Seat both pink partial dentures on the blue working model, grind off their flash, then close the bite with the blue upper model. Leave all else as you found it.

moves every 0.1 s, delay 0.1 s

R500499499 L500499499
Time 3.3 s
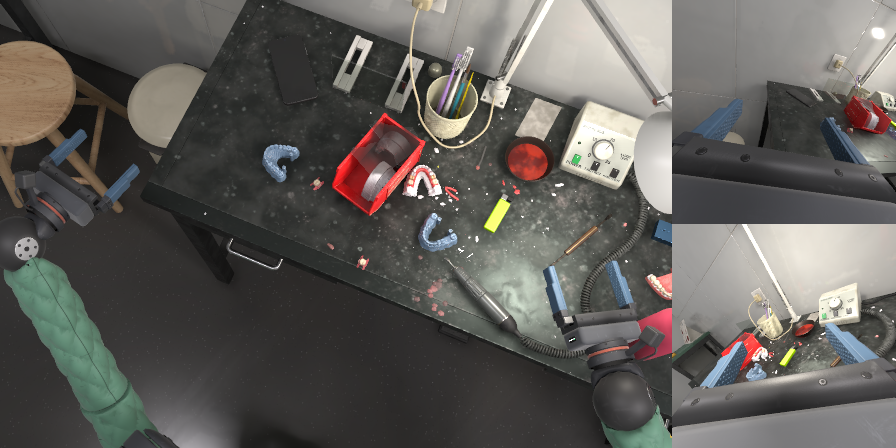C572 R599777324483507598595528514110e647802154 L402779377556515581582497443110e407855246

hold
L499498499500500501500
R499498499 L498498500501499502500
L496498500501499504500
L496498500502499505500e490497498
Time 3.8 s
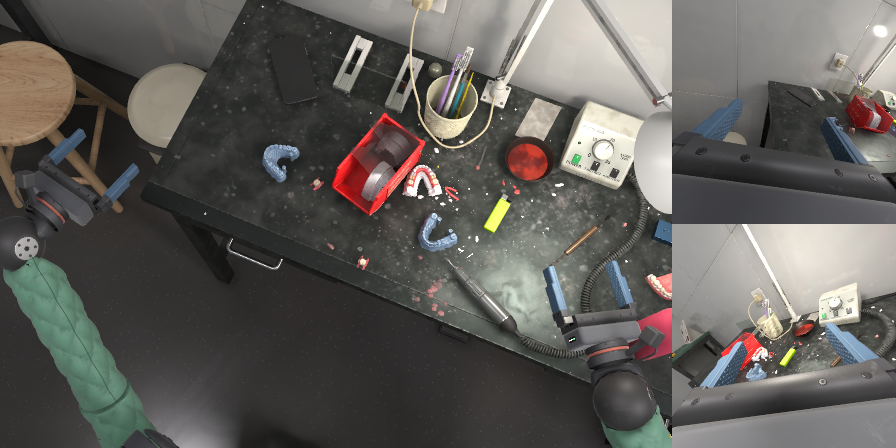C572 R599777324483507598595528514110e647802154 L402779377555516582583499444110e407855246

L495497501502498507500e486496497
L493497501502498509500e485496498
L492496502502498510500e484495499
L492496503503497512500e481493497
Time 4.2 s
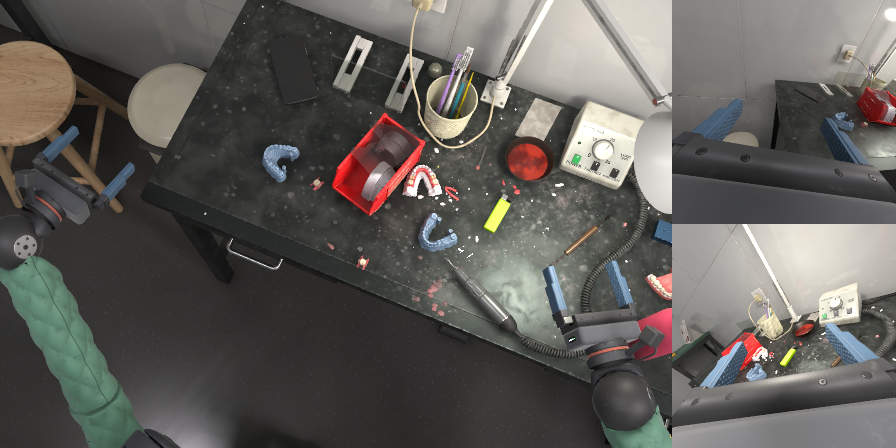C572 R599777324483507598595528514110e647802154 L399779378552519583584510446110e402853245

L491495503504497513500e479492496
L490494503504497515500e476491496
L490493503504497516500e474490496
L490492503505497518500e472488496
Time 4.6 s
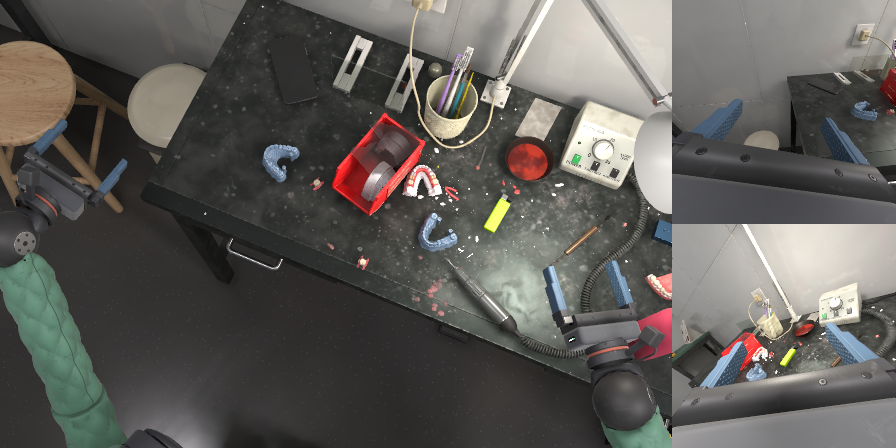C572 R599777324483507598595528514110e647802154 L395777380544524587582529451110e393850243

L490491503505498520500e470487496
L490490504505498521500e469485496
L491489504506498523500e467482496
L492488504507499524500e466481496
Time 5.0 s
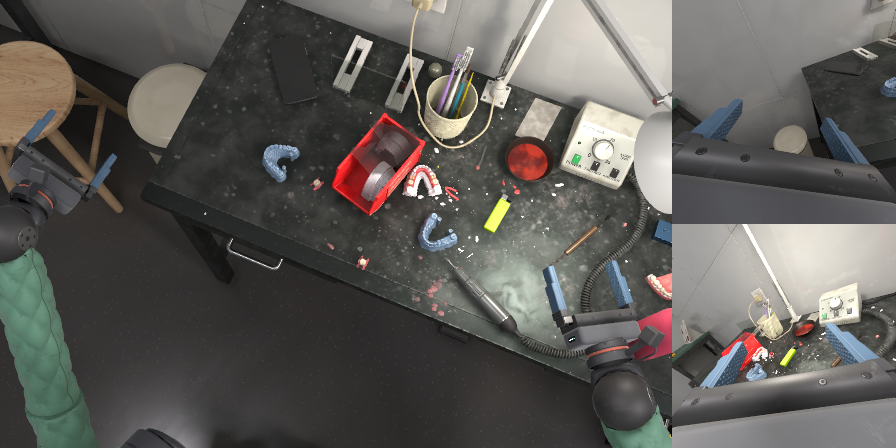C572 R599777324483507598595528514110e647802154 L391774382533529590571556456110e380844241

L493486504507499526500e464479497
L495484505507500527500e464476498
L497483504508501528500e465474498
L500482504508501529500e463472499
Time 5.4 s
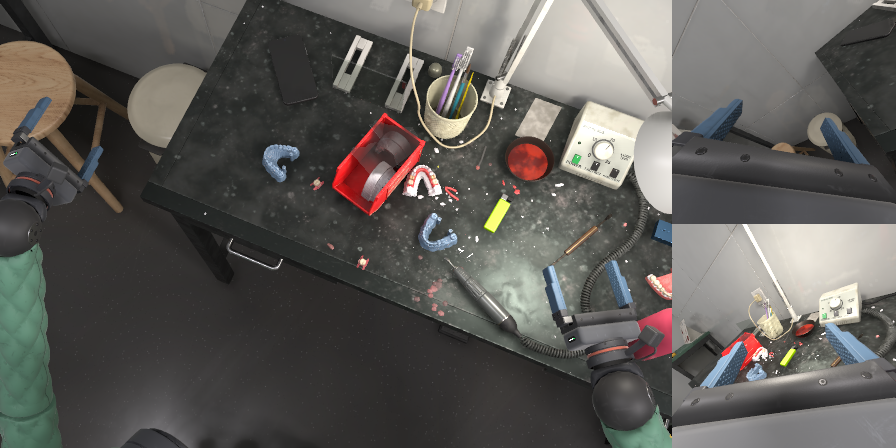C572 R599777324483507598595528514110e647802154 L389769384521530593544582464110e365836239

L503482504508502530500e463470500
L506482504508503531500e465468502
L510481504509504532500e465466502
L514481504510505533500e465464504
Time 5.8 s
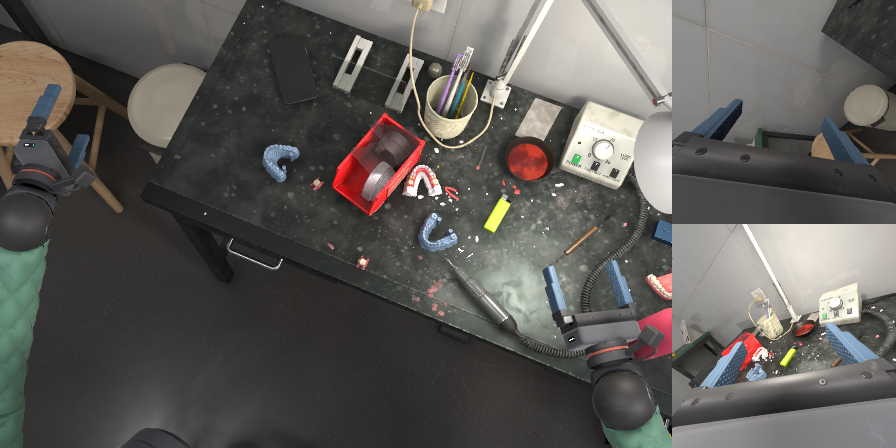C572 R599777324483507598595528514110e647802154 L390762387512525596502597474110e350823238

L518481504510506535500e466462507
L524479505513508540500e469462510
L529474506518510544500e476468513
L529471507522510544500e486481515
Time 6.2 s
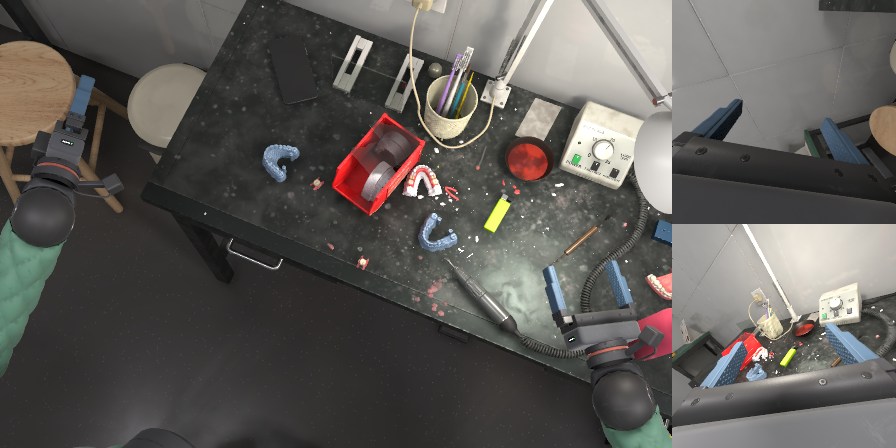C572 R599777324483507598595528514110e647802154 L399754389511513598448585494110e335807240

L525469507524508541500e496494516
L522470506525506538500e503503515
L523471503526504538500e506506515
L525473500527503538500e507508515
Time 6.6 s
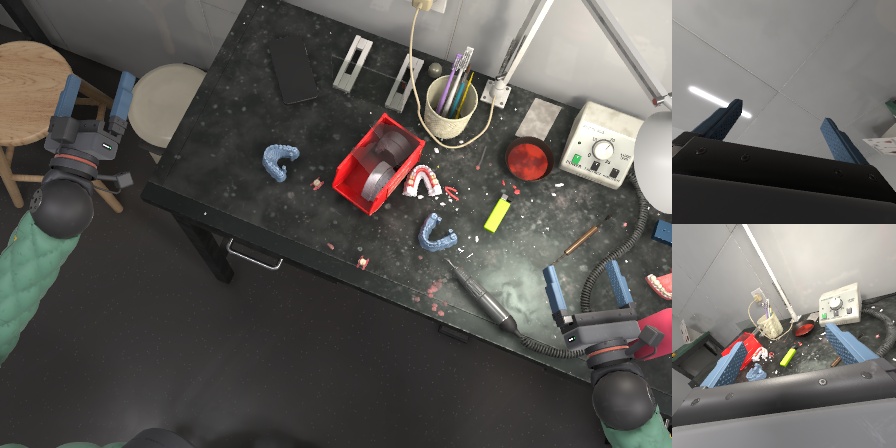C572 R599777324483507598595528514110e647802154 L410742393522488597410537525110e332802246

L526475497527501537500e507508515
L527478495528500537500e507507516
L530480493529499537500e507507516
L531484491529498537500e507507516
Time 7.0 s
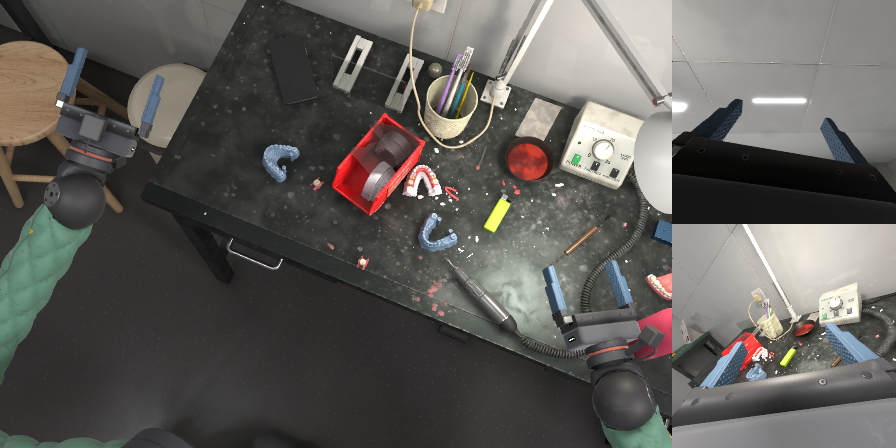C572 R599777324483507598595528514110e647802154 L421732392536466587408474528110e334805251

L532487489530497537500e508506516
L533492488530497536500e507506515
L533495487531497534500
L535498485532497534500
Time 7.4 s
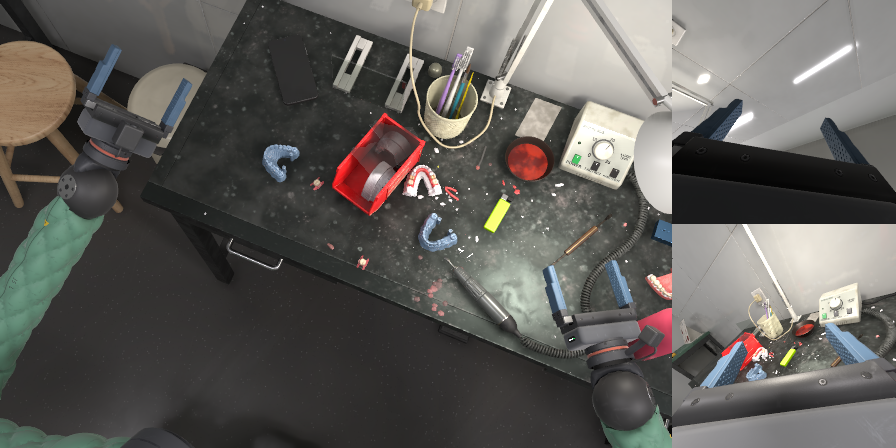C572 R599777324483507598595528514110e647802154 L435728388554455570436423500110e337807257

L538502484532498534500
L545506481534501535500
L553512477535505536500
L553516475531509534500e489473532
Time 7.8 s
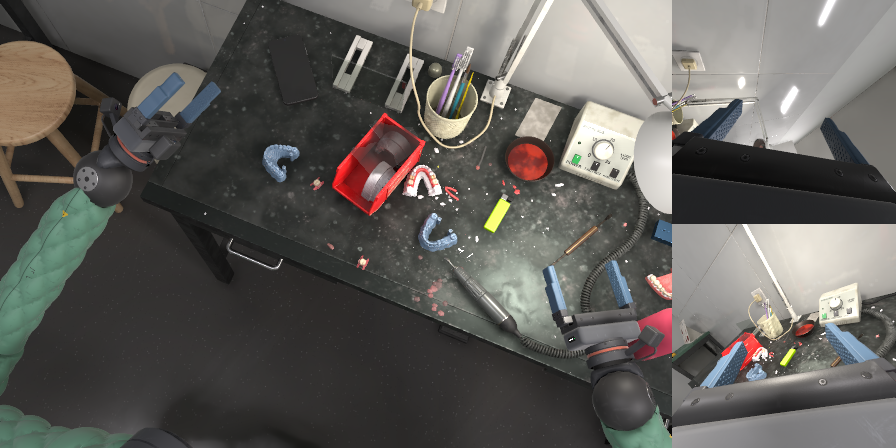C572 R599777324483507598595528514110e647802154 L452731381576458549479412457110e338807264

L550520473528512532500e485466534
L542523474524513528500e487466533
L536525475522513525500e490468531
L530527476521514523500e492467530
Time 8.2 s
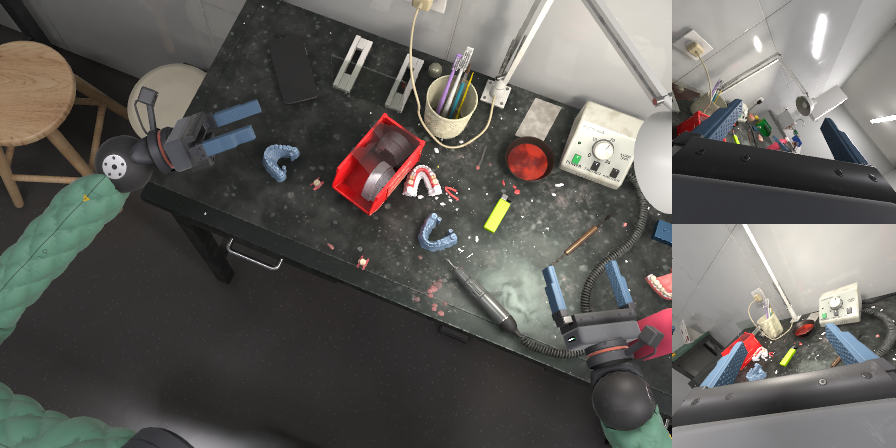C572 R599777324483507598595528514110e647802154 L472740370596481522504433426110e334796276

L525529477520514523500e493468529
L520530479519514522500e495469529
L515528481518514520500e497471527
L511528482517515518500e498471526
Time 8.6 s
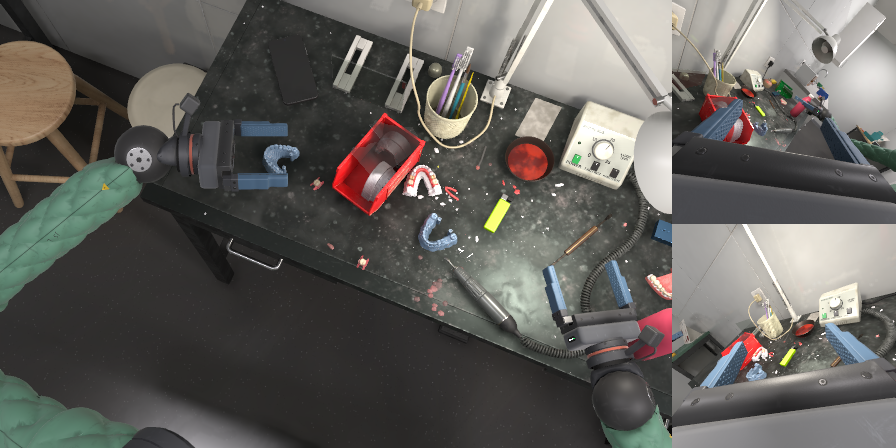C572 R599777324483507598595528514110e647802154 L482753361600510500504459409110e331783286

L508529483516515517500e499472525
L505528485514514516500e500472525
L502525487513513515500e500474523
L499522488512512514500e501476520
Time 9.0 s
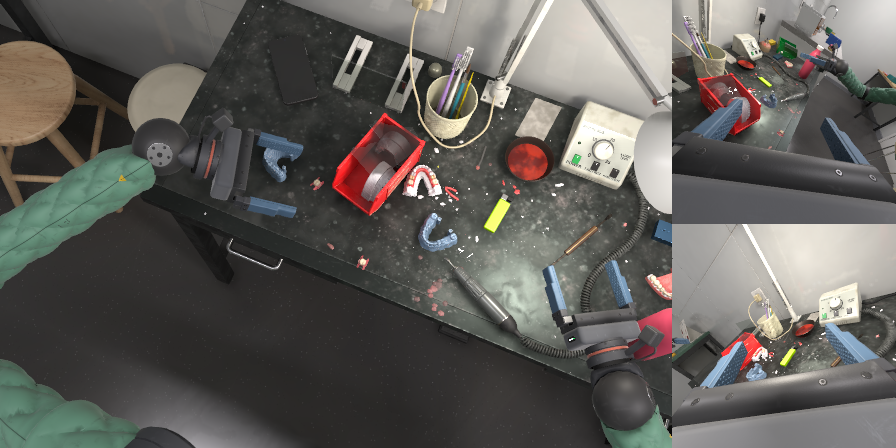C572 R599777324483507598595528514110e647802154 L485766355593534485491481402110e330773295

L498520489511512513500e502478519
L497518491509512512500e502479519
L496517493508510510500
L496514494507509509500
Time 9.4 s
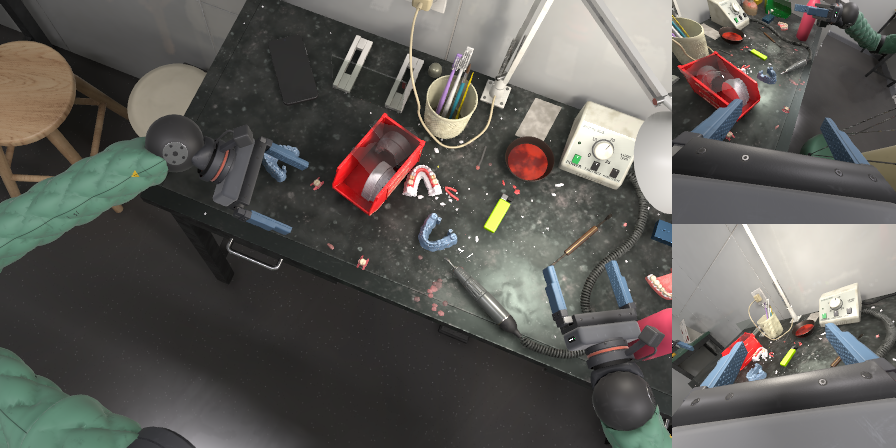C572 R599777324483507598595528514110e647802153 L484775352582553477477493403110e331765302

L495512494506508508500
L496509496506507507500
L496508496505506506500
L497505497503505504500
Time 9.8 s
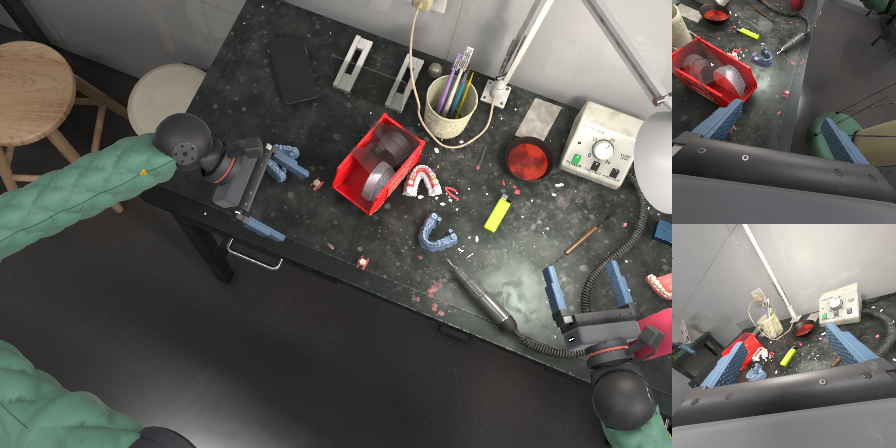C572 R599777324483507598595528514110e647802154 L482781350573563473467499406110e331760306

L498503497502504503500
L498501498
L499500498501501501500
hold
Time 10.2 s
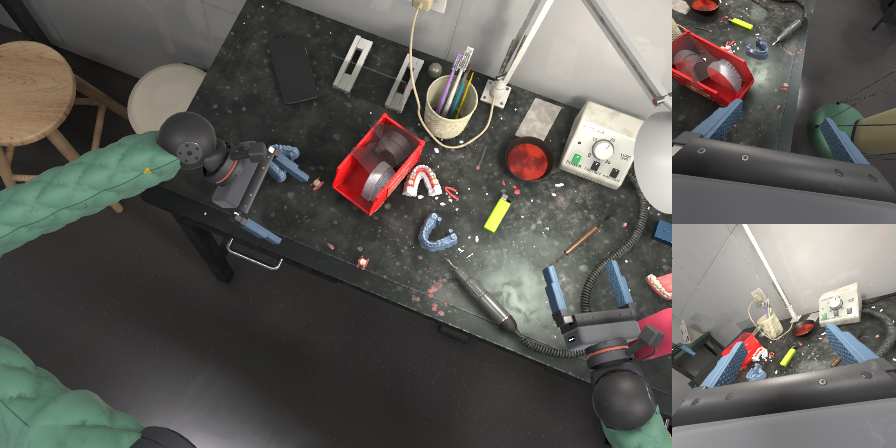C572 R599777324483507598595528514110e647802154 L481783350569567472462500407110e332757307

hold
L500498499
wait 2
L500497498
hold
L500497498
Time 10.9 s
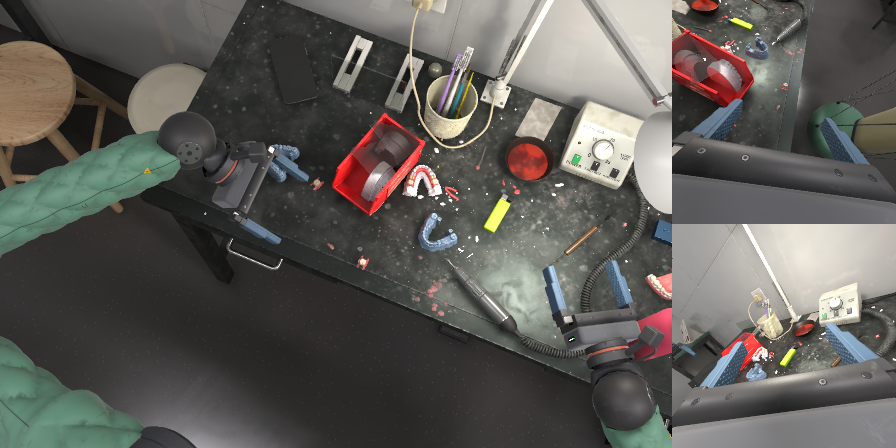C572 R599777324483507598595528514110e647802154 L481782350569567472462500407110e332757308

hold
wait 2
R500498499
R499495499501500501500
R497492500503499501500e501499505
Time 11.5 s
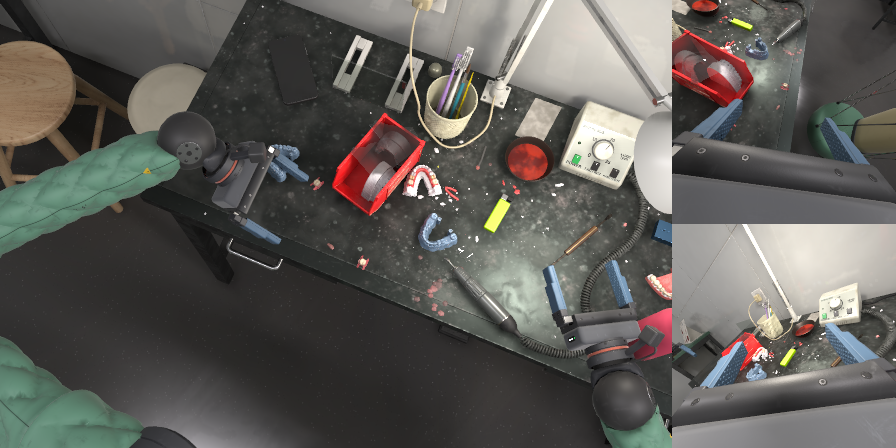C572 R599777324483507598595528514110e647802154 L481782350569567472462500407110e332758307

R495489501504499501500e502497506
R494486501504499502500e502497507
R492483501505498503500e502497509
R490480501507497503500e503497510
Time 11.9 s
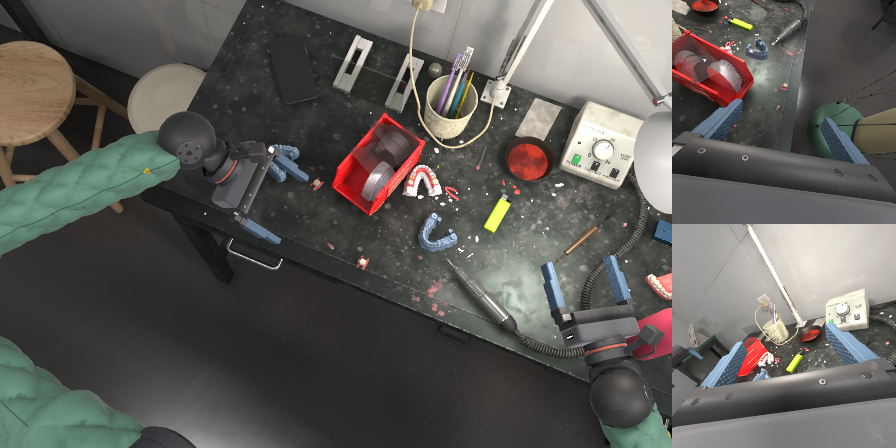C572 R596772325481501598594530517110e648801155 L481782350569567472462500407110e332757307

R488477501508496503500e503496511
R485475500508495504500e503496512
R482473500508494504500e504495514
R478472499509492504500e504494515
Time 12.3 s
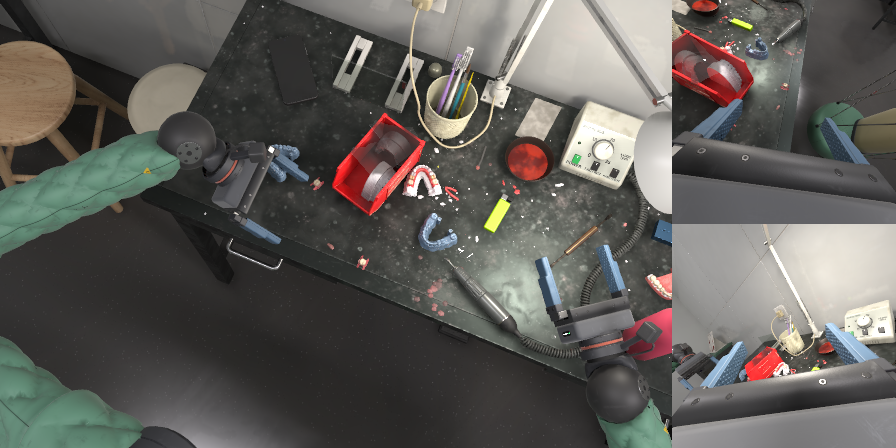C572 R591763326476489596591532527110e649800158 L481782350569567472462500407110e332757307

R476471497509491504500e504493515
R473470495509489504500e504493516
R469473493508487503500e504493517
R465472491507485503500e505491518
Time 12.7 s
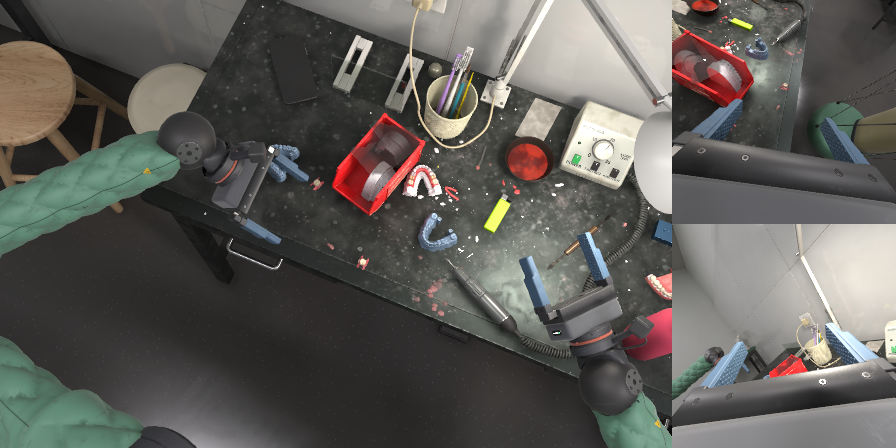C572 R580752325463476590584533543110e651797164 L481782350569567472462500407110e332758307

R463475488506484502500
R461478486505483500500e504490519
R460482484503482499500e504489520
R457487482501480497500e505487521
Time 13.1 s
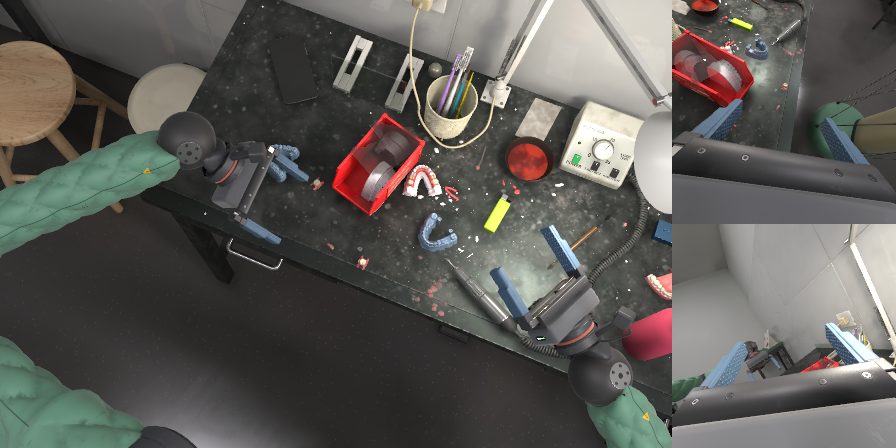C572 R564742321445469577572530563110e653794171 L481782350569567472462500407110e332757307

R457492481499479496500e504487522
R458498480496480494500e504487522
R459503480494481491500e504486522
R461509479492482489500e503485523
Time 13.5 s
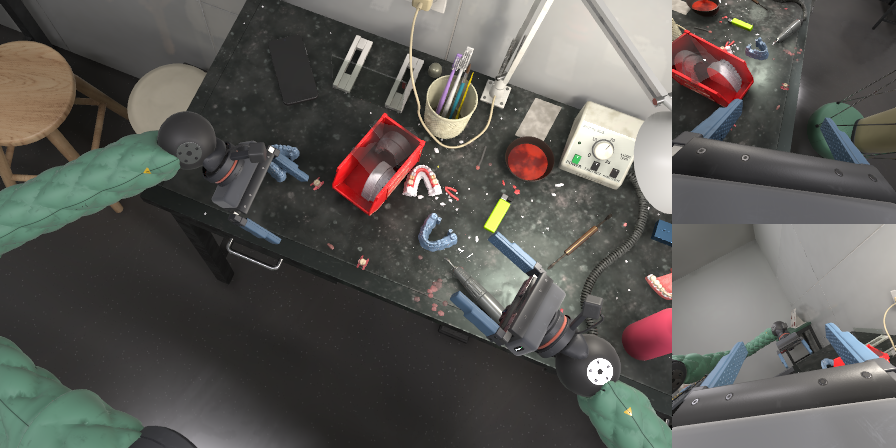C572 R546740313423476559552528580110e655788179 L481782350569567472462500407110e332757307

R466515481489483487500e503484522
R471521483487486485500e503484522
R475524485486489483500e503482522
R481527487486492481500e503483521
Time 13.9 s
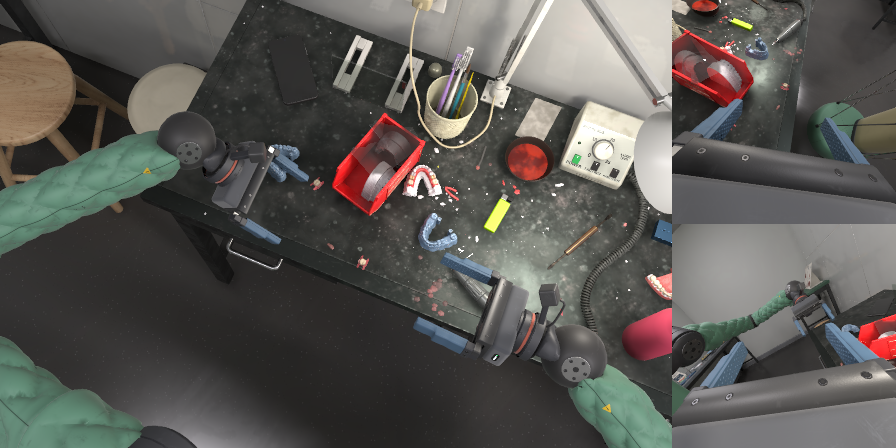C572 R532748306409500542540533586110e657781187 L481782350569567472462500407110e331757307

R487529490485495480500e502482522
R493531494484499479500e502481522
R499530497484503479500e502480521
R505528501486507479500e501480520
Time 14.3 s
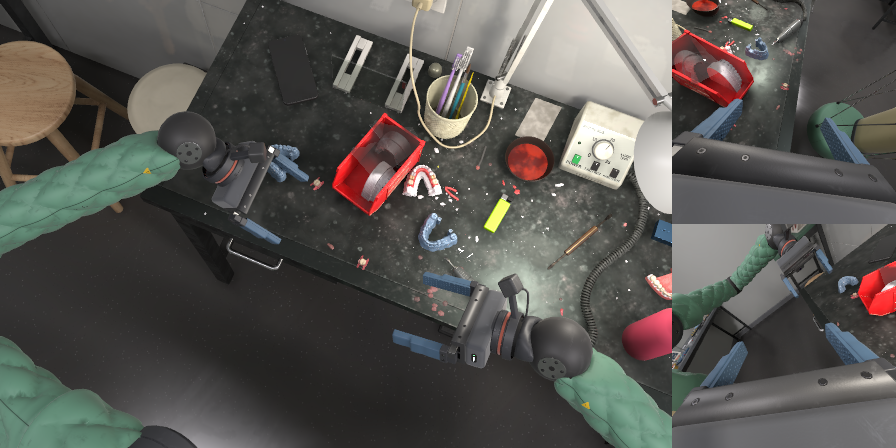C572 R527761304412535533546540579110e658774195 L481782350569567472462500407110e331758307

R510526504487510479500e502479519
R515523507489513479500e501479519
R520520510491516480500e500481518
R523514512493518482500e500481517
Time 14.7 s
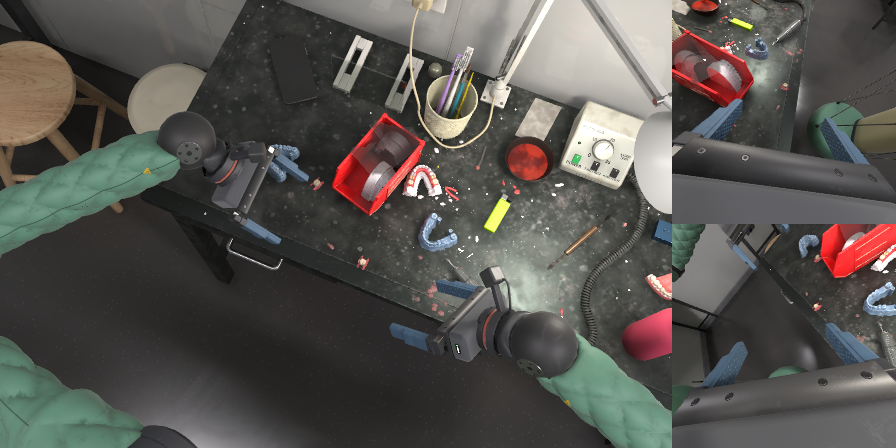C572 R532772306433564537569536563110e659765202 L481782350569567472462500407110e332757307

R524510513495520483500e500480517
R526505514497522484500
R527501514499522486500
R527497513501522488500e499484513
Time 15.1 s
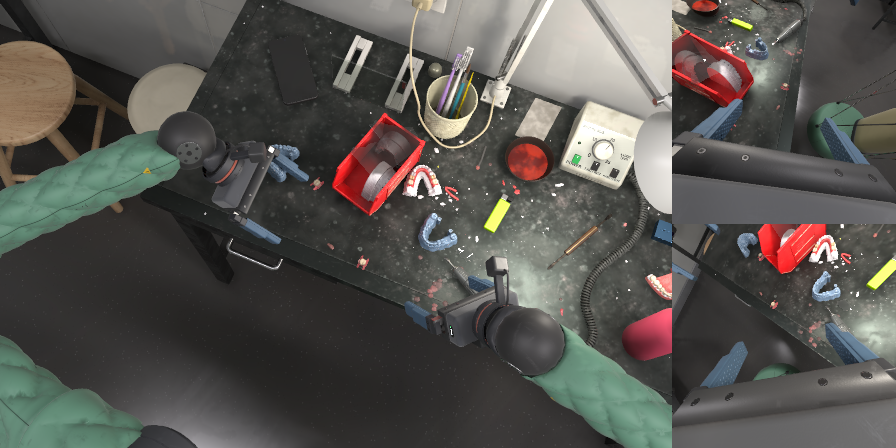C572 R543777313463580548591521536110e659757208 L481782350569567472462500407110e331758307

R526494513503521490500e498483513
R525490513505521491500e498483513
R524488512506520492500e498485512
R522486510507519494500e498486510
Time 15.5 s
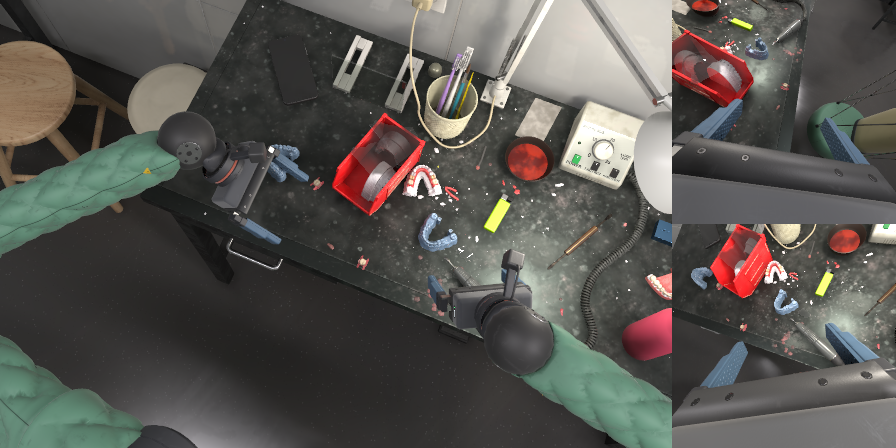C572 R554774319491580559600506507110e659749212 L481782350569567472462500407110e331757307

R520485509508517495500e498488509
R518484507508515496500e498488508
R515486506508514497500e498491508
R513485505508512497500e497492508
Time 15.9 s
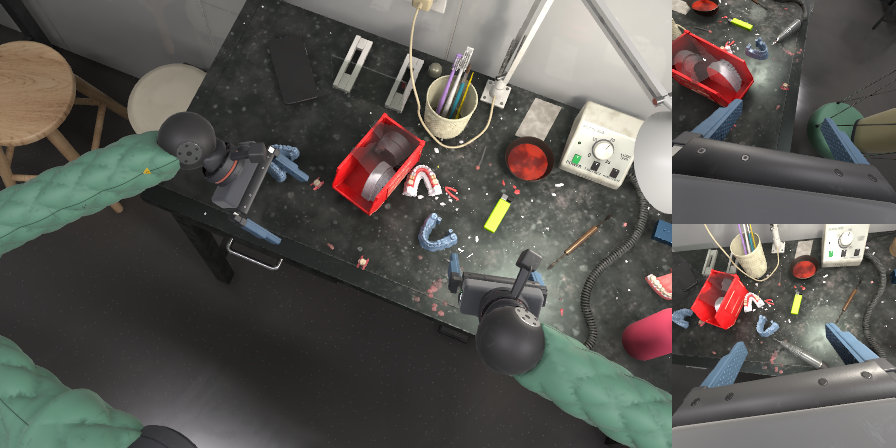C572 R562768323511574567599500483110e659744215 L481782350569567472462500407110e331758307

R511487504507510498500e497494507
R509488502506508498500e497495506
R507491501504507499500e499495505
R505492500503505499500
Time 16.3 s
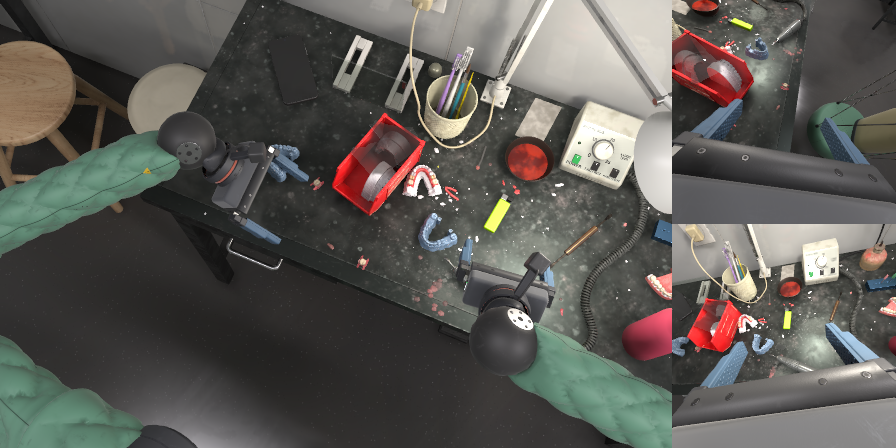C572 R566764325523566571595500469110e659740217 L481782350569567472462500407110e331758307

R503495500502503499500
hold
R500498499501500500500
R500499498
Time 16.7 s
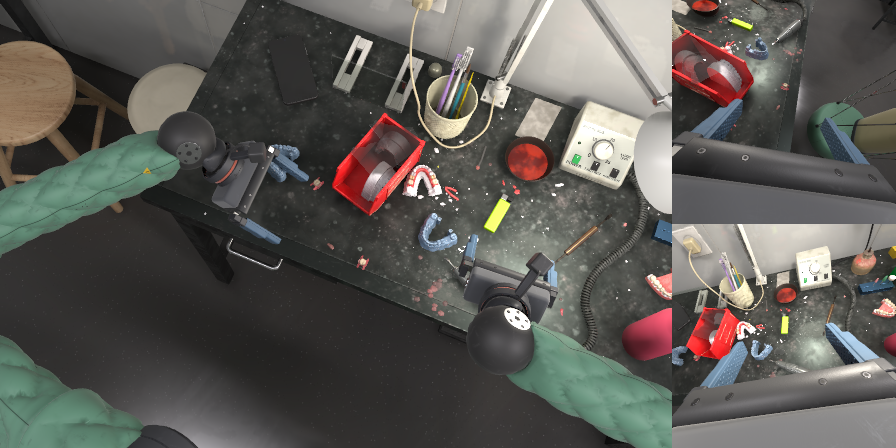C572 R567762325526565572594499466110e658739218 L481782350569567472462500407110e332758307

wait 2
R500498499
hold
R500497498
hold
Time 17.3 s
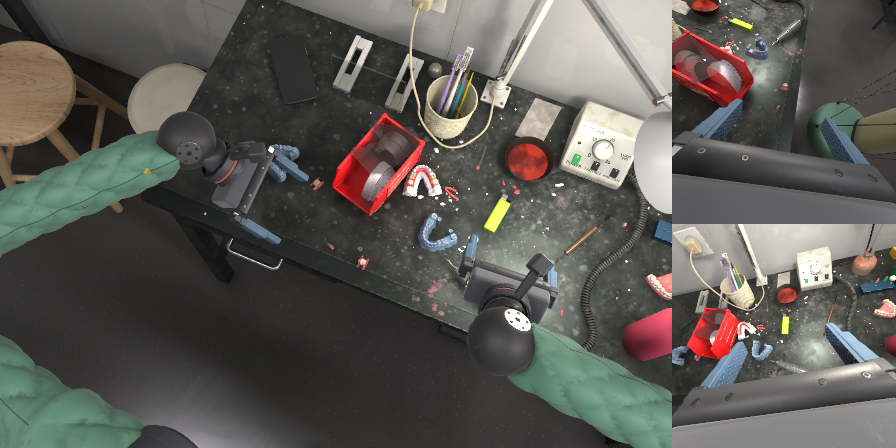C572 R567762325526564572594500466110e658739218 L481782350569567472462500407110e332758307

R500497498
hold
hold
R491515509500507500484
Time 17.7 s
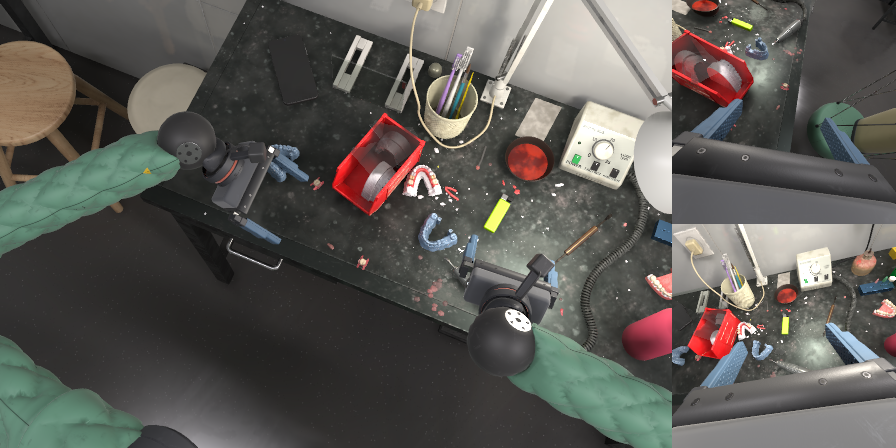C572 R567762325526564572594500466110e659739218 L481782350569567472462500407110e332758307

R481530520500515500500
R474537527500518500500e464511558
R474537526500518500500e463486558
R475536525500518500500e459470559
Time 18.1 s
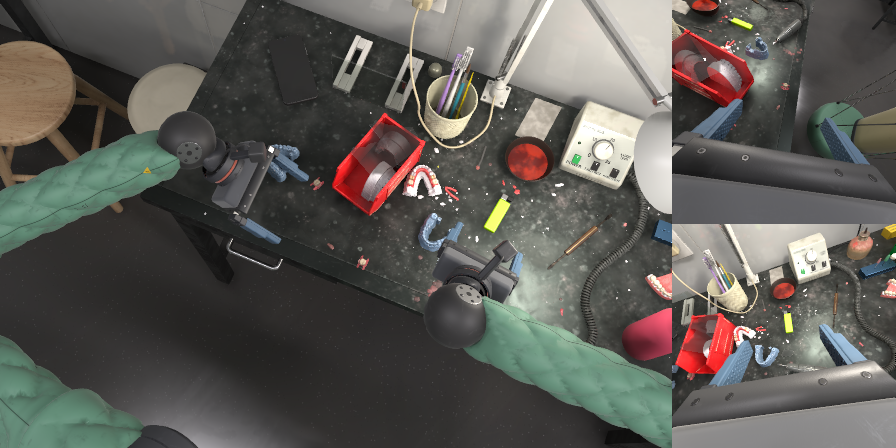C572 R560774334540564565586500448094e649744233 L481782350569567472462500407110e331758307

R476537523500518500500e456467557
R477535523500518500500e452469554
R479536522500517500500e450472550
R488530515500511500500e464481533
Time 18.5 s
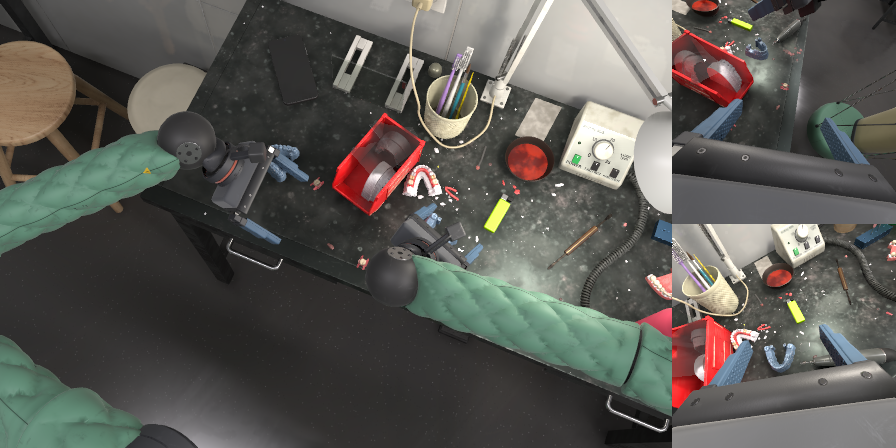C572 R550790345556564553569500427094e632731257 L481782349569567472462500408110e332757307

R498522507e482494515
R503513502e495503504
R502507499e498506502 Le500497502
R500501499
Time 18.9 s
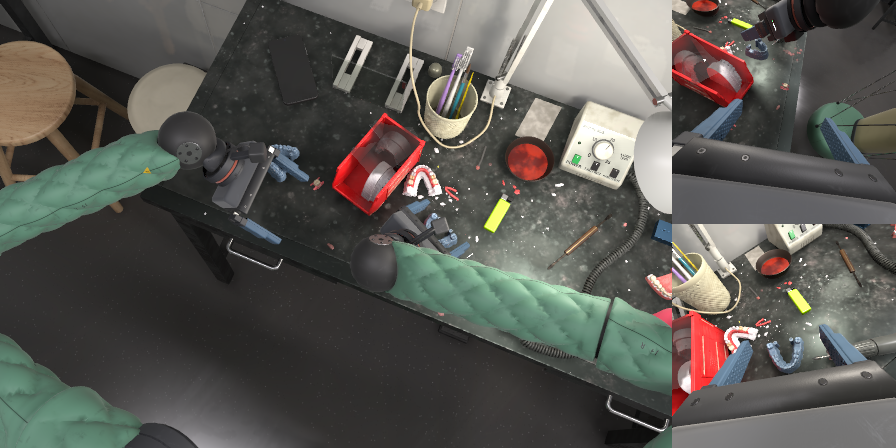C572 R549799348559564549564500423094e623726265 L481782349569567472462500408110e332757308

hold
hold
hold
hold
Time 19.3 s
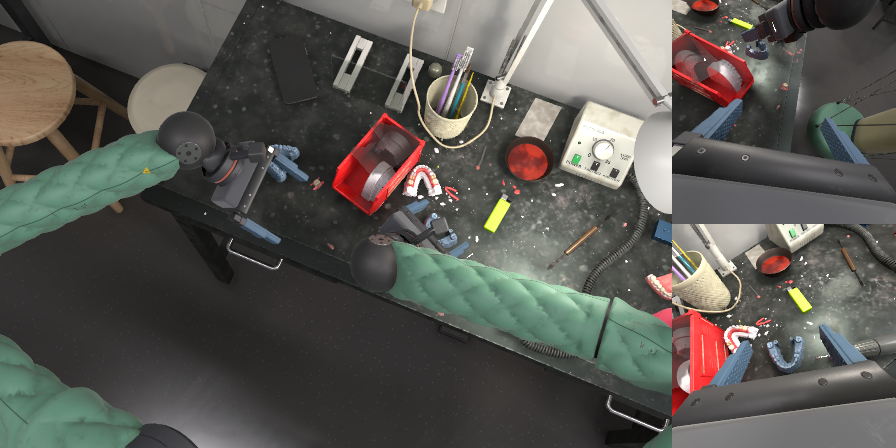C572 R548800348559564549564500423094e623726265 L481782350569567472462500407110e331757307

hold
hold
R502508502
R504517506
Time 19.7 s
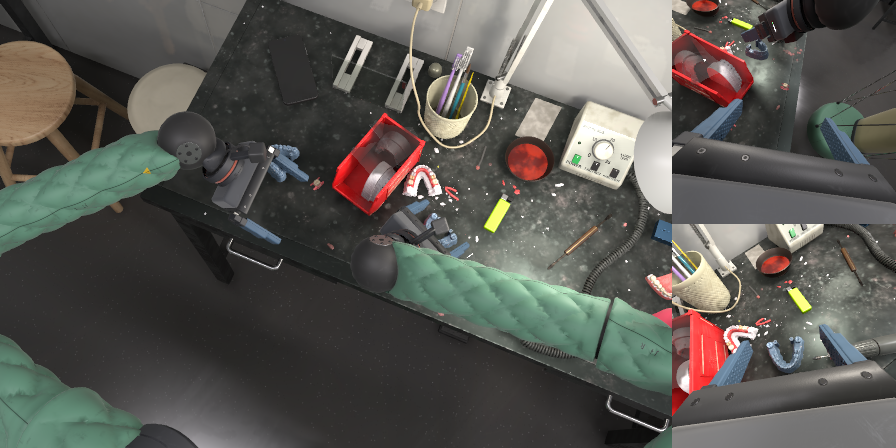C572 R549800348559564549564500423094e623726265 L481782350569567472462500407110e332757308

R505522508
R504521508
R504518506
R504515503
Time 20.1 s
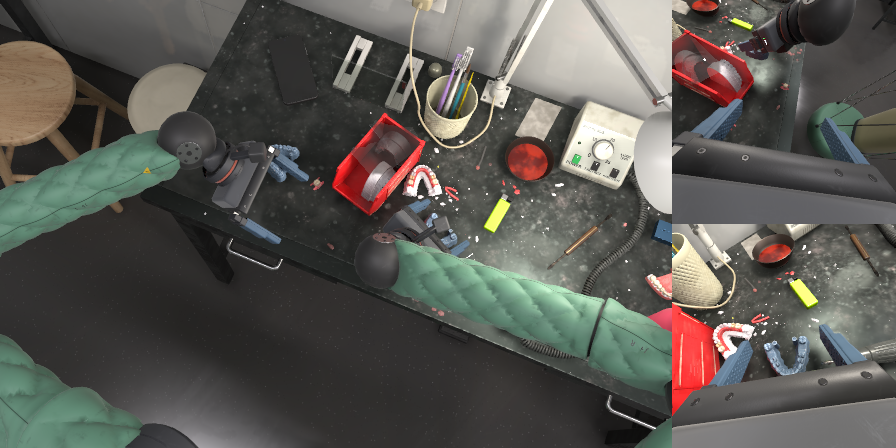C572 R551810352559564549564500423094e622731266 L481782350569567472462500407110e332757308

R503510501500499501500
R502506500
R502503500
R500502499
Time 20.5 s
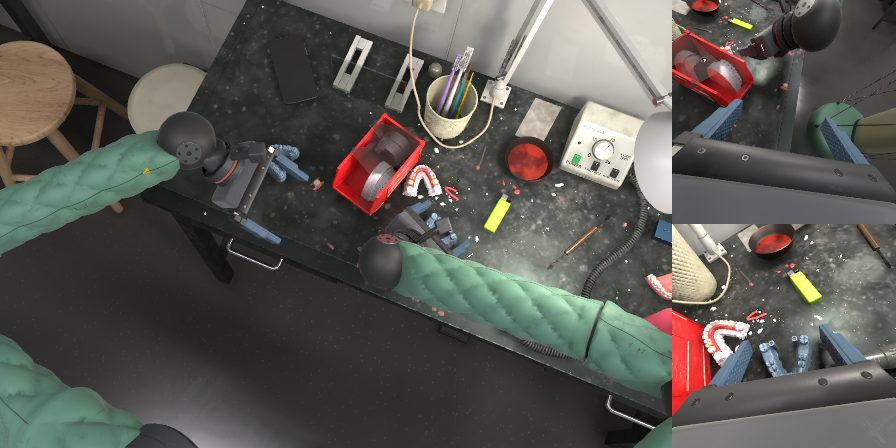C572 R552814353558565549565500424094e622735265 L481782350569567472462500407110e332757308

R500500499
hold
R500498499500500500496
hold
R500498499500500500496
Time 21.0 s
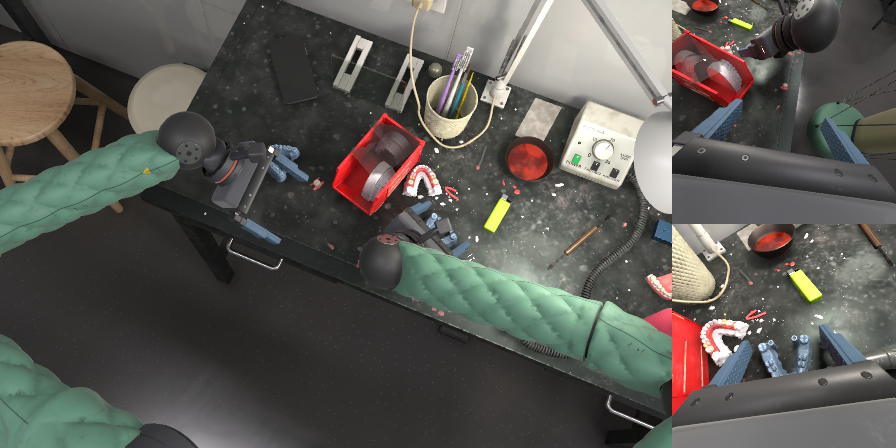C572 R552815353558565549565500424094e622735265 L481782350569567472462500407110e332757308

R500499499501500500496e495499504
Re495499504
R500498499500500500496
hold
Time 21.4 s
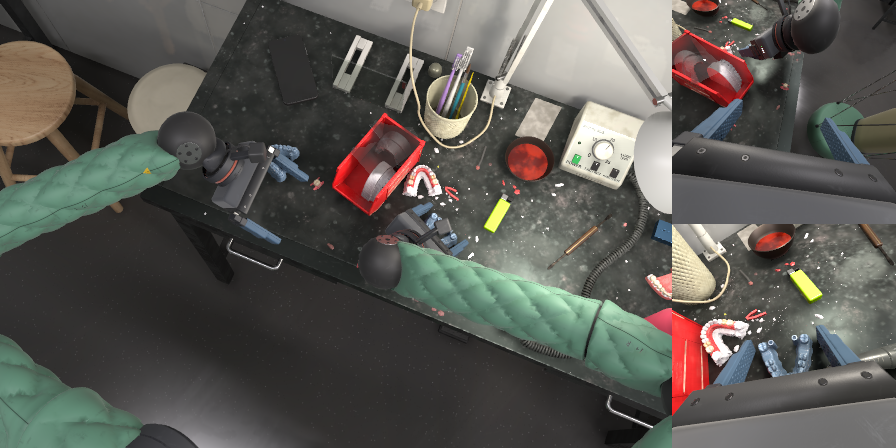C572 R552815353558564550565501424086e621734266 L481782350569567472462500407110e332758308

R501498499500500500496
hold
R500498498500500500496
hold
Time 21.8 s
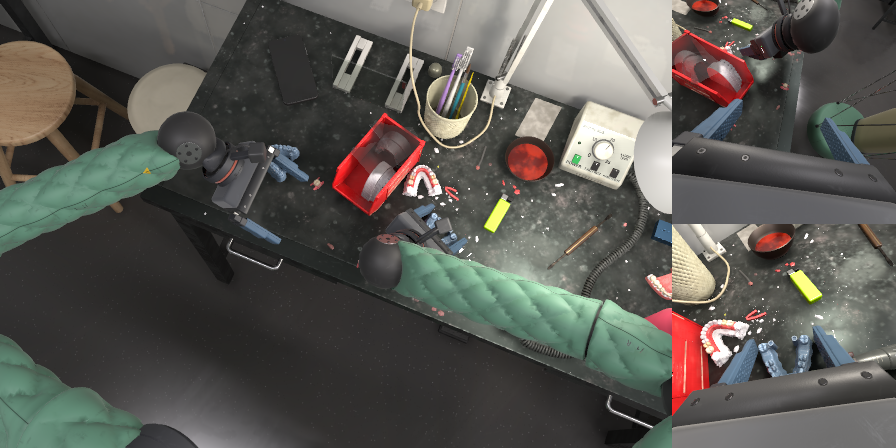C572 R552815353558565549565500424078e622734266 L481782350569567472462500407110e332758308

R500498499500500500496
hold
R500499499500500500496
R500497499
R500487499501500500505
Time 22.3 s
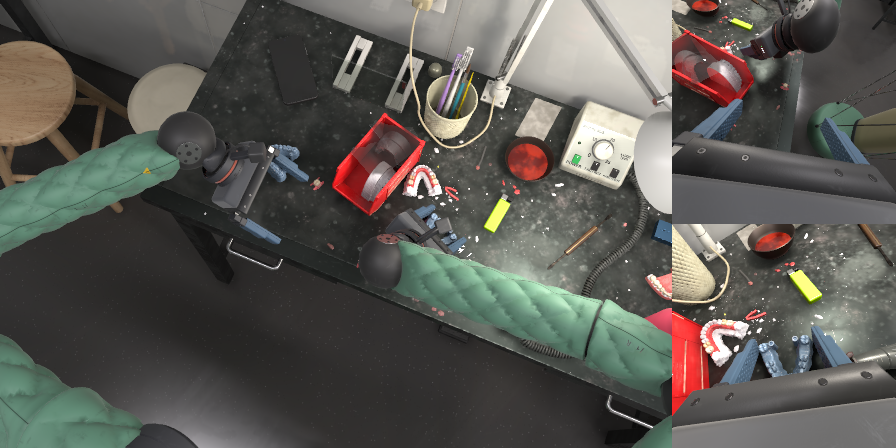C572 R552815353558565549565500424074e622734266 L481782350569567472462500407110e332758308

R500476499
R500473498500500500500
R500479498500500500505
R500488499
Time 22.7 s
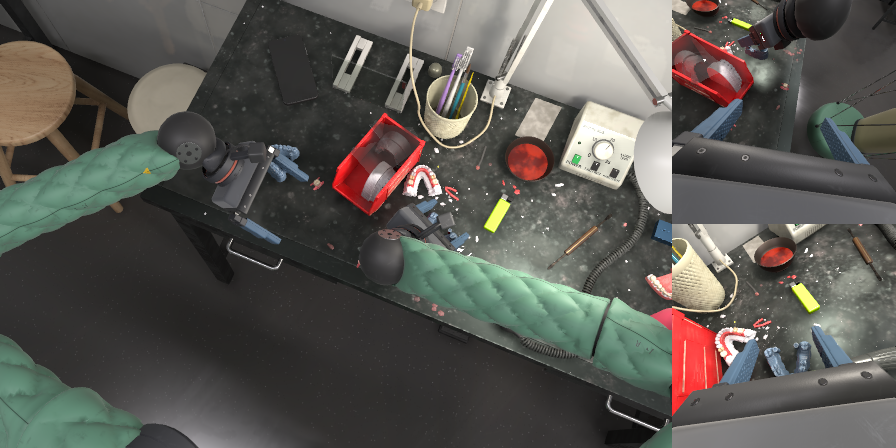C572 R552806353558565550565500424075e623730265 L481782350569567472462500407110e332758308

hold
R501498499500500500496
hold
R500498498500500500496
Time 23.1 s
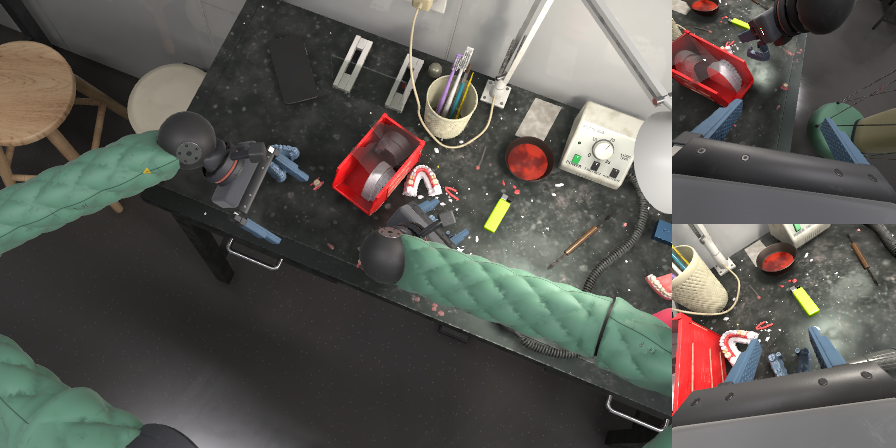C572 R552805353558565550565500424066e623729265 L481782350569567472462500407110e332758308

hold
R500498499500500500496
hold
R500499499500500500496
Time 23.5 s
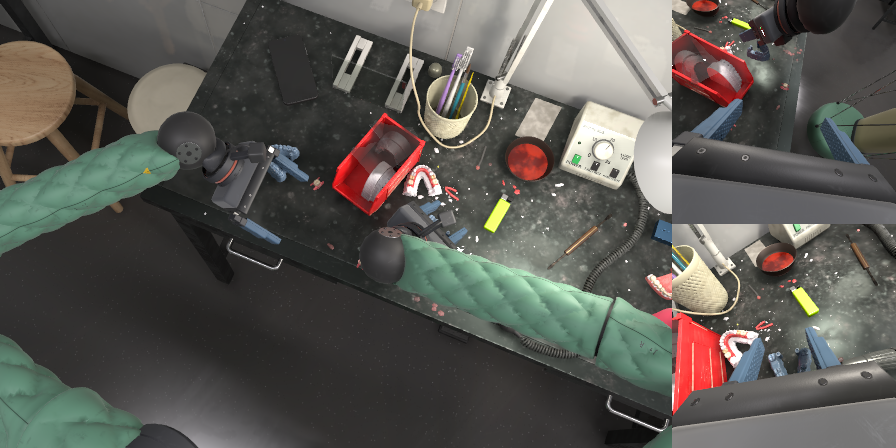C572 R552805353558565550565500424059e623729265 L481782350569567472462500407110e332758308

hold
R500498499500500500539
R501498499
hold
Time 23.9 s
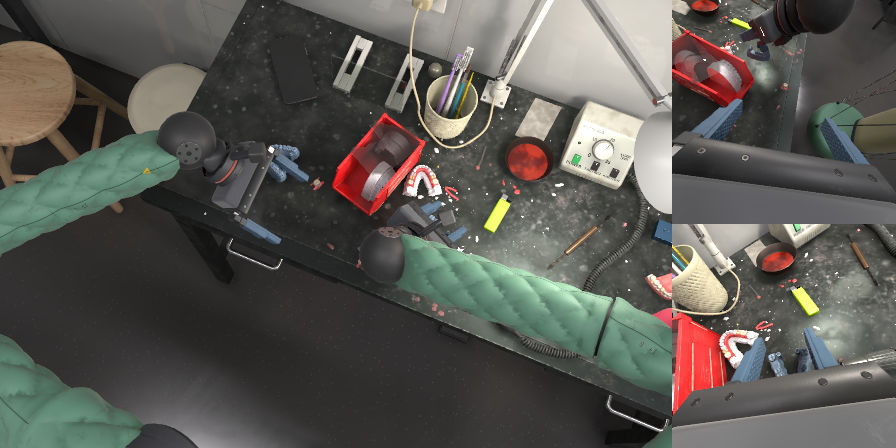C572 R552805353558565549565500424063e623729265 L481782350569567472462500407110e332758308

hold
hold
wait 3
R495494494
R489490490
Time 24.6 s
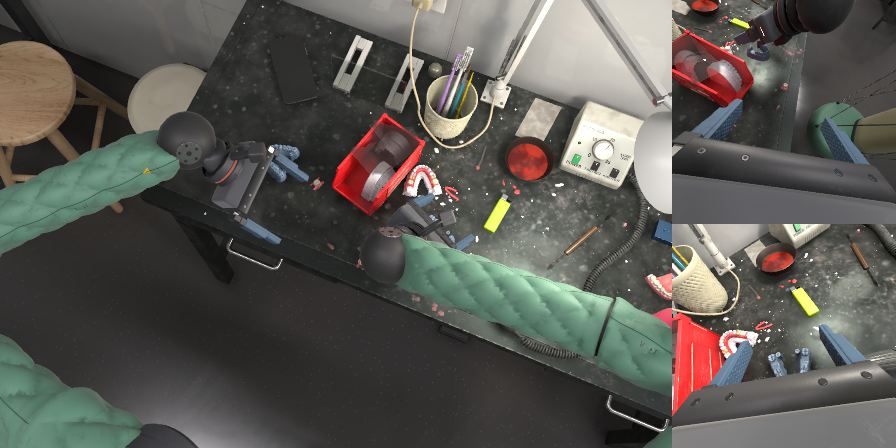C572 R552805353558565549565500424094e623729265 L481782350569567472462500407110e332758308

R487488488
R488489489e489487509
R492492493501500499500e490487509
Re494495505
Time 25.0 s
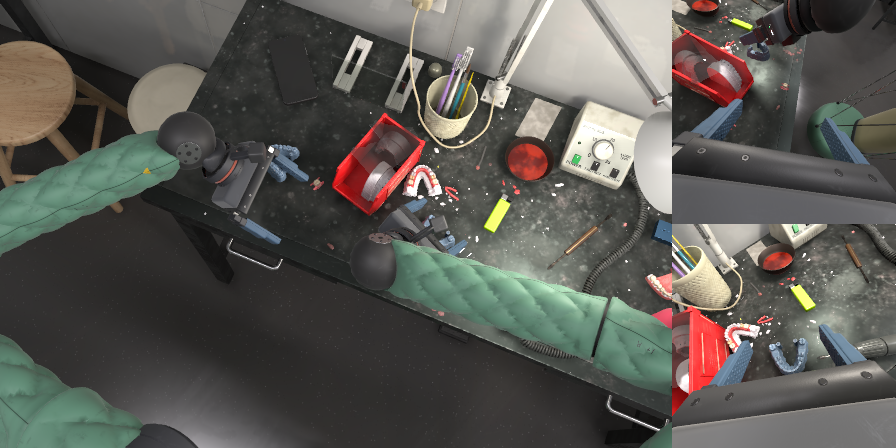C572 R547801349558565549565500424094e622726266 L481782350569567472462500407110e332758308

hold
hold
hold
hold
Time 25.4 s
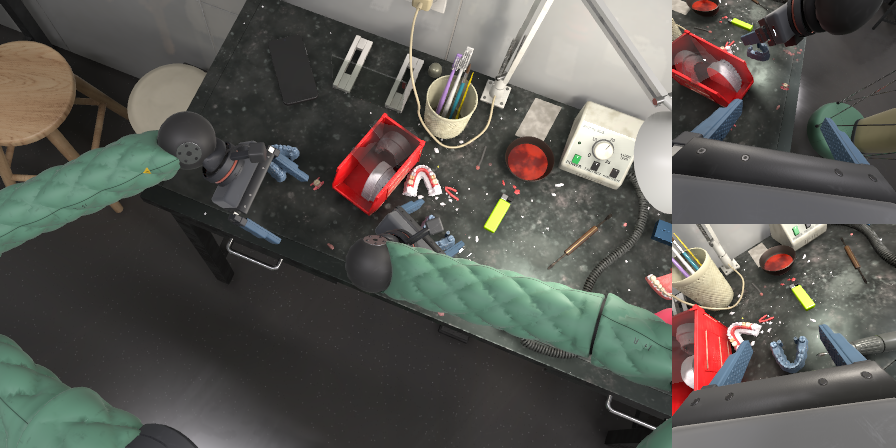C572 R547800349558564550565500424094e621724267 L481782350569567472462500407110e332757308

hold
hold
hold
R504510502
R507522505499501500500
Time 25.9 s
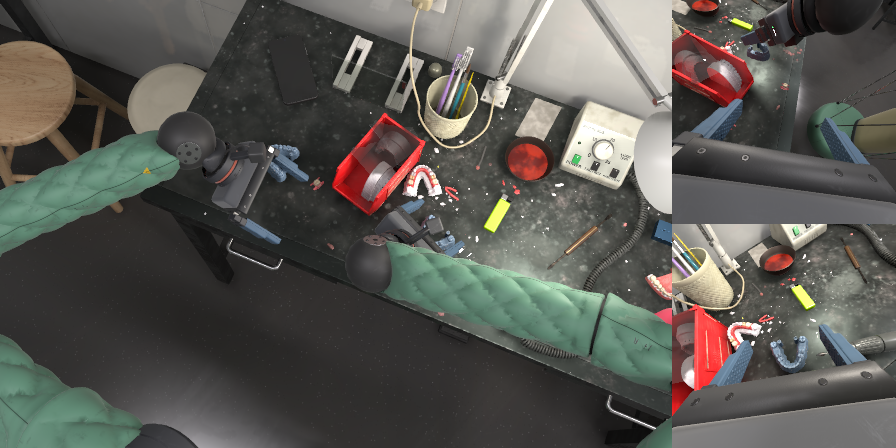C572 R547800349558564550565500424094e621724267 L481782350569567472462500407110e332757308

R508526506
R507522505e497514502
R505518503e497510502
R503513502
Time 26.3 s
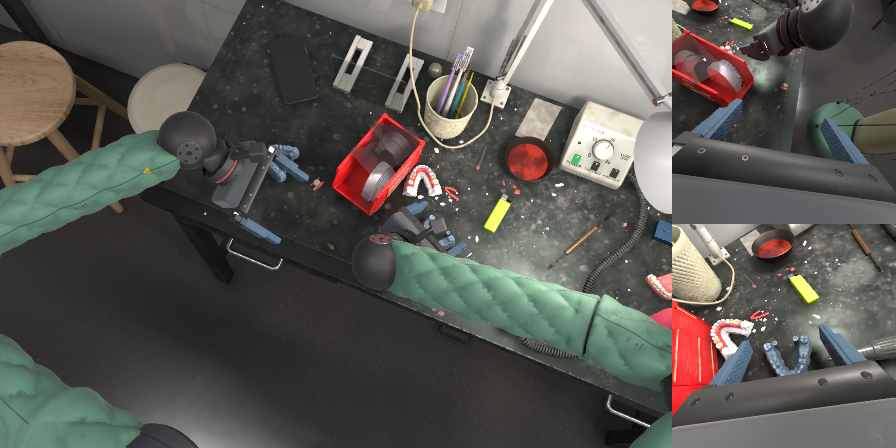C572 R550811352559564549564499423094e620730267 L481782350569567472462500407110e332758308

R502506500
R501503499
hold
R500500499
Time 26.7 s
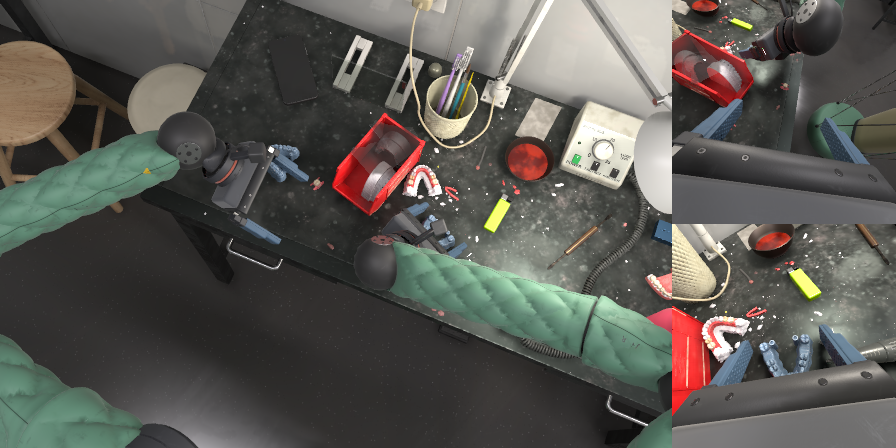C572 R550815352559564549564499423094e620732267 L481782350569567472462500407110e332757308

R500499499500500501496
hold
R500498498500500500496
R500499498500500500496
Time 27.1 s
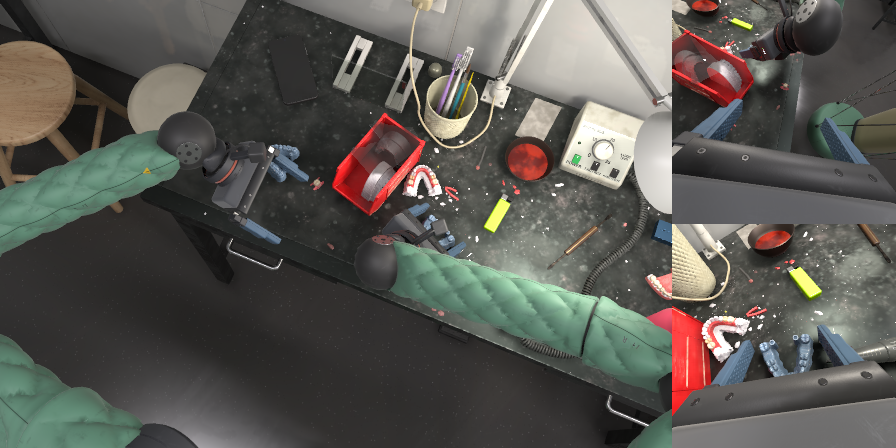C572 R550815352558565549564500423090e620732267 L481782350569567472462500407110e332757308

hold
R501498499500500500496
R501498499501500500496
R500498499501500500496
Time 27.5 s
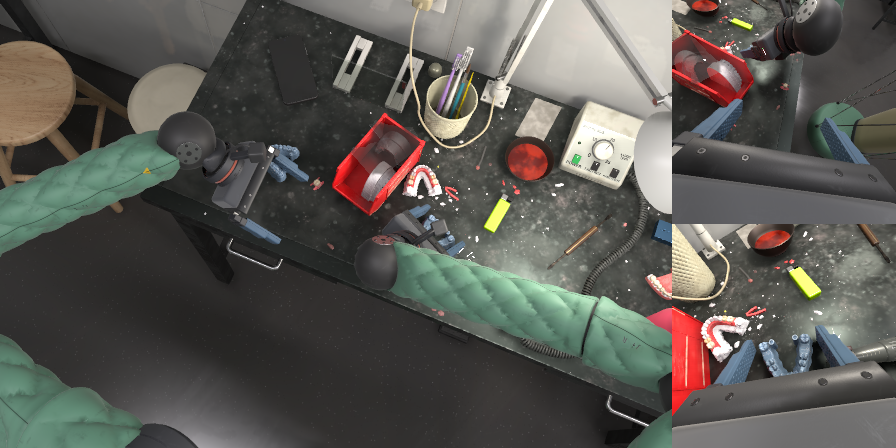C572 R550815352559565549564500423082e620732267 L481782350569567472462500407110e332757308

R500499499500500500496
R500498499500500500496
R500498499500500500496
R500498499500500500496
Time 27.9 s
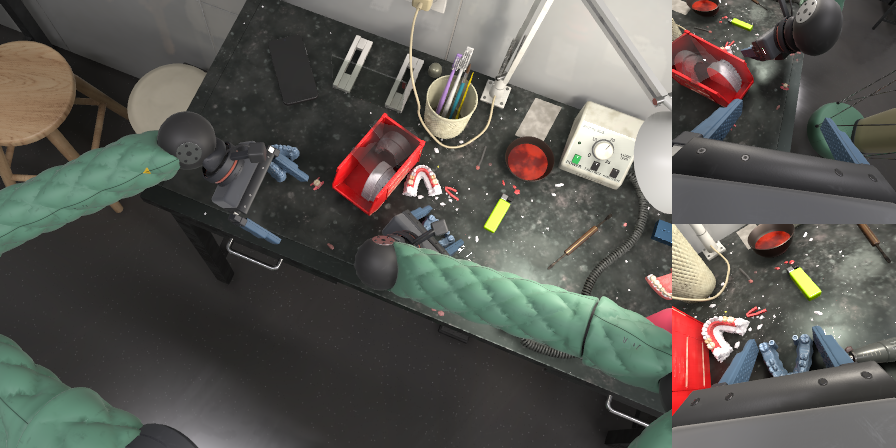C572 R550815352558565549564500423074e620732267 L481782350569567472462500407110e332757308

R500499499500500500496
hold
R500497498500500500496
R500486498
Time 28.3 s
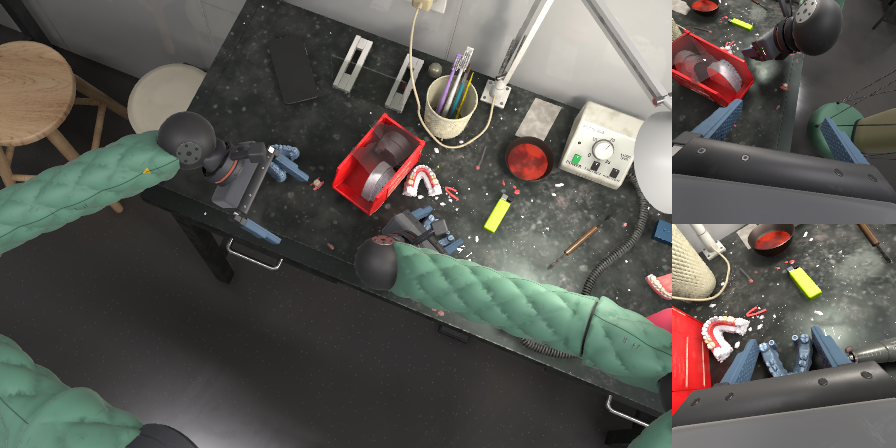C572 R550815352559565549564500423073e620732267 L481782350569567472462500407110e332757308

R500476499500500500505
R500474499
R500479499e498489502
R500487499
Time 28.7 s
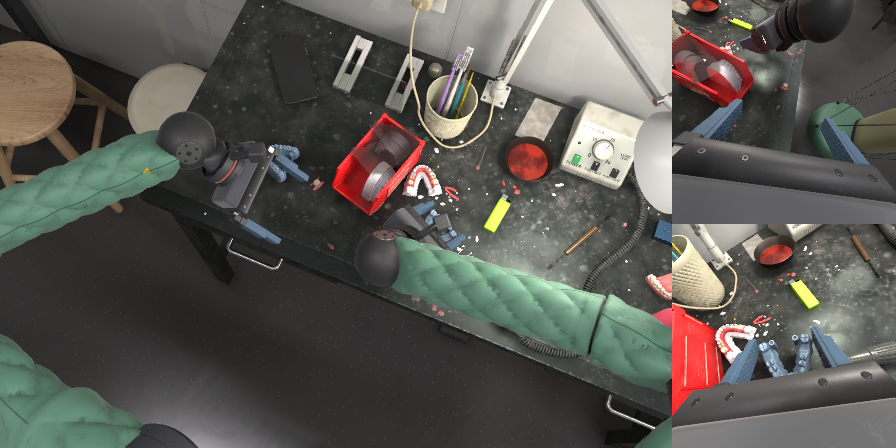C572 R550807352558565549564500423073e621728266 L481782350569567472462500407110e332757308

R500494499
hold
hold
hold
hold
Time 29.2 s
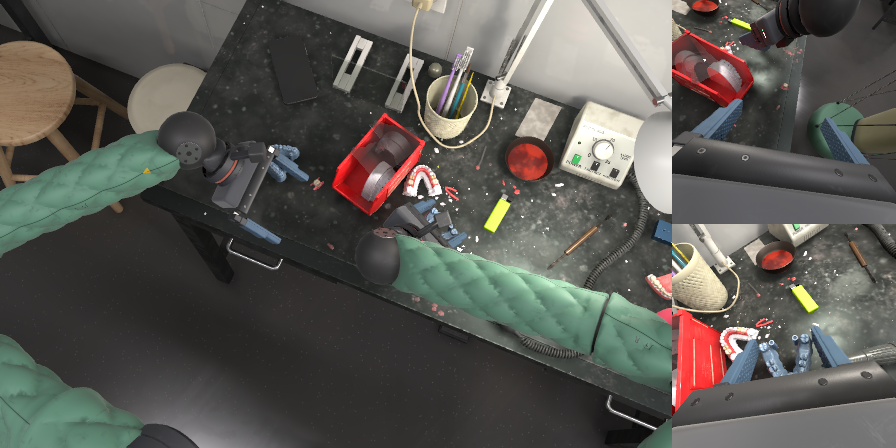C572 R550805352558565549564500423073e621726266 L481782350569567472462500407110e332758308

R505494497500492500500 L517507491500500500460
R509489495500485500500 L534515483500500500460
R512486494501482500500 L542517480501500500460
R512486494501482500500 L541517480501500500460
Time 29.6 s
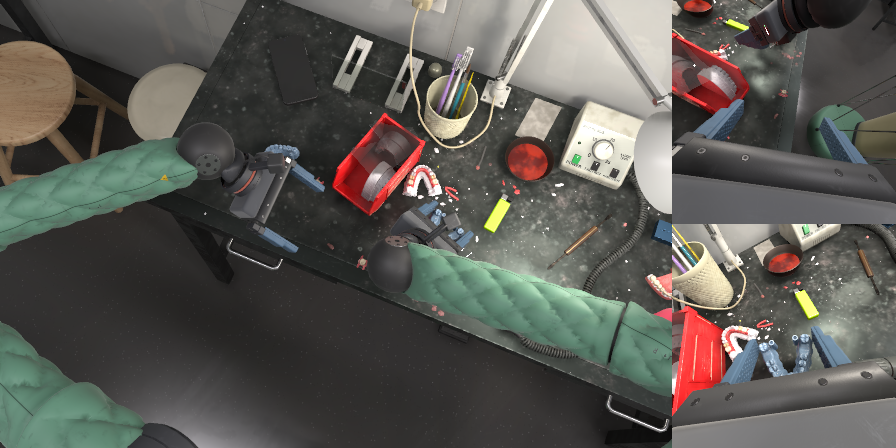C572 R553802351552565556574499433073e626723262 L490786345569567471462500408096e334752314

R510487495500483500500e521484479 L535517482500500500461
R508489494500484500500e519486480 L529517485e536425545
R509489494500484500500e520488477 L522517489e537437539
R511492492500483500500e523491473 L513516492e529460527
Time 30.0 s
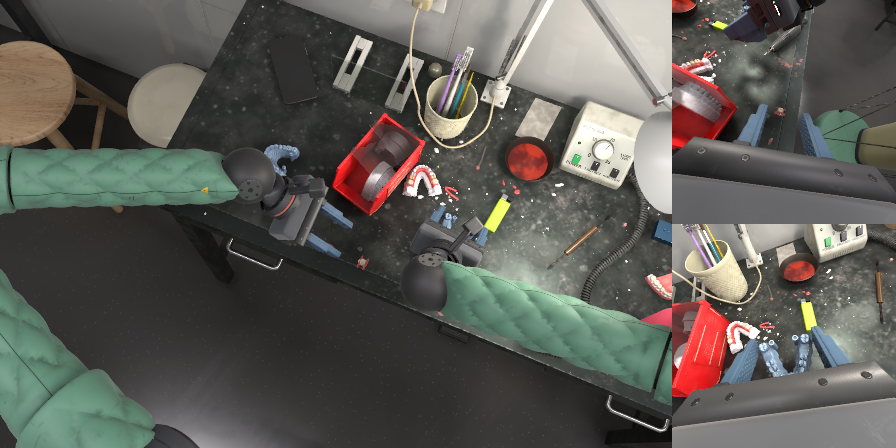C572 R557798349536564567588499453073e635715253 L504794339569567471462500408046e345726331

R513494492500482501500e523492471 L505512496
R513496491500481501500e523493469 L501507498
R514498490500481500500e522494469 L500502498
R514499490501481500500e522494468 L500500498
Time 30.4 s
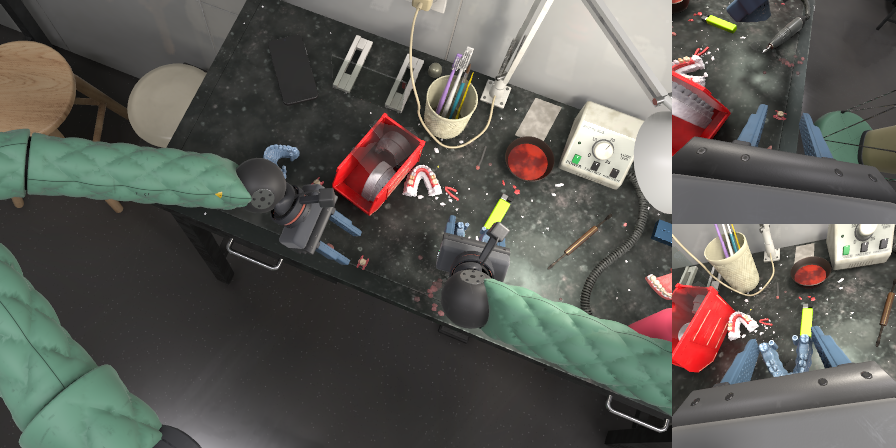C572 R562796346517565574597500477073e645710240 L507800338569567472462500407046e352716338

R513499491500482500500e519494471
R514502490500482500500e515494473
R513504490500481500500e515498473
R512507490500481501500e515507474
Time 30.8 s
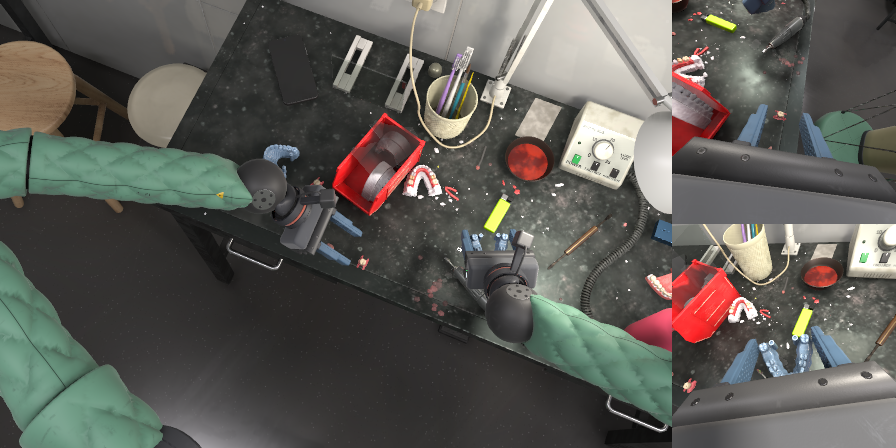C572 R568797343497564577600499504073e654707226 L507800337569567472462500407046e353715339

R511508491500482501500e514512476
R511510490500482500500e510509481
R509512491500482500500e507503486
R508512492500483500500e503498493
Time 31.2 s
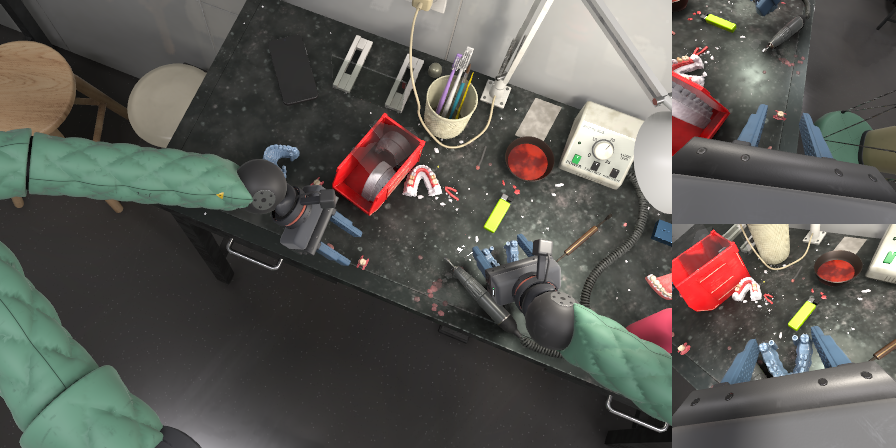C572 R572801339477564573595499530073e660710215 L507800337569567472462500408046e353715338

R506517494500488501500e501506499
R504520496e502521500
R503522497500499500500e503531499
R501517498e501523502
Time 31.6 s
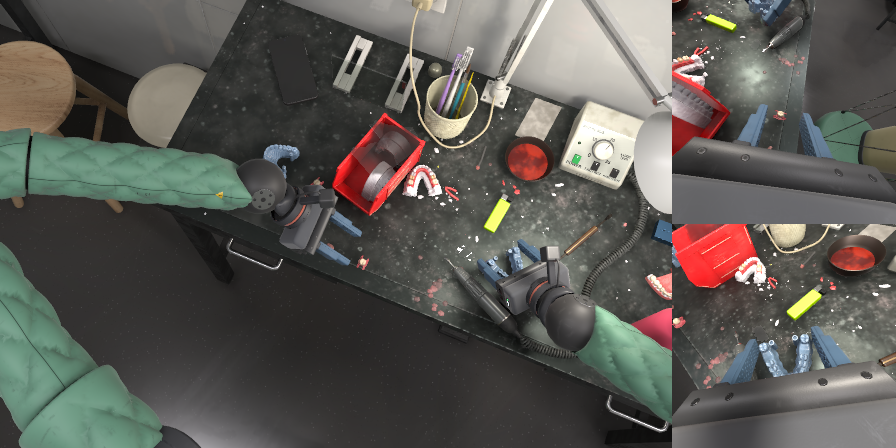C572 R574809337467564569590500543073e662714211 L507800338569567472462500407046e353715338

R500512498e499517504
R499508499e499512504
R500506499e499512503
hold
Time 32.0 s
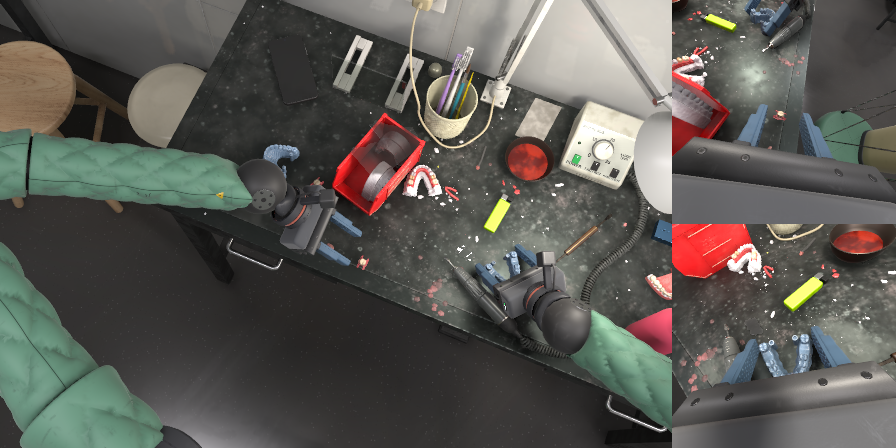C572 R574815337467564569590500544073e663722210 L507800337569567472462500408046e353715338

hold
hold
R500500499500500500519
hold
hold
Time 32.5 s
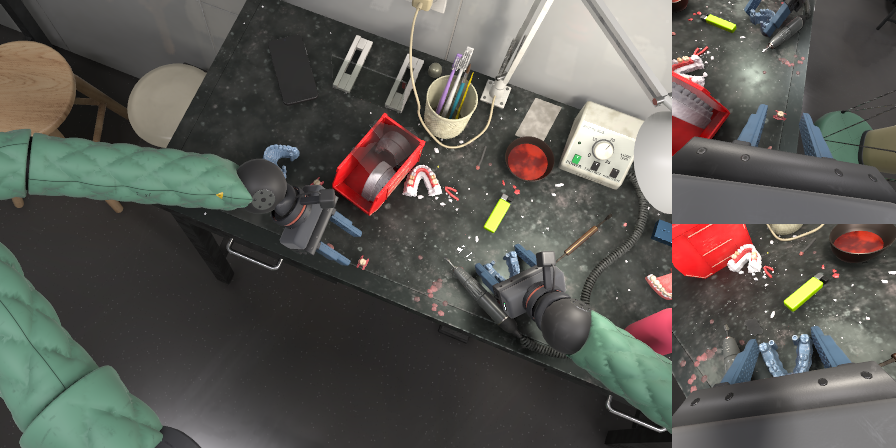C572 R574815337467564569590500544073e663724209 L507800337569567472462500408046e353716338

hold
R501494498
R501487496
R503479493
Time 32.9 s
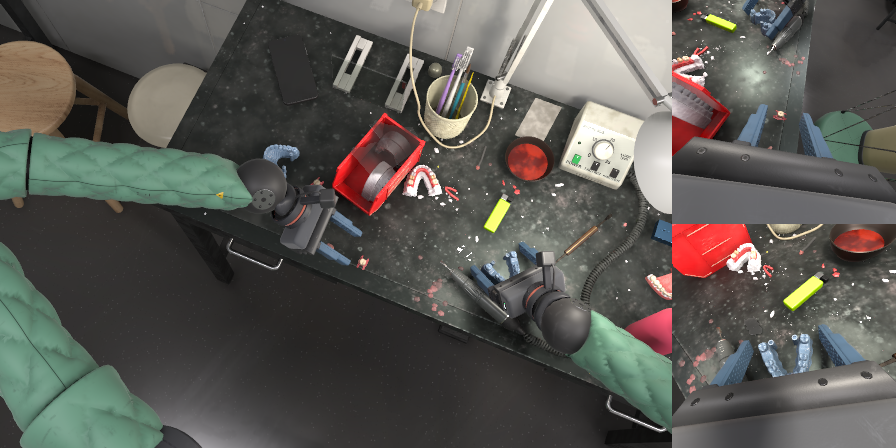C572 R575815337467564569590500544092e663724209 L507800338569567472462500408046e353716338

R504474490e500475496
R505472488e501470493
R505474487e500471493
R504481489e499478496
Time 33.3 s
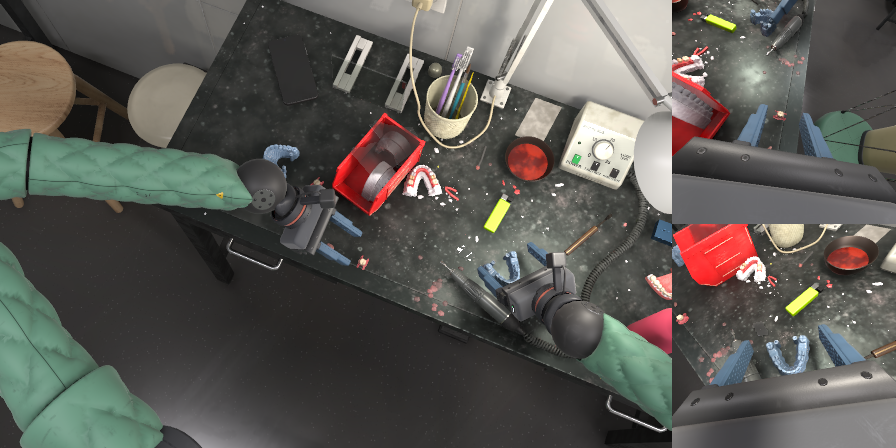C572 R576805334467564569590500543092e664715205 L507800337569567472462500408046e353715338

R503487494
R501493497
hold
hold
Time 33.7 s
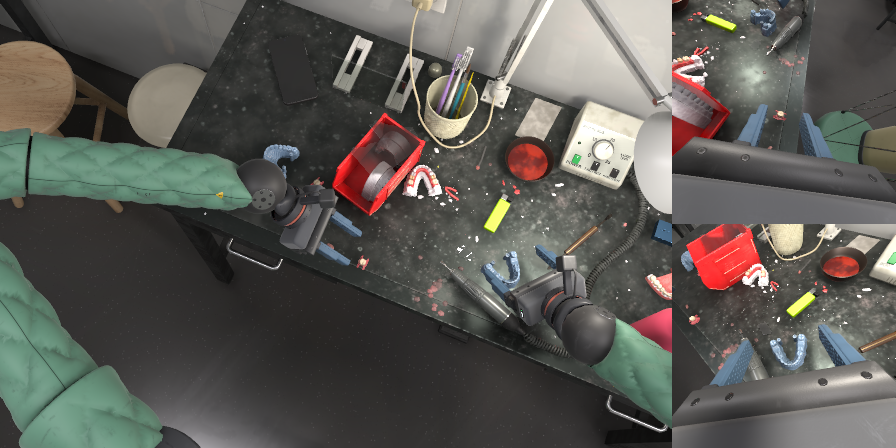C572 R577799331467564569590500543092e664708202 L507800338569567472462500408046e353715338

hold
hold
hold
R500499498
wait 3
L500497498501507501500
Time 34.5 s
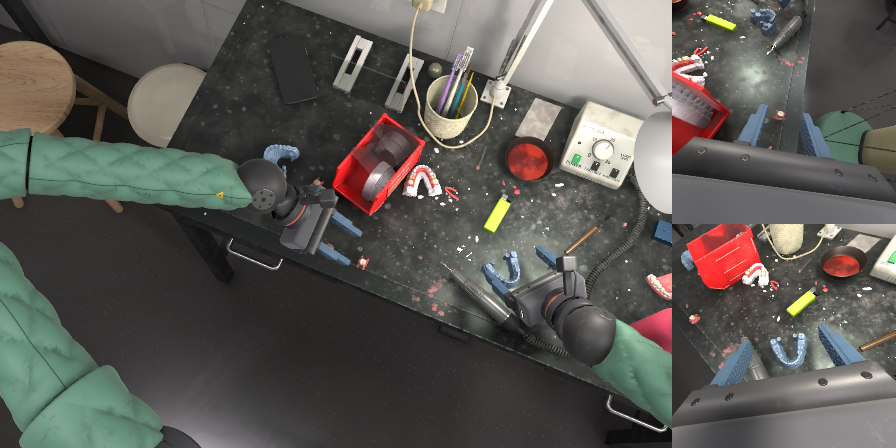C572 R578800331467564569590500544092e664709202 L507800337569567472462500408046e353715338

L502496498501515502500
R500499499 L504496497501518502500
L504496497501518502500
L503495497501519502500
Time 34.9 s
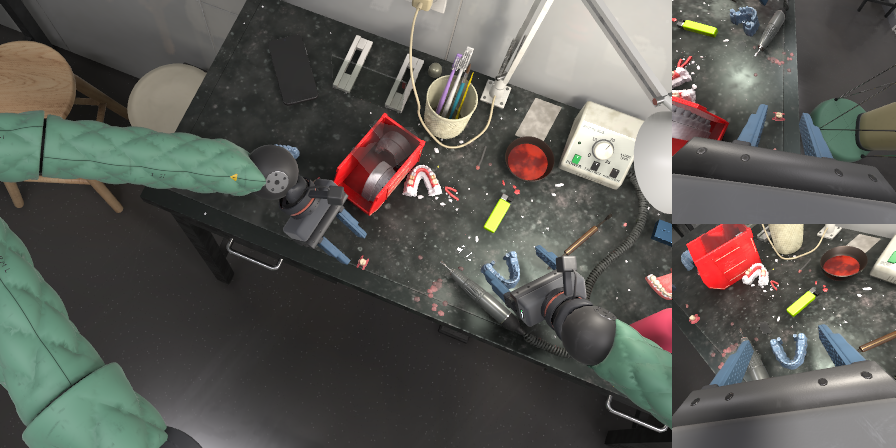C572 R577800331467564569590500544092e664709202 L508799337560569459444500417046e359710343

L502495498501519501500e533481520
L502495498501519501500e536477520
L503495498502518502500
L503495498502518502500
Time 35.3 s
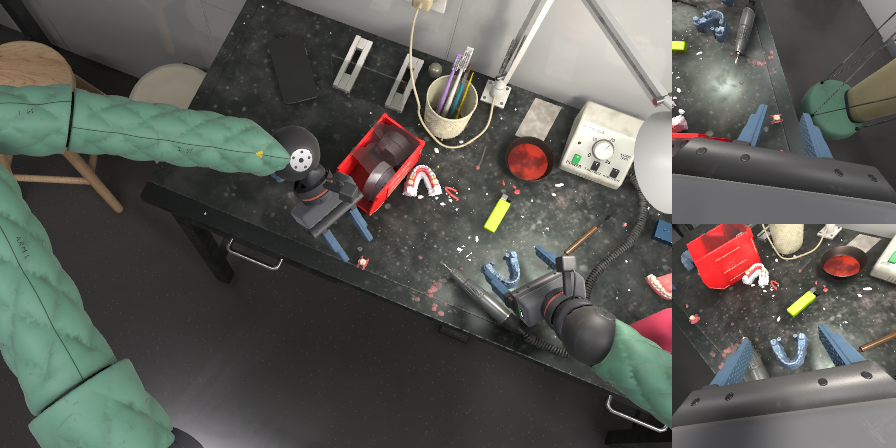C572 R577800331467564569590500544092e664709202 L509798337546570446424500435046e370703350

L502496498502519501500e538482517
L502496499502519501500e541477516
L502496499502518501500e542481515
L502496500502519501500
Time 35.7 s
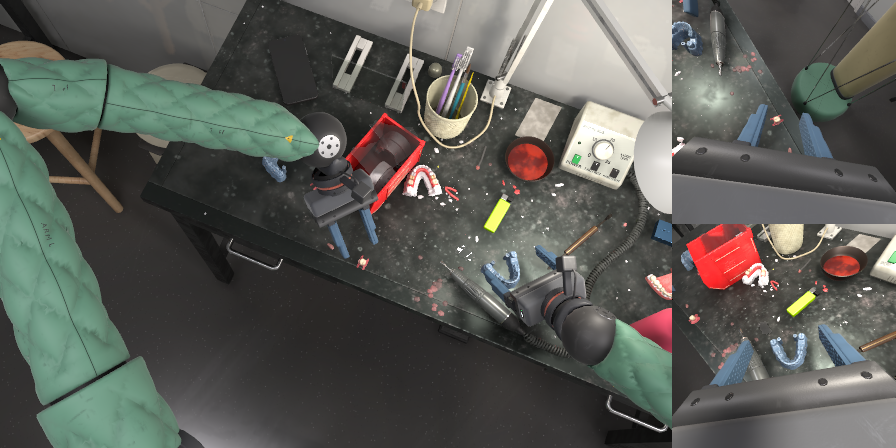C572 R577800331467564569590500544092e664709202 L510797337529573438409500458046e384694355

L502495499502519501500
L502496500502518501500e540484511
L502496500502518501500e544480510
L503495501502519500500e542482509
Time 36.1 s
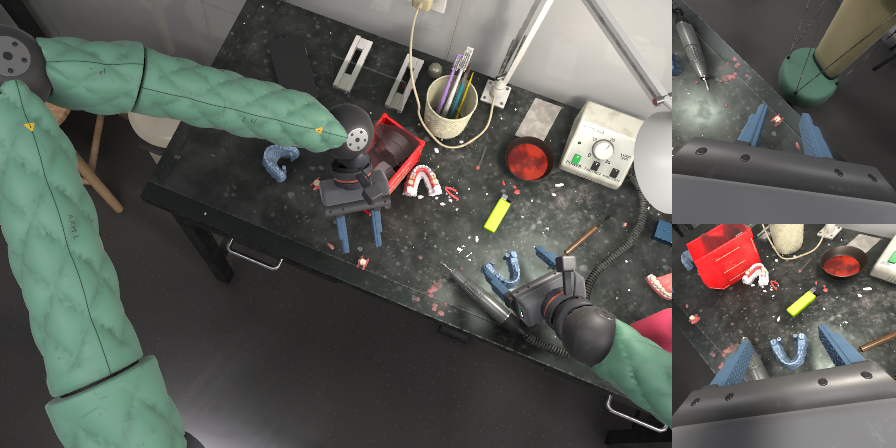C572 R577800331467564569590500544092e664709202 L511796337510575434401500484046e397688359

L502496500502518500500
L502496500502518500500
L502496501503519500500
L502496502502519500500
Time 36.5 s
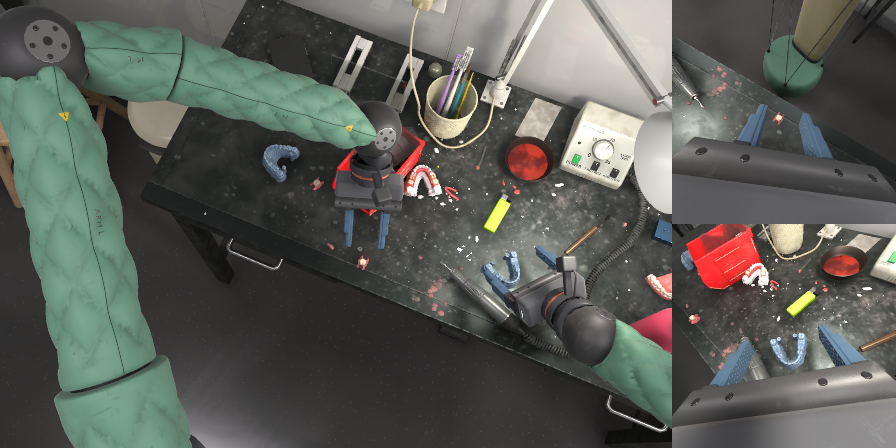C572 R577800331467564569590500544092e664709202 L512794338493576436401500511046e410682361

L502496501502519500500
L502497501502519500500
L501500501502517500500
L500507499502511500500
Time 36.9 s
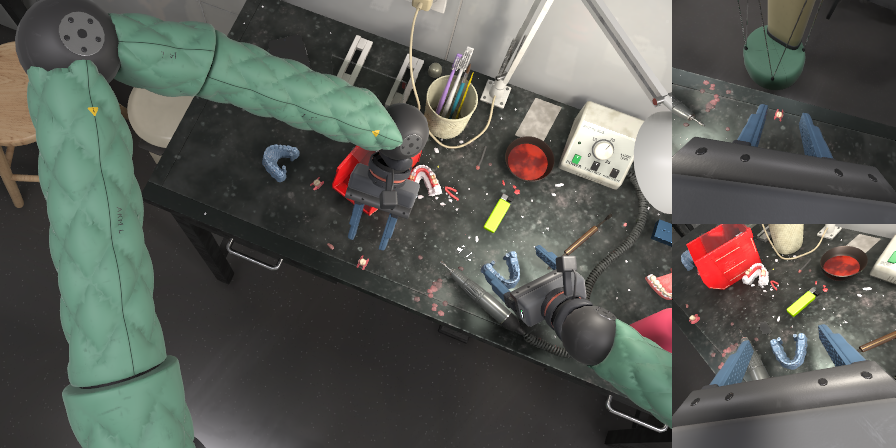C572 R577800331467564569590500544092e664709202 L513794339476578442407500538046e420679363

L500513497501505500500
L500512496
L499507497
hold
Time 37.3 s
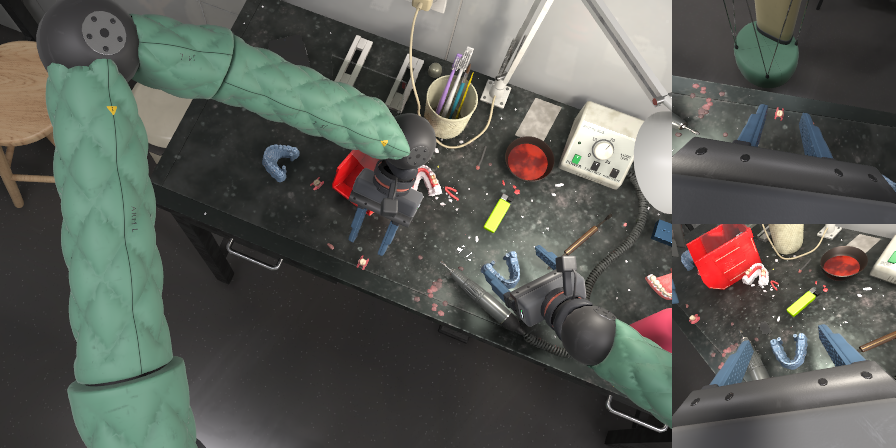C572 R577800331467564569590500544092e664709202 L513799338472579445410500545046e426680364

hold
hold
L499509495500500500493
L498519492500501499500
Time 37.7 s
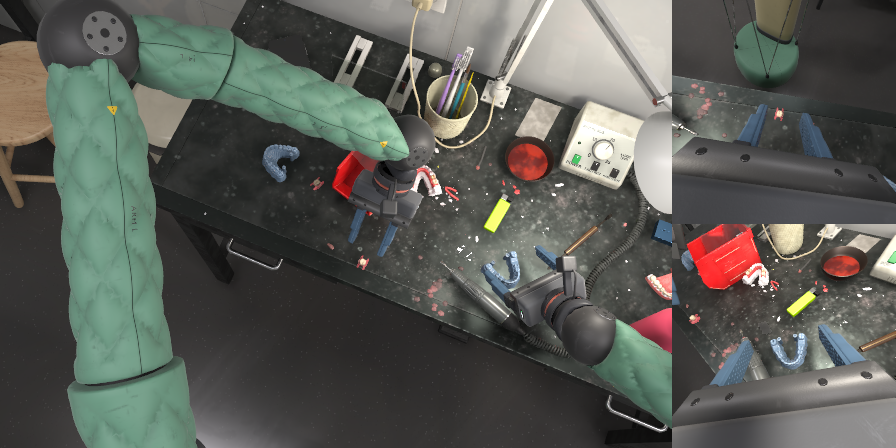C572 R577799331467564569590500544092e664709202 L513799338472579445410500544046e426680364

L497523491
L496521491501500500493
L497519492501500500500
L498516493
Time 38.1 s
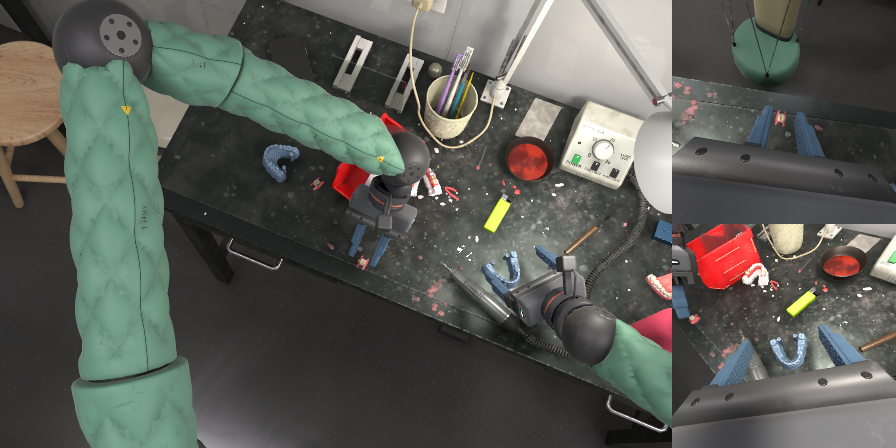C572 R577800331467564569590500544092e664709202 L512809335472579445411500545032e428684366

L499511495
L499507497
L499504498
L499502499
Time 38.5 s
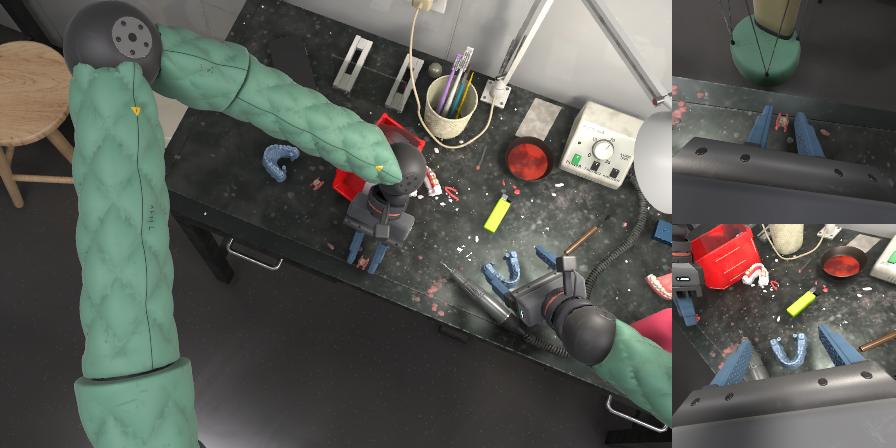C572 R577800331467564569590500544092e664709202 L511814333472579445411500545032e430687367

L500500499
hold
L500498499500500500493
L500498499
hold
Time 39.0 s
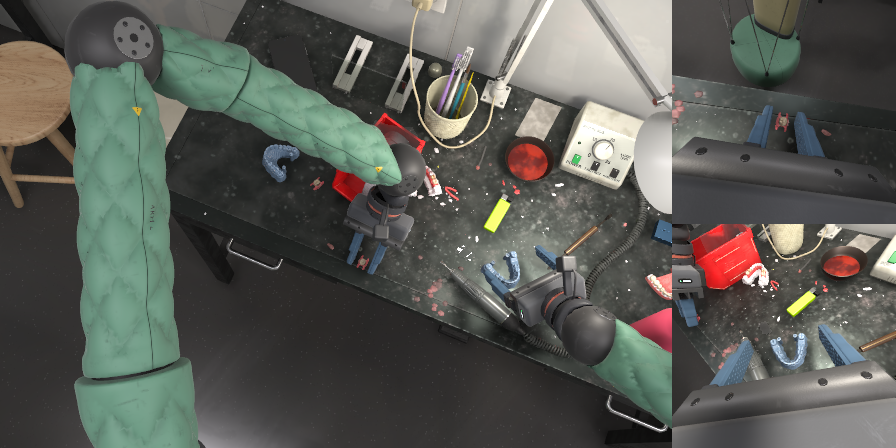C572 R577800331467564569590500544092e664709202 L511815333472579445411500545032e430688367

L500498499500500500493
hold
L500499499500500500493
hold
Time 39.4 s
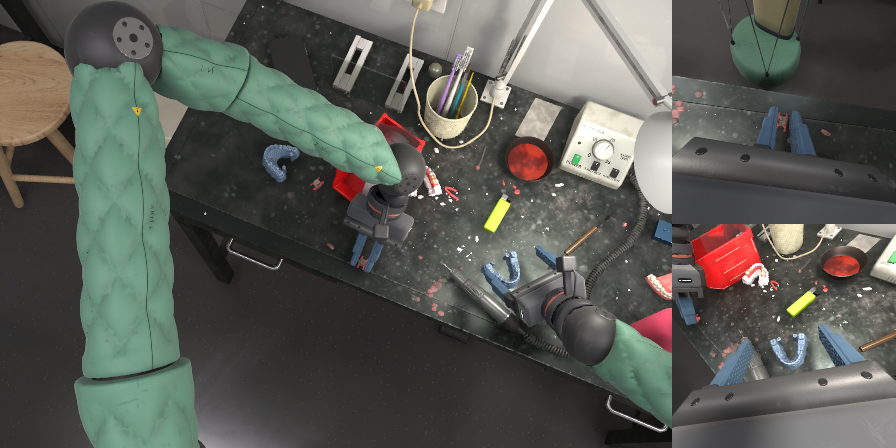C572 R577800331467564569590500544092e664709202 L511815333472579445411500545018e430688367

hold
L500497498
L500487498501500500494
L500477499
L500474499
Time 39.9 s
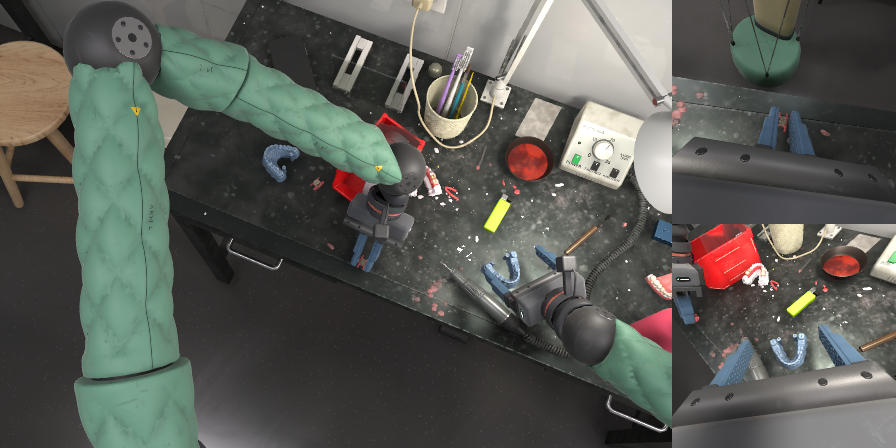C572 R577800331467564569590500544092e664709202 L511813333472579445411500545016e430687367

L499479498
L500487498
hold
hold
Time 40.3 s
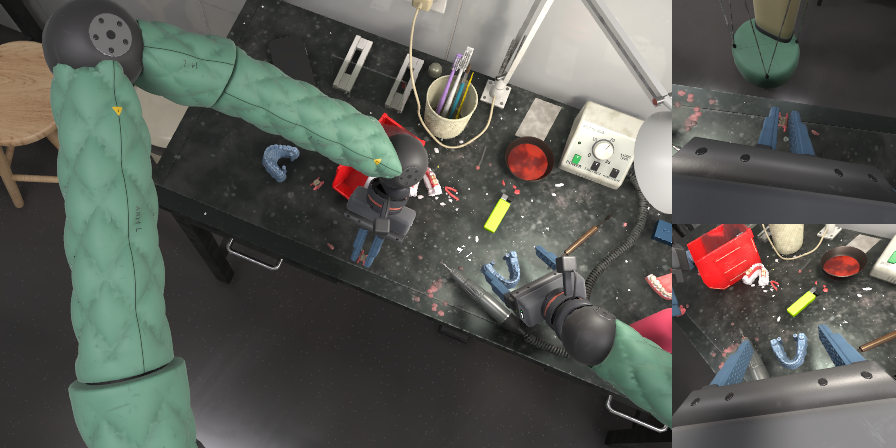C572 R577799331467564569590500544092e664709202 L511805333472579446411500545016e426682365

hold
R506482486500498500500 L513493498501492500500
R512466473500497500500e496447481 L526488496501484499500
R517456467500496499500e494435473 L533485495502481499500
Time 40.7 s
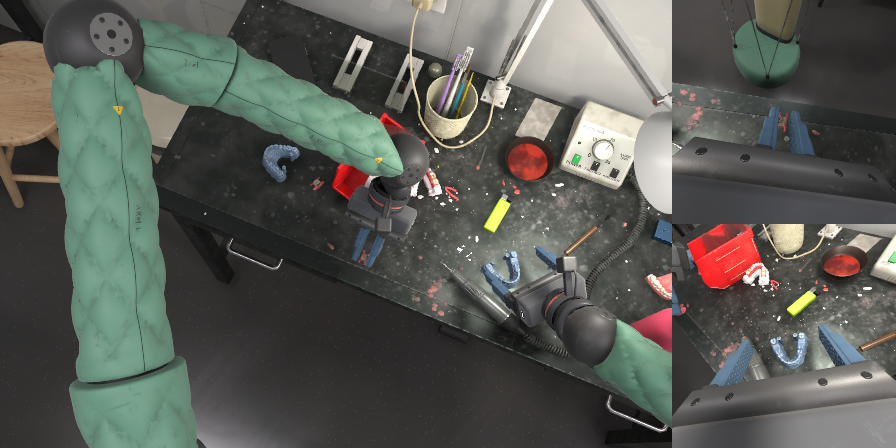C572 R578798329466564568590500545092e664706200 L513804333474579445409500542016e427682365

R516460468499496499500e491442474 L531487495502481499500
R514464473499496500500e489446477 L529489497502483499500
R511473478499497500500e485448486 L523493498501486499500
R508476479499497500500e477440494 L521494498501488500500
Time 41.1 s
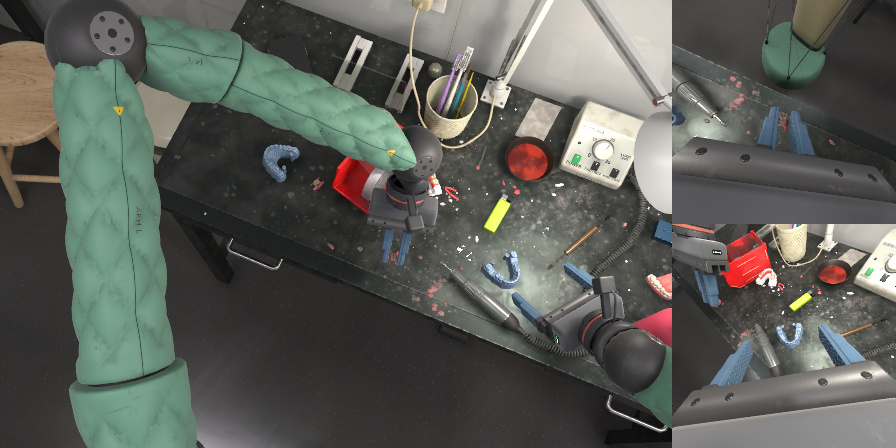C572 R585781317463565566587500549092e663684186 L526799332490581442401500517016e428680364

R508480479e487463487 L519495497501489500500
R510485478500498500500e505500473 L518496497502489500500
R510491475500497500500e516528465 L518497497502490500500
R511492474500497500500e520539460 L519498498501490500500
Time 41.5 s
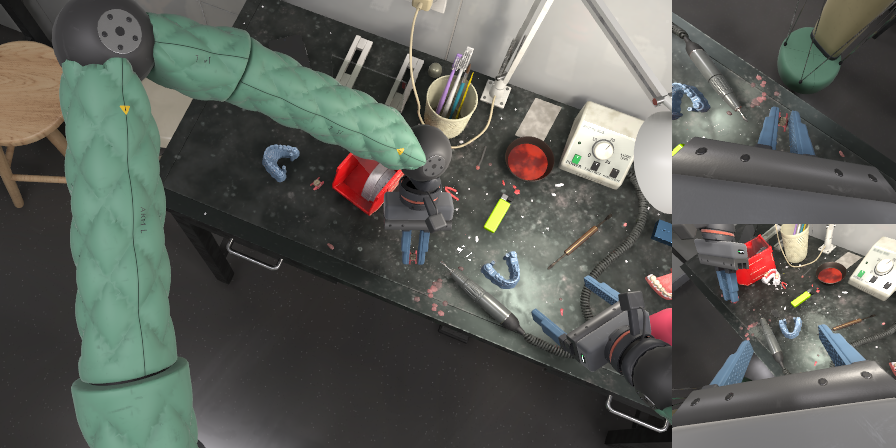C572 R589773308461565565585500552092e659670176 L534798331500582443400500500016e432678364

R515495467500497500500e520547450 L524499498501487500500
R520498459500497499500e517551440 L530499498502483500500
R523500454499496499500e513551434 L534499497503481500500
R523502453499496500500e507548436 L534499497503481500500
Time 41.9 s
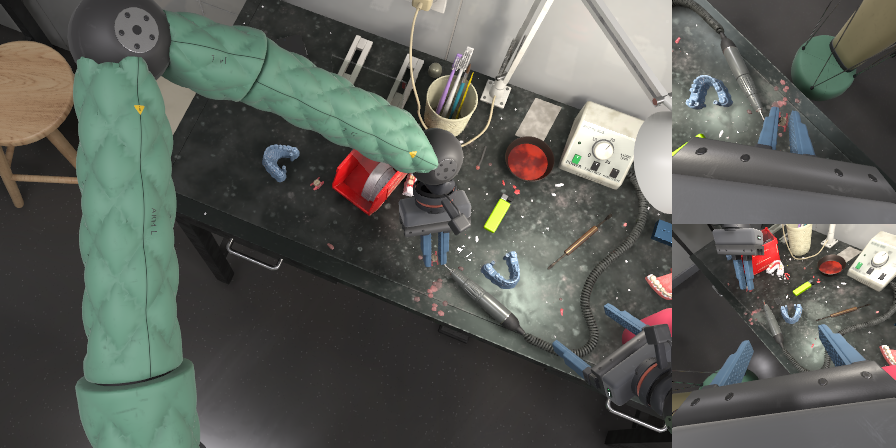C572 R596771295458566563583499556092e666685154 L545798330510583445402499481016e437676363

R522510455500496500500e502551443 L534500497502481500500
R521520459500496500500e499550450 L533501499502481500500e530497498
R519528462499495500500 L533501500502481501500e528500499
R517532465499495500500 L532502499502481501500e525505501
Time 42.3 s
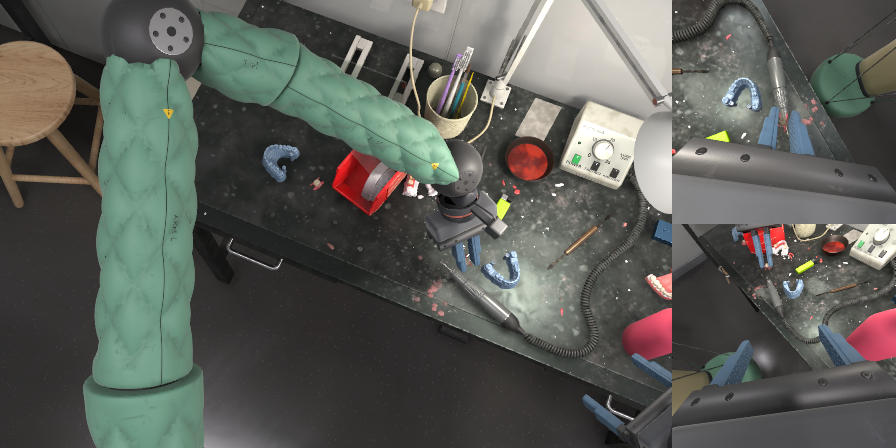C572 R606776276455566560580499560092e666706127 L559798329524585453411500454016e448671361

R516534465499496499500 L527507499502484500500e519515505
R516532466499497499500 L519511499501488500500e514523508
R511522476499497500500 L511514499500492500500e510524509
R504508490 L503513500e507520507
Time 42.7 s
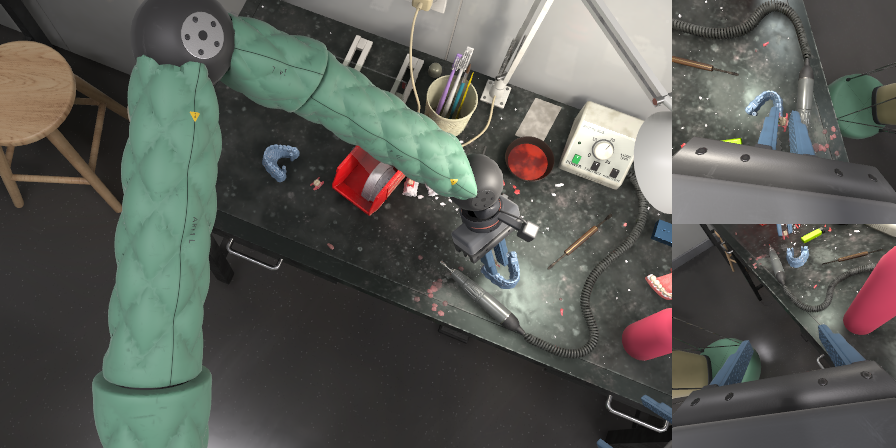C572 R613790261452567557576500565092e662717111 L571801329532586461424499435016e455674362

L499508501e505514505
Le504509503
R499498500
hold
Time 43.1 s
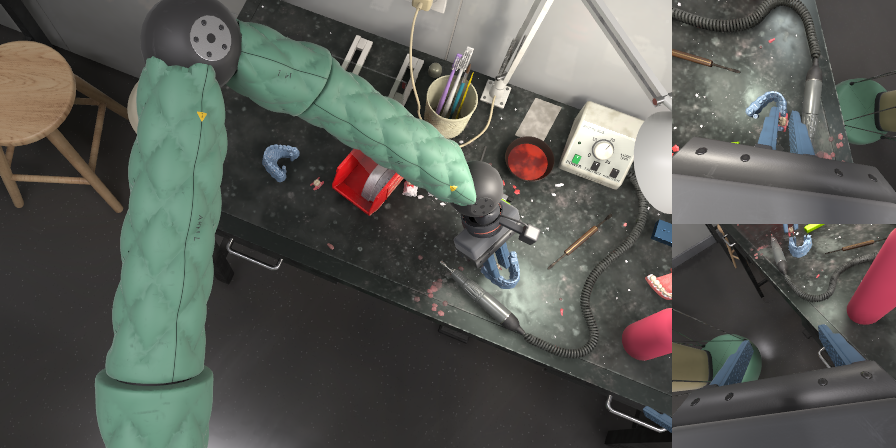C572 R614793259450567556575500566092e661719109 L573805329534586462426499433016e456678364

hold
hold
R498499501
R497498502 L497500501
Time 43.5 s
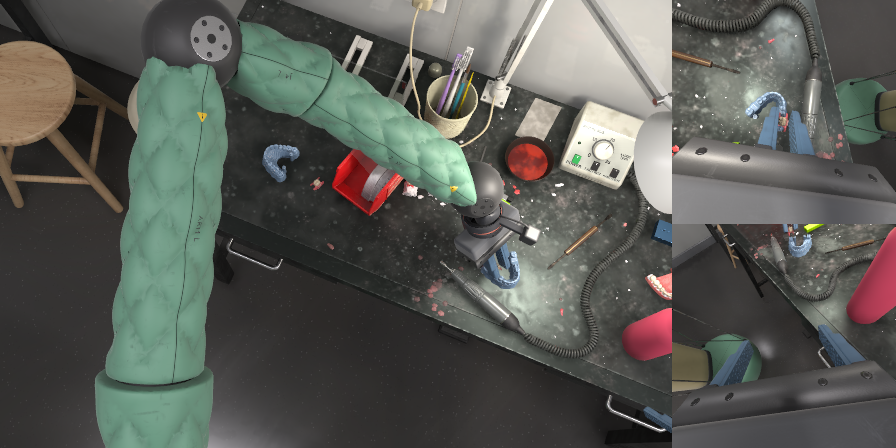C572 R615793258450567556575500566092e661719109 L573805329533586462426499433016e456678364

hold
hold
hold
R499499500
hold
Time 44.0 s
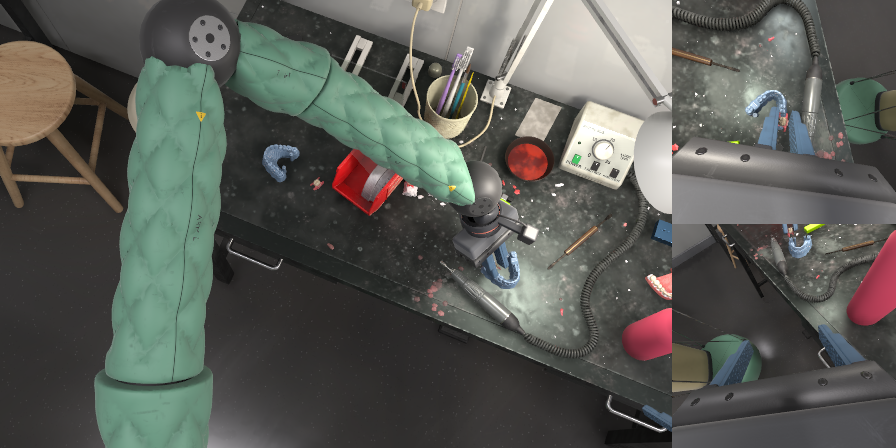C572 R614792259450567556575500566092e662718109 L572805329533586462426499433016e456678364

hold
hold
hold
L499503499504502502500e507511503
L499508499506504504500e509517505
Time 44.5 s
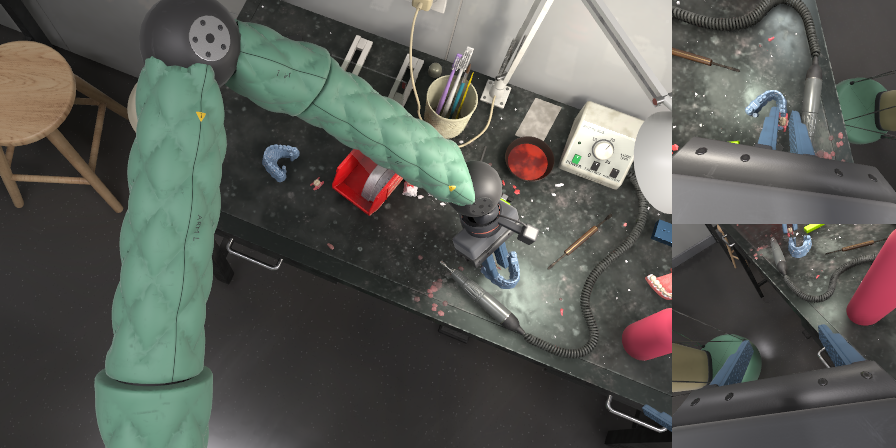C572 R614793259450567556575500566092e662718109 L572806329533587463426500433016e455678364

L500509499505503504500e510517505
L500507500503501502500e506515505
L499505499
L499502499
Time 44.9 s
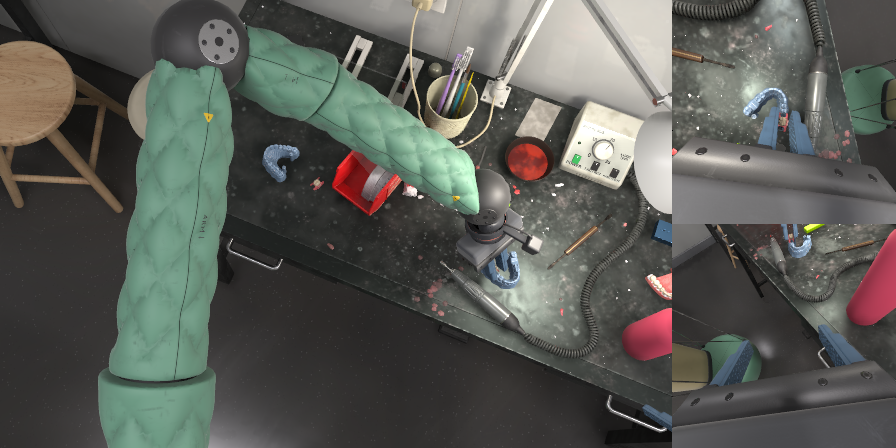C572 R614793259450567556575500566092e662718109 L572810329528590467423500436016e457683365

L499500500
L499500500
hold
L499499499
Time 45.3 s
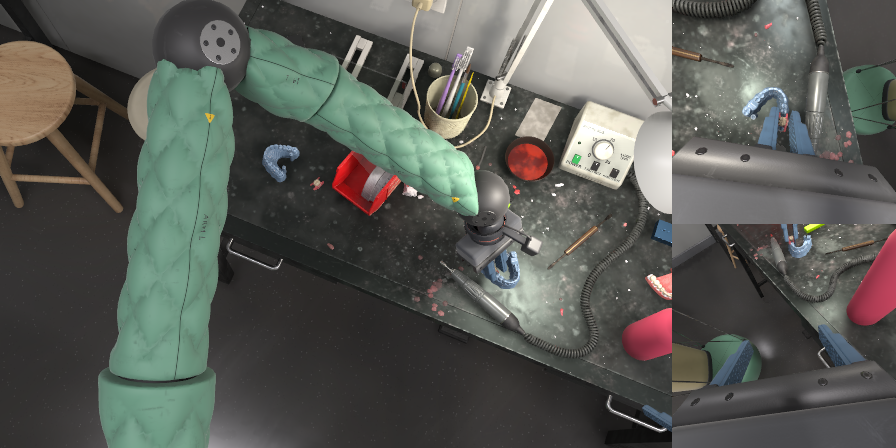C572 R614793259450567556575500566092e662718109 L572810329528590467423500436016e458683365

L499498498
L500498498499500499500
L500499499495501496500e499509503
L499500500491501493500e497509503
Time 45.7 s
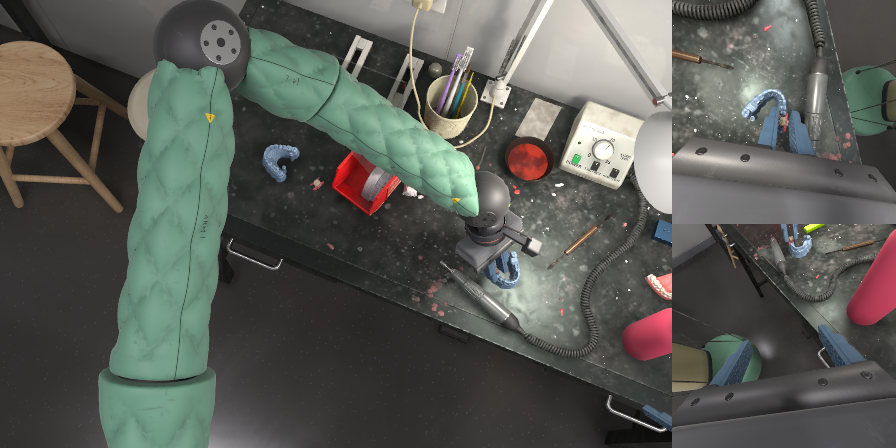C572 R614793259450567556575500566092e662718109 L573810328529590466423500436016e458684365

L499499500489500491500e496508503
L498499500489500490500e496509503
L498499501493500493500
L499500501
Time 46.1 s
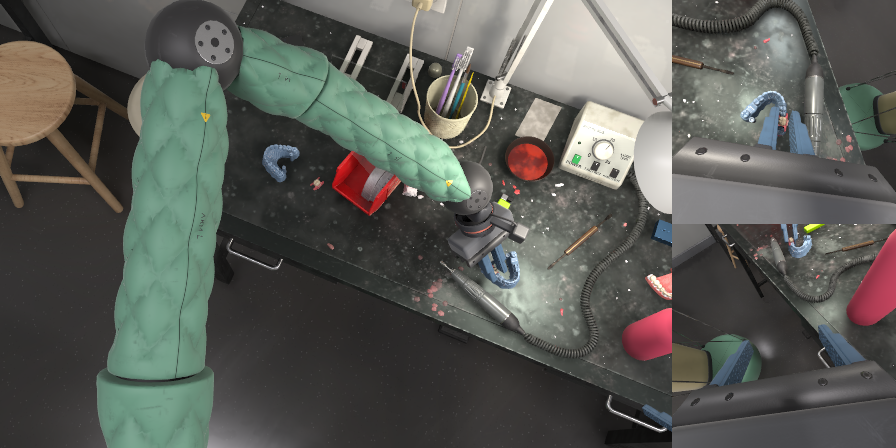C572 R614793259450567556575500566092e662718109 L573811328539580453423500436016e455685366

L499500500e506504501
Le508501500
hold
hold
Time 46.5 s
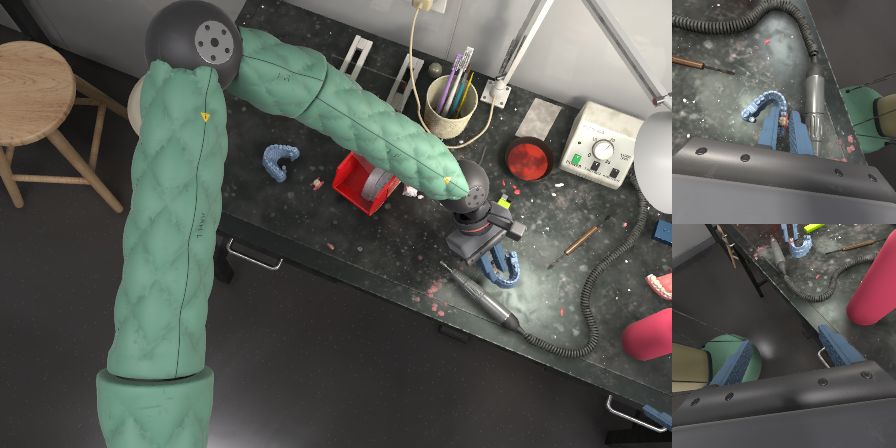C572 R614793259450567556575500566092e662718109 L573811328539579453423500436016e455685366

L498500500
L498502500
L499503500
L499503500e509503500
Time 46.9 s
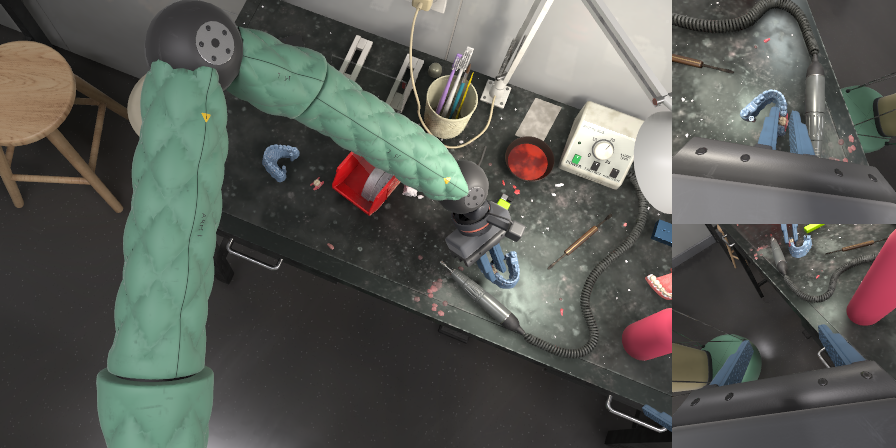C572 R614793259450567556575500566092e662718109 L573812329539579453423500436016e455685366

Le509502500
L499503500
hold
hold
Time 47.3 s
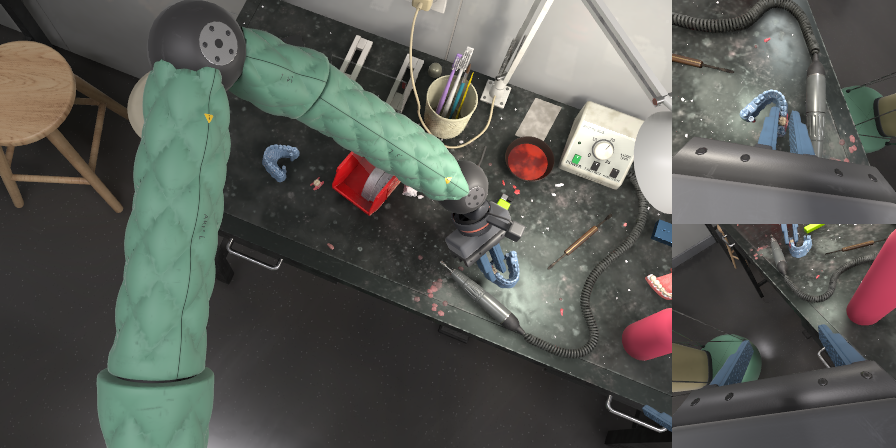C572 R614793259450567556575500566092e662718110 L573812329539579453423500436016e456685366

hold
L499500500
L499498500
L499496500
L499494499
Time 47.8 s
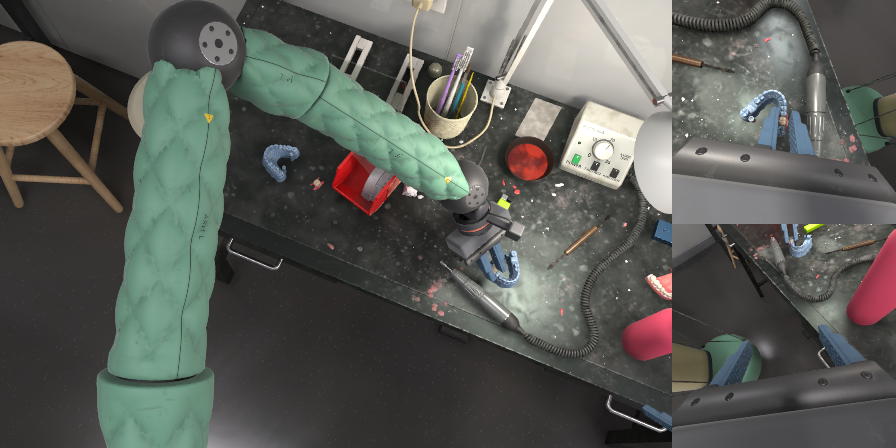C572 R614793259450567556575500566092e662718110 L573812329539579453423500436016e456685366

L498494499
L498495499
L499497500
hold
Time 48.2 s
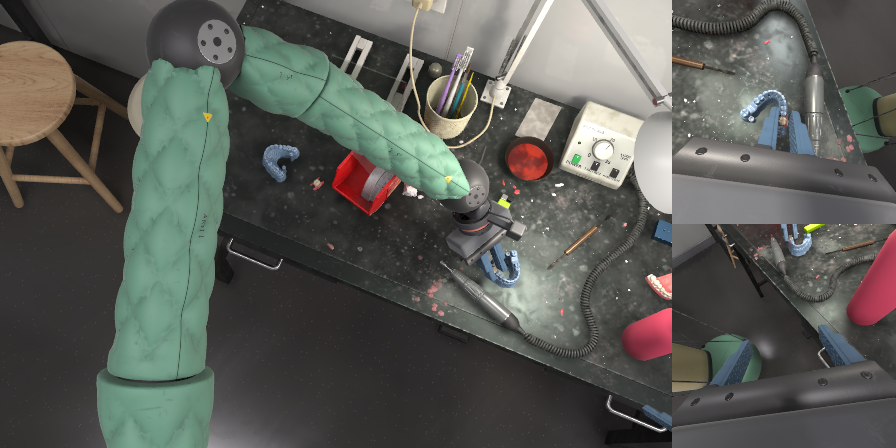C572 R614793259450567556575500566092e662718109 L573810329539579453423500436016e456683366

hold
hold
L499500500
L498502500
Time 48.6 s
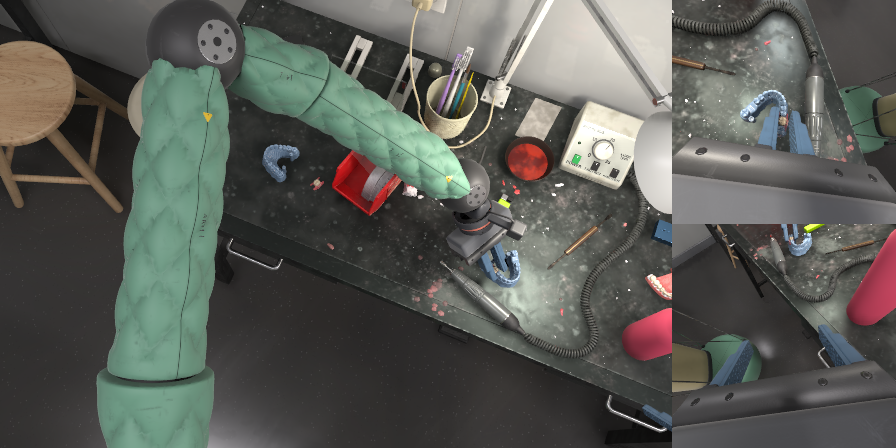C572 R614793259450567556575500566092e662718109 L573810329539579453423500436016e456683366

L498503500
L499502500500499500510
hold
hold
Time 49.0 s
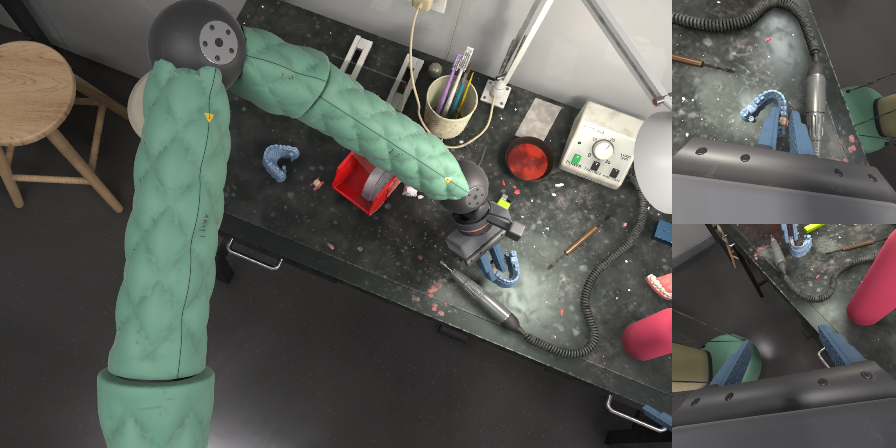C572 R614793259450567556575500566092e662718109 L573812329540579453423500436016e456684366

hold
L499498500
L498493500
L497486501
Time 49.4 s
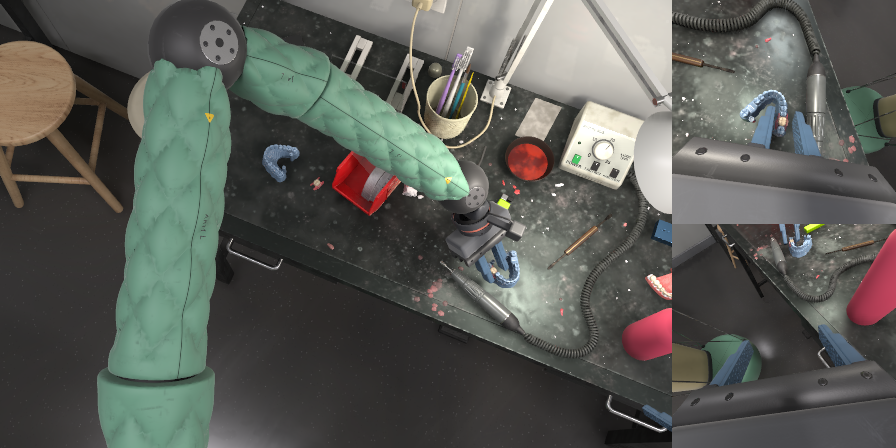C572 R614793259450567556575500566092e662718109 L573812329540579453423500436026e456684366

L496480503
L495477504
L495478503
L496481503
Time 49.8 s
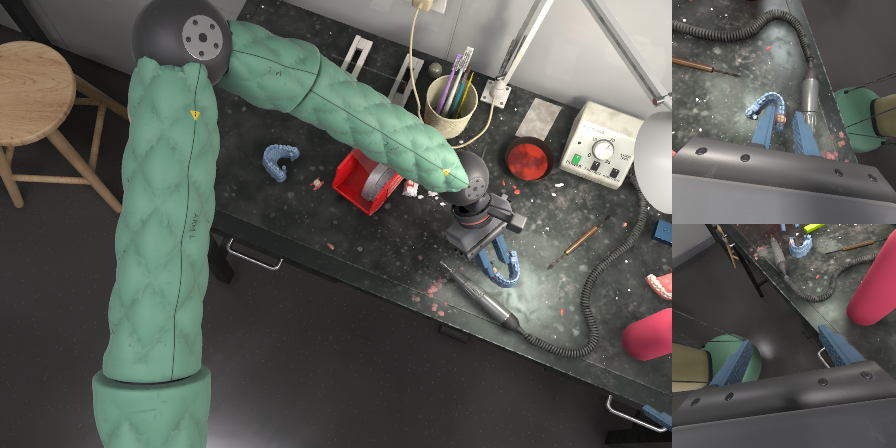C572 R614793259450567556575500566092e662718109 L571804330540579453423500436026e453680365

L497487502
L498492501
L498496500
hold
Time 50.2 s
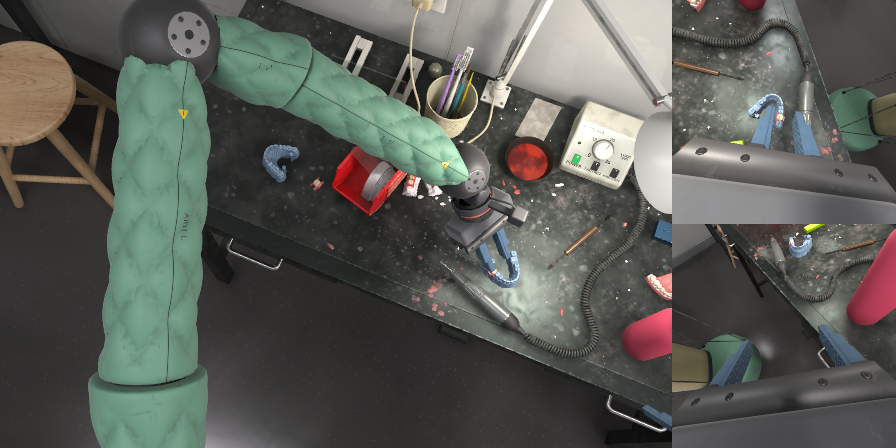C572 R614793259450567556575500566092e662718109 L571799331540579453423500436026e450676364

hold
hold
L477497496499495499520
L456496492499490498500
L444494491499487498500
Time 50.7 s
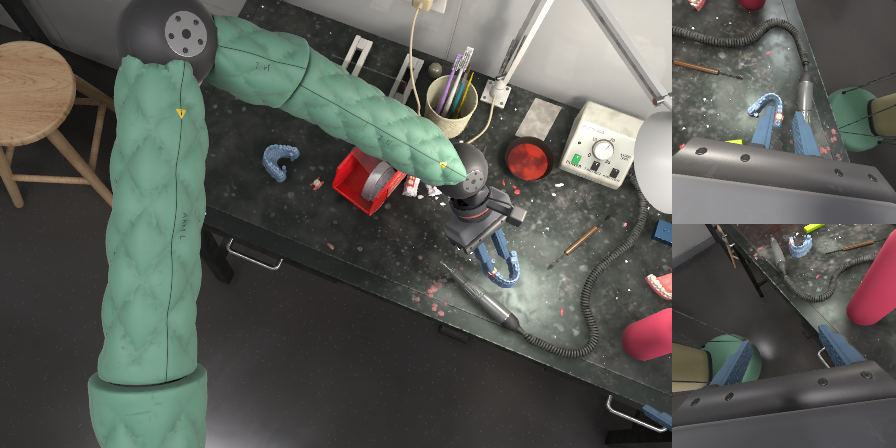C572 R615793259450567556575500566092e662718110 L568799330541579454425500434034e446676363

L446494492498487498500
L447496497498487498500
L447497504498486498500
L448497512498486498500
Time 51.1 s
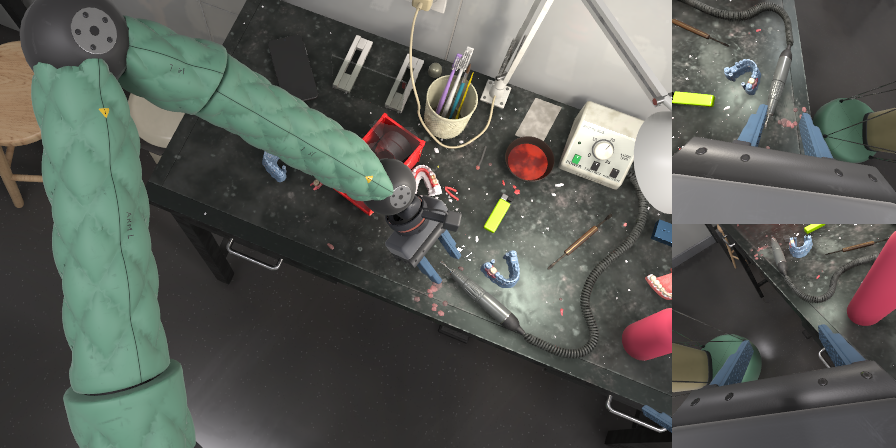C572 R614792259450567556575500566092e662718109 L545797328552576461439501421046e422671360

L449498519499487498500
L448498523499487498500e441505481
L449497524499487498500
L451497524499487498500
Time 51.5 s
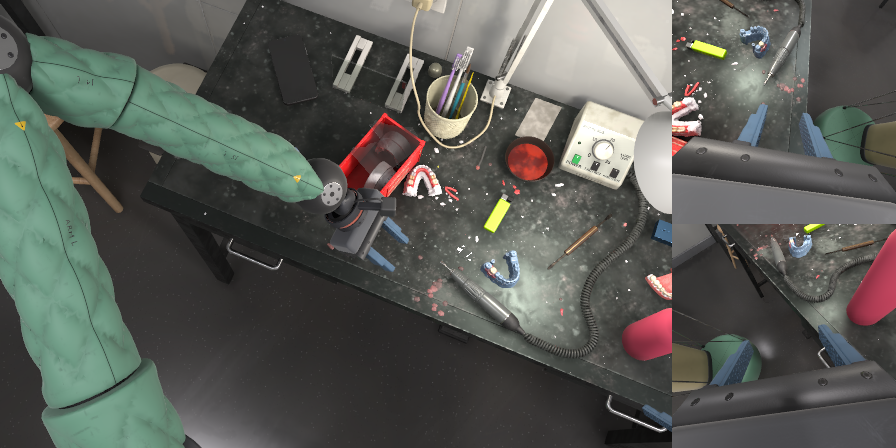C572 R614793259450567556575500566092e662718109 L524796335562573471456501410046e395672353

L455497523499488499500
L458497526499489499500
L460496531500488498500e463506476
L462496537500487498500e466506477
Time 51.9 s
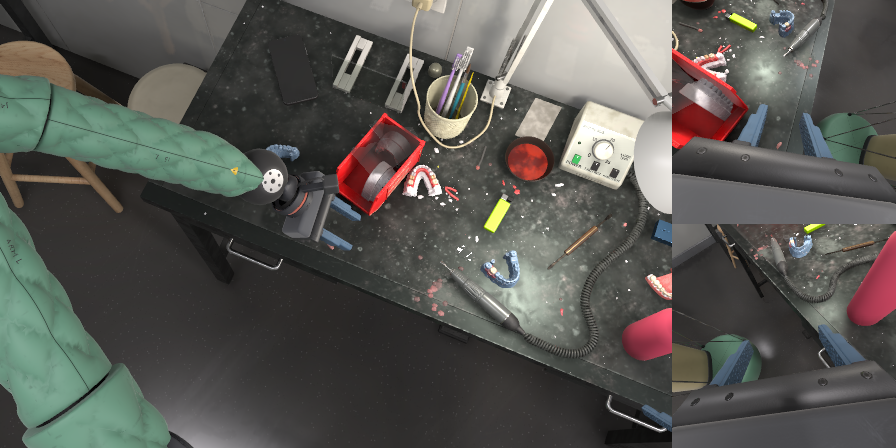C572 R614792259450567556575500566092e662718110 L505796345568571481473500404046e371676341

L466495543500487498500e473509481
L468496548500487498500e476511484
L470496550500487498500e480511487
L477501542501489499500e487512494
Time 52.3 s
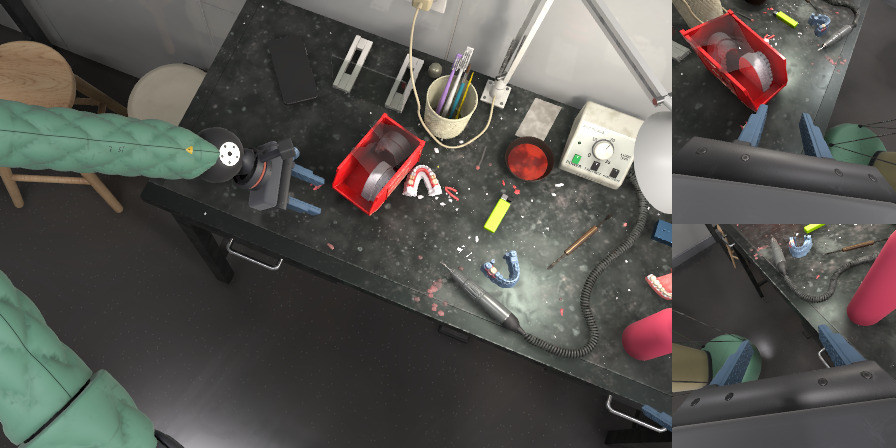C572 R614793259450567556575500566092e662718110 L491794363573568494492500400046e357680331

L489511525501493499500e498515505
L498515510e503514510
L501511503500499500500e504510509
L501504500e503506506
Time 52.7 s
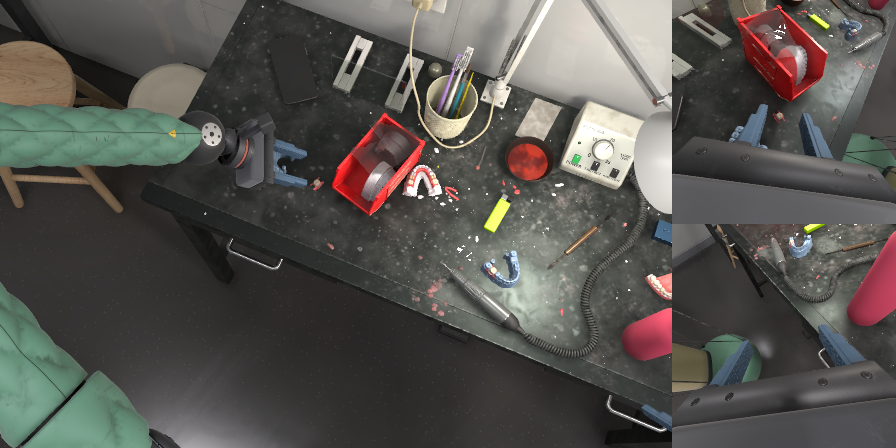C572 R614793259451567556575500566092e662718110 L485798375575566502502500400046e353685331

hold
L499498498
hold
hold
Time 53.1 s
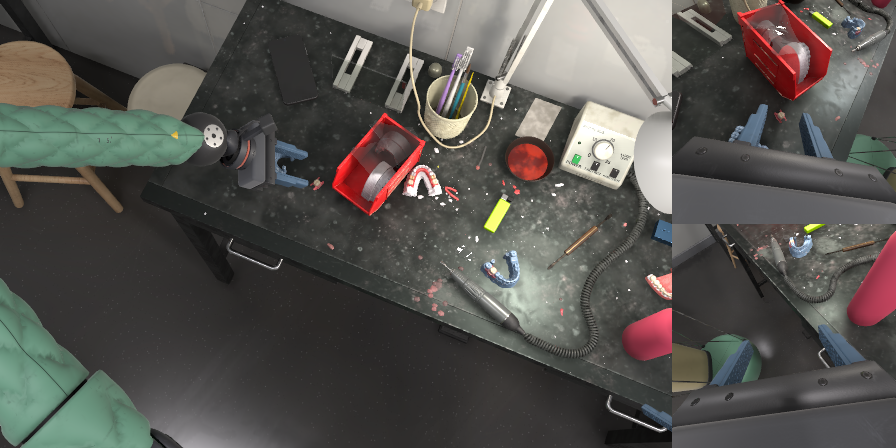C572 R614792259450567555575500566092e662718110 L485800375575566502503500400046e353687331

hold
hold
L500498498
hold
L500498498
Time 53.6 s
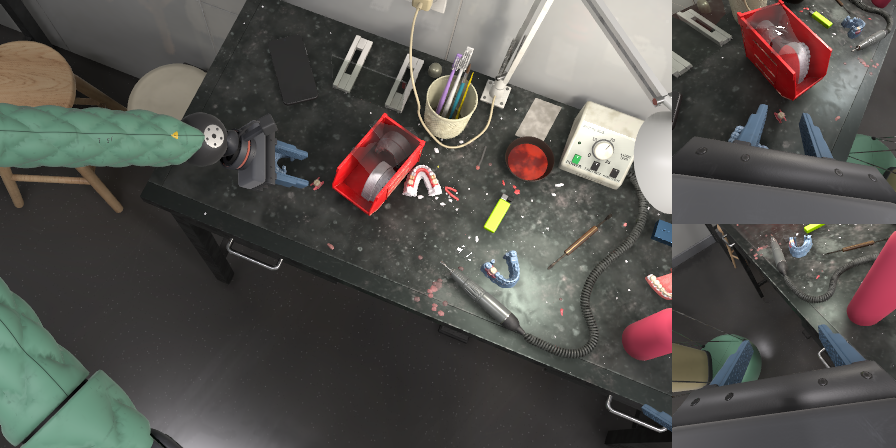C572 R614793259450567555575500566092e662718110 L486800375575567502503500400046e353687331

hold
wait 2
L500496497500492501500
L500493496500484502500
L500491495500481503500
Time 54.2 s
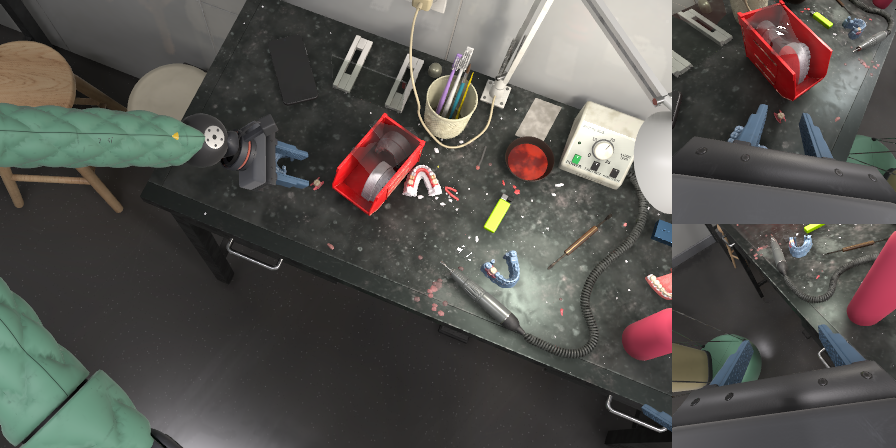C572 R614793259451567555575500566092e662718110 L486800375574567505506500400046e354684331

L500492495500481503500
L500492495499481502500
L500492495499482502500
L499493495499482502500
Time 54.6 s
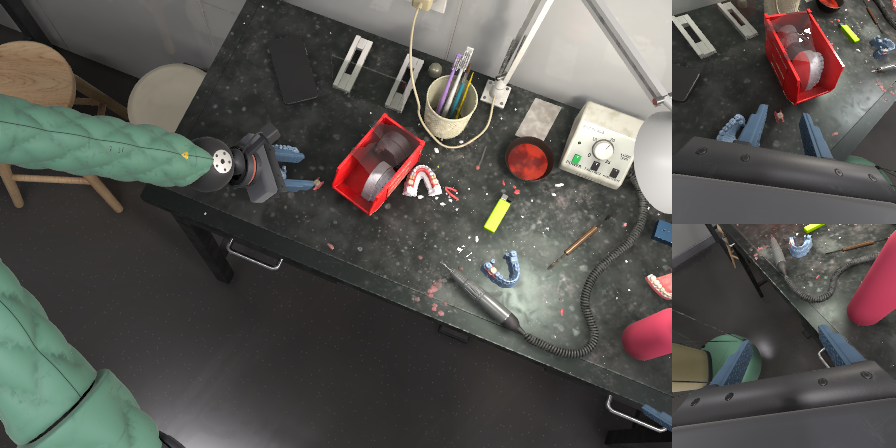C572 R614793259450567555575500566092e662718110 L486797373567570525534500406046e365667332

L499493495499481502500
L499494495499481502500
L499497496499483502500
L500505498499488502500
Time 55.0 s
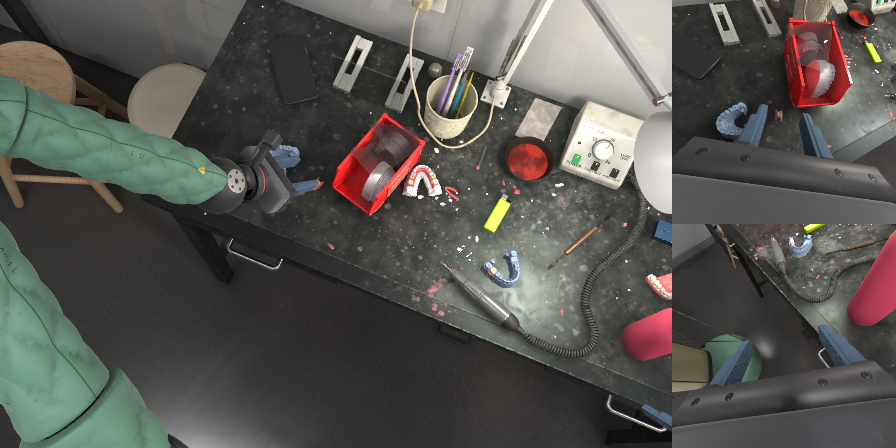C572 R614793259450567555575500566092e662718110 L486794371556572540558500419046e379655334

L501512500500494501500
L501512501
L500507501
L500502500
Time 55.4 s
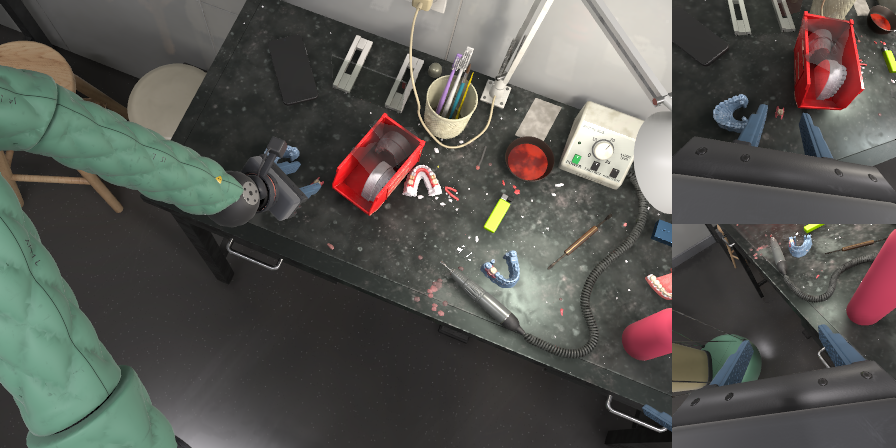C572 R614793259450567555575500566092e662718110 L487798371550573546567501426046e386655338

hold
hold
hold
L502508503500500500493
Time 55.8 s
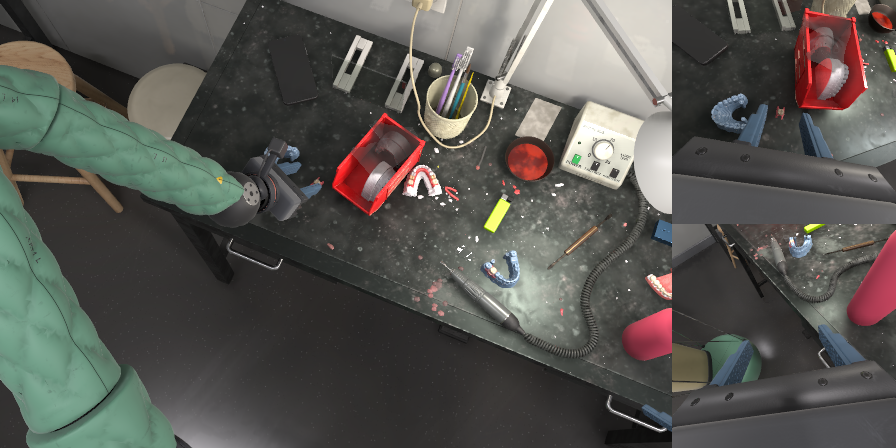C572 R614793259450567556575500566092e662718110 L487799371550573546567501426046e386656339

L505518505
L506523507
L506521507499500499493
L505518505
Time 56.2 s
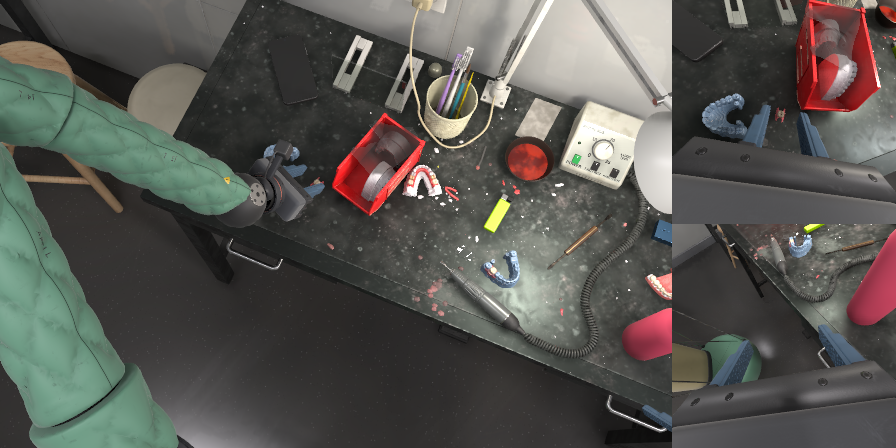C572 R614793259450567556575500566092e662718110 L489806373550573546567501426039e388662344

L503515503
L502511501
L501507501
L500504500
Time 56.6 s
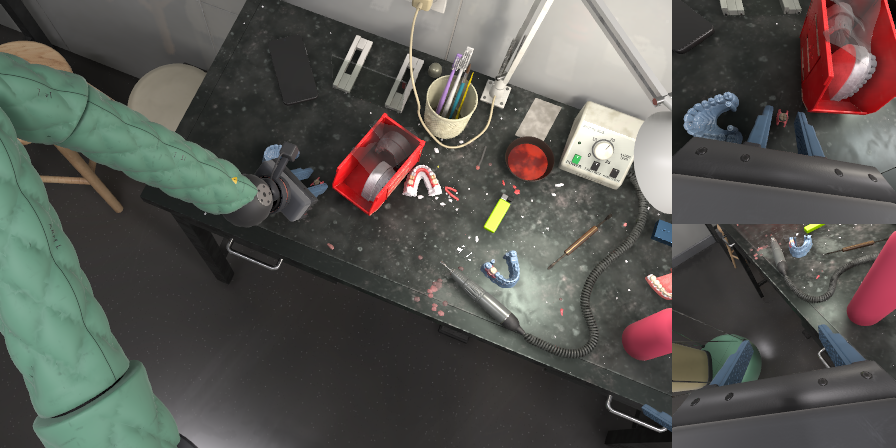C572 R614793259450567556575500566092e662718110 L491813375551573545567499426032e389670349

hold
L499500499
hold
L500499499501500500493
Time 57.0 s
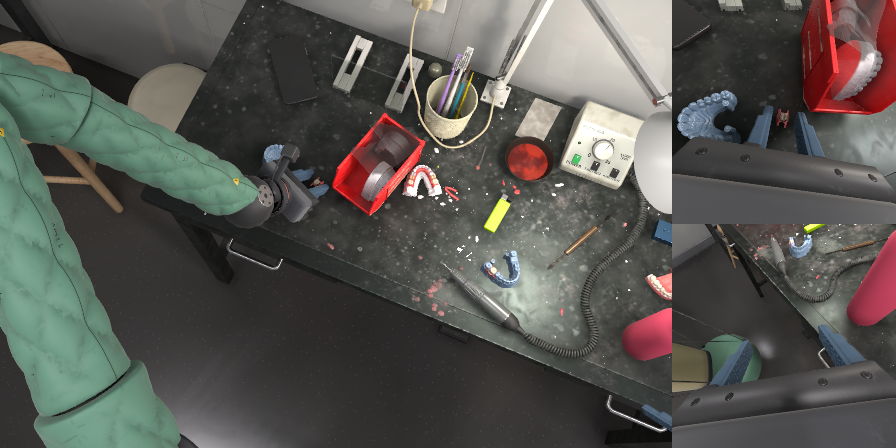C572 R614793259450567556575500566092e662718110 L491814375551573545567499426032e389671349

hold
L499499499500500500500
L499498500500500500493
L499498500500500500493
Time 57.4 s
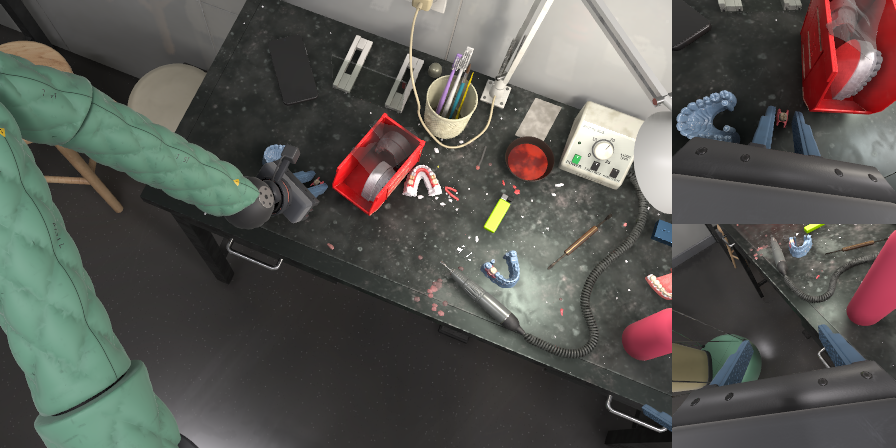C572 R614793259450567556575500566092e662718110 L491814375551573545567500426021e389672350

L499499499500500500493
L499499499500500500493
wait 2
L499499500500500500494
L499493500
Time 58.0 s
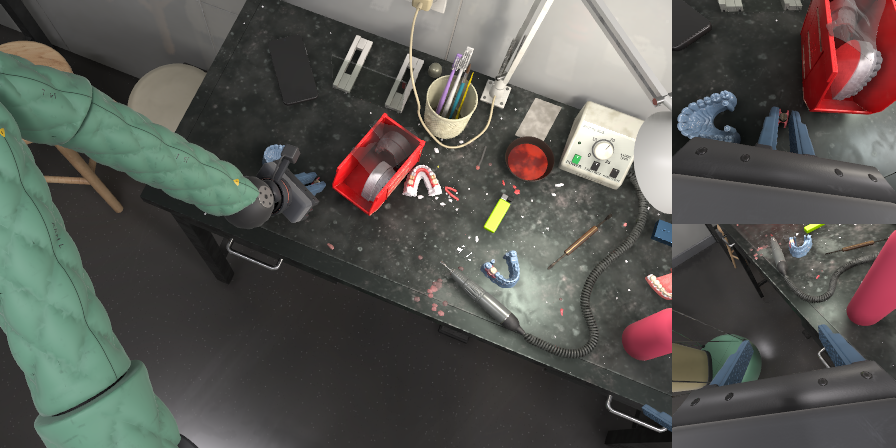C572 R614793259450567556575500566092e662718110 L491814375551573545567500426016e389672350

L499481499
L500474499
L500476499
L499483500
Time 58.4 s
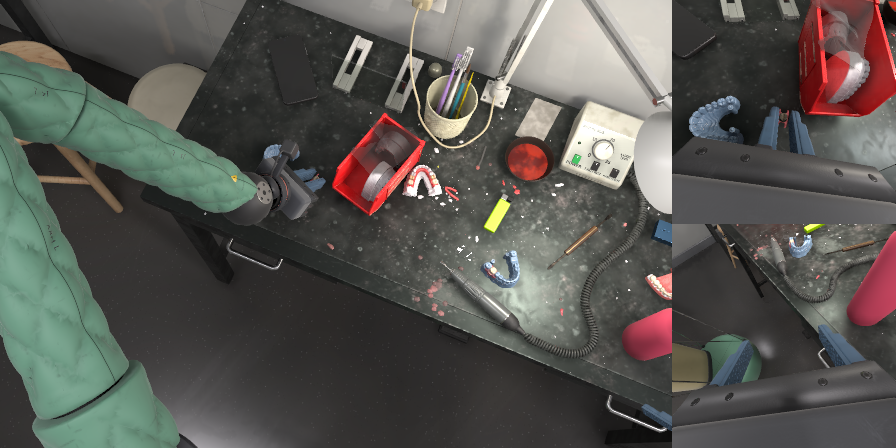C572 R614793259450567556575500566092e662718110 L491808375551573545567500426016e389666346

L499492500
hold
hold
hold
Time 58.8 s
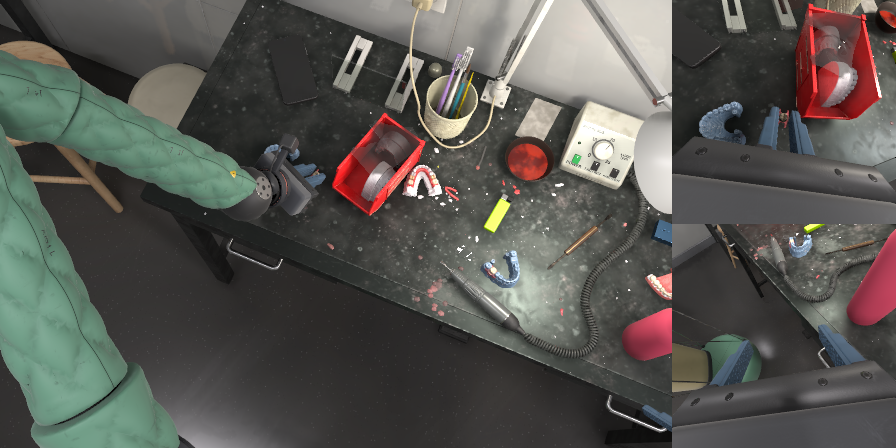C572 R614793259450567556575500566092e662718110 L491804375551573545567500426016e389661344

hold
L500477499
L500457499
L499446499
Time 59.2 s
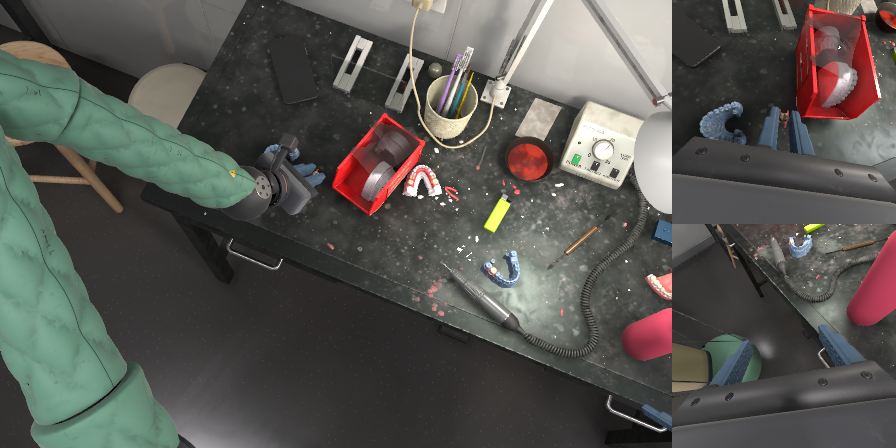C572 R614793259450567555575500566092e662719110 L491802375551573545567500426016e389659342

L499450499
L500468499
hold
L499499501
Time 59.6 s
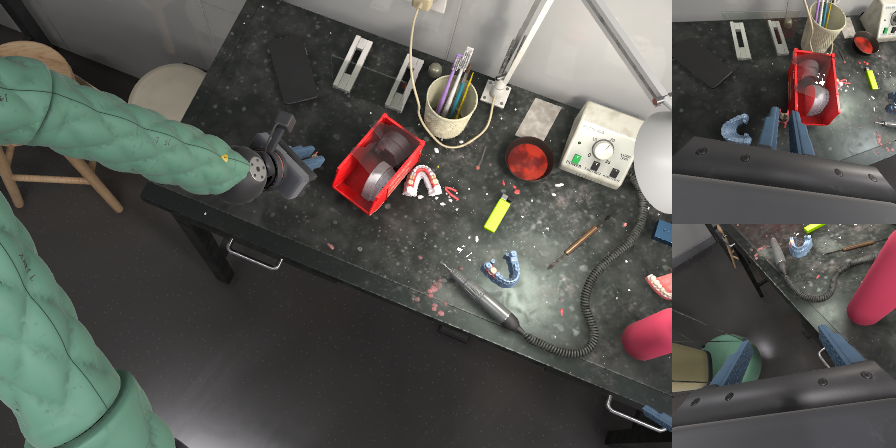C572 R614792259450567556575500566092e662718110 L491783375551573545567500426016e391641330

hold
hold
Le498506504
Le493510505
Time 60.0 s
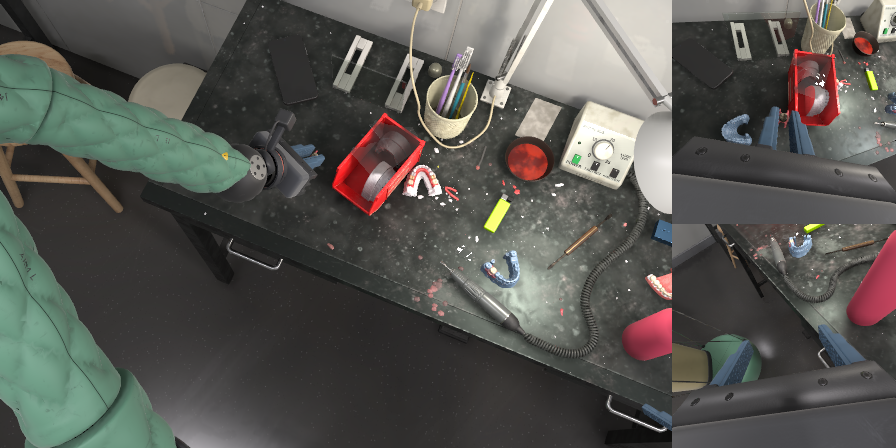C572 R614793259450567555575500566092e662718110 L491783375551573545567500426016e391641329

L499499500e491512505
Le491512505
Le491512505
Le491511505
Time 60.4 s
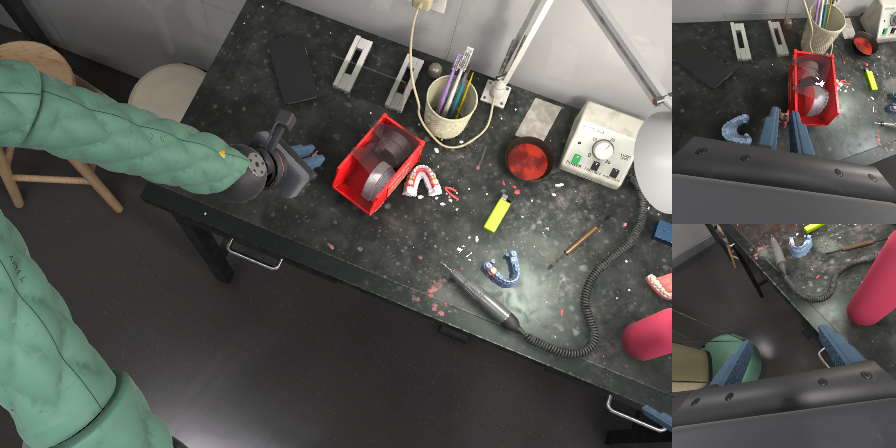C572 R614793259450567556575500566092e662719110 L491783375551573545567500426016e386645330

Le491512505
Le491512504
Le491513504
Le491513504
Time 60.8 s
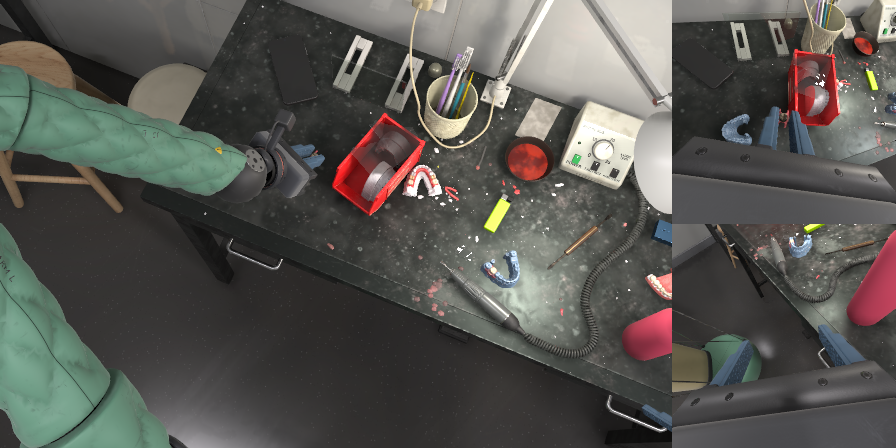C572 R614793259450567556575500566092e662718110 L491783375551573545567500426016e380649330

Le491513505
Le491514504
Le491515504
Le491515504
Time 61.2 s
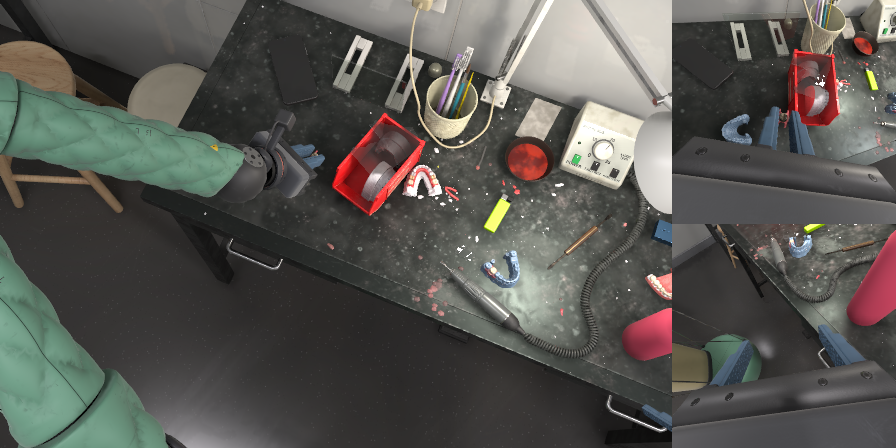C572 R614793259450567556575500566092e662718110 L491783375551573545567500426016e374654330

Le490515504
Le490517504
Le490517504
Le490517504
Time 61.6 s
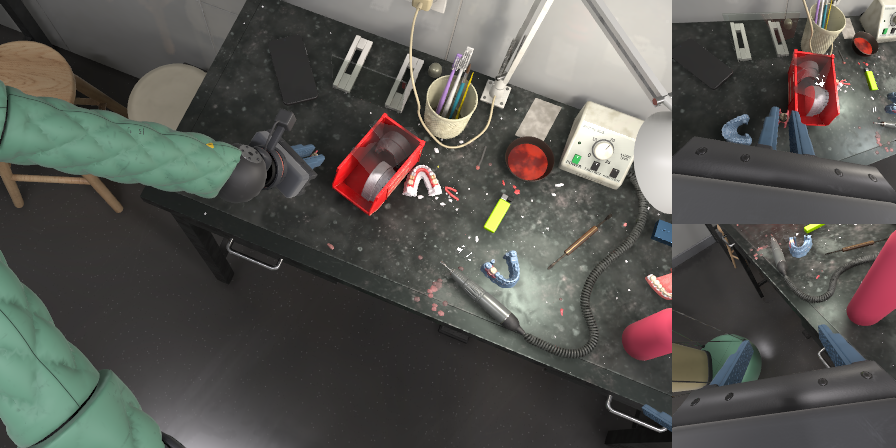C572 R614793259450567556575500566092e662719110 L491783375551573545567500426016e369661330

Le489519504
Le489520504
Le489521503
Le490521503
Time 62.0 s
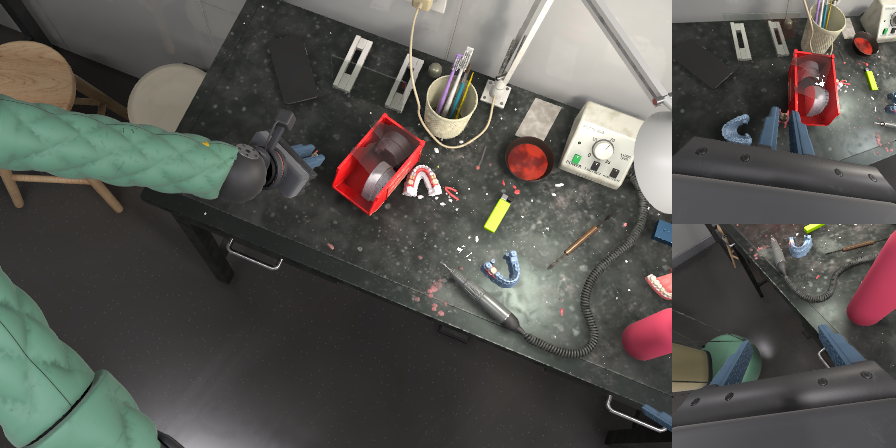C572 R614793259450567556575500566092e662718110 L491783375551573545567500426016e363668330

Le489523503
Le489523503
Le489525503
Le489526502
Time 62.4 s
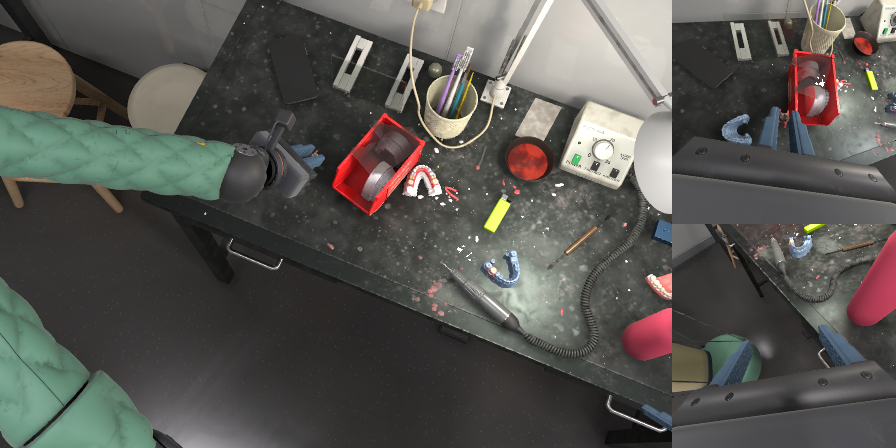C572 R614793259450567556575500566092e662718110 L491783375551573545567500426016e357677330

Le489527502
Le489529502
Le490530502
Le489531501
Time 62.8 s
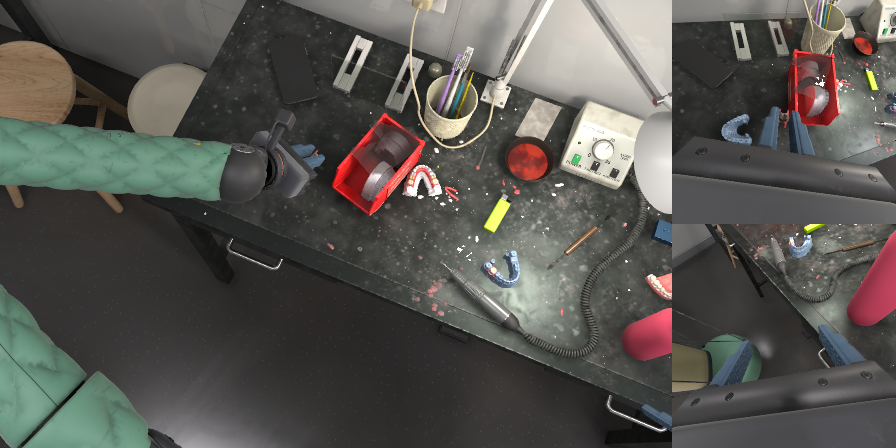C572 R614792259450567556575500566092e662718110 L491783375551573545567500426016e351687330

Le491531501
Le492532501
Le493532501
Le492532500
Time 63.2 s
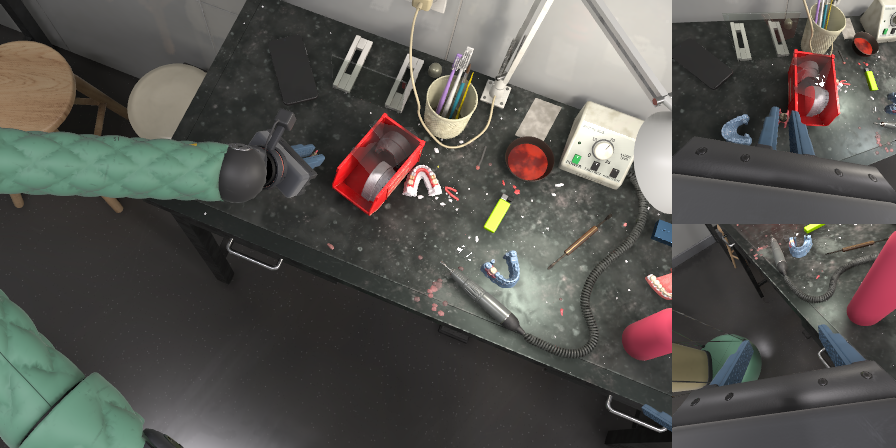C572 R614792259450567556575500566092e662718110 L491783375551573545567500426016e347698329

Le493530500
Le494529500
Le495528500
Le495527500
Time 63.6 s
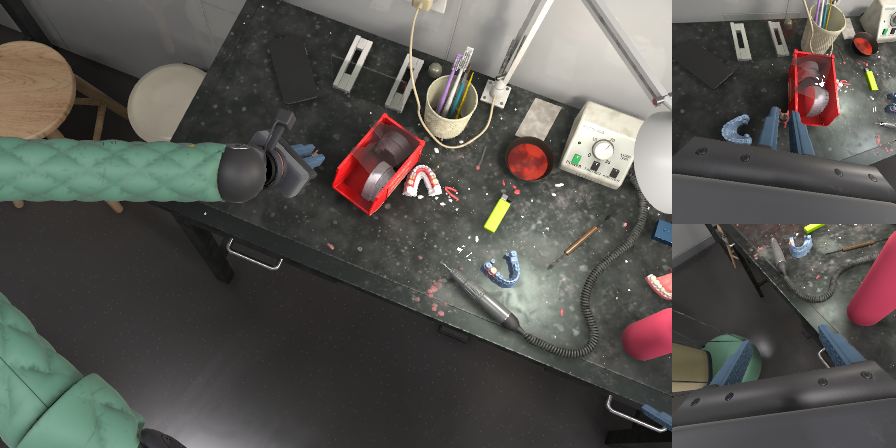C572 R614793259450567556575500566092e662718110 L491783375551573545567500426016e344707328

Le498524501
Le498522501
Le498520501
Le498518501
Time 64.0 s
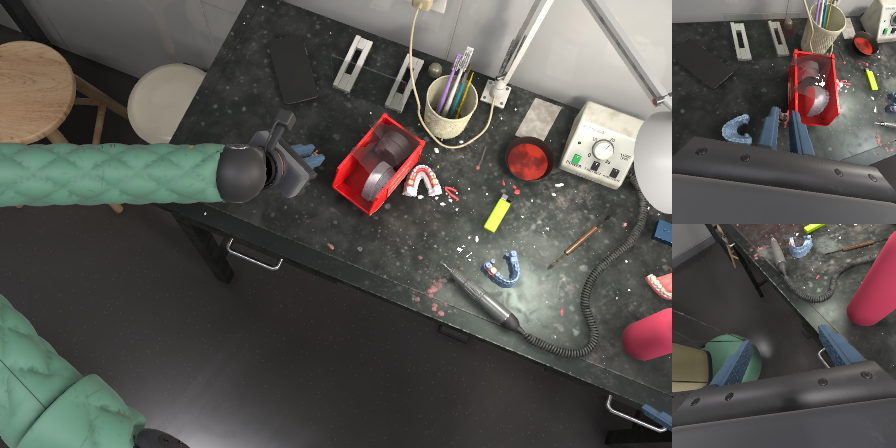C572 R614793259450567556575500566092e662719110 L491783375551573545567500426016e342713328

hold
Le500516502
hold
Le500516502
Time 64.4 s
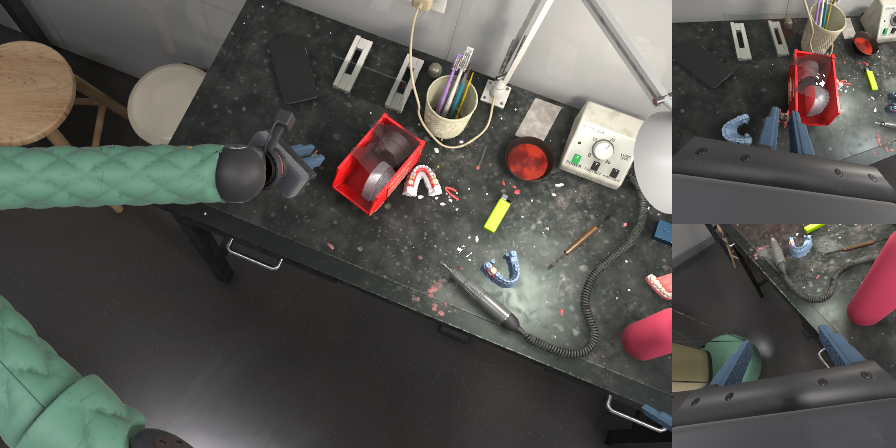C572 R614793259450567556575500566092e662718110 L491783375551573545567500426016e342716327

hold
hold
Le501512503
hold
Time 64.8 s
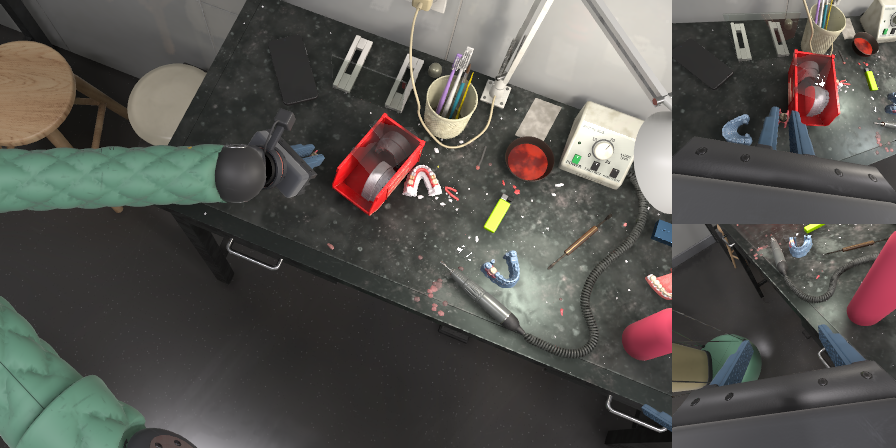C572 R614793259450567556575500566092e662718110 L491783375551573545567500426016e341719327

hold
hold
Le501510503
hold
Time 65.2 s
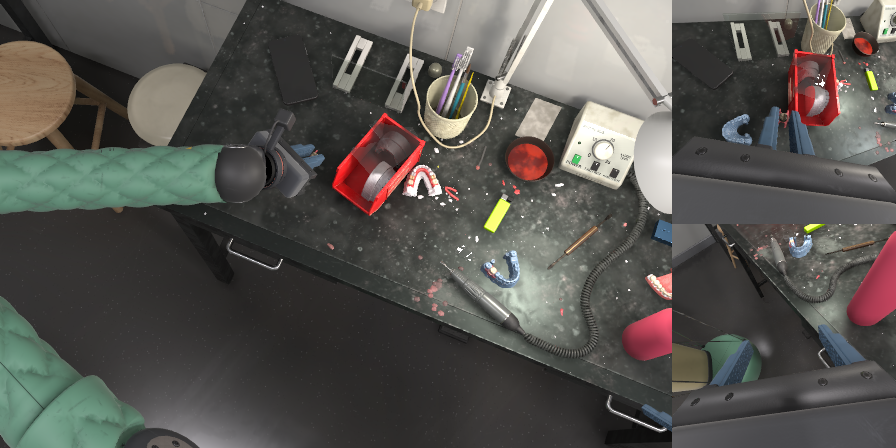C572 R614793259450567556575500566092e662718110 L491783375551573545567500426016e341720327

hold
hold
Re503500504 Le502510502
L504500497499499501500
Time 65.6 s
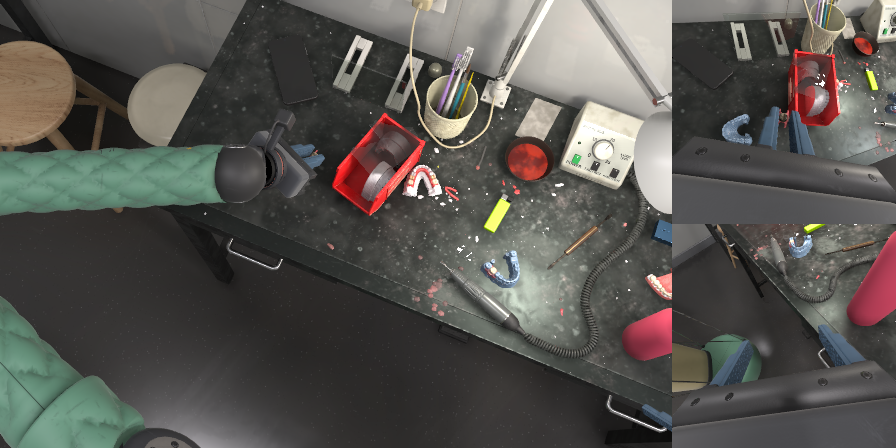C572 R614792259450567556575500566092e662719110 L491783375551573545567500426016e341721327

L517502493495495505500e523534526
L529505489491491509500e540548541
L536507486489489511500e553553548
L536507484489489510500
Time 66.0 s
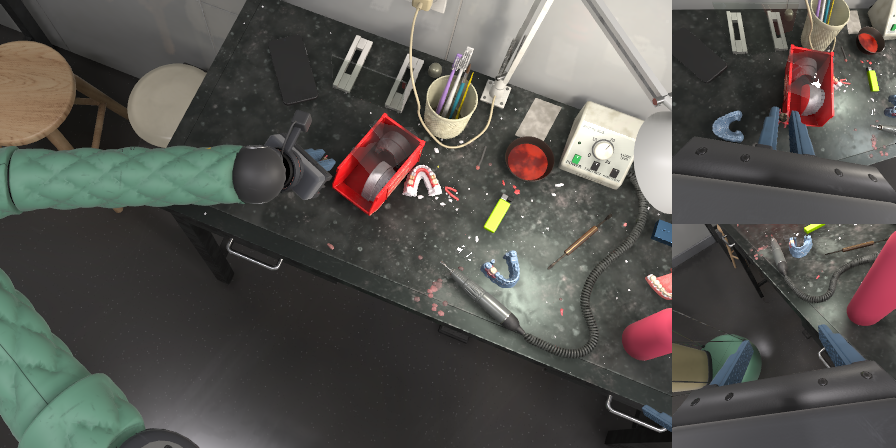C572 R614792259451567556575500566092e662718110 L497784373543579543571499430015e349732335

L534505483489489509500
L535505480489488509500
L539506477490487507500e570534535
L543507475492486505500e571528531
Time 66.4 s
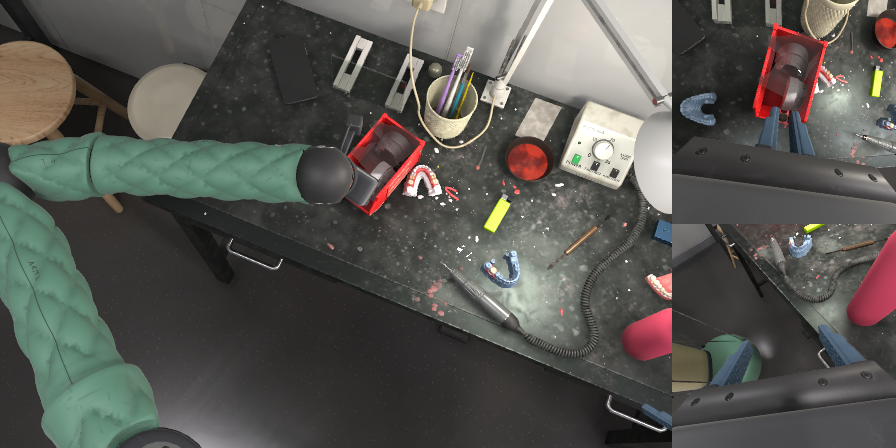C572 R614793259450567555575500566092e662718110 L512788366525590535582499443015e373750351

L544506474493486504497e571526526
L538506476494488504500
L520503486497493502500
L505500495499498500497
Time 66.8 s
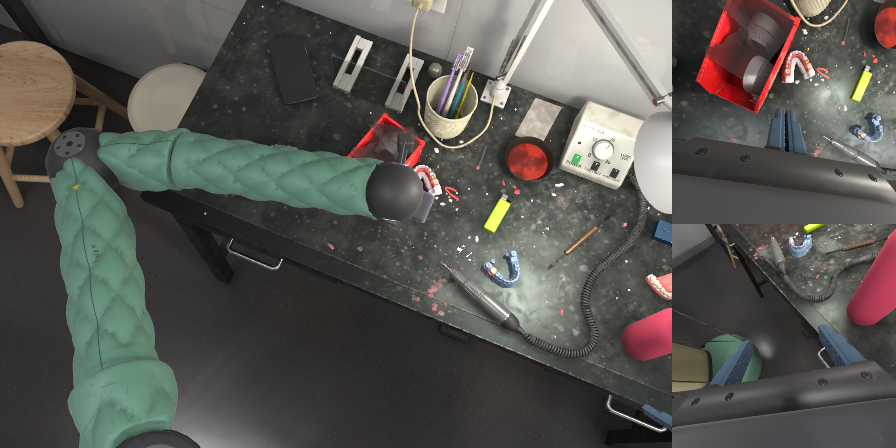C572 R614793259450567555575500566092e662719110 L530791356512595528592500460002e401761361

hold
L498499500500500500500 B500500500
L500499501
L502499502501499498500
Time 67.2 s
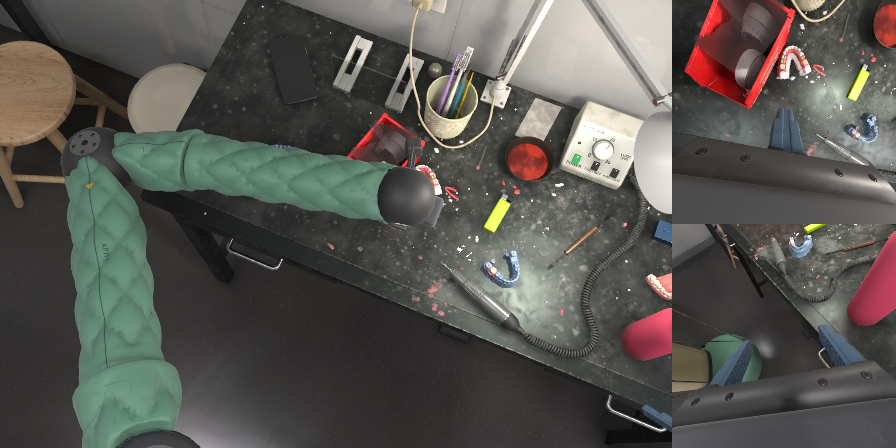C572 R614792259450567556575500566092e662718109 L531791355511595528592500462000e403762362

L503499504501499496500
L505498507502499493500
L507497510503498491500
L509496511504498490500e496509496
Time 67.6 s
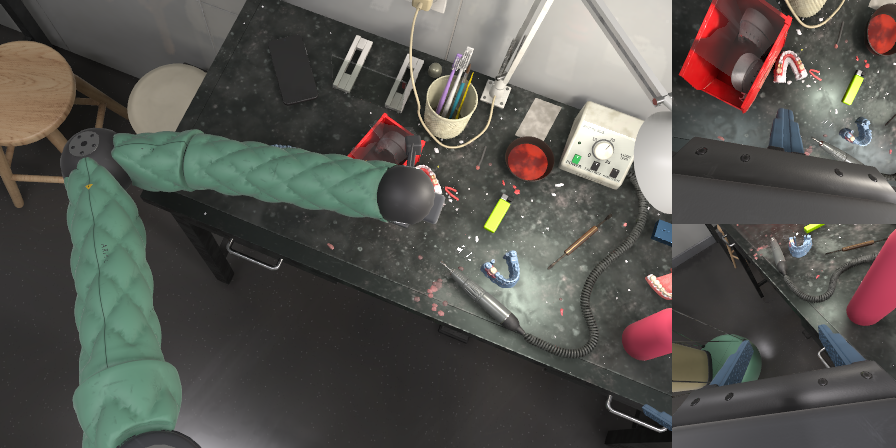C572 R614793259450567556575500566092e662719110 L533791357516594529593496463000e402762361

L512495514504498488500e495511495
L513494517505498485500e493512493
L514491520506497483500
L513489521507498483500
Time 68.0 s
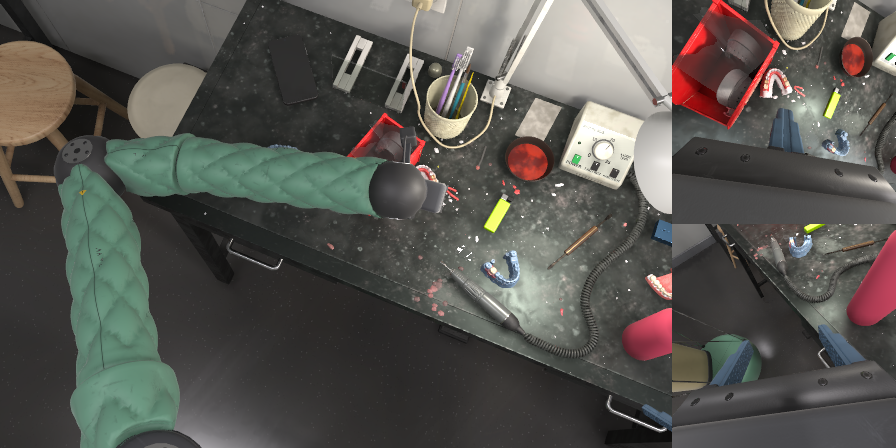C572 R614793259450567556575500566092e662718110 L538790362531588535592482466000e399765359

L513485523509498481500e488510492
L512481524510499480500e486512490
L510478524510500479500e485512489
L508474524511501479500e484510489
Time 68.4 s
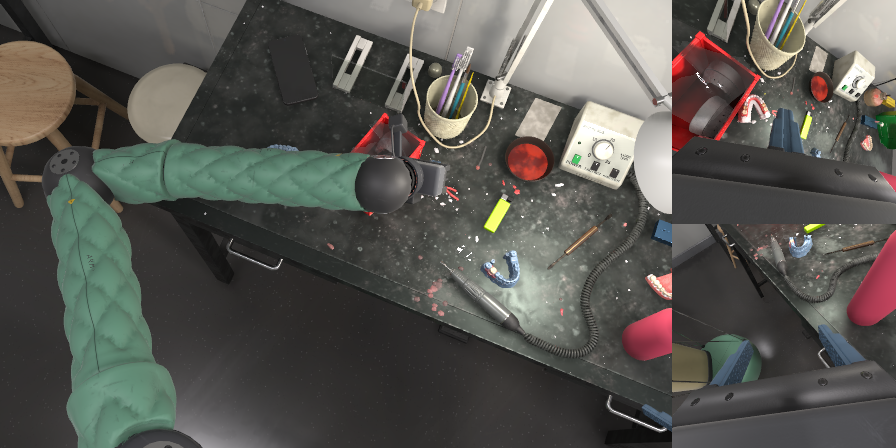C572 R614793259450567556575500566092e662719110 L544784372551573545586462465000e393769356

L506471524513502479500e483511488
L504468521514503479500e483509488
L501466517515505479500e482508487
L497465513516506481500e482508487
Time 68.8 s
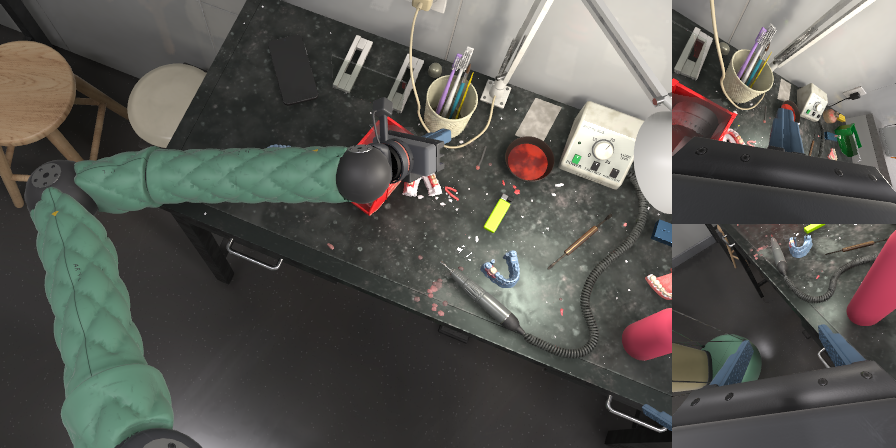C572 R614793259450567556575500566092e662718110 L548773382571546554570445455000e385772351

L494464509517508482500
L492465503518510483500
L490467499518511485500
L489470494518513487500e483506486
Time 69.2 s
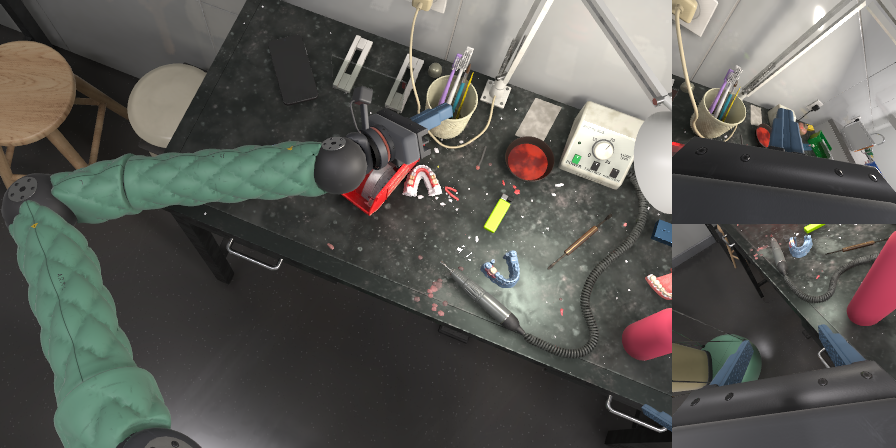C572 R614793259450567556575500566092e662719110 L546758386584514552549442435000e376773346

L487475489518514489500e483503487
L486481485518515492500e485501488
L486487480518516496500
L485494477517517499500
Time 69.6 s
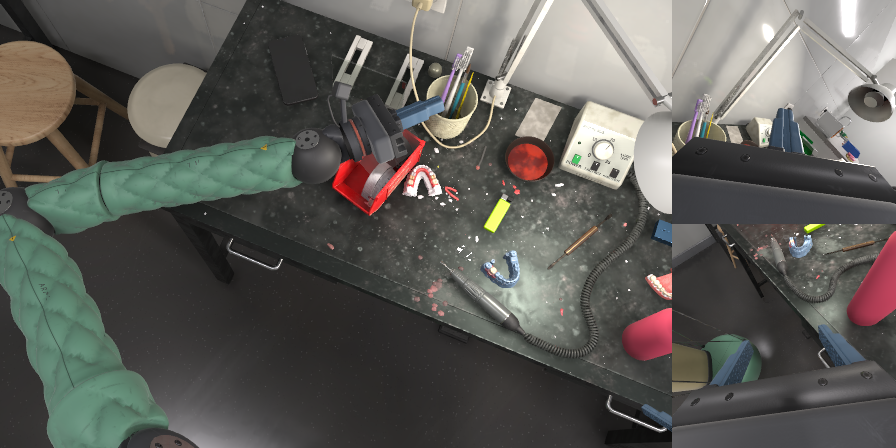C572 R614793259450567555575500566092e662719110 L541748382593489534526456414000e367773340

L484501475516518502500
L483508475515518504500e487496491
L482513475514517507500e488499490
L481520475513517509500e489498491
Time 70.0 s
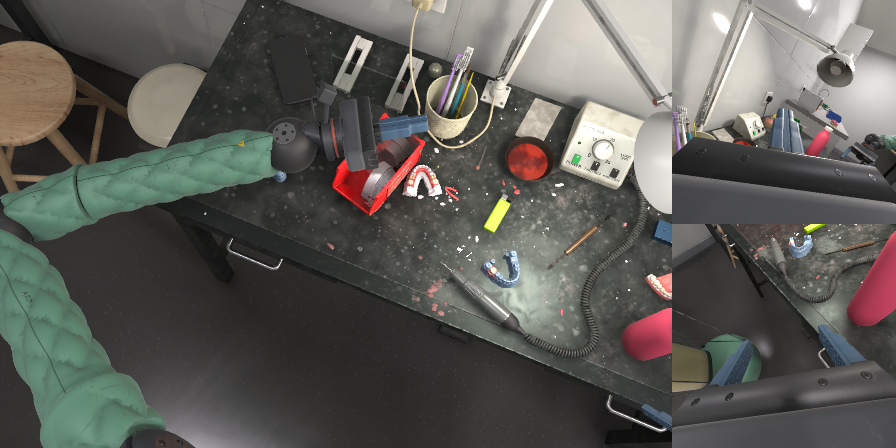C572 R614793259450567556575500566092e662719110 L535748372599486507503478403000e360770335

L480523477513516511500e490495493
L479526480511515512500e491495494
L478528483510514514500e491494495
L477529485509512515500e493494496
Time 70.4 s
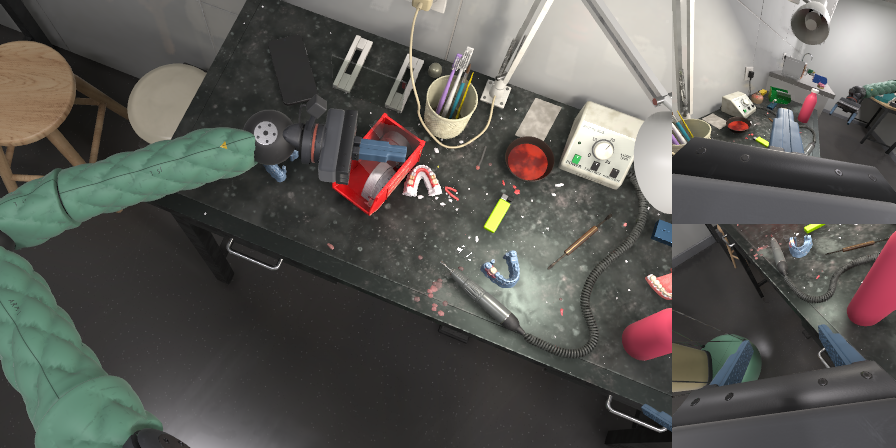C572 R614793259450567555575500566092e662718110 L527758363599501483483495402000e354768331

L476529488508511515500e494496496
L476528491507510515500e495496497
L476526493506509514500e497496498
L477524495505507513500e497497498
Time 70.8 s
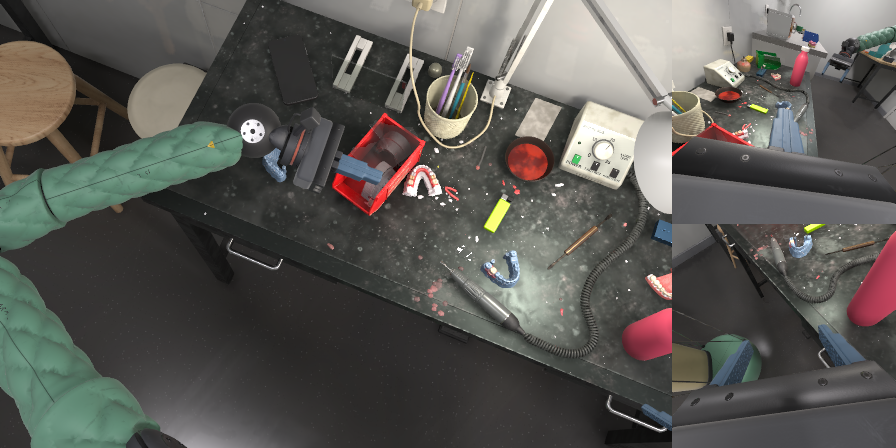C572 R614792259450567555575500566092e662719110 L517771358592525469468501405000e350765328

L479520496505506512500e498497499
L482517497504505511500e500499500
L484513498503504509500e502500501
L487510499502503507500e501501501
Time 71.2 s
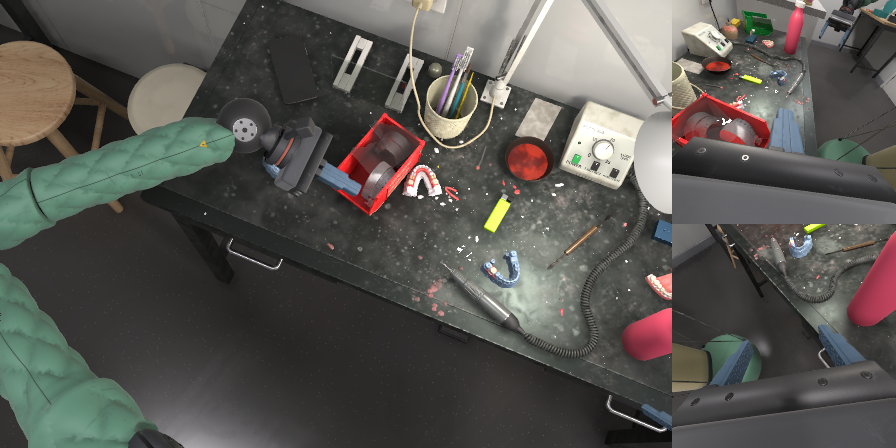C572 R614792259450567555575500566092e662718110 L508780357583542463459501409000e347762326

L490506499502502505500e502502501
L494503499501501503500
hold
hold
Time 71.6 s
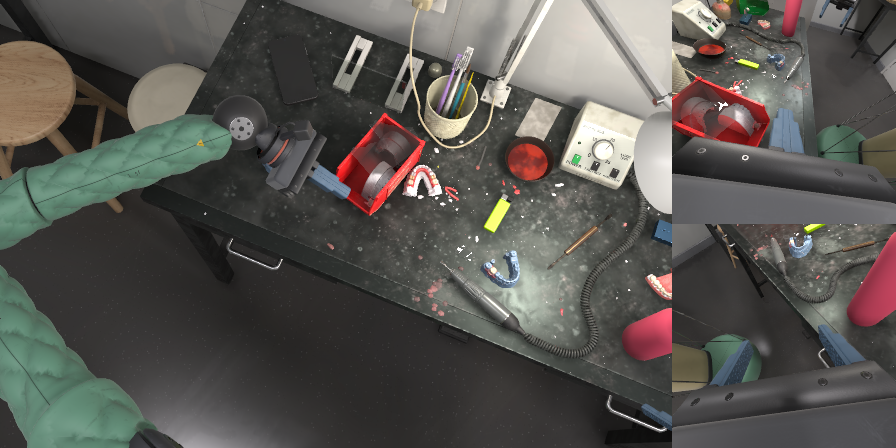C572 R614792259450567555575500566092e662718110 L504784357578549462456500410000e346761326

hold
hold
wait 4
L502499500503495505540
L505500502505489510540
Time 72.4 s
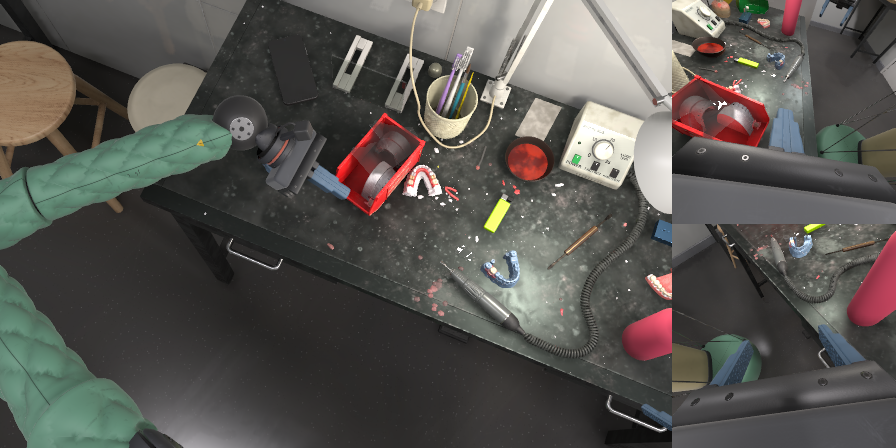C572 R614793259450567555575500566092e662718110 L504784357578550462457500410000e346761326

L506500504505486513540
L505501503504486513531
L505501504504485513500
L505501504503485513500
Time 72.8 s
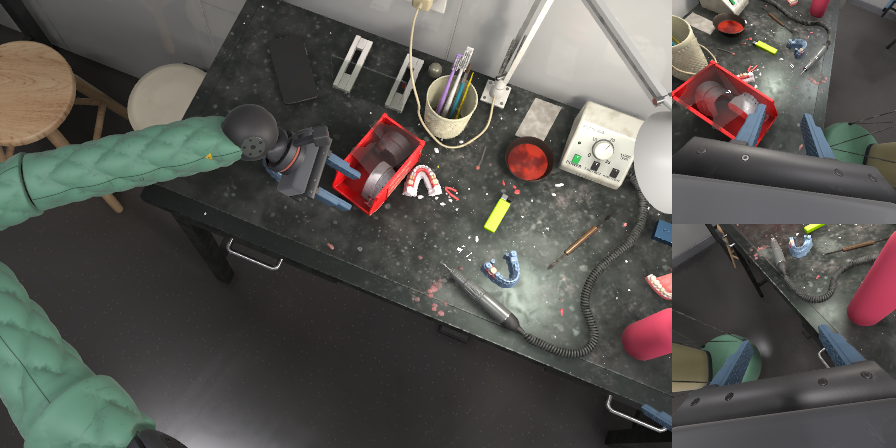C572 R614793259450567555575500566092e662718110 L507785359573566481475500403050e347748330

L505500503502486513500
L504500503502486513500
L505500502501486513500
L504501502500486513500
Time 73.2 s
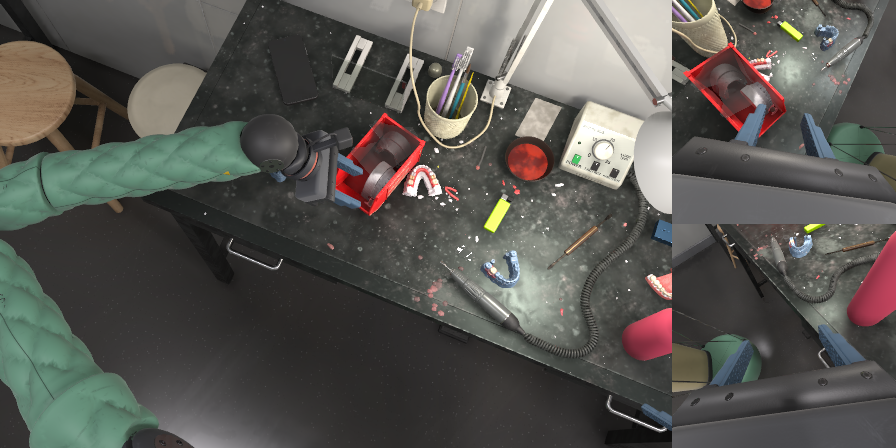C572 R614793260450567555575500566092e662718110 L509786361561579498496500400050e352753334

L504501502500486514500
L504500502499486514500
L504500501498486514500
L502500500498486513500
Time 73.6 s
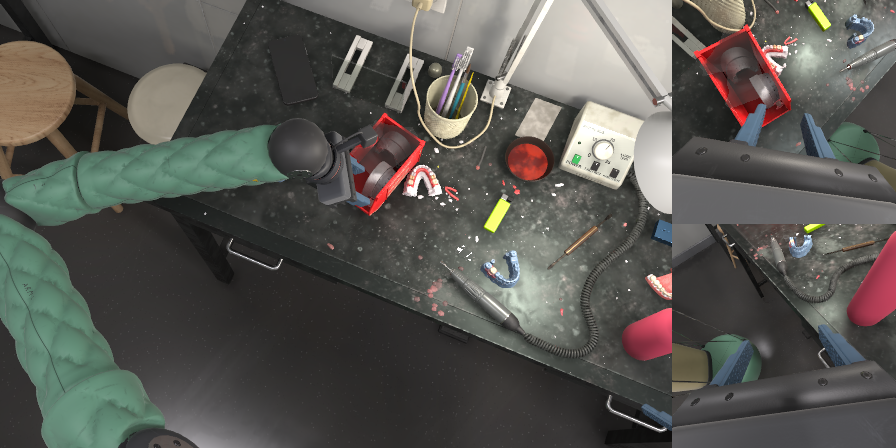C572 R614793259450567555575500566092e662718110 L512787362544590507516500401050e364764341

L501500500497486513500
L500500500496487513500
L499500499495486513500
L498500499495486511500
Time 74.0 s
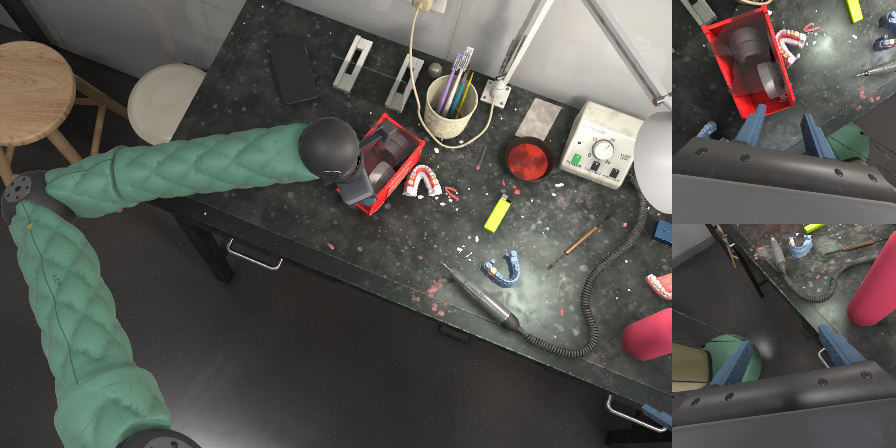C572 R614793259450567555575500566092e662718110 L512787362524597510536500407050e377771347

L498500499496484507500
L498500499497482503500e510500506
L498500499498481501500e505491506
L498499499498481500500
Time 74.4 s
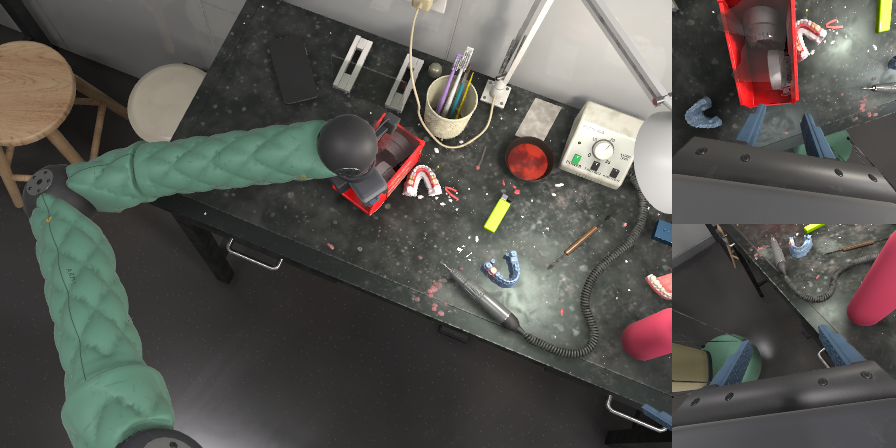C572 R614793259450567555575500566092e662719110 L512788362513599508558499418050e385773350

L498500499498481500500
L498500499498481500500
L497500500498481500500e502492504
L497500499498481500500e499487505
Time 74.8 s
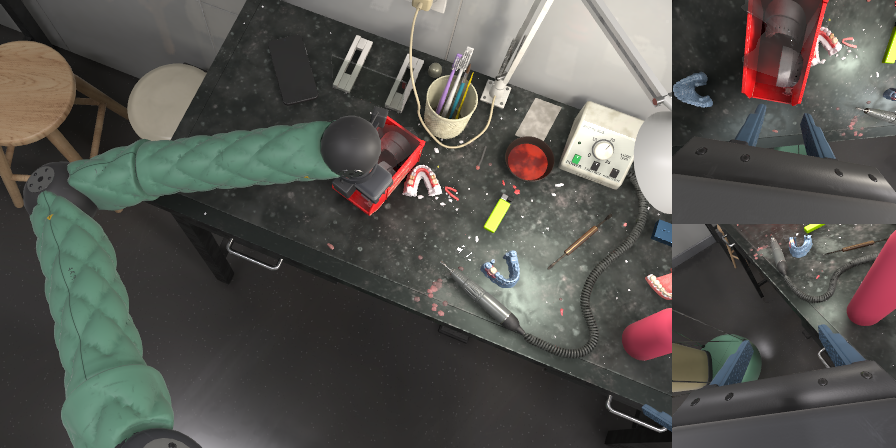C572 R614793259450567555575500566092e662719110 L511788362511599509578497437050e386772351

L496499499498481500500
L497499498498481499500
L497500499498481499500
L497500499498481499500
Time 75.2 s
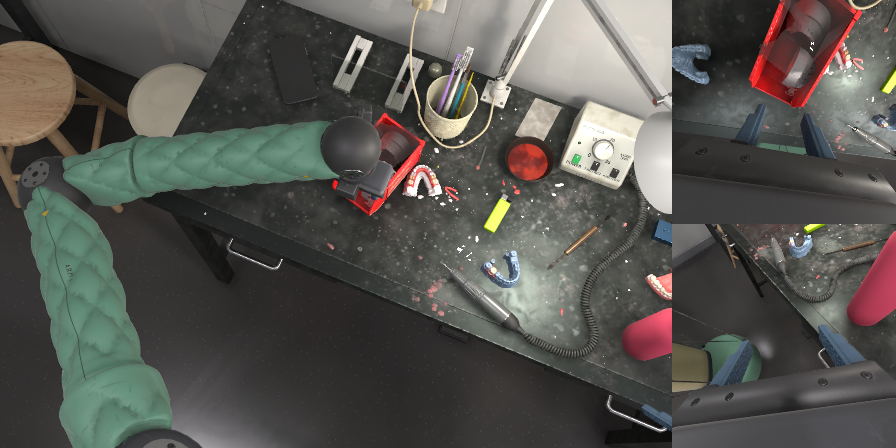C572 R614793259450567555575500566092e662719110 L510788362509599509592495462050e384768352

L496500499498481499500
L496500499498481499500
L496500499498481499500
L497500498498481499500
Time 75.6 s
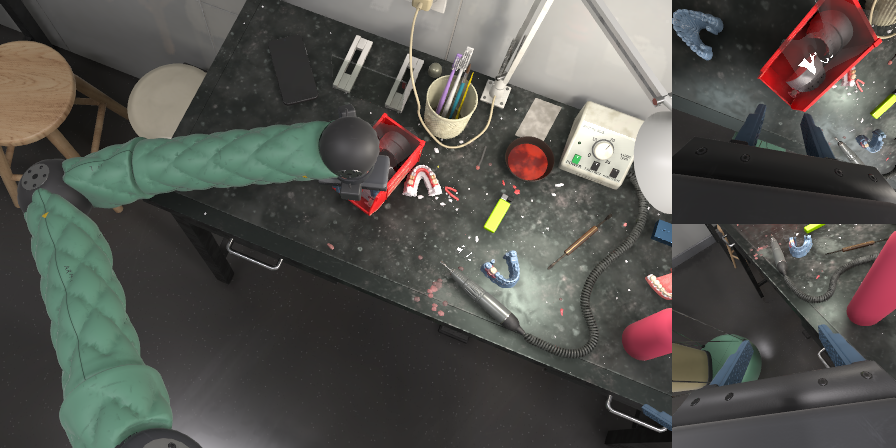C572 R614793259450567555575500566092e662719110 L509789362508599508599493489050e384769351

L497500498499481498500
L497500499499481498500e497497500
L496500499499481498500e496488502
L496500499499481498500e496492501
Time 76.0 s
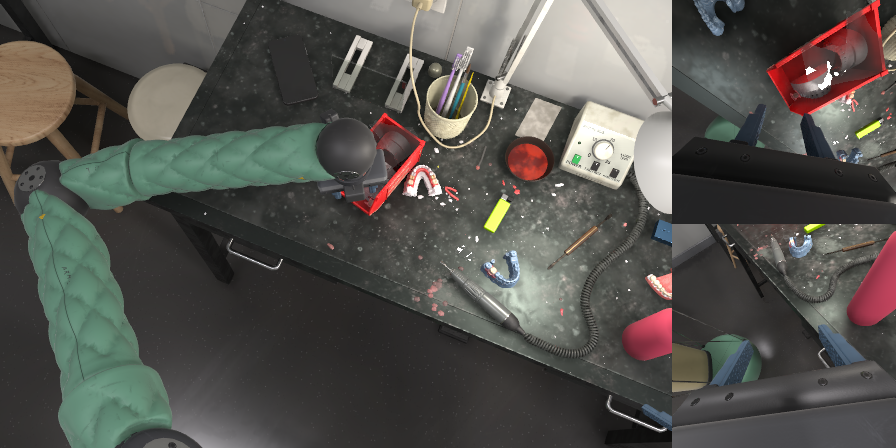C572 R614793259450567555575500566092e662719110 L508790361508599508598491517050e383769351

L497501499499481498500
L497501499499481498500
L497501499499481498500
L497500500499481498500
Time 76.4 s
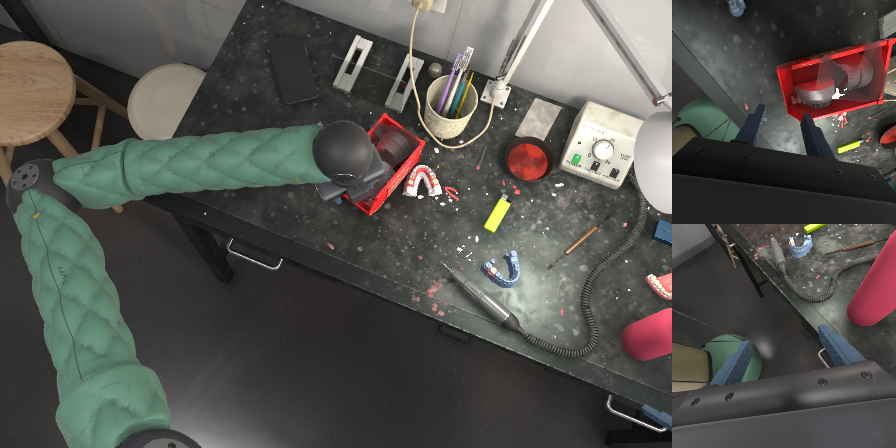C572 R614793259450567555575500566092e662718110 L507790361508599509589489544050e381767351

L498500500499481498500
L498501499499481498500
L497503499500483498500
L496506499500486498500
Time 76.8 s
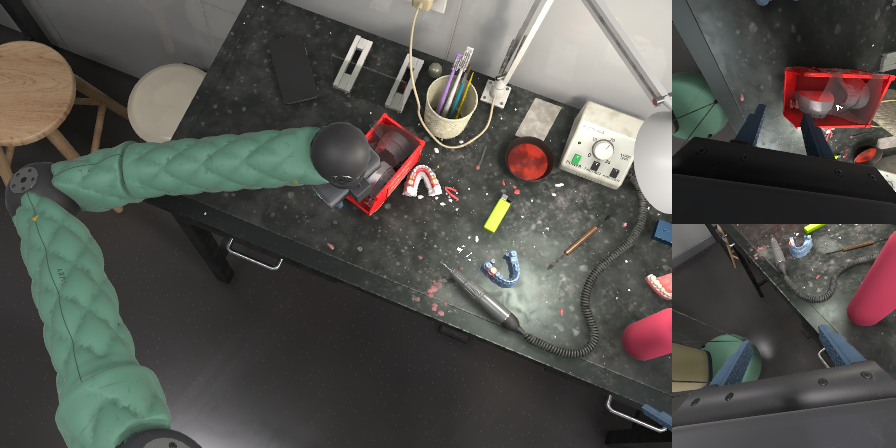C572 R614793259450567555575500566092e662718110 L506791361508599510573487567050e380768350

L496512500500491499500
L497518500
L499521500
L500521501
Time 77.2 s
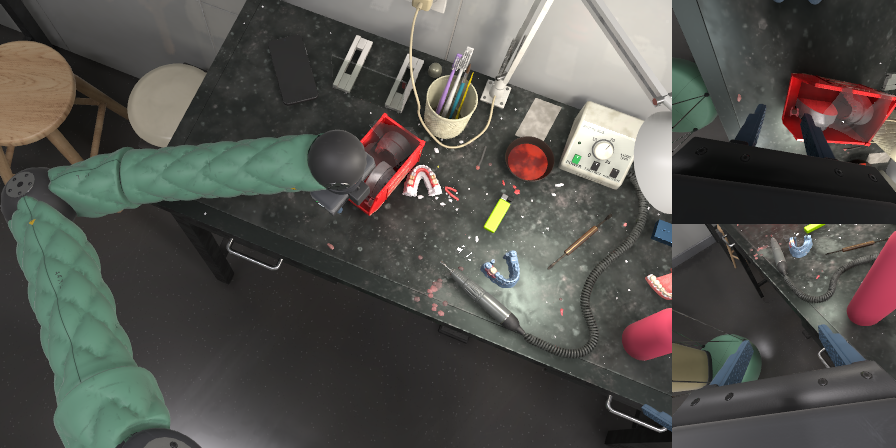C572 R614793259450567555575500566092e662718110 L505797361509599511565486575050e378770348

L500513501
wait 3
L499499499
hold
hold
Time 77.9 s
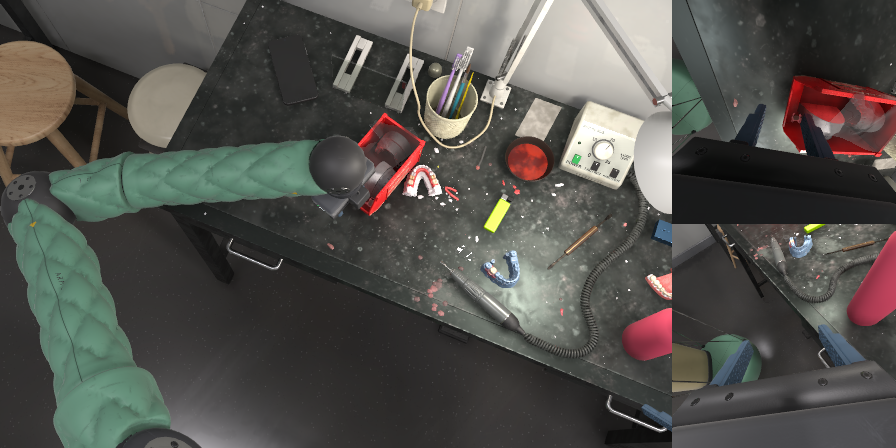C572 R614793259450567555575500566092e662718110 L505802361509599511565486574050e377771347

L499499500
hold
hold
L499499499
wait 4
L499506500
L500513500
L500516500
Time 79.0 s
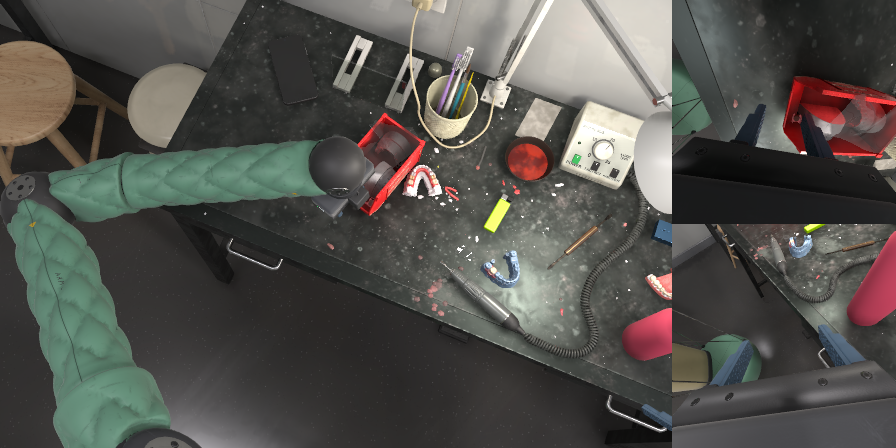C572 R614793259450567555575500566092e662718110 L505803362509599511565486574050e377772347

L500515499
L500512499
L500510500
L500508501
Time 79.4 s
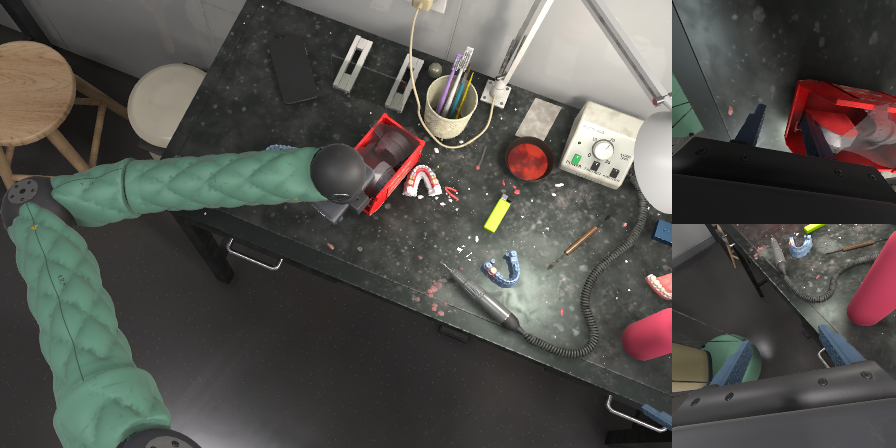C572 R614793259450567555575500566092e662718110 L506810362508599511565486575050e376774345

L501506501
L502503502
L502500502
L502499503
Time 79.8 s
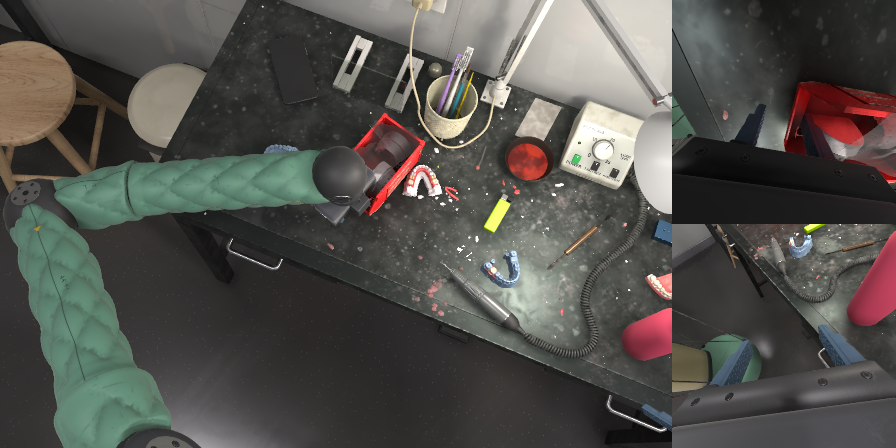C572 R614793259450567555575500566092e662718110 L506813362508599511565486574050e377775345

L502499503
L502499503
L502499503
L502500502
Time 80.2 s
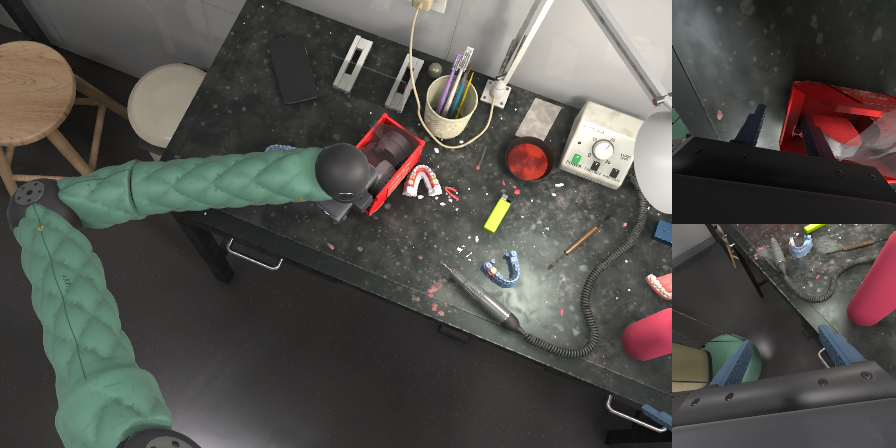C572 R614793259450567555575500566092e662718110 L507813364508599511565486575050e378776346

L502500502
L502500503
L502499502
L499497499
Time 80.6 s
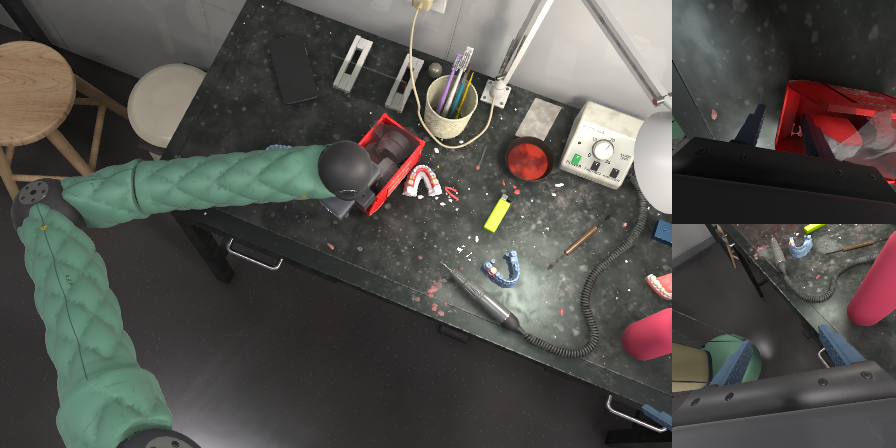C572 R614793259450567555575500566092e662718110 L508814365509599511565486574050e380777346

L497495496
L497491495
L498487494
L499485495
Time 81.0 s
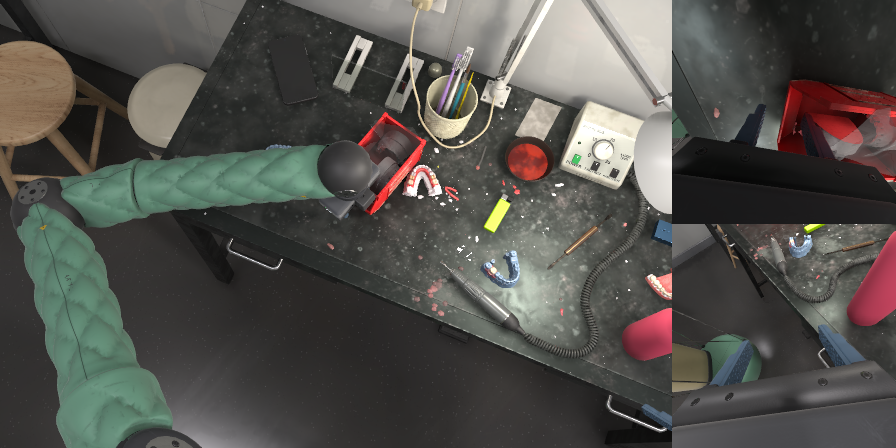C572 R614793259450567555575500566092e662718110 L508812364509599511565486575050e379776346

L499486496
L499491497
L499496498
hold
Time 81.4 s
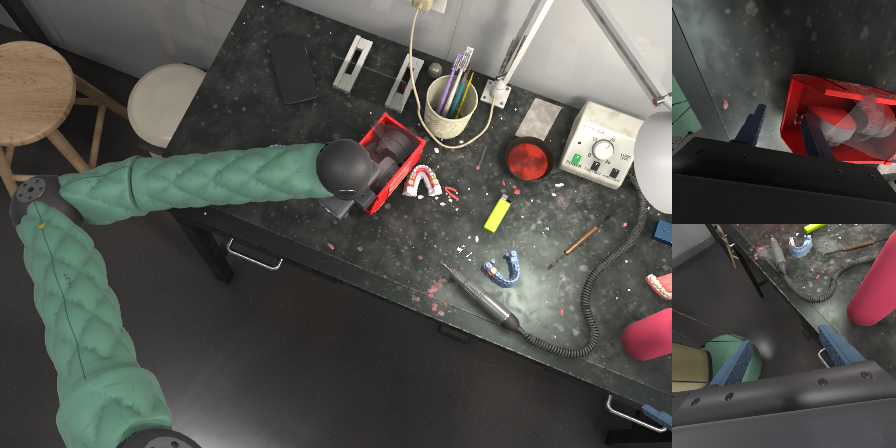C572 R614793259450567555575500566092e662718110 L508807363509599511565486574050e379775347

hold
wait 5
L503502497499500501506e509504503
L507506494498500502500e515508505
L509508493497500502500
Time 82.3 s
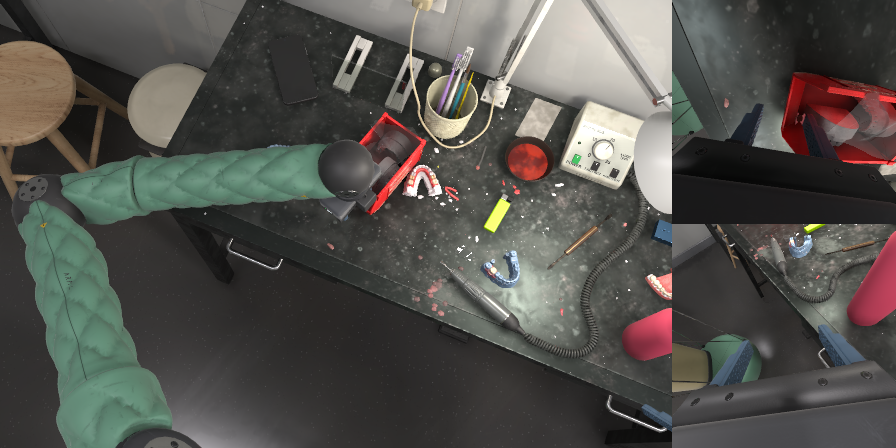C572 R614792259450567556575500566092e662718110 L509808362508599510566488575056e380775347

L507508494498500502500
L504507497499500501500
L502507498
L500506499
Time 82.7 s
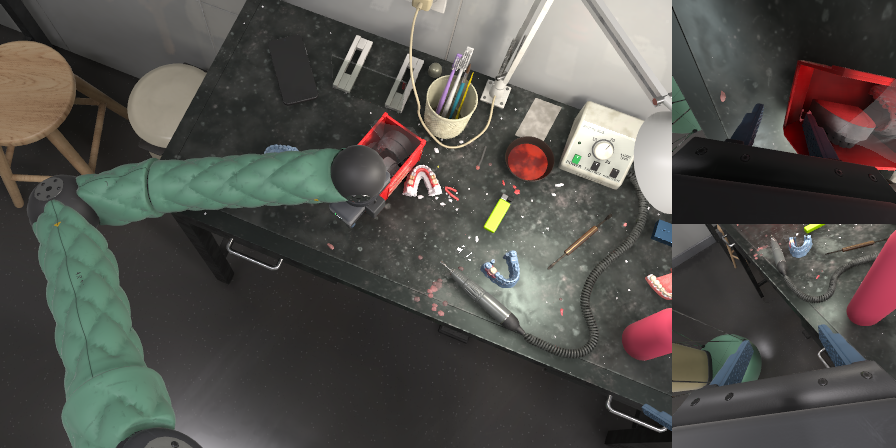C572 R614793259450567555575500566092e662719110 L512812360505600507566491575056e385778348

L499505500
L499504500
L500503500
L500502499
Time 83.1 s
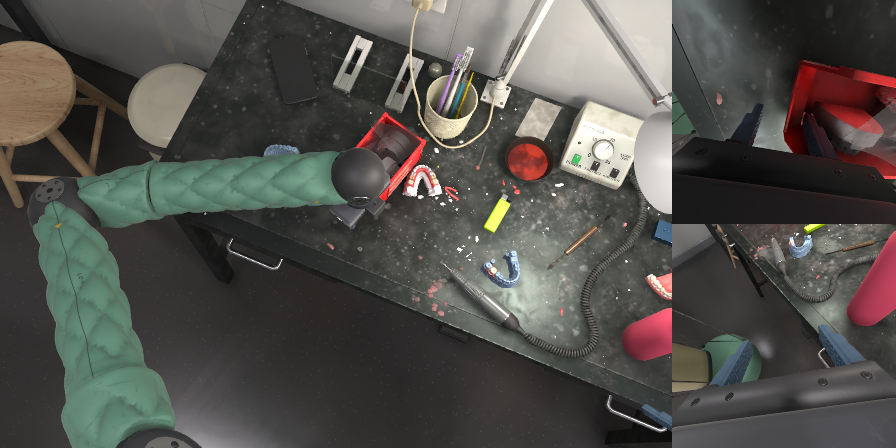C572 R614793259450567555575500566092e662719110 L512814360505600507566491575056e385779348

L499502499
L499502500
L499502500
hold
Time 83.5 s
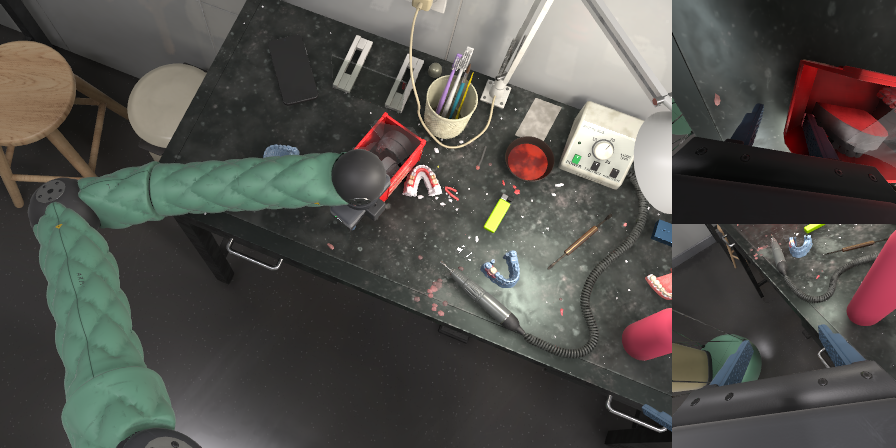C572 R614793259450567556575500566092e662719110 L512815360505600507566491575056e385780347

hold
hold
hold
hold
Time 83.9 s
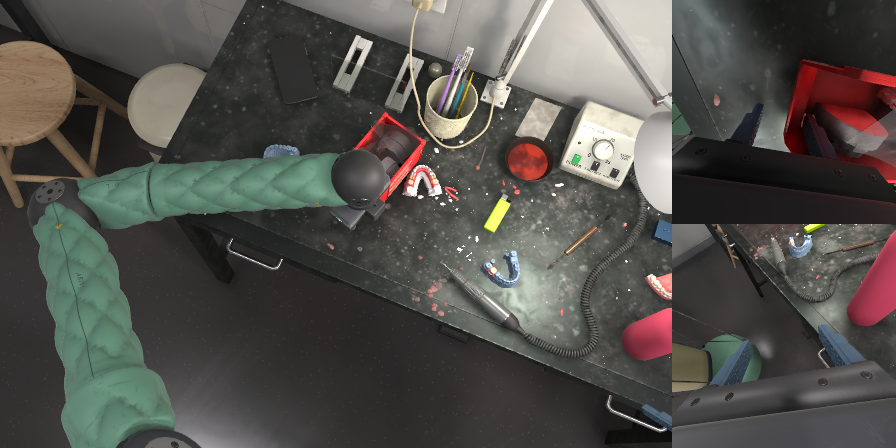C572 R614793259450567555575500566092e662719110 L512815360506600507566491575056e385780347

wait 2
L497501501
L496501502
L494501503
L494501503
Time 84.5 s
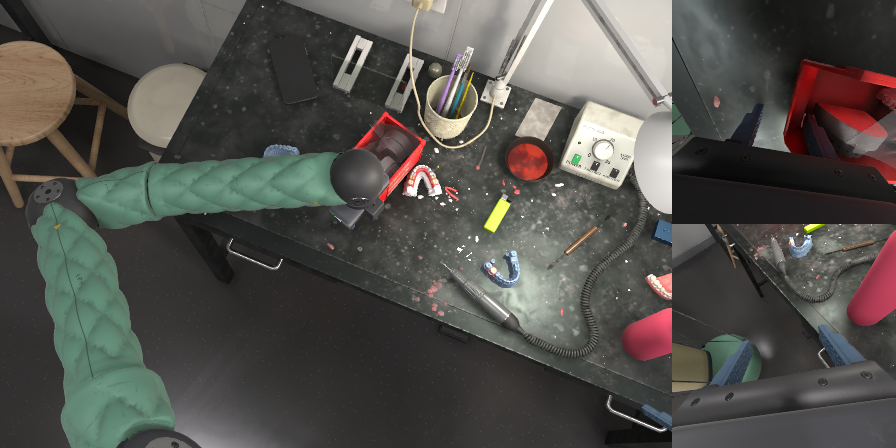C572 R614793259450567556575500566092e662719110 L511815360506600507566491575056e384779347

L493501504
L493501504
L493500505
L494500505
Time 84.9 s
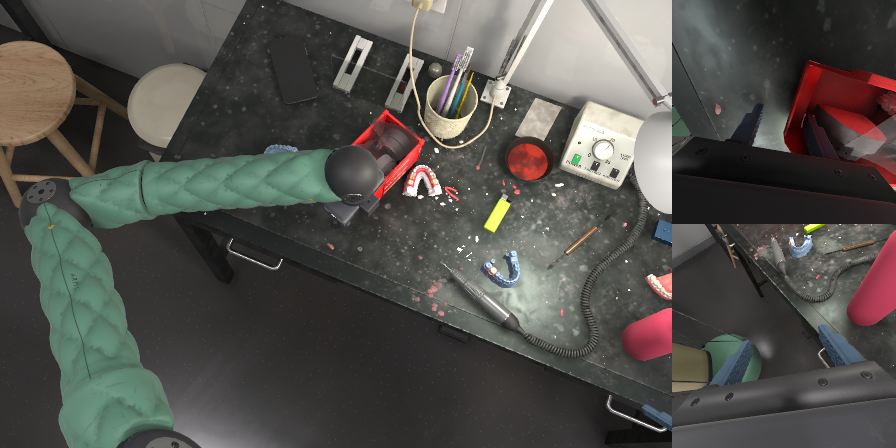C572 R614793259450567556575500566092e662719110 L509815362506600507566491575056e382778347

L494500505
L493500504
L493500504
L493500504
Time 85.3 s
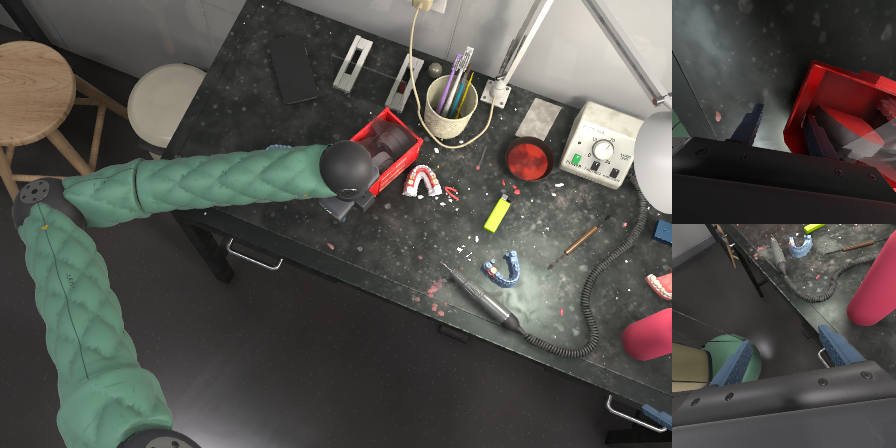C572 R614793259450567555575500566092e662719110 L507815364506600507566491575056e380776346

L494500504
L494500504
L495500504
L495500505
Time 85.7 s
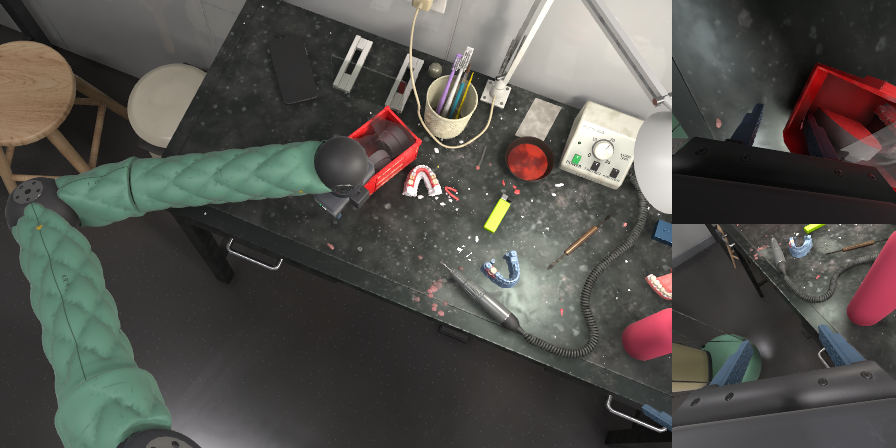C572 R614793259450567555575500566092e662719110 L505815366506600507566491575056e378775346

L497500505
L498500504
L499500504
L499500504
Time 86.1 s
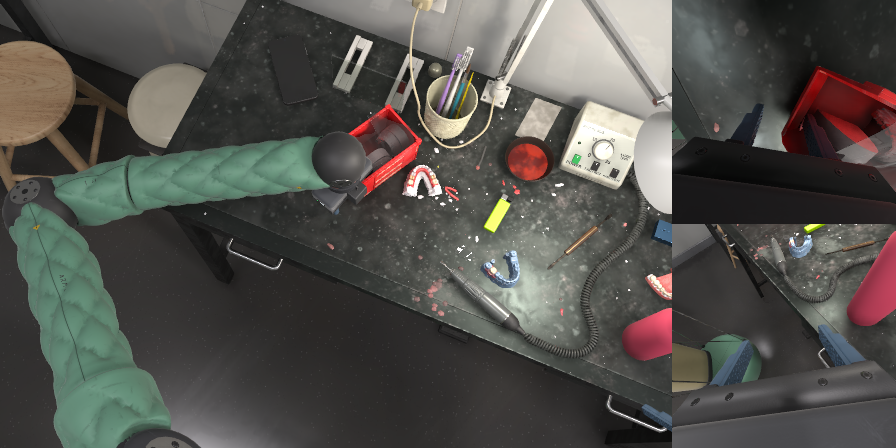C572 R614793259450567555575500566092e662719110 L504815368506600507566491575056e377774346

hold
L499500501
L499497500
L499493500
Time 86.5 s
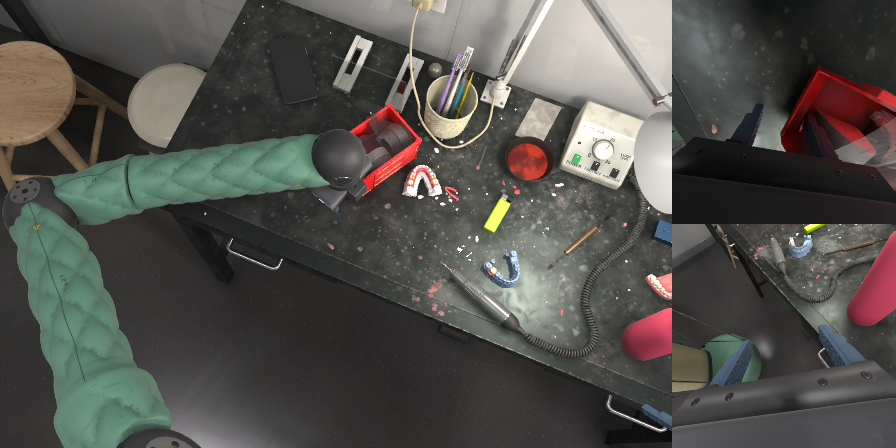C572 R614793259450567555575500566092e662719110 L504815369505600507566491575056e377774346

L499487498
L499484497
L498482496
L498483496
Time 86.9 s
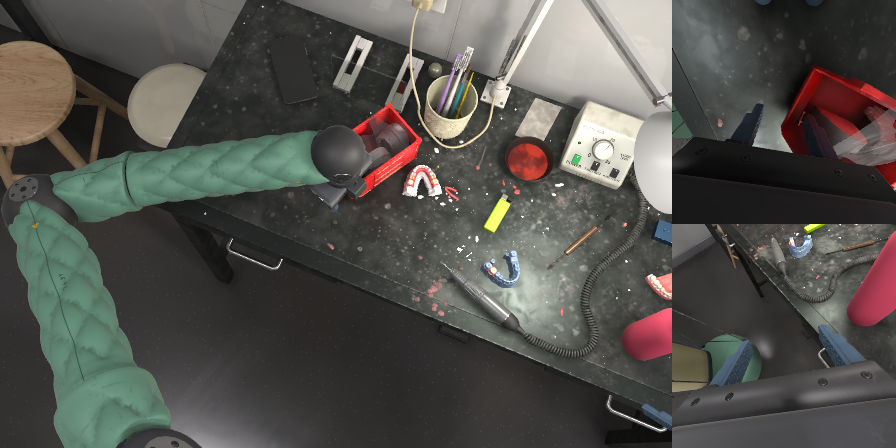C572 R614793259450567555575500566092e662719110 L504811368505600507566491575056e377773346

L499488497
hold
hold
hold
hold
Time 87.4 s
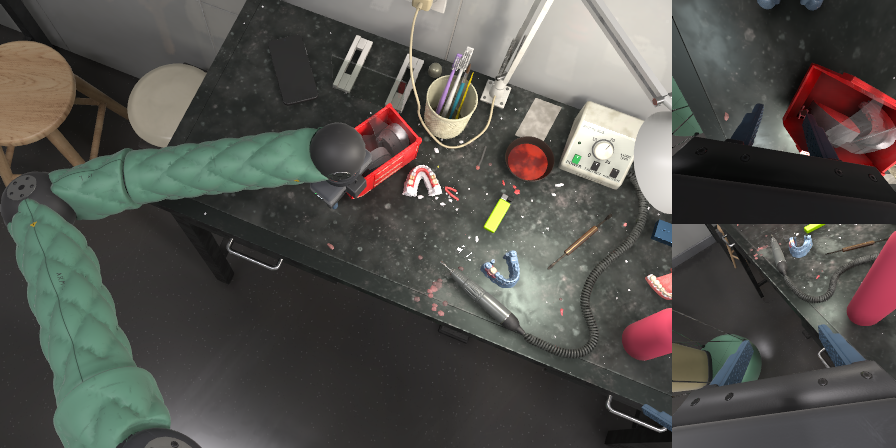C572 R614793259450567555575500566092e662719110 L504807367505600507566491575056e377772347

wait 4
L501504500500503500500
L503510501500506500500
L503512501500506500500
L503510501500504500500
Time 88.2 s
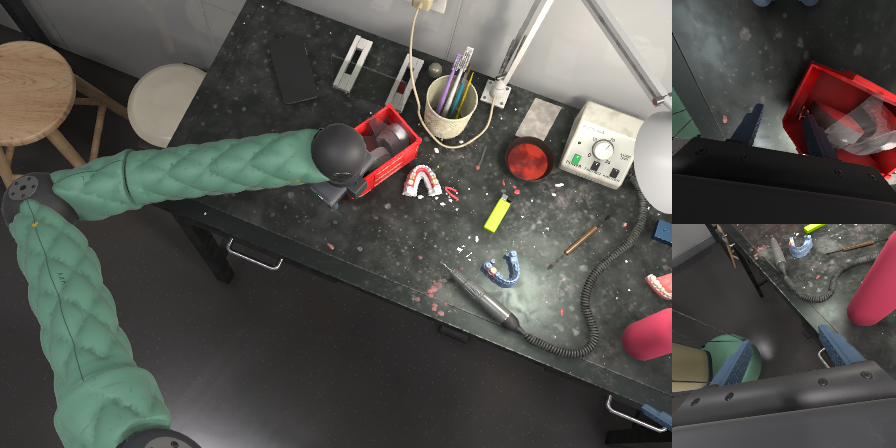C572 R614793259450567555575500566092e662719110 L504809368505600507569491572056e378772347

L501508500
L500507500
L499505500
L499503500
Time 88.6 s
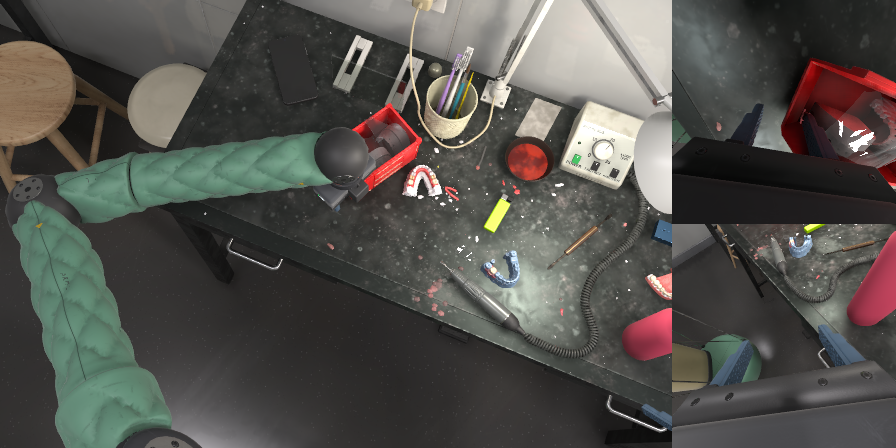C572 R614793259450567555575500566092e662719110 L505814368506600506571492570056e378774346

L500502500500502500500
L501501501500503500500
L501500502500504500500
L501499502500504499500
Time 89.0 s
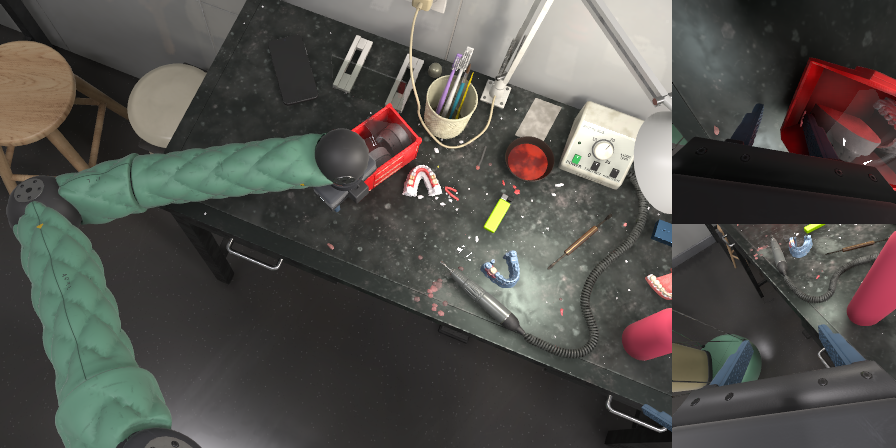C572 R614793259450567555575500566092e662719110 L505815368506600506573492568056e378775346

L501499501500504499500
L501499501500504500500
L501499502500504500500
L501499502500504500500
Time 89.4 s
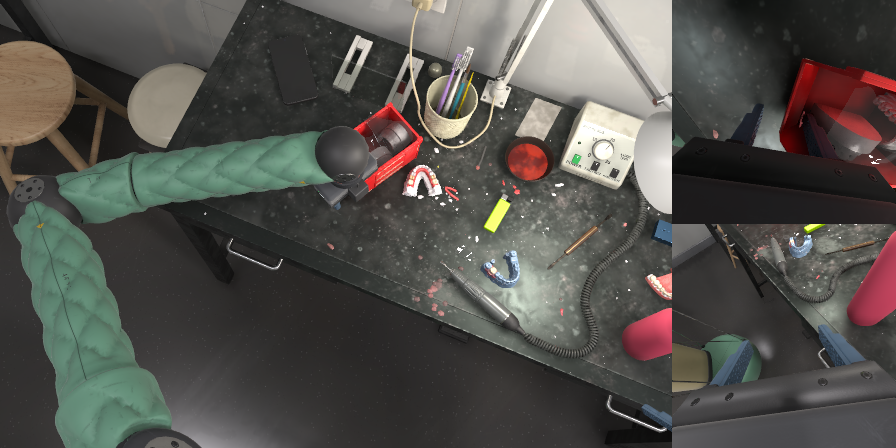C572 R614793259450567555575500566092e662719110 L506815369506600506577491564056e379775346

L500499501500503500500
hold
L499497500
L499495499501501500500
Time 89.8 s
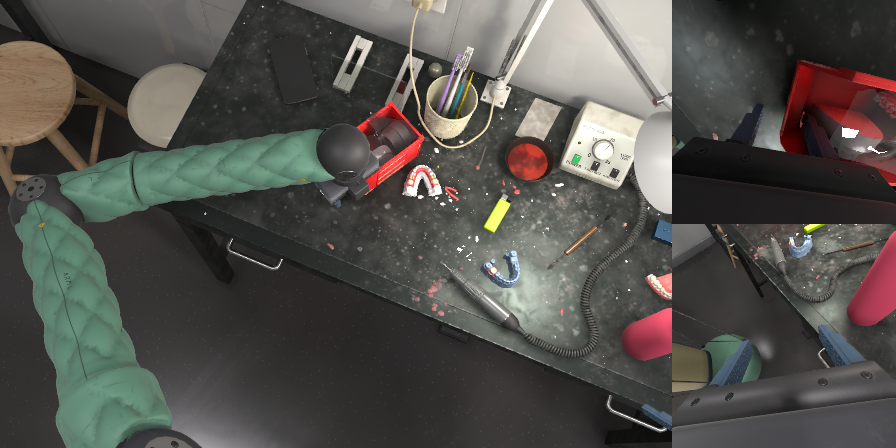C572 R614793259450567555575500566092e662719110 L506815370506600505579492560056e379774347

L498493499
L498492499500501500500
L498489499
L497487498
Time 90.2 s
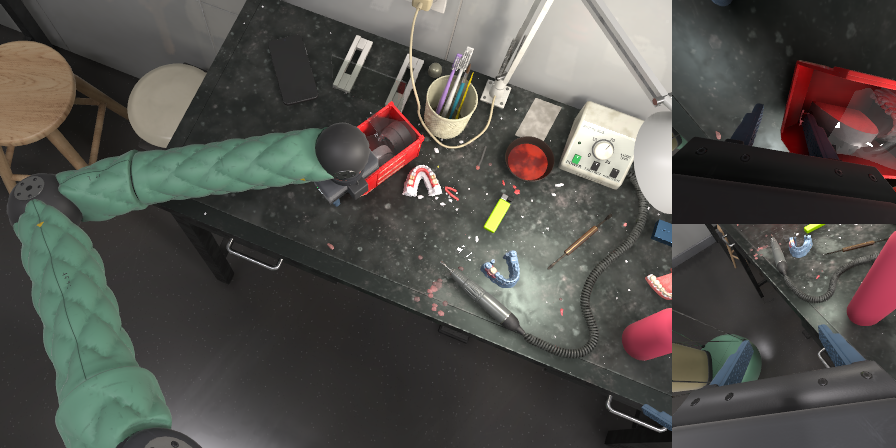C572 R614793259450567555575500566092e662719110 L506813370506600506580491559056e379774347

L497487498
L497487499
hold
L499496500
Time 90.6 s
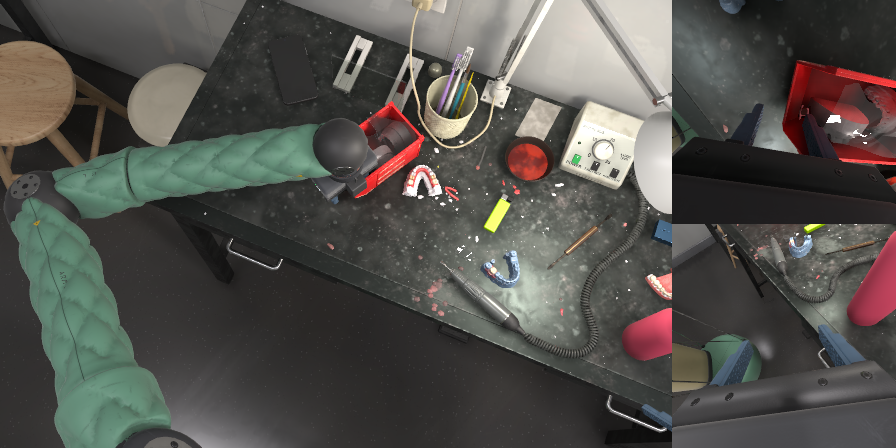C572 R614793259450567555575500566092e662719110 L505808369506600506580491559056e378772347

hold
L500498499
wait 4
L500498500
hold
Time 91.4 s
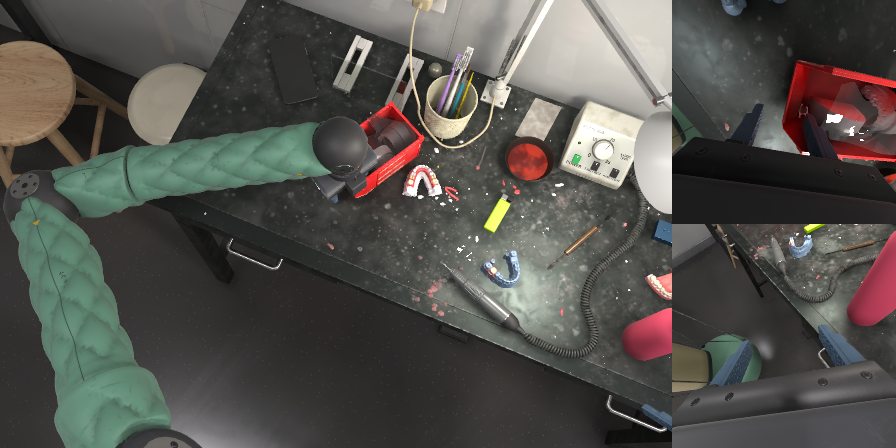C572 R614793259450567555575500566092e662719110 L505808369506600506580492559056e378771348

hold
L499499499
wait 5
L502502501500499500493
L505506502499497501500
L506507502499496501500
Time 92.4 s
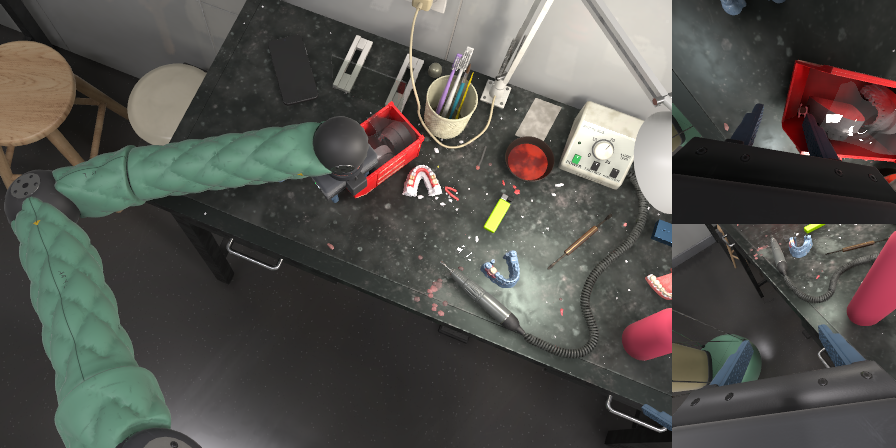C572 R614793259450567555575500566092e662719110 L506808370506600506580492559056e379772348

L505507502500497501500
L503508500500498500493
L501508499
L499506500500500500497
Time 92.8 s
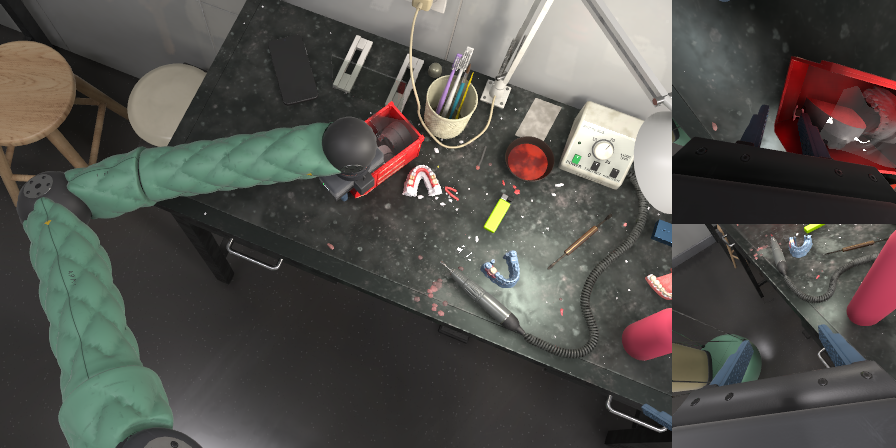C572 R614793259450567555575500566092e662719110 L508812370505600505577493563042e382775348

L499505500
L499504500
L499503499
L499501499
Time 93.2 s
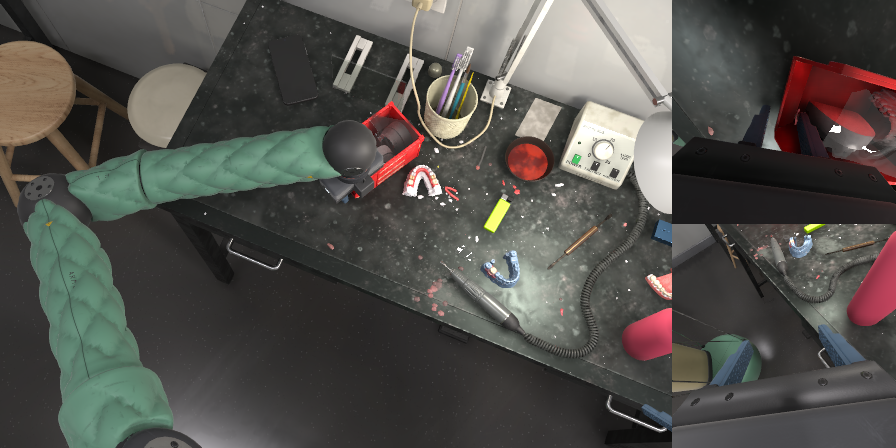C572 R614793259450567555575500566092e662719110 L508815370505600505577493563039e382776348

L498500499
L498499499
L497499498
L497498497
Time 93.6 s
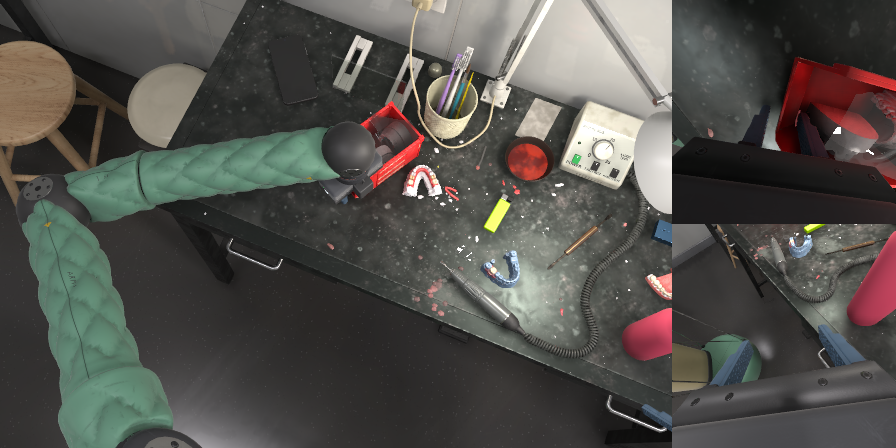C572 R614793259450567555575500566092e662719110 L508815370505600505577493563039e381776347

L497497497
L497496498
L496496498499500501500
L496495497
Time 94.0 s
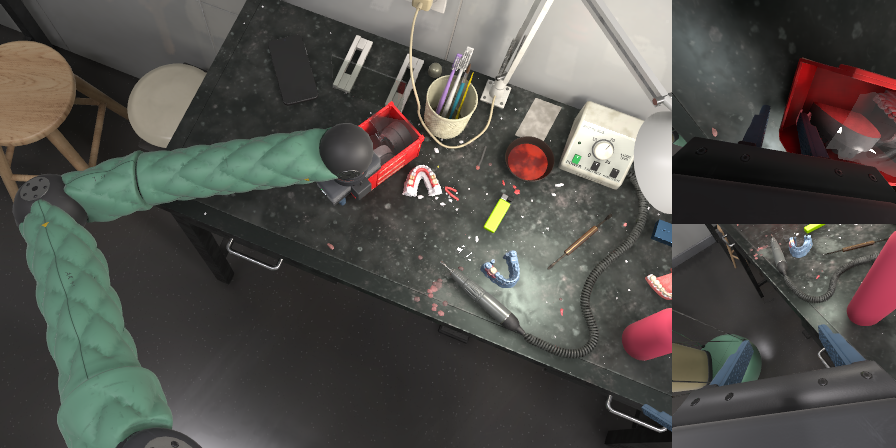C572 R614793259450567555575500566092e662719110 L507814370505600505577493563039e380775347

L497495497
L497495497
L496495497
L496495497499500501500
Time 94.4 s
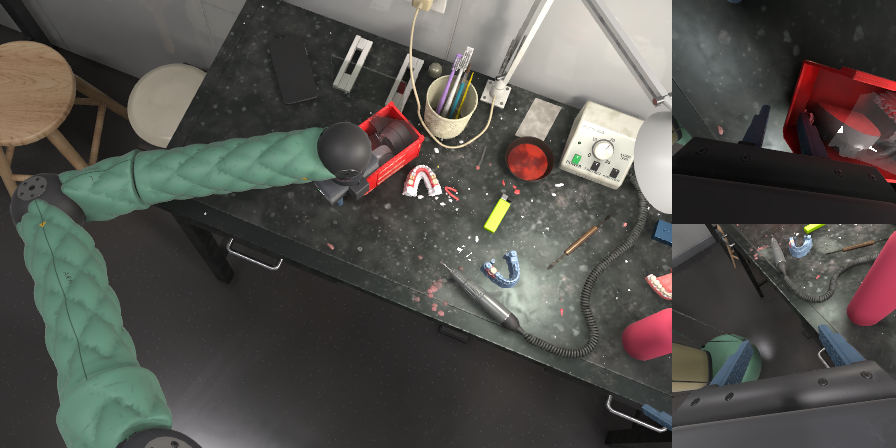C572 R614793259450567555575500566092e662719110 L505813369504600504577494563039e380774347

L496495497
L497495497
L496495498
L496495498500500501500
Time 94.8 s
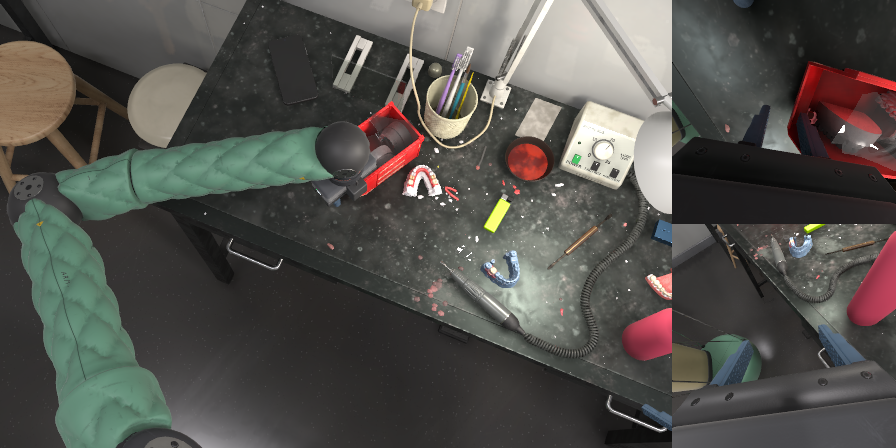C572 R614793259450567555575500566092e662719110 L504811368503600503577496563039e379773347

L496495497
L497496497499500500500
L497496497499500500500
L497495497
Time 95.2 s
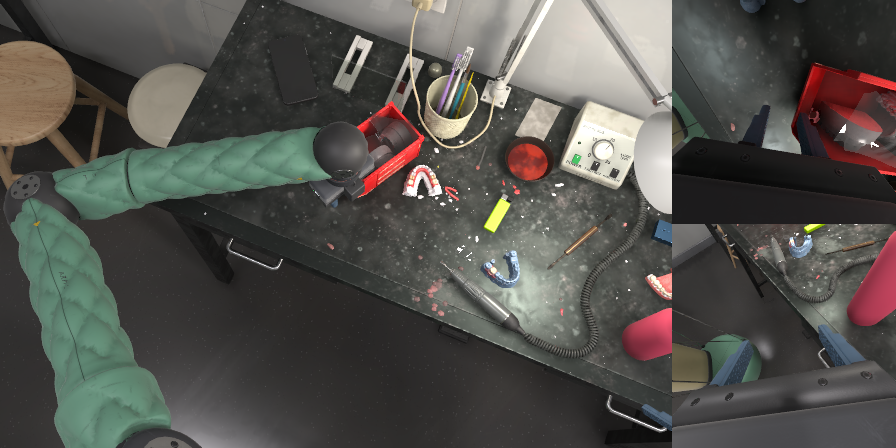C572 R614793259450567555575500566092e662719110 L503810367502600503577497563039e378772347

L497495497500500501500
L496495498
L497495498
L498496498499500500500
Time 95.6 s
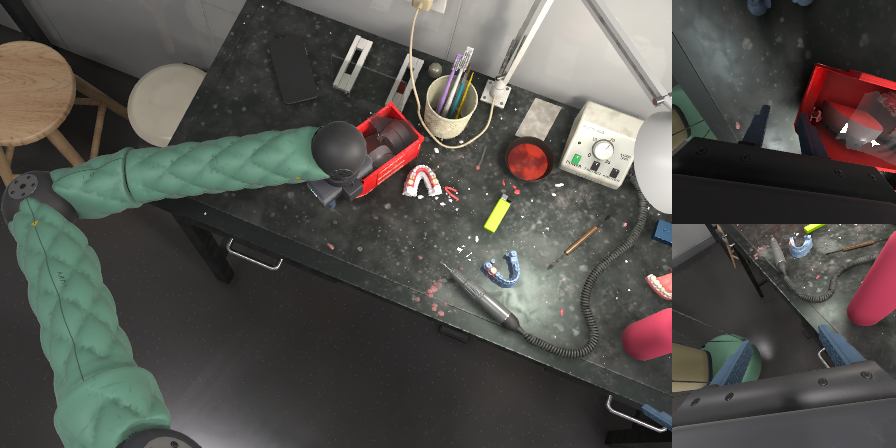C572 R614793259450567555575500566092e662719110 L502809366501600502577498563039e377771347

hold
L499499499
hold
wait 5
L494488500504502496506
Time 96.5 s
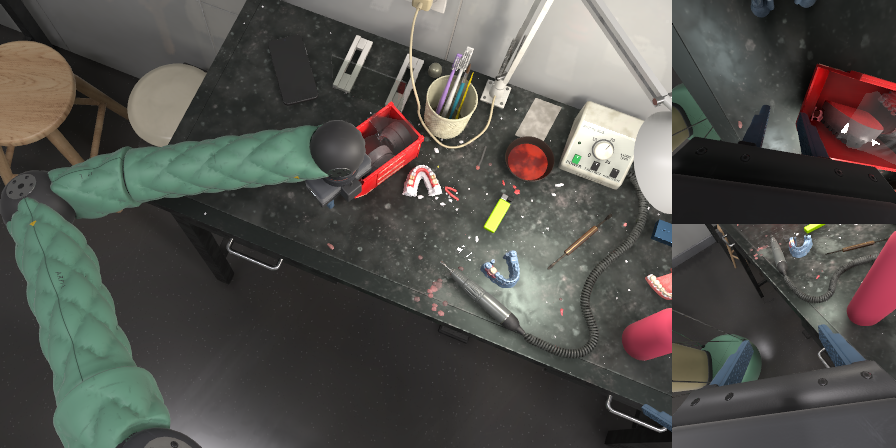C572 R614793259450567555575500566092e662719110 L501808365501600501577498563039e377771347

L490479500508504493500
L491482501509509496500
L496493501507515502500
L500498501506517505500
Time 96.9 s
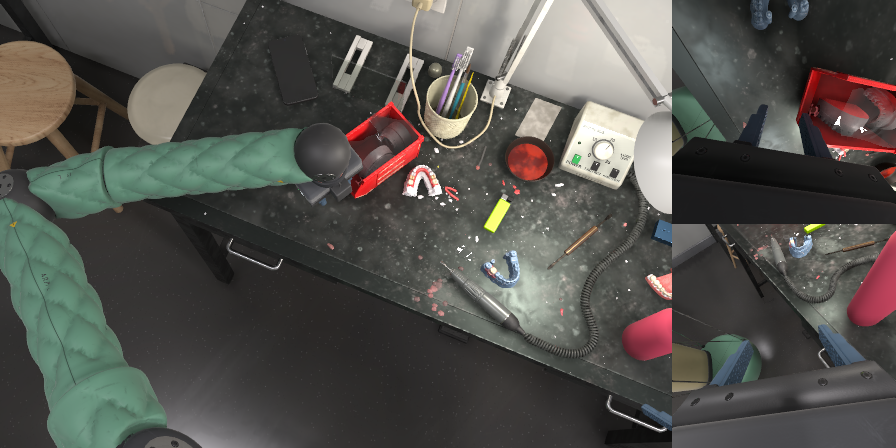C572 R614792259450567556575500566092e662719110 L499802366507599510581488557045e371765345

L500499502506517505500
L499498502507517505500
L499497501508517504500
L499498501508517504500
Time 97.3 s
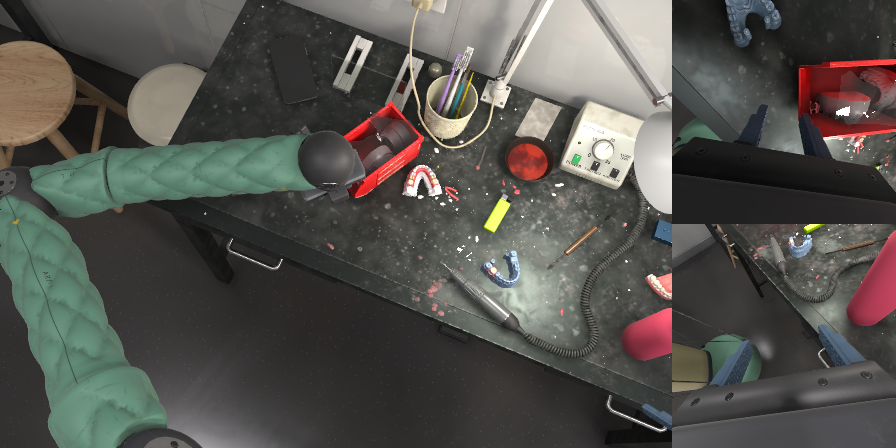C572 R614793260450567555575500566092e662719110 L499802367504598517593491534045e372765346

L500498501508517503500
L500498502508517502500
L500498502508517502500
L500498502508517502500
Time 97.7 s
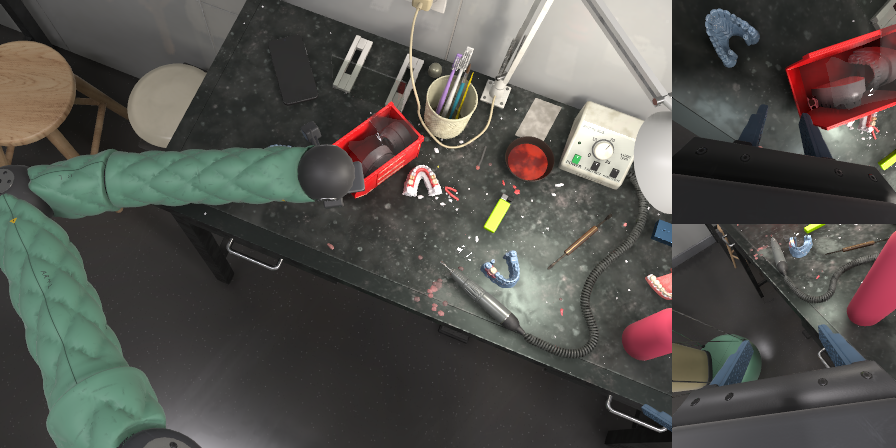C572 R614793259450567555575500566092e662719110 L499802368505596528599492508045e371763346

L501497502508517501500
L501497502508517500500
L502497501508517500500
L502497501508517499500e490490496
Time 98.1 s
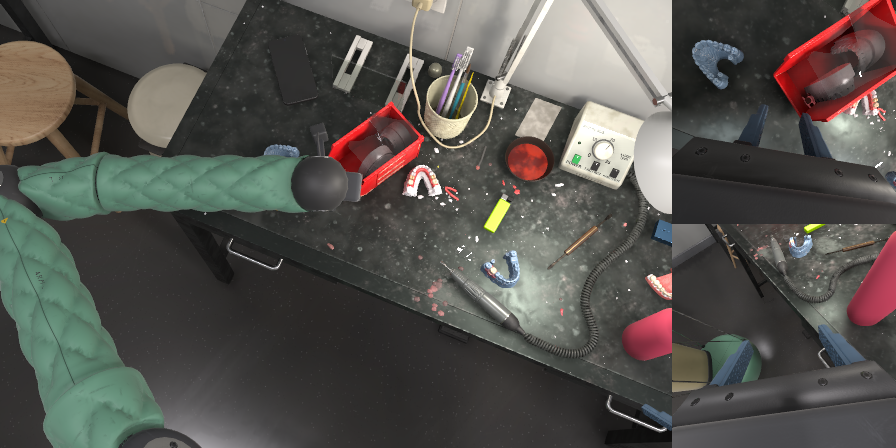C572 R614793259450567555575500566092e662719110 L499801369511592537598495483045e367760345

L502498501508517499500
L501497502509517498500
L502498500508517497500
L502497500508517497500
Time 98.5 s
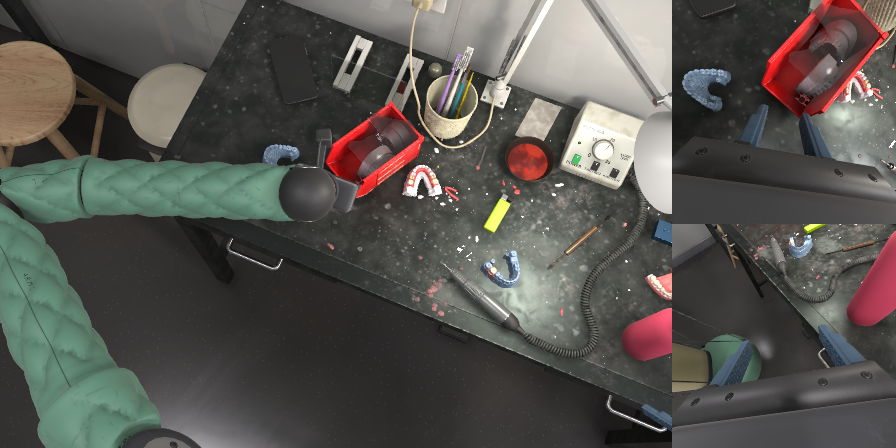C572 R614793259450567555575500566092e662719110 L501801369523587543591497458045e362754342

L503497501508517497500
L502497501507517496500
L502497500507517495500
L503496499507517495500
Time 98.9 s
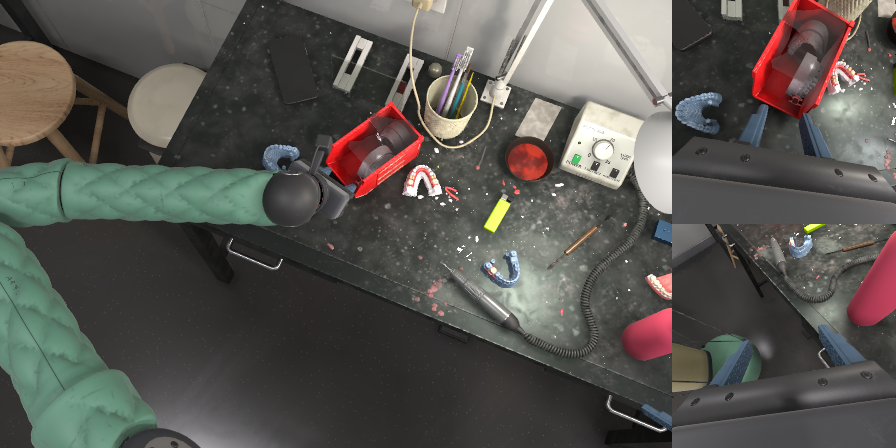C572 R614793259450567555575500566092e662719110 L502800370538581545578499437045e355748339

L503497499506516495500
L501497500504511496500
L500498499
hold
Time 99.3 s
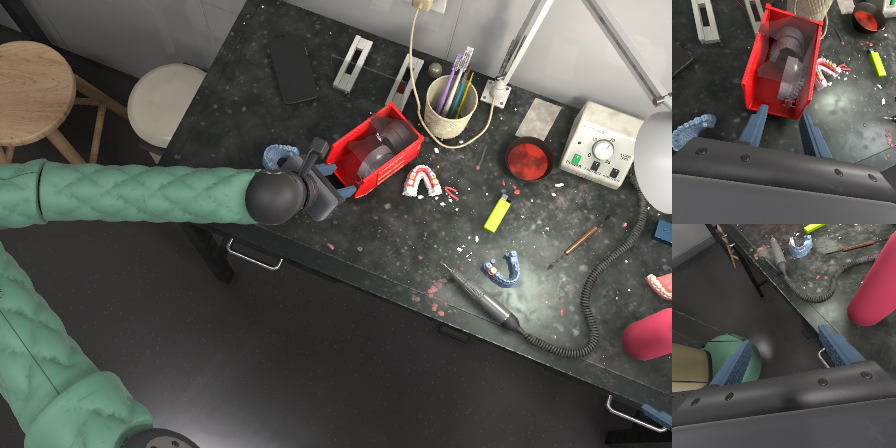C572 R614793259450567555575500566092e662719110 L503799370552574542562501422045e350740335

hold
hold
hold
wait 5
Le503509501
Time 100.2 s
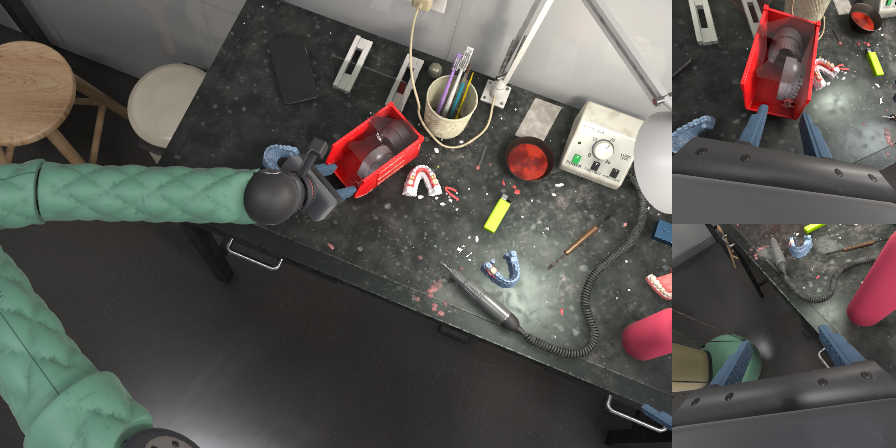C572 R614793259450567555575500566092e662719110 L503799370553574542562500422045e350740335

hold
Le502515499
hold
L499500499e502518498
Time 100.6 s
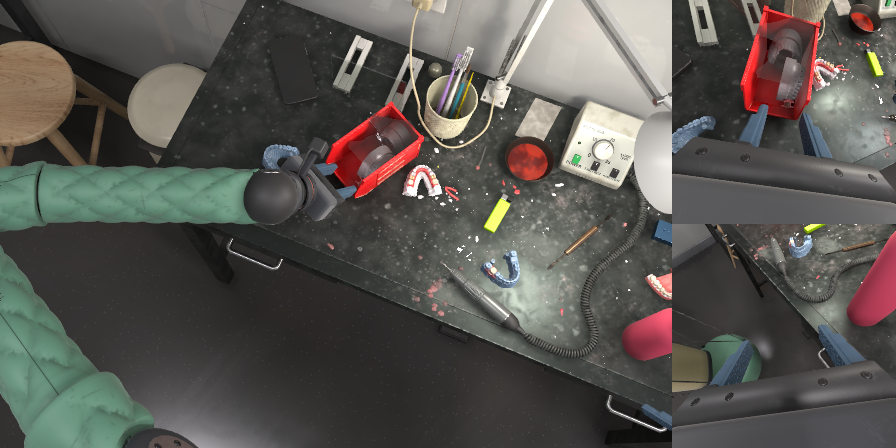C572 R614793259450567555575500566092e662719110 L503799370553574542562500422045e350742334

Le503520498
Le503520498
Le503521497
Le503524496
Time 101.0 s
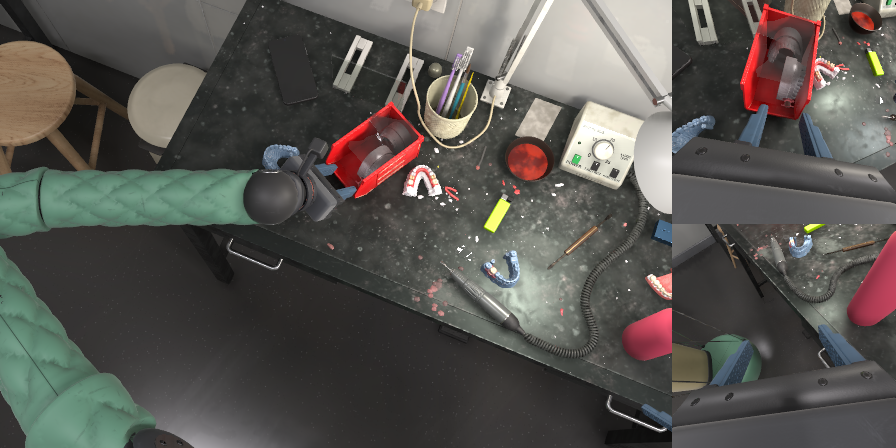C572 R614793259450567555575500566092e662719110 L503799370553574542562500422045e349747333

Le503524496
Le504525496
Le503529494
Le505532493
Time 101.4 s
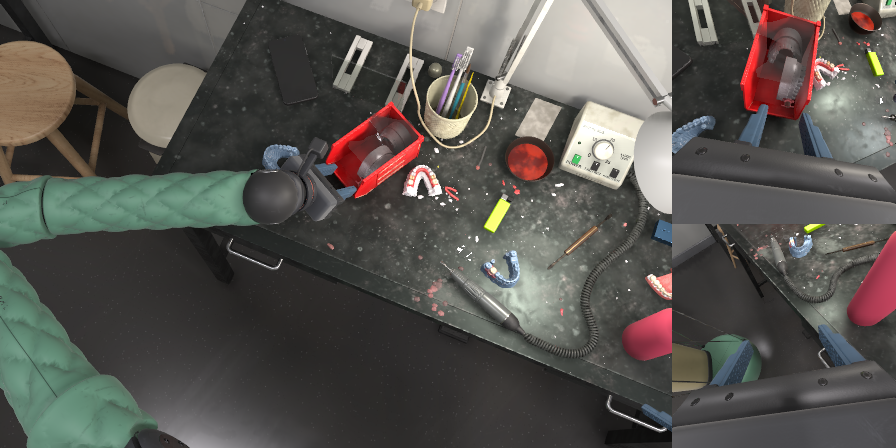C572 R614793259450567555575500566092e662719110 L503799370553574542562500422045e349754331

Le506535492
Le506531493
hold
hold
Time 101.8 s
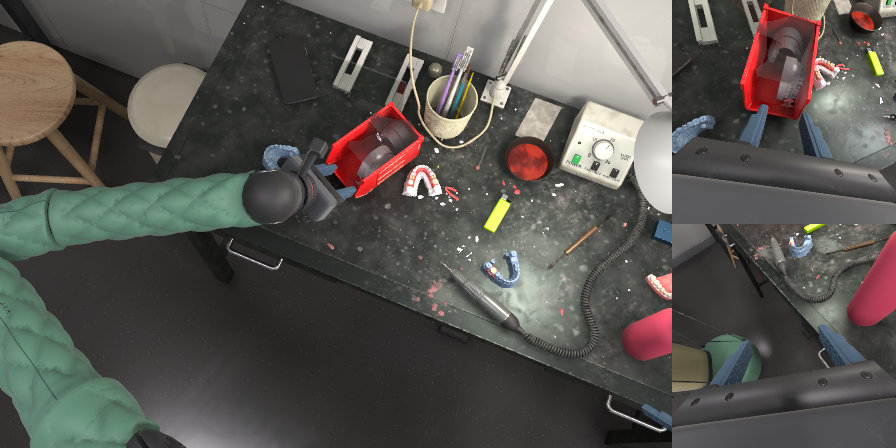C572 R614793259450567555575500566092e662719110 L503799370553574542562500421045e350765328

hold
L494498505501499499528
L488498510502499497500
L488501512503499496500
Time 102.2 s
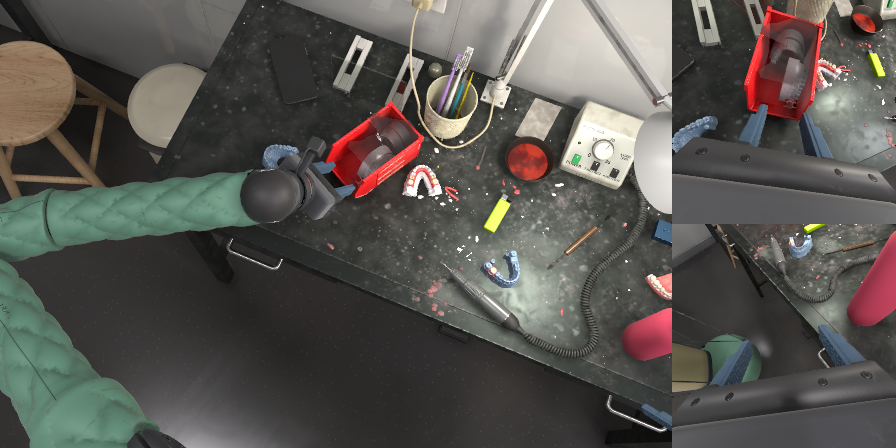C572 R614793259450567555575500566092e662719110 L502799372553573543563500422057e349765327

L492505513503499497500
L500511512502499498500
L507516510
L510516509
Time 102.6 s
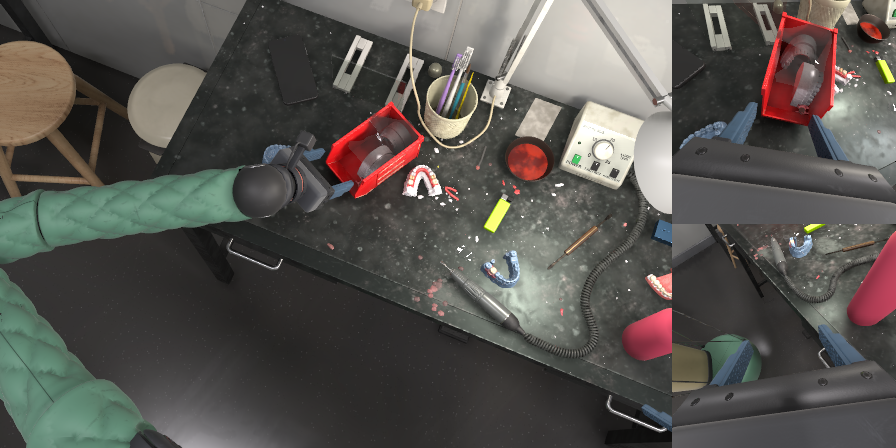C572 R614793259450567556575500566092e662719110 L500803377555570545563500423073e346762325

L509513507
L507511506
L507509505
L506508504
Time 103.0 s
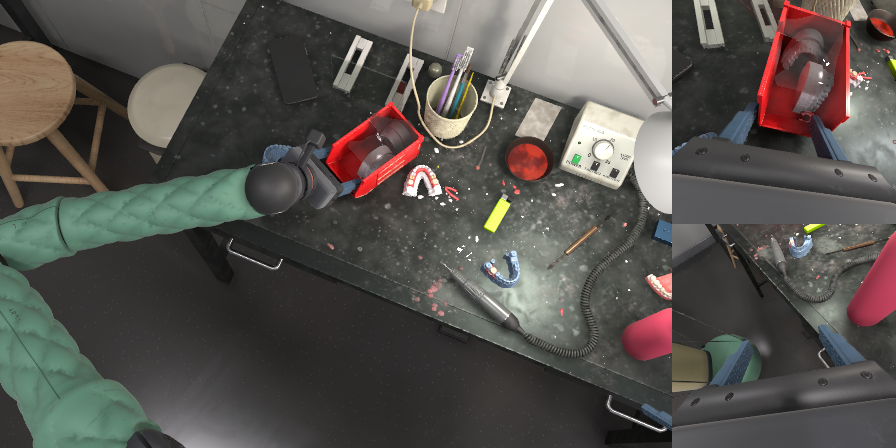C572 R614793259450567555575500566092e662719110 L504809380555570546563500423073e351773325

L505507504
L503506502
L501504501
L500502500
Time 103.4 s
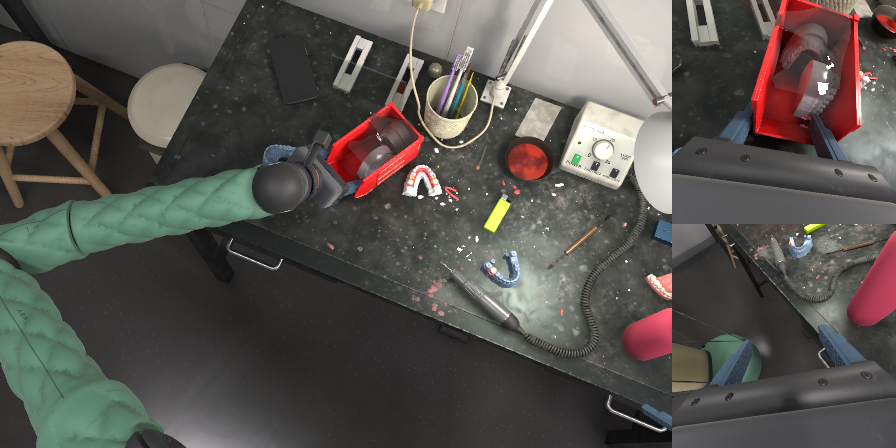C572 R614793259450567555575500566092e662719110 L506812382555570546563500423073e354779325

L500502500
L500501500
hold
hold
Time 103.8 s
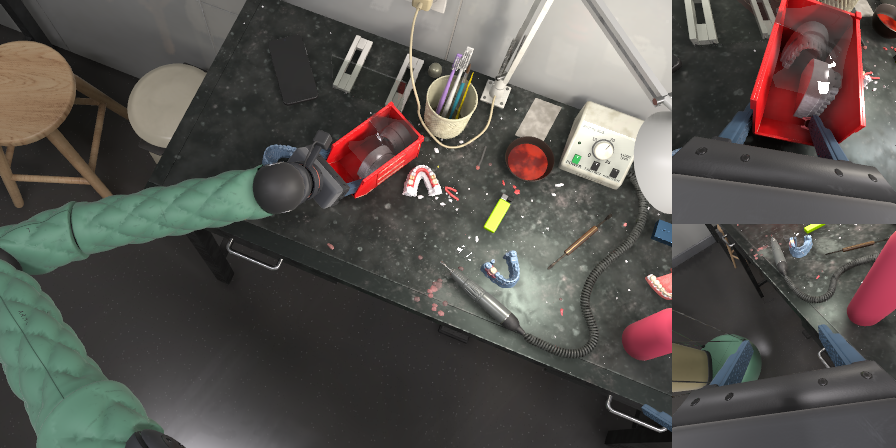C572 R614793259450567556575500566092e662719110 L506813382556570546563500423073e354780325

L499500500500500500494
hold
hold
hold
L499500500500499501495
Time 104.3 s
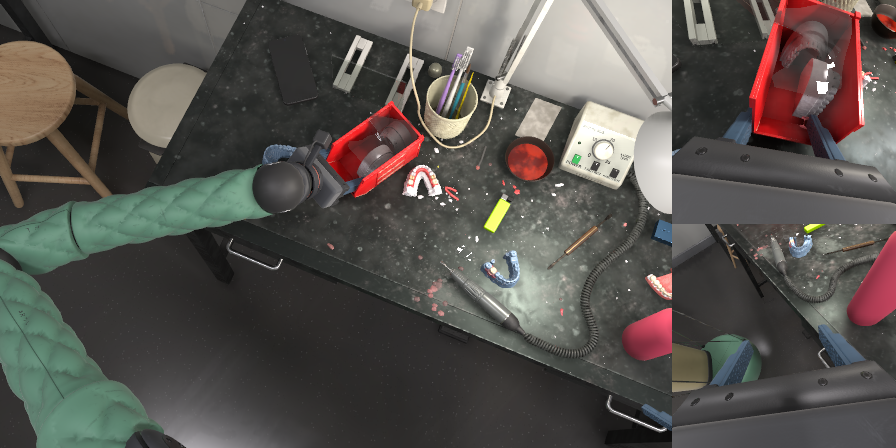C572 R614793259450567555575500566092e662719110 L506813382556569545563500422067e354780325

hold
hold
hold
L499499500501500500495
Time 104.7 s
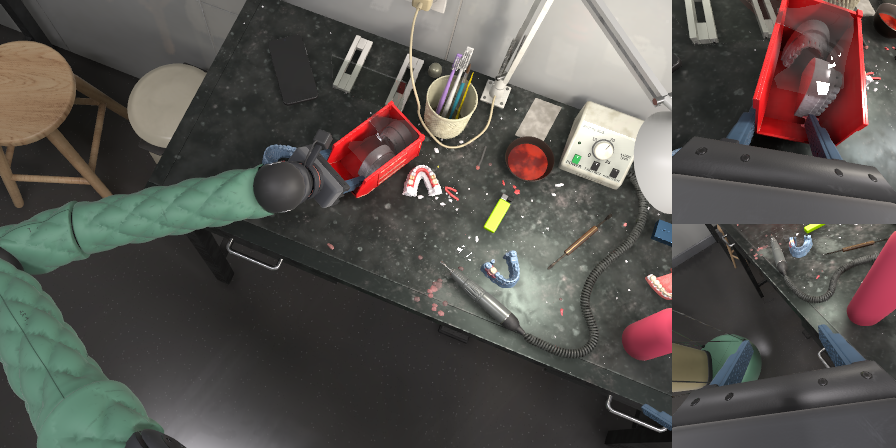C572 R614793259450567555575500566092e662719110 L506813382555570545564500423062e354780325

hold
hold
hold
L499500500500500500495
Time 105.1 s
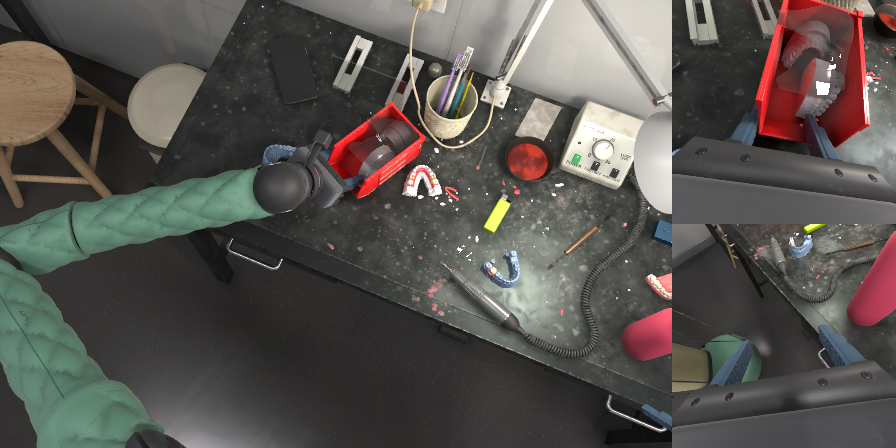C572 R614793259450567555575500566092e662719110 L506813382555570546564500423057e354780325

hold
L499500499500500500497
hold
hold
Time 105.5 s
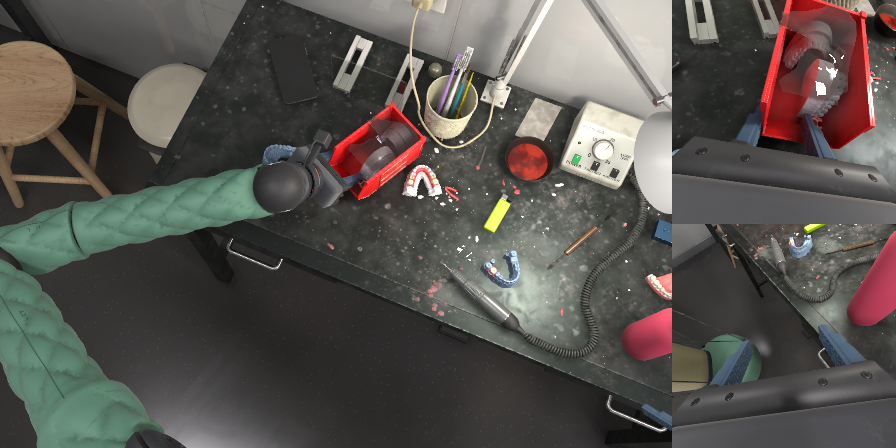C572 R614793259450567555575500566092e662719110 L506813382555570546564500423049e354780325

hold
L499496499
L498494500501500500504
L498492500
L498493499500501500527
L501496498499503498500
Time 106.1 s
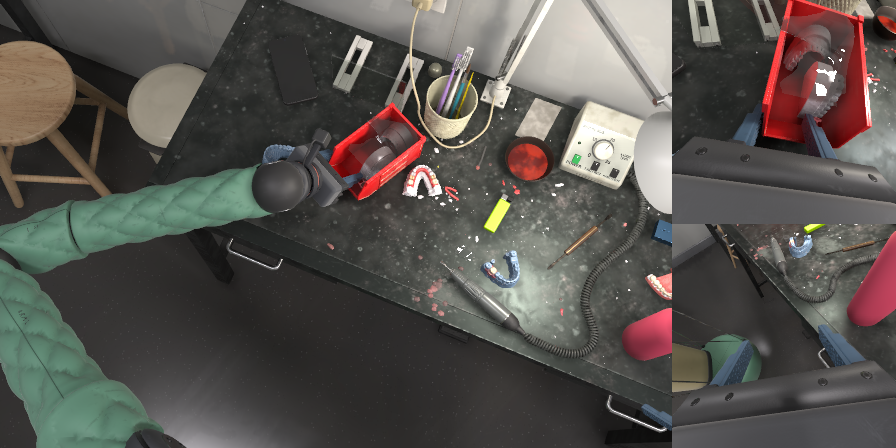C572 R614793259450567555575500566092e662719110 L506812383555569546564500423053e354779325

L505499497498505495504
L506501495498506493500
L506500496498505493500
L505501497499503495500
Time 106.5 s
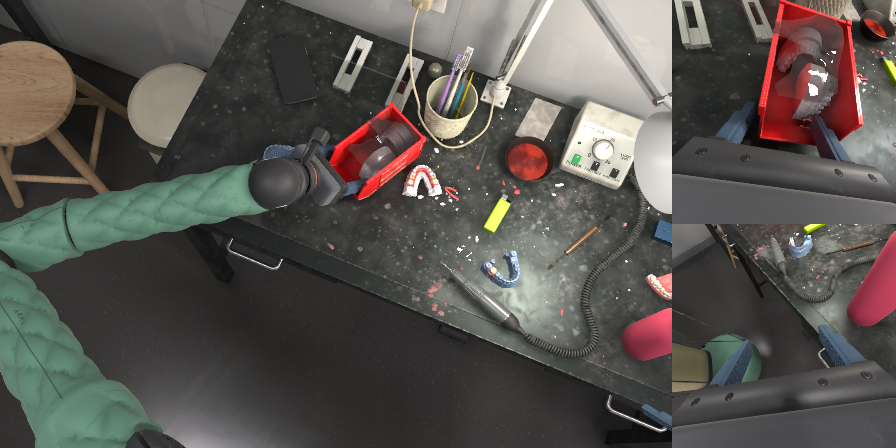C572 R614793259450567555575500566092e662719110 L508812381562567541559495419078e352777324

L503503498
L501504499
L500503500
L500503499
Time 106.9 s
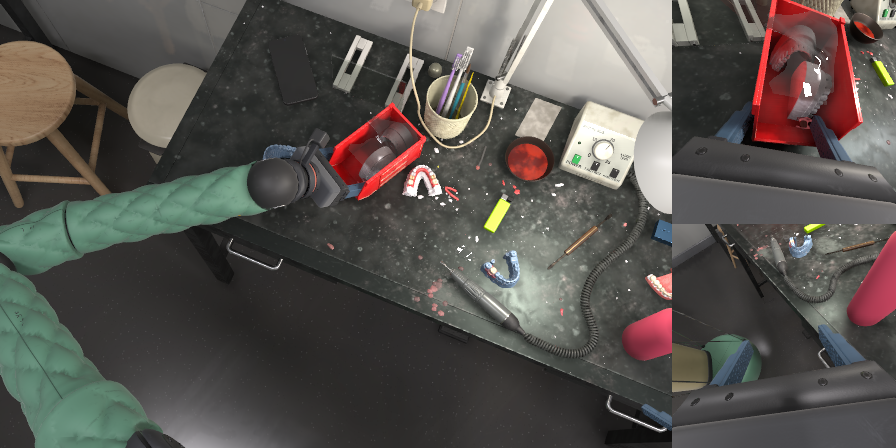C572 R614793259450567555575500566092e662719110 L509813381566565538556492418078e352778324

L500502499e503502502
Le503500503
hold
L499500499
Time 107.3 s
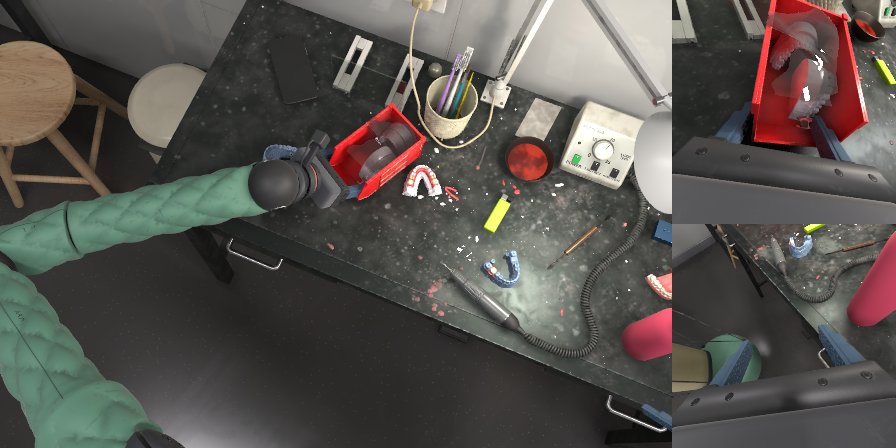C572 R614793259450567555575500566092e662718110 L509814381566565538556491418078e352778324

hold
L499500499500500501500
L497500500499499503500
L496499501499498505500
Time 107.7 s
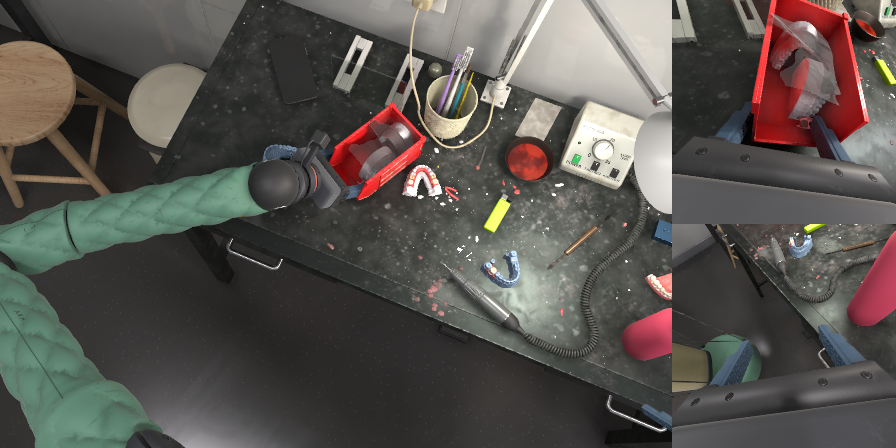C572 R614793259450567555575500566092e662718110 L509814381566565538556491418078e352778324

L495498502500497505500
L495498502501497504500
L495497502502496504500
L495497502502496504500
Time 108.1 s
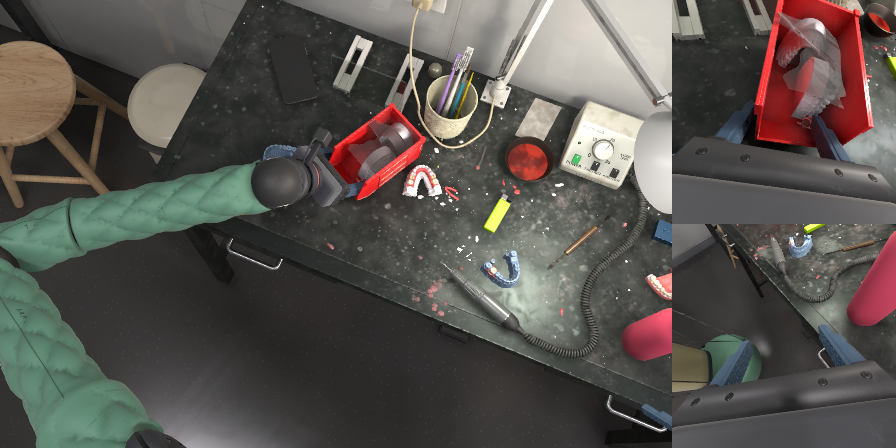C572 R614793259450567555575500566092e662718110 L508814382560569540560494420078e354778325

L497497499
L497495497501499501500
L494489493501499501500
L490483490501499501500
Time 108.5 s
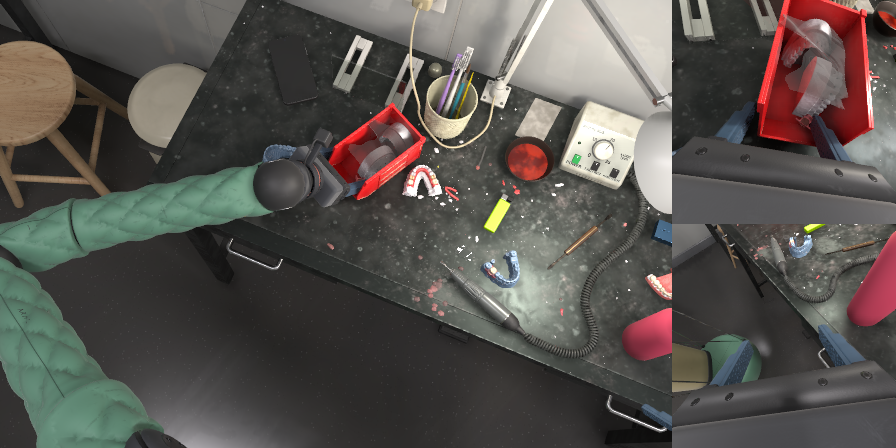C572 R614793259450567555575500566092e662718110 L507814382556571544563498422078e354778325

L489480489500499501500
L488481489500499501500
L488480489500499501500
L489482489500499502496
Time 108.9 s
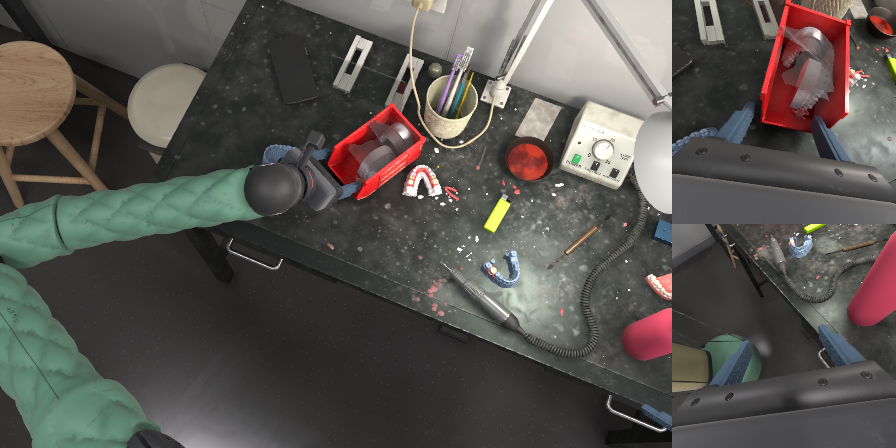C572 R614793259450567555575500566092e662719110 L502806378554571545564500423078e350770325

L494488491
L499493493500500500495
L503496491500500500495
L506496488499500501500
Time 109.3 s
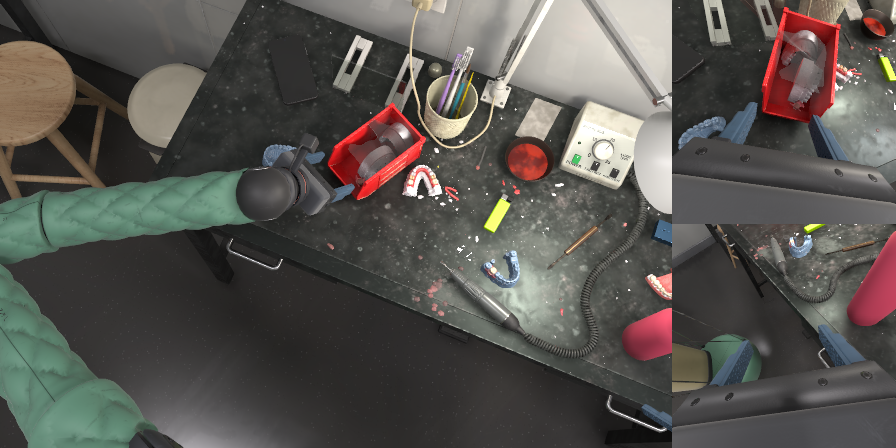C572 R614793259450567555575500566092e662719110 L500801374553572545565501424073e347764326

L508497487499500501495
L508498489
L505500493500500500495
hold
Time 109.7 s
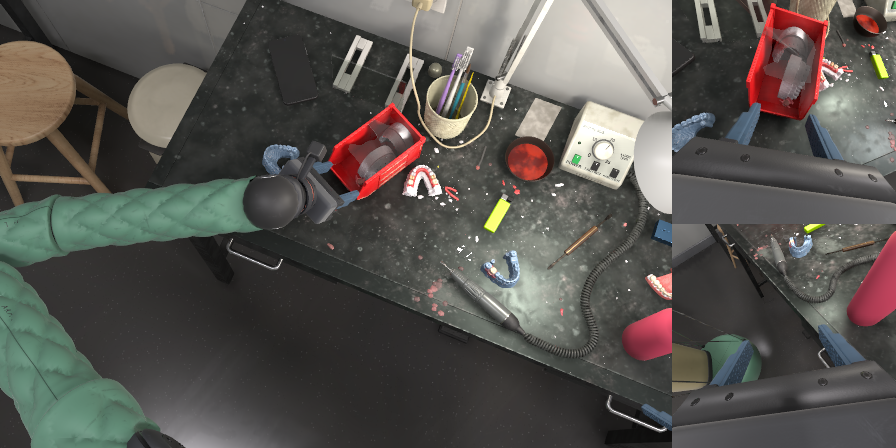C572 R614793259450567555575500566092e662718110 L503801370552573545565501424064e350769326

L500499499500500500495
hold
L499499499500500500495
hold
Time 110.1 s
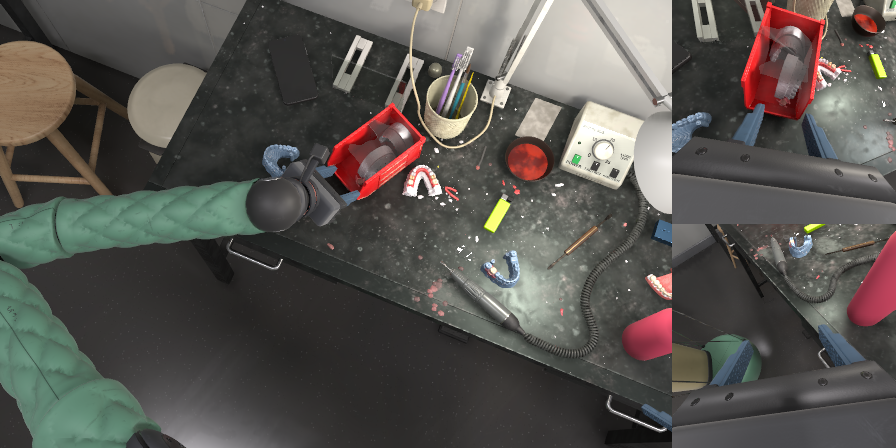C572 R614793259450567555575500566092e662718110 L504801369552573545565501424054e351771326

L499499499500500500495
hold
L499498499500500500495
hold
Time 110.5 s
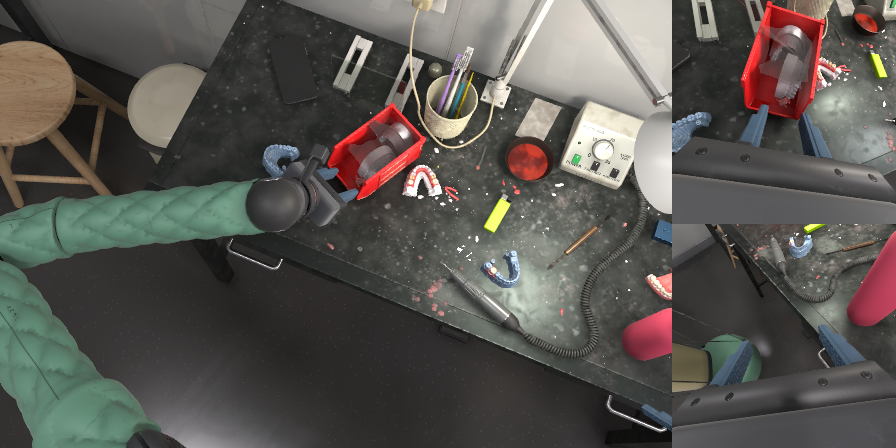C572 R614793259450567555575500566092e662718110 L504801369552573545565501424044e351771326

L499499499500500500495
hold
L499499500500500500495
hold
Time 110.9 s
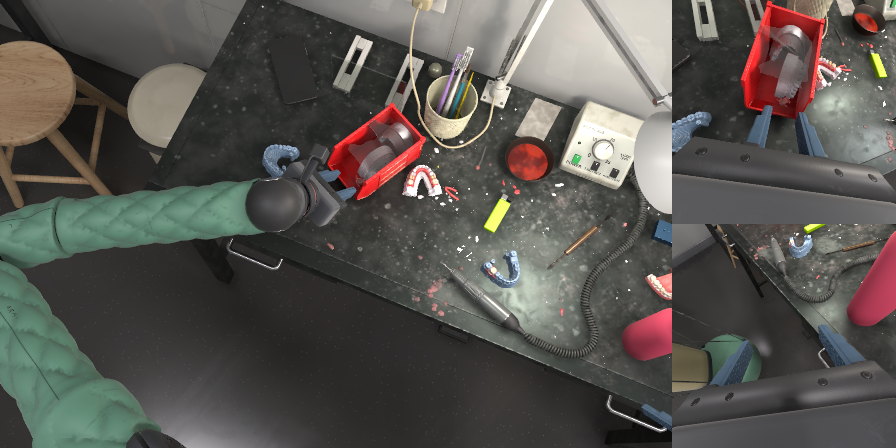C572 R614793259450567555575500566092e662718110 L504801369552573544565500424034e351771326

L500499500500502500495
L502503502499505501500
L504507505499507502500
L506510507499507502500
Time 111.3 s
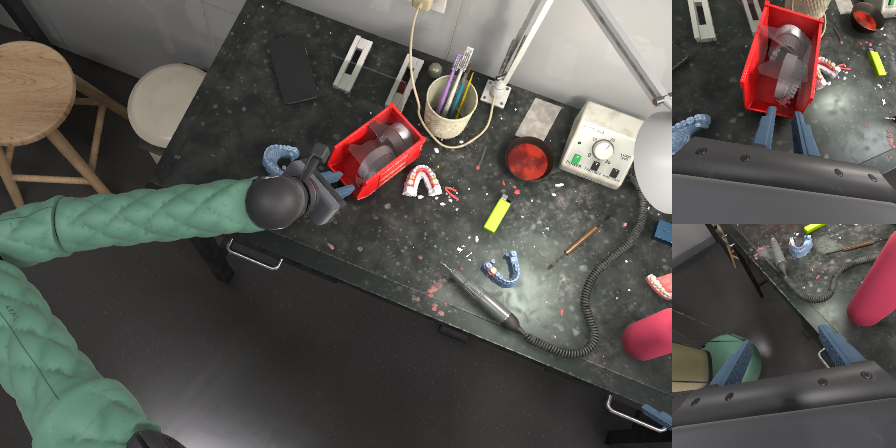C572 R614793259450567555575500566092e662718110 L504802370553574542562500422024e351770327

L507511507499505501500
L508513507
L509514506
L509514505
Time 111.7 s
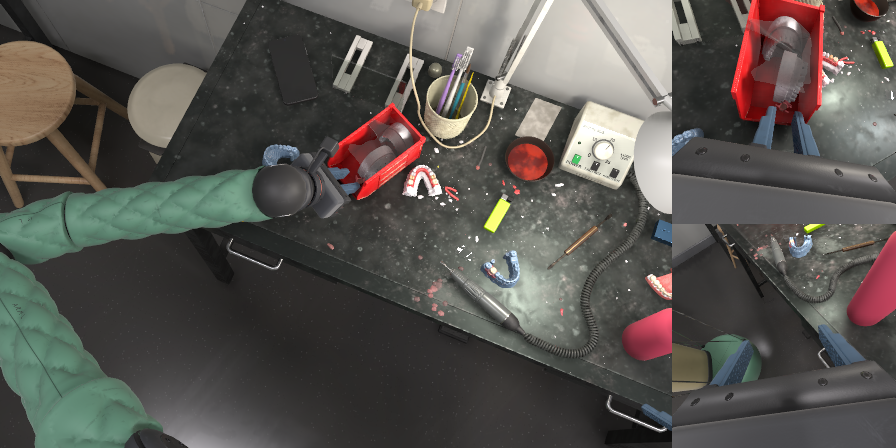C572 R614793259450567555575500566092e662718110 L507807373554575538556501417024e354774328

L508512505500500500500
L506510504
L504507503
L502504501
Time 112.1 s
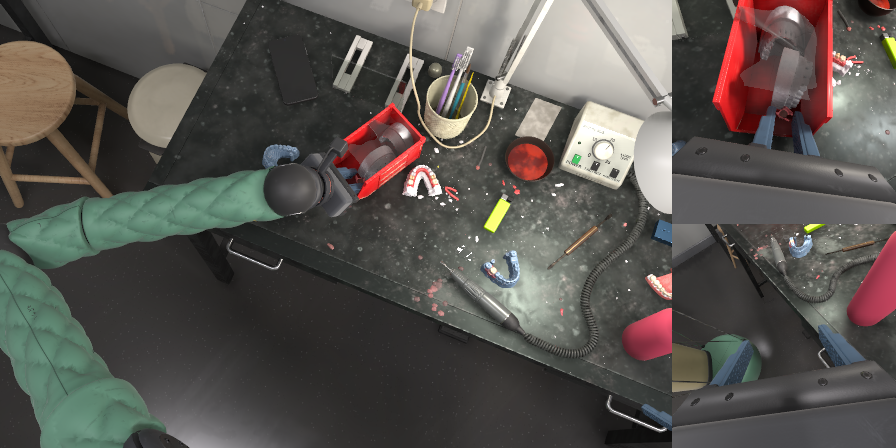C572 R614793259450567555575500566092e662718110 L511813375554576537556501417024e358781328

L501503501
L501503500
L501503500500500500495
hold
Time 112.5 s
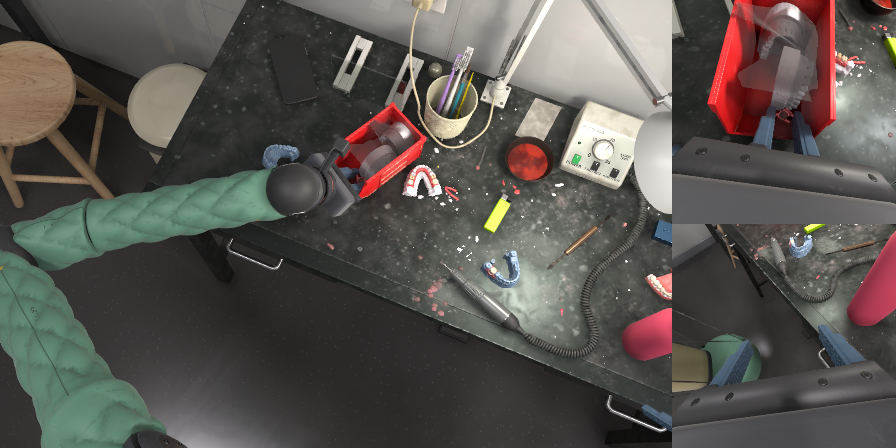C572 R614793259450567556575500566092e662718110 L512814376554576537556500417024e359783328

hold
L499499499501500500495
hold
L499499499501500500496
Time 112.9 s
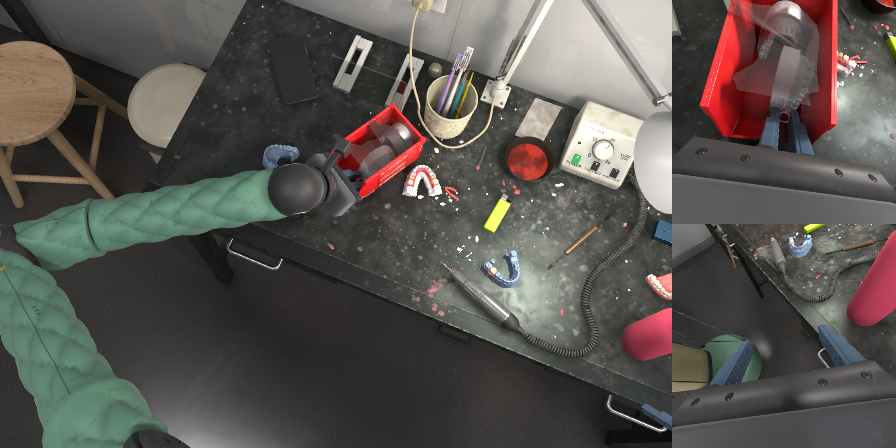C572 R614793259450567555575500566092e662719110 L512815376554576537556500417014e360783328

L499499499
L499499499500500500497
hold
hold
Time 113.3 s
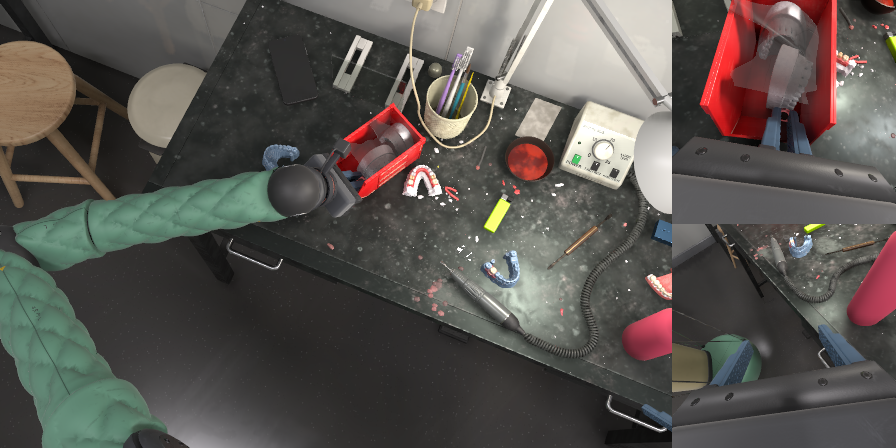C572 R614793259450567555575500566092e662718110 L512814376554575537556501417010e360783328

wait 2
L497495497
L495491496
L493488495
L493488495e495488503
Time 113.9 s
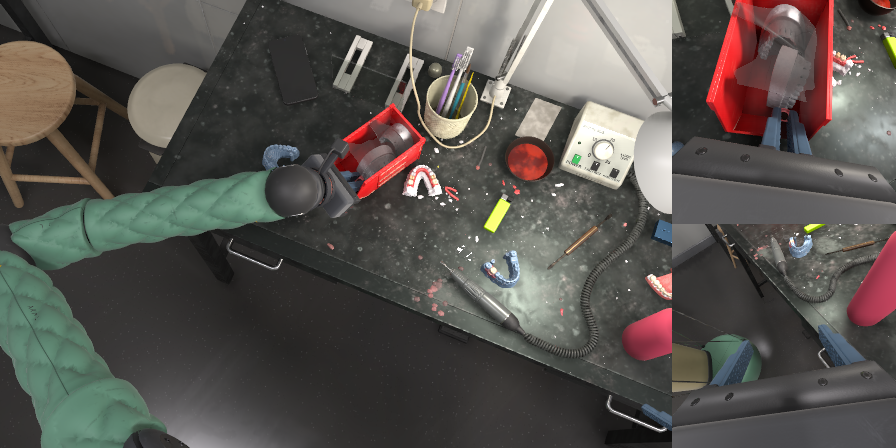C572 R614793259450567555575500566092e662718110 L511812375554575537556501417010e359782328

L491486494
L489484492
L488481490
L486479490
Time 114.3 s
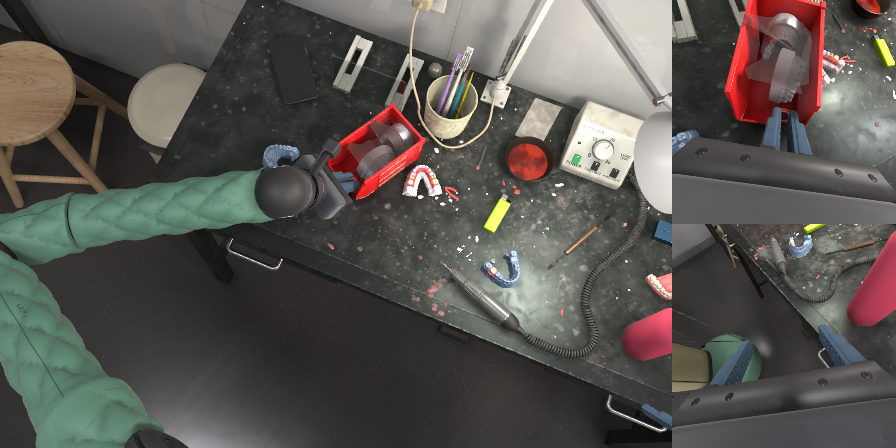C572 R614793259450567555575500566092e662719110 L507807372554575537556501417010e354774328

L485479490
L486480491
L492486493
hold
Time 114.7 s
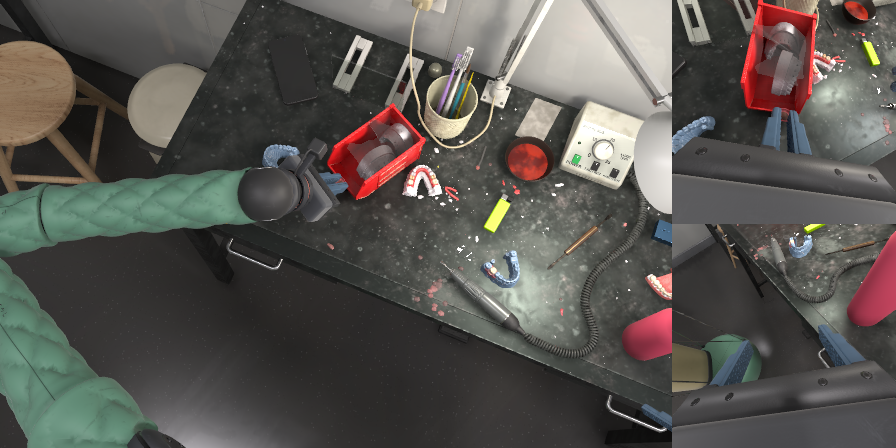C572 R614792259450567556575500566092e662719110 L502799368554575537556501417010e348760328

hold
L499499500
hold
hold
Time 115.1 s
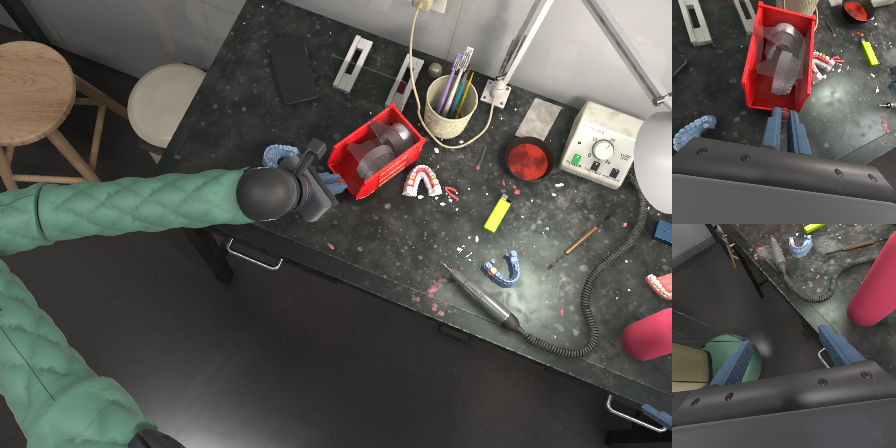C572 R614793259450567555575500566092e662719110 L501798368554575537556501417010e347758328

hold
L498499499
hold
hold
hold
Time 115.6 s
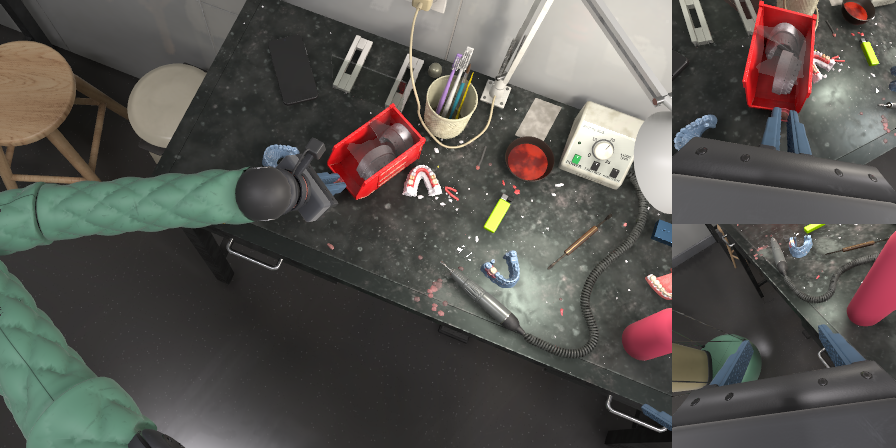C572 R614793259450567555575500566092e662719110 L501798368554575537556501417010e347757328

R493500511496504497496e508494520 L505501489497498504500
R486501522493508494500e513487540 L512504479494496508500
R480502530491510493496e516479554 L517506474492494510500
R479502531490512492496e514481561 L517507473491494511500
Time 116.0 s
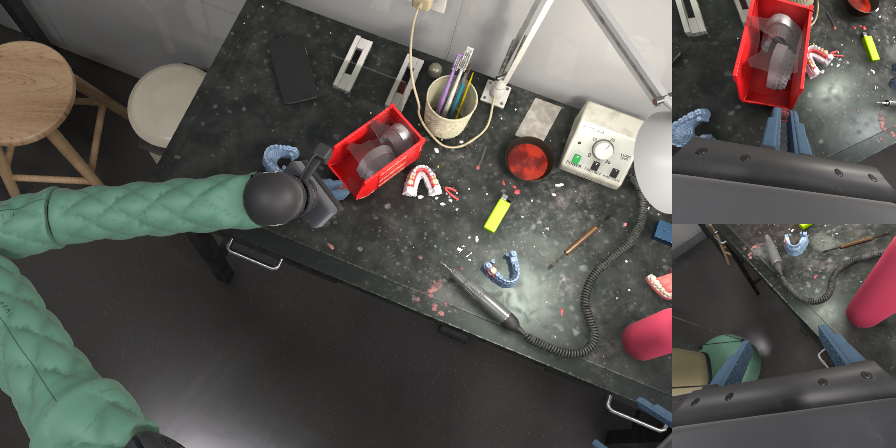C572 R611793264456572554578501562091e665716118 L503799364549580536559500419010e352767330

R476502531490512492496e512482568 L518505470490494512500
R474502529490513493496e508483573 L518505467490493512500
R469500530490514494496 L520505467490493512500
R464501529492514496496 L520507469489494511500e558532516
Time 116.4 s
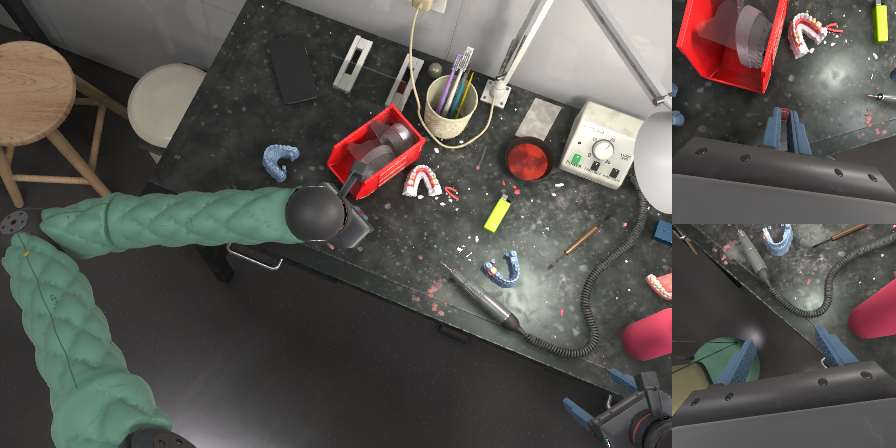C572 R602795278473583549588500548083e670708144 L511802352531591528566500425010e373787336

R459500528493514497496 L518506475488494512500e551512521
R457501526493514498496 L512505484487495513500e539491526
R455500525494514498496 L507504492486496513500e529480526
R454501524494514498496 L504504495485497513500e524478524
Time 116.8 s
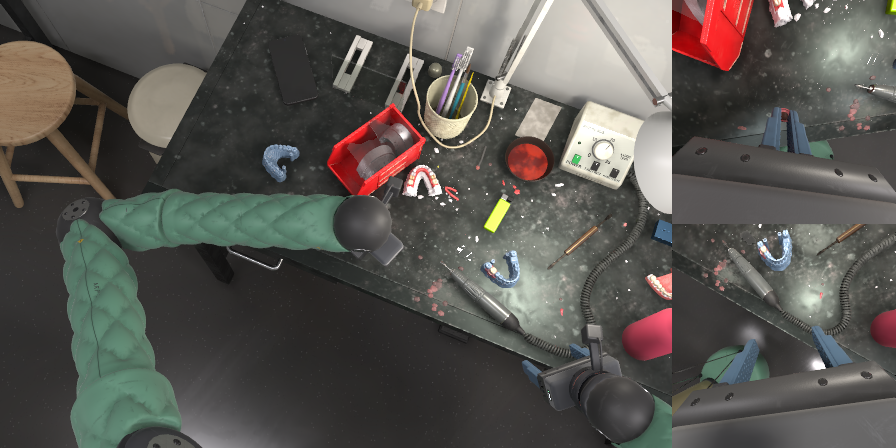C572 R586795290487590542596500529075e669702176 L519806342512598514572501431010e393792345

R453500523496514499496 L504503496485497513500e523477522
R453500522499514500496 L505503497485497512500e523477520
R454500521504515500496 L506503498485497512500e523478519
R453499521508515500496 L506502498485496512500e523480517
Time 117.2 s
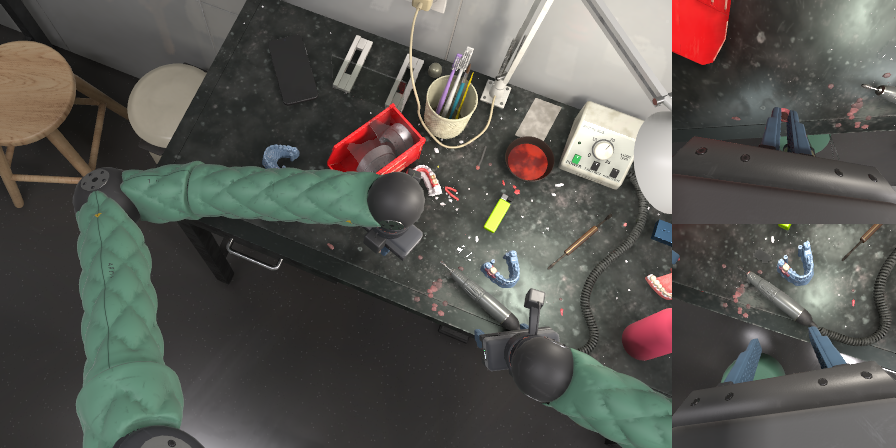C572 R567796301497592538600500509067e661701207 L521808340493599493575500434010e402782354

R452499519510515500496 L506502498485496512500e523479516
R452498518511515499496 L506502498485497511500e523478515
R453499517512515499496 L506502498485497511500e523479514
R455499516513514498496e461519556 L507501498485497511500e525482512
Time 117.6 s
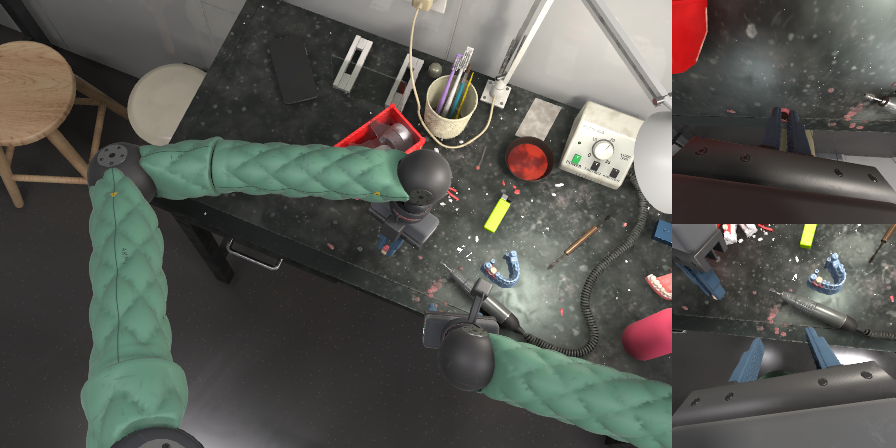C572 R547797310507587549599499487059e650708232 L523810340477593471578500438010e411772361

R461498514513513497496e458509553 L507502498485497511500e524483511
R468497511514512496496e459507545 L506503498487497510500e522485509
R472497509515511495496e461511540 L504505498491498507500e517491506
R474497508515510495496e460514537 L503509498496499503500e510496503
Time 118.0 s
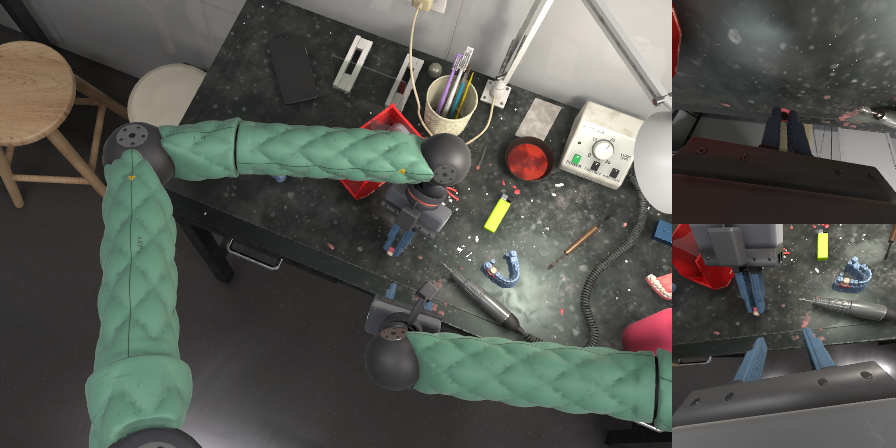C572 R530796317521576562595500468051e633712255 L526812340464579451581500441010e419764365

R474496509514510494496e456512537 L501509498e506497502
R473496509514510493496e447496538 L500506499e504495502
R478497506511508494496e452486531 Le504495502
R490497502506504497496e474488515
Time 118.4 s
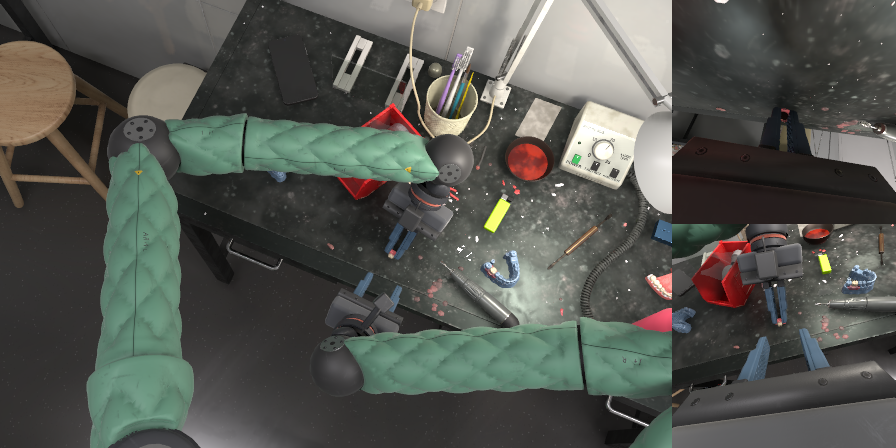C572 R519796321537559572589500454043e613715272 L526816340462576448581500442010e421761366

R499499499502501499496e495498503 L501499498500500500514
Re502502499
hold
hold
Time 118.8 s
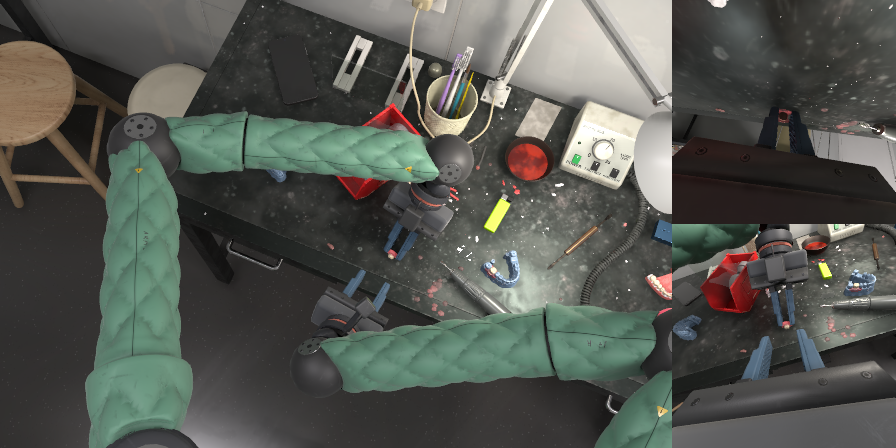C572 R516795322541554573587500451036e606711276 L526816339462576447581500442025e422760367

L499495500e501497501
L500488500e503486504
L497483501503500498500e500479505
L492481502506502496500
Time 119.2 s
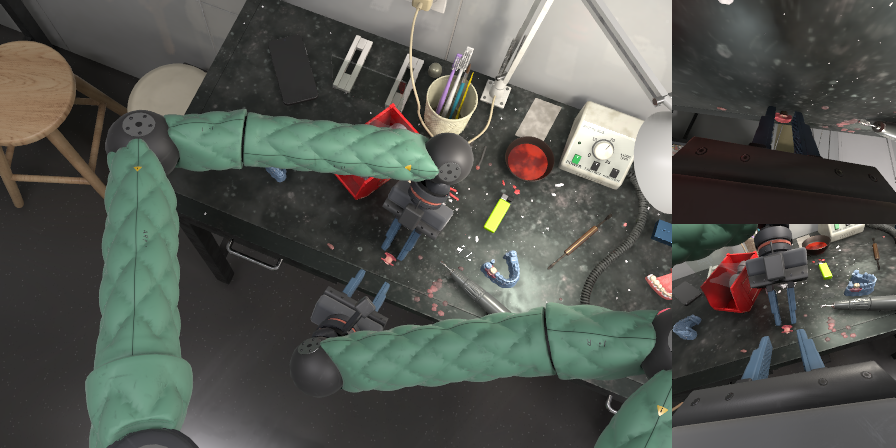C572 R516795322541554573587500451036e606711276 L526814340463576447582500442024e422757367

R500498498 L485480502509503493500
L481480503512504491500
L478482503513504491500
L477484504513505490500
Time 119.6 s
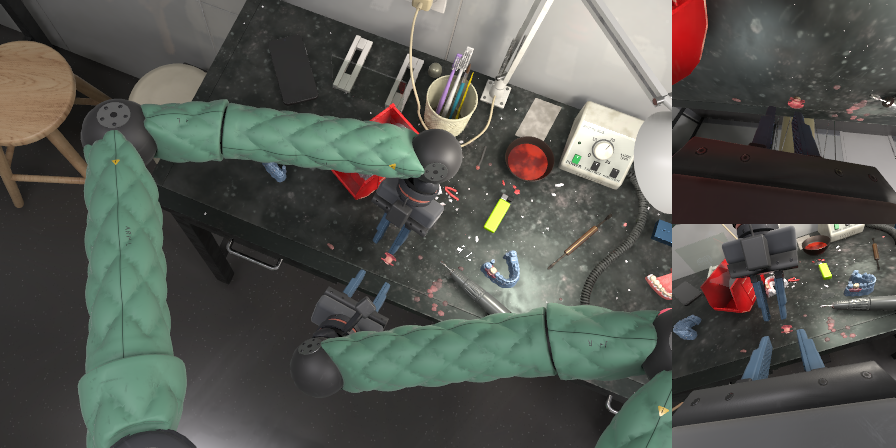C572 R516795322541554573587500451036e606711276 L521807341468585459579500439024e413750367

L476487506512506490500
L473489507512507490500
L472490507512508489500
L472490507511508489500
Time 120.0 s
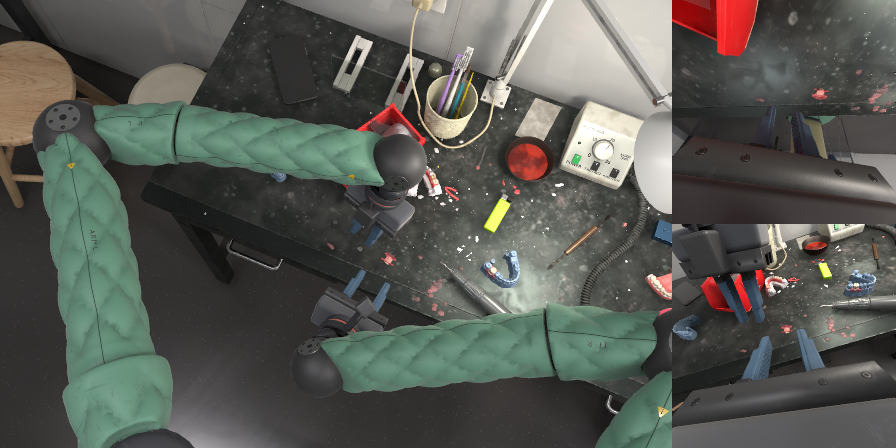C572 R516795322541554573587500451036e606711276 L510801344479595478574500432024e396744363

L478492505509506492500
L489495502
hold
hold
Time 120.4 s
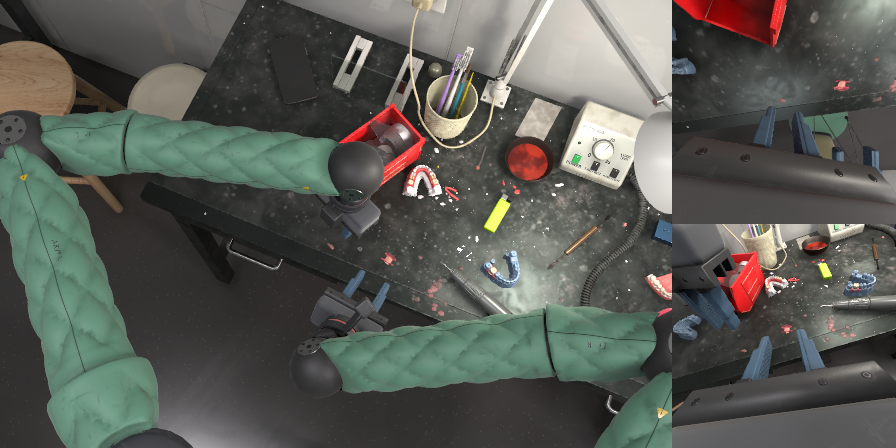C572 R516795322541554573587500451036e607711276 L501799347490599491568500426024e382740358

hold
hold
hold
R501498497 L501498498
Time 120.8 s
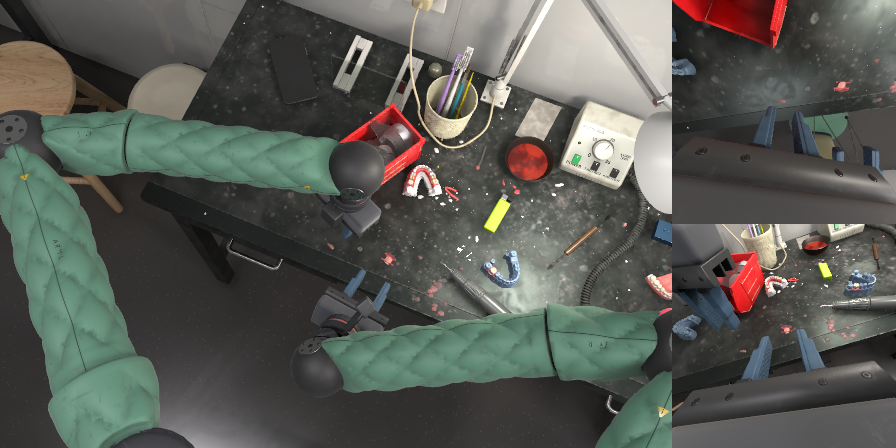C572 R516795322541554573587500451036e606711276 L501799347489599491568500426024e382740358

hold
R501499498
L500498499
hold
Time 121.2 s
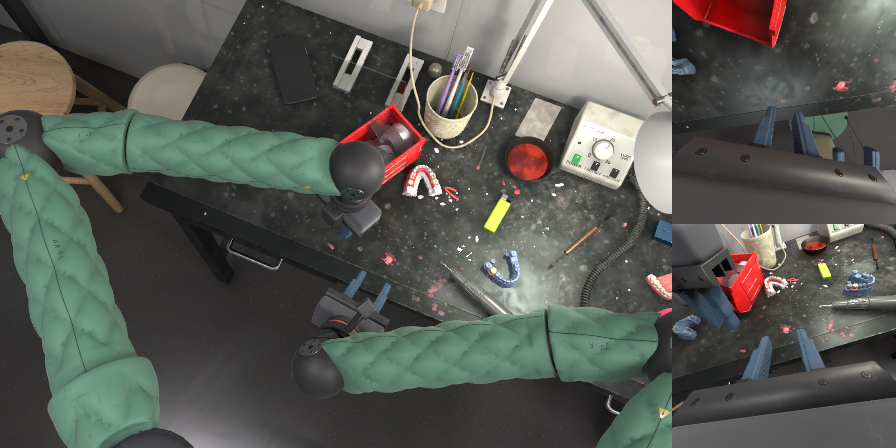C572 R516795322541554573587500451036e607711276 L502799347489599491568500426024e382740358

hold
hold
Le500511499
Le500518498
Le500522497
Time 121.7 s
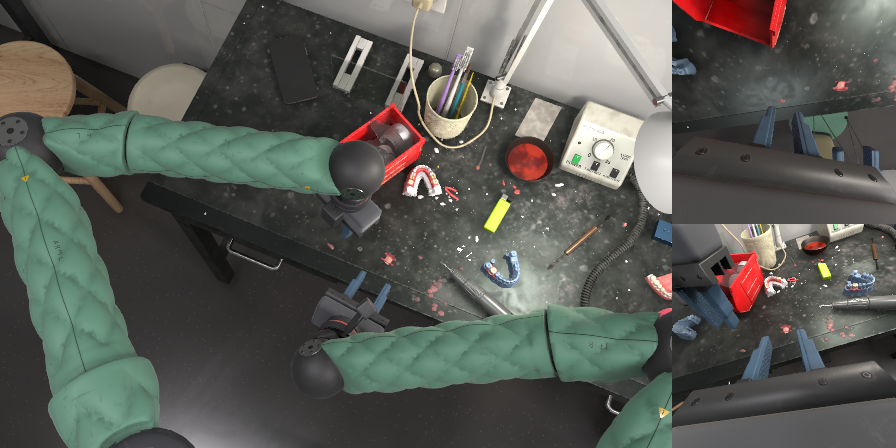C572 R516795322541554573587500451036e607711276 L502798347489599490568500426024e382741358

Le501519498
Le501518498
Le502521497
R500498499 Le502519497
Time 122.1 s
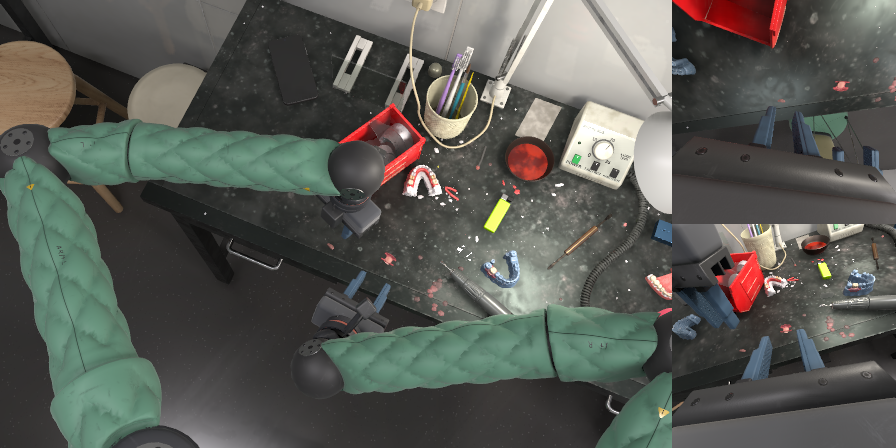C572 R516795322541554573587500451036e607711276 L502799347489599490568500426024e382749357

Le502519497
Le502522496
Le503522496
L500499498500500500500e502522495
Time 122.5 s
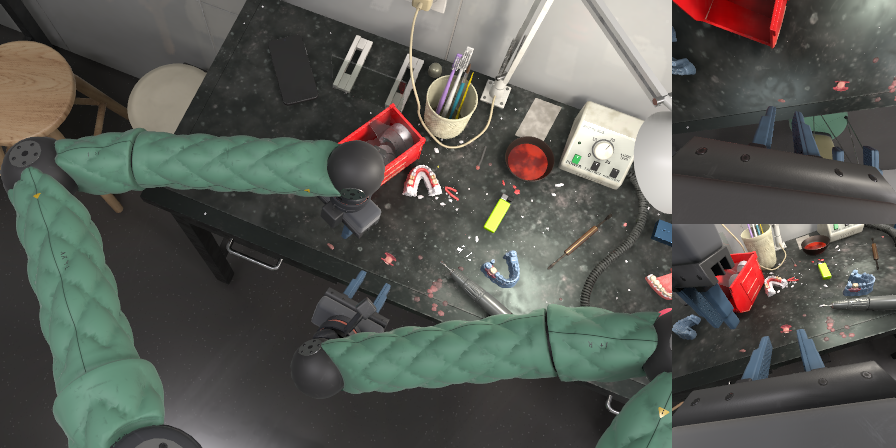C572 R516795322541554573587500451036e607711276 L502798347489599490568500426024e383757355

Le504523495
Le505523495
L501498499e506524495
Le505522495
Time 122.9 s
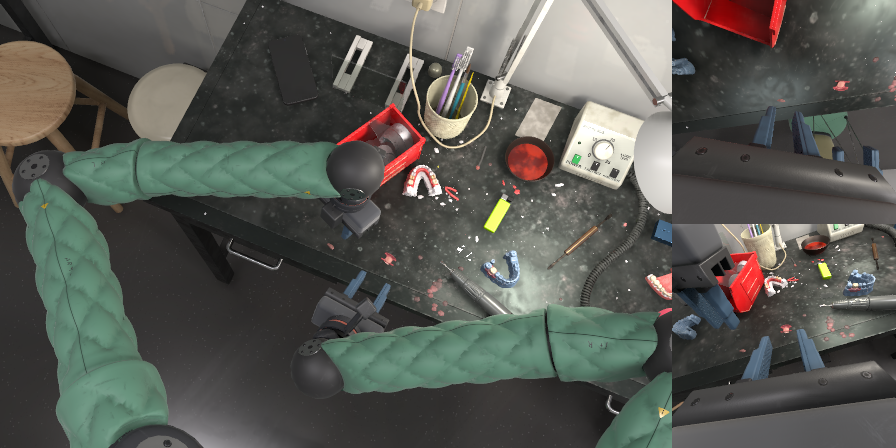C572 R516795322541554573587500451036e607711276 L502799347490599490568500426024e384765353

hold
hold
hold
R501499499499501501496 L499499500501501500495
R503499499495505503500e500494499 L495499510503507497500e489489498
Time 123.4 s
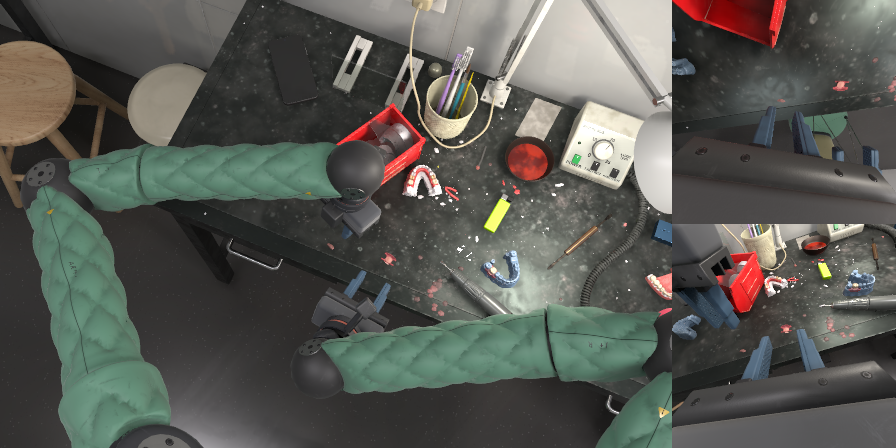C572 R516795322541554573587500451036e607711276 L502799347490599490568500426024e385770352

R506500499491510506500e500488499 L491499520504513495500e479475498
R507499499489513507500e504496497 L488498525505516494500
R508500499488513508500e512510494 L488498526505517493495
R508500499489513509500e515517493 L489498526504517493500
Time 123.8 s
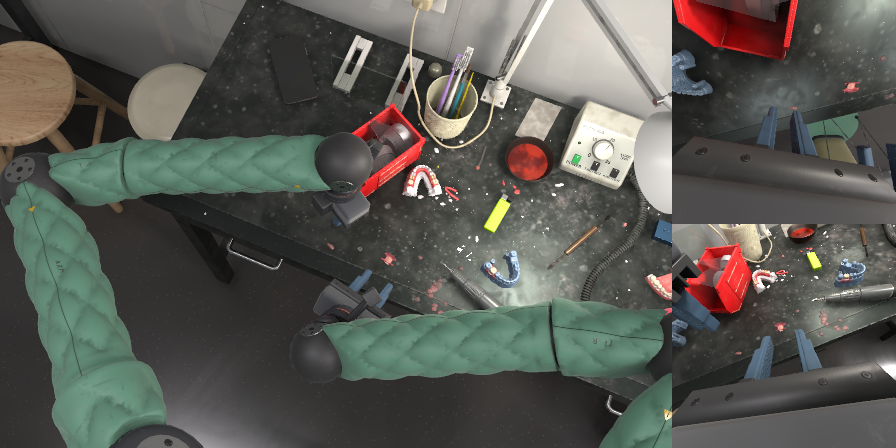C572 R518796322545564562581500441032e607708275 L498799354494600496556500417019e378762351

R508500499490513510500 L489498526504517492496
R507500499490513510500 L489498525504517492500
R506499499491513510500 L489498524503516492497e479489488
R506499499491513510500 L489498524502516492500
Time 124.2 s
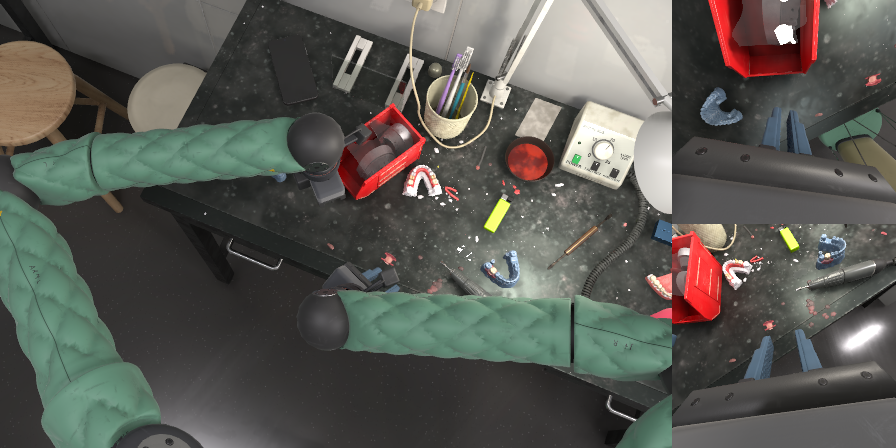C572 R522796322545579541568500427032e614715272 L494799366505600502533500406010e367755346

R506499499491513511500 L489499525502517492497
R505500500492513511500 L491499524502517492500
R505500500493513512500 L493501523501517492500
R504500500494513512500 L497502521501516492500
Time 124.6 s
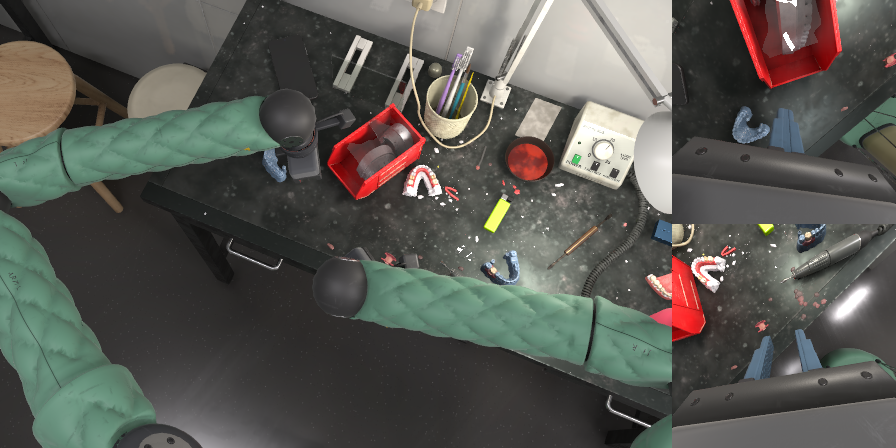C572 R524796322538590523553499415032e620723268 L489799376517599501509500400000e359749341

R505499501494513512500 L500505520500516492500
R503500501495513513500 L504508519499517491500
R503500501495513513500 L507510518499517491500
R502500501496513513500 L511512518499517492500
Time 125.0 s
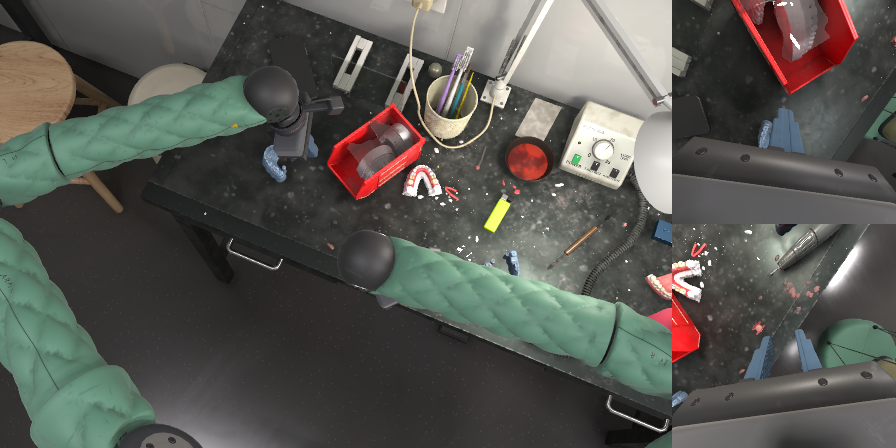C572 R526797323524597509536500407032e625732263 L489802385528596495485500401000e357748340

R502499503497513513500 L513513516498516492500
R502500503497513513500 L515514515498516492500
R502501503497513514500 L514514513498516493500
R502500503499513514500 L512511503498510496500
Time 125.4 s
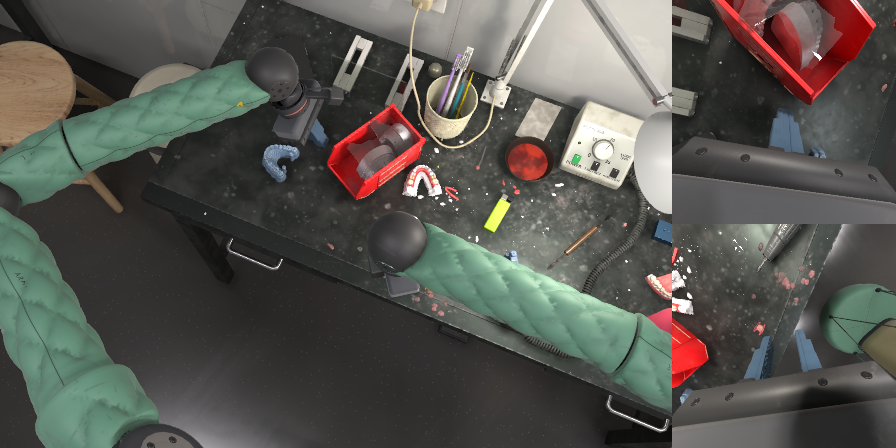C572 R526797324506600501517500401032e630741257 L495808393537592484461500408000e362755342

R502500504500513514500e508533484 L510508492
R501500504500512514500e506535484 L508505487
R501501505500513514500 L507504487501500500500
R501501506501513514500 L505501490
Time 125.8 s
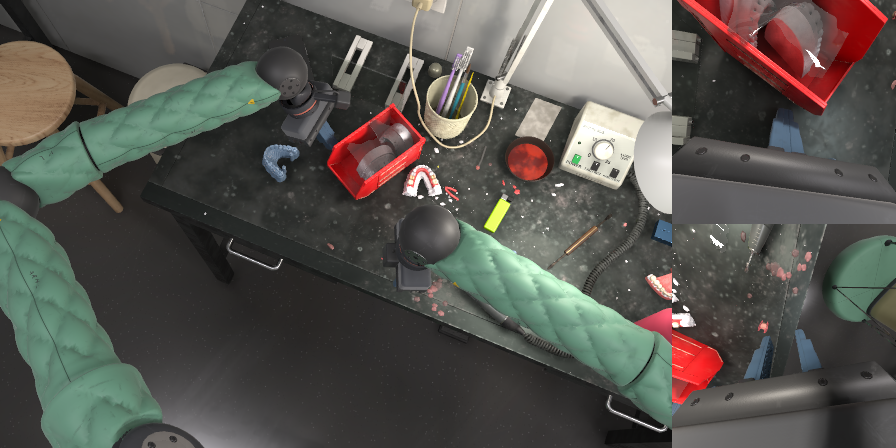C572 R527798326485599500498500400032e635753250 L499813392539590479453500412000e366760344

R501501506502513514500 L503500492
R501501506503513513500 L502499493
R501500507503513514500 L502498492
R501500507504513514500 L502498491
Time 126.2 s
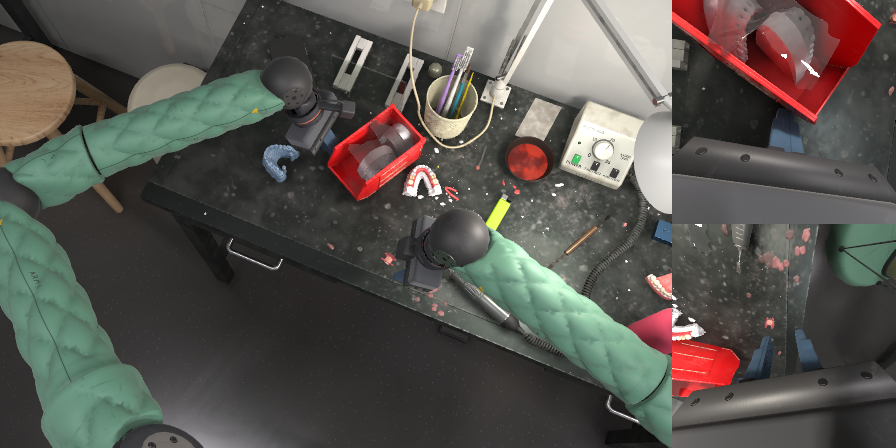C572 R528799329467594507479500402032e638764241 L501814389539590480453500412000e366761343

R501500507504513513500 L502498491
R502500507505513513500 L502498491
R501501507505512512500 L502499491
R501506504504508508500 L502499491
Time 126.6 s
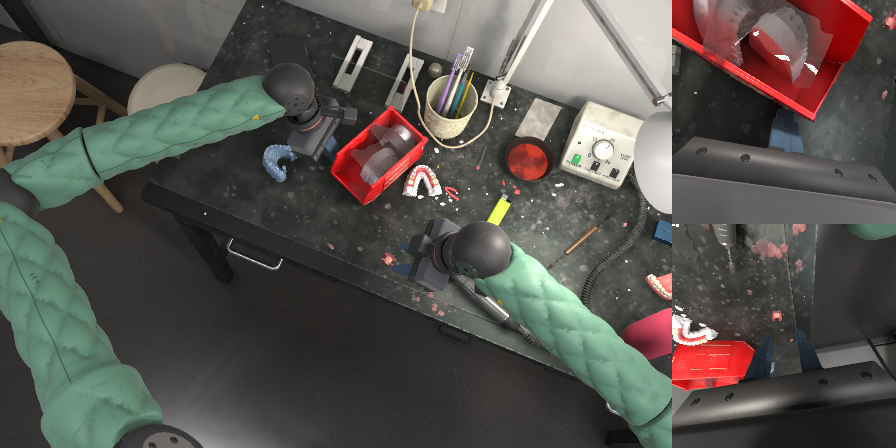C572 R528799333452585520461500408032e641774232 L501813385539590480453501412000e365760343

R500508501 L502498492
R500506499 L498493499
L493488507
L489483511
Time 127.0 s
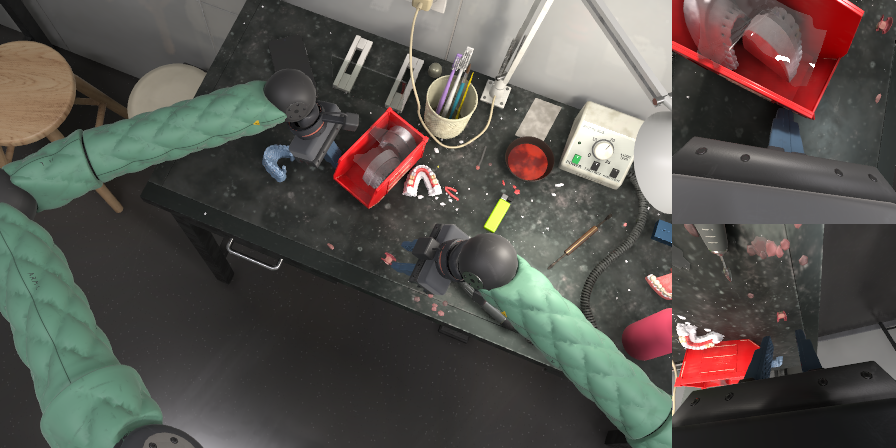C572 R528802334447581526455500411032e641780228 L502813383539590480453500412000e365760343

L486479509
L481473506
L479471503
L485479501
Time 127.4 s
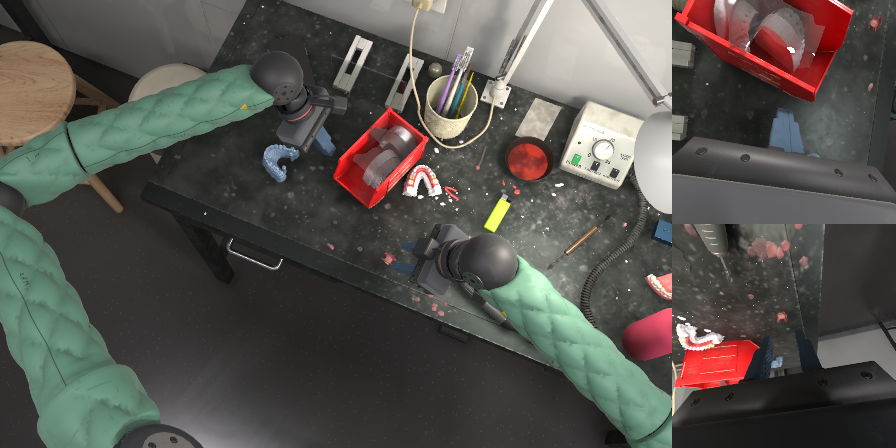C572 R528803334447581526455500411032e641780228 L496805388539590480453500412000e361754342

L495492500
hold
hold
hold
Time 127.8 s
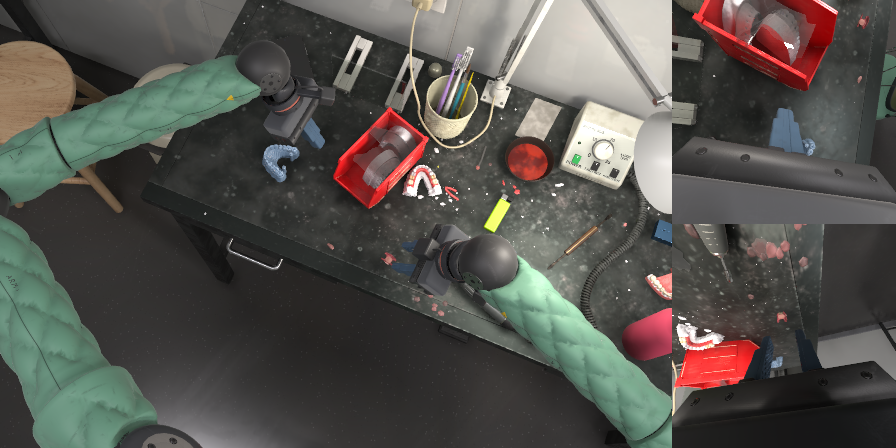C572 R529803334447581526455500411032e641780228 L492800388539590480453500412000e359751341

hold
R497508501500500500497
R494519503500501500500
R492523503
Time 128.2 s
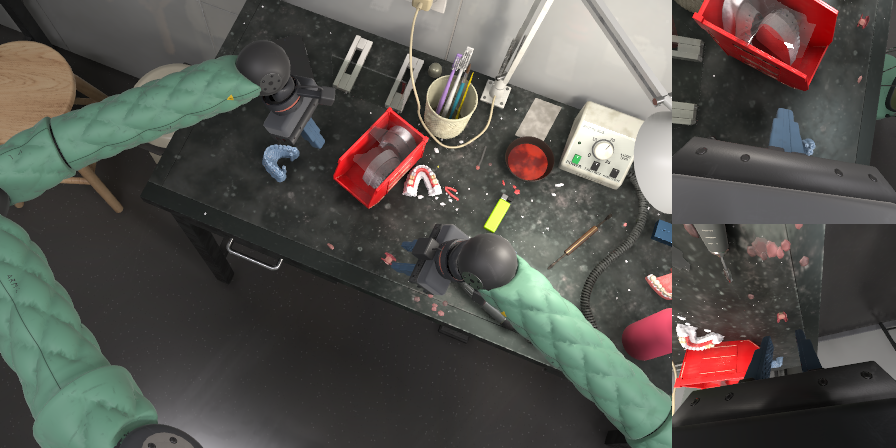C572 R528804335447581526455500411032e640781228 L492800388539590480453500412000e359750341

R493520503501501500500
R495517502
R496513501
R498508500
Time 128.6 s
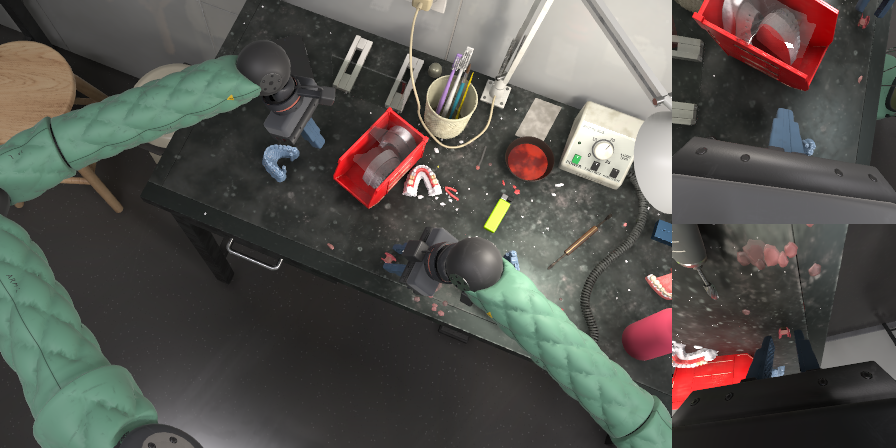C572 R525813337448581527454500411029e637786228 L492800388539590480453500412000e359751341

R500504499
hold
hold
R500498499500500500495
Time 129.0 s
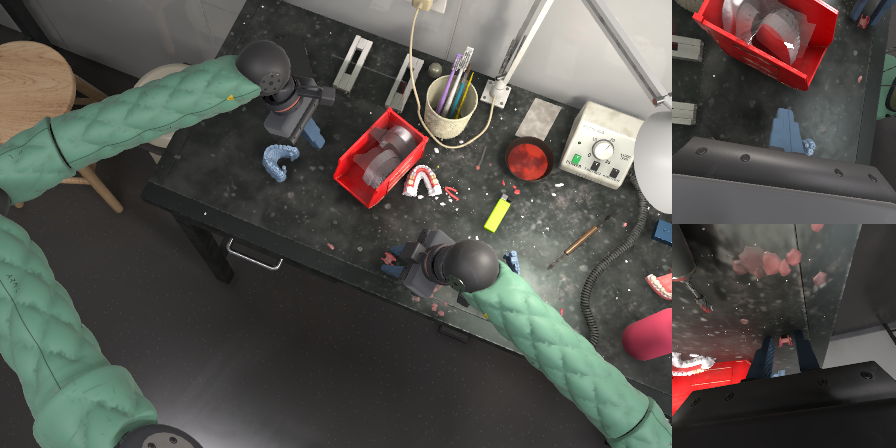C572 R525816337448581527454500411029e637787228 L492800388539590480453500412000e359751341

hold
hold
R500499499500500500495
hold
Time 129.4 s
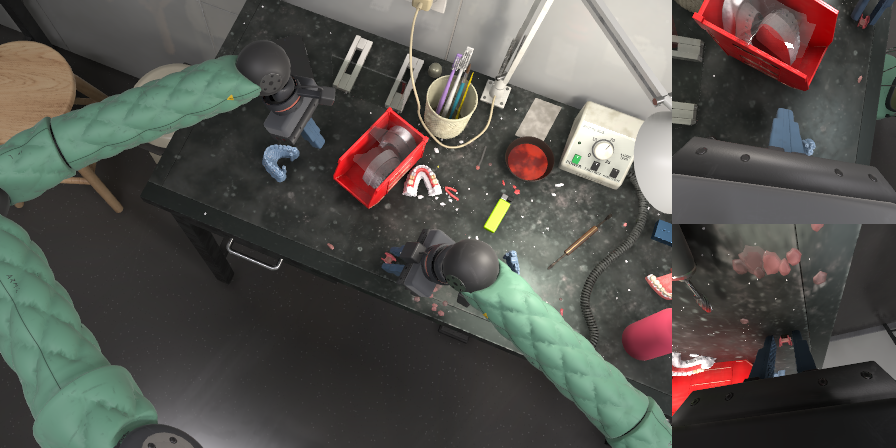C572 R525816337448581527454500411024e636787228 L492800388539590480453500412000e359751341

R500498499500500500495
hold
hold
R500498498
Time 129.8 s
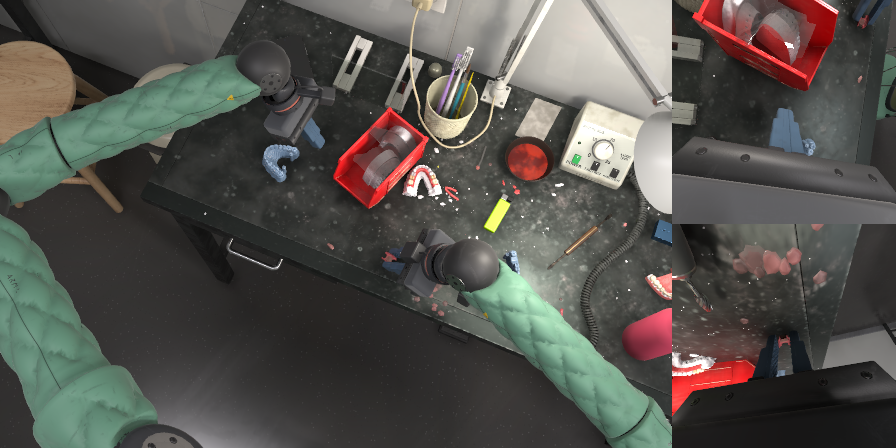C572 R525816337448581527454500411018e636787228 L492800388539590480453500412000e359751341

R499490498500500499495
R499484499500499498500
R499487498498495494500e498480519
R500495497495490489500
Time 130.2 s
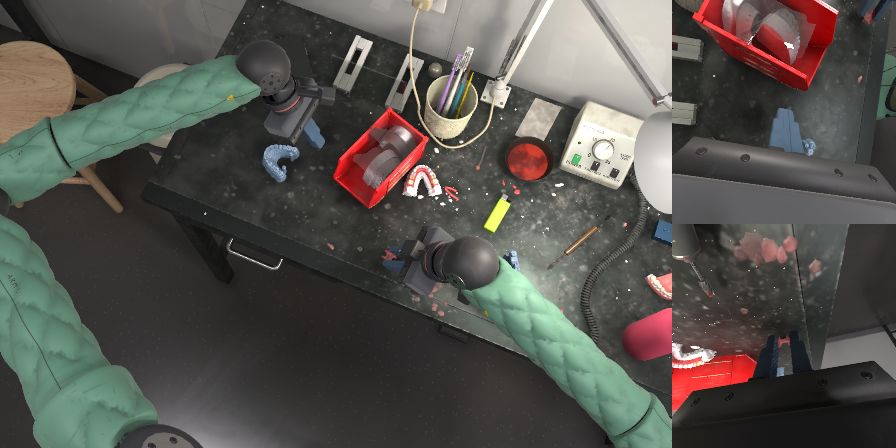C572 R524812337449582526455500411017e637785230 L492800388539590480453500412000e359751341

R501499497494488487500
R501500496494487486500
R502499496496487485500
R502499497497488485500
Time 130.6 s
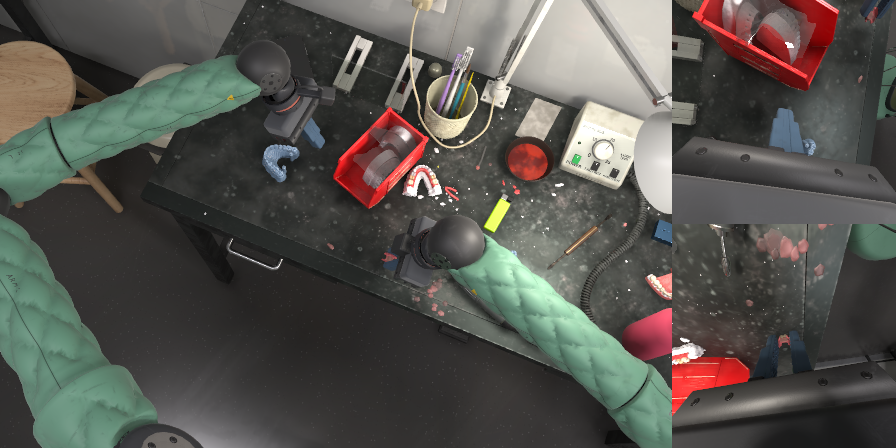C572 R525812336462592511471500404017e635774240 L492800388539590480453500412000e359751341

R502499497497488485500
R502499497497488485500
R502499498498488484500
R502500498499488484500
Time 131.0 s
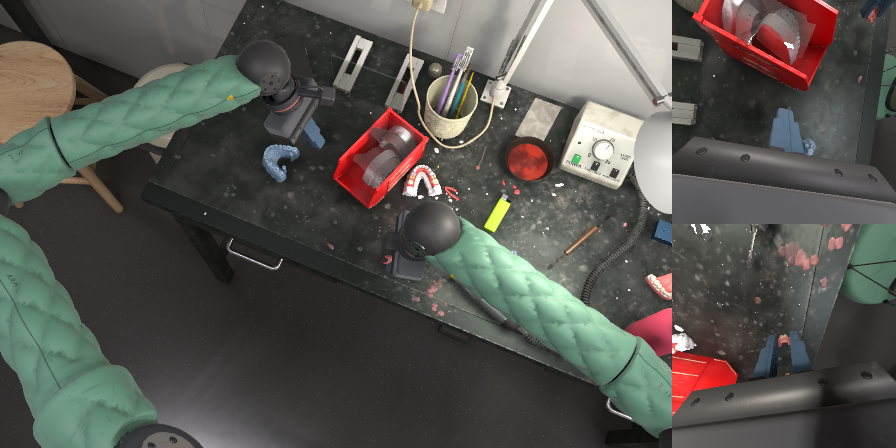C572 R526813335482598502489500401017e631764250 L492800388539590480453500412000e359751341

R501499499500487485500
R502499499500487485500
R503498499501488485500
R502498500502488485500
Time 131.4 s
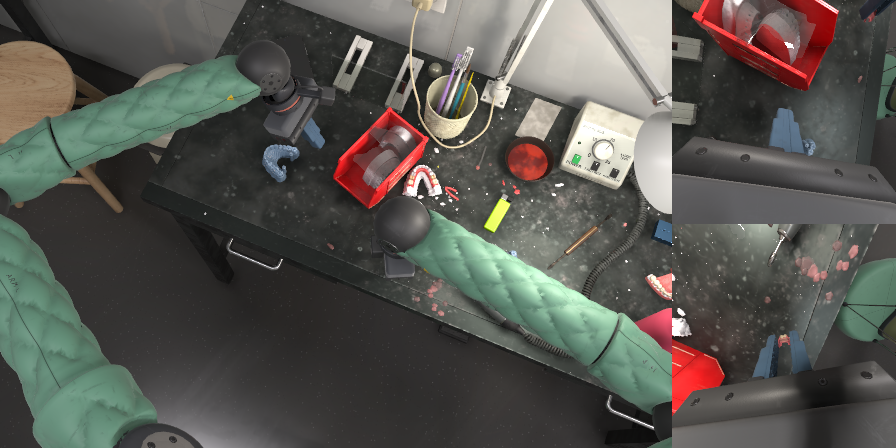C572 R526813335504600500507500400017e626754259 L492800388539590480453500412000e359751341

R502498500503488485500
R501498500503488485500
R502498501504488485500
R501497501505488486500
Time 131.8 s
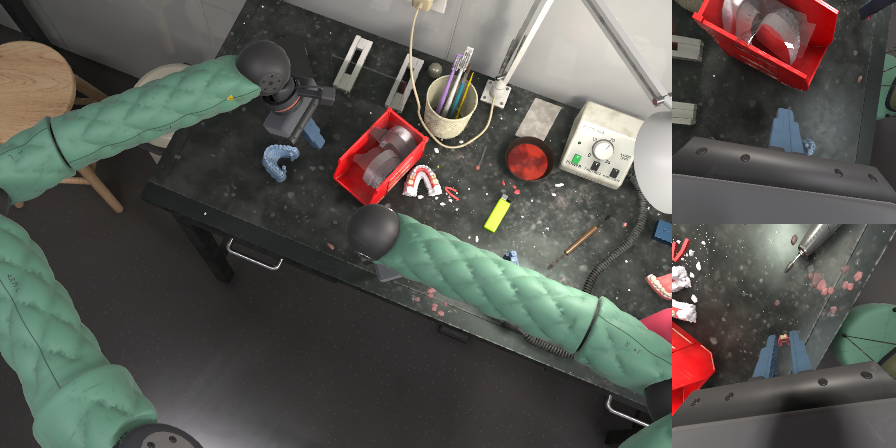C572 R527813336525597506525500403017e620744265 L492800388539590480453500412000e359751341

R501498501505488486500
R500497501506487486500
R500497502506488486500
R500497502507488486500
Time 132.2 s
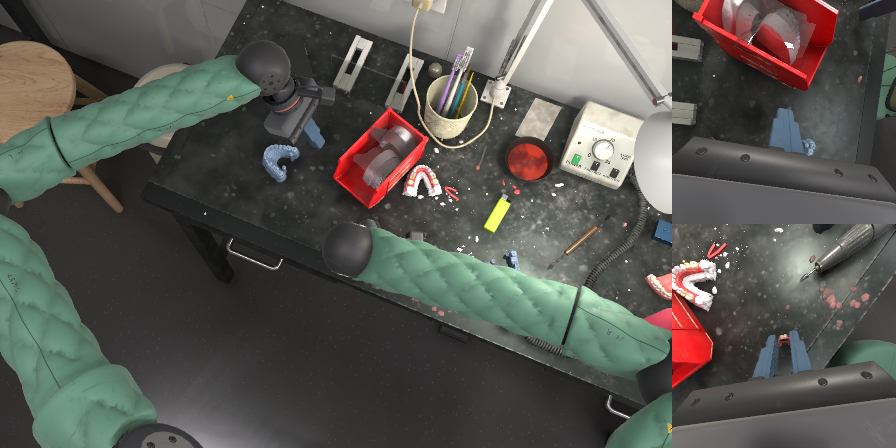C572 R528812337542588520542500409017e615736271 L492800388539590480453500412000e359751341

R500497502508488487500
R500497502508488488500
R500496502509487488500e484482510
R500496502509488488500e485482509
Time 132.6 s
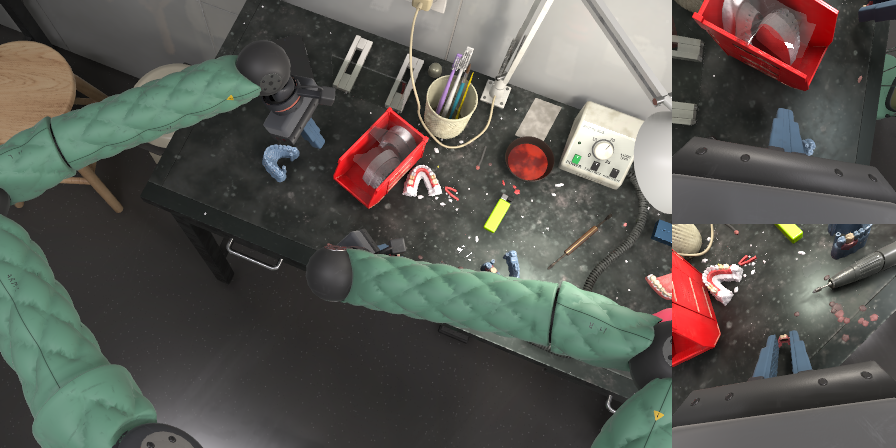C572 R527812338553576537558500418017e610728275 L492800388539590480453500412000e359751341

R499496502510488489500e486484508
R499498502510488489500
R498498502509489491500
R497502501507492493500 L500499498
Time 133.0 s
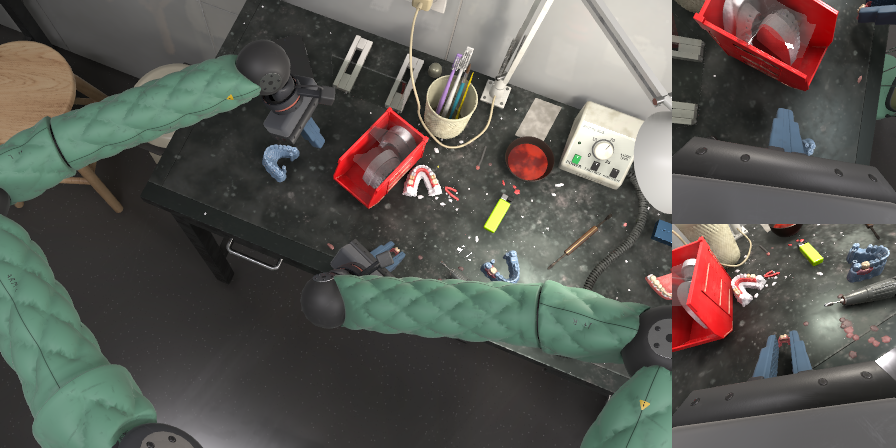C572 R527811340556560557571500430017e604720278 L492800388539590480453500412000e359751341

R499506501505495496500
R499509500
R500508499
R500504498
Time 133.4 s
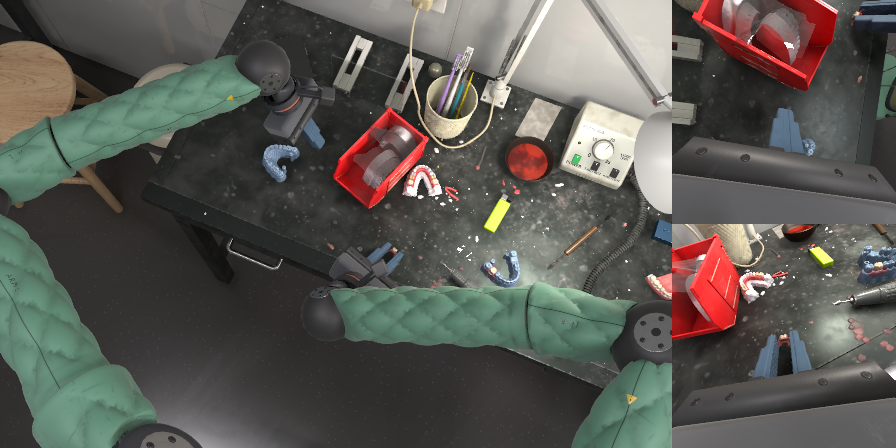C572 R526814340555554563575500434017e601719279 L492800388539590480453500412000e359751341

hold
R500499499500500500513
hold
hold
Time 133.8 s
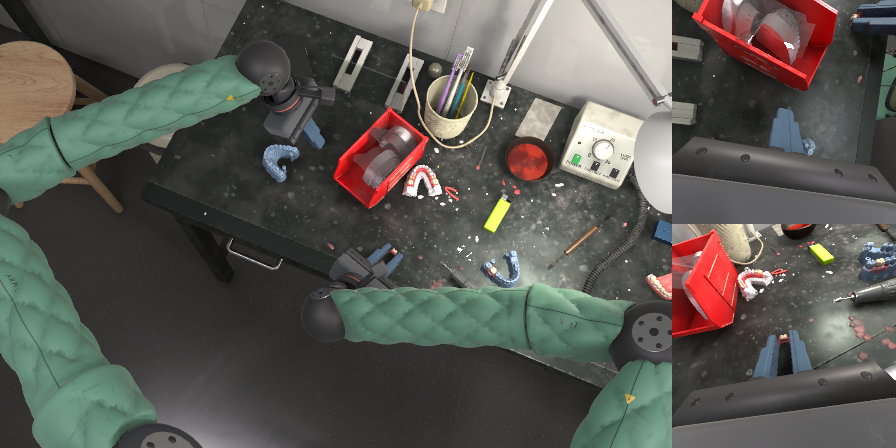C572 R527815340555554563575500434019e601720280 L492800388539590480453500412000e359751341

hold
R500498498
R499492497
R498485496e497491501
R495479493e496490501
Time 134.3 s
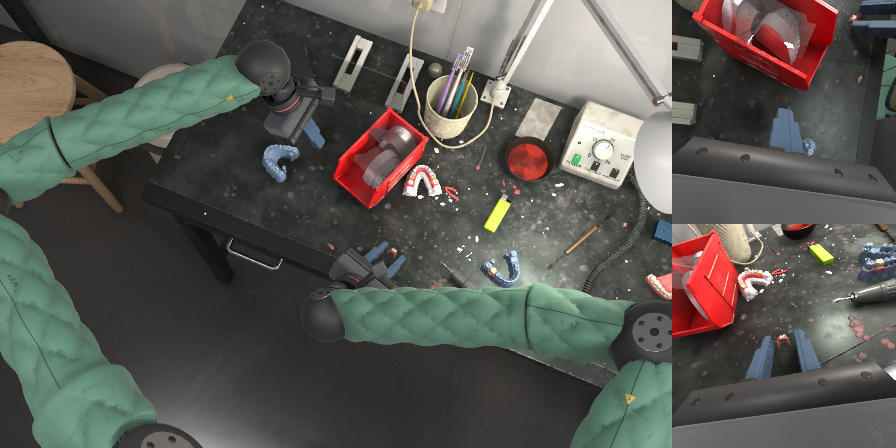C572 R526814340555554563575500434030e601720279 L492800388539590480453500412000e359751341

R492477491e496492501
R492478489e499493500
R493478490e496490501
R495485493e497495501
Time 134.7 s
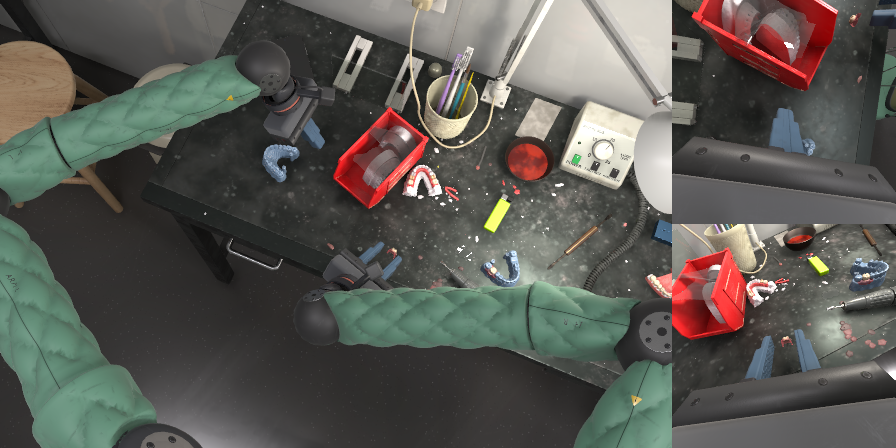C572 R524806337555554563575500434030e601715279 L492800388539590480453500412000e359751341

hold
hold
hold
hold
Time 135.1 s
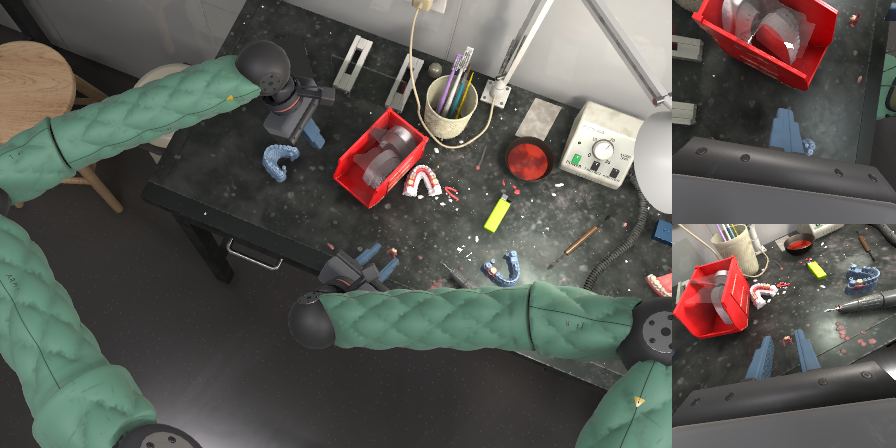C572 R522803336555554563575500434030e601713279 L492800388539590480453500412000e359751341

hold
R501500500494500505500
R502502502488500510500
R504503503486499512500
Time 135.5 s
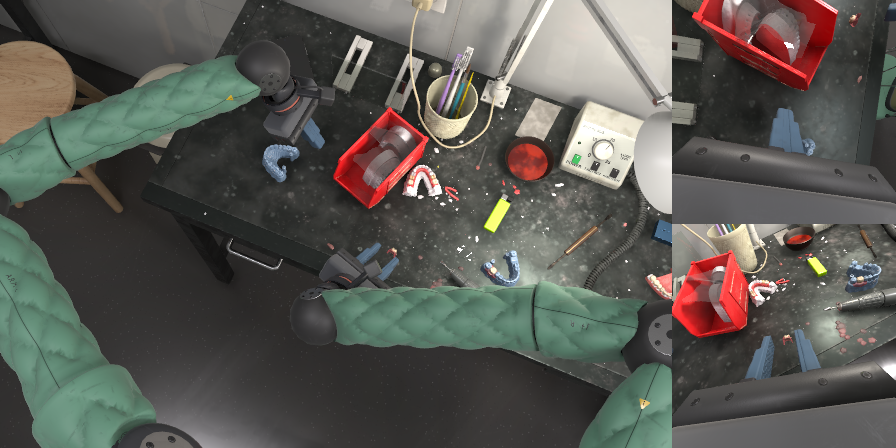C572 R522803336553560560575500434030e602713278 L492800388539590480453500412000e359751341

R504502503486499513500
R503501502486499512500e520510488
R502502502486499512500
R501502502486499512500
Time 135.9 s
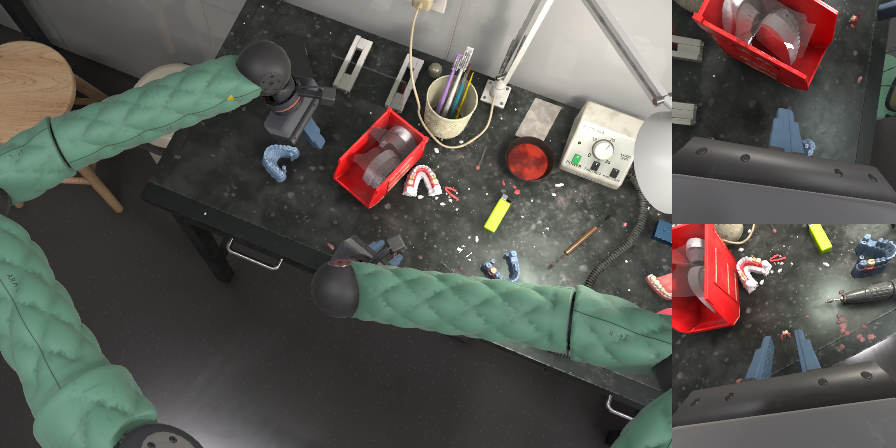C572 R524805337539580546576500435030e613717272 L492800388539590480453500412000e359751341

R502501502485499513500
R502501502485499513500
R503501502486499512500e511514492
R503500501486499511500
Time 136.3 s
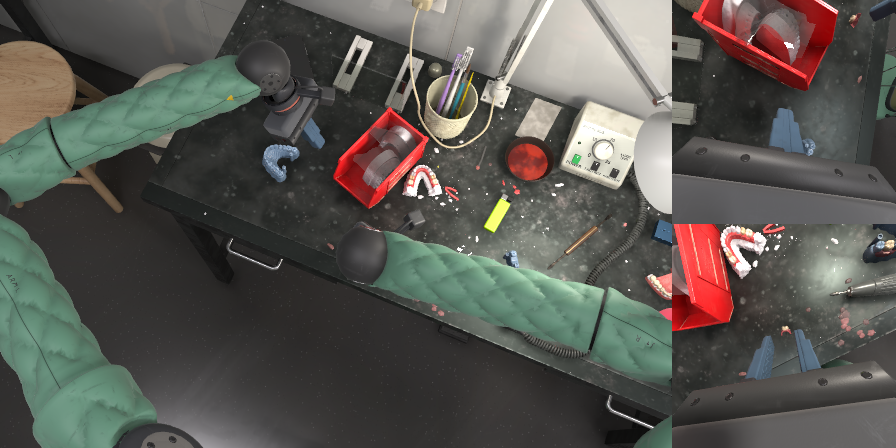C572 R525806339523593527577500436030e620722267 L492800388539590480453500412000e359751341

R502499501486499512500
R501500501485499512500
R502499502485499512500
R502500501486499511500
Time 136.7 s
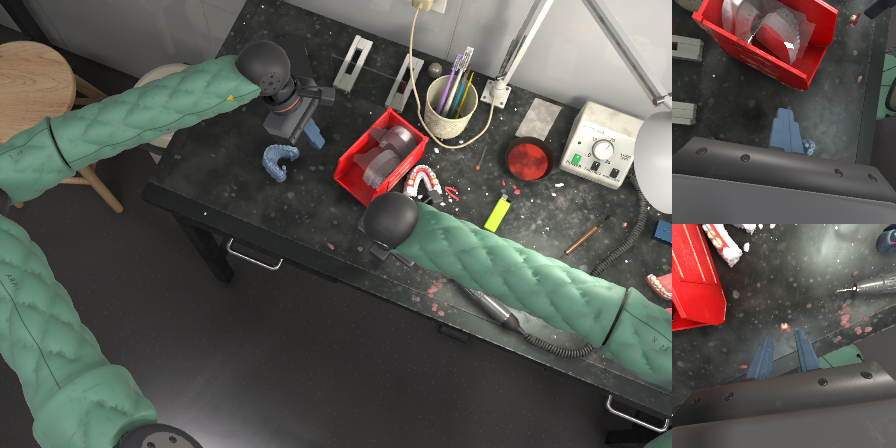C572 R525806340506600507578500437030e624728264 L492800388539590480453500412000e359751341

R502499501486499512500
R502498501485499512500
R502498501485499511500
R502498501485499511500
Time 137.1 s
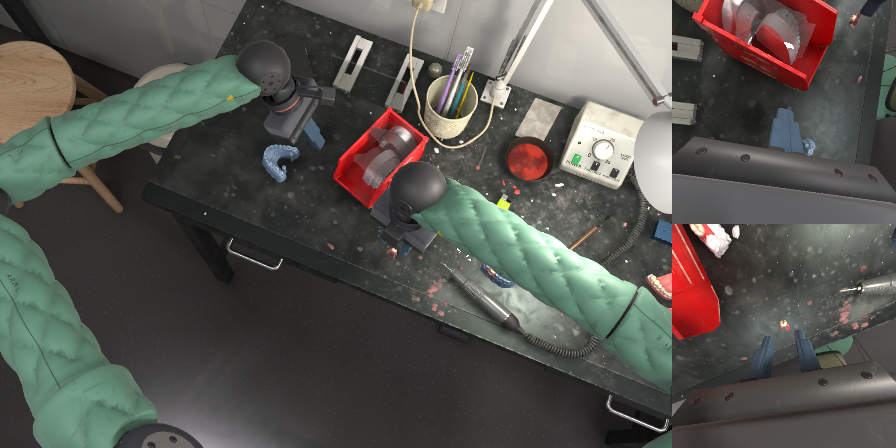C572 R526806341489598486579500439030e625736263 L492800388539590480453500412000e359751341

R502498501485499511500
R502497501485499511500
R502497501486499511500
R502498500492500507500
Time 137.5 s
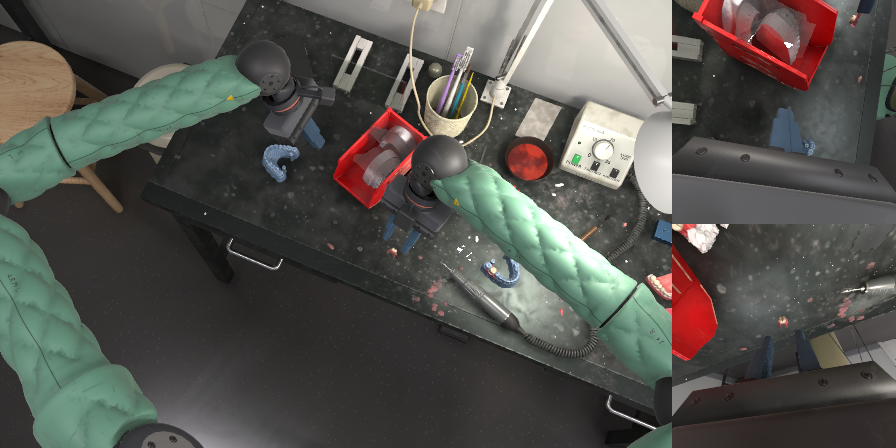C572 R527806342473590464580500440030e623744264 L492800388539590480453500412000e359751341

R501499499497500502500
hold
R500499499
hold
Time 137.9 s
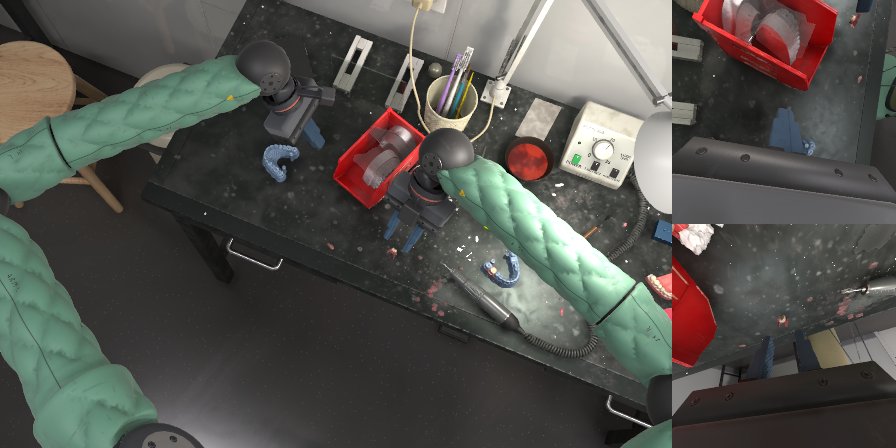C572 R527806342470587460580500440030e621747264 L492800388539590480453500412000e358750341

hold
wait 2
R498507497503505498500
R497515495505509496500
R497517494505508496500
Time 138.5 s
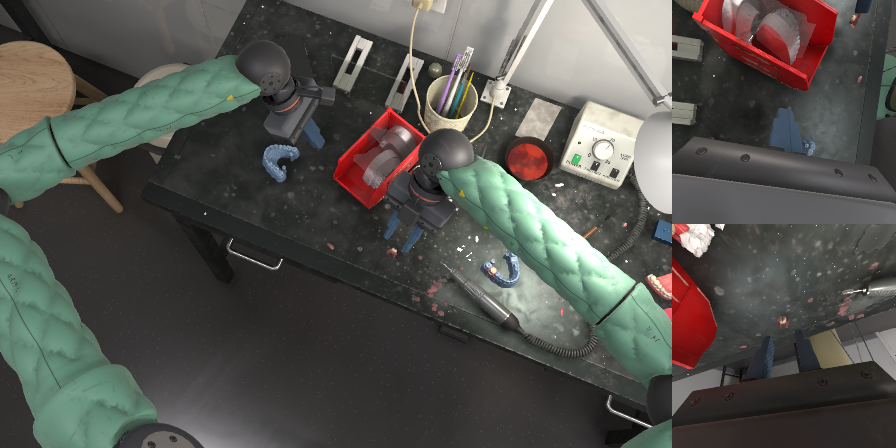C572 R527807342470588462578500438030e622747264 L492800388539590480453500412000e359750341

R498514496504506497500
R498513497
R499510497
R499506498
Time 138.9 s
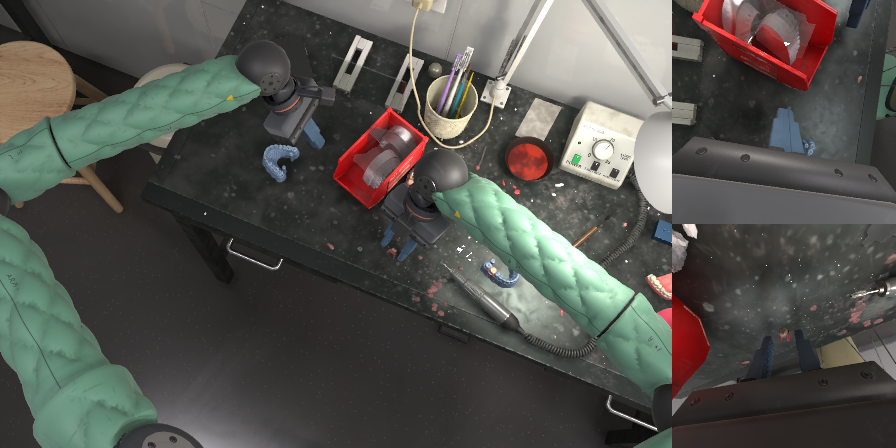C572 R526814340471591469572500431030e624749262 L492800388539590480453500412000e358751341

R499502499
R500500499
hold
R500499499500500500495
hold
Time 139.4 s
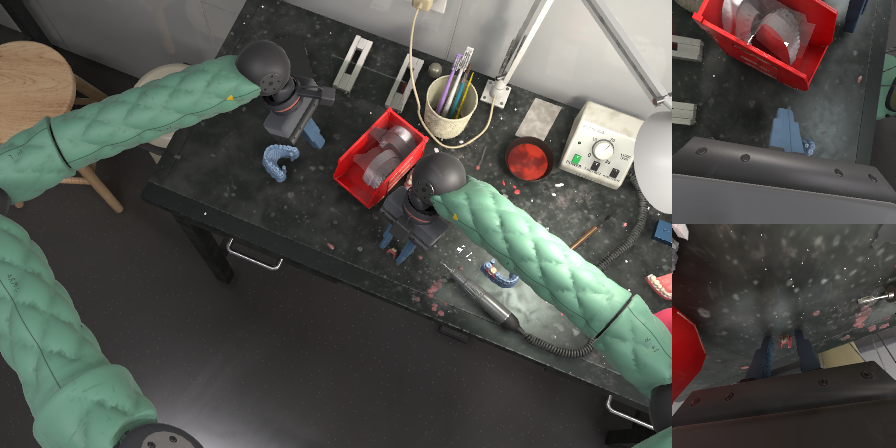C572 R526816340471591469573500431030e624751261 L492800388539590480453500412000e359751341

hold
hold
R500499498500500500495
hold
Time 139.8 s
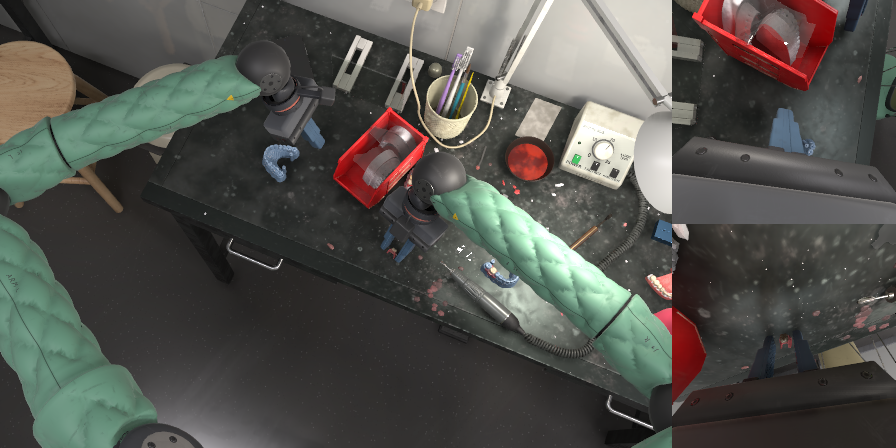C572 R526816340471591469573500431020e623751262 L492800388539590480453500412000e359751341

R500499499501500500495
hold
R500499499500500500495
hold
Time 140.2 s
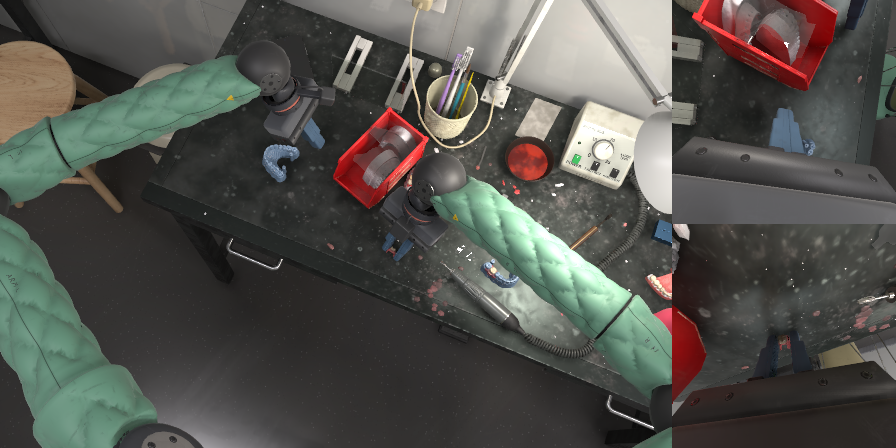C572 R526816340471591470573500431018e624751261 L492800388539590480453500412000e359751341

R501494498
R503486496
R504484496503498498500
R504490497508494494500
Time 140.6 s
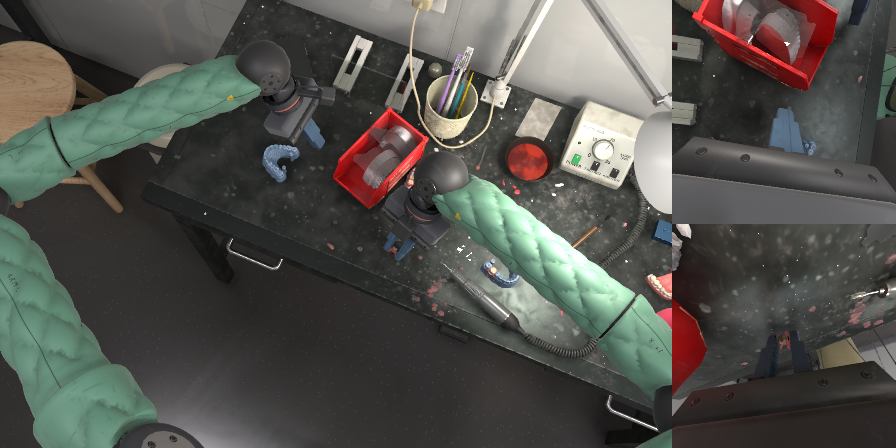C572 R527813340471591470573500431017e624749261 L492800388539590480453500412000e359751341

R503497498511491491500
R503499499513490490500
R503499500513490490500
R503499499513490490500
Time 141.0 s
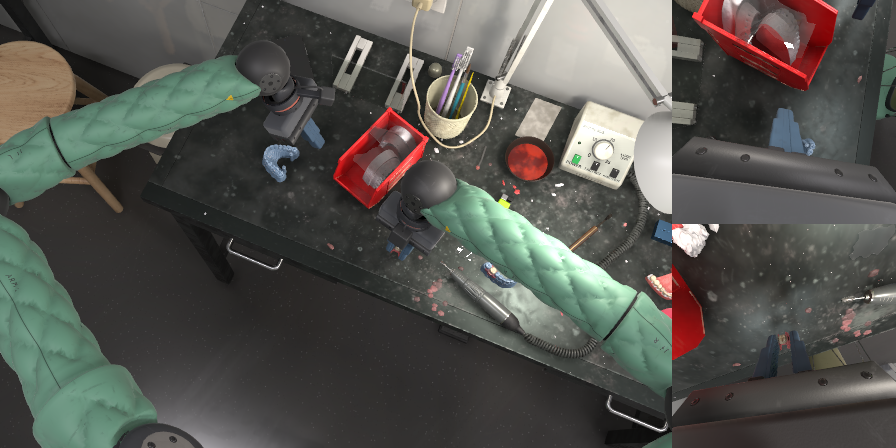C572 R528812340486597482581500441017e625742262 L492800388539590480453500412000e358750341

R503499499514490491500
R502499499514491492500
R502499500514491493500
R502499499515490493500
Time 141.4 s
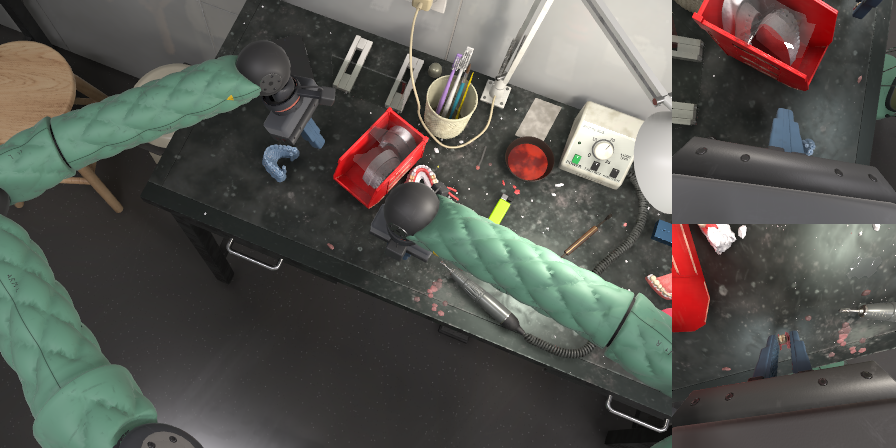C572 R529813340501600501588500453017e626735262 L492800388539590480453500412000e359751341

R502498500515490494500
R501498500515490494500
R501499500515490495500
R500499499516490495500e505494496
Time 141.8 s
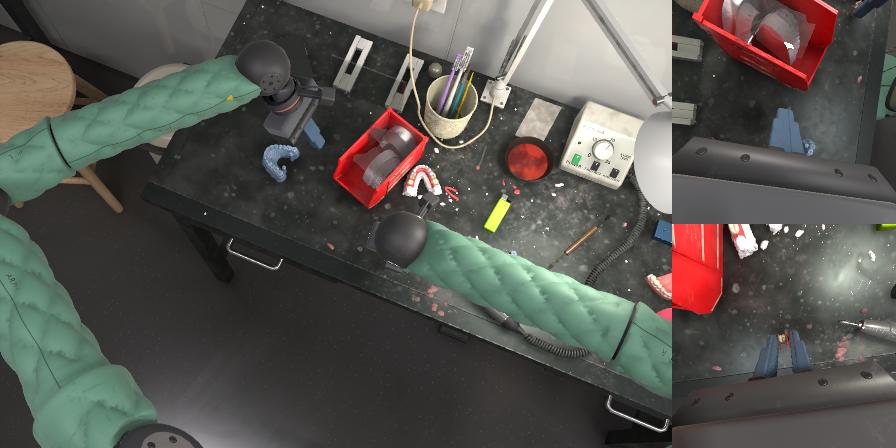C572 R529813340508597523594500467017e628730261 L492800388539590480453500412000e359751341

R500498499516490496500
R500497499516491496500
R500498499515491497500
R500497500516490498500
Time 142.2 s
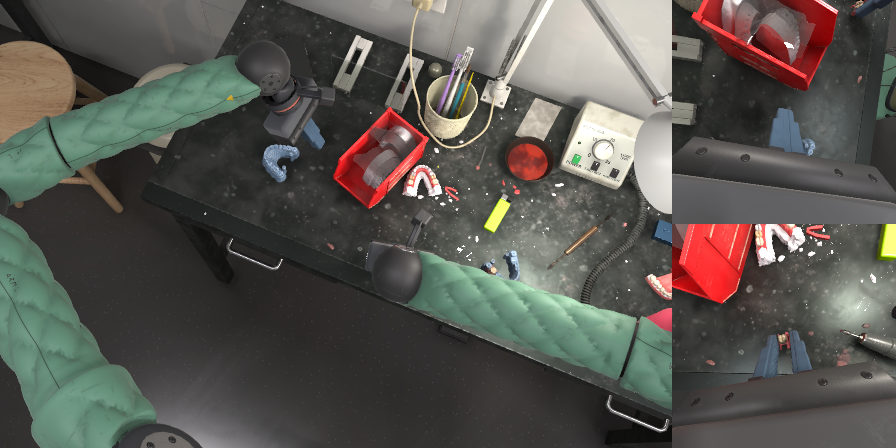C572 R530812340509589545598500480017e631728258 L492800388539590480453500412000e359750341

R499497500516490498500
R499497499516490499500e508509491
R498497499516490499500
R498497500517490500500
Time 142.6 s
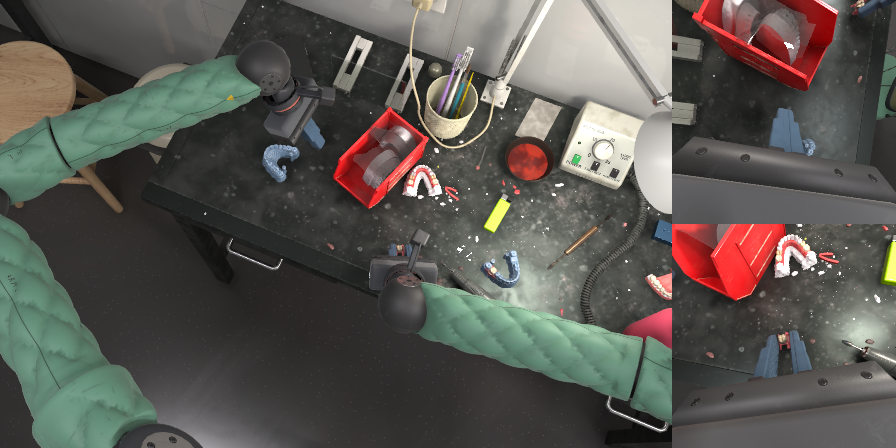C572 R529812341503576565600500495017e635731254 L492800388539590480453500412000e359750341

R498498499515491500500
R499501497512493501500
R499504498508495501500
R499509498e501514497
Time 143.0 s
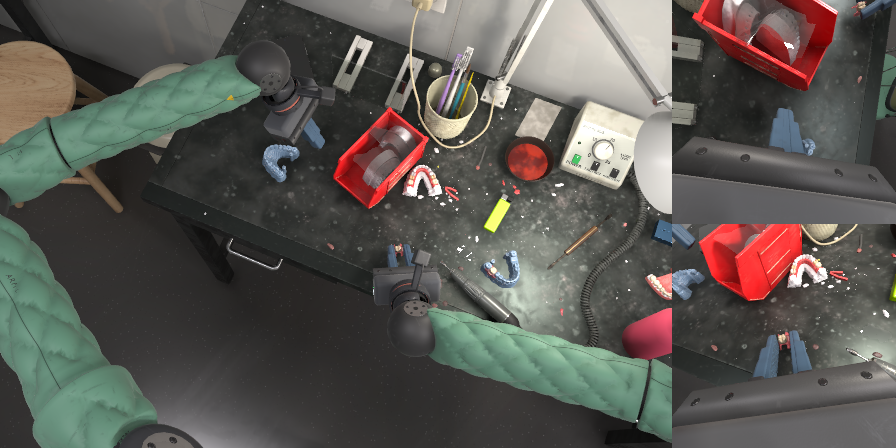C572 R529812341495562578600500507017e640738248 L492800388539590480453500412000e359750341

R499509499501499500500e499510500
R500506499e499515498
R501502499
hold
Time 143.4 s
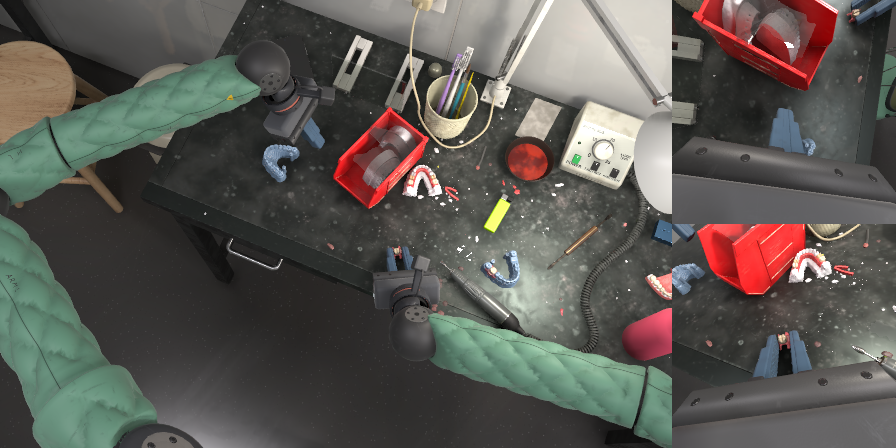C572 R528815341493560579600500508017e640743246 L492800388539590480453500412000e359750341

R501500498500500500517
hold
hold
hold
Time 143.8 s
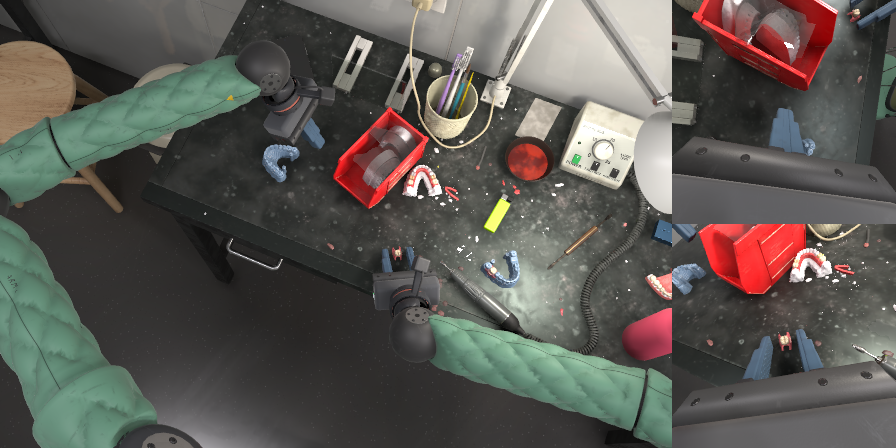C572 R528815340493560580600500509034e641745245 L492800388539590480453500412000e359751341

R501496499
R501489497
R501481494
R501477489e503484499
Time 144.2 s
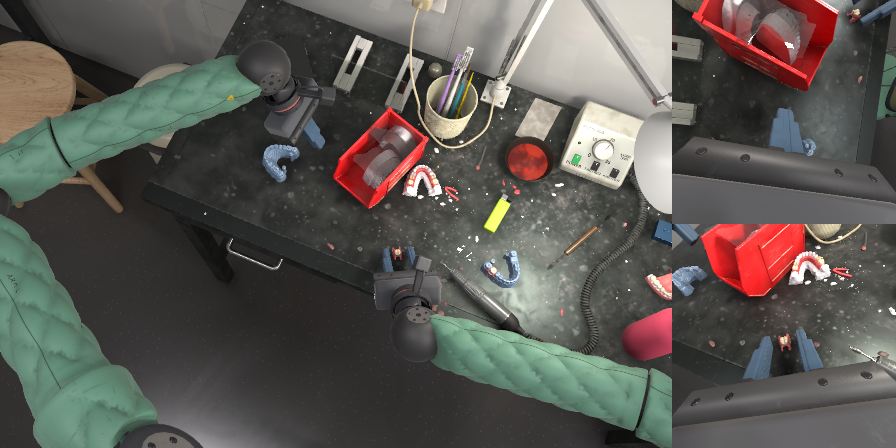C572 R528813340493560580600500508034e641744245 L492800388539590480453500412000e359751341

R501475487
R501475485
R501481488
R501487493
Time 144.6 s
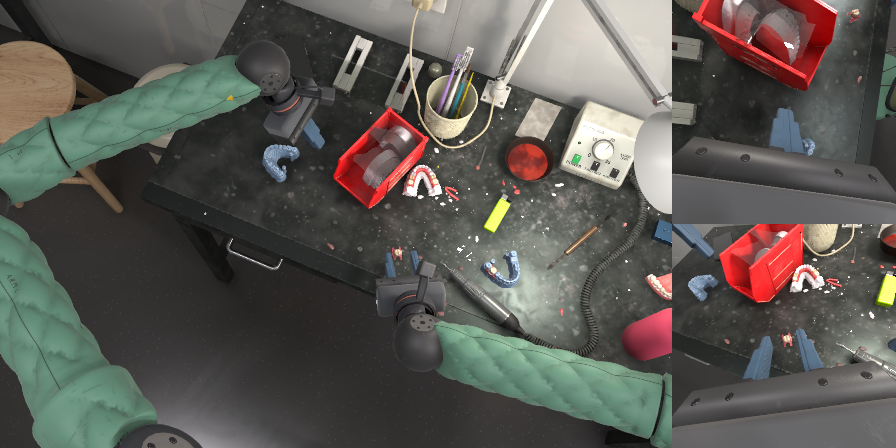C572 R529804335493560580600500508034e643738243 L492800388539590480453500412000e359750341

hold
hold
hold
hold
R499509506493499499497e493488511
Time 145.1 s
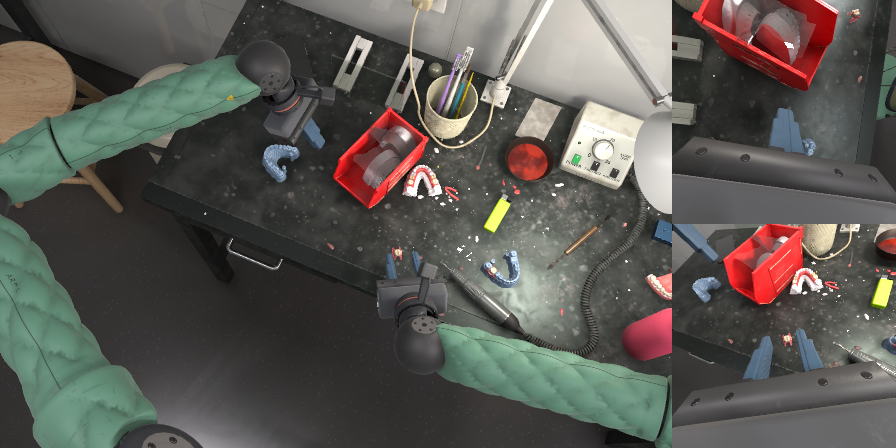C572 R529802334493560579600500508034e644736242 L492800388539590480453500412000e359750341

R498518512487497498500e486480519
R498520514488497498500e486486518
R498519510492498499500e489498513
R500515506e493504508
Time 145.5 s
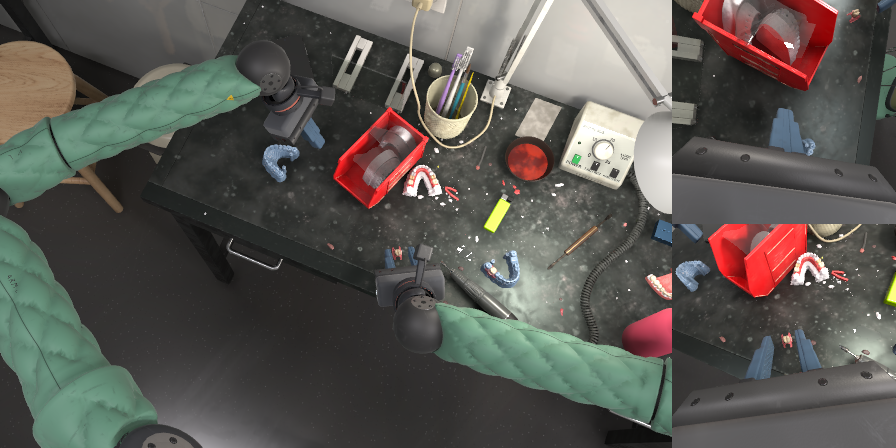C572 R528808338492570571599500511031e641731247 L492800388539590480453500412000e359750341

R500511503499500500500
R500506501
R499503499
hold
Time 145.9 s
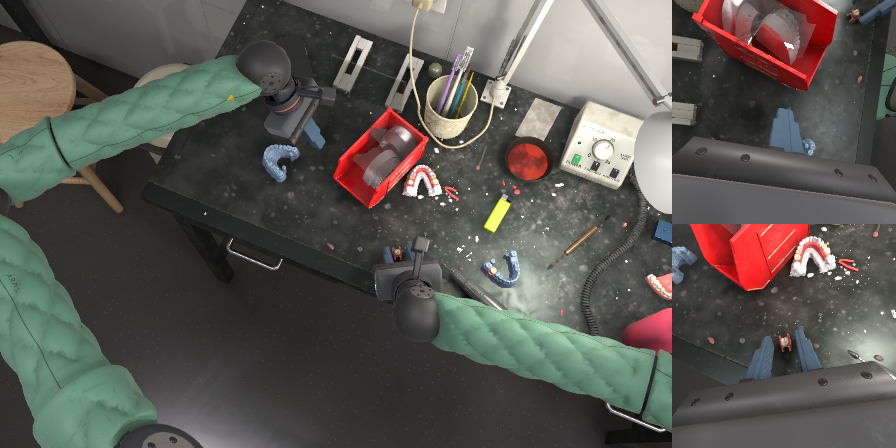C572 R528814341492573568599500512031e639733249 L492800388539590480453500412000e359750341

R500499499
R500499499500500500493
hold
hold
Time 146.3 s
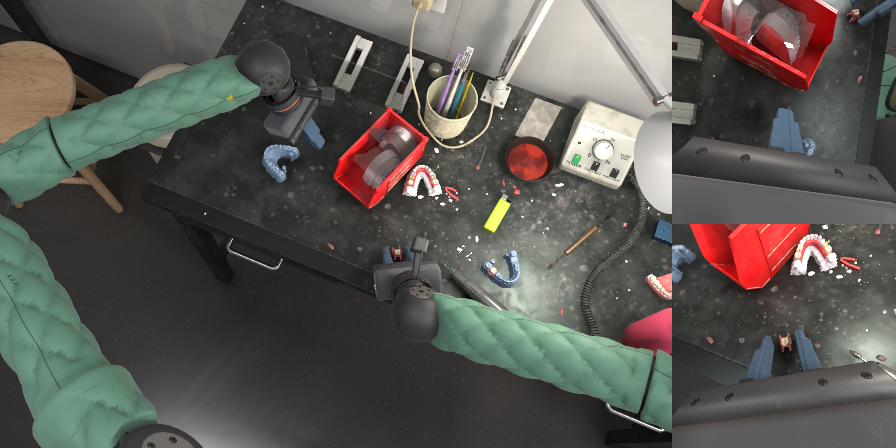C572 R528815341492573568599500512030e639733249 L492800388539590480453500412000e359750341

R501498499500500500493
hold
R500498499500500500493
hold
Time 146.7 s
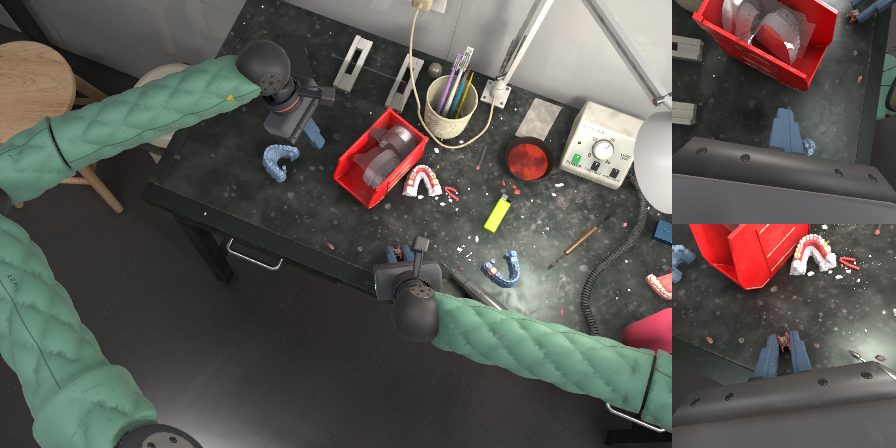C572 R528814341492573568599500512016e639733249 L492800388539590480453500412000e359750341

hold
R500497499
R500487498500500500494
R500477498e500485501
R500474498e500482501
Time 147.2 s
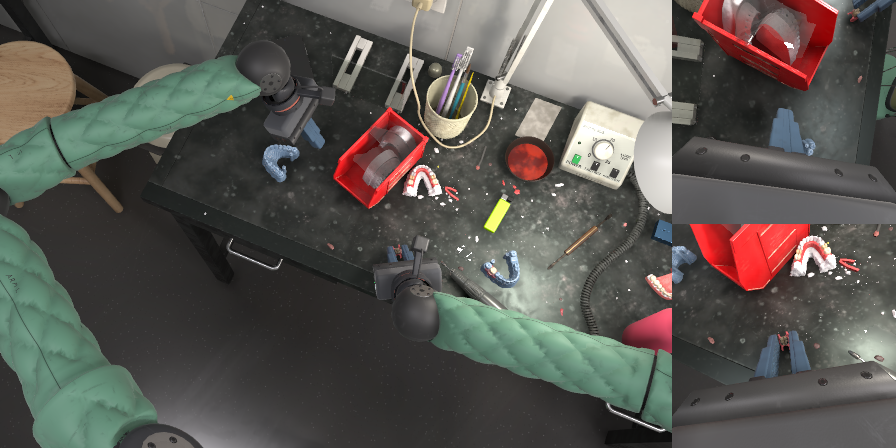C572 R528813341492573568599500512015e639732249 L492800388539590480453500412000e359750341

R500478499e500485501
R500488499e499493502
Re498498502
hold
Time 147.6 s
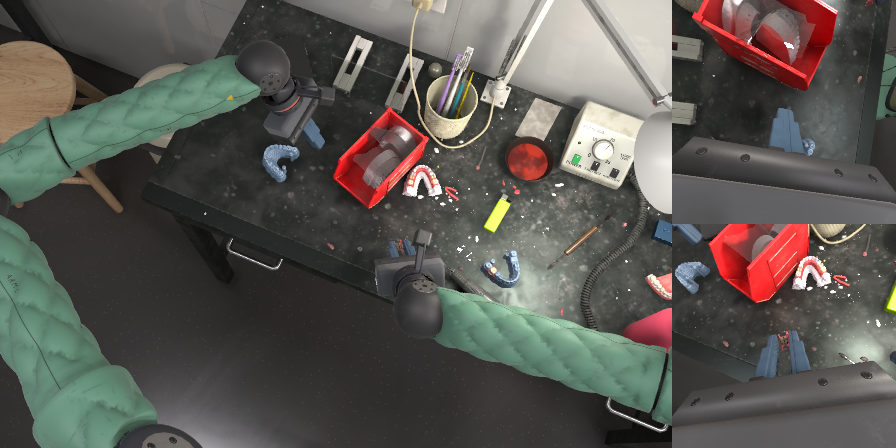C572 R528804341492573568599500512015e639725249 L492800388539590480453500412000e359751341

hold
R518490496499500500500
R537482493498499500500e519478475
R547479492497499500500e525469467
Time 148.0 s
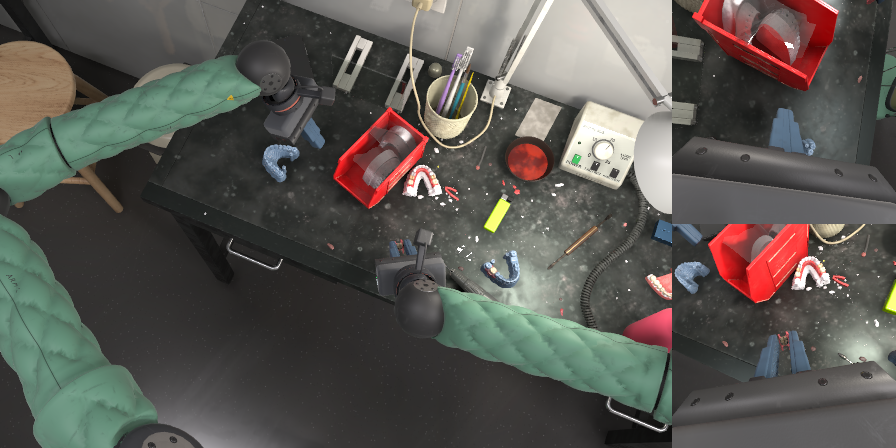C572 R530804340492574567599500512015e641724247 L492800388539590480453500412000e359751341

R547483492496499500500e520473469
R549490492496499499500e521479467
R548497492496499499500e519485468
R551498492496499499500e517485468
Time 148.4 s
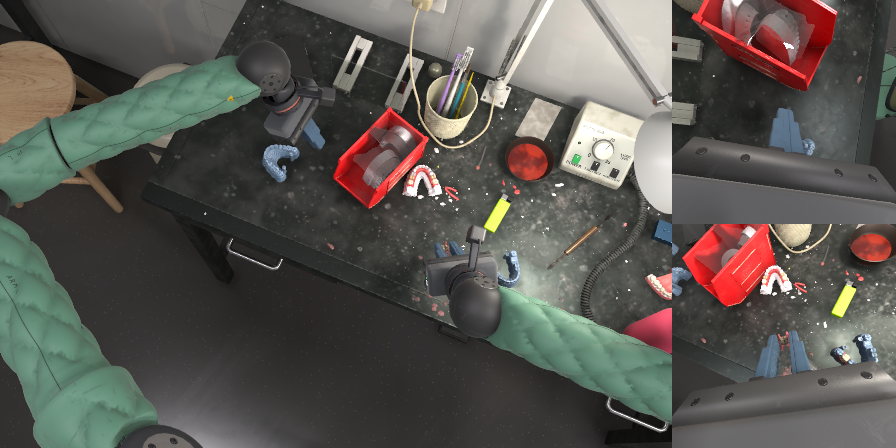C572 R550797337491577563599500513015e651713232 L492800388539590480453500412000e358751341

R550501491496499500500e515486469
R549501491497499500500e513487471
R547503491497499499500e511490474
R537509493497500499500e507498484
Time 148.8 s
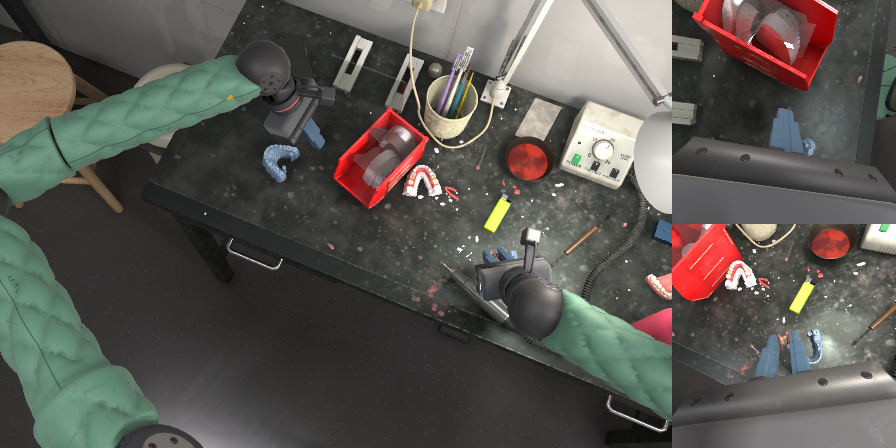C572 R571798334491580559599500515015e658706217 L492800388539590480453500412000e358750341

R523516496e504506494
R510515498499500500500
R504512498
hold
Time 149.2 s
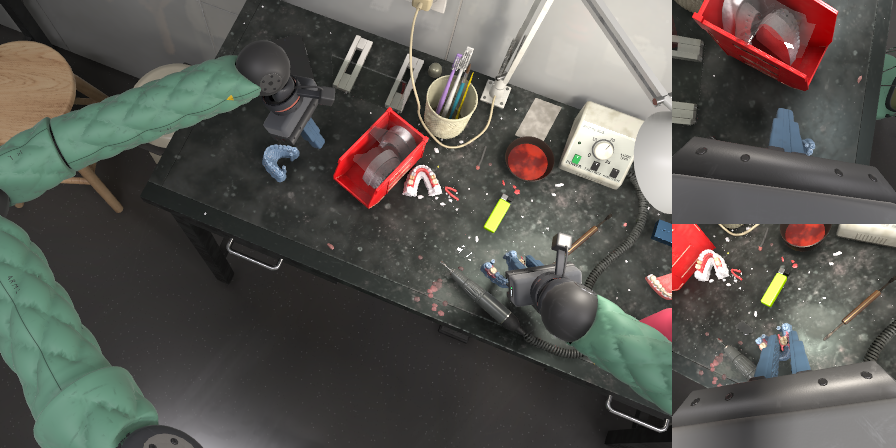C572 R582803332491582557599500515015e661707211 L492800388539590480453500412000e358751341

R500501498
hold
hold
hold
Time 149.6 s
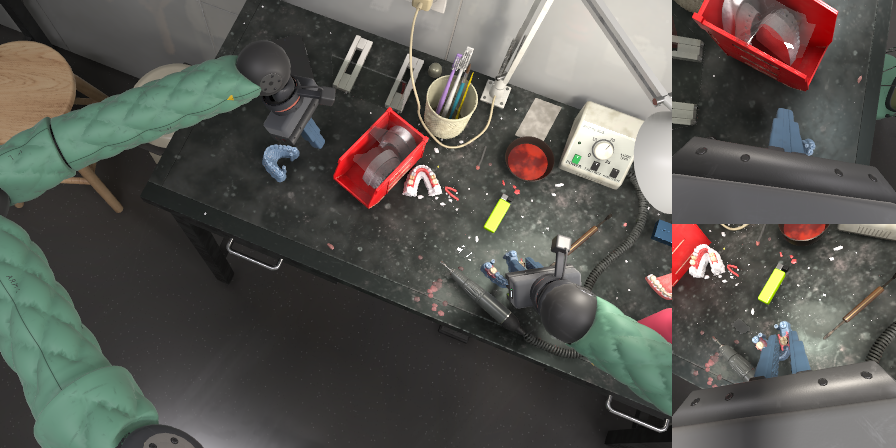C572 R582805332491582557599500515015e661708211 L492800388539590480453500412000e358751341

hold
hold
R500499500
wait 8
R500502503497499499500
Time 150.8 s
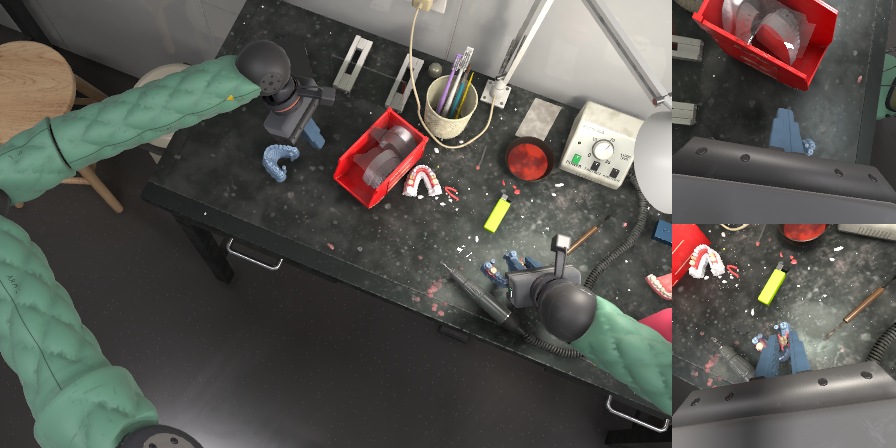C572 R582805332491582557599500515015e661708212 L492800388539590480453500412000e358751341

R499505508495498498500
R498508509495498499500
R498508506496499499500e490498520
R499506502e494500513
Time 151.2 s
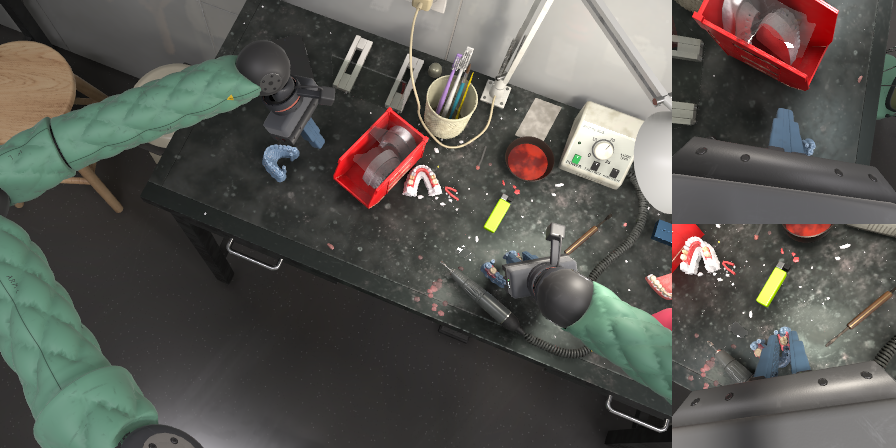C572 R582808335491585551598500517015e658706217 L492800388539590480453500412000e358751341

R500502499e497502507
R501501498e498504505
R500500499
hold
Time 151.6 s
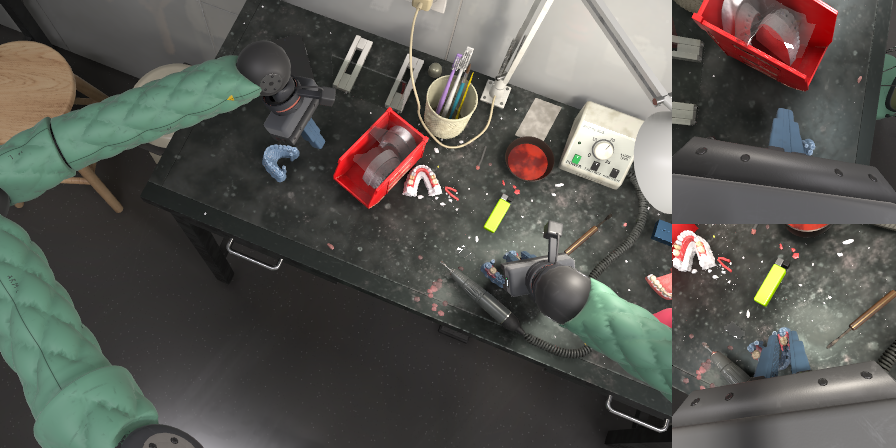C572 R582810336491586550598500518015e657706219 L492800388539590480453500412000e358751341

hold
R500499500
R500499501501500500500
R500499500506500501500
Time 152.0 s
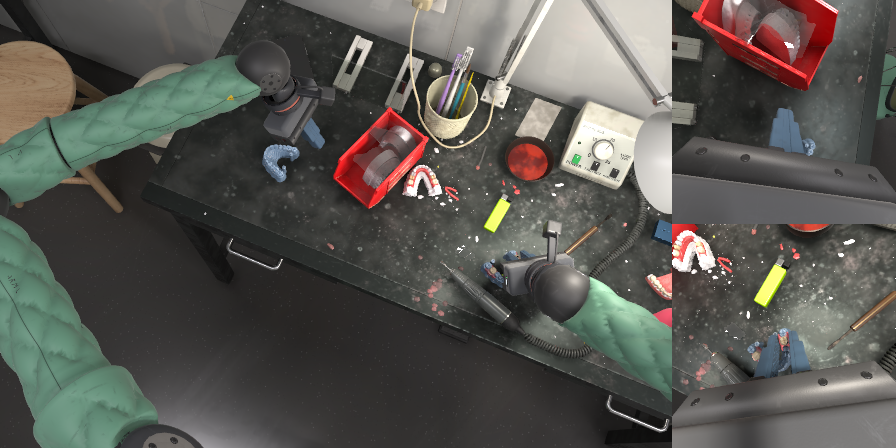C572 R582810336491586550598499518015e657706219 L492800388539590480453500412000e358750341

R500499498512500502500
R500500497515500503500
R500500498514500503500
R500501498509500502500
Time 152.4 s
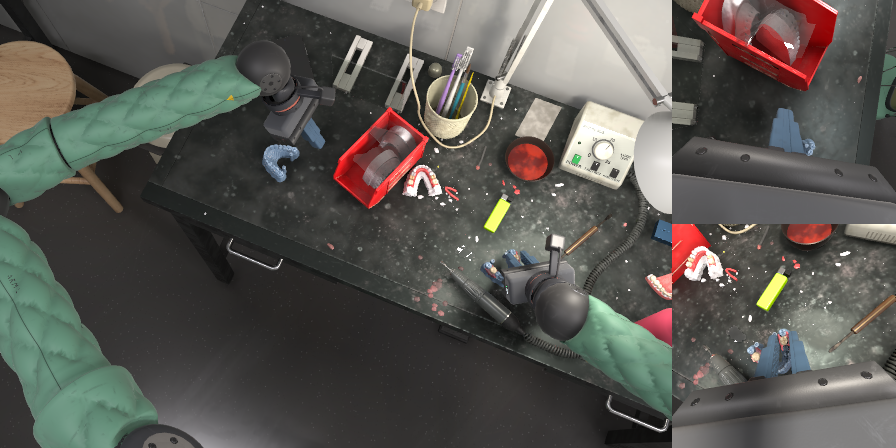C572 R582810336489577563598499518015e661715213 L492800388539590480453500412000e358750341

hold
hold
hold
R500499498
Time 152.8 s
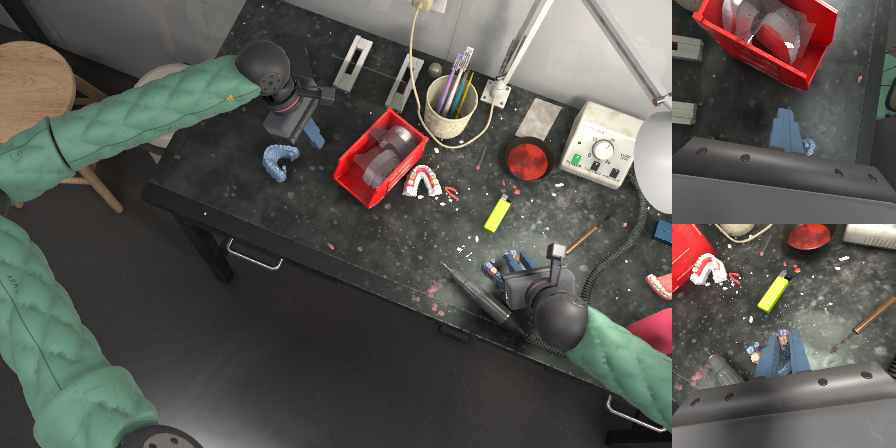C572 R582811336489573567598499518015e663723209 L492800388539590480453500412000e358750341

hold
hold
hold
R500500499e498500505
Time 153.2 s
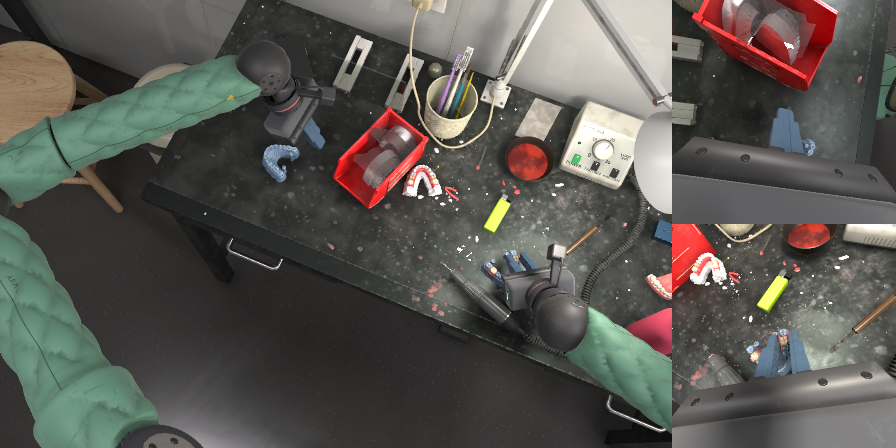C572 R582811336488573567598499517015e663723209 L492800388539590480453500412000e358750341

R500502499e498500505 Le506507503
R500503498e498503505
R500501499e499502504
R500503498e498504505
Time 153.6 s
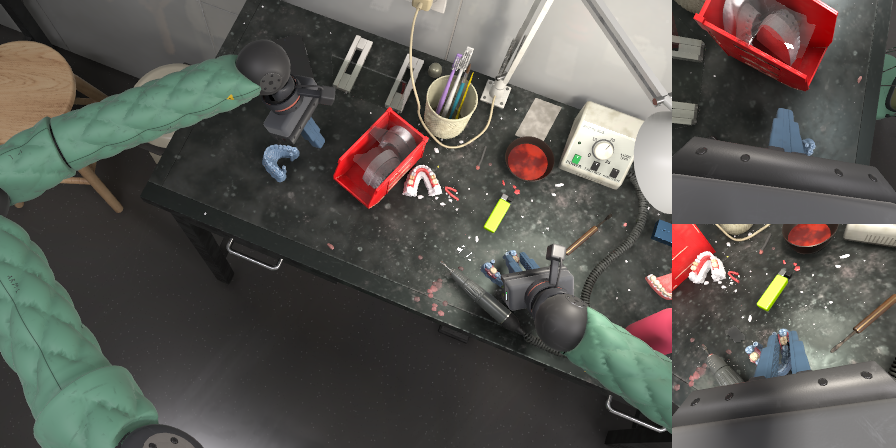C572 R582812336488573567598499518015e663723209 L492800388539590480453500412000e358750341

hold
R500503499
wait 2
R500500498
R500498498
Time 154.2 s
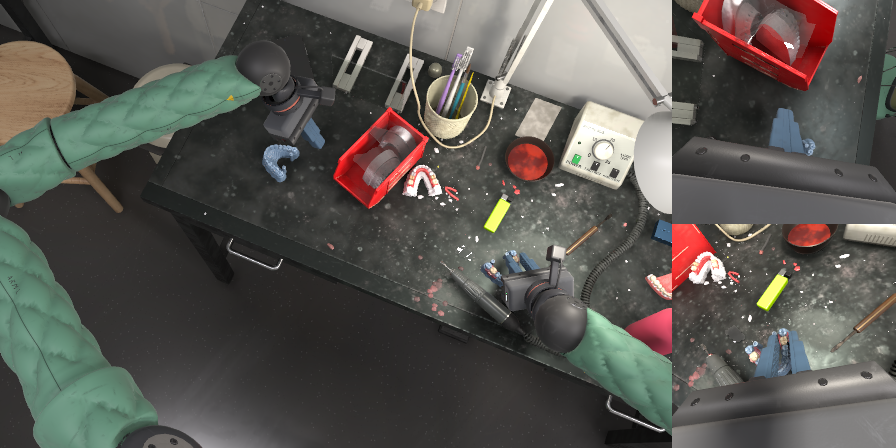C572 R582812336488573568598500517015e663723209 L492800388539590480453500412000e359751341

R500496499
R500494499
R500494499
R500495498
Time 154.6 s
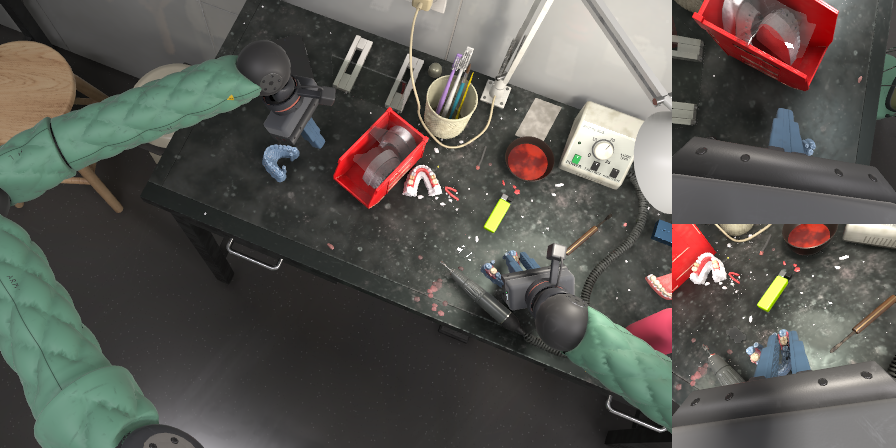C572 R582811336489573567598499517015e663722209 L492800388539590480453500412000e358751341

hold
hold
hold
R500495498499500500500
R501492495496500500500e495482509
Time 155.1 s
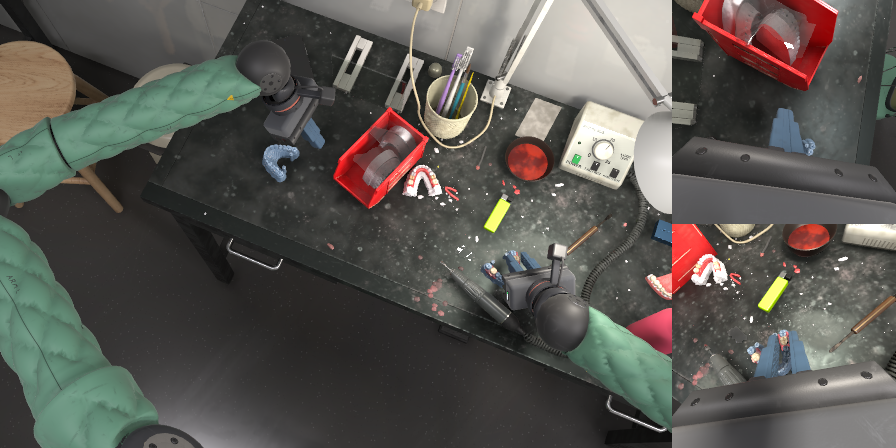C572 R582810336488573567598500517015e663722209 L492800388539590480453500412000e358751341

R501489491492500499500e492467513
R502489488489500498500
R501490491491500498500
R501492495
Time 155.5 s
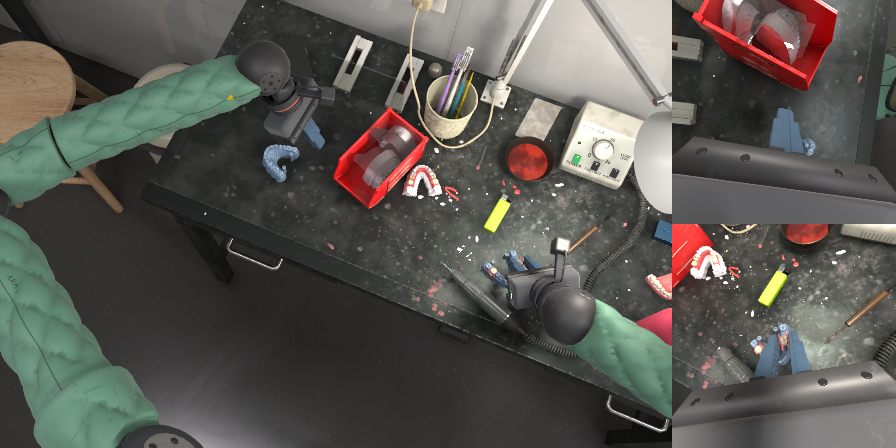C572 R582806333490581558598500517015e661710211 L492800388539590480453500412000e358751341

R501495498
hold
hold
hold
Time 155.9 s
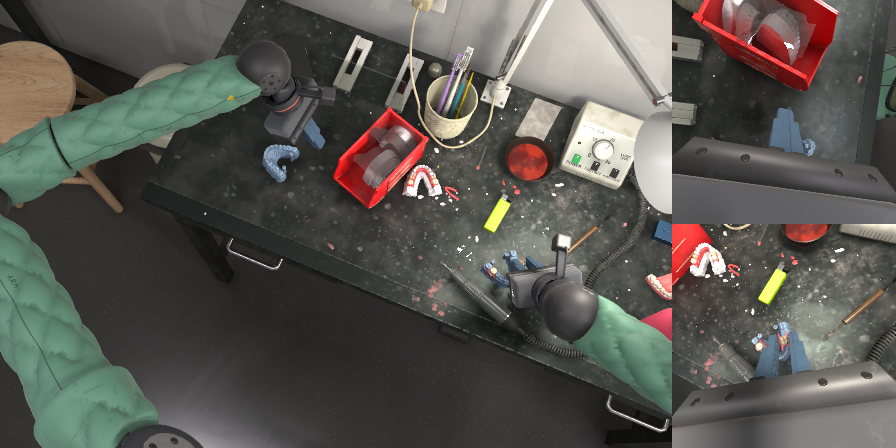C572 R583805332490582557598500517015e660706212 L492800388539590480453500412000e359751341

hold
hold
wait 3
R499502503496499499500
R498506508492497498500
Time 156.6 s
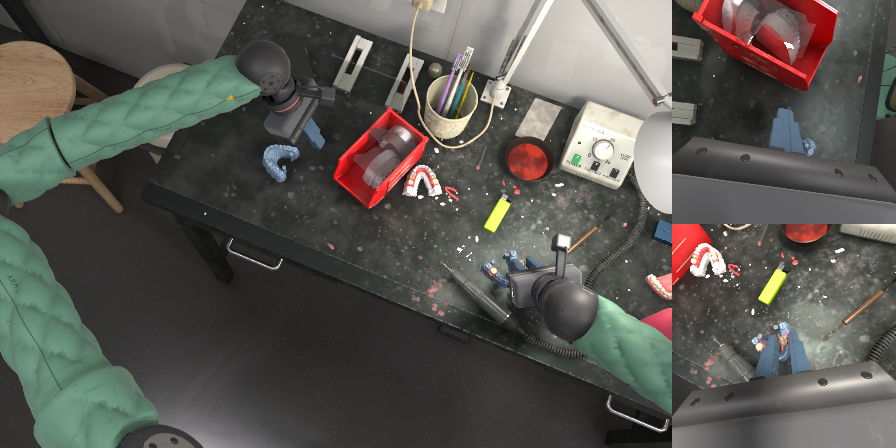C572 R583805332490582556598500517015e660706212 L492800388539590480453500412000e358751341

R497509509492497498500e484487529
R498509506494499499500e488493522
R499506502
R500503499
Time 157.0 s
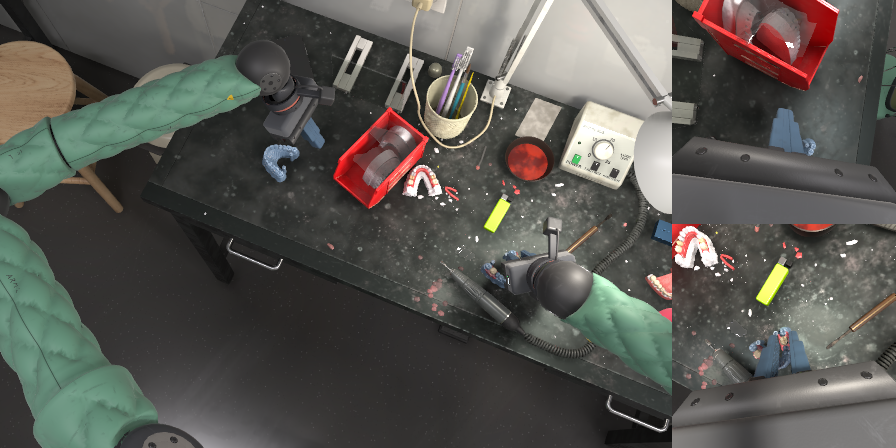C572 R582809336490588547598500520015e656701220 L492800388539590480453500412000e358751341

hold
hold
R499499500
R499500501
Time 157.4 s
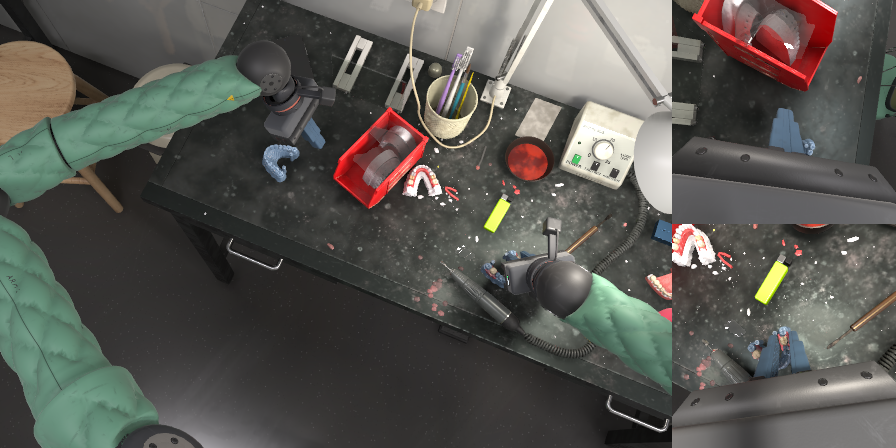C572 R582810336490588547598500520015e655702221 L492800388539590480453500412000e358751341

R499499501
R500499501501499500500
R500499500507499501500
R500500499513500503500
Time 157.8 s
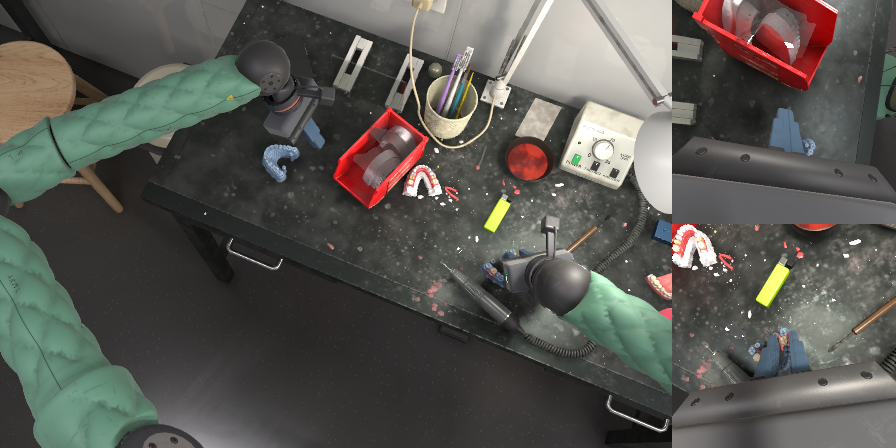C572 R581810337490587548598500521015e655702222 L492800388539590480453500412000e358751341

R500500497517500504500
R501500497517500504500e516546475
R501500497511500503500
R500500497
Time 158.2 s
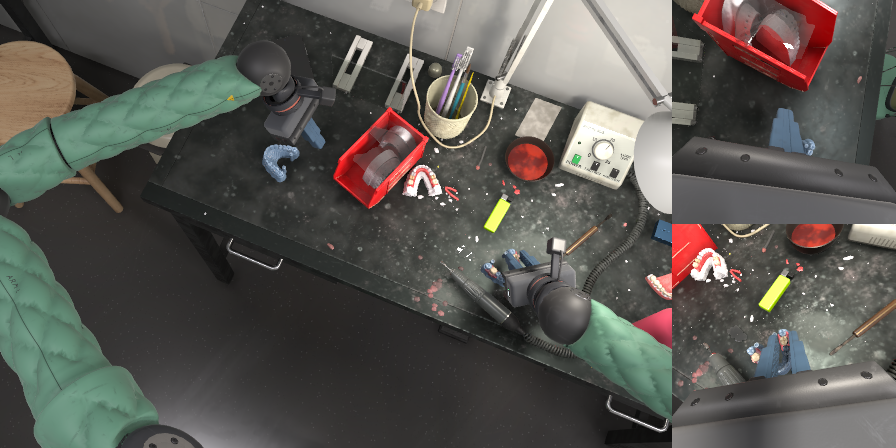C572 R582811336486574566598500521015e662716212 L492800388539590480453500412000e358751341

hold
hold
R500499499
hold
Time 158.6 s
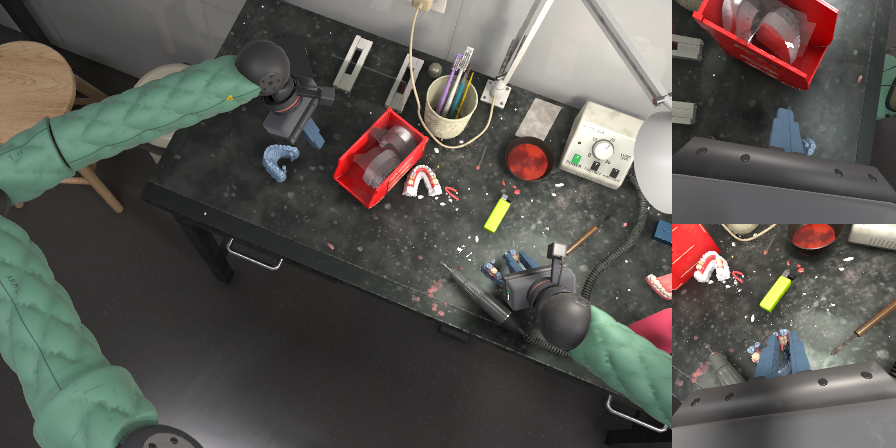C572 R581811336486573567598500521015e663720210 L492800388539590480453500412000e358750341

hold
hold
R500500499
R500502499
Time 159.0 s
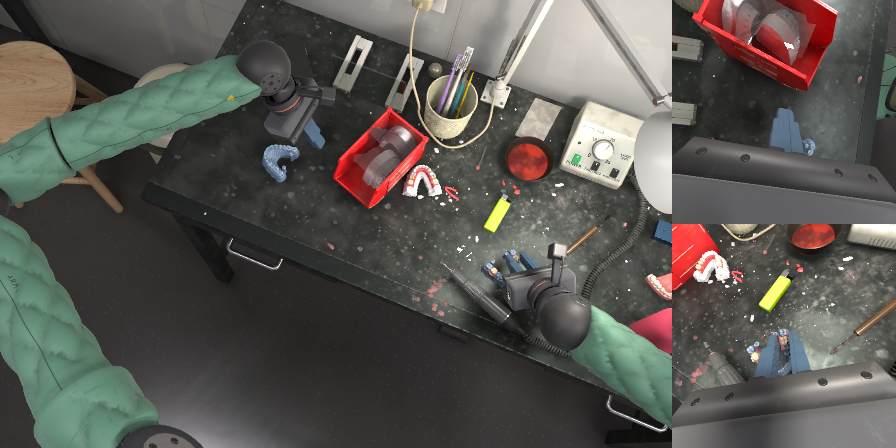C572 R582811336486573567598500521015e663720209 L492800388539590480453500412000e358751341

R500503498
R500502498
R500502498
R500503499
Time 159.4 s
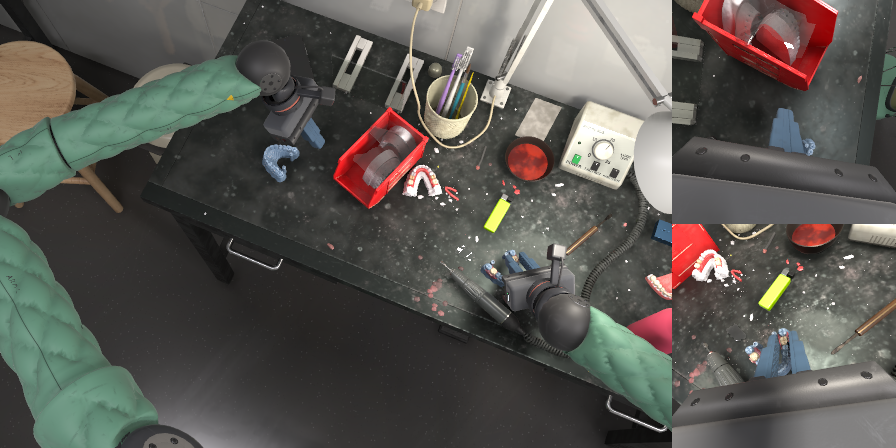C572 R582812336486573567598500521015e663721209 L492800388539590480453500412000e358751341

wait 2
R500501499
R500498499
R500496499
R500494498
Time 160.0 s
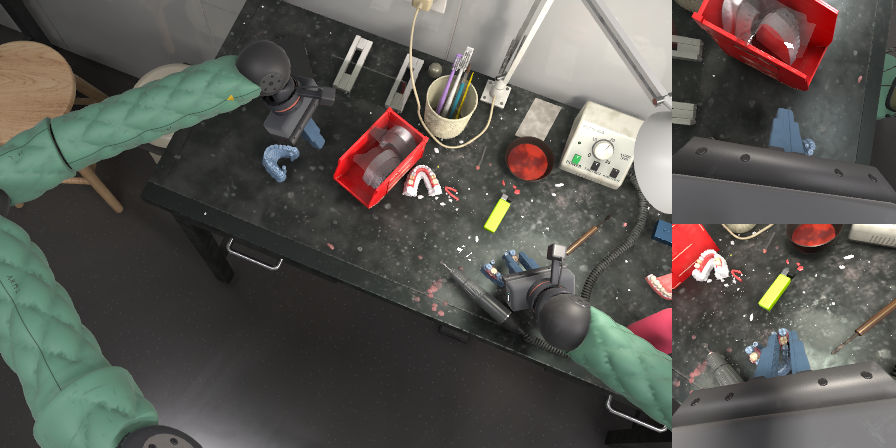C572 R582812336486573567598500521015e663721209 L492800388539590480453500412000e359751341

R500494498
hold
hold
R500498499
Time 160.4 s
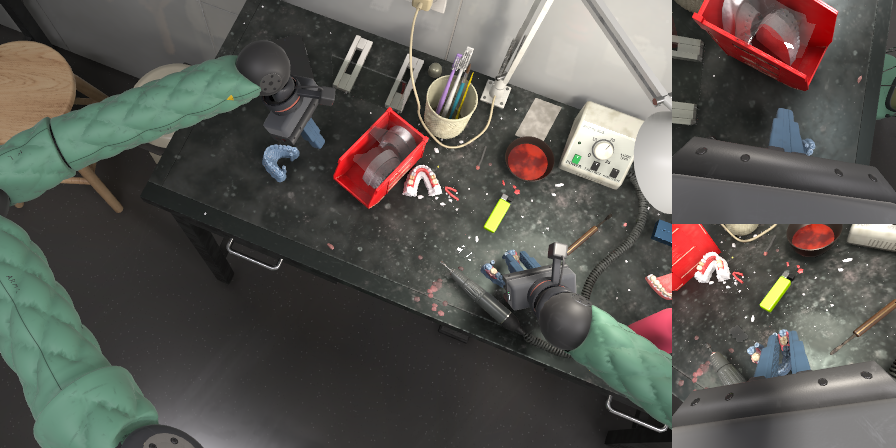C572 R582810336486573567598500521015e663720209 L492800388539590480453500412000e358751341

hold
hold
R500495497499500500500e497491506
R501492495496500499500e496480508
R501489491492500498500e491466514
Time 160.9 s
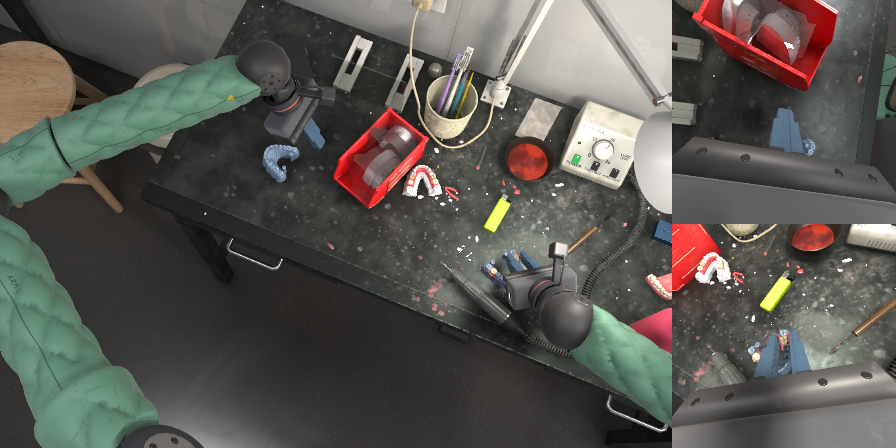C572 R582809336486574566598500521015e663719209 L492800388539590480453500412000e358751341

R502489488489500497500
R501491490491500498500
R501492495
R501494498
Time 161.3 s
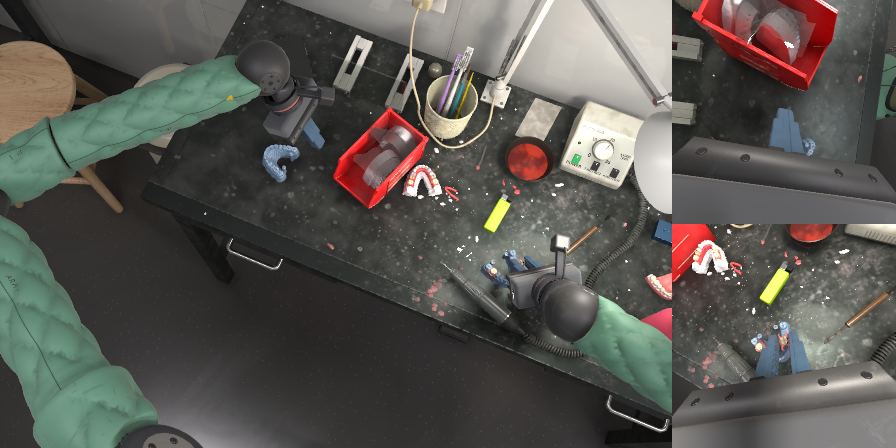C572 R582805332488582557598500521015e660705212 L492800388539590480453500412000e358750341

hold
hold
R499499499
hold
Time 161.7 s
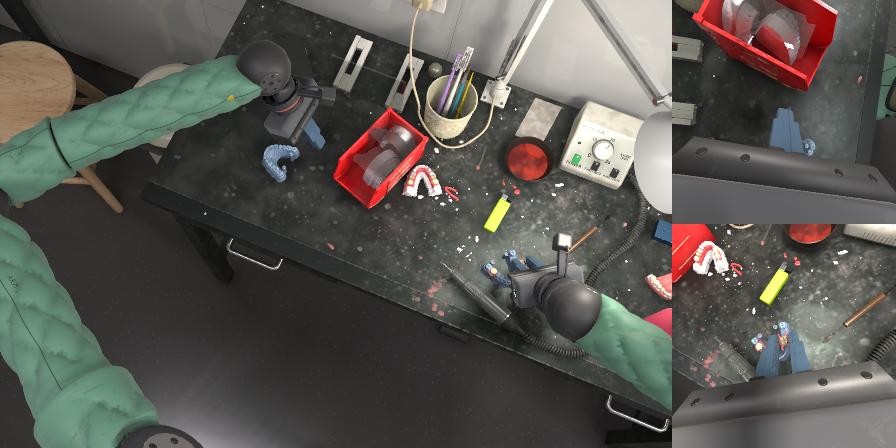C572 R583805332488582556598500521015e660703212 L492800388539590480453500412000e358751341

hold
hold
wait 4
R499503503496499499500
R498507507492497498500
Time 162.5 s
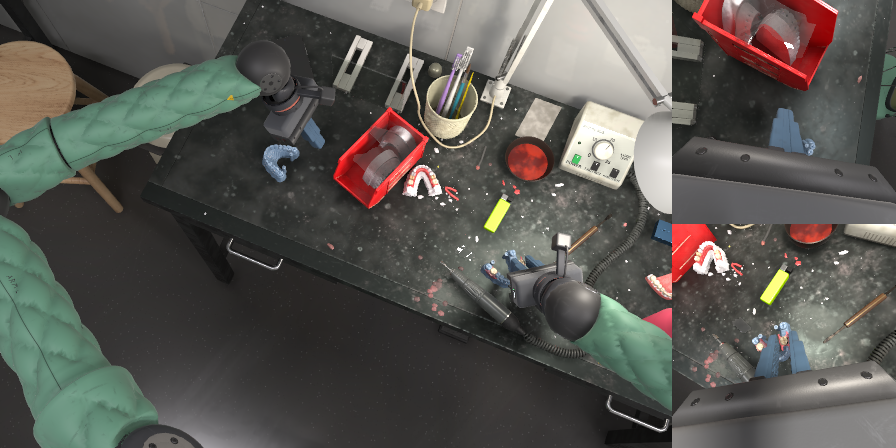C572 R582805332488582556598500521015e660703212 L492800388539590480453500412000e358750341

R497509509491497498500e481484532
R498508506494498498500e486492524
R499506502e492499515
R501503499
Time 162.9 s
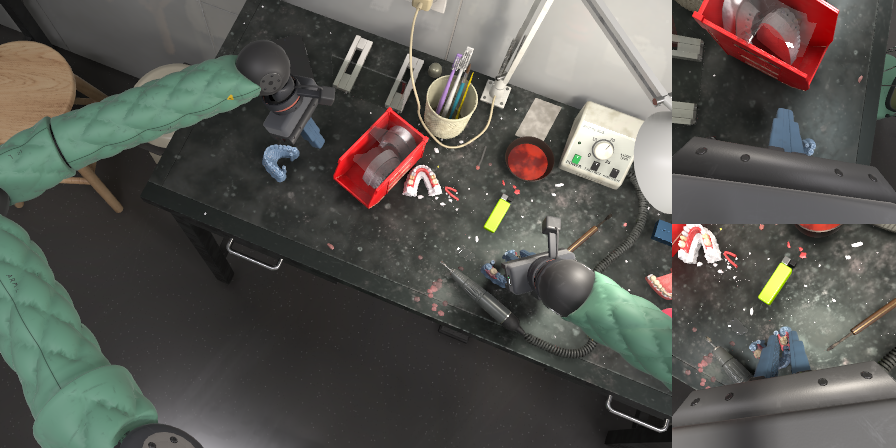C572 R581809336489588546597500525015e654698222 L492800389539590480453500412000e358750341

R501500498500500500500
R500500498
R499499500
R499499501
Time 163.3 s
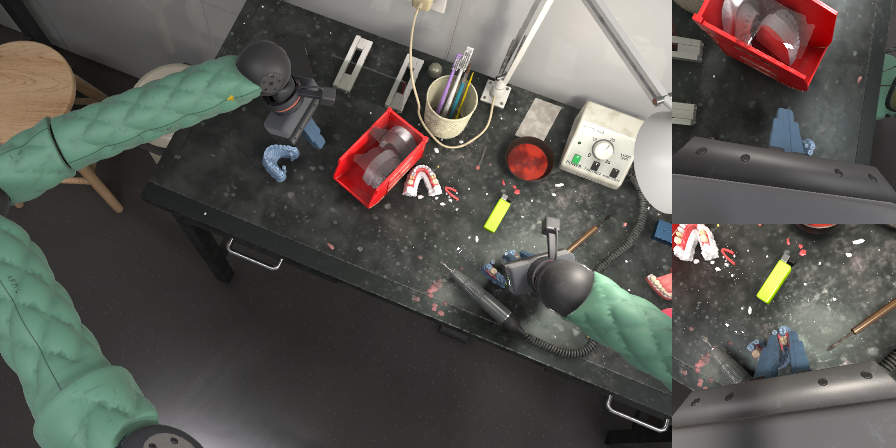C572 R582810336489588546597500525015e654698223 L492800388539590480453500412000e358750341

R499499502
R499499501501500500500
R500499500507500502500
R500500498513500504500
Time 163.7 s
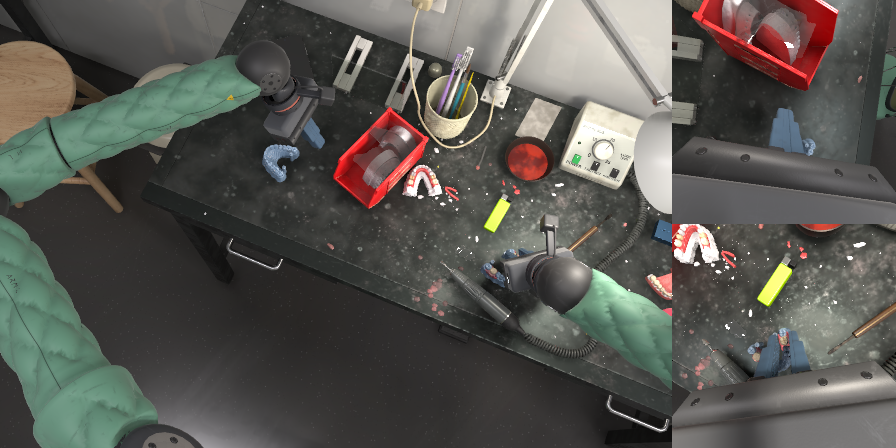C572 R581810337489587547597499525015e654698223 L492800388539590480453500412000e358750341

R501501497517500505500
R500500497516500504500e517547476
R501500497511500503500
R500500498
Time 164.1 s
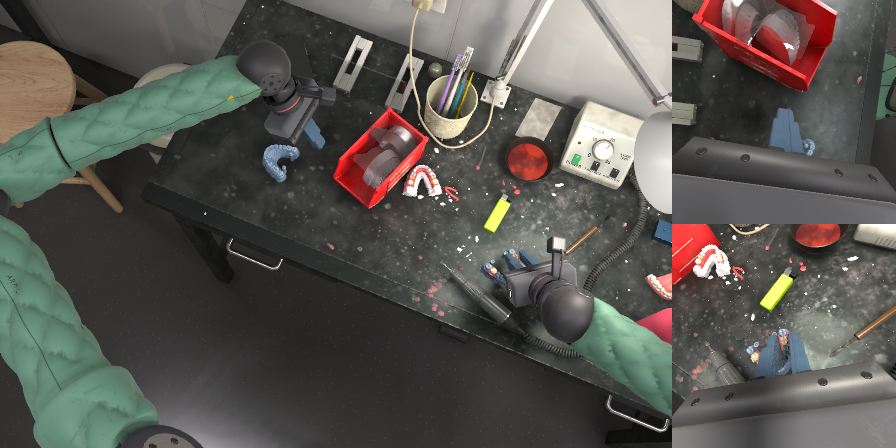C572 R582811337484575565597500524015e661714213 L492800388539590480453500412000e358750341

hold
hold
R500499498
hold
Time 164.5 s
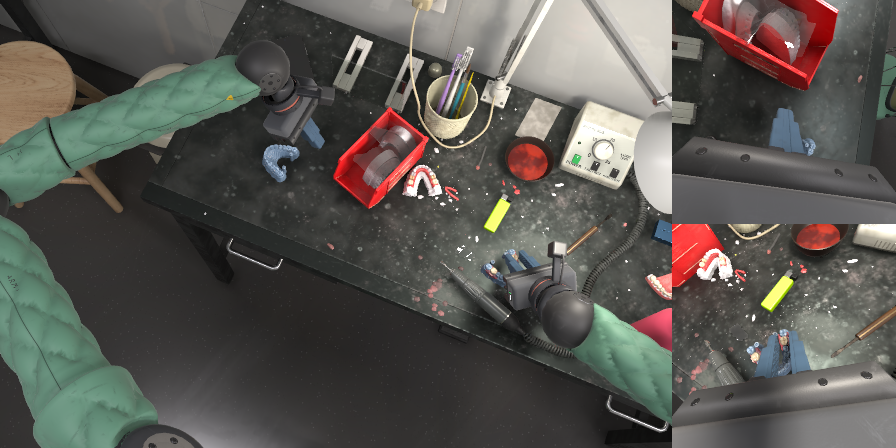C572 R581811337483573566597500525015e662718210 L492800388539590480453500412000e358750341

hold
hold
hold
R500501499
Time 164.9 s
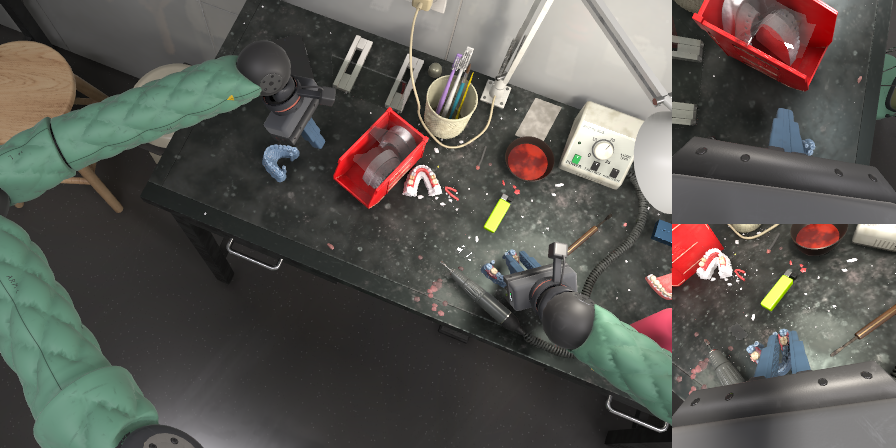C572 R582811336483573566597500525015e663718210 L492800388539590480453500412000e358750341

R500502499
R500503498
R500502498
R500503498
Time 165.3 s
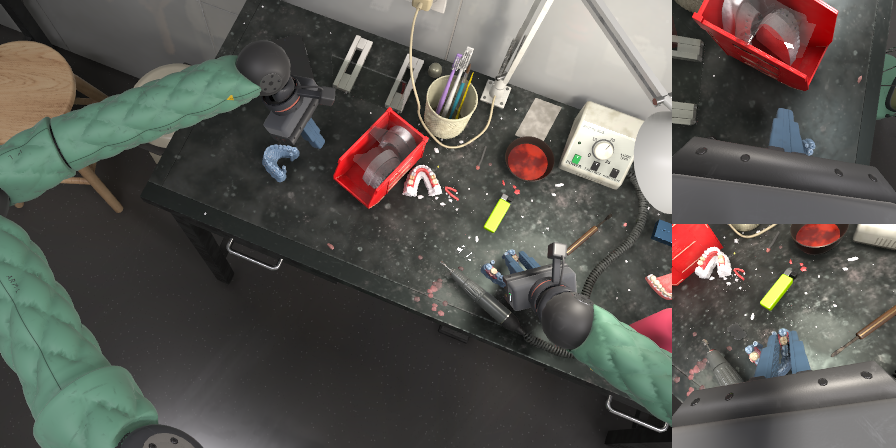C572 R582812336483573566597500525015e663719210 L492800388539590480453500412000e358750341

hold
hold
R500501498
R500498498
R500496498e496491508
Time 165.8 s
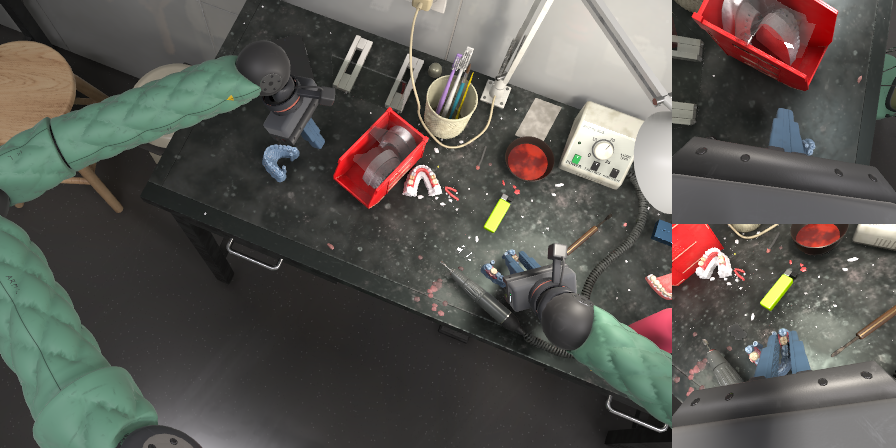C572 R582812336483573567597500525015e663719209 L492800388539590480453500412000e359751341

R500494499e496492508
hold
R500496499
R500498498
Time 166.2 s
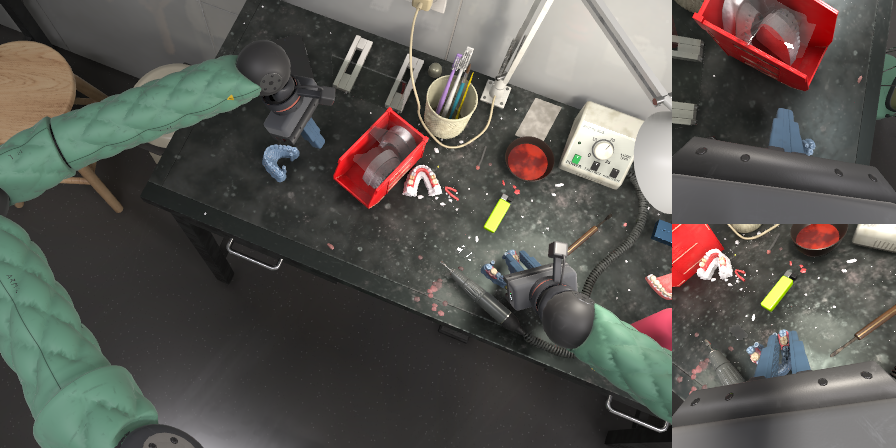C572 R582811336483573566597500525015e662717210 L492800388539590480453500412000e358750341

hold
R500498499
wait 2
R500495497498500499500
R501491495496500499500
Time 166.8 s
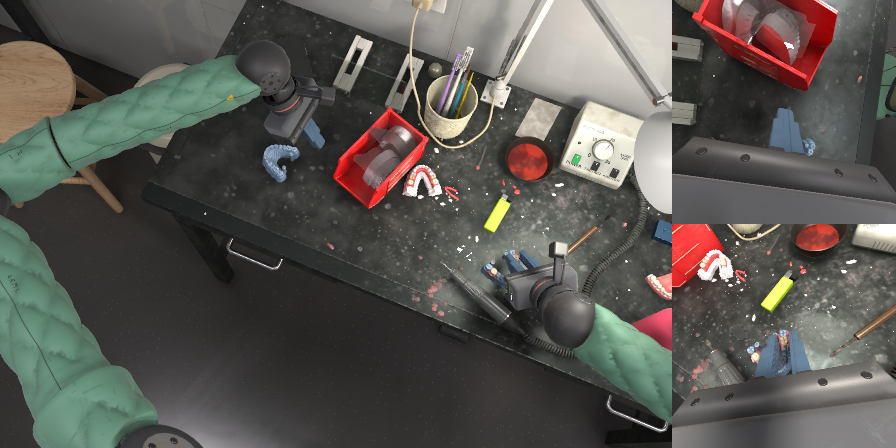C572 R582810336483573566597500525015e662717210 L492800388539590480453500412000e358750341

R501489491492500498500
R502490488489500497500
R502490491492500497500e487465515
R502492495496500499500
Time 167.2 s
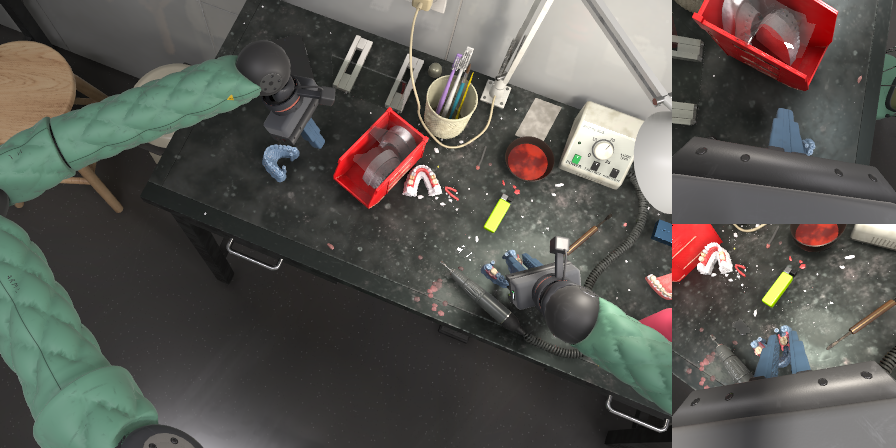C572 R582807334485580559597500525015e660705213 L492800388539590480453500412000e358750341

R500495498
hold
R500499498
hold
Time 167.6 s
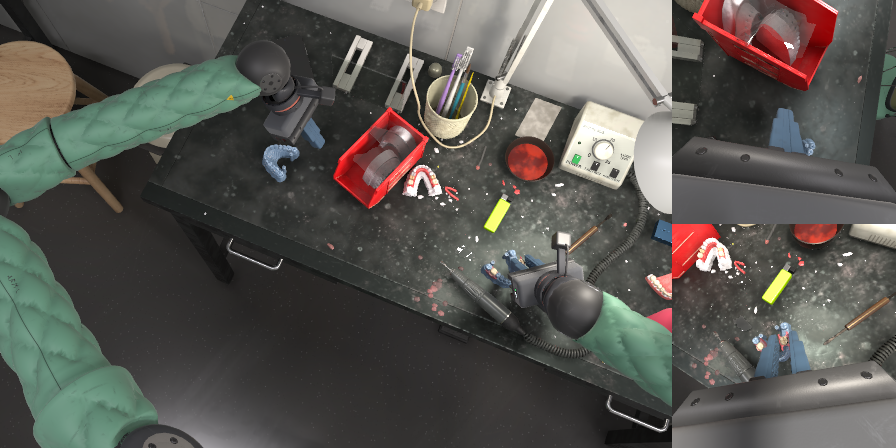C572 R582805333486582556597500525015e658699214 L492800388539590480453500412000e359751341

hold
hold
hold
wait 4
R499502504496500499500
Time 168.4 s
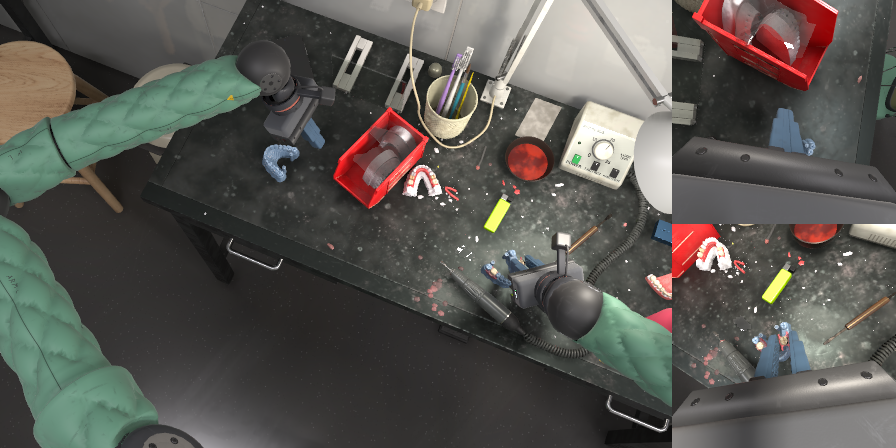C572 R582805332486582556597500525015e658699214 L492800388539590480453500412000e358750341

R498506508492500498500
R498508508492500497500
R498509505494500498500
R499506501
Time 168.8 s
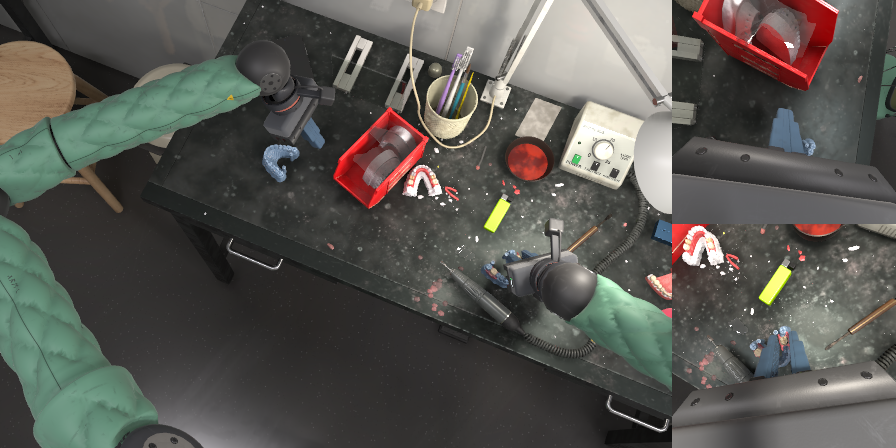C572 R582808336488587548597500525015e654695221 L492800388539590480453500412000e358750341

R500503499
R501500498500500500500
R500500499e496499507
R499499500e495501509
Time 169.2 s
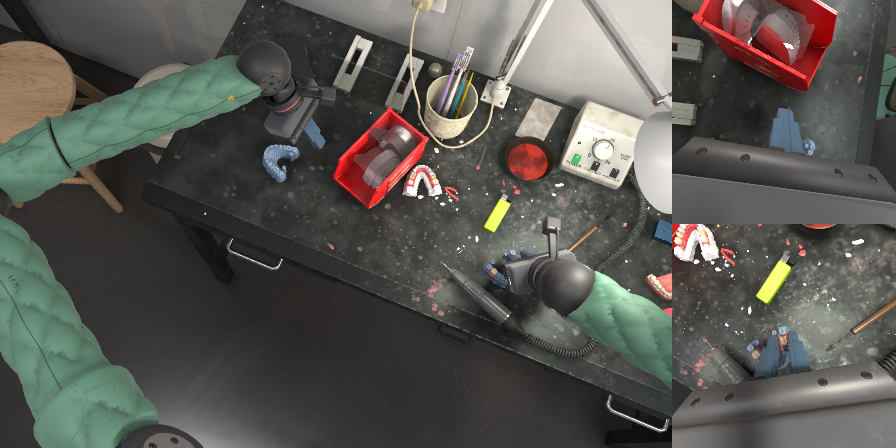C572 R582810336488588546597500525015e653696223 L492800388539590480453500412000e359750341

R498499501e496503508
R499499501
R500499501501500500500
R500499500507500502500
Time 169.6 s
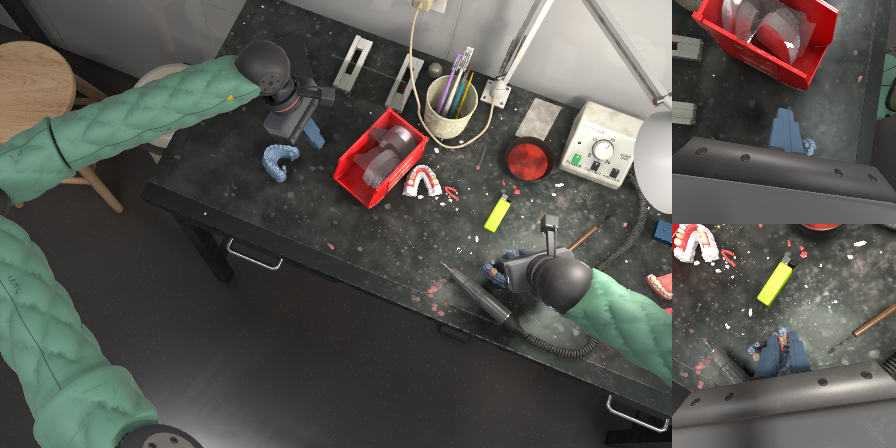C572 R581810337488588546597500525015e652695224 L492800388539590480453500412000e358751341

R500499499513500504500
R501500497517500505500
R501500496517500504500
R501501497511500503500e510534486
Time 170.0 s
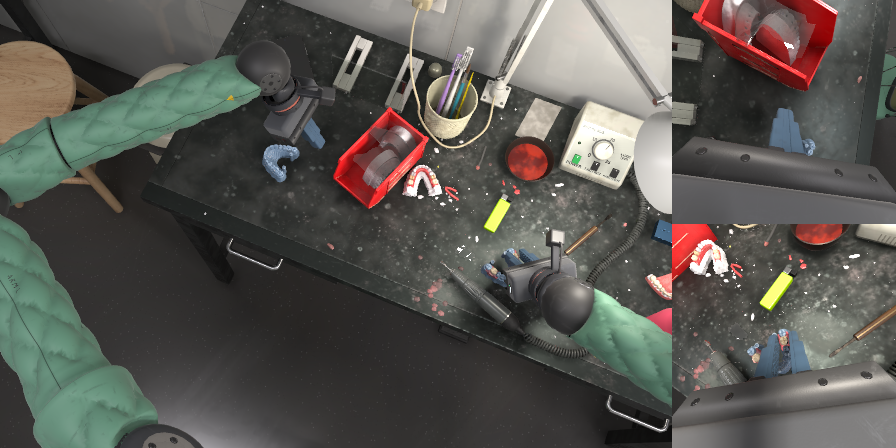C572 R582810337484578561597500525015e659706216 L492800388539590480453500412000e359751341

hold
R499500499
hold
R500499498
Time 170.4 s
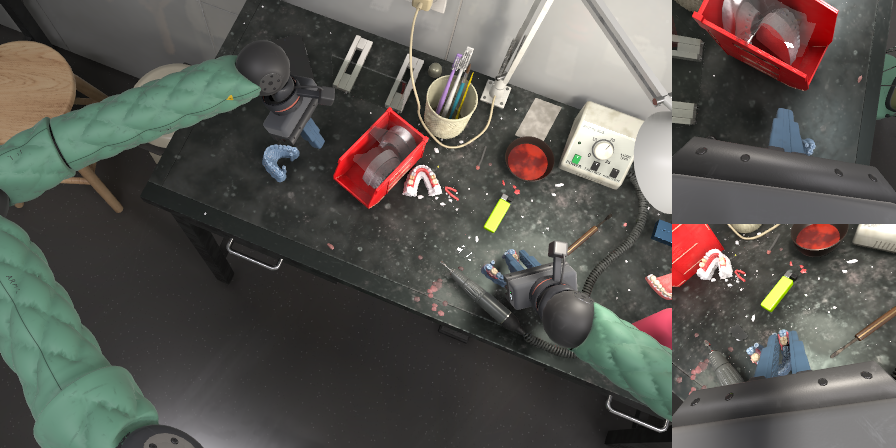C572 R582811337483573566597500525015e662715211 L492800388539590480453500412000e358750341

hold
hold
hold
R500500499
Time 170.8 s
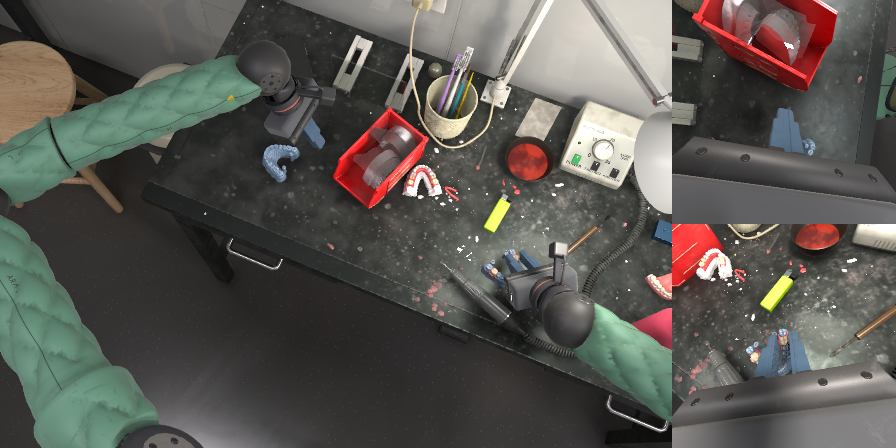C572 R582811336483573566597500525015e662715211 L492800388539590480453500412000e358751341

R500502498
R500503498
R500502498
R500502499
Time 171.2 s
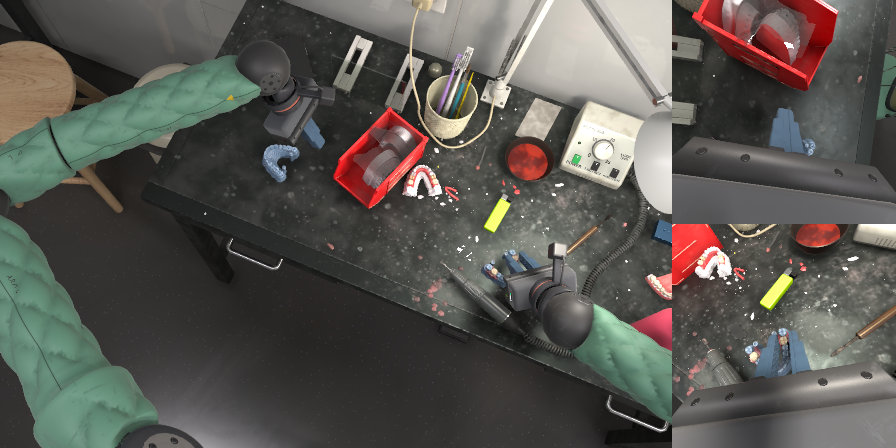C572 R582812336483573566597500525015e662716211 L492800388539590480453500412000e358751341

R500503499
hold
hold
R500501499
R500498499
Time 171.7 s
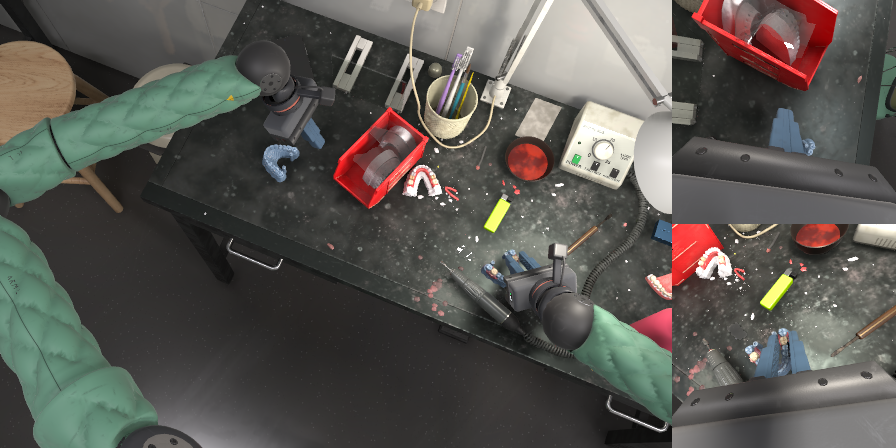C572 R582812336483573567597500525015e662717211 L492800388539590480453500412000e359751341

R500496499
R500494499
R500494498
R500495498
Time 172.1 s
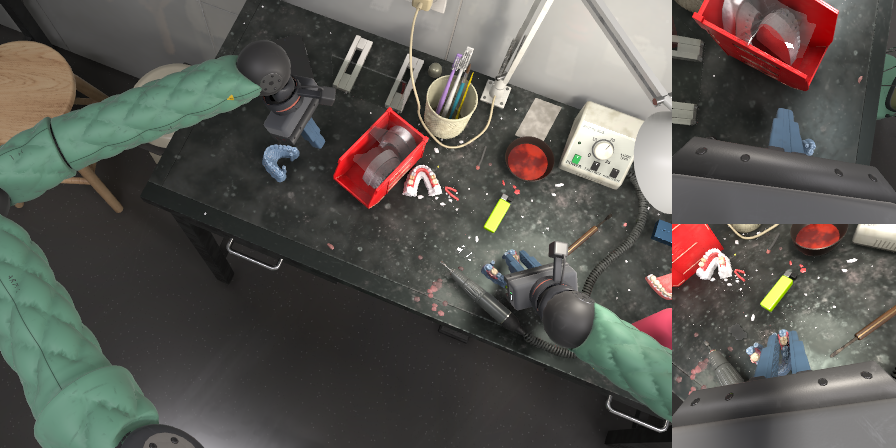C572 R582811336483573566597500525015e662715211 L492800388539590480453500412000e358751341

hold
hold
hold
R500496497498500499500
R501492495496500499500
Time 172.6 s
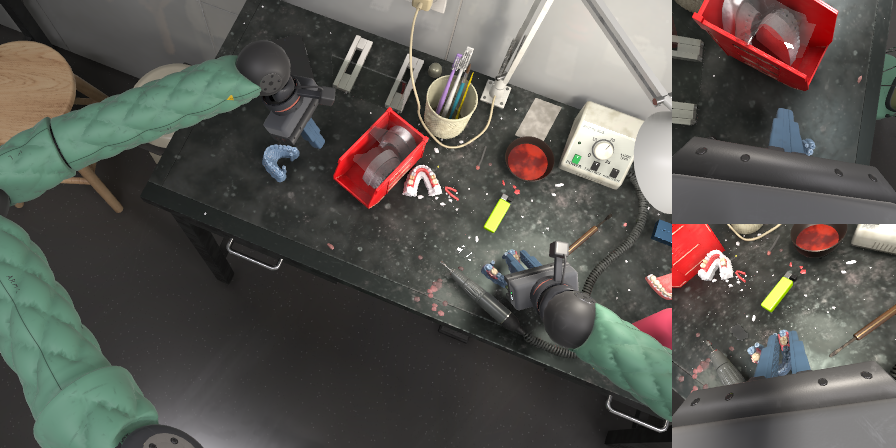C572 R582810336483573566597500525015e662715211 L492800388539590480453500412000e358751341

R501489492492500498500
R502489489489500497500e483453520
R502489491492500497500e485460516
R501491495e492479508
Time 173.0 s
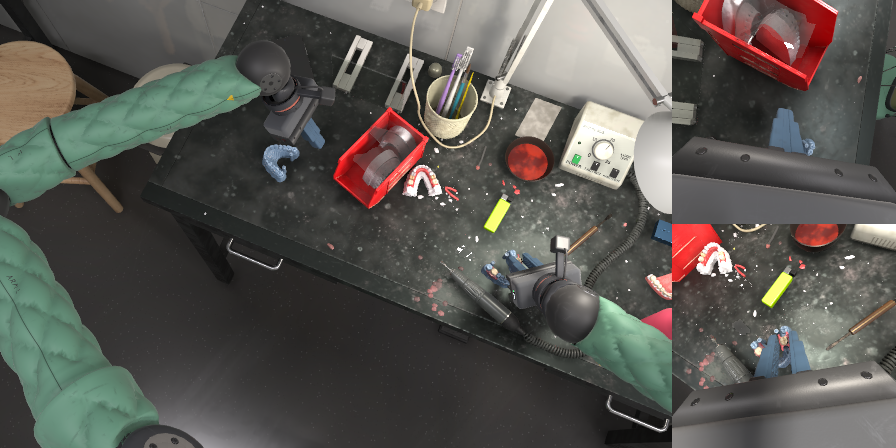C572 R582807334485580558597500525015e659702214 L492800388539590480453500412000e358750341

R501495497499500500500e496494505
Re498499505
hold
hold
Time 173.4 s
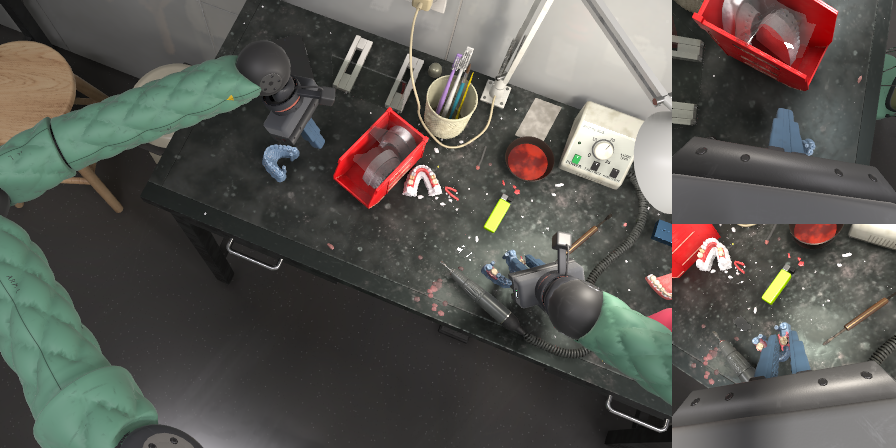C572 R583805333486582556597500525015e657696215 L492800388539590480453500412000e359751341

hold
hold
hold
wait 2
R499503503497499499500
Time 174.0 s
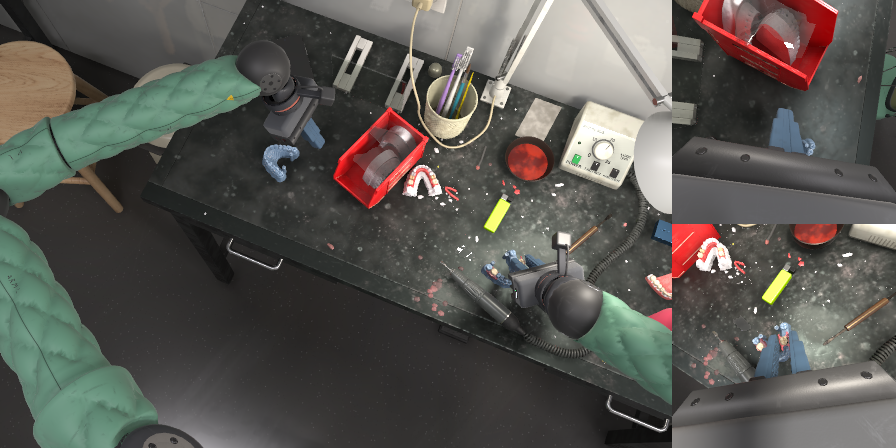C572 R583805333486582556597500525015e657696215 L492800388539590480453500412000e358750341

R498507508494499498500e489500522
R497509509494499498500e492509520
R498509505496499499500e497515513
R499506501
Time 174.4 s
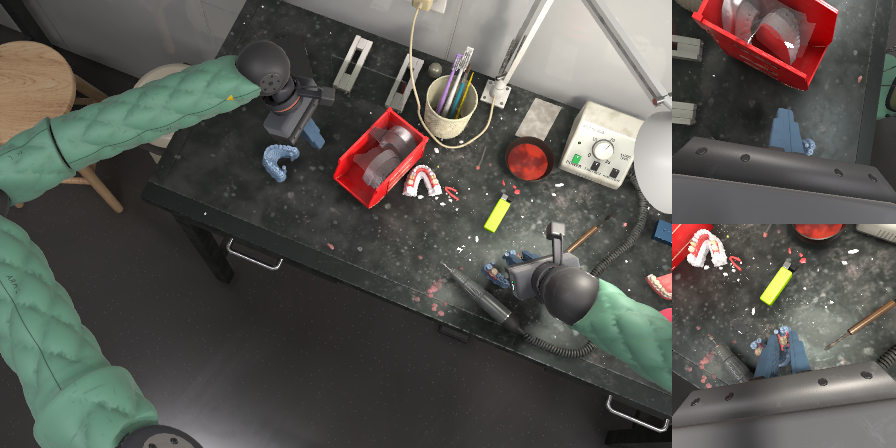C572 R582808336487585550597500526015e655697220 L492800388539590480453500412000e358751341

R500502499
R500501498
hold
R500499500
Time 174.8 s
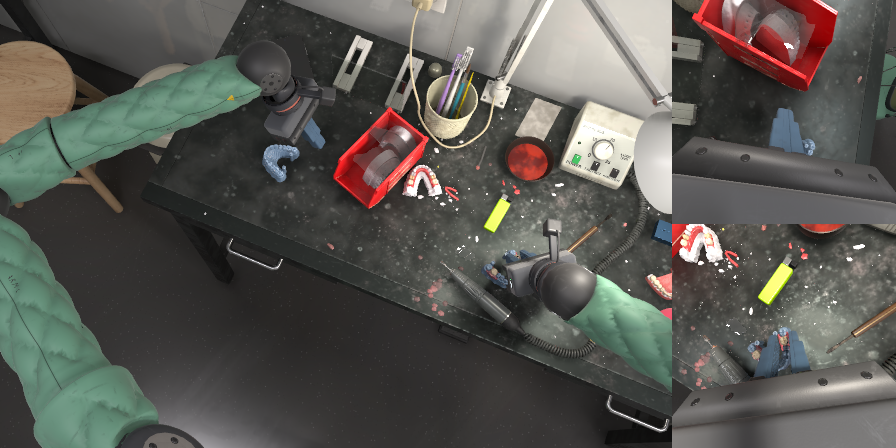C572 R582810336487586549596500527015e655699221 L492800388539590480453500412000e358750341

hold
R499499500
R499499500501500500500
R500499500506500502500
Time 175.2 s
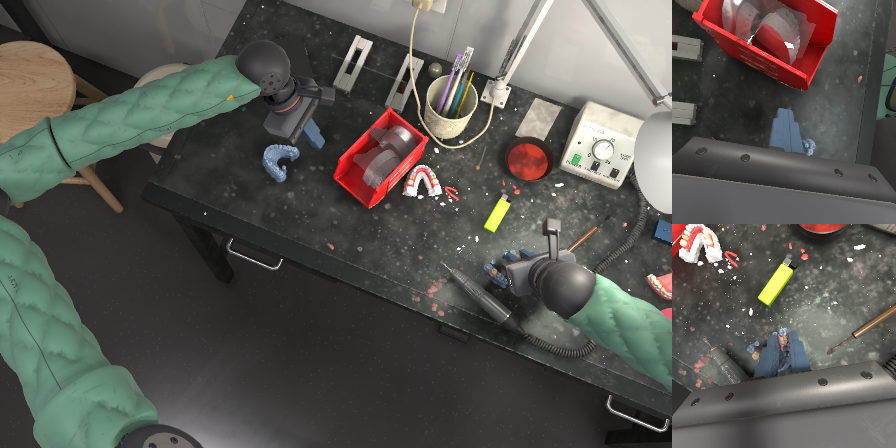C572 R582810337487586549596500527015e655699221 L492800388539590480453500412000e358750341

R500500499511500504500
R501500497514500504500
R501500497514500504500e516543477
R501500498510500503500
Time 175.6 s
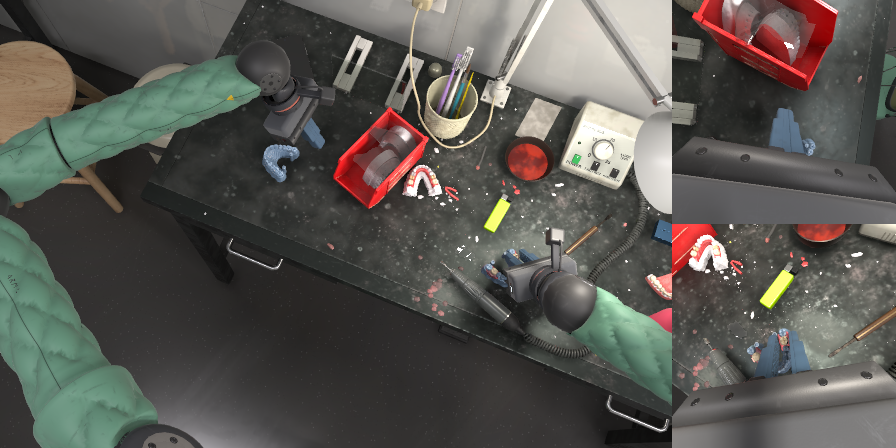C572 R582810337484579559596500527015e660709215 L492800388539590480453500412000e358750341

R500501498504500501500
hold
hold
hold
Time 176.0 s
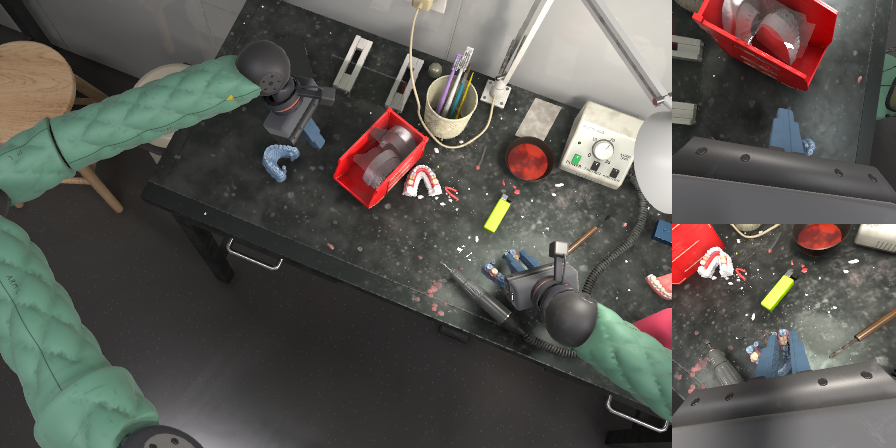C572 R582811336482573566596500527015e663717210 L492800388539590480453500412000e358750341

hold
hold
hold
hold
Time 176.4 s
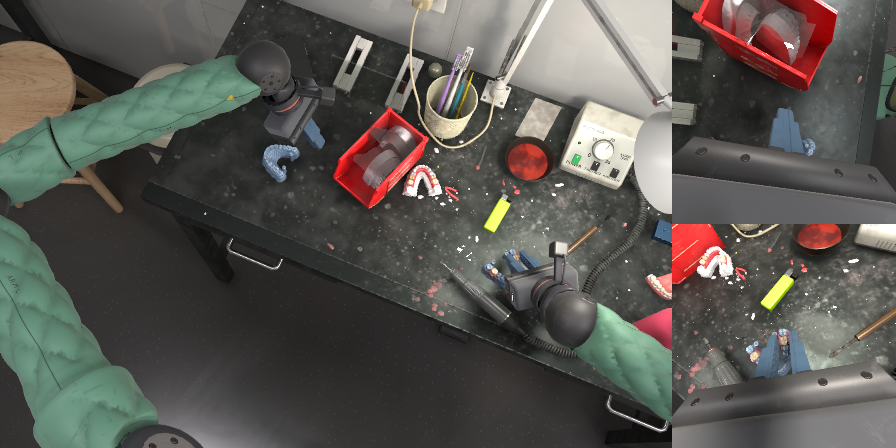C572 R582811336482573565596500527015e663717210 L492800388539590480453500412000e358750341

hold
R500500499
R500502498
R500504498e497502507
R500504498
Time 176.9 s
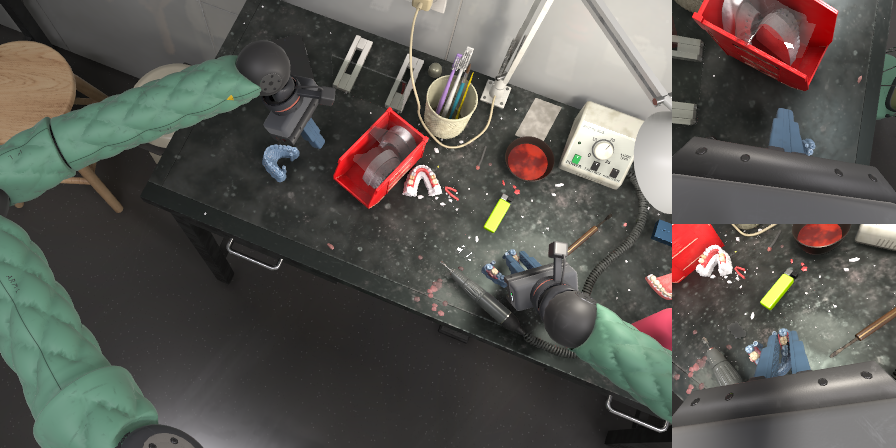C572 R582812336482573566596500527015e663718210 L492800388539590480453500412000e358750341

R500505499
R500506499
R500507499
hold
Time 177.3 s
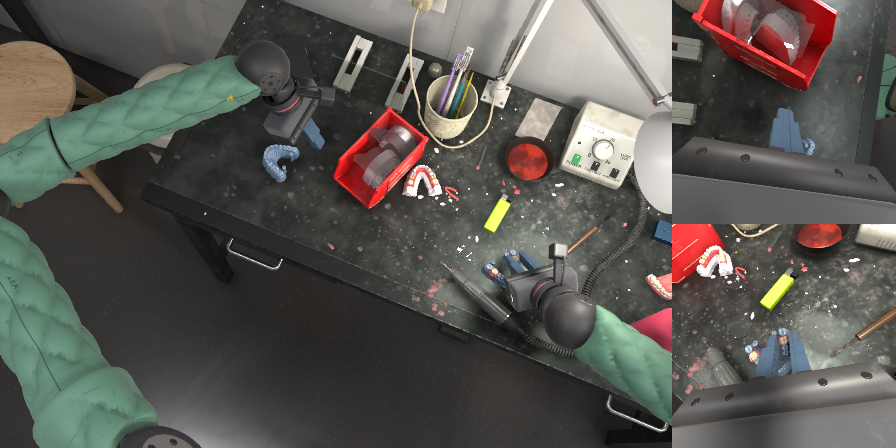C572 R582812336482573566596500527015e663718210 L492800388539590480453500412000e359751341

hold
R500504498
R500501498
R500499498
R500497498
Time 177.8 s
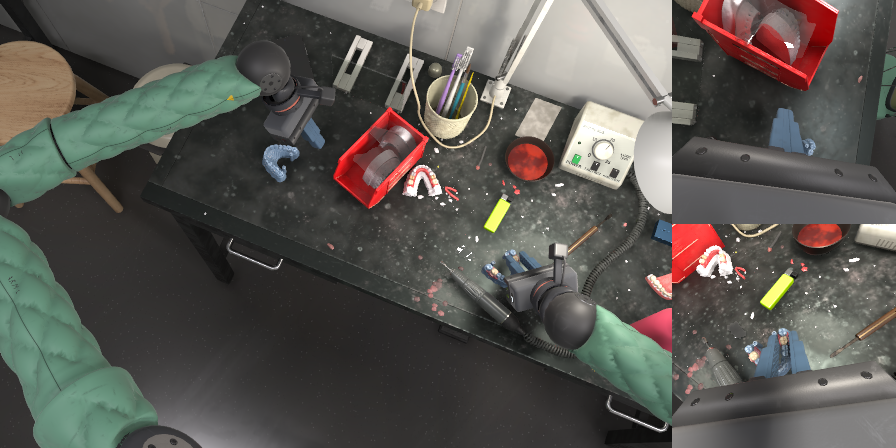C572 R582812336482573566596500527015e663718209 L492800388539590480453500412000e359751341

R500496498
R500494499
R500495499
R500496499
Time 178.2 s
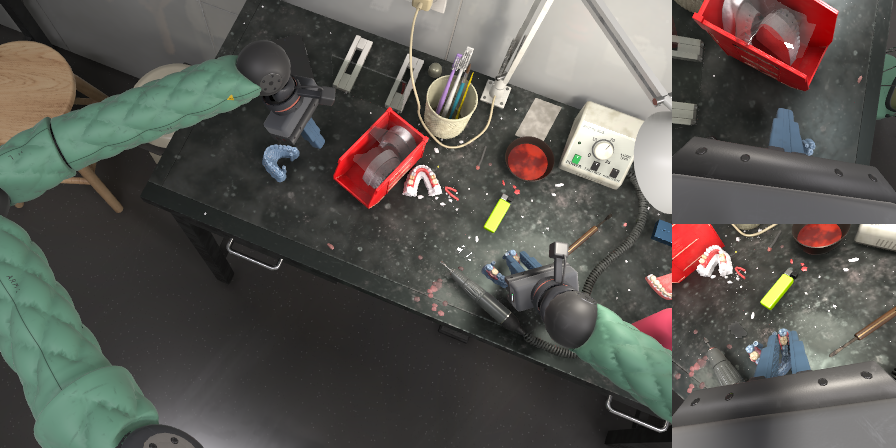C572 R582811336482573565596500527015e663717210 L492800388539590480453500412000e358751341

hold
hold
hold
R500495497499500500500
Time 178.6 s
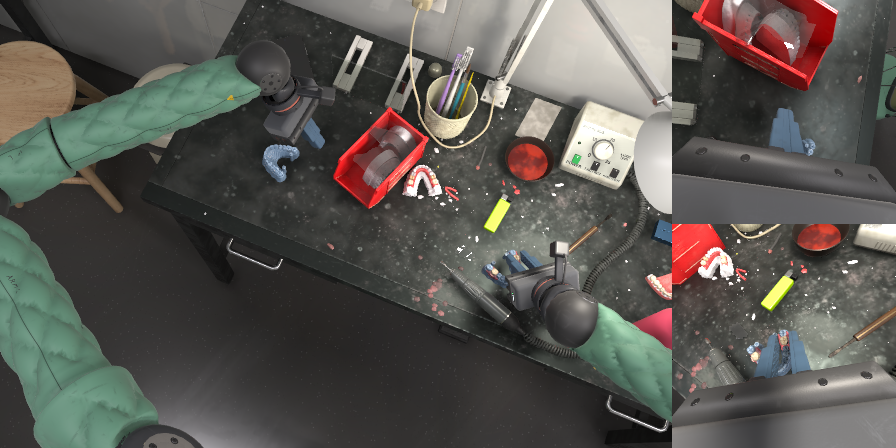C572 R582810336482573565596500527015e663717210 L492800388539590480453500412000e358751341

R500491495497500499500e494480510
R501489492492500498500
R502489489489500497500
R502491491491500497500
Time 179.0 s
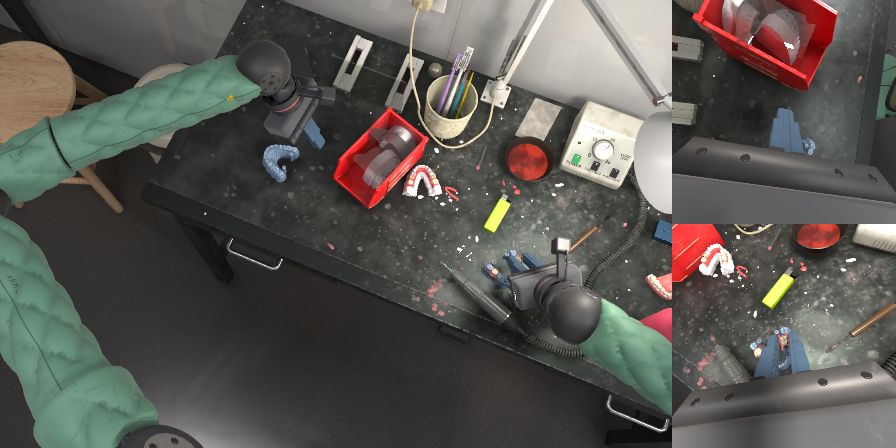C572 R582807334483578560596500527015e661709211 L492800388539590480453500412000e358750341

R501492495
hold
R501498498
hold
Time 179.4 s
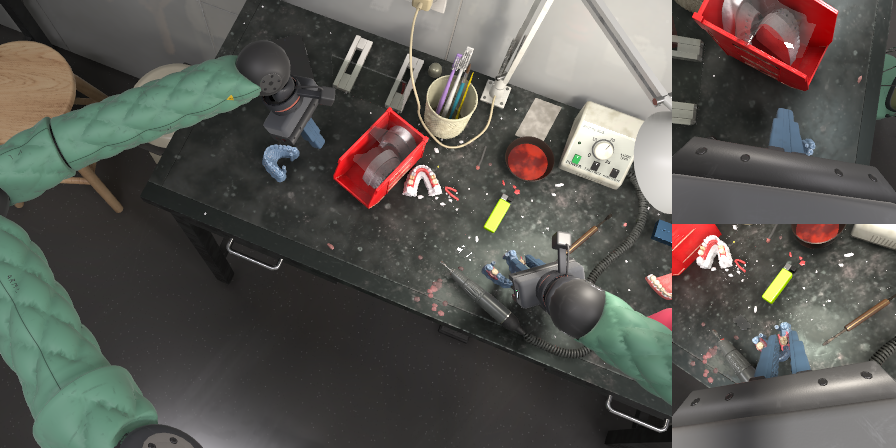C572 R583805333485582555596500527015e659699213 L492800388539590480453500412000e359750341

hold
hold
hold
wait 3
R499502504497500499500
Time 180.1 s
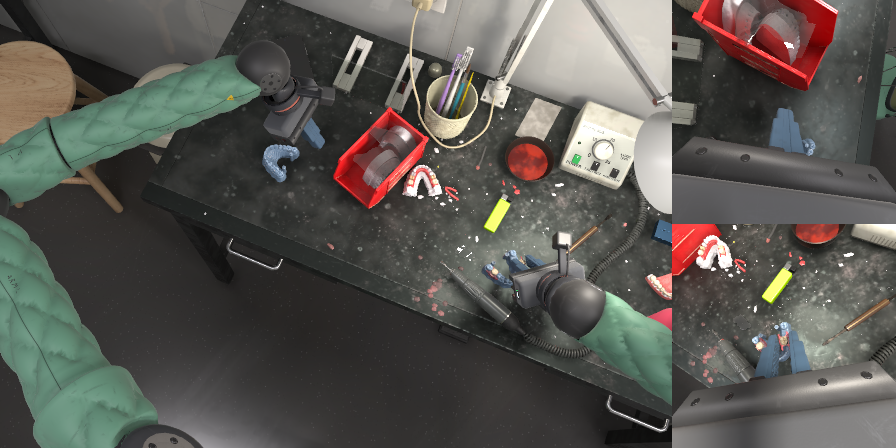C572 R583805333485582555596500527015e659699213 L492800388539590480453500412000e358750341

R497506508494500499500
R497508509494500499500e485492526
R498508505497500499500e489499520
R499505501499500499500
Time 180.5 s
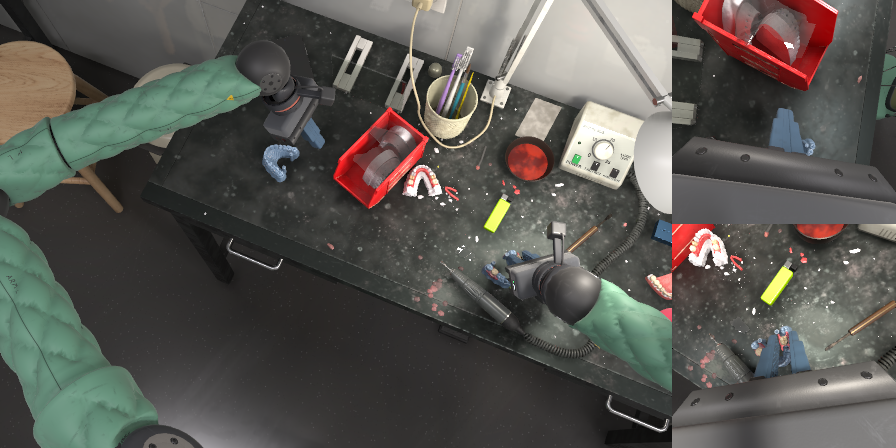C572 R582808336486586550596501527015e655697220 L492800388539590480453500412000e358750341

R500502499
R501501498
hold
R500500500
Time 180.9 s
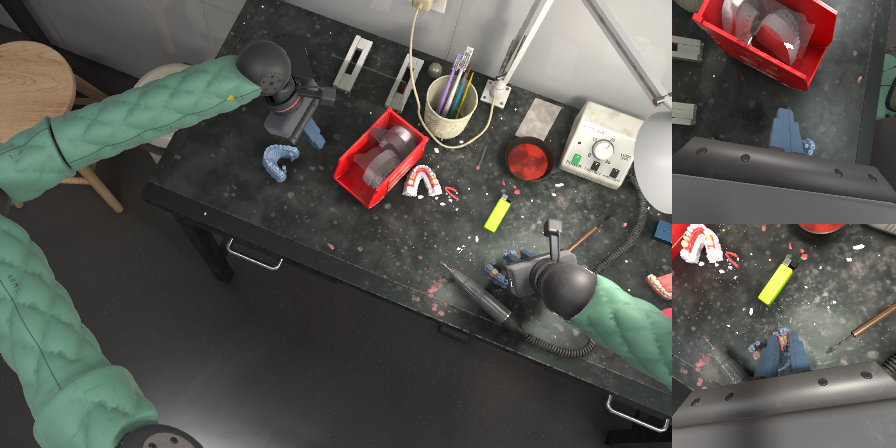C572 R582810336486586549596500527015e654697222 L492800388539590480453500412000e358750341

R499499501
hold
R500498500501500500500
R500499499506500502500
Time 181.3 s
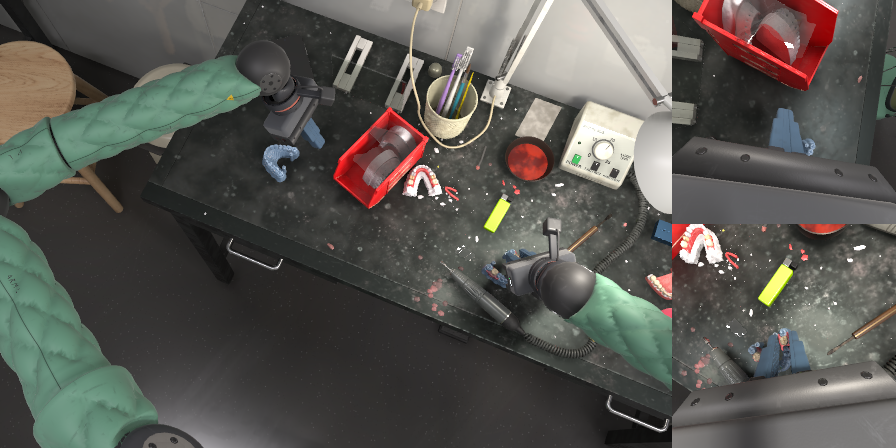C572 R582810337486586549596500527015e654697222 L492800388539590480453500412000e358750341

R500500498511500503500
R500501497514500504500
R500500498514500504500
R500500498510500503500e509532487
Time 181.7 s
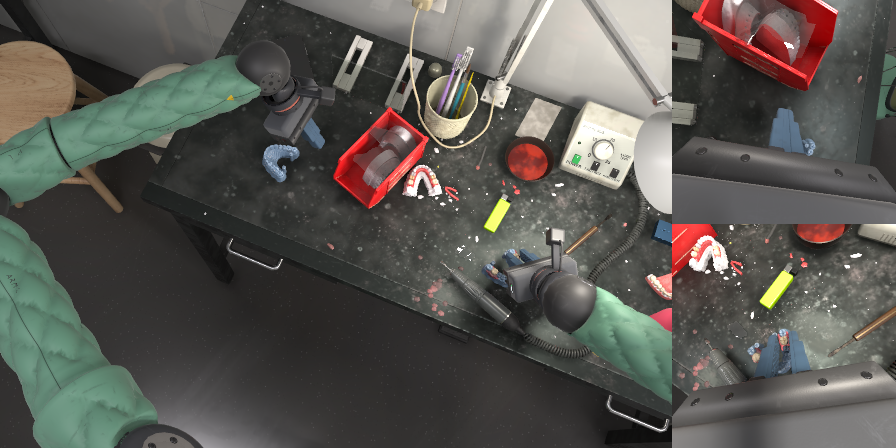C572 R582810337484579559596500527015e659707215 L492800388539590480453500412000e358750341

R500500498
hold
R499500499
hold
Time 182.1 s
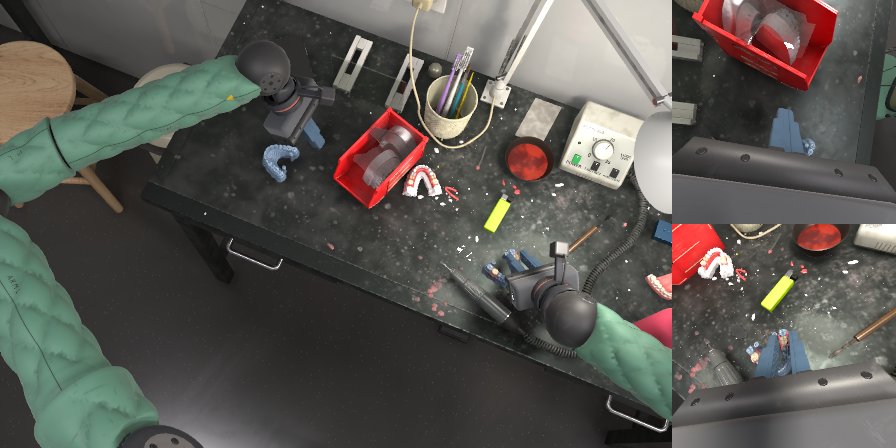C572 R582811336482573566596500527015e662715210 L492800388539590480453500412000e358750341

hold
hold
hold
R500500498
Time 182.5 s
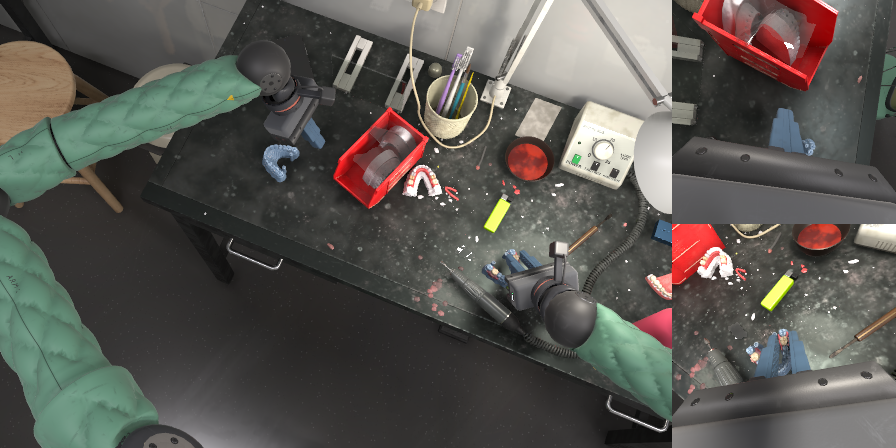C572 R582811336482573566596500527015e662715210 L492800388539590480453500412000e358751341

R500502498
R500502498
R500501499
hold
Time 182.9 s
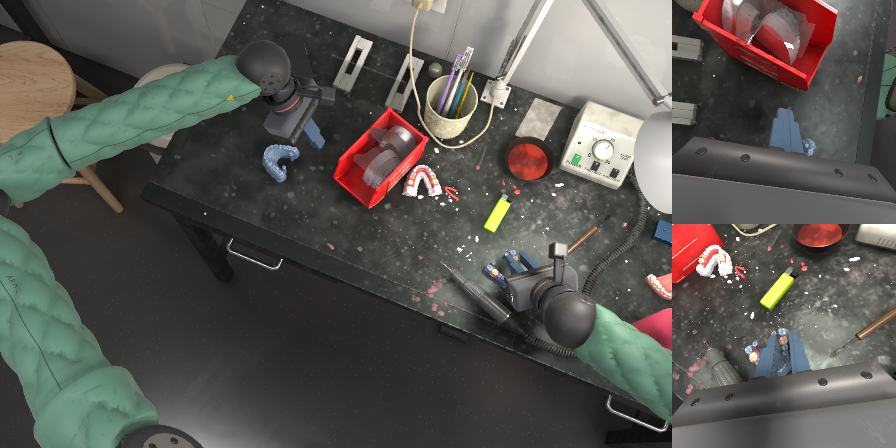C572 R582812336482573566596500527015e662716210 L492800388539590480453500412000e358751341

R500499499
hold
hold
R500499499500500500510
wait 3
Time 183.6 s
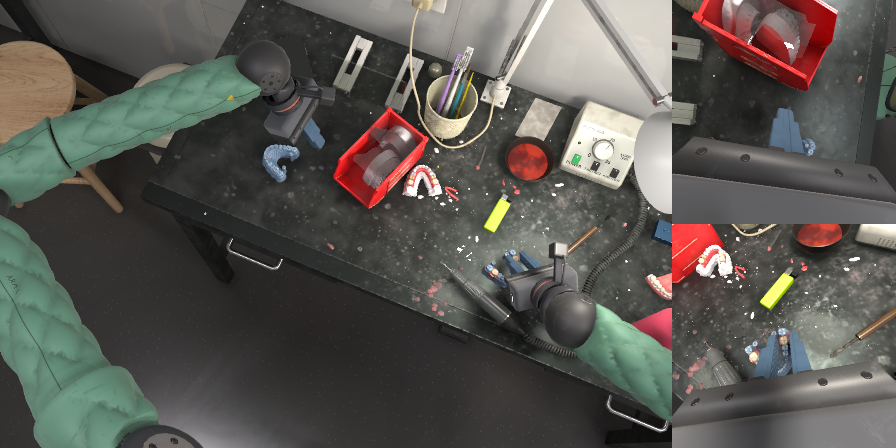C572 R582812336482573566596500527025e662716210 L492800388539590480453500412000e358751341

hold
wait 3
R500495499
R500491499
R500490499
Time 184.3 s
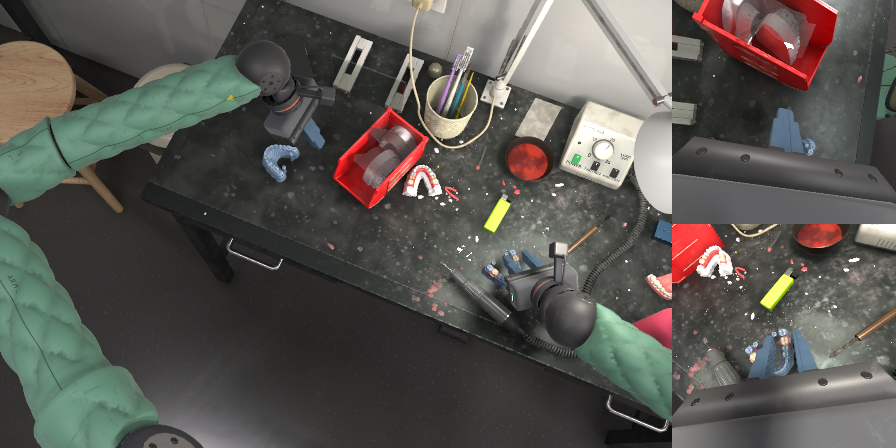C572 R582811336482573566596500527025e662716210 L492800388539590480453500412000e358751341

R500491499500500500493
R499493500
R499496502500500500493
R499498502
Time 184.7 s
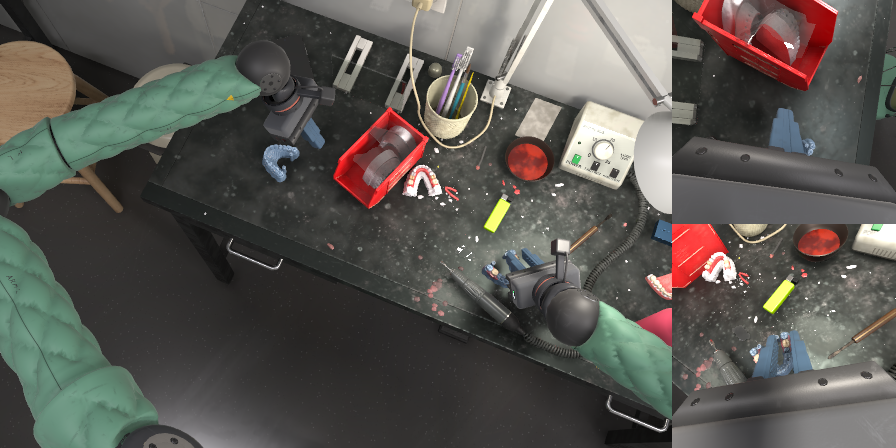C572 R582808337482573566596500527012e662714210 L492800388539590480453500412000e358751341

R499499501500500500495
R499500500
R500500499500500500497
hold
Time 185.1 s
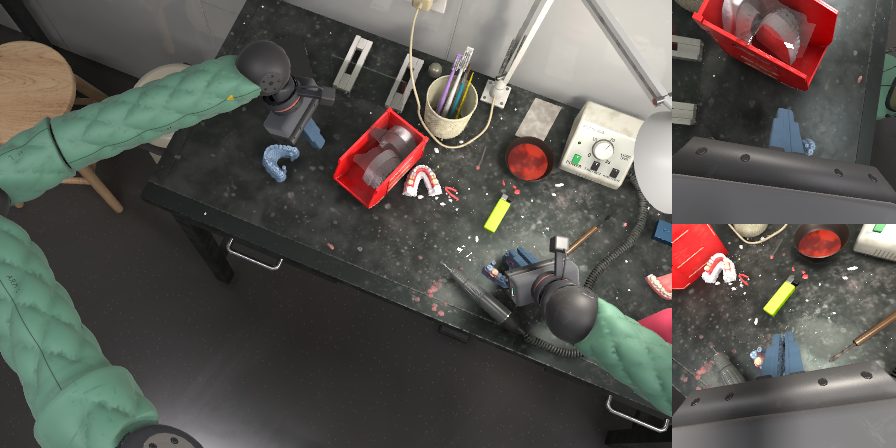C572 R581809338482573565596500527000e662714211 L492800388539590480453500412000e358751341

hold
R500499499
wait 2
R500500498e498500505
R500502498e497502507
R500502499e497503507
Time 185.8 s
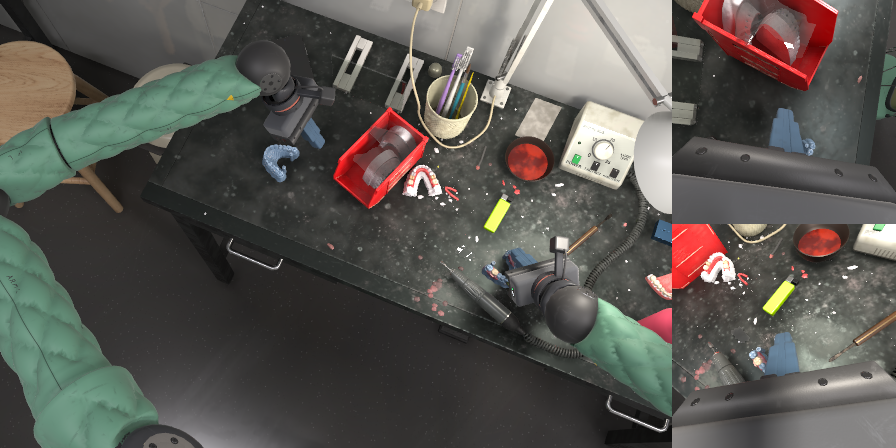C572 R582809338482573565596500527000e662714211 L492800388539590480453500412000e358751341

R500502499e497503507
R500502499e497504507
R500503499e497504507
R500504499e497504507
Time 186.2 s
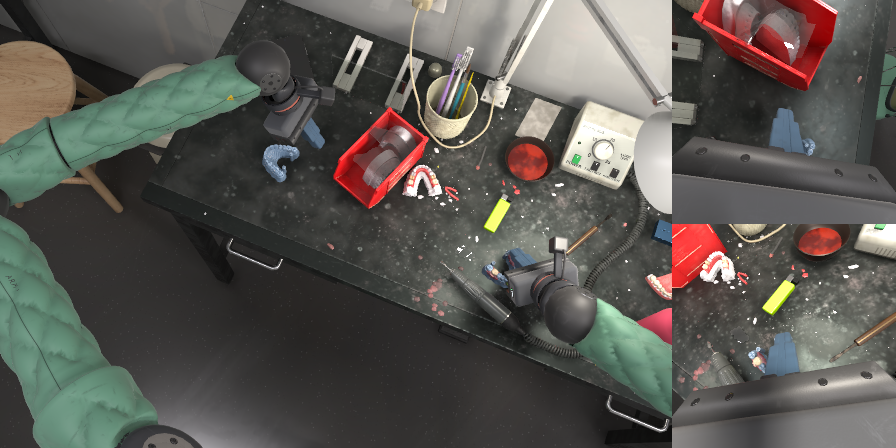C572 R581809338482573566596500527000e662714212 L492800388539590480453500412000e358750341

Re497504507
hold
hold
hold
hold
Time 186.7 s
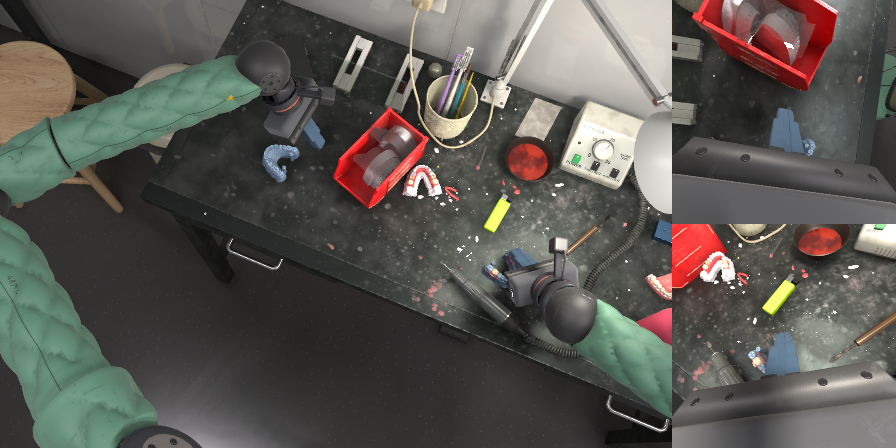C572 R581810338482573566596500527000e662715211 L492800388539590480453500412000e359751341

R500502498
R500500498
R500498498
R500496498500500500528
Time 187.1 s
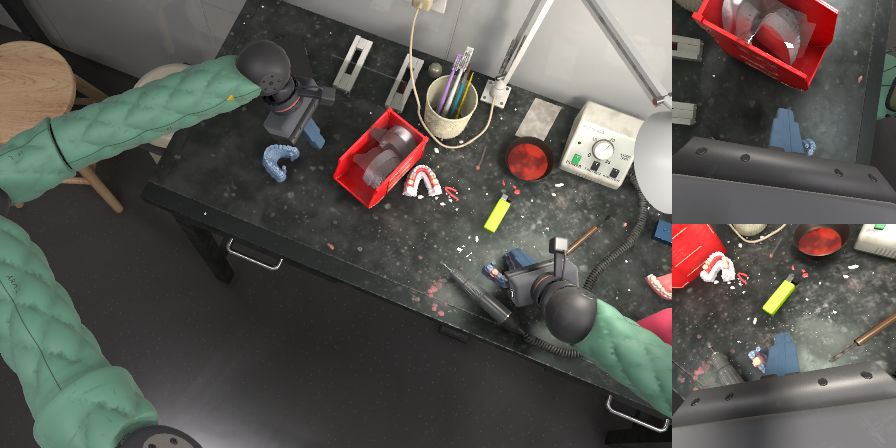C572 R581809338482573566596500527000e662715211 L492800388539590480453500412000e359751341

R500495498
R500495497
R500497496e498497504
R500499496e498498504
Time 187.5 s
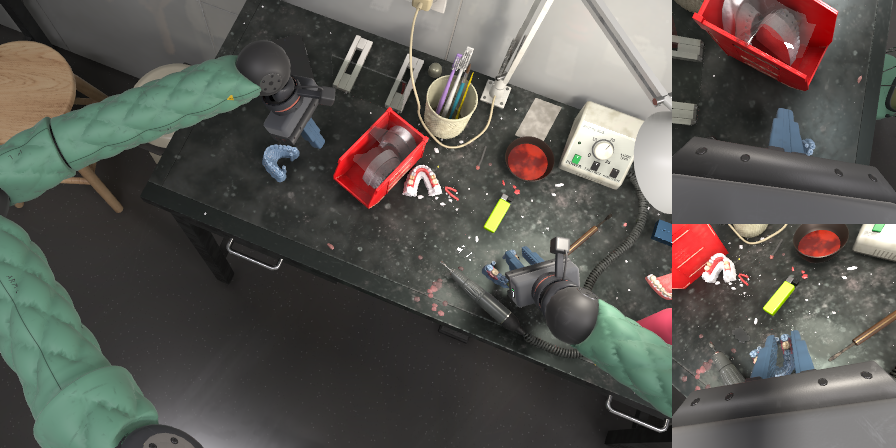C572 R582808337482573566596500527028e662714211 L492800388539590480453500412000e358750341

Re498498505
hold
R501499499
hold
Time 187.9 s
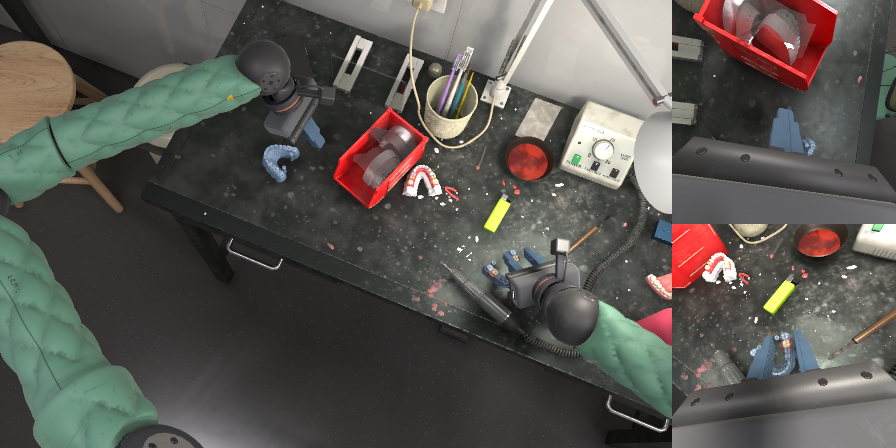C572 R582808337482573566596500527028e662713211 L492800388539590480453500412000e358750341

hold
hold
R500501498500500500497
R499504498
R500506499
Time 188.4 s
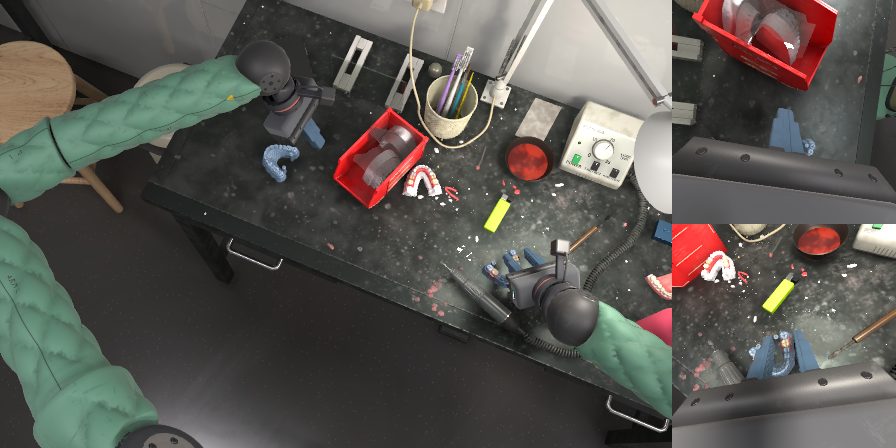C572 R582809337482573566596500527027e662714210 L492800388539590480453500412000e358750341

R500505499
R500503499
R500501499
hold
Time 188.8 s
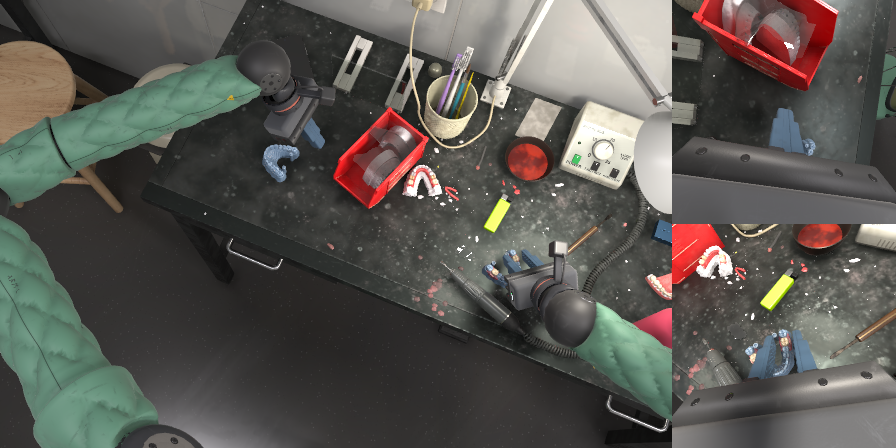C572 R582812337482573566596500527025e662716211 L492800388539590480453500412000e358750341

hold
R500499498500500500495
hold
hold
R500498499500500500495
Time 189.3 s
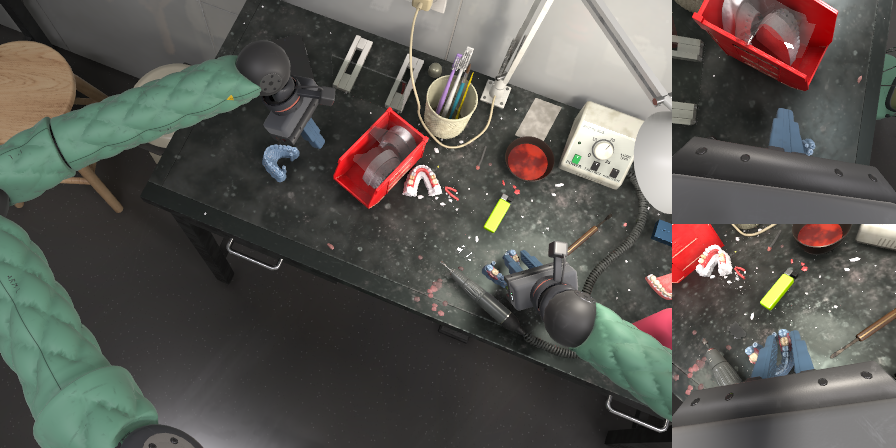C572 R582812337482573565596500527020e662716211 L492800388539590480453500412000e358750341

hold
R499499499500500500495
hold
hold
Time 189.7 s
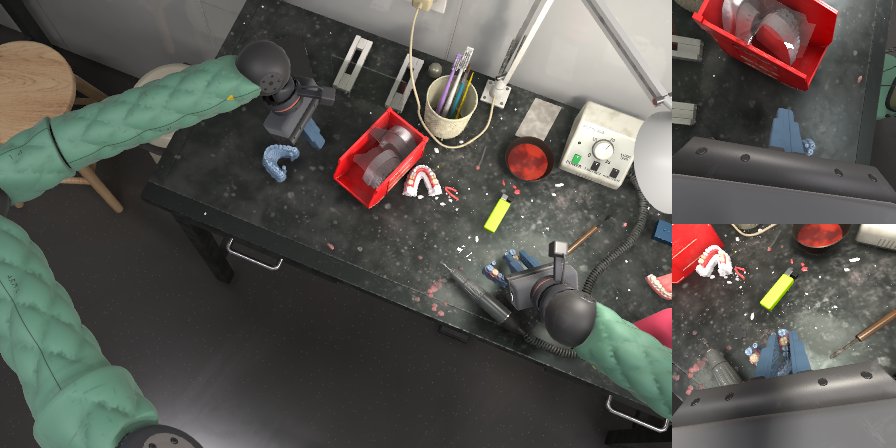C572 R582812337482573565596500527016e662716211 L492800388539590480453500412000e358750341

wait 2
R500497499
hold
R500496499
R500496498
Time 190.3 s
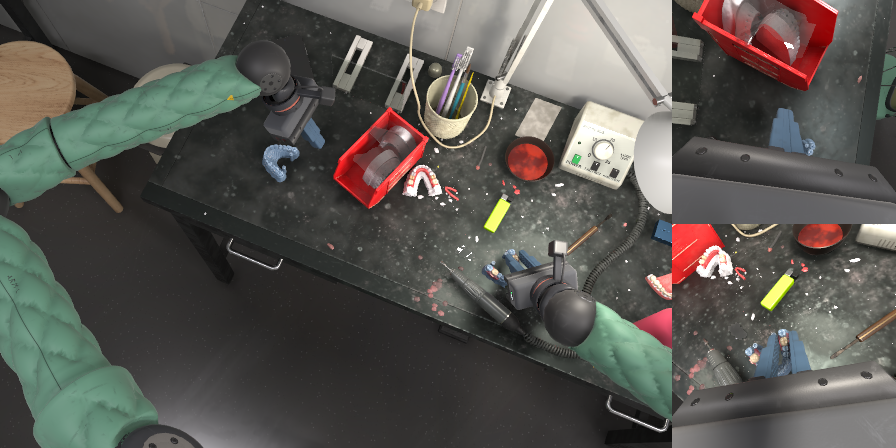C572 R582812337482574565596500527016e662716211 L492800388539590480453500412000e358750341

R500496498
R500497499
hold
hold
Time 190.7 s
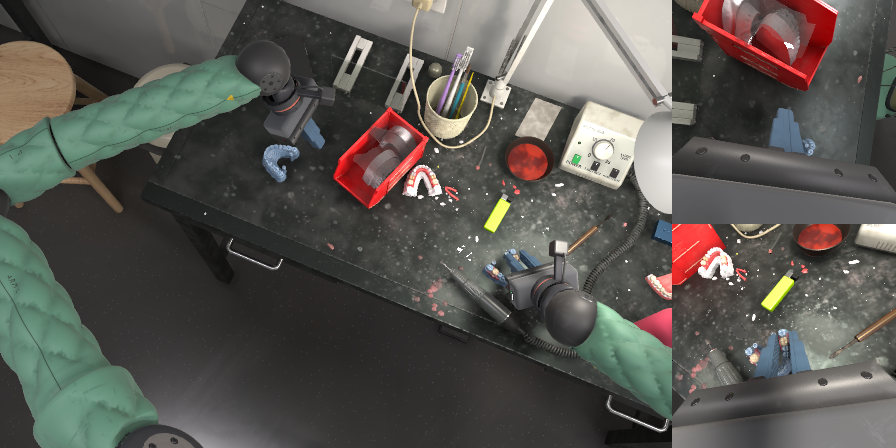C572 R582811337482573565596500527016e662715211 L492800388539590480453500412000e358750341

hold
R500501498
R500503498501500500510
R500502499501500500509
R500500499
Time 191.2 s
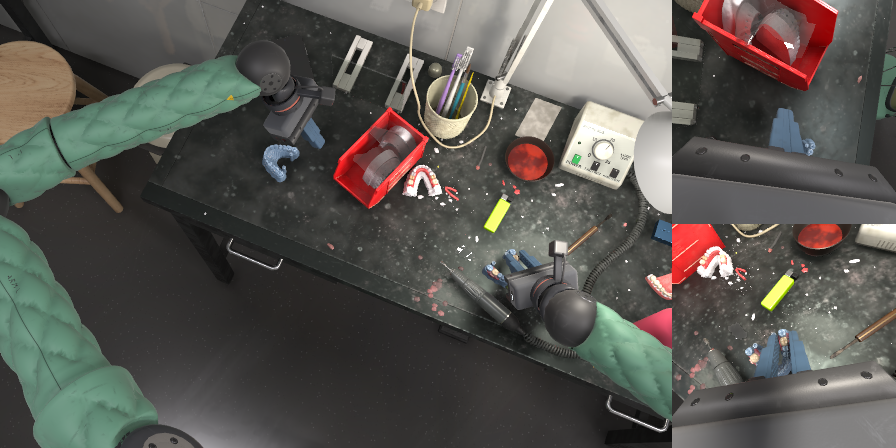C572 R582811337482573566596500527022e662717210 L492800388539590480453500412000e358750341

hold
R499498498
R500492498e496491507
R501486497
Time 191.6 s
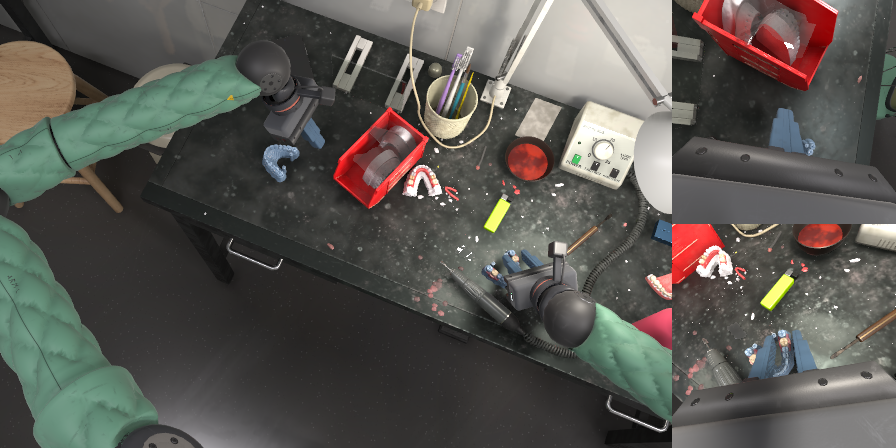C572 R582812337482573566596500527025e662717210 L492800388539590480453500412000e358750341

R501480495
R501479492
R502478493e499481497
R502482493
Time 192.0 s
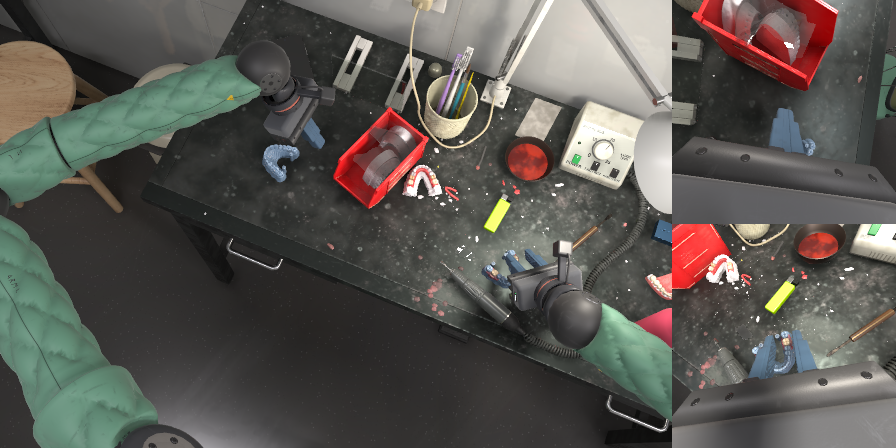C572 R582805335482573566596500527025e663711208 L492800388539590480453500412000e358750341

R501488495
R501492497
hold
hold
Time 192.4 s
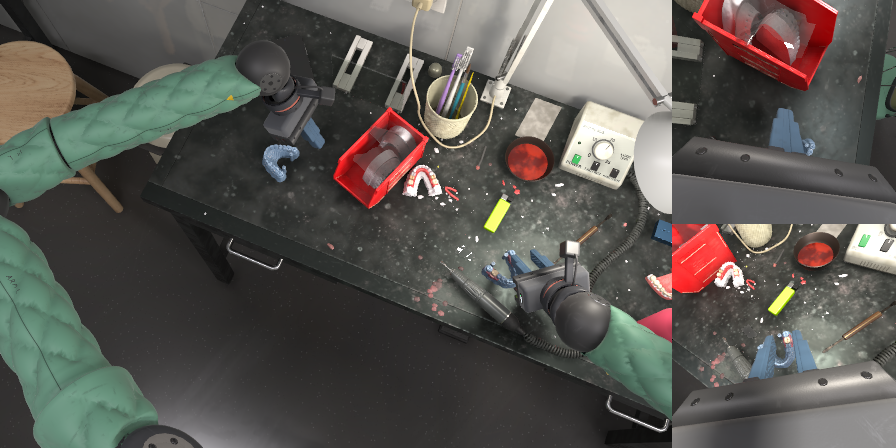C572 R582800333482573566596500527025e663706206 L492800388539590480453500412000e358751341

hold
R494496485502493501517 L498484494499495499500
R488492471504485502500e503485484 L497469489499490497500
R486490463505482502500e502476482 L500460485499487496500
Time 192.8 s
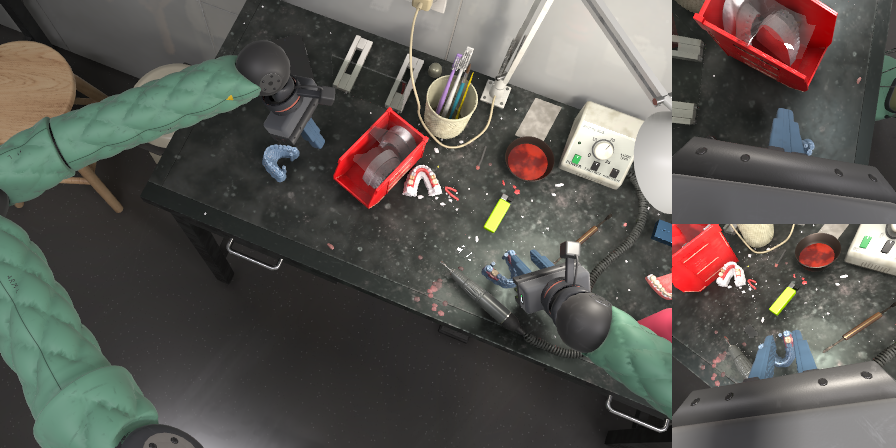C572 R582799332479572566595500530026e663706204 L492798388540590480455500411000e357749340

R485490463505481502500 L506459483499486496500
R485492465504480503500 L516459482499487497500
R486495468504481503500 L524458480499487497500
R489504479503487502500 L529456479499487496500
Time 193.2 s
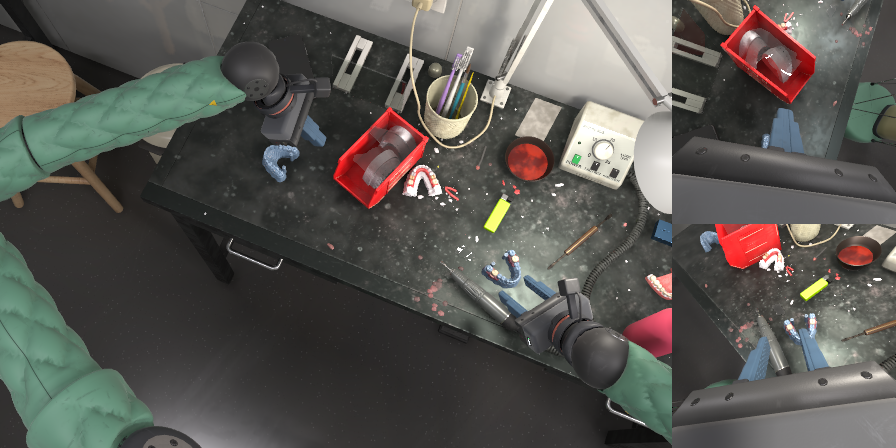C572 R575796317459567562584500555042e664694196 L494782381547587487473501404000e353741338

R492513489501493502500 L532457478499487496500
R496513497 L536462479499487496500
R498508499 L541466481500486495500
R498503499 L545475483500486495500e543525525
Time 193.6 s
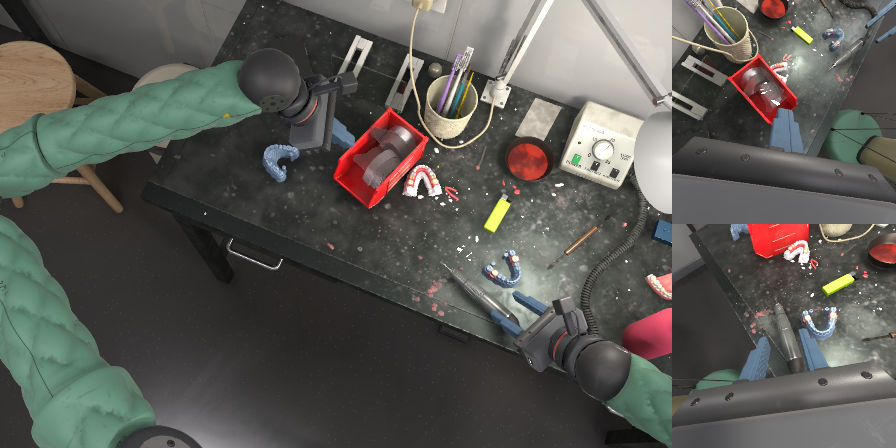C572 R572799312450564558576500565042e662690198 L508765373554584496492500400000e360746343

L550481485500486496500
L554489487500486496500
L554495490501487496500
L554498491501487496500
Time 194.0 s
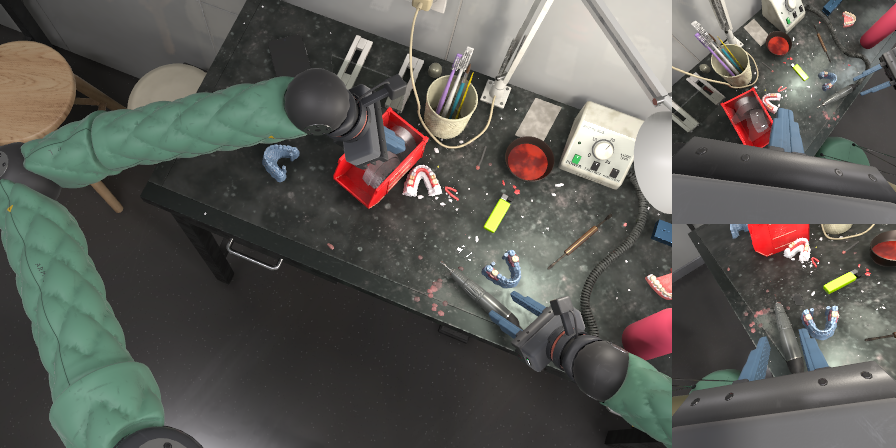C572 R572800312450564558576500565042e662692198 L528757367558581508513500401000e379756353

L553497491501487496500
L554498491502487496500
L554498491502487496500
L554499492502487496500
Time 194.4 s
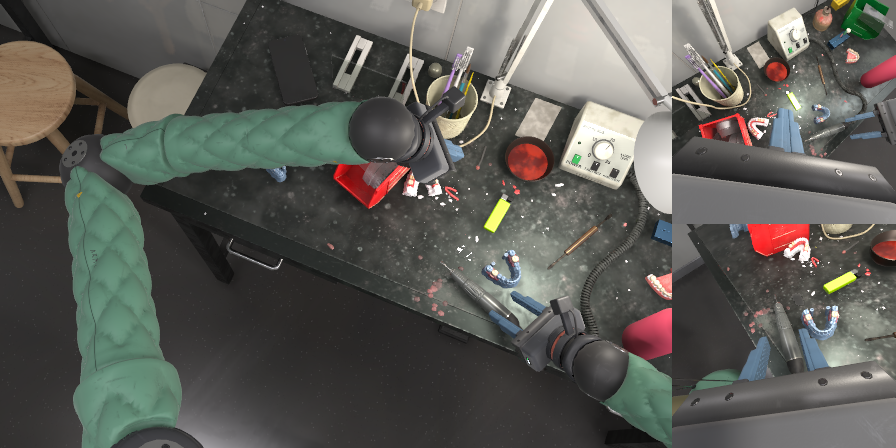C572 R572800312450564558576500565042e662692198 L551757364560578520531500405000e405767361

L553502493502487497500
L551510495502486497500
L549519498503486496500
L544528502503486496500
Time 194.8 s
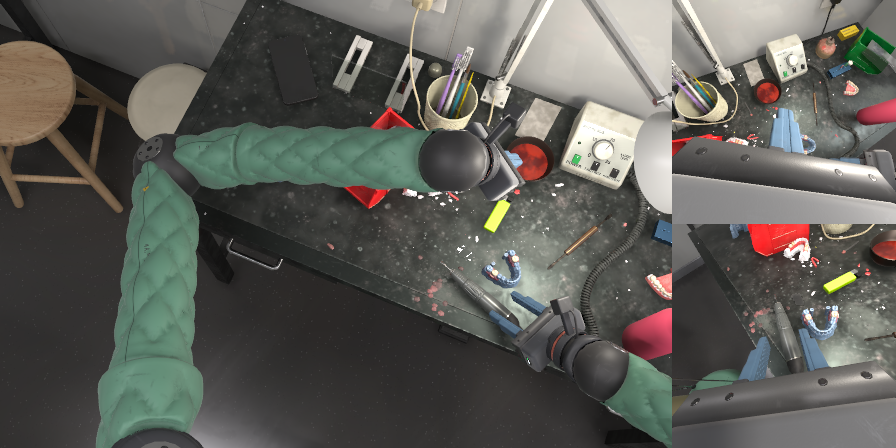C572 R572800312450564558576500565042e662692198 L574759361558574533549500413000e431773364

L538535505503486497500
L533541507503486497500
R499499499 L530544509503487497500
L528545510503487497500
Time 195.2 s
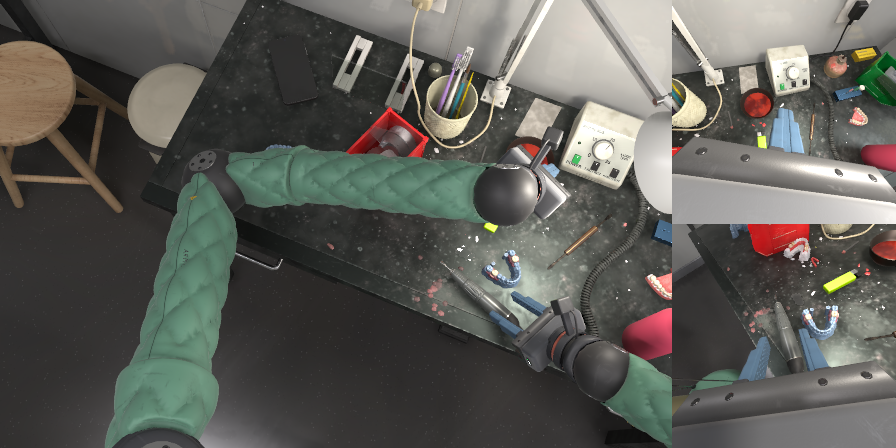C572 R572800312450564558576500565042e662692198 L591773363554570547566500425000e448783360

L527544510503487498500
L527545510503487498500e529519486
L526543511503488498500e526504494
L519532514503492499500e517488504
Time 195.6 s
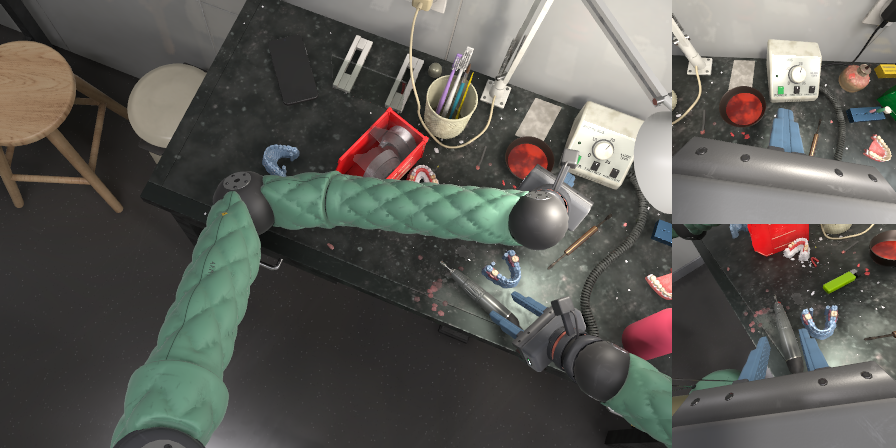C572 R572800312450564558576500565042e662692198 L604792367546566559579500439000e460792354

L511519516e508481509
L504509513e503484508
L501504508e502488506
Le502494503
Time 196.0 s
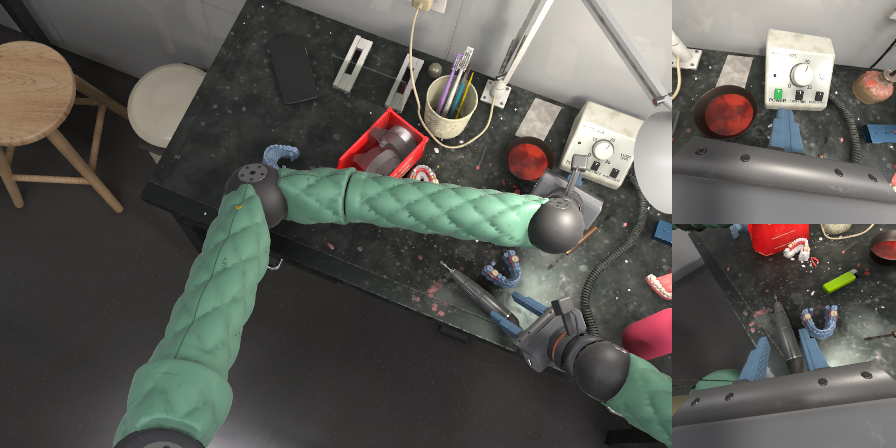C572 R572800312450564558576500565042e663692198 L610802372542564564583501445000e464786357

hold
hold
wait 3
R497499499 L499499501
hold
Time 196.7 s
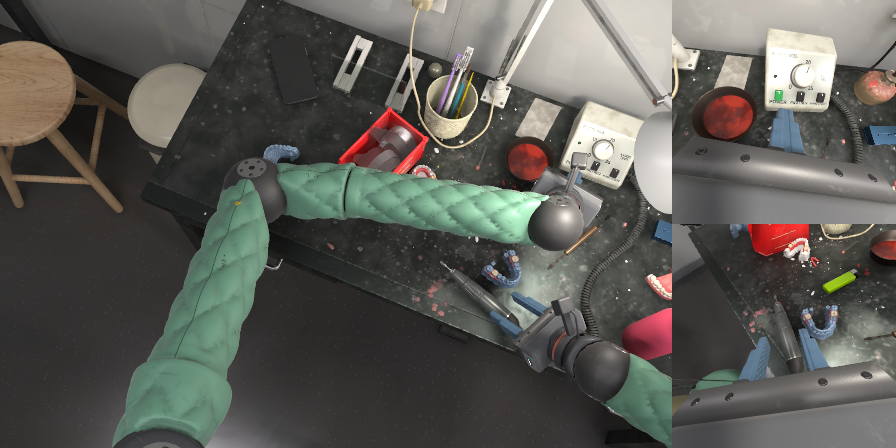C572 R572800312450564558576500565042e662692198 L610802373542564564583501444000e464784358

hold
hold
R495509503500497499500
R492518507500494499500
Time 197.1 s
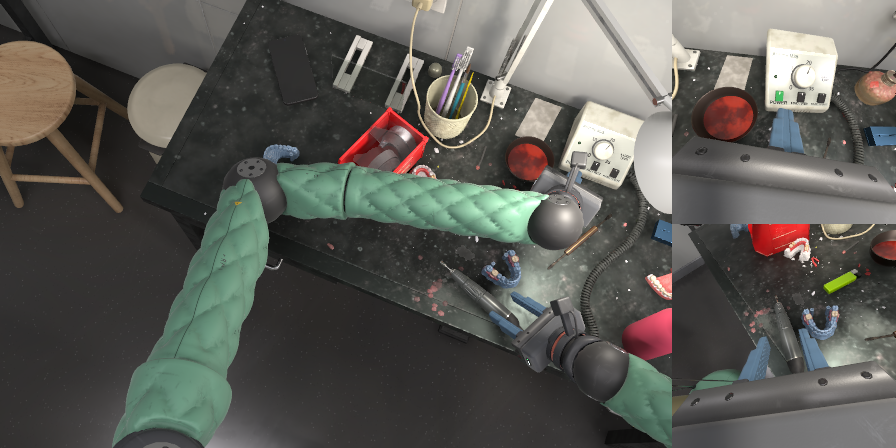C572 R572800312450564558576500565042e663693198 L610802374542564564583501444000e464784358

R490521509500492500500
R491520509500493500500
R492518507
R493516504 L499498499
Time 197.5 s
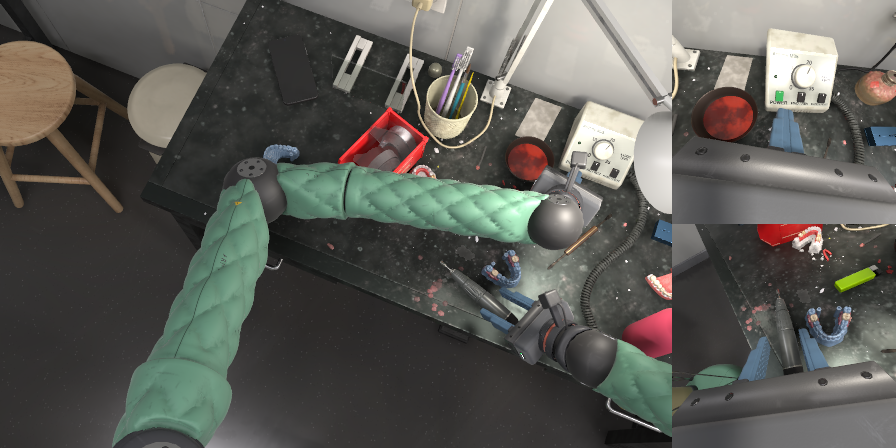C572 R569808315445564553569500572042e657689211 L610803374542564564583501444000e464784358

R496511501
R497507500
R498504500
R498502500
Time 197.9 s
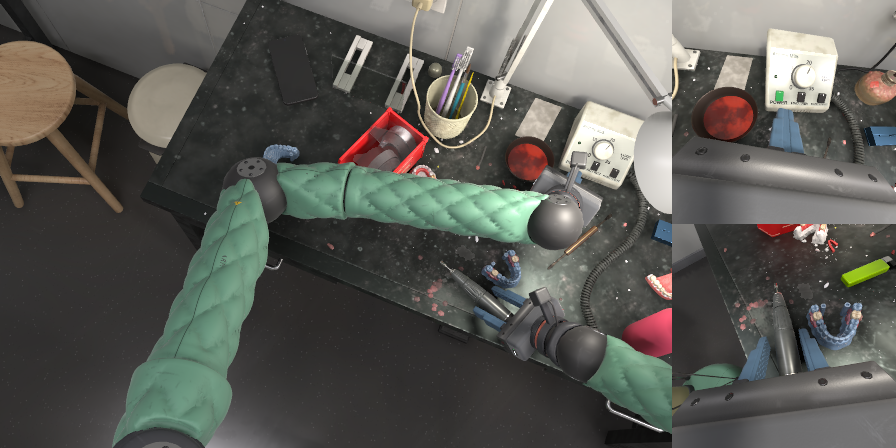C572 R567814317445564553569500572042e658696213 L610802374542564564583501444000e464784358

R499500500
hold
R499499499500499500460
R499499499500499500460
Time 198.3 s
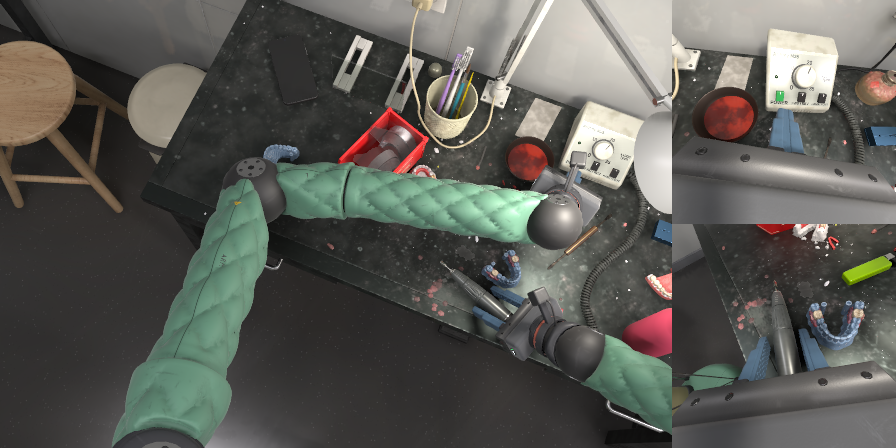C572 R567815317445564553569500572042e658697214 L610802374542564564583501444000e464784358

R499499499500500500460
R498500498500500500490
R498498498500500500490
R499490499500500500490
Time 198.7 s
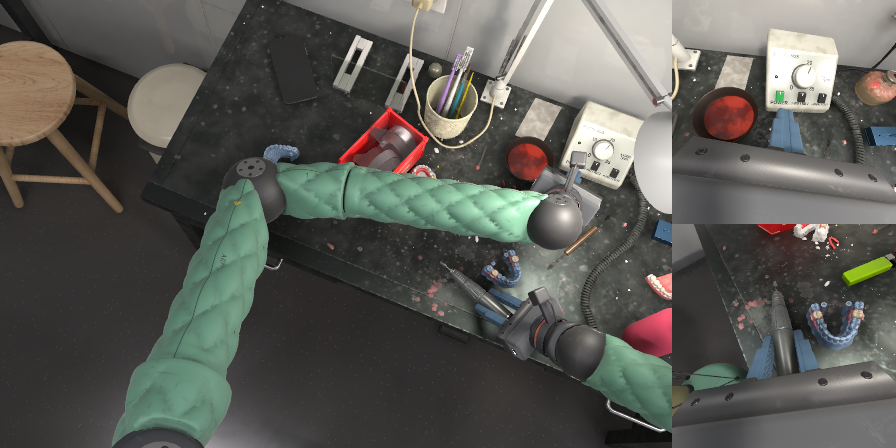C572 R567815317444564552568500573028e657695214 L610802374542564564583501444000e464784358

R499481499
R498475499
R498474499e489473505
R499479499e489477506
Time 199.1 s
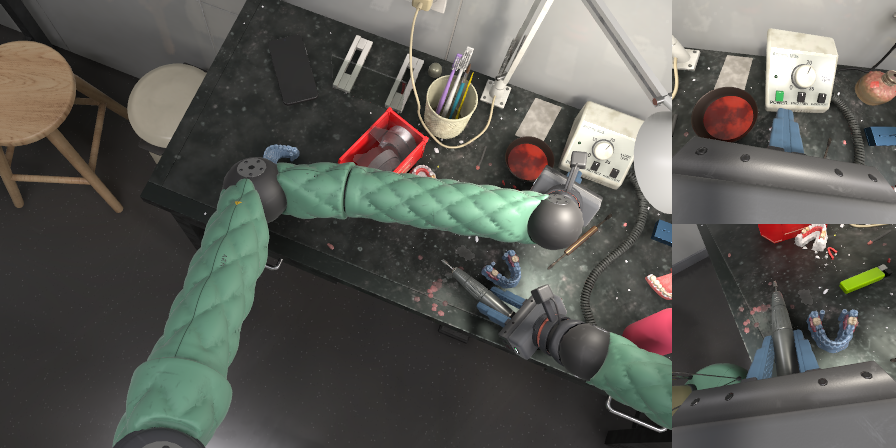C572 R567809317444564552568500573028e655688214 L610802374542564564583501444000e464784358

R499485499e489481508
R499491500e491489509
Re494494508
Re495497508
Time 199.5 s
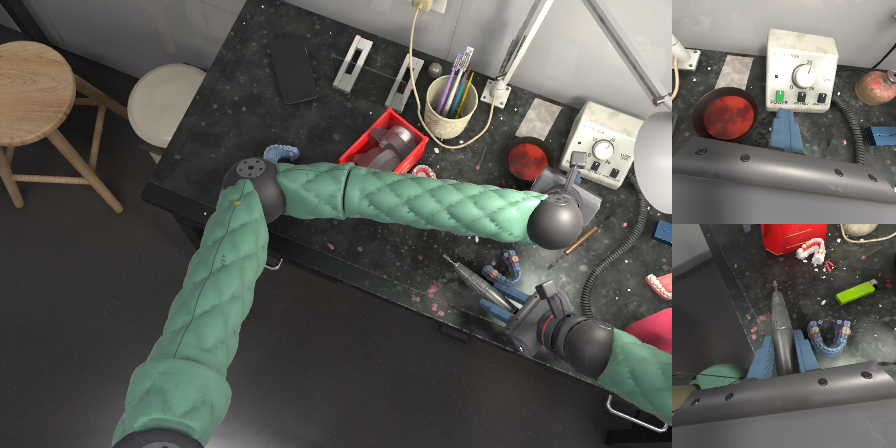C572 R567802317444565552568500573028e653681214 L610802374542564564583501444000e464784358

Re495498508
Re496497507
Re496498508
L500498500
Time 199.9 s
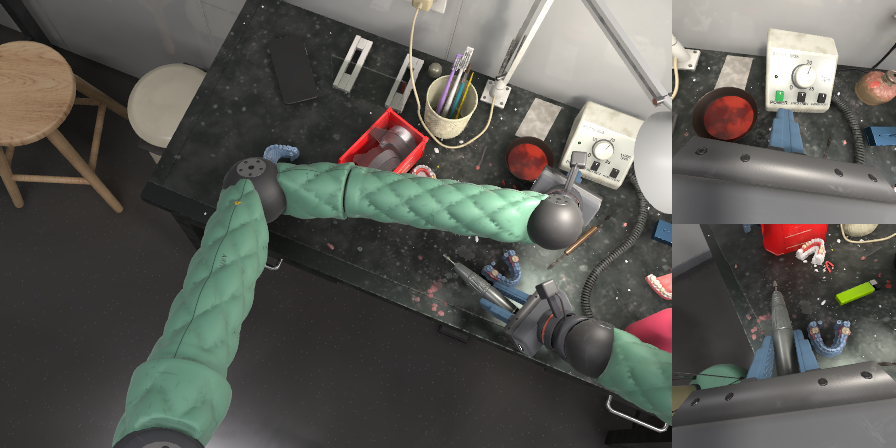C572 R567802317444565552568500573028e653681214 L610802374542564564583501444000e464784358

L502497507
L504496513500499499500
L506495517
L506496517
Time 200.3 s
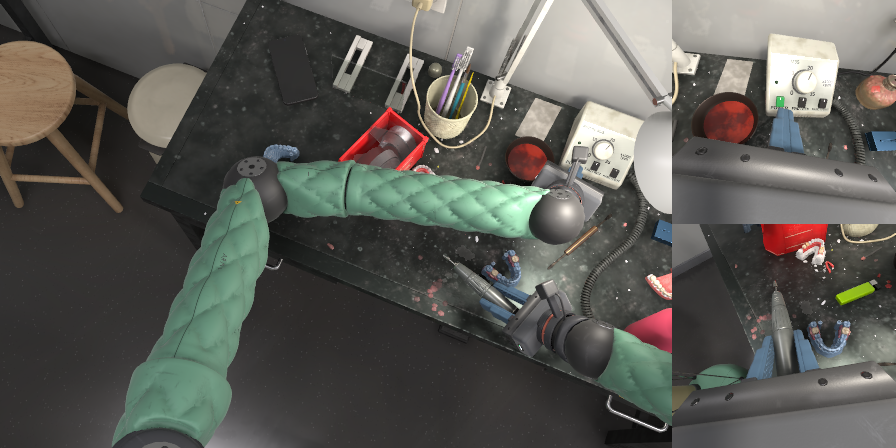C572 R567802317444565552568500573028e653681214 L611802377542564564583500445000e464784358

L505497515
L504500512
L503502508
L502504505
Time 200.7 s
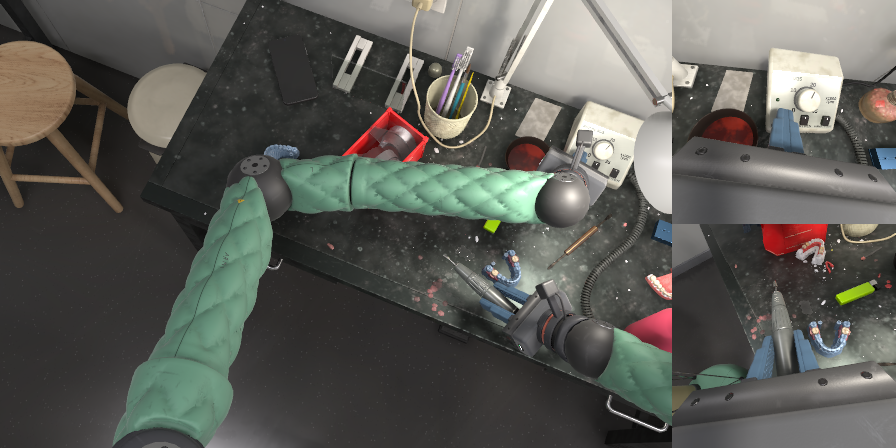C572 R567802317444565552568500573028e653681214 L614802383542564564584500445000e466782358

L501504503
L501503502
hold
L499501499
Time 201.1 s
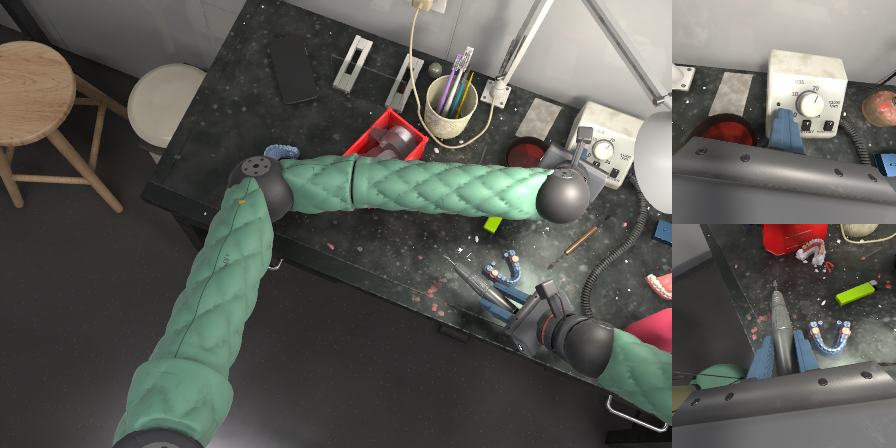C572 R567802317444564552568500573028e653681214 L615803385542564564584500445000e466783358

L498496495
L496491490
L493490484
L491495480
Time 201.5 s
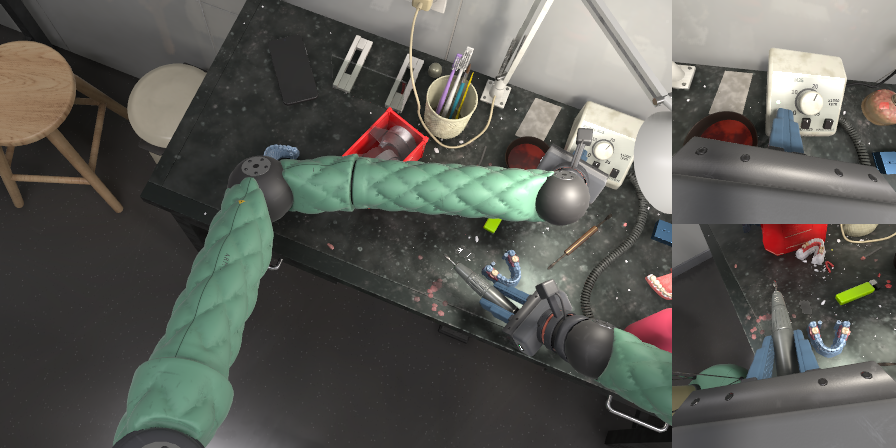C572 R567803317444565552568500573028e653681214 L614802384542564564584500445000e466783358

L489500477
L490502478
L494501486
L498499494
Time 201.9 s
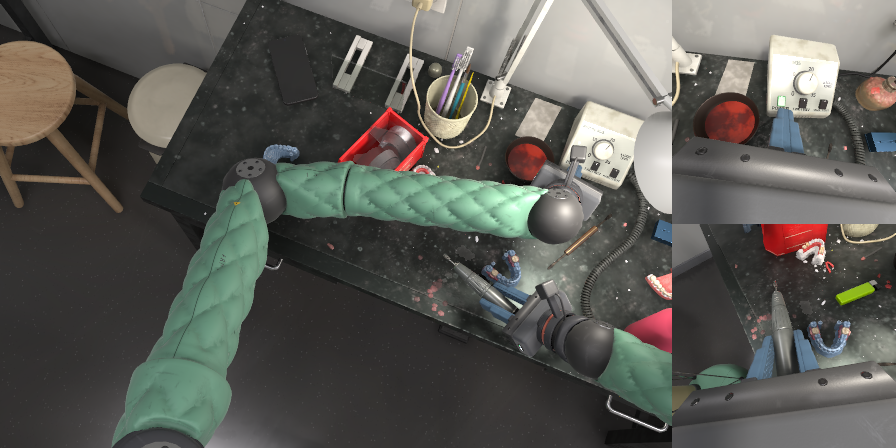C572 R567802317444564552568500573028e653681214 L610802375542564564583500445000e463785358

hold
hold
hold
hold
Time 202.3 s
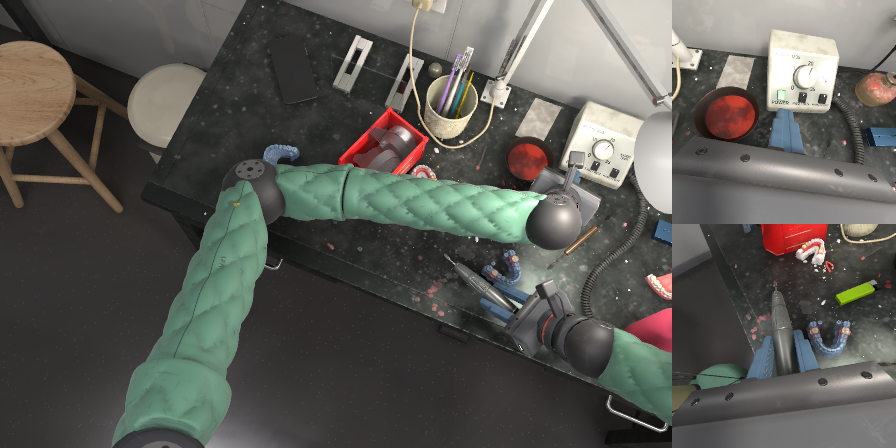C572 R567802317444565552568500573028e653681214 L610802374542564564584500445000e463785357

L500498499
hold
hold
hold
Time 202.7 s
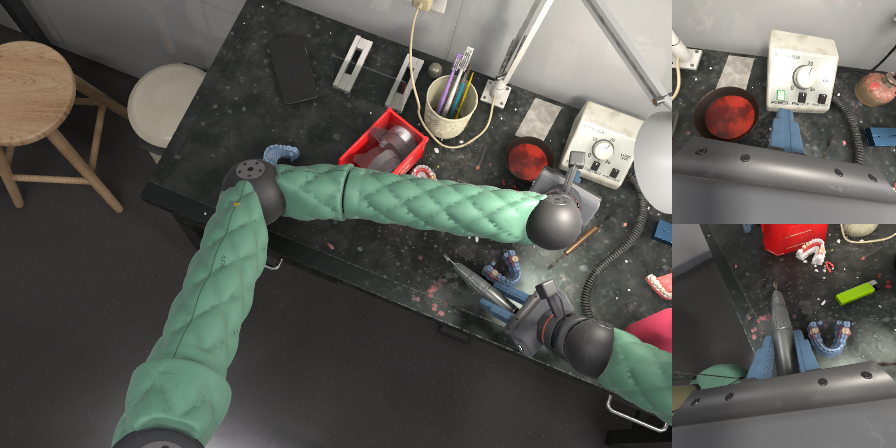C572 R567802317444565552568500573028e653681214 L610802374542564564584500445000e463785357

L496496494500508500514
L493493490500516500500
L491492488499519500500e474491508
R499498499 L491492488499519500500e475489508
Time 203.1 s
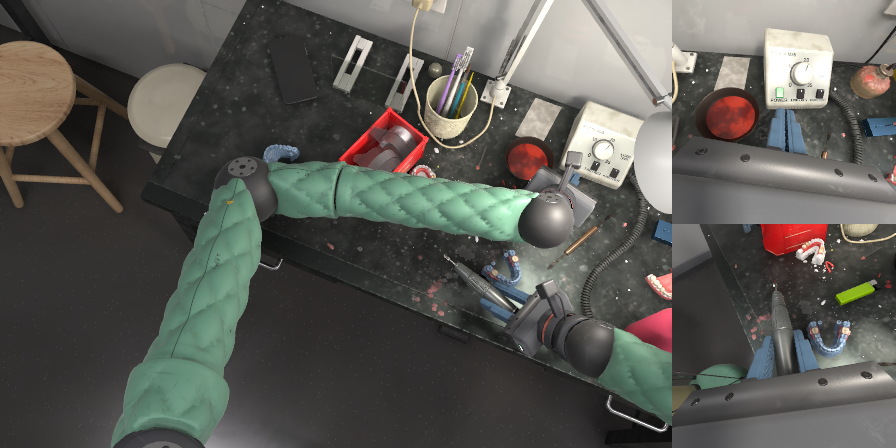C572 R567802317444564552568500573028e653681214 L609801372549564559577500436013e458784359

L492492487500519500500e475489507
L492492487500520500500
L491493487499520500500
L490493487499519500500
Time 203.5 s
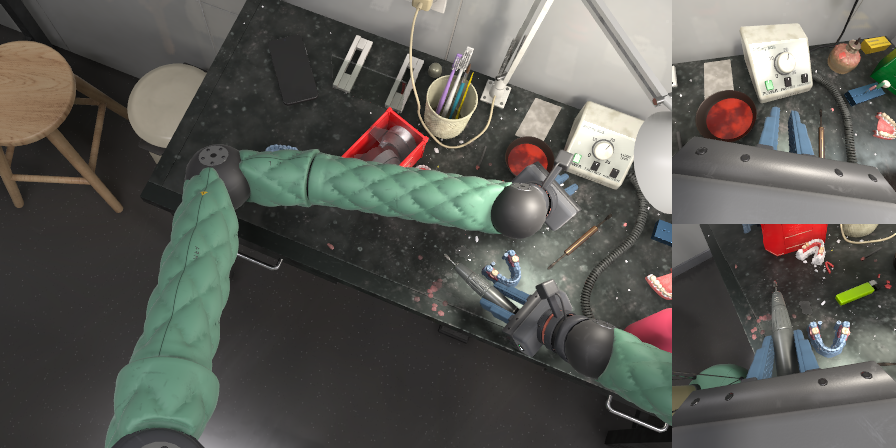C572 R567802317444565552568500573028e653681214 L605798367563565544557500418014e447779362

L491494487500519500500
L491494487500520500500
L490496486500520500500
L489497485499520500500e484484505
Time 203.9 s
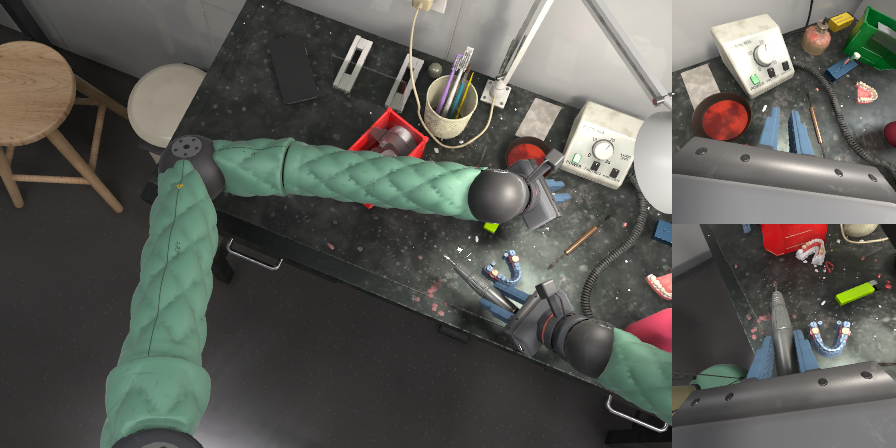C572 R567802317444565552568500573028e653681214 L601797362572565524532500405014e437774364

L489499486499519501500
L489498487500519501500
L489499485500520500500
L488498485500519500500
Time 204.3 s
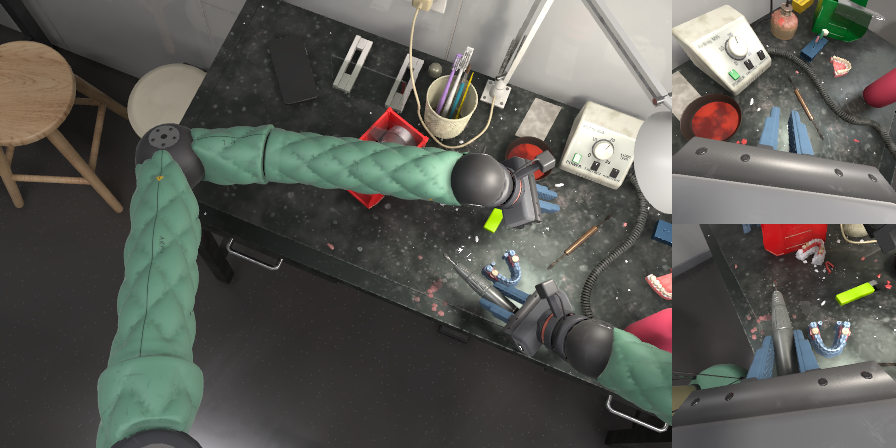C572 R567802317444565552568500573028e653680214 L597796356575566503504500400014e430767366

L488498485500519500500
L488498485500520501500
L488499486500519501500
L487499486500519500500e501500500
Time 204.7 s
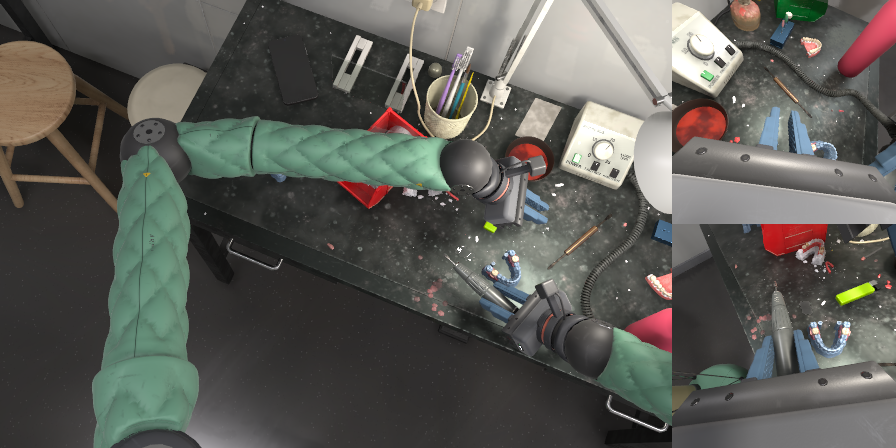C572 R567802317444565552568500573028e653681214 L591796351573566482477500403014e425764366

L487499486500519500500
L487497486500519500500
L487497485500520500500
L487498486500519501500
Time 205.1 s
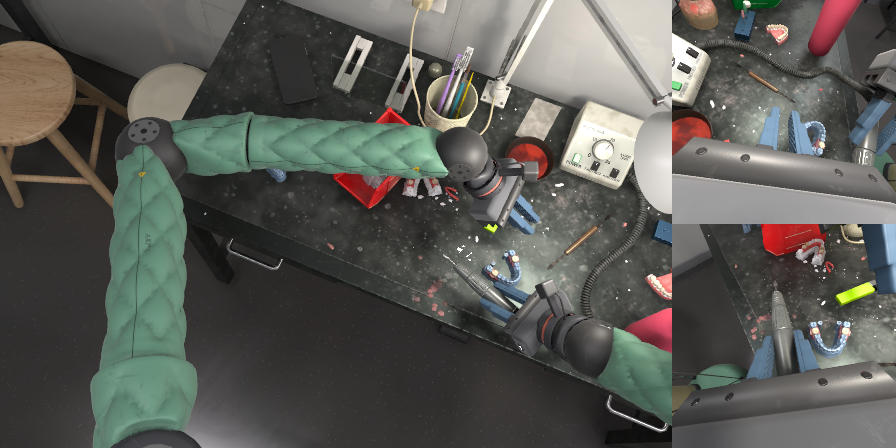C572 R567802317444565552568500573028e653680214 L586796346566566463451500413014e423763366

L487498486500519501500
L486498486501519500500
L486498487501519500500
L486499488500519501500
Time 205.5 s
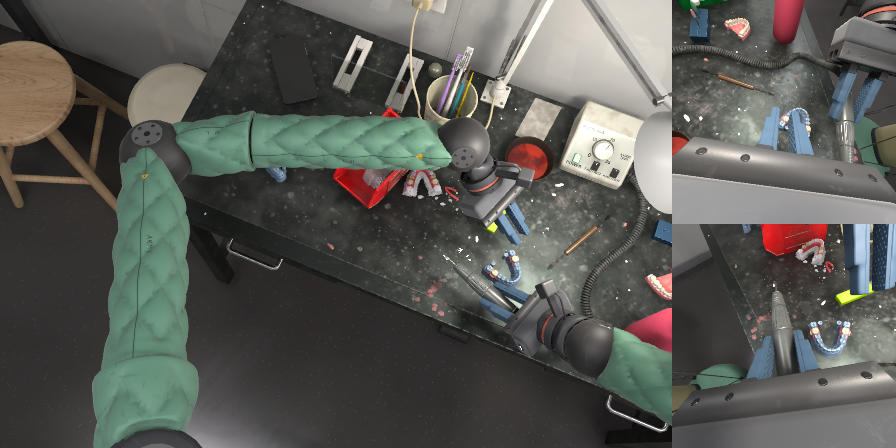C572 R567802317444565552568500573028e653680214 L580796340553566447429500430014e425765366

L489505490500515501500
L492511492500511500500
L496513495500506500500
L498512497
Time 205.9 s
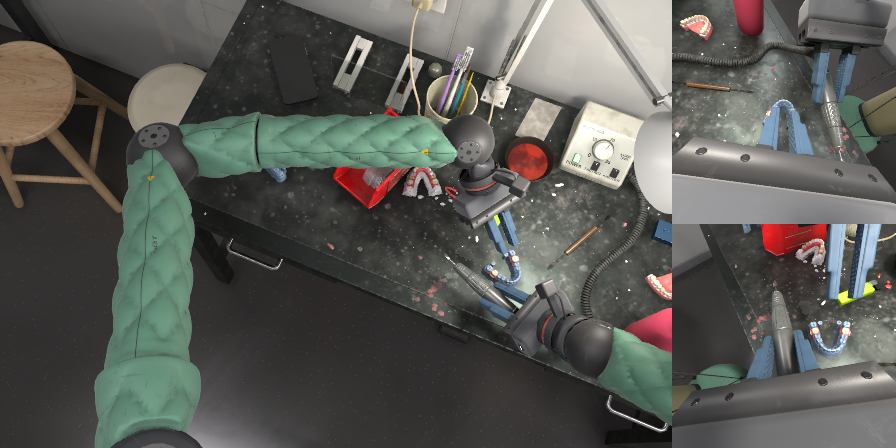C572 R567802317444565552568500573028e653681214 L575798337540566437415500447014e427767366

L500507498
hold
hold
L500498499
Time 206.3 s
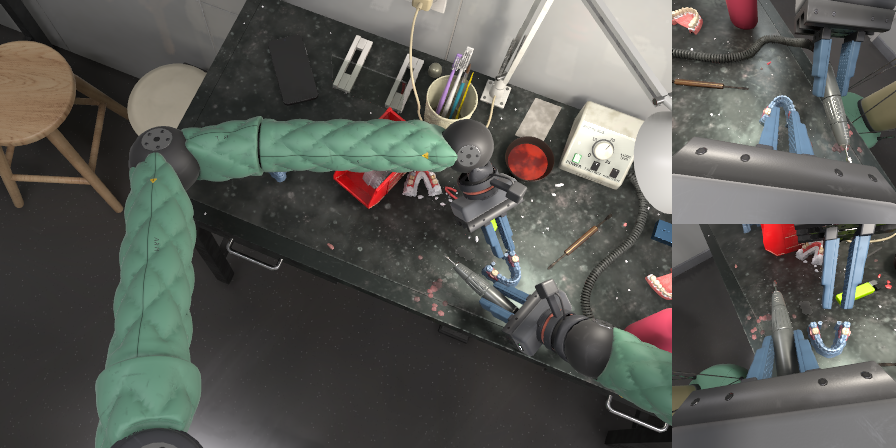C572 R567802317444565552568500573028e653680214 L575802336538566436414500449014e427769365

hold
hold
hold
L501498498
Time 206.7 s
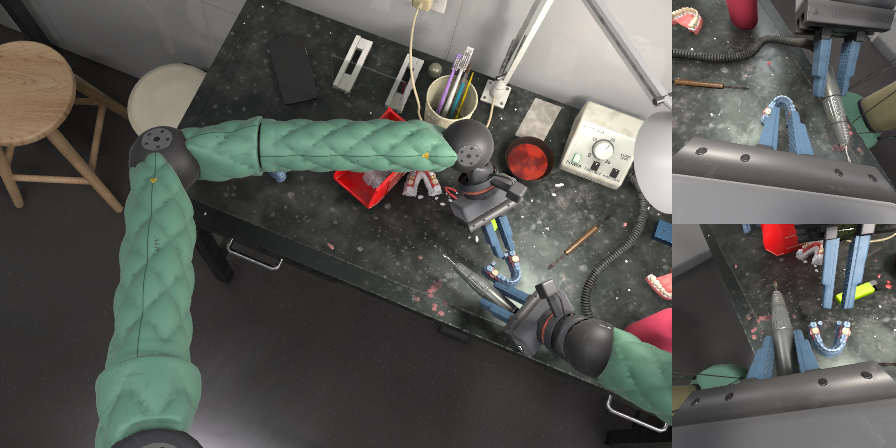C572 R567802317444565552568500573028e653680214 L575802336538566436414500449014e427769365

hold
hold
L500499499
hold
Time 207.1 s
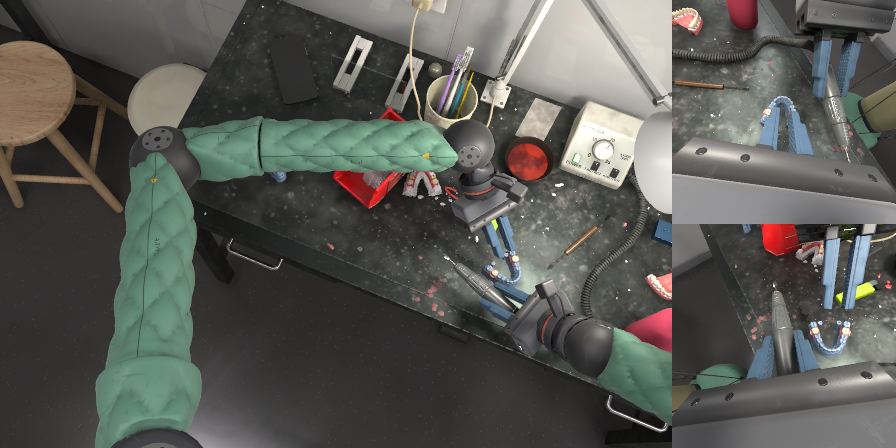C572 R567802317444565552568500573028e653680214 L575802336538566436414500449014e428769365

hold
hold
hold
hold
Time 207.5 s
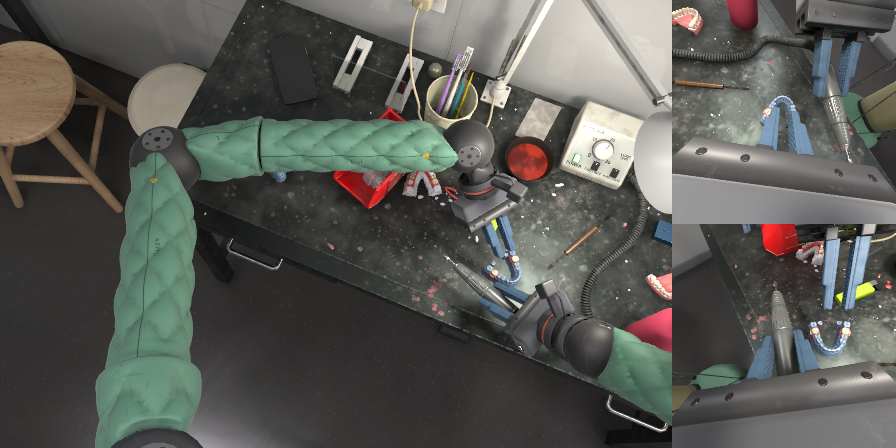C572 R567802317444565552568500573028e653680214 L575802336538566436414500449014e428769365

hold
R505496494501504496500
R510494488500507492500
R514493484499508490500
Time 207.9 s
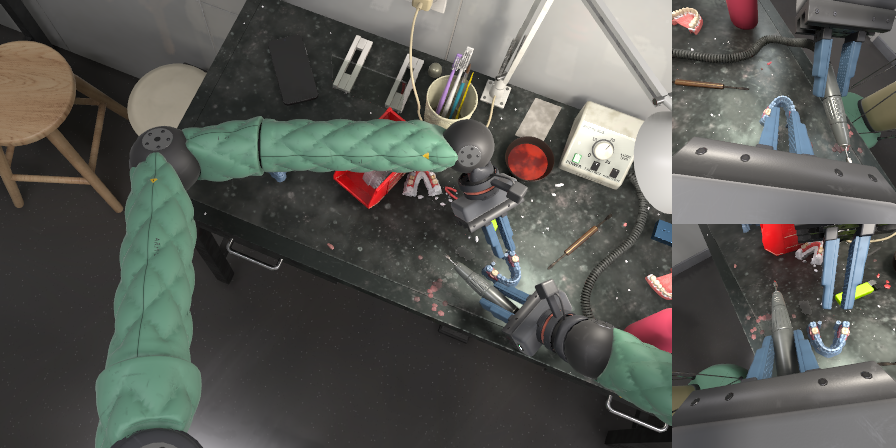C572 R567802317446566553570499572028e654682211 L575802336538566436414500449014e428769365

R513493486498507491500
R512493488497506491500
R513493488495506491500e493480500
R513493488494505492500e489475504
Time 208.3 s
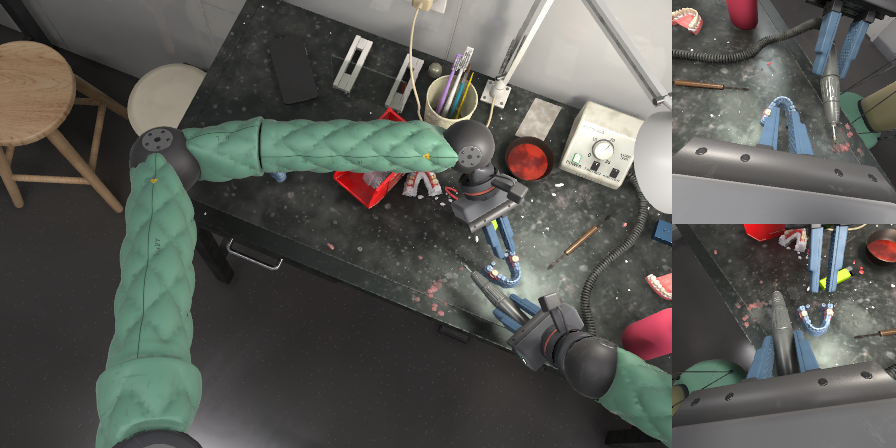C572 R573800311462573556576490564028e659684202 L575802336538566436414500449014e428769365

R514493489493504492500e487473506
R514493490492503492500e483469510
R514493490491501493500e481470512
R515493491490500494500e482471511
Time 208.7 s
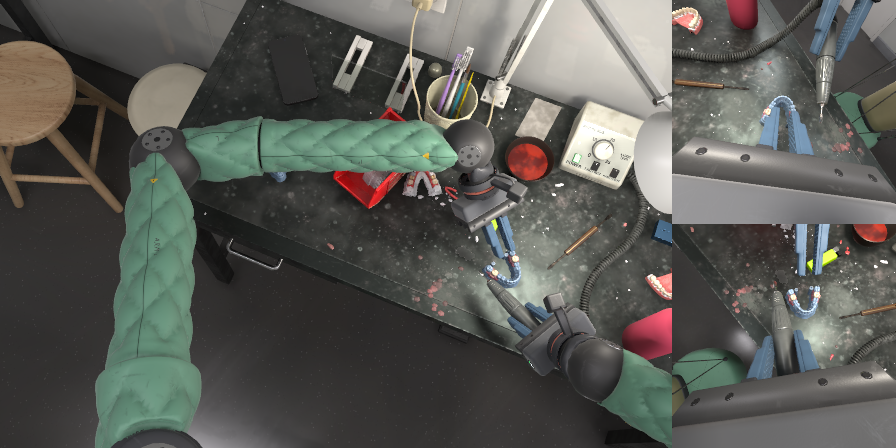C572 R579797307474582551579488560028e655674201 L575802336538566436414500449014e428769365

R515493493489500495500e488482508
R515493494489499495500e497497503
R515493493488498496500e507512497
R515492493488496498500e514524493
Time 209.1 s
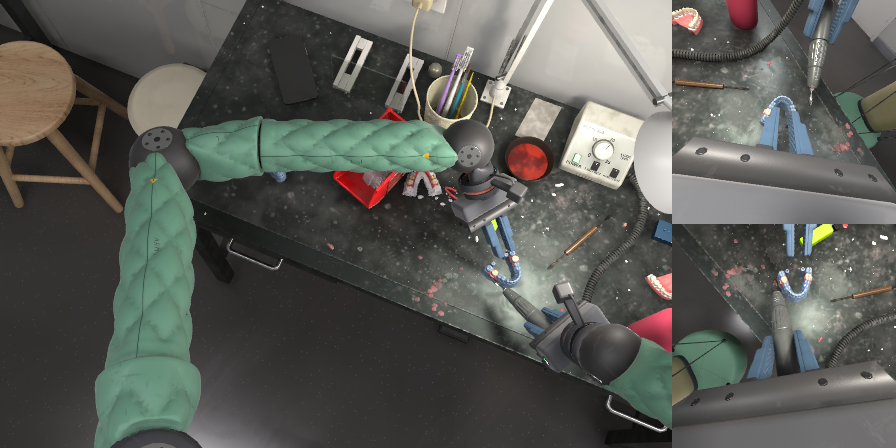C572 R585795304481591537578491562028e651665202 L575802336538566436414500449014e428769365

R513493495488495499500e516530495
R503500502e513534505
R492506510497499500500e509536516
R488508514e507533518
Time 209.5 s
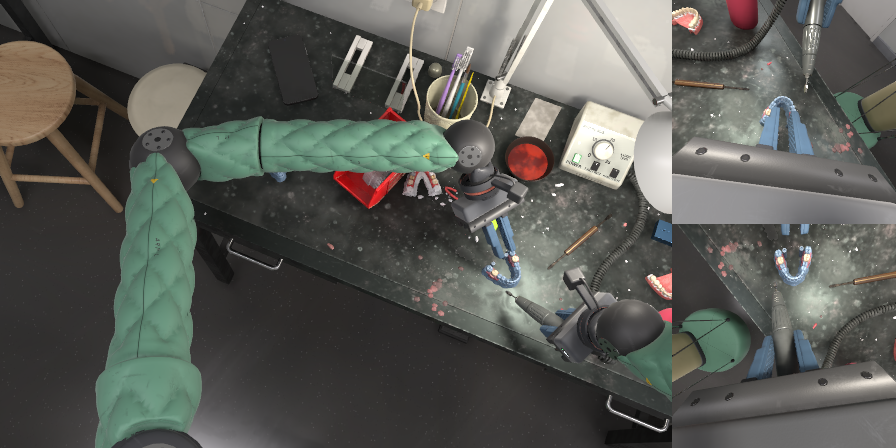C572 R590794303481596522574500567028e656674199 L575802336538566436414500449014e428769365

R488506512e502524519
R491503509e499513516
R492501506
R495499502
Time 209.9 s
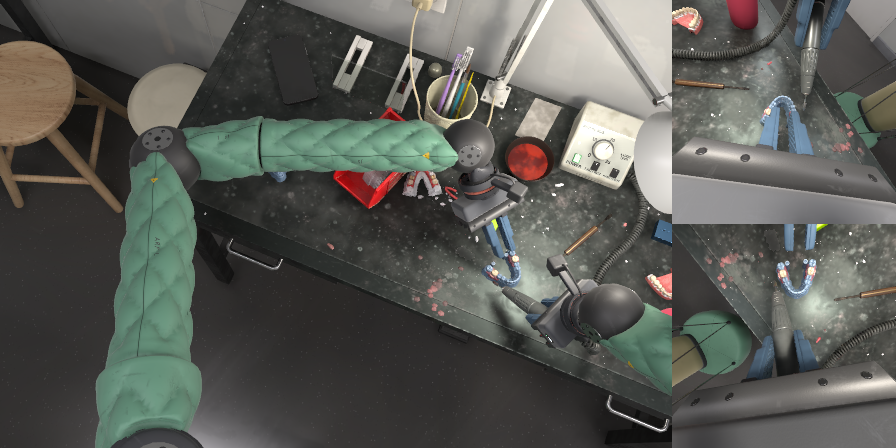C572 R585797309481596521574500567028e657682205 L575802336538566436414500449014e428769365

hold
hold
hold
hold
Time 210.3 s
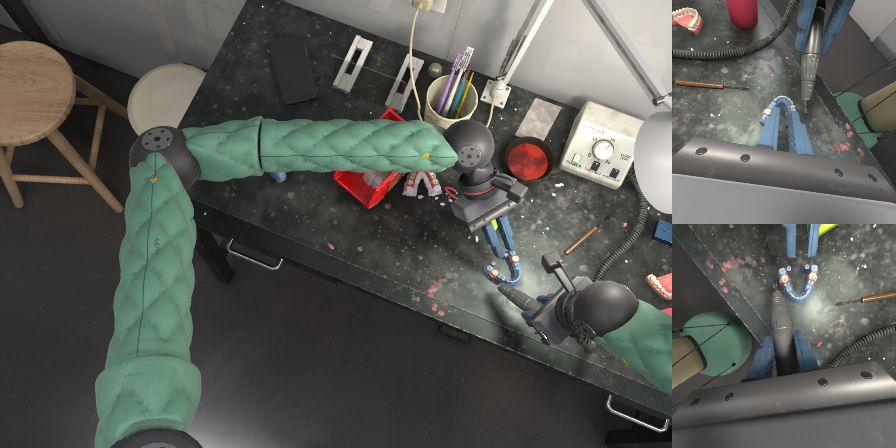C572 R584797310481596521574500567028e656682206 L575802336538566436414500449014e428769365

hold
R502498498
hold
hold
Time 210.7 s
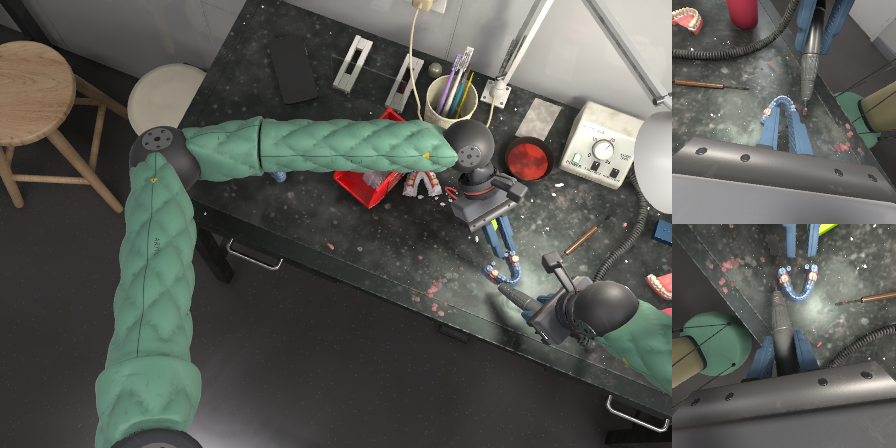C572 R584797310481596521574500567028e656682206 L575802336538566436414500449014e428769365

hold
hold
hold
hold
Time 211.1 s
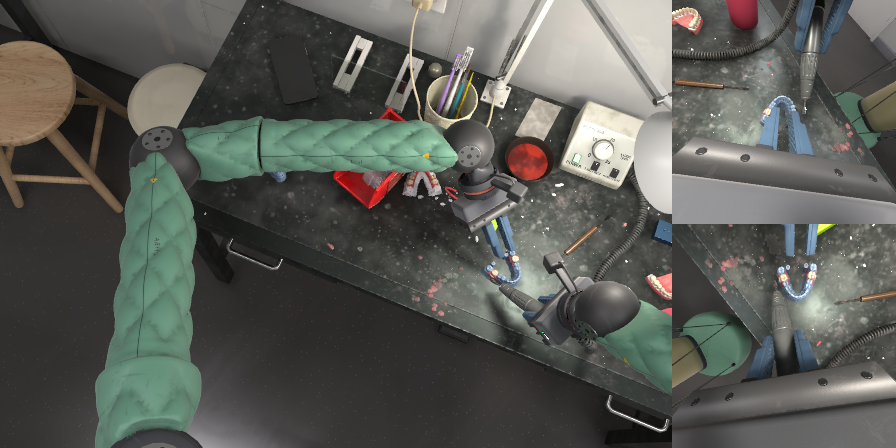C572 R585797309481596521574500567028e657682206 L575802336538566436414500449014e428769365

hold
hold
L501504497501498500500
L501511495501497500500
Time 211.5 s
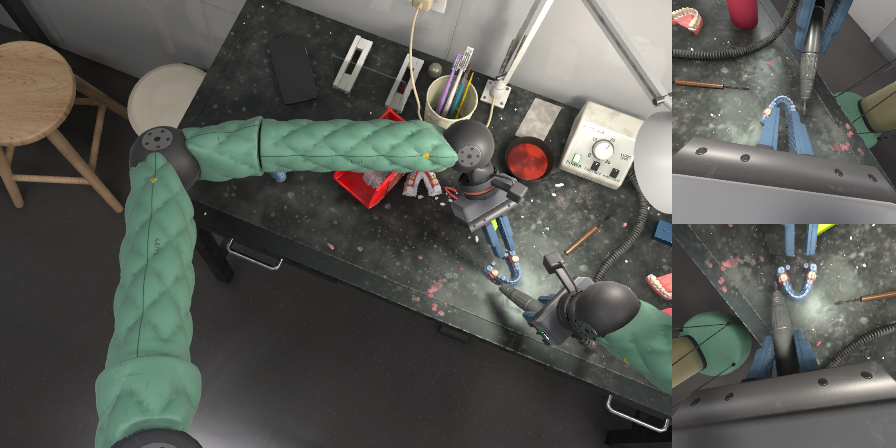C572 R585797309481596521574500567028e657682206 L575802336538566436414500449014e428769365

L501513495500497501500
R500499499 L501512496500497501500
R500502502 L501510496
R499504504 L501508497e505503500
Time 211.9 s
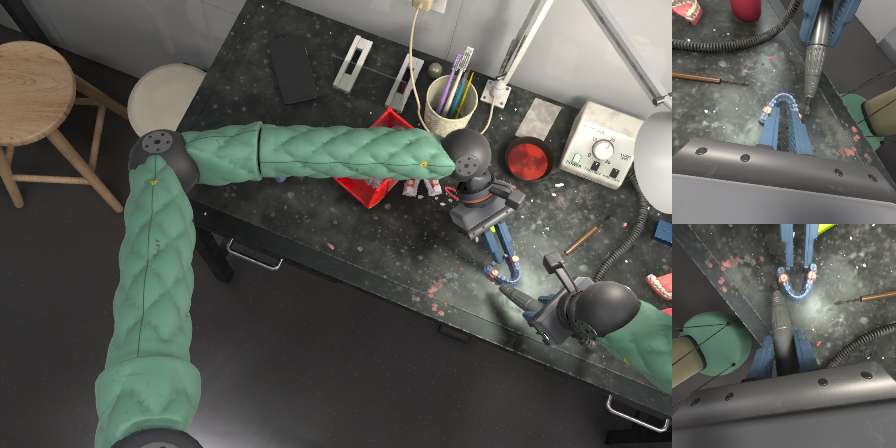C572 R585797310481596521574500567028e657682206 L576807335541567438416500445014e427771364

R500503503 L501506498
R501500501 L501504499
R501498500 L500502498
R501498500
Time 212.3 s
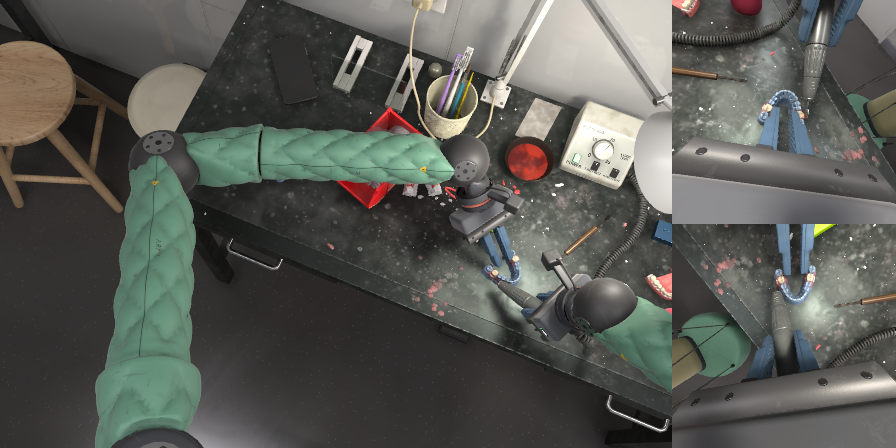C572 R585799311481596521574500567028e656684208 L576810334541567438417500445014e427771364

hold
hold
R501498499500501499500
hold
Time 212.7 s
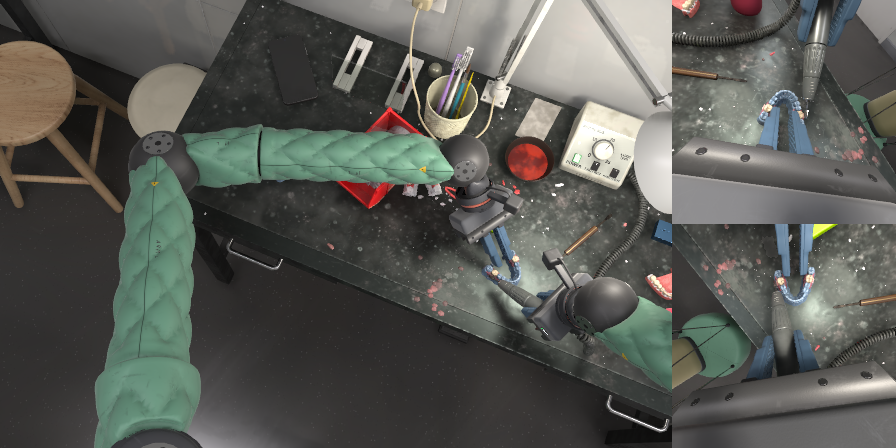C572 R585799312480596521574500567028e657684208 L576810334541567438417500445014e427771364

hold
hold
hold
hold
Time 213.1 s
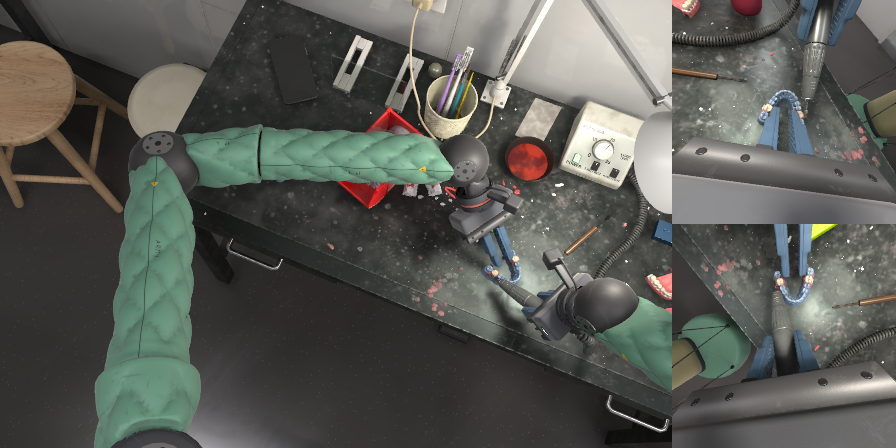C572 R585799312481596522574500567028e657684208 L576810334541567438417500445014e427771364

hold
hold
hold
hold
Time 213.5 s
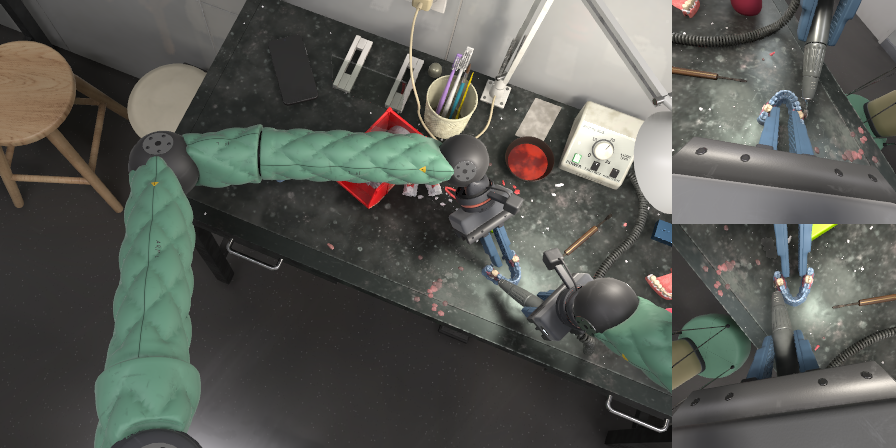C572 R585799312481596522574500567028e657684208 L576810334541567438417500445014e427771364

hold
hold
hold
hold
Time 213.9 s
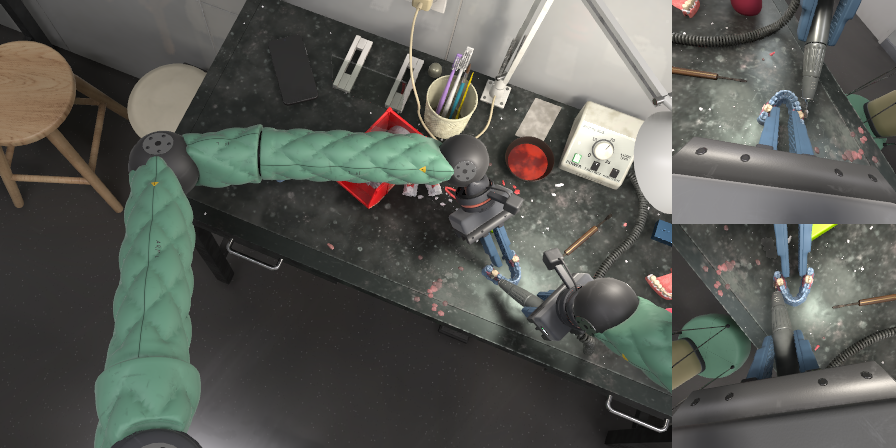C572 R585799312481596522574500567028e657684208 L576810334541567438417500445014e427771364

hold
hold
hold
hold
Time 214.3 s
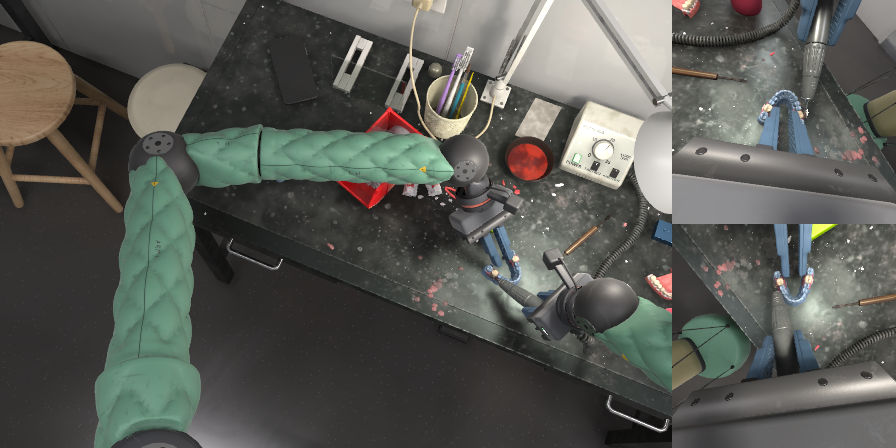C572 R585799312481596522574500567028e657684208 L576810334541567438417500445014e427771364

hold
hold
hold
hold
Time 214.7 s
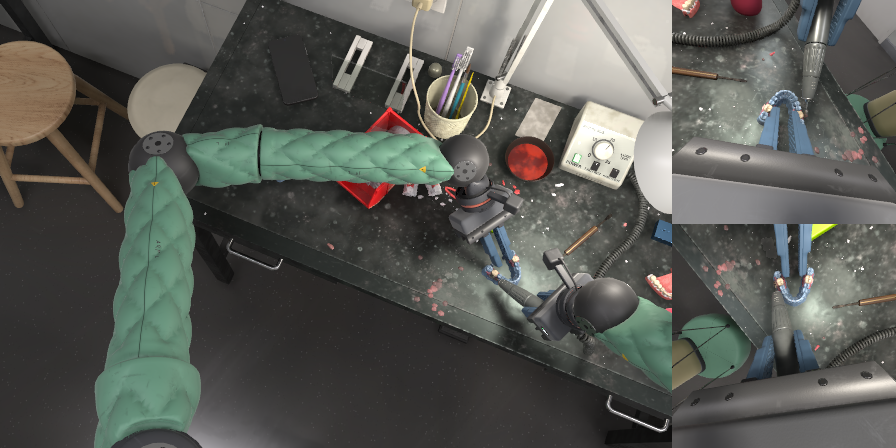C572 R585799312481596522574500567028e657684208 L576810334541567438417500445014e427771364

R499499497
R498499496
R497498495
R497497495
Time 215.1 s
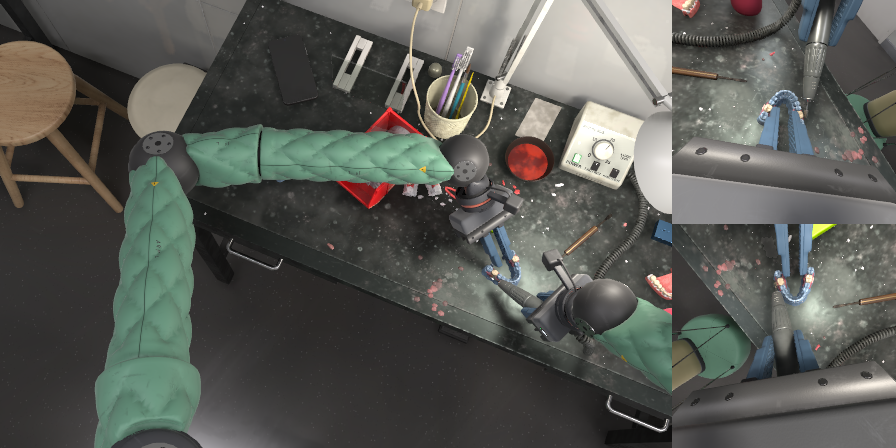C572 R585799311481596522575499567028e656684208 L576810334541567438417500445014e427771364

hold
hold
hold
R505492495
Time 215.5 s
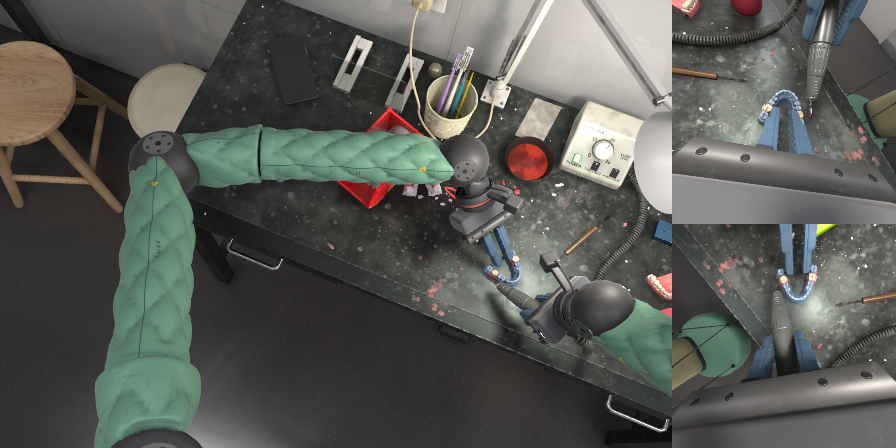C572 R584799310482596521574500567028e656683208 L576810334541567438417500445014e427771364

R511486494500501500500
R516486498501507500500
R519491505500514500500
R519496510500518500500e502506501
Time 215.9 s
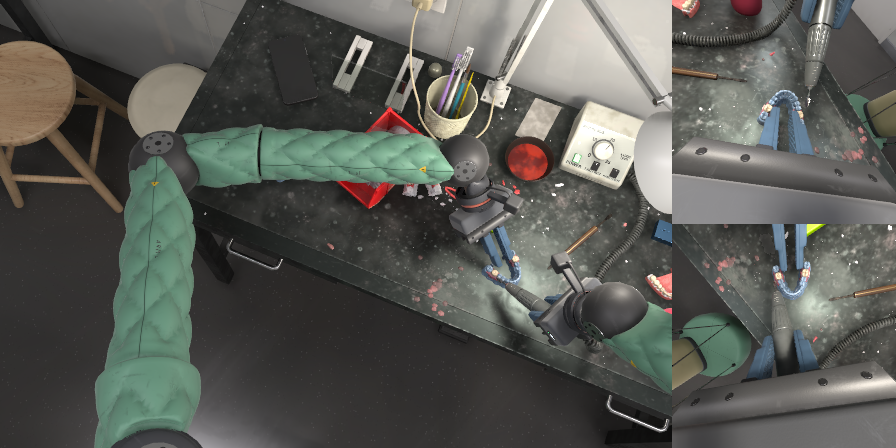C572 R588795309482596522577499564028e657682203 L576810334541567438417500445014e427771364

R518500513500518500500e505516503
R513505512500513500500e503517508
R505508511500506500500e500514513
R498508508501502499500e498511515
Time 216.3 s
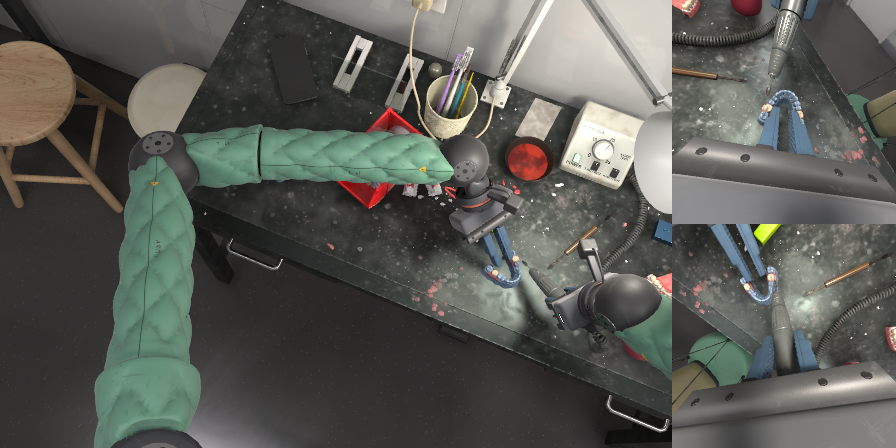C572 R595796314487596525590500544028e658685203 L576810334541567438417500445014e427771364

R495506505e497508514
R495502501
R497500499
R498498498
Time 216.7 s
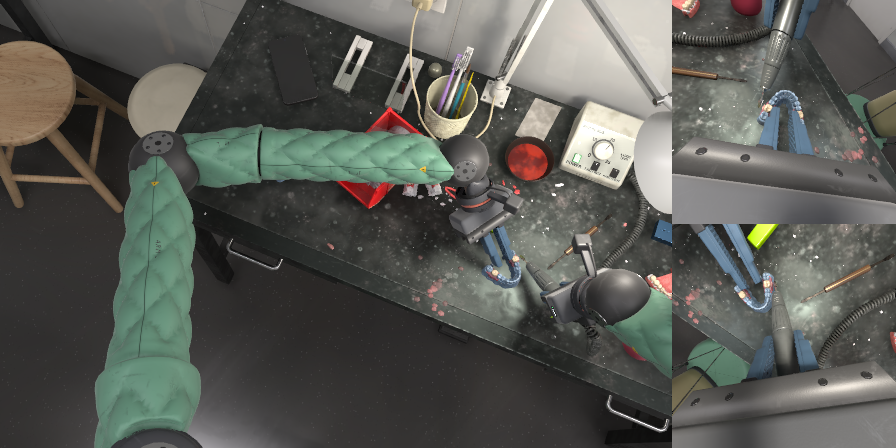C572 R594799317489596526591499543028e657686207 L576810334541567438417500445014e427771364

hold
R499498498
hold
hold
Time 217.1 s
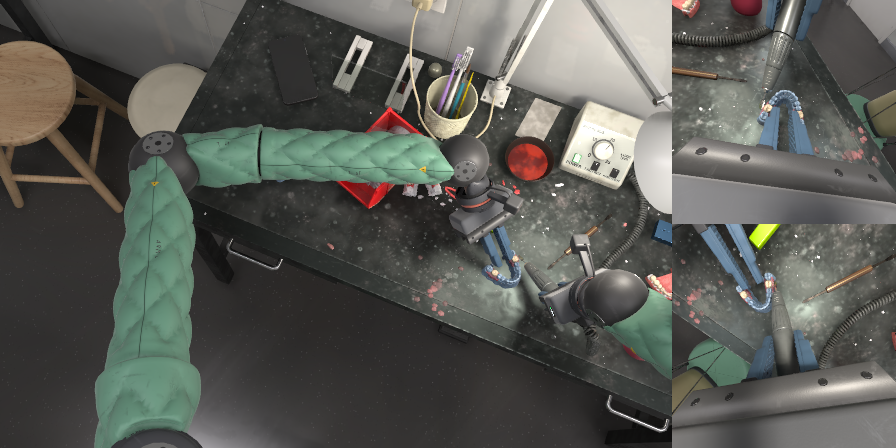C572 R593799317489596526591499543028e657686207 L576810334541567438417500445014e427771364

R499498499500500501500
hold
hold
hold
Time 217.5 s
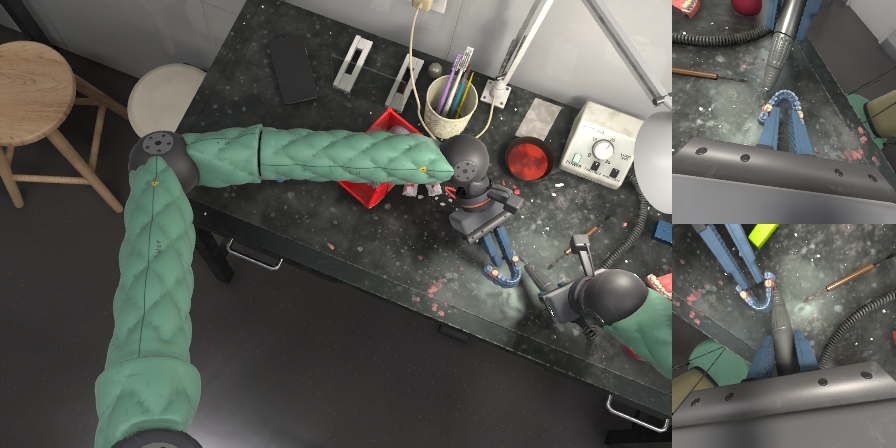C572 R593799317489596526591499542028e657686207 L576810334541567438417500445014e427771364

hold
hold
hold
hold
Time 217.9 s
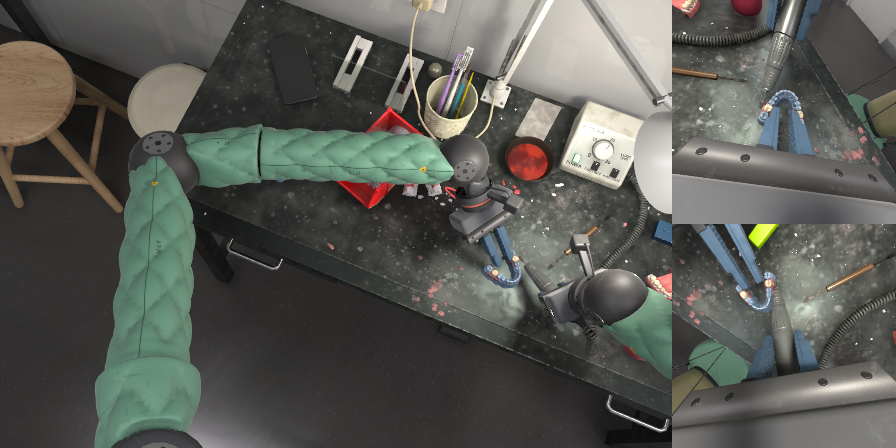C572 R593799317489596526591499542028e657686208 L576810334541567438417500445014e427771364

hold
hold
hold
hold
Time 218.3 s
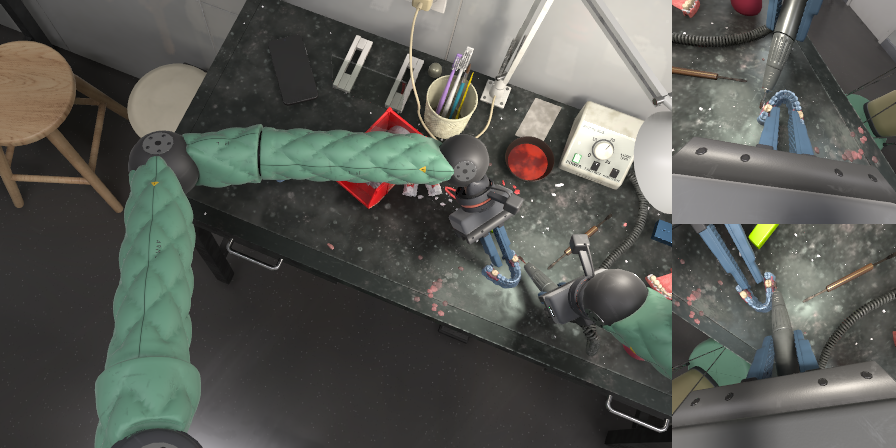C572 R593799317489596526591499542028e657686208 L576810334541567438417500445014e427771364

hold
hold
hold
hold
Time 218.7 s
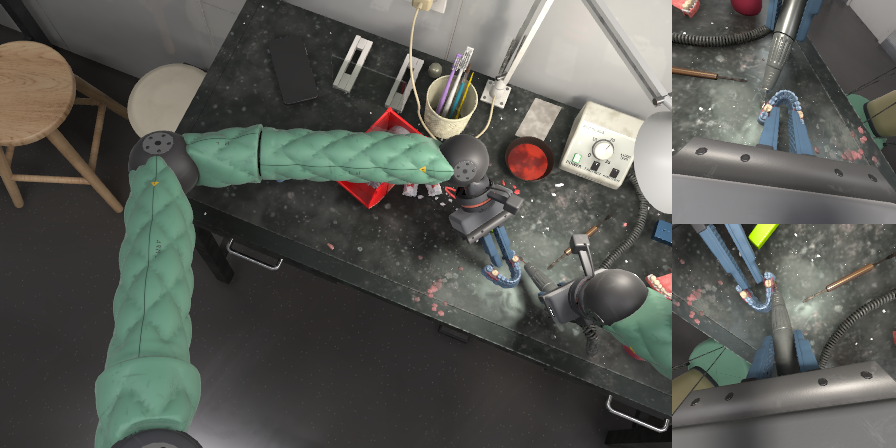C572 R593799317489596526591499542028e657686208 L576810334541567438417500445014e427771364

hold
hold
hold
hold
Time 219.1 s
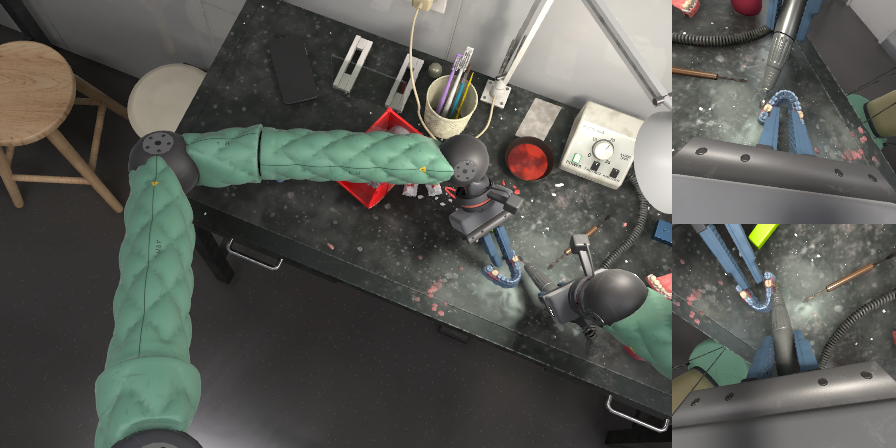C572 R593799317489596526591499542028e657686208 L576810334541567438417500445014e427771364

hold
R501497499
R503497500
R504497500
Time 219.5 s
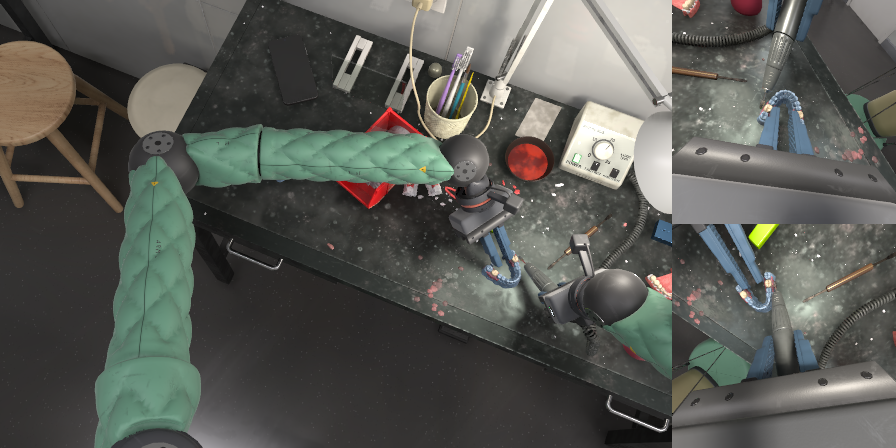C572 R593799317489596526591499542028e657686207 L576810334541567438417500445014e427771364

R505497500
hold
hold
hold
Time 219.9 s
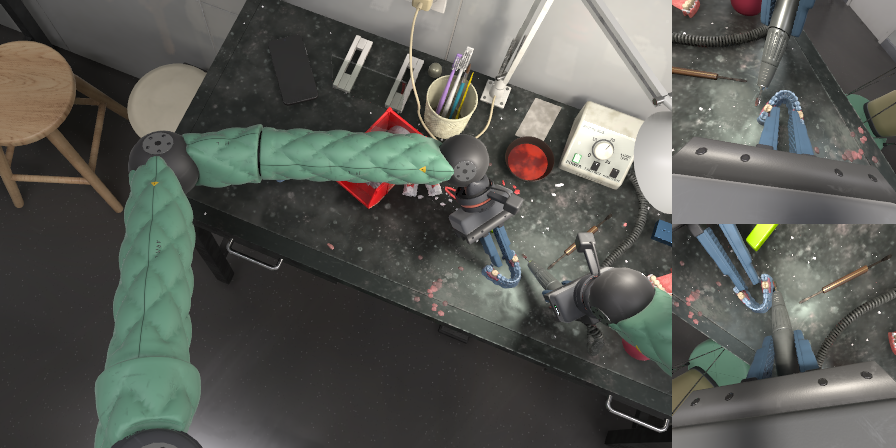C572 R595799318488596526591500542028e658687206 L576810334541567438417500445014e427771364

R503492491 L499489501
R506487484 L499477503501499500496
R502487484503498501500 L502473505501494500500
R495490488506495503500 L506478506500489500496
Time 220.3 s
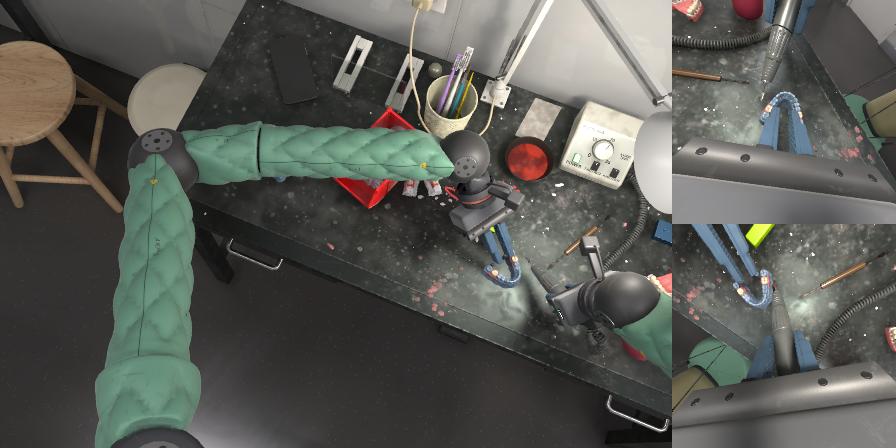C572 R596797315488596526591500542028e659686202 L576806335542567438417500444014e426769365

R484497494509493505500e508515490 L510485508500484500497
R479504501511492506500e507521497 L512490510500482500500
R475507504512491507500e507526500 L512493510500481499497
R474507504512491508500e508529499 L512493510500481499500
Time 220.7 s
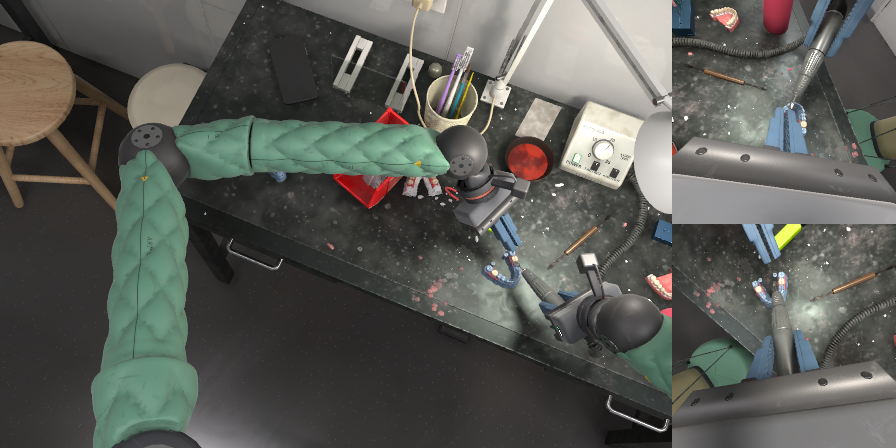C572 R591795313480591536586499550028e662689197 L579800339553567448431500428004e424766365

R474506503512491509500e507530500 L512493510500481499500
R473506503512491509500 L513492510500480499500
R474506503512491509500 L512494509500480500500
R473506502511490510500 L512495510500480500500
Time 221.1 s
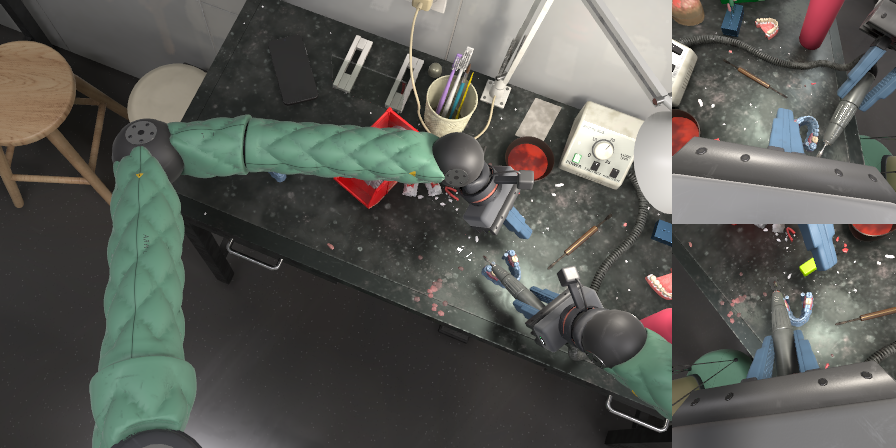C572 R580799315464581547579499561028e665700195 L585797343566566465453500412000e422763366

R473506502511490511500 L513496511500480499500
R475505502510492510500e503538503 L513497511500481499500
R484503501506495506500e502525503 L512498511500481500500
L512498511500480500500
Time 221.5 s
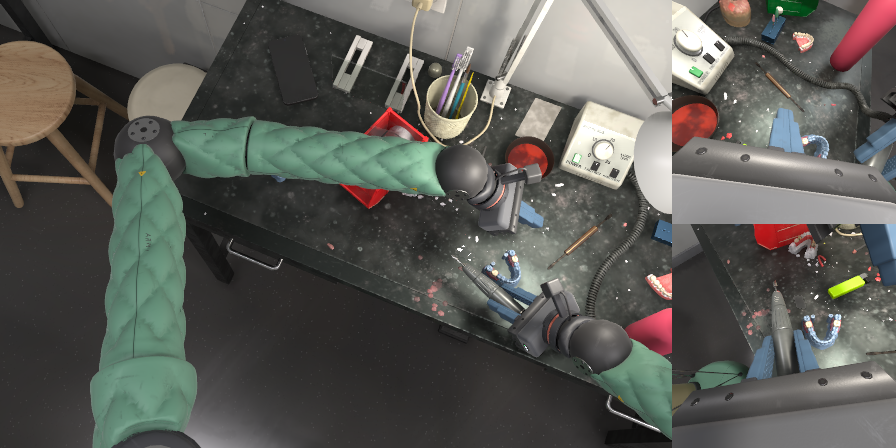C572 R569802316447567552570500571028e667713195 L590796348574566485480500402000e424762367

R498498499 L511497511501480499500
R498499498501500500500 L511499511501481499500
L511499512500480500500
L511499511500480500500
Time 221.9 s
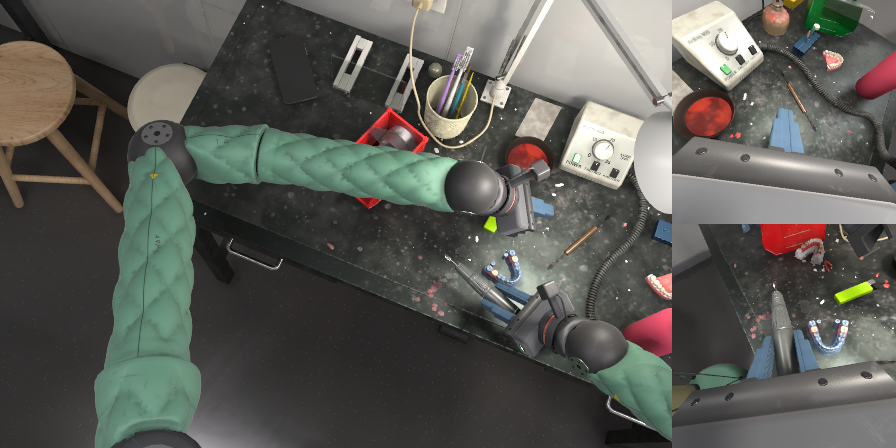C572 R567802317445565553569500573028e667714196 L595796354575565506508500400000e429766366

L510499511501480500500e525515497
L510500511501480499500e526514497
R499498499 L510500511501480499500
L509501511500481500500
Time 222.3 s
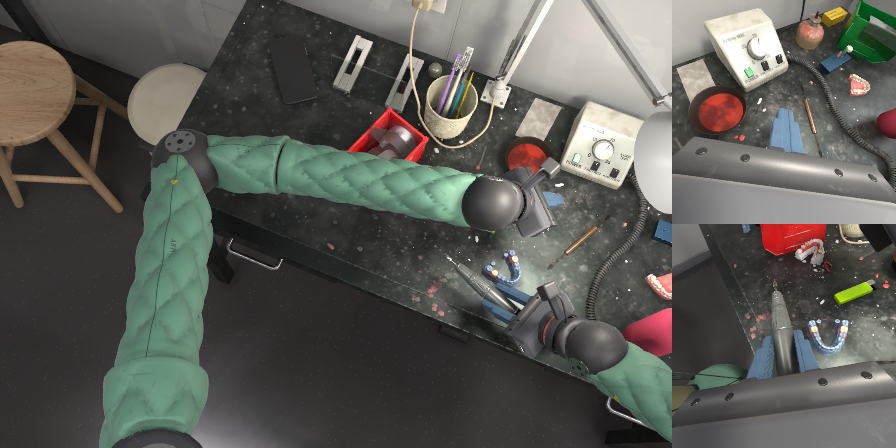C572 R567802317445564553569499573028e667715196 L600796359571565528536500407000e437772365

L509501511500481500500
L509502510501480500500
L509503510501480500500
L508502510501481500500
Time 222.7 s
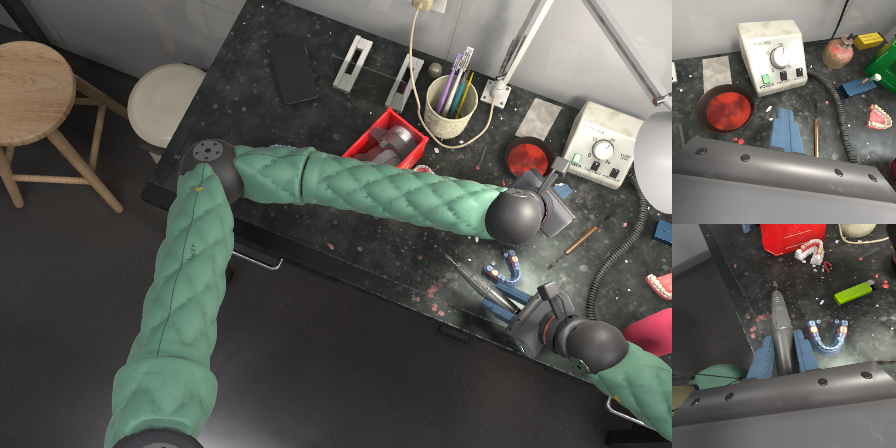C572 R568802317445564553569499573028e667715196 L604797364560565547561500421000e448777363

L507502510500480500500e533508493
L507503510500481500500
L508506514501488500500
L508508516501495500500
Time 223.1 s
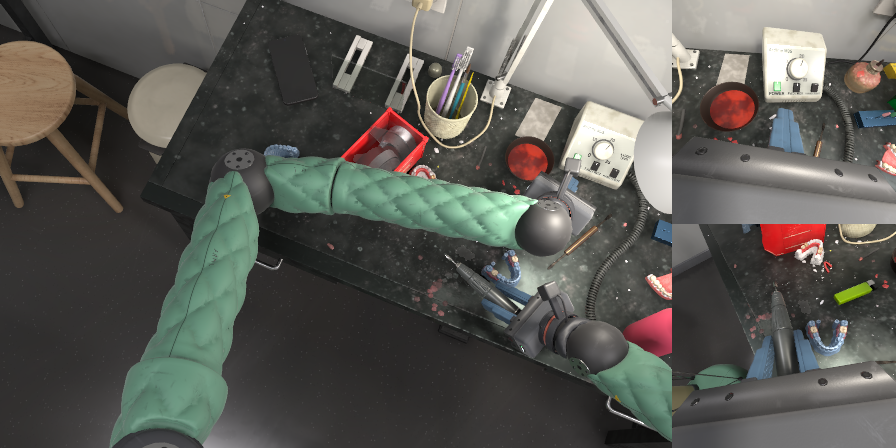C572 R568802317445564553569499573028e667714196 L608799369545564562581500441000e460781360

L505505513
L502502507
hold
hold
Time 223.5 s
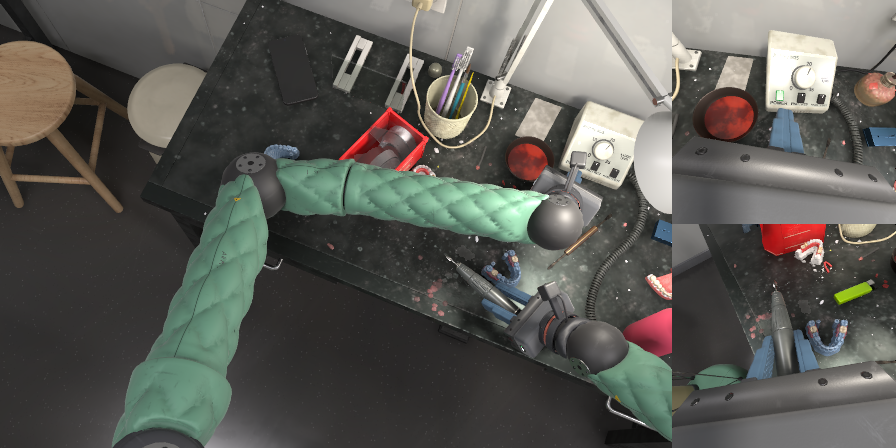C572 R568802317445564553569499573028e667714196 L610802374542564564583500445000e463782359

hold
L500499500
L500499501
L502499508
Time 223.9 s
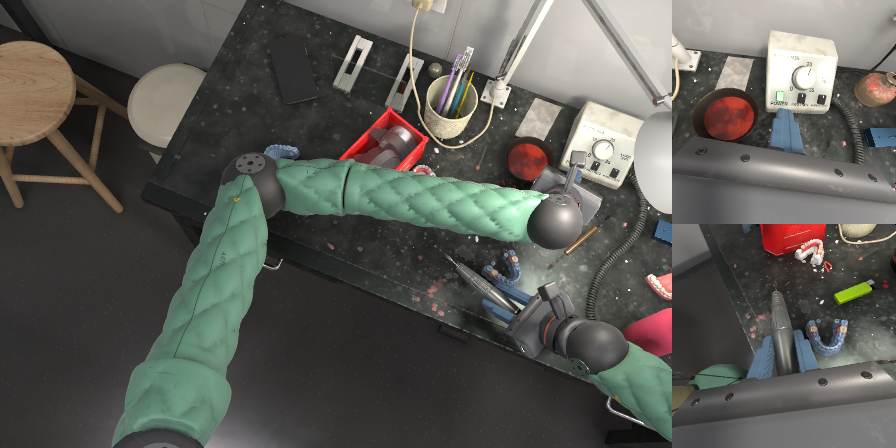C572 R568802317445564553569499573028e667714196 L610802374542564564583500445000e463782359

L505499515
L506500517
L506502516
L504504512
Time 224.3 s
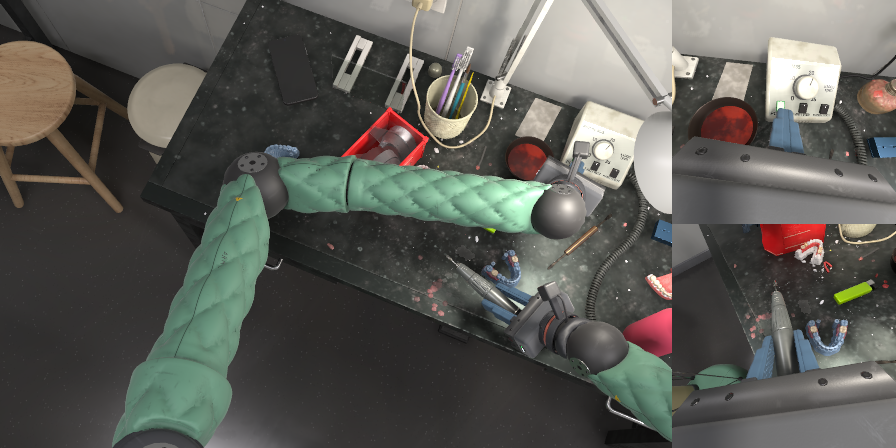C572 R568802317445564553569499573028e667714196 L612803379542564564583500445000e465781359

L502505507
L501505504
L500504503
hold
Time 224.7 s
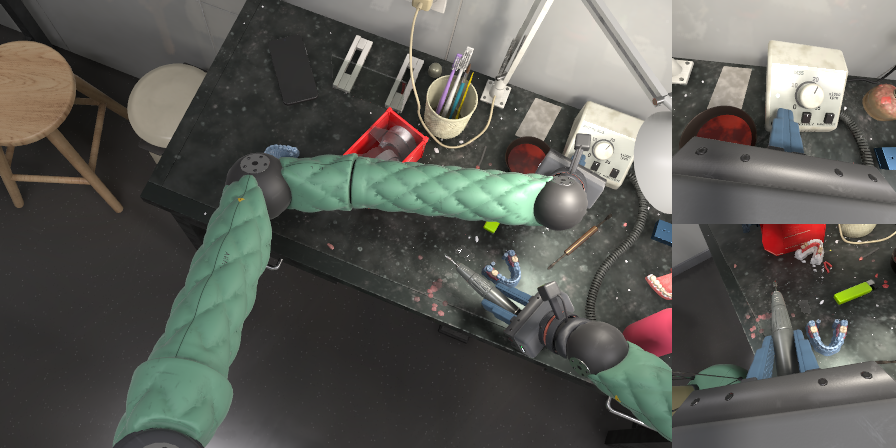C572 R568802317445564553569499573028e667714196 L614805383543564564583500445000e465782359

L500501503500500500500
L499496500
L497492496500500500500
L495490490
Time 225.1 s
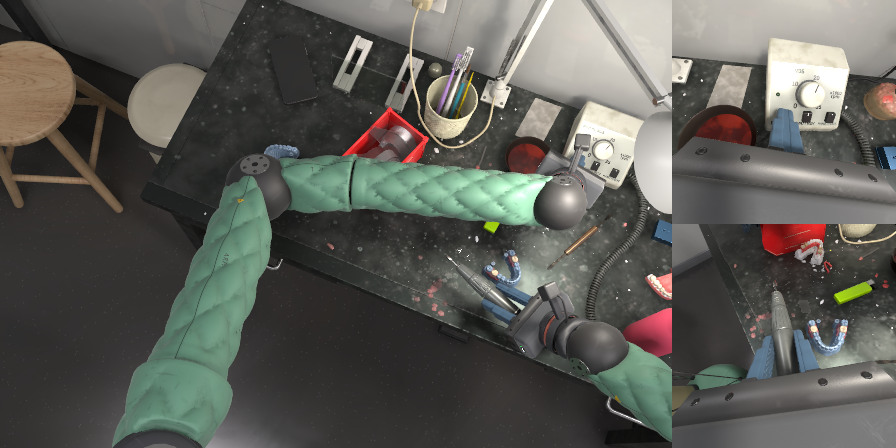C572 R568802317445564553569499573028e667715196 L614805383542565564583500444000e465782359

L492491484
L491494480e498501500
L491496481
L495497488
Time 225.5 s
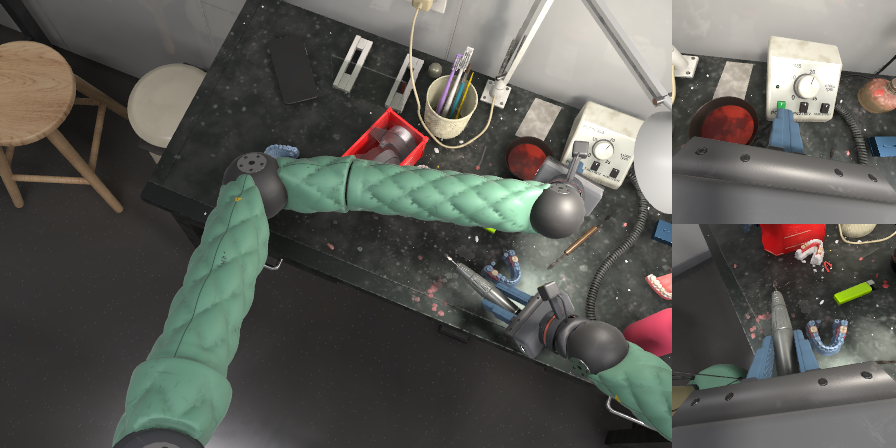C572 R568802317445564553569499573028e667714196 L611803377542564564583500444000e464781359

hold
hold
L499499500
hold
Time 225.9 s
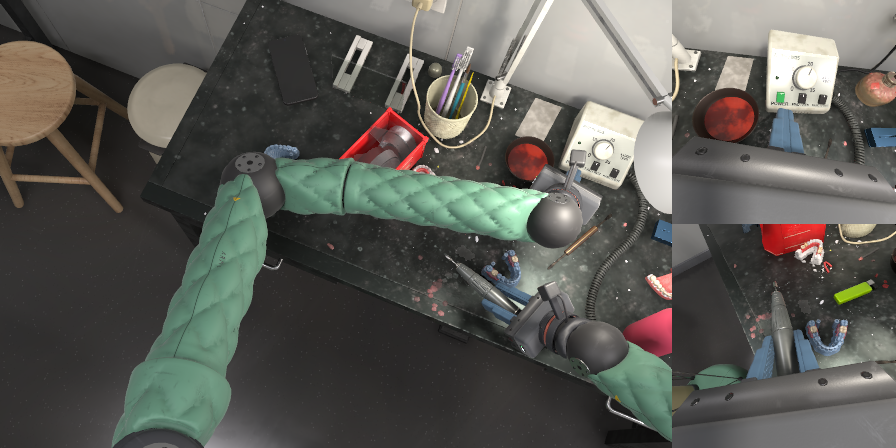C572 R568802317445564553569499573028e667715196 L610802374542564564583500444000e463782359

hold
hold
L498498500
hold
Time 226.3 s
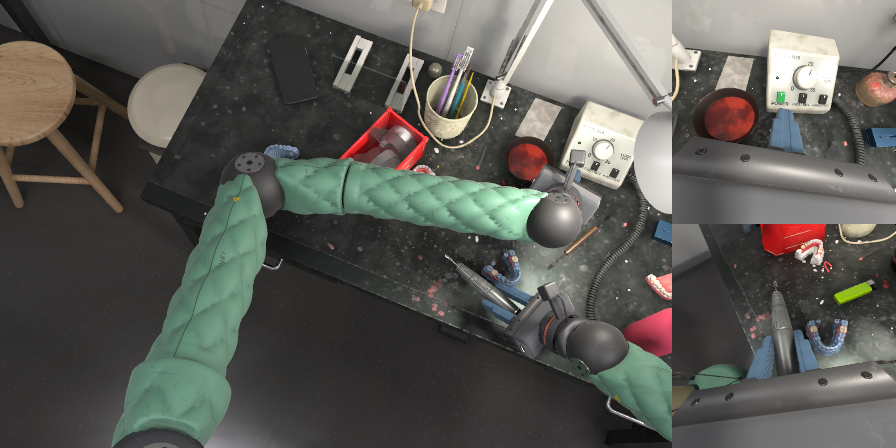C572 R568802317445564553569499573028e667714196 L610802374542564564583500444000e463782359

hold
hold
R498507499 L486481500500506500540
R498515499 L473463502500511500540
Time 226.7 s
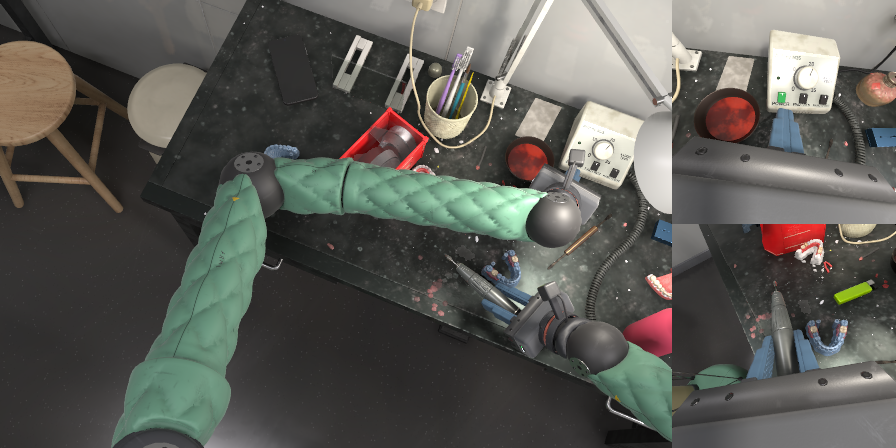C572 R568802317445564553569499573028e667714196 L609802374543565563583500444000e463782359

R497519499 L465454504500514500540
R498519499 L465455503500515500540
R499516499 L463459504500515500540e453474510
R499513499e499512506 L460462504500515500537e450474507
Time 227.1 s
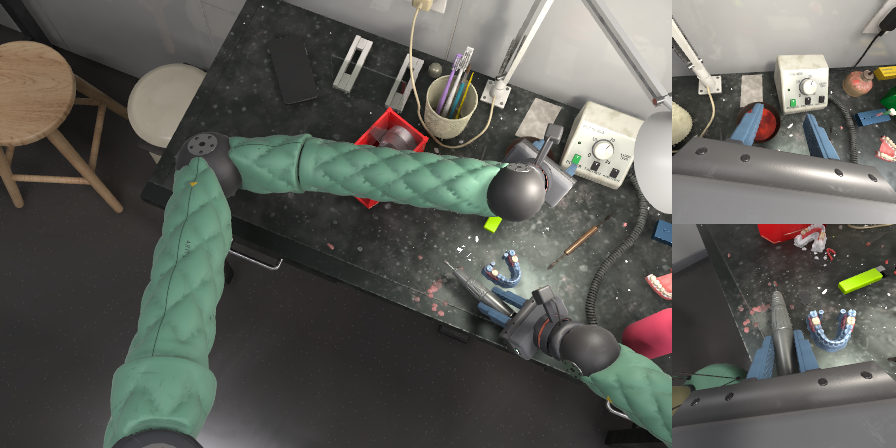C572 R568811317445564553569499573028e667719197 L596784376555564554570501428067e446773364

R498508498e499509506 L456469504499515500500e444477503
R498504498e499508504 L453475504499515499500e442479498
R498503498 L448483505500515500500e436480494
L447490505500515500500e436480490
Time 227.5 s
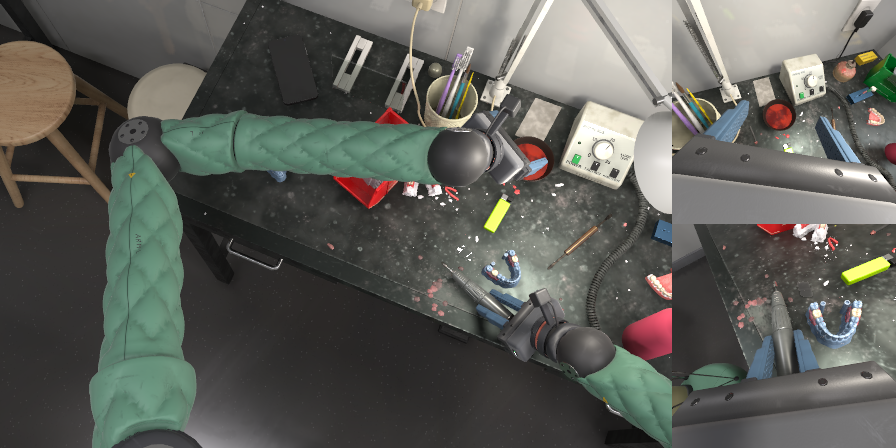C572 R568815317445564553569499573028e667721198 L577773378565564541553500415094e421762366

L446495505500515500500
L446497505500514500500
R499499499 L447499504500514500500
L446499505499514500500
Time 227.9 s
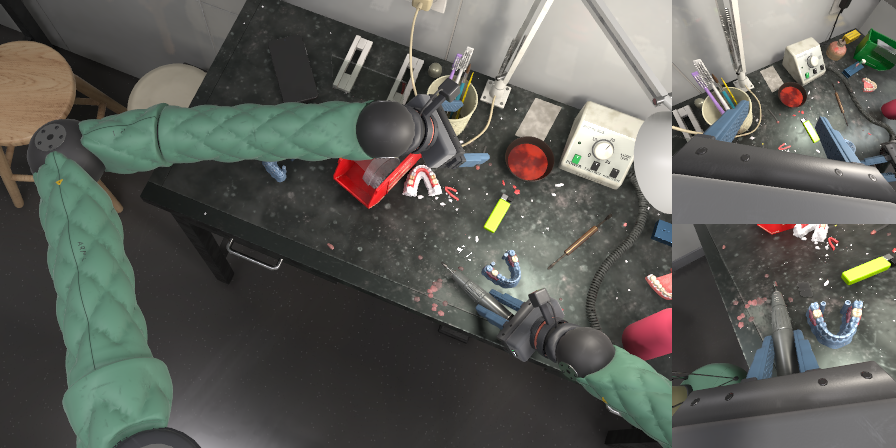C572 R567815317445565553569499573028e667722198 L555771381572564527534501406094e393753361

L451499504499513500500
L459498503500511500500
L471499502500508500500
L481499501500505500500
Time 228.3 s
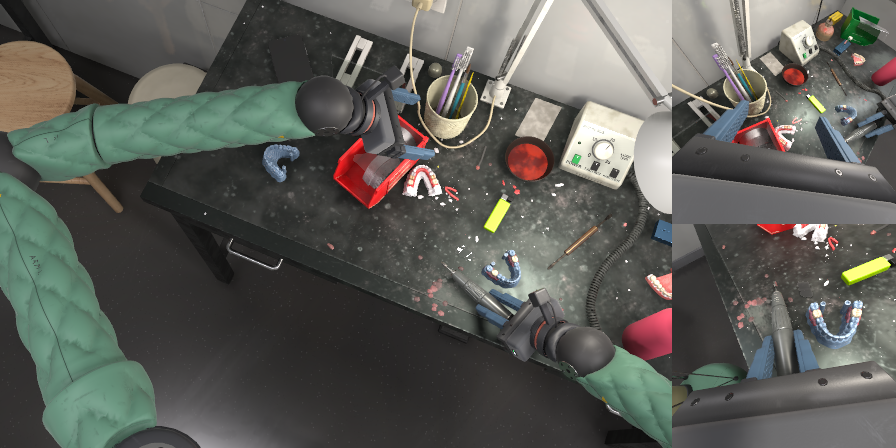C572 R567815317445565553569499573028e667722198 L535771383576564514518500402094e372745351

L491499500
hold
L500498499
hold
hold
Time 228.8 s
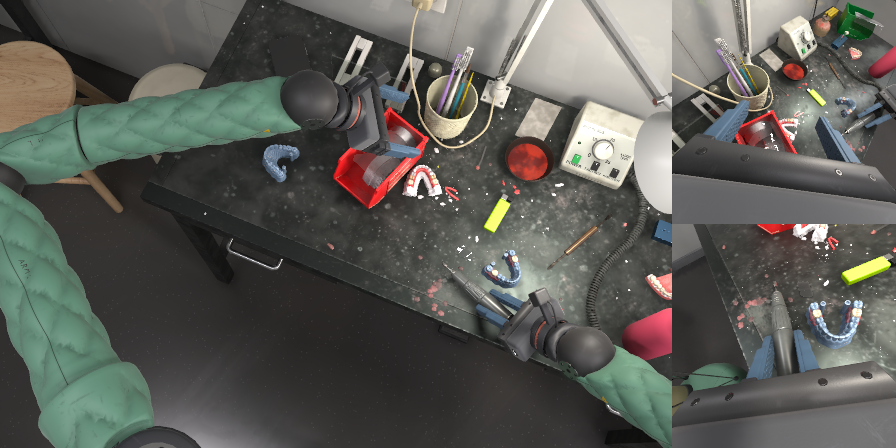C572 R567815317445565553569500573028e667722198 L532771384576564511515500401094e367742349

hold
L501498498
hold
L501498498
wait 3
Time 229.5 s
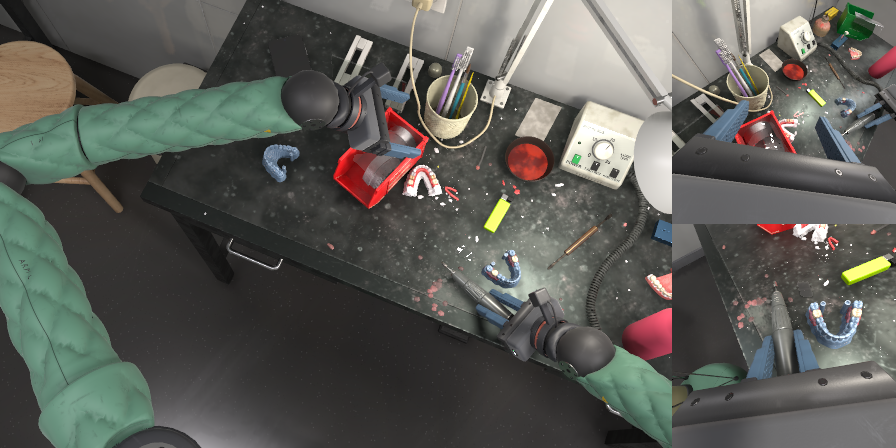C572 R567815317445565553569499573028e667722198 L532771383576564511515500401094e367742349

hold
Le506511502
Le507515502
Le507519501
Le508520501
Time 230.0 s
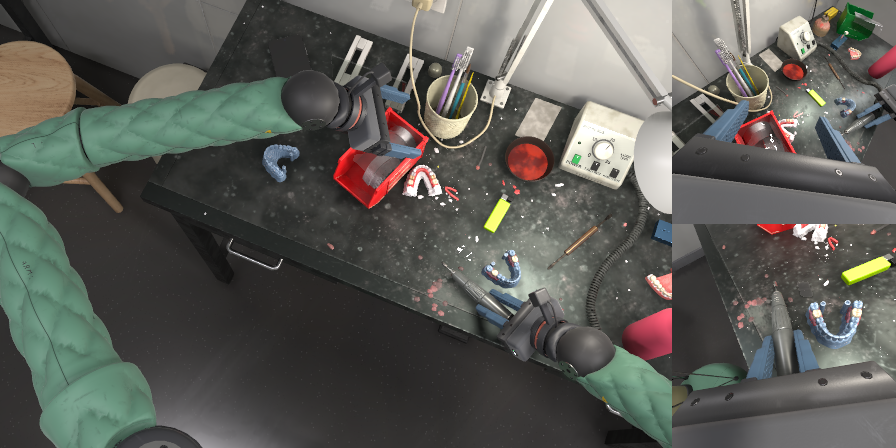C572 R567815317445565553569499573028e667722198 L532771383576564511515500401094e368745349

Le507522500
Le508524500
Le509524500
Le511526500
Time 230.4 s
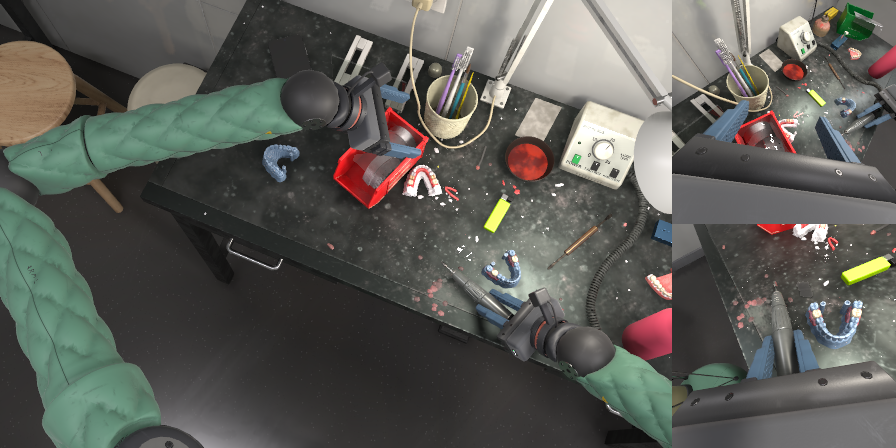C572 R567815317445564553569499573028e667722198 L532771383576564511515500401094e369752348

L501498498e510527499
Le513528499
Le513530498
Le514532497
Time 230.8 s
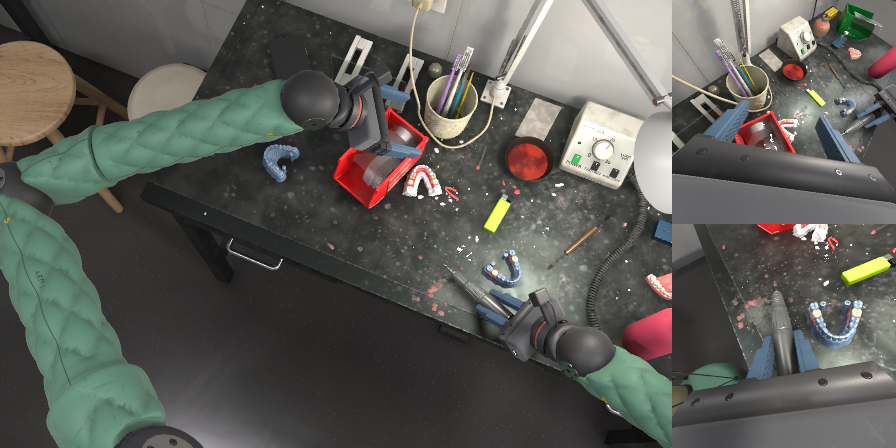C572 R567815317445564553569499573028e667722198 L532771383576564511515500401094e371762347

Le515533497
Le517534496
Le518537495
Le520536495
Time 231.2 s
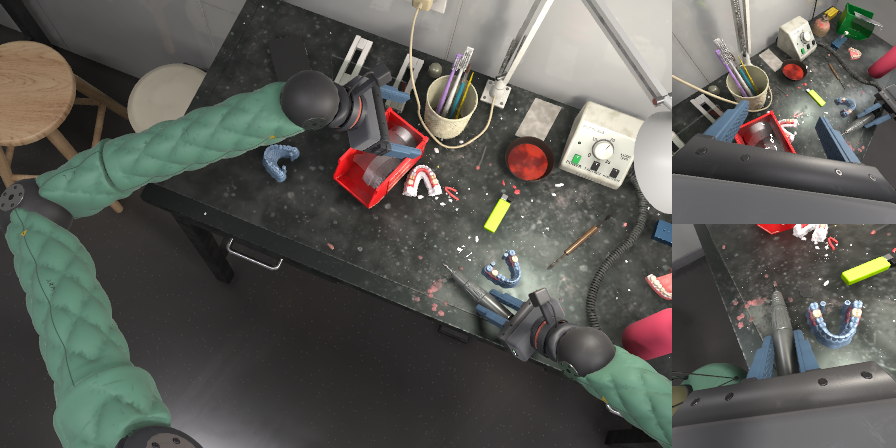C572 R567815317445564553569499573028e667722198 L532771383576564511515500401094e375774344

Le522538494
Le524537493
Le525536493
L500499499e518523496
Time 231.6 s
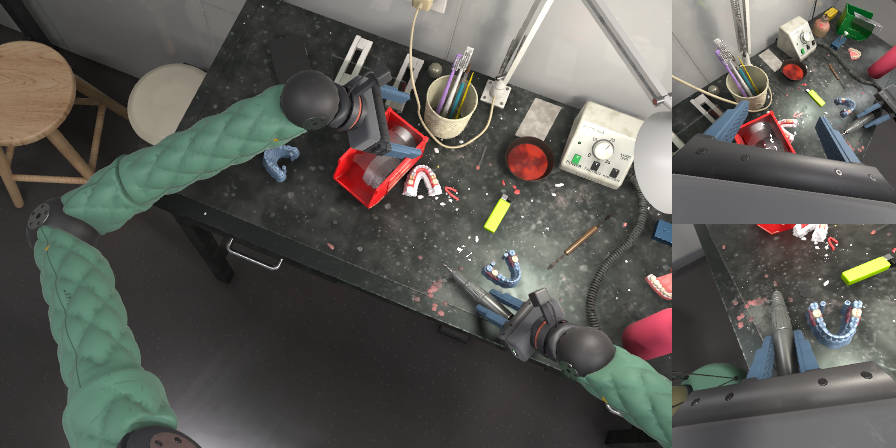C572 R567815317445564553569499573028e667722198 L532771383576564511515500401094e381788341

Le511511499
hold
hold
R499499498500500500514 L496498499500501500500
R499500499 L478498501500506500500
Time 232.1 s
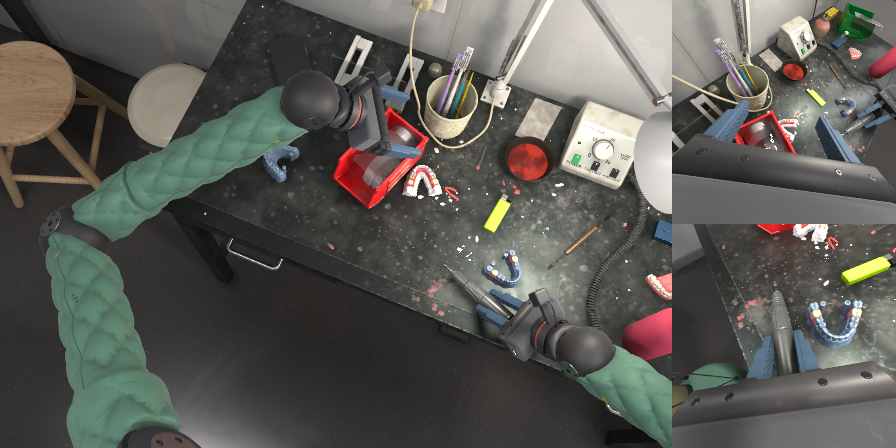C572 R567815317445564553569499573028e667722198 L532771383576564511515500401094e385793340

R499498498 L457498503500511500500
R499491497 L445498504500514500500e459483483
R501483496 L443499504500514500500e464486481
R505477494 L445502503500514500500e470491481
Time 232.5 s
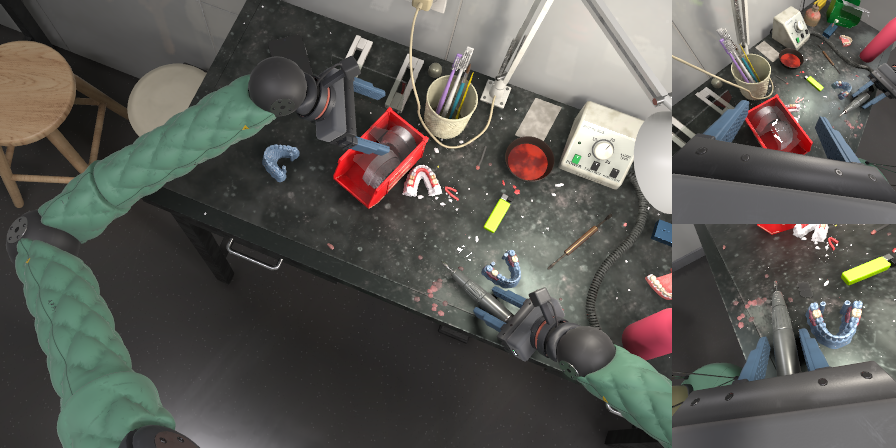C572 R568814317445565553569500573042e667721198 L517771385577564501502500400094e371787335

R508474491 L447506504500515500500e475495482
R510474490 L448514503500515501500e481501482
R508476491 L450520503500515501500
R505483493 L452528503500515500500
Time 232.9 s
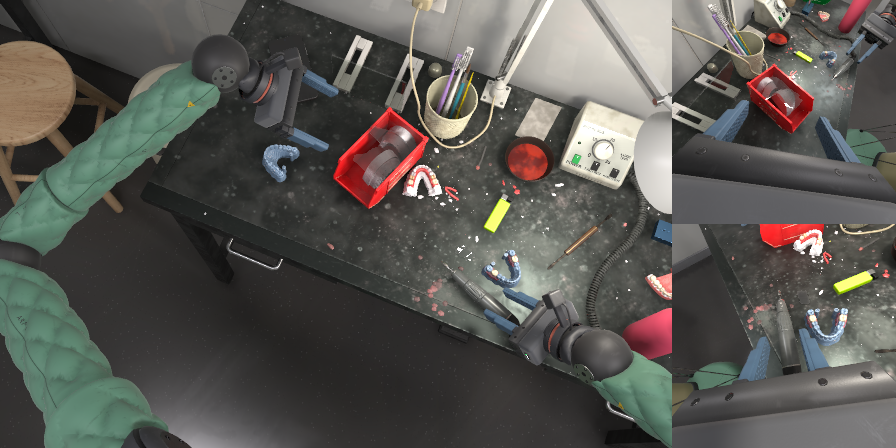C572 R571804314445565553569499573042e668717191 L495774387575564486481500402094e358784326

R502491496 L455533503500515500500
R501496498 L457536502500515501500
L462535501500513501500
L477532499499509501500
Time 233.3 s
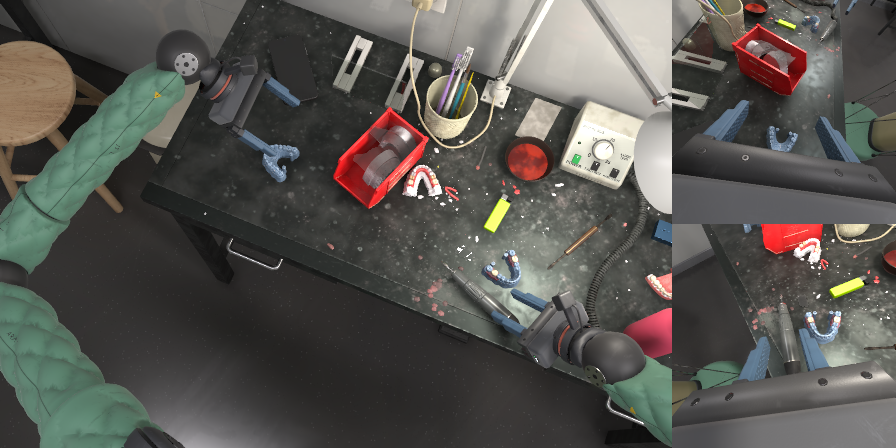C572 R572799312445565553569499573042e669716187 L475787389571564470461501408094e353788318

L493526497
L501517497
L502508497
L500502498501500500500
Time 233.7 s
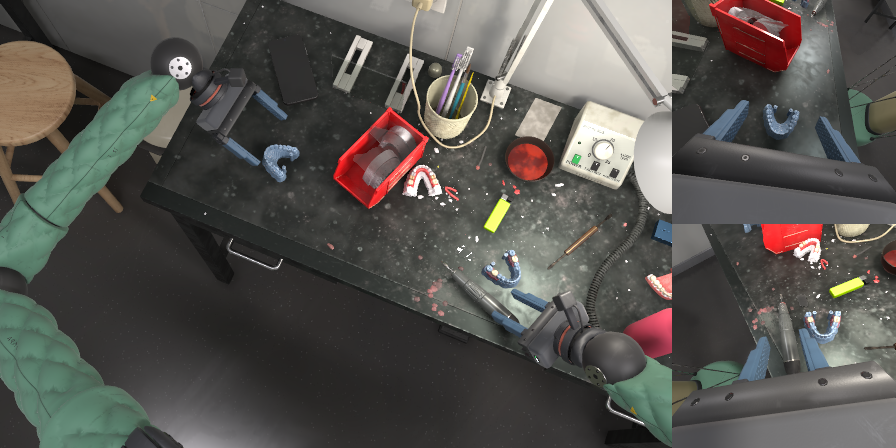C572 R572799312445565553569500573042e669716187 L470799389568564464454499411094e352791315

hold
hold
hold
L505507496
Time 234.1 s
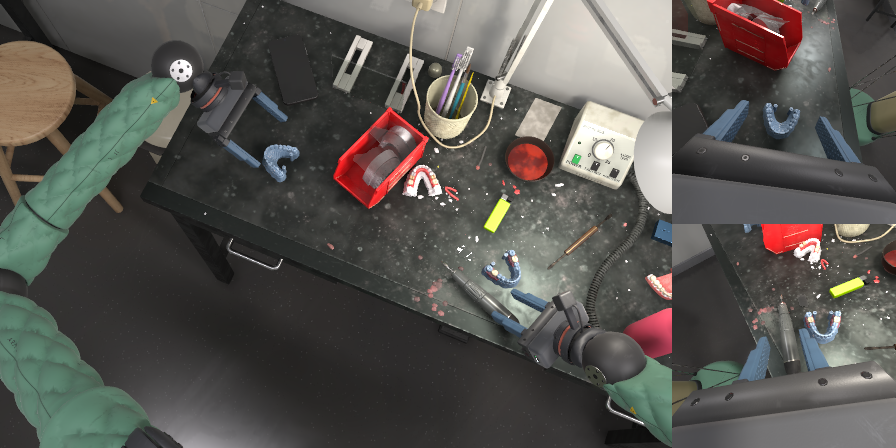C572 R572799312445565553569499573042e669716187 L470800389568564465454500411094e352791314

L509516493500501500500
L510521492
L509520492
L508518493
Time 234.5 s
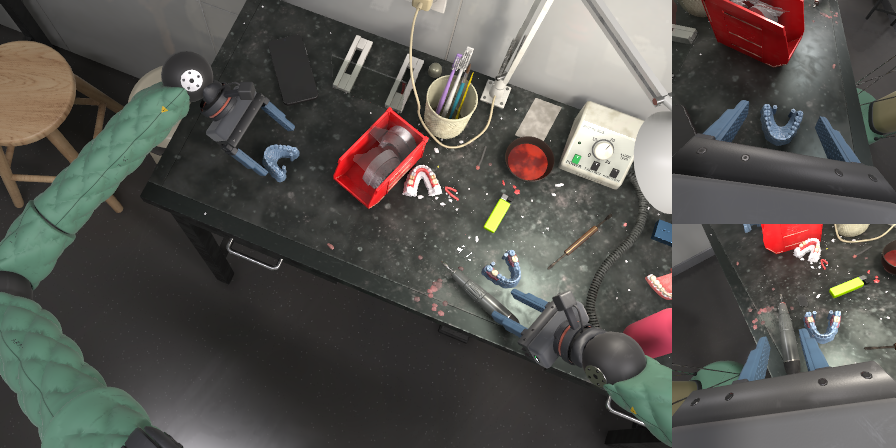C572 R572799312445565553569500573042e669716187 L473807387568564464453500412094e354794314

L506515495e508511500
L504510497e508509501
L502506497
L501503498
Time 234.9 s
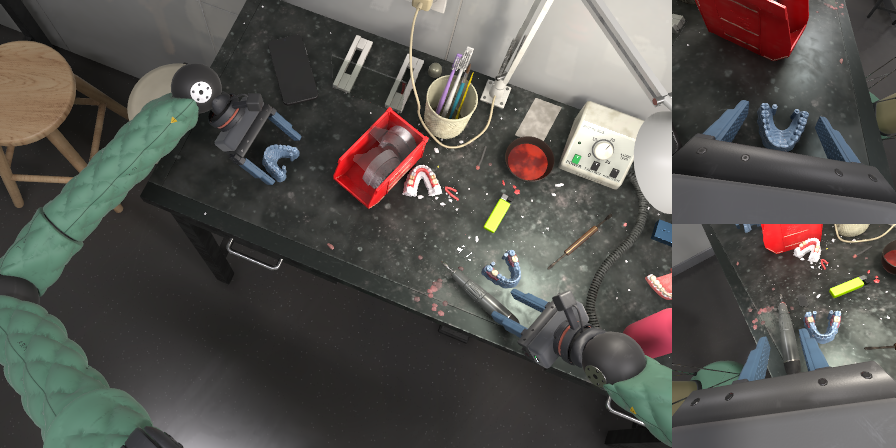C572 R572799312445565553569500573042e669716187 L475813386568564464453500412094e355798312

hold
L500499499
L500499499500500500497
hold
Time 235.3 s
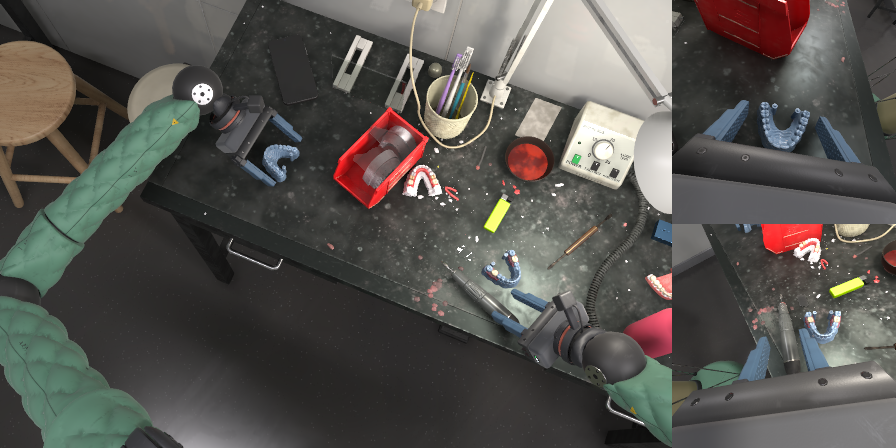C572 R572799312445565553569500573042e669716187 L476814385568564464453500412094e355798312

hold
L500498499500500500497
hold
L500498498500500500497
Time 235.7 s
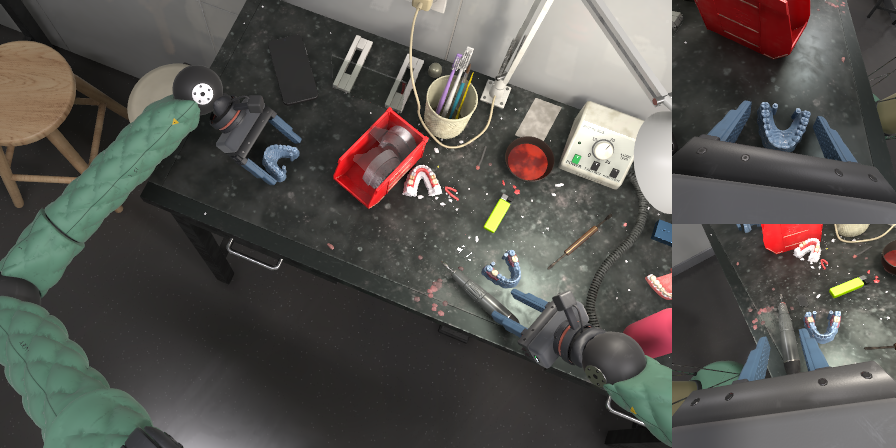C572 R572799312445565553569500573042e669716187 L476815385568564464453500412088e356798312

hold
L499498499500500500497
hold
L500498499500500500497
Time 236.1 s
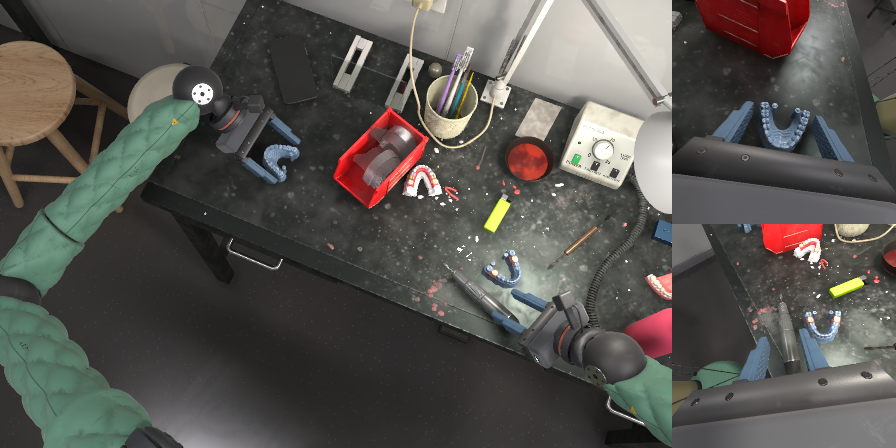C572 R572799312445565553569500573042e669716187 L476814385568564464453500412082e356798312

hold
L500498498501500500497
hold
L500498499500500500497
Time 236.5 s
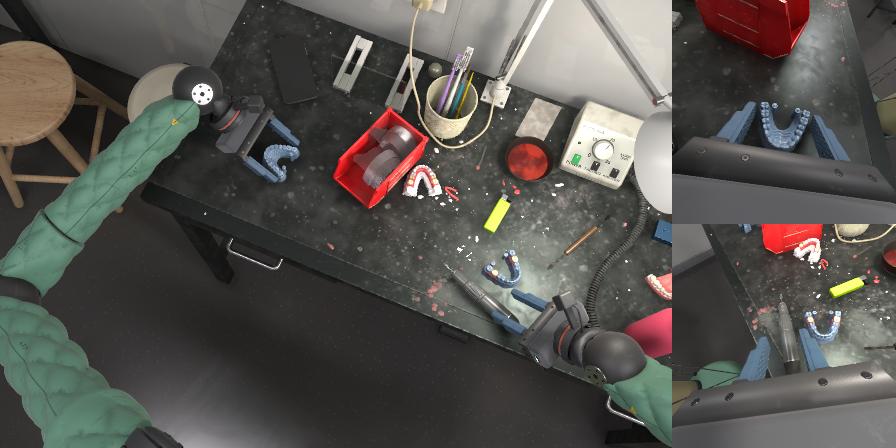C572 R572799312445565553569500573042e669716187 L476814385568564464453500412076e355798312

hold
L500498499500500500497
hold
L500499498500500500497
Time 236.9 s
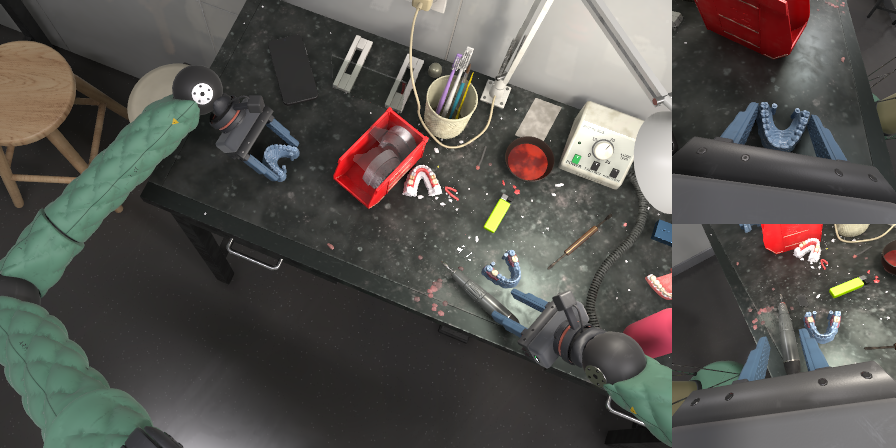C572 R572799312445565553569500573042e669716187 L476814385568564464453500412070e356798312

hold
L500499499500500500497
L500496499
L500485499
L500474499
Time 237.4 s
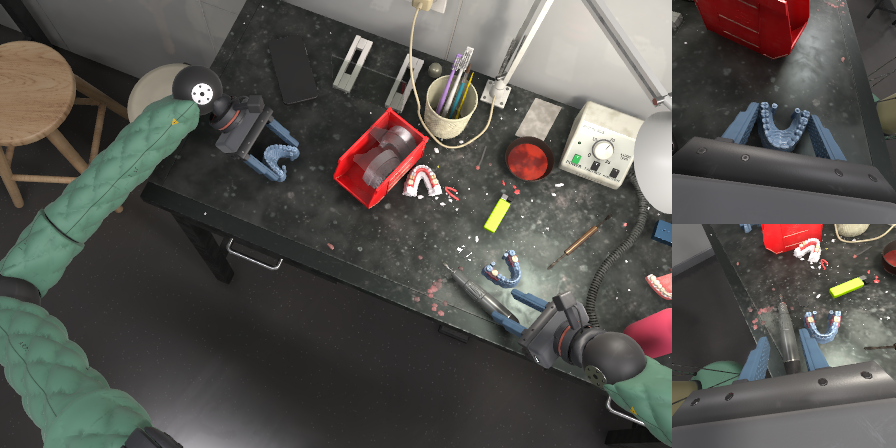C572 R572799312445565553569500573042e669716187 L476814385568564464453500412069e356798312

L500471498
L500476498
L500485499
L500493499
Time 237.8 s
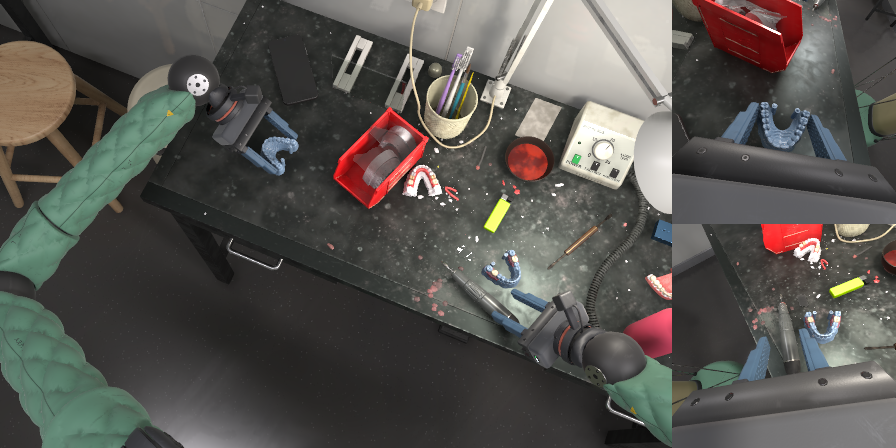C572 R572799312445565553569500573042e669716187 L476804385568564464453500412069e354794314

hold
hold
hold
Re501515499
Re503526494
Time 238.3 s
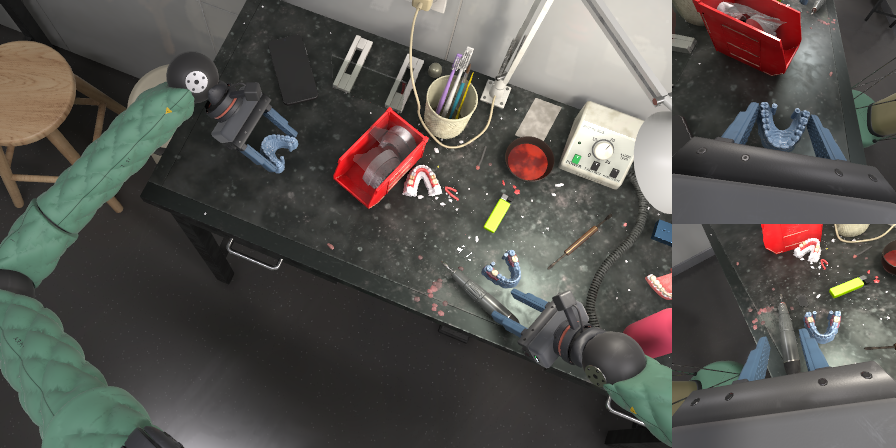C572 R572799312445565553569500573042e669716187 L476803385568564464453500412069e354794315

Re503533493
Re501533494
Re501534493
Re500532494
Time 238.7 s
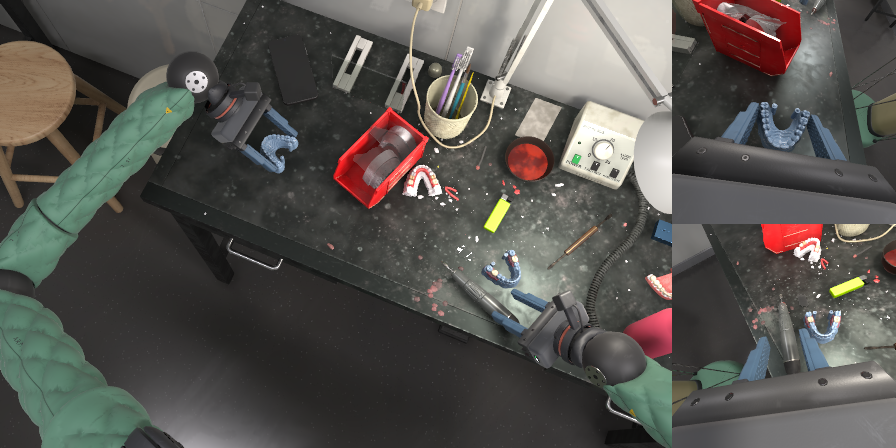C572 R572799312445565553569500573042e670727183 L476803385568564464453500412069e354794315

Re499530495
Re498532495
Re498532494
Re496533496
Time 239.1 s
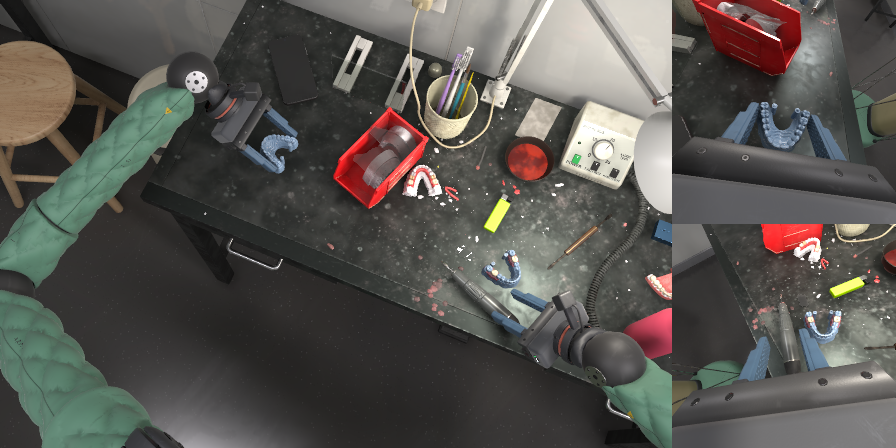C572 R572799312445565553569500573042e670739179 L476803385568564464453500412069e354794315

Re495531498
Re495531497
Re494531497
Re493531498
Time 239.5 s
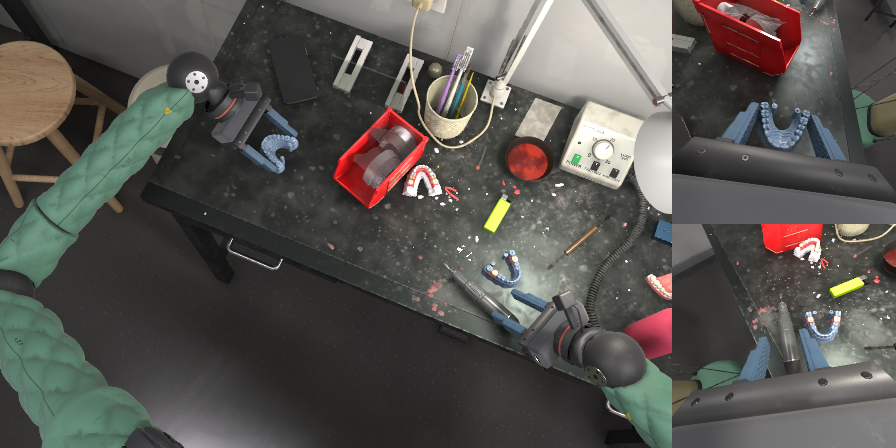C572 R572799312445565552569500573042e669751176 L476803385568564464453500412069e354794315

Re492532498
Re492531498
Re491531499
Re490531499
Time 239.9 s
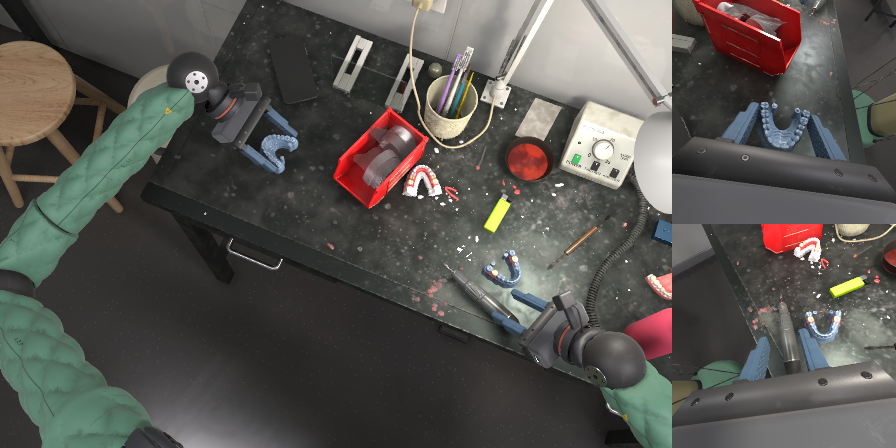C572 R572799312445565553569500573042e666764174 L476803385568564464453500412069e354794315

Re489532499
Re488531499
Re491523500
hold
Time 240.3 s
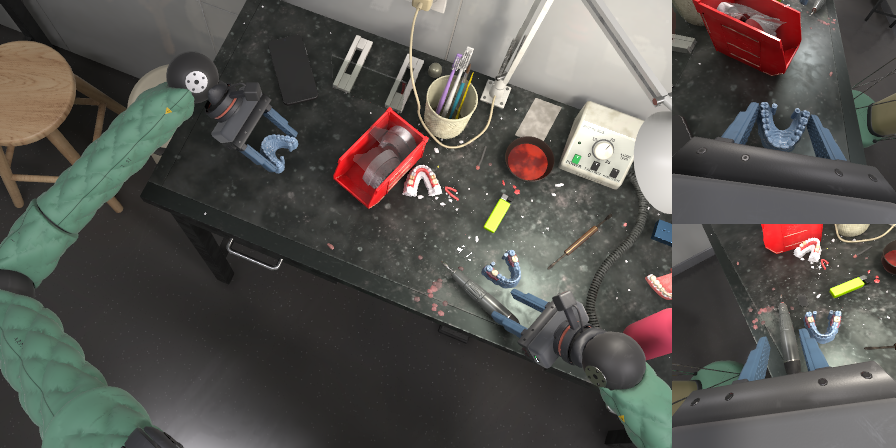C572 R572799312445565553569500573042e662776172 L476803385568564464453500412069e354794315

hold
hold
R498490500501503507540 L504479494494496498500
R497482500501507514540 L509459489488493495500
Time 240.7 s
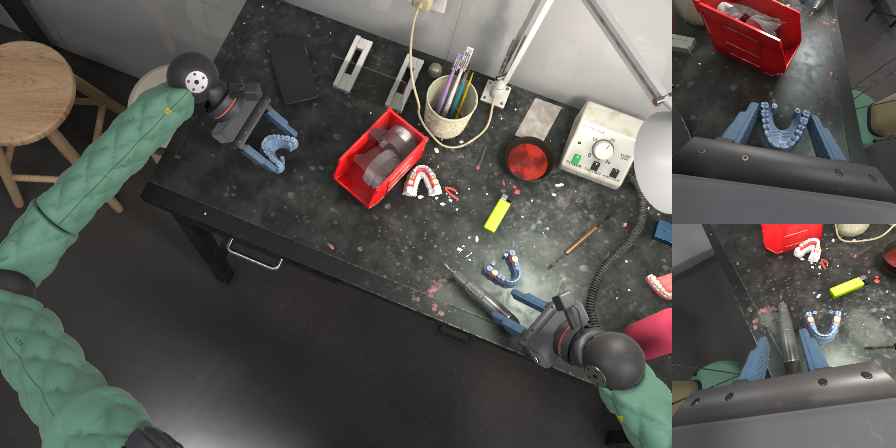C572 R572799312445565553569500573042e661778172 L476803385568564464453500412069e354794315

R496479500501508517540 L511448486485491493500
R496479500501508517540 L511449486484491493500
R496478501501508518524 L511449487484490492500e507508501
R497479501502508517500 L511451489485491492500e508509501
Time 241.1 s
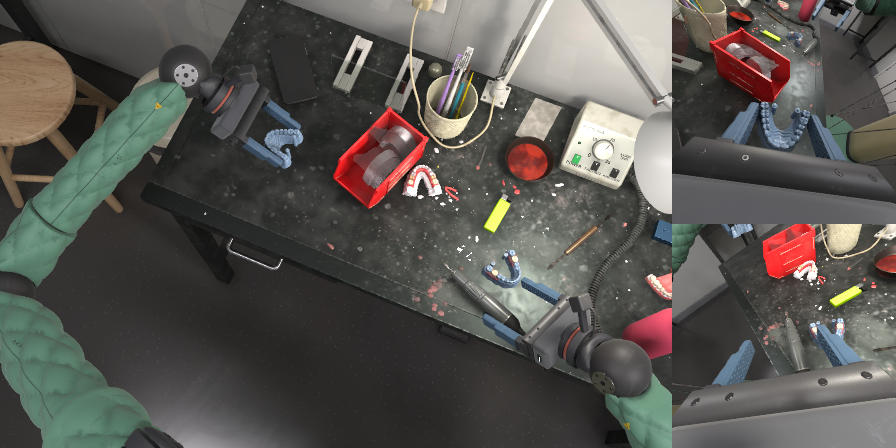C572 R571792313438551560574515565099e660782168 L480785381577551461463485408069e355794315

R497479501502508517500 L512452488484491492500
R497479500501508517500 L514454486484491493500
R497478500501508517500 L519463482484491493500
R497478500502508517500 L525472480485491492500
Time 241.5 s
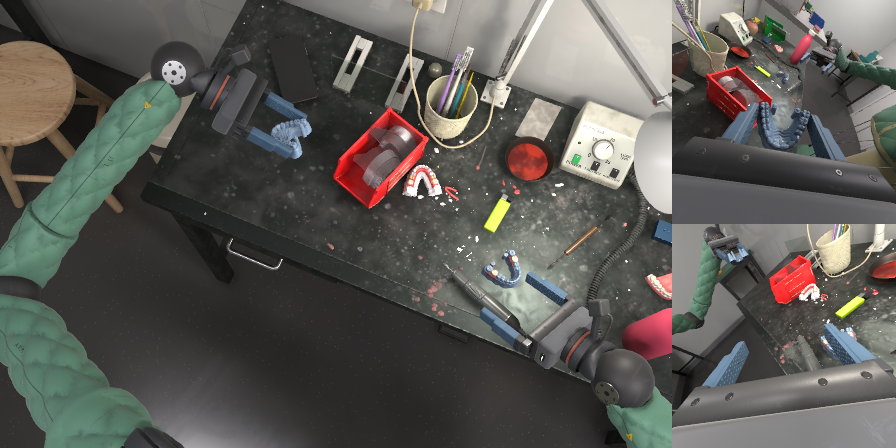C572 R569783314435534568576532557106e657787164 L485765376586533462473467409069e356797314

R498479501502508517500 L531483476485491492500
R498479501502507517500 L536491473484491492500
R498479500501507517500 L538495472484490493500
R498479500501508517500e494511499 L538496472485490493500
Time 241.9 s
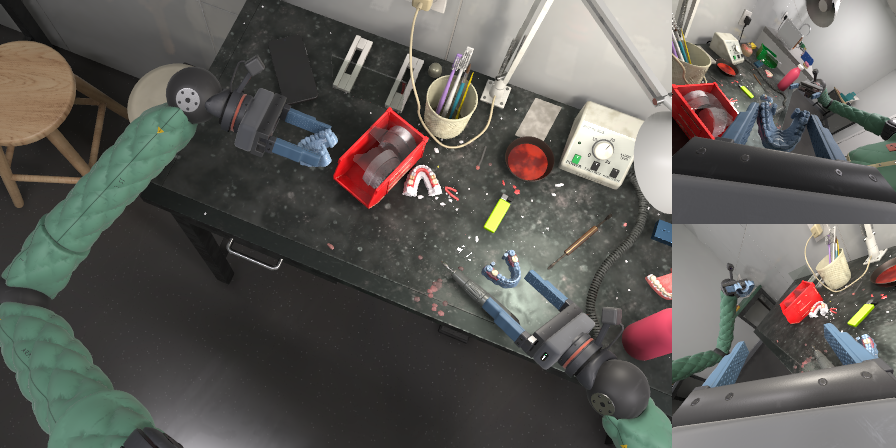C572 R568775314437516576571550549106e655792161 L497757367594516469481449416069e359803311

R496481501502508517500 L537497472485491492497
R494483502502508517500 L538500473485491492500
R489488502501508517500 L538504474485490493500
R487494502501508517500 L537509476485490493500
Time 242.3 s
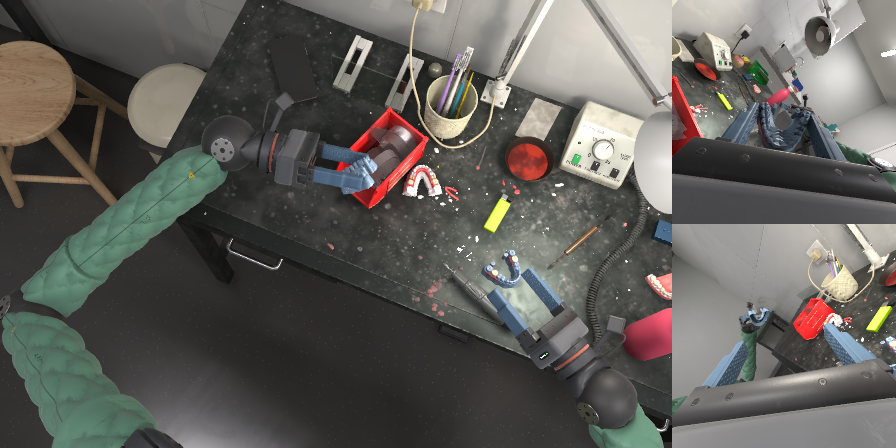C572 R567767315444500583562566543106e650800160 L513757355598500480485433427069e363811307

R489501501502508517500 L535514477485491493500
R492506501502509517500e435565498 L535518478484491493500
R495510501501509517500e431560495 L536520479484490493500e510506501
R497513501501508517500e429554494 L535521480485490493500e508498511
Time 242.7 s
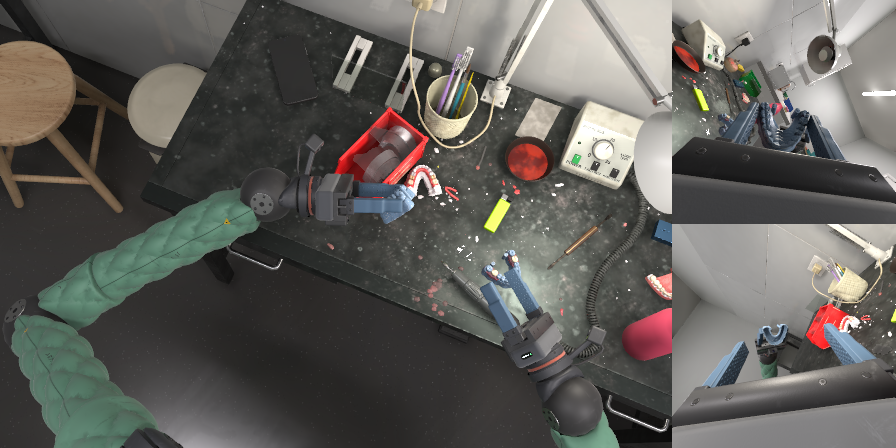C572 R563767316455486588549579537106e627827161 L528763346599488495487419442069e365815305

R499512500501507514500e439542495 L528518483488492494500e513507505
R499510500501506511500e449531496 L522514485491494495500e527533484
R499506499501505509500e456524498 L520511487492495496500e541554463
R499507499501505510500e451523498 L521510489492495497500e548556457
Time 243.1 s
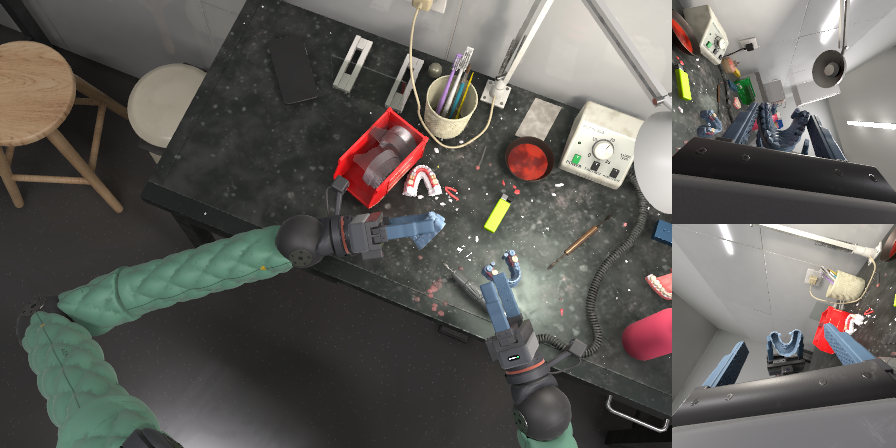C572 R562772317468477592536587534106e602845158 L540770339597479509485411457069e372821303

R499510500501506514500 L526508491492495497500e553550461
R498511503501507515500 L527505494494496498500e552540469
R497508509501506512500 L522500498496498499500e541526483
R497502513501504508500 L513497500
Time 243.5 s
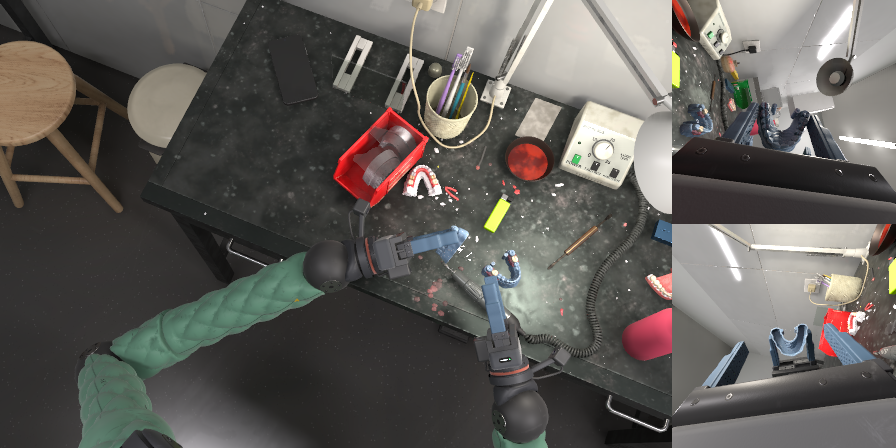C572 R561777318481471594522592533106e577855157 L551774336595477518484407466069e393842286

R498499513 L506498500500500500500
R498496509 L502498499
R499496504
hold
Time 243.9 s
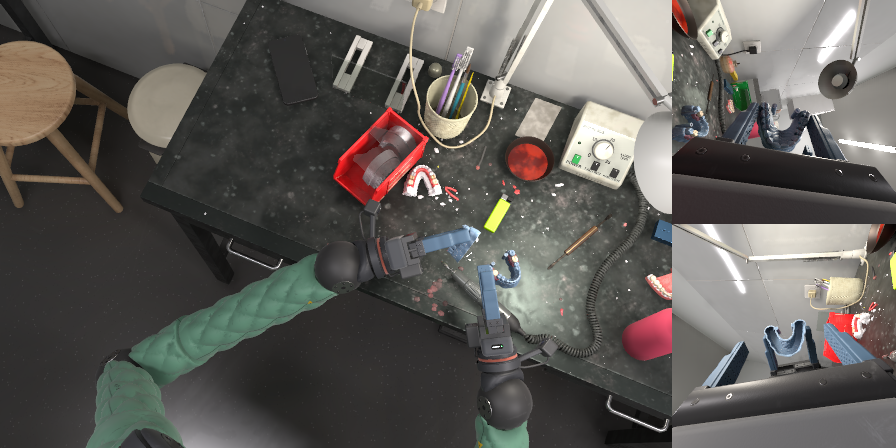C572 R560777323486469594517593533106e565858163 L554774336595476519484407467069e398845285

hold
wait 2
L500499499
hold
L499499499
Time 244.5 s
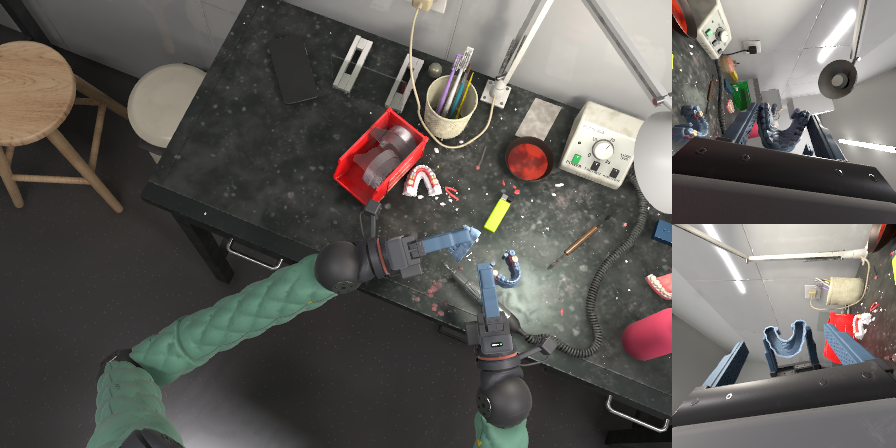C572 R560777323486469594517593533106e565858164 L554774336595477519484407467069e398845285

hold
hold
hold
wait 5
R499496507500500500497
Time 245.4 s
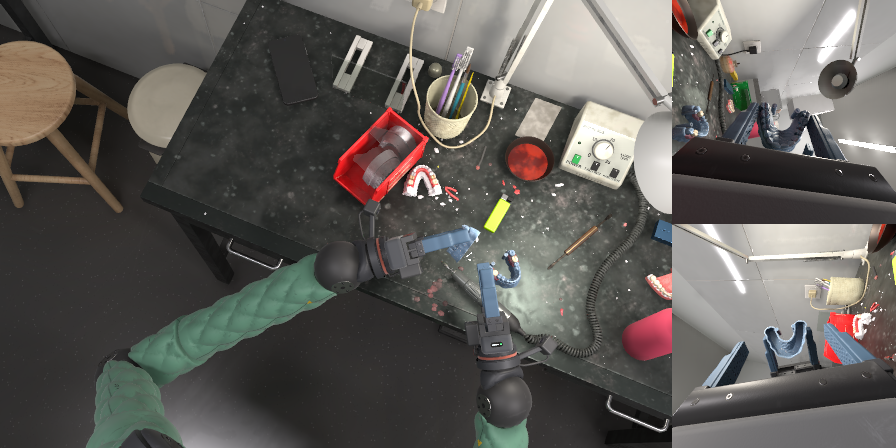C572 R560777323486469594517593533106e565858164 L554774336595477519484407467069e398845285

R497493516
R496492521500500501500
R496492521500501501496
R498494516
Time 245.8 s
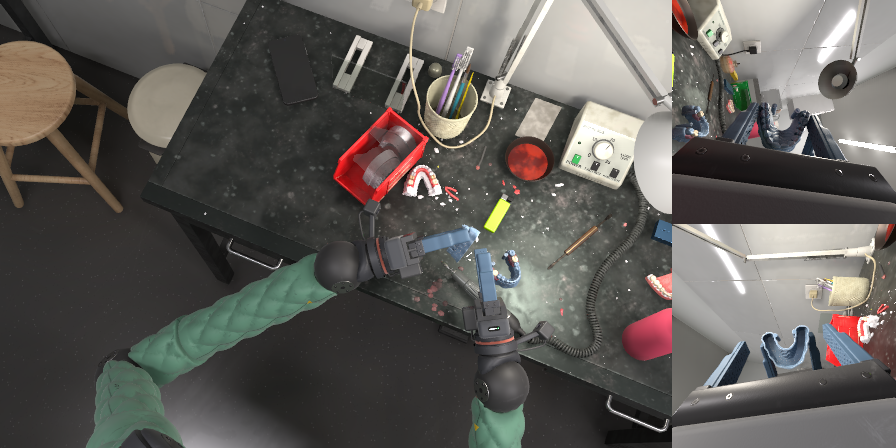C572 R559775331486469594516593533100e562858171 L554774336595477519484407467069e398845285

R498495510e499499515
R499496507e502498511
R499496506
hold
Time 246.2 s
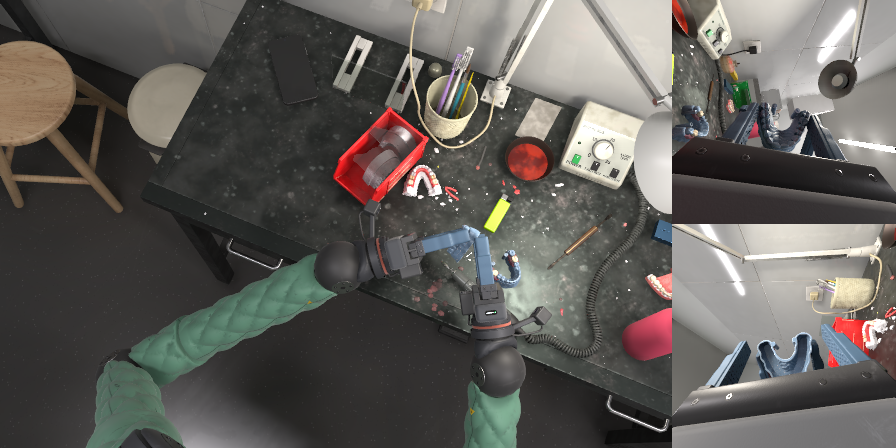C572 R558773336487469594516593533100e559858178 L554774336595477519484407467069e398845285

hold
R500498498500500500497
hold
hold
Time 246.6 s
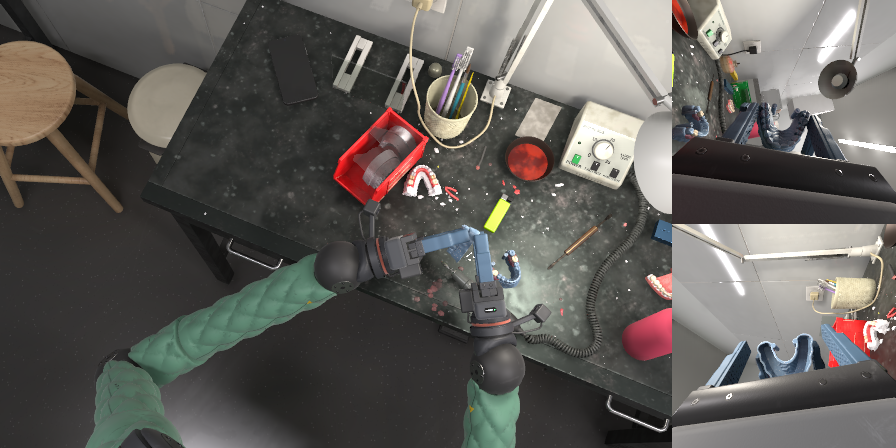C572 R558773336487469594516593533100e559858179 L554774336595477519484407467069e398845285

R500499499500500500497
hold
R500498499500500500497
hold
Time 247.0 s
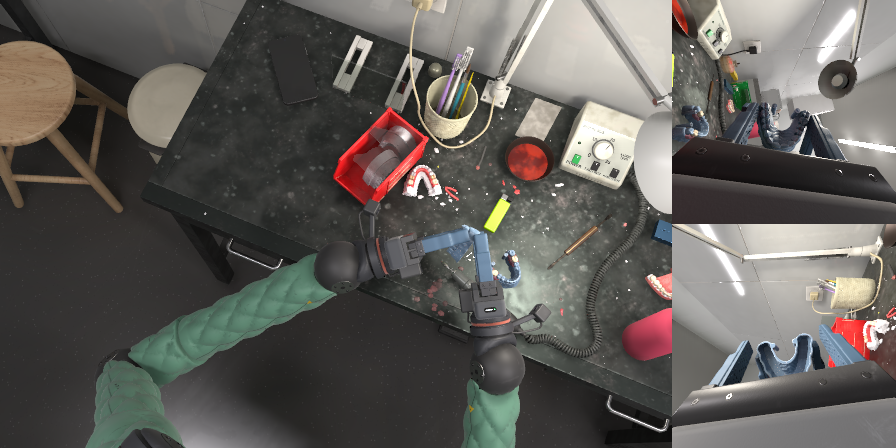C572 R558773336487470594516593532090e559858179 L554774336595477519484407467069e398845285

R500498498500500500497
hold
R500499499500500500497
hold
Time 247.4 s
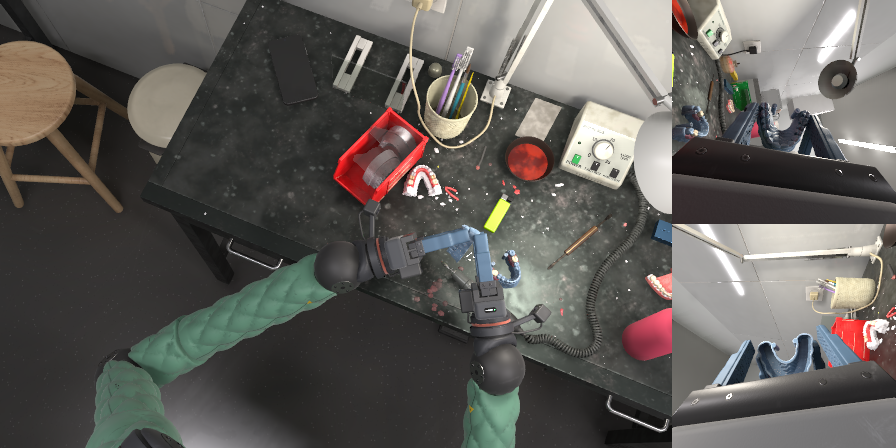C572 R558773336487470594516593532084e558858179 L554774336595477519484407467069e398845285

R501498499500500500497
hold
R500498498501500500497
hold
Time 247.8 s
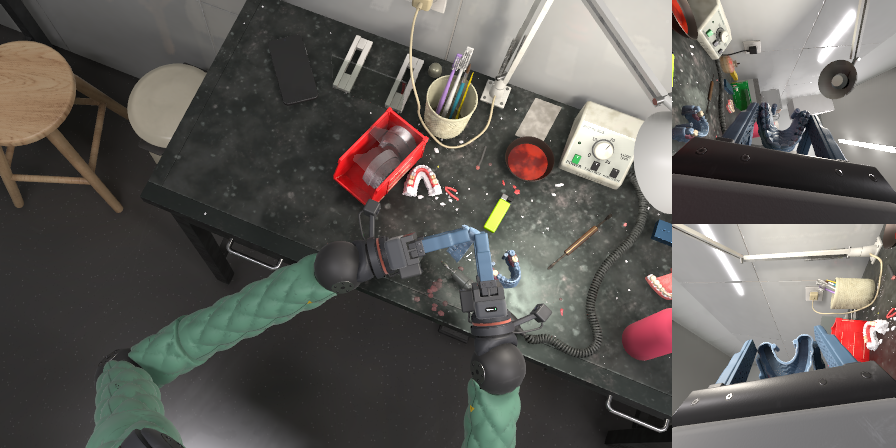C572 R558773336487470594516593532078e559858179 L554774336595477519484407467069e398845285

R500499499500500500497
hold
R500499499500500500497
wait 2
R500499499500500500497 L501498498500500500533
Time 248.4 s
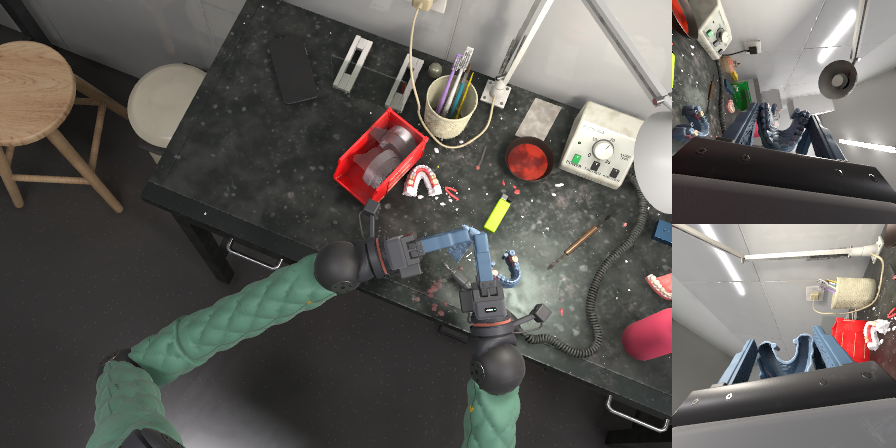C572 R558773336487469594516593533077e559858179 L554774336595477519484407467069e398845285

hold
hold
L500499499
L494500498
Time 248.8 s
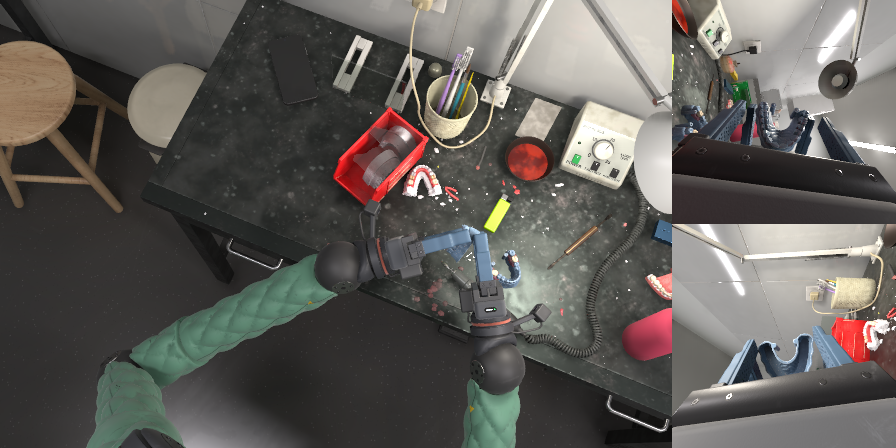C572 R558773336487469594516593533077e559858179 L554774336595477519484407467102e399845284

L485502495
L478504494
L476505493
L476504494
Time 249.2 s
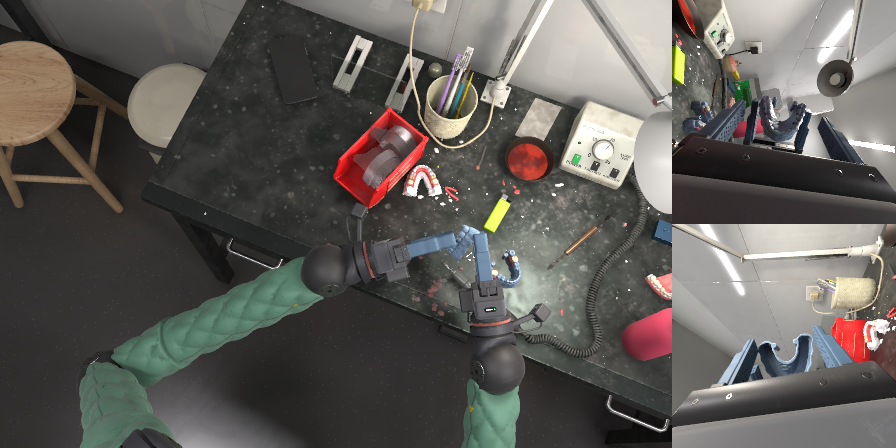C572 R558773336487469594516593533077e559858179 L547776335595477519484407467102e390842284

L477504494e460476507
L482503494
L491501496
hold
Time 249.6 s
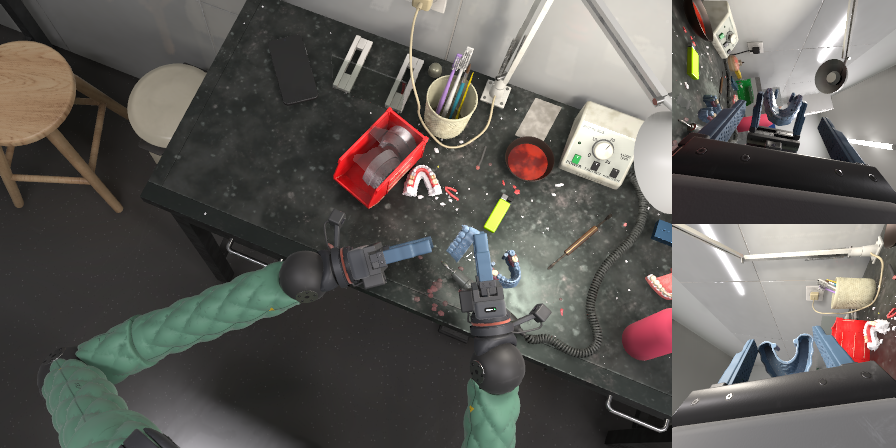C572 R558773336487469594516593533077e559858179 L539778333595477519484407467102e375834284

hold
hold
R502501498498497493500 L500500499506502505500
R504503498497494486500 L499501499512504510500
R507504497497493482500 L500501500515506512500
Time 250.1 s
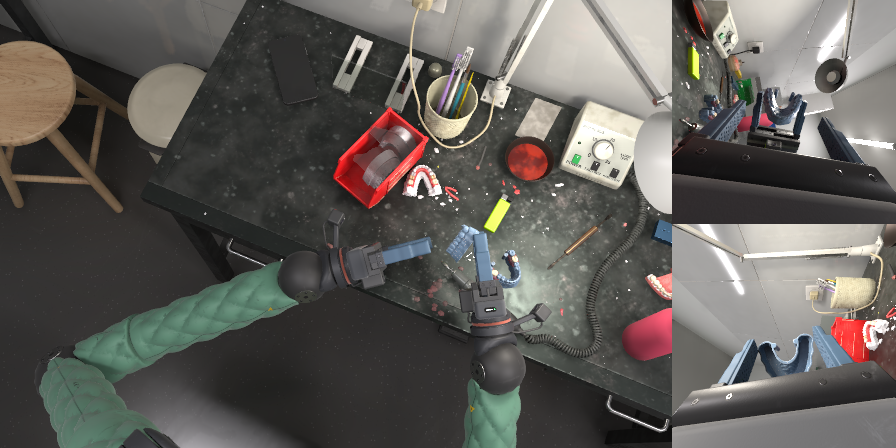C572 R558774336485471594519593532077e563858179 L539778333596478518486408465102e373831287

R506506497497492482500e589468495 L501502499515506512500
R506505497497492482500e588462497 L499501499515506512500
R507505497496493481500e584456498 L499501498515506512500e483440549
R506505496496493481500e577452500 L499501499515505512500e487440545
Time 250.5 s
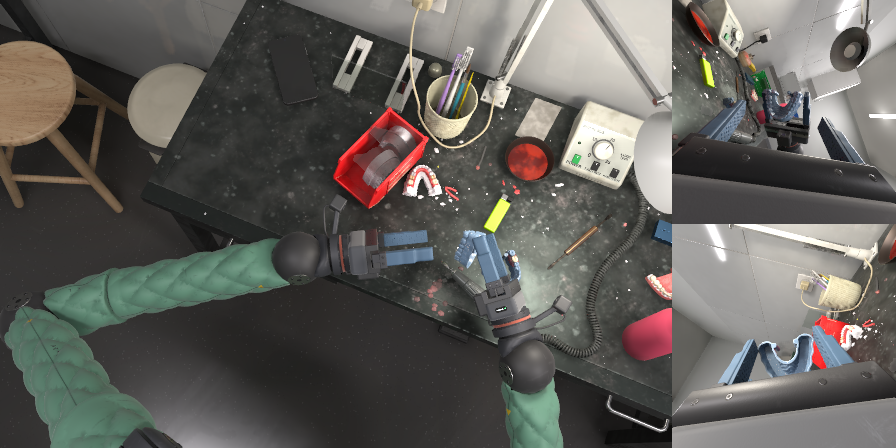C572 R560776336469481593539587530077e598846176 L539779333599492506497416446102e363809309

R507506496496492481500e572448501 L499501500515505512500e492444541
R507506497496492482500e566446503 L498501500515506513500
R507506497496492482500e560445505 L499501500515506513500
R507506496496492481500 L498502499515506512500
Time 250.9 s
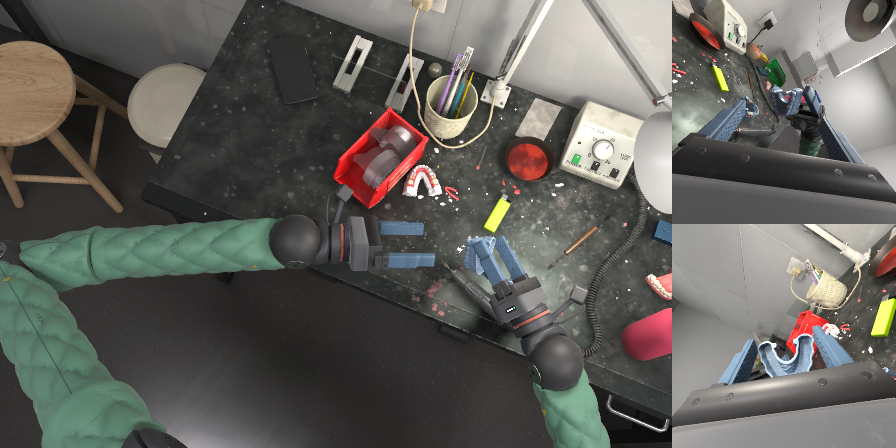C572 R563779335456497590557576530077e626827175 L538780334600509499506430429102e359787324

R508506496496492481500 L498502499515506512500
R507505496497493482500 L498501500515505512500
R507506496497493482500 L499501500514505512500
R507506496496492482500 L498502500514506512500
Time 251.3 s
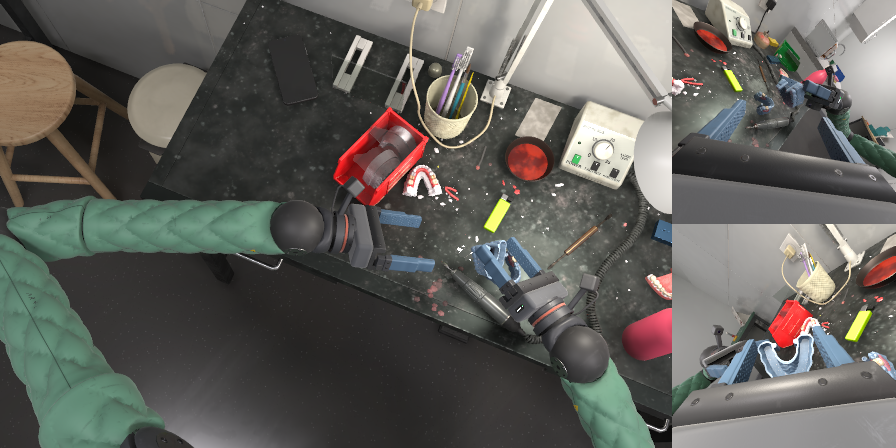C572 R566783334449514585573560534077e644806176 L537782335596527495510449415102e359773333

R508506496496492482500 L498501501515506512500
R508506496496493482500e519465511 L498501501515506512500
R508506496496493482500e516469511 L498501501514505512500
R509505496496493482500 L498501501514505512500
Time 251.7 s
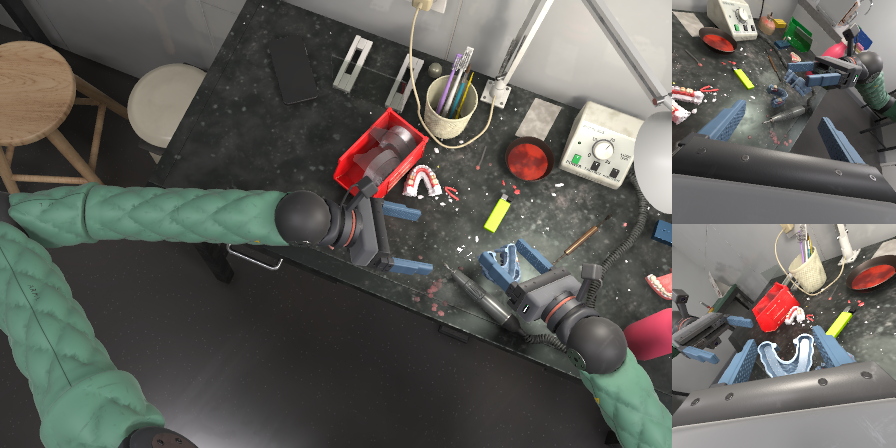C572 R570786333446533578582542539077e654792179 L537783336590544495509470405102e362768338

R508507496496493482500 L497502501515505512500
R509506496496492482500 L497501502515506512500
R509506496496492482500 L497501502514505512500
R510505497496493482500 L499500501509503508500
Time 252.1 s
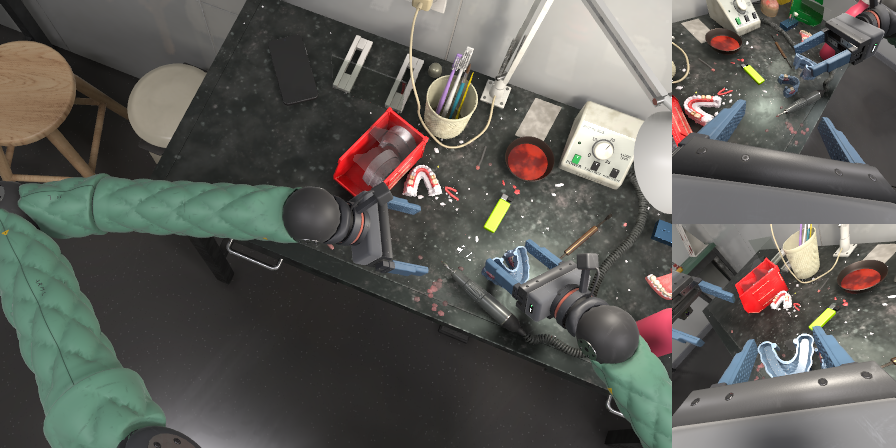C572 R573789332449550570586522546077e658781183 L535784337581559499505492400102e366768341

R509507497496493482500
R508510497497494485500
R506514497498496489500
R503515497 L500498499
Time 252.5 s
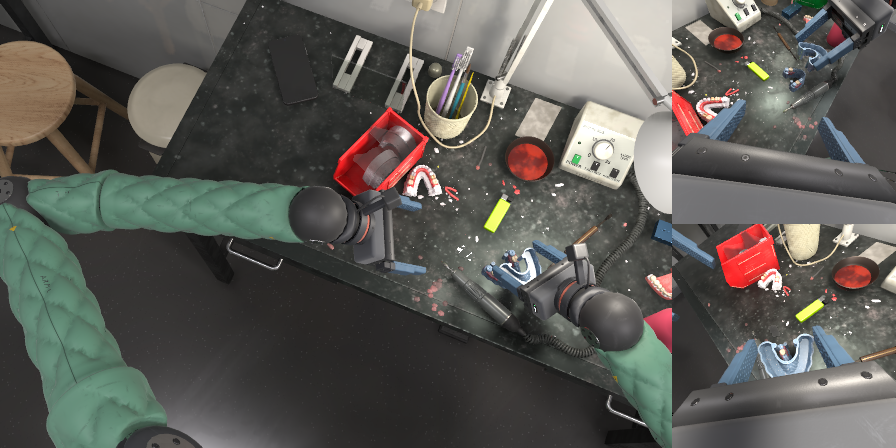C572 R577793331457566562584504554077e661773187 L535785337576564502503500400102e369768343

R501513498
R500507498500500500500
R500501499
hold
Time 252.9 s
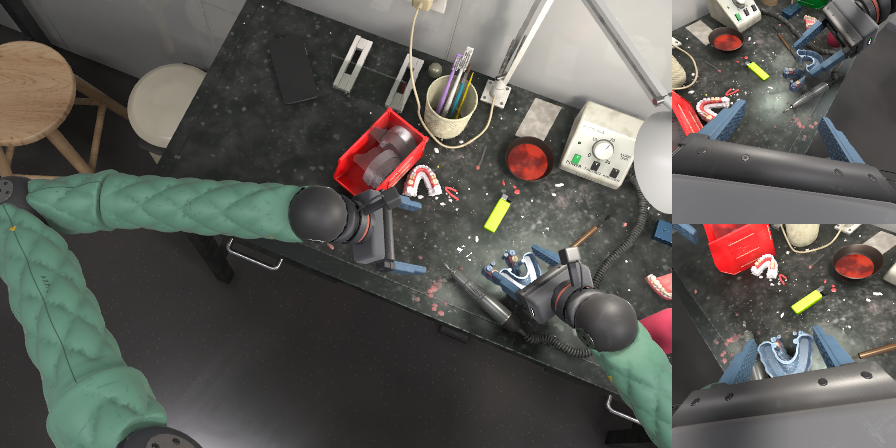C572 R578799331459568561583501555077e660774187 L535785337576564502503500400102e369768343

hold
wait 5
R496501505500500499495e498499510
R492503511
R490505514
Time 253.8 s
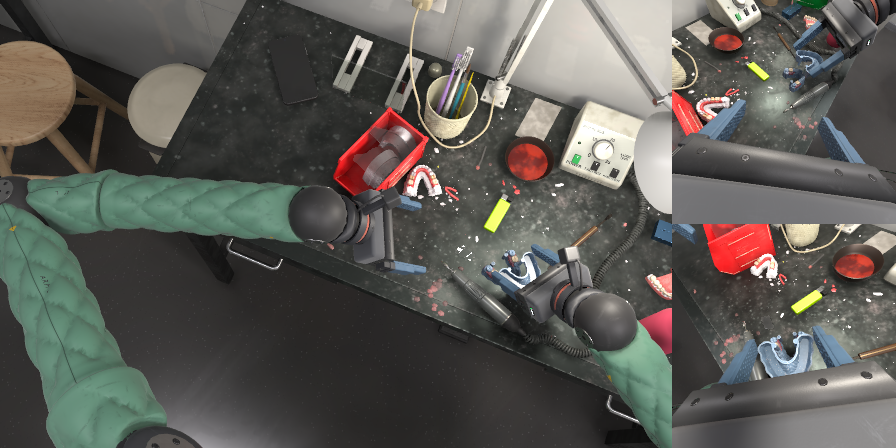C572 R578799332460568561583500555077e660774188 L535785337577564502503500400102e369768343

R491507511
R495507506
R499506501
R500504499
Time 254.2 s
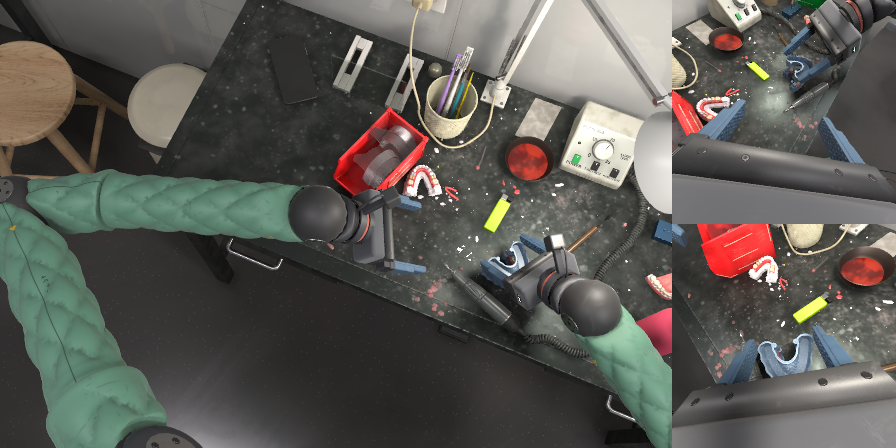C572 R574802337460569561583500555077e658776194 L535785338577564502503500400102e369768343

R500502499
R499501499
hold
R500500498
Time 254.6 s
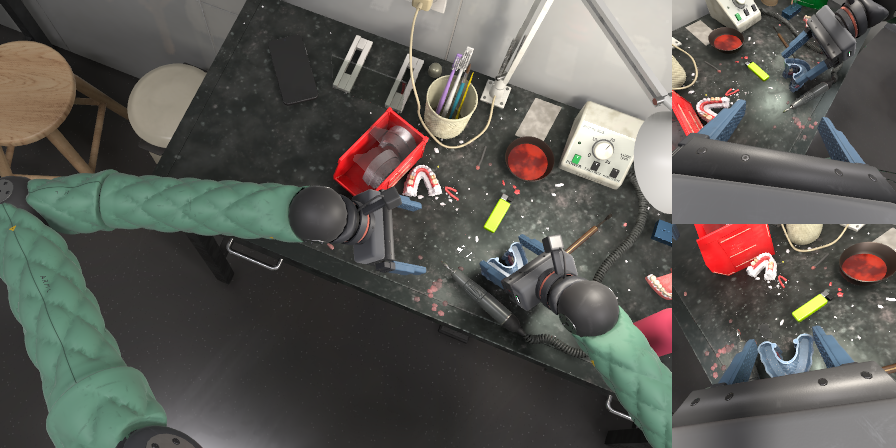C572 R574804337460568561583500555077e658777194 L535785337577564502503500400102e369768343

hold
R500500499
R500500499
R500500499
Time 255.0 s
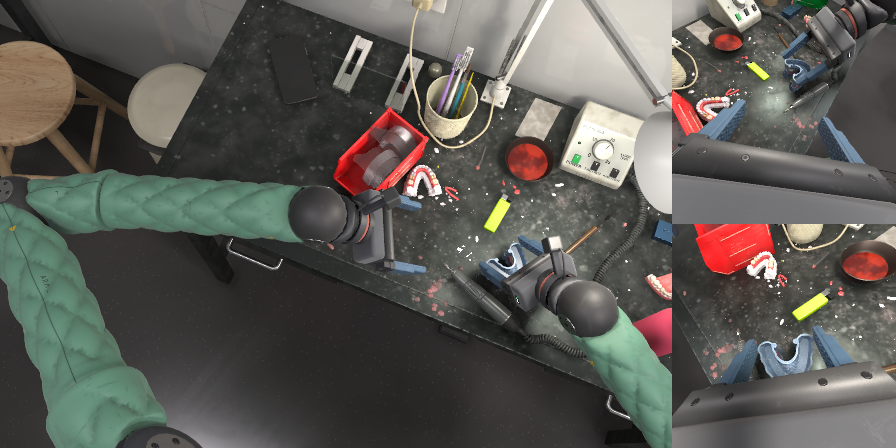C572 R574805337460568561583500555077e657777194 L535785337577564502503500400102e369768343

hold
hold
R500500499500500500525
hold
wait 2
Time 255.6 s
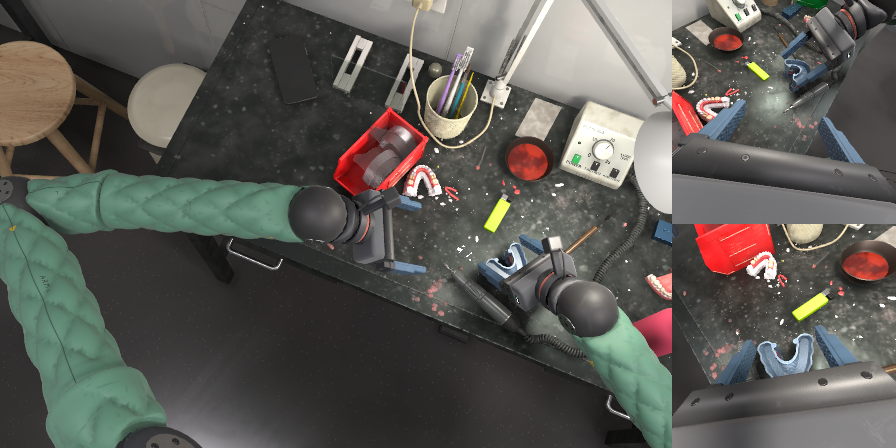C572 R574805337460568561583500555094e657777193 L535785337577564502503500400102e369768343

hold
hold
R500495498
R501488496
R503481494
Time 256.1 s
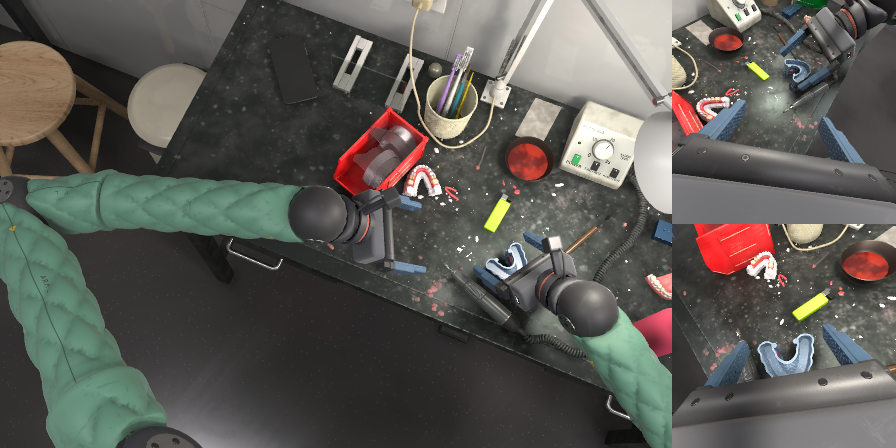C572 R574804337460568561583500555102e657777194 L535785337577564502503500400102e369768343

R505476492
R507471489
R509465485e509481492
R509466486
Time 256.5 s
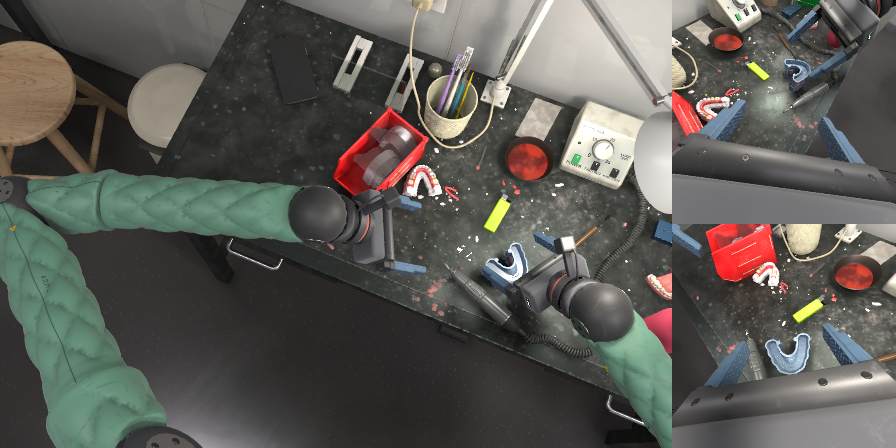C572 R576794333460568561583500555102e660773191 L535785337577564502503500400102e369768343

R507474490
R503483493
R502490496
R501495498
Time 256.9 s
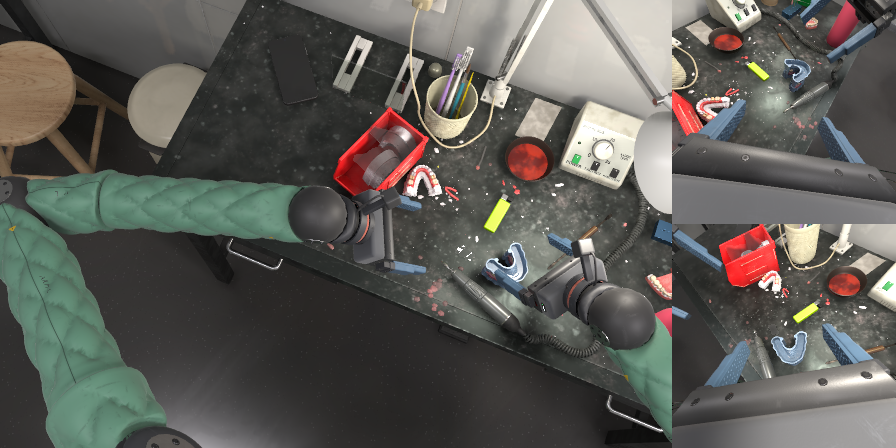C572 R579784329460568561583500555102e663767188 L535785337577564502503500400102e369768343

R501497498
hold
hold
hold
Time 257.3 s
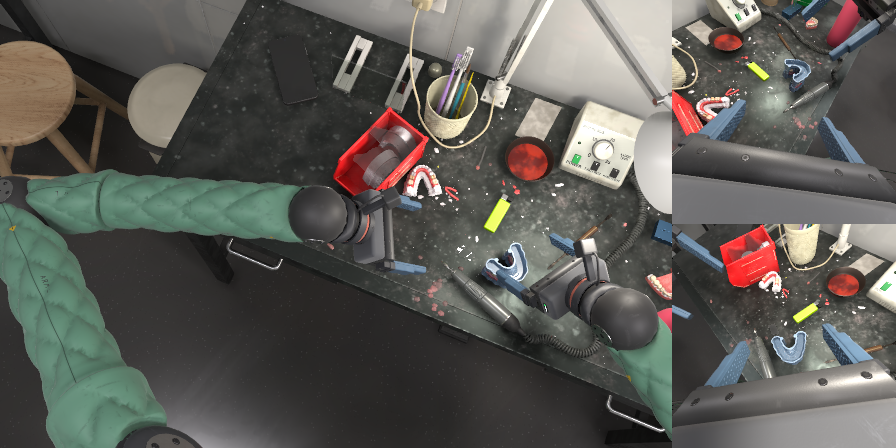C572 R579784329460568561583500555102e663766188 L535785337577564502503500400102e369768343

hold
hold
hold
hold
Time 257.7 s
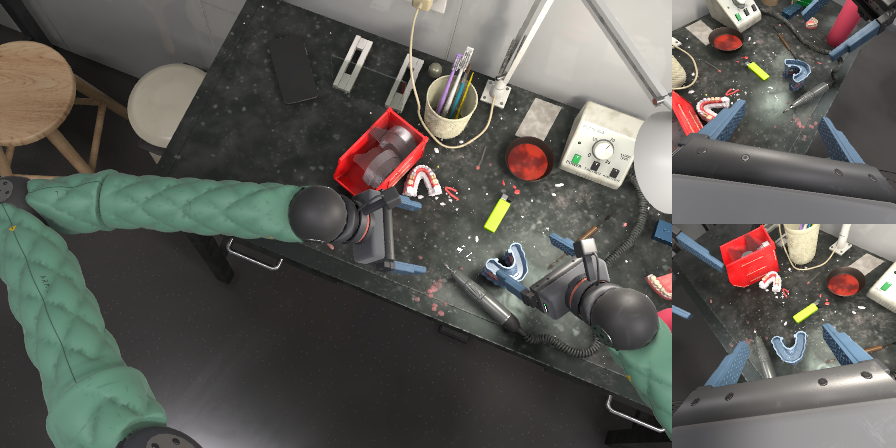C572 R579784329460568561583500555102e663766188 L535785337577564502503500400102e369768343

hold
hold
hold
hold
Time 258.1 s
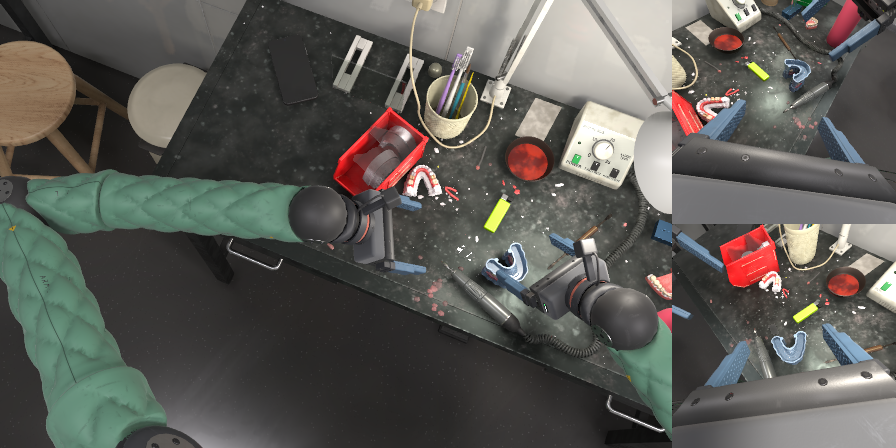C572 R579784329460568561583500555102e663766188 L535785337577564502503500400102e369768343

done
